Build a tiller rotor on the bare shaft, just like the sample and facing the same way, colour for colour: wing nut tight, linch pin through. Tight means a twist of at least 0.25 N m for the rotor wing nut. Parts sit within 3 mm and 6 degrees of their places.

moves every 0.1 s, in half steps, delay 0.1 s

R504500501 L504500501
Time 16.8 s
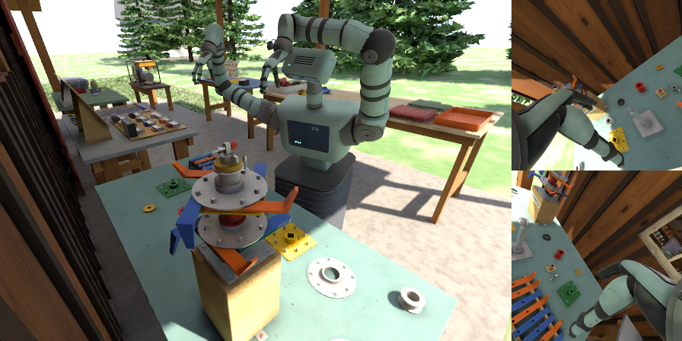C528 R446539528500600500443500418080t513490603i518589604m503590605e458556587 L513537465500600500557500582081t513510603i518411604m503410605e585508441

B498502494
B494508480
R506498503 B489515462
B485521449
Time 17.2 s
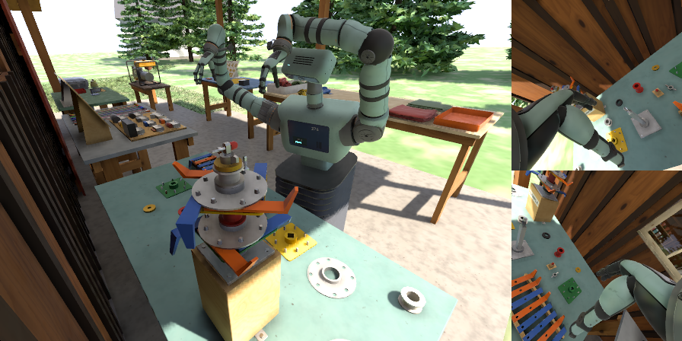C528 R448539533501600500440501420080t513490603i518589604m503590605e461556591 L512537468501600500560499580081t513510603i518411604m503410605e585508441

B484524443
B484523444
B487518454
B492512471
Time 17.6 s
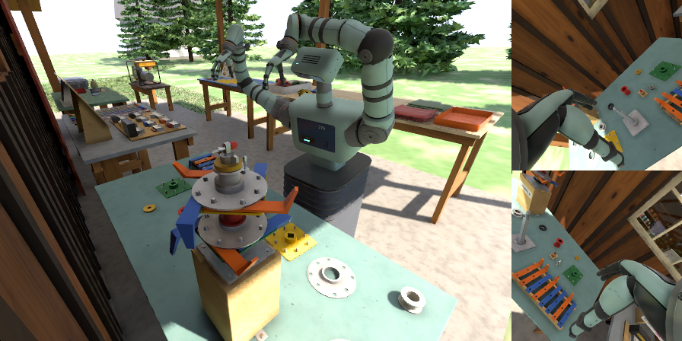C528 R465538554500600500428500431080t513490603i518589604m503590605e485556608 L517537478500600500573500569081t513510603i518411604m503410605e583508440

B497505488
L497502498
hold
hold
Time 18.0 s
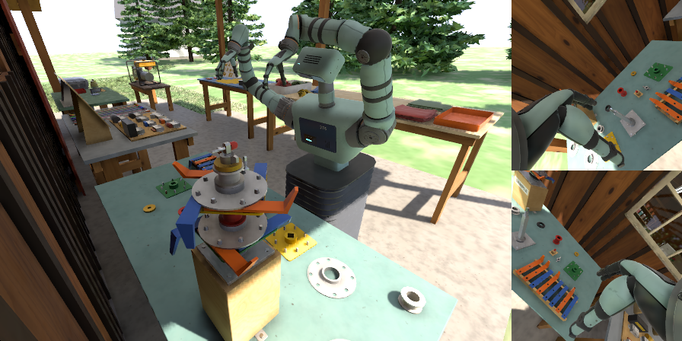C528 R467539557500600500425500434080t513490603i518589604m503590605e493556613 L517537480500600500575500566081t513510603i518411604m503410605e582508439

hold
hold
hold
hold
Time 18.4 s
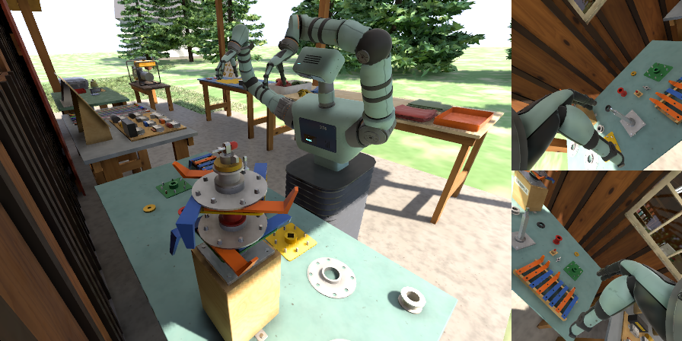C528 R468538557500600500425500434080t513490603i518589604m503590605e493556612 L517537480500600500575500566081t513510603i518411604m503410605e582508439

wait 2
E503496
E514478
E530453
E541437
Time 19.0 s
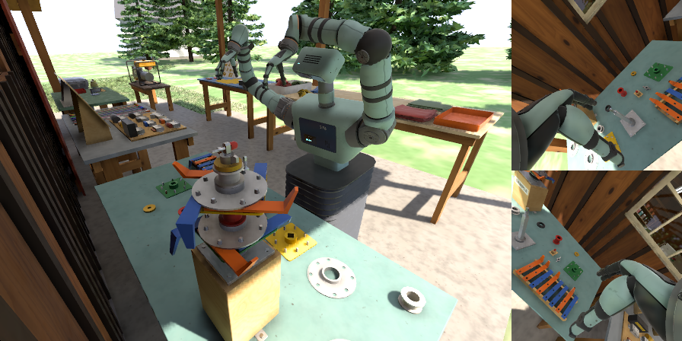C528 R468539557500600500425500434080t513490603i518589604m503590605e493556612 L517537480500600500575500566081t513510603i518411604m503410605e582508439

E538441
hold
hold
hold
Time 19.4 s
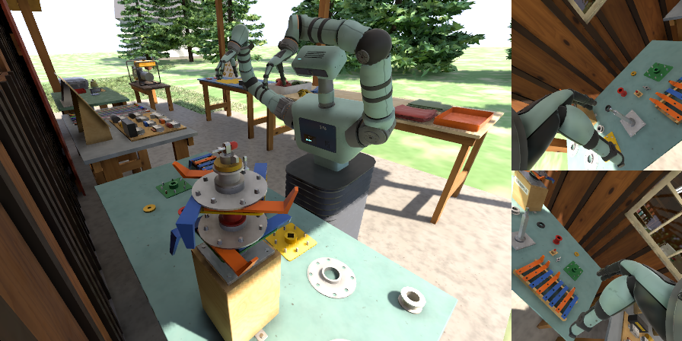C528 R468539557500600500425500434080t513490603i518589604m503590605e493556612 L517537480500600500575500566081t513510603i518411604m503410605e582508439

hold
hold
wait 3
Li499500500m500511500
Li497500500m500533492
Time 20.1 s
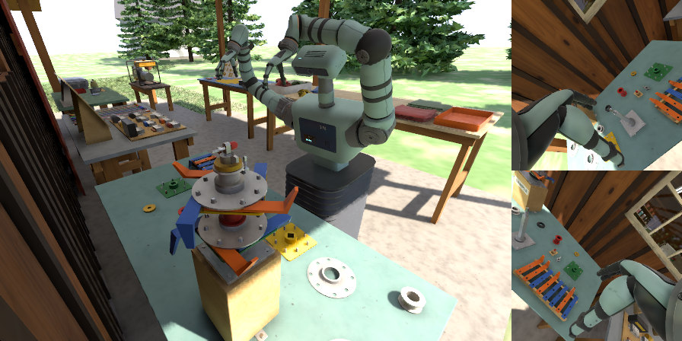C528 R468539557500600500425500434080t513490603i518589604m503590605e493556612 L517537480500600500575500566081t513510603i518411604m503411605e582508439

Li496500500m501548473
Li496500500m502541461
Lm502522465
hold
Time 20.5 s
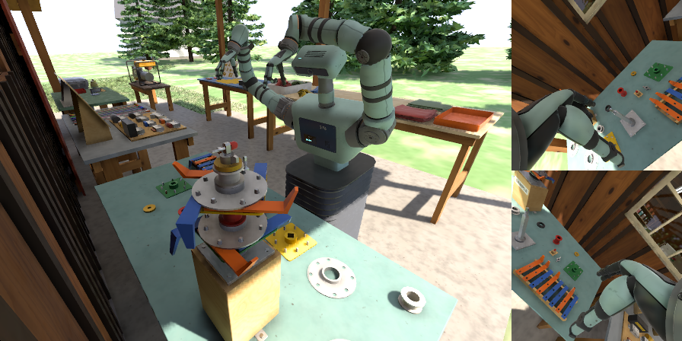C528 R468539557500600500425500434080t513490603i518589604m503590605e493556612 L517537480500600500575500566062t513510603i514411604m505461575e582508439

hold
hold
L499512492502498501500t500496501i500505501m500500499e490510484
L494524479503496503500e482522466
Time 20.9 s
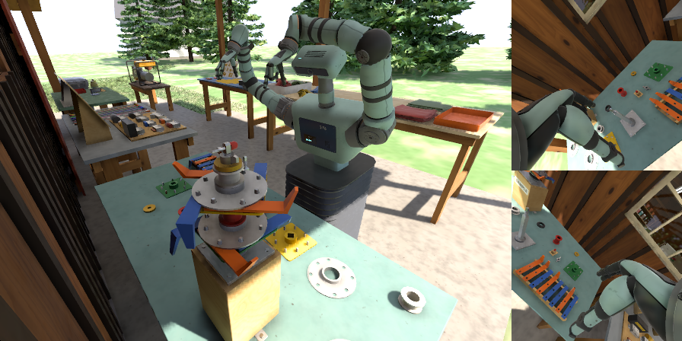C528 R468539557500600500425500434080t513490603i518589604m503590605e493556612 L517537480500600500575500566060t513510603i513412604m505463563e582508439

L487542460506494505500t500496501i500505501e484532449
L482560445508492509500t500495501
L479570436509490511500t500482503i500512502m500500498
L476572434509490511500t500497500i500497498m499500500
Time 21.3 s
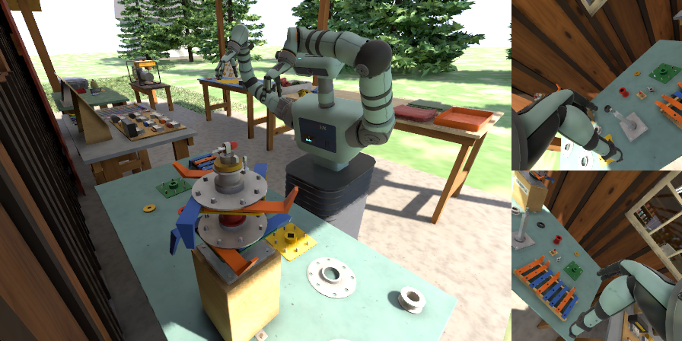C528 R468539557500600500425500434080t513490603i518589604m503590605e493556612 L513548471495600505571500570050t513505605i513422607m505463562e579514429

L476574434509490511500t500487502i500507501m500500499
L476576434511488512500t501476499i501520499m500500497
L476576434511488512500t500505499i500491498m500500501
L475574431509488511500t500506499i500491499m500500501
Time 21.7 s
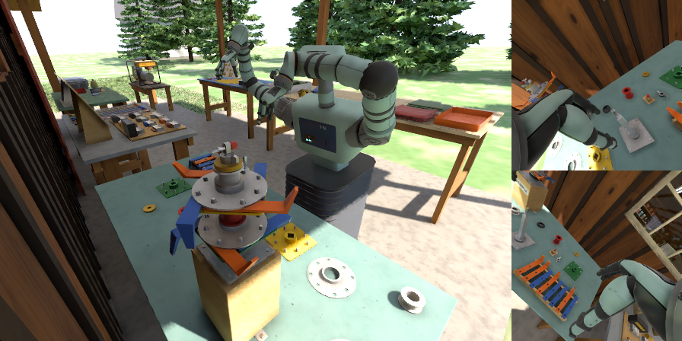C528 R468539557500600500425500434080t513490603i518589604m503590605e493556612 L507564456486598512565500576023t513486607i513437608m505463560e578525414

L477574432509490511500t499506498i499493498
L476574434508490512500t500501498i500502498m500500501
L476576434508488512500t500504499i500498498
L476576434508488512500t500510499i500490498
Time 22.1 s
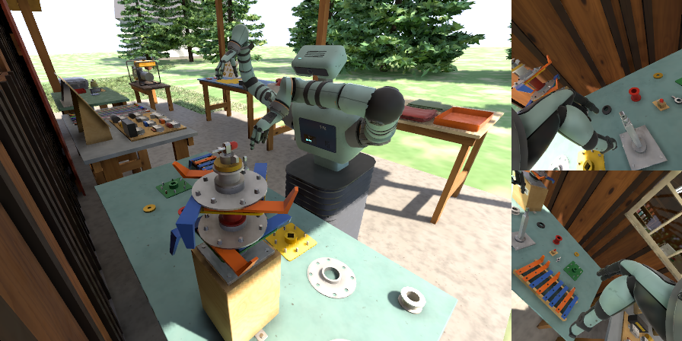C528 R468538557500600500425500434080t513490603i518589604m503590605e493556612 L500580441476596517559500581034t513493605i513429606m505463562e579539403

L476574434507490514500e509580463
L476574434507488514500i500495500e510584464
L476576434507488514500e511576472
L474576435508488515500
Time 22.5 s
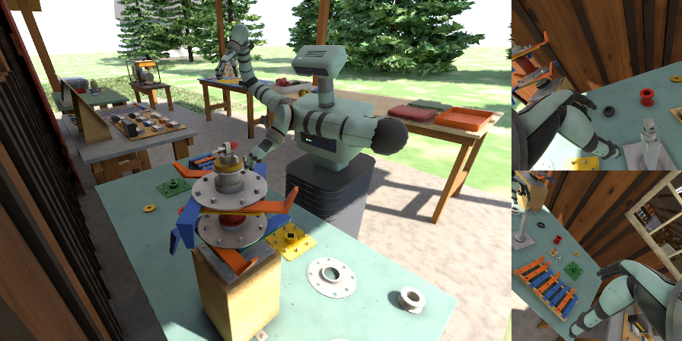C528 R468538557500600500425500434080t513490603i518589604m503590605e493556613 L494597427466592520551500586049t513502604i513419605m505463562e581556394

L474576432508490515500
L474574432507490514500
L474574432505488515500
L474574435505488515500
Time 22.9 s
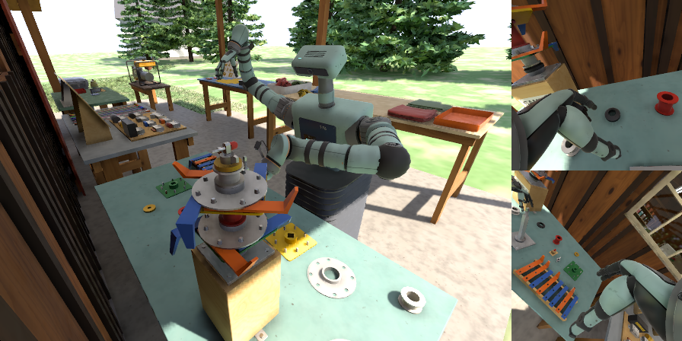C528 R468538557500600500425500434080t513490603i518589604m503590605e493556612 L488614412456587522544500590049t513503604i513419605m505463562e585571390

L474576435505488515500
L474576435505488515500
L474572435505488515500e499550504
L478564441504490514500
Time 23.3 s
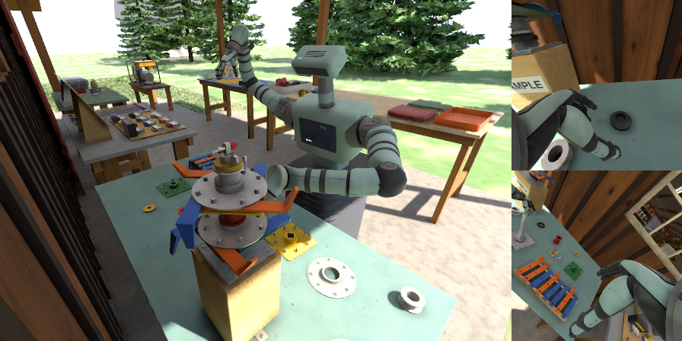C528 R468538557500600500425500434080t513490603i518589604m503590605e493556613 L482630397445581522537500593049t513503604i513419605m505463562e586584390

L484548457502492510500
L490530472502494507500
L495512488
hold
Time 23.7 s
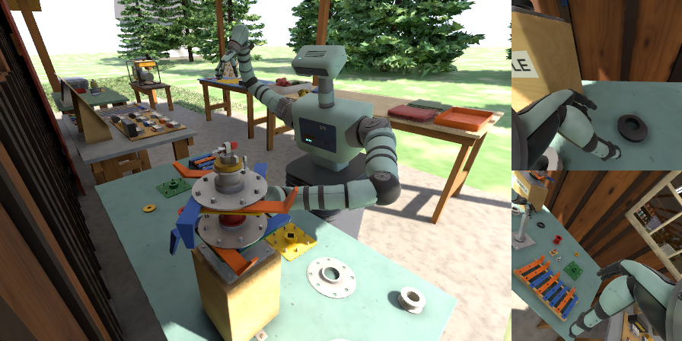C528 R468538557500600500425500434080t513490603i518589604m503590605e493556612 L478639389440577521532500595049t513503604i513419605m505463562e585592391

L500500500
hold
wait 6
L504498501
hold
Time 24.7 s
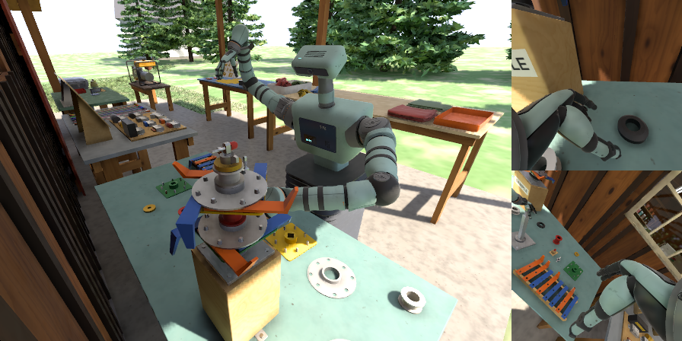C528 R468539557500600500425500434080t513490603i518589604m503590605e493556612 L478640389439577520532500595049t513503604i513419605m505463562e584592391

hold
hold
L492504503
L479510508
L464518517
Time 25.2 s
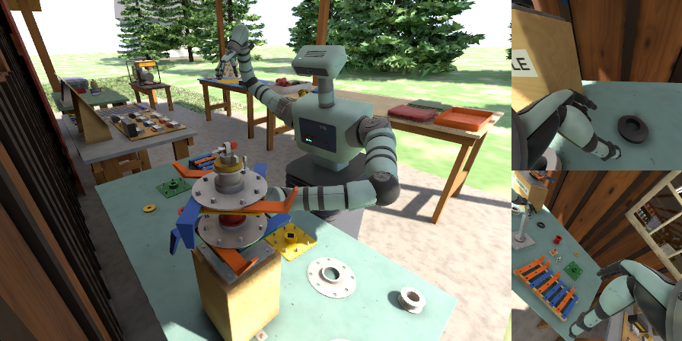C528 R468538557500600500425500434080t513490603i518589604m503590605e493556612 L478640389439577520532500595049t513503604i513419605m505463562e584593391

L452524522
L450528520
L457528518e454516529
L471528512e466514524
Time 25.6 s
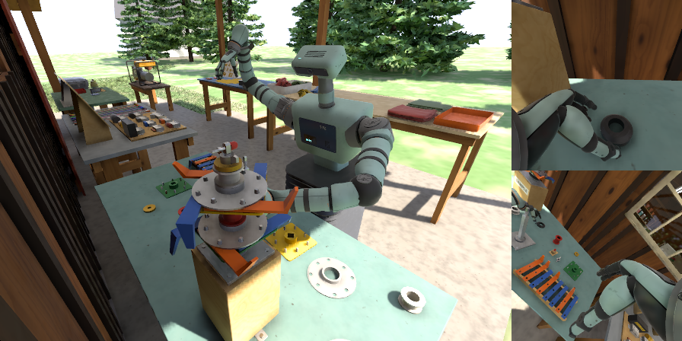C528 R468539557500600500425500434080t513490603i518589604m503590605e493556612 L468645393440577521532500595049t513503604i513419605m505463562e574597397

L483524507e480514517
L493518505e489512512
L499512502e495508506
L502506501e497504503
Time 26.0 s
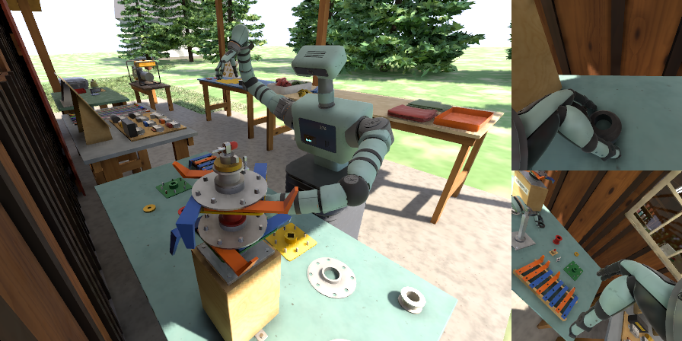C528 R468539557500600500425500434080t513490603i518589604m503590605e493556612 L463650395439577521532500595049t513503604i513419605m505463562e569600401

hold
L502502501
Lt499496500i500502500
Lt499494500i500505500
hold
Lt499494500i500505500
Lt499494500i500505500
Lt498494500i499505500
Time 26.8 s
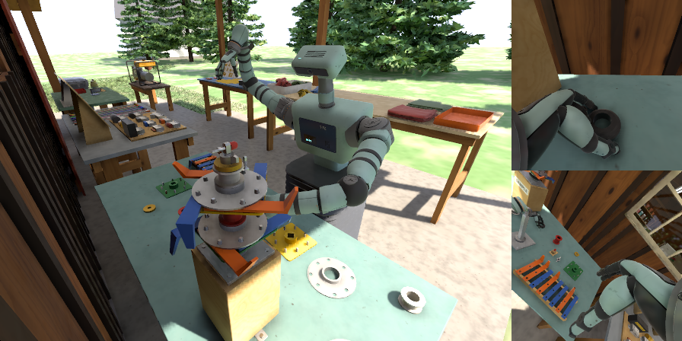C528 R468539557500600500425500434080t513490603i518589604m503590605e493556612 L463651395439577520532500595041t514497604i513423605m505463562e569600401

Li499505500
Lt498495500i499506500
Lt499500500i500501500
Lt499493500i500507500m500500499
Lt499487500i500513500m500500497
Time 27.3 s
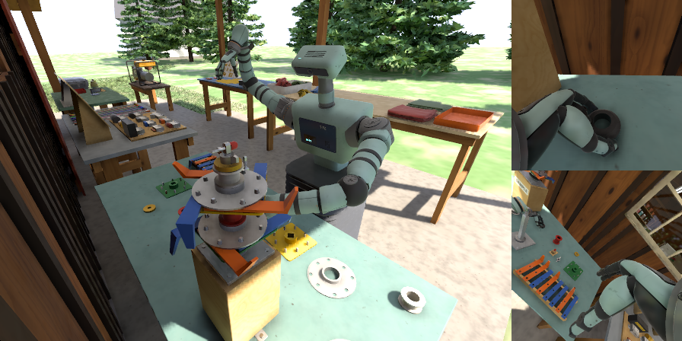C528 R468539557500600500425500434080t513490603i518589604m503590605e493556612 L463650395439577520532500595038t514495604i513425605m505463562e569600401

Lt500482499i501518499
Lm500500497
Lt500482499i501518499m500500497
hold
Lt499482498m500500497
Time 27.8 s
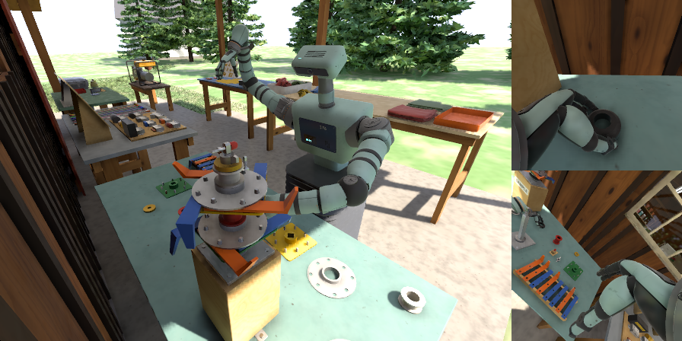C528 R468539557500600500425500434080t513490603i518589604m503590605e493556612 L463650395439577520532500595036t514493605i513427605m505463558e569600401

hold
hold
L500496500m500500498
L502490501
L503476500
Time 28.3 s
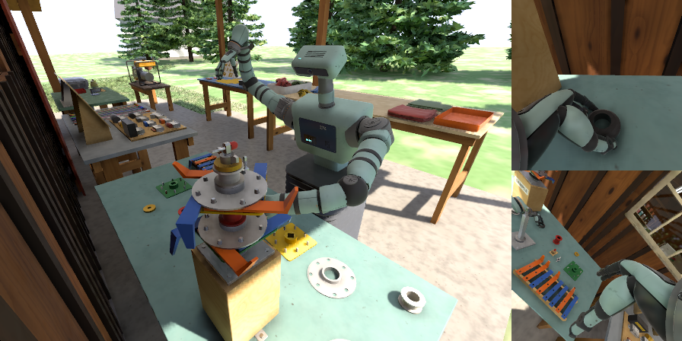C528 R468539557500600500425500434080t513490603i518589604m503590605e493556612 L463650395439577520532500595035t513493605i513427606m505463555e569600401

L503464500t502483498m500499498
L505454504
L506446505500504500500
L508430512502510501500e513454482
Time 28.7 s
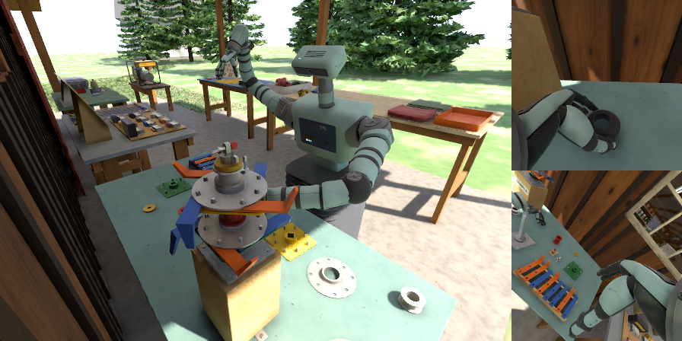C528 R468539557500600500425500434080t513490603i518589604m503590605e493556612 L463642395439577521532500595035t513493605i513427606m505462553e570596399

L512414516500514500500e517442480
L514402520500518500500e520440480
L514396523500520500500e520440483
L516396524500520500500e520438486
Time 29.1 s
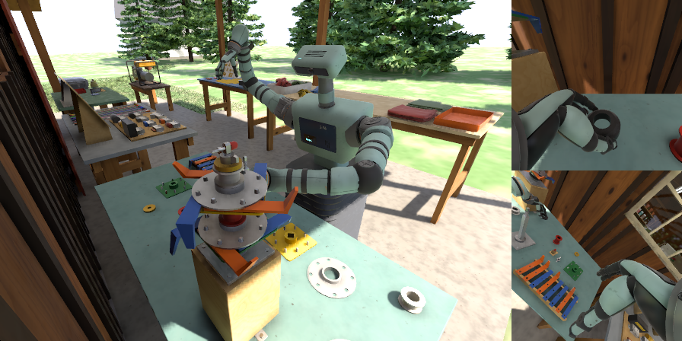C528 R468539557500600500425500434080t513490603i518589604m503590605e493556613 L466622399442577527542500591035t513493604i513427606m505462553e574585395

L516394524500520500500
L515394526500520500500
L516394527500522500500
L518398529501524498500
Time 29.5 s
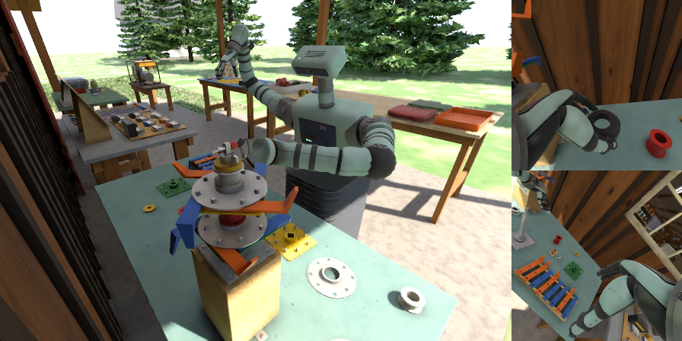C528 R468538557500600500425500434080t513490603i518589604m503590605e493556612 L468600405446577535555501583035t513493604i513427606m505462553e578572393

L521406531501526498500
L526430544502536501500
L532454560502548501500
L540478572500560500500
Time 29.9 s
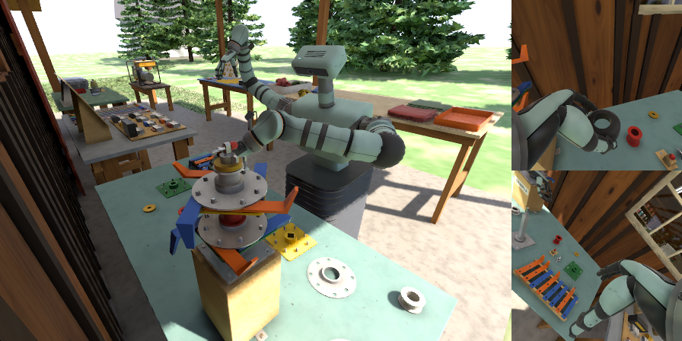C528 R468539557500600500425500434080t513490603i518589604m503590605e493556612 L473582414456577547573500568035t513493604i513427606m505462553e581564393

L544494581500566500500
L544502586501570498500
L544506586501570498500
L538514575502560501500
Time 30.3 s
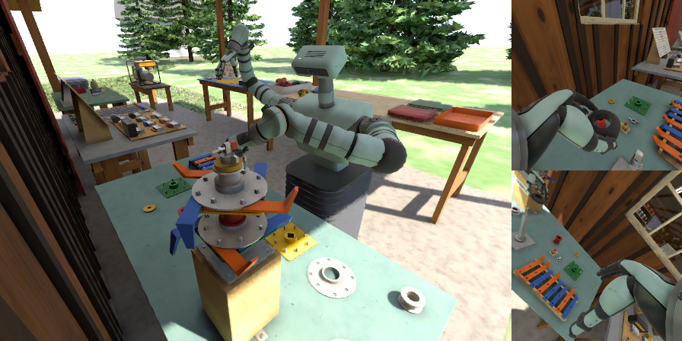C528 R468538557500600500425500434080t513490603i518589604m503590605e493556612 L483580432484577562597500525035t513492604i513427606m505462553e582568392

L530524560502548501500
L520524538501530498500
L511520518501514498500
L505512507501506498500
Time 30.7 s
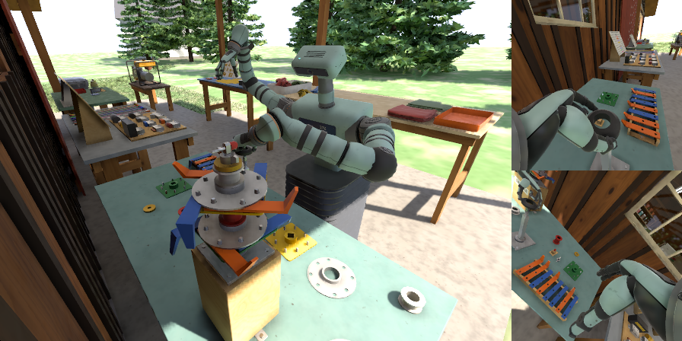C528 R468539557500600500425500434080t513490603i518589604m503590605e493556612 L489585443502577564600500496035t513492604i513427606m505462553e578574392

hold
hold
hold
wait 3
L503508500
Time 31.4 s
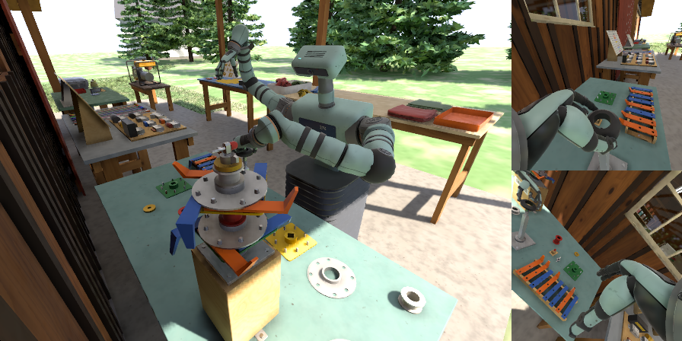C528 R468539557500600500425500434080t513490603i518589604m503590605e493556612 L489586444504576564600500494035t513492604i513427606m505462553e578575393

L504520501502500501500
L504536501
L503548500503500500500
L502550501
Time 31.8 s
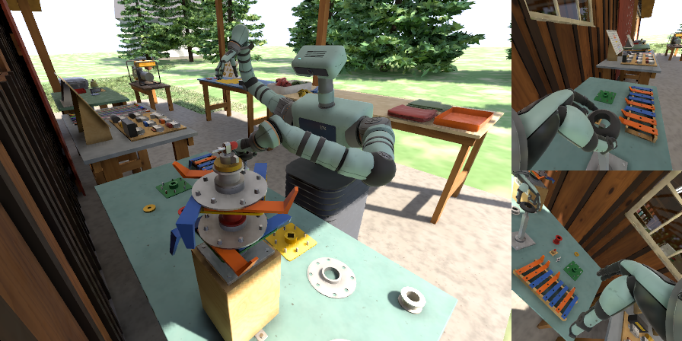C528 R468539557500600500425500434080t513490603i518589604m503590605e493556612 L490590444504576565600500494035t513492604i513427606m505462553e579578392

L502546501
L503540500
L503538500
L502546501
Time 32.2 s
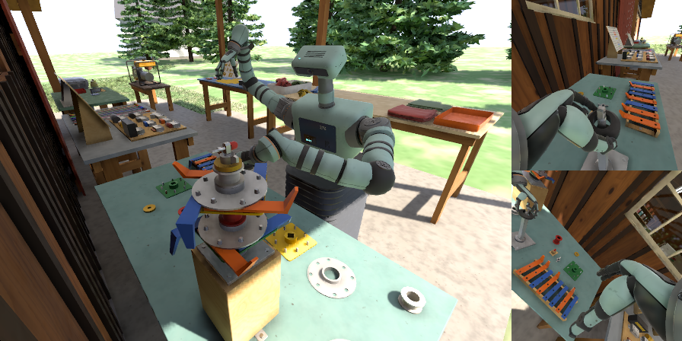C528 R468539557500600500425500434080t513490603i518589604m503590605e493556612 L489600444504575566600500494035t513492604i513427606m505462553e580585392

L502554501t503483498
L503562500e506530502
L503566500
L502566501
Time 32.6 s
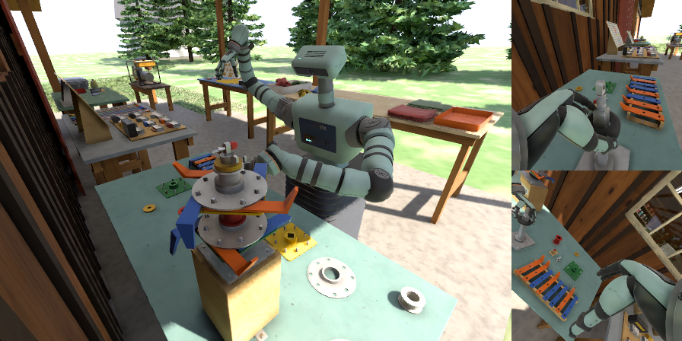C528 R468539557500600500425500434080t513490603i518589604m503590605e493556612 L489612444504575566600500494035t515492604i513427606m505462553e581591392

L500568500t500483498
L500568500
L503568500
L503566500
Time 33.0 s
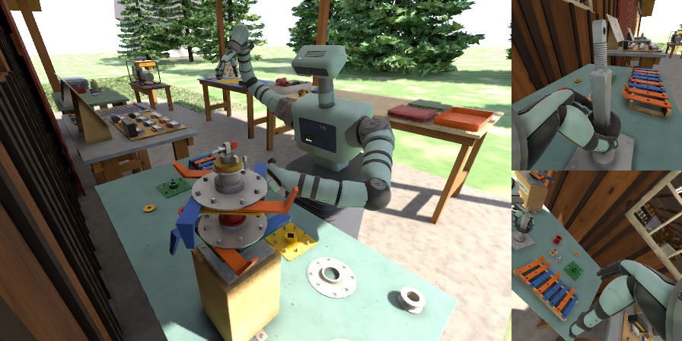C528 R468539557500600500425500434080t513490603i518589604m503590605e493556612 L489627444504575566600500494035t515492604i513427606m505462553e581600394

L503564500
L502556501
L500546500
L502530501
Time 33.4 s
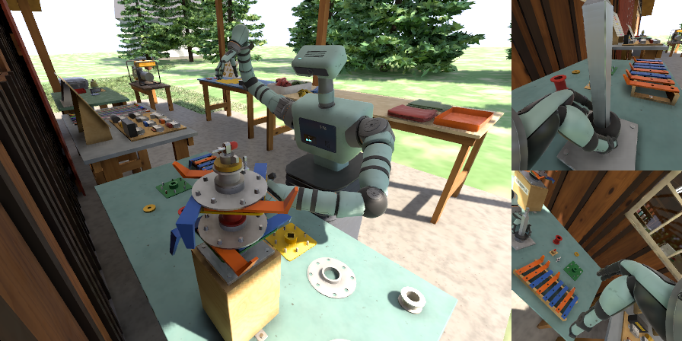C528 R468539557500600500425500434080t513490603i518589604m503590605e493556612 L489640444504575566600500494035t515492604i513427606m505462553e582608397

L503516500
L503508500
hold
hold
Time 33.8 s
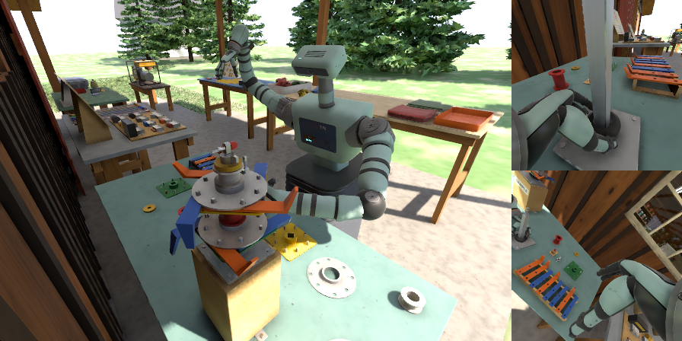C528 R468538557500600500425500434080t513490603i518589604m503590605e493556612 L489645444504575566600500494035t515492604i513427606m505462553e582611398

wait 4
Lt499492500i500509500
Lt500499500i500501500
Lt500501500i500499500
Lt500501500i500498500
Lt500502500i500498500
Lt500503500i500498500
Lt500510500i500492500m500501503
Lt499508500i500494500m500500505
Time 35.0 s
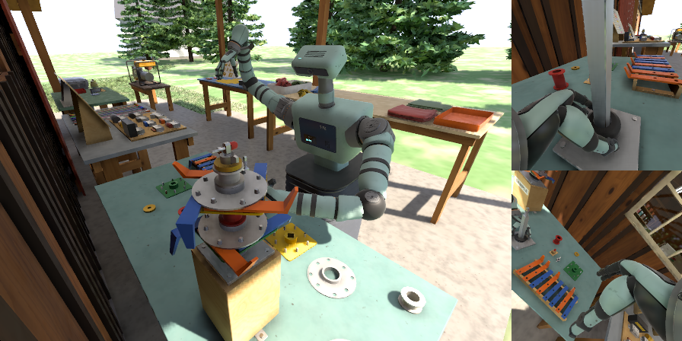C528 R468539557500600500425500434080t513490603i518589604m503590605e493556612 L489645444504575566600500494041t514496605i513423605m505462553e582611398

Lm500500505
Lm500500505
Lt499500500m500500504
Lm500501504
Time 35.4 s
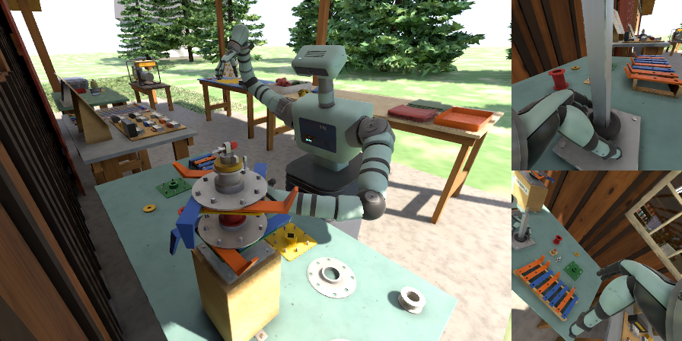C528 R468539557500600500425500434080t513490603i518589604m503590605e493556612 L489645444504575566600500494051t514504604i513418605m505463559e582611398

hold
hold
L501494496
L501486490
L500476476
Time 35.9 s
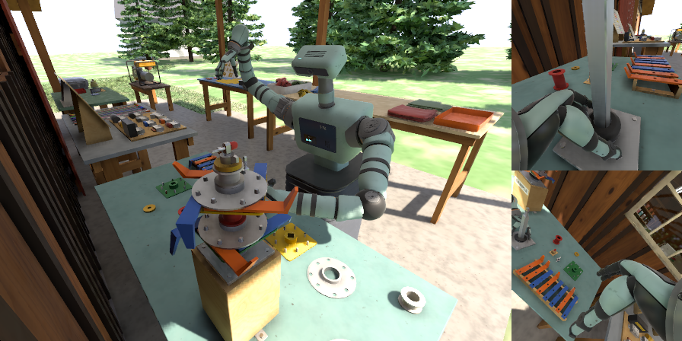C528 R468539557500600500425500434080t513490603i518589604m503590605e493556612 L489645443504575566600500494050t513504605i513418605m505464562e582610398

L500470460t500497500i500502500
L500466442t500492500i500508500
L502466428502498501500t500489500i500511500
L510472419502490501500t500491501i500509501
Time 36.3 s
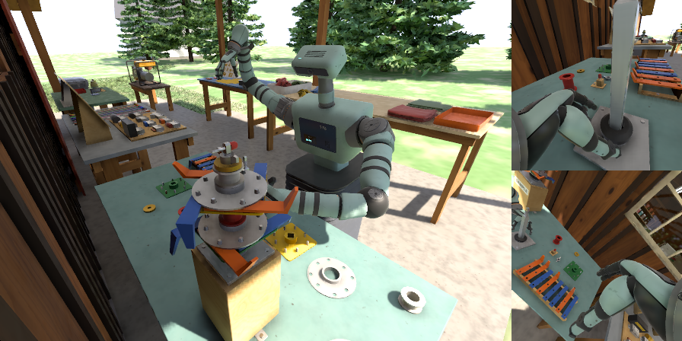C528 R468539557500600500425500434080t513490603i518589604m503590605e493556612 L489638435504575566600500494046t513501605i513421606m505464562e583607396

L521480415502482501500t499500500i499500500
L534490413504474501500t500497500i500502500
L544496411506468500500t501488499i501512499m500500499
L549500410506466500500t500501499i500498499m500500501e572488481
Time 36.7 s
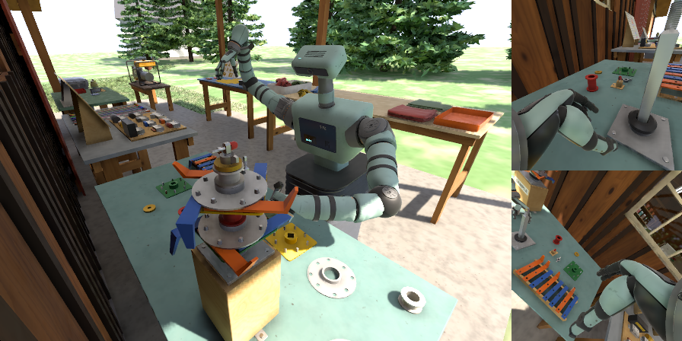C528 R468539557500600500425500434080t513490603i518589604m503590605e493556613 L493634416495574567600501507036t513494605i513427606m505464562e591604392

L551502411504464501500t500501500i500500499e571486485
L549504413506464502500t499504500i499496500m500500501e569490491
L549504413506464502500
L549512413504464501500
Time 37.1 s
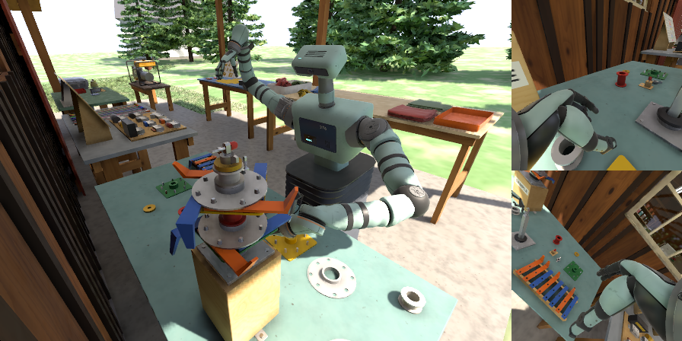C528 R468538557500600500425500434080t513490603i518589604m503590605e493556613 L503634396476571566594501533033t513492605i513430605m505464563e607601389

L547520416506466502500
L544528422505468504500
L539528431503470503500
L528522450502478501500
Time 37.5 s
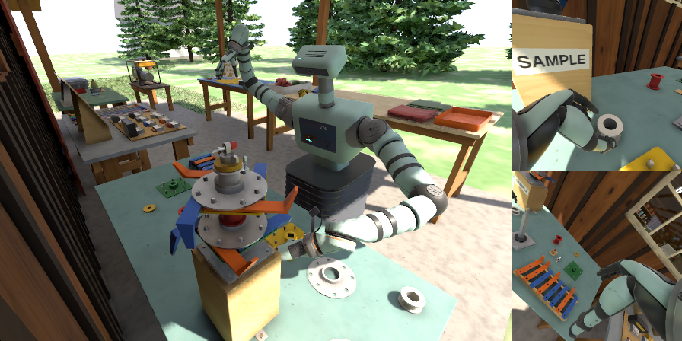C528 R468538557500600500425500434080t513490603i518589604m503590605e493556613 L512638378458568560582501557032t512491605i512430606m505464563e618602390

L518516468502486501500
L510510485
L504502495500498500500
hold
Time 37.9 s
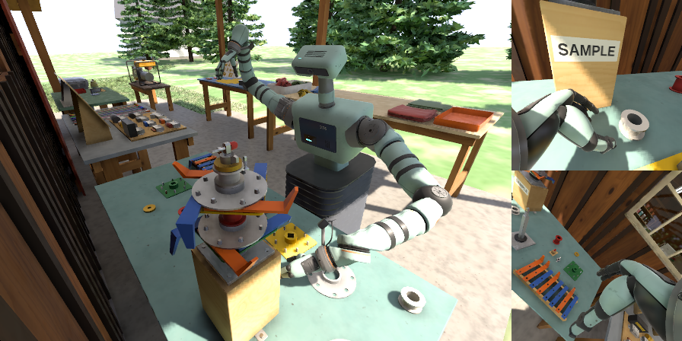C528 R468538557500600500425500434080t513490603i518589604m503590605e493556612 L516641369451566556575500566032t512491605i512430606m505464563e622603390

hold
hold
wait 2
L496504507
L488512516
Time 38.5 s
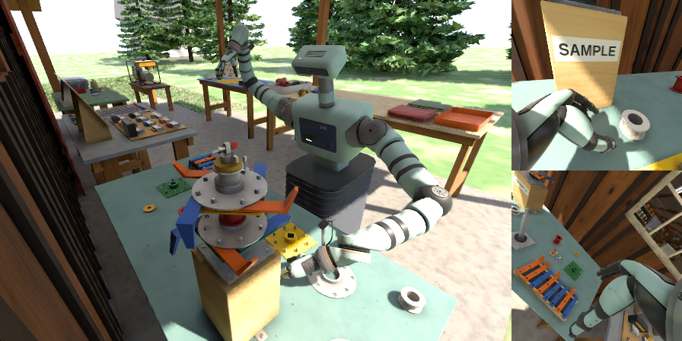C528 R468538557500600500425500434080t513490603i518589604m503590605e493556612 L516641369451567556575500566032t512491605i512430606m505464563e622603390

L480520525
L474524533498500499500
L470522535
L473520534
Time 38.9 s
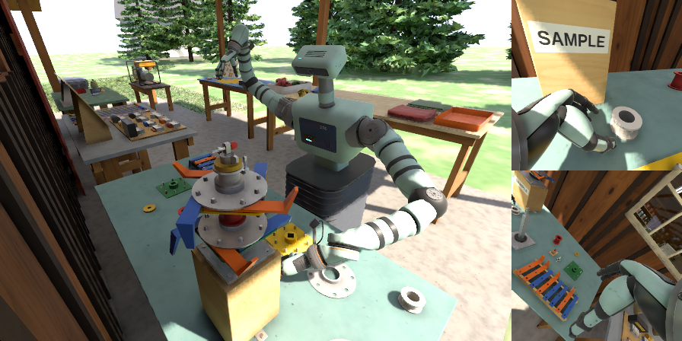C528 R468538557500600500425500434080t513490603i518589604m503590605e493556612 L511646375451567556575500566032t512491605i512430606m505464563e619605390

L477514530e481498497
L480508525
L484504521
L487502518
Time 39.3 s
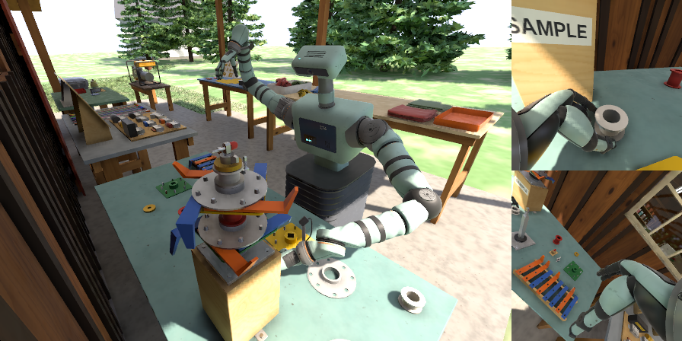C528 R468538557500600500425500434080t513490603i518589604m503590605e493556612 L506648381451567556575500566032t512491605i512430606m505464563e615605390

L491500513
L495500509
hold
L500500503
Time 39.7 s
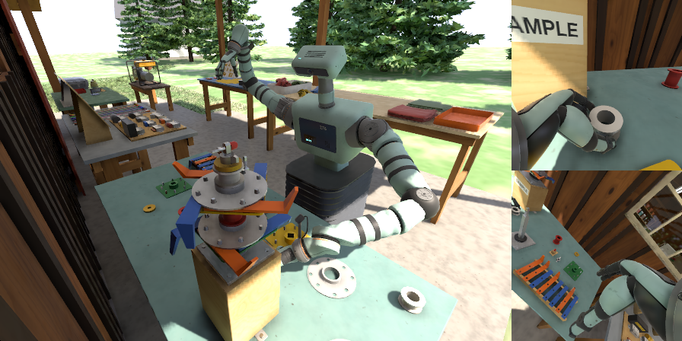C528 R468538557500600500425500434080t513490603i518589604m503590605e493556612 L504649383451567555575500566032t512491605i512430606m505464563e613604390

Lt500496500i500502500
Lt500494500i500504500
Li500504500
Lt500496500i500505500
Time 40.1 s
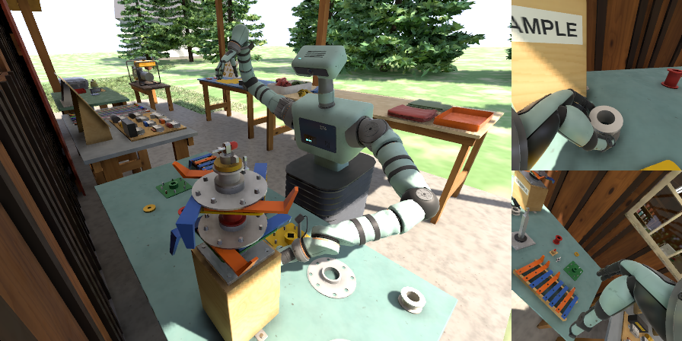C528 R468538557500600500425500434080t513490603i518589604m503590605e493556612 L504649383451567556575500566027t513488605i512432606m505464563e613604390

Lt500496500i500505500
Lt500496500i500506500
Lt500496500i500506500
Lt500499500i500502500
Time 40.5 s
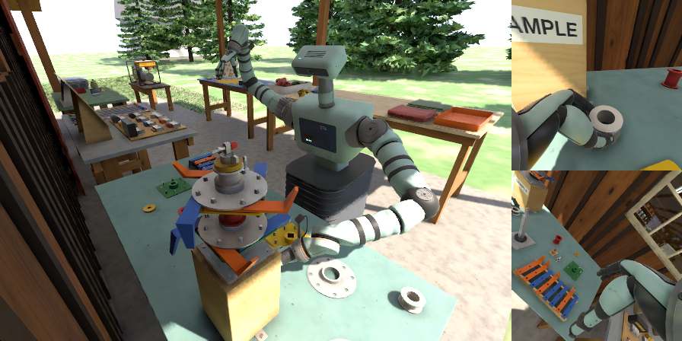C528 R468538557500600500425500434080t513490603i518589604m503590605e493556612 L504649383451567556575500566021t513484605i512437606m505464563e613604390

Lt501494499i501507499m500500499
Lt501487497i502513497m500500497
Lt501483496i502517495
Lm500500497
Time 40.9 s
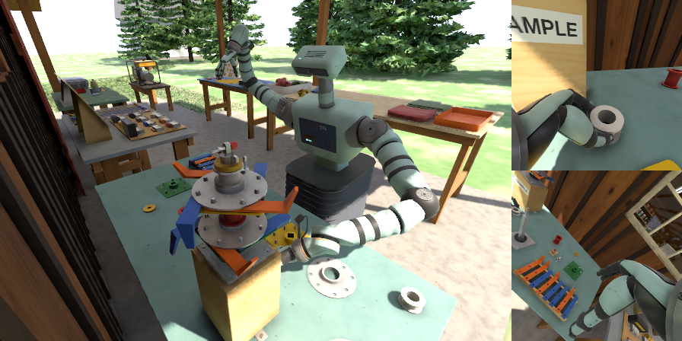C528 R468538557500600500425500434080t513490603i518589604m503590605e493556612 L504649383451567556575500566018t513482604i513439606m505464561e613604390

Lt501483496i502517495m500500497
hold
Lm500500497
Li502516496
L502490501
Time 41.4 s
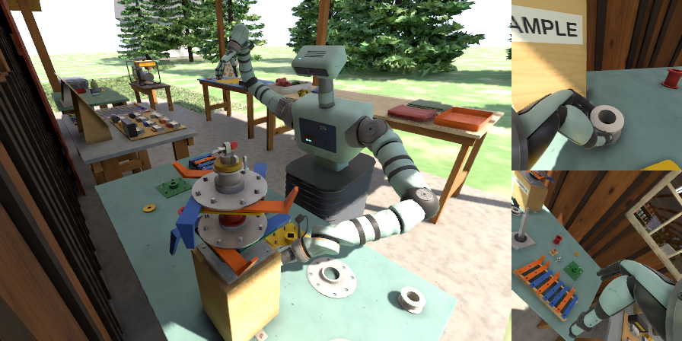C528 R468538557500600500425500434080t513490603i518589604m503590605e493556612 L504649383451567556575500566018t513482604i513440605m505464557e613604390

L502476501m500500498
L505454504
L508434507500502500500
L515418516500504500500i502517496m500499498
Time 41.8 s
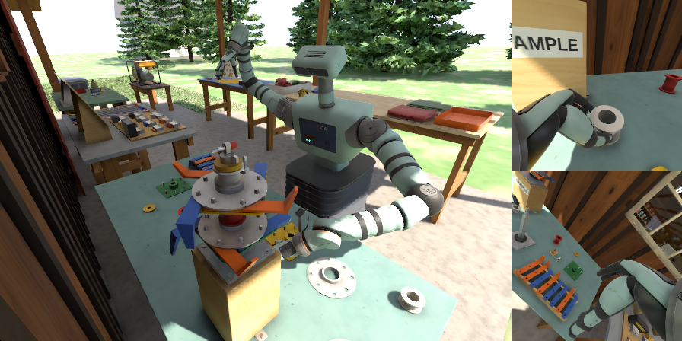C528 R468538557500600500425500434080t513490603i518589604m503590605e493556612 L504641384451567555575500566018t512482604i513440605m505464555e614601389

L521406524502506501500
L526402528502508501500
L529398531500510500500
L529398533500510500500
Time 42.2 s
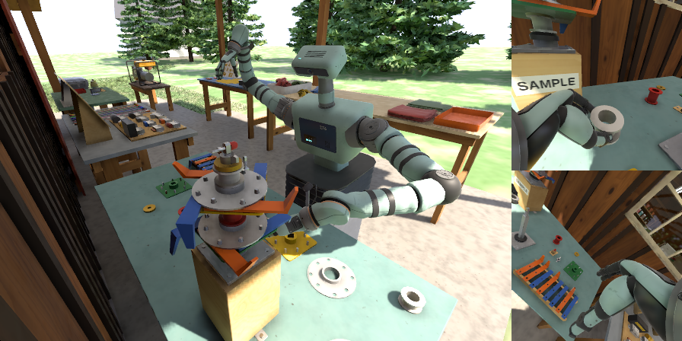C528 R468538557500600500425500434080t513490603i518589604m503590605e493556612 L509621389453567558578500563018t512482604i513440605m505463553e620589387

L529398533500510500500
L528398532500510500500e520444504
L529396533502510501500
L529396533503512500500
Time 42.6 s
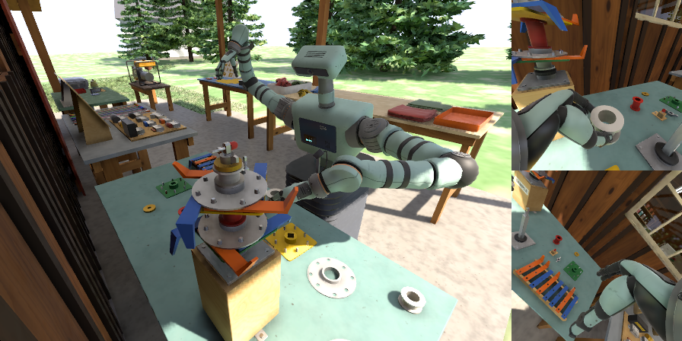C528 R468538557500600500425500434080t513490603i518589604m503590605e493556612 L515599396457567560582501558018t512482604i513440605m505463553e626577388

L529400533501512498500
L523410541500514500500
L514424554500518500500
L499452571500526500500
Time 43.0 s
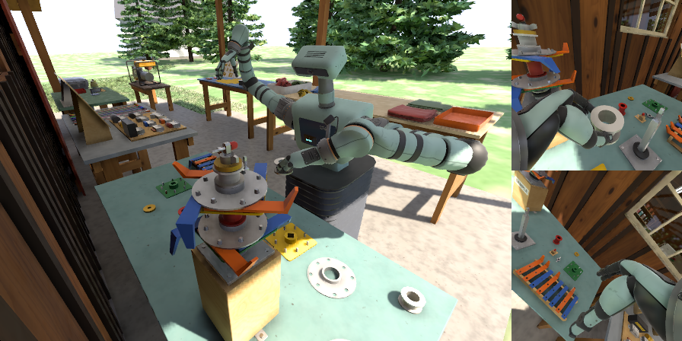C528 R468538557500600500425500434080t513490603i518589604m503590605e493556612 L520578404463567564587500550018t512482604i513440605m505463553e629568389

L485476588502534501500
L475490598502538501500
L469500600500538500500
L454508590500536500500
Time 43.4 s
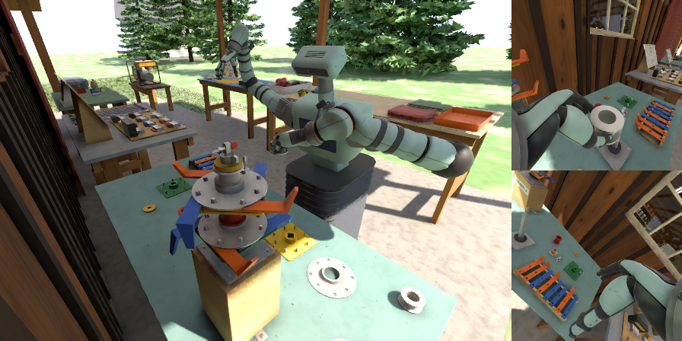C528 R468538557500600500425500434080t513490603i518589604m503590605e493556612 L517573424480567571596500527018t512482604i513440605m505463553e619569387

L438514574502532501500e397520500
L420520558502526501500
L410526546500522500500
L416532535500518500500
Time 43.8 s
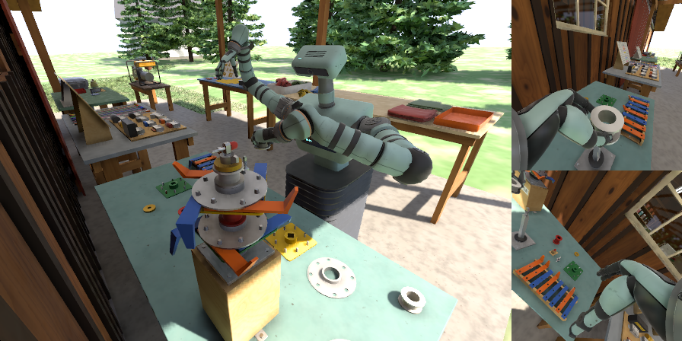C528 R468538557500600500425500434080t513490603i518589604m503590605e493556612 L502577439498567574600500503018t512482604i513440605m505463553e596573387

L434532527500514503500
L460526515500508503500
L482520505
hold
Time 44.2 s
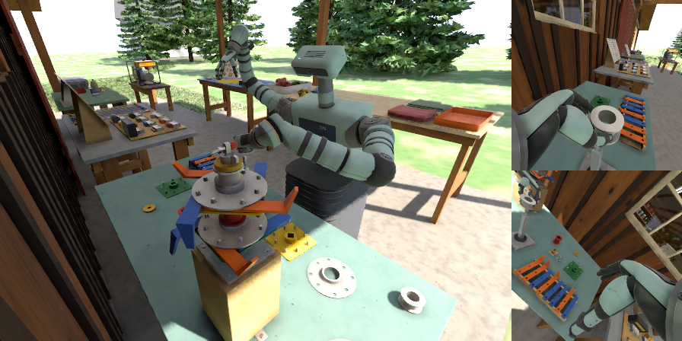C528 R468539557500600500425500434080t513490603i518589604m503590605e493556612 L490583444505567574600500493018t512482604i513440605m505463553e579578392

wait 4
L502500501
hold
hold
hold
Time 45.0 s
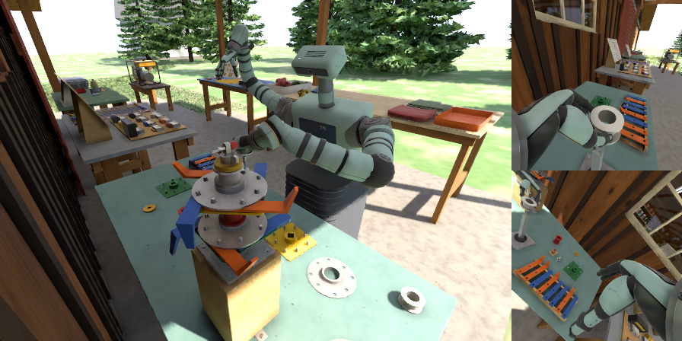C528 R468539557500600500425500434080t513490603i518589604m503590605e493556612 L489584444504567574600500494018t512482604i513440605m505463553e578579392

L503504497502500501500
L502510494504500501500
L501522493506500500500
L501534493506500500500t503483496
L501546496504500501500
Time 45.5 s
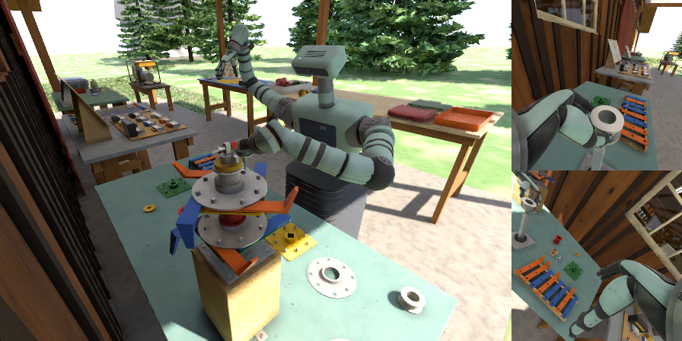C528 R468539557500600500425500434080t513490603i518589604m503590605e493556612 L489586443504565576600500494018t512482604i513440605m505463553e579581392

L501552498
L503546500
L503538500
L502540501
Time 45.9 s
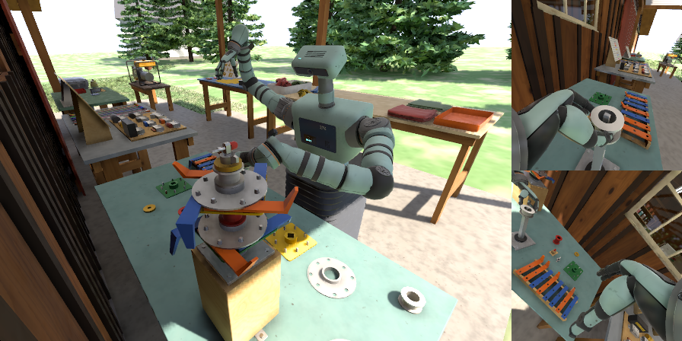C528 R468539557500600500425500434080t513490603i518589604m503590605e493556612 L489596442504563577600501494018t514482604i513440605m505463553e580589392

L500544500
L501554498
L503562500
L502568501
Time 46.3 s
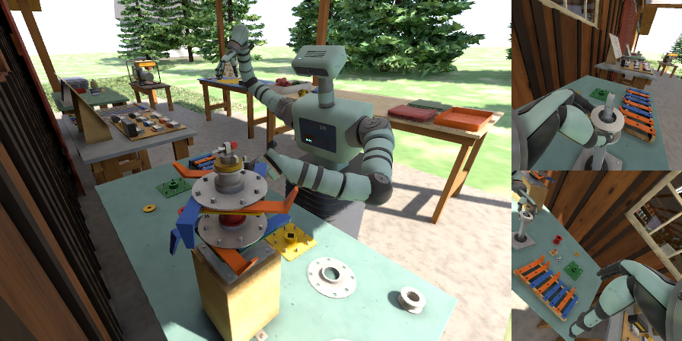C528 R468538557500600500425500434080t513490603i518589604m503590605e493556612 L489606442504563577600501494018t514482605i513440605m505463553e581595393

L502568501
L502568501t500483496
L502568501
L502568501e504532511
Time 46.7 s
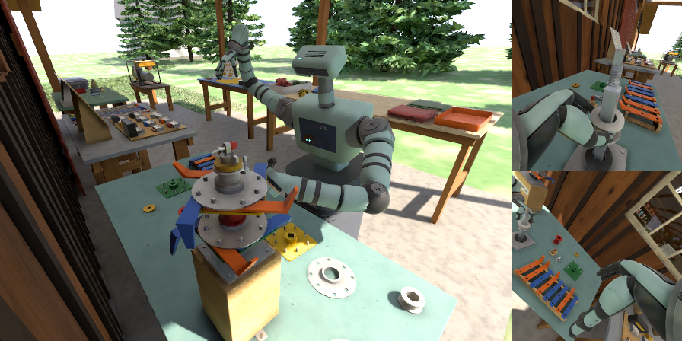C528 R468538557500600500425500434080t513490603i518589604m503590605e493556612 L489621442504563577600501494018t514482605i513441605m505463553e582603395

L501566498
L501556498
L502546501
L502530501
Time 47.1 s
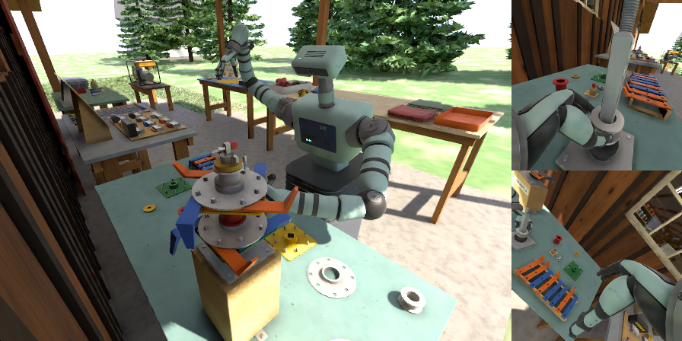C528 R468539557500600500425500434080t513490603i518589604m503590605e493556612 L489635442504563577600501494018t513482604i513440605m505463553e583611398

L502516501
hold
hold
hold
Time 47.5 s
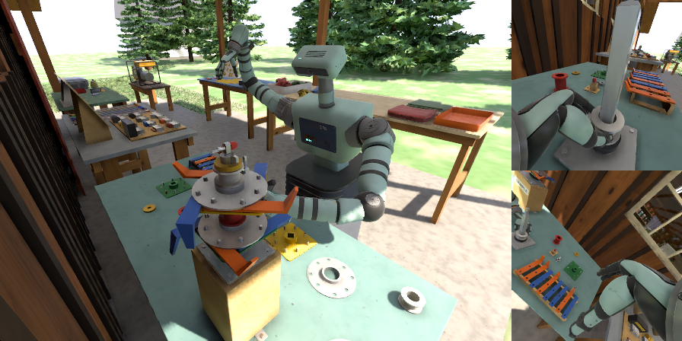C528 R468538557500600500425500434080t513490603i518589604m503590605e493556612 L489640442504564577600501494018t513482604i513441605m505463553e583613399

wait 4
Lt500491498i501508498
Lt500499500i500501500
Lt500501500i500499500
Lt500502500i500498500
Lt500502500i500498500
Lt500502500i500497500
Lt500508500i500492500m500501503
Li500491500m500500505
Lt500506500m500500505
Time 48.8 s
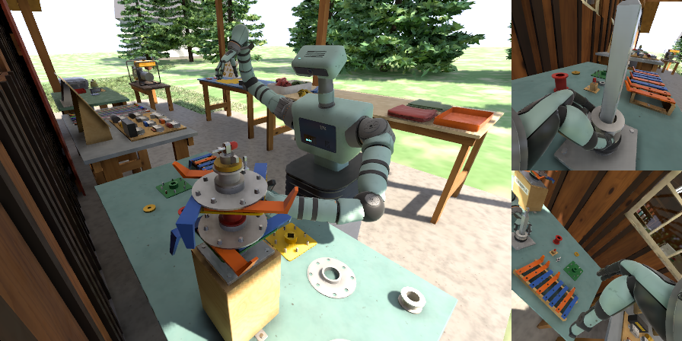C528 R468539557500600500425500434080t513490603i518589604m503590605e493556612 L489640442504564577600501494028t513489605i512434606m505463554e583613399

Lm500500505
Li500499500m500500505
hold
hold
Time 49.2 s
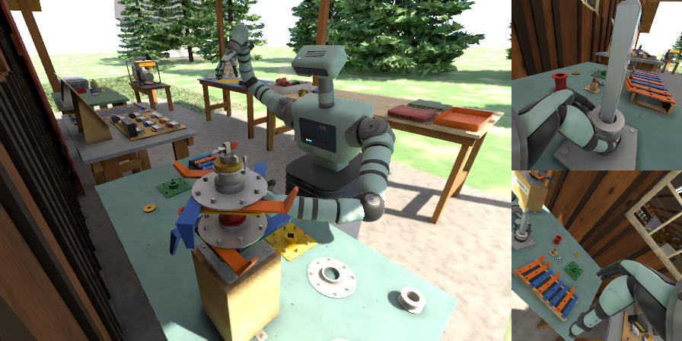C528 R468539557500600500425500434080t513490603i518589604m503590605e493556612 L489640442504564577600501494034t513493605i512429606m505463561e583613399

Lm500500501
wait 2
Rm500499500
Ri498500500m500487500
Ri497500500m500460488
Ri496500500m501453471
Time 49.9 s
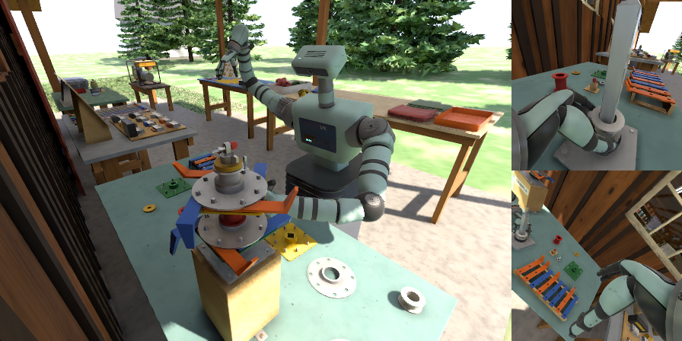C528 R468539557500600500425500434080t513490603i517589604m503583605e493556612 L489640442504564577600501494034t513493605i512429606m505463562e583613399

Rm502462460
Ri498500500m502483467
hold
hold
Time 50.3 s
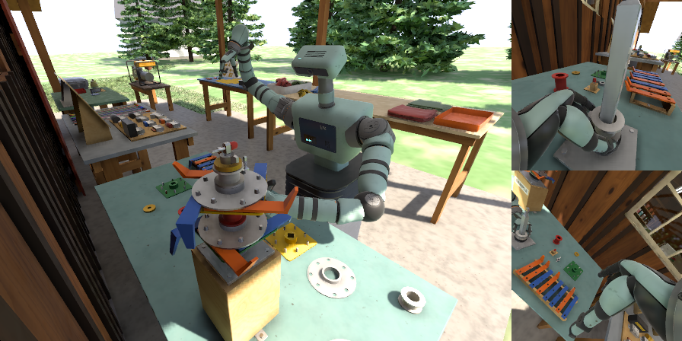C528 R468539557500600500425500434061t513490603i514589604m505538566e493556612 L489640442504564577600501494034t513493605i512429606m505463562e583613399

hold
R495508493500490503500t500505501i499495501 L501500493
R486518483500478503500t500511501i499489501 L502498483
R474532466498462506500t500512501i500489501 L501494469
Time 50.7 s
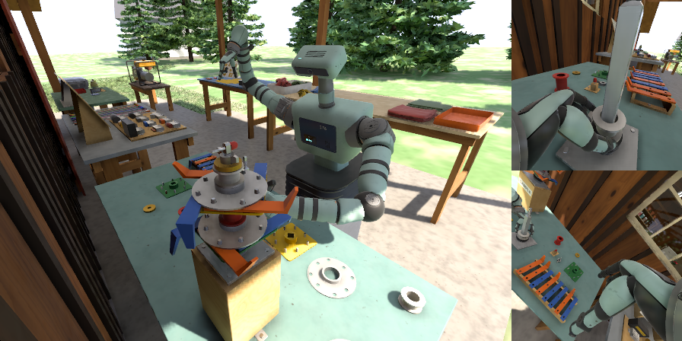C528 R467540556499600500429500430057t513492604i513586605m505537562e493556612 L489640441504564577600501494034t513493605i512429606m505463562e583613399

R466544451491448508500t500510501i500491501 L498486456
R464546434481442507500t500511501i501489501m500500499 L498472448
R468542421469444505500t500501500i500498500m500499500 L503460442
R471536414456452502500t500502499i500498499 L519454439497500500500
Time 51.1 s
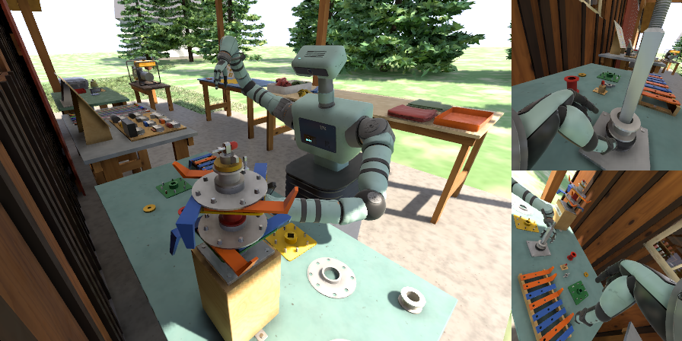C528 R459549543496599490461489409037t513505605i513573606m505537562e490562612 L488635431504564577600501494034t513493605i512429606m505463562e582611398

R476526412444460497500t500503500i500497500 L538456441492498501500
R474516417438472491500t501521498i501480498m500500498 L562464448489496501500
R469508420435484486500t499500500i500499500m500501500 L582474455486496501500
R460504428434498482500t500496500i500505500 L592478455484496500500
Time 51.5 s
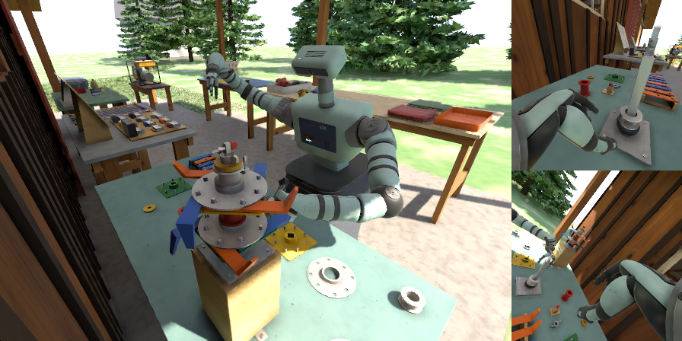C528 R453553523508588452484454413022t513514605i513563605m505536562e488567612 L498627419502569573600501496034t513493605i512429606m505463562e591604392

R447504436434510475500m500500501 L596480457483496498500e596460478
R434510448441520470500 L596482457483496498500e595456485
R423518457448528468500 L596482457483496498500
R418534466458536463500 L596482457484496500500
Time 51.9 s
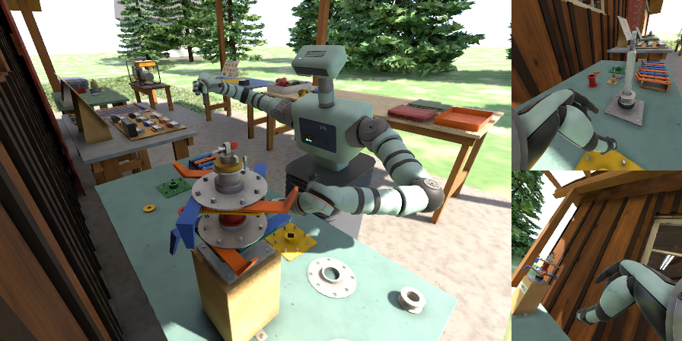C528 R440554509516556419465426442035t513506605i513572606m505537562e485571610 L518622408499578563600501501034t513493605i512429606m505463562e612596388

R415548473468540461500 L596482457484496500500
R418560481478540462500 L596482457483496498500
R424570487486540464500 L595482458483496498500
R432580493493540465500 L591482460484496497500
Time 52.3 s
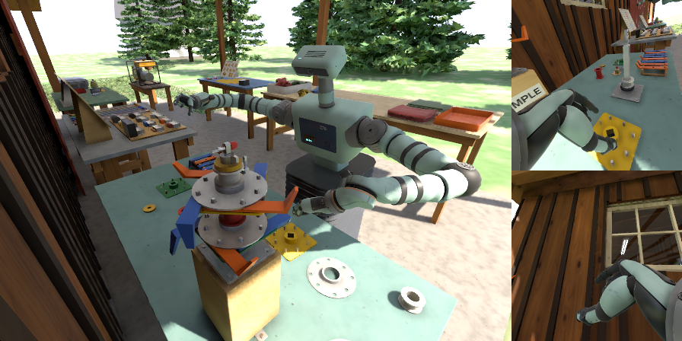C528 R422564502504534406432432472036t513506605i513572606m505536562e480578606 L539618398496586552600501505034t513493605i512429606m505463562e633585390

R440586496501536466500 L583484463487496497500
R449592498505534467500 L563488473489498498500
R456596502509534465500 L543492482491500498500
R465598507513532466500 L521498492
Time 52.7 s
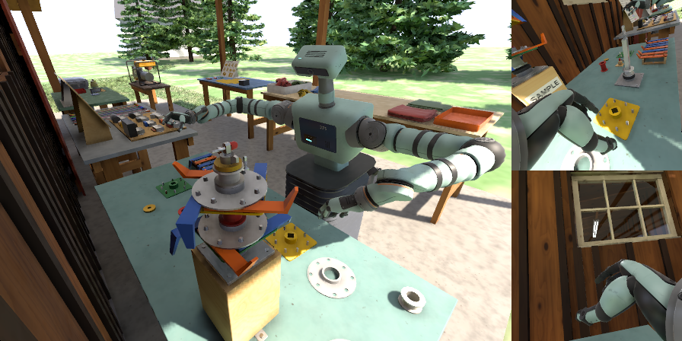C528 R408583501488535407413452493036t513506605i513572606m505536562e477583603 L555615391496590543600501507034t513493605i512429606m505463562e647571396

R474600509518528468500 L507500498
R485602511519526469500
R492602515523524470500e486480480
R498602517525520471500e484484478
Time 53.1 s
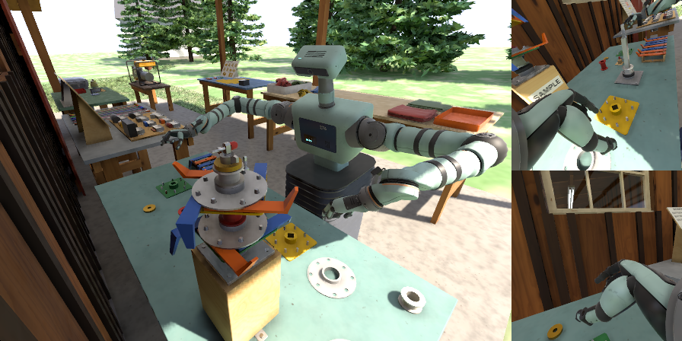C528 R403606503481550416404475507036t513506605i513572606m505536562e474581600 L556615390497591542600500507034t513493605i512429606m505463562e648568397

R506600521526520470500e488496484
R513596522528518471500e488506484
R516588522526514473500
R512564516520510480500
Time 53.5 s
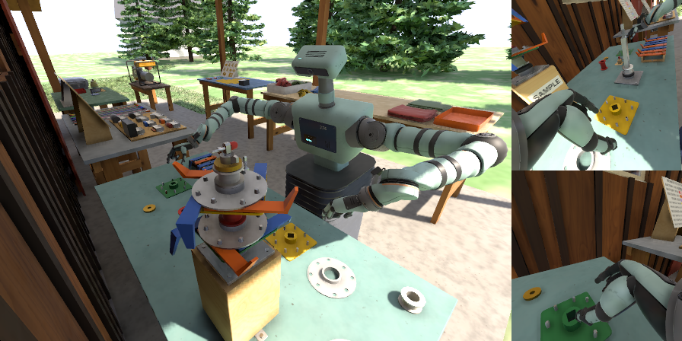C528 R404628508483569430402493518036t513506605i513572606m505536562e471581596 L556615390497591542600500507034t513493605i512429606m505463562e648568397

R509542511513506488500
R508520507508504494500
R503506503
hold
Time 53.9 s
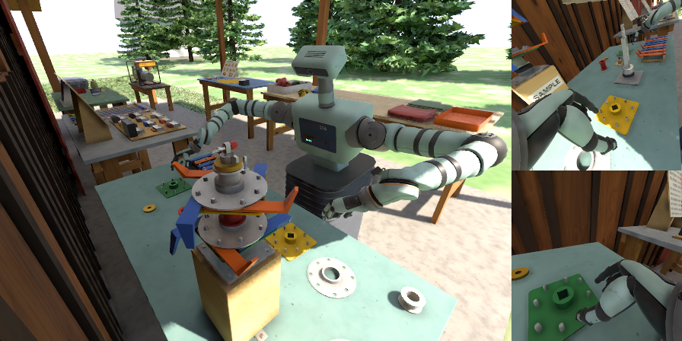C528 R405636510486577437402500522036t513506605i513572606m505536562e470583594 L556615390497591542600500507034t513493605i512429606m505463562e648568397

hold
R502498501
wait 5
R503500503
hold
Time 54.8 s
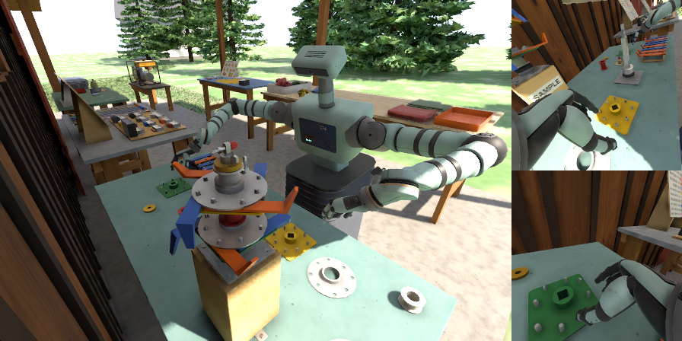C528 R405636510486577437402500522036t513506605i513572606m505536562e470583594 L556615390497591542600500507034t513493605i512429606m505463562e648568397

hold
hold
R499504492
R496510480
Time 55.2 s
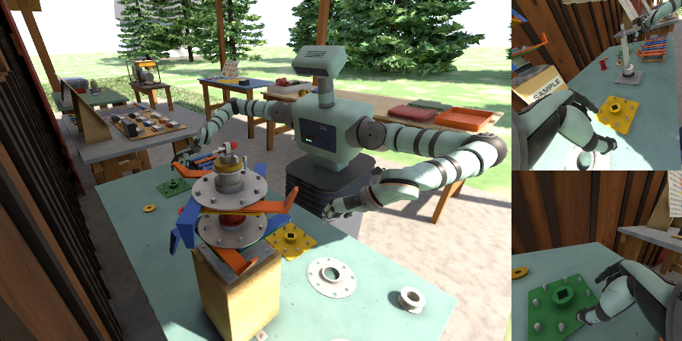C528 R405636510486577437402500522036t513506605i513572606m505536562e470583594 L556615390497591542600500507034t513493605i512429606m505463562e648568397

R492518464
R490524451
R490528451
R491530458
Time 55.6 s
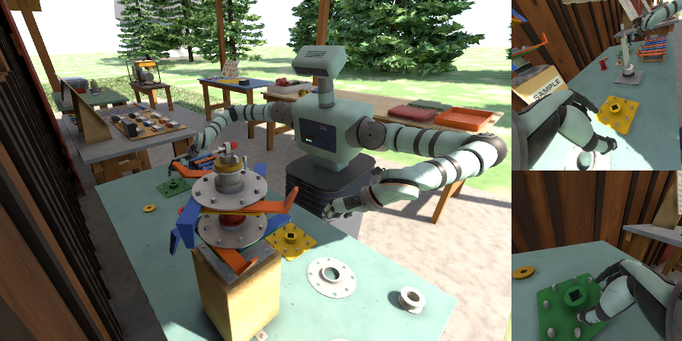C528 R403641501486577437402500522036t513506605i513572606m505536562e467591589 L556615390497591542600500507034t513493605i512429606m505463562e648568397

R495528472
R499524483
R501518493
R500512497498498499500
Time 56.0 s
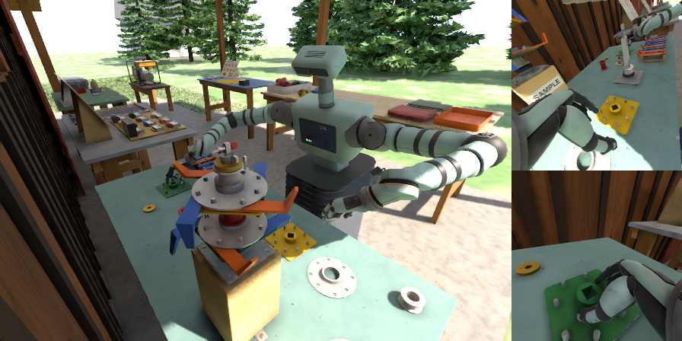C528 R402647495486577437402500522036t513506605i513572606m505536562e466599582 L556615390497591542600500507034t513493605i512429606m505463562e648568397

hold
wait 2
Rt500503500i500496500
R502500501
hold
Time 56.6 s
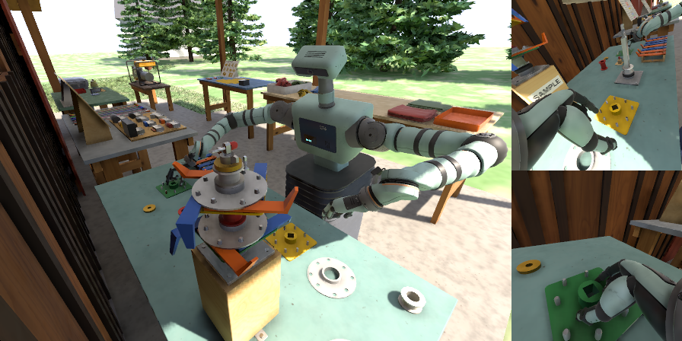C528 R402648495487576437402501521034t513507605i513571606m505536562e466600582 L556615390497591542600500507034t513493605i512429606m505463562e648568397

Rt500503500i500496500
Ri500496500
Rt500503500i500495500
Rt500503500i499500500
Rt500503500i500501500
Rt500504500
Rt499504500
Rt500505500
Rt500505500
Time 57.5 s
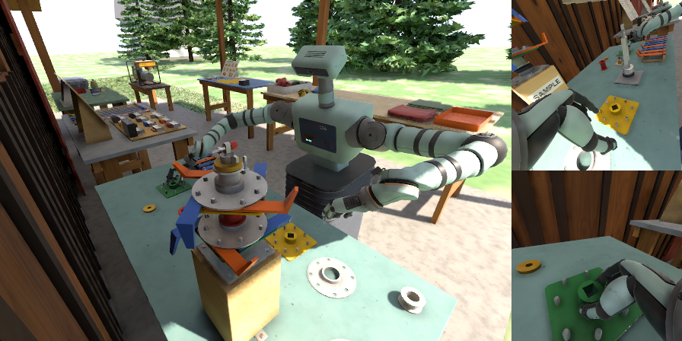C528 R402648495487576437402501521025t513514605i513568606m505536562e466600582 L556615390497591542600500507034t513493605i512429606m505463562e648568397

Rt500500499
Rt501515497i501485498m500500499
Rt502529490i503470491m500500497
Rt504540483i505461484
Rm500500497
Rt504540482i505461484m500500497
Ri506461483
Rm500500497
hold
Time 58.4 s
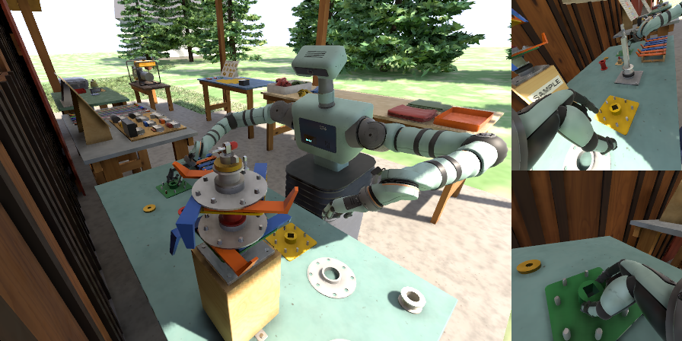C528 R402648495487576437402501521020t513518604i513565605m505537557e466600582 L556615390497591542600500507034t513493605i512429606m505463562e648568397

R502494501
R503484503t505540481m500500498
R504464501
R506440500500498503500
R515420495500494503500m500501498
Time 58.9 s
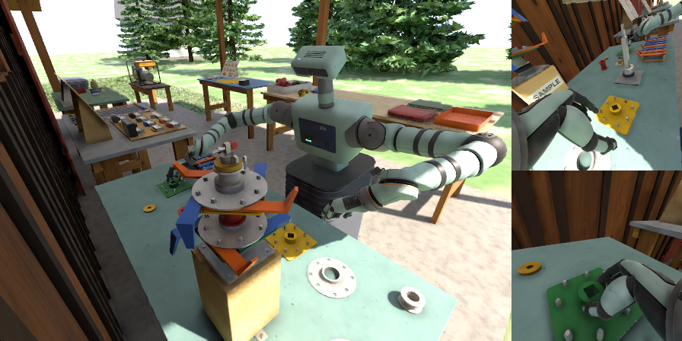C528 R402645495487577437402501521020t511518604i512565605m505537555e465598583 L556615390497591542600500507034t513493605i512429606m505463562e648568397

R525410490500488500500e496442510
R533404484500484500500e496438507
R538400480500480500500e499442507
R541400477500478500500e500446506
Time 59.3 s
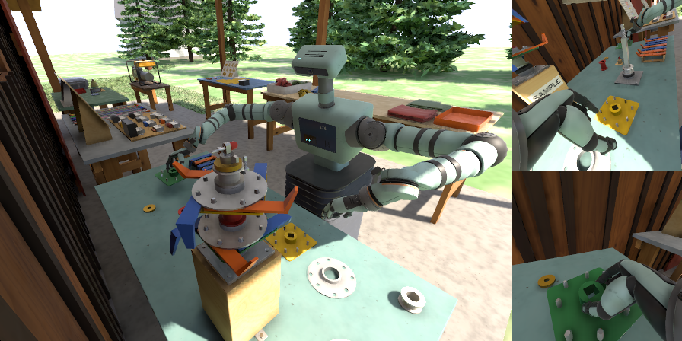C528 R407627493491577436401500514020t511518604i512565605m505538553e465587585 L556615390497591542600500507034t513493605i512429606m505463562e648568398

R541398477500478500500e502452504
R542400479498478499500e503454503
R542398479497478500500
R541396477499478502500
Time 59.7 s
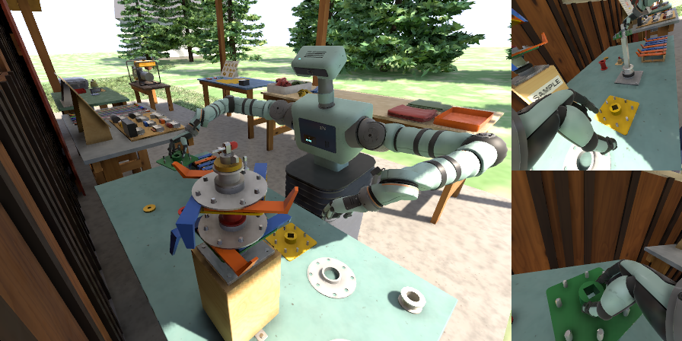C528 R416606487502577436400500498020t511518604i512565605m505538553e465576586 L556615390497591542600500507034t513493605i512429606m505463562e648568398

R541398477500478500500
R545406476500476500500
R553420469498472499500
R564442463498466499500
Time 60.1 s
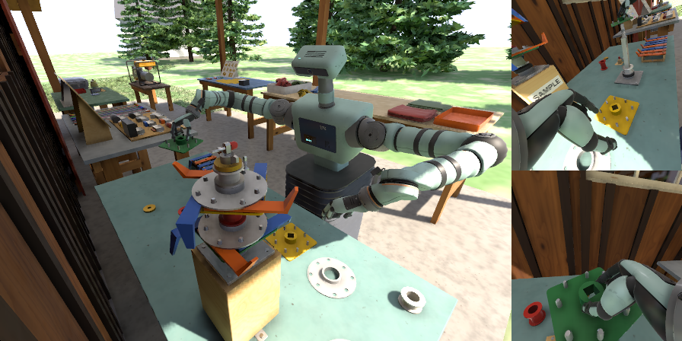C528 R425585482512577437402500481020t511518604i512565605m505538553e465570584 L556615390497591542600500507034t513493605i512429606m505463562e648568397

R575466457499460502500
R584482449499454502500
R590490446498452499500
R591496447498452499500
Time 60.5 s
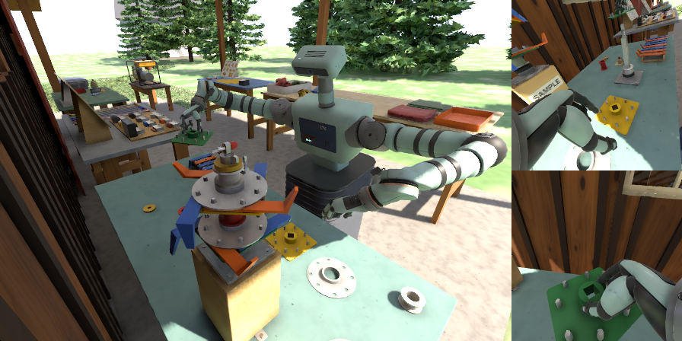C528 R441577473530577443411500454020t511518604i512565605m505538553e462571577 L556615390497591542600500507034t513493605i512429606m505463562e648568397

R593496445500452500500
R591496444500452500500
R591496444498452499500
R591498444498452499500t508540481
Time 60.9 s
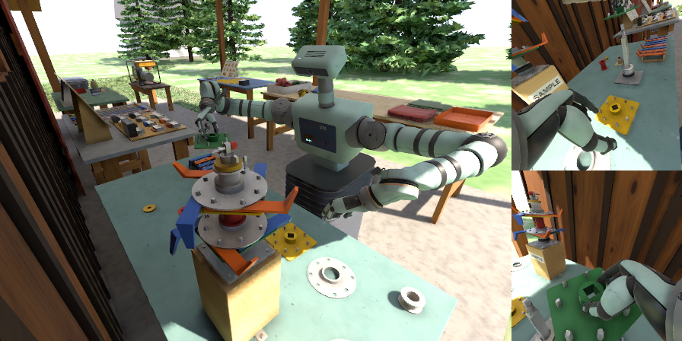C528 R462577461548577458433500425020t511518604i512565605m505538553e457576565 L556615390497591542600500507034t513493605i512429606m505463562e648568398

R591502444498452499500
R583508450498456499500
R571516458498464499500
R551518472498476499500
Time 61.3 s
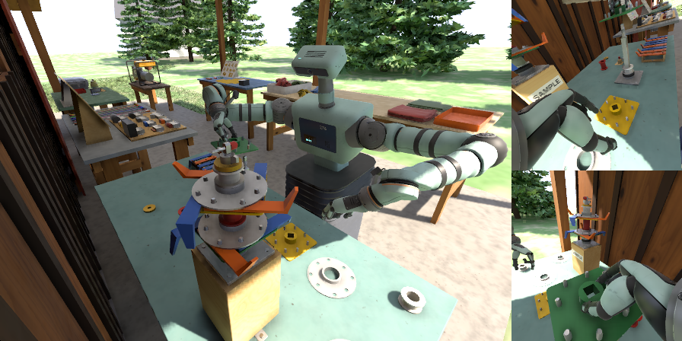C528 R481579449560577477463500407020t512518605i512565605m505538553e456580547 L556615390497591542600500507034t513493605i512429606m505463562e648568398

R527516487498488499500
R511510496497494500500
R502502501499498502500
R500498503500500500500
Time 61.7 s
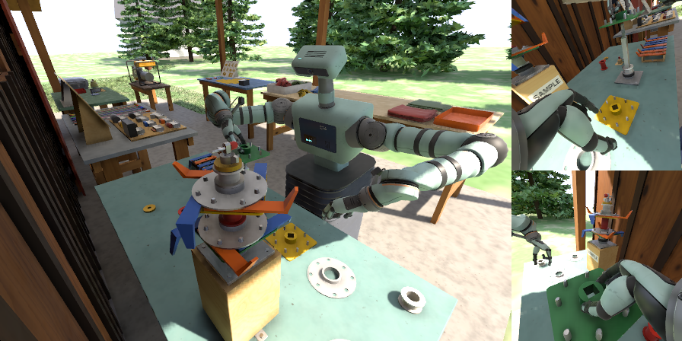C528 R489582445562577484475500403020t512518605i512565605m505538553e456584540 L556615390497591542600500507034t513493605i512429606m505463562e648568398

hold
hold
hold
hold
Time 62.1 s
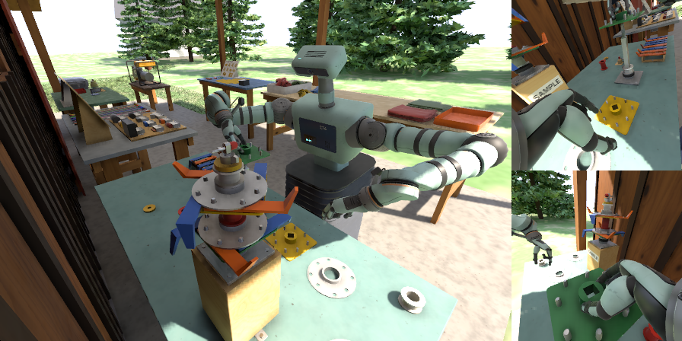C528 R489583445562577484476500403020t512518605i512565605m505538553e456584540 L556615390497591542600500507034t513493605i512429606m505463562e648568398

hold
R500504503500500497500
R497512503501498493500
R497528503501496493500
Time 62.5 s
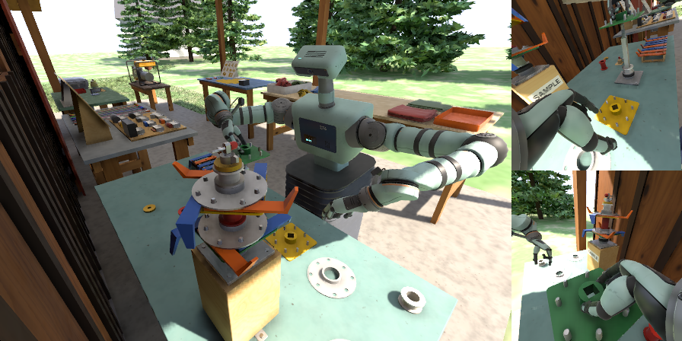C528 R489583445563576484475500403020t512518605i512565605m505538553e456584540 L556615390497591542600500507034t513493605i512429606m505463562e648568398

R497540503501496493500
R499544504
R502544504
R502538504
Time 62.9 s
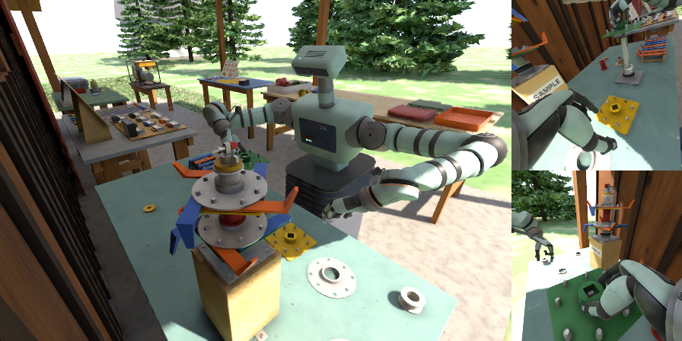C528 R488592445567573486478502403020t512518605i512565605m505538553e457590541 L556615390497591542600500507034t513493605i512429606m505463562e648568398

R500532503
R500534503
R502542501
R502552501
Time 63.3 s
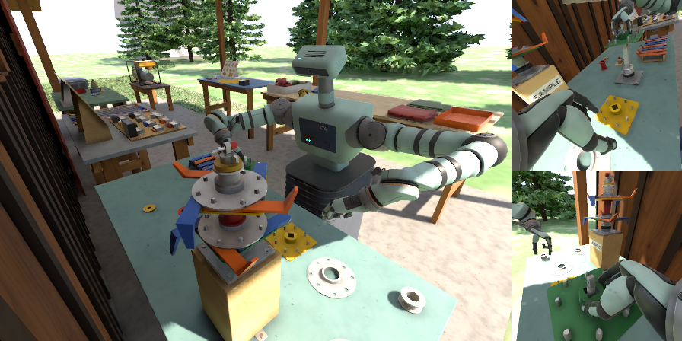C528 R488600446567573486478502403020t512518605i512565605m505538553e458596543 L556615390497591542600500507034t513493605i512429606m505463562e648568398

R500560503
R500560503e513548506
R500560503e516546506
R500560503e515538508
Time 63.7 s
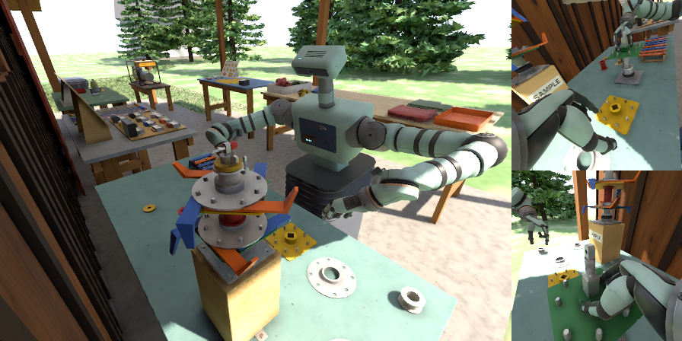C528 R488614445567573486478502403020t512518605i512565605m505538553e460604545 L556615390497591542600500507034t513493605i512429606m505463562e648568398

R500558503e513534506
R502550501e512530505
R502538501e510522504
R500522503e506512502
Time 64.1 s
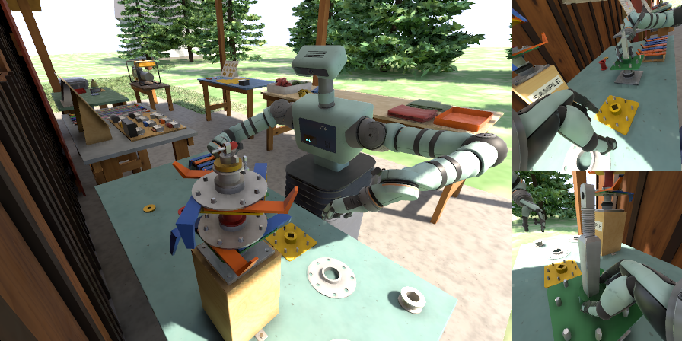C528 R488627445567573486478502403020t512518605i512565605m505538553e463612546 L556615390497591542600500507034t513493605i512429606m505463562e648568398

R500512503e503506503
Re502502501
hold
hold
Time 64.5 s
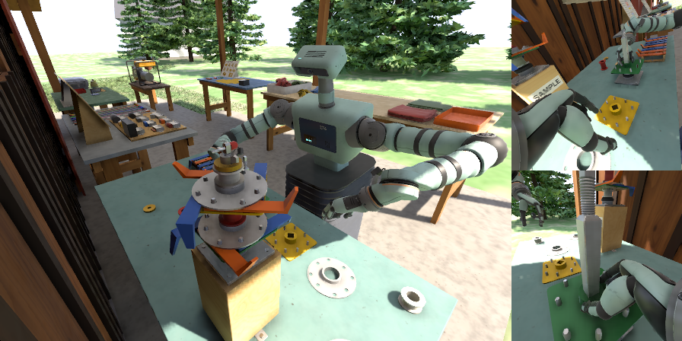C528 R488631445567573486478502403020t512518605i512565605m505538553e464614546 L556615390497591542600500507034t513493605i512429606m505463562e648568398

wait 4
R502500501t502522493i503479495
Rt499500500i500499500
Rt500499500i500501500
Rt501499500i500502500
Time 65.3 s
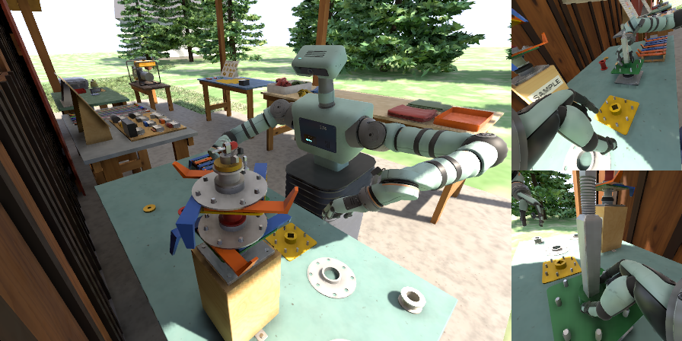C528 R488631445567573486478502403022t512517604i512565605m505538553e464615546 L556615390497591542600500507034t513493605i512429606m505463562e648568397

Rt501499500i500502500
Rt501498500i500502500
Rt501489499i501508500m500499504
Rt501488499i501510500m500500505
Rt500491500i501506500m500500506
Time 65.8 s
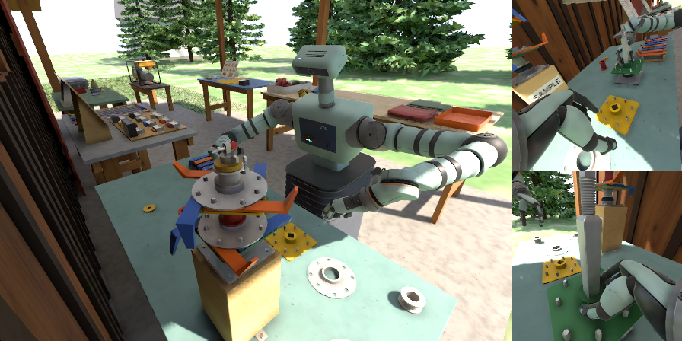C528 R488631445567573486478502403028t513513605i511570605m505537553e464614546 L556615390497591542600500507034t513493605i512429606m505463562e648568397

Rt500497500i501501500m500500505
Ri501497500m500500504
Ri500498500m500499503
Rt500501500m500500502
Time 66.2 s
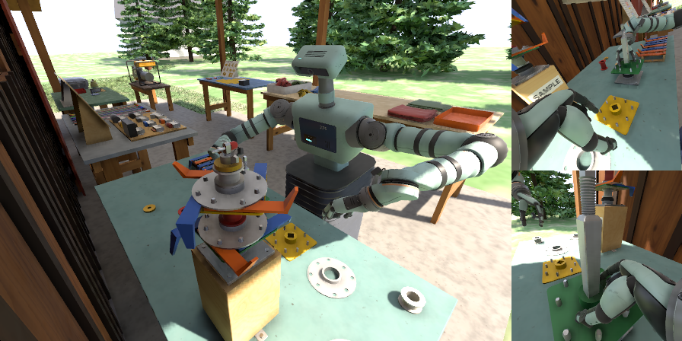C528 R488631445567573486478502403039t513504604i513574605m505537560e464614546 L556615390497591542600500507034t513493605i512429606m505463562e648568397

hold
hold
R496492505
R489484506
R474476509
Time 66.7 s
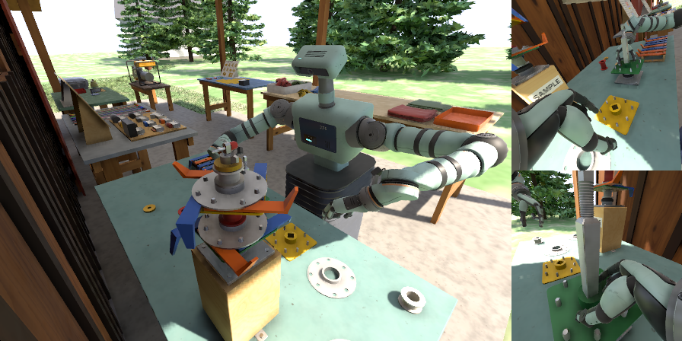C528 R487630446567573486478502403038t513505604i513574605m505537562e464614547 L556615390497591542600500507034t513493605i512429606m505463562e648568397

R457468513498500499500
R442464518
R435466520
R446474516
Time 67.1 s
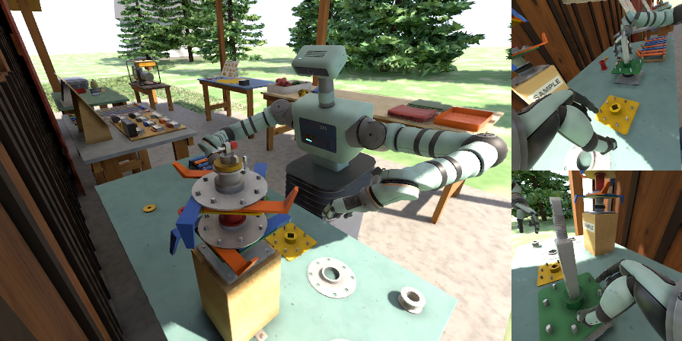C528 R477623449568572486478502403038t513505604i513574605m505537562e462610548 L556615390497591542600500507034t513493605i512429606m505463562e648568397

R464484511
R482492505
hold
hold
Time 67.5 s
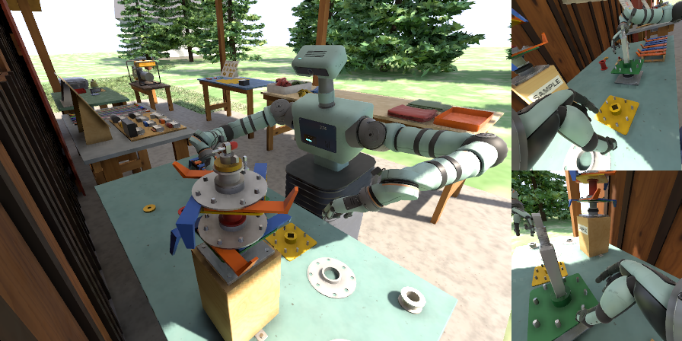C528 R470620450568572486478502402038t513505604i513574605m505537562e461606549 L556615390497591542600500507034t513493605i512429606m505463562e648568397

hold
Rm500500501
Rt500496501i502504501m499500510
Rt500491501i504509501m499510528
Rt500487499i505511500m499535540
Rt500488498i506511498m501547533
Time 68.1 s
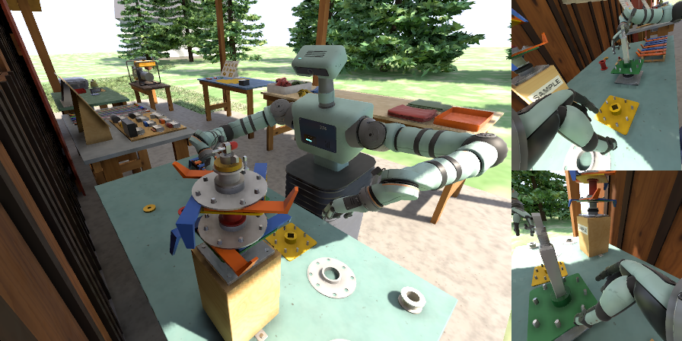C528 R470620450568572486478502403048t513499605i515581606m504539580e461606549 L556615390497591542600500507034t513493605i512429606m505463562e648568397

Rm501543516
Rt500496499m501526503
Rm500512500
Rm500505500
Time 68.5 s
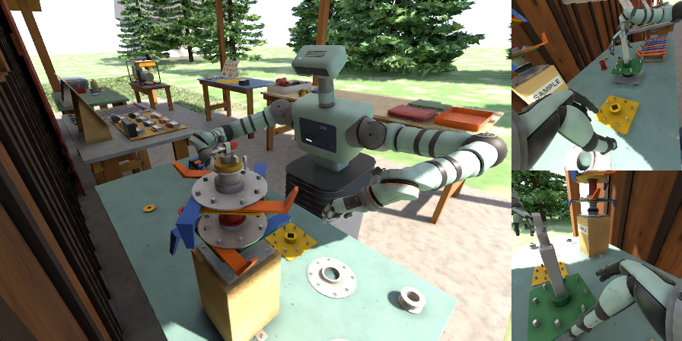C528 R470620450568572486478502403080t513489603i520588605m505587605e461606549 L556615390497591542600500507034t513493605i512429606m505463562e648568397

R493500502500504503500t500505502i500494501m500492500
R479502500498512506500t500511502i500489501m500488500
R455506500495522512500t500512501i500489500m500489500
R429508499491534519500t500511500m500489500
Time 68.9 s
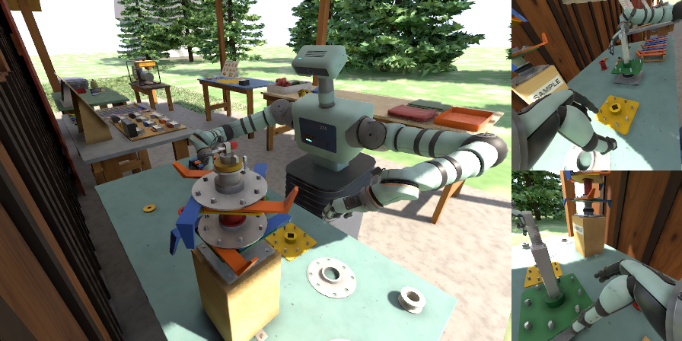C528 R466620450564574481472500404072t513495605i520579607m505580606e461606550 L556615390497591542600500507034t513493605i512429606m505463562e648568397

R411506502489540525500t500508500i500494499m500488500
R403500508485542529500i500490500m500488500
R402492512482540532500t500502498i500488500m500489500
R401484520480538535500t500507499i500490500m500495500
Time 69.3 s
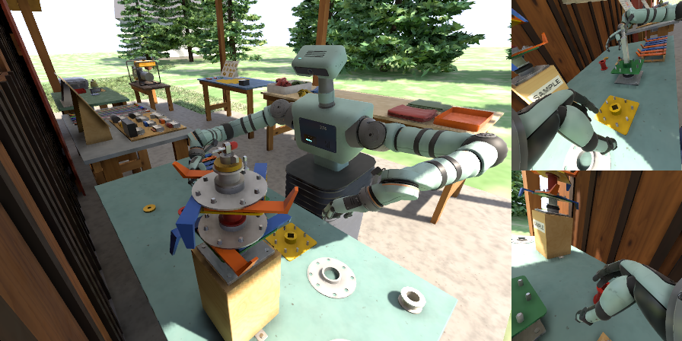C528 R446621450540581458447484417050t513505605i520570606m505567606e461606555 L556615390497591542600500507034t513493605i512429606m505463562e648568397

R405474526476532540500t500509500i500495500m500496500
R411462532473526546500t500502500i500499500
R423454536472520550500t500509499i500494499m500494498
R435446541471510554500t500501500i500499500m500499500
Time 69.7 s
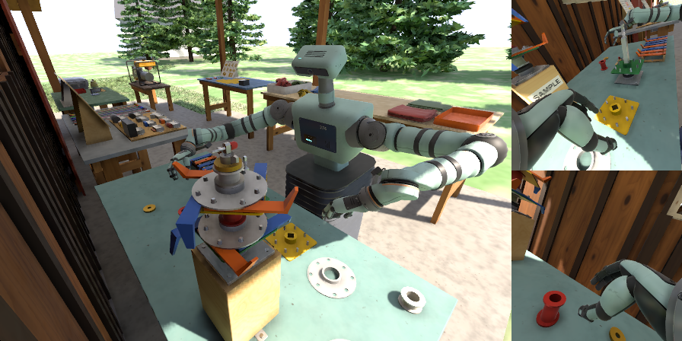C528 R424614455504579438440453435038t513511605i520563605m505562606e462608562 L556615390497591542600500507034t513493605i512429606m505463562e648568397

R456448541475502553500t500505500m500501500
R481460534483494544500t501510499i500497500m500498500
R498470527487488536500t500502500i500501500m500501500
R502474525490486533500e498464533
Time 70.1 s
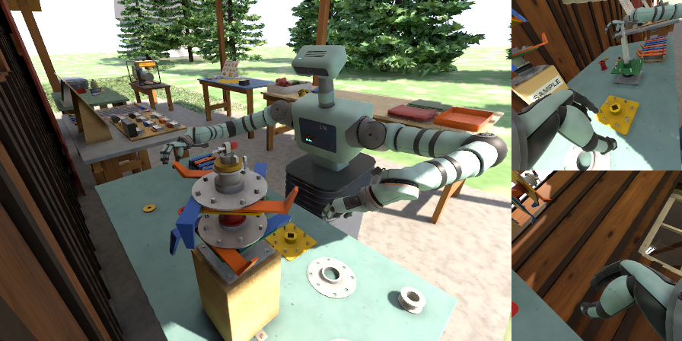C528 R416604462480565427463426444028t513519604i520560605m505560605e464608570 L556615390497591542600500507034t513493605i512429606m505463562e648568397

R513480530495480536500
R529486536501470541500
R544500547509460542500
R555518553515454540500
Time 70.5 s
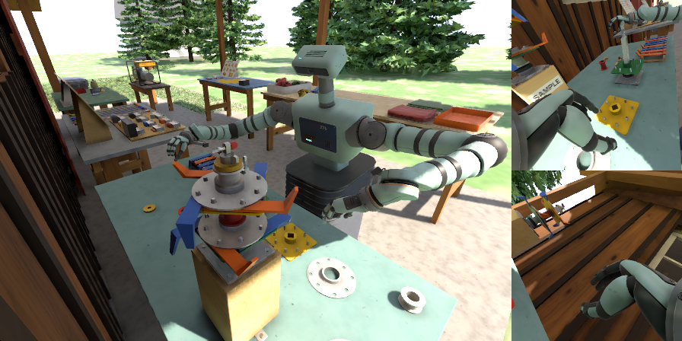C528 R420600469477558421495419442032t513517604i520562605m505561605e467612574 L556615390497591542600500507034t513493605i512429606m505463562e648568397

R558534558526450534500
R557550566536452526500
R550558570540458519500
R543560575545462513500
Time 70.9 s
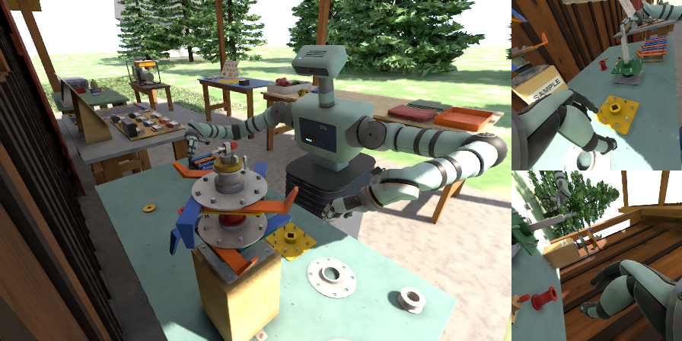C528 R432608482488569428535435432032t513517604i520562605m505561605e471616580 L556615390497591542600500507034t513493605i512429606m505463562e648568397

R534560580549466508500
R527558585549472505500
R523552589550476504500
R519548594554480502500
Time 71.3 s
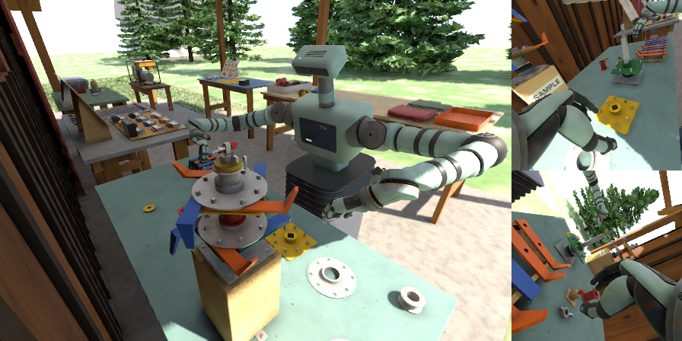C528 R439621500497588453554462425032t513517604i520562605m505561605e472606589 L556615390497591542600500507034t513493605i512429606m505463562e648568397

R513542594552484501500
R509536593551488499500
R505528579545492500500
R504518556533496499500
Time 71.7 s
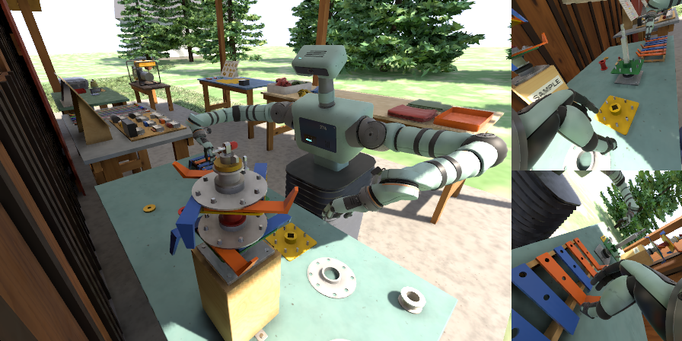C528 R441630521500599488563491423032t513517604i520562605m505561605e472593596 L556615390497591542600500507034t513493605i512429606m505463562e648568397

R502510534520498499500
R501506517
R500502506504500501500
hold
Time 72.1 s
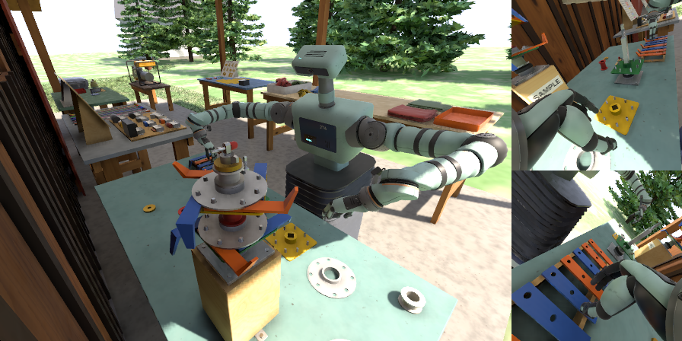C528 R442632527500600499564499423032t513517604i520562605m505561605e472588597 L556615390497591542600500507034t513493605i512429606m505463562e648568397

hold
hold
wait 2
R502512501
R502526501
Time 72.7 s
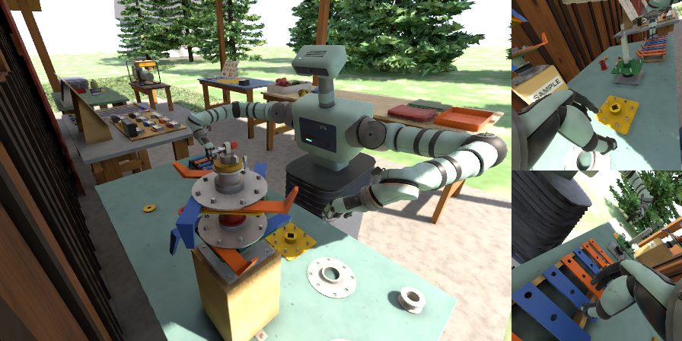C528 R442632527500600500564500423032t513517604i520562605m505561605e472588597 L556615390497591542600500507034t513493605i512429606m505463562e648568397

R502536501
R500542500
R500532500
R502518501
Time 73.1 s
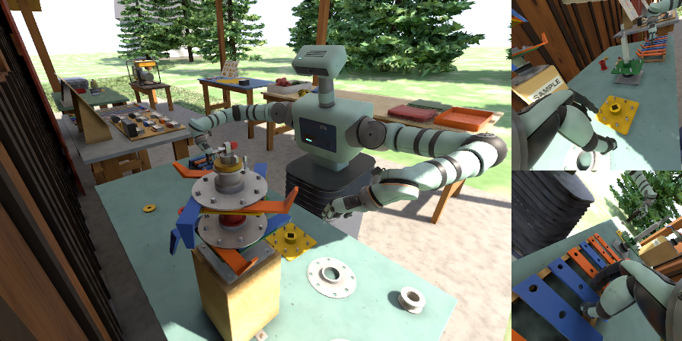C528 R441640527500600500564500423032t513517604i520562605m505561605e473593596 L556615390497591542600500507034t513493605i512429606m505463562e648568397

hold
R502502501
Rt500503500i500497500m500498500
Rt500505500i500495500m500495500
hold
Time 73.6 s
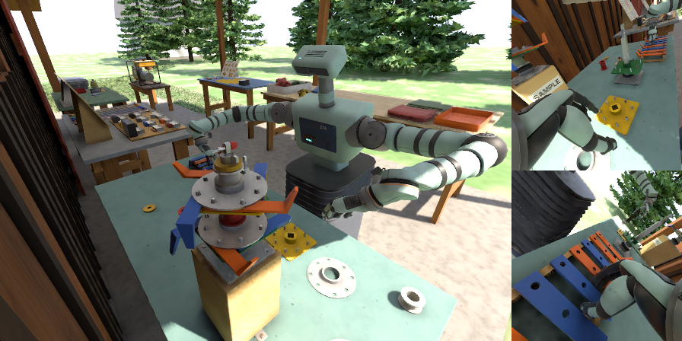C528 R441642527500600500564500423031t513517604i520561605m505561605e473594596 L556615390497591542600500507034t513493605i512429606m505463562e648568397

Rt500505500i500495500m500495500
Rt500504500i500495500m501500500
Rt500503499i500499499m500499499
Rt500508498i500497499m500496499
Rt501513496i499494498m499493498
hold
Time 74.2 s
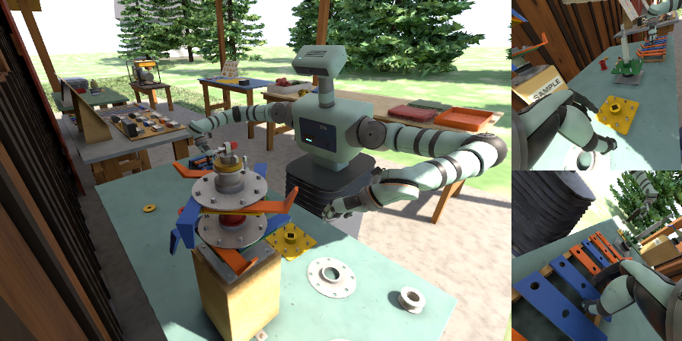C528 R441642527500600500564500423022t513522604i520557605m505557605e473594596 L556615390497591542600500507034t513493605i512429606m505463562e648568397

Rt501513497i499493499m500493498
hold
Ri499493498
hold
R502498501
R502490501
R502476501
R502456501
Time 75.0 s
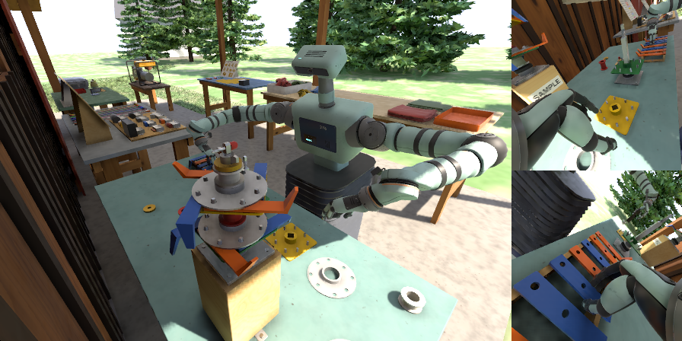C528 R441641527500600500564500423021t513522604i520556605m506556605e473594596 L556615390497591542600500507034t513493605i512429606m505463562e648568397

R504440501
R513436503500496500500
R525440508500494500500
R550450519498488499500
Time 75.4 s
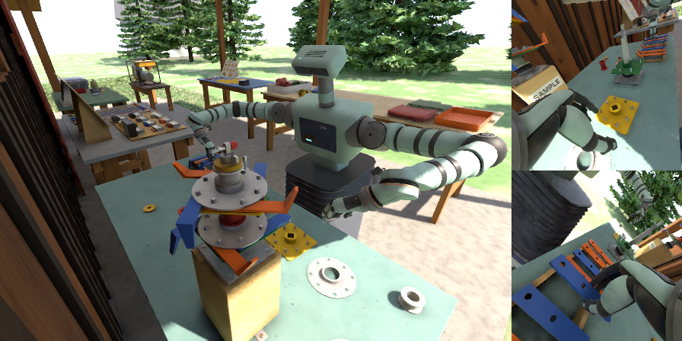C528 R442629527500600500565501424021t513522604i520556605m506556605e473586598 L556615390497591542600500507034t513493605i512429606m505463562e648568397

R573462529498482499500
R590472534500476500500e538480541 Le500502500
R599476536501472498500
R599478533500470497500
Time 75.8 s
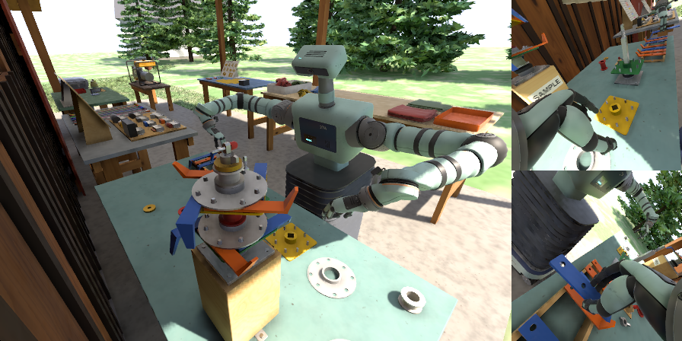C528 R457620532499600500574501433021t513522604i520556605m506556605e479578605 L556615390497591542600500507034t513493605i512429606m505463562e648569397

R582484521500472497500
R546492508501484498500
hold
hold
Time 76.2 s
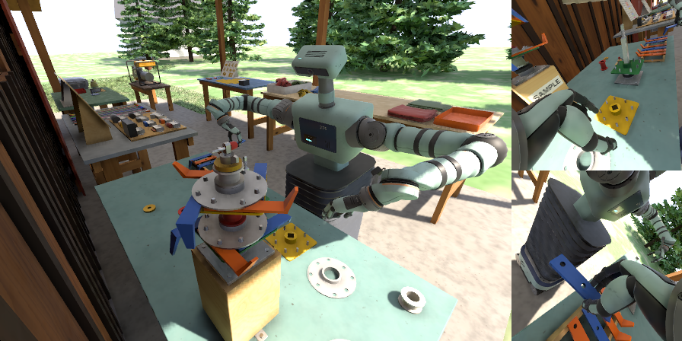C528 R473617537499600499585501447021t513522604i520556605m506556605e485581611 L556615390497591542600500507034t513493605i512429606m505463562e648569397

hold
R503500503
hold
R500504494500496500500
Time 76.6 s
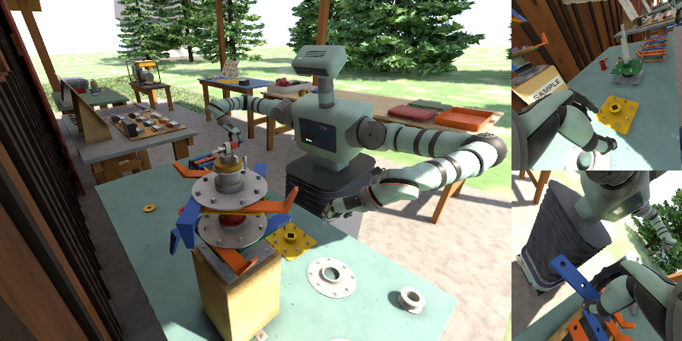C528 R473617537499600500585500447021t513522604i520556605m506556605e485581611 L556615390497591542600500507034t513493605i512429606m505463562e648569397

R497508482497488503500
R496514465493480508500
R494520449491472511500
R489522445489468512500
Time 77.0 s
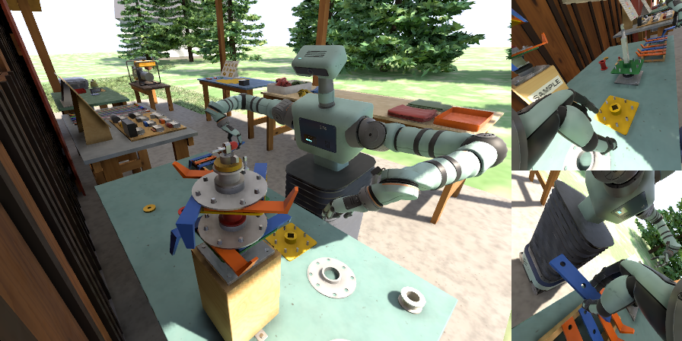C528 R472619533497600498589501454021t513522604i520556605m506556605e481578607 L556615390497591542600500507034t513493605i512429606m505463562e648569397

R490524441488464514500e451524447 Le498502499
R494526431485454514500e446582437
R505522430487444512500e447576424
R522514442491440508500e457550425
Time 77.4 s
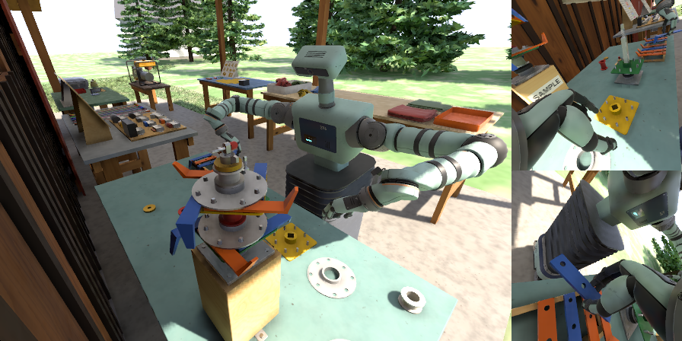C528 R470625519490599488598507481021t513522604i520556605m506556605e470582595 L556615390497591542600500507034t513493605i512429606m505463562e648569397

R535504456495438506500
R545498467496436505500
R549496471497434503500
R548496473499434502500
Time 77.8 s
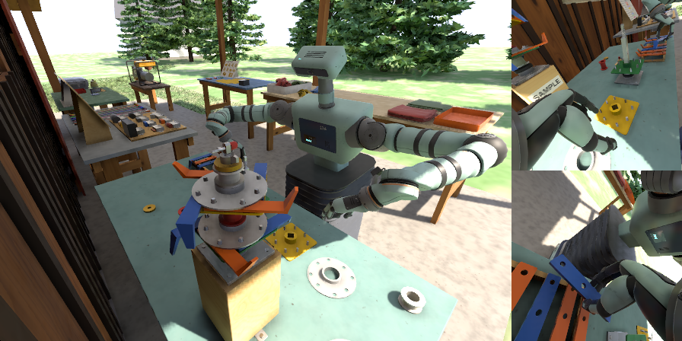C528 R476627508494598480595512528021t513522604i520556605m506556605e462591579 L556615390497591542600500507034t513493605i512429606m505463562e648569397

R548496473499436502500e478490428
R551496472497436500500e481466425
R551494472497436500500e484454425
R549494474497434500500e487454420 Le499494502
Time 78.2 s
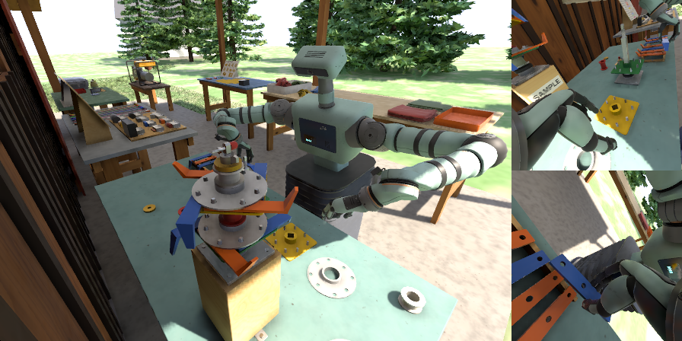C528 R487626502504598478570513570021t513522604i520556605m506556605e457588563 L556615390497591542600500507034t513493605i512429606m505463562e648569397

R548496473497436500500e493460417
R548496473497436500500t502514496i500494499m499493497e500466415
R548496473496436502500e507470413
R548496473496436502500e514474411
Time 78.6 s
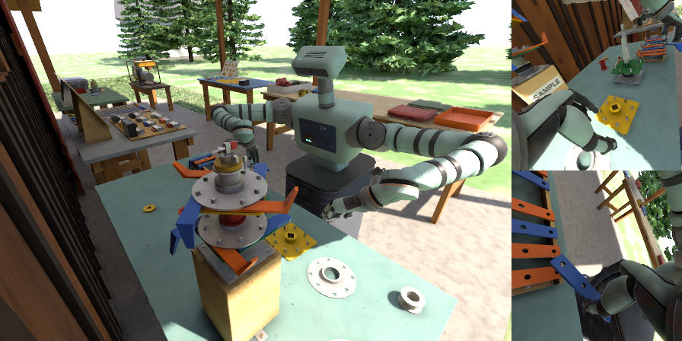C528 R498625496514597481528515595021t513522604i520556605m506556605e456579544 L556615390497591542600500507034t513493605i512429606m505463562e648568398

R548496473497436500500e517478417
R549494471497436500500e524478415
R549490466497442500500e531468416
R545484457496452502500e537454421
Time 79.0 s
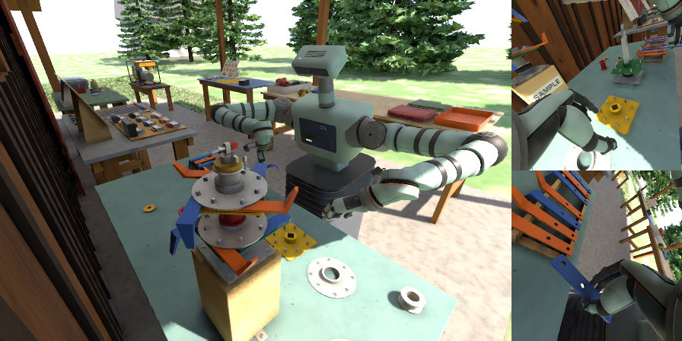C528 R509625489520597488479516596021t514522604i520556606m505556605e460574525 L556615390497591542600500507034t513493605i512429606m505463562e648568398

R540476445493470508500e543444426
R536466431492486512500e553442427
R533458423494498513500e559442432
R530458417492504515500e565434440
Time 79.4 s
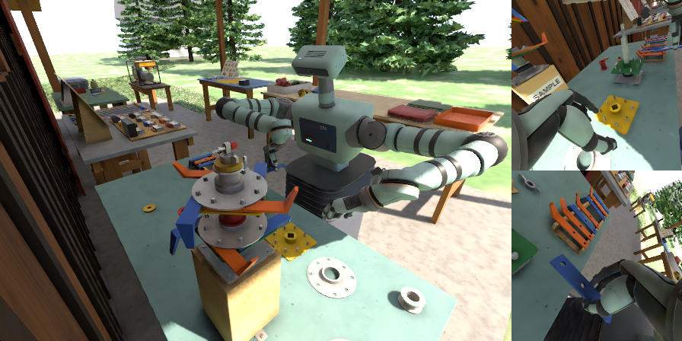C528 R518620477518598490454517587021t514522604i520556606m505556605e470563508 L556615390497591542600500507034t513493605i512429606m505463562e648568398

R515472415494500513500e572432448
R498488414499492513500e576440452
R480506416505486512500e570472453
R465526416509480511500t500513496m500494498e552518453
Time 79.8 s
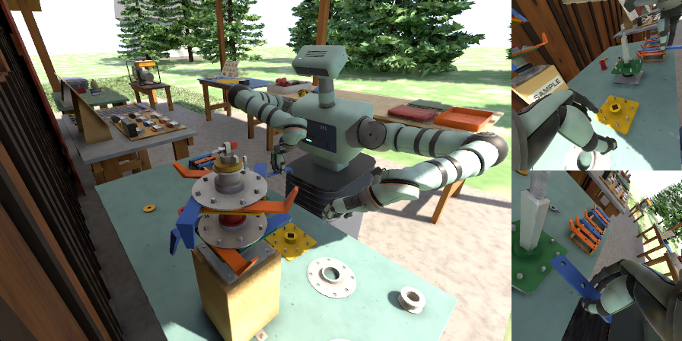C528 R521614458508599490451513586021t514522604i520556606m505556605e486549495 L556615390497591542600500507034t513493605i512429606m505463562e648568398

R457536428509480508500e537544455
R457538446508482507500
R463536473506486505500
R472534499
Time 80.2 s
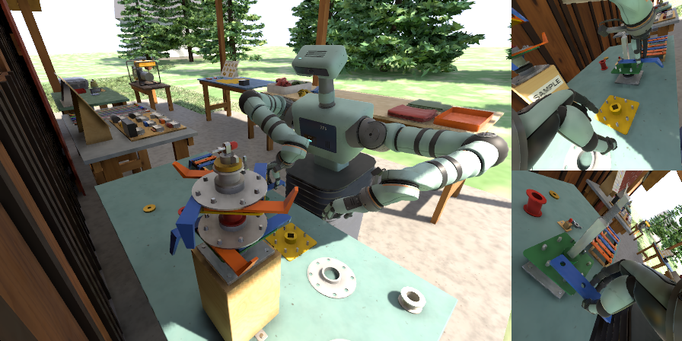C528 R513621442502600499438502579021t514522604i520556606m505556605e496555486 L556615390497591542600500507034t513493605i512429606m505463562e648568398

R478526513499498502500
R484518515
R494510510
hold
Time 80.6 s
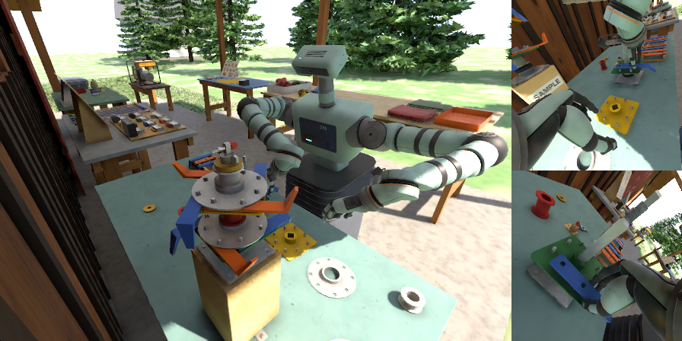C528 R508627443501600500436500576021t513522604i520556606m505556605e493560486 L556615390497591542600500507034t513493605i512429606m505463562e648568398

R500500503
hold
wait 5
R499500504
hold
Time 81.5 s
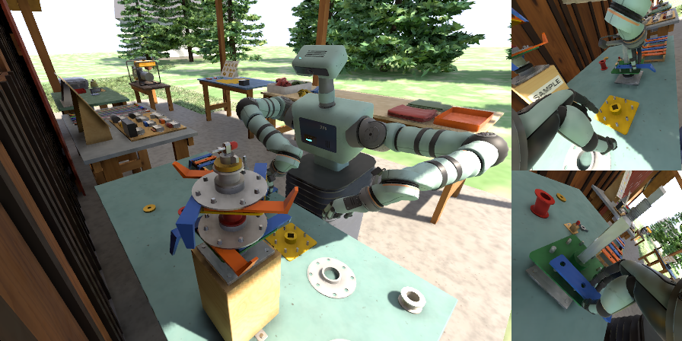C528 R508627443501600500436500577021t513522604i520556606m505556605e492560486 L556615390497591542600500507034t513493605i512429606m505463562e648568398

hold
R500498503
R500498503501500498500
R500496503503498497500
R497496503505498494500
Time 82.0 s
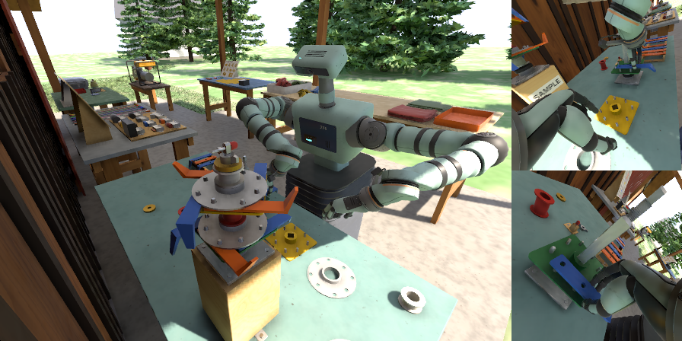C528 R507627443501600501436500577021t513522604i520556606m505556605e492560487 L556615390497591542600500507034t513493605i512429606m505463562e648568398

R496494502508498491500
R496494502509498489500
R496494502508498491500
R493498502507498492500e507494495
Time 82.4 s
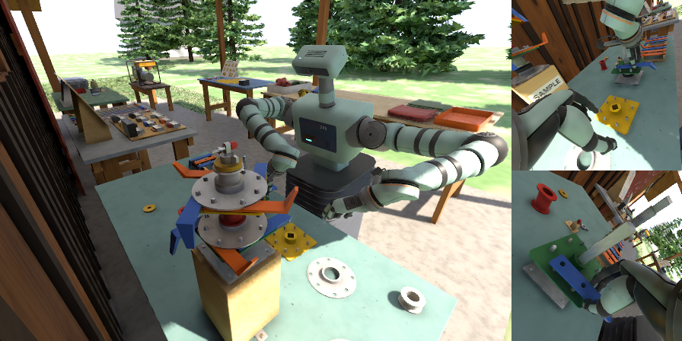C528 R507626444507600506434500576021t513522604i520556606m505556605e492561486 L556615390497591542600500507034t513493605i512429606m505463562e648568398

R494502500504500495500
R499506502503500497500t499513497i499493498e507498495
R502510504e504500498
R502510504
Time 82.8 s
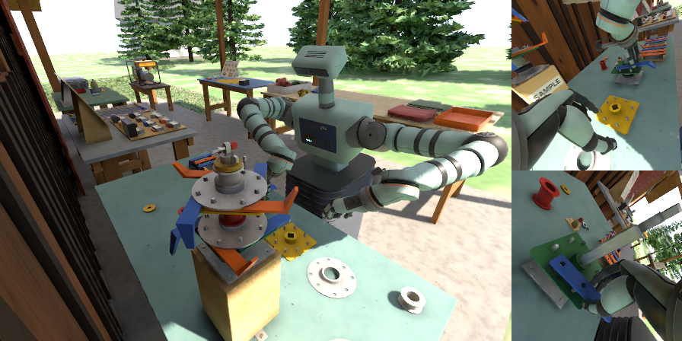C528 R506627443512599510434500575021t513522604i520556606m505556605e493560486 L556615390497591542600500507034t513493605i512429606m505463562e648568398

R502506504
hold
hold
hold
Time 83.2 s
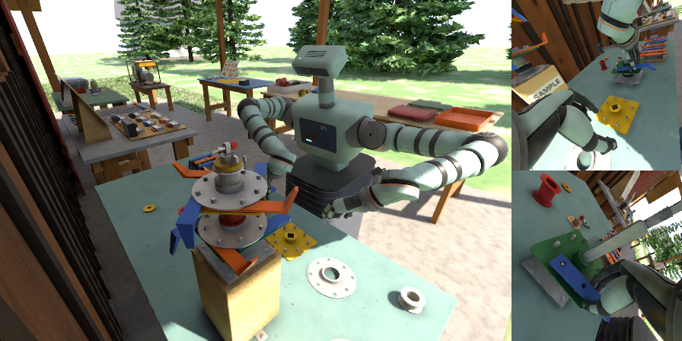C528 R506628444512599510434500575021t512522604i520556605m505556605e493561486 L556615390497591542600500507034t513493605i512429606m505463562e648568398

hold
hold
Rt502513496
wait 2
R500502503
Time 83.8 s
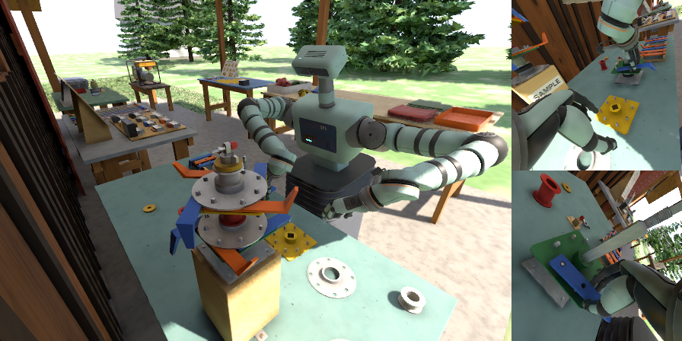C528 R506628444512599510434500575021t513522604i520556605m505556605e493560486 L556615390497591542600500507034t513493605i512429606m505463562e648568398

R500504503499500502500
R502506501496500505500
R503508503493502508500
R502510504493502508500
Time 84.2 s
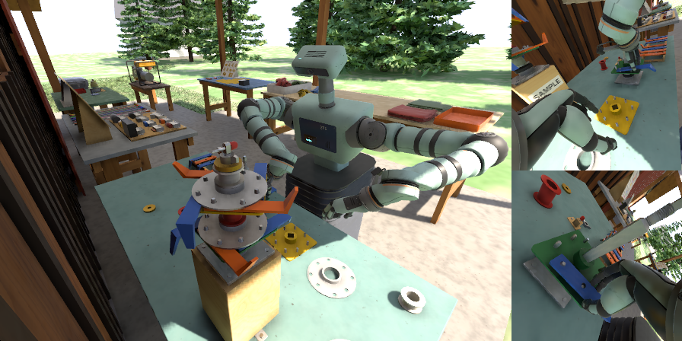C528 R506630443509599509434500575021t513522604i520556605m505556605e493561486 L556615390497591542600500507034t513493605i512429606m505463562e648568398

R502510504495500506500
R502508504495500506500
R500506503
R500504503
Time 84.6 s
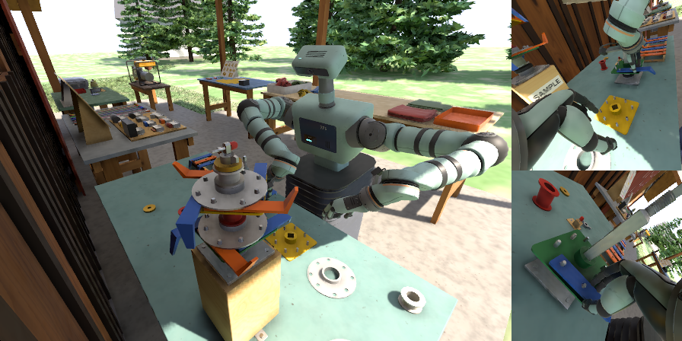C528 R507631444504600505435499576021t513522604i520556605m505556605e493562486 L556615390497591542600500507034t513493605i512429606m505463562e648568398

hold
R499502502
hold
R499502502497500500500
hold
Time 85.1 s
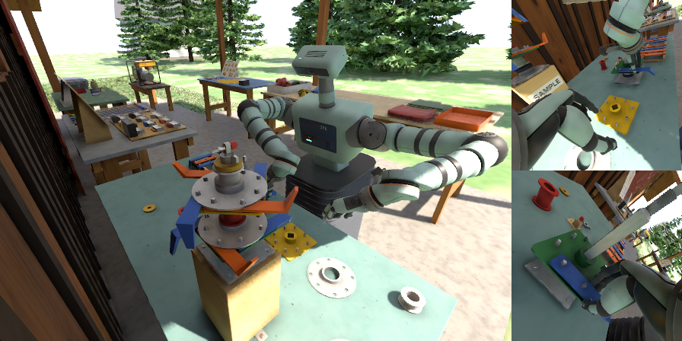C528 R507632444504600505435499576021t513522604i520556605m505556605e493562485 L556615390497591542600500507034t513493605i512429606m505463562e648568398

hold
Rt500510498i499495499m500496499
Rt500503500i500498500m500499500
R502502501t500499500i500501500m500501500
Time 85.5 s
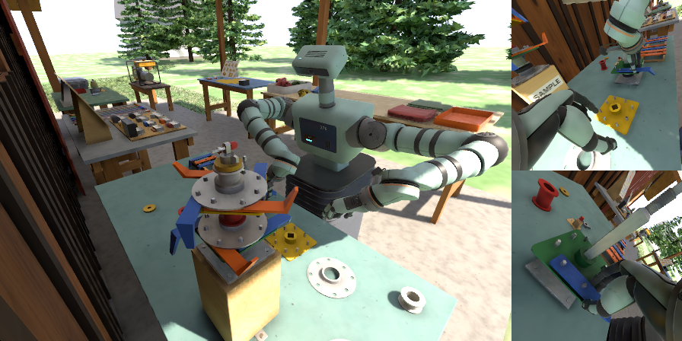C528 R507632444504600504435500576021t513522604i520556605m505556605e493562486 L556615390497591542600500507034t513493605i512429606m505463562e648568398

Rt500499500i500501500m500502500
R499502502t500499500i500502500m500502500
Rt500498500i500503500m500503500
Rt500497500i500504500m500504500
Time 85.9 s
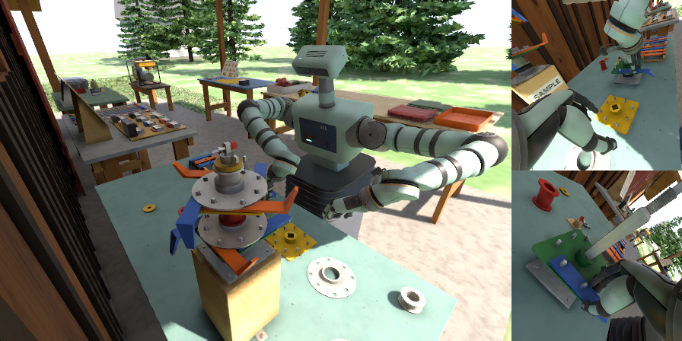C528 R507632443504600504435500576024t513520605i520557605m504557605e493562486 L556615390497591542600500507034t513493605i512429606m505463562e648568398

Rt500498500m500505500
Ri500503500
Rm501504501
R500500503i500502500
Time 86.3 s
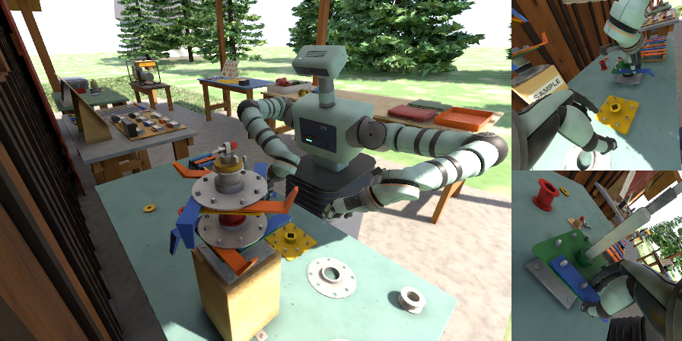C528 R507632443504600504435500576029t513518605i520560605m504560605e493562486 L556615390497591542600500507034t513493605i512429606m505463562e648568398

R500494503
R500484500m501502500
R505466494i500499500
R512454486t500499500i500501500
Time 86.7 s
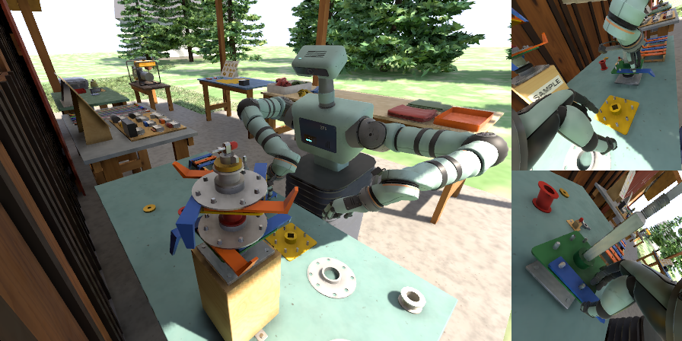C528 R507629443504600504435500576031t513518605i520562605m505562605e493561486 L556615390497591542600500507034t513493605i512429606m505463562e648568398

R515450473492506503500i500501500m500499500
R512450462482514505500i500501500m500499500
R499454459467526508500
R487460460455534512500
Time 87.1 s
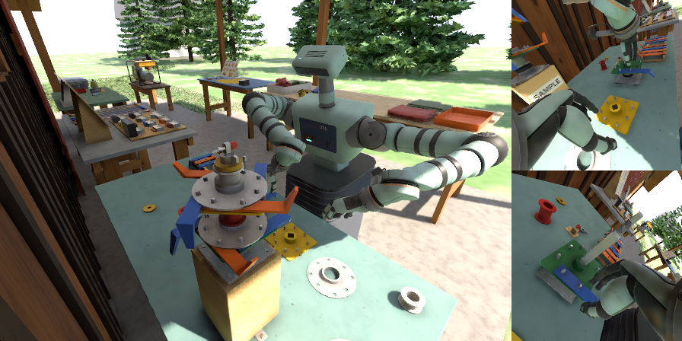C528 R509618436501600494441506580032t513517605i520562605m505562605e498554485 L556615390497591542600500507034t513493605i512429606m505463562e648568398

R478462462450538512500
R472464462447540509500
R470464461447542506500
R469462462446542504500
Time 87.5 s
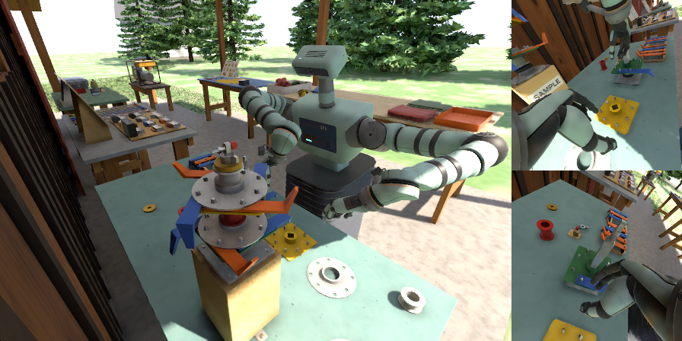C528 R504610425487590459465535587032t513517605i520562605m505562605e495550488 L556615390497591542600500507034t513493605i512429606m505463562e648568398

R469462465446542501500e479480524
R466460465447542497500e480482523
R465458467447542494500e478486526
R465456467445540490500e476486527
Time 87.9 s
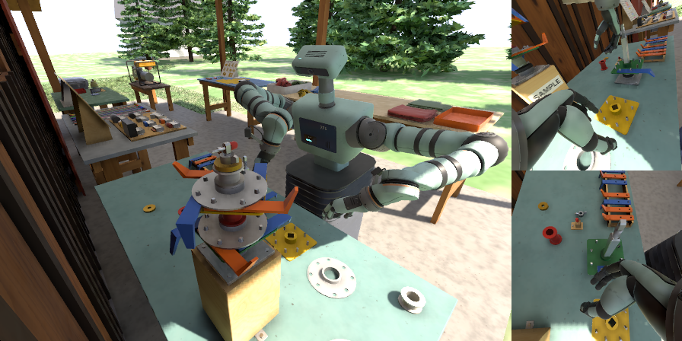C528 R496600416469568434492567573032t513517605i520562605m505562605e490546493 L556615390497591542600500507034t513493605i512429606m505463562e648568398

R464454468444538488500e472492529
R461450471445538487500e474494527
R461450474446536482500e475494529
R460448476443534480500
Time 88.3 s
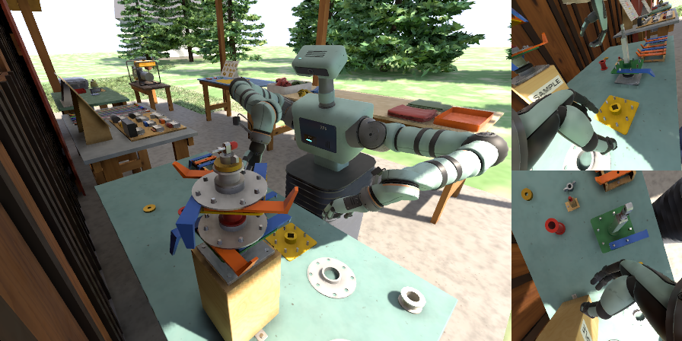C528 R487589408453542423518590539032t513517605i520562605m505562605e485544499 L556615390497591542600500507034t513493605i512429606m505463562e648568398

R457446479443532477500
R456444483444530475500
R455442487443526474500
R454440492443524471500
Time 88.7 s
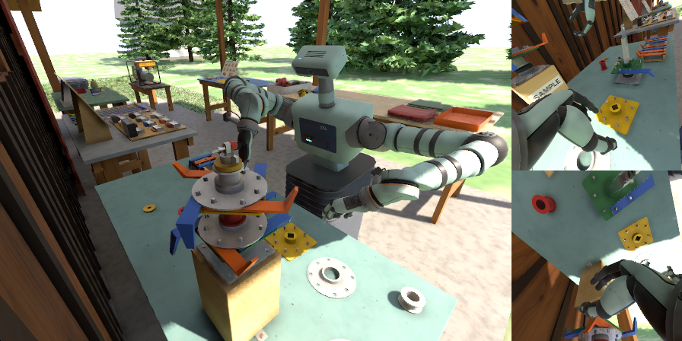C528 R477576403439519423539592493032t513517605i520562605m505562605e480543505 L556615390497591542600500507034t513493605i512429606m505463562e648568398

R453440496443522468500
R451440502443518468500
R450438509441512467500
R450438515442508466500
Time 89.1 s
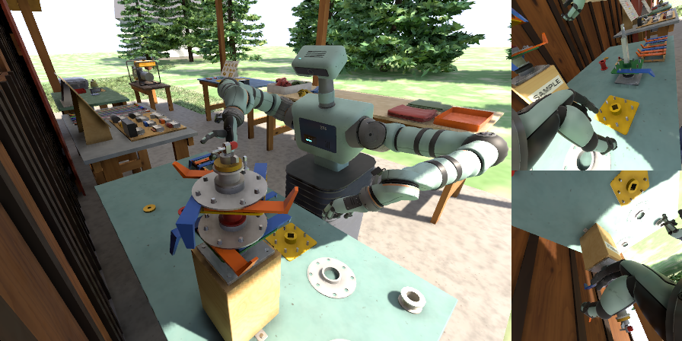C528 R467562402430503429554568450032t513517605i520562605m505562605e473545513 L556615390497591542600500507034t513493605i512429606m505463562e648568398

R448440523442504466500
R448444532441500464500
R449450543444492461500
R449458556448486462500
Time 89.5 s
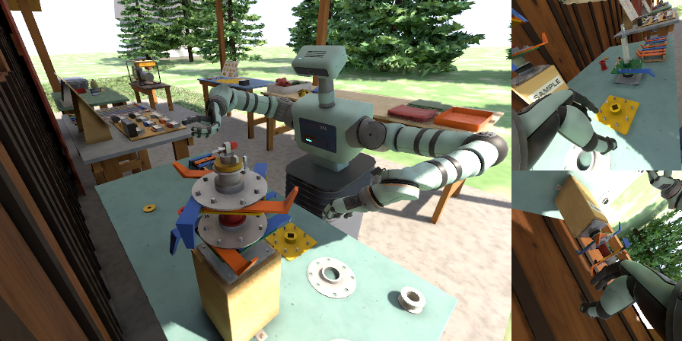C528 R456549407428493431566524429032t513517605i520562605m505562605e464555523 L556615390497591542600500507034t513493605i512429606m505463562e648568398

R451474571452478464500
R456494584459470464500
R466520590475466468500
R478542592490464472500
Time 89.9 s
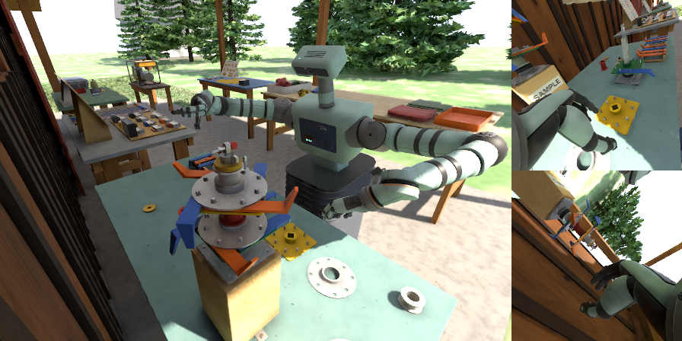C528 R446545422439490421579482442032t513517605i520562605m505562605e457569539 L556615390497591542600500507034t513493605i512429606m505463562e648568398

R488558587504466474500
R491572580515470476500
R494580574523476480500
R498584570529480482500
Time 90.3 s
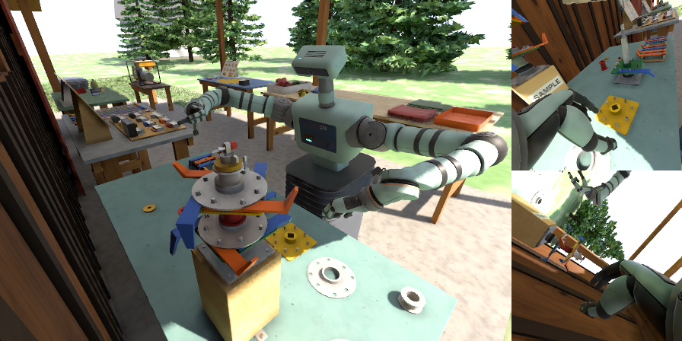C528 R444558440459503409586468460032t513517605i520562605m505562605e458561558 L556615390497591542600500507034t513493605i512429606m505463562e648568398

R499584568533482484500
R502584568537486482500
R502584568539490483500
R500584567539492483500
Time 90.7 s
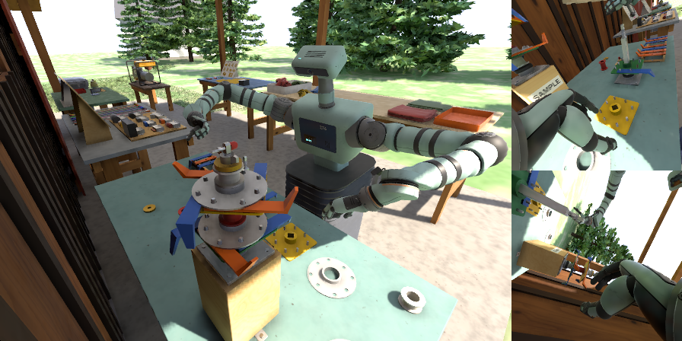C528 R445577455472530409586466462032t513517605i520562605m505562605e461557568 L556615390497591542600500507034t513493605i512429606m505463562e648568398

R502582568541494483500
R503580569544496483500
R502576571544500483500
R502574574544504483500
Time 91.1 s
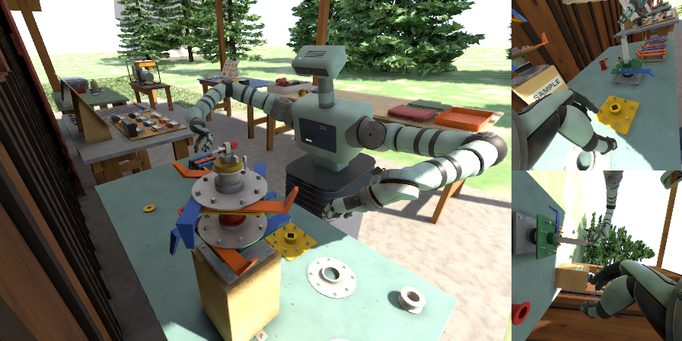C528 R445595470481559422583468455032t513517605i520562605m505562605e464555575 L556615390497591542600500507034t513493605i512429606m505463562e648568398

R504572575546504484500
R505572576546504484500
R504568578546508484500
R506564582546510484500
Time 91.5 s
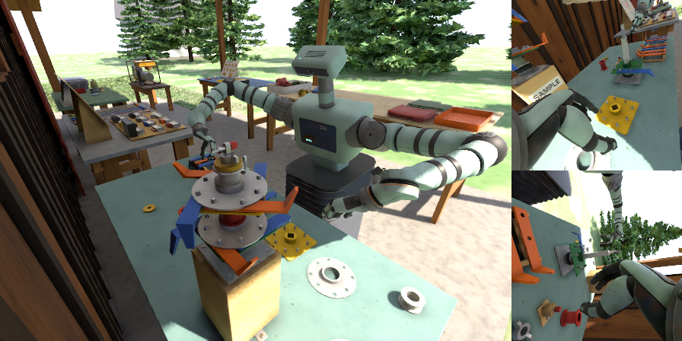C528 R446612487487583446578474443032t513517605i520562605m505562605e467554579 L556615390497591542600500507034t513493605i512429606m505463562e648568398

R507560586547512485500e509510524
R507556586547514485500e507514522
R507554583547514485500e505510515
R508550576544512486500e502510510
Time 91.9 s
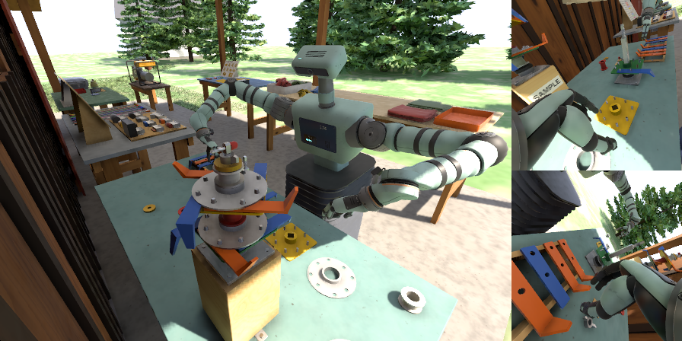C528 R448625507494597478569488429032t513517605i520562605m505562605e469555585 L556615390497591542600500507034t513493605i512429606m505463562e648568398

R505538558533508489500
R504526538521506494500
R503514518511504499500
R502504507
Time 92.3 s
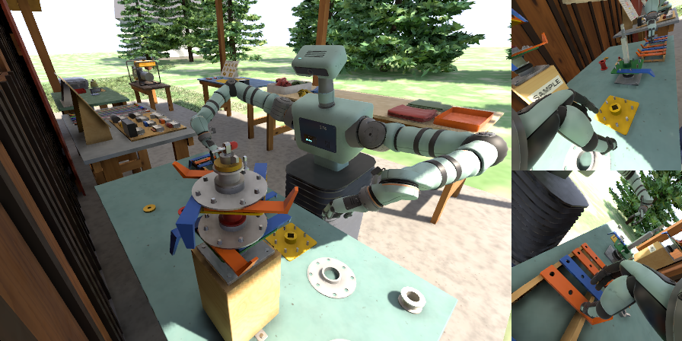C528 R449632518500600499564499423032t513517605i520562605m505562605e470557587 L556615390497591542600500507034t513493605i512429606m505463562e648568398

hold
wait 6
R503500500
hold
hold
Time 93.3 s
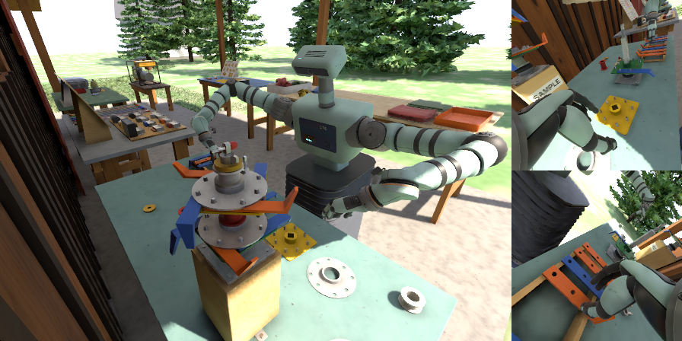C528 R449632518500600500564500423032t513517605i520562605m505562605e470557587 L556615390497591542600500507034t513493605i512429606m505463562e648568398

hold
R500512500
R501526498
R501536498
R502540501
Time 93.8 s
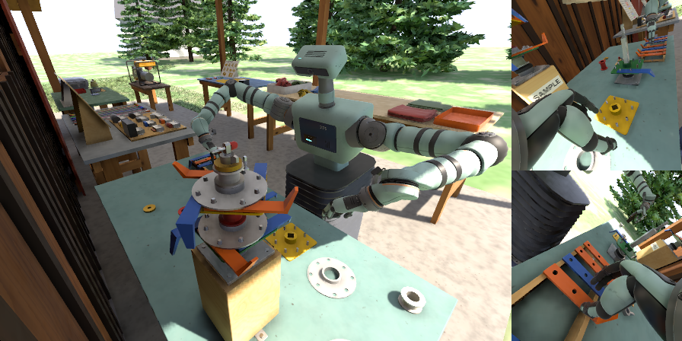C528 R449635518500600500564500423032t513517605i520562605m505562605e469557586 L556615390497591542600500507034t513493605i512429606m505463562e648568398

R502530501
R502518501
hold
hold
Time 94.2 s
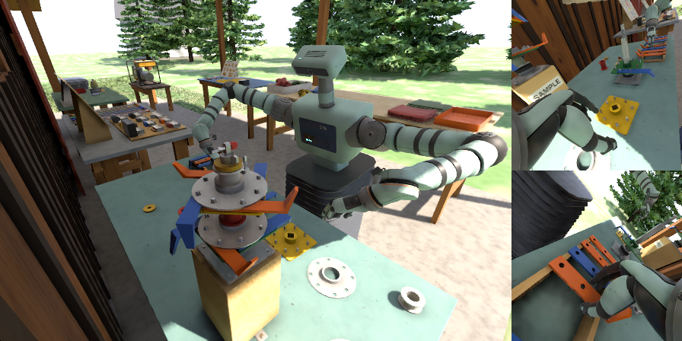C528 R449642518500600500564500423032t513517605i520562605m505561605e467559584 L556615390497591542600500507034t513493605i512429606m505463562e648568398

R500502500500500500500m500502501
Rt500505500i500495500m500496501
hold
Rt500505500i500495500m500495500
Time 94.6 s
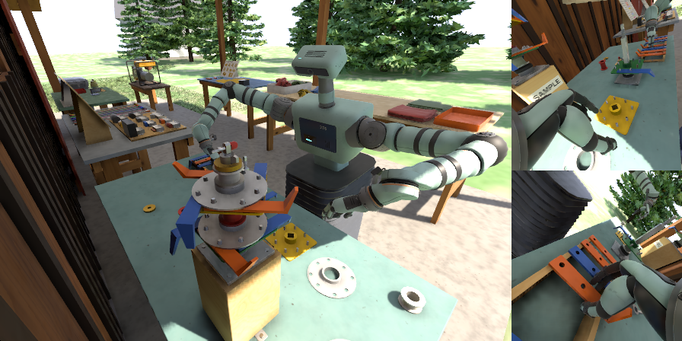C528 R449642518501600500564499423028t513519605i520560605m505559605e467559583 L556615390497591542600500507034t513493605i512429606m505463562e648568398

R502502501t499500500i500495500m500494500
Rt500499500i500495500m500499500
Rt500501500i500499500m500499500
Rt501508498i500499499m500498498
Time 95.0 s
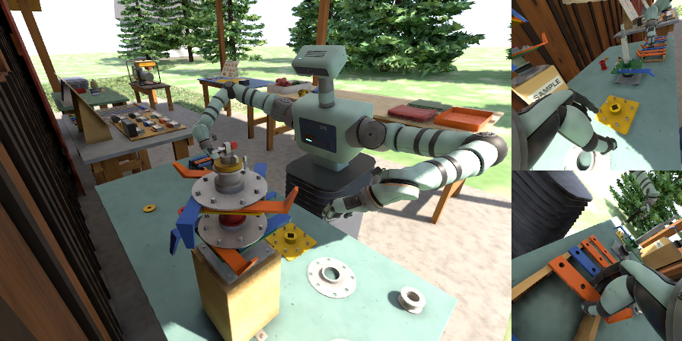C528 R449642518500600500564500423024t513519605i520555606m505555606e467559583 L556615390497591542600500507034t513493605i512429606m505463562e648568398

Rt501514497i499498499m500496498
Rt501517496i499495499m500494498
Rt501515496i499494499m500493498
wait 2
R502490501i499494498
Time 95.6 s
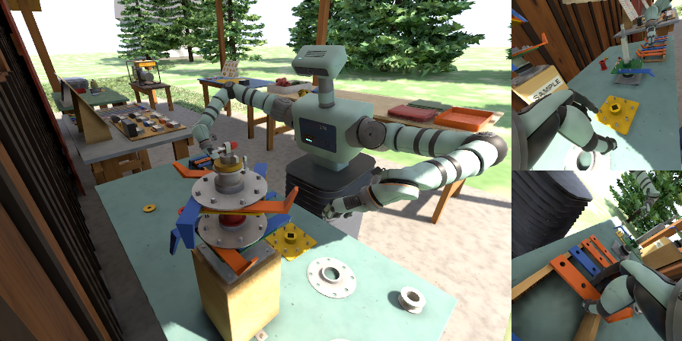C528 R449642518500600500564500423021t513522604i520556605m506556605e467559583 L556615390497591542600500507034t513493605i512429606m505463562e648568398

R502476501
R502456501
R503440500500498500500
R508432499500492500500
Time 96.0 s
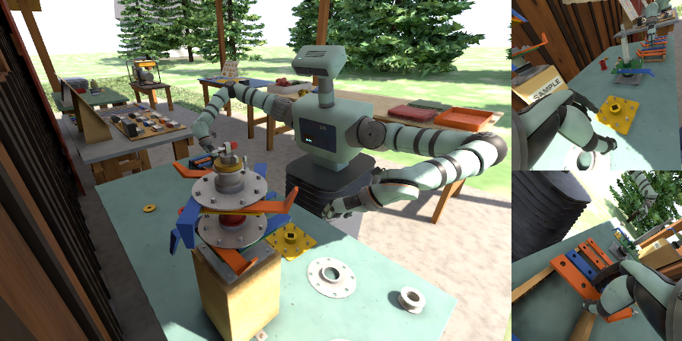C528 R449637518500600500564500423021t513522604i520556605m506556606e468558586 L556615390497591542600500507034t513493605i512429606m505463562e648568398

R514432502500482500500
R530436502500466500500
R543440503501450498500
R550444501501438498500
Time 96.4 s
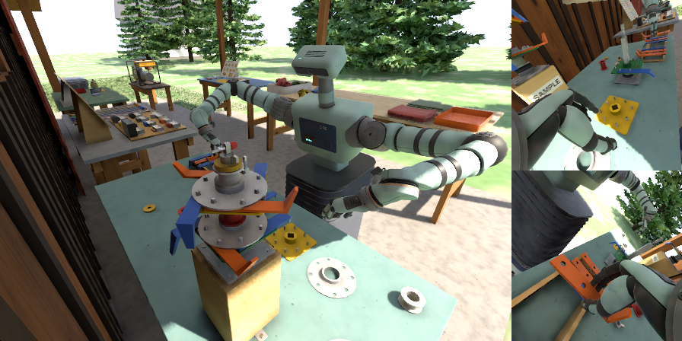C528 R453622518500600500575500433021t513522604i520556605m506556606e471556589 L556615390497591542600500507034t513493605i512429606m505463562e648568398

R554446499500432497500
R551456497500430497500e488478465
R545466491500430500500e484476454
R536480483500430500500e481476443
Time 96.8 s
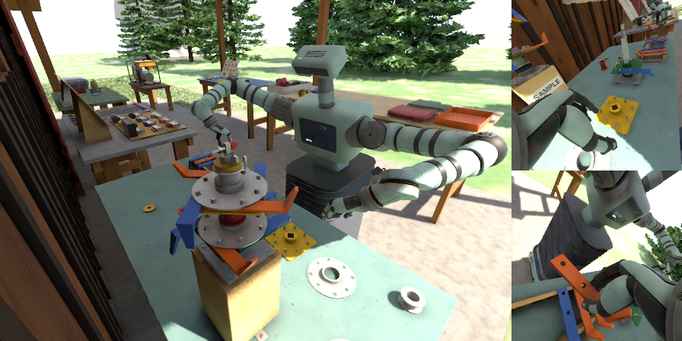C528 R463611518500600500597500476021t513522604i520556605m506556606e470552584 L556615390497591542600500507034t513493605i512429606m505463562e648568398

R530492478501430498500e478478433
R527498476501430498500e481478428
R527500476500430500500e485478429
R527500476500432500500e490480430
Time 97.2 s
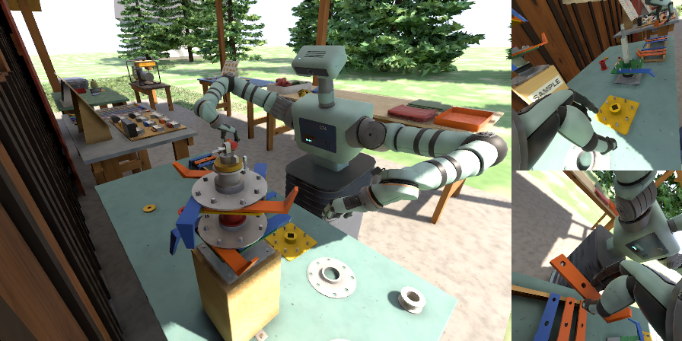C528 R470608514500600500596500529021t513522604i520556605m506556606e466547571 L556615390497591542600500507034t513493605i512429606m505463562e648568398

R527500476500432500500e494480431
R524500476500432500500e500478433
R524498476498432499500e504478435
R525500474498432499500e509476438
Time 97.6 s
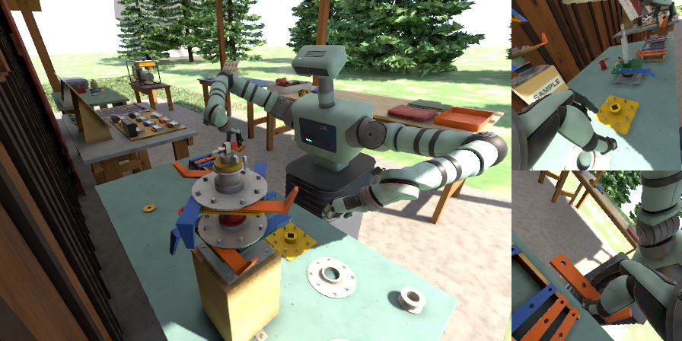C528 R475608508500600500568500573021t513522604i520556605m506556606e465542556 L556615390497591542600500507034t513493605i512429606m505463562e648568398

R525500474499432502500
R525498477499432502500
R525498477500432500500
R525500477500432500500
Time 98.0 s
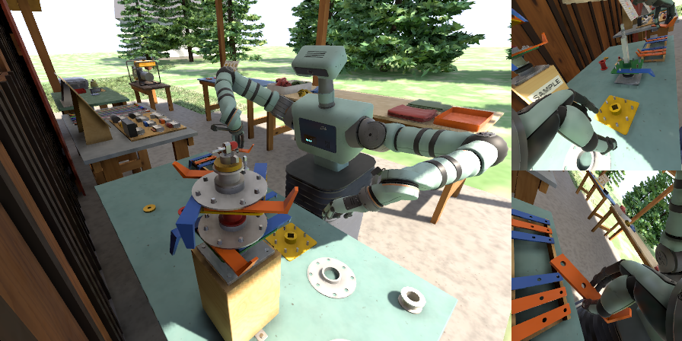C528 R480608502500600500522500597021t513522604i520556605m506556606e467537544 L556615390497591542600500507034t513493605i512429606m505463562e648568398

R524498476498432499500 L502500501
R524498476498432499500
R524500476499432502500
R524500476499434502500
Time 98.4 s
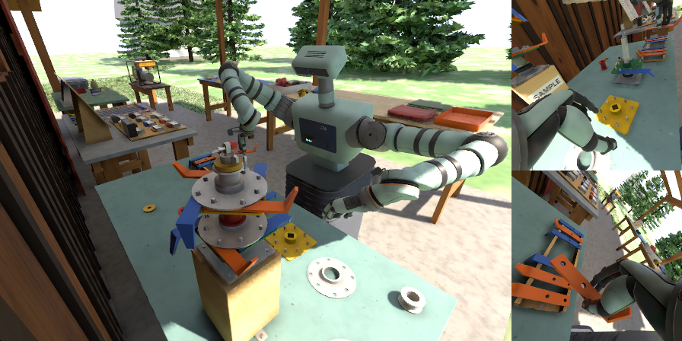C528 R486608496501600500470500595021t513522604i520556605m506556606e472532534 L556615390497591542600500507034t513493605i512429606m505463562e648568398

R524498476498432499500t501513497m499492497
R525498477498432499500
R525498477500432500500
R524500476500432500500
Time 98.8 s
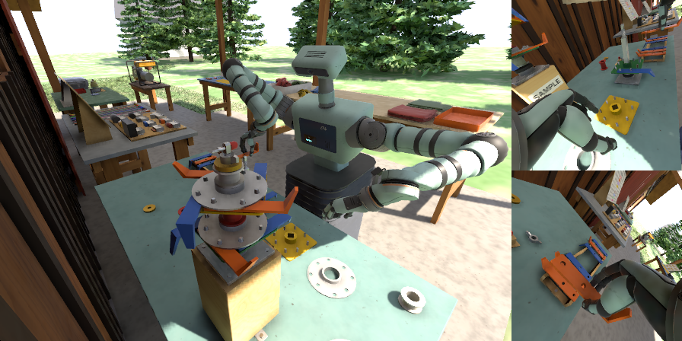C528 R491608490500600500426500568021t513522604i520556605m505556605e477528529 L556615390497591542600500507034t513493605i512429606m505463562e648568398

R524500476498432499500
R521502476498432499500
R518504473498432499500
R512514465497432500500
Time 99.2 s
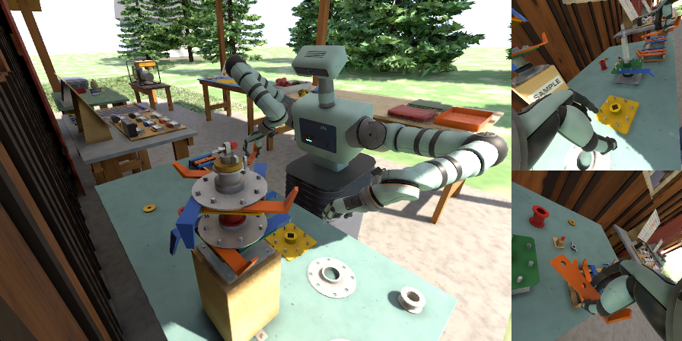C528 R496609485500600501402500521021t513522605i520556605m505555605e480525527 L556615390497591542600500507034t513493605i512429606m505463562e648568398

R504526459497434500500
R498536453498432499500
R492540451498434499500
R488540453498442499500
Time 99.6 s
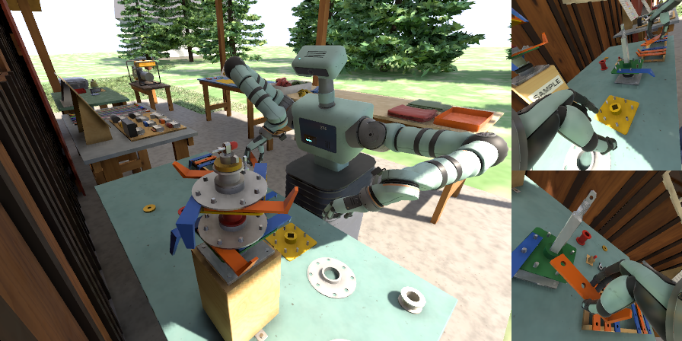C528 R497614475500600501405500470021t513522605i520556605m505555605e478528526 L556615390497591542600500507034t513493605i512429606m505463562e648568398

R484540457498452499500e477530499
R479538466497468500500
R477534475497484500500
R480526483
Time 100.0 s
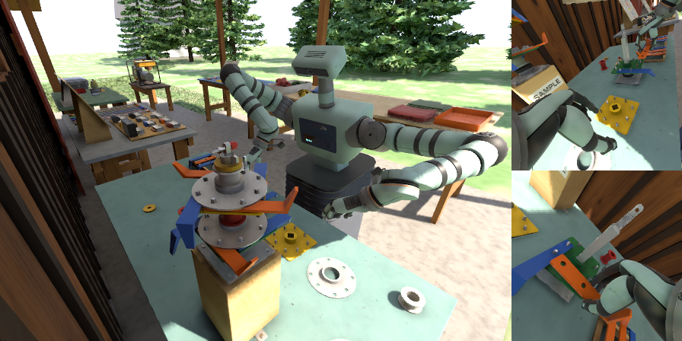C528 R494623465500600501422501437021t513522605i520556605m505555605e474534525 L556615390497591542600500507034t513493605i512429606m505463562e648568398

R487516491t500513496i500494499
R493508496
hold
hold
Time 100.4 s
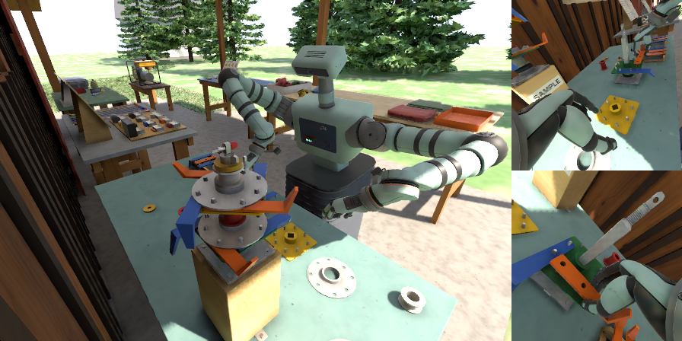C528 R491627462500600500423500436021t513522604i520556605m505555605e472538523 L556615390497591542600500507034t513493605i512429606m505463562e648568398

hold
hold
hold
hold
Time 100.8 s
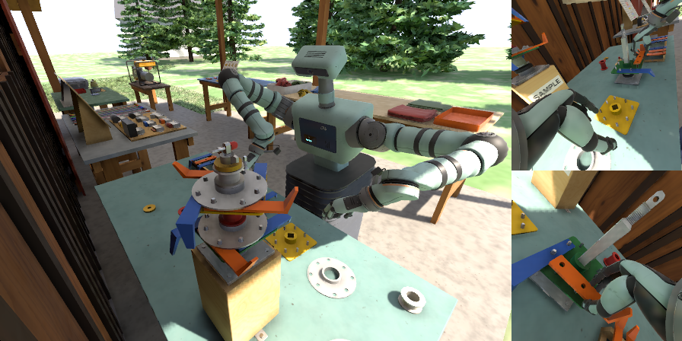C528 R491627462500600500423500436021t513522604i520556605m505555605e472538523 L556615390497591542600500507034t513493605i512429606m505463562e648568398

R502498501502500501500
R502498501503500503500
R502496501506498505500
R500494500508498507500
R500494500508500509500
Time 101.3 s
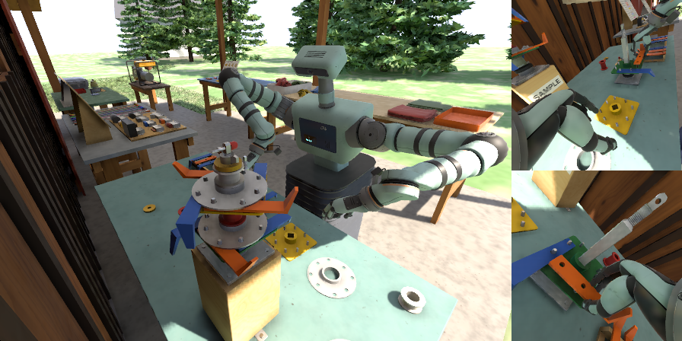C528 R491626462498600503424500435021t513522604i520556605m505555605e473537522 L556615390497591542600500507034t513493605i512429606m505463562e648568398

R500494500509500511500
R500494500511498509500
R499498502509498508500
R499502502505500507500
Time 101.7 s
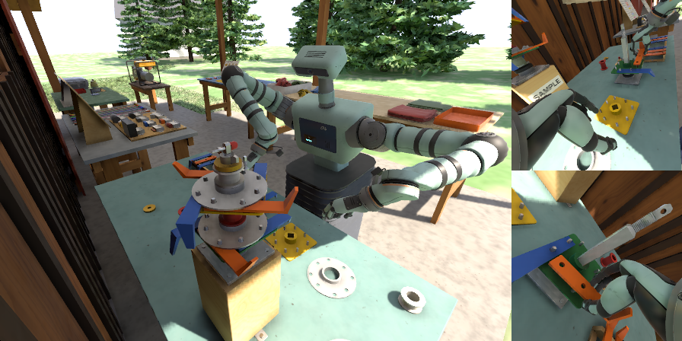C528 R491625462491599510424500435021t513522604i520556605m505555605e477534518 L556615390497591542600500507034t513493605i512429606m505463562e648568398

R500508500502500504500
R502512501502500501500
R500512503
R500508503
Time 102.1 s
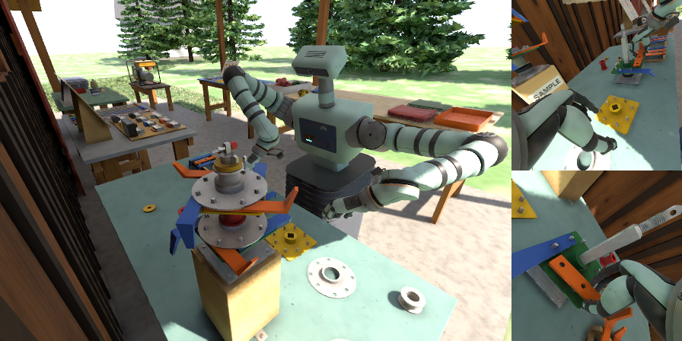C528 R490627462488598513424499435021t513522604i520556605m505555605e478535515 L556615390497591542600500507034t513493605i512429606m505463562e648568398

R502506501
hold
hold
hold
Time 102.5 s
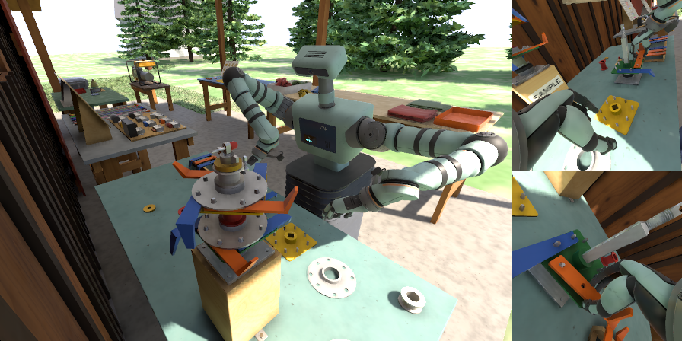C528 R490628462488598513424499435021t513522604i520556605m505555605e478536514 L556615390497591542600500507034t513493605i512429606m505463562e648568398

hold
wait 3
R500500503498500499500
R499504504495500496500
R499506504491500495500
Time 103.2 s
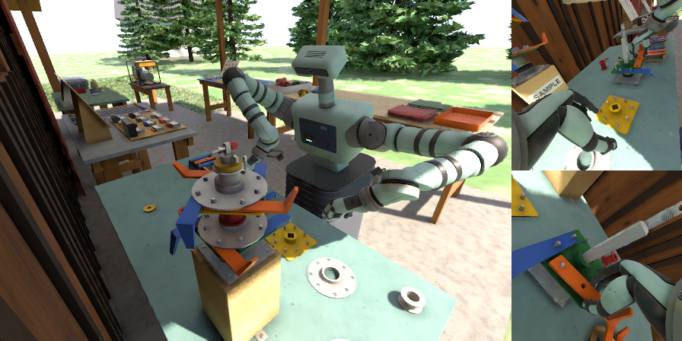C528 R490628462489599512424499435021t513522604i520556605m505555605e478536515 L556615390497591542600500507034t513493605i512429606m505463562e648568398

R499508504490500494500
R500510506488500492500
R500512506491500492500
R499510504492500493500
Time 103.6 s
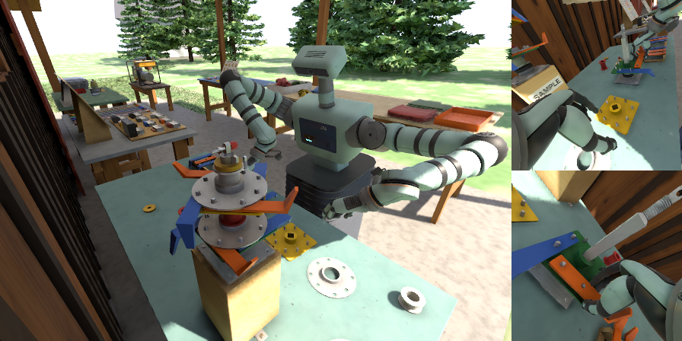C528 R490631462494600504424498435021t513522604i520556605m505555605e474538518 L556615390497591542600500507034t513493605i512429606m505463562e648568398

R499506502
R500502503498500499500
R502502501
hold
hold
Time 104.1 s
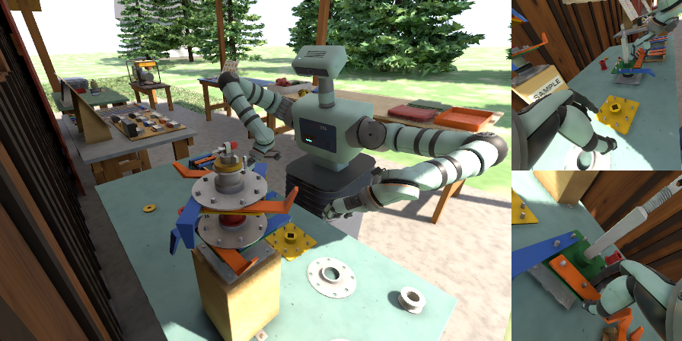C528 R490632463496600502424498435021t513522604i520556605m505555605e472540520 L556615390497591542600500507034t513493605i512429606m505463562e648568398

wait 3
Rt500507499i499497499m500496499
R502502501t500499500i500499500m500499500
Ri500501500m500501500
Rt500499500i500502500m500502500
Rt500499500i500503500m500503500
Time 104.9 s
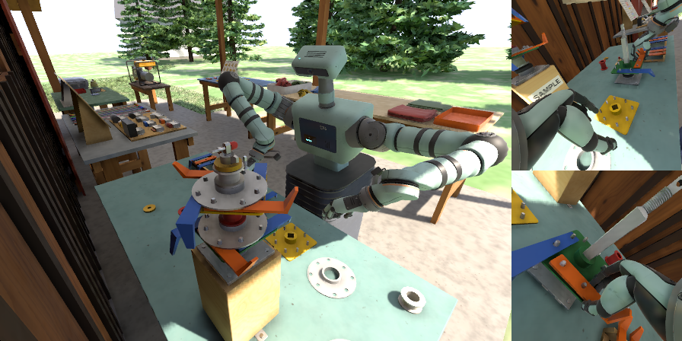C528 R490632463496600502424498435023t513520605i520556606m505555606e472540519 L556615390497591542600500507034t513493605i512429606m505463562e648568398

Rt500497500i500503500m500504500
Ri500504500m500504500
Rt500498500m500504500
Ri500503500m501504500
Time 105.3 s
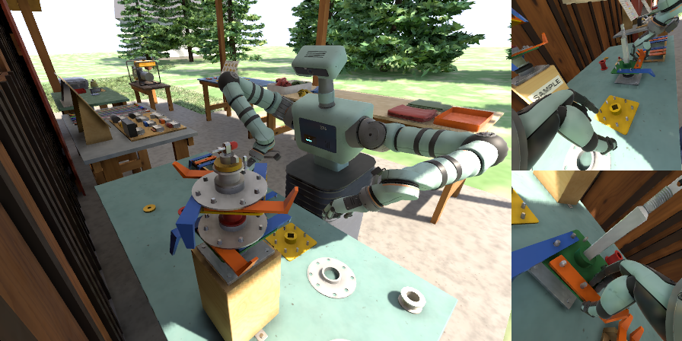C528 R490632463496600502424498435028t513518605i520559605m505558605e472540519 L556615390497591542600500507034t513493605i512429606m505463562e648568398

hold
R502500501m501503500
R502492501i501500500
R503484503i500499500
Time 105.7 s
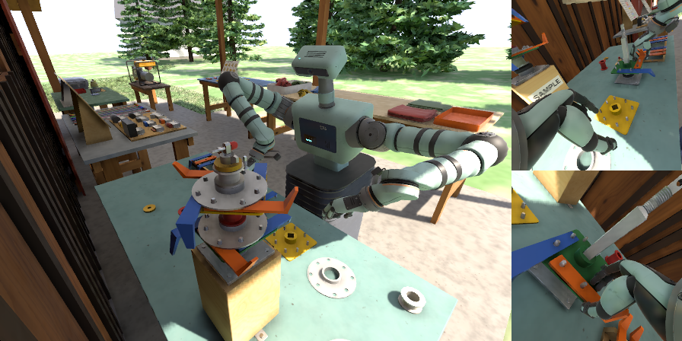C528 R490632463496600502424498435032t513517605i520562605m505561605e472540519 L556615390497591542600500507034t513493605i512429606m505463562e648568398

R508470509
R512456516498502499500i499500500
R516454527500510500500
R514458536500522500500
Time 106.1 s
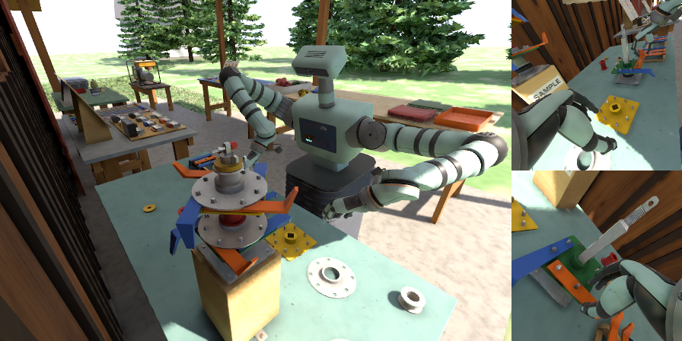C528 R492624465497600501423498436032t513517605i520561605m505562605e473536523 L556615390497591542600500507034t513493605i512429606m505463562e648568398

R499468541500538500500
R480480544500554500500
R469488545501562498500
R465492544503566500500
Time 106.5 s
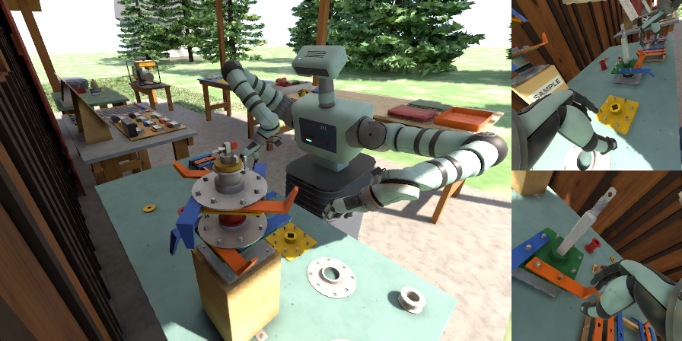C528 R490618474498600502407498463032t513517605i520562605m505562605e476530527 L556615390497591542600500507034t513493605i512429606m505463562e648568398

R462496544502568501500
R462500544502570501500
R463502545500568500500
R462502544500568500500
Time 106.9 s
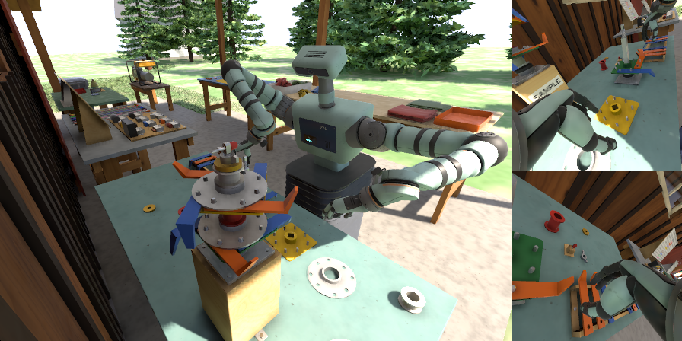C528 R482617483500600503401499513032t513517605i520562605m505562605e475530529 L556615390497591542600500507034t513493605i512429606m505463562e648568398

R462502544502568501500
R462502547502568501500
R463500545502568501500
R462500544502568501500
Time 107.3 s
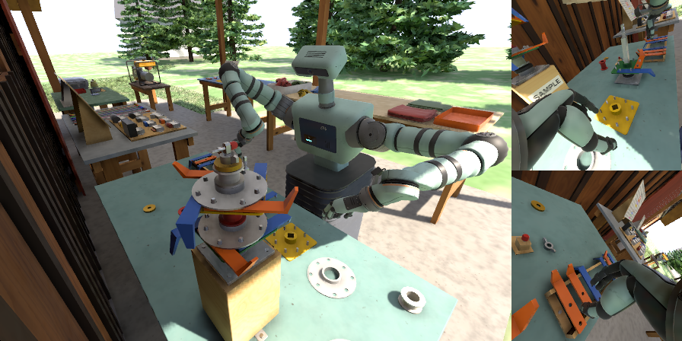C528 R474617492501600503420499560032t513517605i520562605m505562605e472533533 L556615390497591542600500507034t513493605i512429606m505463562e648568398

R462502544502568501500
R463502545500566500500
R463502545499566502500
R465502544500566503500
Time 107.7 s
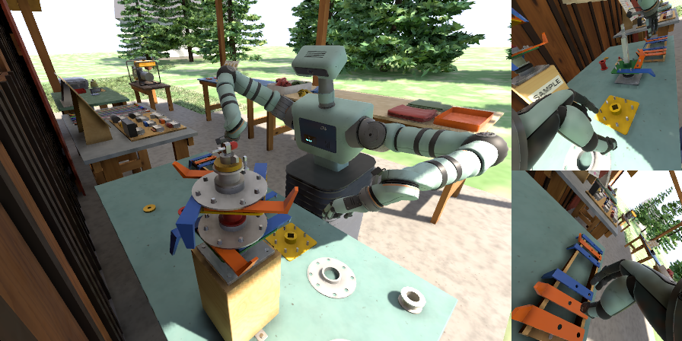C528 R466617501503600502460500592032t513517605i520562605m505562605e468536540 L556615390497591542600500507034t513493605i512429606m505463562e648568398

R465500544502566501500
R463500545502566501500
R462502544502566501500
R465502544500566500500
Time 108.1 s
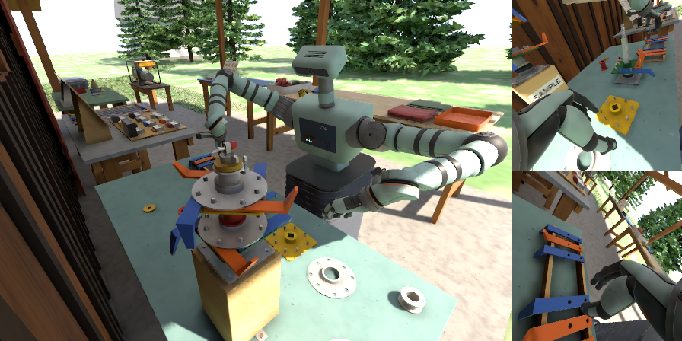C528 R457617511502600501511499599032t513517605i520562605m505562605e465540549 L556615390497591542600500507034t513493605i512429606m505463562e648568398

R465500544500566500500e490528545
R465500544502566501500e492530546
R465502544500566503500e494526540
R462502544500566503500
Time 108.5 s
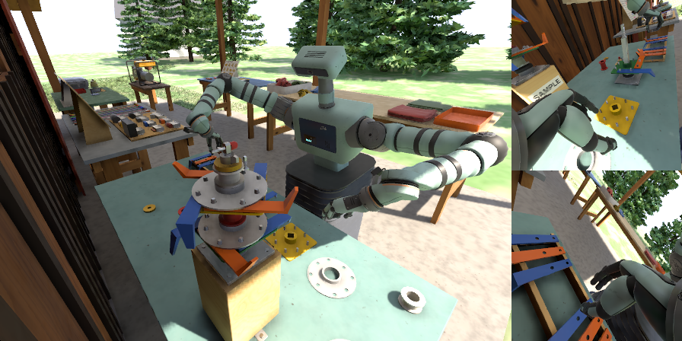C528 R449617520503600500558499581032t513517605i520562605m505562605e463546559 L556615390497591542600500507034t513493605i512429606m505463562e648568398

R463504545502566501500
R465510544502564501500
R466516542502566501500
R465520544500566500500
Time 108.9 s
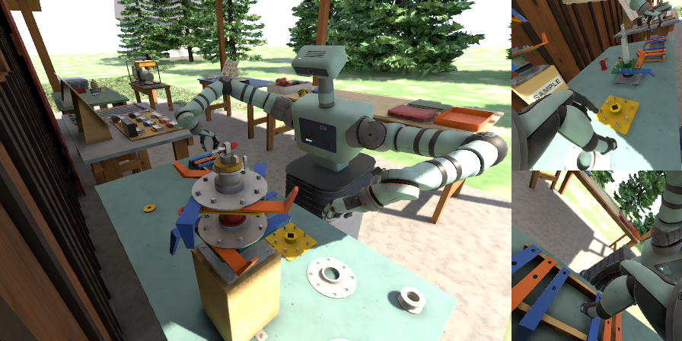C528 R441619529502600500590499543032t513517605i520562605m505562605e463551568 L556615390497591542600500507034t513493605i512429606m505463562e648568398

R465524544500566500500
R465526544500566503500
R465524544500566503500
R465524544502566501500
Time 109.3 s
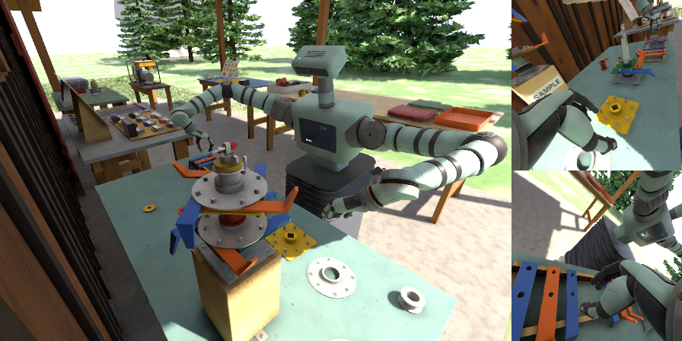C528 R433624538501600499600499493032t513517605i520562605m505562605e464557575 L556615390497591542600500507034t513493605i512429606m505463562e648568398

R465524544502566501500
R465524544502566501500
R466524542499562502500
R469522539500558503500
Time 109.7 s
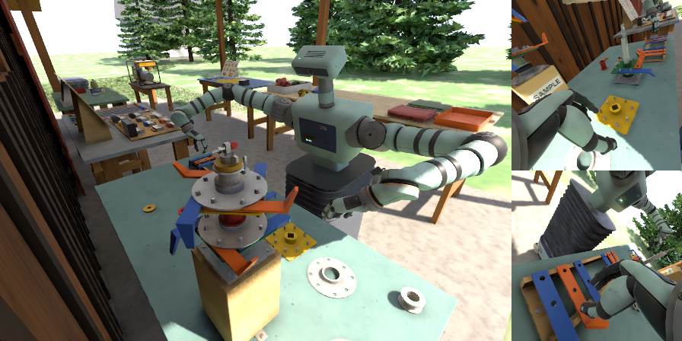C528 R424629548501600500584499445032t513517605i520562605m505562605e465561581 L556615390497591542600500507034t513493605i512429606m505463562e648568398

R478516528502544501500
R487510518500528500500
R493504508499514502500
hold
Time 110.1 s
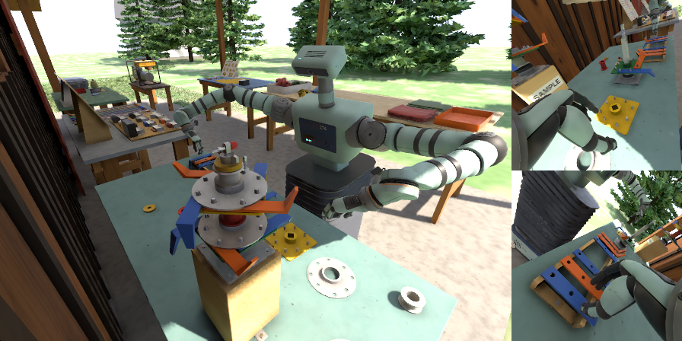C528 R420632553501600500564499424032t513517605i520562605m505562605e467563585 L556615390497591542600500507034t513493605i512429606m505463562e648568398

R502500501
hold
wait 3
R502512501e495498490
R502526501
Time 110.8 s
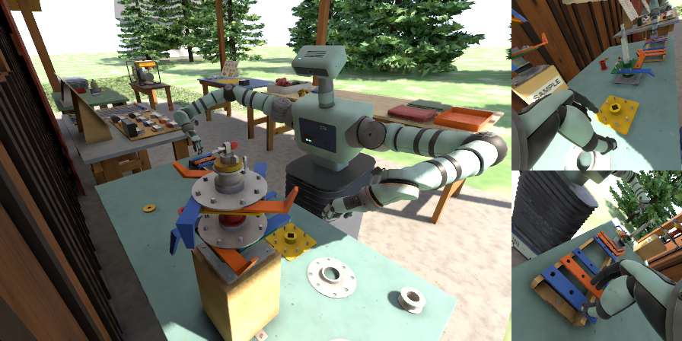C528 R420632553500600500564500423032t513517605i520562605m505562605e467563586 L556615390497591542600500507034t513493605i512429606m505463562e648568398

R500536503
R502540504502500501500
R502530501
R502518501
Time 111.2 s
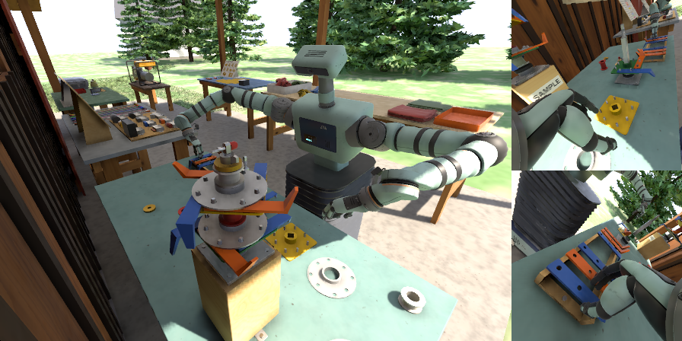C528 R419640553500600500564500423032t513517605i520562605m505562605e465565583 L556615390497591542600500507034t513493605i512429606m505463562e648568397

hold
hold
Rt500503500i500497500m500498501
Rt500505500i500495500m500496501
Rt500505500i500495500m500496500
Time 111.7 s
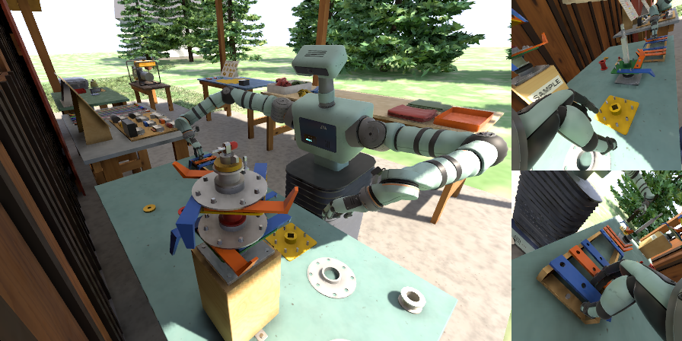C528 R419642553500600500564500423031t513517605i520561605m505561605e465566583 L556615390497591542600500507034t513493605i512429606m505463562e648568397

Rt500505500i500495500m500494500
Rt500505500i500499500m500494500
Rt500502499i500498499m500499499
Rt500507498i499496499m500497498
Rt501512496i499493498m500495497
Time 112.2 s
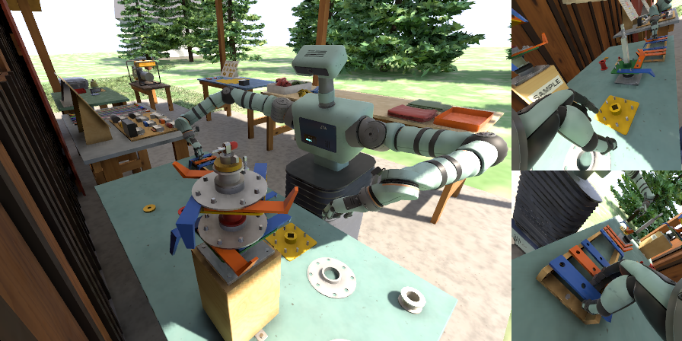C528 R420642553500600500564500423023t513521605i520557605m506557606e465566583 L556615390497591542600500507034t513493605i512429606m505463562e648568397

Rt501514496
Ri499493498m499494498
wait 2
R502490501
R502476501
R502456501
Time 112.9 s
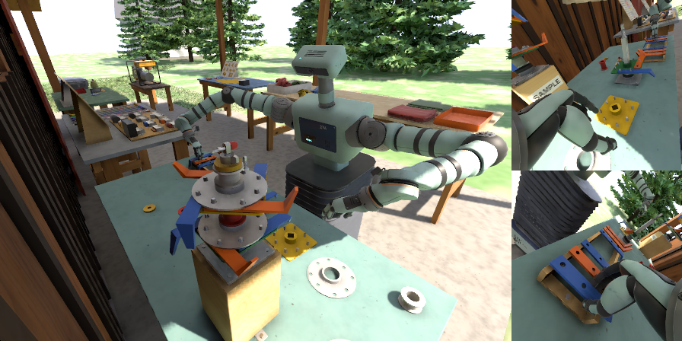C528 R419641554500600500564500423021t513523604i519556605m505557605e465565583 L556615390497591542600500507034t513493605i512429606m505463562e648568397

R503440497
R506432490
R511434478
R521440457
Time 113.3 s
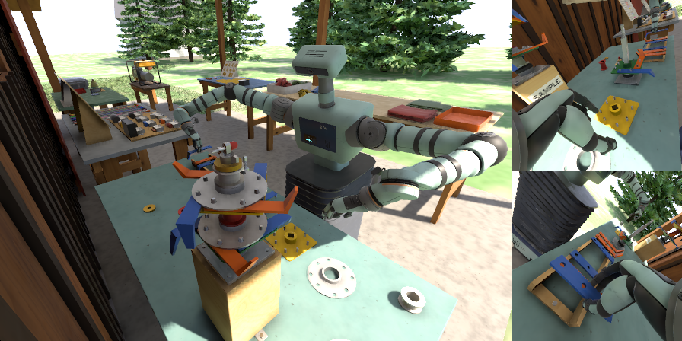C528 R420628552500600500564501423021t513523604i519556605m505557605e468561586 L556615390497591542600500507034t513493605i512429606m505463562e648568398

R531446437
R539450422
R542454415
R544462411
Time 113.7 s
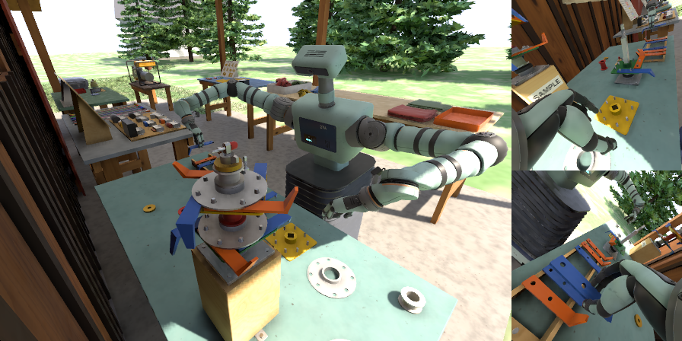C528 R427616537500600501564501423021t513523604i519556605m505557605e470557589 L556615390497591542600500507034t513493605i512429606m505463562e648568397

R546472408
R547484406e487486470
R547494403
R549498402
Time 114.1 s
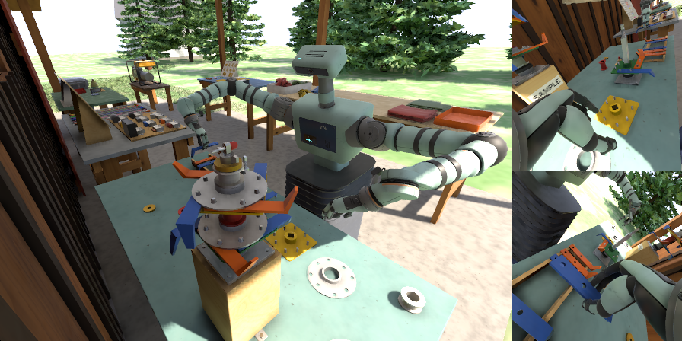C528 R437611517500600501564501423021t513523604i519556605m505557605e469555585 L556615390497591542600500507034t513493605i512429606m505463562e648568397

R549500402
R547500403
R550500403
R549502405e483488432
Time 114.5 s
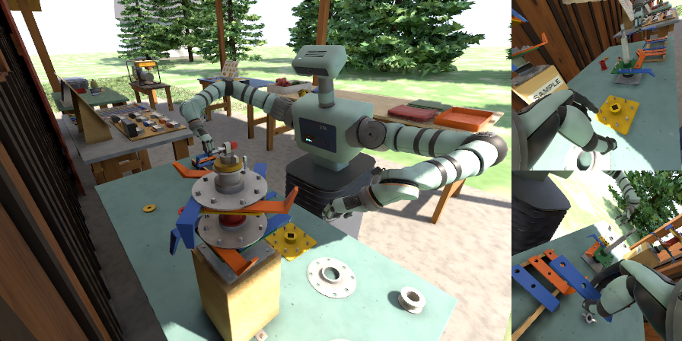C528 R447611495500600501564501423021t513523604i519556605m505557605e465553575 L556615390497591542600500507034t513493605i512429606m505463562e648568398

R547504403
R546512405
R546520405
R546528408
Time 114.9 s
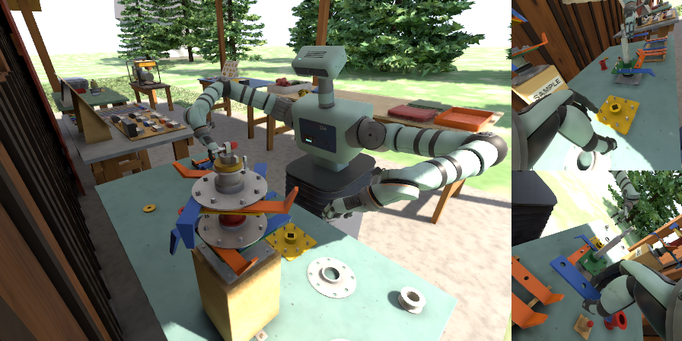C528 R457613474500600501564501423021t513523604i519556605m505557605e461551559 L556615390497591542600500507034t513493605i512429606m505463562e648568398

R545534409
R541538416497500500500
R539538428
R535538445
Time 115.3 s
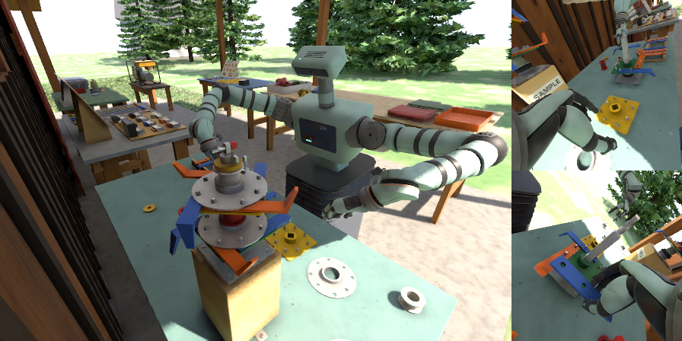C528 R467620455500600501564501424021t513523604i519556605m505557605e460554541 L556615390497591542600500507034t513493605i512429606m505463562e648568398

R529534461
R518526476
R511518488t500512497
R507508495
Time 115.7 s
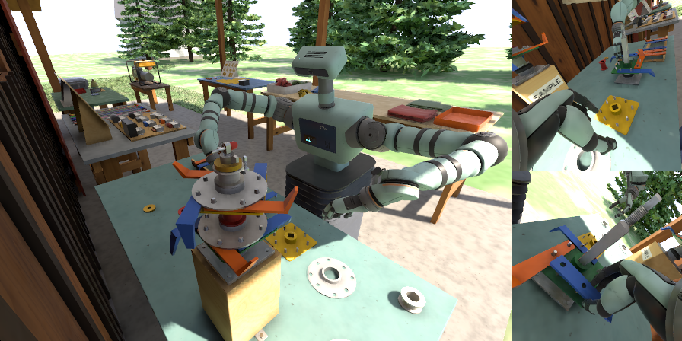C528 R472626447500600501564500423021t513523604i519556605m505557605e461558531 L556615390497591542600500507034t513493605i512429606m505463562e648568398

hold
hold
hold
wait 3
R502498501499500502500
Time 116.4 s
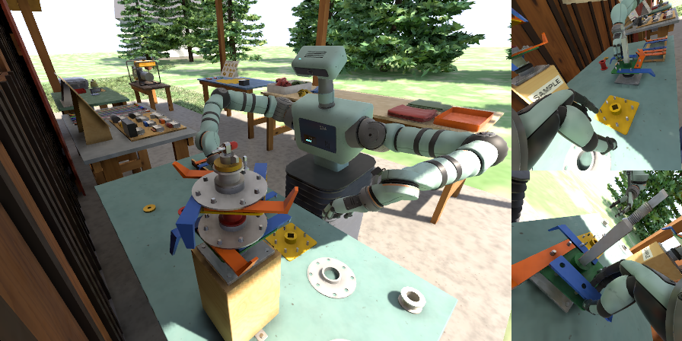C528 R472627447500600500564500423021t512523604i519556605m505557605e461558531 L556615390497591542600500507034t513493605i512429606m505463562e648568398

R502498501497498503500
R500496503495498506500
R500494503492500509500
R502494501491500511500
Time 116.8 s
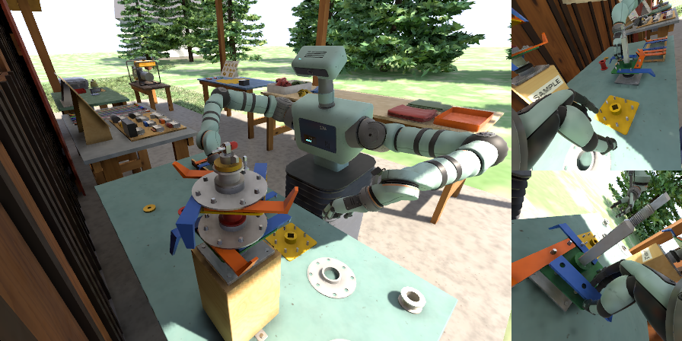C528 R472627447497600497565500424021t512522604i519556605m505557605e461558531 L556615390497591542600500507034t513493605i512429606m505463562e648568398

R502496501492498509500
R502500501493498508500
R500504503495500506500
R500508503
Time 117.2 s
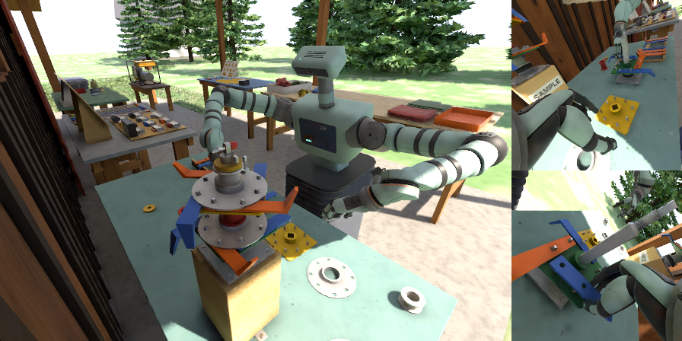C528 R472626446490599492565500424021t512523604i519556605m505557605e461556533 L556615390497591542600500507034t513493605i512429606m505463562e648568398

R502510501499500502500
R502508501
R502504501
R502502501
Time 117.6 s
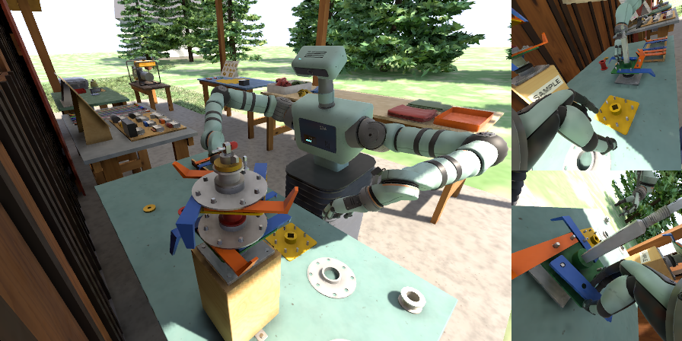C528 R472628446489599491565500424021t512522604i519556605m505557605e460557533 L556615390497591542600500507034t513493605i512429606m505463562e648568398

hold
hold
R500498503
hold
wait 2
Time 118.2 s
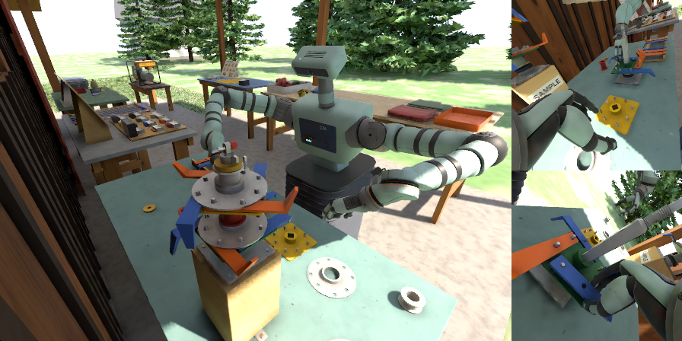C528 R472629446489599491565500424021t512522604i519556605m505557605e460557533 L556615390497591542600500507034t513493605i512429606m505463562e648568398

R502500501501500498500
R502502501503500497500
R500506500505500494500
R500508500507500492500
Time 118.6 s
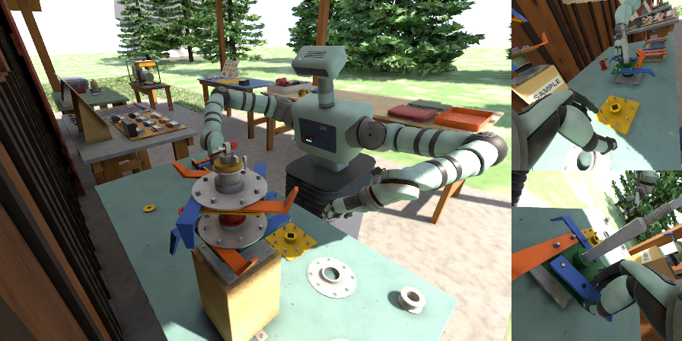C528 R472629446491599492565500424021t512522604i519556605m505557605e460557533 L556615390497591542600500507034t513493605i512429606m505463562e648568398

R500510500507498492500
R502510501508498491500
R500508500505500494500
R500506503503500497500
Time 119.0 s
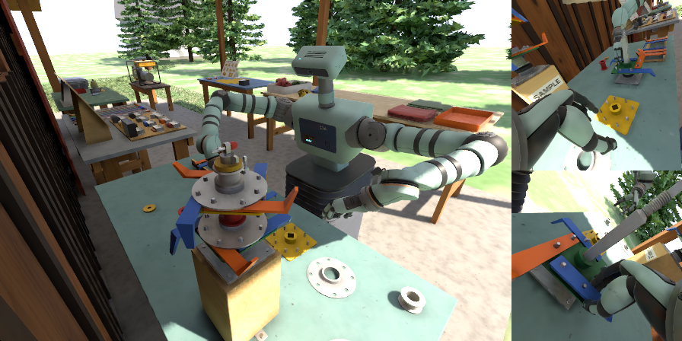C528 R472631446497600498566500425021t512522604i519556605m505557605e460560530 L556615390497591542600500507034t513493605i512429606m505463562e648568398

Rt502513497
hold
R502502501502500501500
hold
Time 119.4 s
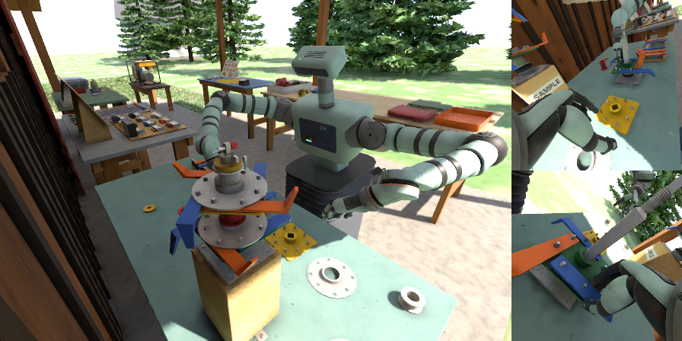C528 R472632446498600499566500425021t512522604i519556605m504557605e460561530 L556615390497591542600500507034t513493605i512429606m505463562e648568398

hold
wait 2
R502502504t500507498i500496499m500497499
Rt499500500i500499500m500499500
Rt500499500i500501500m500501500
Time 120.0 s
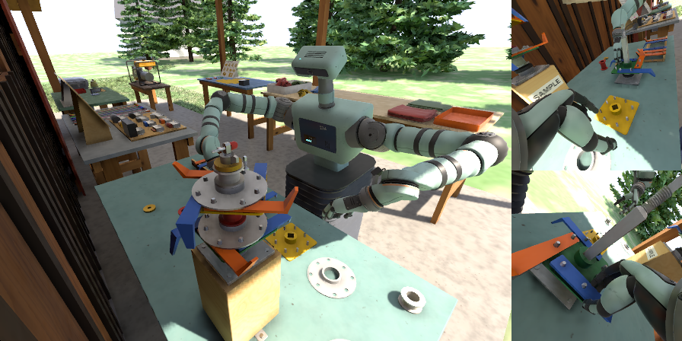C528 R471632446498600499566501425022t512522604i520556605m504556605e460561529 L556615390497591542600500507034t513493605i512429606m505463562e648568398

Rt500499500i500502500m500502500
Rt500498500i500503500m500503500
Rt500498500i500503500m500504500
Ri500501500
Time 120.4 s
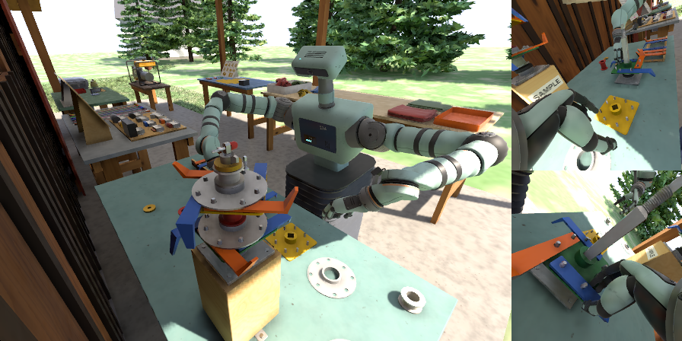C528 R471632446498600499566501425025t512520604i520559605m504558605e460561530 L556615390497591542600500507034t513493605i512429606m505463562e648568398

Rm501504500
hold
Rm501504501
Rm501504501
R503494503m501504501
R503486503m501504501
R498474506
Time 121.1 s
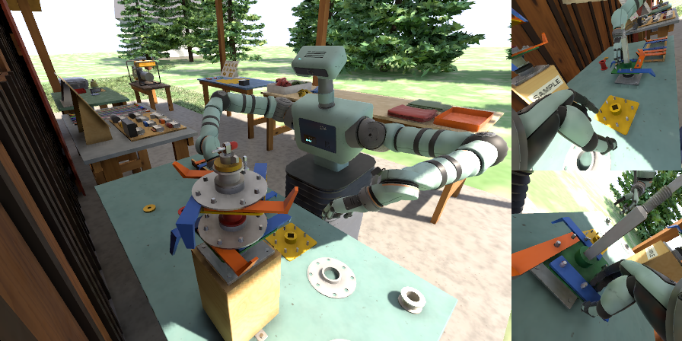C528 R471631446498600499566501425029t512519605i520560605m504561605e460561530 L556615390497591542600500507034t513493605i512429606m505463562e648568398

R494464510500500500500t500499500m500500501
R487460518i500501500m500498500
R482460524
R482468524
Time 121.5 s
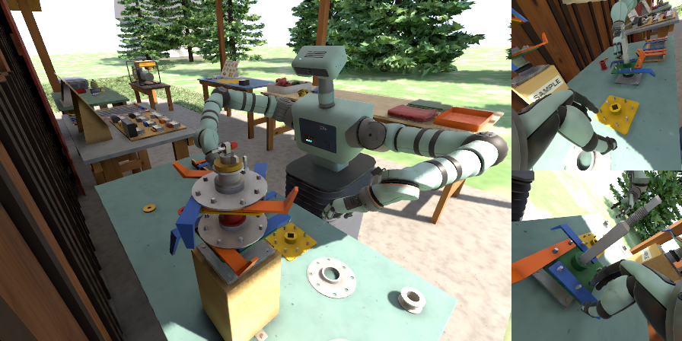C528 R470624448498600499566501425030t512518605i520560605m505562606e460557533 L556615390497591542600500507034t513493605i512429606m505463562e648568398

R486480519t501500500e501488514
R492490509e502492504
Re503494497
hold
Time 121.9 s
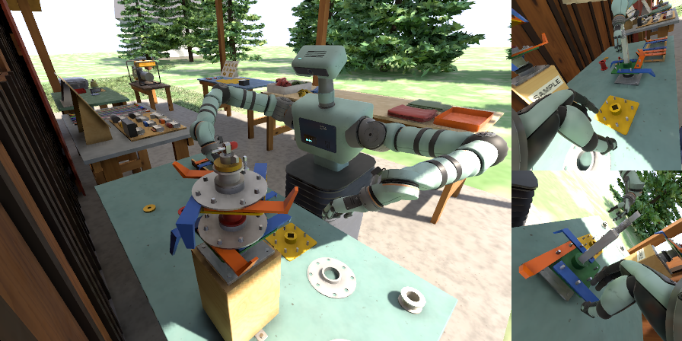C528 R467619452498600499566501425030t513518605i520561605m505561605e461554536 L556615390497591542600500507034t513493605i512429606m505463562e648568398

hold
R502502504
hold
B503503499
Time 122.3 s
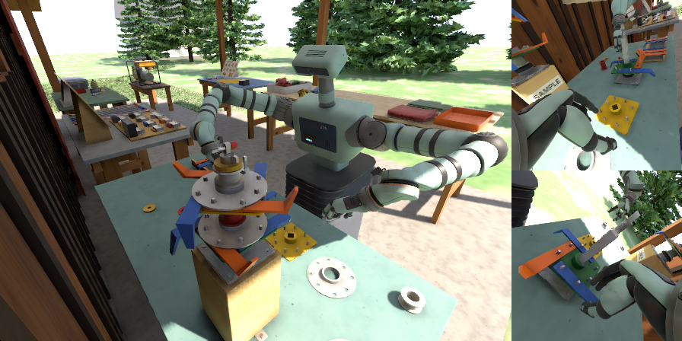C528 R467619452498600499566501425030t513518605i520561605m505561605e461554536 L556615390497591542600500507034t513493605i512429606m505463562e648568397

B510512498
B519525495
B527534493
B532539492
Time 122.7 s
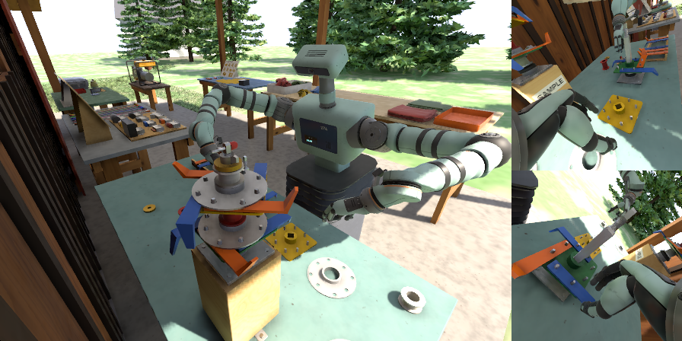C528 R466619447498600499565500424030t513518605i520561605m505561605e461554530 L555614385498591542600500506034t513493605i512429606m505463562e648568390

B531538492
B527533493
B519523496
B509511498
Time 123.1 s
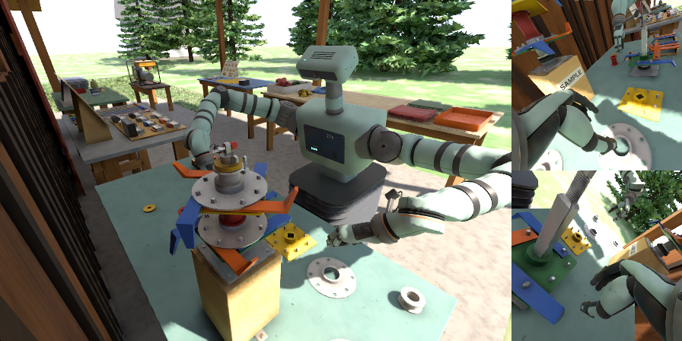C528 R465620427498600500563501423030t513518605i520561605m505561605e462554513 L553616363498590543600500504034t513493605i512429606m505463562e645568368

hold
hold
hold
hold
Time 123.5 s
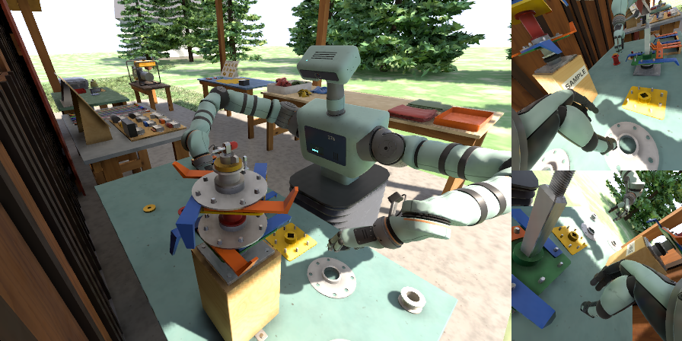C528 R465619426498600499563501422030t513518605i520561605m505561605e462554510 L553615361499591542600500504034t513493605i512429606m505463562e645567365

hold
hold
hold
hold
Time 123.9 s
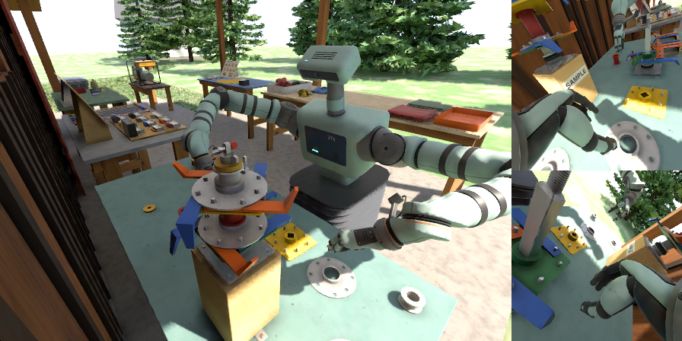C528 R465619425498600500563501422030t513518605i520561605m505561605e462554510 L552615360499591542600500504034t513493605i512429606m505463562e645568364

hold
R496500517t500499500i500501500m500501500
R490500538
R481500565
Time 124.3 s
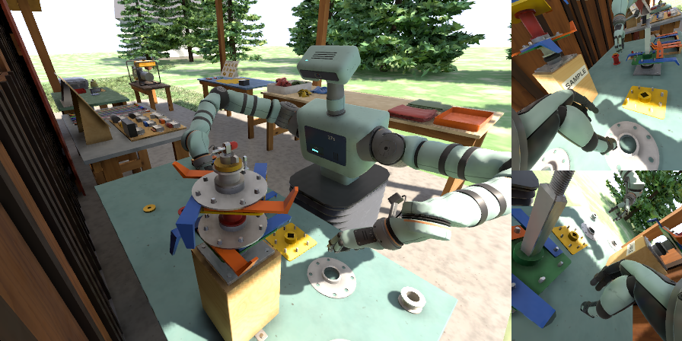C528 R465619426498600500563501422030t513518605i520561605m505561605e462554511 L552615360499591542600500504034t513493605i512429606m505463562e645568364

R473500587
R470500600
R469500604
R467500607501498498500
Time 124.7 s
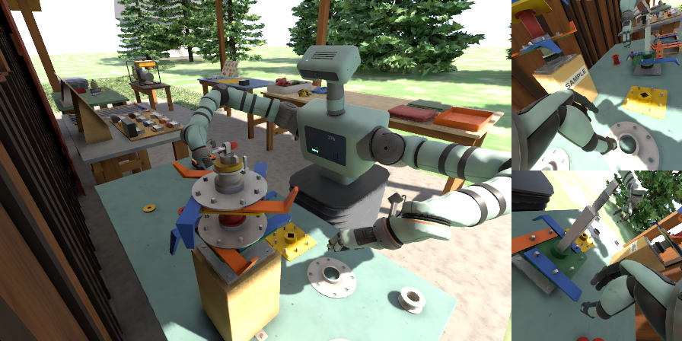C528 R459619443498600499563501422032t513517605i520562605m505562606e462553527 L552615360499591542600500504034t513493605i512429606m505463562e645568364

R467500607
R467500607
R467500607
R467500607
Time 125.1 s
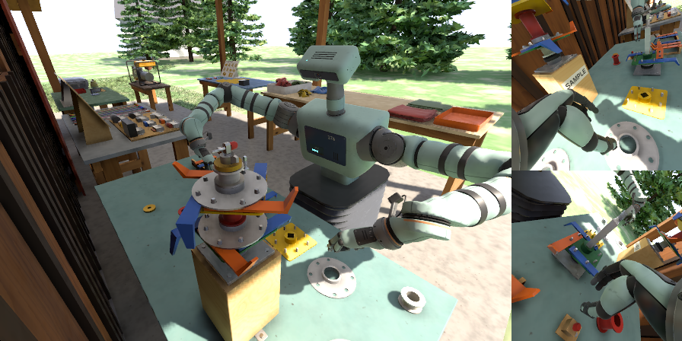C528 R452619466498600499563500423032t513517605i520562605m505562606e466555545 L552615360499591542600500504034t513493605i512429606m505463562e645568364

R467500607
R467500607
R467500607
R467504607503500497500
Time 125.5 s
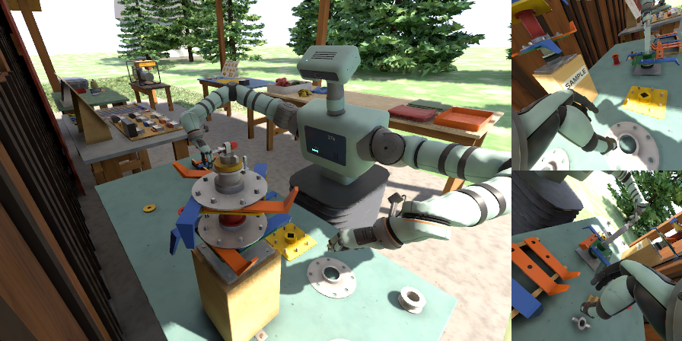C528 R445619489498600499564500423032t513517605i520562605m505562606e473556560 L552615360499591542600500504034t513493605i512429606m505463562e645568364

R467508604
R468516603
R468524603
R468532603
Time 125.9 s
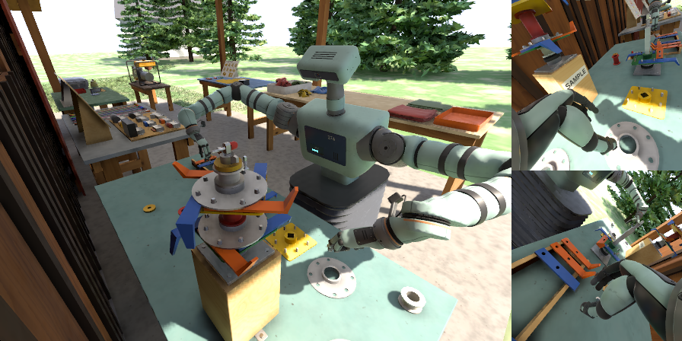C528 R437621512500600499563499423032t513517605i520562605m505562606e478558567 L552615360499591542600500504034t513493605i512429606m505463562e645568364

R469534601502498501500
R470534597
R471532590
R477524569503500500500e484506482
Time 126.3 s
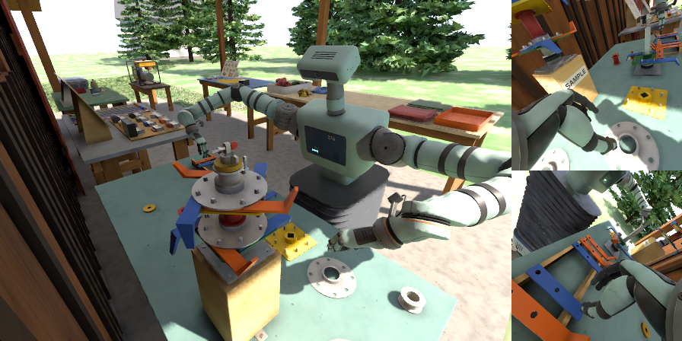C528 R430628534500600499564499423032t513517605i520562605m505562606e478560568 L552615360499591542600500504034t513493605i512429606m505463562e645568364

R487516544
R494508523
hold
hold
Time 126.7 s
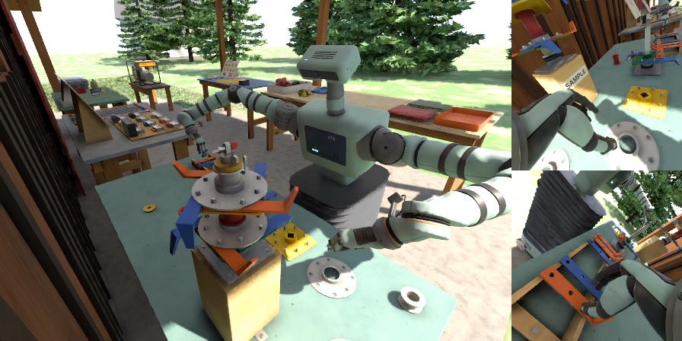C528 R427632544500600500564499423032t513517605i520562605m505562606e475561566 L552615360499591542600500504034t513493605i512429606m505463562e645568364

hold
hold
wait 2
R502512501
R502526501
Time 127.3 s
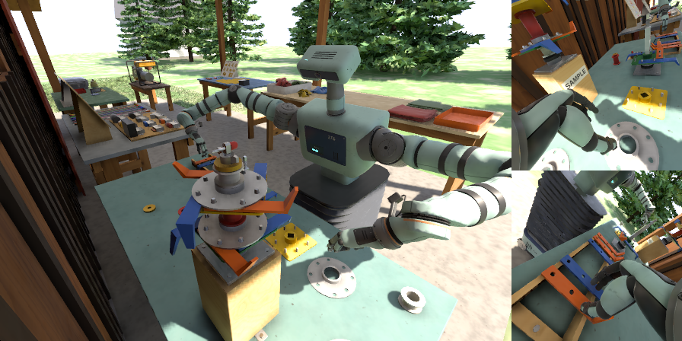C528 R427632544500600500564500423032t513517605i520562605m505562606e475561566 L552615360499591542600500504034t513493605i512429606m505463562e645568364

R502538501
R503542500
R502532501
R502518501
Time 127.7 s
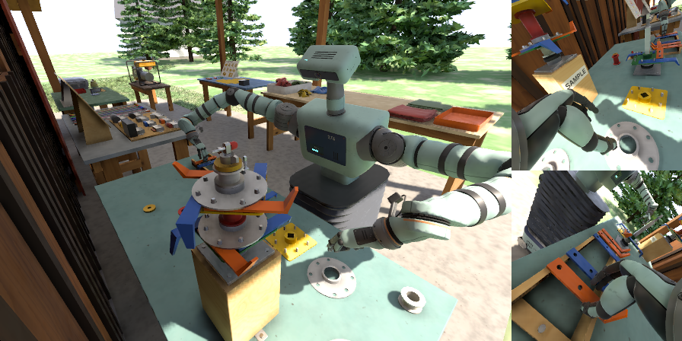C528 R427640544500600500564500423032t513517605i520562605m505562606e473563563 L552615360499591542600500504034t513493605i512429606m505463562e645568364

R502508501
hold
Rm501501500
Rt500503500i500497500m501498500
Rt500505500i500495500m500496500
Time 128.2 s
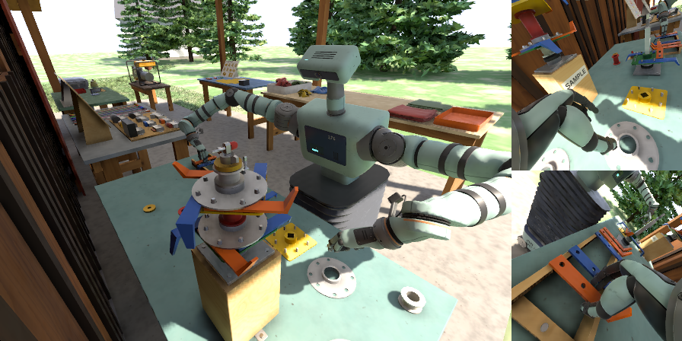C528 R427642544500600500564500423031t513517605i520562605m505561605e472564563 L552615360499591542600500504034t513493605i512429606m505463562e645568364

R503502500t500505500
Rt500505500i500495500m500496500
Rt500499500i500495500m500496500
Rt500499500i501500500m500496500
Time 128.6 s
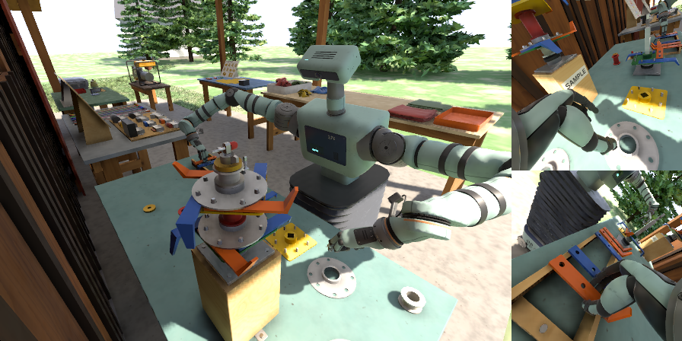C528 R427642544500600500564500423023t513521605i520557606m505557605e472564563 L553615360499591542600500504034t513493605i512429606m505463562e645568364

Rt500506498i500498499m500499499
Rt501513497i499497499m500498499
Rt501517495i499494498m500497498
Rt501515496m500496498
Ri499493498m500495498
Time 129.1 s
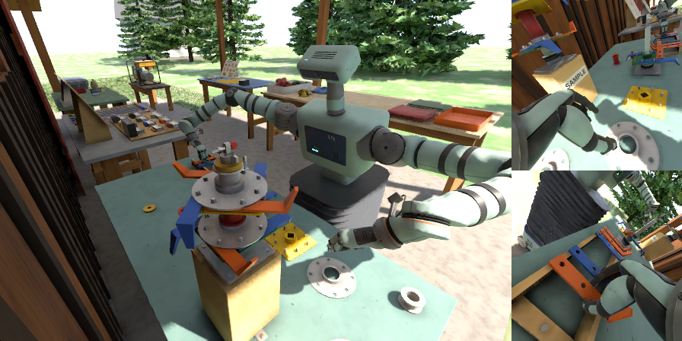C528 R427642544500600500564500423021t513522604i520556605m505556605e472564563 L552615360499591542600500504034t513493605i512429606m505463562e645568364

Rt501513497
hold
R502498501
R502490501
R502478501
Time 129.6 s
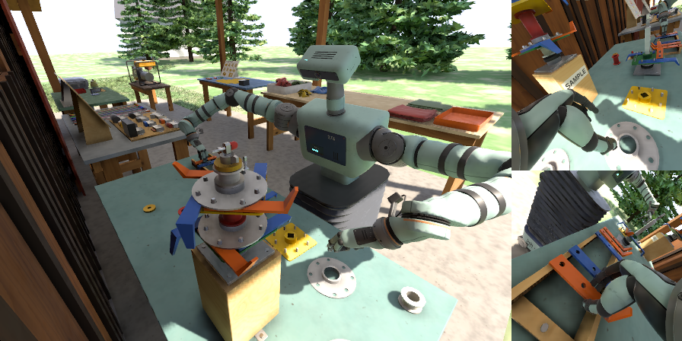C528 R427642544500600500564500423021t513522604i520556605m506556604e472564563 L552615360499591542600500504034t513493605i512429606m505463562e645568364

R502458501
R501444498499498502500
R500440490500496500500
R498444477500494500500
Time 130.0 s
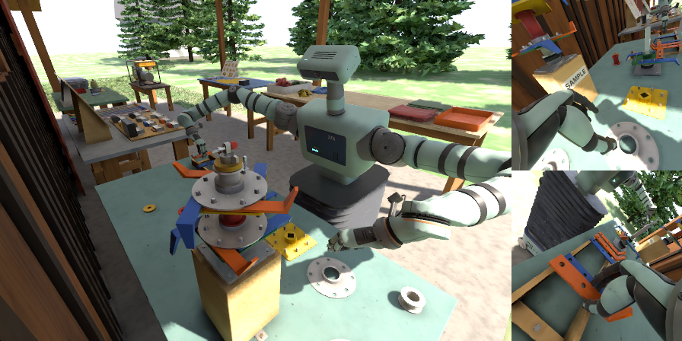C528 R427632544500600500565500424021t513522604i520556605m506556604e475561565 L552615361499591542600500504034t513493605i512429606m505463562e645568364

R494458454500488500500
R490474430500480500500
R487488412500474500500
R486496401500472500500
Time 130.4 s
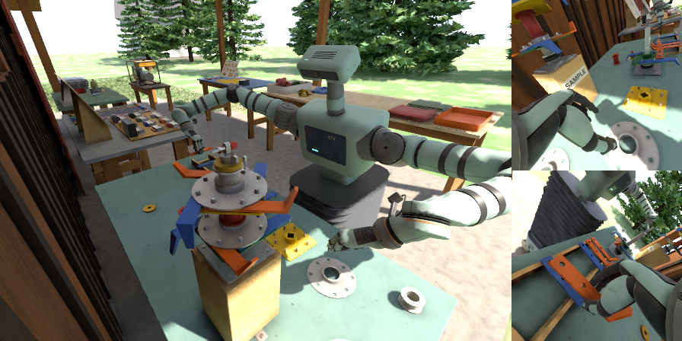C528 R425624532500600500573500432021t513522604i520556605m506556604e474560563 L552615361499591542600500504034t513493605i512429606m505463562e645568364

R486498396500470500500
R489496396498470499500
R500496399500470500500
R511496401499468502500
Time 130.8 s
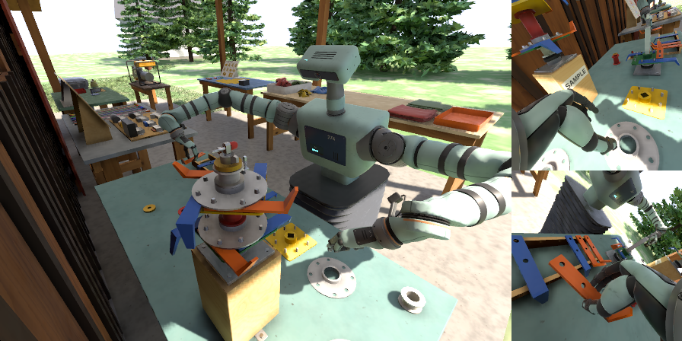C528 R422624509500600500587500450021t513522604i520556605m506556604e465561547 L552615360499591542600500504034t513493605i512429606m505463562e645568364

R527496403499466502500
R539496405500466500500e490492443
R544496404500466500500e491492438
R546496406498466499500e493494435
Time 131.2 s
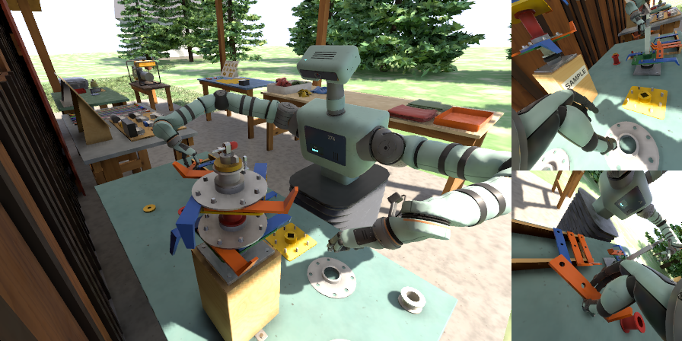C528 R428623488500600501597500474021t513522604i520556605m506556604e461561533 L552615360499591542600500504034t513493605i512429606m505463562e645568364

R544496407497464500500e494496428
R546496406499464502500
R547496404500466500500
R546496406500466500500
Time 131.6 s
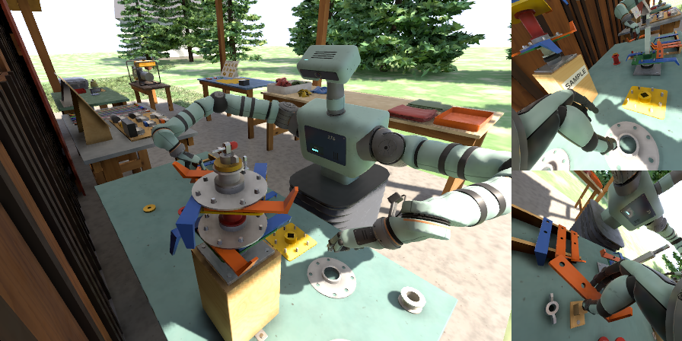C528 R438622467500600500600500501021t513522604i520556605m506556604e460560518 L552615360499591542600500504034t513493605i512429606m505463562e645568364

R546496409498466499500
R551496412498466499500
R562496421499466502500
R571496429499468502500
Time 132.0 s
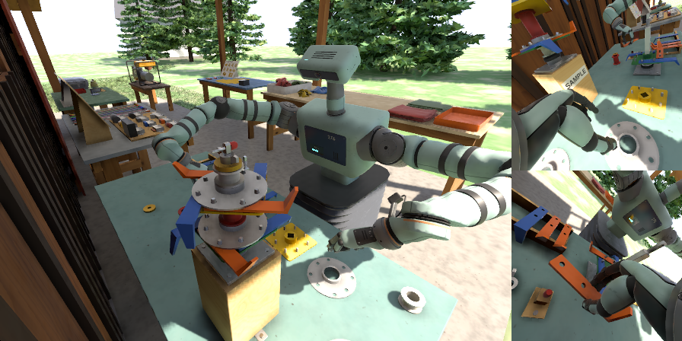C528 R449622447500600500596499527021t513522604i520556605m506556604e463561498 L552615360499591542600500504034t513493605i512429606m505463562e645568364

R582496438500470500500
R588498445498470499500
R589498448498470499500
R589498451498472499500
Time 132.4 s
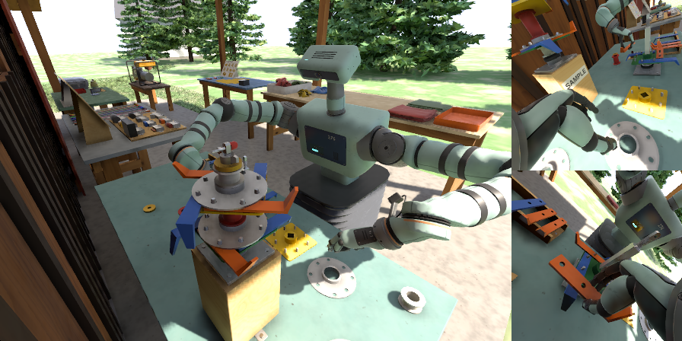C528 R467621433500600500587500549021t513522604i520556605m506556604e468560486 L552615360499591542600500504034t513493605i512429606m505463562e645568364

R581502460500476500500
R571508473500480500500
R553518492498488499500
R536524509e497504500
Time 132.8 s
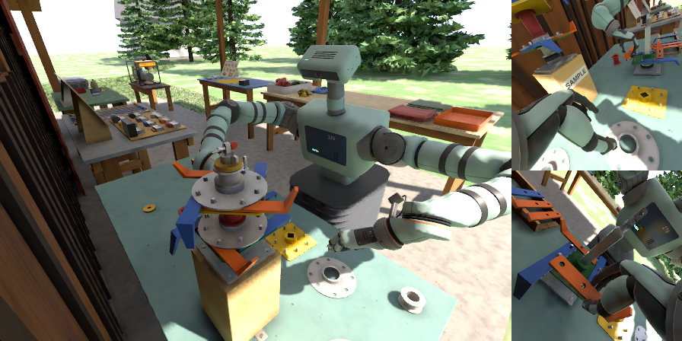C528 R484623425500600501577500564021t513522604i520556605m506556604e474560476 L553615360499591542600500504034t513493605i512429606m505463562e645568364

R524520515
R514512511
R506506508
hold
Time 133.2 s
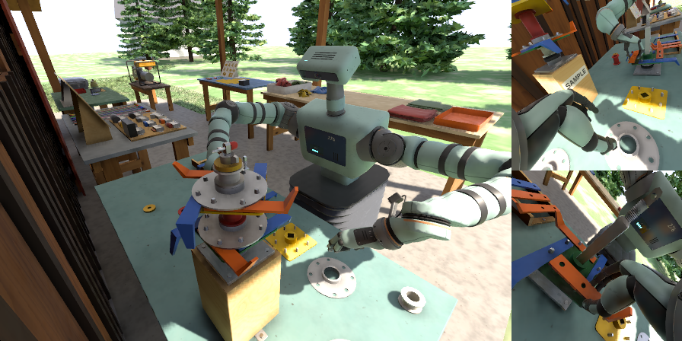C528 R488627427500600500577500564021t513522604i520556605m506556604e473561477 L552615360499591542600500504034t513493605i512429606m505463562e645568364

hold
hold
hold
R500498503
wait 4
R500498503497498500500
R500498503496498499500
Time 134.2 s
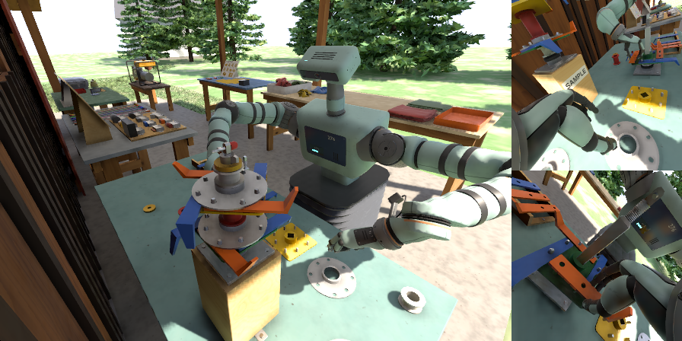C528 R488627427500600500577500564021t513522604i520556605m506556604e473561478 L552615360499591542600500504034t513493605i512429606m505463562e645568364

R500496503495498496500
R502496504492498494500
R501496506491498492500
R501496506491498492500t502513497m499495499
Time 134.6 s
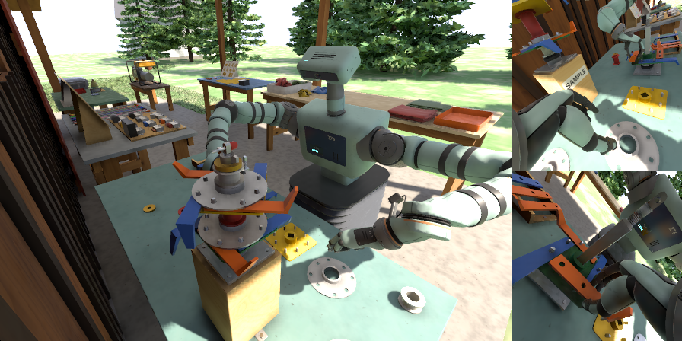C528 R488626427503600496576500565021t513522604i520556605m506556604e472561479 L552615360499591542600500504034t513493605i512429606m505463562e645568364

R499496504491498492500
R500498503491498492500
R500502503494498495500
R502506504495500496500
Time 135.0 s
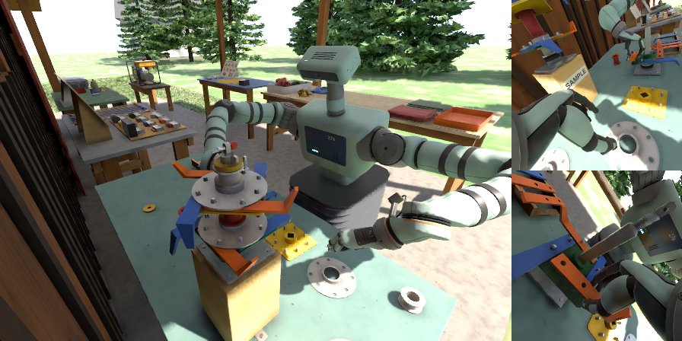C528 R488626427509599489575501566021t513522604i520556605m505556605e469561483 L552615360499591542600500504034t513493605i512429606m505463562e645568364

R500508503
R500510503
R500508503
R502504501
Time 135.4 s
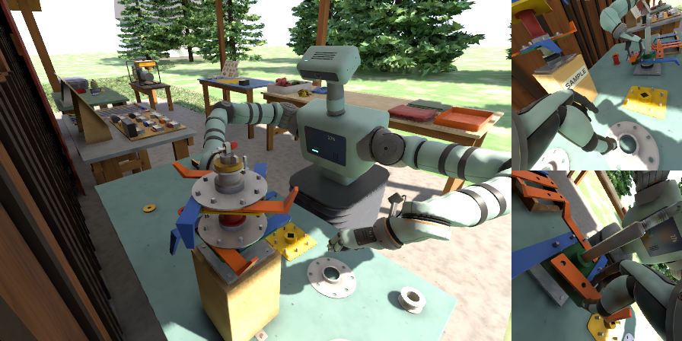C528 R488628427511599487575501566021t513522605i520556605m505556605e469563484 L552615360499591542600500504034t513493605i512429606m505463562e645568364

hold
hold
hold
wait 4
R500502503502500501500
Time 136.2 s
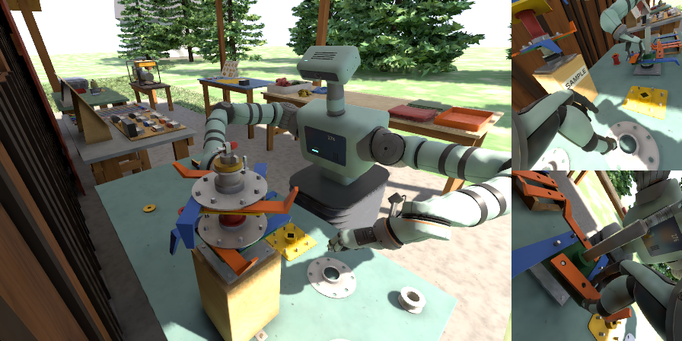C528 R488628427510599487575501566021t513522605i520556605m505556605e469563483 L552615360499591542600500504034t513493605i512429606m505463562e645568364

R502504504503498503500
R503506503505498504500
R502508501506500505500
R502508501503500505500
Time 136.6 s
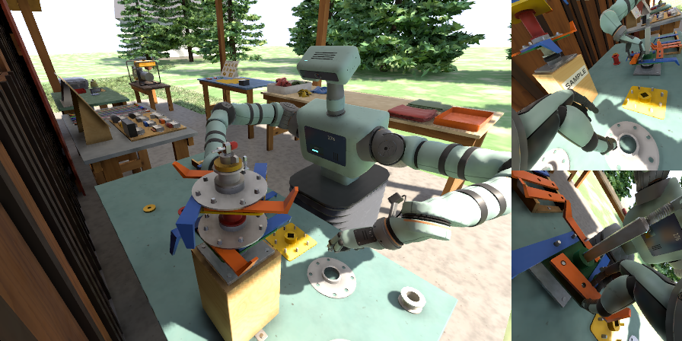C528 R488629427509599490574500567021t513522605i520556605m505556605e469563482 L552615360499591542600500504034t513493605i512429606m505463562e645568364

R502506501502500504500
hold
Rt500513497m500494498
hold
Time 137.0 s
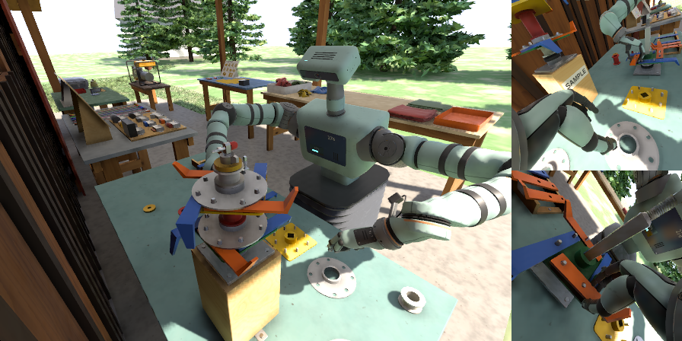C528 R488631427506599492574501567021t513522605i520556605m505556605e470564481 L552615360499591542600500504034t513493605i512429606m505463562e645568364

hold
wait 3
R502500501t500507498i500497499m500497499
Rt501500500i500499500m500499500
Rt500499500i500501500m500501500
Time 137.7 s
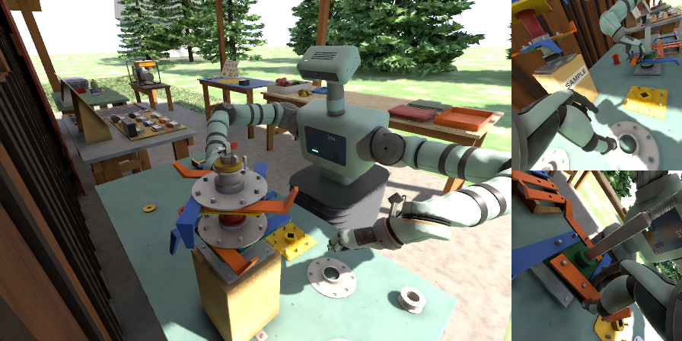C528 R488631427506599492574501567021t512522605i520556605m505556605e470564481 L552615360499591542600500504034t513493605i512429606m505463562e645568364

Rt500499500i500502500m500502500
R500500503t500499500i500503500m500503500
Rt500496500i500504500m500504500
Rm500502500
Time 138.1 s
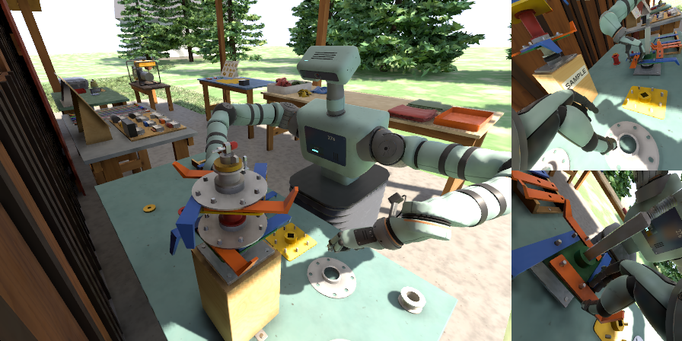C528 R488631427506599492574501567025t513521605i520558605m505558605e470564481 L553615360499591542600500504034t513493605i512429606m505463562e645568364

Ri500504500m500501500
hold
Ri500505501
L502502501t500504500i500496500
R502492501 L503512497504498501500t500508500i500492500
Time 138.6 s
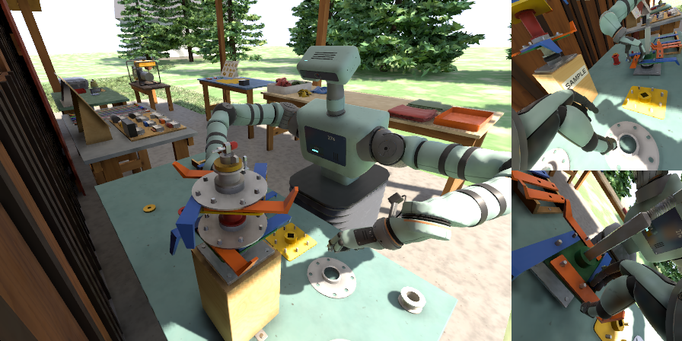C528 R488631427506599492574501567030t513517605i519559605m505560605e470564481 L552615360499591542600500504035t513493605i512429606m505463562e645568364

R502484501i501505501 L503526493510496500500t500507500
R494470498i501500500 L507550485514492501500
R484458492t500501500i500498500 L509570476520488501500
R464456487502506501500 L509578474524488502500
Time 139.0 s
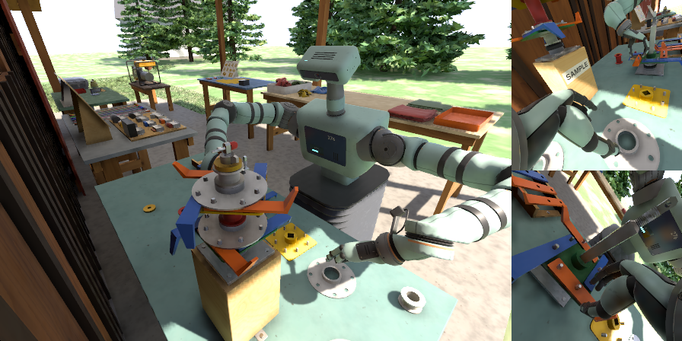C528 R487626426506599492574501567032t513517605i520563606m505560605e470562481 L553623358496586550600500508045t513500605i512421606m505463562e645572364

R445460486503512503500 L507576475523488503500e497580497
R426472496503522503500i500499500 L507558482516490503500e494576501
R412486511503534503500 L506538489510494500500e499554504
R404494520505540504500 L503518497504498501500e496530502
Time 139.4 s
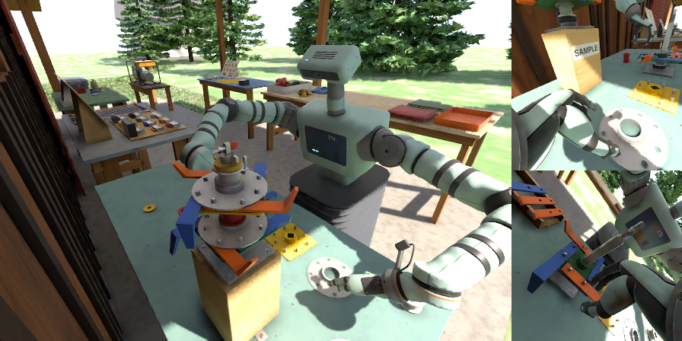C528 R473618424504600493583500556030t513518605i520561606m505560605e472559479 L555637353490577563599500516046t513500605i512421606m505463562e644588363

R402498526507542503500
R408496536507546503500
R420498551507548503500
R429496568507554503500
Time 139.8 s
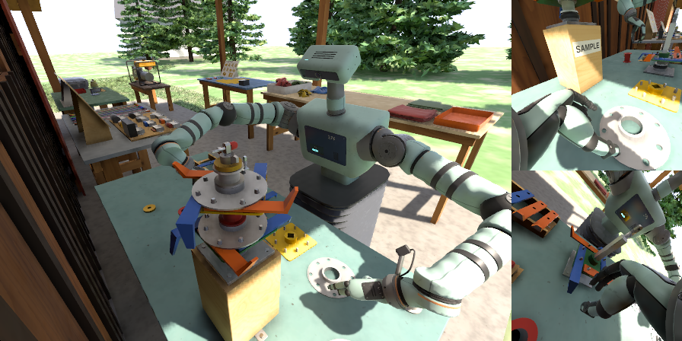C528 R453617431501600498597500526030t513518605i520561606m505560605e470563481 L555639352489576564599500516046t513501605i512421606m505463562e644592363

R436498582509558502500
R442496587510558500500
R445496587508558499500
R446496588508560499500
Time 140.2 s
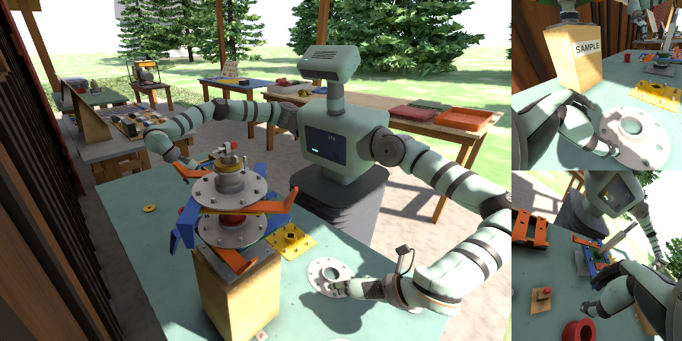C528 R438616448501600504598500482030t513518605i520561606m505560605e463562498 L555639352489577563599500516046t513501605i512421606m505463562e644592363

R451496589508558496500
R464496592508554496500
R480496594508550496500
R499496600507548495500
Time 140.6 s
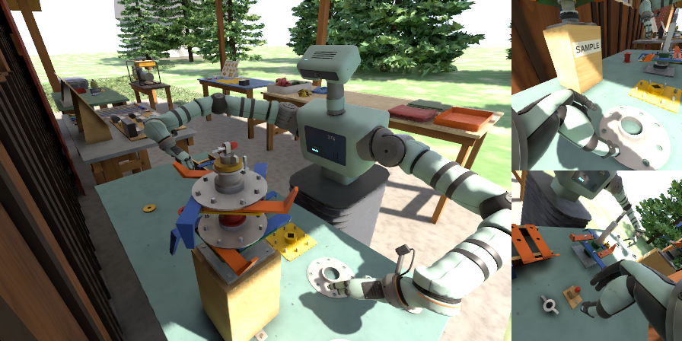C528 R429616468506599509582500443030t513518605i520561606m505560605e460561518 L555639352489577563599500516046t513501605i512421606m505463562e644592363

R513496601504544495500
R520498599504540495500
R521498589504536495500
R515498567502526494500
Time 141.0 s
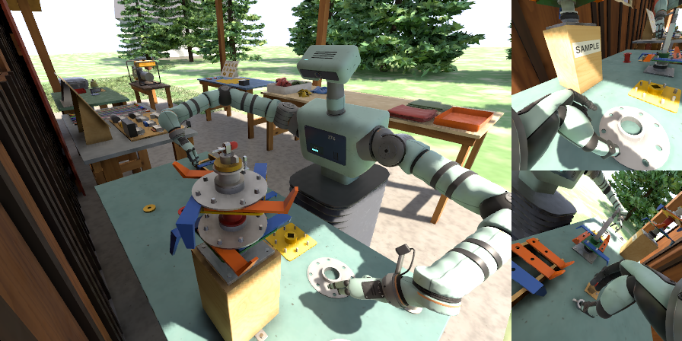C528 R431615489512599509559501419030t513518605i520561606m505560605e464558544 L555639353489577563599500516046t513501605i512421606m505463562e644592363

R509498543501516496500
R504500521501508498500
hold
hold
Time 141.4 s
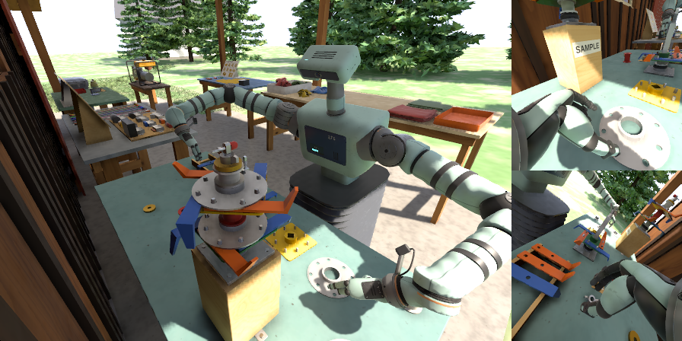C528 R433615497515599508550500413030t513518605i520561606m505560605e469558554 L555639352490577563599500516046t513501605i512421606m505463562e644592363

L500504510
L498510524e506512505
L496516540e511522509
L494524552
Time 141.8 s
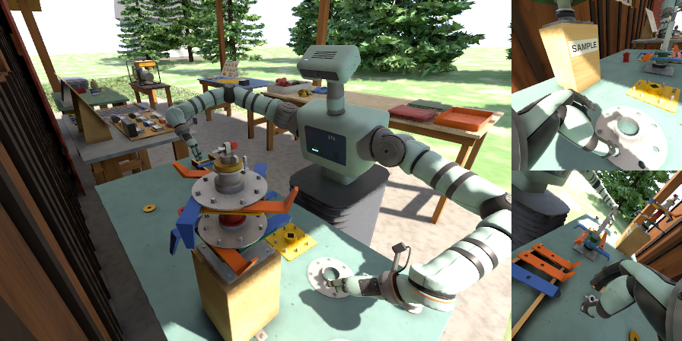C528 R433615497515598509550500413030t513518605i520561606m505560605e469558554 L554640356490577563599500516046t513500605i512421606m505463562e644593364

L494528555
L495528547
L496526533
L498524519500498500500
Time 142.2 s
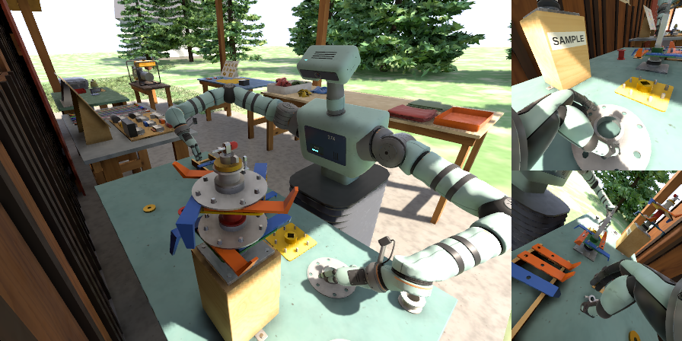C528 R433615497515599509550500413030t513518605i520561606m505560605e469558554 L552646366490577563599500516046t513500605i512421606m505463562e646596365

L500520510
L501512506500500500500
R503500503 L500506503
L502502501
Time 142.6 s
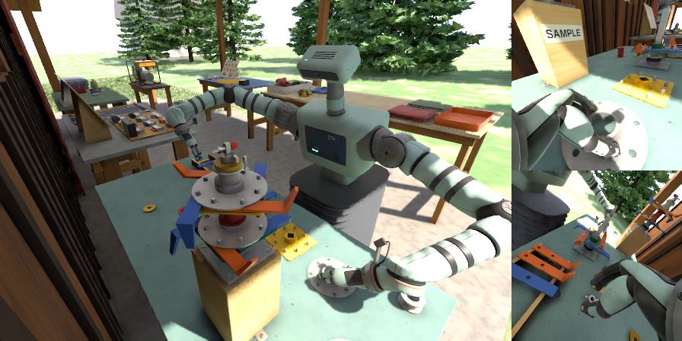C528 R433615497515598509550500413030t513518605i520561606m505560605e469558554 L552649368489577563599500517046t513501605i512421606m505463562e646598366

hold
Lt499493501i500506501m500500499
Lt500485501i501515501m500500497
Lt500476499i501524499
Lt500477498i501523498m500500497
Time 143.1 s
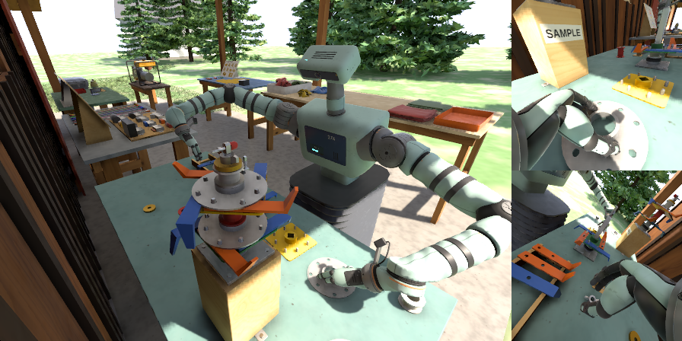C528 R433615497515598509550500413030t513518605i520561606m505560605e469558554 L552649368489577563599500517040t514496605i513425606m505463561e646599366

Lt500479497i501519497m500500497
Lt500479496i501520496
Lt500478496m500500497
hold
Li502520496m500500498
Lm500500498
L500492500
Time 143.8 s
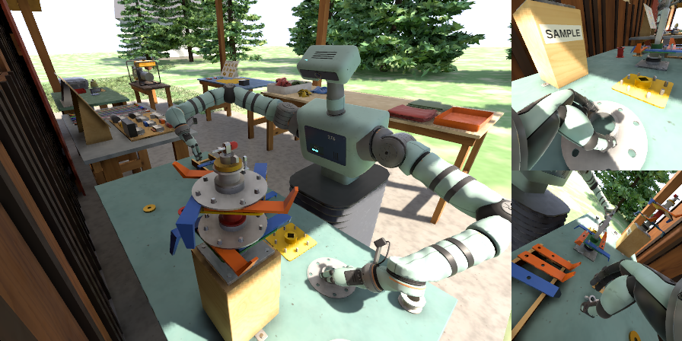C528 R433615497515598509550500413030t513518605i520561606m505560605e469558554 L552649368489577563599500517031t514490605i513432606m505463555e646599366

L502476501
L499452504t502478496m500499498
L495432509
L486416517500502500500
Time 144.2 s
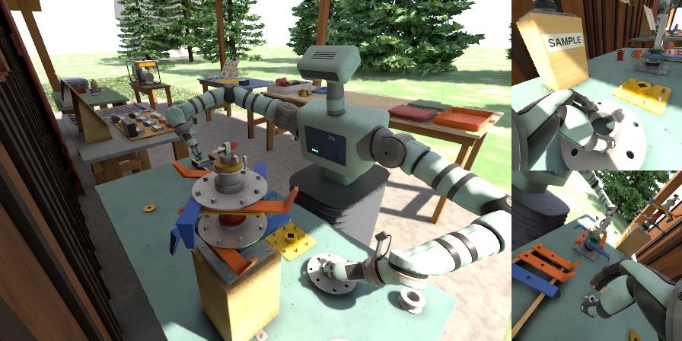C528 R433615497515598509550500413030t513518605i520561606m505560605e469558554 L552642369489577563599500517031t512490605i513431606m505463553e647595366

L479408526500504500500
L473404533
L473402537502502501500
R502500501 L473400537502504501500
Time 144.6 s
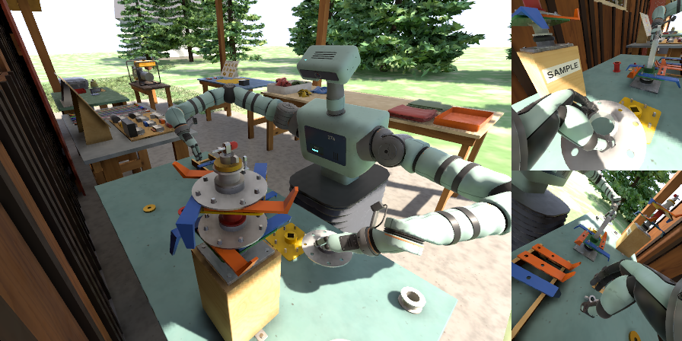C528 R433615497515598509550500413030t513518605i520561606m505560605e469558554 L546622375491577563599500515031t512490605i513431606m505462553e646584363

L473400537
L471400539502502501500t504479496i501521496
L471400538502504501500
L471402538
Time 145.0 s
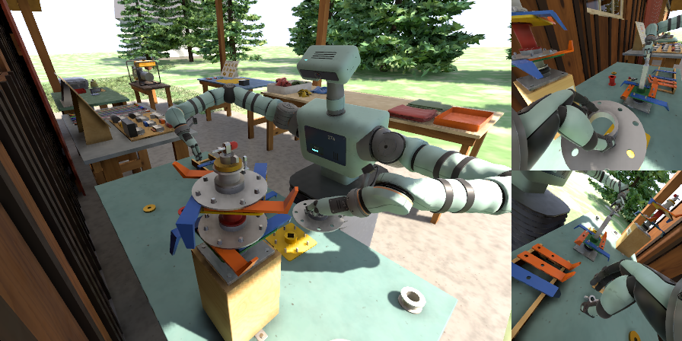C528 R433615497515598509550500413030t513518605i520561606m505560605e469558554 L540601383492577563599500513031t513490605i513431606m505462553e641576361

L470406540500502500500
L462420547500504500500
L453440557502506501500
L443466570502506501500
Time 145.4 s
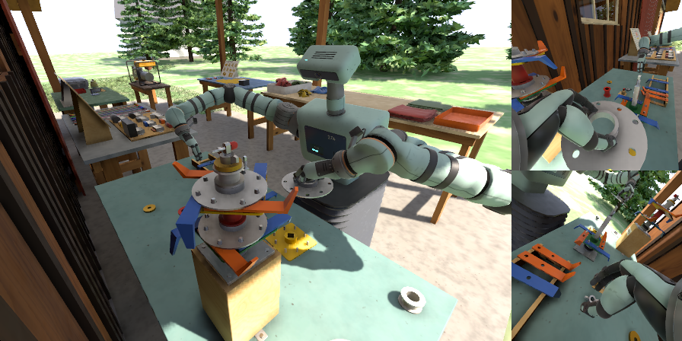C528 R433615497515599509550500413030t513518605i520561606m505560605e469558554 L532582392495577564600499510031t514490605i512431605m505462553e629573357

L438484579500504503500
L435494583500506503500
L433498585502506501500
L431500585502506501500t500479497
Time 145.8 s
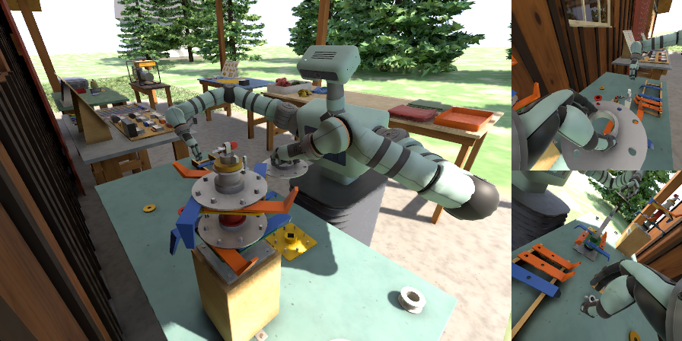C528 R433615497515599509550500413030t513518605i520561606m505560605e469558554 L518579409498577564600499505031t515490605i512431605m505462553e608574354

L431500585500506503500
L433500585500506503500
L433500585500506503500
L434506581500504503500
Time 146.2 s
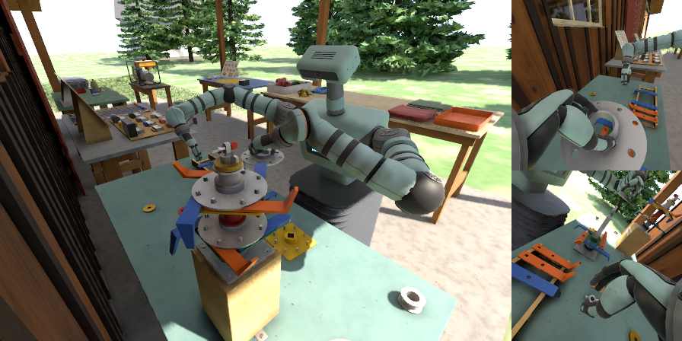C528 R433615497515598509550500413030t513518605i520561606m505560605e469558554 L502579428501577564600499500031t513490605i512431605m505462553e584573358

L439516574502504501500
L455530559503504503500
L470546537
L486562517500500503500
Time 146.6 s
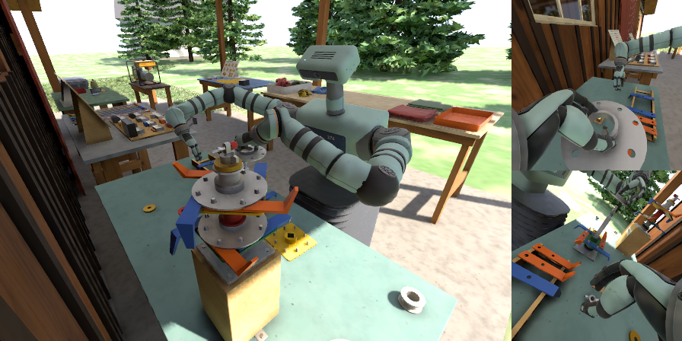C528 R433615497515598509550500413030t513518605i520561606m505560605e469558554 L490584443503577564600499496031t513490605i512431605m505462553e566574367

L499574504
L504580498
L503580497
L501580498
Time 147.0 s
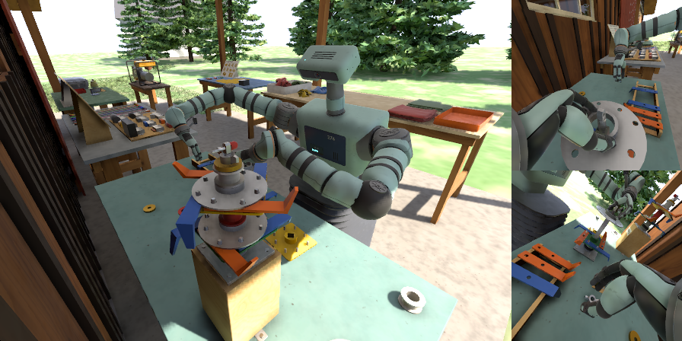C528 R433615497515598509550500413030t513518605i520561606m505560605e469558554 L489601444503577564600500496031t513490605i512432605m505462553e565584368

L503580500
L503578500
L503570500
L503552500
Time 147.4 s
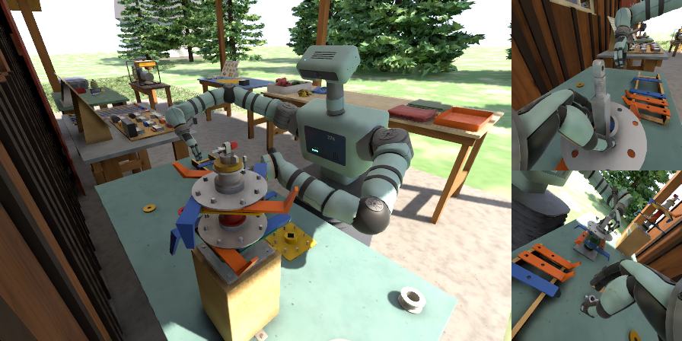C528 R433615497515598509550500413030t513518605i520561606m505560605e469558554 L489618444503577564600500496031t513490605i512432605m505462553e568596368

L503534500
L503516500
hold
hold
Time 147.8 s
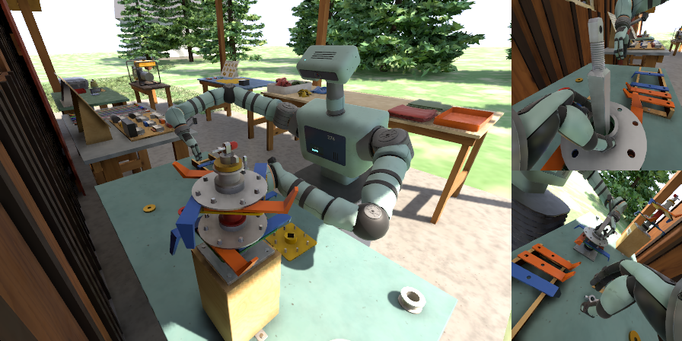C528 R433615497515598509550500413030t513518605i520561606m505560605e469558554 L489625444503577564600500496031t513490605i512432605m505462553e569602369

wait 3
Lt503478496i502520497
hold
hold
L503500500500498500500
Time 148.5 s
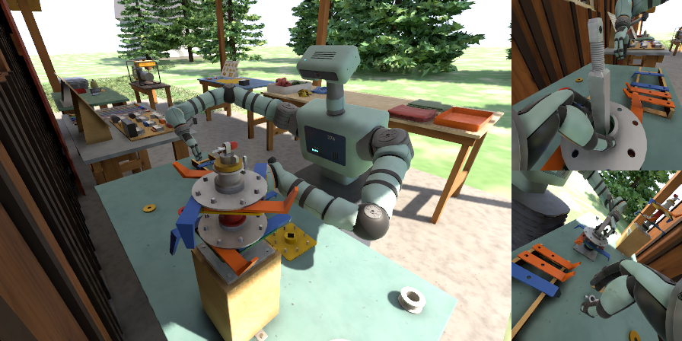C528 R433615497515598509550500413030t513518605i520561606m505560605e469558554 L489625444503577564600500496031t513490605i512431605m505462553e569602369

hold
L504504501500496500500
L504508501
L504508501
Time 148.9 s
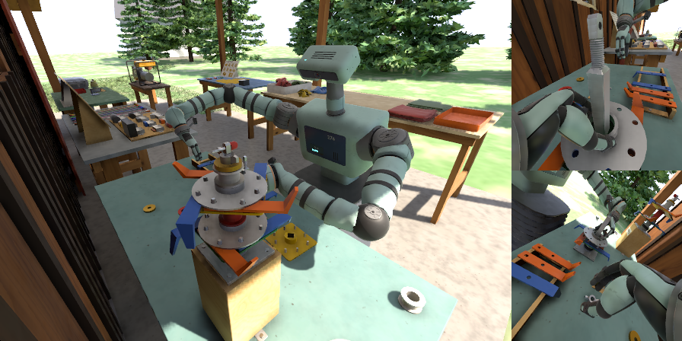C528 R433615497515598509550500413030t513518605i520561606m505560605e469558554 L489626444501577564600500498031t513490605i512431605m505462553e569602369

L503504500
L501502498
hold
L504498498
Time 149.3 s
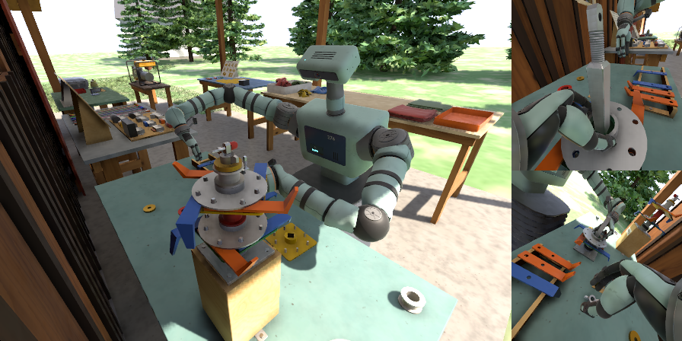C528 R433615497515598509550500413030t513518605i520561606m505560605e469558554 L489627444501577564600500498031t514490605i512431605m505462553e570603369

L506498499
L506498502
L503498505t501479496
L500498503
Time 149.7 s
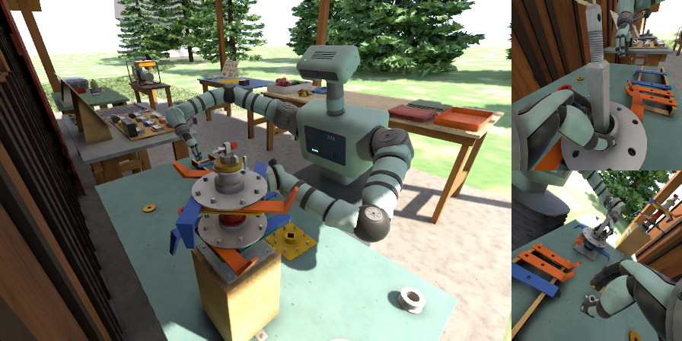C528 R433615497515598509550500413030t513518605i520561606m505560605e469558554 L489627444501577564600500498031t514490605i512431605m505462553e570603369

L497498500
L500498497
L501498496
L503498497
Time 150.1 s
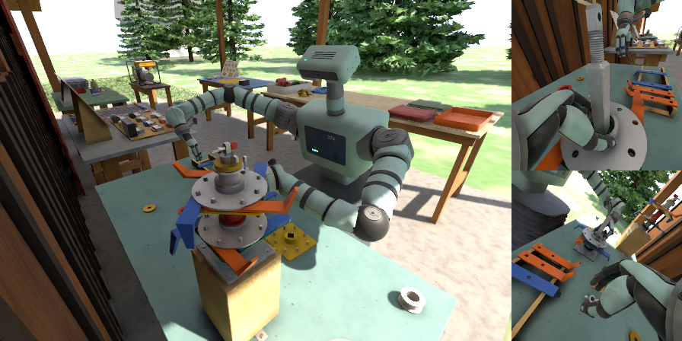C528 R433615497515598509550500413030t513518605i520561606m505560605e469558554 L489627444501577564600500498031t513490605i512431606m505462553e569603370

L504498501
hold
hold
hold
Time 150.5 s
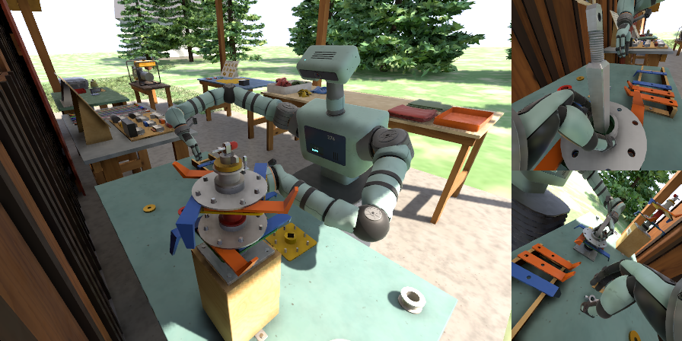C528 R433615497515598509550500413030t513518605i520561606m505560605e469558554 L489627444501577564600500498031t513490605i512431606m505462553e570603369

hold
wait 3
L503500500
Lt500479496
L503502500499502502500
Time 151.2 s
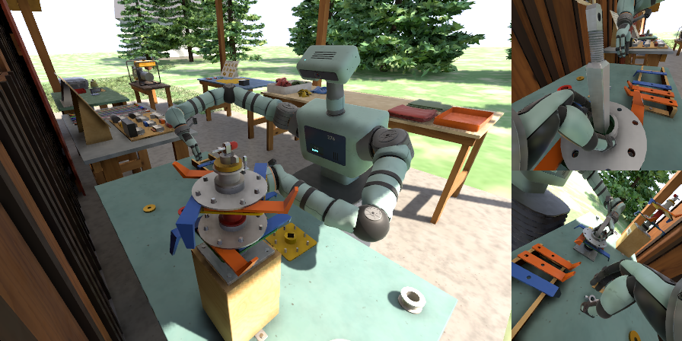C528 R433615497515598509550500413030t513518605i520561606m505560605e469558554 L489627444501577564600500498031t513490605i512431606m505462553e570603369

L503506500
L503508500
L503508500
L503506500
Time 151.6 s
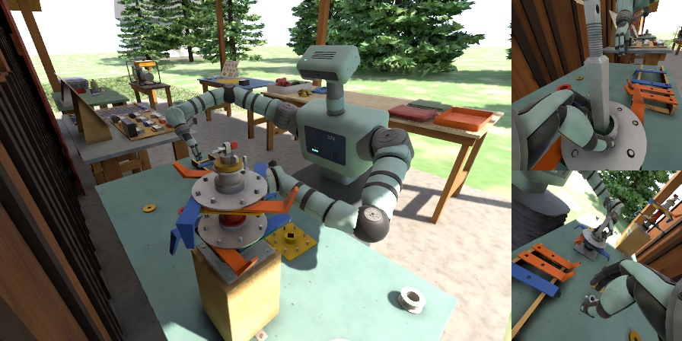C528 R433615497515598509550500413030t513518605i520561606m505560605e469558554 L489629444502577564600500497031t512490605i512431606m505462553e570604370

L503504500
L502502501
hold
hold
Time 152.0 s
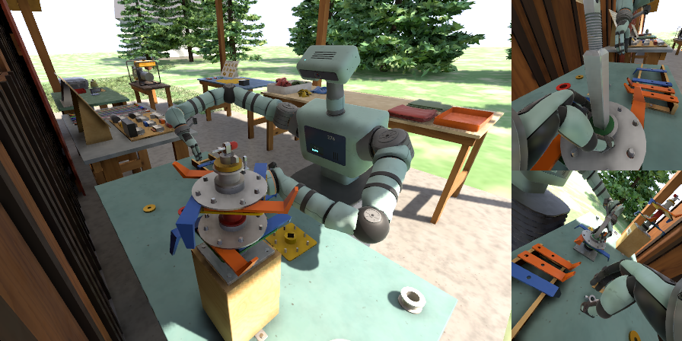C528 R433615497515598509550500413030t513518605i520561606m505560605e469558554 L489630444502577564600500497031t512490605i512431606m505462553e570605370

Lt503479497i503521497
hold
hold
L503498500
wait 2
L503500500t501489499i501511499
Lt500500499i499500500
Lt500501500i500499500
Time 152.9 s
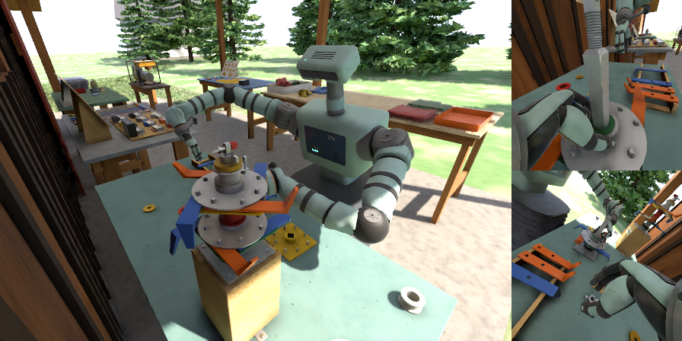C528 R433615497515598509550500413030t513518605i520561606m505560605e469558554 L489630444502577564600500497031t512490605i513431606m505462553e570605370

Lt500502500i500499500
Lt500502500i501498500
Lt500502500i500498500
Lt500508500i500491500m500501504
Lt501509500m500502506
Lm500501507
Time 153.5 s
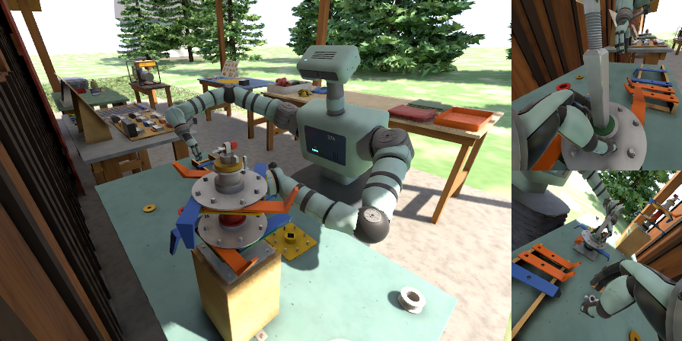C528 R433615497515598509550500413030t513518605i520561606m505560605e469558554 L489630444502577564600500497041t512497605i513424606m505463554e570605370

Lt500503500m500500505
Lt500501500m500500504
Lm500500503
hold
hold
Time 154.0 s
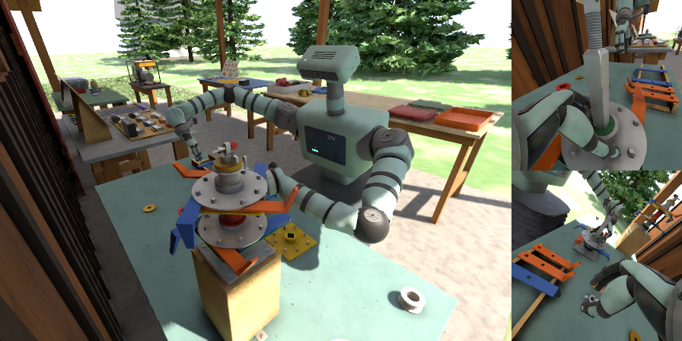C528 R433615497515598509550500413030t513518605i520561606m505560605e469558554 L489630444502577564600500497047t513502605i513420606m505464562e570605370

Rt500499500i500502500
Rt500493501i499509501m500492495
Rt500483501i497519501m499480481
Rt500476499i496524499m499478468
Rt500478497i495520497m500484465
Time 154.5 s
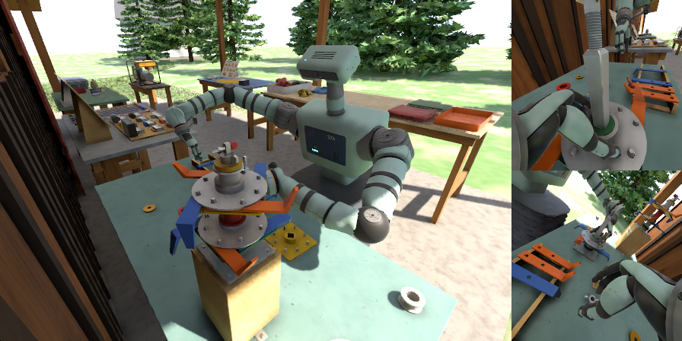C528 R433615497515598509550500413039t513508606i518574607m504547594e469558554 L489630444502577564600500497048t513502605i513420606m505464562e570605370

Ri495511497m501494477
Rm501500488
Rm501500495
Rm500500497
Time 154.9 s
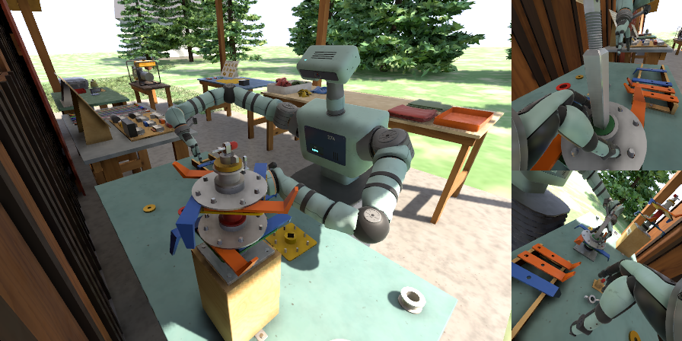C528 R433615497515598509550500413060t512490603i513589604m505537565e469558554 L489630444502577564600500497048t513502605i513420606m505464562e570605370

Rt500501501i500499500
R499504492501506498500t500512502i500494502 L501496498
R495510478502514494500t500517501i500489501e491498480 L502490494
R488518457504524488500i500485501 L502480481
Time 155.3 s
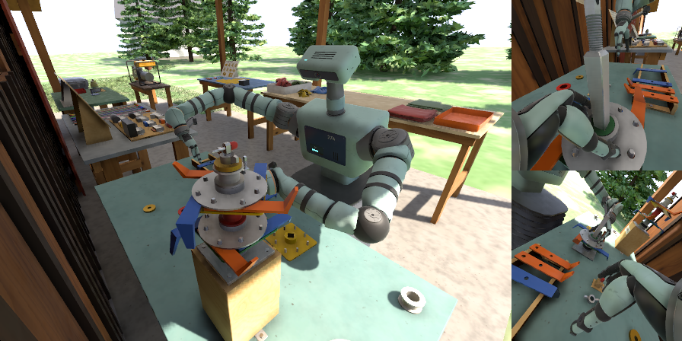C528 R432616496516598509547500412053t512495604i513586605m505537562e469558554 L489629444501577564600500497048t513502605i513420606m505464562e570605370

R481526435508538481500t500510500 L501472464
R476536421507548475500t500503500i500497500 L501466444
R473540413506552474500t500503500 L503464430
R474542409501556473500t500501500i500497500 L515466425
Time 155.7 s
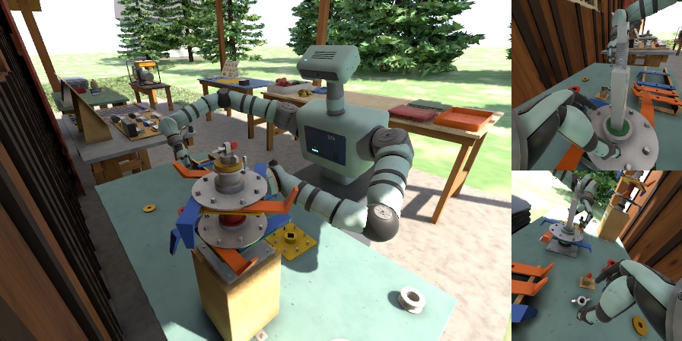C528 R428622481535594507519500402035t512507605i513574606m505537562e463561543 L489623434501577564600500498048t513502605i513420606m505464562e573600366

R474542409499556473500 L530470422497498500500
R472542410496556473500 L549478421493498499500
R474542412493556474500 L563484425493498499500
R476542416490556474500 L571486429493498499500
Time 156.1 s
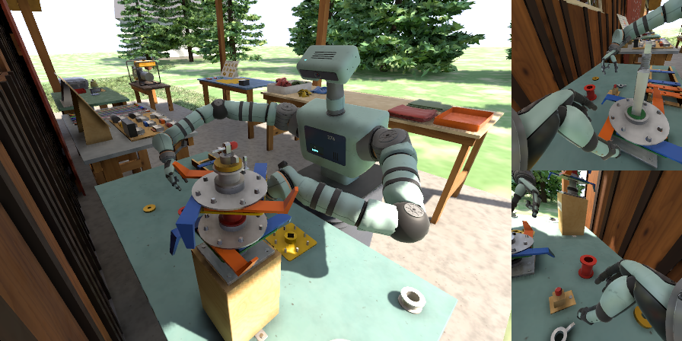C528 R422631461553584488478500402032t512508605i513570605m505537562e459570529 L497617417500579561600500499048t513502605i513420606m505464562e584594360

R478540420489554476500 L575488430491498498500
R482532436490544481500 L576492428491498498500
R488522454492530488500 L575496427491498498500
R495512475494518495500 L575498427490498500500
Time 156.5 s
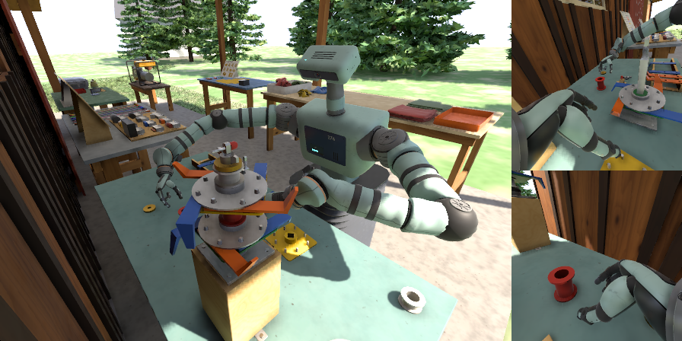C528 R418638444559572464447501415032t512508605i513570605m505537562e458580521 L513615401499583556600500502048t513502605i513420606m505464562e604589355

R498504490 L575500427491498498500
L575500427491498498500
L575500427493498499500
L575502427493498499500
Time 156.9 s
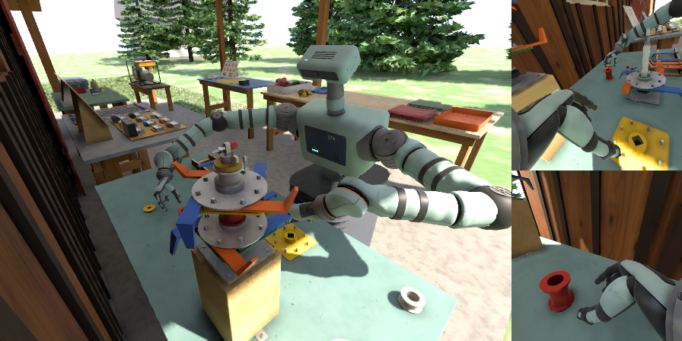C528 R417639442558571459442500418032t512508605i513570605m505537562e458582520 L529615384498586550600501504048t513502605i513420606m505464562e624582356

L574502428491496498500
L571502432491496498500
L567502433491498498500
L557502446494498498500
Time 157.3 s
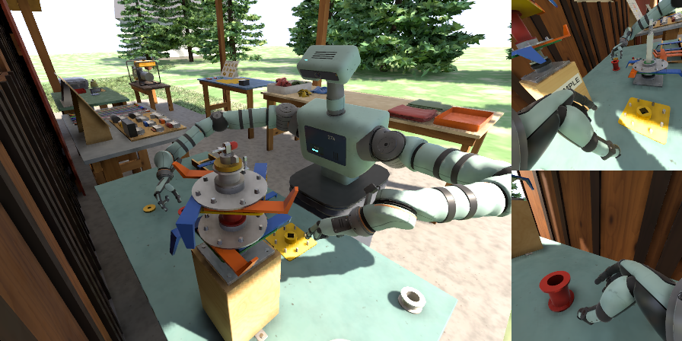C528 R417639442558571459442500418032t512508605i513570605m505537562e458582520 L544615369496589545600501506048t513502605i513420606m505464562e639573361

L540500463496498499500
L522500479497500497500
L509502492
L503502500
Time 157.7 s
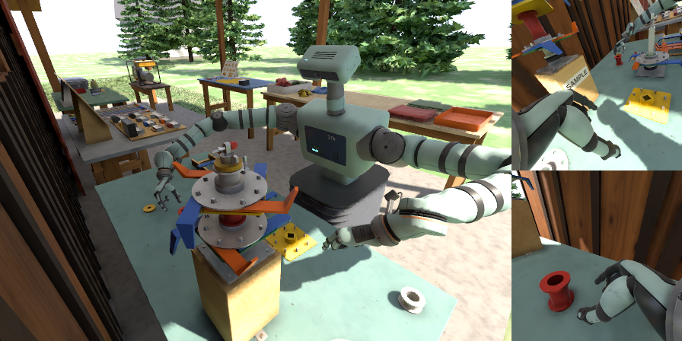C528 R417639442558571459442500418032t512508605i513570605m505537562e458582520 L551615361497591542600500507048t513502605i513420606m505464562e645566365

hold
hold
R506502499
R512508494
R521516486
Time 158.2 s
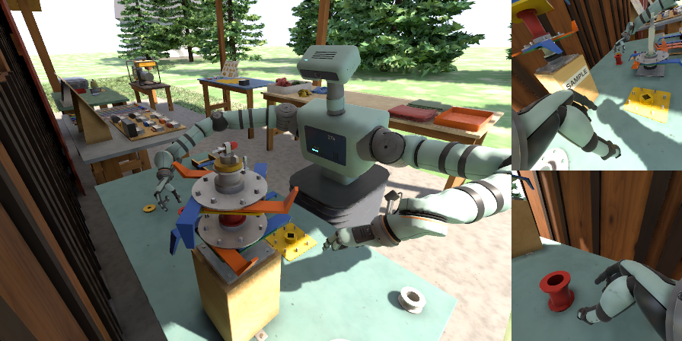C528 R418639441558571459442500418032t512508605i513570605m505537562e458582520 L551615361497591542600500507048t513502605i513420606m505464562e645566365

R532522480
R537524476
R539520475
R535514477
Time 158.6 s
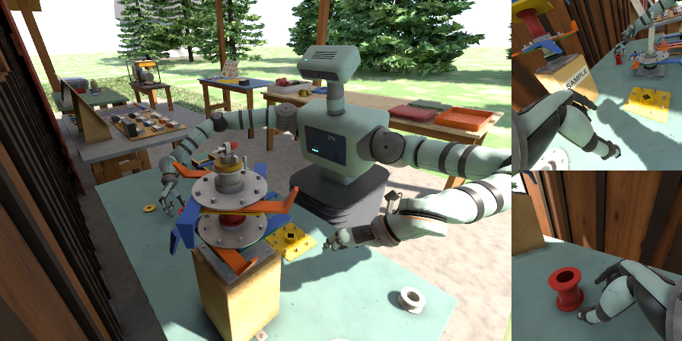C528 R424644437558571459442500418032t512508605i513570605m505537562e458583521 L551615361497591542600500507048t513502605i513420606m505464562e645566365

R528508481
R523504485498502499500
R521502486
R518502491500500500500
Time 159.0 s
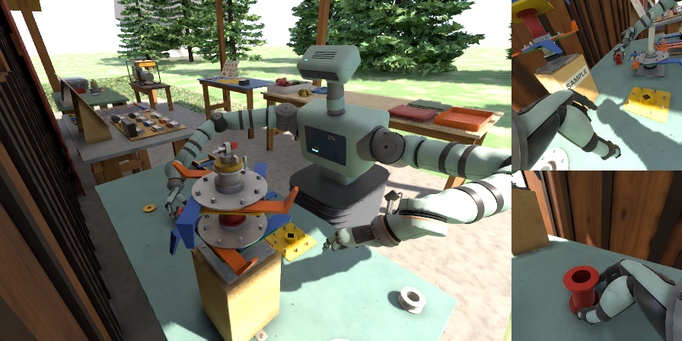C528 R430646433558571459442500419032t512508605i513570605m505537562e458583521 L551615361497591542600500507048t513502605i513420606m505464562e645566365

R512500494
R507500498
hold
hold
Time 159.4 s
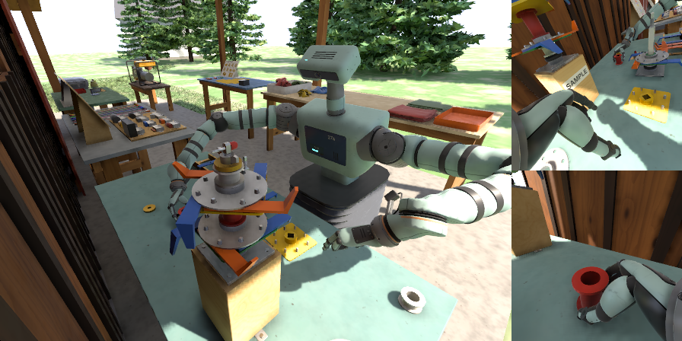C528 R432646431557571459442500419032t512508605i513570605m505537562e458583520 L551615361497591542600500507048t513502605i513420606m505464562e645566365

Rt500504500i500495500
hold
Rt500504500
Rt500504500i500495500
Rt500504500i500495500
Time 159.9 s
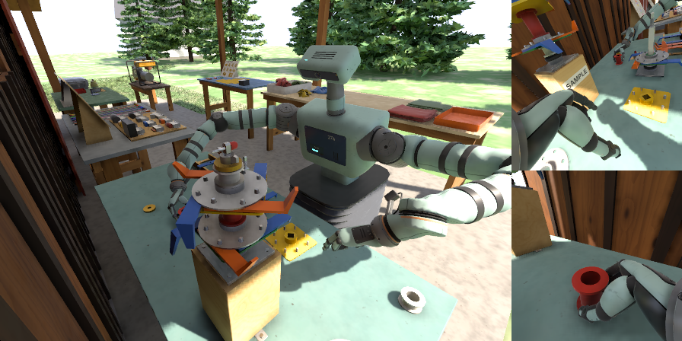C528 R432646431558571459442500419027t512512605i513566605m505537562e458583520 L551615361497591542600500507048t513502605i513420606m505464562e645566365

Rt500504500i500495500
Rt500504500i500495500
Ri500495499
Rt501511498i501488497m500500498
Rt501518496i502482495m500500497
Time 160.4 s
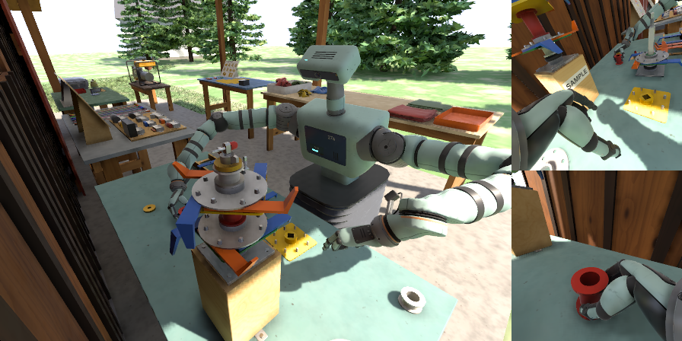C528 R432646431558571459442500419022t513514605i513562605m505536562e458583520 L551615361497591542600500507048t513502605i513420606m505464562e645566365

Rt501520495i502482495
Rt502520495i503481495m500500497
Rm500500497
hold
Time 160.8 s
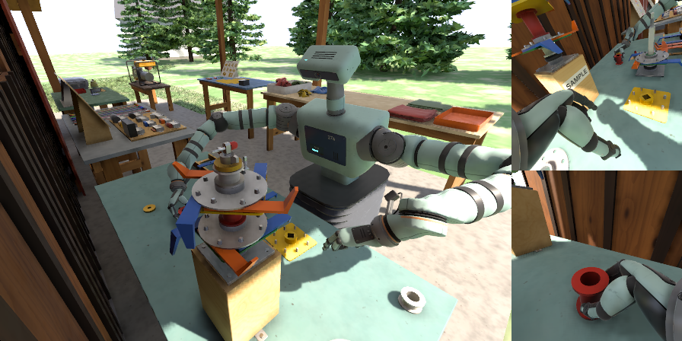C528 R432646431558571459442500419019t512516604i513561605m505537559e458583520 L551615361497591542600500507048t513502605i513420606m505464562e645566365

Rm500500497
R502494501
R502484501
R503466500m500500498
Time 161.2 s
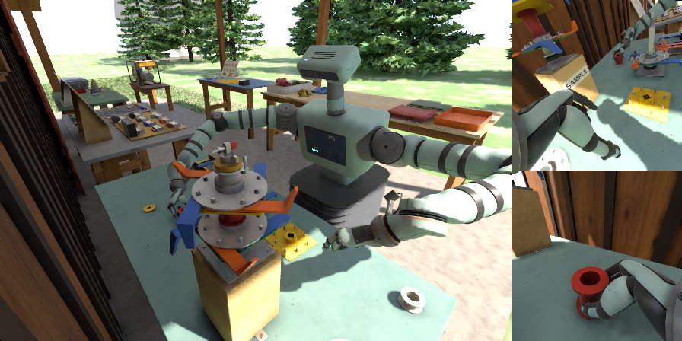C528 R432645431558571459442500419019t512517604i514561605m505537556e458582521 L551615361497591542600500507048t513502605i513420606m505464562e645566365

R506446502500498500500
R512428504500494500500e501444508
R519414505500492500500m500501499
R526408506500490500500
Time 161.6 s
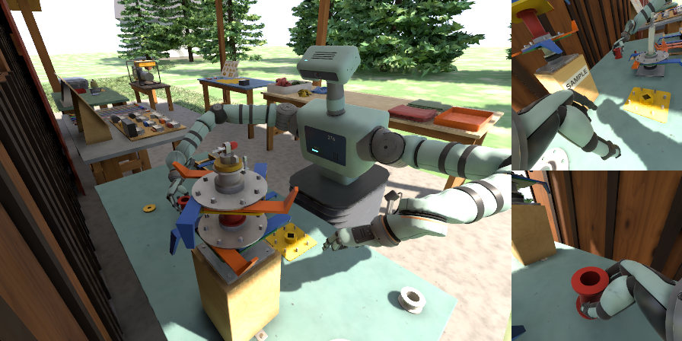C528 R434632431558571460444500417019t512517604i514561605m505537554e458574523 L551615361497591542600500507048t513502605i513420606m505464562e645566365

R531402507500486500500
R534400509501484498500
R534400509501486498500
R534400509500486500500
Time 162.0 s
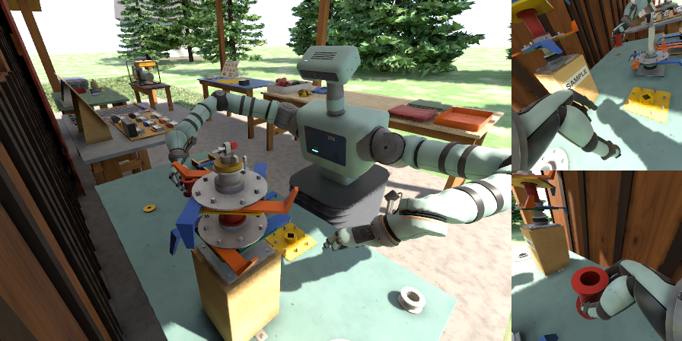C528 R441611433562571466451500413020t512517604i514561605m505538553e460560527 L551615361497591542600500507048t513502605i513420606m505464562e645566365

R535400508500486500500
R535402508500484497500
R536404509500484497500
R546416509500480500500
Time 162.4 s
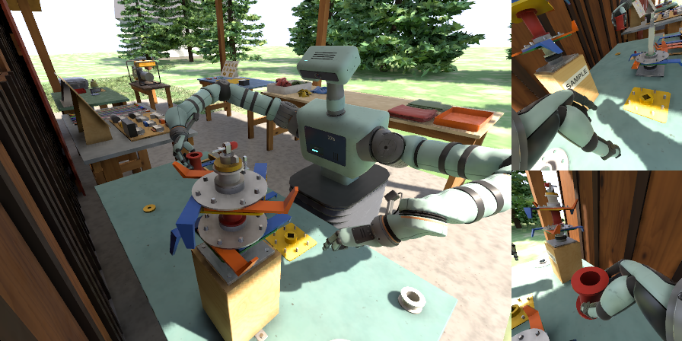C528 R448590435565571472461500408020t512517604i514561605m505538553e464550531 L551615361497591542600500507048t513502605i513420606m505464562e645566365

R561436514500474500500
R576462518500468500500
R589482521500464500500t503518496m500500499
R598496523501460498500
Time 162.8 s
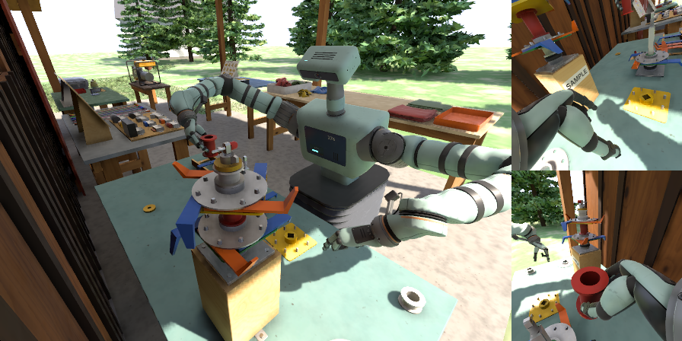C528 R463578438569571486480500402020t512517604i514561605m505538553e466544533 L551615361497591542600500507048t513502605i513420606m505464562e645566365

R602498521500458497500
R593504519498462499500
R576510518500468500500e500494490
R553514514501478498500
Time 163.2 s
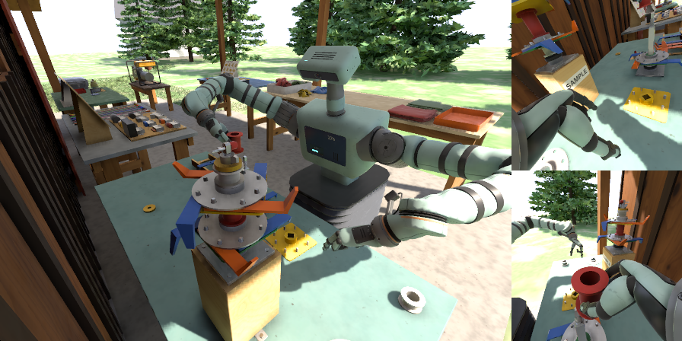C528 R483578443570571505508500400020t513517604i514561605m505538552e467544534 L551615361497591542600500507048t513502605i513420606m505464562e645566365

R528514507501488498500
R512510502
L502500501
hold
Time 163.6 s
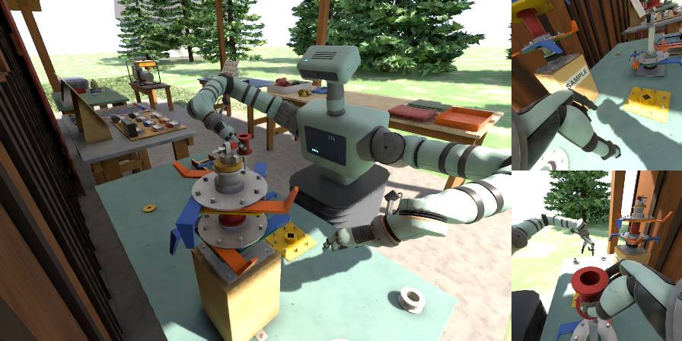C528 R488581444570571512516500401020t513517604i514561605m505537552e467543533 L551615361497591542600500507048t513502605i513420606m505464562e645566365

R502500504
hold
hold
hold
R502508501
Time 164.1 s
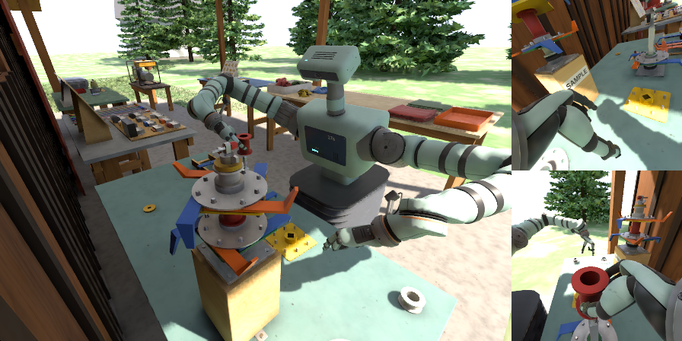C528 R488581445570571512516500401020t513517604i514561605m505537552e467543533 L551615361497591542600500507048t513502605i513420606m505464562e645566365

R502518501499498502500
R502534501
R502548501497500503500
R502550501
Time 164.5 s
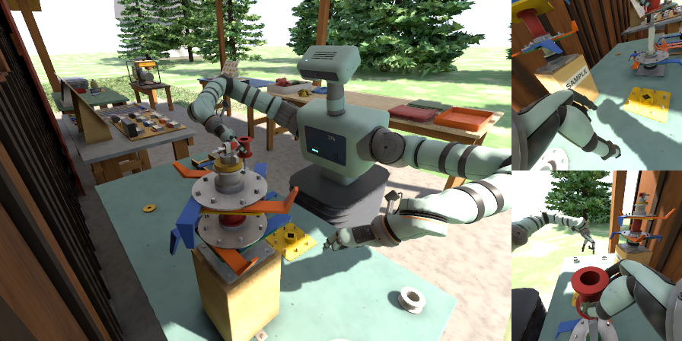C528 R488585445569571512517500401020t513517604i514561605m505537552e466545533 L551615361497591542600500507048t513502605i513420606m505464562e645566365

R502548504
R502540501
R502536501t503519495
R502540501
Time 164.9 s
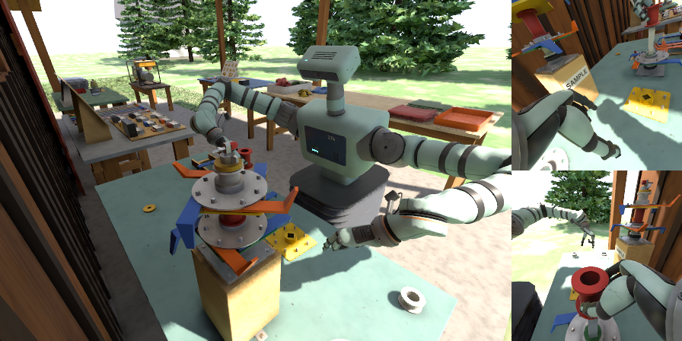C528 R488595445569572511517499401020t513517604i514561605m505537552e465548532 L551615361497591542600500507048t513502605i513420606m505464562e645566365

R500548503
R500558503
R502564501
R502566501
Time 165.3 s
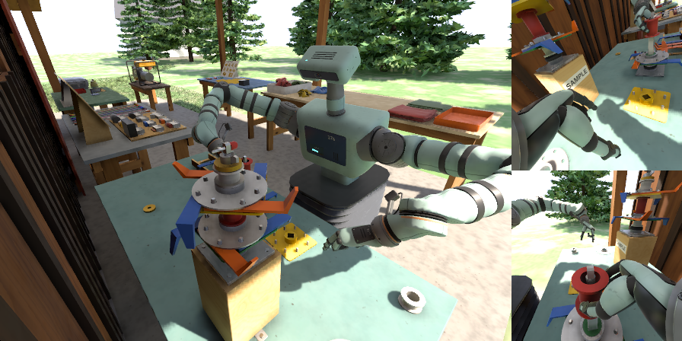C528 R488606445569572511517499401020t515517604i514561605m505537552e463553530 L551615361497591542600500507048t513502605i513420606m505464562e645566365

R500562503
R503554503
R503544503
R502528501
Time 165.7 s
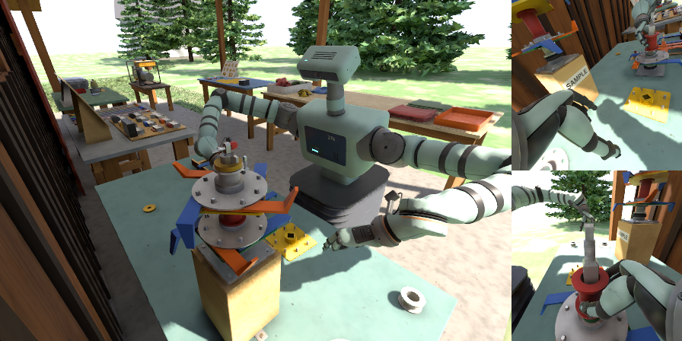C528 R488619445569572511517499401020t515517604i514561605m505537552e461559528 L551615361497591542600500507048t513502605i513420606m505464562e645566365

R502516501
hold
hold
hold
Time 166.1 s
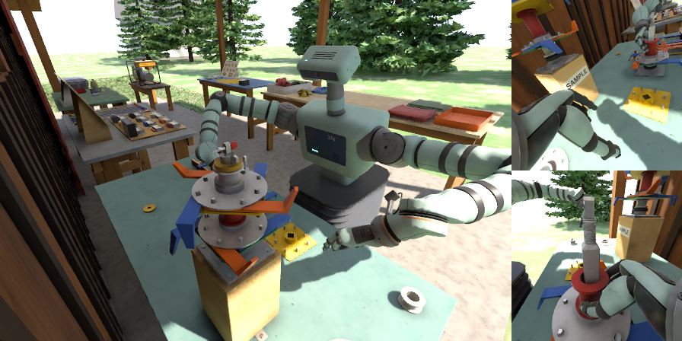C528 R488623445569572511517499401020t515517604i514561605m505537552e460561527 L551615361497591542600500507048t513502605i513420606m505464562e645566365

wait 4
Rt500509498i500490498
Rt501500500i500499500
Rt500499500i500501500
Rt500499500i500502500
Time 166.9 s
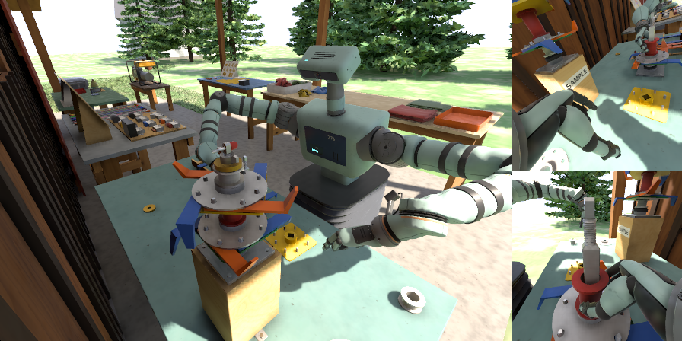C528 R489623445569572511517499401021t514516604i513561605m505537552e460561527 L551615361497591542600500507048t513502605i513420606m505464562e645566365

Rt500499500i500502500
Rt500498500i500502500
Rt499493500i500508500m500499504
Ri500507500m500500505
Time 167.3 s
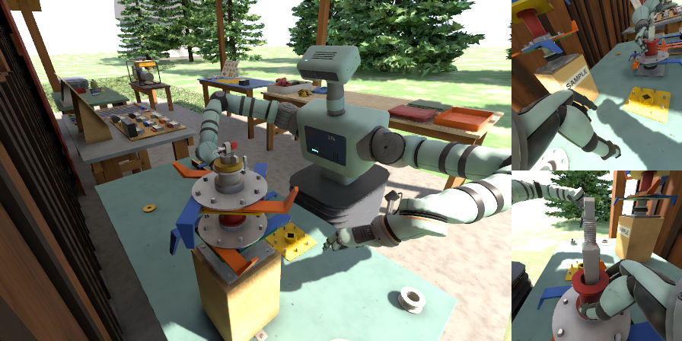C528 R489623445569572511517499401025t514513604i513564606m505537552e460561527 L551615361497591542600500507048t513502605i513420606m505464562e645566365

Rt499495500m500500505
Rm500500505
Ri499501500m500500505
hold
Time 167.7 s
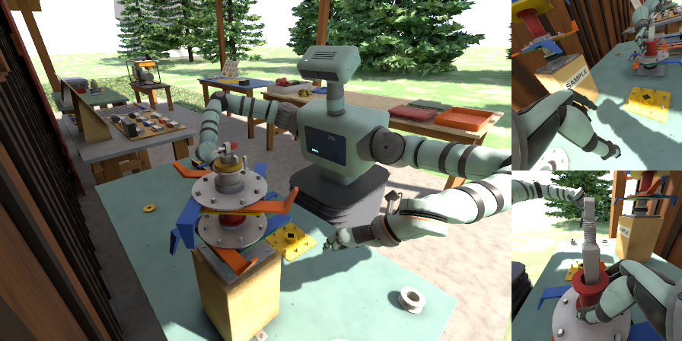C528 R489623445569572511517499401033t513508604i513571606m505537559e460561527 L551615361497591542600500507048t513502605i513420606m505464562e645566365

Rm500500503
hold
hold
R493500499 L492506509502504501500t500495500i500503500
R483498499 L481514520504510501500
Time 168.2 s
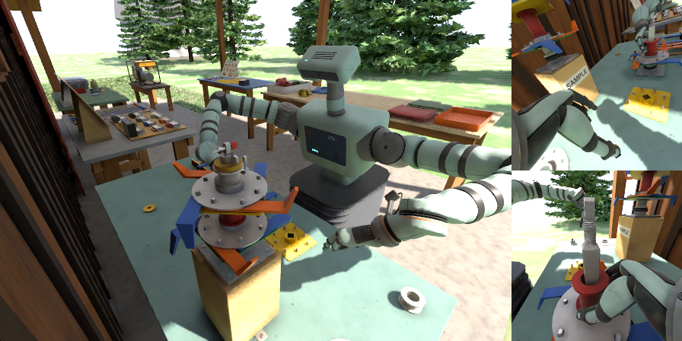C528 R488623445569572511517499401034t513507604i512571606m505537562e460561527 L551615362497591542600500507047t513502605i513420606m505464562e645566365

R468494498 L465526533508518499500
R455488495e500496487 L451536545511524499500t500496500i500503500
R447474493e501490486 L440542554514528499500t500497500
R441460496 L434544559516530500500i500503500
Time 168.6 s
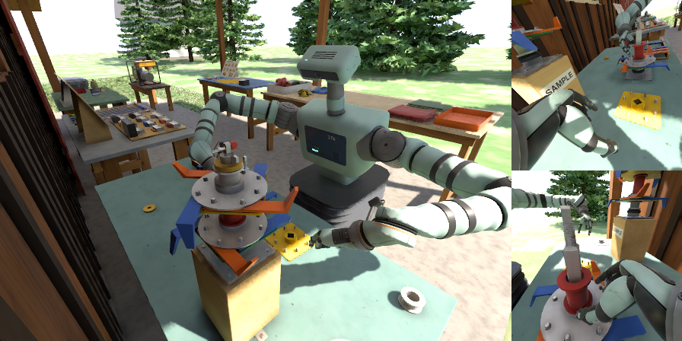C528 R480621443569572511517499401034t513507604i512571606m505537563e460561525 L542621369505587549600499492040t513496605i513424606m505464562e637579360

R439460515500504503500 L432546561514532499500i500502500
R438466535499506507500 L434544562514532496500t500501500i500499500
R439480559500508510500 L438542560514528496500t500491500i500508500m500500499
R444494578500510513500 L444538553513526497500t500499500i500500499m500499500
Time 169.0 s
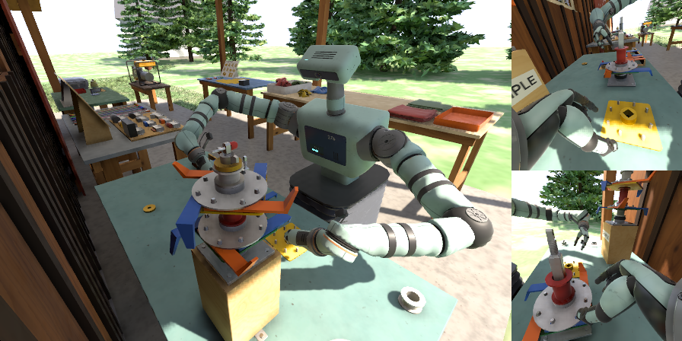C528 R466613448567574509513500401034t513507604i512571606m505537563e461558527 L528631383520580556595499467038t513495605i513425606m505464562e616596356

R446500588499510514500 L460528540508520499500t500494500i500505500
R444502591500510516500 L474518525503512500500t500503500i500498500m500500501
R444502591500512516500 L488508511t500503500i500499500
R446502592500512516500 L497504503500500500500
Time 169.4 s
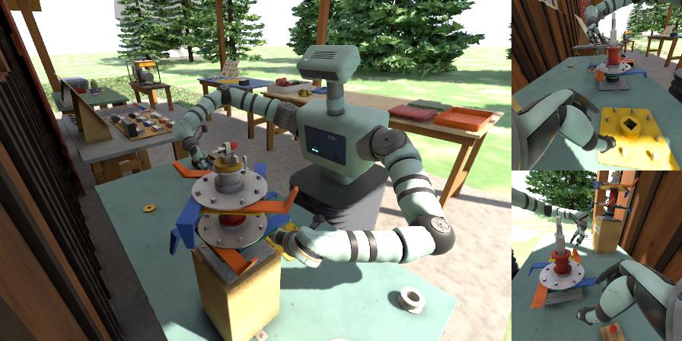C528 R453613467558581503505500400034t513507604i512571606m505537563e464557542 L520636390529577557589500455033t513491605i513429606m505463562e601603358

R447504591502510517500
R445504590502510517500
R446504585501512514500
R453502577503510513500
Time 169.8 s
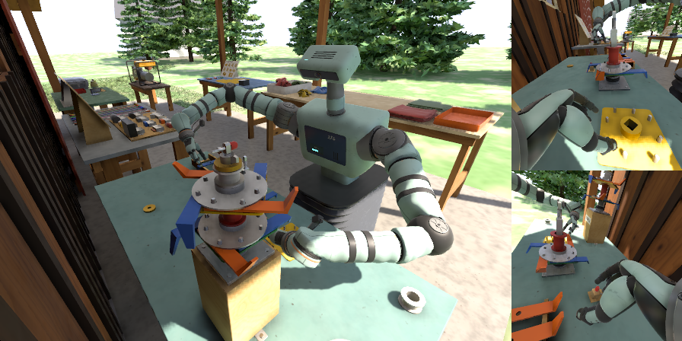C528 R440614486548587497495500400034t513507604i512571606m505537563e470557555 L520637390529577557590500456036t513494605i513428605m505463563e600603359

R465502559501506511500
R477502538502504507500
R489502520
hold
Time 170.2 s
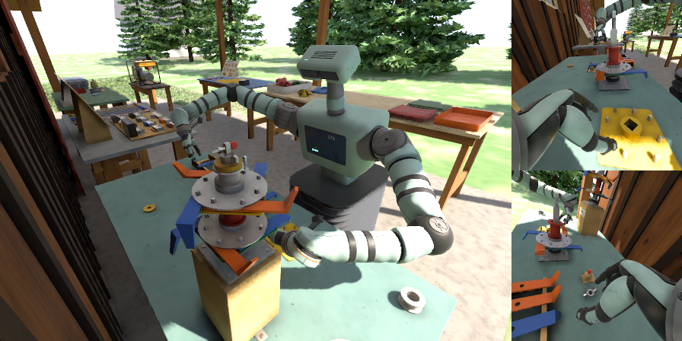C528 R433615497543590496490500400034t513507604i512571606m505537563e473558560 L520637390529577557590500456036t513494605i513428605m505463563e600603359

hold
R503498500499500502500
hold
hold
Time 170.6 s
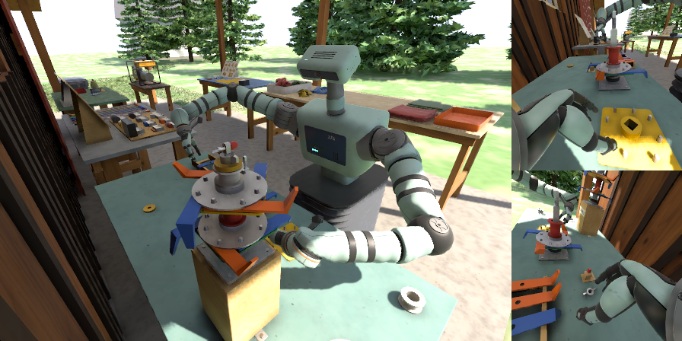C528 R433615498542591496490500400034t513507604i512571606m505537563e473558561 L520637390529577557590500456036t513494605i513428605m505463563e600603359

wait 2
L507504511
L514508521
L521516535
L525524546
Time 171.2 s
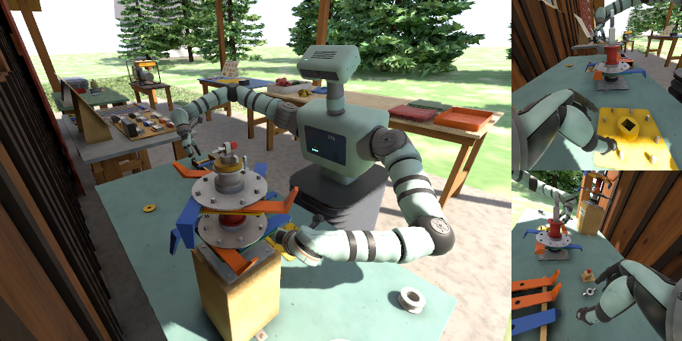C528 R433615498542591496491500400034t513507604i512571606m505537563e473558561 L521638392529577557590500456036t513494605i513428605m505463563e601604359

L523528547502502501500
L523528542
L517526530
L509524518
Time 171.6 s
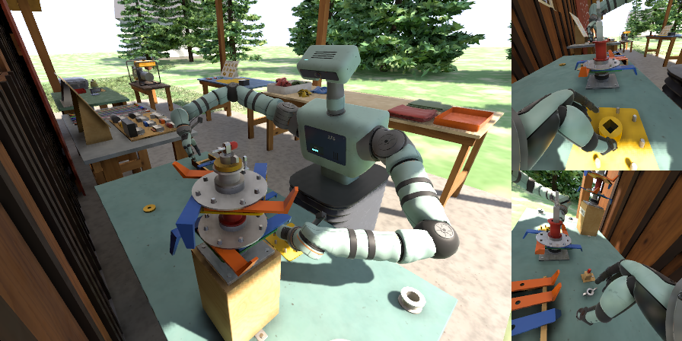C528 R433615498542591496491500400034t513507604i512571606m505537563e473558561 L526643402529577557589500455036t513494605i513428605m505463563e606608360

L505520509
L503512503
L502506501
L502502501
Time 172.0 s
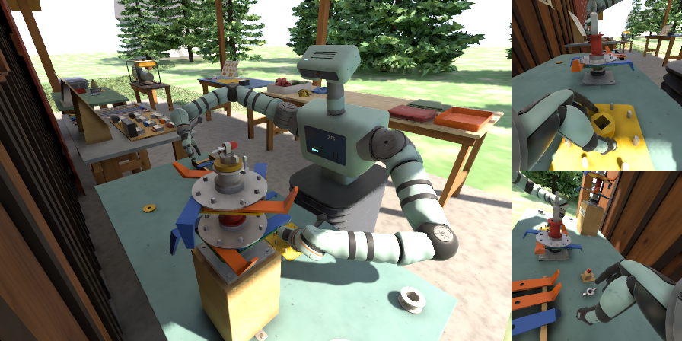C528 R433615498542591496491500400034t513507604i512571606m505537563e473558561 L527647404529577558589500455036t513494605i513428605m505463563e607611361

hold
Lt500498500i500502500
Lt500496500i500505500
hold
Lt500496500i500505500
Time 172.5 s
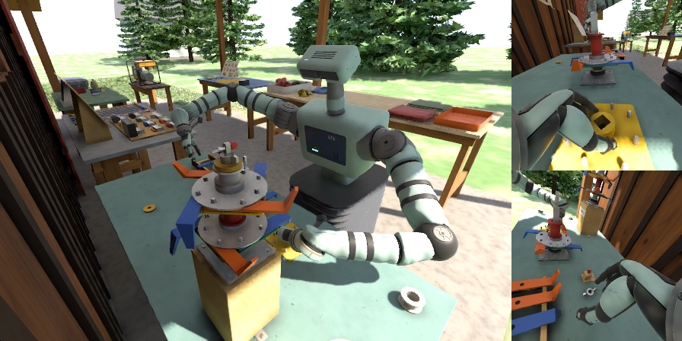C528 R433615498542591496491500400034t513507604i512571606m505537563e473558561 L527647405529577558589500455032t513492605i513430605m505463563e607611361

Lt500496500i500505500
Li500505500
Lt500496500i500505500
Lt500496500i500499500
Lt500499500i500499500
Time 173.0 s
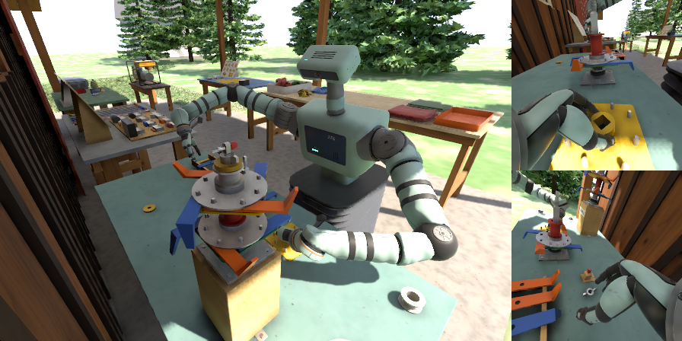C528 R433615498542591496491500400034t513507604i512571606m505537563e473558561 L527647405529577558589500455026t513487605i513435606m505463563e607611361

Lt501486498i502516497m500500498
Lt502471491i504531490m500500497
Lt504460484i506540482
Lm500500497
Lt504460483i505539481m500500497
hold
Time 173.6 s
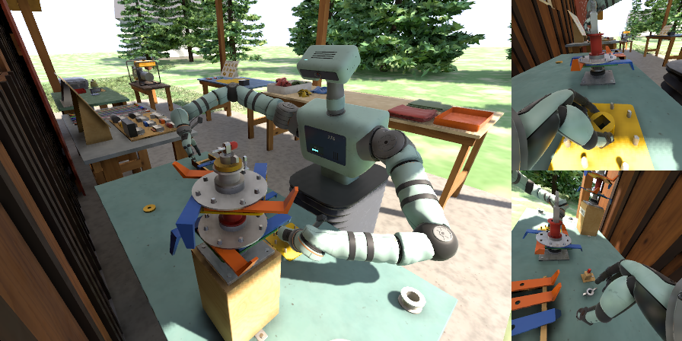C528 R433615498542591496491500400034t513507604i512571606m505537563e473558561 L527648405529577558589500455022t513484605i513437605m505463560e607611361

Lm500500497
hold
L501498498
L501490498m500500498
L502476501
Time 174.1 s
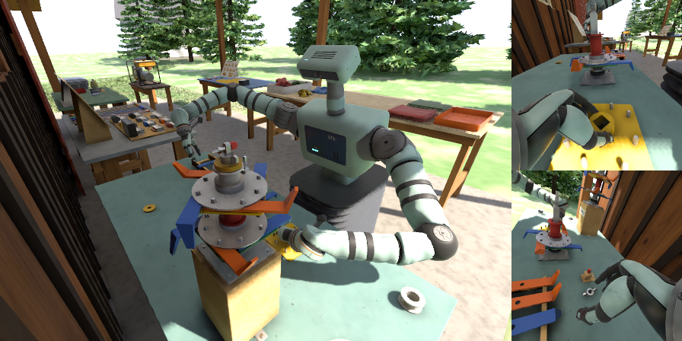C528 R433615498542591496491500400034t513507604i512571606m505537563e473558561 L527647404529577558589500455021t513484605i512437605m505463556e607611361

L502454504500498500500
L504434508m500499498
L507414516500496500500
L508404525500494500500
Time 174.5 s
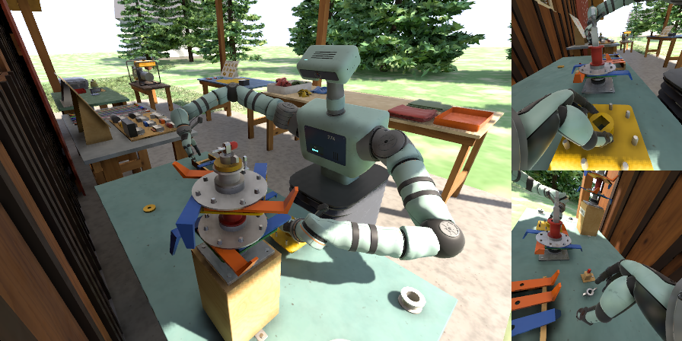C528 R433615498542591496491500400034t513507604i512571606m505537563e473558561 L527637406528577558590500456022t512484605i512437605m505463554e607606359

L510402532500492500500
L514400537501490498500
L512398539503490500500
L512398539502492501500
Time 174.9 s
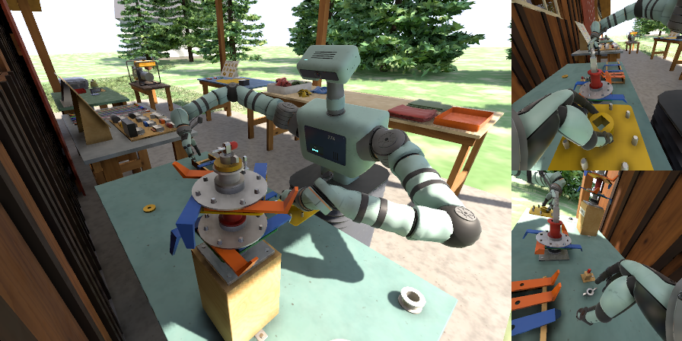C528 R433615498542591496491500400034t513507604i512571606m505537563e473558561 L529615413524577559593500462022t512484605i512437605m505462553e609594356

L512400539500492500500
L512398539501490498500
L514398537503490500500
L512400539502490501500
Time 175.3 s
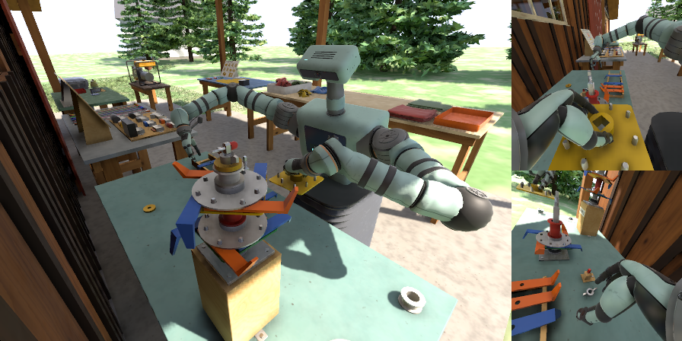C528 R433615498542591496491500400034t513507604i512571606m505537563e473558561 L532593421520577561595499469022t512484605i512437605m505462553e608581354

L507408542502488501500
L497418544500484500500
L479440555500476500500
L461464564502466501500
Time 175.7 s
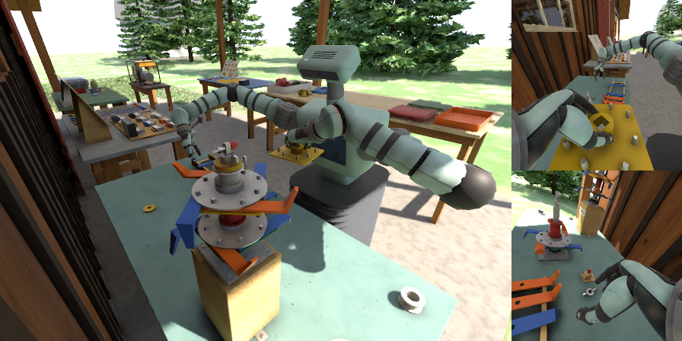C528 R433615498542591496491500400034t513507604i512571606m505537563e473558561 L531575431513577562598500480022t512484605i512437605m505462553e604568355

L444484568502458501500
L434496568502454501500
L427506552502458501500
L419512530500462503500
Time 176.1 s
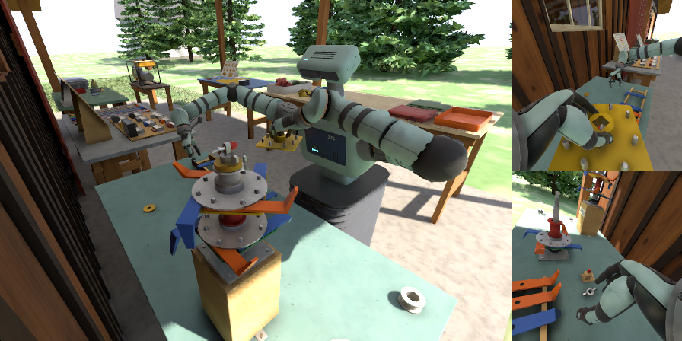C528 R433615498542591496491500400034t513507604i512571606m505537563e473558561 L517572445494577564599499510022t512484605i512437605m505462553e589555360

L412520503500468503500
L409526488500472503500
L420528481499478502500
L437528482499482502500
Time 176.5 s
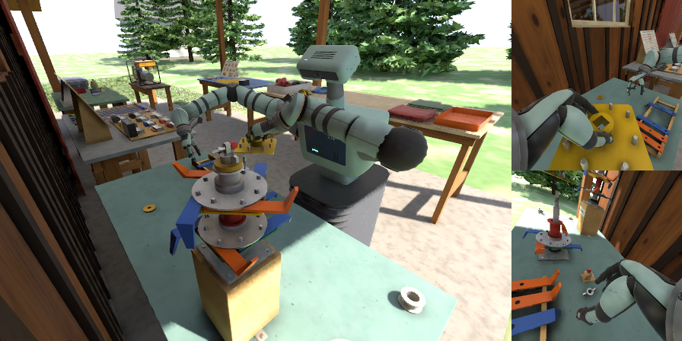C528 R433615498542591496491500400034t513507604i512571606m505537563e473558561 L497577446480576561595499532022t512484605i512437605m505462553e574552367

L462524490500488503500
L484516495499494502500
L497508495
L501502496
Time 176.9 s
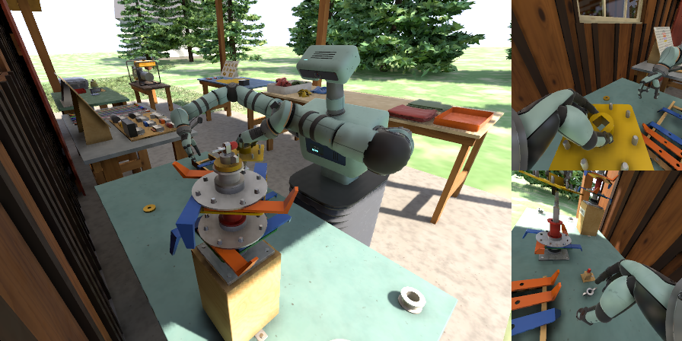C528 R433615498542591496491500400034t513507604i512571606m505537563e473558561 L490582444476577559592500538022t512484605i512437605m505462553e568555369

R503500500
hold
hold
hold
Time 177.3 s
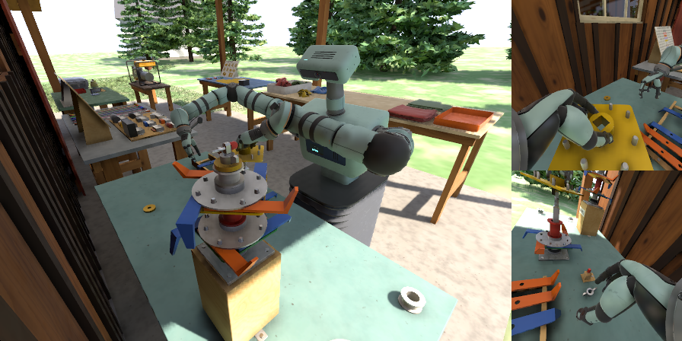C528 R433615498542591496491500400034t513507604i512571606m505537563e473558561 L489583444475577559592500539022t512484605i512437605m505462553e568556369

hold
hold
hold
L506496499
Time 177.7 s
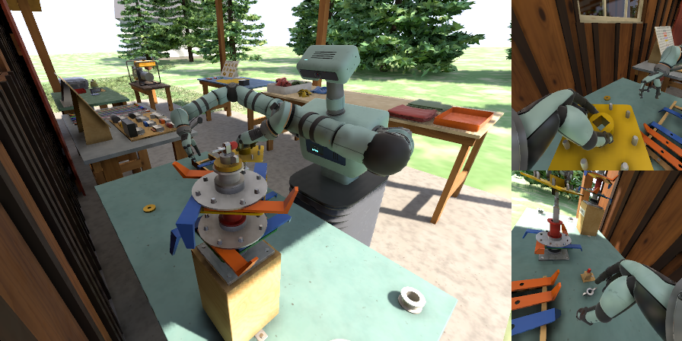C528 R433615498542591496491500400034t513507604i512571606m505537563e473558561 L489583444475577559592500539022t512484605i512437605m505462553e568556369

hold
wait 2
L503504500502500501500
L503514500
L504530501
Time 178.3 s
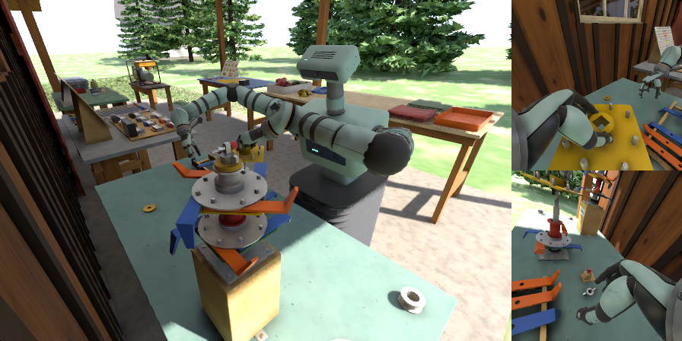C528 R433615498542591496491500400034t513507604i512571606m505537563e473558561 L489583444475576559592500539022t512484605i512437605m505462553e568556369

L504542501
L503544500
L503542500
L504536501
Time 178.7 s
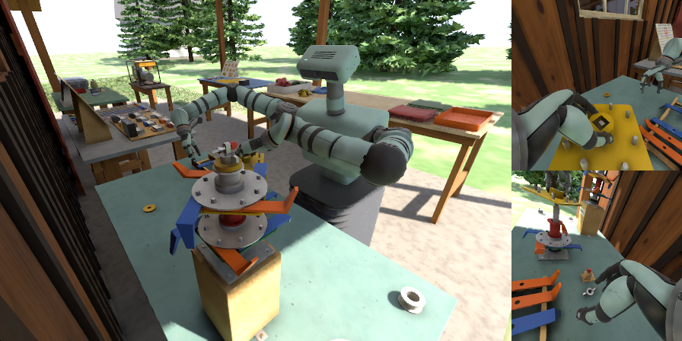C528 R433615498542591496491500400034t513507604i512571606m505537563e473558561 L489592444475576560592500539022t512484605i512437605m505462553e567562368

L504532501
L506536499
L504540498
L504540498
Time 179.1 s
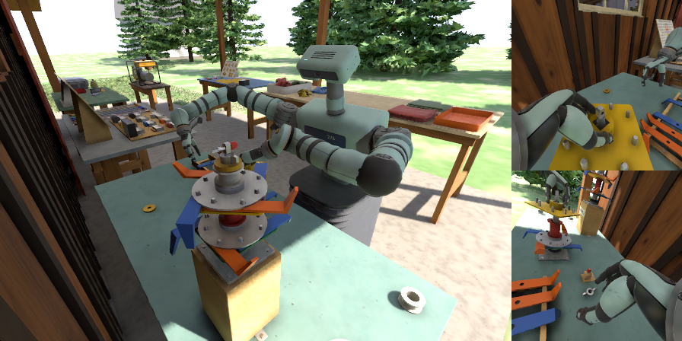C528 R433615498542591496491500400034t513507604i512571606m505537563e473558561 L489600444475576560592500539022t512484605i512437605m505462553e566569367

L504536498
L504524498
L504512498
hold
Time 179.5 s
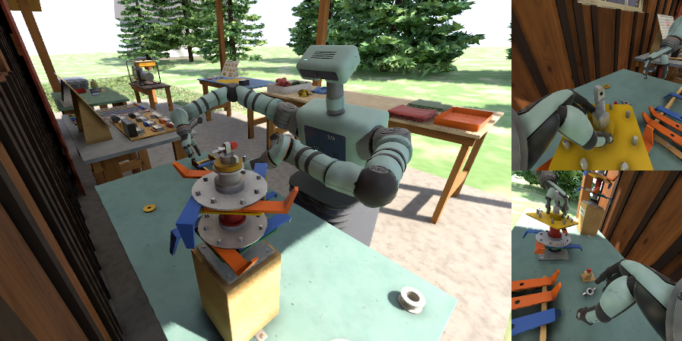C528 R432615498542591496491500400034t513507604i512571606m505537563e473558561 L489609444475576560592500538022t512484605i512437605m505462553e566575367

hold
hold
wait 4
L504500501t501478494i503522494
Lt501500500i500501500e500494500
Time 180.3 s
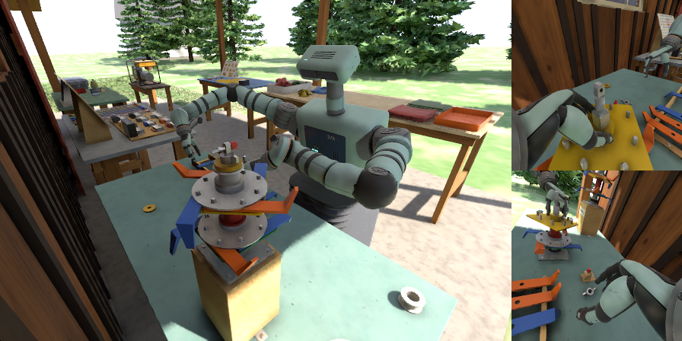C528 R433615498542591496491500400034t513507604i512571606m505537563e473558561 L489609444475576560592500538022t512484605i512437605m505462553e566576367

Lt500501500i500499500
Lt500501500i500499500
Lt500501500i500499500
Lt500502500i500498500
Lt501510499i501492500m500501503
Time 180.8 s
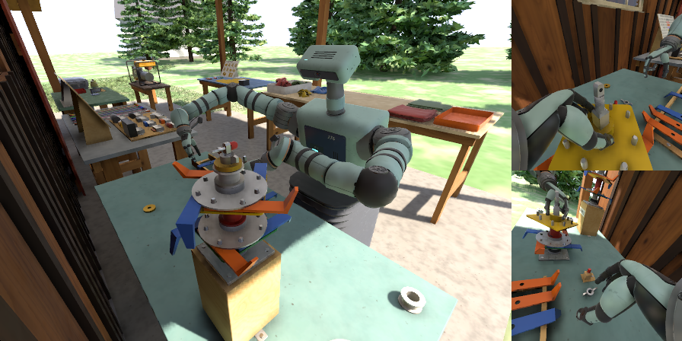C528 R433615498542591496491500400034t513507604i512571606m505537563e473558561 L490609444475576560592500539026t512487605i511434605m505462553e566575367

L503500500t501511500i502487500m500500505
Lt500508500i501491500m500500505
Lt500502500i501498500m500500505
Li500503500m500500504
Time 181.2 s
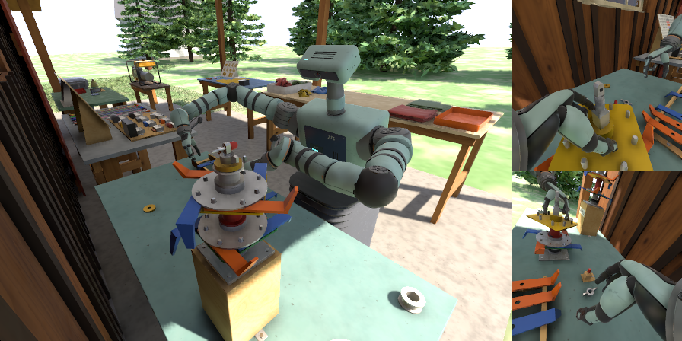C528 R433615498542591496491500400034t513507604i512571606m505537563e473558561 L490609444475576560592500539041t513496605i513423605m505463557e566575367

Lm500501504
Li500502500
hold
hold
L504494495
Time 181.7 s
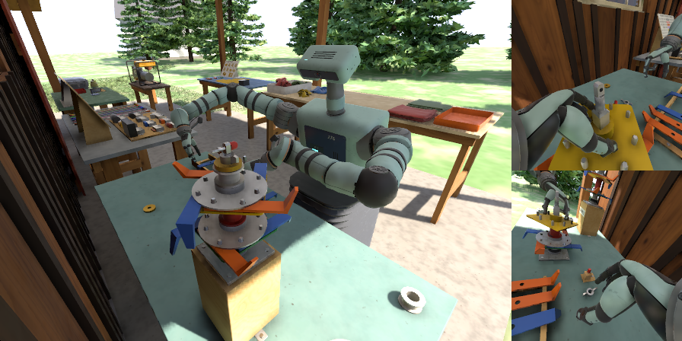C528 R433615498542591496491500400034t513507604i512571606m505537563e473558561 L490609444475576560592500539038t513495604i513426605m505464562e566575367

L506486489
L512476476
L519468461
L526466446
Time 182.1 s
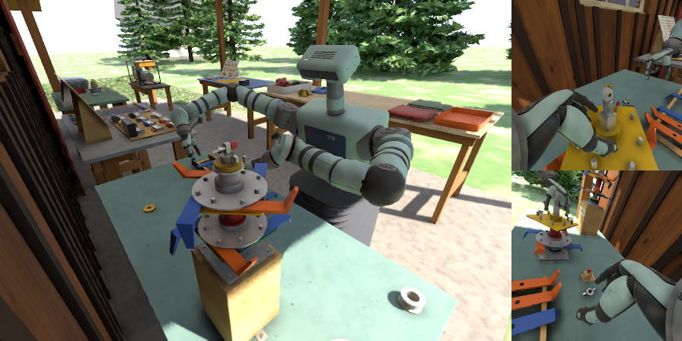C528 R433615498542591496491500400034t513507604i512571606m505537563e473558561 L491606440475576560592500539038t513495604i513426605m505464562e569573365

L531468433
L542478426
L549490424497502497500
L556504425493504497500
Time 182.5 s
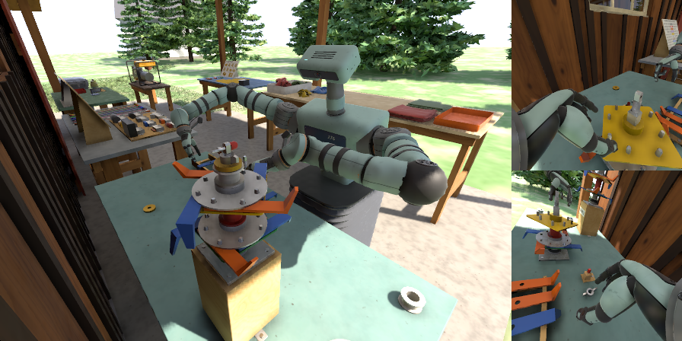C528 R433615498542591496491500400034t513507604i512571606m505537563e473558561 L499600426475576560592500539038t513495604i513426605m505464562e584568359

L562514424493504497500
L565518424493504497500
L565520424491504495500
L566520425491504495500
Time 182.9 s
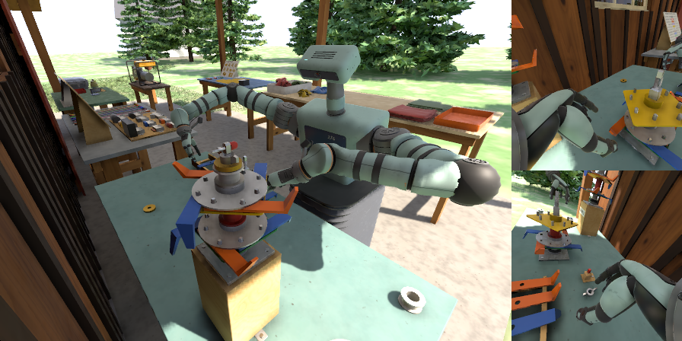C528 R433615498542591496491500400034t513507604i512571606m505537563e473558561 L512603409478580556593501536038t513495604i513426605m505464562e605565355

L565520427491504495500
L563522425491506495500
L565522424491506495500
L565520424491504495500
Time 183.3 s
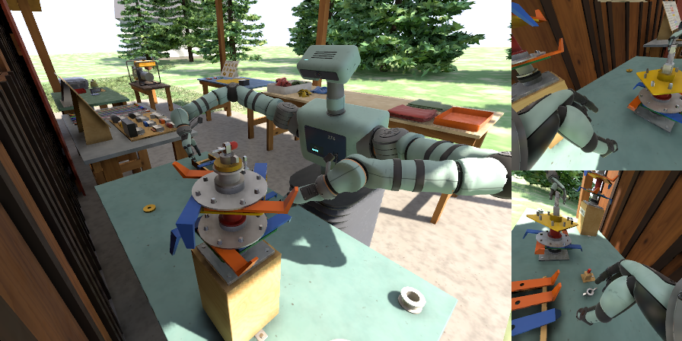C528 R433615498542591496491500400034t513507604i512571606m505537563e473558561 L526607392482584551594500533038t513495604i513426605m505464562e625563358

L565518424490504497500
L565520424490504497500
L563520425491504495500
L560520430493504497500
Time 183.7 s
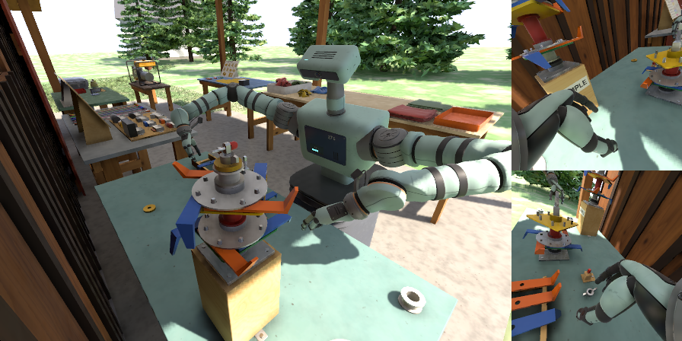C528 R433615498542591496491500400034t513507604i512571606m505537563e473558561 L540611375485588545595500531038t513495604i513426605m505464562e640560364

L556518437493504497500
L543512453493504497500
L528508469
L513504484
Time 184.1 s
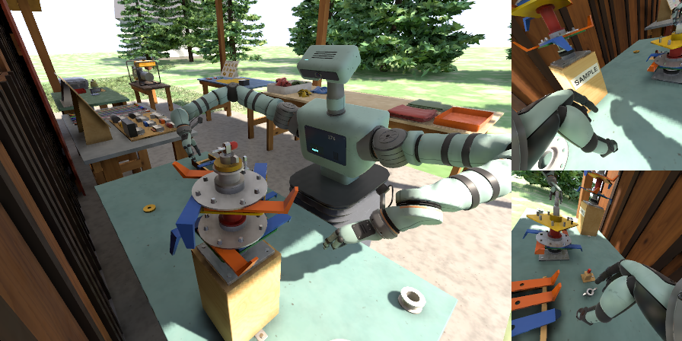C528 R433615497542591496491500400034t513507604i512571606m505537563e473558560 L551615363488590542596500528038t513495604i513426605m505464562e647557368

L505502497
hold
hold
hold
hold
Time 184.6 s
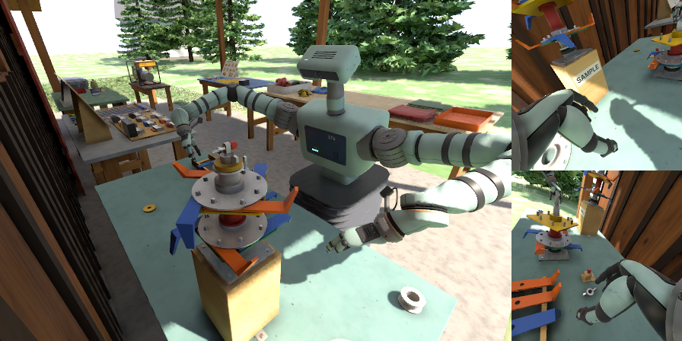C528 R433615497542591496491500400034t513507604i512571606m505537563e473558560 L552615361488590541596500528038t513495604i513426605m505464562e647557369

L499500502
hold
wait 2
R502494501 L502496501499500502500
R503482503e502486501 L503482503e502488501
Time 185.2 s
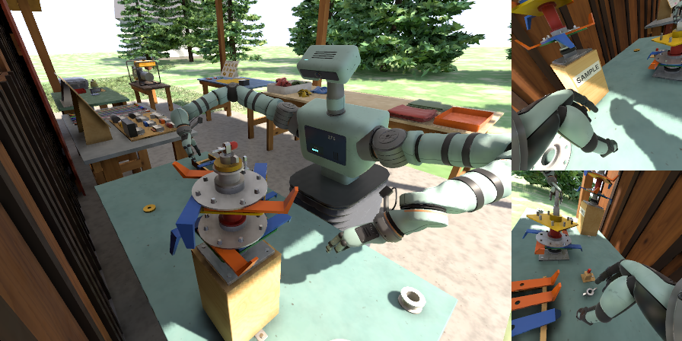C528 R433615497542591496491500400034t513507604i512571606m505537563e473558560 L551615361488590541596500528038t513495604i513426605m505464562e647557368

R503466503e503474503 L503466503e504474501
R503452503499500502500e503466503 L503454503499500502500e503464500
R503448503e503464503 L503448503e503464500
R503448500e504462501 L502448501e503466500
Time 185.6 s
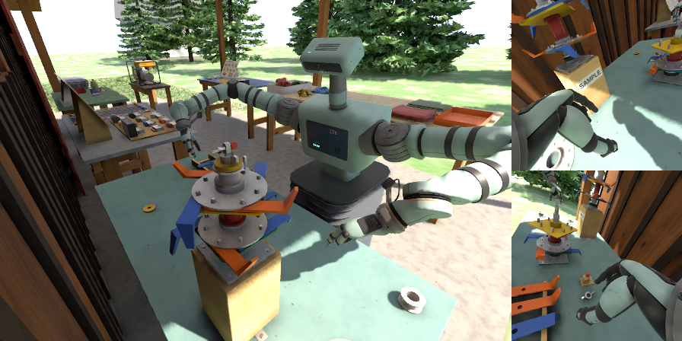C528 R433607498542591496491499400034t513507604i512571606m505537563e474553561 L552608362487591541596501528038t513495604i513426605m505464562e648552369

R500454500e503464500 L502454501e503470500
R500458500e503466500 L502458501e503472500
R502462501e503464500 L500460500e501472498
R502460501e503464497 L502460501e501472498
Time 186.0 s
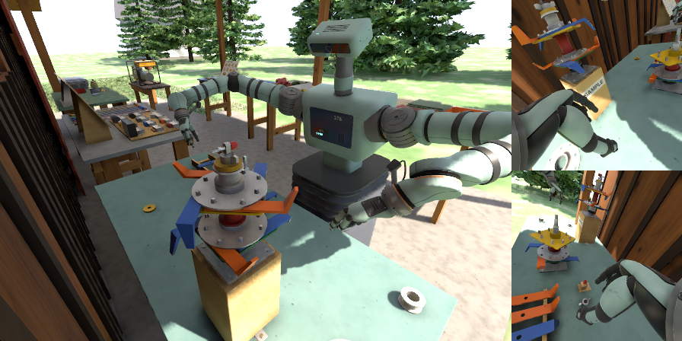C528 R433596498542591495491499400034t513507604i512571606m505537563e474545561 L552597362487590541596501528038t513495604i513426605m505464562e649545369

R502460501e503466497 L502460501e501474498
R500460500e503470497 L501460498e498476499
R500466500e501474496 L501466498e501482498
R500478500e501478496 L500478500501500498500e500490497
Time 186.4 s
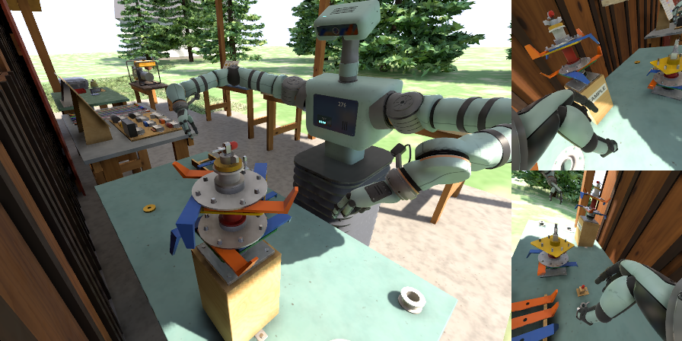C528 R433587498542591495491499400034t513507604i512571606m505537563e475537561 L552587362487591541596501528038t513495604i513426605m505464562e649539369

R501492498501500498500e500492497 Le495502496
Re498504499
hold
hold
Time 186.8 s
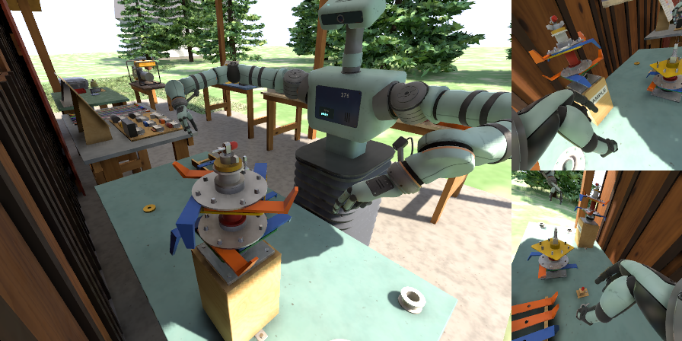C528 R433585497543590496491500400034t513507604i512571606m505537563e475535560 L552585362488590541596500528038t513495604i513426605m505464562e649538369

hold
L503498503
Rt499499500i501502500m500500502
Rt499494501i503507501m499502515
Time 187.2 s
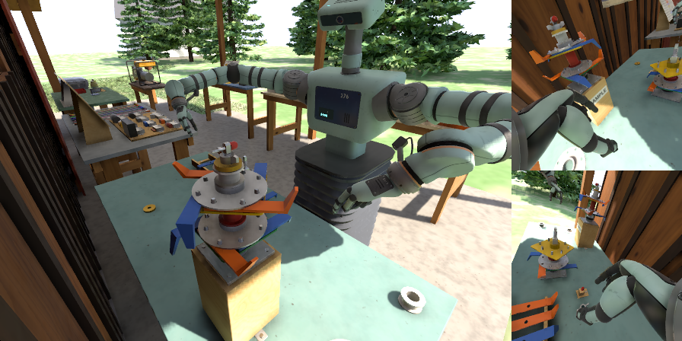C528 R433585497543590496491500400034t513507604i512571606m505537563e475535560 L551585361488590541596500528038t513495604i513426605m505464562e649538369

Rt499488500i505513500m499515532
Rt500484499i505514499m500543539
Rt500487498i505511498m501546529
Rm501539512
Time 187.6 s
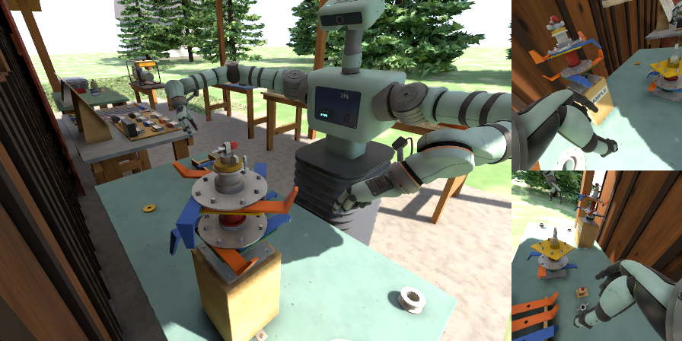C528 R433585497543590496491500400056t512497605i517583606m504549593e475535560 L551585361488590541596500528038t513495604i513426605m505464562e649538369

Rm501521501
hold
hold
R502510510499496504500t500506502i500499501m500499500
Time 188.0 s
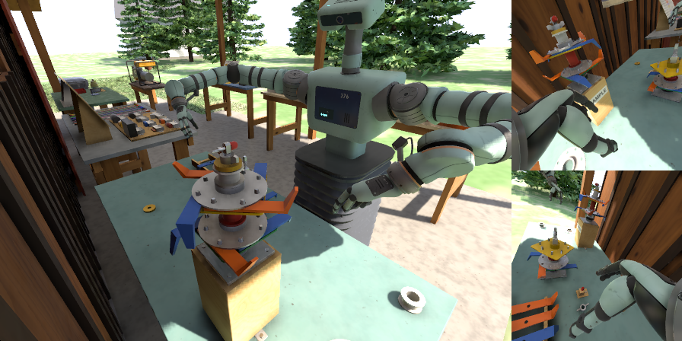C528 R433585497543590496491500400080t512489603i520589604m505589605e475535560 L551585361488590541596500528038t513495604i513426605m505464562e649538369

R502524523499488507500t500512501i500493501m500492500
R505544538500478513500t500516501i500489501m500488500
R506560549499470517500i500487500m500488500
R506570559499466520500t500509500i500488500m500488500
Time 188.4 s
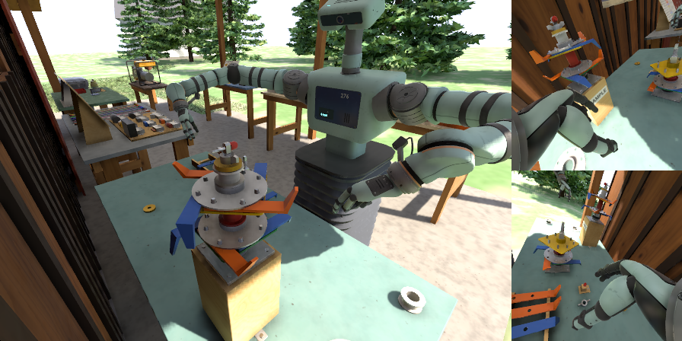C528 R433590502538593499500500400070t512500605i520582605m505583605e475537561 L551585361488590541596500528038t513495604i513426605m505464562e649538369

R506576562498464522500t500511500i500489500m500488500
R507578565495462522500t500506500i500488500m500488500
R507578565495460522500t500505500i500493500m500490500
R507578565494462521500t500504500i500495500m500495500
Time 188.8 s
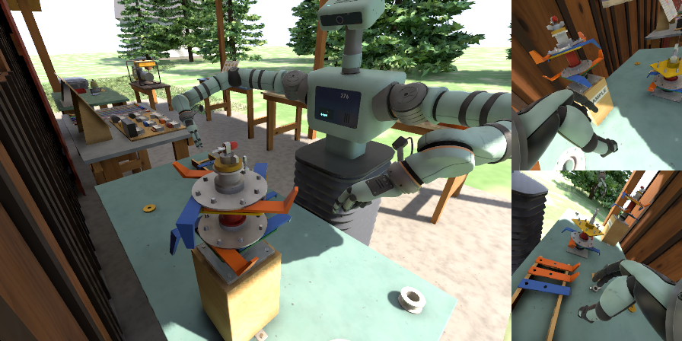C528 R433607515522597505527499404044t512512605i520568605m505568605e476541564 L551585361488590541596500528038t513495604i513426605m505464562e649538369

R507578565492462519500i500497500m500497500
R505574563492464519500t500504500
R506566556492468516500t501503499i500498499m500497499
R506550543494474513500t501510498i500494499m500494498
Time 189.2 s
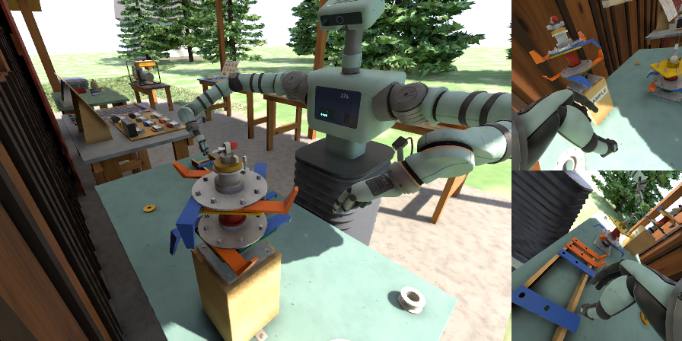C528 R434624529506600503553499415035t512515605i520562605m505563605e477548566 L551585361488590541596500528038t513495604i513426605m505464562e649538369

R504532529495484509500t500501500i501500500m500499500
R504516514499492504500i500501501m500502501
R502504504m500503501
hold
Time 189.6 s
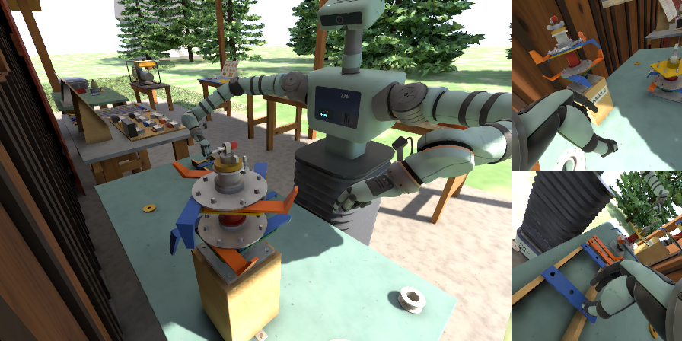C528 R434632536500600500564500423028t513519604i520561605m505560605e477552566 L551585362488590541596500528038t513495604i513426605m505464562e649538369

Rt500499500
hold
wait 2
R502512501
R500526500
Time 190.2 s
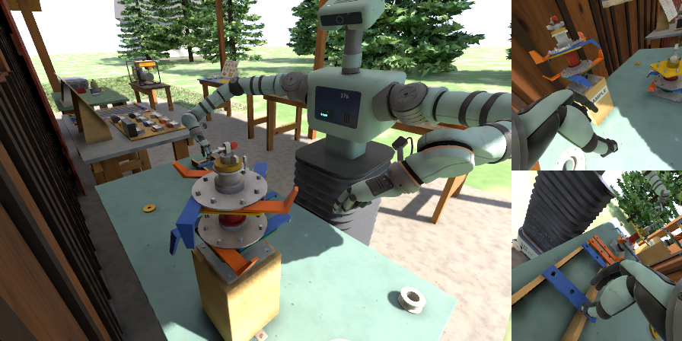C528 R434632536499600500564501423032t513517604i520562606m505562605e477552566 L551585361488590541596500528038t513495604i513426605m505464562e649538369

R501538498498500499500
R503542500
R502532501
R502520501
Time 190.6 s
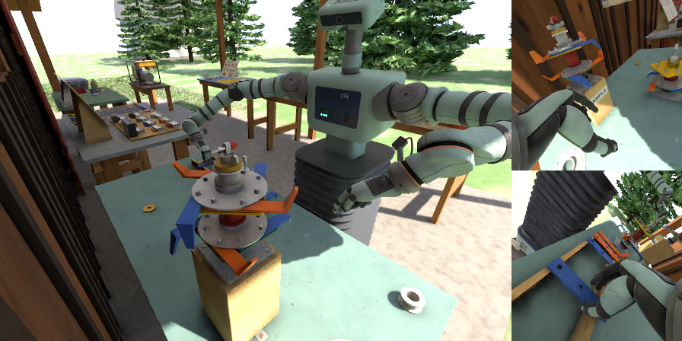C528 R434640536500600499564499423032t513517604i520562606m505562605e476558563 L551585361488590541596500528038t513495604i513426605m505464562e649538369

hold
hold
Rt500503500i500496500m500497500
Rt500505500i500494500m500495500
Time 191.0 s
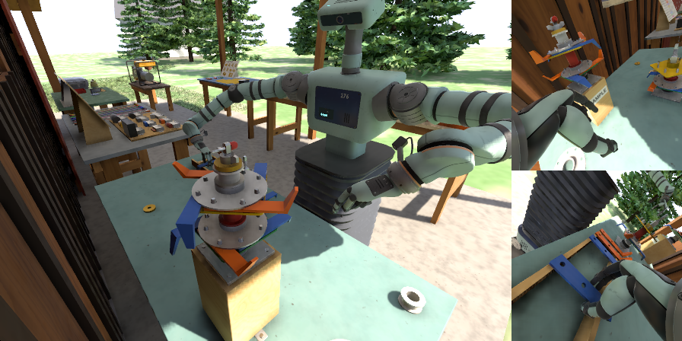C528 R434642536500600500564500423032t513517604i520562606m505562605e476560562 L551585361488590541596500528038t513495604i513426605m505464562e649538369

Rt500505500i500494500
Rt500505500i500494500m500495500
Rt500499500i500499500m500495500
Rt500504499i500496499m500498499
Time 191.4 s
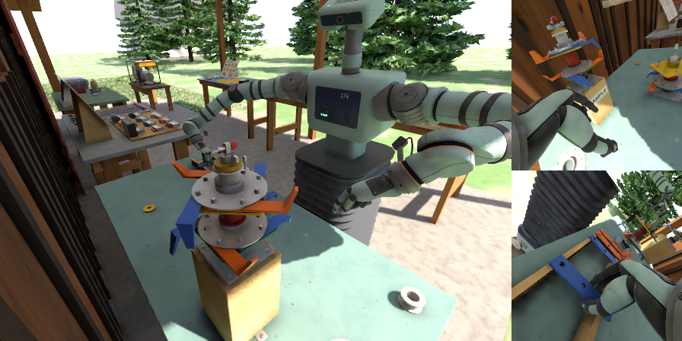C528 R434642536500600500564500423023t513521605i520557606m505557605e476559562 L551585361488590541596500528038t513495604i513426605m505464562e649538369

Rt501510497i499494498m500497498
Rt501516496i499493498m500496498
hold
Ri499492498m500494498
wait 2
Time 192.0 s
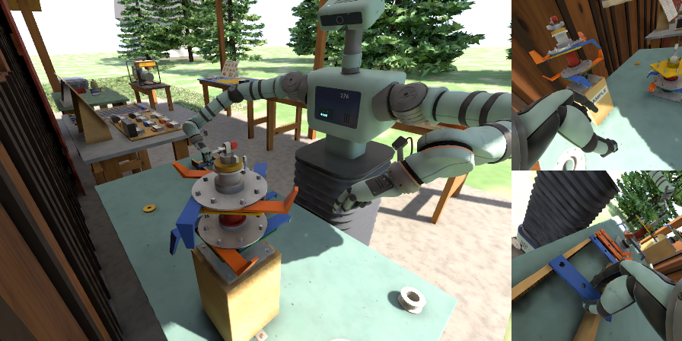C528 R434642536500600500564500423021t512522604i520556606m506556605e476559562 L551585361488590541596500528038t513495604i513426605m505464562e649538369

R502490501
R502476501
R502458501
R503442500
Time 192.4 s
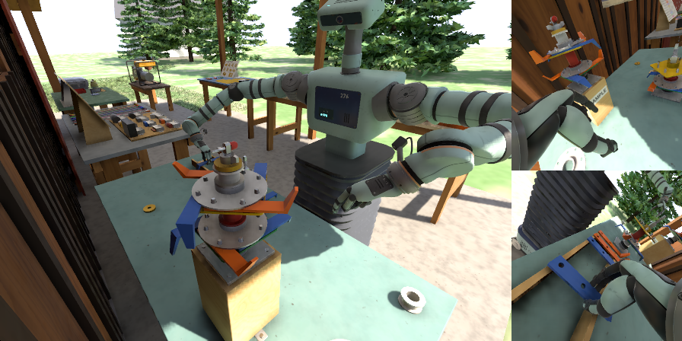C528 R434638536500600500564500423021t512522604i520556606m506556605e476558563 L551585361488590541596500528038t513495604i513426605m505464562e649538369

R505432494
R508430484500496500500
R515434463500490500500
R522438441500486500500
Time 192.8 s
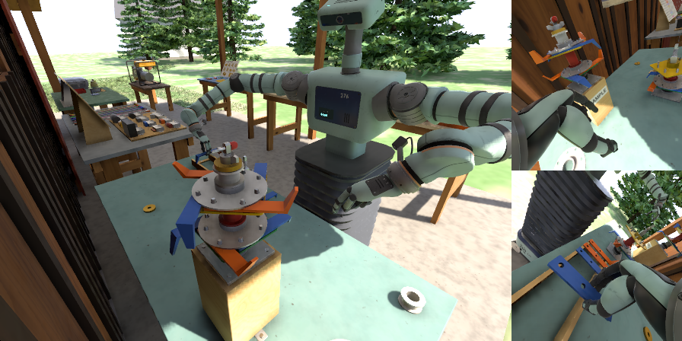C528 R435624533499600500566500424021t512522604i520555606m506556605e478548568 L551585362488590541596500528038t513495604i513426605m505464562e649538369

R527438426500484500500
R529440420498482499500
R530440416498482499500
R531442414498482499500
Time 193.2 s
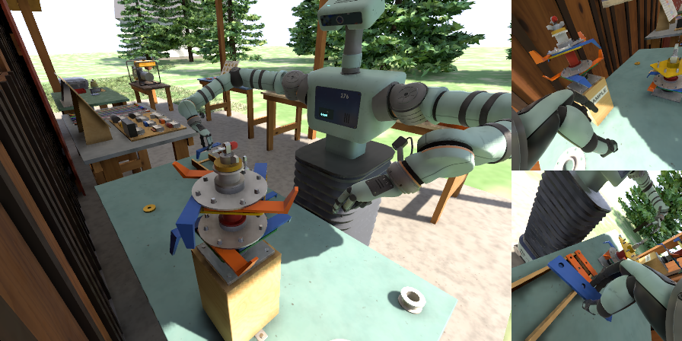C528 R441611516499600500575501433021t512522604i520555606m506556605e478541567 L551585361488590541596500528038t513495604i513426605m505464562e649538369

R532450413498480499500t503514496e482488465
R532458413500480500500e478494457
R533472408500480500500e475502446
R535486403498478499500
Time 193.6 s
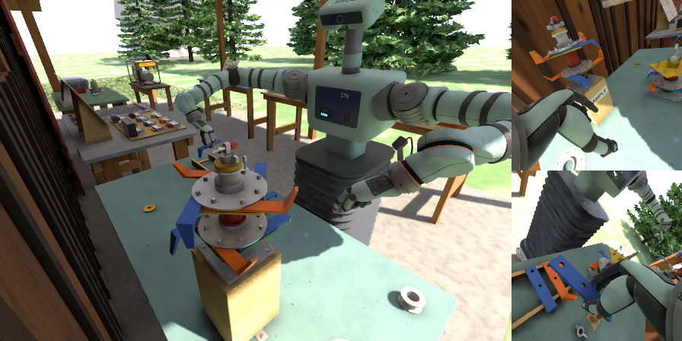C528 R447601497499600500584501445021t513522604i520556606m506556605e474538560 L551585361488590541596500528038t513495604i513426605m505464562e649538369

R535494400498478499500
R535498400500478500500
R537498401500478500500
R537498401499478502500
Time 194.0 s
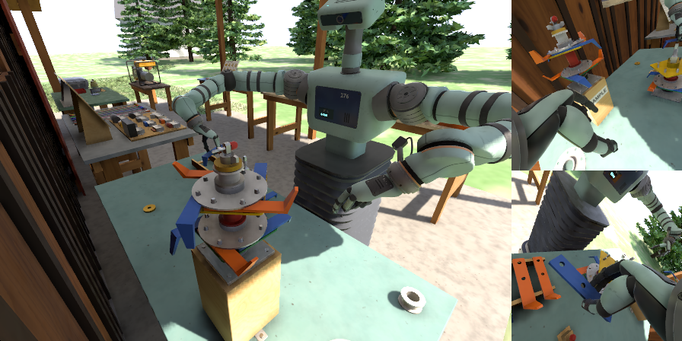C528 R455600475500600501592500460021t514522604i520556606m506556605e469541544 L551585361488590541596500528038t513495604i513426605m505464562e649538369

R537498401497478500500
R537500401497478500500
R535500400500478500500
R535500403500478500500
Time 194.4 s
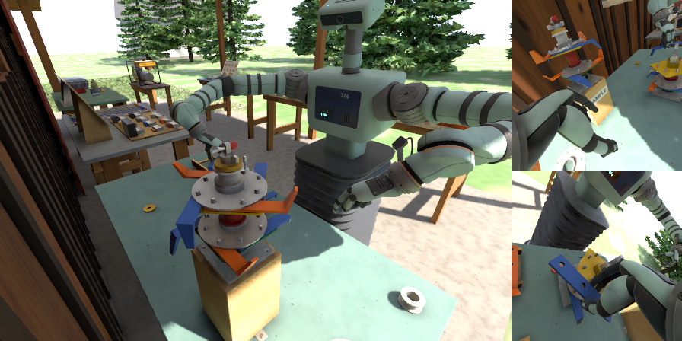C528 R463600453500600500597500477021t514522604i520556606m506556605e467544523 L551585361488590541596500528038t513495604i513426605m505464562e649538369

R537504417499482502500
R536510434499486502500
R535518457499490502500t500514496
R533524478
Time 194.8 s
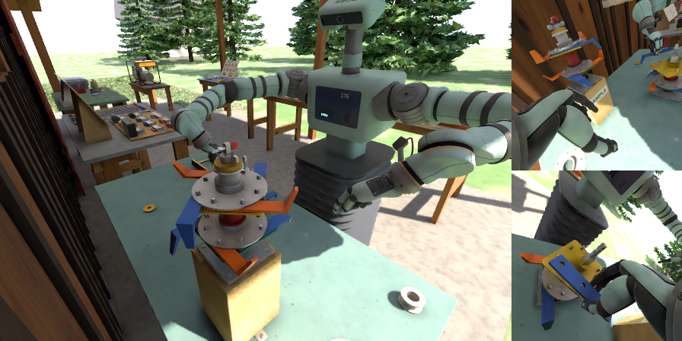C528 R471601435500600501599500490021t514522604i520556606m506556605e472546502 L552585361488590541596500528038t513495604i513426605m505464562e649538369

R525522495
R517514501
R509506502
hold
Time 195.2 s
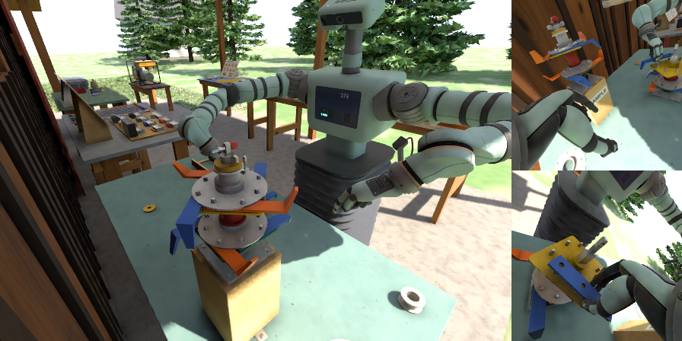C528 R475605433500600500600501491021t513522604i520556606m506556605e473549500 L551585361488590541596500528038t513495604i513426605m505464562e649538369

hold
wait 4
R502498501497500500500
R502498504494498501500
R502496504490498500500
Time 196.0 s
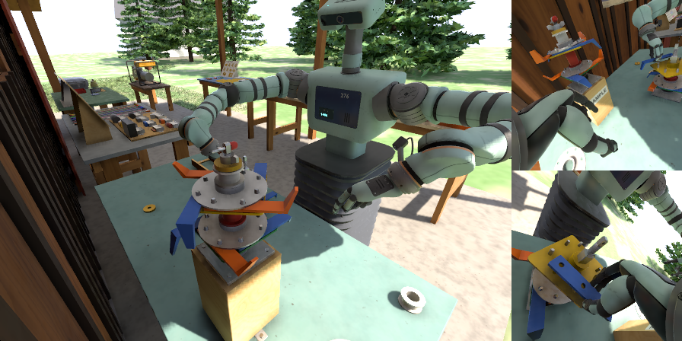C528 R475605433499600499600500491021t513522604i520556606m506556605e473549500 L551585361488590541596500528038t513495604i513426605m505464562e649538369

R502496504488498498500
R503496505487498500500
R503496505489498501500
R502500504490498500500
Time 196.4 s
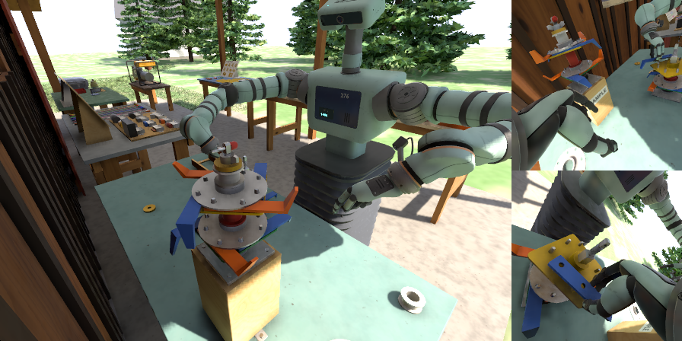C528 R476605433500600491600500492021t513522604i520556606m506556605e471549504 L551585361488590541596500528038t513495604i513426605m505464562e649538369

R500506503
R503510503497500500500
R503512503t502513496
R500508503
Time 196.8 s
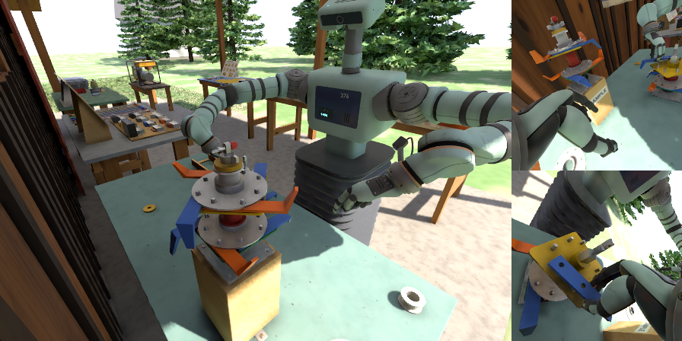C528 R476606433500599487600499493021t513522604i520556606m506556605e471551507 L551585361488590541596500528038t513495604i513426605m505464562e649538369

R500506503
hold
hold
hold
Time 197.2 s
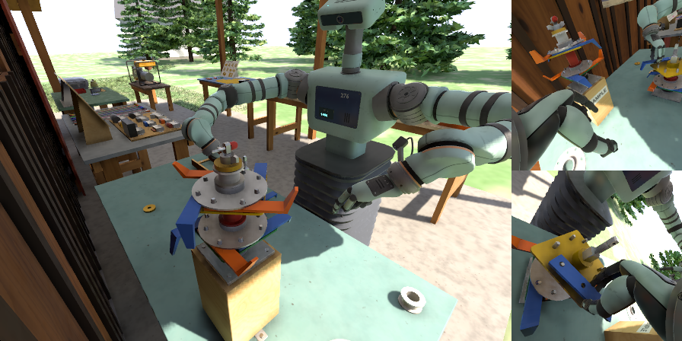C528 R476608433500599486600499493021t513522604i520556606m506556605e471552507 L551585361488590541596500528038t513495604i513426605m505464562e649538369

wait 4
R502500501501500498500
R502502501504500498500
R501506498506500499500
R501508498508498499500
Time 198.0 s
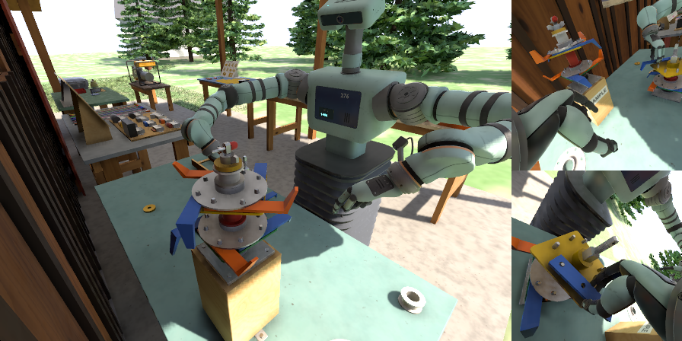C528 R476608433501599488600499493021t513522604i520556606m506556605e471552506 L551585361488590541596500528038t513495604i513426605m505464562e649538369

R503510500511498499500
R501510498511500499500
R500508500508500499500
R502504501506500499500
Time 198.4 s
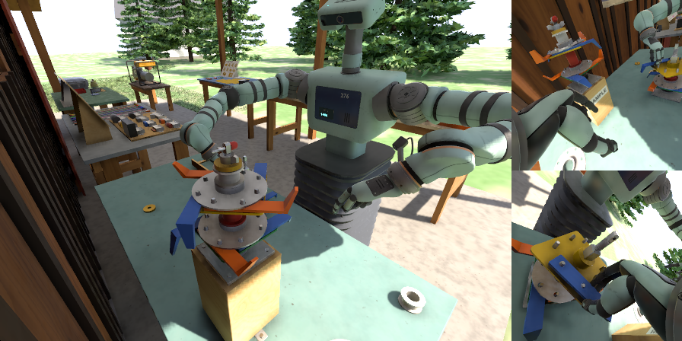C528 R476610433502600495600498494021t513522604i520556606m506556605e473552501 L551585361488590541596500528038t513495604i513426605m505464562e649538369

hold
R502502504502500501500
hold
hold
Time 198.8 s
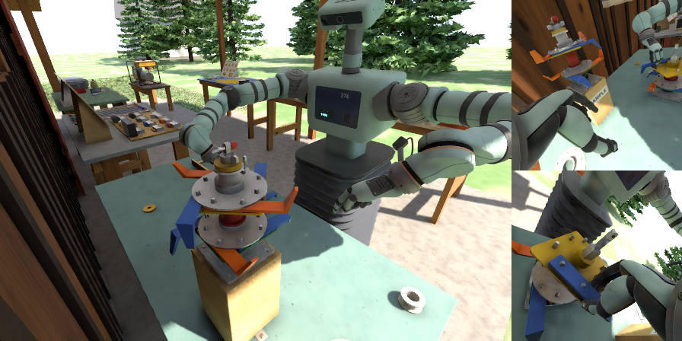C528 R476611433502600498600498493021t513522604i520556606m505556605e473552499 L551585361488590541596500528038t513495604i513426605m505464562e649538369

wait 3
R500502503t500507499i500496499m500498499
Rt500499500i500499500m500501500
R500502503i500501500
Rt500499500i500502500m500502500
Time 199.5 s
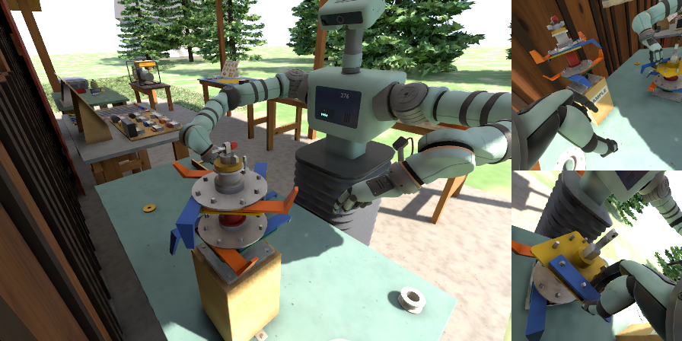C528 R476611433502600499600498493022t513521604i520556606m505556605e474552499 L552585361488590541596500528038t513495604i513426605m505464562e649538369

Rt500499500i500503500m500503500
Rt500497500i500504500m500504500
Rm500505501
Rt500499500m501505501
hold
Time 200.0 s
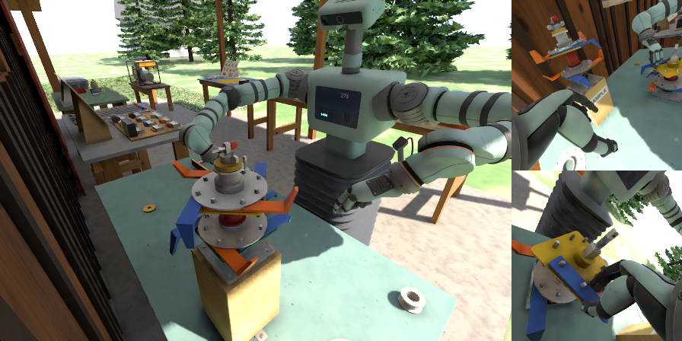C528 R476611433502600499600498493029t513518604i520560606m505559605e474552499 L551585361488590541596500528038t513495604i513426605m505464562e649538369

Rm501503500
hold
R502492504
R500482503
R492468504
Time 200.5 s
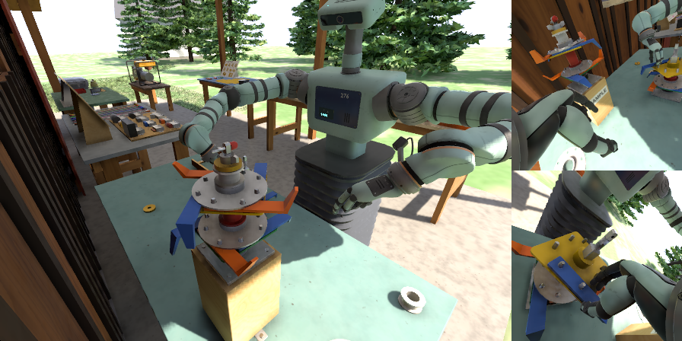C528 R476610433502600499600498493030t513518604i520560606m506562605e473552499 L551585361488590541596500528038t513495604i513426605m505464562e649538369

R482458506t500499500i500502500
R474458520500506500500m500499500
R467462538500512500500
R471474564500520500500
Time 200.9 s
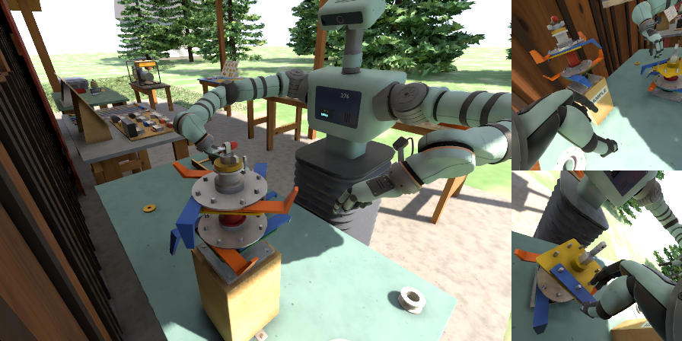C528 R471601436501600498600498490032t513517604i520562606m506562605e472547501 L552585361488590541596500528038t513495604i513426605m505464562e649538369

R482488586500528500500
R489496599500532500500
R492498605500536500500
R495500607501538498500
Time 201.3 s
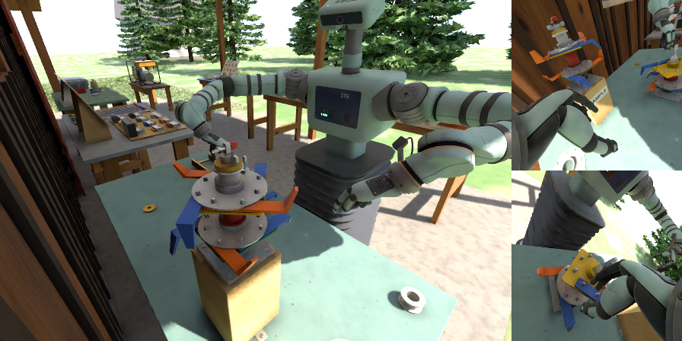C528 R467598454500600498595499469032t513517604i520562606m506561605e467545523 L551585361488590541596500528038t513495604i513426605m505464562e649538369

R495504607501536498500
R495514601501534498500
R495526591501532498500
R495548579501526498500
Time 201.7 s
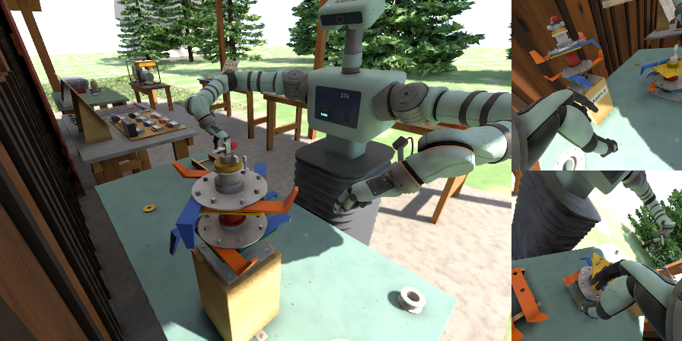C528 R465600476500600498583499445032t513517604i520562606m506561605e470542550 L551585361488590541596500528038t513495604i513426605m505464562e649538369

R497570567503522500500
R498582560503520500500
R499586556500520500500
R498584553500518500500
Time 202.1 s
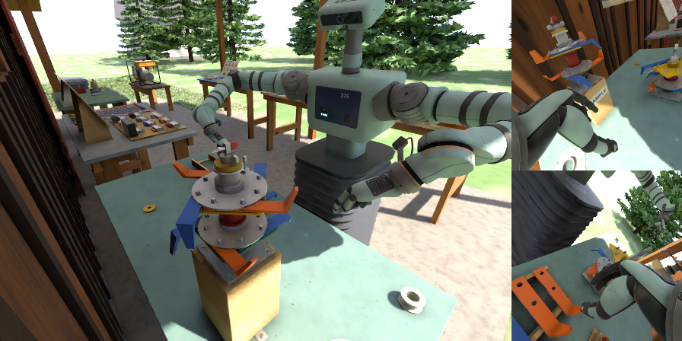C528 R464616491500600499573500431032t513517604i520562606m506561605e475544563 L551585361488590541596500528038t513495604i513426605m505464562e649538369

R498576547500516500500
R499558536502512501500
R501538524502508501500e503506505
R501518511
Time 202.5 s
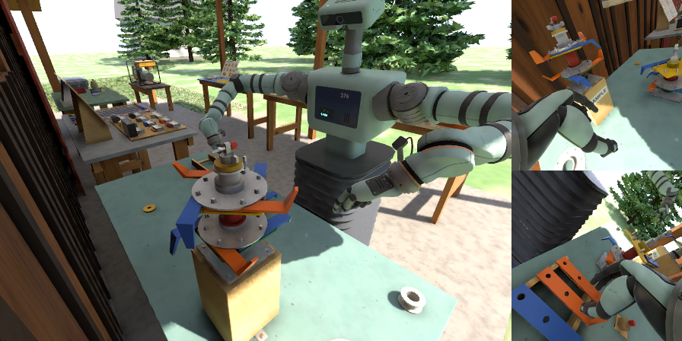C528 R464631500500600500565500424032t513517604i520562606m506561605e478548568 L551585362488590541596500528038t513495604i513426605m505464562e649538369

R500506503
R502502501
hold
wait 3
R502512501
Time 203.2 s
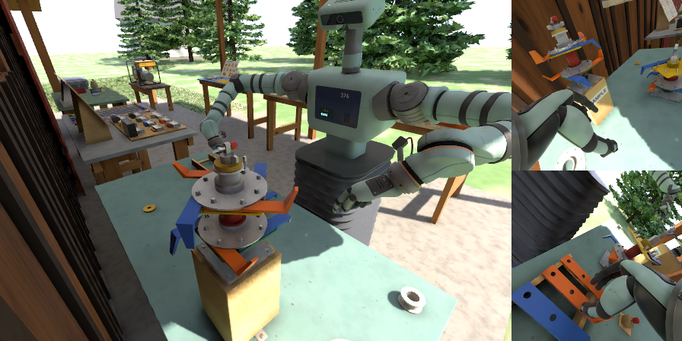C528 R464632500500600500564500423032t513517604i520562606m506561605e478549568 L551585361488590541596500528038t513495604i513426605m505464562e649538369

R502526501
R502538501
R502542501
R502532501
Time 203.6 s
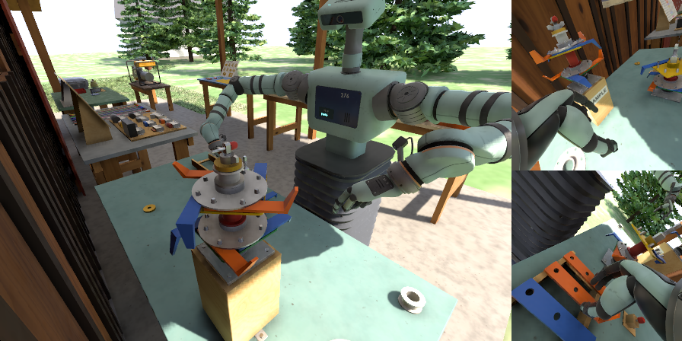C528 R464637500500600500564500423032t513517604i520562606m506561605e478552566 L551585361488590541596500528038t513495604i513426605m505464562e649538369

R502518501
R502508501
hold
Rm499501501
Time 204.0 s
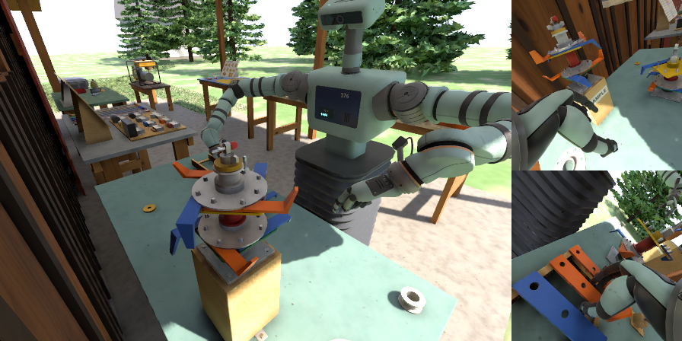C528 R464642500500600500564500423032t513517604i520562606m506561605e477555565 L551585361488590541596500528038t513495604i513426605m505464562e649538369

Rt500503500i500495500m499499501
Rt500505500i500493499m500496500
Rm500496500
Rt500504500i500493500m500495500
Rt500499500i500499500m500496500
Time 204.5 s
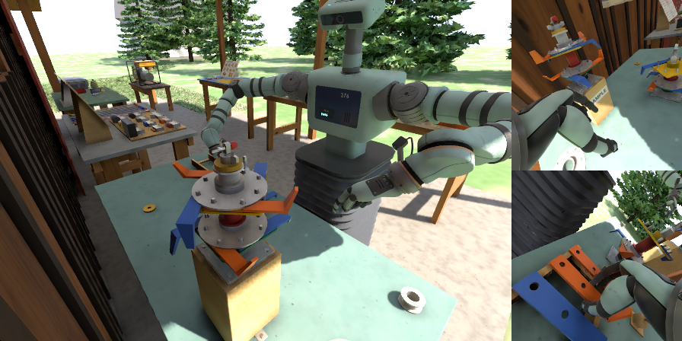C528 R464642500500600500564500423024t513521604i520557605m505558605e477555565 L551585361488590541596500528038t513495604i513426605m505464562e649538369

Rt500503500m500499500
Rt500509498i499497499m500498499
Rt501514496i499495498m500496498
Rt501514496i499494498
Rt501514496i499492498m500493498
Rt501513497
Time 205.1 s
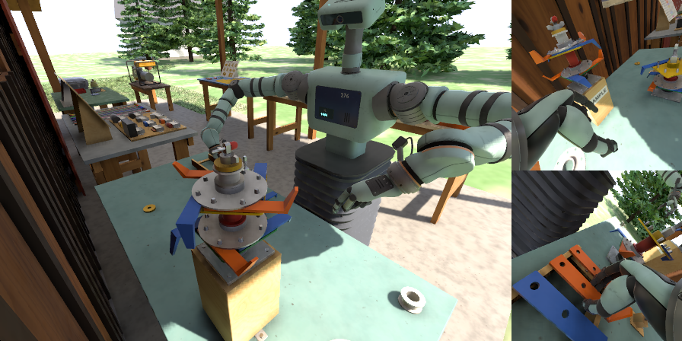C528 R464642500500600500564500423021t513522604i520556605m506556605e477555565 L551585361488590541596500528038t513495604i513426605m505464562e649538369

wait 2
R502490501
R502478501
R502458501
R502442501
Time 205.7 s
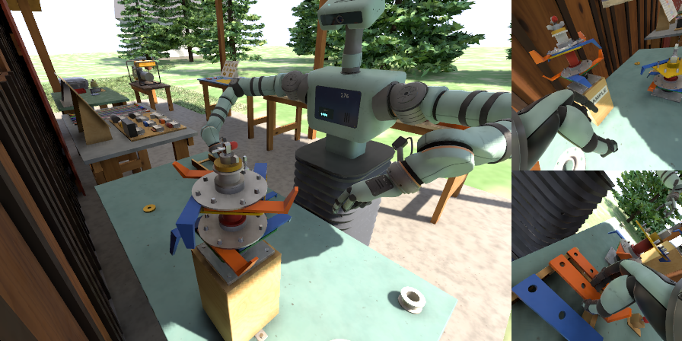C528 R464639500500600500564500423021t513522604i520556605m506556605e477553566 L551585361488590541596500528038t513495604i513426605m505464562e649538369

R502430501
R502422501498498499500
R503414500
R503406497500496500500
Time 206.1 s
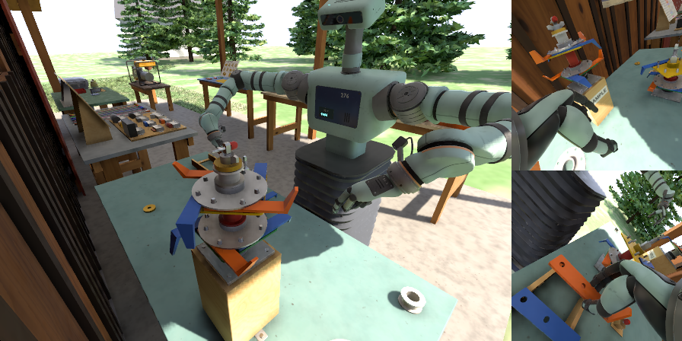C528 R464623500500600500564500424021t513522604i520556605m506556605e479544569 L551585361488590541596500528038t513495604i513426605m505464562e649538369

R503400497500496500500
R505396497500496500500
R504394495500494500500
R504396495500494497500
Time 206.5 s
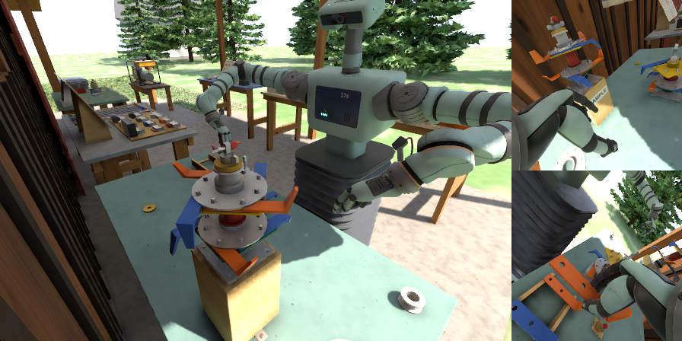C528 R464600500499600500567501426021t513522604i520556605m506556605e482534573 L551585361488590541596500528038t513495604i513426605m505464562e649538369

R508404491500490497500
R510414482500484500500
R517438467500470500500
R525462451500456500500
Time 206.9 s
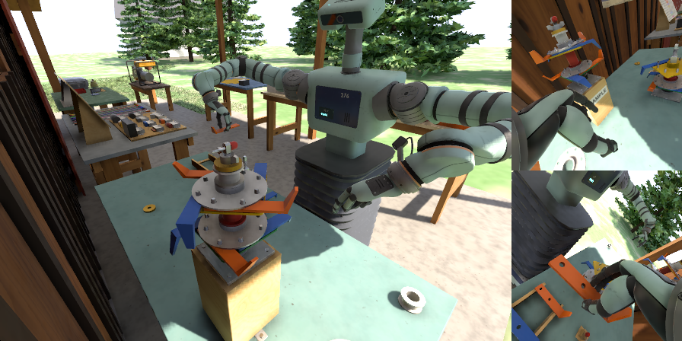C528 R466580496499600499574500433021t513522604i520556605m506556605e484529573 L551585362488590541596500528038t513495604i513426605m505464562e649538369

R531482437501444498500e451520424
R535496428501436498500e449520407
R538500425500434500500e456518399
R537500427499434502500e465512394
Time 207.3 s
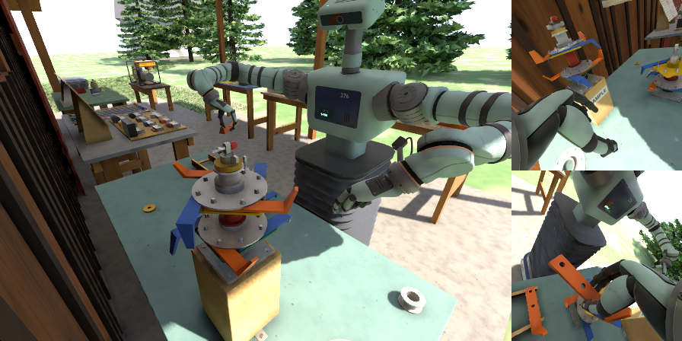C528 R473577482500600500596500471021t513522604i520556605m506556605e474533557 L551585361488590541596500528038t513495604i513426605m505464562e649538369

R538498428499434502500e474502386
R538498428500434500500
R538500428500434500500
R538500428499434502500
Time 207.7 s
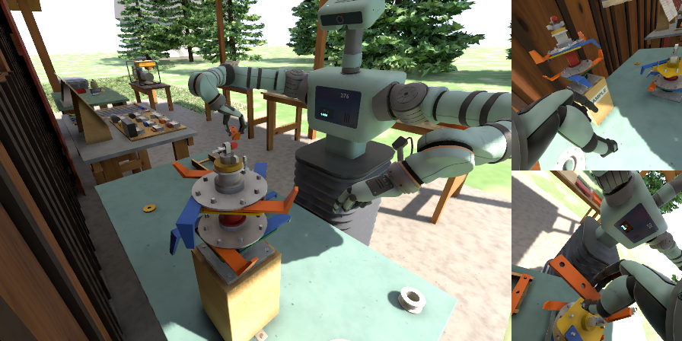C528 R480577466500600500598500522021t513522604i520556605m506556605e468534532 L551585361488590541596500528038t513495604i513426605m505464562e649538369

R538500428499436502500
R538498428499436502500
R538498428499434502500
R537498427499434502500
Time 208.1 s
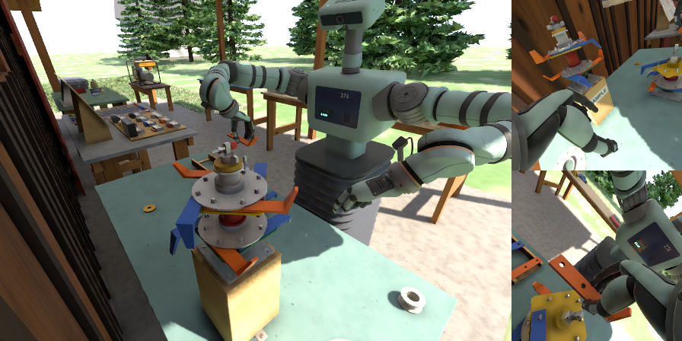C528 R489577449500600500575500566021t513522604i520556605m506556605e472529506 L551585361488590541596500528038t513495604i513426605m505464562e649538369

R535498428500434500500
R536502431499434502500
R532514438497440500500
R527532447497450500500
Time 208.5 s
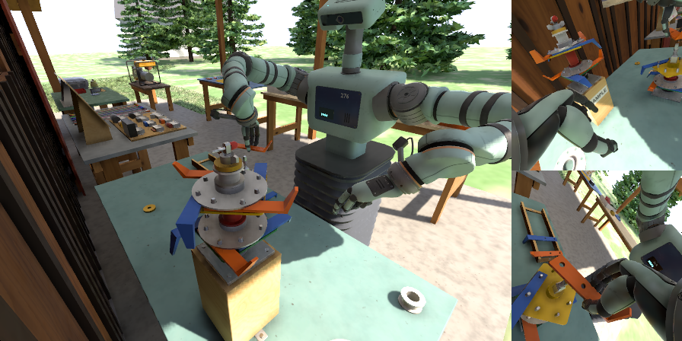C528 R496578433500600500535500594021t513522604i520556605m506556605e486521483 L552585361488590541596500528038t513495604i513426605m505464562e649538369

R519558464497466500500
R509580479497478500500
R504586495497488500500
R504580508497492500500
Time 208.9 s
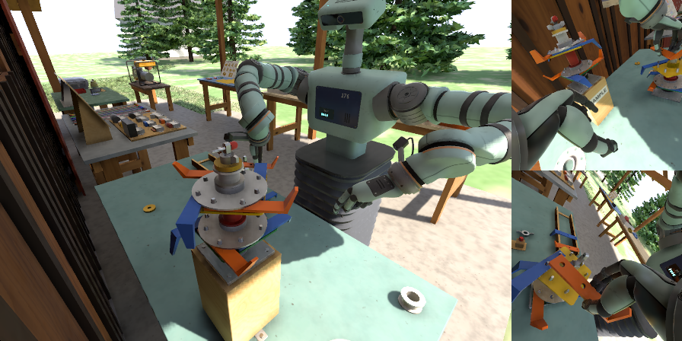C528 R500591426500600500512500599021t513522604i520556605m506556605e495527471 L552585361488590541596500528038t513495604i513426605m505464562e649538369

R505564519
R504544527
R503528525
R503516518500500500500
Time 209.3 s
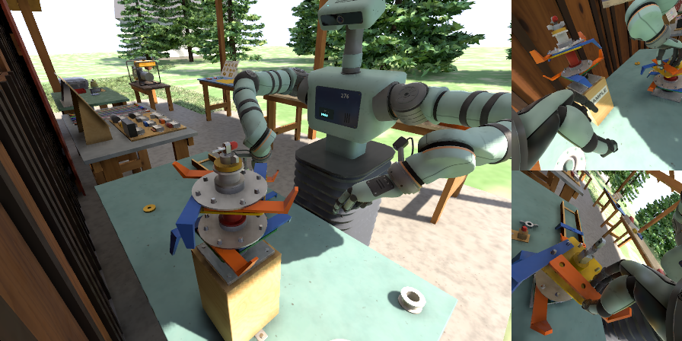C528 R501604430500600499509501600021t513522604i520556605m506556605e492535472 L552585361488590541596500528038t513495604i513426605m505464562e649538369

R501506511
hold
R500500503
hold
Rt502514496i500494498m499493497
hold
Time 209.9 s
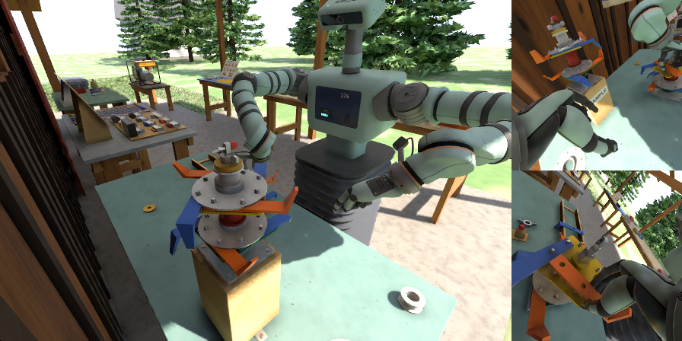C528 R501606431500600500509500600021t513522604i520556605m506556605e490537474 L552585361488590541596500528038t513495604i513426605m505464562e649538369

hold
hold
hold
hold
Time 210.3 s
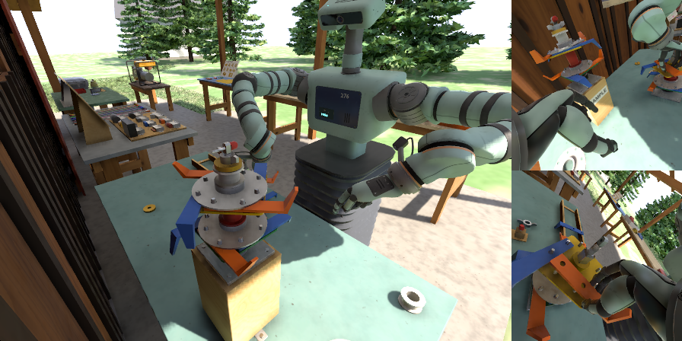C528 R501606431500600500509500600021t514522604i521556605m505556605e490537474 L552585361488590541596500528038t513495604i513426605m505464562e649538369

hold
R499498504500500497500
hold
R499496504499498494500
R499494504499498489500
R499494504499498486500
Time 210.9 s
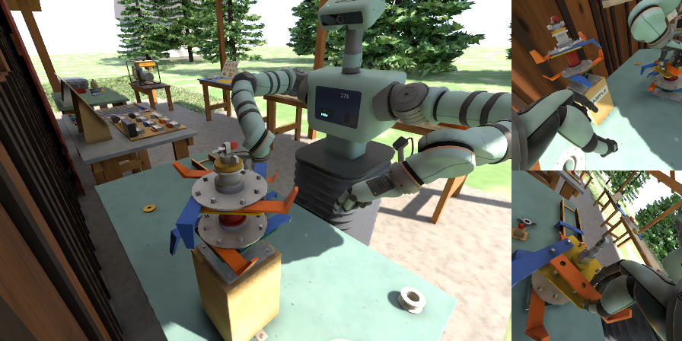C528 R501605431502600500508500600021t514522604i521556605m505556605e490537474 L552585361488590541596500528038t513495604i513426605m505464562e649538369

R497494503499498486500
R497494503500498487500
R499496504499498489500
R499498504498498490500
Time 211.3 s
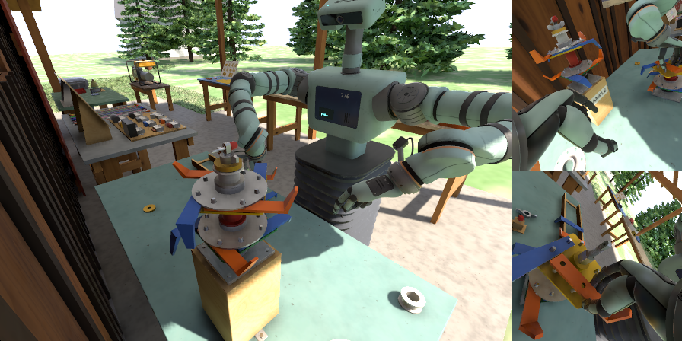C528 R500604432513599499507500600021t514522604i521556605m505556605e489536475 L551585361488590541596500528038t513495604i513426605m505464562e649538369

R500500503499498492500
R500506503
R500512503500500497500
R500512503
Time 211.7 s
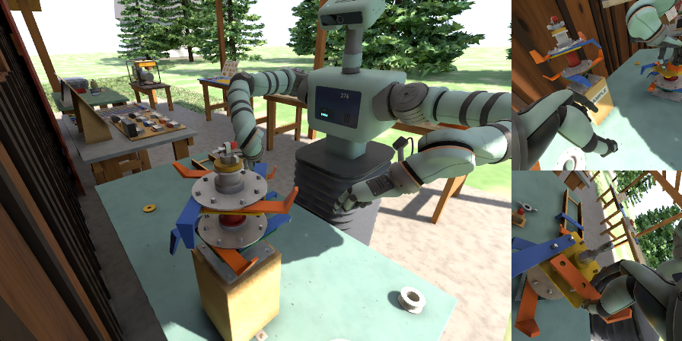C528 R500604432519598499506500600021t514522604i521556605m505556605e488537476 L552585361488590541596500528038t513495604i513426605m505464562e649538369

R502510504
R502508504
R500506503
hold
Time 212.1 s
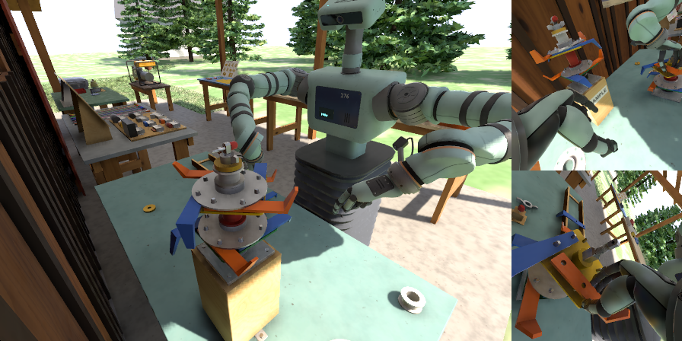C528 R501607432519598499506500600021t514522604i521556605m505556605e488539476 L552585361488590541596500528038t513495604i513426605m505464562e649538369

hold
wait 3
Rt500514497m500494498
hold
hold
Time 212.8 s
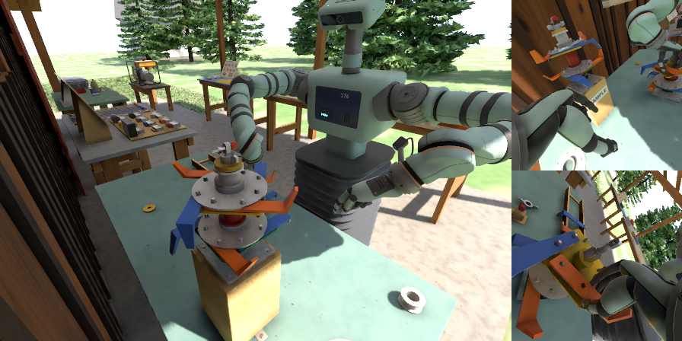C528 R500607432519598499506500600021t514522604i521556605m505556605e488539476 L552585361488590541596500528038t513495604i513426605m505464562e649538369

R502500501500500503500
R503504503501500506500
R503506503500500510500
R504508501500502513500
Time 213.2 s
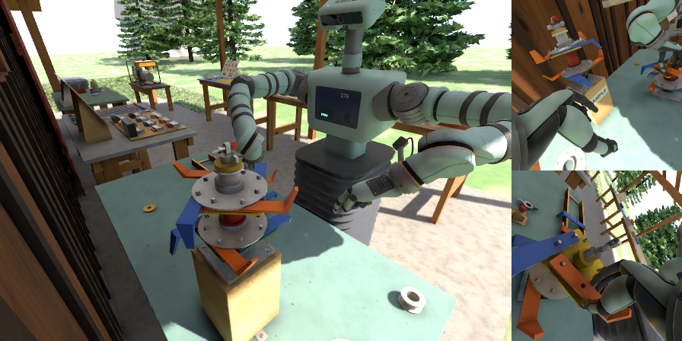C528 R501608432517598499506500600021t513522605i521556605m506556605e488539475 L552585361488590541596500528038t513495604i513426605m505464562e649538369

R504510501500502516500
R503512503500500516500
R503508503501500511500
R503506503499500507500
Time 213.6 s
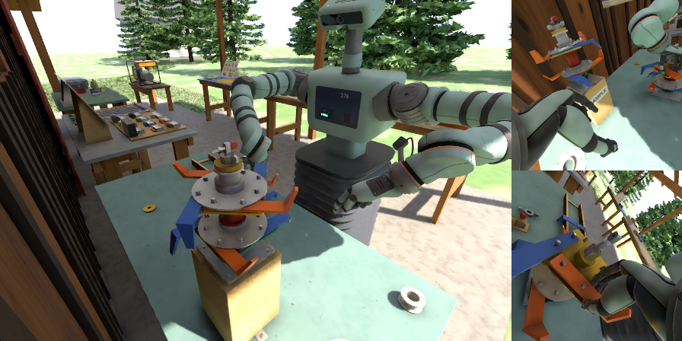C528 R501610432507600499507500600021t513522605i521556605m506556605e490540474 L552585361488590541596500528038t513495604i513426605m505464562e649538369

Re497512500
hold
R499502504500500500500
hold
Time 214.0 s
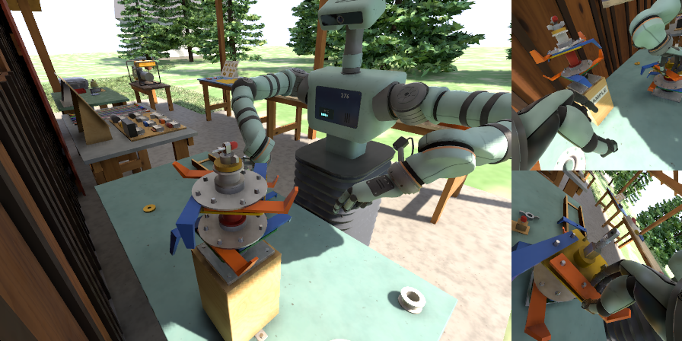C528 R501611432504600499507500600021t513522605i521556605m505556605e490541474 L552585361488590541596500528038t513495604i513426605m505464562e649538369

hold
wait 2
R499502502t500507498i499497499m500497499
Rt500501500i500500501m500501500
R499502502t500499500i500501500
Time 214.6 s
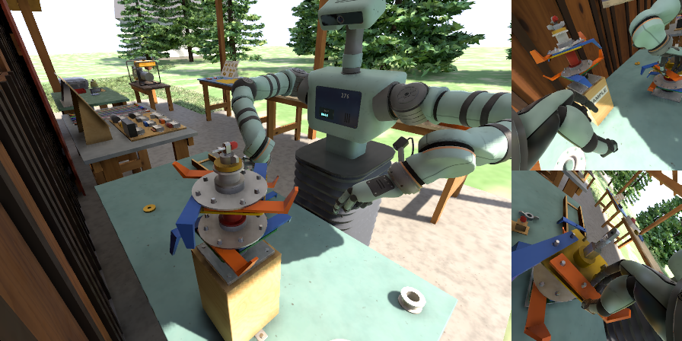C528 R501611432504600500507500600021t513522605i521556605m505556605e490541474 L552585361488590541596500528038t513495604i513426605m505464562e649538369

Rt500498500i500502500m500502500
Rt500498500i500502499m500503500
Rt500497500i500503500m500503500
Rt500497500m500505500
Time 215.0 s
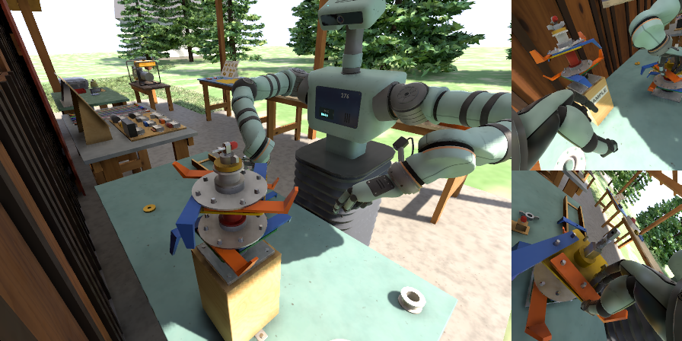C528 R501611431504600500507500600025t513519605i521558605m505557605e490541474 L552585361488590541596500528038t513495604i513426605m505464562e649538369

Rm501505500
Rm501505500
hold
Rm501503501
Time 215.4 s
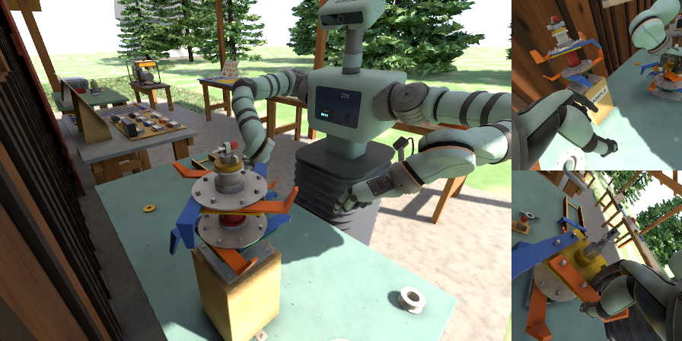C528 R501611431504600500507500600031t513517605i521560605m505561605e490541474 L552585361488590541596500528038t513495604i513426605m505464562e649538369

R500494503
R499484502
R499470494
R498456483t500499500i500501500
R493444471496504502500m499499500
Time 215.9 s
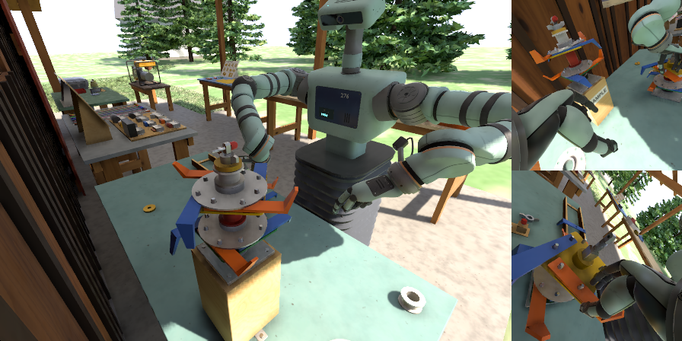C528 R501607431504600499507500600032t513517605i521560605m506563606e490539474 L551585361488590541596500528038t513495604i513426605m505464562e649538369

R482436465489508504500
R468428469481516508500t500500499i499501500
R455424479472524509500
R444426493468534505500t500501500
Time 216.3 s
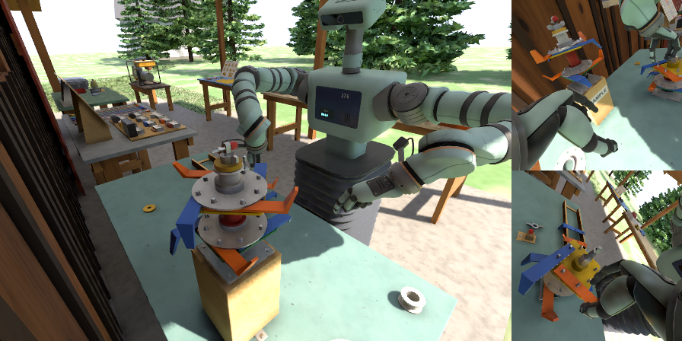C528 R497593423500600491513508599033t513516605i521561605m505562606e492530473 L552585361488590541596500528038t513495604i513426605m505464562e649538369

R438434504463542501500
R433448515464548497500
R431462524467552493500
R433482535470556489500
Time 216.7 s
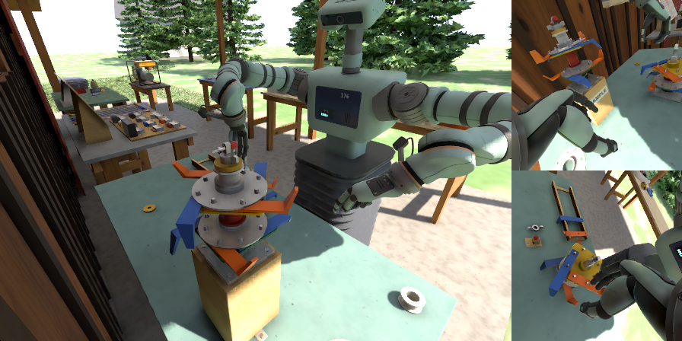C528 R483579422492594467542533585032t513517605i520562605m505562606e482526487 L552585361488590541596500528038t513495604i513426605m505464562e649538369

R435500545475558483500
R439516553481558479500
R442532561486558479500
R447544568489558478500
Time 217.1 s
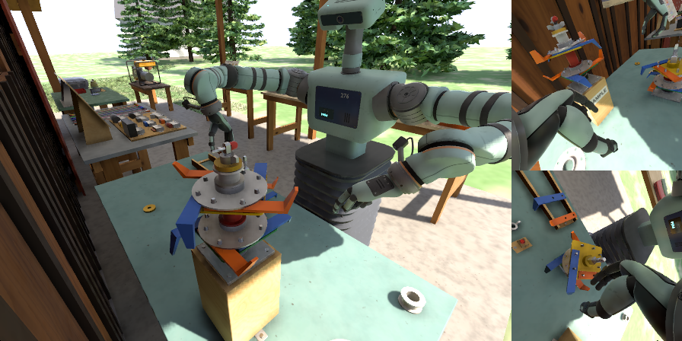C528 R468577430485588455576539551032t513517605i520562605m505562606e471533506 L551585361488590541596500528038t513495604i513426605m505464562e649538369

R453552570493556477500
R461556574498552477500
R467560576502550478500e500550580
R472562578504546480500
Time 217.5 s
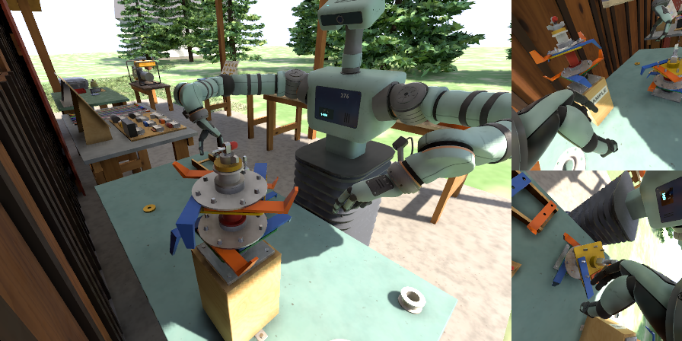C528 R457588446481589458596526512032t513517605i520562605m505562606e467544526 L551585361488590541596500528038t513495604i513426605m505464562e649538369

R477564579504544480500
R483562581506544479500
R488560581510542482500
R493560582511540483500
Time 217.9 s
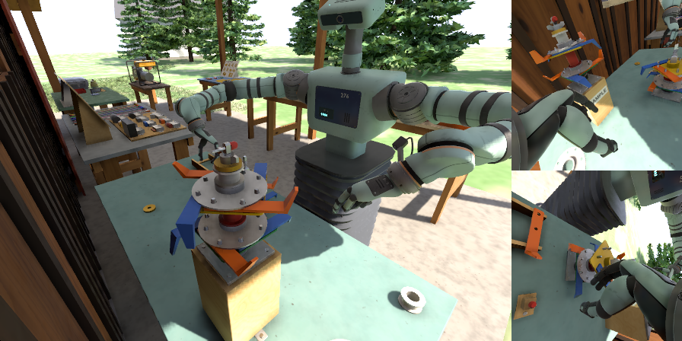C528 R452602463482593468597511478032t513517605i520562605m505562606e469553544 L551585361488590541596500528038t513495604i513426605m505464562e649538369

R497560583511538483500
R503558585511536483500
R506556585514536483500
R510554586514536483500
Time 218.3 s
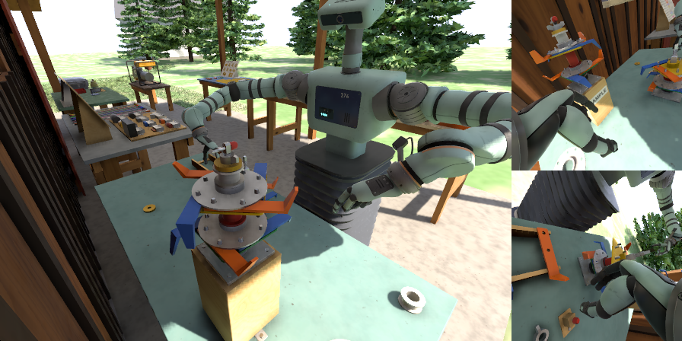C528 R451615482487597480587502451032t513517605i520562605m505562606e474556558 L551585361488590541596500528038t513495604i513426605m505464562e649538369

R516552585514532486500
R518548582516530487500
R519544575516526487500
R514532555510520490500
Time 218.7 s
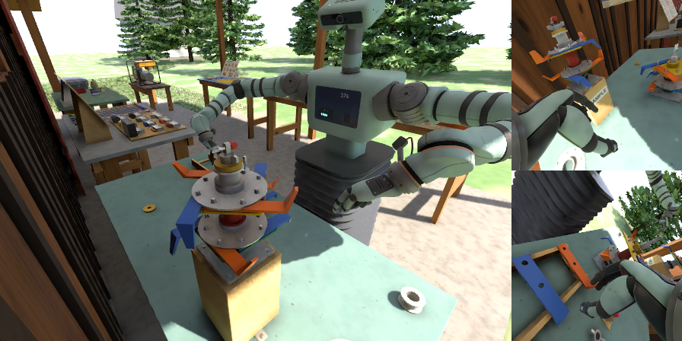C528 R454627500495600494572499430032t513517605i520562605m505562606e479555569 L551585361488590541596500528038t513495604i513426605m505464562e649538369

R509520536507512495500
R505510519503506497500
R502504507501502498500
hold
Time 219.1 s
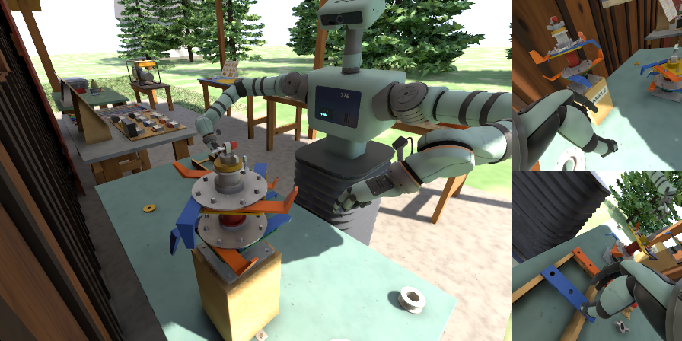C528 R456632509500600499564500423032t513517605i520562605m505562606e482555573 L551585361488590541596500528038t513495604i513426605m505464562e649538369

hold
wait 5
R503500500
hold
hold
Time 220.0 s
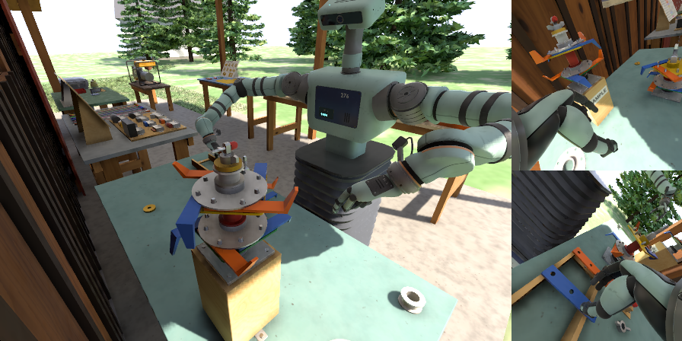C528 R456632509500600500564500423032t513517605i520562605m505562606e482555573 L551585361488590541596500528038t513495604i513426605m505464562e649538369

hold
R502514501
R503528500
R503538500
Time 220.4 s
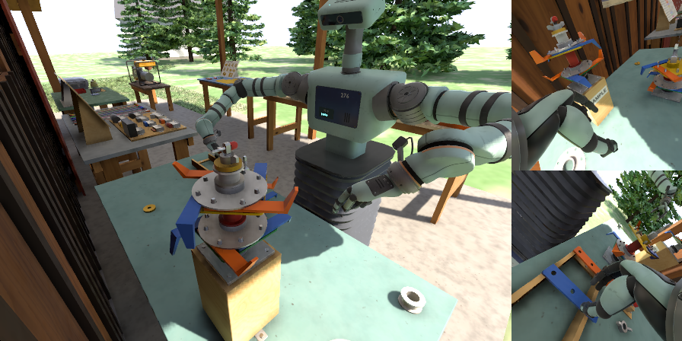C528 R456634509500600500564500423032t513517605i520562605m505562606e482556573 L551585361488590541596500528038t513495604i513426605m505464562e649538369

R502542501
R503532500
R503520500
hold
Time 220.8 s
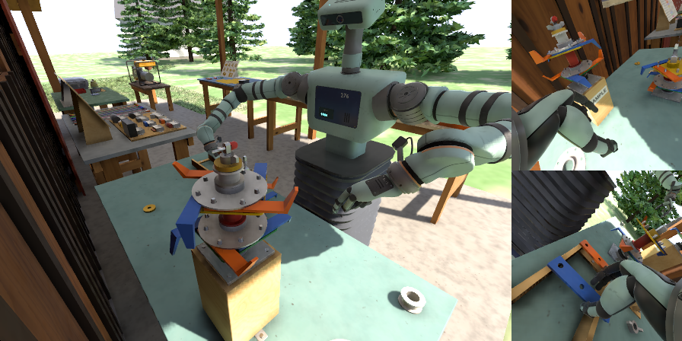C528 R456641509500600500564500423032t513517605i520562605m505562606e481561571 L551585361488590541596500528038t513495604i513426605m505464562e649538369

hold
Rt500504500i500497500m500497500
Rt500506500i500495500m500494500
Ri500495500
Rt499501500i500495500m500494500
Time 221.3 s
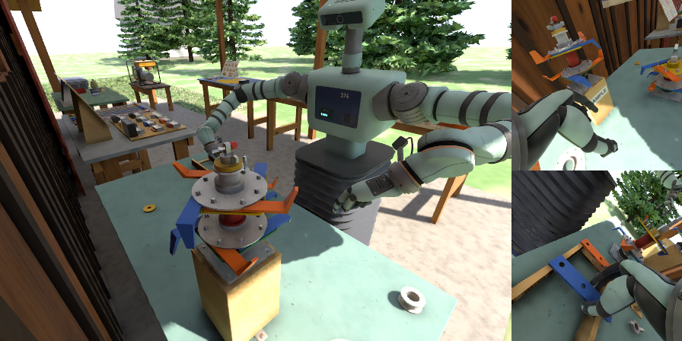C528 R457642509500600500564500423028t513519605i520560605m505560606e481561571 L551585361488590541596500528038t513495604i513426605m505464562e649538369

Ri500495500m500497500
Rt500504499i500498500m500498499
Rt501511497i500498499m500497498
Rt501516495i499496498m500495497
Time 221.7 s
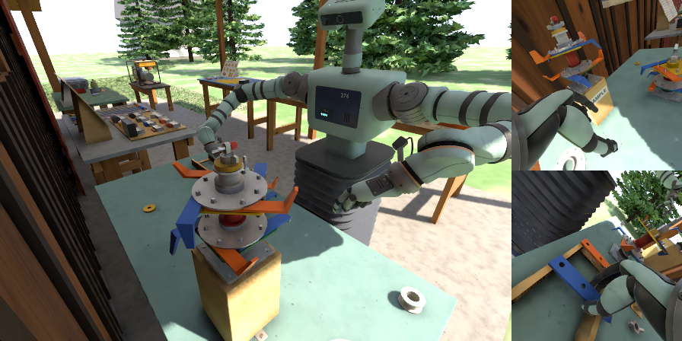C528 R457642509500600500564500423023t513519605i520555606m505556606e482561571 L551585361488590541596500528038t513495604i513426605m505464562e649538369

Rt501516496i499494498m500494498
hold
Rt501513497i499493498m500493498
hold
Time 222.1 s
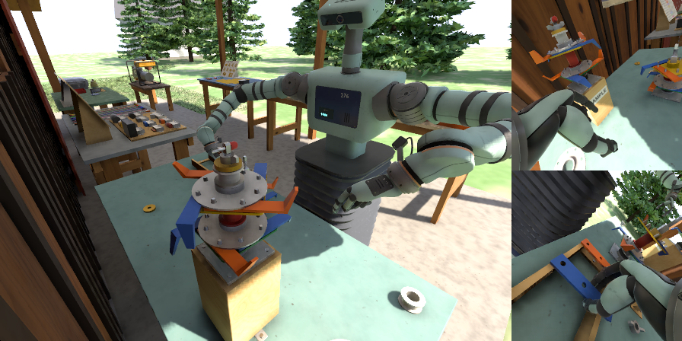C528 R457642509500600500564500423021t513523604i520557605m505557605e482561571 L551585361488590541596500528038t513495604i513426605m505464562e649538369

hold
R502490501
R502476501
R502456501
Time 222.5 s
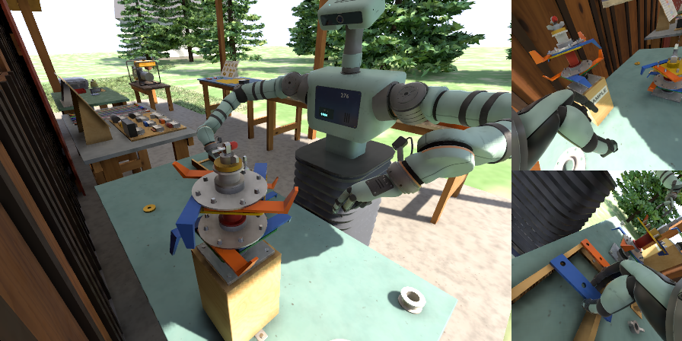C528 R457641509500600500564500423021t513522604i520556605m506556605e482561571 L551585361488590541596500528038t513495604i513426605m505464562e649538369

R502440501500498500500
R506430499500492500500
R513428497500484500500
R523426493500468500500
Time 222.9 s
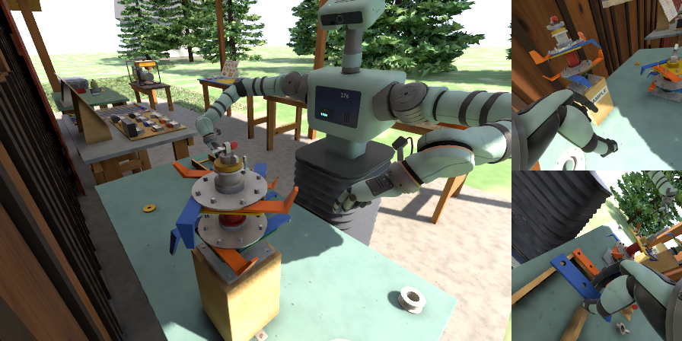C528 R457629509499600500566500425021t513522604i519556605m506556605e482553573 L551585361488590541596500528038t513495604i513426605m505464562e649538369

R536424491501452498500
R546426488501440498500
R550426486501434498500
R551426485500432497500
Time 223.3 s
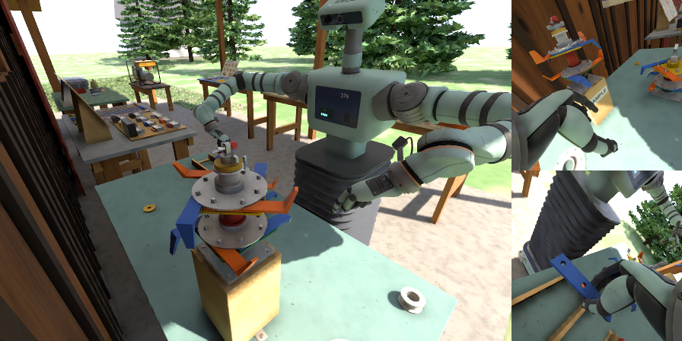C528 R464613507499600500587501450021t513522604i519556605m506556605e481545572 L551585361488590541596500528038t513495604i513426605m505464562e649538369

R551426485500430497500
R551426485500430500500
R551430485500430500500
R549444481501430498500
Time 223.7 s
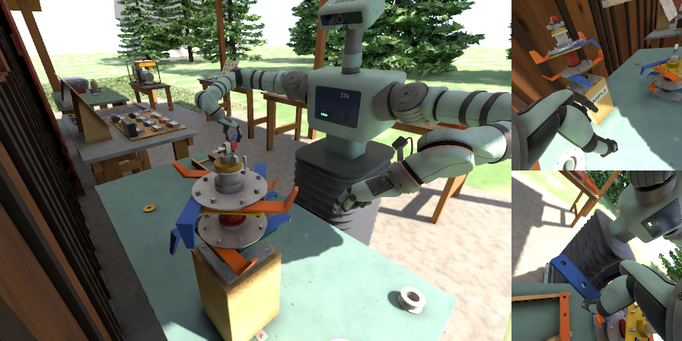C528 R475597504499600499600501500021t513522604i519556605m506556605e478541567 L551585361488590541596500528038t513495604i513426605m505464562e649538369

R545458477501430498500
R540476473501432498500
R535492469501432498500
R534498468500432500500
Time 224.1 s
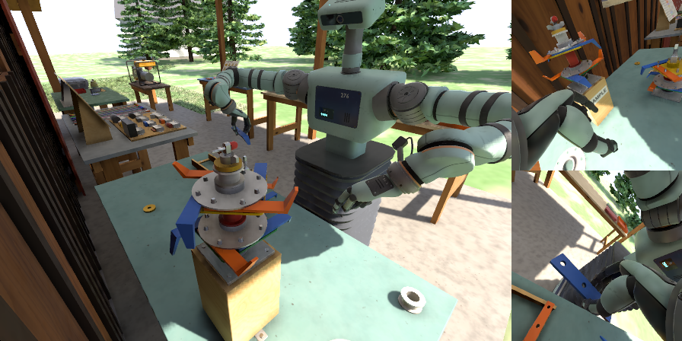C528 R484587499500600500587500550021t513522604i519556605m506556605e472539556 L551585361488590541596500528038t513495604i513426605m505464562e649538369

R534498468500432500500
R535500469500432500500
R534500471500432500500
R532498470500432500500
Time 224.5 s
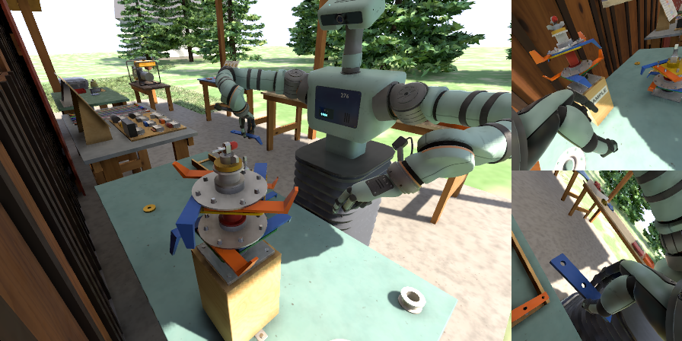C528 R491587492500600500550500587021t513522604i519556605m506556605e468537539 L551585361488590541596500528038t513495604i513426605m505464562e649538369

R534498468500434500500
R534500468498434499500
R532500470498432499500
R534498471500432500500
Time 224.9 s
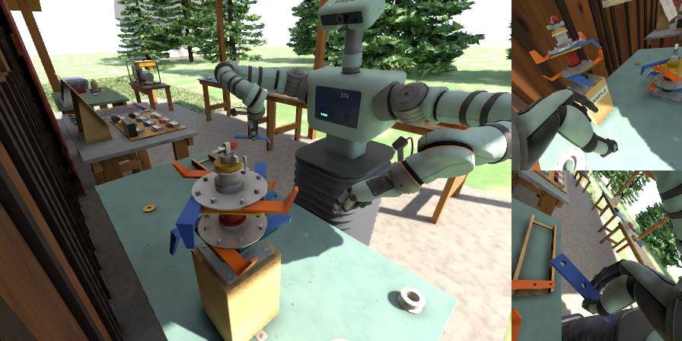C528 R498587484500600500501500600021t513522604i519556605m506556605e468531523 L551585361488590541596500528038t513495604i513426605m505464562e649538369

R534498471500432500500
R532500470498434499500
R532500470498434499500
R532498470500432500500
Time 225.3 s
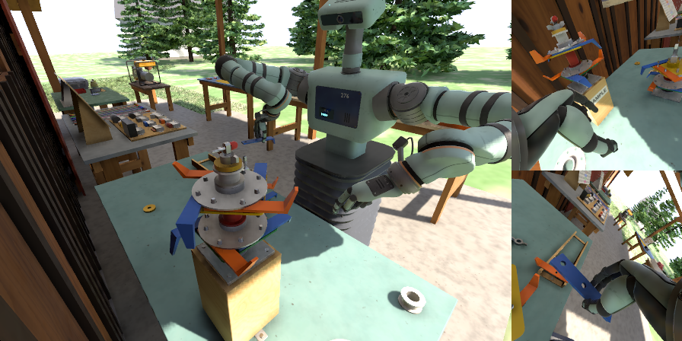C528 R505587477500600500451500587021t513522604i519556605m506556605e472524508 L552585361488590541596500528038t513495604i513426605m505464562e649538369

R532498470500432500500e528476450
R530502470498434499500
R524508468498438499500
R510522459497444500500
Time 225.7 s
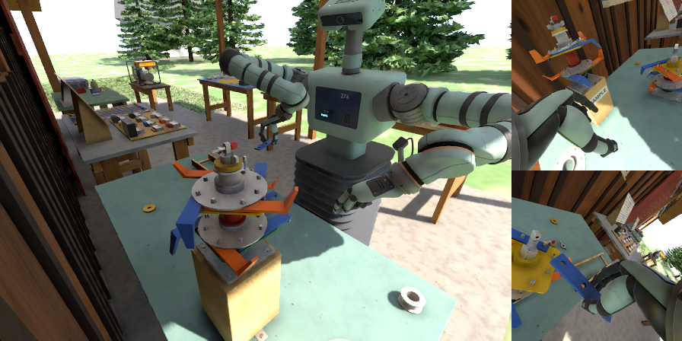C528 R512588470500600501414500551021t513522604i519556605m506556605e478518497 L552585361488590541596500528038t513495604i513426605m505464562e649538369

R495540452498452499500
R478552451498464499500
R466558457498474499500
R463552475497484500500
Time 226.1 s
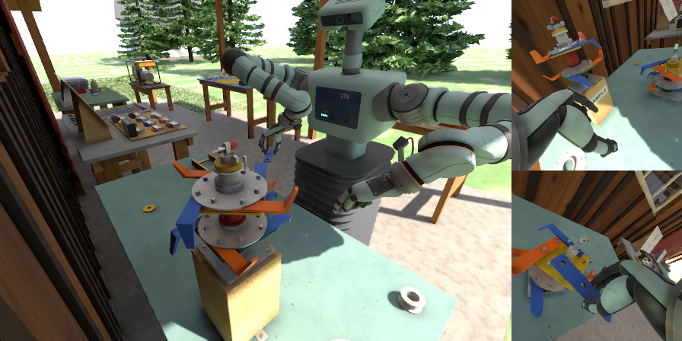C528 R512596460500600501401500517021t513522604i519556605m506556605e481519491 L552585361488590541596500528038t513495604i513426605m505464562e649538369

R465540492497494500500
R474526500e485522516
R483518505
R492508504499500502500
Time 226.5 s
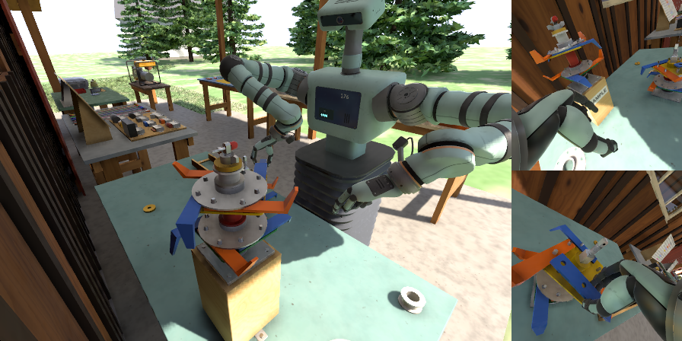C528 R505605456500600500400500509021t513522604i519556605m506556605e478525493 L551585361488590541596500528038t513495604i513426605m505464562e649538369

hold
hold
hold
hold
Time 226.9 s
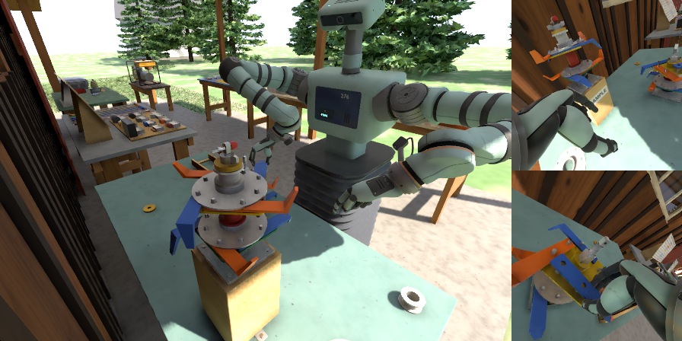C528 R503606456500600500400500509021t513522604i519556605m506556605e478526493 L552585361488590541596500528038t513495604i513426605m505464562e649538369

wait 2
R499498502503500500500
hold
R499496502506498499500
R499496502511498499500
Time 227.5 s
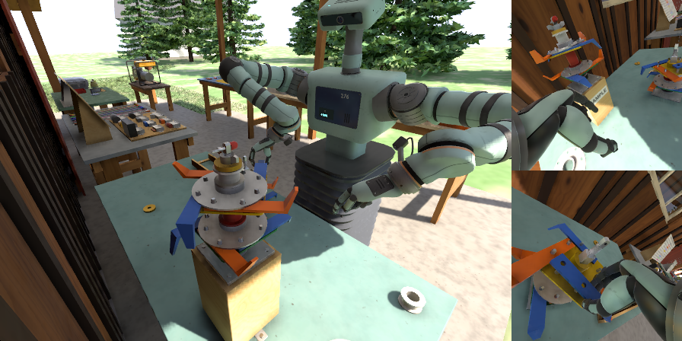C528 R503606456500600502400500509021t513522604i519556605m506556605e478525493 L552585361488590541596500528038t513495604i513426605m505464562e649538369

R500494500514498499500
R500494500514498499500
R499494502511498499500
R499494502511500499500
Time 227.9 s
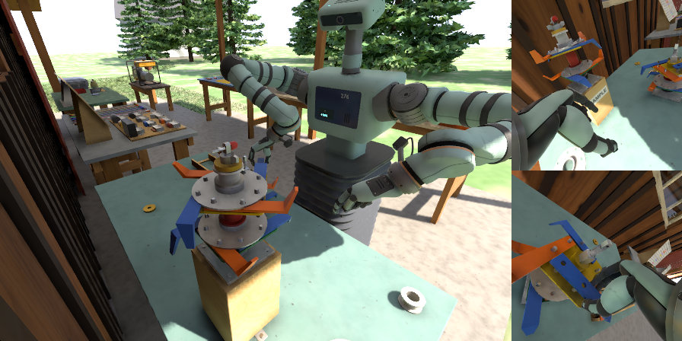C528 R503604456501599512400500507021t513522604i519556605m506556605e479524492 L552585361488590541596500528038t513495604i513426605m505464562e649538369

R499498502511500499500
R499502502508498499500
R499506502506498499500
R500510503
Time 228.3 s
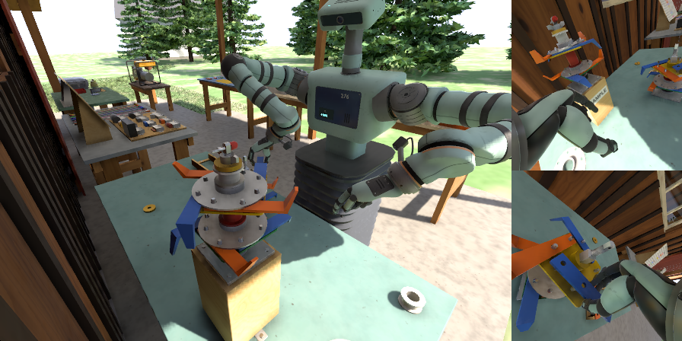C528 R502604456502598519400500506021t513522604i519556605m506556605e480523490 L552585361488590541596500528038t513495604i513426605m505464562e649538369

R500512503
R500512503t502514496i500494499m499493497
R500508503
R502506501
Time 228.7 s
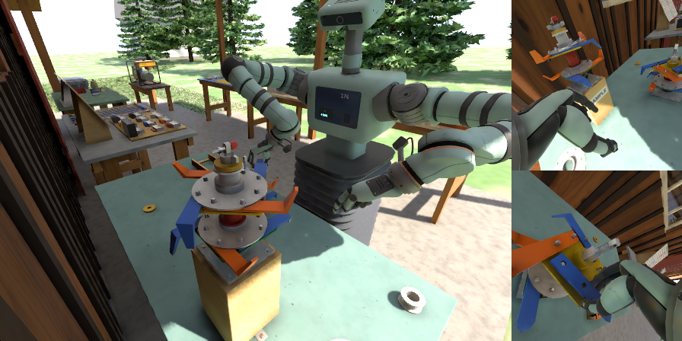C528 R502607456502598520400501506021t514522604i520556605m505556605e480524489 L552585361488590541596500528038t513495604i513426605m505464562e649538369

hold
hold
hold
hold
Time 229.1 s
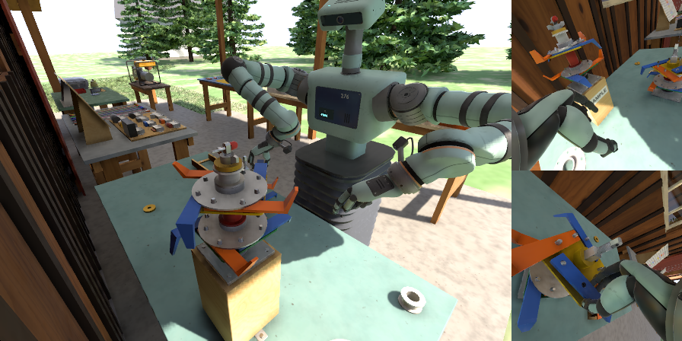C528 R502608456502598520400501506021t514522604i520556605m505556605e480525489 L552585361488590541596500528038t513495604i513426605m505464562e649538369

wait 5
R499500504
Rt500514496
hold
hold
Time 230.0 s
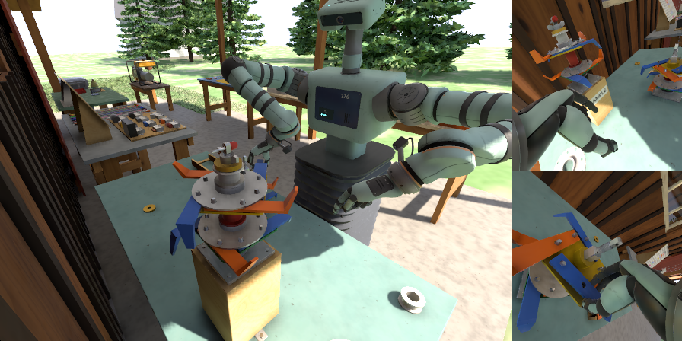C528 R502608456502598520400501506021t514522604i520556605m505556605e480525489 L552585361488590541596500528038t513495604i513426605m505464562e649538369

R500500503497500500500
R500502503494500501500
R501506506492500501500
R501508506487502503500
R501510506486502501500
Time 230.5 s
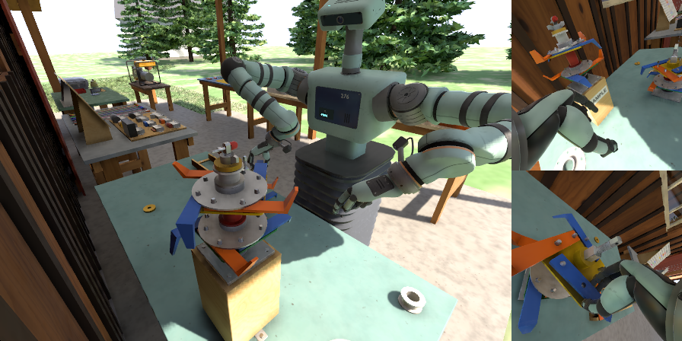C528 R502608456501599516400500506021t513522604i520556605m505556605e480526490 L552585361488590541596500528038t513495604i513426605m505464562e649538369

R501510506486500501500
R501508506489500501500
R502504504492500501500
hold
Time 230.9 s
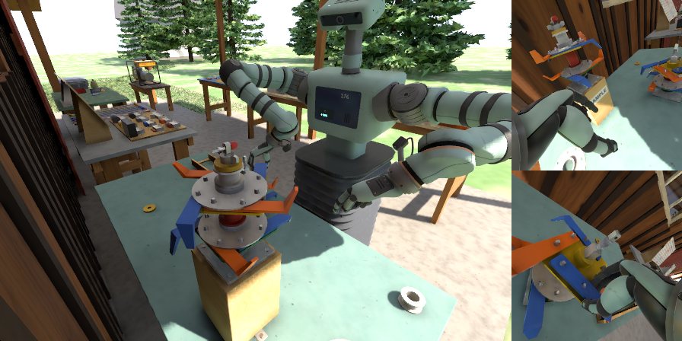C528 R502610457500600506400500507021t513522604i520556605m505556605e478528492 L552585361488590541596500528038t513495604i513426605m505464562e649538369

R500502503
hold
hold
hold
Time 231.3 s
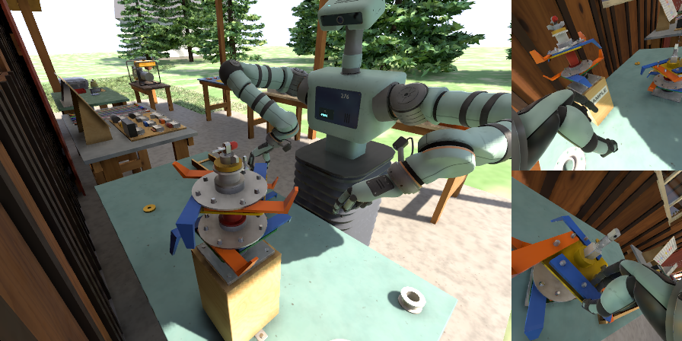C528 R502611457500600504400500506021t513522604i520556605m505556605e478528492 L552585361488590541596500528038t513495604i513426605m505464562e649538369

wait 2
R502500501t501507499i500497499m500497499
Rt501500500i500499500m500499500
Rt500499500i500501500m500501500
Rt500499500i500502500m500502500
Rt499499500i500503500m500503500
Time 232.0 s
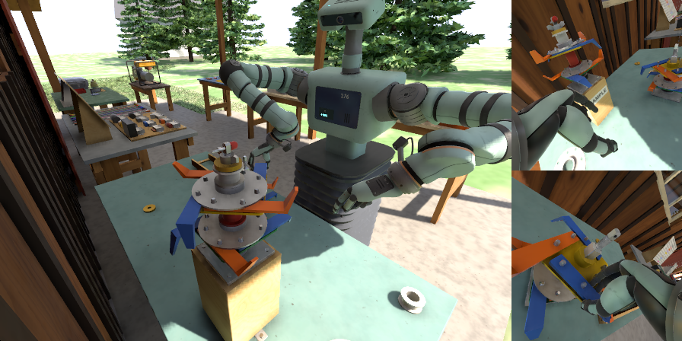C528 R502611457500600505400500507024t514520605i520557606m505557605e478528492 L552585361488590541596500528038t513495604i513426605m505464562e649538369

Rt500497500i500503500m500504500
Ri500503500m500504500
Rm500504500
Rm500503500
hold
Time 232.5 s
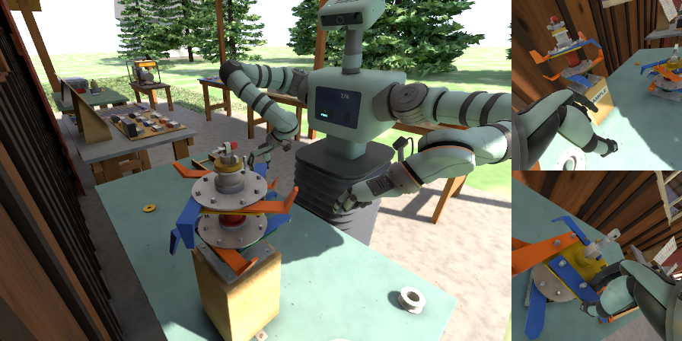C528 R502611457500600505400500507030t513518605i520561606m505561605e478528492 L552585361488590541596500528038t513495604i513426605m505464562e649538369

hold
R502494501
R503484503
R510468503m500499500
R520456501t499499500i500501500
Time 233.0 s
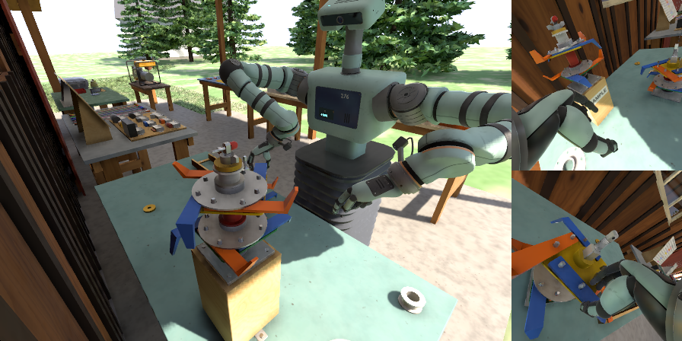C528 R502609457500600504400500506031t513518605i521561606m505562605e478527493 L551585361488590541596500528038t513495604i513426605m505464562e649538369

R526456503500510500500
R526464506500522500500m501500500e508492491
R511476512500538500500e500504497
R495490516500554500500
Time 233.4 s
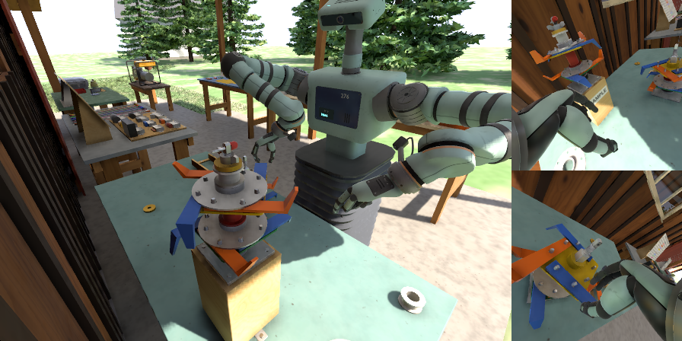C528 R507600457500600504401500514032t513517605i521562606m505562605e480522492 L552585361488590541596500528038t513495604i513426605m505464562e649538369

R485498521500562500500
R480500522500564500500
R478500524499566502500
R478500524499566502500
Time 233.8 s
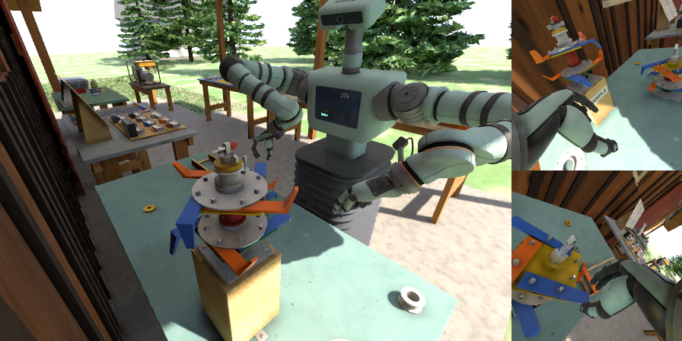C528 R505598461502600503417500556032t513517605i521562606m506562605e478525494 L552585361488590541596500528038t513495604i513426605m505464562e649538369

R478502524500566500500
R478502524500566500500e478536536
R475500524499566502500
R475502524500566500500
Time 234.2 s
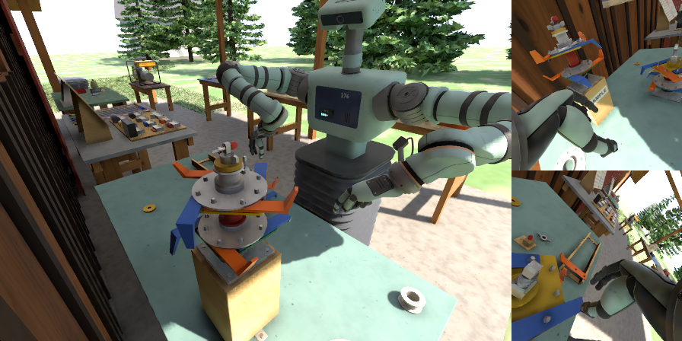C528 R500598465503600501455500589032t513517605i521562606m506562605e473531501 L552585361488590541596500528038t513495604i513426605m505464562e649538369

R478502524500568500500
R480500522499566502500
R478500524502566501500
R478502524502566501500
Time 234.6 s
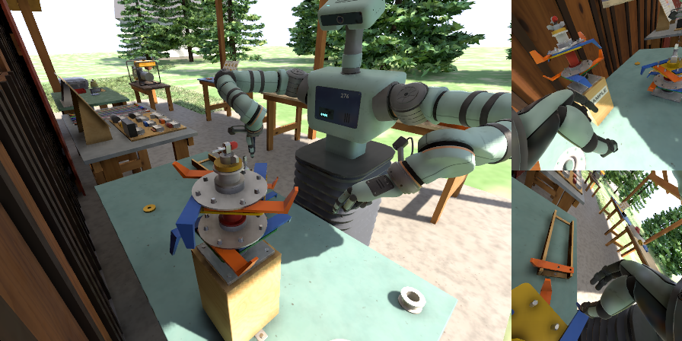C528 R495598470503600499505501600032t513517605i521562606m506562605e469538511 L551585361488590541596500528038t513495604i513426605m505464562e649538369

R478502524500566500500
R478502524500566500500e495544560
R480502522500566500500
R480502522500566500500
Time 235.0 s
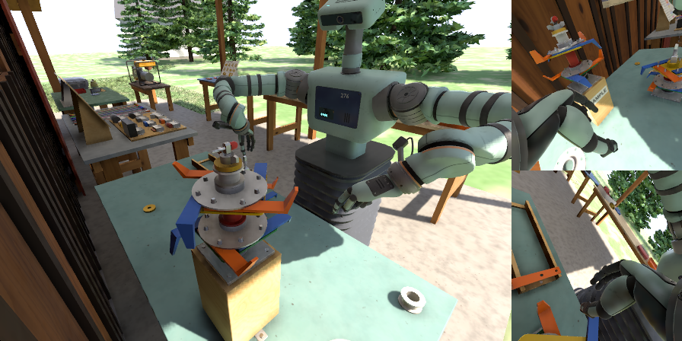C528 R489598475502600499553500585032t513517605i521562606m506562605e467546524 L551585361488590541596500528038t513495604i513426605m505464562e649538369

R480502522502566501500
R478504524502566501500
R478514524500566500500
R478528524500566500500
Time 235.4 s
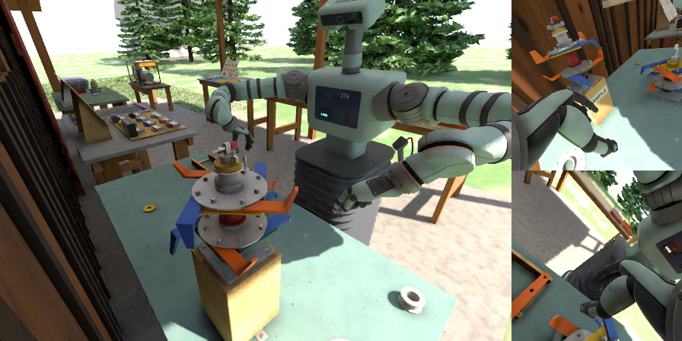C528 R485599479501600499588500548032t513517605i521562606m506562605e468554537 L551585361488590541596500528038t513495604i513426605m505464562e649538369

R480544522500566500500
R480556522500566500500
R480562522502566501500e533554558
R480566522502566501500
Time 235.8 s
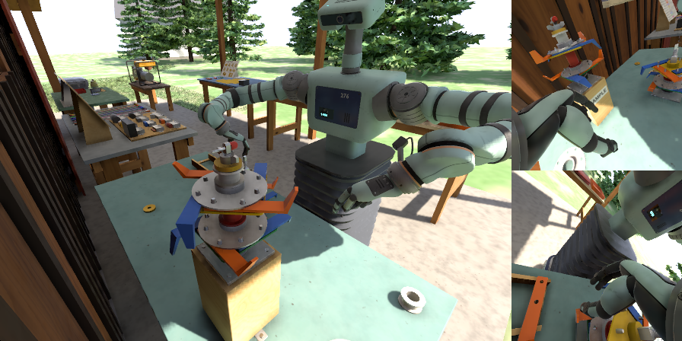C528 R480607484500600499600500499032t513517605i521562606m506562605e473564551 L551585361488590541596500528038t513495604i513426605m505464562e649538369

R478566524500566500500
R478566524500566500500
R481564520500562500500
R483558517499558502500
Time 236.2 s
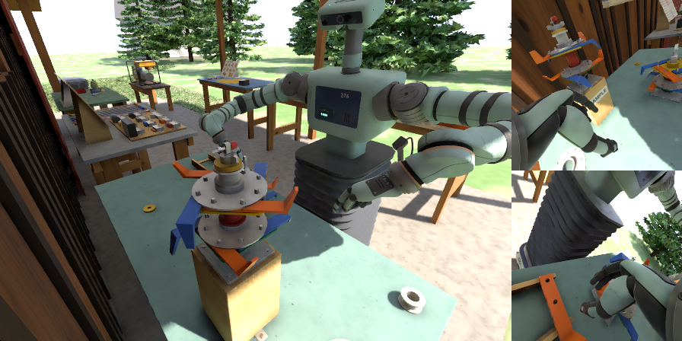C528 R474622489500600500587500451032t513517605i521562606m506562605e481574563 L551585361488590541596500528038t513495604i513426605m505464562e649538369

R487544513500544503500
R492528509500528503500
R496512505499514502500
R500504503
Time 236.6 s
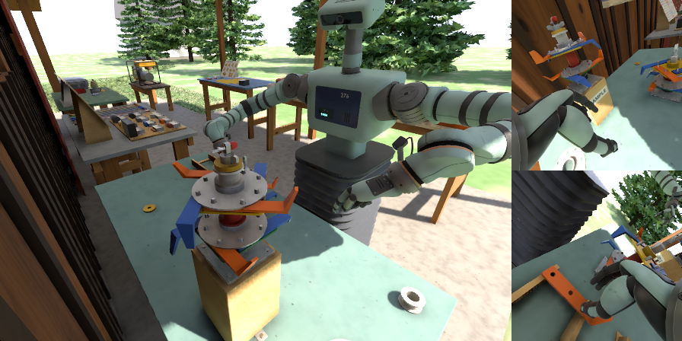C528 R471632491500600500565500424032t513517605i521562606m506562605e489580570 L551585361488590541596500528038t513495604i513426605m505464562e649538369

hold
hold
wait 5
R503500500
hold
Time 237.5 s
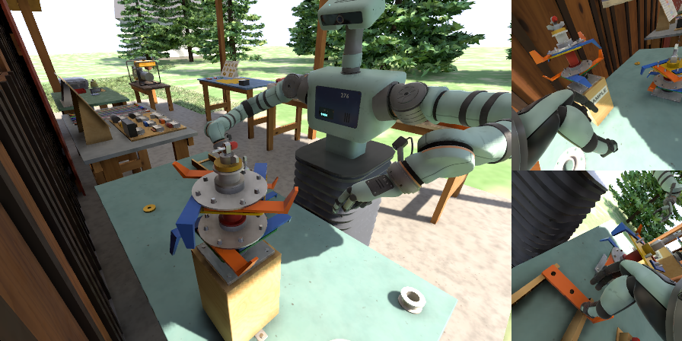C528 R471632492500600500564500423032t513517605i521562606m506562605e489581570 L551585361488590541596500528038t513495604i513426605m505464562e649538369

hold
hold
R502514501
R503528500
R503538500501500498500
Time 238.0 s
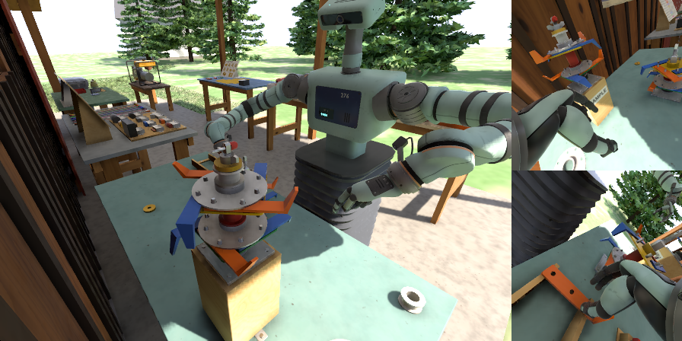C528 R471633491500600500564500423032t513517605i521562606m506562605e489581570 L551585361488590541596500528038t513495604i513426605m505464562e649538369

R502542501
R502532501
R502518501
R502508501
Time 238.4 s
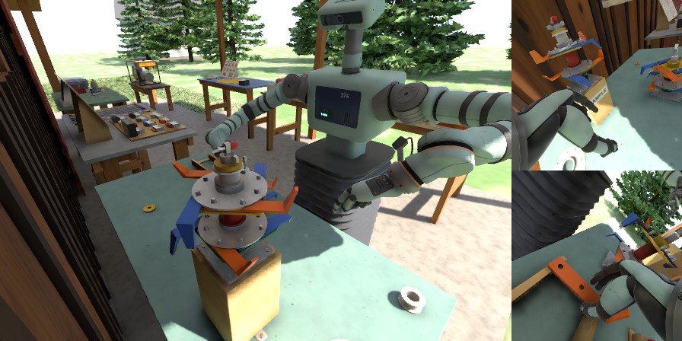C528 R471641491501600500564500423032t513517605i521562606m506562605e490585568 L551585361488590541596500528038t513495604i513426605m505464562e649538369

hold
hold
Rt500504500i499496500m500498500
Rt500506500i499494500m500495500
hold
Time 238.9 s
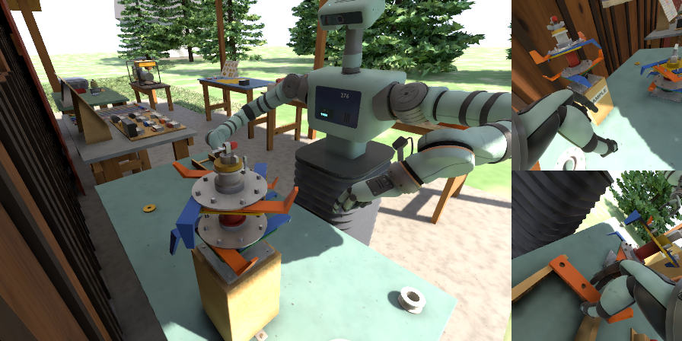C528 R471642491500600500564500423031t513517605i520562606m506562605e490585568 L551585361488590541596500528038t513495604i513426605m505464562e649538369

Rt500501500i500494500m500495500
Ri500498500m500495500
Rt500503499i500498499m500499500
Rt501510498i500497499m500499499
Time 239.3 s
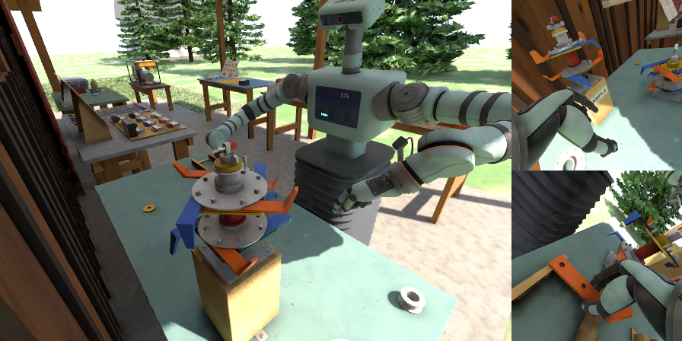C528 R471642491500600500564500423023t513520605i520556605m506556605e490585568 L551585361488590541596500528038t513495604i513426605m505464562e649538369

Rt501516496i499495498m499497498
Rt501516496i499494498m499495498
Ri499492498m499494498
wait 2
R500490500m500494498
R500478500
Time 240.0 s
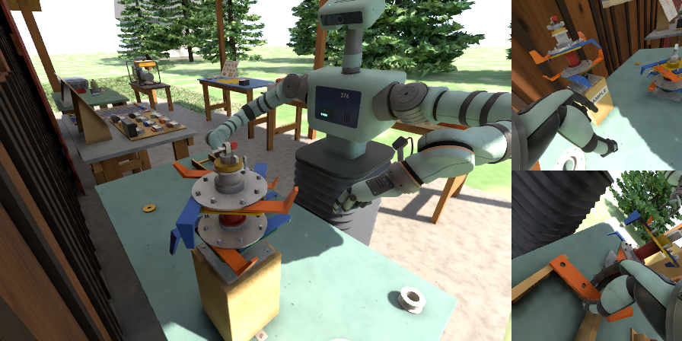C528 R471642491500600500564500423021t512522604i520556605m505557605e490585568 L551585361488590541596500528038t513495604i513426605m505464562e649538369

R502462501
R502446501
R503436500500502500500
R502430494500504500500e494478511
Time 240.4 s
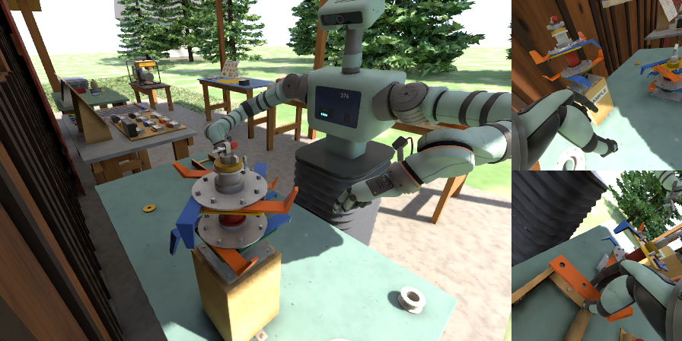C528 R471632491500600500564500423021t512522604i520556605m505557605e489581570 L551585361488590541596500528038t513495604i513426605m505464562e649538369

R506424487500510500500
R506416479500518500500
R508412471498524499500
R511414465498530499500
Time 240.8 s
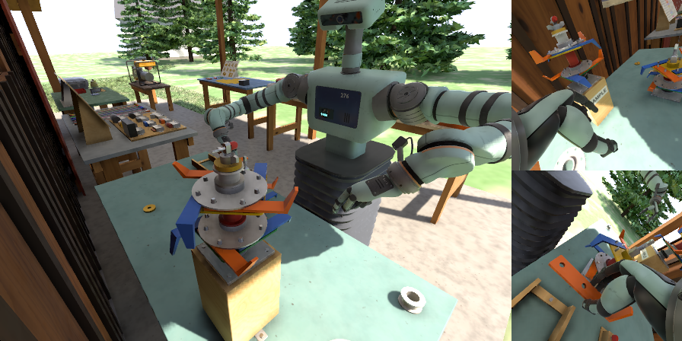C528 R472615487500600500556501417021t512522604i520556605m505557605e487576571 L551585361488590541596500528038t513495604i513426605m505464562e649538369

R514428457500538500500
R516446449500544500500
R518468440498552499500
R519488433498556499500e491534454
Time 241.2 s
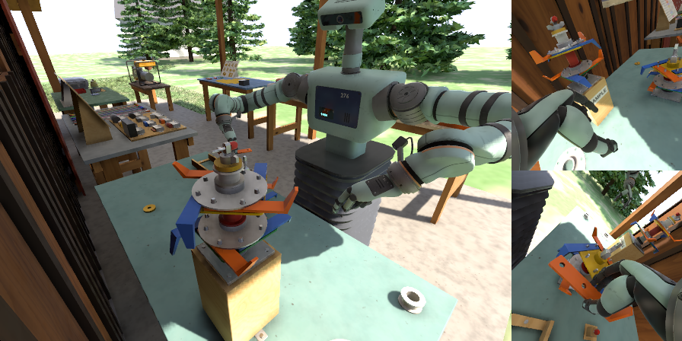C528 R475601477500600501528501404021t512522604i520556605m505557605e484574567 L551585361488590541596500528038t513495604i513426605m505464562e649538369

R517502434497550500500e490536448
R514512439497540500500
R508520452500524500500
R503524464500510500500
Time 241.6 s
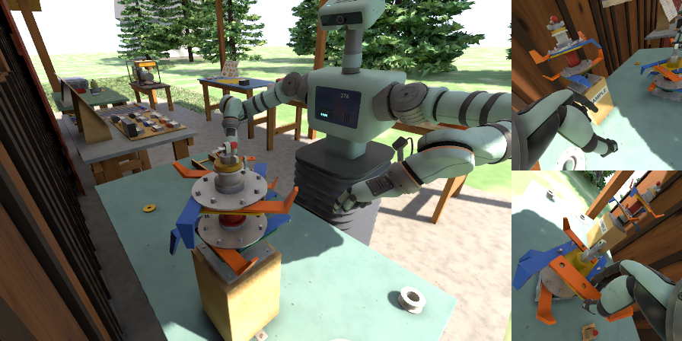C528 R478602463500600500494500400021t512522604i520556605m505557605e481581557 L551585361488590541596500528038t513495604i513426605m505464562e649538369

R502522476499504502500
R500514487
R501506496
hold
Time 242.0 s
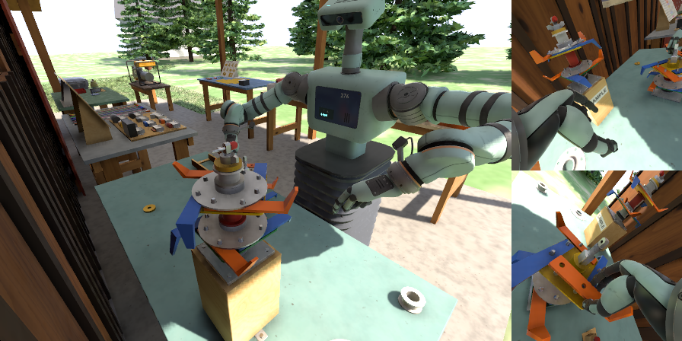C528 R478606458500600500491500400021t512522604i520556605m505557605e481584551 L551585361488590541596500528038t513495604i513426605m505464562e649538369

hold
R502500501
hold
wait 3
R503498503500500503500t503514496
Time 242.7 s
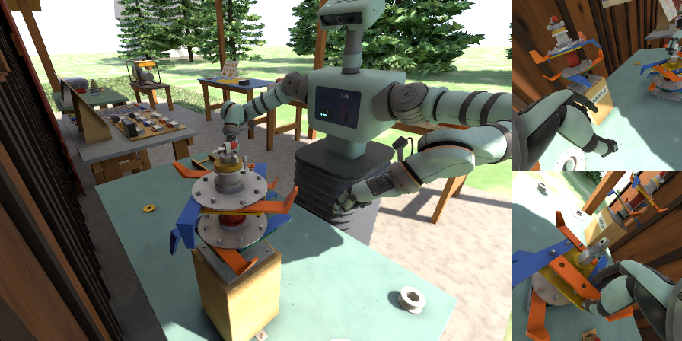C528 R478606458500600500491500400021t512522604i520556605m505557605e481584551 L551585361488590541596500528038t513495604i513426605m505464562e649538369

R503496503499500507500
R502496501500500510500
R502496501501500511500
R503494500500500513500
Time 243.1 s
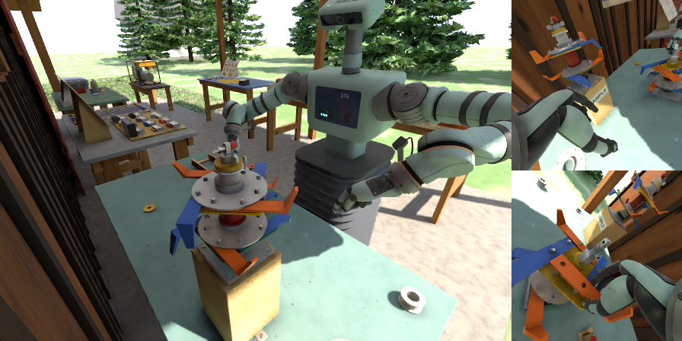C528 R478605458494600500491500400021t514523604i520556605m505556605e481584551 L551585361488590541596500528038t513495604i513426605m505464562e649538369

R504496501500500513500
R503498503501500511500
R502502501
R502508501500500503500t500513497
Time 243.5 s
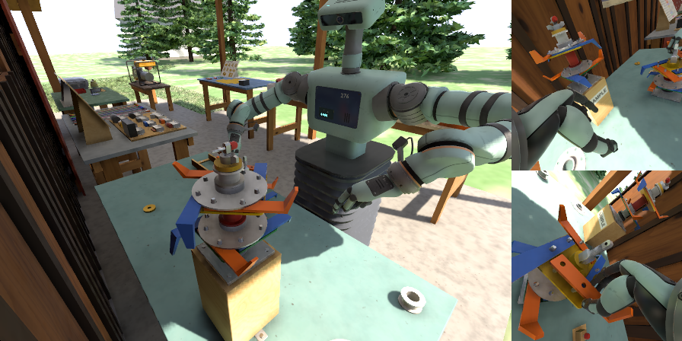C528 R478605458486599501491500400021t514523604i520556605m505556605e480582551 L551585361488590541596500528038t513495604i513426605m505464562e649538369

R502510501
R503510503
R503508503
R502504501
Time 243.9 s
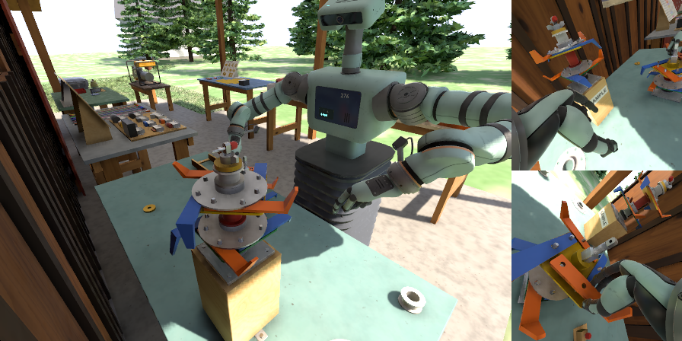C528 R478607458485599501491500400021t513522605i520556605m505556605e481583551 L551585361488590541596500528038t513495604i513426605m505464562e649538369

R502502501
hold
hold
hold
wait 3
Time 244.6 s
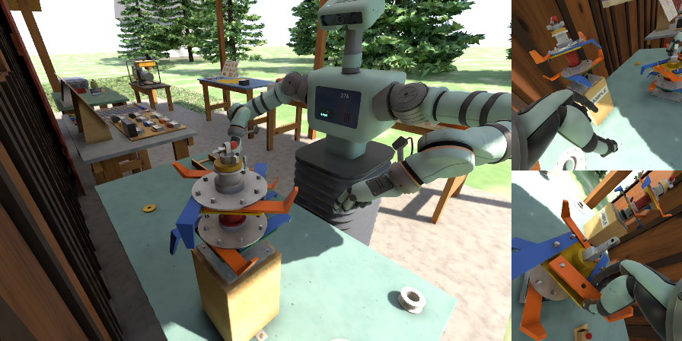C528 R478608458485599501491500400021t513522605i520556605m505556605e481584551 L551585361488590541596500528038t513495604i513426605m505464562e649538369

R500500503498500499500
R500504503499500494500
R500506503500500490500
R499508502499500489500
R499506502498500490500
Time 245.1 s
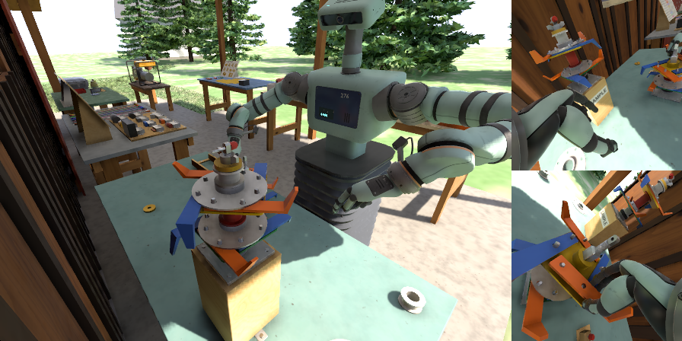C528 R478608458489599501491500400021t513522605i520556605m505556605e482585551 L551585361488590541596500528038t513495604i513426605m505464562e649538369

R500504503499500494500
R500502503500502497500
hold
R502498501500500500500
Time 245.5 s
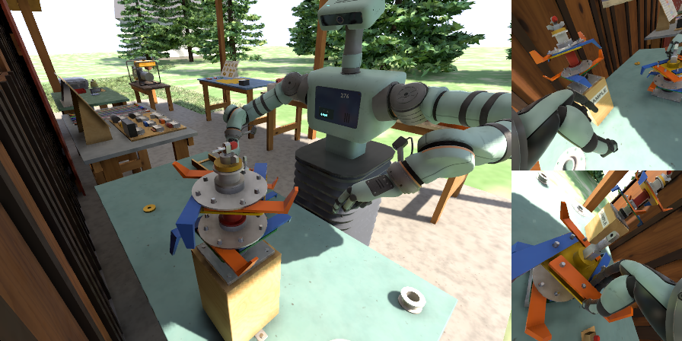C528 R478610458494600500491500400021t513522605i520556605m505556605e482586552 L551585361488590541596500528038t513495604i513426605m505464562e649538369

hold
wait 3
Rt501507498i499496499m500497499
R502500504t499500500i500499500m500499500
Rt500499500i500501500m500501500
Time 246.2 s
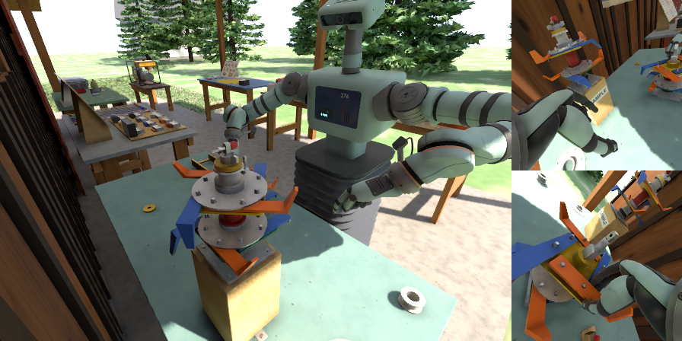C528 R478610458494600500491500400022t513522605i520556605m505556605e482586552 L551585361488590541596500528038t513495604i513426605m505464562e649538369

Rt500499500i500502500m500502500
Rt500498500i500502500m500503500
Rt500497500i500503500m500503500
Rt500497500i500503500
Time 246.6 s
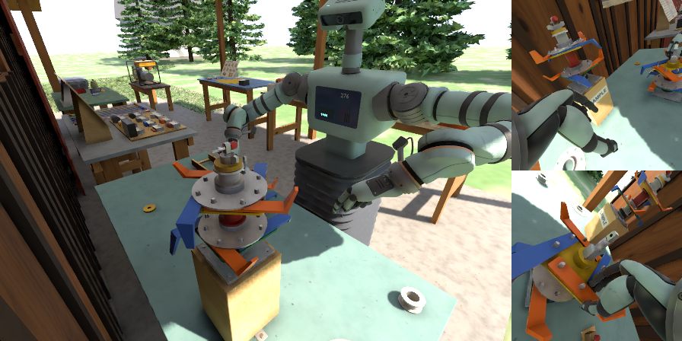C528 R478610458494600500491500400027t512520605i520559606m505560605e482586552 L551585361488590541596500528038t513495604i513426605m505464562e649538369

hold
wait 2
R502492501 L505512491500492500500t500503500i500497500
R502484501 L506524477502484501500t500505500i500495500
R502470510 L511542458506474502500
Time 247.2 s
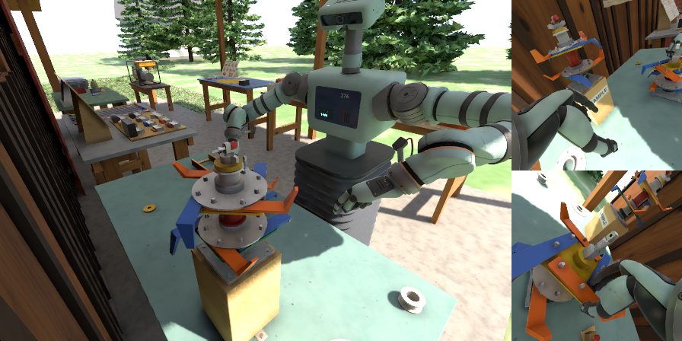C528 R478609458494600500491500400030t512518605i520561606m505561605e482585552 L552586360487590541595500530038t513496604i513426605m505464562e649538369

R501458521 L514560442507464503500
R491456539501500496500 L517570431508458506500
R477462554500502490500 L520574428508454506500
R454474560497504485500 L520576428506452505500
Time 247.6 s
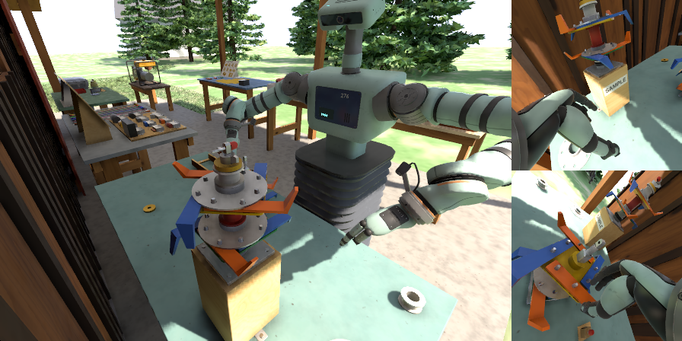C528 R477601463496600500491500400030t512518605i520561606m505561605e481581555 L554598348475587542585500552045t513500604i513421605m505464562e651542369

R431488563496506479500 L520576428505452507500
R417496564497506475500 L519576426505452509500
R413500563497508475500 L518576427505452509500
R415508560497508475500 L518578427504452508500
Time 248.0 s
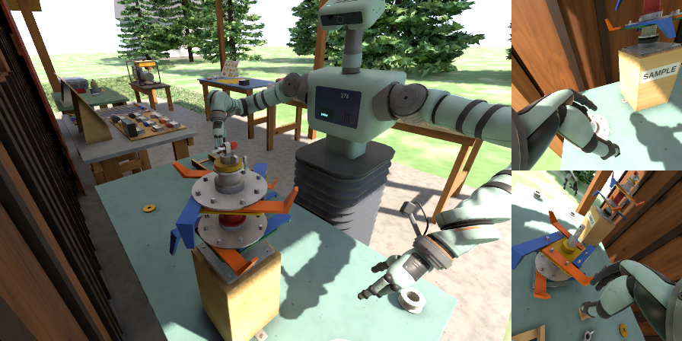C528 R463597476511599498487499401030t512518605i520561606m505561605e484577565 L557614332456583534562500579045t513500604i513421605m505464562e650550369

R416516558497508475500 L519576426502452510500
R422532555498506477500 L516570430502456510500e474558500
R431550550497506482500 L515564435501460508500e487590513
R441562544498506483500 L517552444499466507500e492586519
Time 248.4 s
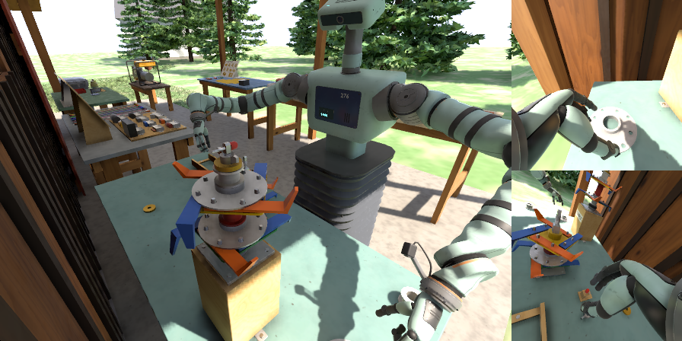C528 R445600488530595494482500402030t512518605i520561606m505561605e483575566 L560630317442579520532499595045t513500604i513421605m505464562e644559367

R448566538499504486500 L513536462499476504500e492562516
R462550528499504492500 L506518479499488502500
R478536518501502493500
R490520510
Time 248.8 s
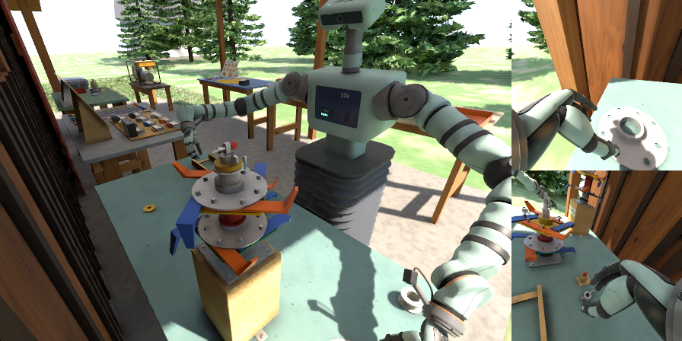C528 R434612496540591490478499402030t512518605i520561606m505561605e481576561 L562638308437577510515500599045t513500604i513421605m505464562e642571370

hold
hold
hold
hold
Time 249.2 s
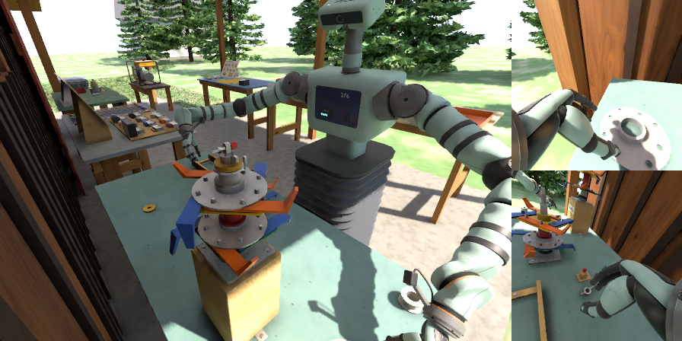C528 R433615497542590491478500402030t512518605i520561606m505561605e481576559 L562638308436577510515500599045t513500604i513421605m505464562e642571370

L492504504
L479510506
L462518508500498500500
L448524510
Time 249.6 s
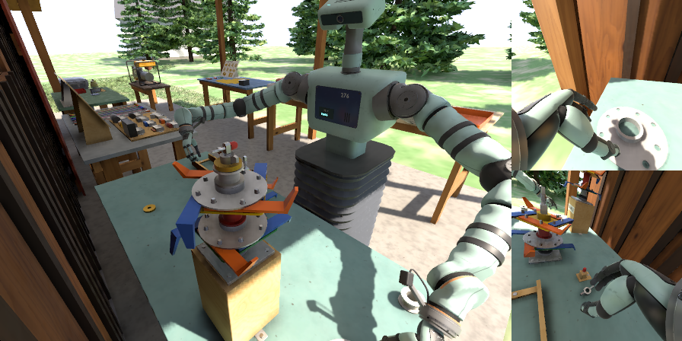C528 R433615497542590491478500402030t512518605i520561606m505561605e481576559 L560639308437577510515500599045t513500604i513421605m505464562e641573370

L447530511
L456530510
L468528508
L483524505
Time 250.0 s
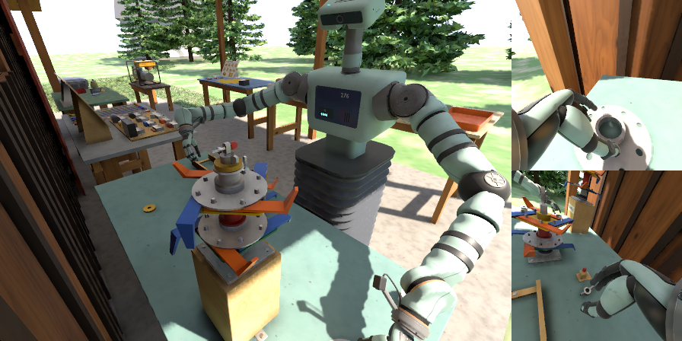C528 R433615497542590491478500402030t512518605i520561606m505561605e481576559 L549645310436577509514500599045t513500604i513421605m505464562e632582372

L492518501
L497512500
hold
hold
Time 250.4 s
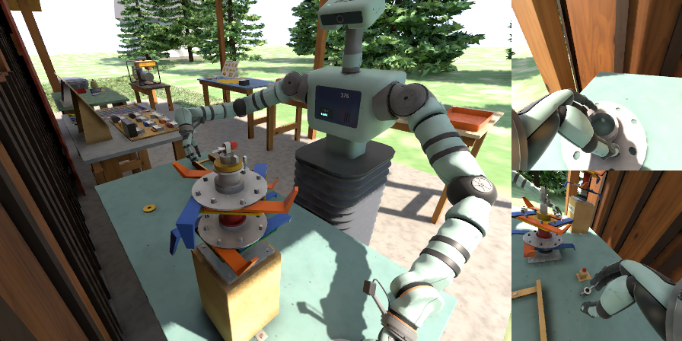C528 R433615497542590491478500402030t512518605i520561606m505561605e481576559 L546649311436577509514500599045t513500604i513421605m505464562e627585373

hold
Lt500497500i500503500
Lt500495500i500505500
Lt500495500i500505500
Lt500495500i500505500
Lt500495500i500505500
Li500505500
L502502501t500496500i500505500
Lt500496500i500499500
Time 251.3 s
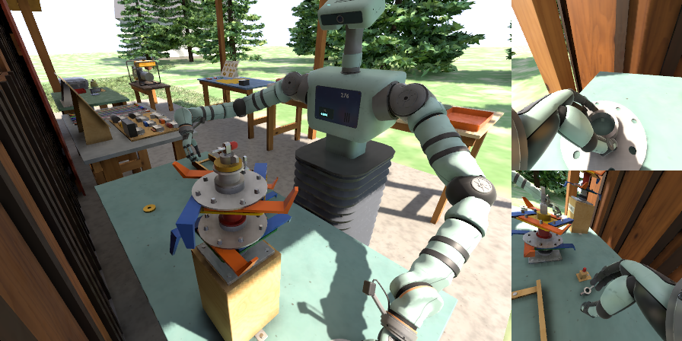C528 R433615497542590491478500402030t512518605i520561606m505561605e481576559 L546649311436577509514500599034t513493604i513429605m505464562e627585373

Lt500493500i501508500
Lt500484499i501518498m500500498
Lt501476496i502526495m500500497
hold
Lt501475495i503527494m500500497
Lm500500497
hold
L500498500m500500497
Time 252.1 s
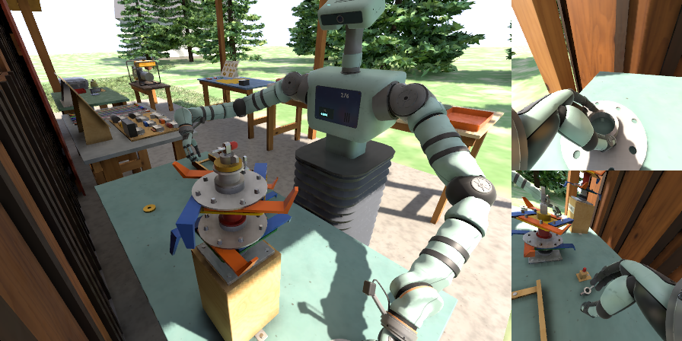C528 R433615497542590491478500402030t512518605i520561606m505561605e481576559 L546650311436577509514500599030t514490605i513431605m505464558e627585373

L500490500
L502476501
L503454505m500500498
L503436513499502502500
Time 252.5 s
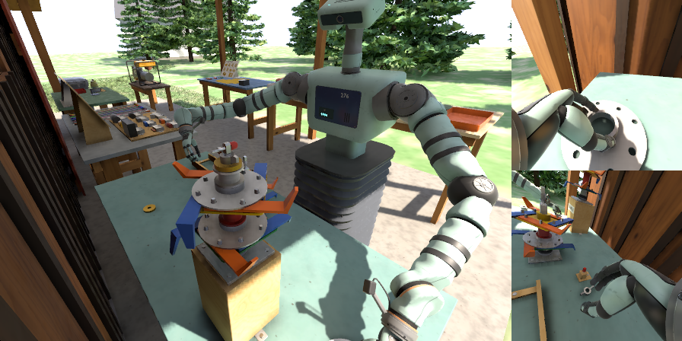C528 R433615497542590491478500402030t512518605i520561606m505561605e481576559 L546648311437577509514500599030t512490605i514431605m505464555e629584373

L507422526500504500500
R502500501 L508414540500506500500e554456490
L510410552500508500500t504475495m500499499
L510408557502508501500
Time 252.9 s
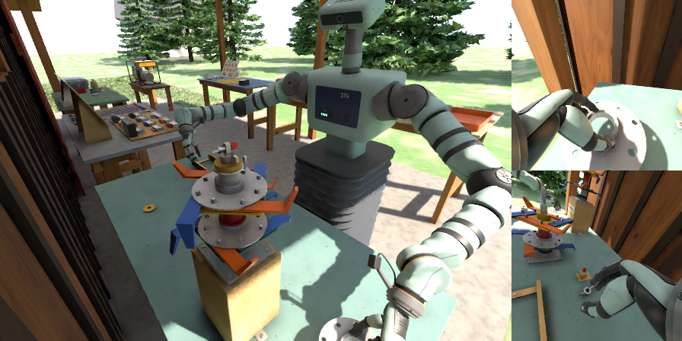C528 R433615497542590491478500402030t512518605i520561606m505561605e481577559 L547632316437577510516501599030t512490605i514431605m505464554e639578372

L510406560502508501500
L510408560502510501500
L509410559502510501500
L510410560500510500500
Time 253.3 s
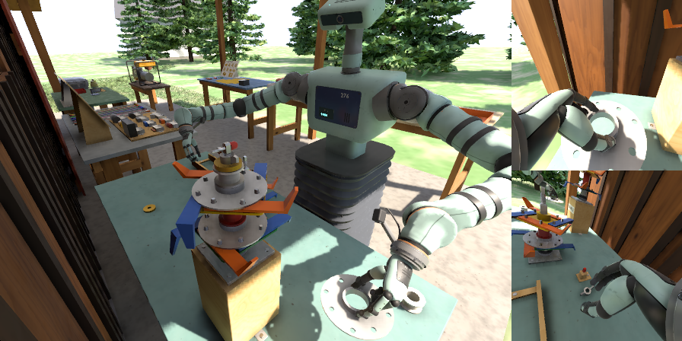C528 R433615497542590491478500402030t512518605i520561606m505561605e481577559 L549612328437577513521501598030t513490605i514431605m505463553e650566371

L510408560500510500500
L510410560503508500500
L510408560503508500500
L509410559502510501500
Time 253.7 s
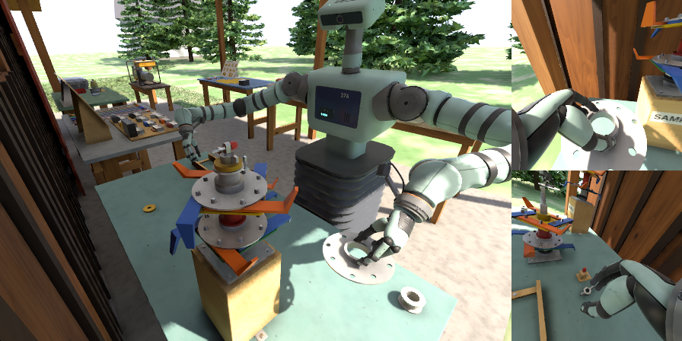C528 R433615497542590491478500402030t512518605i520561606m505561605e481577559 L551593341438577517527501596030t513490605i514431605m505463553e656550372

L503422567502510501500
L493440575502512501500
L480462582500514500500t504475495i501526494
L471480590500516500500
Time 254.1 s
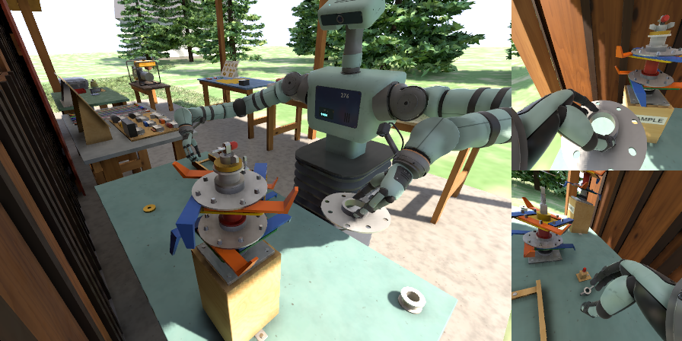C528 R433615497542590491478500402030t512518605i520561606m505561605e481577559 L551576355439577521534501594030t513490605i514431605m505463553e659534375

L464492595502516501500
L460498599502518501500
L460498599500518500500
L462498598500516500500
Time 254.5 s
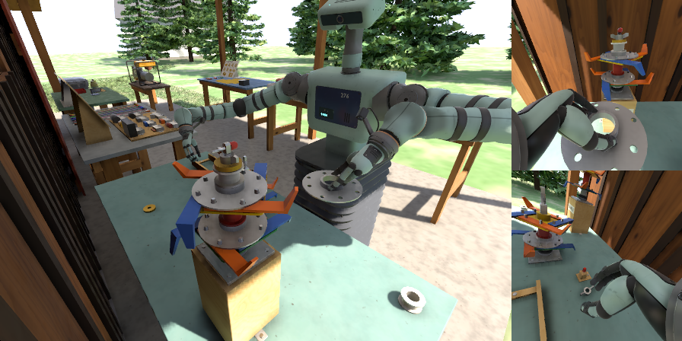C528 R433615497542590491478500402030t512518605i520561606m505561605e481577559 L543574376442577528545501590030t515490605i511432605m505463553e652544370

L463498593502516501500
L465498587502516501500e410566486
L469498576500514500500t500475495e393644514
L476498561500512500500e373714564
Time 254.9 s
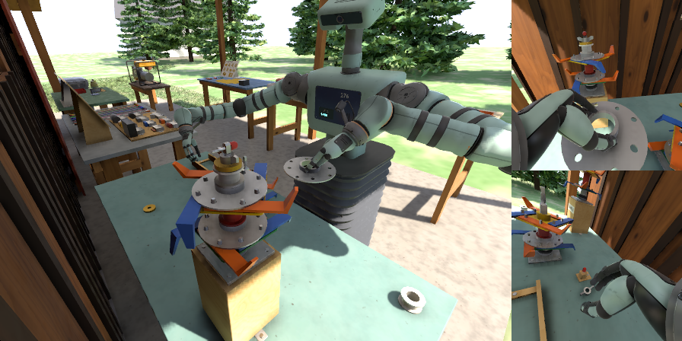C528 R433615497542590491478500402030t512518605i520561606m505561605e481577559 L534574396446577535555501584030t515490605i511432605m505463553e634558364

L481500549502508501500e357720618
L482502547500506500500e364668642
L473504558500508500500e391588612
L459504575500512500500e419530568
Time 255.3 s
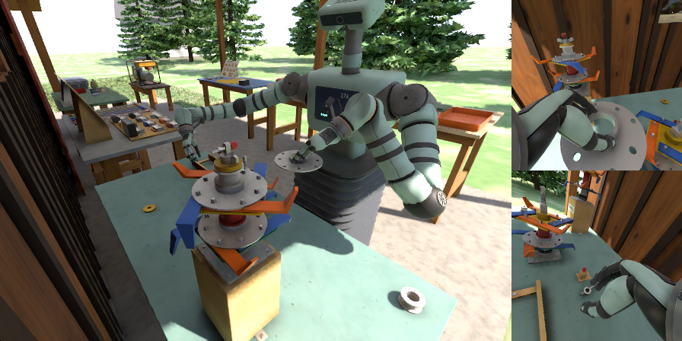C528 R433615497542590491478500402030t512518605i520561606m505561605e481577559 L529574408449576539561500579030t513490605i511432605m505463553e605599385

L446508580500514500500e432506545
L434510572500514500500e439500543
L423516566500514500500
L418518562500514500500e451486522
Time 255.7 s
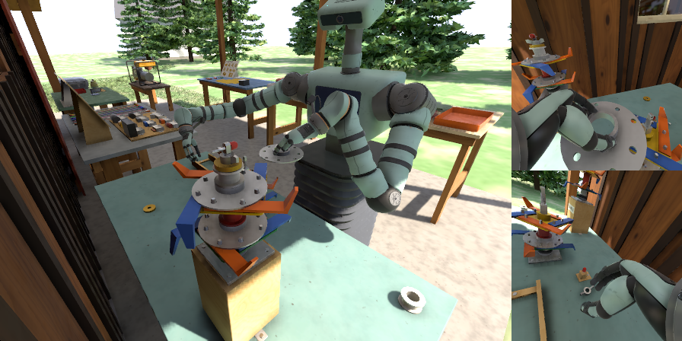C528 R433615497542590491478500402030t512518605i520561606m505561605e481577559 L517576424453577544568500573030t513490605i511432605m505463553e589603398

L418518560500514500500e457470496
L419518558502514501500e457460486
L430524548502512501500e467460481
L445532535500508503500e479478491
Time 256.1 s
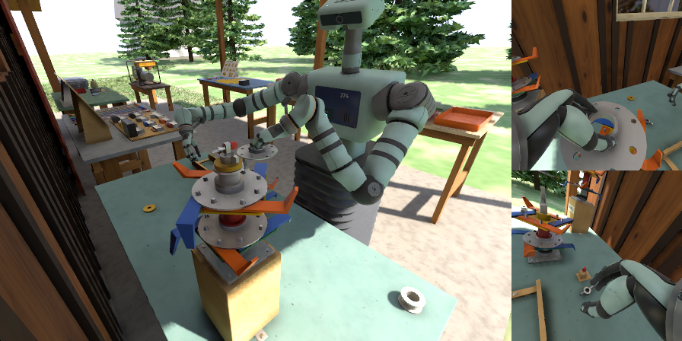C528 R433615497542590491478500402030t512518605i520561606m505561605e481577559 L498580439459577548576500565030t513490605i511432605m505463553e578597400

L467544522500506503500t501475495i505526495e500502503
L488560508e522522505
L498568499e533528504
L501572496e534530502
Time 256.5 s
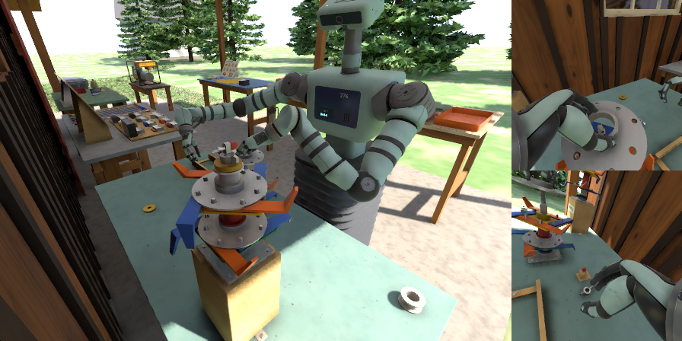C528 R432615497542590491478500402030t512518605i520561606m505561605e481576559 L490590445461577550579500561030t512490605i513431605m505463553e577597400

L503558497502500501500e530522501
L504540498e521514499
L504522498
hold
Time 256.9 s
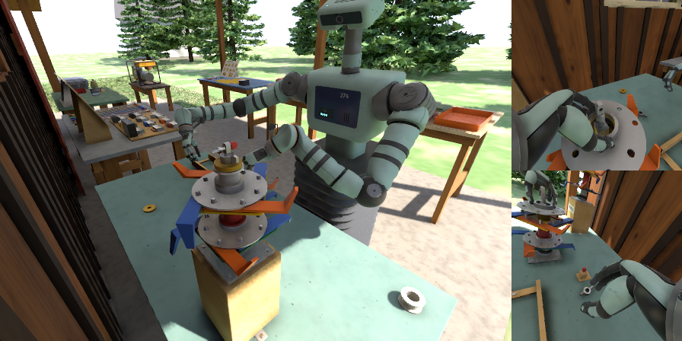C528 R433615497542590491478500402030t512518605i520561606m505561605e481576559 L489602444461577550579500561030t511490605i514431606m505463553e583601401

L504500498
Lt505475495
hold
hold
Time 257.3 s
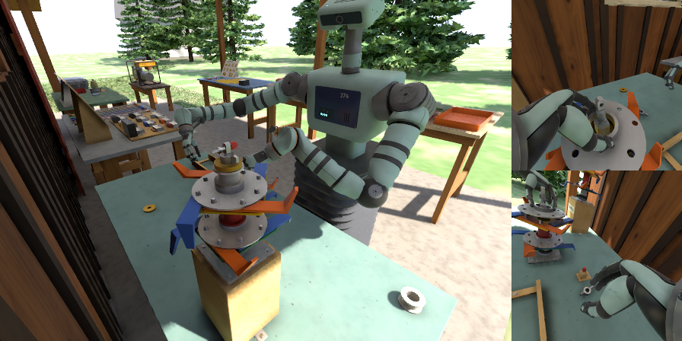C528 R433615497542590491478500402030t512518605i520561606m505561605e481577559 L489604444461577551579500561030t511490605i514431606m505463553e583602401

hold
hold
hold
hold
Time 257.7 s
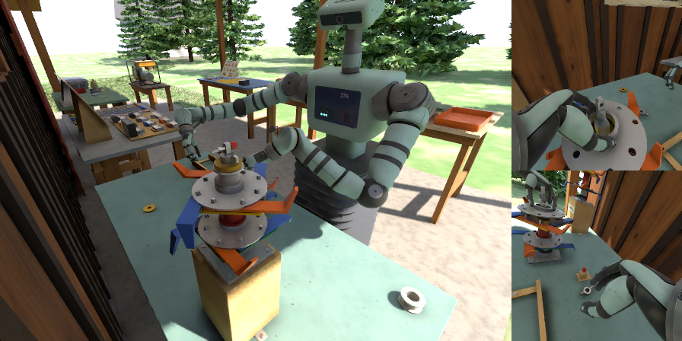C528 R433615497542590491478500402030t512518605i520561606m505561605e481577559 L489604444461577550579500561030t512490605i514431606m505463553e583602401

L504498498
Lt505475495i501526494
hold
hold
L503498500501498498500
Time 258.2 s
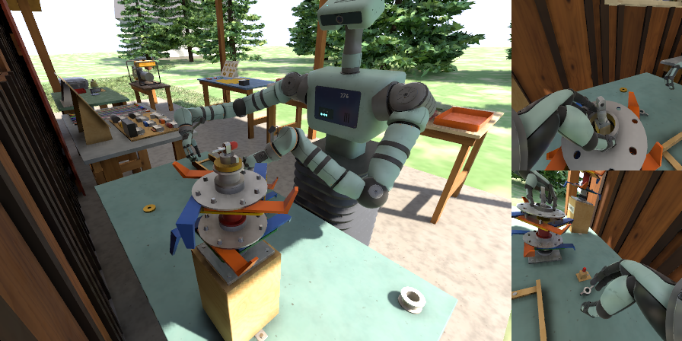C528 R433615497542590491478500402030t512518605i520561606m505561605e481577559 L490604444461577550579500561030t514490605i513431605m505463553e584602401

L503500500501496498500
L504502501501494498500
L504504501503494497500
L503506500501494496500
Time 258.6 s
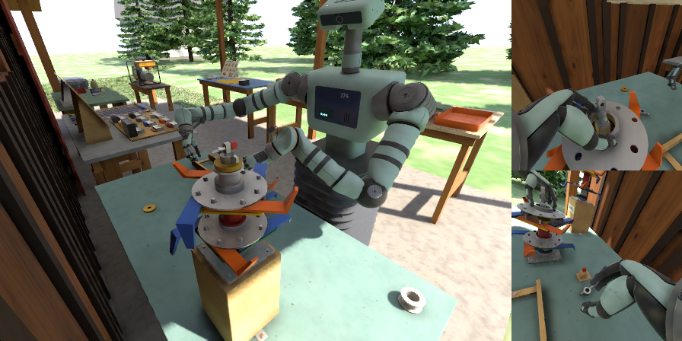C528 R433615497542590491478500402030t512518605i520561606m505561605e481577559 L490604444460577550577499563031t515490605i512432605m505463553e583602402

L503508500t501475494
L503506500
L503502500
L504500498
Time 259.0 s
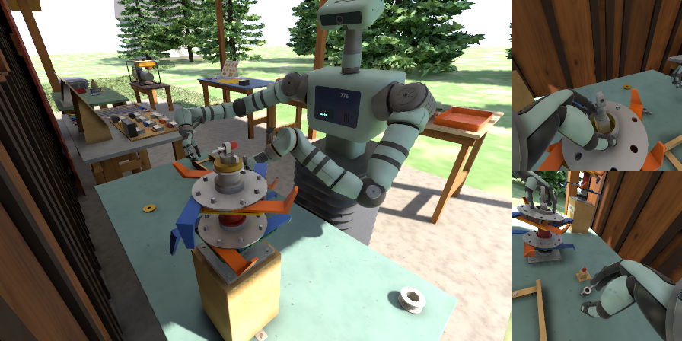C528 R433615497542590491478500402030t512518605i520561606m505561605e481577559 L490606444460577549576497565030t515490605i512432605m505463553e583603403

L503500497
L504498498
L507498501
L506498502
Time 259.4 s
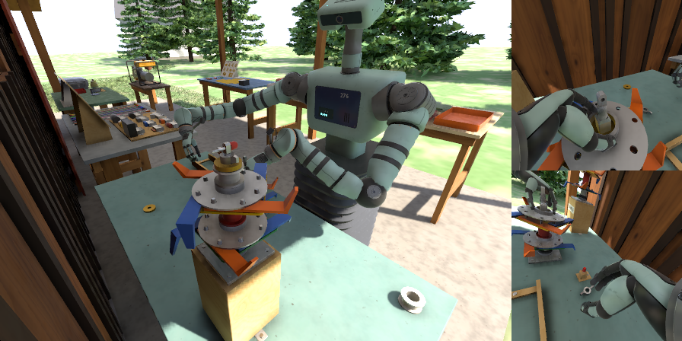C528 R433615497542590491478500402030t512518605i520561606m505561605e481577559 L490606444460577549576497565030t515490604i513432605m505463553e584603403

L505498504
L500498503t501475495
L499498502
L500498497
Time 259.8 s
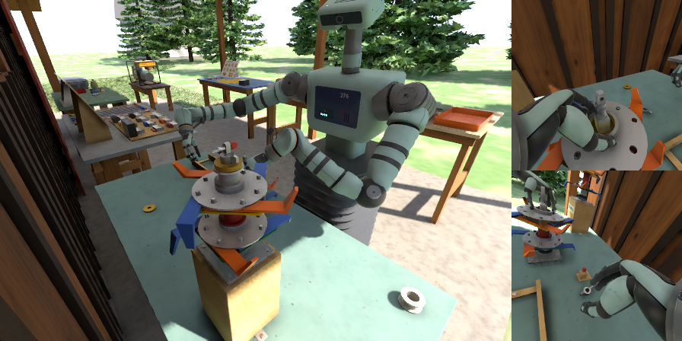C528 R433615497542590491478500402030t512518605i520561606m505561605e481577559 L490606444460577549576497565030t514490604i513431605m505463553e583603403

L502498494
L505498497
L506498499
L504498501
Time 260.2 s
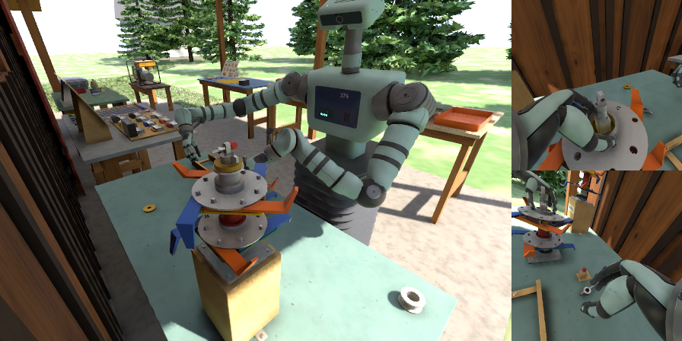C528 R433615497542590491478500402030t512518605i520561606m505561605e481577559 L490606444460577549576497565030t514490604i512432605m505463553e584603403

hold
hold
hold
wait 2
L503498500499502502500
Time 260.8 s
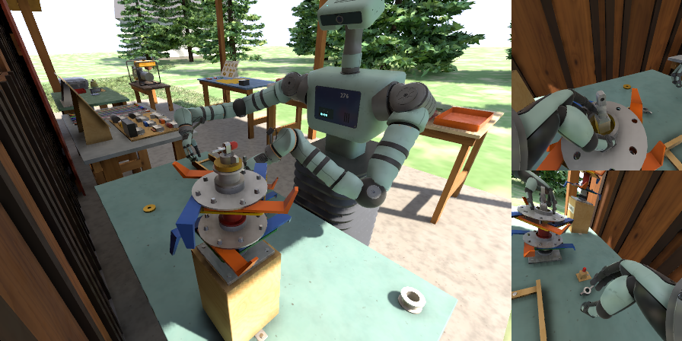C528 R433615497542590491478500402030t512518605i520561606m505561605e481577559 L490606444460577549576497565030t514490604i512432605m505463553e584603403

L502498501497504503500
L502500501497506503500
L503502500
L503504500500504503500
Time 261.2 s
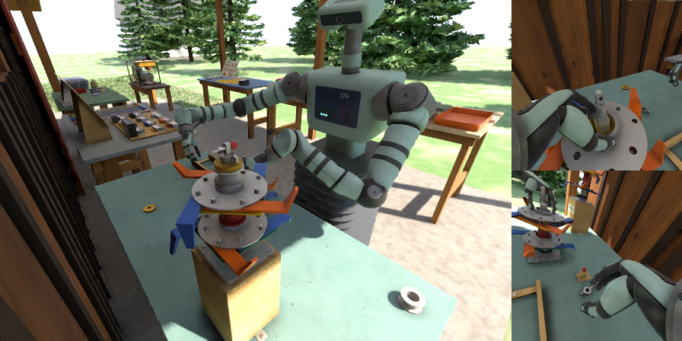C528 R433615497542590491478500402030t512518605i520561606m505561605e481577559 L490607444461578549578499563030t513490604i512432605m505463553e584603402

L503508500
L503508500499500502500
L503508500499498502500
L504506501500496500500
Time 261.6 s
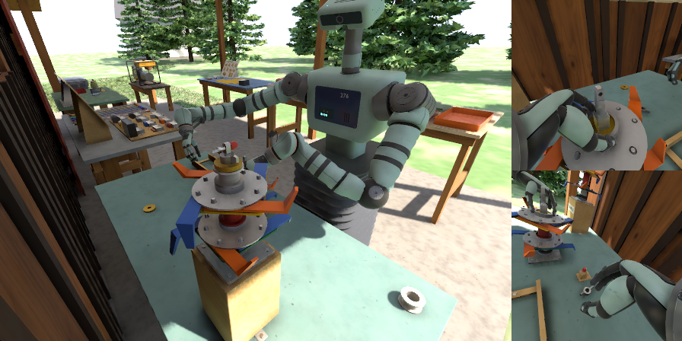C528 R433615497542590491478500402030t512518605i520561606m505561605e481577559 L490608444460577549578500562030t513490604i512432605m505463553e585603402

L504502501500494500500
hold
L503498500500498500500
hold
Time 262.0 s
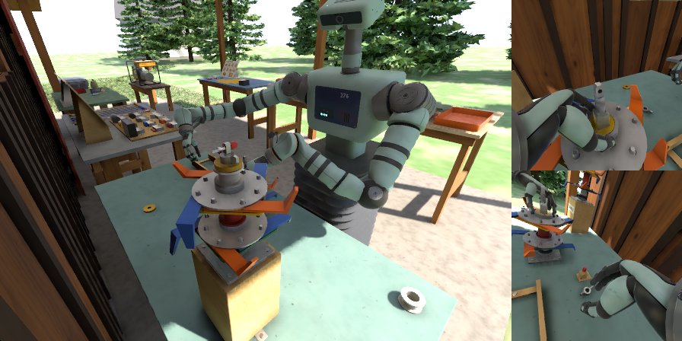C528 R433615497542590491478500402030t512518605i520561606m505561605e481577559 L490609444459577548576500565030t513490604i513432605m505463553e585604403

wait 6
L503500500t500487499i501514499
Lt499500500i500501500
Lt500501500i500499500
Lt500501500i500498500
Lt500501500i500498500
Lt500502500i500498500
Lt500509500i500492500m500501503
Lt500510500i500491500m500501506
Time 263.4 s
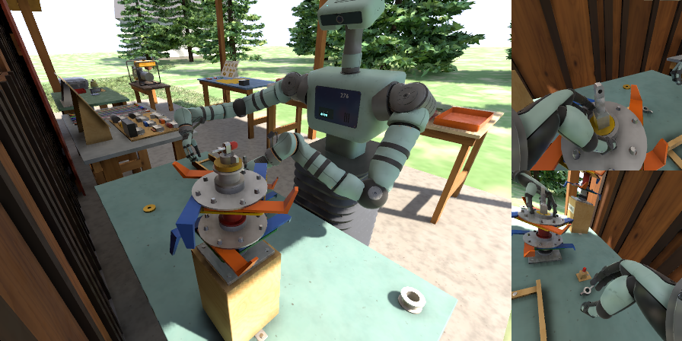C528 R433615497542590491478500402030t512518605i520561606m505561605e481577559 L490609444459577548576500565035t513493604i512428605m505463553e585605403

Lt500508500m500501507
Lt500503500
Lm500500504
hold
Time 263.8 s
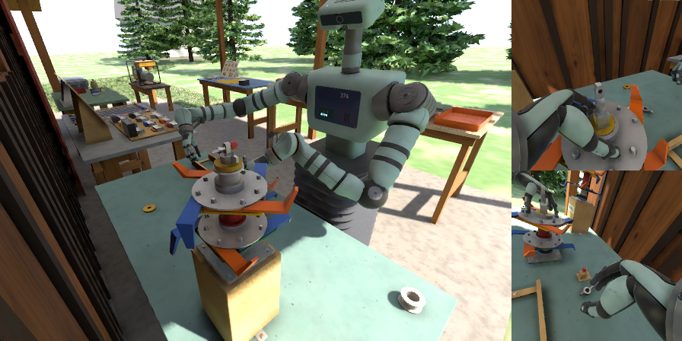C528 R433615497542590491478500402030t512518605i520561606m505561605e481577559 L490609444459577548576500565048t513502605i512420606m505464559e585605403

hold
L507494498
L512486492
L519474480
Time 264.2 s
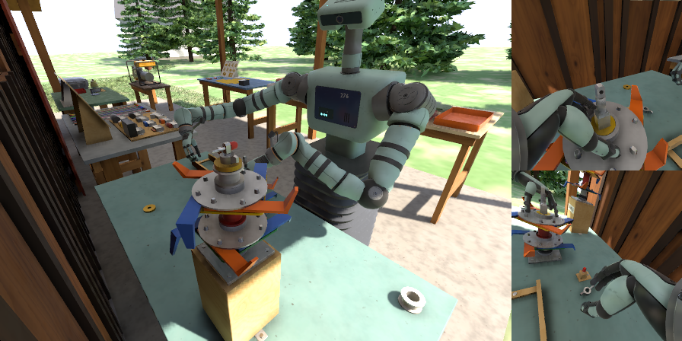C528 R433615497542590491478500402030t512518605i520561606m505561605e481577559 L490608444459577548576500565048t513502605i512420606m505464562e585605403

L529466464t500498500i500502500e517490467
L543464450t500492500i500507500e531488456
L553466438t500496500i500502500e545488451
L561474434502500501500t500489501i501510501m500500499e560490451
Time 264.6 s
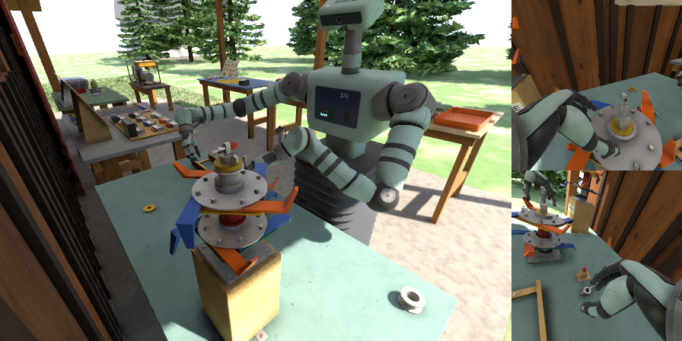C528 R433615497542590491478500402030t512518605i520561606m505561605e481577559 L497601435459577548576500565042t513498605i512424606m505464562e590603397

L570482430t500500499i501500500m500500501
L575492430502500501500t500498500i500502500
L579498428502502501500t500500499i500500499
L581500429502502501500t500497500
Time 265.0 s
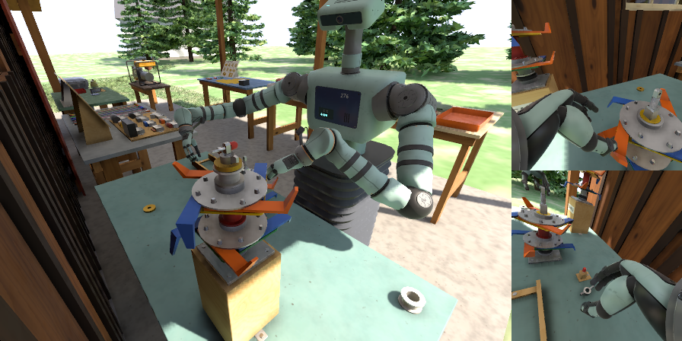C528 R433615497542590491478500402030t512518605i520561606m505561605e481577559 L512598420458576549576501565037t513495605i513426606m505464562e606601387

L581502429503500503500i500503500
L581502429t501489500i501510500m500500499
L581502429503500500500t502476496i502524496m500500497
L581502429504502501500t500496500i500504500m500499500
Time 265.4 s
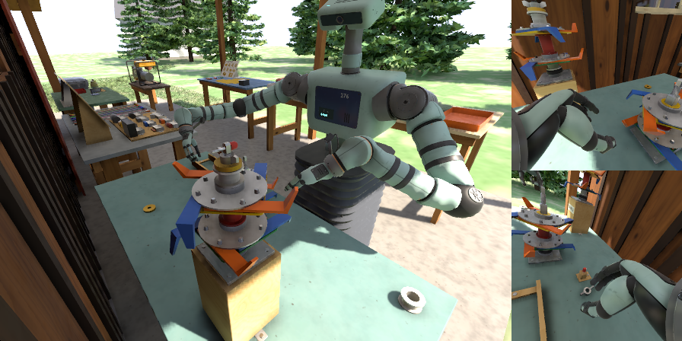C528 R433615497542590491478500402030t512518605i520561606m505561605e481577559 L530598404457575550576500565027t513488605i513433606m505464562e631595381

L581502429t499508500i499493500m500500501e609452509
L581502429502500501500
L581502429503500503500
L580502431i500497500e582454526
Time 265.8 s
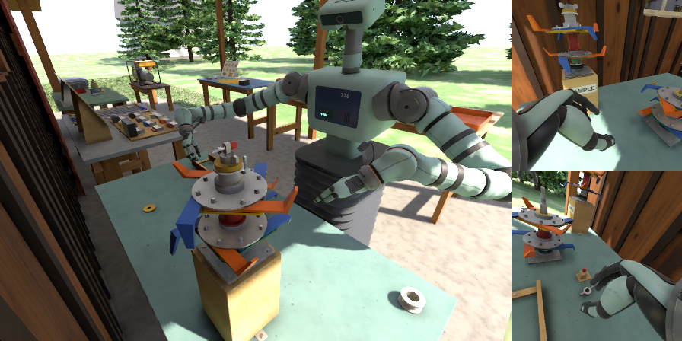C528 R433615497542590491478500402030t512518605i520561606m505561605e481577559 L547598389456573552577500564029t513490604i513432605m505464562e655584382

L578502429502500501500t500501500e567466531
L579502428502500501500e558476534
L581504429503500503500e546488535
L578512432e532504534
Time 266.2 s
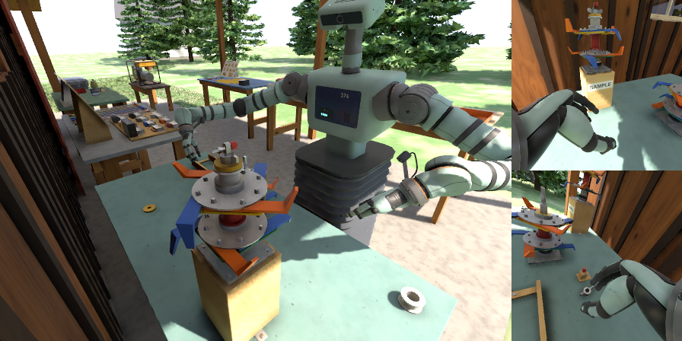C528 R433615497542590491478500402030t512518605i520561606m505561605e481577559 L565598373455571554577500564032t512492604i513430605m505464563e670576388

L574520434502500501500
L569538440502500501500
L564556444
L560568446503500500500
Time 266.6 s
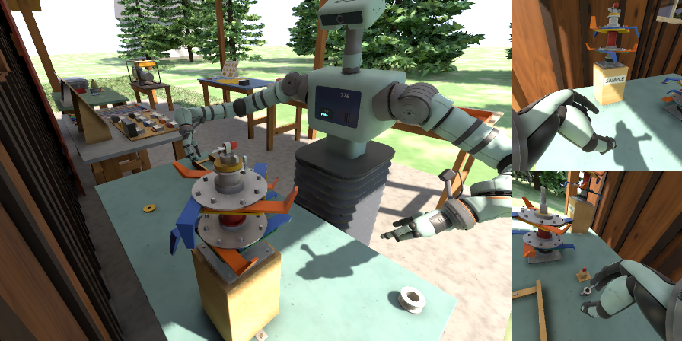C528 R433615497542590491478500402030t512518605i520561606m505561605e481577559 L580603359454570555577501564032t512492604i513430605m505464563e675578395

L557576449
L558578451502500501500
L556578453
L556580453501500498500
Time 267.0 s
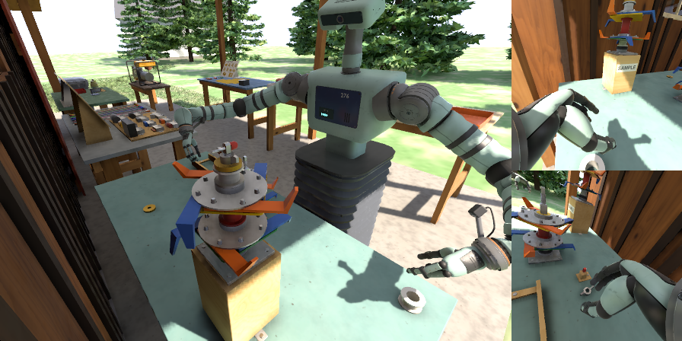C528 R433615497542590491478500402030t512518605i520561606m505561605e481577559 L593619348452568556577501564032t512492604i513430605m505464563e673585398

L555580452501500498500
L553574453
L547568458500500500500
L535554469
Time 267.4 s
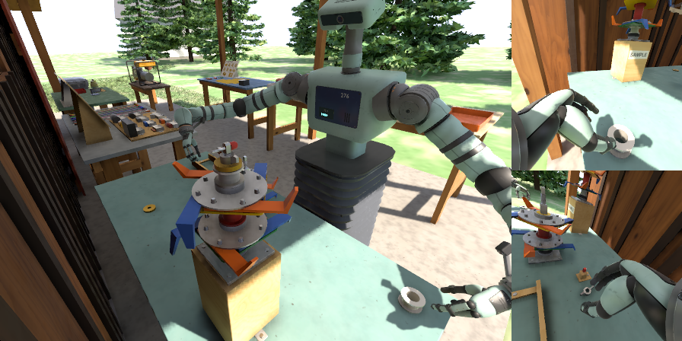C528 R433615497542590491478500402030t512518605i520561606m505561605e481577559 L605635337452567556577501564032t512492604i513430605m505464563e665591395

L522536482501502498500
L511518493
L504506498
hold
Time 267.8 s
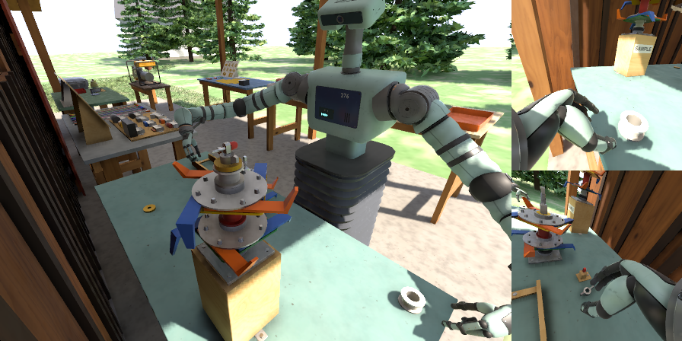C528 R433615497542590491478500402030t512518605i520561606m505561605e481577559 L609641334452566557577500564032t512492604i513430605m505464563e658592390

hold
hold
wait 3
L497506507
L490512515
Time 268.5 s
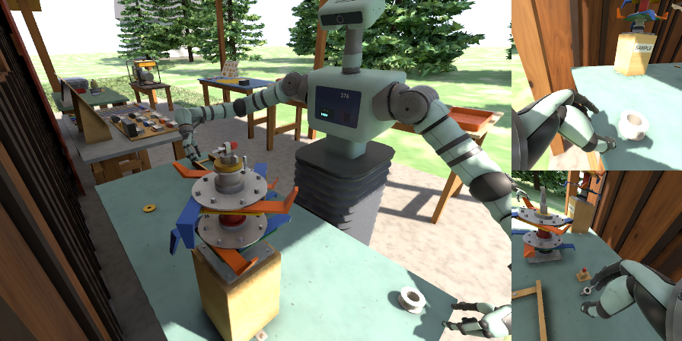C528 R433615497542590491478500402030t512518605i520561606m505561605e481577559 L609641334453567557577500564032t512492604i513430605m505464563e658592390

L483520525
L476526532
L474524535
L475520534500498500500
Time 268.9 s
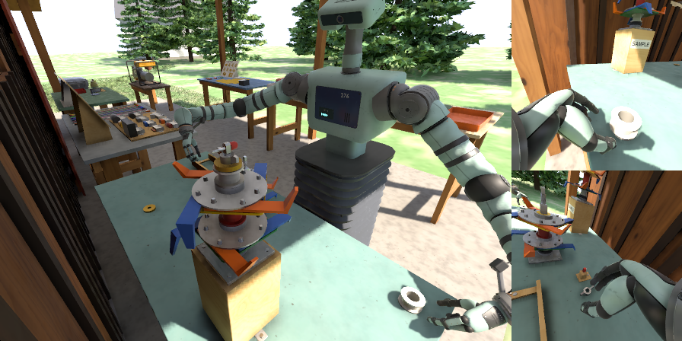C528 R433615497542590491478500402030t512518605i520561606m505561605e481577559 L604646339453567557577500564032t512492604i513430605m505464563e659595394

L479514529
L483506525
L485504521
L486502517
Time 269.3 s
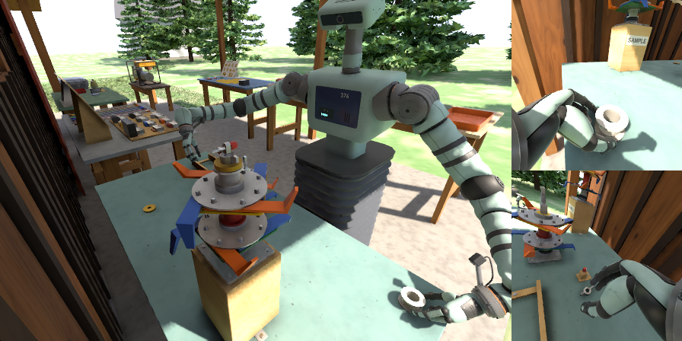C528 R433615497542590491478500402030t512518605i520561606m505561605e481577559 L600648345452567557577500564032t512492604i513430605m505464563e661598399

L491502514
L494502511
hold
hold
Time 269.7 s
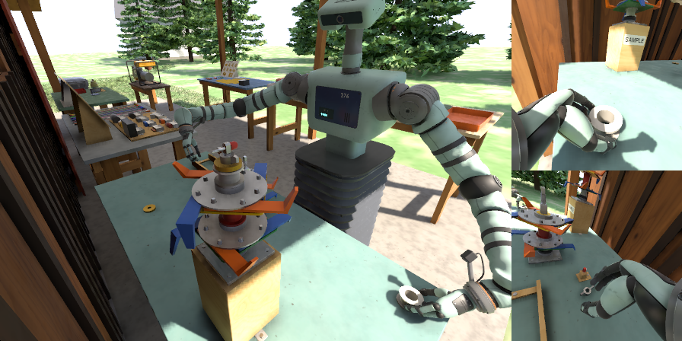C528 R433615497542590491478500402030t512518605i520561606m505561605e481577559 L598648348452567557577500564032t512492604i513430605m505464563e662599401

Lt500497500i500503500
Lt500494500i500505500
hold
Lt500495500i500505500
Lt500496500i500505500
Lt500496500i500505500
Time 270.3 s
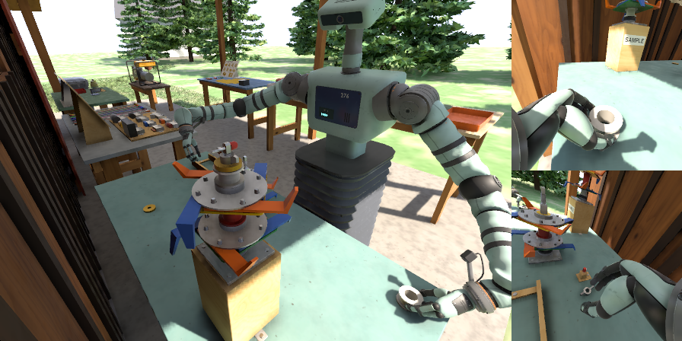C528 R433615497542590491478500402030t512518605i520561606m505561605e481577559 L598648348452567557577500564024t513486604i513435605m505464563e662599401

Lt500496500i500505500
Lt500499500i500501500
Lt500496499i500505499m500500499
Lt501492498i501508498m500500497
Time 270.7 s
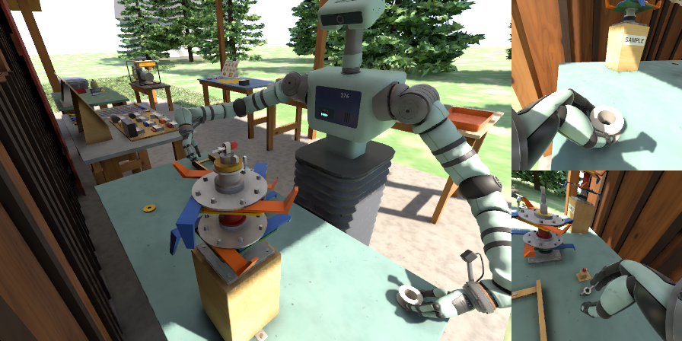C528 R433615497542590491478500402030t512518605i520561606m505561605e481577559 L598648348452567557577500564021t513484605i513438606m505464563e662599401

Lt501491498i501509498
Lt501490498i501509498m500500497
Lt500493499i500507499m500500497
hold
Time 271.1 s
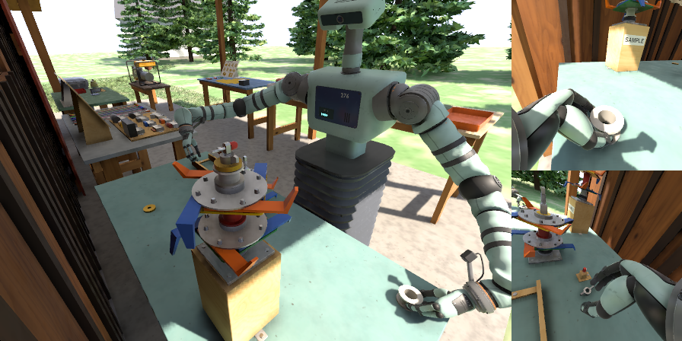C528 R433615497542590491478500402030t512518605i520561606m505561605e481577559 L598648348452567557577500564019t513483604i513440605m505464560e662599401

Li501507499m500500497
hold
hold
Lm500500498
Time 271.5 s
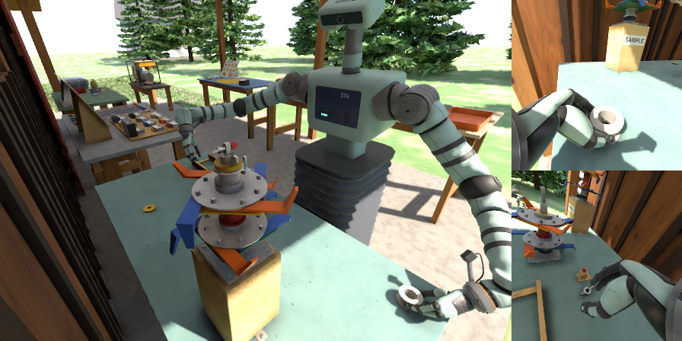C528 R433615497542590491478500402030t512518605i520561606m505561605e481577559 L598648348452567557577500564019t512483604i513440605m505464556e662599401

L499502502
hold
hold
L502500501m500499499
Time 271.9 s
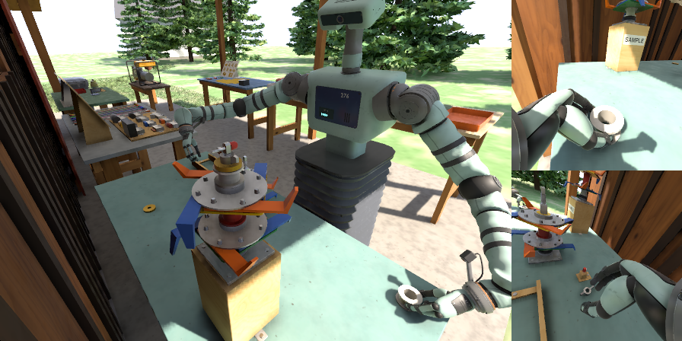C528 R433615497542590491478500402030t512518605i520561606m505561605e481577559 L597649348452567557577500564019t512483604i513440605m505464555e662599401

hold
L502494501
L502486501
L500470503
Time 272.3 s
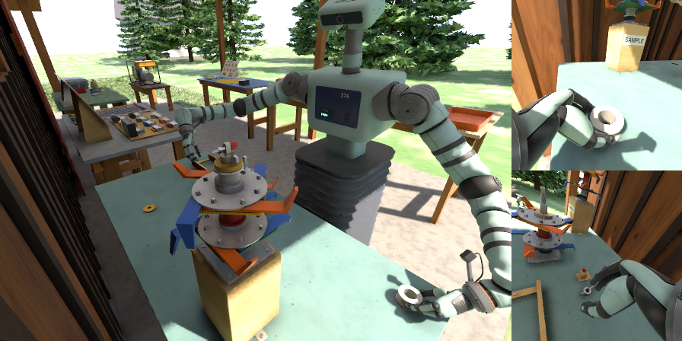C528 R433615497542590491478500402030t512518605i520561606m505561605e481577559 L597648348452567557577500564020t512483604i513440605m505463554e662599401

L495450506500502500500
L486436514500504500500t501492499
L474428525502504501500t501490498i501509498
L463424537502506501500t501489498i501511498m500500499
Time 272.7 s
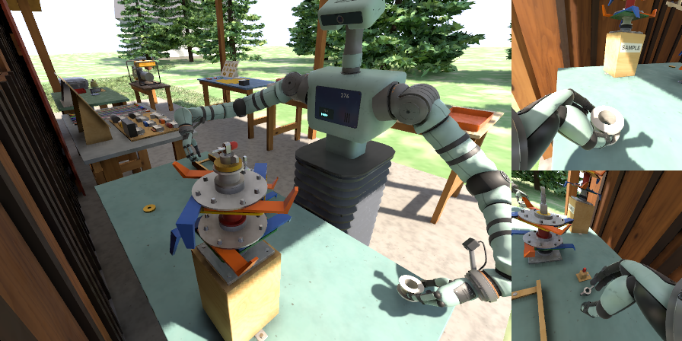C528 R433615497542590491478500402030t512518605i520561606m505561605e481577559 L596638349453567557577500563019t512483604i513440605m505463554e667595401

L453422545500508500500t501487498i501513497
L449420546500508503500t502486497i502514497
L449420546500508503500t501484497i502515496
L449420546502508501500
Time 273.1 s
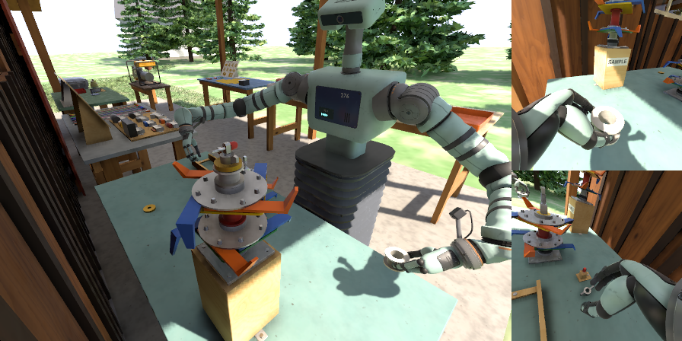C528 R433615497542590491478500402030t512518605i520561606m505561605e481577559 L586621358456568559580500560019t512483604i512440605m505463553e672588400

L448420548502508501500
L448420548502506501500
L449420546502506501500
L449420546502508501500e482466462
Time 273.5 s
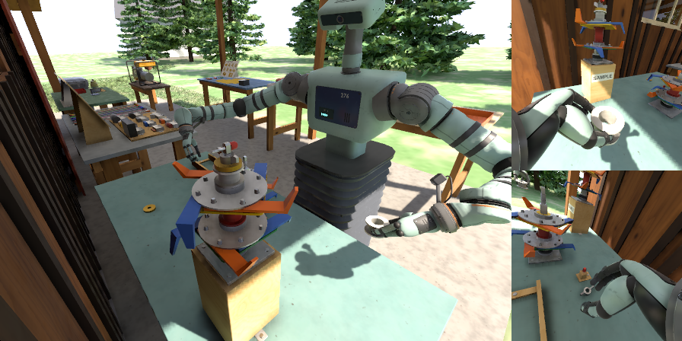C528 R433615497542590491478500402030t512518605i520561606m505561605e481577559 L574603368460568562583500555018t512482604i513440605m505463553e673580393

L448422548500508503500
L445430548500508503500
L441442553502508501500
L435458558502510501500
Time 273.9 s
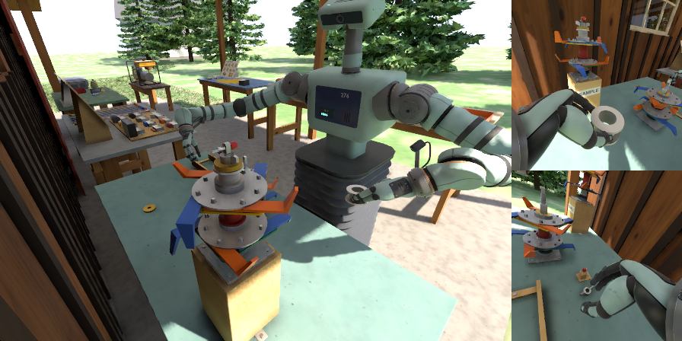C528 R433615497542590491478500402030t512518605i520561606m505561605e481576559 L563587379463567564587500550018t512482604i513440605m505463553e668571384

L430478564502510501500
L424492567499510502500e423508458
L423498569499510502500e414524463
L420498569502510501500e402530469
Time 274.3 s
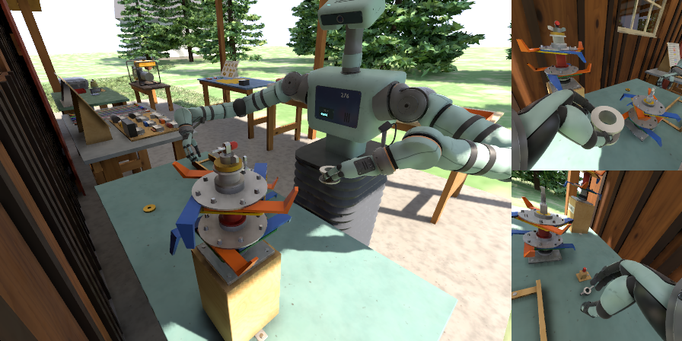C528 R433615497542590491478500402030t512518605i520561606m505561605e481576559 L547581393468567567590500543018t512482604i513441605m505463553e654568374

L420498569502510501500e395532477
L421500572499510502500e390532486
L421500572499512502500e387530493
L421500572499512502500e387528503
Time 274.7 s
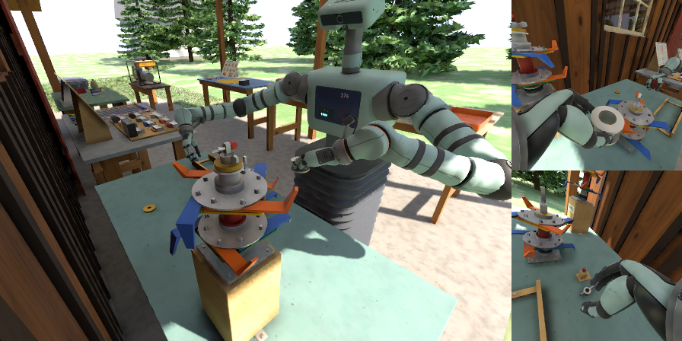C528 R433615497542590491478500402030t512518605i520561606m505561605e481576559 L530581408474567569593499536018t512482604i513441605m505463553e632574368

L421500572499510502500
L421500572500510500500
L421500572502510501500
L421502572499510502500
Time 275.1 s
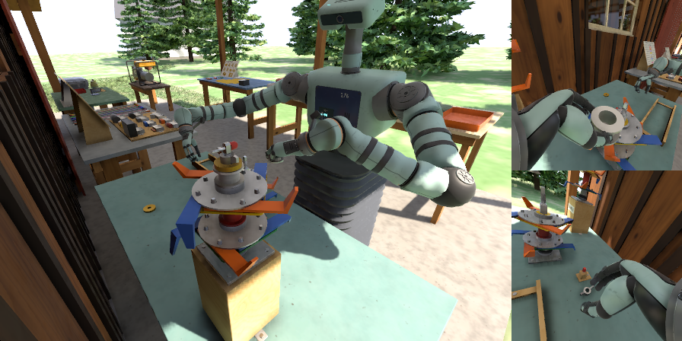C528 R433615497542590491478500402030t512518605i520561606m505561605e481576559 L512580423480567572596499527018t512482604i513441605m505463553e607578370

L421502572499510502500
L427504564499510502500e412508545
L440510554499508502500
L458514538
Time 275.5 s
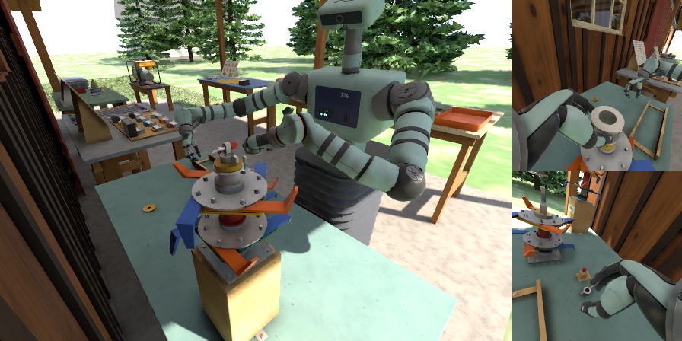C528 R433615497542590491478500402030t512518605i520561606m505561605e481576559 L495581438486567573598500519018t512482604i513441605m505463553e586579378

L478514521500502503500
L492512509
L500506503500500500500t501489498i501510498m500499500
Lt501494499i501506499
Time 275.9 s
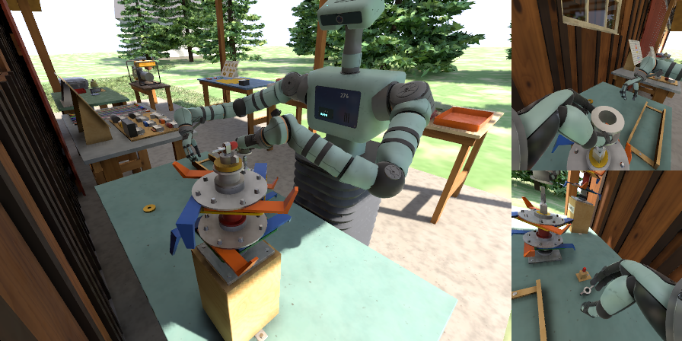C528 R433615497542590491478500402030t512518605i520561606m505561605e481577559 L489584444487567573599500517018t512482604i513441605m505463553e580580383

hold
hold
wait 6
L504500498
hold
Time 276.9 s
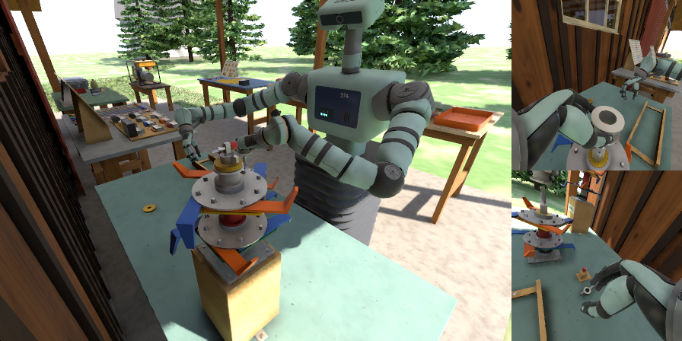C528 R433615497542590491478500402030t512518605i520561606m505561605e481577559 L489584444488567573599500517020t513483604i513440605m505462553e579580383

hold
hold
L503502500503500500500
L503506497507500501500
L503516493512500502500
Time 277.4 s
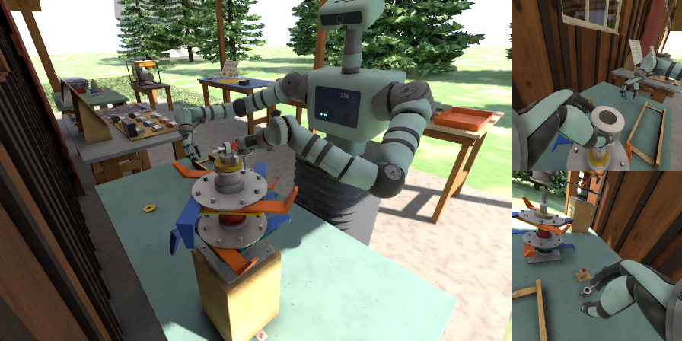C528 R433615497542590491478500402030t512518605i520561606m505561605e481577559 L489584444488566574599499517020t513483604i513440605m505462553e580581383

L503528493512500502500
L504540495509500502500
L503548497506500499500
L504546498503500500500
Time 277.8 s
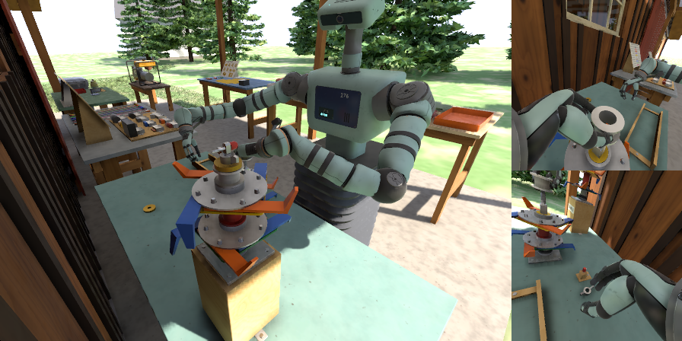C528 R433615497542590491478500402030t512518605i520561606m505561605e481577559 L489589442487560579599499517020t513483604i513440605m505462553e583586384

L503540500
L503536500
L503532500
L503528500
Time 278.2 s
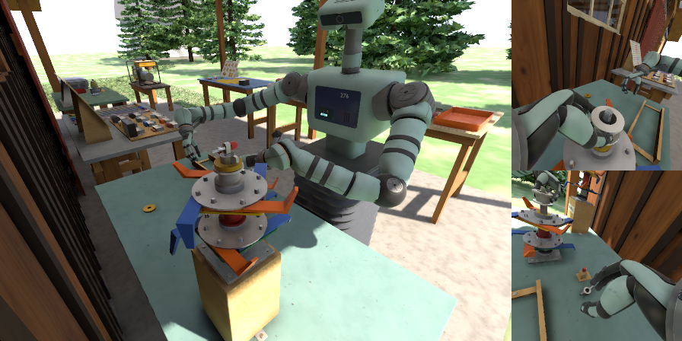C528 R433615497542590491478500402030t512518605i520561606m505561605e481577559 L489599442487559580599499517020t513483604i513440605m505462553e586591387

L502526501
L502520501
L503512500
L503506500
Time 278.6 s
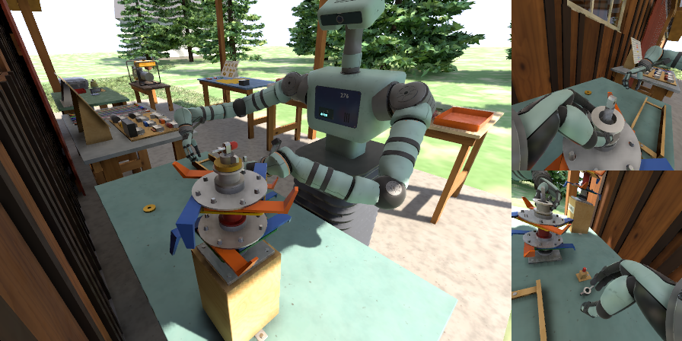C528 R433615497542590491478500402030t512518605i520561606m505561605e481577559 L489604442487559579599499517020t513483604i513440605m505462553e587594388

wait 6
Lt500496500i500503500
Lt500501500i500501500
Li500499500
Lt500502500i500498500
Lt500502500i500498500
Lt500503500i500497500
Lt500508500i500492500m500501503
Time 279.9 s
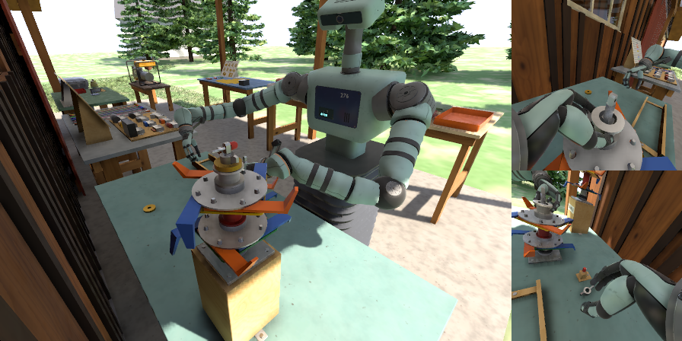C528 R433615497542590491478500402030t512518605i520561606m505561605e481577559 L489605442487559579599499517023t512486605i513438605m505462553e587594388

Lt500507500i500492500m500502506
Lt500505500m500502506
Lm500501506
Lm500500504
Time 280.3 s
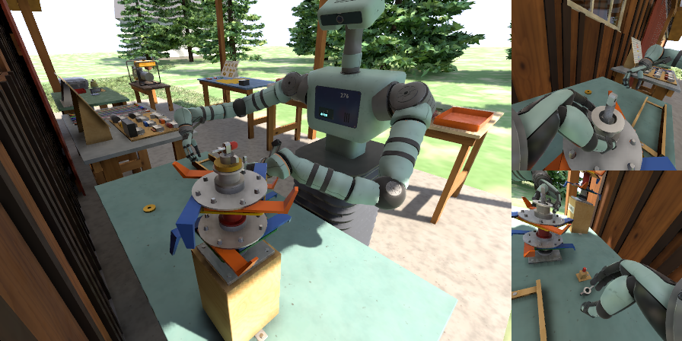C528 R433615497542590491478500402030t512518605i520561606m505561605e481577559 L489605442487559579599499517033t512492605i513430605m505464558e587594388

hold
Lm500499502
hold
Lm500500501
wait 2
R500496487500502503500 L503500493
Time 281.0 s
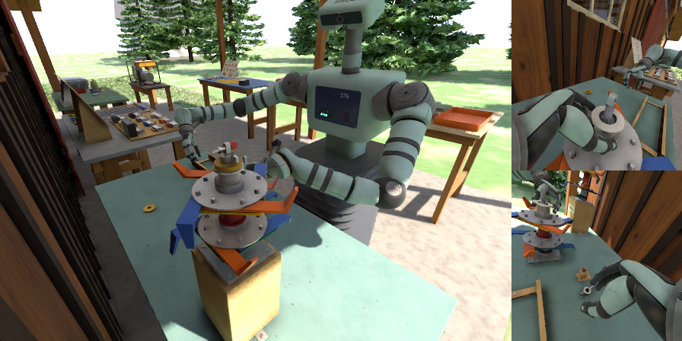C528 R433615497542590491478500402030t512518605i520561606m505561605e481577559 L489605442487559579599499517034t512493605i513429605m505463563e587594388

R496494471502502507500 L505498484
R489490450502504510500 L508494471
R484486428503504513500 L510486459
R481484415505506517500 L512474448
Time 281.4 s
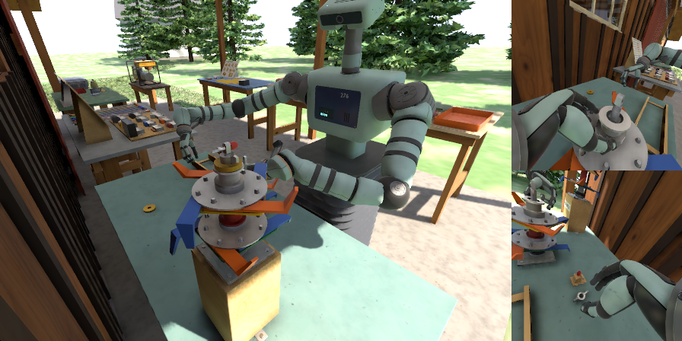C528 R430614489537593491476500403030t512518605i520561606m505561605e479577556 L490604438487559579599499517034t512493605i513429605m505464563e588593387

R481482410505506519500 L514464442
R480480407505506519500 L525458438497500500500
R479480405503506518500 L539462436496500499500
R479480405503506518500 L555474436493500499500e552480465
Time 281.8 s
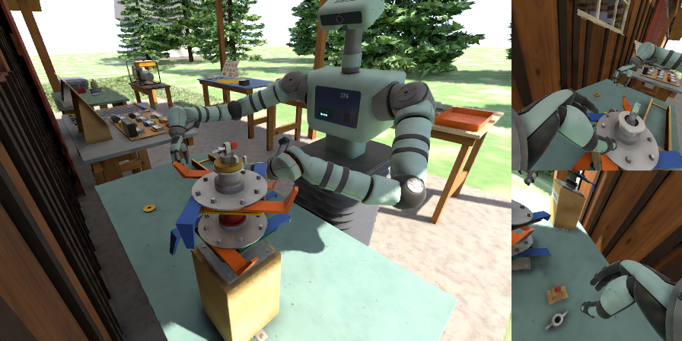C528 R425610469524597494472501404030t512518605i520561606m505561605e475575543 L495596424487561578599499517034t512493605i513429605m505464563e593587380

R480480407505506519500 L569488437488500498500e565484468
R480482407505506519500 L577496437487502497500e574482470
R479482408505506519500 L580498436487502497500
R481482412505506519500 L580500436487502497500
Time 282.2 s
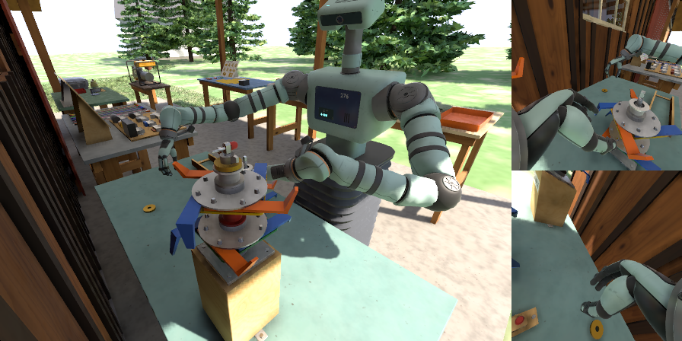C528 R420606449512599497468501405030t512518605i520561606m505561605e472572526 L509593410488567573599500517034t512493605i513429605m505464563e607583373

R482484421505506517500 L580500436487502497500
R488488441503504513500 L582500438487500497500
R493492464502502510500 L582502438487500497500
R495496483 L580502439487502497500
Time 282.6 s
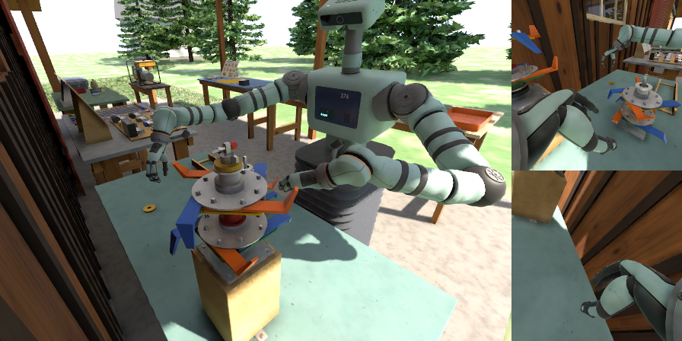C528 R416603434502600500465500406030t512518605i520561606m505561605e473565508 L527594396488575566598500518034t512493605i513429605m505464563e625577369

L579500438487502497500
L579500438487500497500e571472508
L580502436487500497500
L580502436487502497500
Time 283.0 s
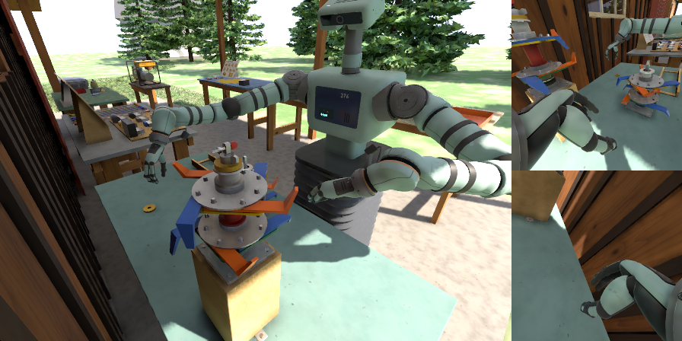C528 R415603432500600500465500406030t512518605i520561606m505561605e473564505 L544593382490581558598500518034t512493605i513429605m505464563e642570369

L580502436485502496500
L580502436485500496500
L580500439487500497500
L576502441487500497500
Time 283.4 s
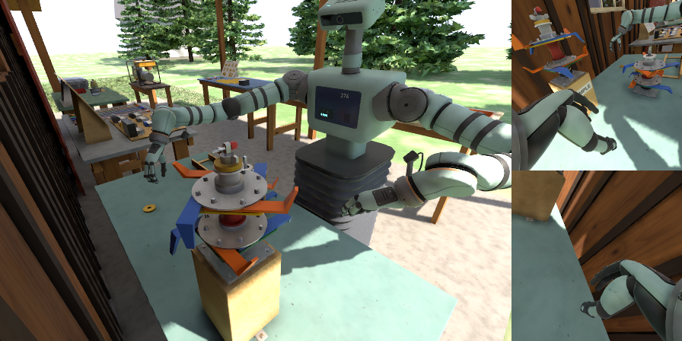C528 R416603432500600500465500406030t512518605i520561606m505561605e473564505 L562594367491587549599500517034t512493605i513429605m505464563e655562373

L570502446487500497500
R502500501 L554502459491502498500
L534502474494500498500
L517502488
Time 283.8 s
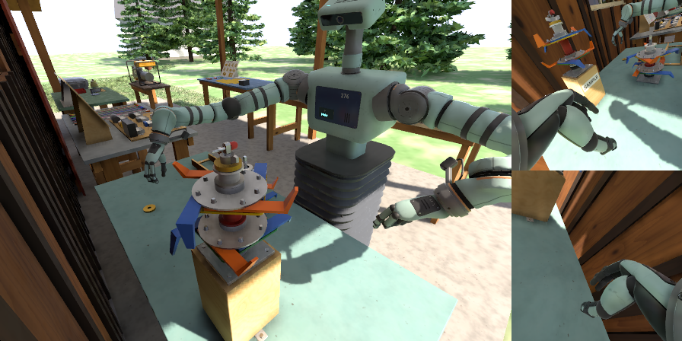C528 R416603432500600500465500406030t512518605i520561606m505561605e473564505 L575594357492590543599501517034t512493605i513429605m505464563e663558377

L507502498498500499500
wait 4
L500500503
hold
L500500503
hold
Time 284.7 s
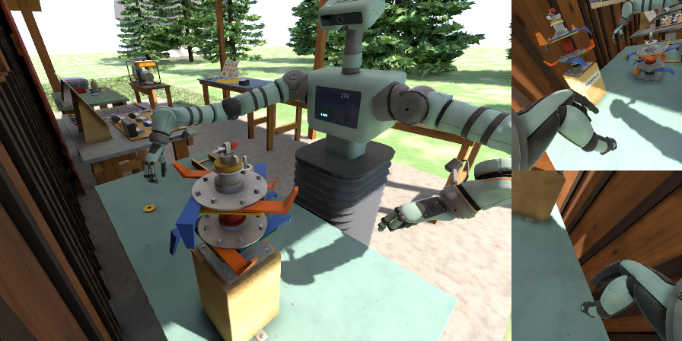C528 R416603432500600500465500406030t512518605i520561606m505561605e473564505 L576594356493591542599500517034t512493605i513429605m505464563e664557377

hold
B500499500
B502492500
B505478501
B508463501
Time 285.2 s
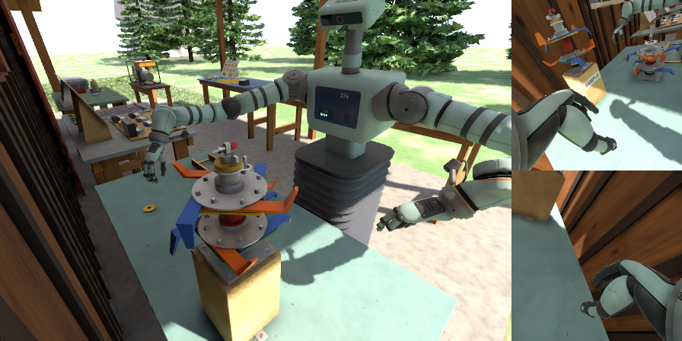C528 R415602433500600501465500406030t512518605i520561606m505561605e472564506 L575594357492590542599501517034t512493605i513429605m505464563e663557378

B511453501
B512449501
B511450501
B509457501
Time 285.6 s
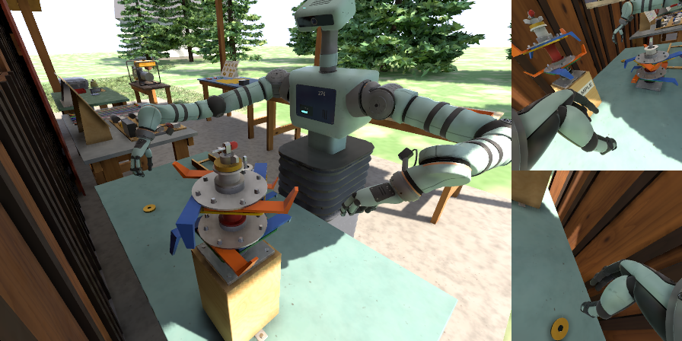C528 R396603446500600500465500406030t512518605i520561606m505561605e457564518 L557594371493591541598500517034t512493605i513429605m505464563e648557390

B507469501
B504484500
hold
hold
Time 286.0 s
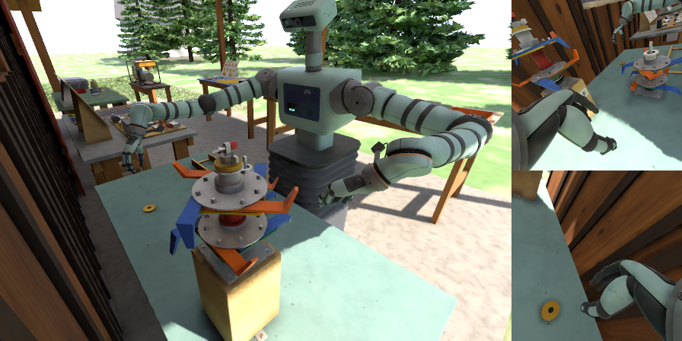C528 R387603453501600500466500406030t512518605i520561606m505561605e446564526 L548593378493591541598500517034t512493605i513429605m505464563e637557399

hold
hold
hold
hold
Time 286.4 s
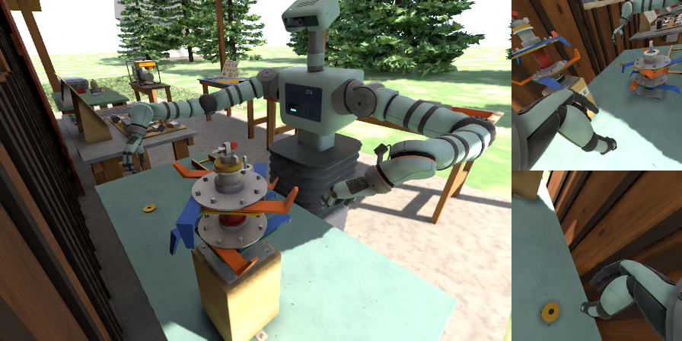C528 R388603453500600500466500406030t512518605i520561606m505561605e446564526 L549594377493591542598500517034t512493605i513429605m505464563e637557399

hold
hold
R500506503 L502506501
R500522503e493516505 L500518503e498516499
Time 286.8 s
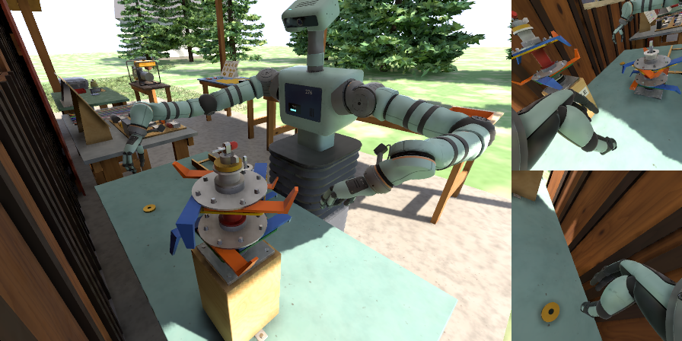C528 R388603452500600500466500406030t512518605i520561606m505561605e446564526 L549594377492591542598500517034t512493605i513429605m505464563e637557399

R502538501e487534510 L499534502e498528496
R499550502501500498500e484546510 L499548502501500498500e498538496
R498552499e484548510 L500552500e498544496
R500548500e483550514 L500546500e500542497
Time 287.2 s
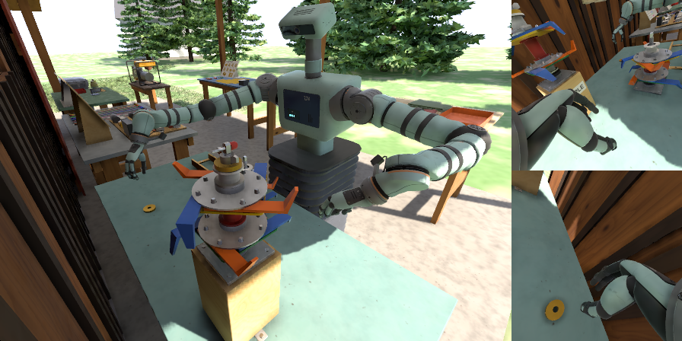C528 R388612452501600501465501406030t512518605i520561606m505561605e444570528 L549603377493590542598499517034t512493605i513429605m505464563e637563399

R502542504e483550514 L500540503e500540497
R502538504e484546513 L502538504e500540497
R502536501e484544510 L502536501e498538499
R502536501e484544510 L502536501e498540499
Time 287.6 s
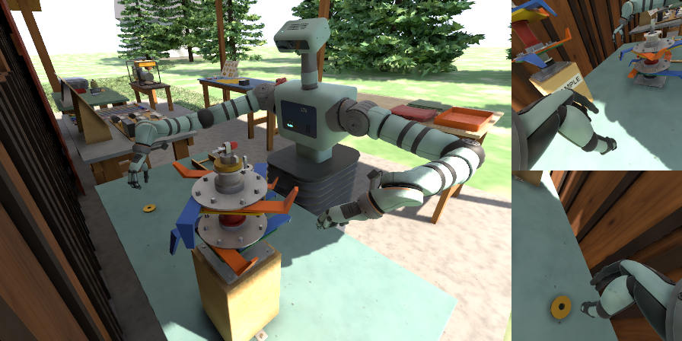C528 R388622452500600501466501406030t512518605i520561606m505561605e440581531 L549612377493590542598499518034t512493605i513429605m505464563e637572399

R500536503e483544512 L502538501e498542499
R502536501e483544512 L500538503e498544499
R502534501e483546512 L500536503e498546499
R502528501e483544512 L502530501e500546500
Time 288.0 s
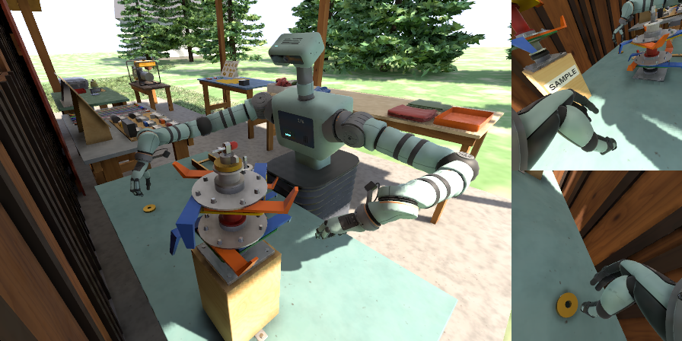C528 R388630452501600501466501406030t512518605i520561606m505561605e436591534 L549621377493591542598499518034t512493605i513429605m505464563e637582398

R503516503e480538512 L503520503499500502500e500542500
R502502504499500502500 Le502524501
R500496503
L503496503
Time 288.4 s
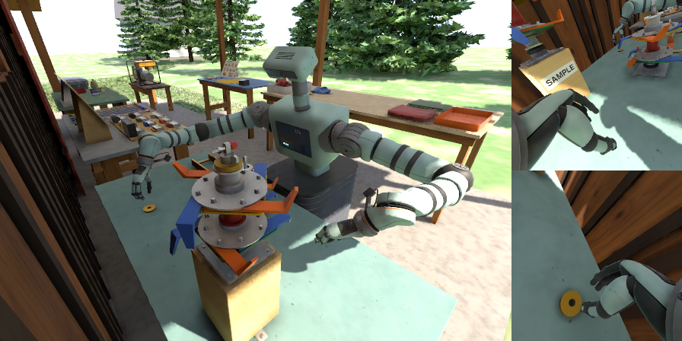C528 R388633452500600500465500406030t512518605i520561606m505561605e433599536 L549624377492591541598500518034t512493605i513429605m505464563e637590399

R503504503 L503502503
hold
Rt500499500i500501500m500501500
R502512501t500493500i500507500m500507500
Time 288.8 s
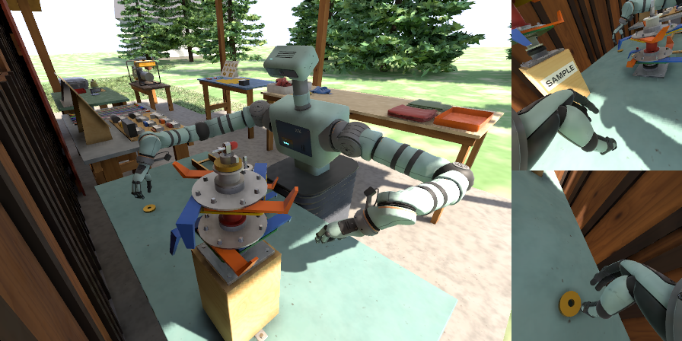C528 R388633453500600500466500406030t512518605i520561606m505561605e433599536 L549624377493591541598500518034t512493605i513429605m505464563e637590399

R502520501t500488500i500512500m500512500
R502526501498500499500t500487500i500513500m500513500
R502526501
R500516503m500505500
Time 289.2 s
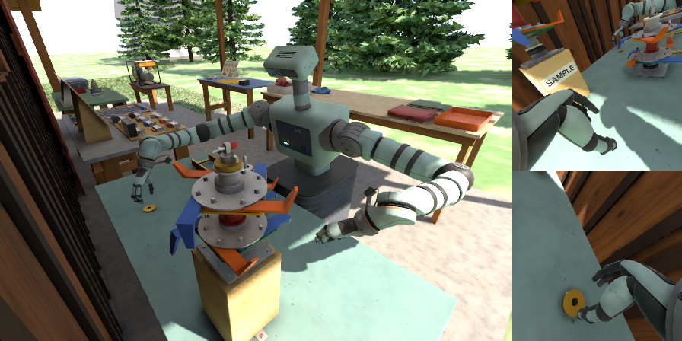C528 R388637453500600500466500406053t512507605i520573606m505573605e433600536 L549624377493591541598500518034t512493605i513429605m505464563e637590399

hold
hold
R502502501
hold
hold
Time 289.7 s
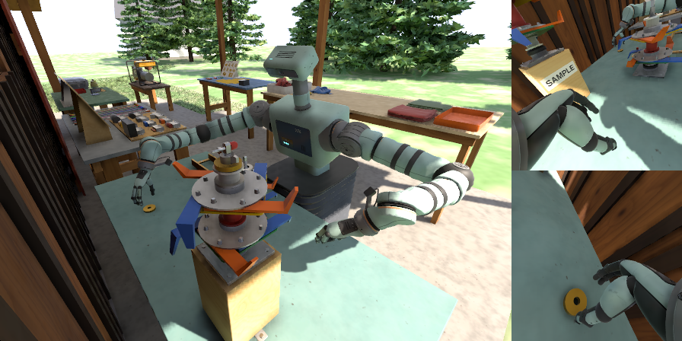C528 R388638453500600500466500406059t512503605i520575606m505576605e434602536 L549624377493591541598500518034t512493605i513429605m505464563e637590399

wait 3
R500500503
hold
hold
R502510501
R503522503
R503534503
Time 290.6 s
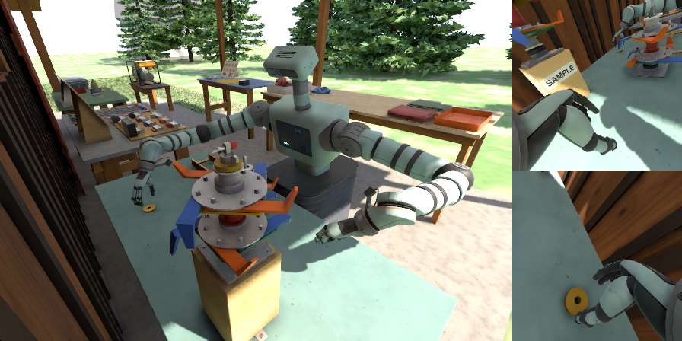C528 R388640453500600500466500406059t512503605i520575606m505576605e434602536 L549624377493591541598500518034t512493605i513429605m505464563e637590399

R500540503
R500538503502500501500
R502534501
R502522501
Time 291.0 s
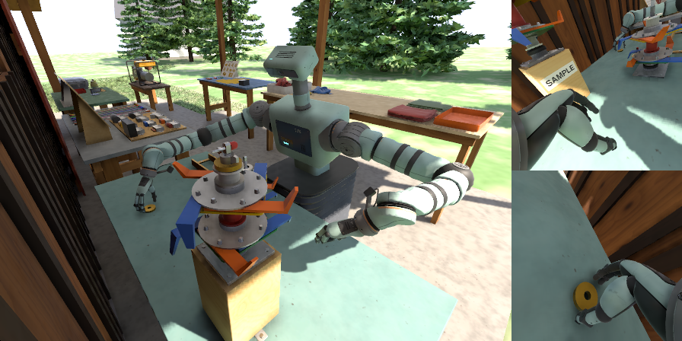C528 R388648453500600500466500406059t512503605i520575606m505576605e435606536 L549624377493591541598500518034t512493605i513429605m505464563e637590399

R502512501
hold
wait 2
R500504503t500504500i500497500m500495500
hold
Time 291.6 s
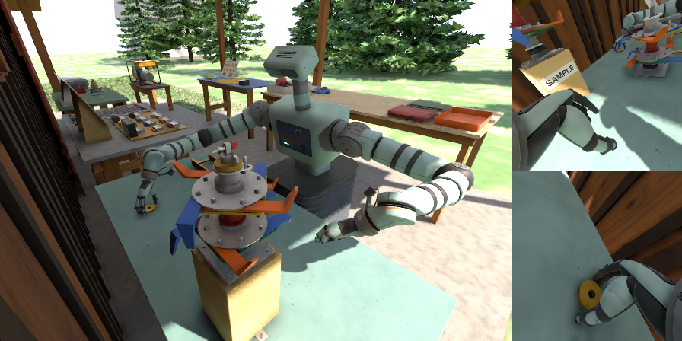C528 R388650453500600500466500406059t512503605i520575606m505575605e436607536 L549624377493591541598500518034t512493605i513429605m505464563e637590399

Ri500497500
Rt500504500i500496500m500495500
Rm500495500
Ri500496500m500495500
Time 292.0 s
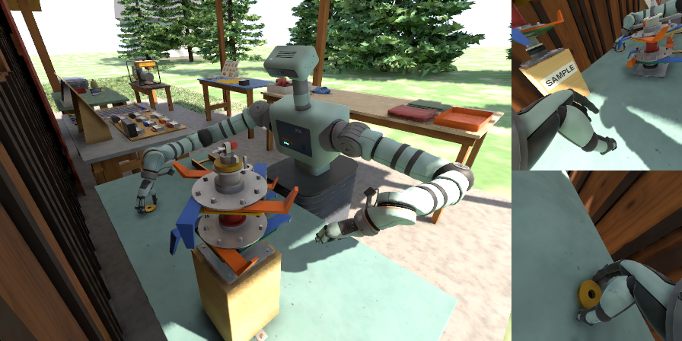C528 R388650453500600500466500406053t512507605i520573606m505571605e436607536 L549624377493591541598500518034t512493605i513429605m505464563e637590399

Rt500504500i500496500m500495500
Ri500496500m500495500
Ri500496500m500495500
Rt500504500i500495500m500501500
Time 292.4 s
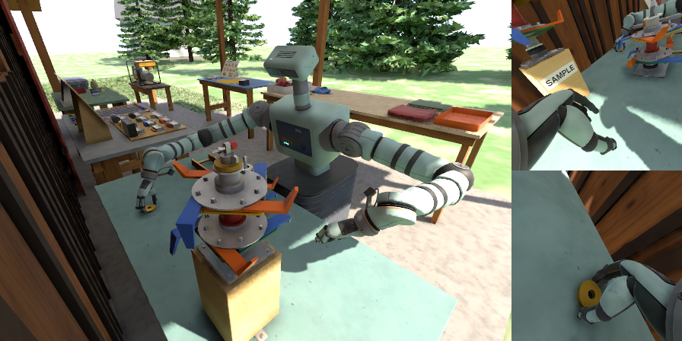C528 R388650453500600500466500406047t512509605i520571606m505566605e436607536 L549624377493591541598500518034t512493605i513429605m505464563e637590399

Rm500502500
Rt500504500i500495500
Rt500499500i500495500
hold
Ri500495500
Ri500495500
Ri500494500
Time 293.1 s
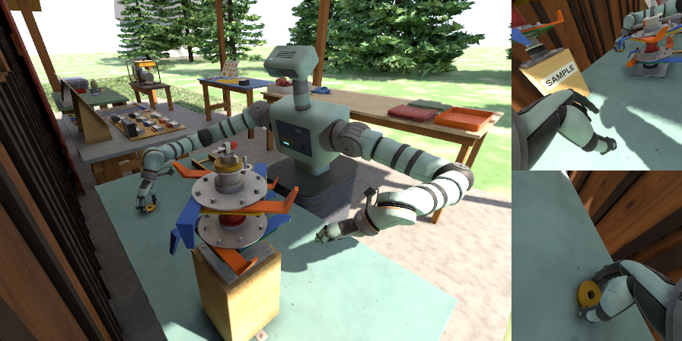C528 R388650453500600500466500406045t512509605i521566606m505567605e436607535 L549624377493591541598500518034t512493605i513429605m505464563e637590399

hold
Rt501503500i499498500m500499500
Rt501507499i499497499m500497499
Rt501510499i499496499m500496499
Rt501508499i499495499
Rt500508499i499493499m500496500
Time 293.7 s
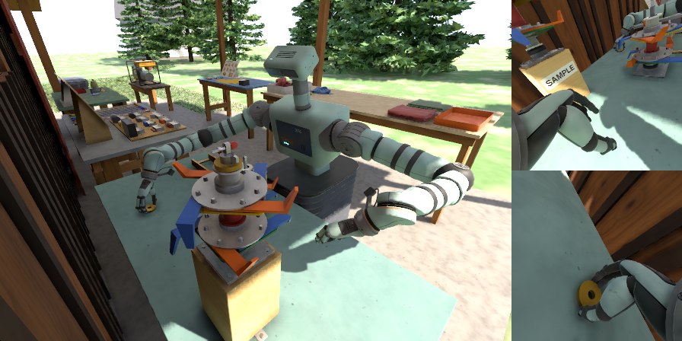C528 R388650453500600500466500406041t513512604i520566605m505565604e436607536 L549624377493591541598500518034t512493605i513429605m505464563e637590399

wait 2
R500498503
R500490503
R502476501
R502464501
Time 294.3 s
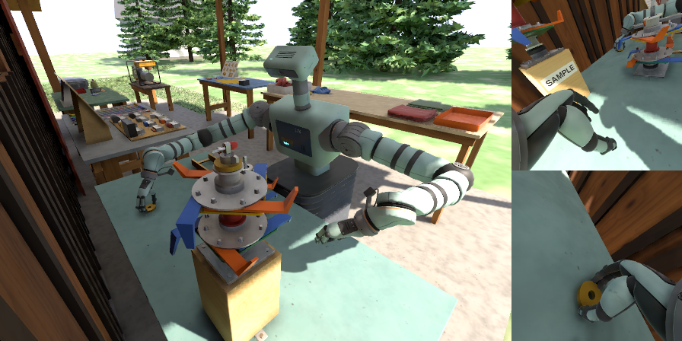C528 R388649453500600500466500406040t512512604i520565605m505564605e435607536 L549624377493591542598500518034t512493605i513429605m505464563e637590399

R507454501500498500500
R512446502498496499500
R524432499498492499500
R535418498500488500500
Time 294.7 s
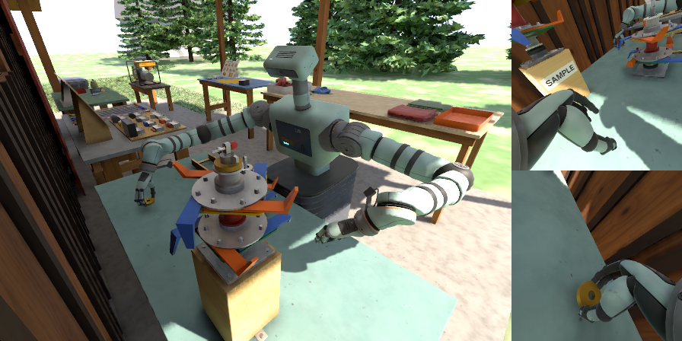C528 R389640453500600500467500406040t512512604i520565605m505564605e434602537 L549624377493591542598500518034t512493605i513429605m505464563e637590399

R544410497501484498500
R547404497501482498500
R548402498500480500500
R551402498498480499500
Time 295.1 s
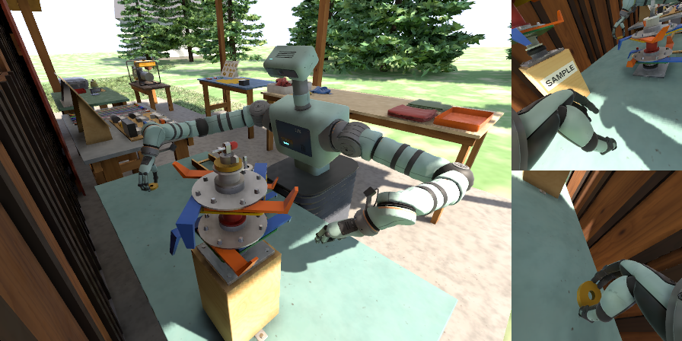C528 R398620452500600500477500403040t512512604i520565605m505564605e431593539 L549624377493591542598500518034t512493605i513429605m505464563e637590399

R549400497500482497500
R549400497501482498500
R551402495500480500500
R552406496500480500500
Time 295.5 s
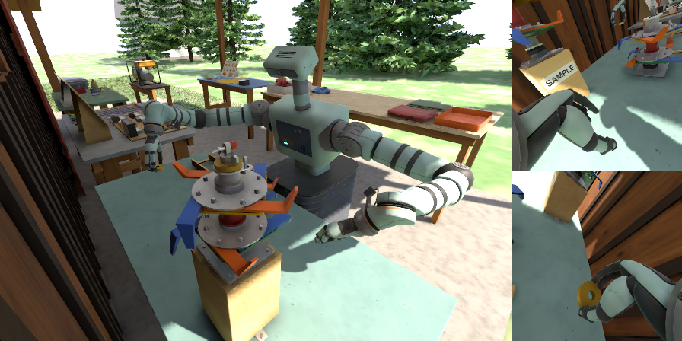C528 R409599451500600500491500400040t512512604i520565605m505564605e430583539 L549624377493591542598500518034t512493605i513429605m505464563e637590399

R561418498498478499500
R572438497500474497500
R586464493501468498500
R600484492500462500500
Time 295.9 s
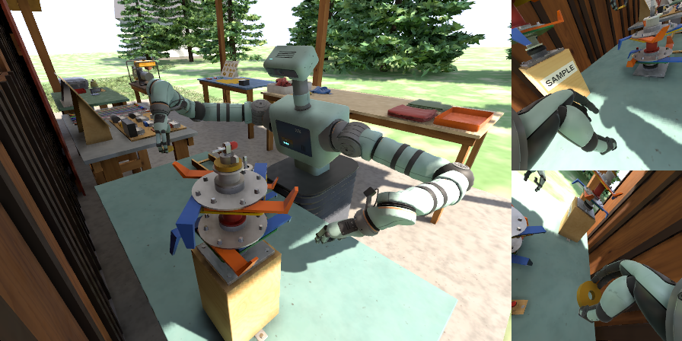C528 R422582450500600500508500400040t512512604i520565605m505564605e430573535 L549624377493591541598500518034t512493605i513429605m505464563e637590399

R607496492498460499500
R609500494500460497500
R609500494501460498500
R610500492501458498500
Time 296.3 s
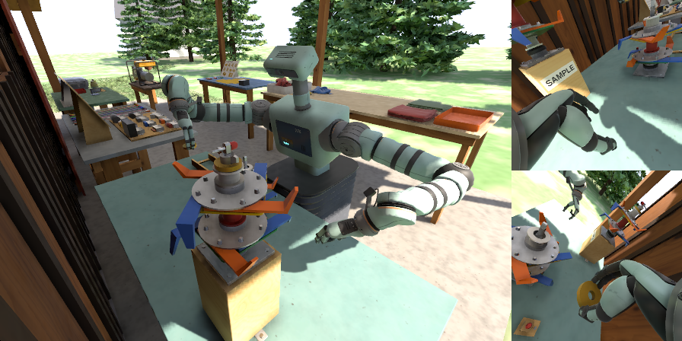C528 R444580448500600500537500407040t512512604i520565605m505564605e431574531 L549624377493591541598500518034t512493605i513429605m505464563e637590399

R611500491500458497500
R610500492498460499500
R609504494498460499500
R604510493500460497500
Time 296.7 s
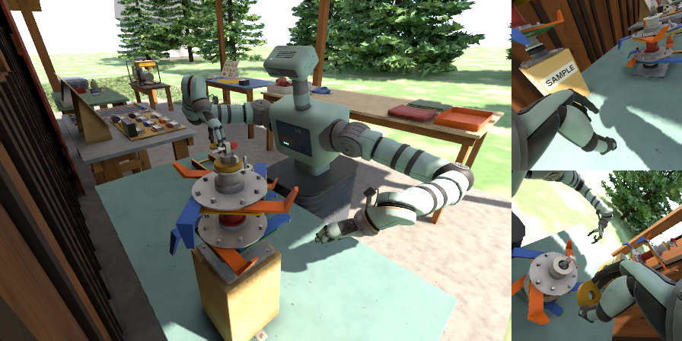C528 R468579446499600500563501422040t512512604i520565605m505564605e433574521 L549624377493591541598500518034t512493605i513429605m505464563e637590399

R589520493500466497500
R566526495498476499500
R540524499498486499500
R517518501501494498500
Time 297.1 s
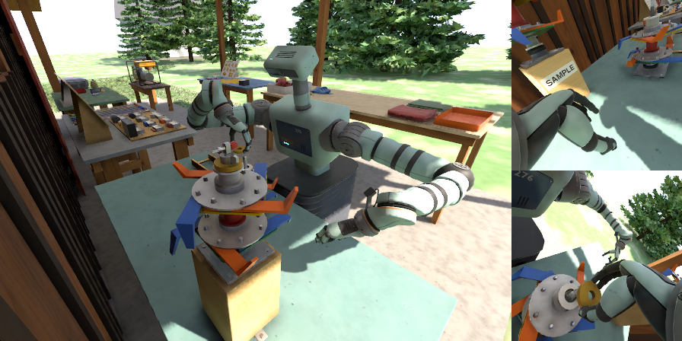C528 R487583445500600500580500440040t512512604i520565605m505564605e436577511 L549624377493591542598500518034t512493605i513429605m505464563e637590399

R506510502501498498500
R502504504
hold
hold
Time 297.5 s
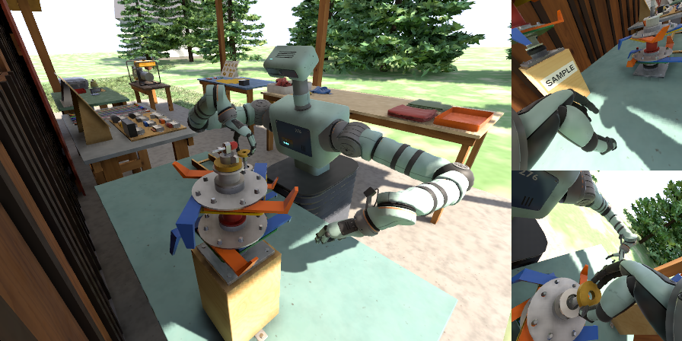C528 R489586445500600501582500442040t512512604i520565605m505564605e437578510 L549624377493591542598500518034t512493605i513429605m505464563e637590399

hold
Rt499508500i500495500m500496499
hold
hold
R502500501
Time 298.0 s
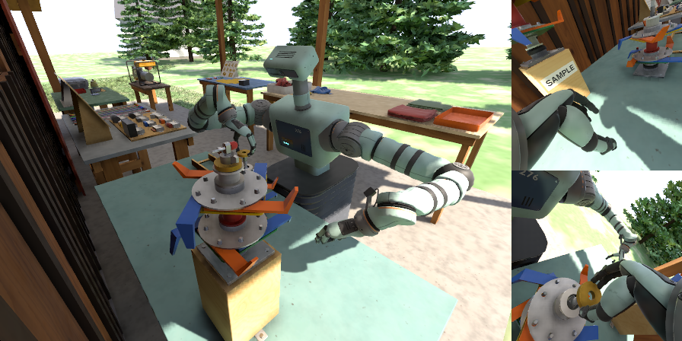C528 R489586445501600500582500442040t511511605i521564606m505564605e437578510 L549624377493591542598500518034t512493605i513429605m505464563e637590399

R502500501497500500500
R503502503496500502500
R503504503496500502500
R502506504t502509499
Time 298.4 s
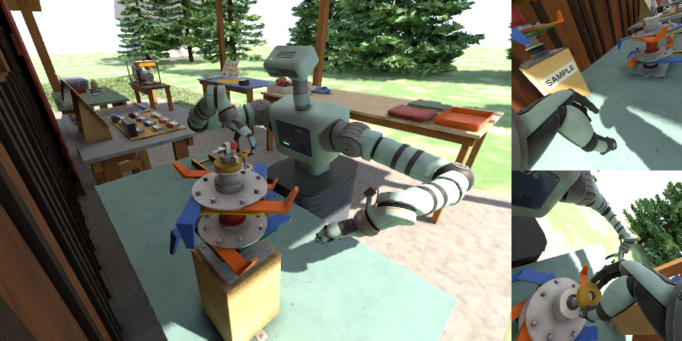C528 R489586445500600499582499442040t511511605i521564606m505564605e437579510 L549624377493591542598500518034t512493605i513429605m505464563e637590399

R502510504497500500500
R500512503
R500510503
R502510501
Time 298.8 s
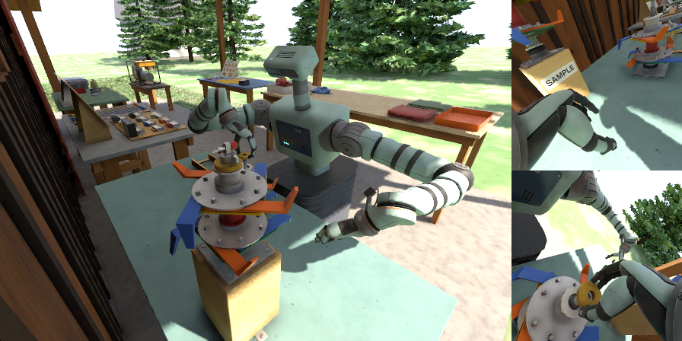C528 R490588445500600497582499442040t512512605i521564606m505564605e436581511 L549624377493591542598500518034t512493605i513429605m505464563e637590399

R502510501
R500512503
R500512503
R500510503
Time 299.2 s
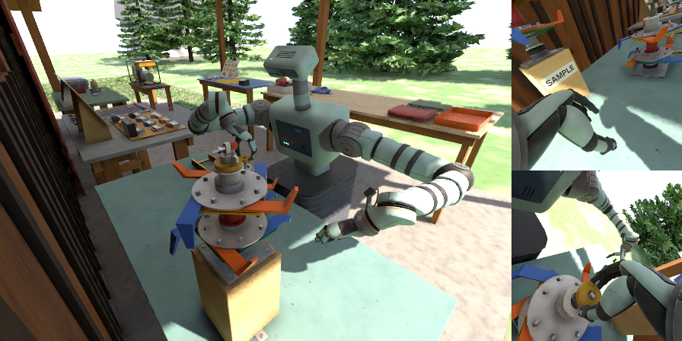C528 R490591445500600497582499442040t512512605i521564606m505564605e436582511 L549624377493591542598500518034t512493605i513429605m505464563e637590399

R500510503
R500510503
R502510501
R502512501
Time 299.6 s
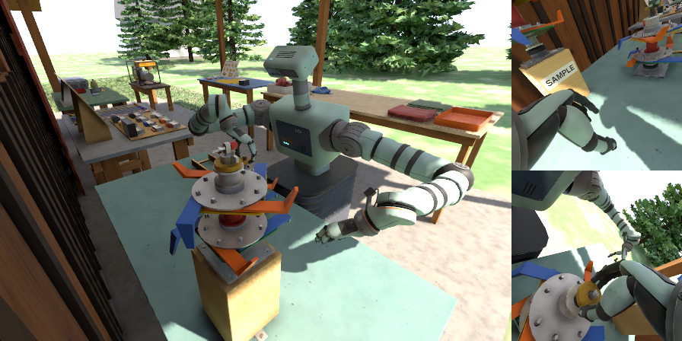C528 R489593445500600497582499442040t512512605i521564606m505564605e436584512 L549624377493591542598500518034t512493605i513429605m505464563e637590399

R502512504
R500510503
R500510503
R500512503
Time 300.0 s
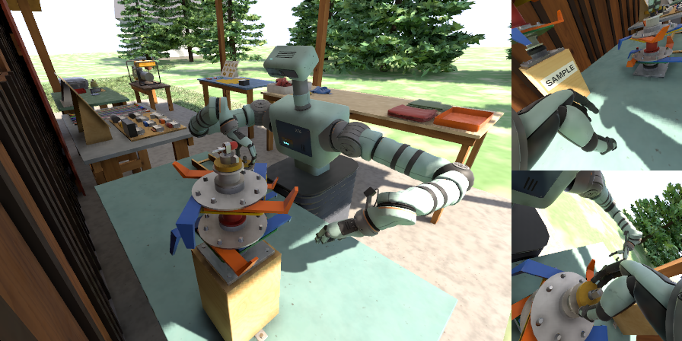C528 R490596445500600497582499442040t512512605i521564606m505564605e436585512 L549624377493591542598500518034t512493605i513429605m505464563e637590399

R500512503
R502508501
R502506501
R500504503
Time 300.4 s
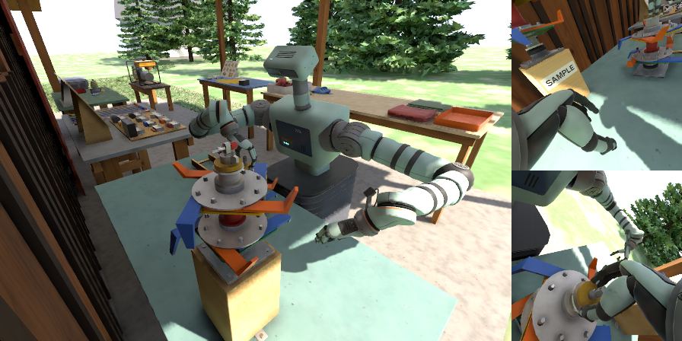C528 R490598445500600497582499442040t512512605i521564606m505564605e436587513 L549624377493591542598500518034t512493605i513429605m505464563e637590399

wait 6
Rt500506499i499497499m500497499
Rt500502500i500499500m500499500
Rt500499500i500501500m500501500
Rt500499500i500501500m500502500
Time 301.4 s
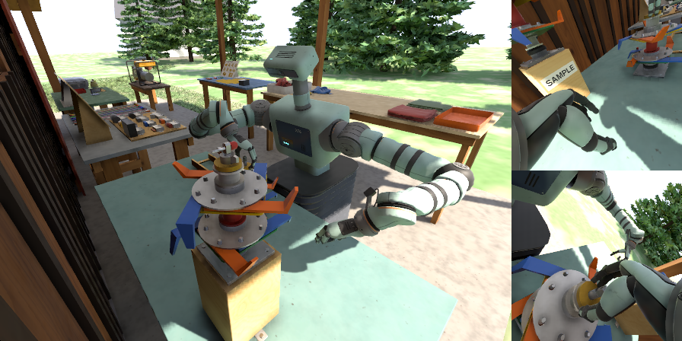C528 R490598445500600497582499442041t512511605i521565605m505564605e436587513 L549624377493591542598500518034t512493605i513429605m505464563e637590399

Rt500498500i500502500m500502500
Rt500498500i500503500m500503500
Rt500494500i500508500m500506500
Rt500492500i500510500m500510500
Ri499508500
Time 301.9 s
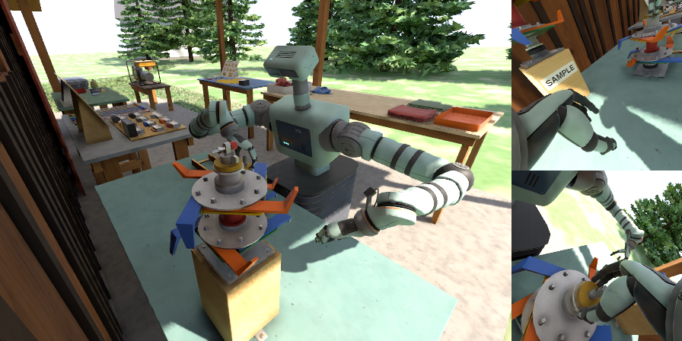C528 R490598445500600497582499442048t512508605i521569606m505568605e436587513 L549624377493591542598500518034t512493605i513429605m505464563e637590399

Rt501497500
hold
hold
R502494501
R503486503499500502500
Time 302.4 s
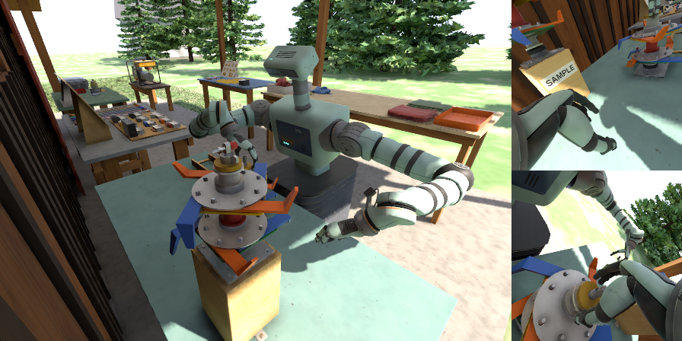C528 R490598445500600497582499442061t513502605i520577606m505576605e436587513 L549624377493591542598500518034t512493605i513429605m505464563e637590399

R502472504
R500460503
R502450501
R502446501
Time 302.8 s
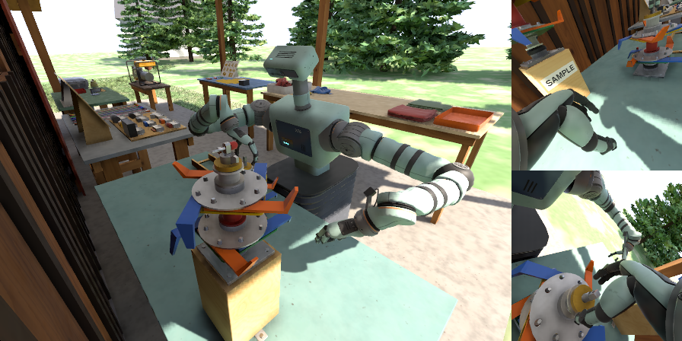C528 R490593445499600497582499442061t513502605i520577606m505576605e436583512 L549624377493591542598500518034t512493605i513429605m505464563e637590399

R500456503
R500468503e505484491
R500484503
R500496503
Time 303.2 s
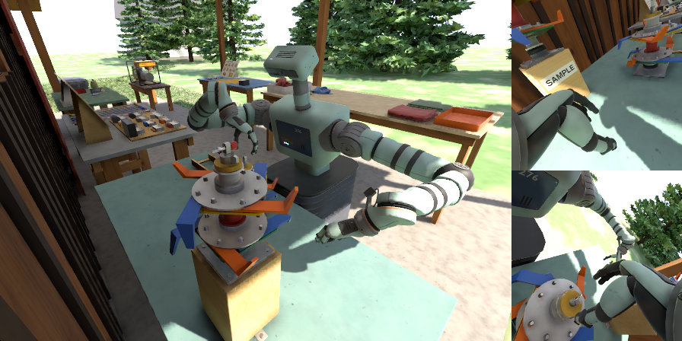C528 R490583445499600497582499442061t513502605i520577606m505576605e437577510 L549624377493591542598500518034t512493605i513429605m505464563e637590399

hold
hold
Re495480509
Re491446526
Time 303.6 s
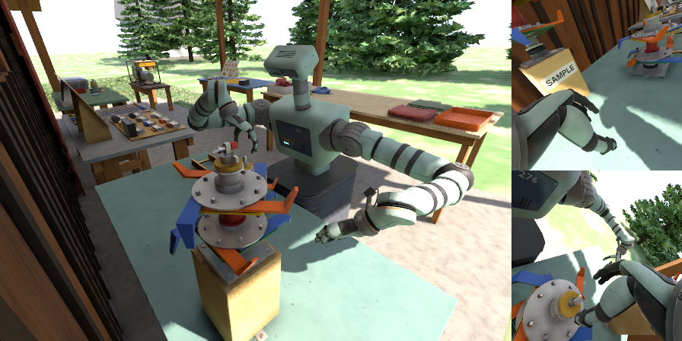C528 R490582445499600497582499442061t513502605i520577606m505576605e437577510 L549624377493591542598500518034t512493605i513429605m505464563e637590399

Re492424538
R502498504500500500500e498412543
Re507410539
Re515412533
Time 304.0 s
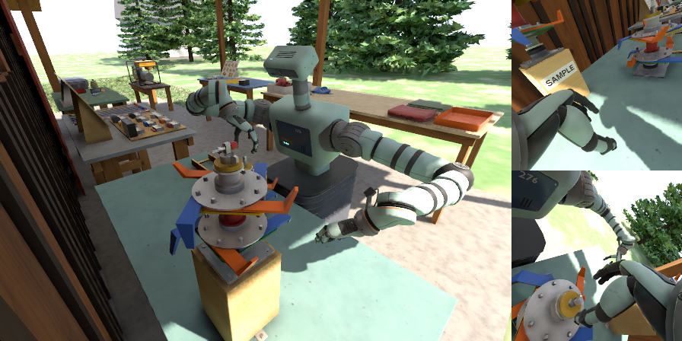C528 R490582445498600497582500443061t513502605i520577606m505576605e436562517 L549624377493591542598500518034t512493605i513429605m505464563e637590399

Re523416529
Re528418526
R500500503e534422518
Re540424515
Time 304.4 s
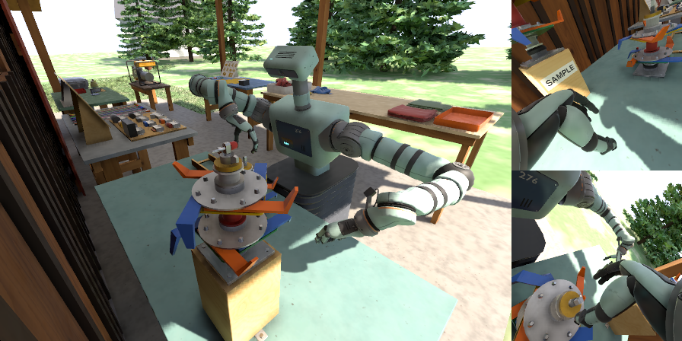C528 R490582445499600497582499442061t513502605i520577606m505576605e440543523 L549624377493591542598500518034t512493605i513429605m505464563e637590399

Re538438508
R500500503
hold
hold
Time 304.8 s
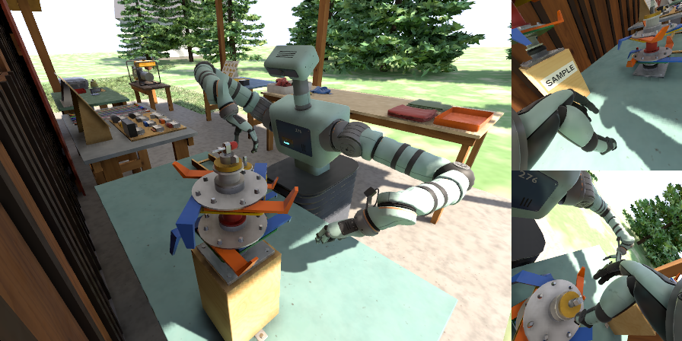C528 R490582445499600497582499442061t513502605i520577606m505576605e447531526 L549624377493591542598500518034t512493605i513429605m505464563e637590399

hold
R499484502494496508500m500499500
R493468499489490517500t500506500i500495500m500493500
R480448496484482526500t500511500i500490500m500488500
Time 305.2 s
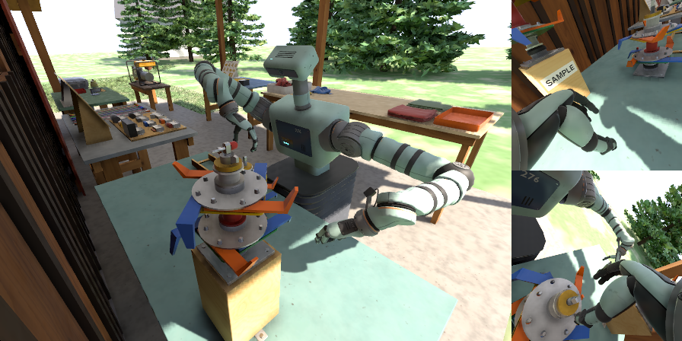C528 R489580445495600494583501444061t513502605i520577606m505576605e447530526 L549624377493591542598500518034t512493605i513429605m505464563e637590399

R464436494479474535500t500511500i500490500e523470513
R443442497480470538500t500503500i500495500m500495500
R425460500485470534500t500503500i500496500m500498500
R414490504492474525500i500498500m500498500
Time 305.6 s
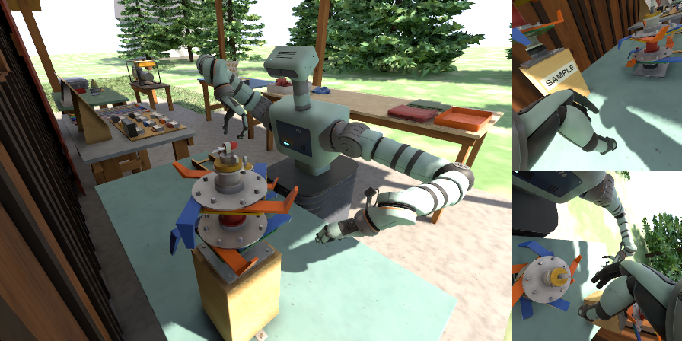C528 R479568443474594477591515461042t513512605i520567606m505565605e451525529 L549624377493591542598500518034t512493605i513429605m505464563e637590399

R408520508500478516500t500513498i500493499m500493499
R410546512506482508500t500500499i500498500m500499500
R419562516509486502500t500499500i500500499m500501500
R428574521510490498500i500502500
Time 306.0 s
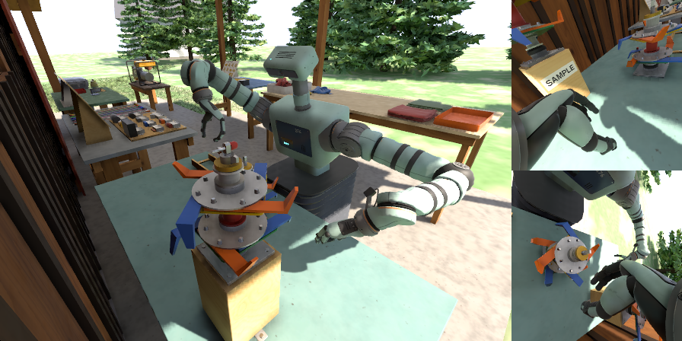C528 R459573444469591473594524476032t513517604i520563605m505562605e447530531 L549624377493591541598500518034t512493605i513429605m505464563e637590399

R434580526512492495500
R442582530512494492500
R448586532512496492500
R455588536513496490500
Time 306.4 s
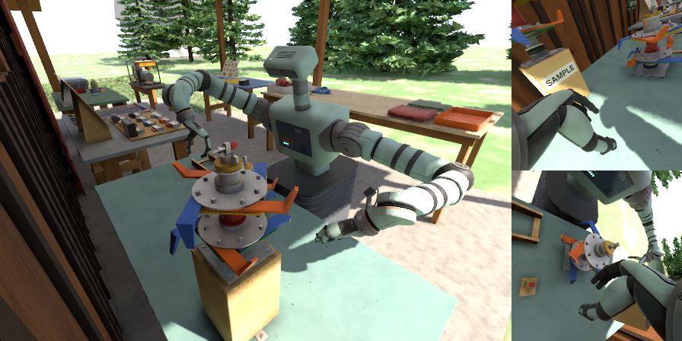C528 R445591449476595479596521484038t513514605i520564605m505564605e441539531 L549624377493591541598500518034t512493605i513429605m505464563e637590399

R458588538512496489500e483536499
R464590543512498489500e482540506
R470590546512498489500e482544506
R477590551511498486500e485542506
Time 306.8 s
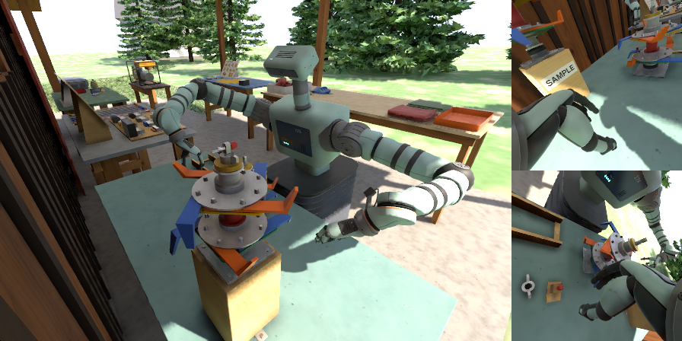C528 R436611458485598487598514488038t513514605i520564605m505564605e436548532 L549624377493591541598500518034t512493605i513429605m505464563e637590399

R481588552511498486500e485544503
R488584552511500486500
R493578549511500486500
R495558537509500492500
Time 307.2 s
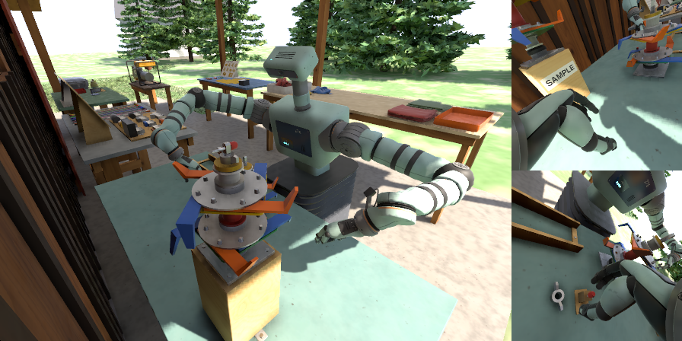C528 R433630469496600496599503489038t513514605i520564605m505564605e433558534 L549624377493591541598500518034t512493605i513429605m505464563e637590399

R497538526507500495500
R500518513
hold
hold
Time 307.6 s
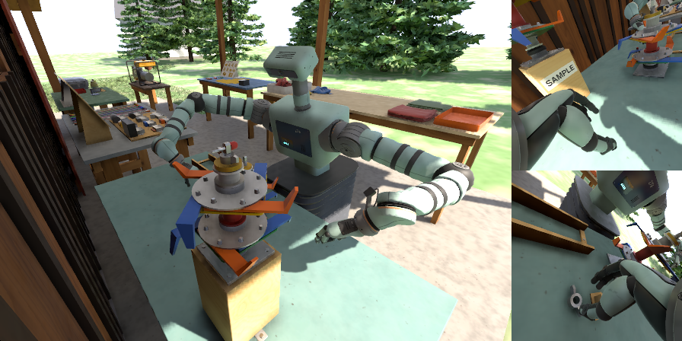C528 R432637474500600500599500490038t513514605i520564605m505564605e432563534 L549624377493591541598500518034t512493605i513429605m505464563e637590399

hold
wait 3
R500510503
R500522503
R500534503
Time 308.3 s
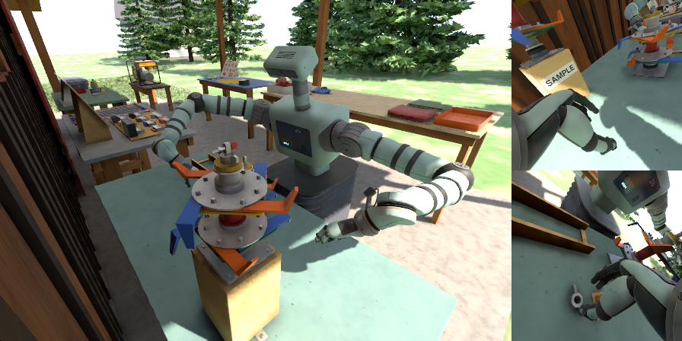C528 R432638474500600500599500490038t513514605i520564605m505564605e432563534 L549624377493591541598500518034t512493605i513429605m505464563e637590399

R502542501
R500542503
R500534503500498500500
R502522501
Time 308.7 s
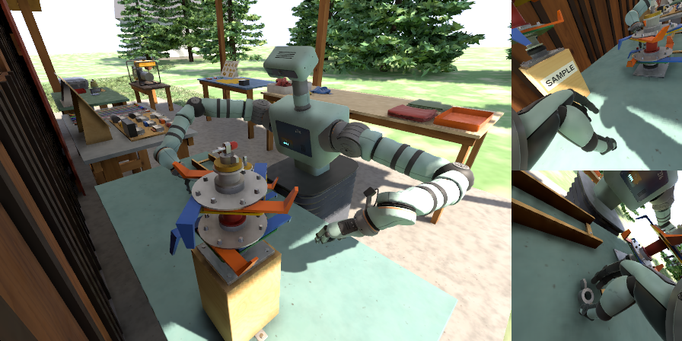C528 R432647474500600500599500490038t513514605i520564605m505564605e431568533 L549624377493591541598500518034t512493605i513429605m505464563e637590399

R502512501
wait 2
Rt500504500i500498500m500498500
Rt500506500i500495500m500495500
Rt500506500
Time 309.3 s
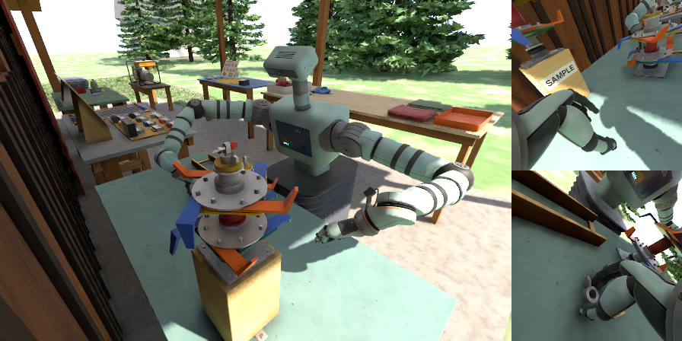C528 R432649474500600500600500491037t513514605i520564605m505564605e431570532 L549624377493591541598500518034t512493605i513429605m505464563e637590399

Rt500505500i500495500m500496500
Rt500505500i500495500m500496500
Rt500504500i500495500m500496500
Rt500505500i500495500m500496500
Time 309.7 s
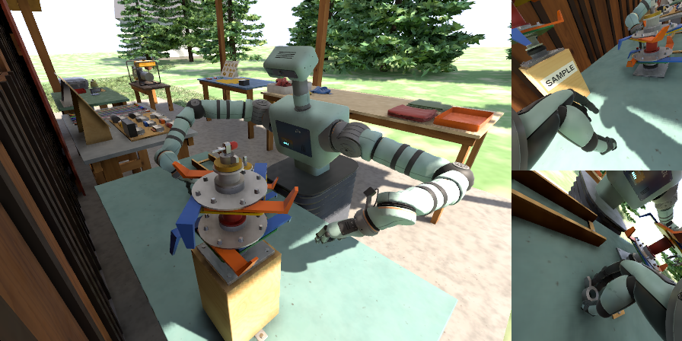C528 R432649474500600500600500491025t513521605i520558605m505559605e431570532 L549624377493591541598500518034t512493605i513429605m505464563e637590399

Rt500505500i500495500m500496500
Rt500501500i500499500m501500500
Rt500506498i499498499m500498499
Rt501511496i499496498m500496498
Rt501514496i499494498m499494498
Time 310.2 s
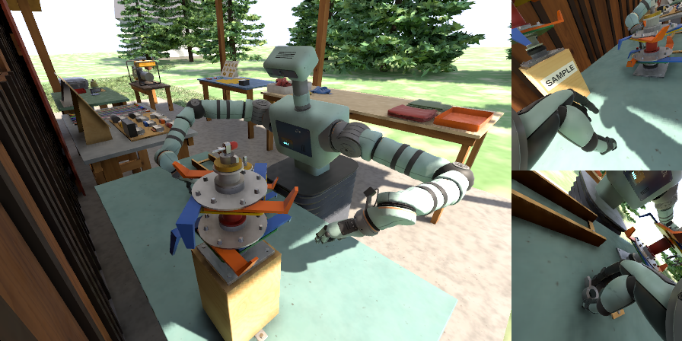C528 R432649474500600500600500491020t513523605i520555605m506556605e431570532 L549624377493591541598500518034t512493605i513429605m505464563e637590399

hold
Ri499493499m500493498
Ri499493498
hold
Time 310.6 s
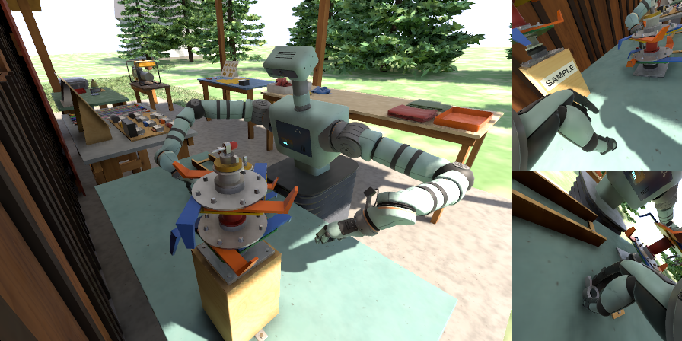C528 R432649474500600500600500491018t513525604i520555605m505556605e431570532 L549624377493591541598500518034t512493605i513429605m505464563e637590399

hold
R502490501
R502478501
R503458503
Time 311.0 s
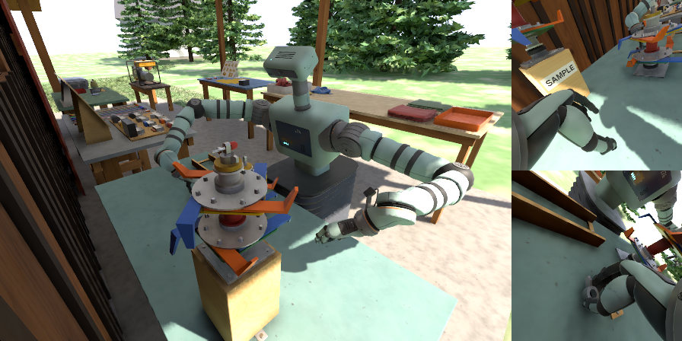C528 R432648474500600500600500491018t513524604i520554605m506555605e431570532 L549624377493591542598500518034t512493605i513429605m505464563e637590399

R506440505
R516426508498502499500
R525416513498504499500
R530408517500504500500e512444536
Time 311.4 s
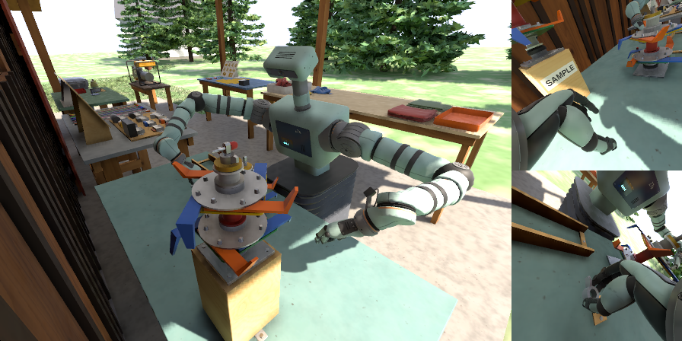C528 R435634475500600499599500489018t513524604i520554605m506555605e432562536 L549624377493591542598500518034t512493605i513429605m505464563e637590399

R536404519
R538404520501504498500
R538406520501504498500
R538404520501504498500
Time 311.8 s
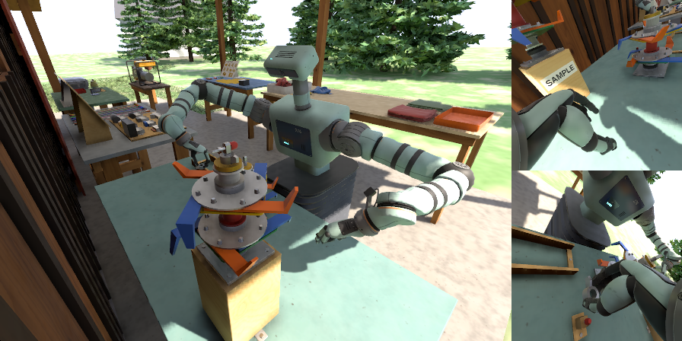C528 R442613479499600499599501486018t513524604i520554605m506555605e435551546 L549624377493591542598500517034t512493605i513429605m505464563e637590399

R538404520501504498500
R538404520501504498500
R539404519501504498500
R540408517501504498500e521468522
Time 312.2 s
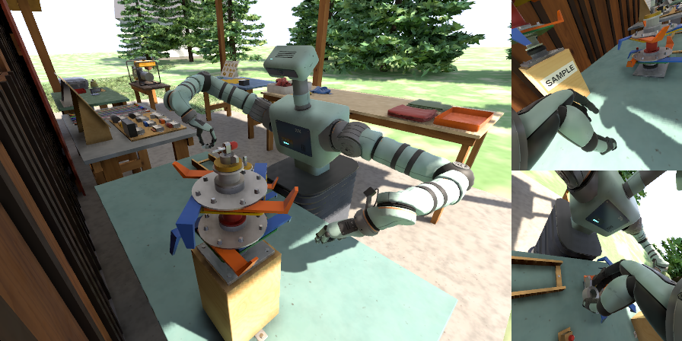C528 R450592483499600500599501483018t513524604i520554605m506555605e439544554 L549624377493591542598500518034t512493605i513429605m505464563e637590399

R544416513501504498500e520470517
R555436499500508497500e516474506
R568458483500512497500e511480496
R581478468500514500500
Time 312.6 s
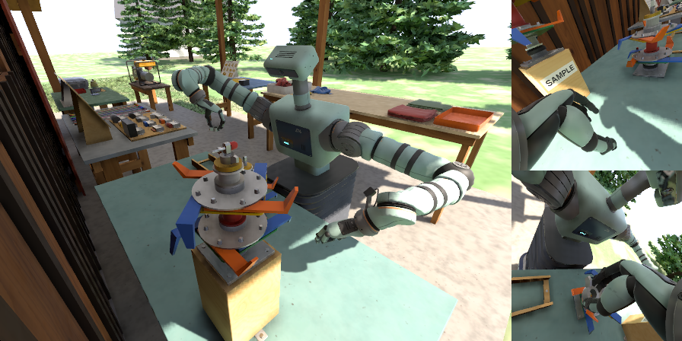C528 R461576484500600500598500478018t513524604i520554605m506555605e443537558 L549624377493591542598500518034t512493605i513429605m505464563e637590399

R590494457500516500500
R588502450498518499500
R580506444498516499500
R562512431498514499500
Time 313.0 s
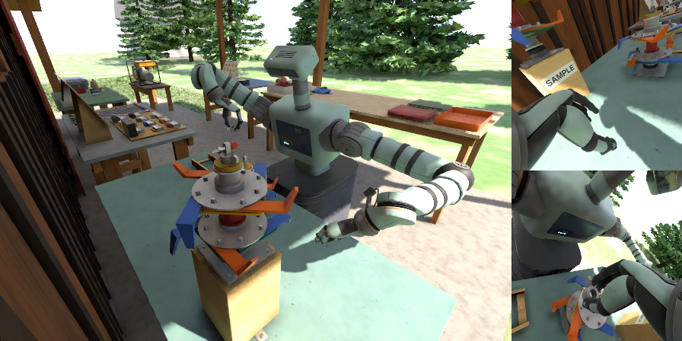C528 R479574474499600500594501466018t513524604i520554605m506555605e445533552 L549624377493591541598500518034t512493605i513429605m505464563e637590399

R543518419498514499500e509482420
R528524409497512497500e510490415
R518528409497510497500
R512532422497508500500
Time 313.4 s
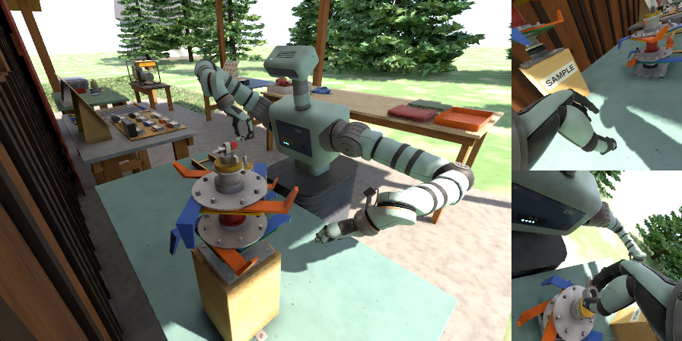C528 R488578456500600501591500458018t513524604i520554605m506555605e447529535 L549624377493591541598500518034t512493605i513429605m505464563e637590399

R509532442497506500500
R504528467
R502520488497502500500
R500512497
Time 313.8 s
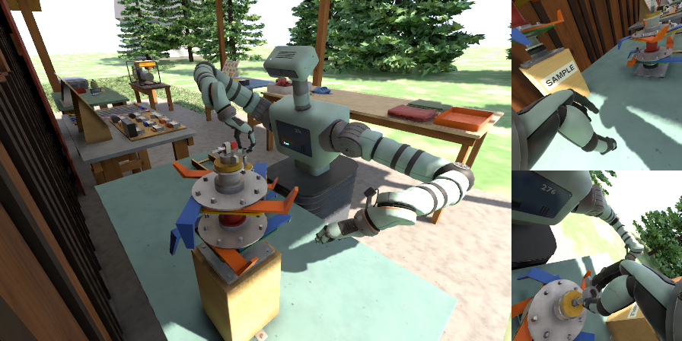C528 R489584445500600501589500455018t513524604i520554605m506555605e448531522 L549624377493591541598500518034t512493605i513429605m505464563e637590399

hold
hold
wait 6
R500502503
R500506503
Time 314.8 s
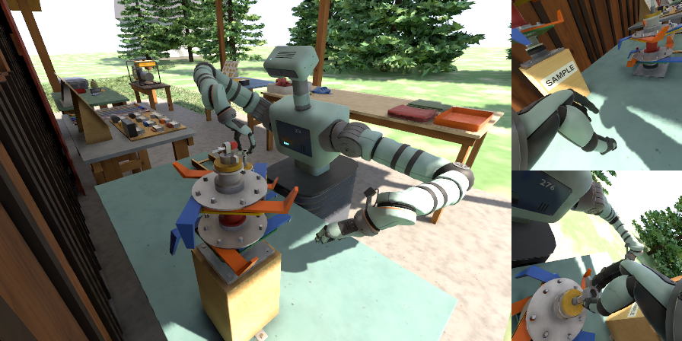C528 R489585445500600500589500455018t513524604i520554605m506555605e448531522 L549624377493591542598500518034t512493605i513429605m505464563e637590399

R500508503500498500500
R502508504
R502510504
R500512503
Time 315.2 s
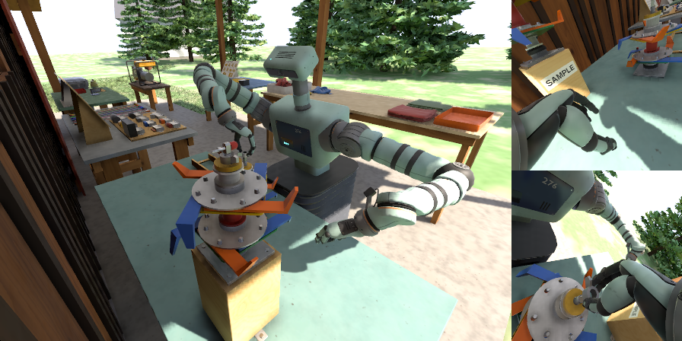C528 R489587445500600500589500455018t513524604i520554605m506555605e447532522 L549624377493591542598500518034t512493605i513429605m505464563e637590399

R500512503
R500510503i500495499m499493497
R500510503
R500512503
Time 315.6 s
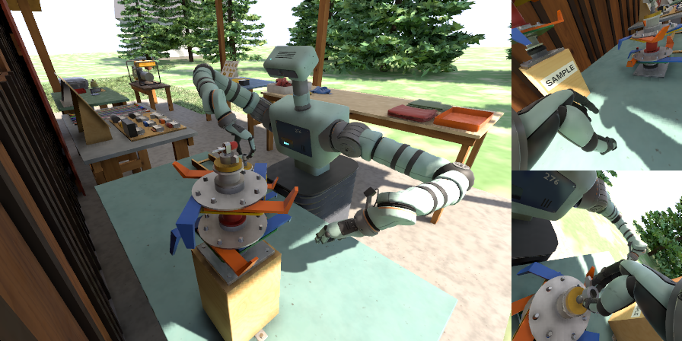C528 R489589445500600500589500455018t513524604i520554605m505555605e447533521 L549624377493591542598500518034t512493605i513429605m505464563e637590399

R500512503
R502510501t500510497i499496499m500495498
R502510501t500508498i499497499
R500510503
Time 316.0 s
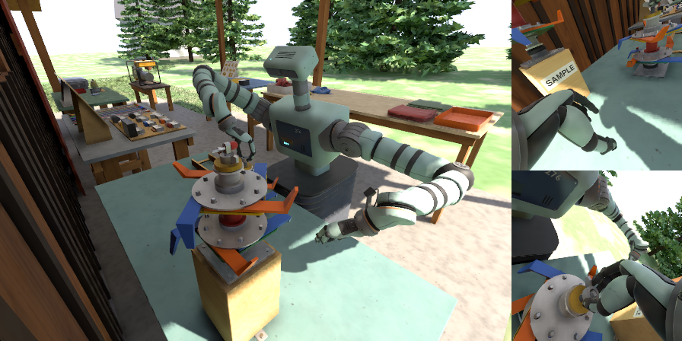C528 R489592445500600500589500455018t513524604i520554605m505555605e446534521 L549624377493591542598500518034t512493605i513429605m505464563e637590399

R500512503
R500510503
R500506503
R502504501t500510497i499496499
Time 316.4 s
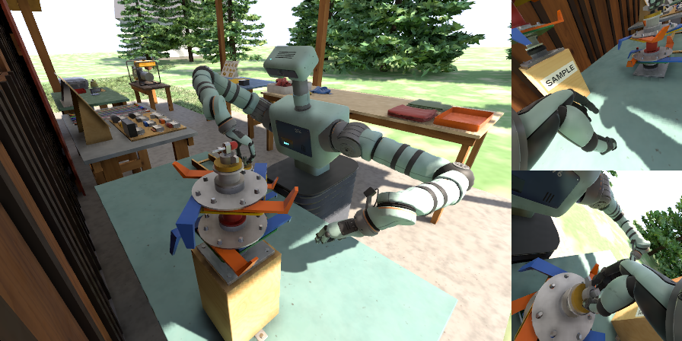C528 R489594445500600500589500455018t513523604i520554605m505555605e446535520 L549624377493591542598500518034t512493605i513429605m505464563e637590399

hold
Rt500511497
Rt501512497i500496499m500495498
Rt501514497i500495499m500494498
Rt501514496
Ri499495499
Rt500513496
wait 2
Rt500507498i500498499m500497499
Rt500501500i501500500m500500501
Rt500499500i500501500m500501500
Rt500499500i500502500m500502500
Rt500498500i499503500m500503499
Rt500498500i500503500m500503500
Rt500491500i500509500m500509500
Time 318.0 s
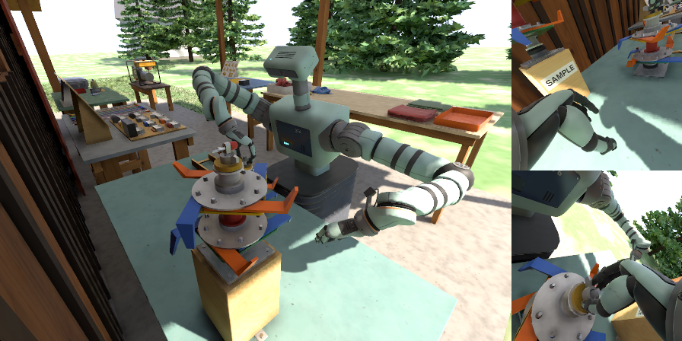C528 R489594445500600500589500455022t513521605i520556605m505557605e446535520 L549624377493591542598500518034t512493605i513429605m505464563e637590399

Ri500509500
Rt499494500
hold
hold
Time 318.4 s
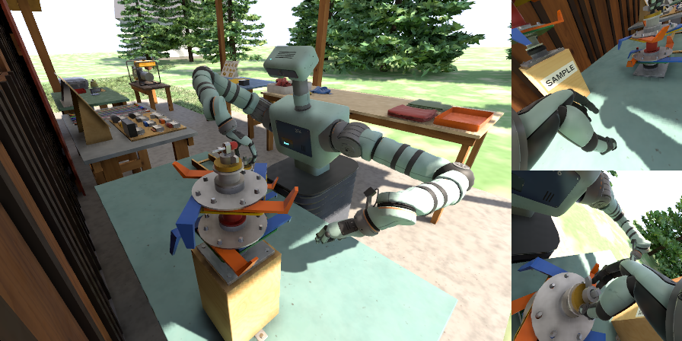C528 R489594445500600500589500455038t513513605i520565605m505565605e446535520 L549624377493591542598500518034t512493605i513429605m505464563e637590399

hold
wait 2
R500492503
R500482503
R502474504500494500500
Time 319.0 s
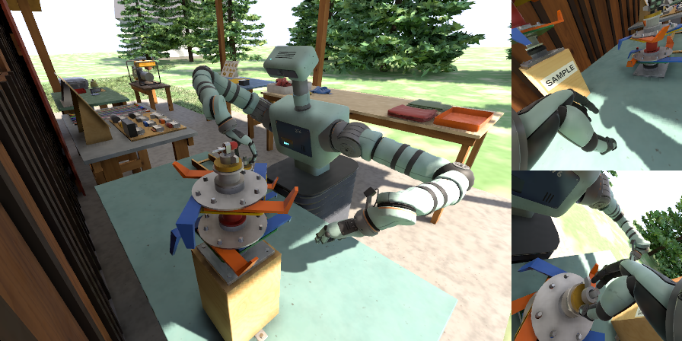C528 R489593445500600500589500455040t513513605i520566605m505565605e446535520 L549624377493591542598500518034t512493605i513429605m505464563e637590399

R502468504502486501500
R501472506502472501500
R502482507502458501500
R502490507502446501500
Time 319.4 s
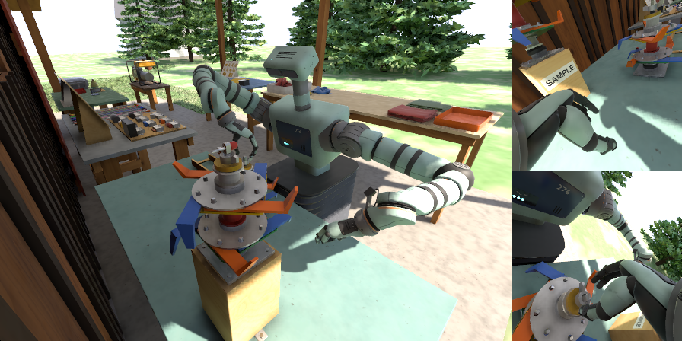C528 R489587446499600501595501470040t512513605i520566605m505565605e447534519 L549624377493591541598500518034t512493605i513429605m505464563e637590399

R502494507503440503500
R504496508503438503500
R504496508503436503500
R504496508503436503500
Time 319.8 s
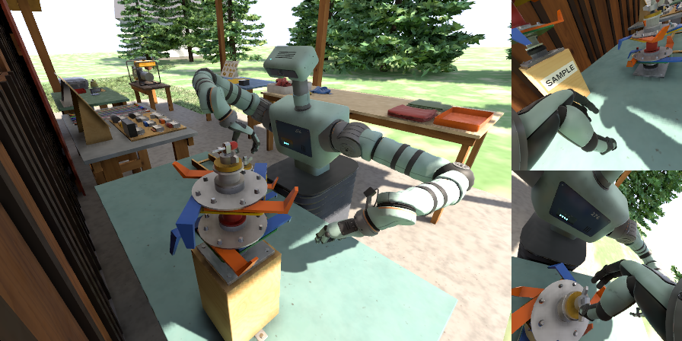C528 R490586447497600502599502515040t512513605i520566605m505565605e449536510 L549624377493591541598500518034t512493605i513429605m505464563e637590399

R504496508503438503500e534492455
R504496508502438504500
R504496508502436504500
R504496508502436504500
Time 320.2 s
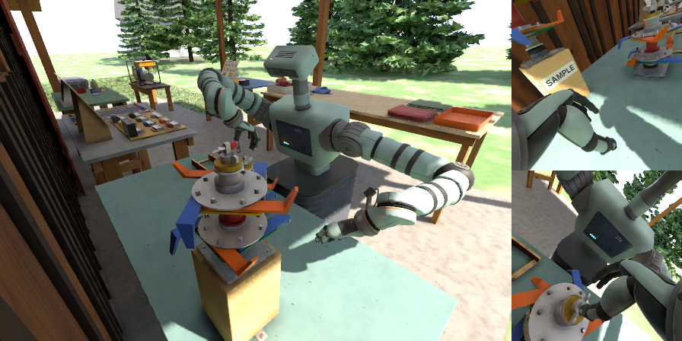C528 R490584448495600501580503559040t512513605i520566605m505565605e456535501 L549624377493591541598500518034t512493605i513429605m505464563e637590399

R504496508499438504500
R504496511499440504500
R504496511500444503500
R502498507500458503500
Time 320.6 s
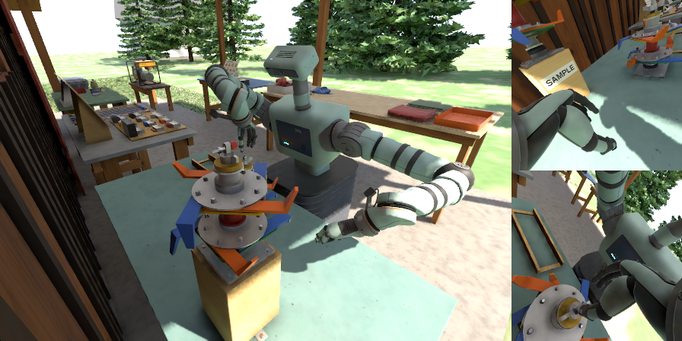C528 R491583449492600498545505589040t512513605i520566605m505565605e463531496 L549624377493591542598500518034t512493605i513429605m505464563e637590399

R501500506500472503500
hold
R500500503500496500500
hold
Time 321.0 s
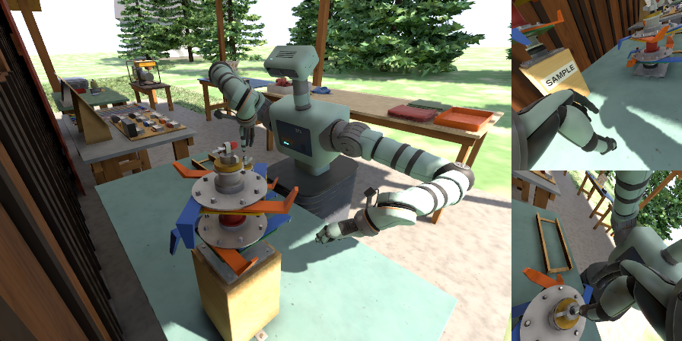C528 R491583450492600497529505596040t512513605i520566605m505565605e468529495 L549624377493591542598500518034t512493605i513429605m505464563e637590399

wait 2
Rt513505500i500509500m500504501
Rt535524494i501527496m500520502
Rt545543481i502543486m500540497
Rt533556467i502542480m499553485
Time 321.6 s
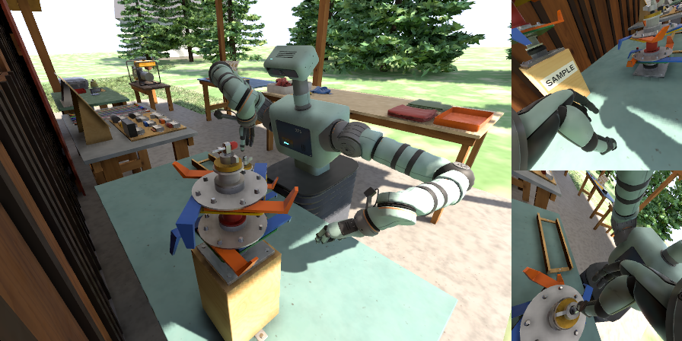C528 R491583450492600497528505596042t525518605i521575605m505571606e468529495 L549624377493591542598500518034t512493605i513429605m505464563e637590399

Rt506555461i501527484
Rt490539472
Rt492518486i500505495m499509492
Rt496503500i497494506m499499501
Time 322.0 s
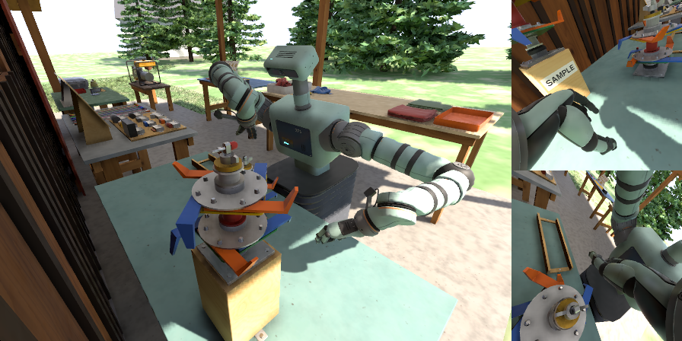C528 R491583450492600497528505596027t556579567i522616586m504622593e468529495 L549624377493591542598500518034t512493605i513429605m505464563e637590399

Rt496488509i492470519m499469514
Rt488476511i492443521m500427505
Rt478466506i495436512m501419475
Rt472464495i499450502m502443458
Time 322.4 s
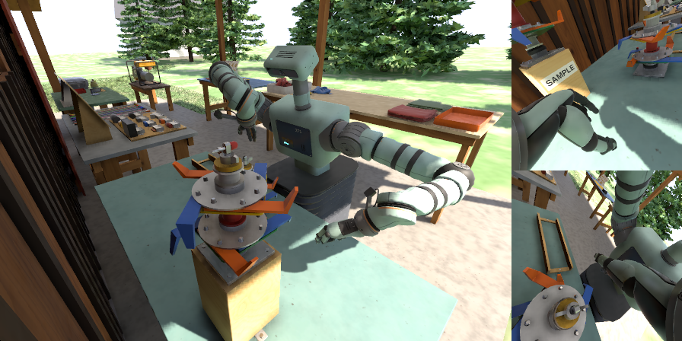C528 R491583450492600497528505596004t547575573i515591603m503593605e468529495 L549624377493591542598500518034t512493605i513429605m505464563e637590399

Rt478472493
Rt487484495i501489497
Rt495494498i500496499
R500504503i500499500
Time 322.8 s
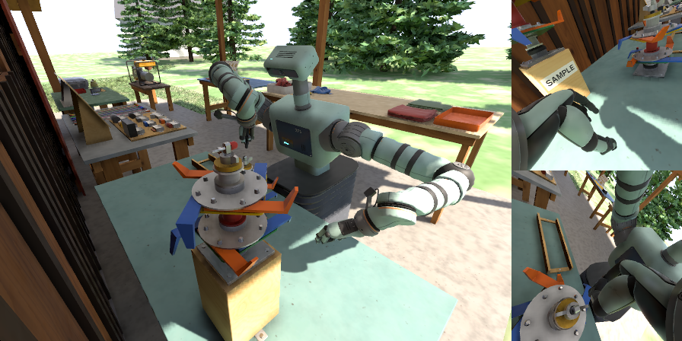C528 R491583450492600497528505596000t521540569i514543606m505537564e468529495 L549624377493591542598500518034t512493605i513429605m505464563e637590399

R499524504t498498499i500499500m500500499
R499546504499500502500t499498499
R500550503
R503540503t499500500
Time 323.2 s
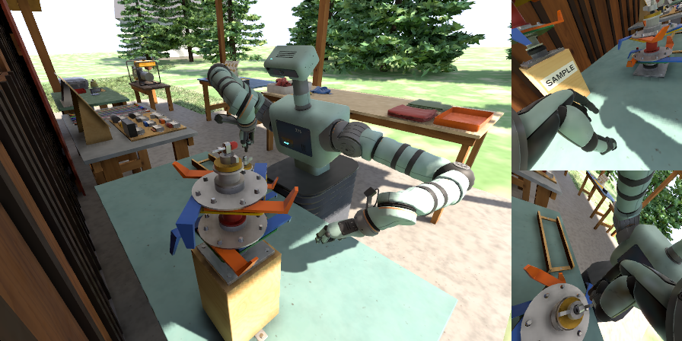C528 R491588450491600497528505596000t518538568i514541605m505536563e466532494 L549624377493591542598500518034t512493605i513429605m505464563e637590399

R514520499t499500500
R520504491
R523498475
R519500461
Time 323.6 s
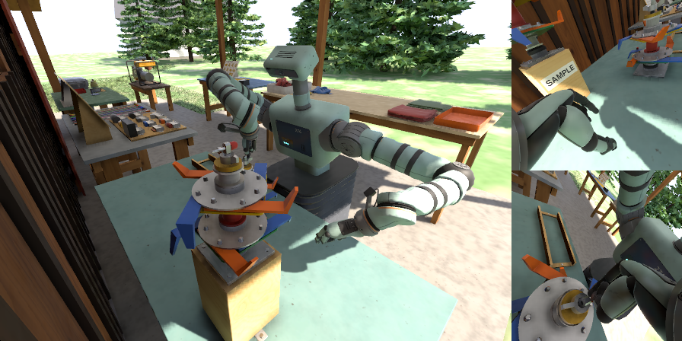C528 R493593449491600497528505596000t518537568i514540605m505536562e466535491 L549624377493591541598500518034t512493605i513429605m505464563e637590399

R502500457
R482500459500500500500
R463500475i500497499
R454498493501500498500
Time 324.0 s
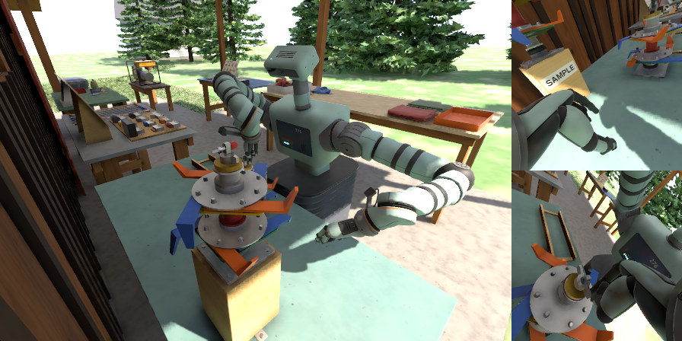C528 R493593440491600498529505596000t518537568i514543605m505536562e473537485 L549624377493591541598500518034t512493605i513429605m505464563e637590399

R456500516500500497500i501496499
R465504533497500497500i501496499
R482506544494500498500
R502506548494500498500
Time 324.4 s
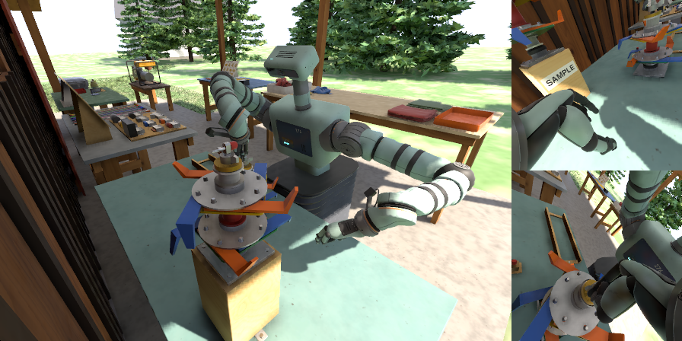C528 R485593441493600498529504596000t518537568i515538604m505536562e468536488 L549624377493591542598500518034t512493605i513429605m505464563e637590399

R523504542496500502500
R539500532496500505500
R545498511499500507500i499502501e516490493
R547498490502500507500i499503501e537492474
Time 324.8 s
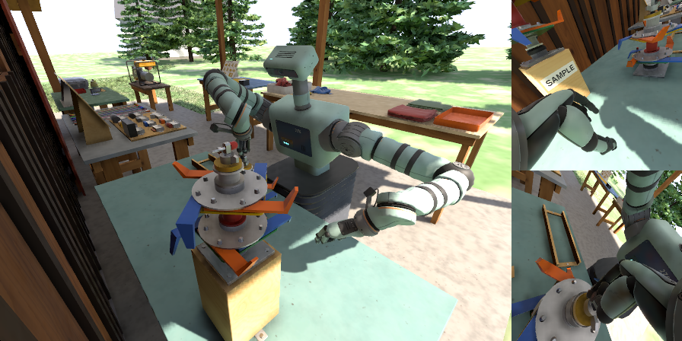C528 R488594449492599493529509595000t517537568i515536603m505536562e462535494 L549624377493591542598500518034t512493605i513429605m505464563e637590399

R538498469505500507500i499503501
R520500454507500504500
R494502454508500499500i499503501
R472502462509500495500i499501500
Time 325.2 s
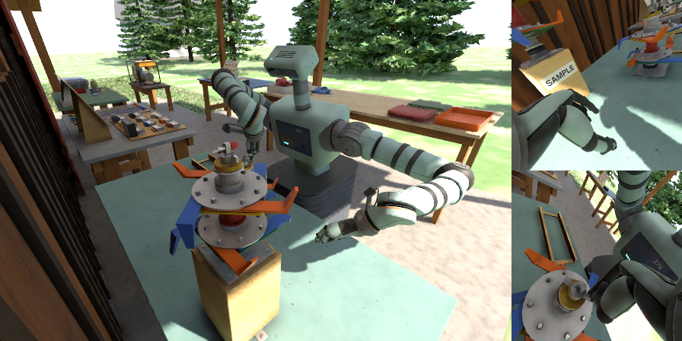C528 R495594444487599497528506596000t517537568i514541605m505536562e472535487 L549624377493591541598500518034t512493605i513429605m505464563e637590399

R457500480505500491500
R452498502499500489500
R455500523495500491500i500499500
R468504539491500492500i500498500
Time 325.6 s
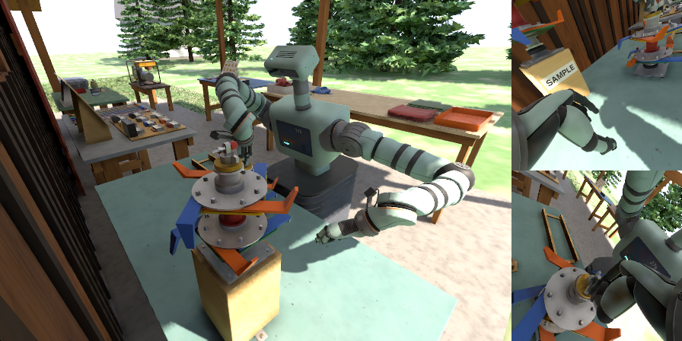C528 R488594438494600502529500596000t517537568i514544606m505536562e474537484 L549624377493591542598500518034t512493605i513429605m505464563e637590399

R489508548487500497500
R509508549486500501500i500498499
R528502541488502508500i500499500
R544498528493502512500
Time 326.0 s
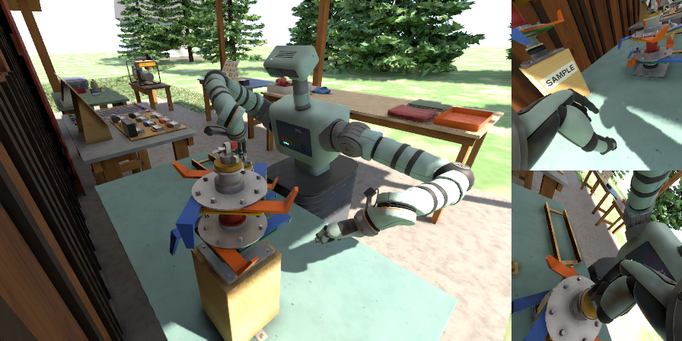C528 R485595447496600493529508595000t517537568i515538604m505536562e462535494 L549624377493591542598500518034t512493605i513429605m505464563e637590399

R550498502500500516500
R546498481509500515500i499503501
R532498461514500509500i499503501
R511502452517500504500
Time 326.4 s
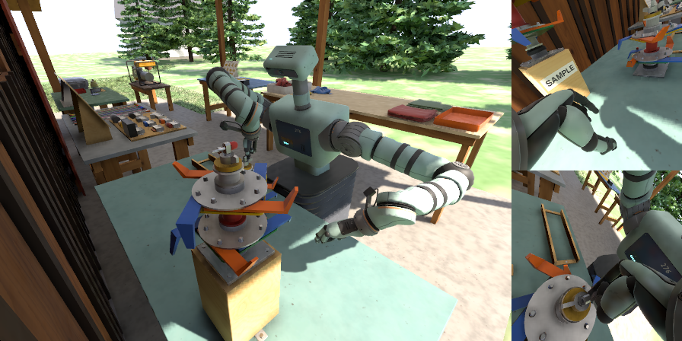C528 R494594448486599492528512595000t517537568i515539604m505536562e467533491 L549624377493591541598500518034t512493605i513429605m505464563e637590399

R486502455517500496500
R465500466513502487500
R453498488506502484500
R450500508497500482500
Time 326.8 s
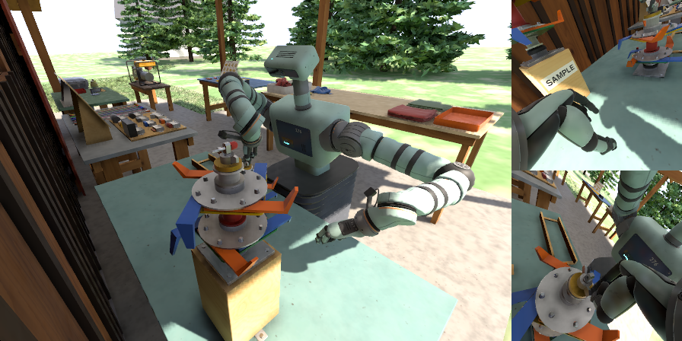C528 R492594439489599505529498596000t517537568i514544606m505536562e478537482 L549624377493591542598500518034t512493605i513429605m505464563e637590399

R460502529488500483500i500496499
R474506544482500488500i500496499
R495508550478500498500i500498499
R516504550478500508500
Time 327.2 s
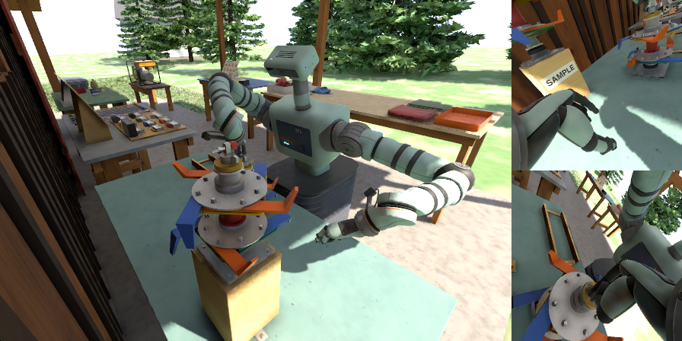C528 R484595443501600498529502596000t517537568i515538604m505536562e466537489 L549624377493591542598500518034t512493605i513429605m505464563e637590399

R536500538484502516500
R549498519493502521500i499505502
R551498495506502521500i499506502
R546498473514500517500i499505502
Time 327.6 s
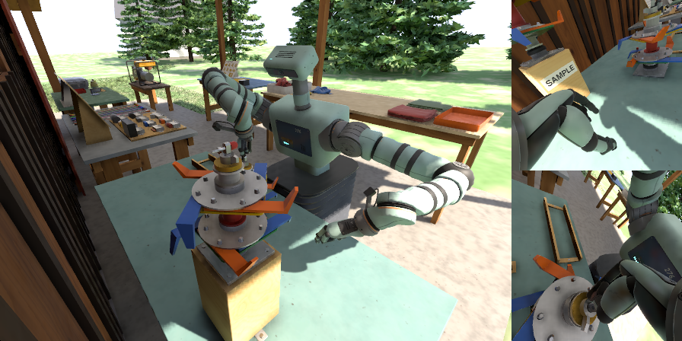C528 R490595450490599486529516594000t518537567i515536603m505536562e461534496 L549624377493591542598500518034t512493605i513429605m505464563e637590399

R526502456521500509500
R503502449523500501500i499504501
R479502457520502491500
R459500471514502483500i500498499
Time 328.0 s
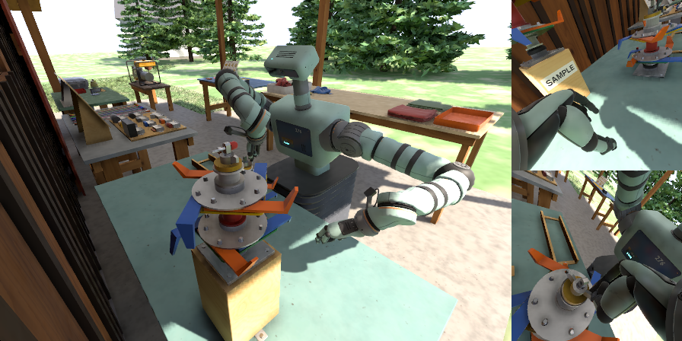C528 R495595442483599501528504596000t518537567i514544606m505536562e476535484 L549624377493591541598500518034t512493605i513429605m505464563e637590399

R451498493502500478500
R450498516492500478500i501494499
R462502536484500484500i501494498
R479506548478500492500i500495499
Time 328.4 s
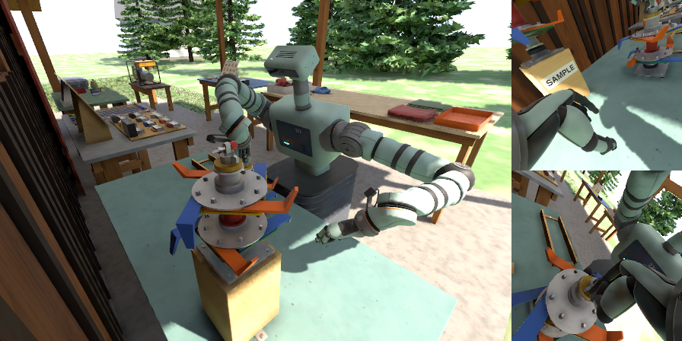C528 R486595439498600505529496596000t518537567i514544605m505536562e473538483 L549624377493591542598500518034t512493605i513429605m505464563e637590399

R504506552477502502500i500497499
R525502549480502512500i500499499
R547498531489500520500i500500499
R555494514497502523500i500501500e532476490
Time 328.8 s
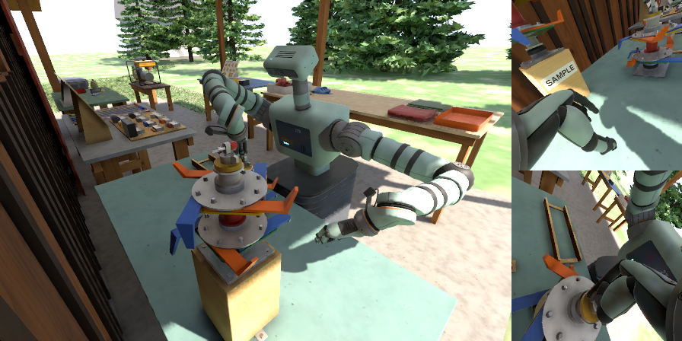C528 R486596448497599489529512595000t518537567i515535602m505536562e460535496 L549624377493591542598500518034t512493605i513429605m505464563e637590399

R529496509498502512500e518484497
R497502510498500496500
Ri499502501
R499500504500500500500i499502501
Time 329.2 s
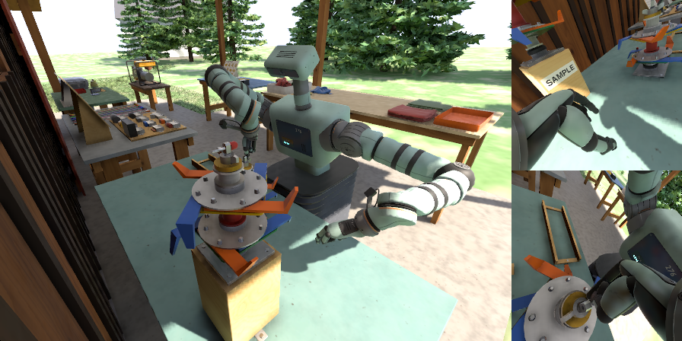C528 R491595451488598486529516594000t518537567i516535602m505536562e462532497 L549624377493591542598500518034t512493605i513429605m505464563e637590399

R518500494502500507500i499502502
R530500486507500511500
R528500479510500510500
R520502475509500508500i500501500
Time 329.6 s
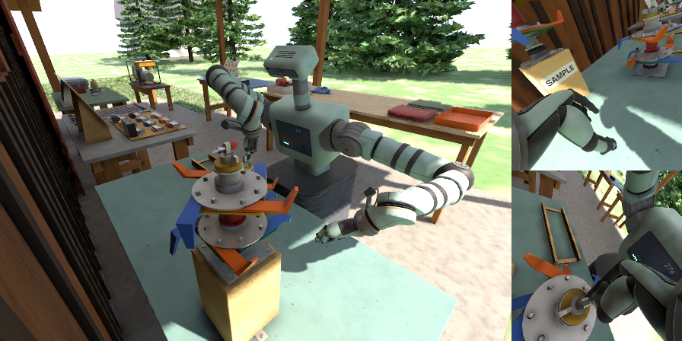C528 R494595449485598489528515595000t518537567i515538604m505536562e466532494 L549624377493591541598500518034t512493605i513429605m505464563e637590399

R514502473512500505500
R507502469512500502500i500499500
R501502467511500499500i500498500
R494502469511500496500i500497499
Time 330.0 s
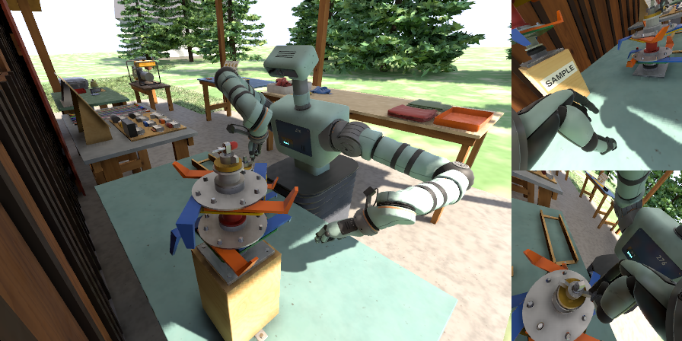C528 R496595444481598498528508596000t518537567i514545606m505536562e475533486 L549624377493591541598500518034t512493605i513429605m505464563e637590399

R484504472509500495500
R479504475508500494500i501492498
R484504484i501490498
Ri502488497
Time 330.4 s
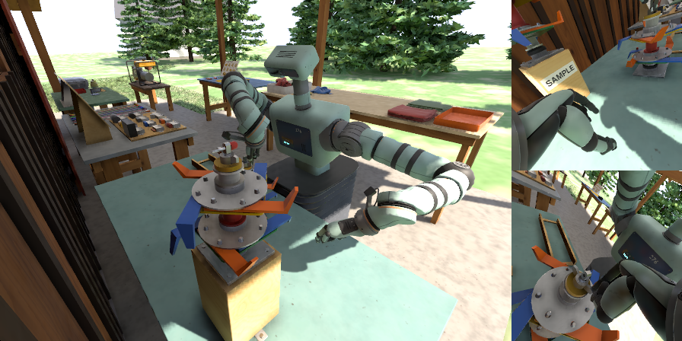C528 R495595439485599506529498596000t518537567i513551607m505536562e481537480 L549624377493591541598500518034t512493605i513429605m505464563e637590399

Ri502485496
Ri503482495
Ri503480495
Ri503479494
Ri504478493
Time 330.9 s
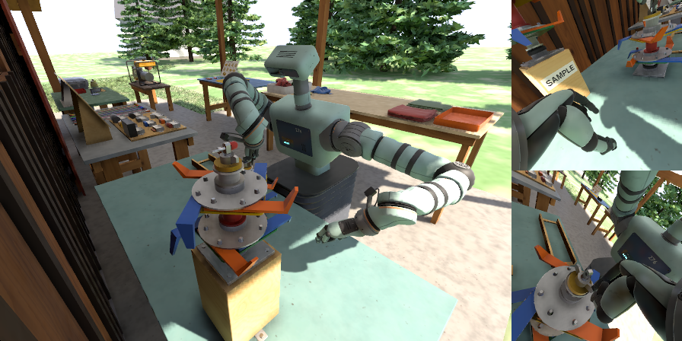C528 R494595438486599507529498596000t518537567i512553607m505536562e481537480 L549624377492591541598500518034t512493605i513429605m505464563e637590399

Ri504479493
Ri504479493
Ri501479492
R488502498i502476490
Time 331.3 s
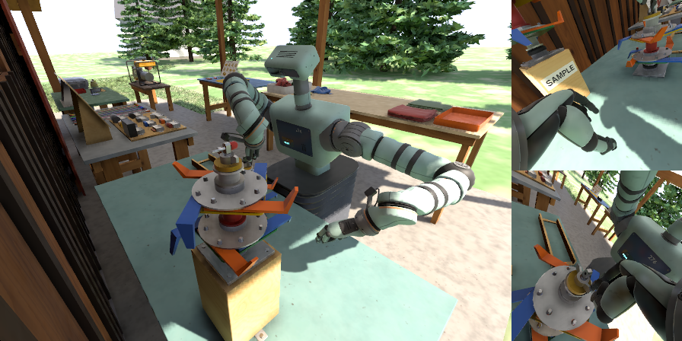C528 R495595438486599507529498596000t518537567i516549607m505536562e481537480 L549624377492591541598500518034t512493605i513429605m505464563e637590399

R494502501497500500500i505476490
R499500502496500502500i505475489
R503498505493500502500i505475489
R508494512492498504500e481492513
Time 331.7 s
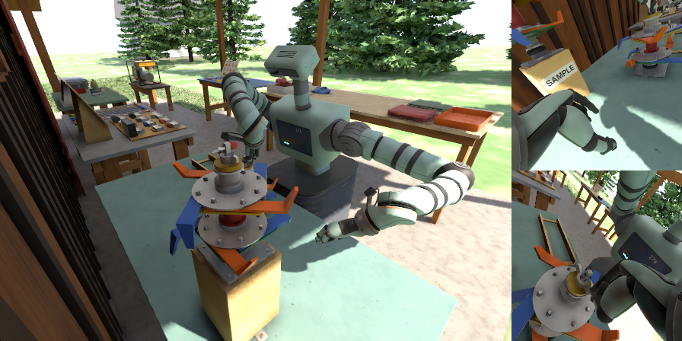C528 R495595439485599506529499596000t518537567i514545606m505536562e480537481 L549624377493591541598500518034t512493605i513429605m505464563e637590399

R511482512492500504500i505477489
R510470510493500502500i504481490
R508464509i501493497
R504462508i499505502
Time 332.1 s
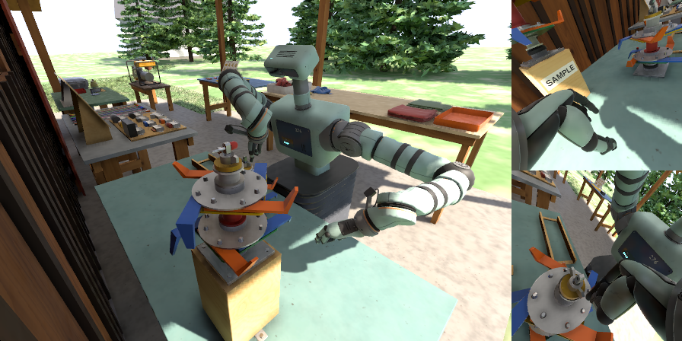C528 R497591441483599500528505596000t517535568i516531601m505536562e477534484 L549624377493591542598500518034t512493605i513429605m505464563e637589399

R501468506i499507503
R500480503i499508503
R500490503
R500498503i500501500
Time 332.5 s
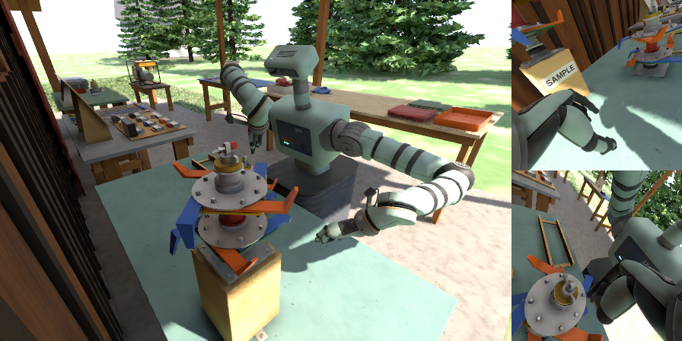C528 R497585441483599500528505596000t517536568i515537604m505536562e479530486 L549624377493591542598500518034t512493605i513429605m505464563e637589399

Ri499501500
hold
Ri499503501
hold
Ri500501501
Ri500501500
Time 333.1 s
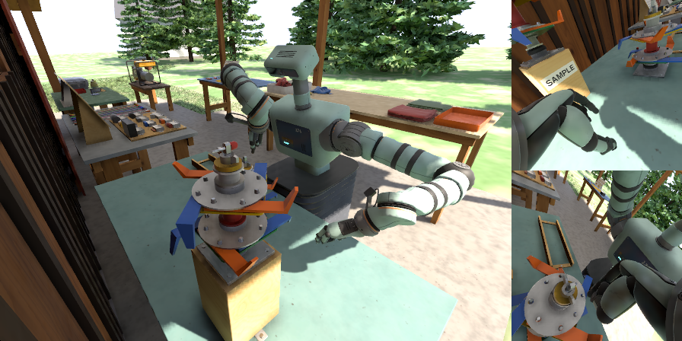C528 R497584441483599500528505596000t517537568i515539604m505536562e480530486 L549624377493591542598500518034t512493605i513429605m505464563e637589399

Ri500501500
hold
Ri500499500
hold
Ri500499500
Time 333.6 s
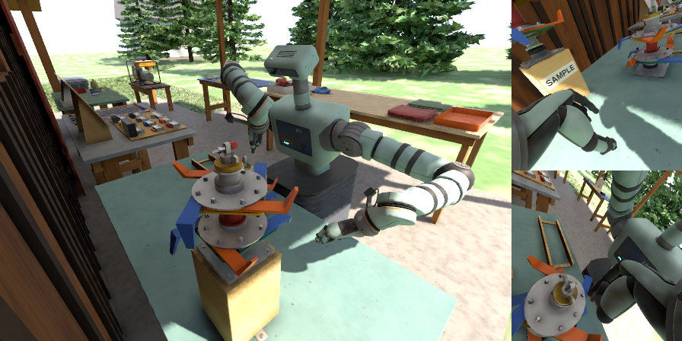C528 R497584441483599500528505596000t517537568i515540604m505536562e480530486 L549624377493591542598500518034t512493605i513429605m505464563e637589399

R499500504i500501500
hold
hold
hold
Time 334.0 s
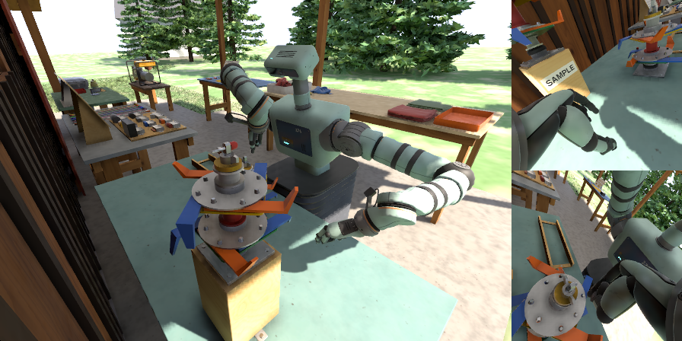C528 R497584442483599500528505596000t517537568i515538604m505536562e480530486 L549624377493591542598500518034t512493605i513429605m505464563e637589399

R502496504499500502500i500501500 L500494503
R502482504e505484504 L502482504499500502500e500490500
R503466505i500501500e511470506 L502466504e502474501
R503454505499500502500i500501500e518458507 L502454504e502454501
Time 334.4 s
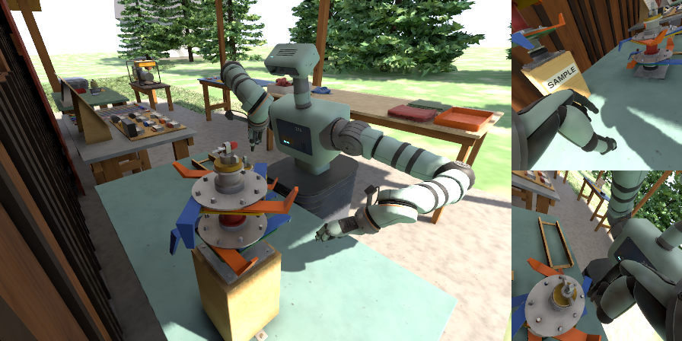C528 R497581442483598499528506596000t517537568i515538604m505536562e480528486 L549621377492591541598501518034t512493605i513429605m505464563e638589399

R503450505e521454507 L502448504e500446500
R500446503i500501500e522450508 L500444503e500442500
R499454502e521456507 L500452503e500448500
R499458502i500501500e519458505 L500456503e500452500
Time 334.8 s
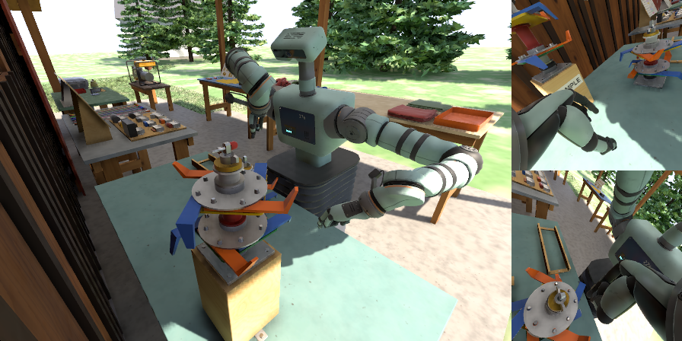C528 R498570442482598499528506596000t517537568i515537604m505536562e485518488 L549609377492591541598501517034t512493605i513429605m505464563e638577399

R499460502e517460504 L499458502e500454500
R500460503e517460504 L499460502e500454500
R500462503i500501500e516462503 L500460503e500456500
R499462502e516462503 L502460501e499458502
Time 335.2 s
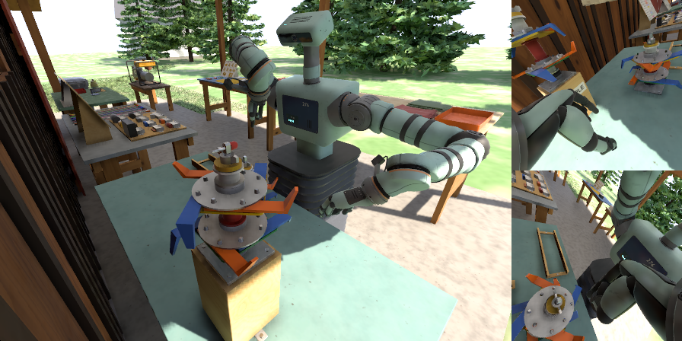C528 R498560442482598499528506596000t517537568i515537603m505536562e489509489 L549600377492591541598501517034t512493605i513429605m505464563e638567399

R497466500e514464501 L499466502e499460502
R496478502e508472499 L499478502e497468500
R499492502500500497500
L500498503501500498500
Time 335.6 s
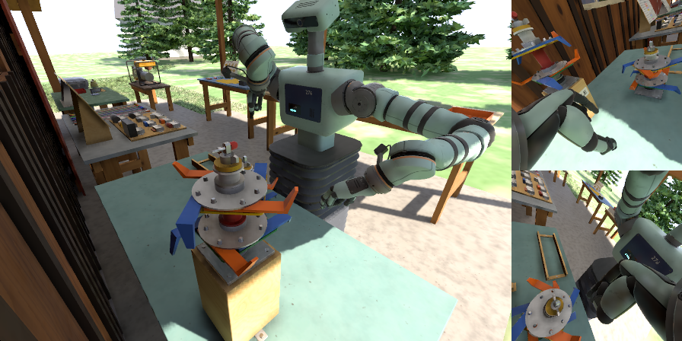C528 R497554442482598499528506596000t517537568i515537603m505536562e492501489 L549594377492591541598501517034t512493605i513429605m505464563e637558399

R499500502500500500500
hold
hold
hold
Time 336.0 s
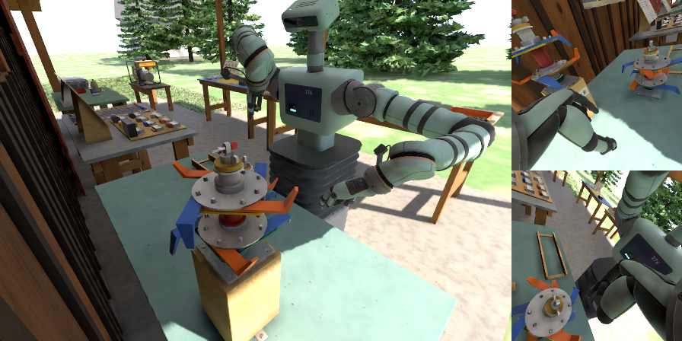C528 R497555441483599500528505596000t517537568i515537603m505536562e492502489 L549594377493590542598500517034t512493605i513429605m505464563e637558399

B493497500
B481491500
B471486501
L506492515 B469486501
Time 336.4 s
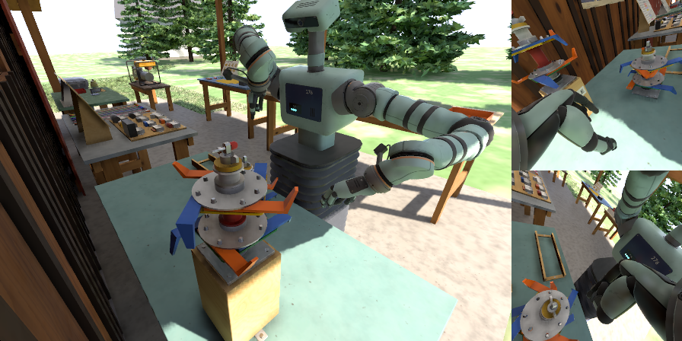C528 R499555445483599500528505596000t517537568i515537603m505536562e493501493 L551595381493590543598500517034t512493605i513429605m505464563e639558403

B476490501
hold
hold
hold
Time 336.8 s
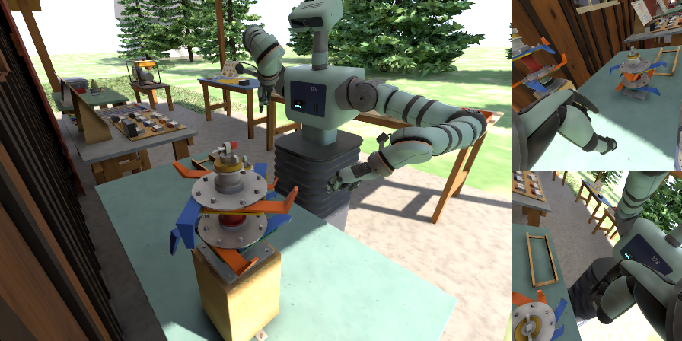C528 R505554456483598499528506596000t517537568i515537603m505536562e498501502 L557593391492591541598500518034t512493605i513429605m505464563e644558413

hold
hold
hold
hold
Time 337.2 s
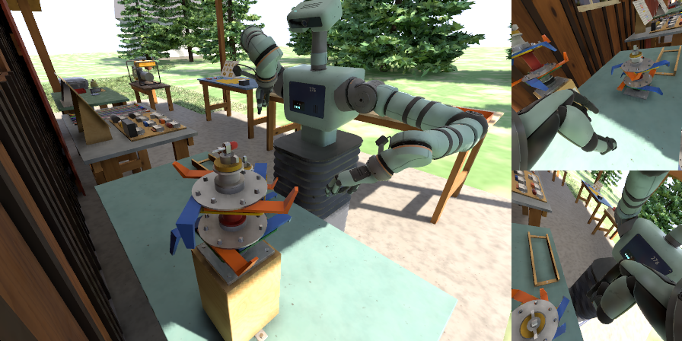C528 R504554455483599499528506596000t517537568i515537603m505536562e498501502 L556594390493591542598500518034t512493605i513429605m505464563e644558412

hold
hold
hold
Ri499505502
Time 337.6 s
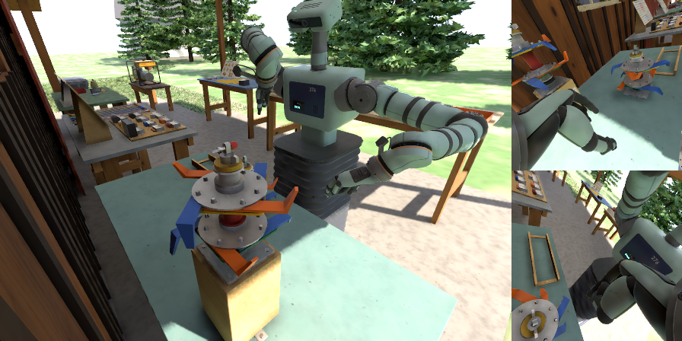C528 R503555454483599500528505596000t517537568i515537603m505536562e498502502 L556594390493590542598500518034t512493605i513429605m505464563e644558412

Rt500500510i499514504m500500506
Rt498492526i499527505m499507523
Rt496470536i503539502m499529539
Rt496456527i505536498m500550536 L500500503
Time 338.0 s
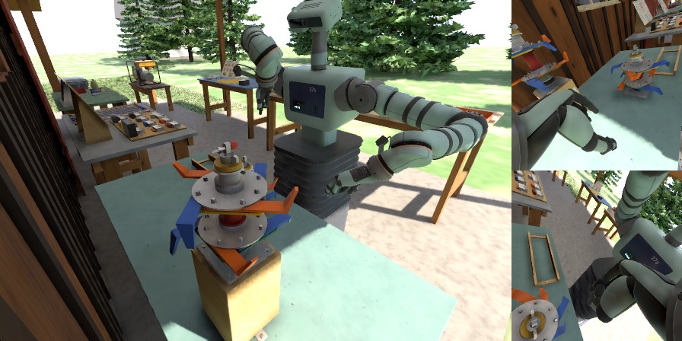C528 R504554454483599499528505596000t517535583i514555608m504538576e498501502 L556594390493590542598500518034t512493605i513429605m505464563e644558412

Rt497460513i505525497m501541522
Ri503515496m501528504
Rt500489498m501513499
Rt500496499
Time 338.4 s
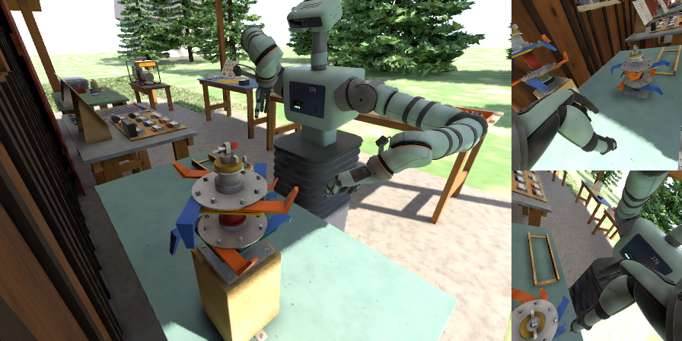C528 R504554454483599499528505596079t513492604i519585606m505584606e498501502 L556594390493590542598500518034t512493605i513429605m505464563e644558412

Rm500504500
R499498507498500496500t500508501i501498500m500493500
R499494514495500488500t500511501i501492500m500487500
R497490523490498474500t500512501i501491500
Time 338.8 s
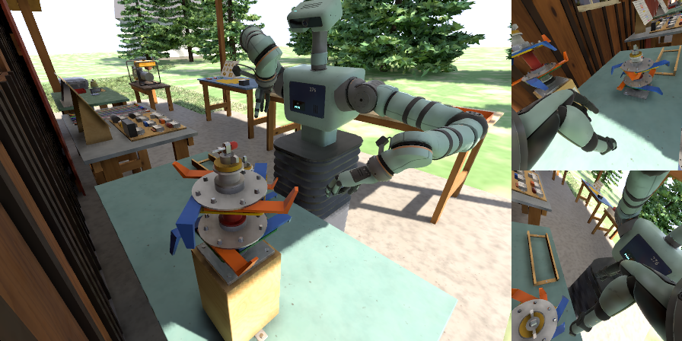C528 R504554455485599498528506596078t513493604i520583606m505586605e497501502 L556594390493590542598500518034t512493605i513429605m505464563e644558412

R492484535486498457500t500512500i500494499m500488500
R487476547481500445500t500512500i500494499m500488500
R484470554473502441500t500512500i500491499m500488500
R483462558469504440500t500512500i500490500m500488500
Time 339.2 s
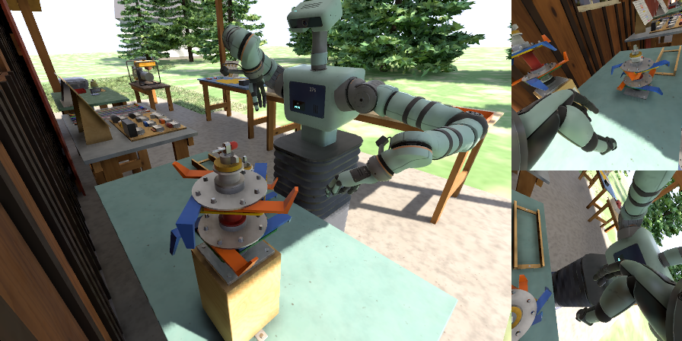C528 R503550462518597486530508595051t513508605i520574606m505570605e481501513 L556594390493590542598500518034t512493605i513429605m505464563e644558412

R479454563465508442500t500510500i500489500m500493500
R477446569461516447500t500503500i500495500m500495500
R474442575460524451500t500503500i500494500m500497500e433528647
R476440576460530454500i500498500m500499500e453530651
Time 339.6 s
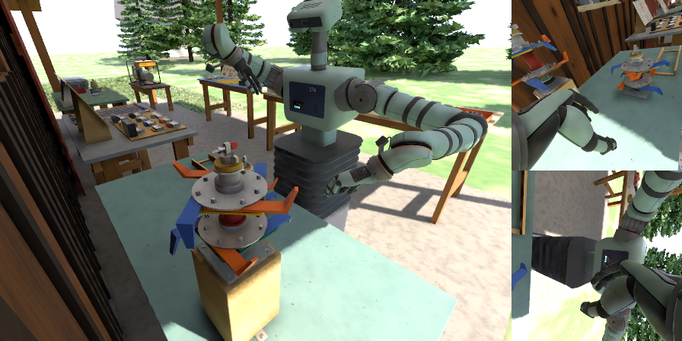C528 R499539474551575457544520588032t513517605i520563605m505561605e459506538 L556594390492590542598500518034t512493605i513429605m505464563e644558412

R482440576463538457500t501512497i499493498m500495498e474530657
R487444569470544457500t500502500i500498500m500499500e494528651
R491448558479546457500t500510498i500494499m500495499
R493456543487548456500t499496501i501501501m500501501
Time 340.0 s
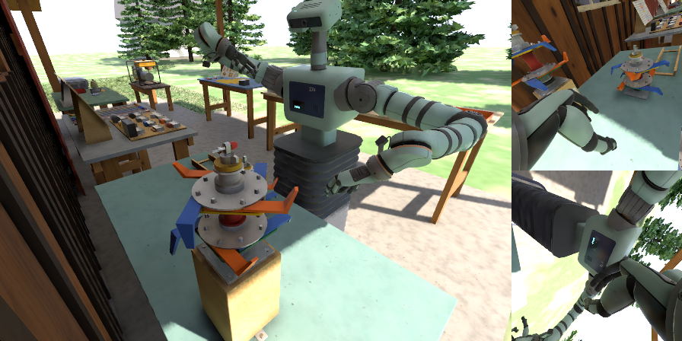C528 R495525488551543426574521564022t513523604i520558605m505558604e453512572 L556594390493590542598500518034t512493605i513429605m505464563e644558412

R491464524496550455500
R485472506504548451500
R476480491508544450500i500501500
R467490478512542448500
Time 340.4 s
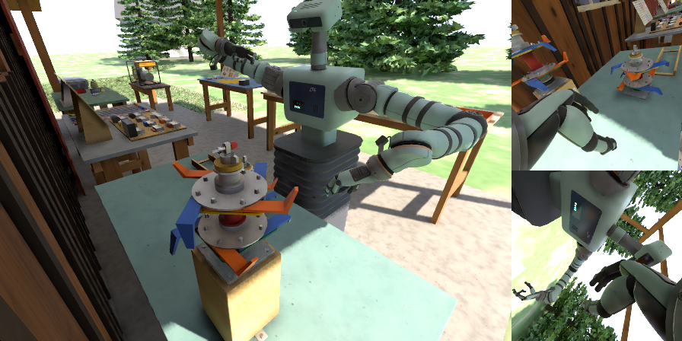C528 R491517491532528409595492531024t512521604i520558605m505558605e458516592 L556594390493590542598500518034t512493605i513429605m505464563e644558412

R457500467513540446500
R450512464516538446500
R444522458521538447500
R439534455522536448500e490508487
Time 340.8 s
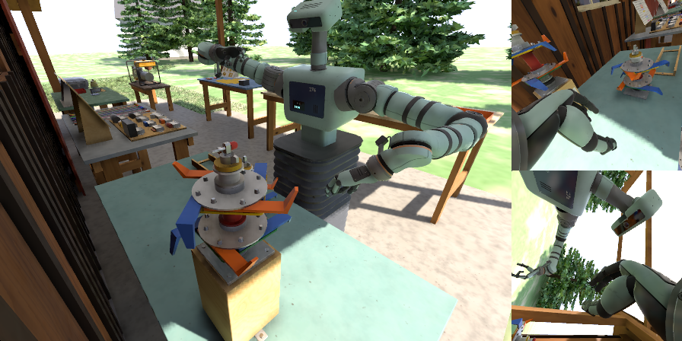C528 R481518483516530406588452499025t512520604i520558605m505558605e458519596 L556594390493590542598500518034t512493605i513429605m505464563e644558412

R437546451523536447500
R437556451525534448500
R439568452527532452500
R445576454527530458500
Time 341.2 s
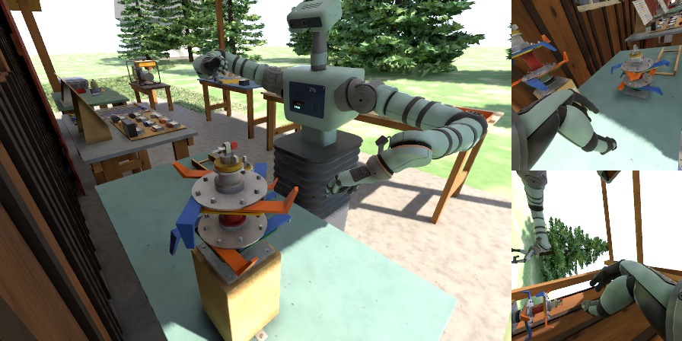C528 R466529472506543410559426468025t512520604i520558605m505558605e455522591 L556594390493591542598500518034t512493605i513429605m505464563e644558412

R450582456529528462500
R457586462529526465500
R462590464530524467500
R467596468530522470500
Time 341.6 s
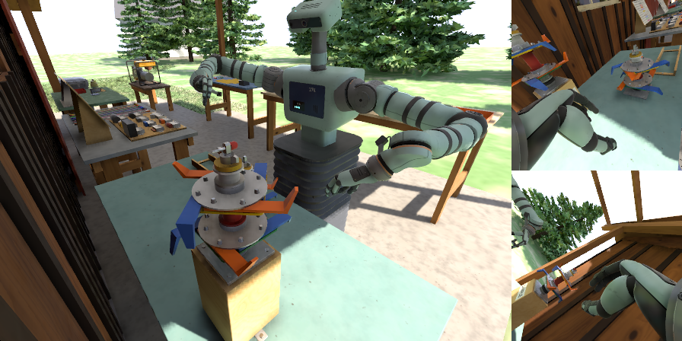C528 R456548463505561421527423442025t512520604i520558605m505558605e451527583 L556594390493591542598500518034t512493605i513429605m505464563e644558412

R472600471530522473500
R476600475530522476500
R481600479532522480500
R484602484532520483500
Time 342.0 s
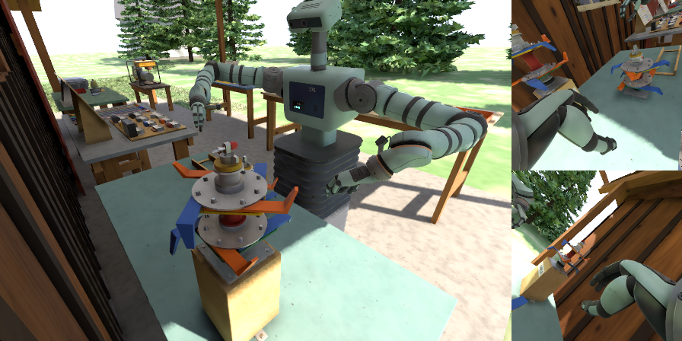C528 R450570458507577436501436423025t512520604i520558605m505558605e447534575 L556594390493591542598500518034t512493605i513429605m505464563e644558412

R488604490533518486500
R488604493536518488500
R488606495536518491500
R489604501537518497500
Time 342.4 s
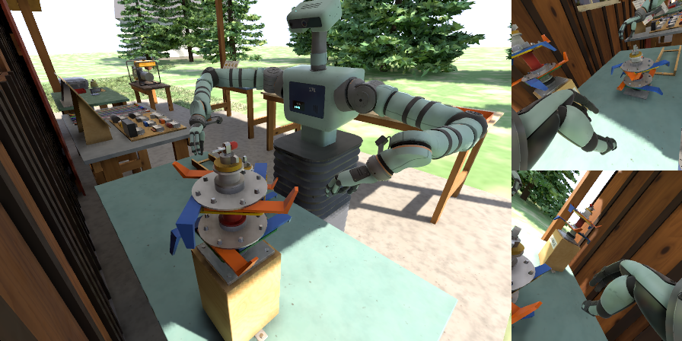C528 R447593456510590457483459410025t512520604i520558605m505558605e446541566 L556594390493591542598500518034t512493605i513429605m505464563e644558412

R486604507539518503500
R484602510539516506500
R484596513538516508500
R485584511535514508500
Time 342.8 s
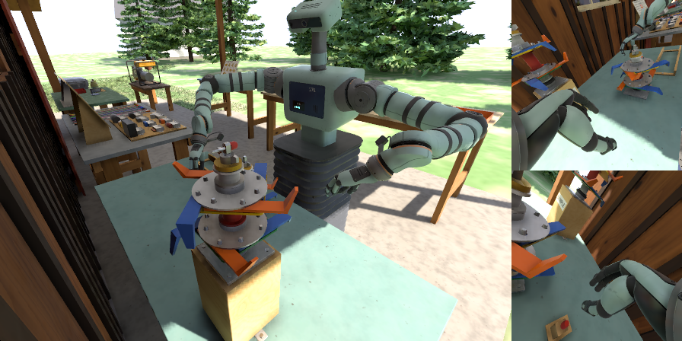C528 R443617458505598483472485405025t512520604i520558605m505558605e446547556 L556594390493591542598500518034t512493605i513429605m505464563e644558412

R490560510525510508500
R495536506515506504500
R499516504
R500504503502500501500
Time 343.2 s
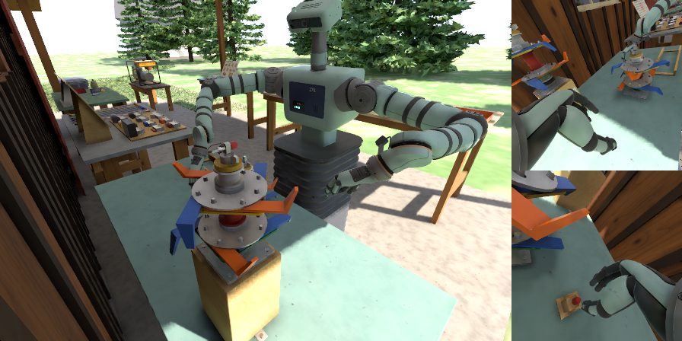C528 R441629460501600500465500406025t512520604i520558605m505558605e447552548 L556594390493590542598500518034t512493605i513429605m505464563e644558412

R502500501
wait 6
R502500501
hold
hold
R502508501
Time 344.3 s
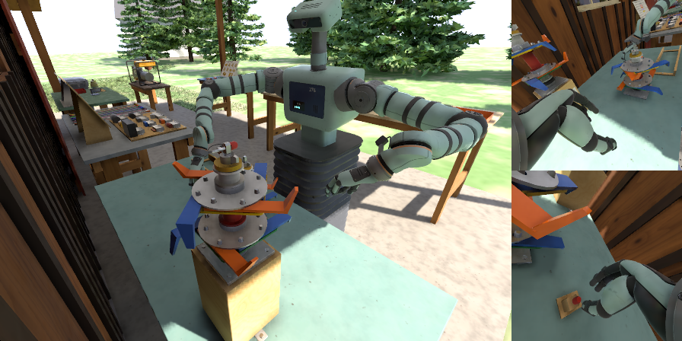C528 R441629460500600500466500406025t512520604i520558605m505558605e447552548 L556594390493590542598500518034t512493605i513429605m505464563e644558412

R502520501
R500532500
R500538500
R502538501
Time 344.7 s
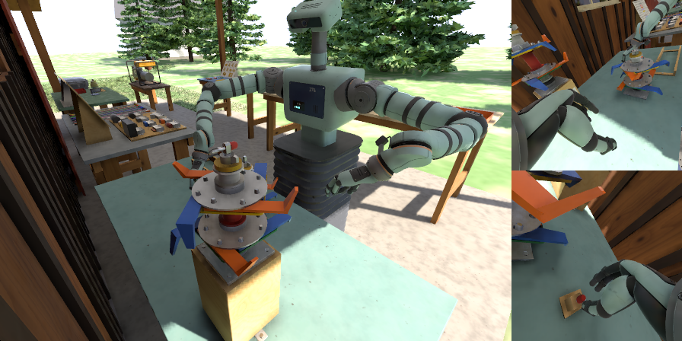C528 R441634460500600500466500406025t512520604i520558605m505558605e448555547 L556594390493590542598500518034t512493605i513429605m505464563e644558412

R502530501
R502520501
R500512500
hold
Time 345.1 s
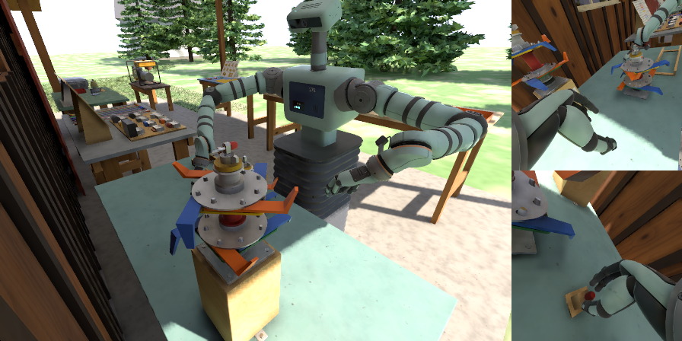C528 R441640459500600500466500406025t512520604i520558605m505558605e449560546 L556594390493590542598500518034t512493605i513429605m505464563e644558412

R500502503
Rt500503500i500497500m500498500
Rt500505500i500495500m500496500
Rt500505500m500496500
Rt500505500i500495500m500496500
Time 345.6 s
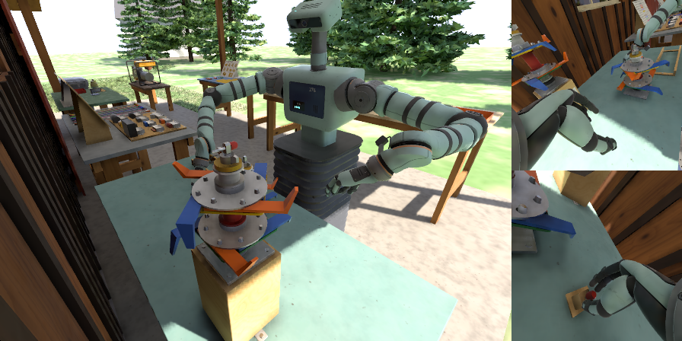C528 R441640459500600500466500406021t512522604i520556605m505557605e449560546 L556594390493590542598500518034t512493605i513429605m505464563e644558412

Rt500504500i500495500m500496500
Rt500504500i500495500m500496500
Rt500504500i500495500m500495500
Rt500504500i500495500m500495500
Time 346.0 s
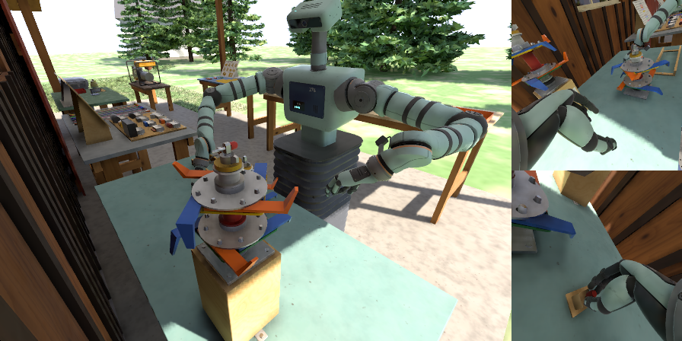C528 R441640459500600500466500406011t513527605i520550605m505552605e449560546 L556594390493590542598500518034t512493605i513429605m505464563e644558412

Rt500499500i500495500m501500500
Rt500502500m500499500
Rt501507498i499498499m500497499
Rt501512496i499497498m499495498
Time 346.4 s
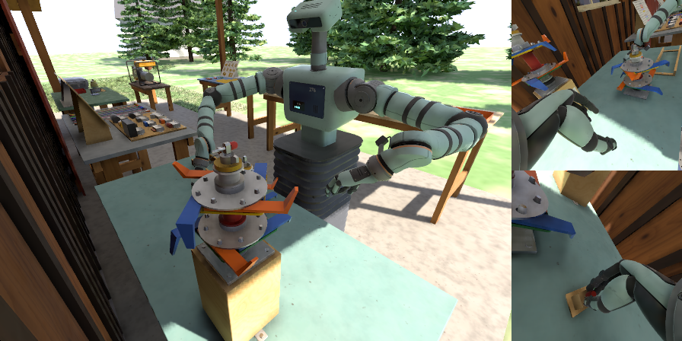C528 R441640459500600500466500406009t512527605i521546606m506550606e449560546 L556594390493590542598500518034t512493605i513429605m505464563e644558412

hold
Ri499496499m499494498
Ri499495499
Rt501509498
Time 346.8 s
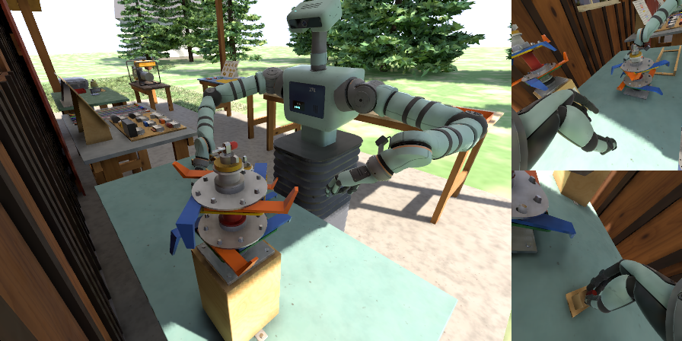C528 R441640459500600500466500406006t513530604i521547605m505549605e449560546 L556594390493590542598500518034t512493605i513429605m505464563e644558412

hold
hold
R500494503
R500486503
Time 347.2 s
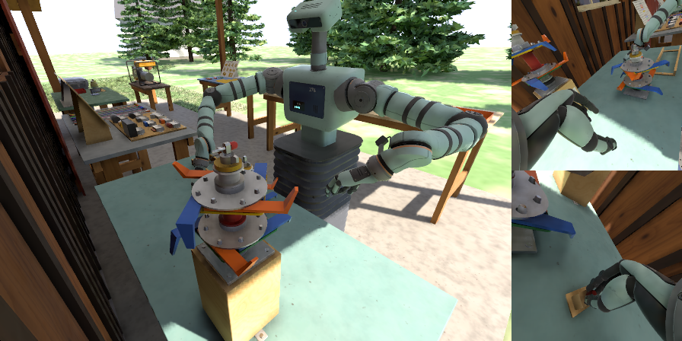C528 R441640459500600500466500406005t513529605i521546606m505549606e449560546 L556594390493590542598500518034t512493605i513429605m505464563e644558412

R502478501
R502470501
R502464501
R503460503
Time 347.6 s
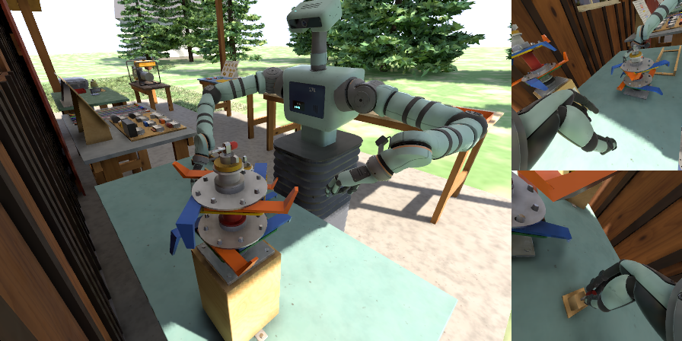C528 R441635460500600500466500406005t513529605i521546606m505549606e448557547 L556594390493590542598500518034t512493605i513429605m505464563e644558412

R506454502502498501500
R509446502503496505500
R518432500504492511500
R527420499506488515500t500510497i498495498e498440499
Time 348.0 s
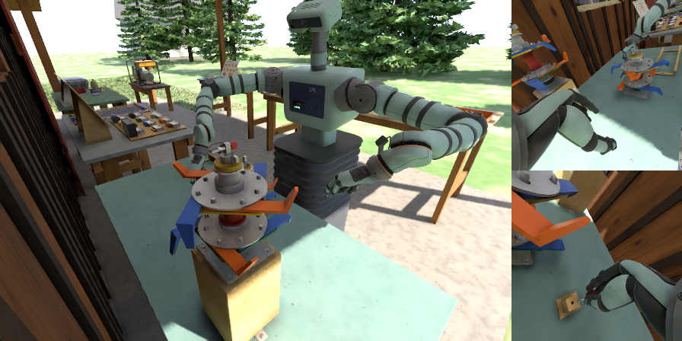C528 R442625460498600501467500406005t513529605i521546606m505549606e447550548 L556594390493590542598500518034t512493605i513429605m505464563e644558412

R534410500507486519500t501512496m500494497e502430494
R537404499511484522500t501513496
R537402499511484522500t501513495i498494497
R538402501508484522500m500493497
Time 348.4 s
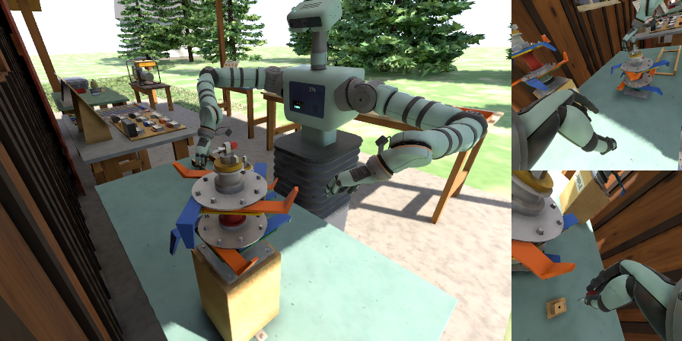C528 R448606459483598505477501403005t512529605i520546606m505549606e447536548 L556594390493590542598500518034t512493605i513429605m505464563e644558412

R541406500508482525500
R544414500508480528500
R554436501509476533500
R564460501507472539500
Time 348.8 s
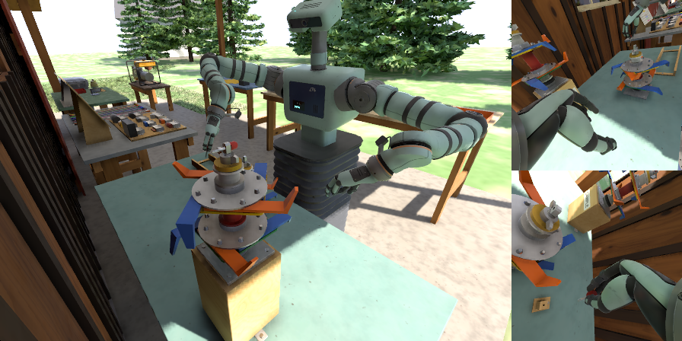C528 R456585459464593506490503401005t512530604i520546605m505549606e450523546 L556594390493590542598500518034t512493605i513429605m505464563e644558412

R571482502504468545500
R577498501502464551500
R581504502499462554500
R580506504495460553500e529494436
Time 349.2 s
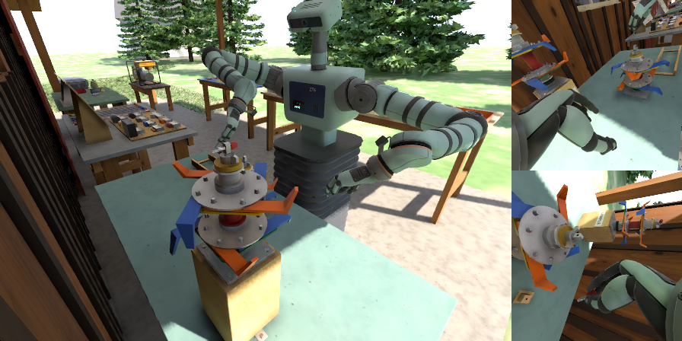C528 R470580459434575497512507401005t512530604i520546605m505549606e454517538 L556594390493590542598500518034t512493605i513429605m505464563e644558412

R577508504492460550500e529504436
R576514506489460551500
R573526506486460551500
R571536505483460548500
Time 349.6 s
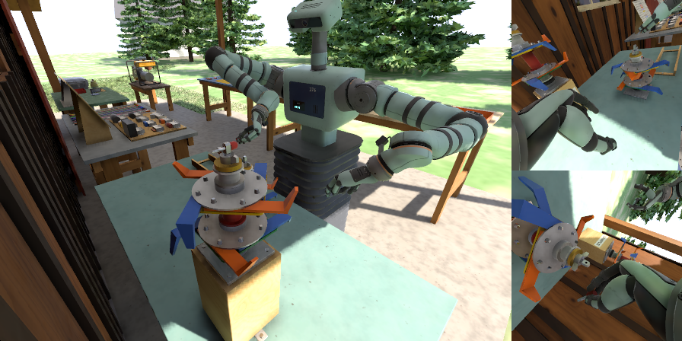C528 R487581458415544470538511408005t512530604i520546605m505549606e460518524 L556594390493590542598500518034t512493605i513429605m505464563e644558412

R567542504481462544500e529568436
R556544502481466539500e532562446
R532540496486474527500
R510532490492482516500
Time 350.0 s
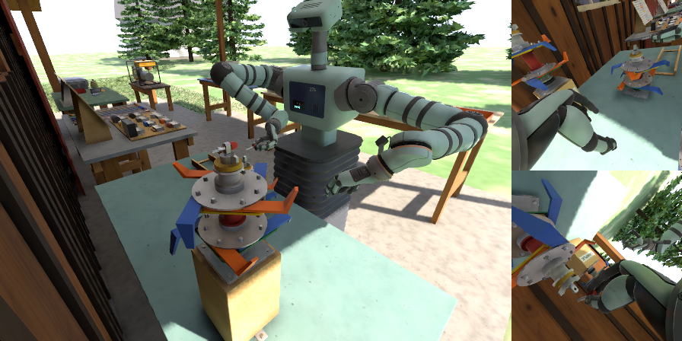C528 R501588457419509442558516420005t512530604i520546605m505549606e467532510 L556594390493590542598500518034t512493605i513429605m505464563e644558412

R495522491495492509500
R489512491
hold
hold
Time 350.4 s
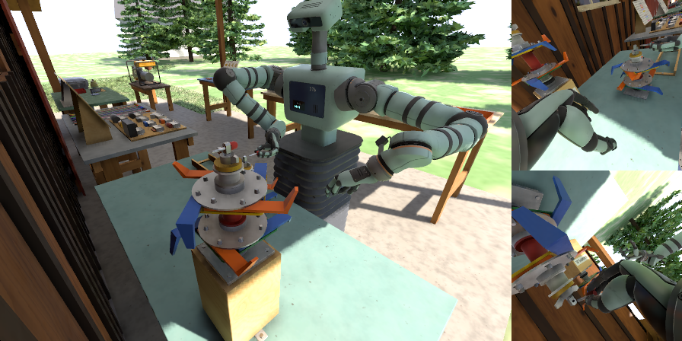C528 R501593455423499436563517424005t512530604i520546605m505549606e469535507 L556594390493590542598500518034t512493605i513429605m505464563e644558412

hold
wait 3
Rt502512496i499495498m500492496
hold
hold
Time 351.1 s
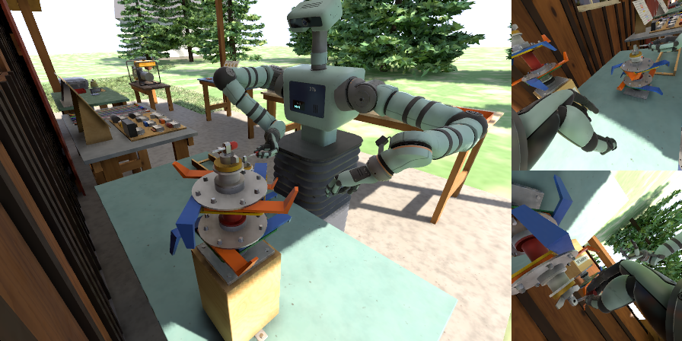C528 R501593454423500436563517424005t512530604i520546605m505549606e469535507 L556594390493590542598500518034t512493605i513429605m505464563e644558412

hold
R499500502
R497502500
R497502500501498498500
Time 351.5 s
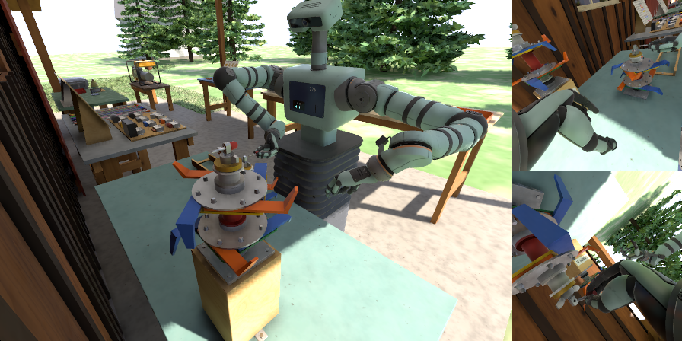C528 R501593454423500436563517424005t512530604i520546605m505549605e469535507 L556594390493590542598500518034t512493605i513429605m505464563e644558412

R497502500
R494502498
R493502496
R493500496
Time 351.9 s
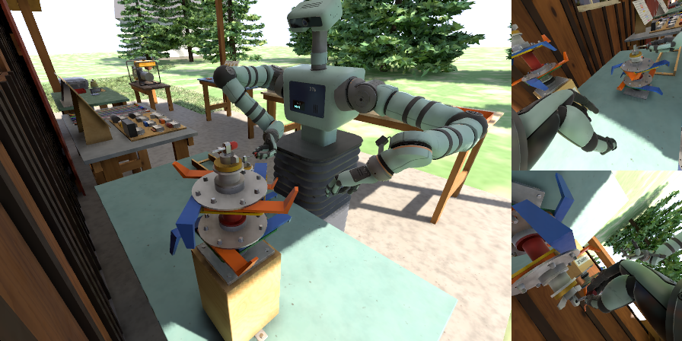C528 R500593453424501435564517425005t512530604i520546605m505549605e469533507 L556594390493590542598500518034t512493605i513429605m505464563e644558412

R493500496
R491500495e505488497
R491500495
R493500496
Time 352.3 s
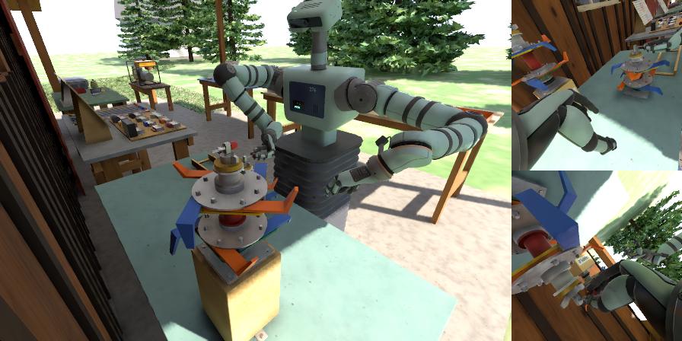C528 R498593452424501435564517425005t512530604i520546605m505549605e470532507 L556594390493590542598500518034t512493605i513429605m505464563e644558412

R493500496
R491500495
R491500495
R491500495
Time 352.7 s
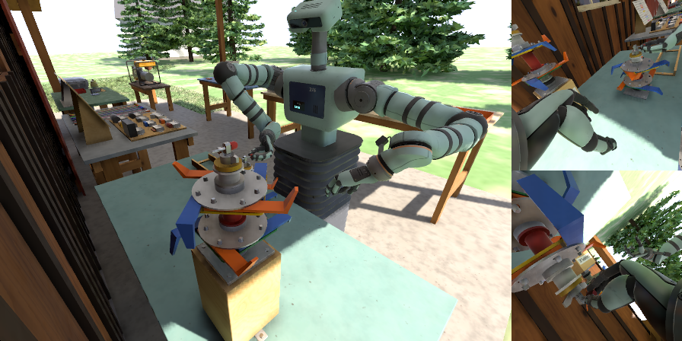C528 R496593450424501435564517425005t512530604i520546605m505549605e470530507 L556594390493590542598500518034t512493605i513429605m505464563e644558412

R491500495
R493500496
R493500496
R493500496
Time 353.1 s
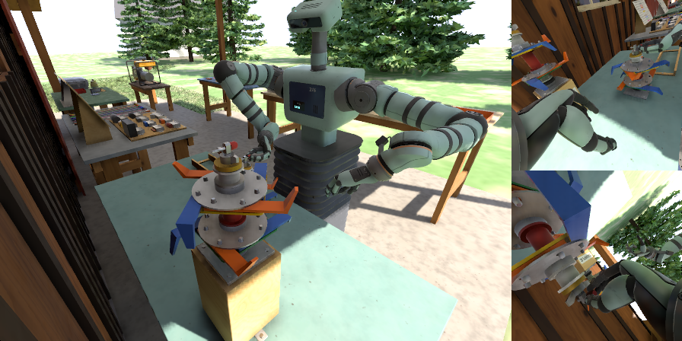C528 R494593449424501435564517425005t512530604i520546605m505549605e470529508 L556594390493590542598500518034t512493605i513429605m505464563e644558412

R491500495
R494500495
R495500496
Re505494497
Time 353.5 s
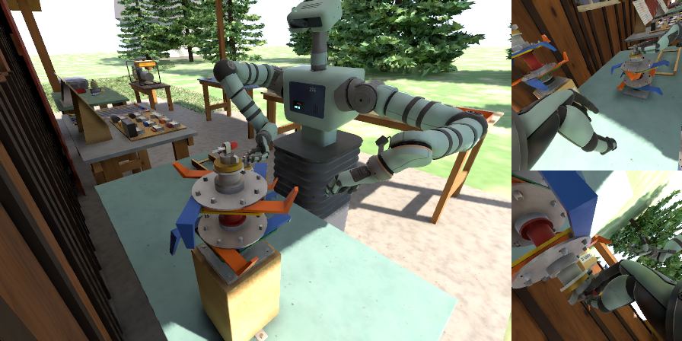C528 R492593447424501435564517425005t512529604i520546605m505549605e470528508 L556594390493590542598500518034t512493605i513429605m505464563e644558412

hold
hold
hold
R497500500
hold
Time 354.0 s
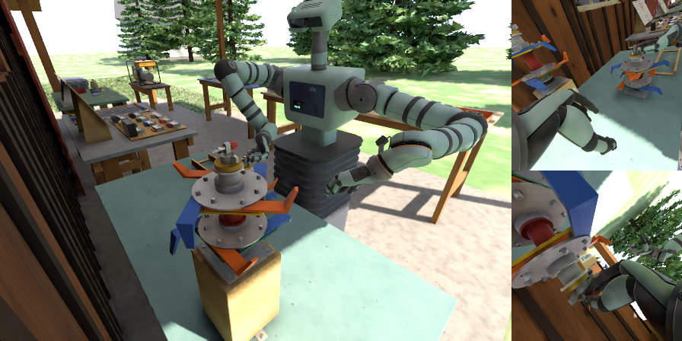C528 R492593447424501435564517425005t512529604i520546605m505548605e471528508 L556594390493590542598500518034t512493605i513429605m505464563e644558412

hold
hold
R499500502
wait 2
Ri499496499m499492496
R500500503
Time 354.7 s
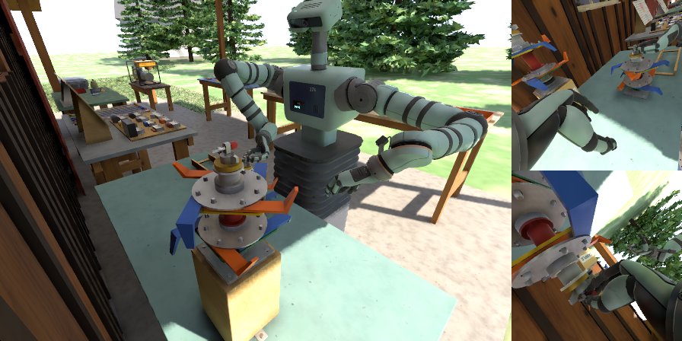C528 R492593447424501435564517425005t512529604i520546605m505548605e471527508 L556594390493590542598500518034t512493605i513429605m505464563e644558412

hold
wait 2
Rt501510497i499496499m500494497
Rt500504499i500499500m500498499
Rt500499500i500501500m500501500
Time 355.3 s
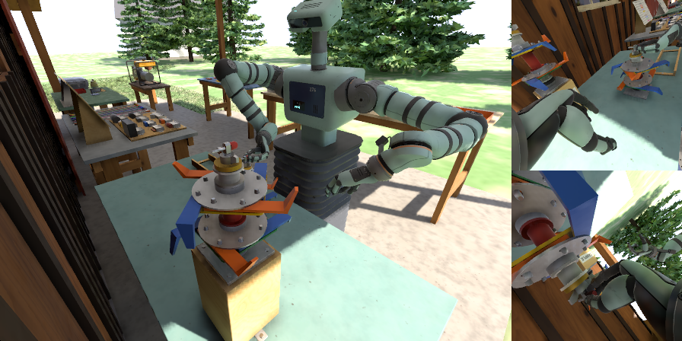C528 R492593447424501435564517425005t513529604i520546605m504548605e470528508 L556594390493590542598500518034t512493605i513429605m505464563e644558412

Rt500499500m500501500
Rt500498500i500502500m500502500
Rt500498500i500503500m500502500
Rt500495500i500507500m500505500
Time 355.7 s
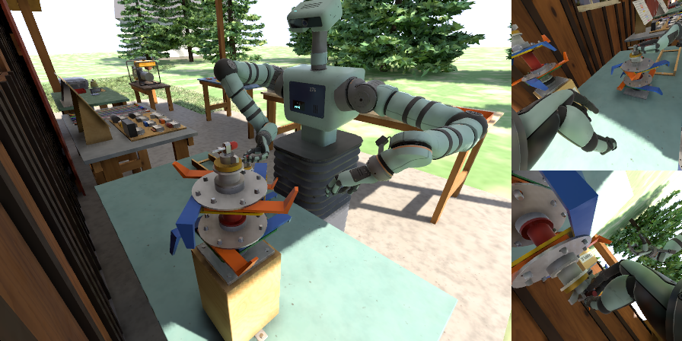C528 R492593447424501435564517425008t512527605i520547605m504550605e470528508 L556594390493590542598500518034t512493605i513429605m505464563e644558412

Rt500495500i500511500m500506500
Rt500497500i500511500m501504500
Ri500509500
Ri500501500
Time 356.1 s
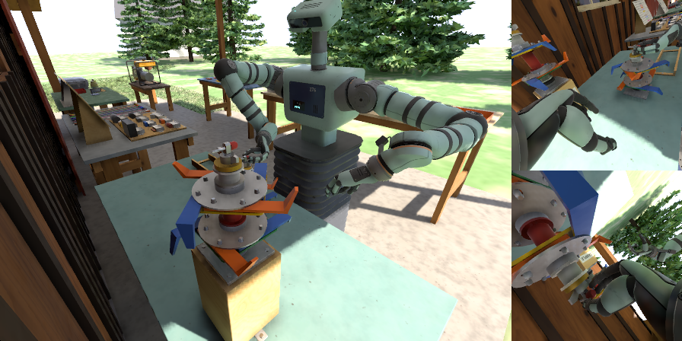C528 R492593447424501435564517425020t512523605i520556605m505556605e471528508 L556594390493590542598500518034t512493605i513429605m505464563e644558412

Ri500498500
hold
hold
R505500507
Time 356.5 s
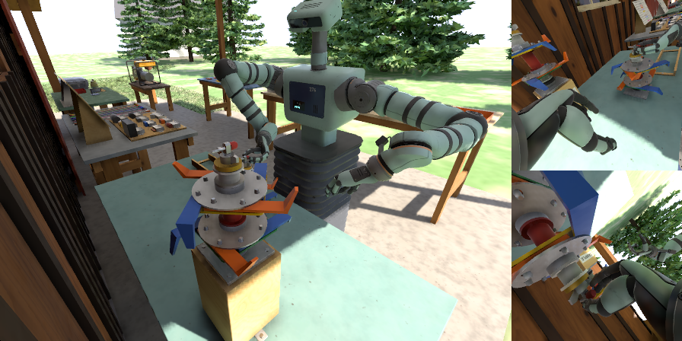C528 R492593447424501435564517425021t512522605i520557605m505556605e471528508 L556594390493590542598500518034t512493605i513429605m505464563e644558412

R512500510
R526494522
R536486535t500497500i500502500m500503500e496514502
R532478542502506494500t500492500i500508500m500509500e492508506
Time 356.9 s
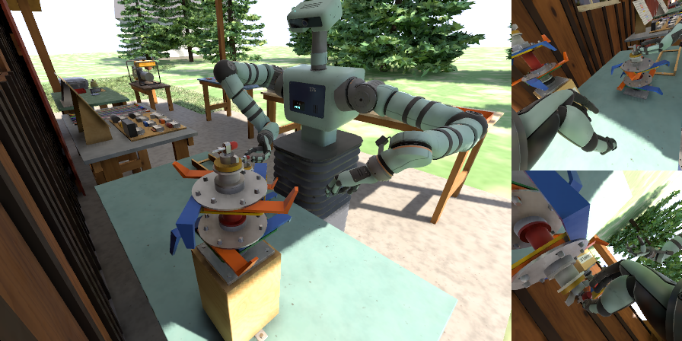C528 R495592450424501435564517425021t512522605i520557605m505556605e470529508 L556594390493590542598500518034t512493605i513429605m505464563e644558412

R521472543506514487500t500486500i500513500m500514500
R498472543513526477500t501483500i500517500m500517500
R474476541516538469500t501481500i500518500m500518500
R458482541516544462500t500481499i500518500m500518500e465488546
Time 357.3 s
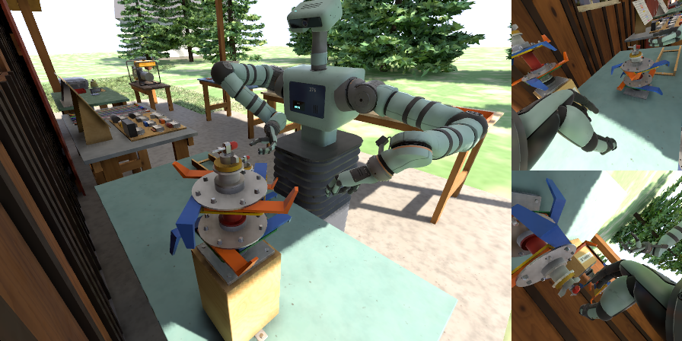C528 R499587459418513444557516419045t512511605i520568605m505568605e466530512 L556594390493590542598500518034t512493605i513429605m505464563e644558412

R450488539516544459500t500484498m500516500e468476551
R448492538513546456500i500507499e470476555
R447494539510546454500i500504499e472476562
R444496539507546454500
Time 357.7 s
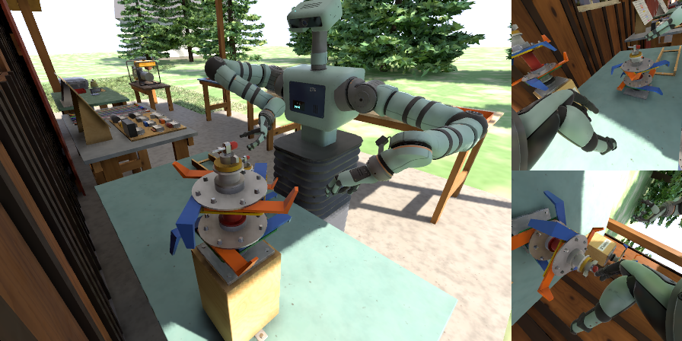C528 R488585468413544477532513406080t513491604i520587605m505588606e458526523 L556594390493590542598500518034t512493605i513429605m505464563e644558412

R443494538504546454500
R444494539500546453500
R443496541495544452500
R442496542493544452500
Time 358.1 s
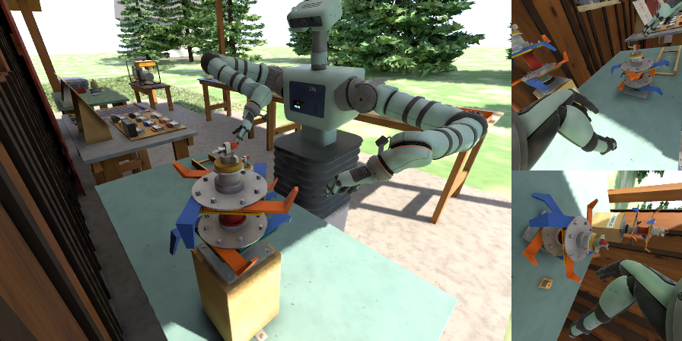C528 R477585477432573506502510401080t513490603i520589604m505590605e452522540 L556594390493590542598500518034t512493605i513429605m505464563e644558412

R440496544489544454500
R439498546484544456500
R439500546482544456500
R441510547479544457500
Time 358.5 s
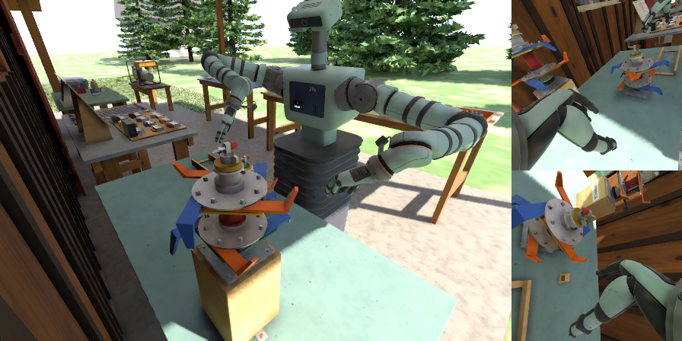C528 R464585486466593516472506404080t513489603i520589604m505590605e448523563 L556594390493590542598500518034t512493605i513429605m505464563e644558412

R439522548475542458500
R441544550472542461500
R442562548468542463500
R444574549466542466500
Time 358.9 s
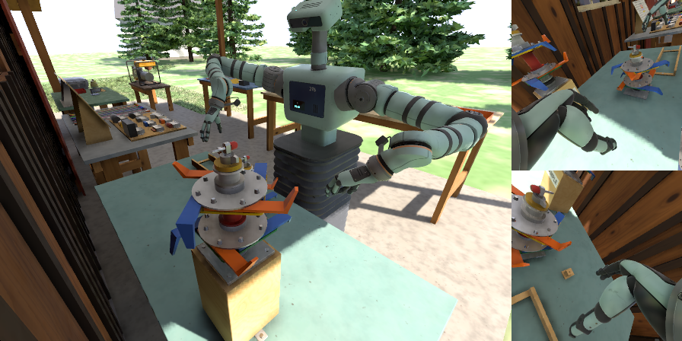C528 R452591496502600504444504417080t513489603i520589604m505590605e451528585 L556594390493590542598500518034t512493605i513429605m505464563e644558412

R444578549463542469500
R448576548463538472500
R455570545465534476500
R466554534473526486500
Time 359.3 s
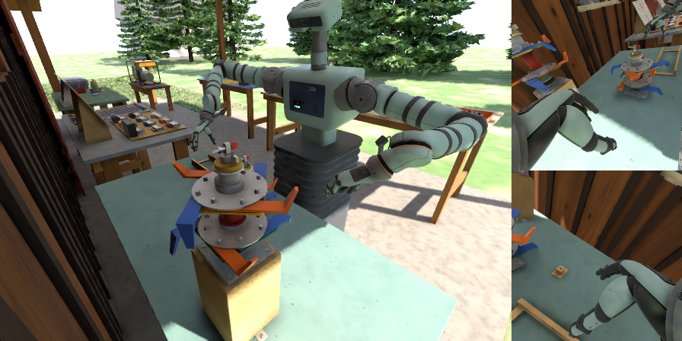C528 R440607505522594473422501438080t513489603i520589604m505590605e456535599 L556594390493590542598500518034t512493605i513429605m505464563e644558412

R479536522482518490500
R491518511
R500506503497502500500
R503502500
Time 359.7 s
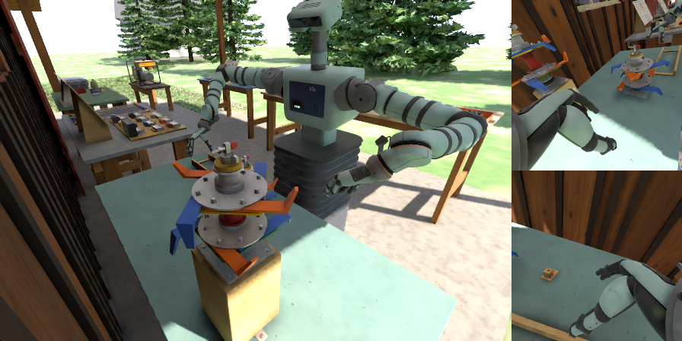C528 R435615510526587457414500450080t513489603i520589604m505590605e458540603 L556594390493590542598500518034t512493605i513429605m505464563e644558412

hold
hold
hold
hold
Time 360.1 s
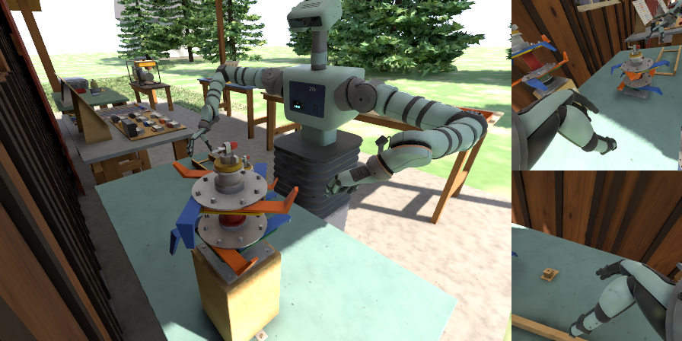C528 R435615510525587457414500450080t513489603i520589604m505590605e458541603 L556594390493590542598500518034t512493605i513429605m505464563e644558412

hold
hold
hold
hold
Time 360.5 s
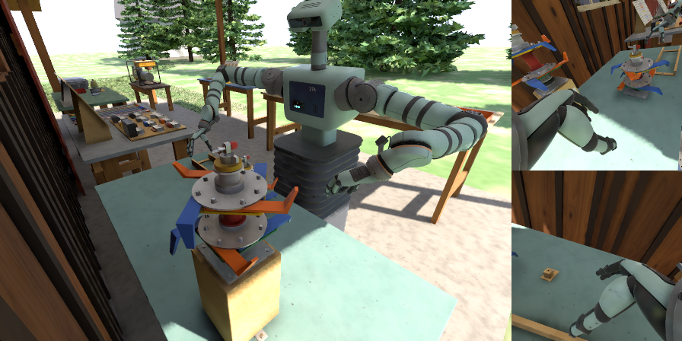C528 R435615510525587457414500450080t513489603i520589604m505590605e458541603 L556594390493590542598500518034t512493605i513429605m505464563e644558412

hold
hold
hold
hold
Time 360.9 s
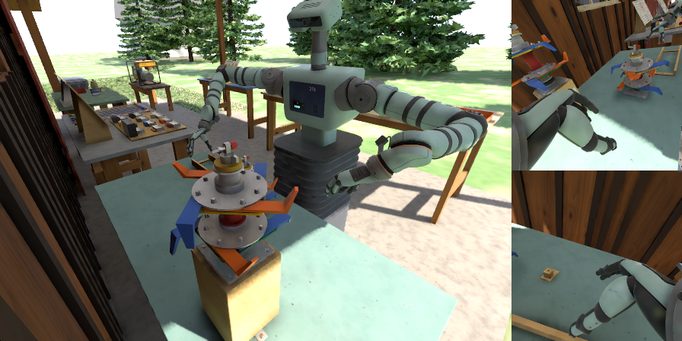C528 R435615510525587457414500450080t513489603i520589604m505590605e458541603 L556594390493590542598500518034t512493605i513429605m505464563e644558412

done
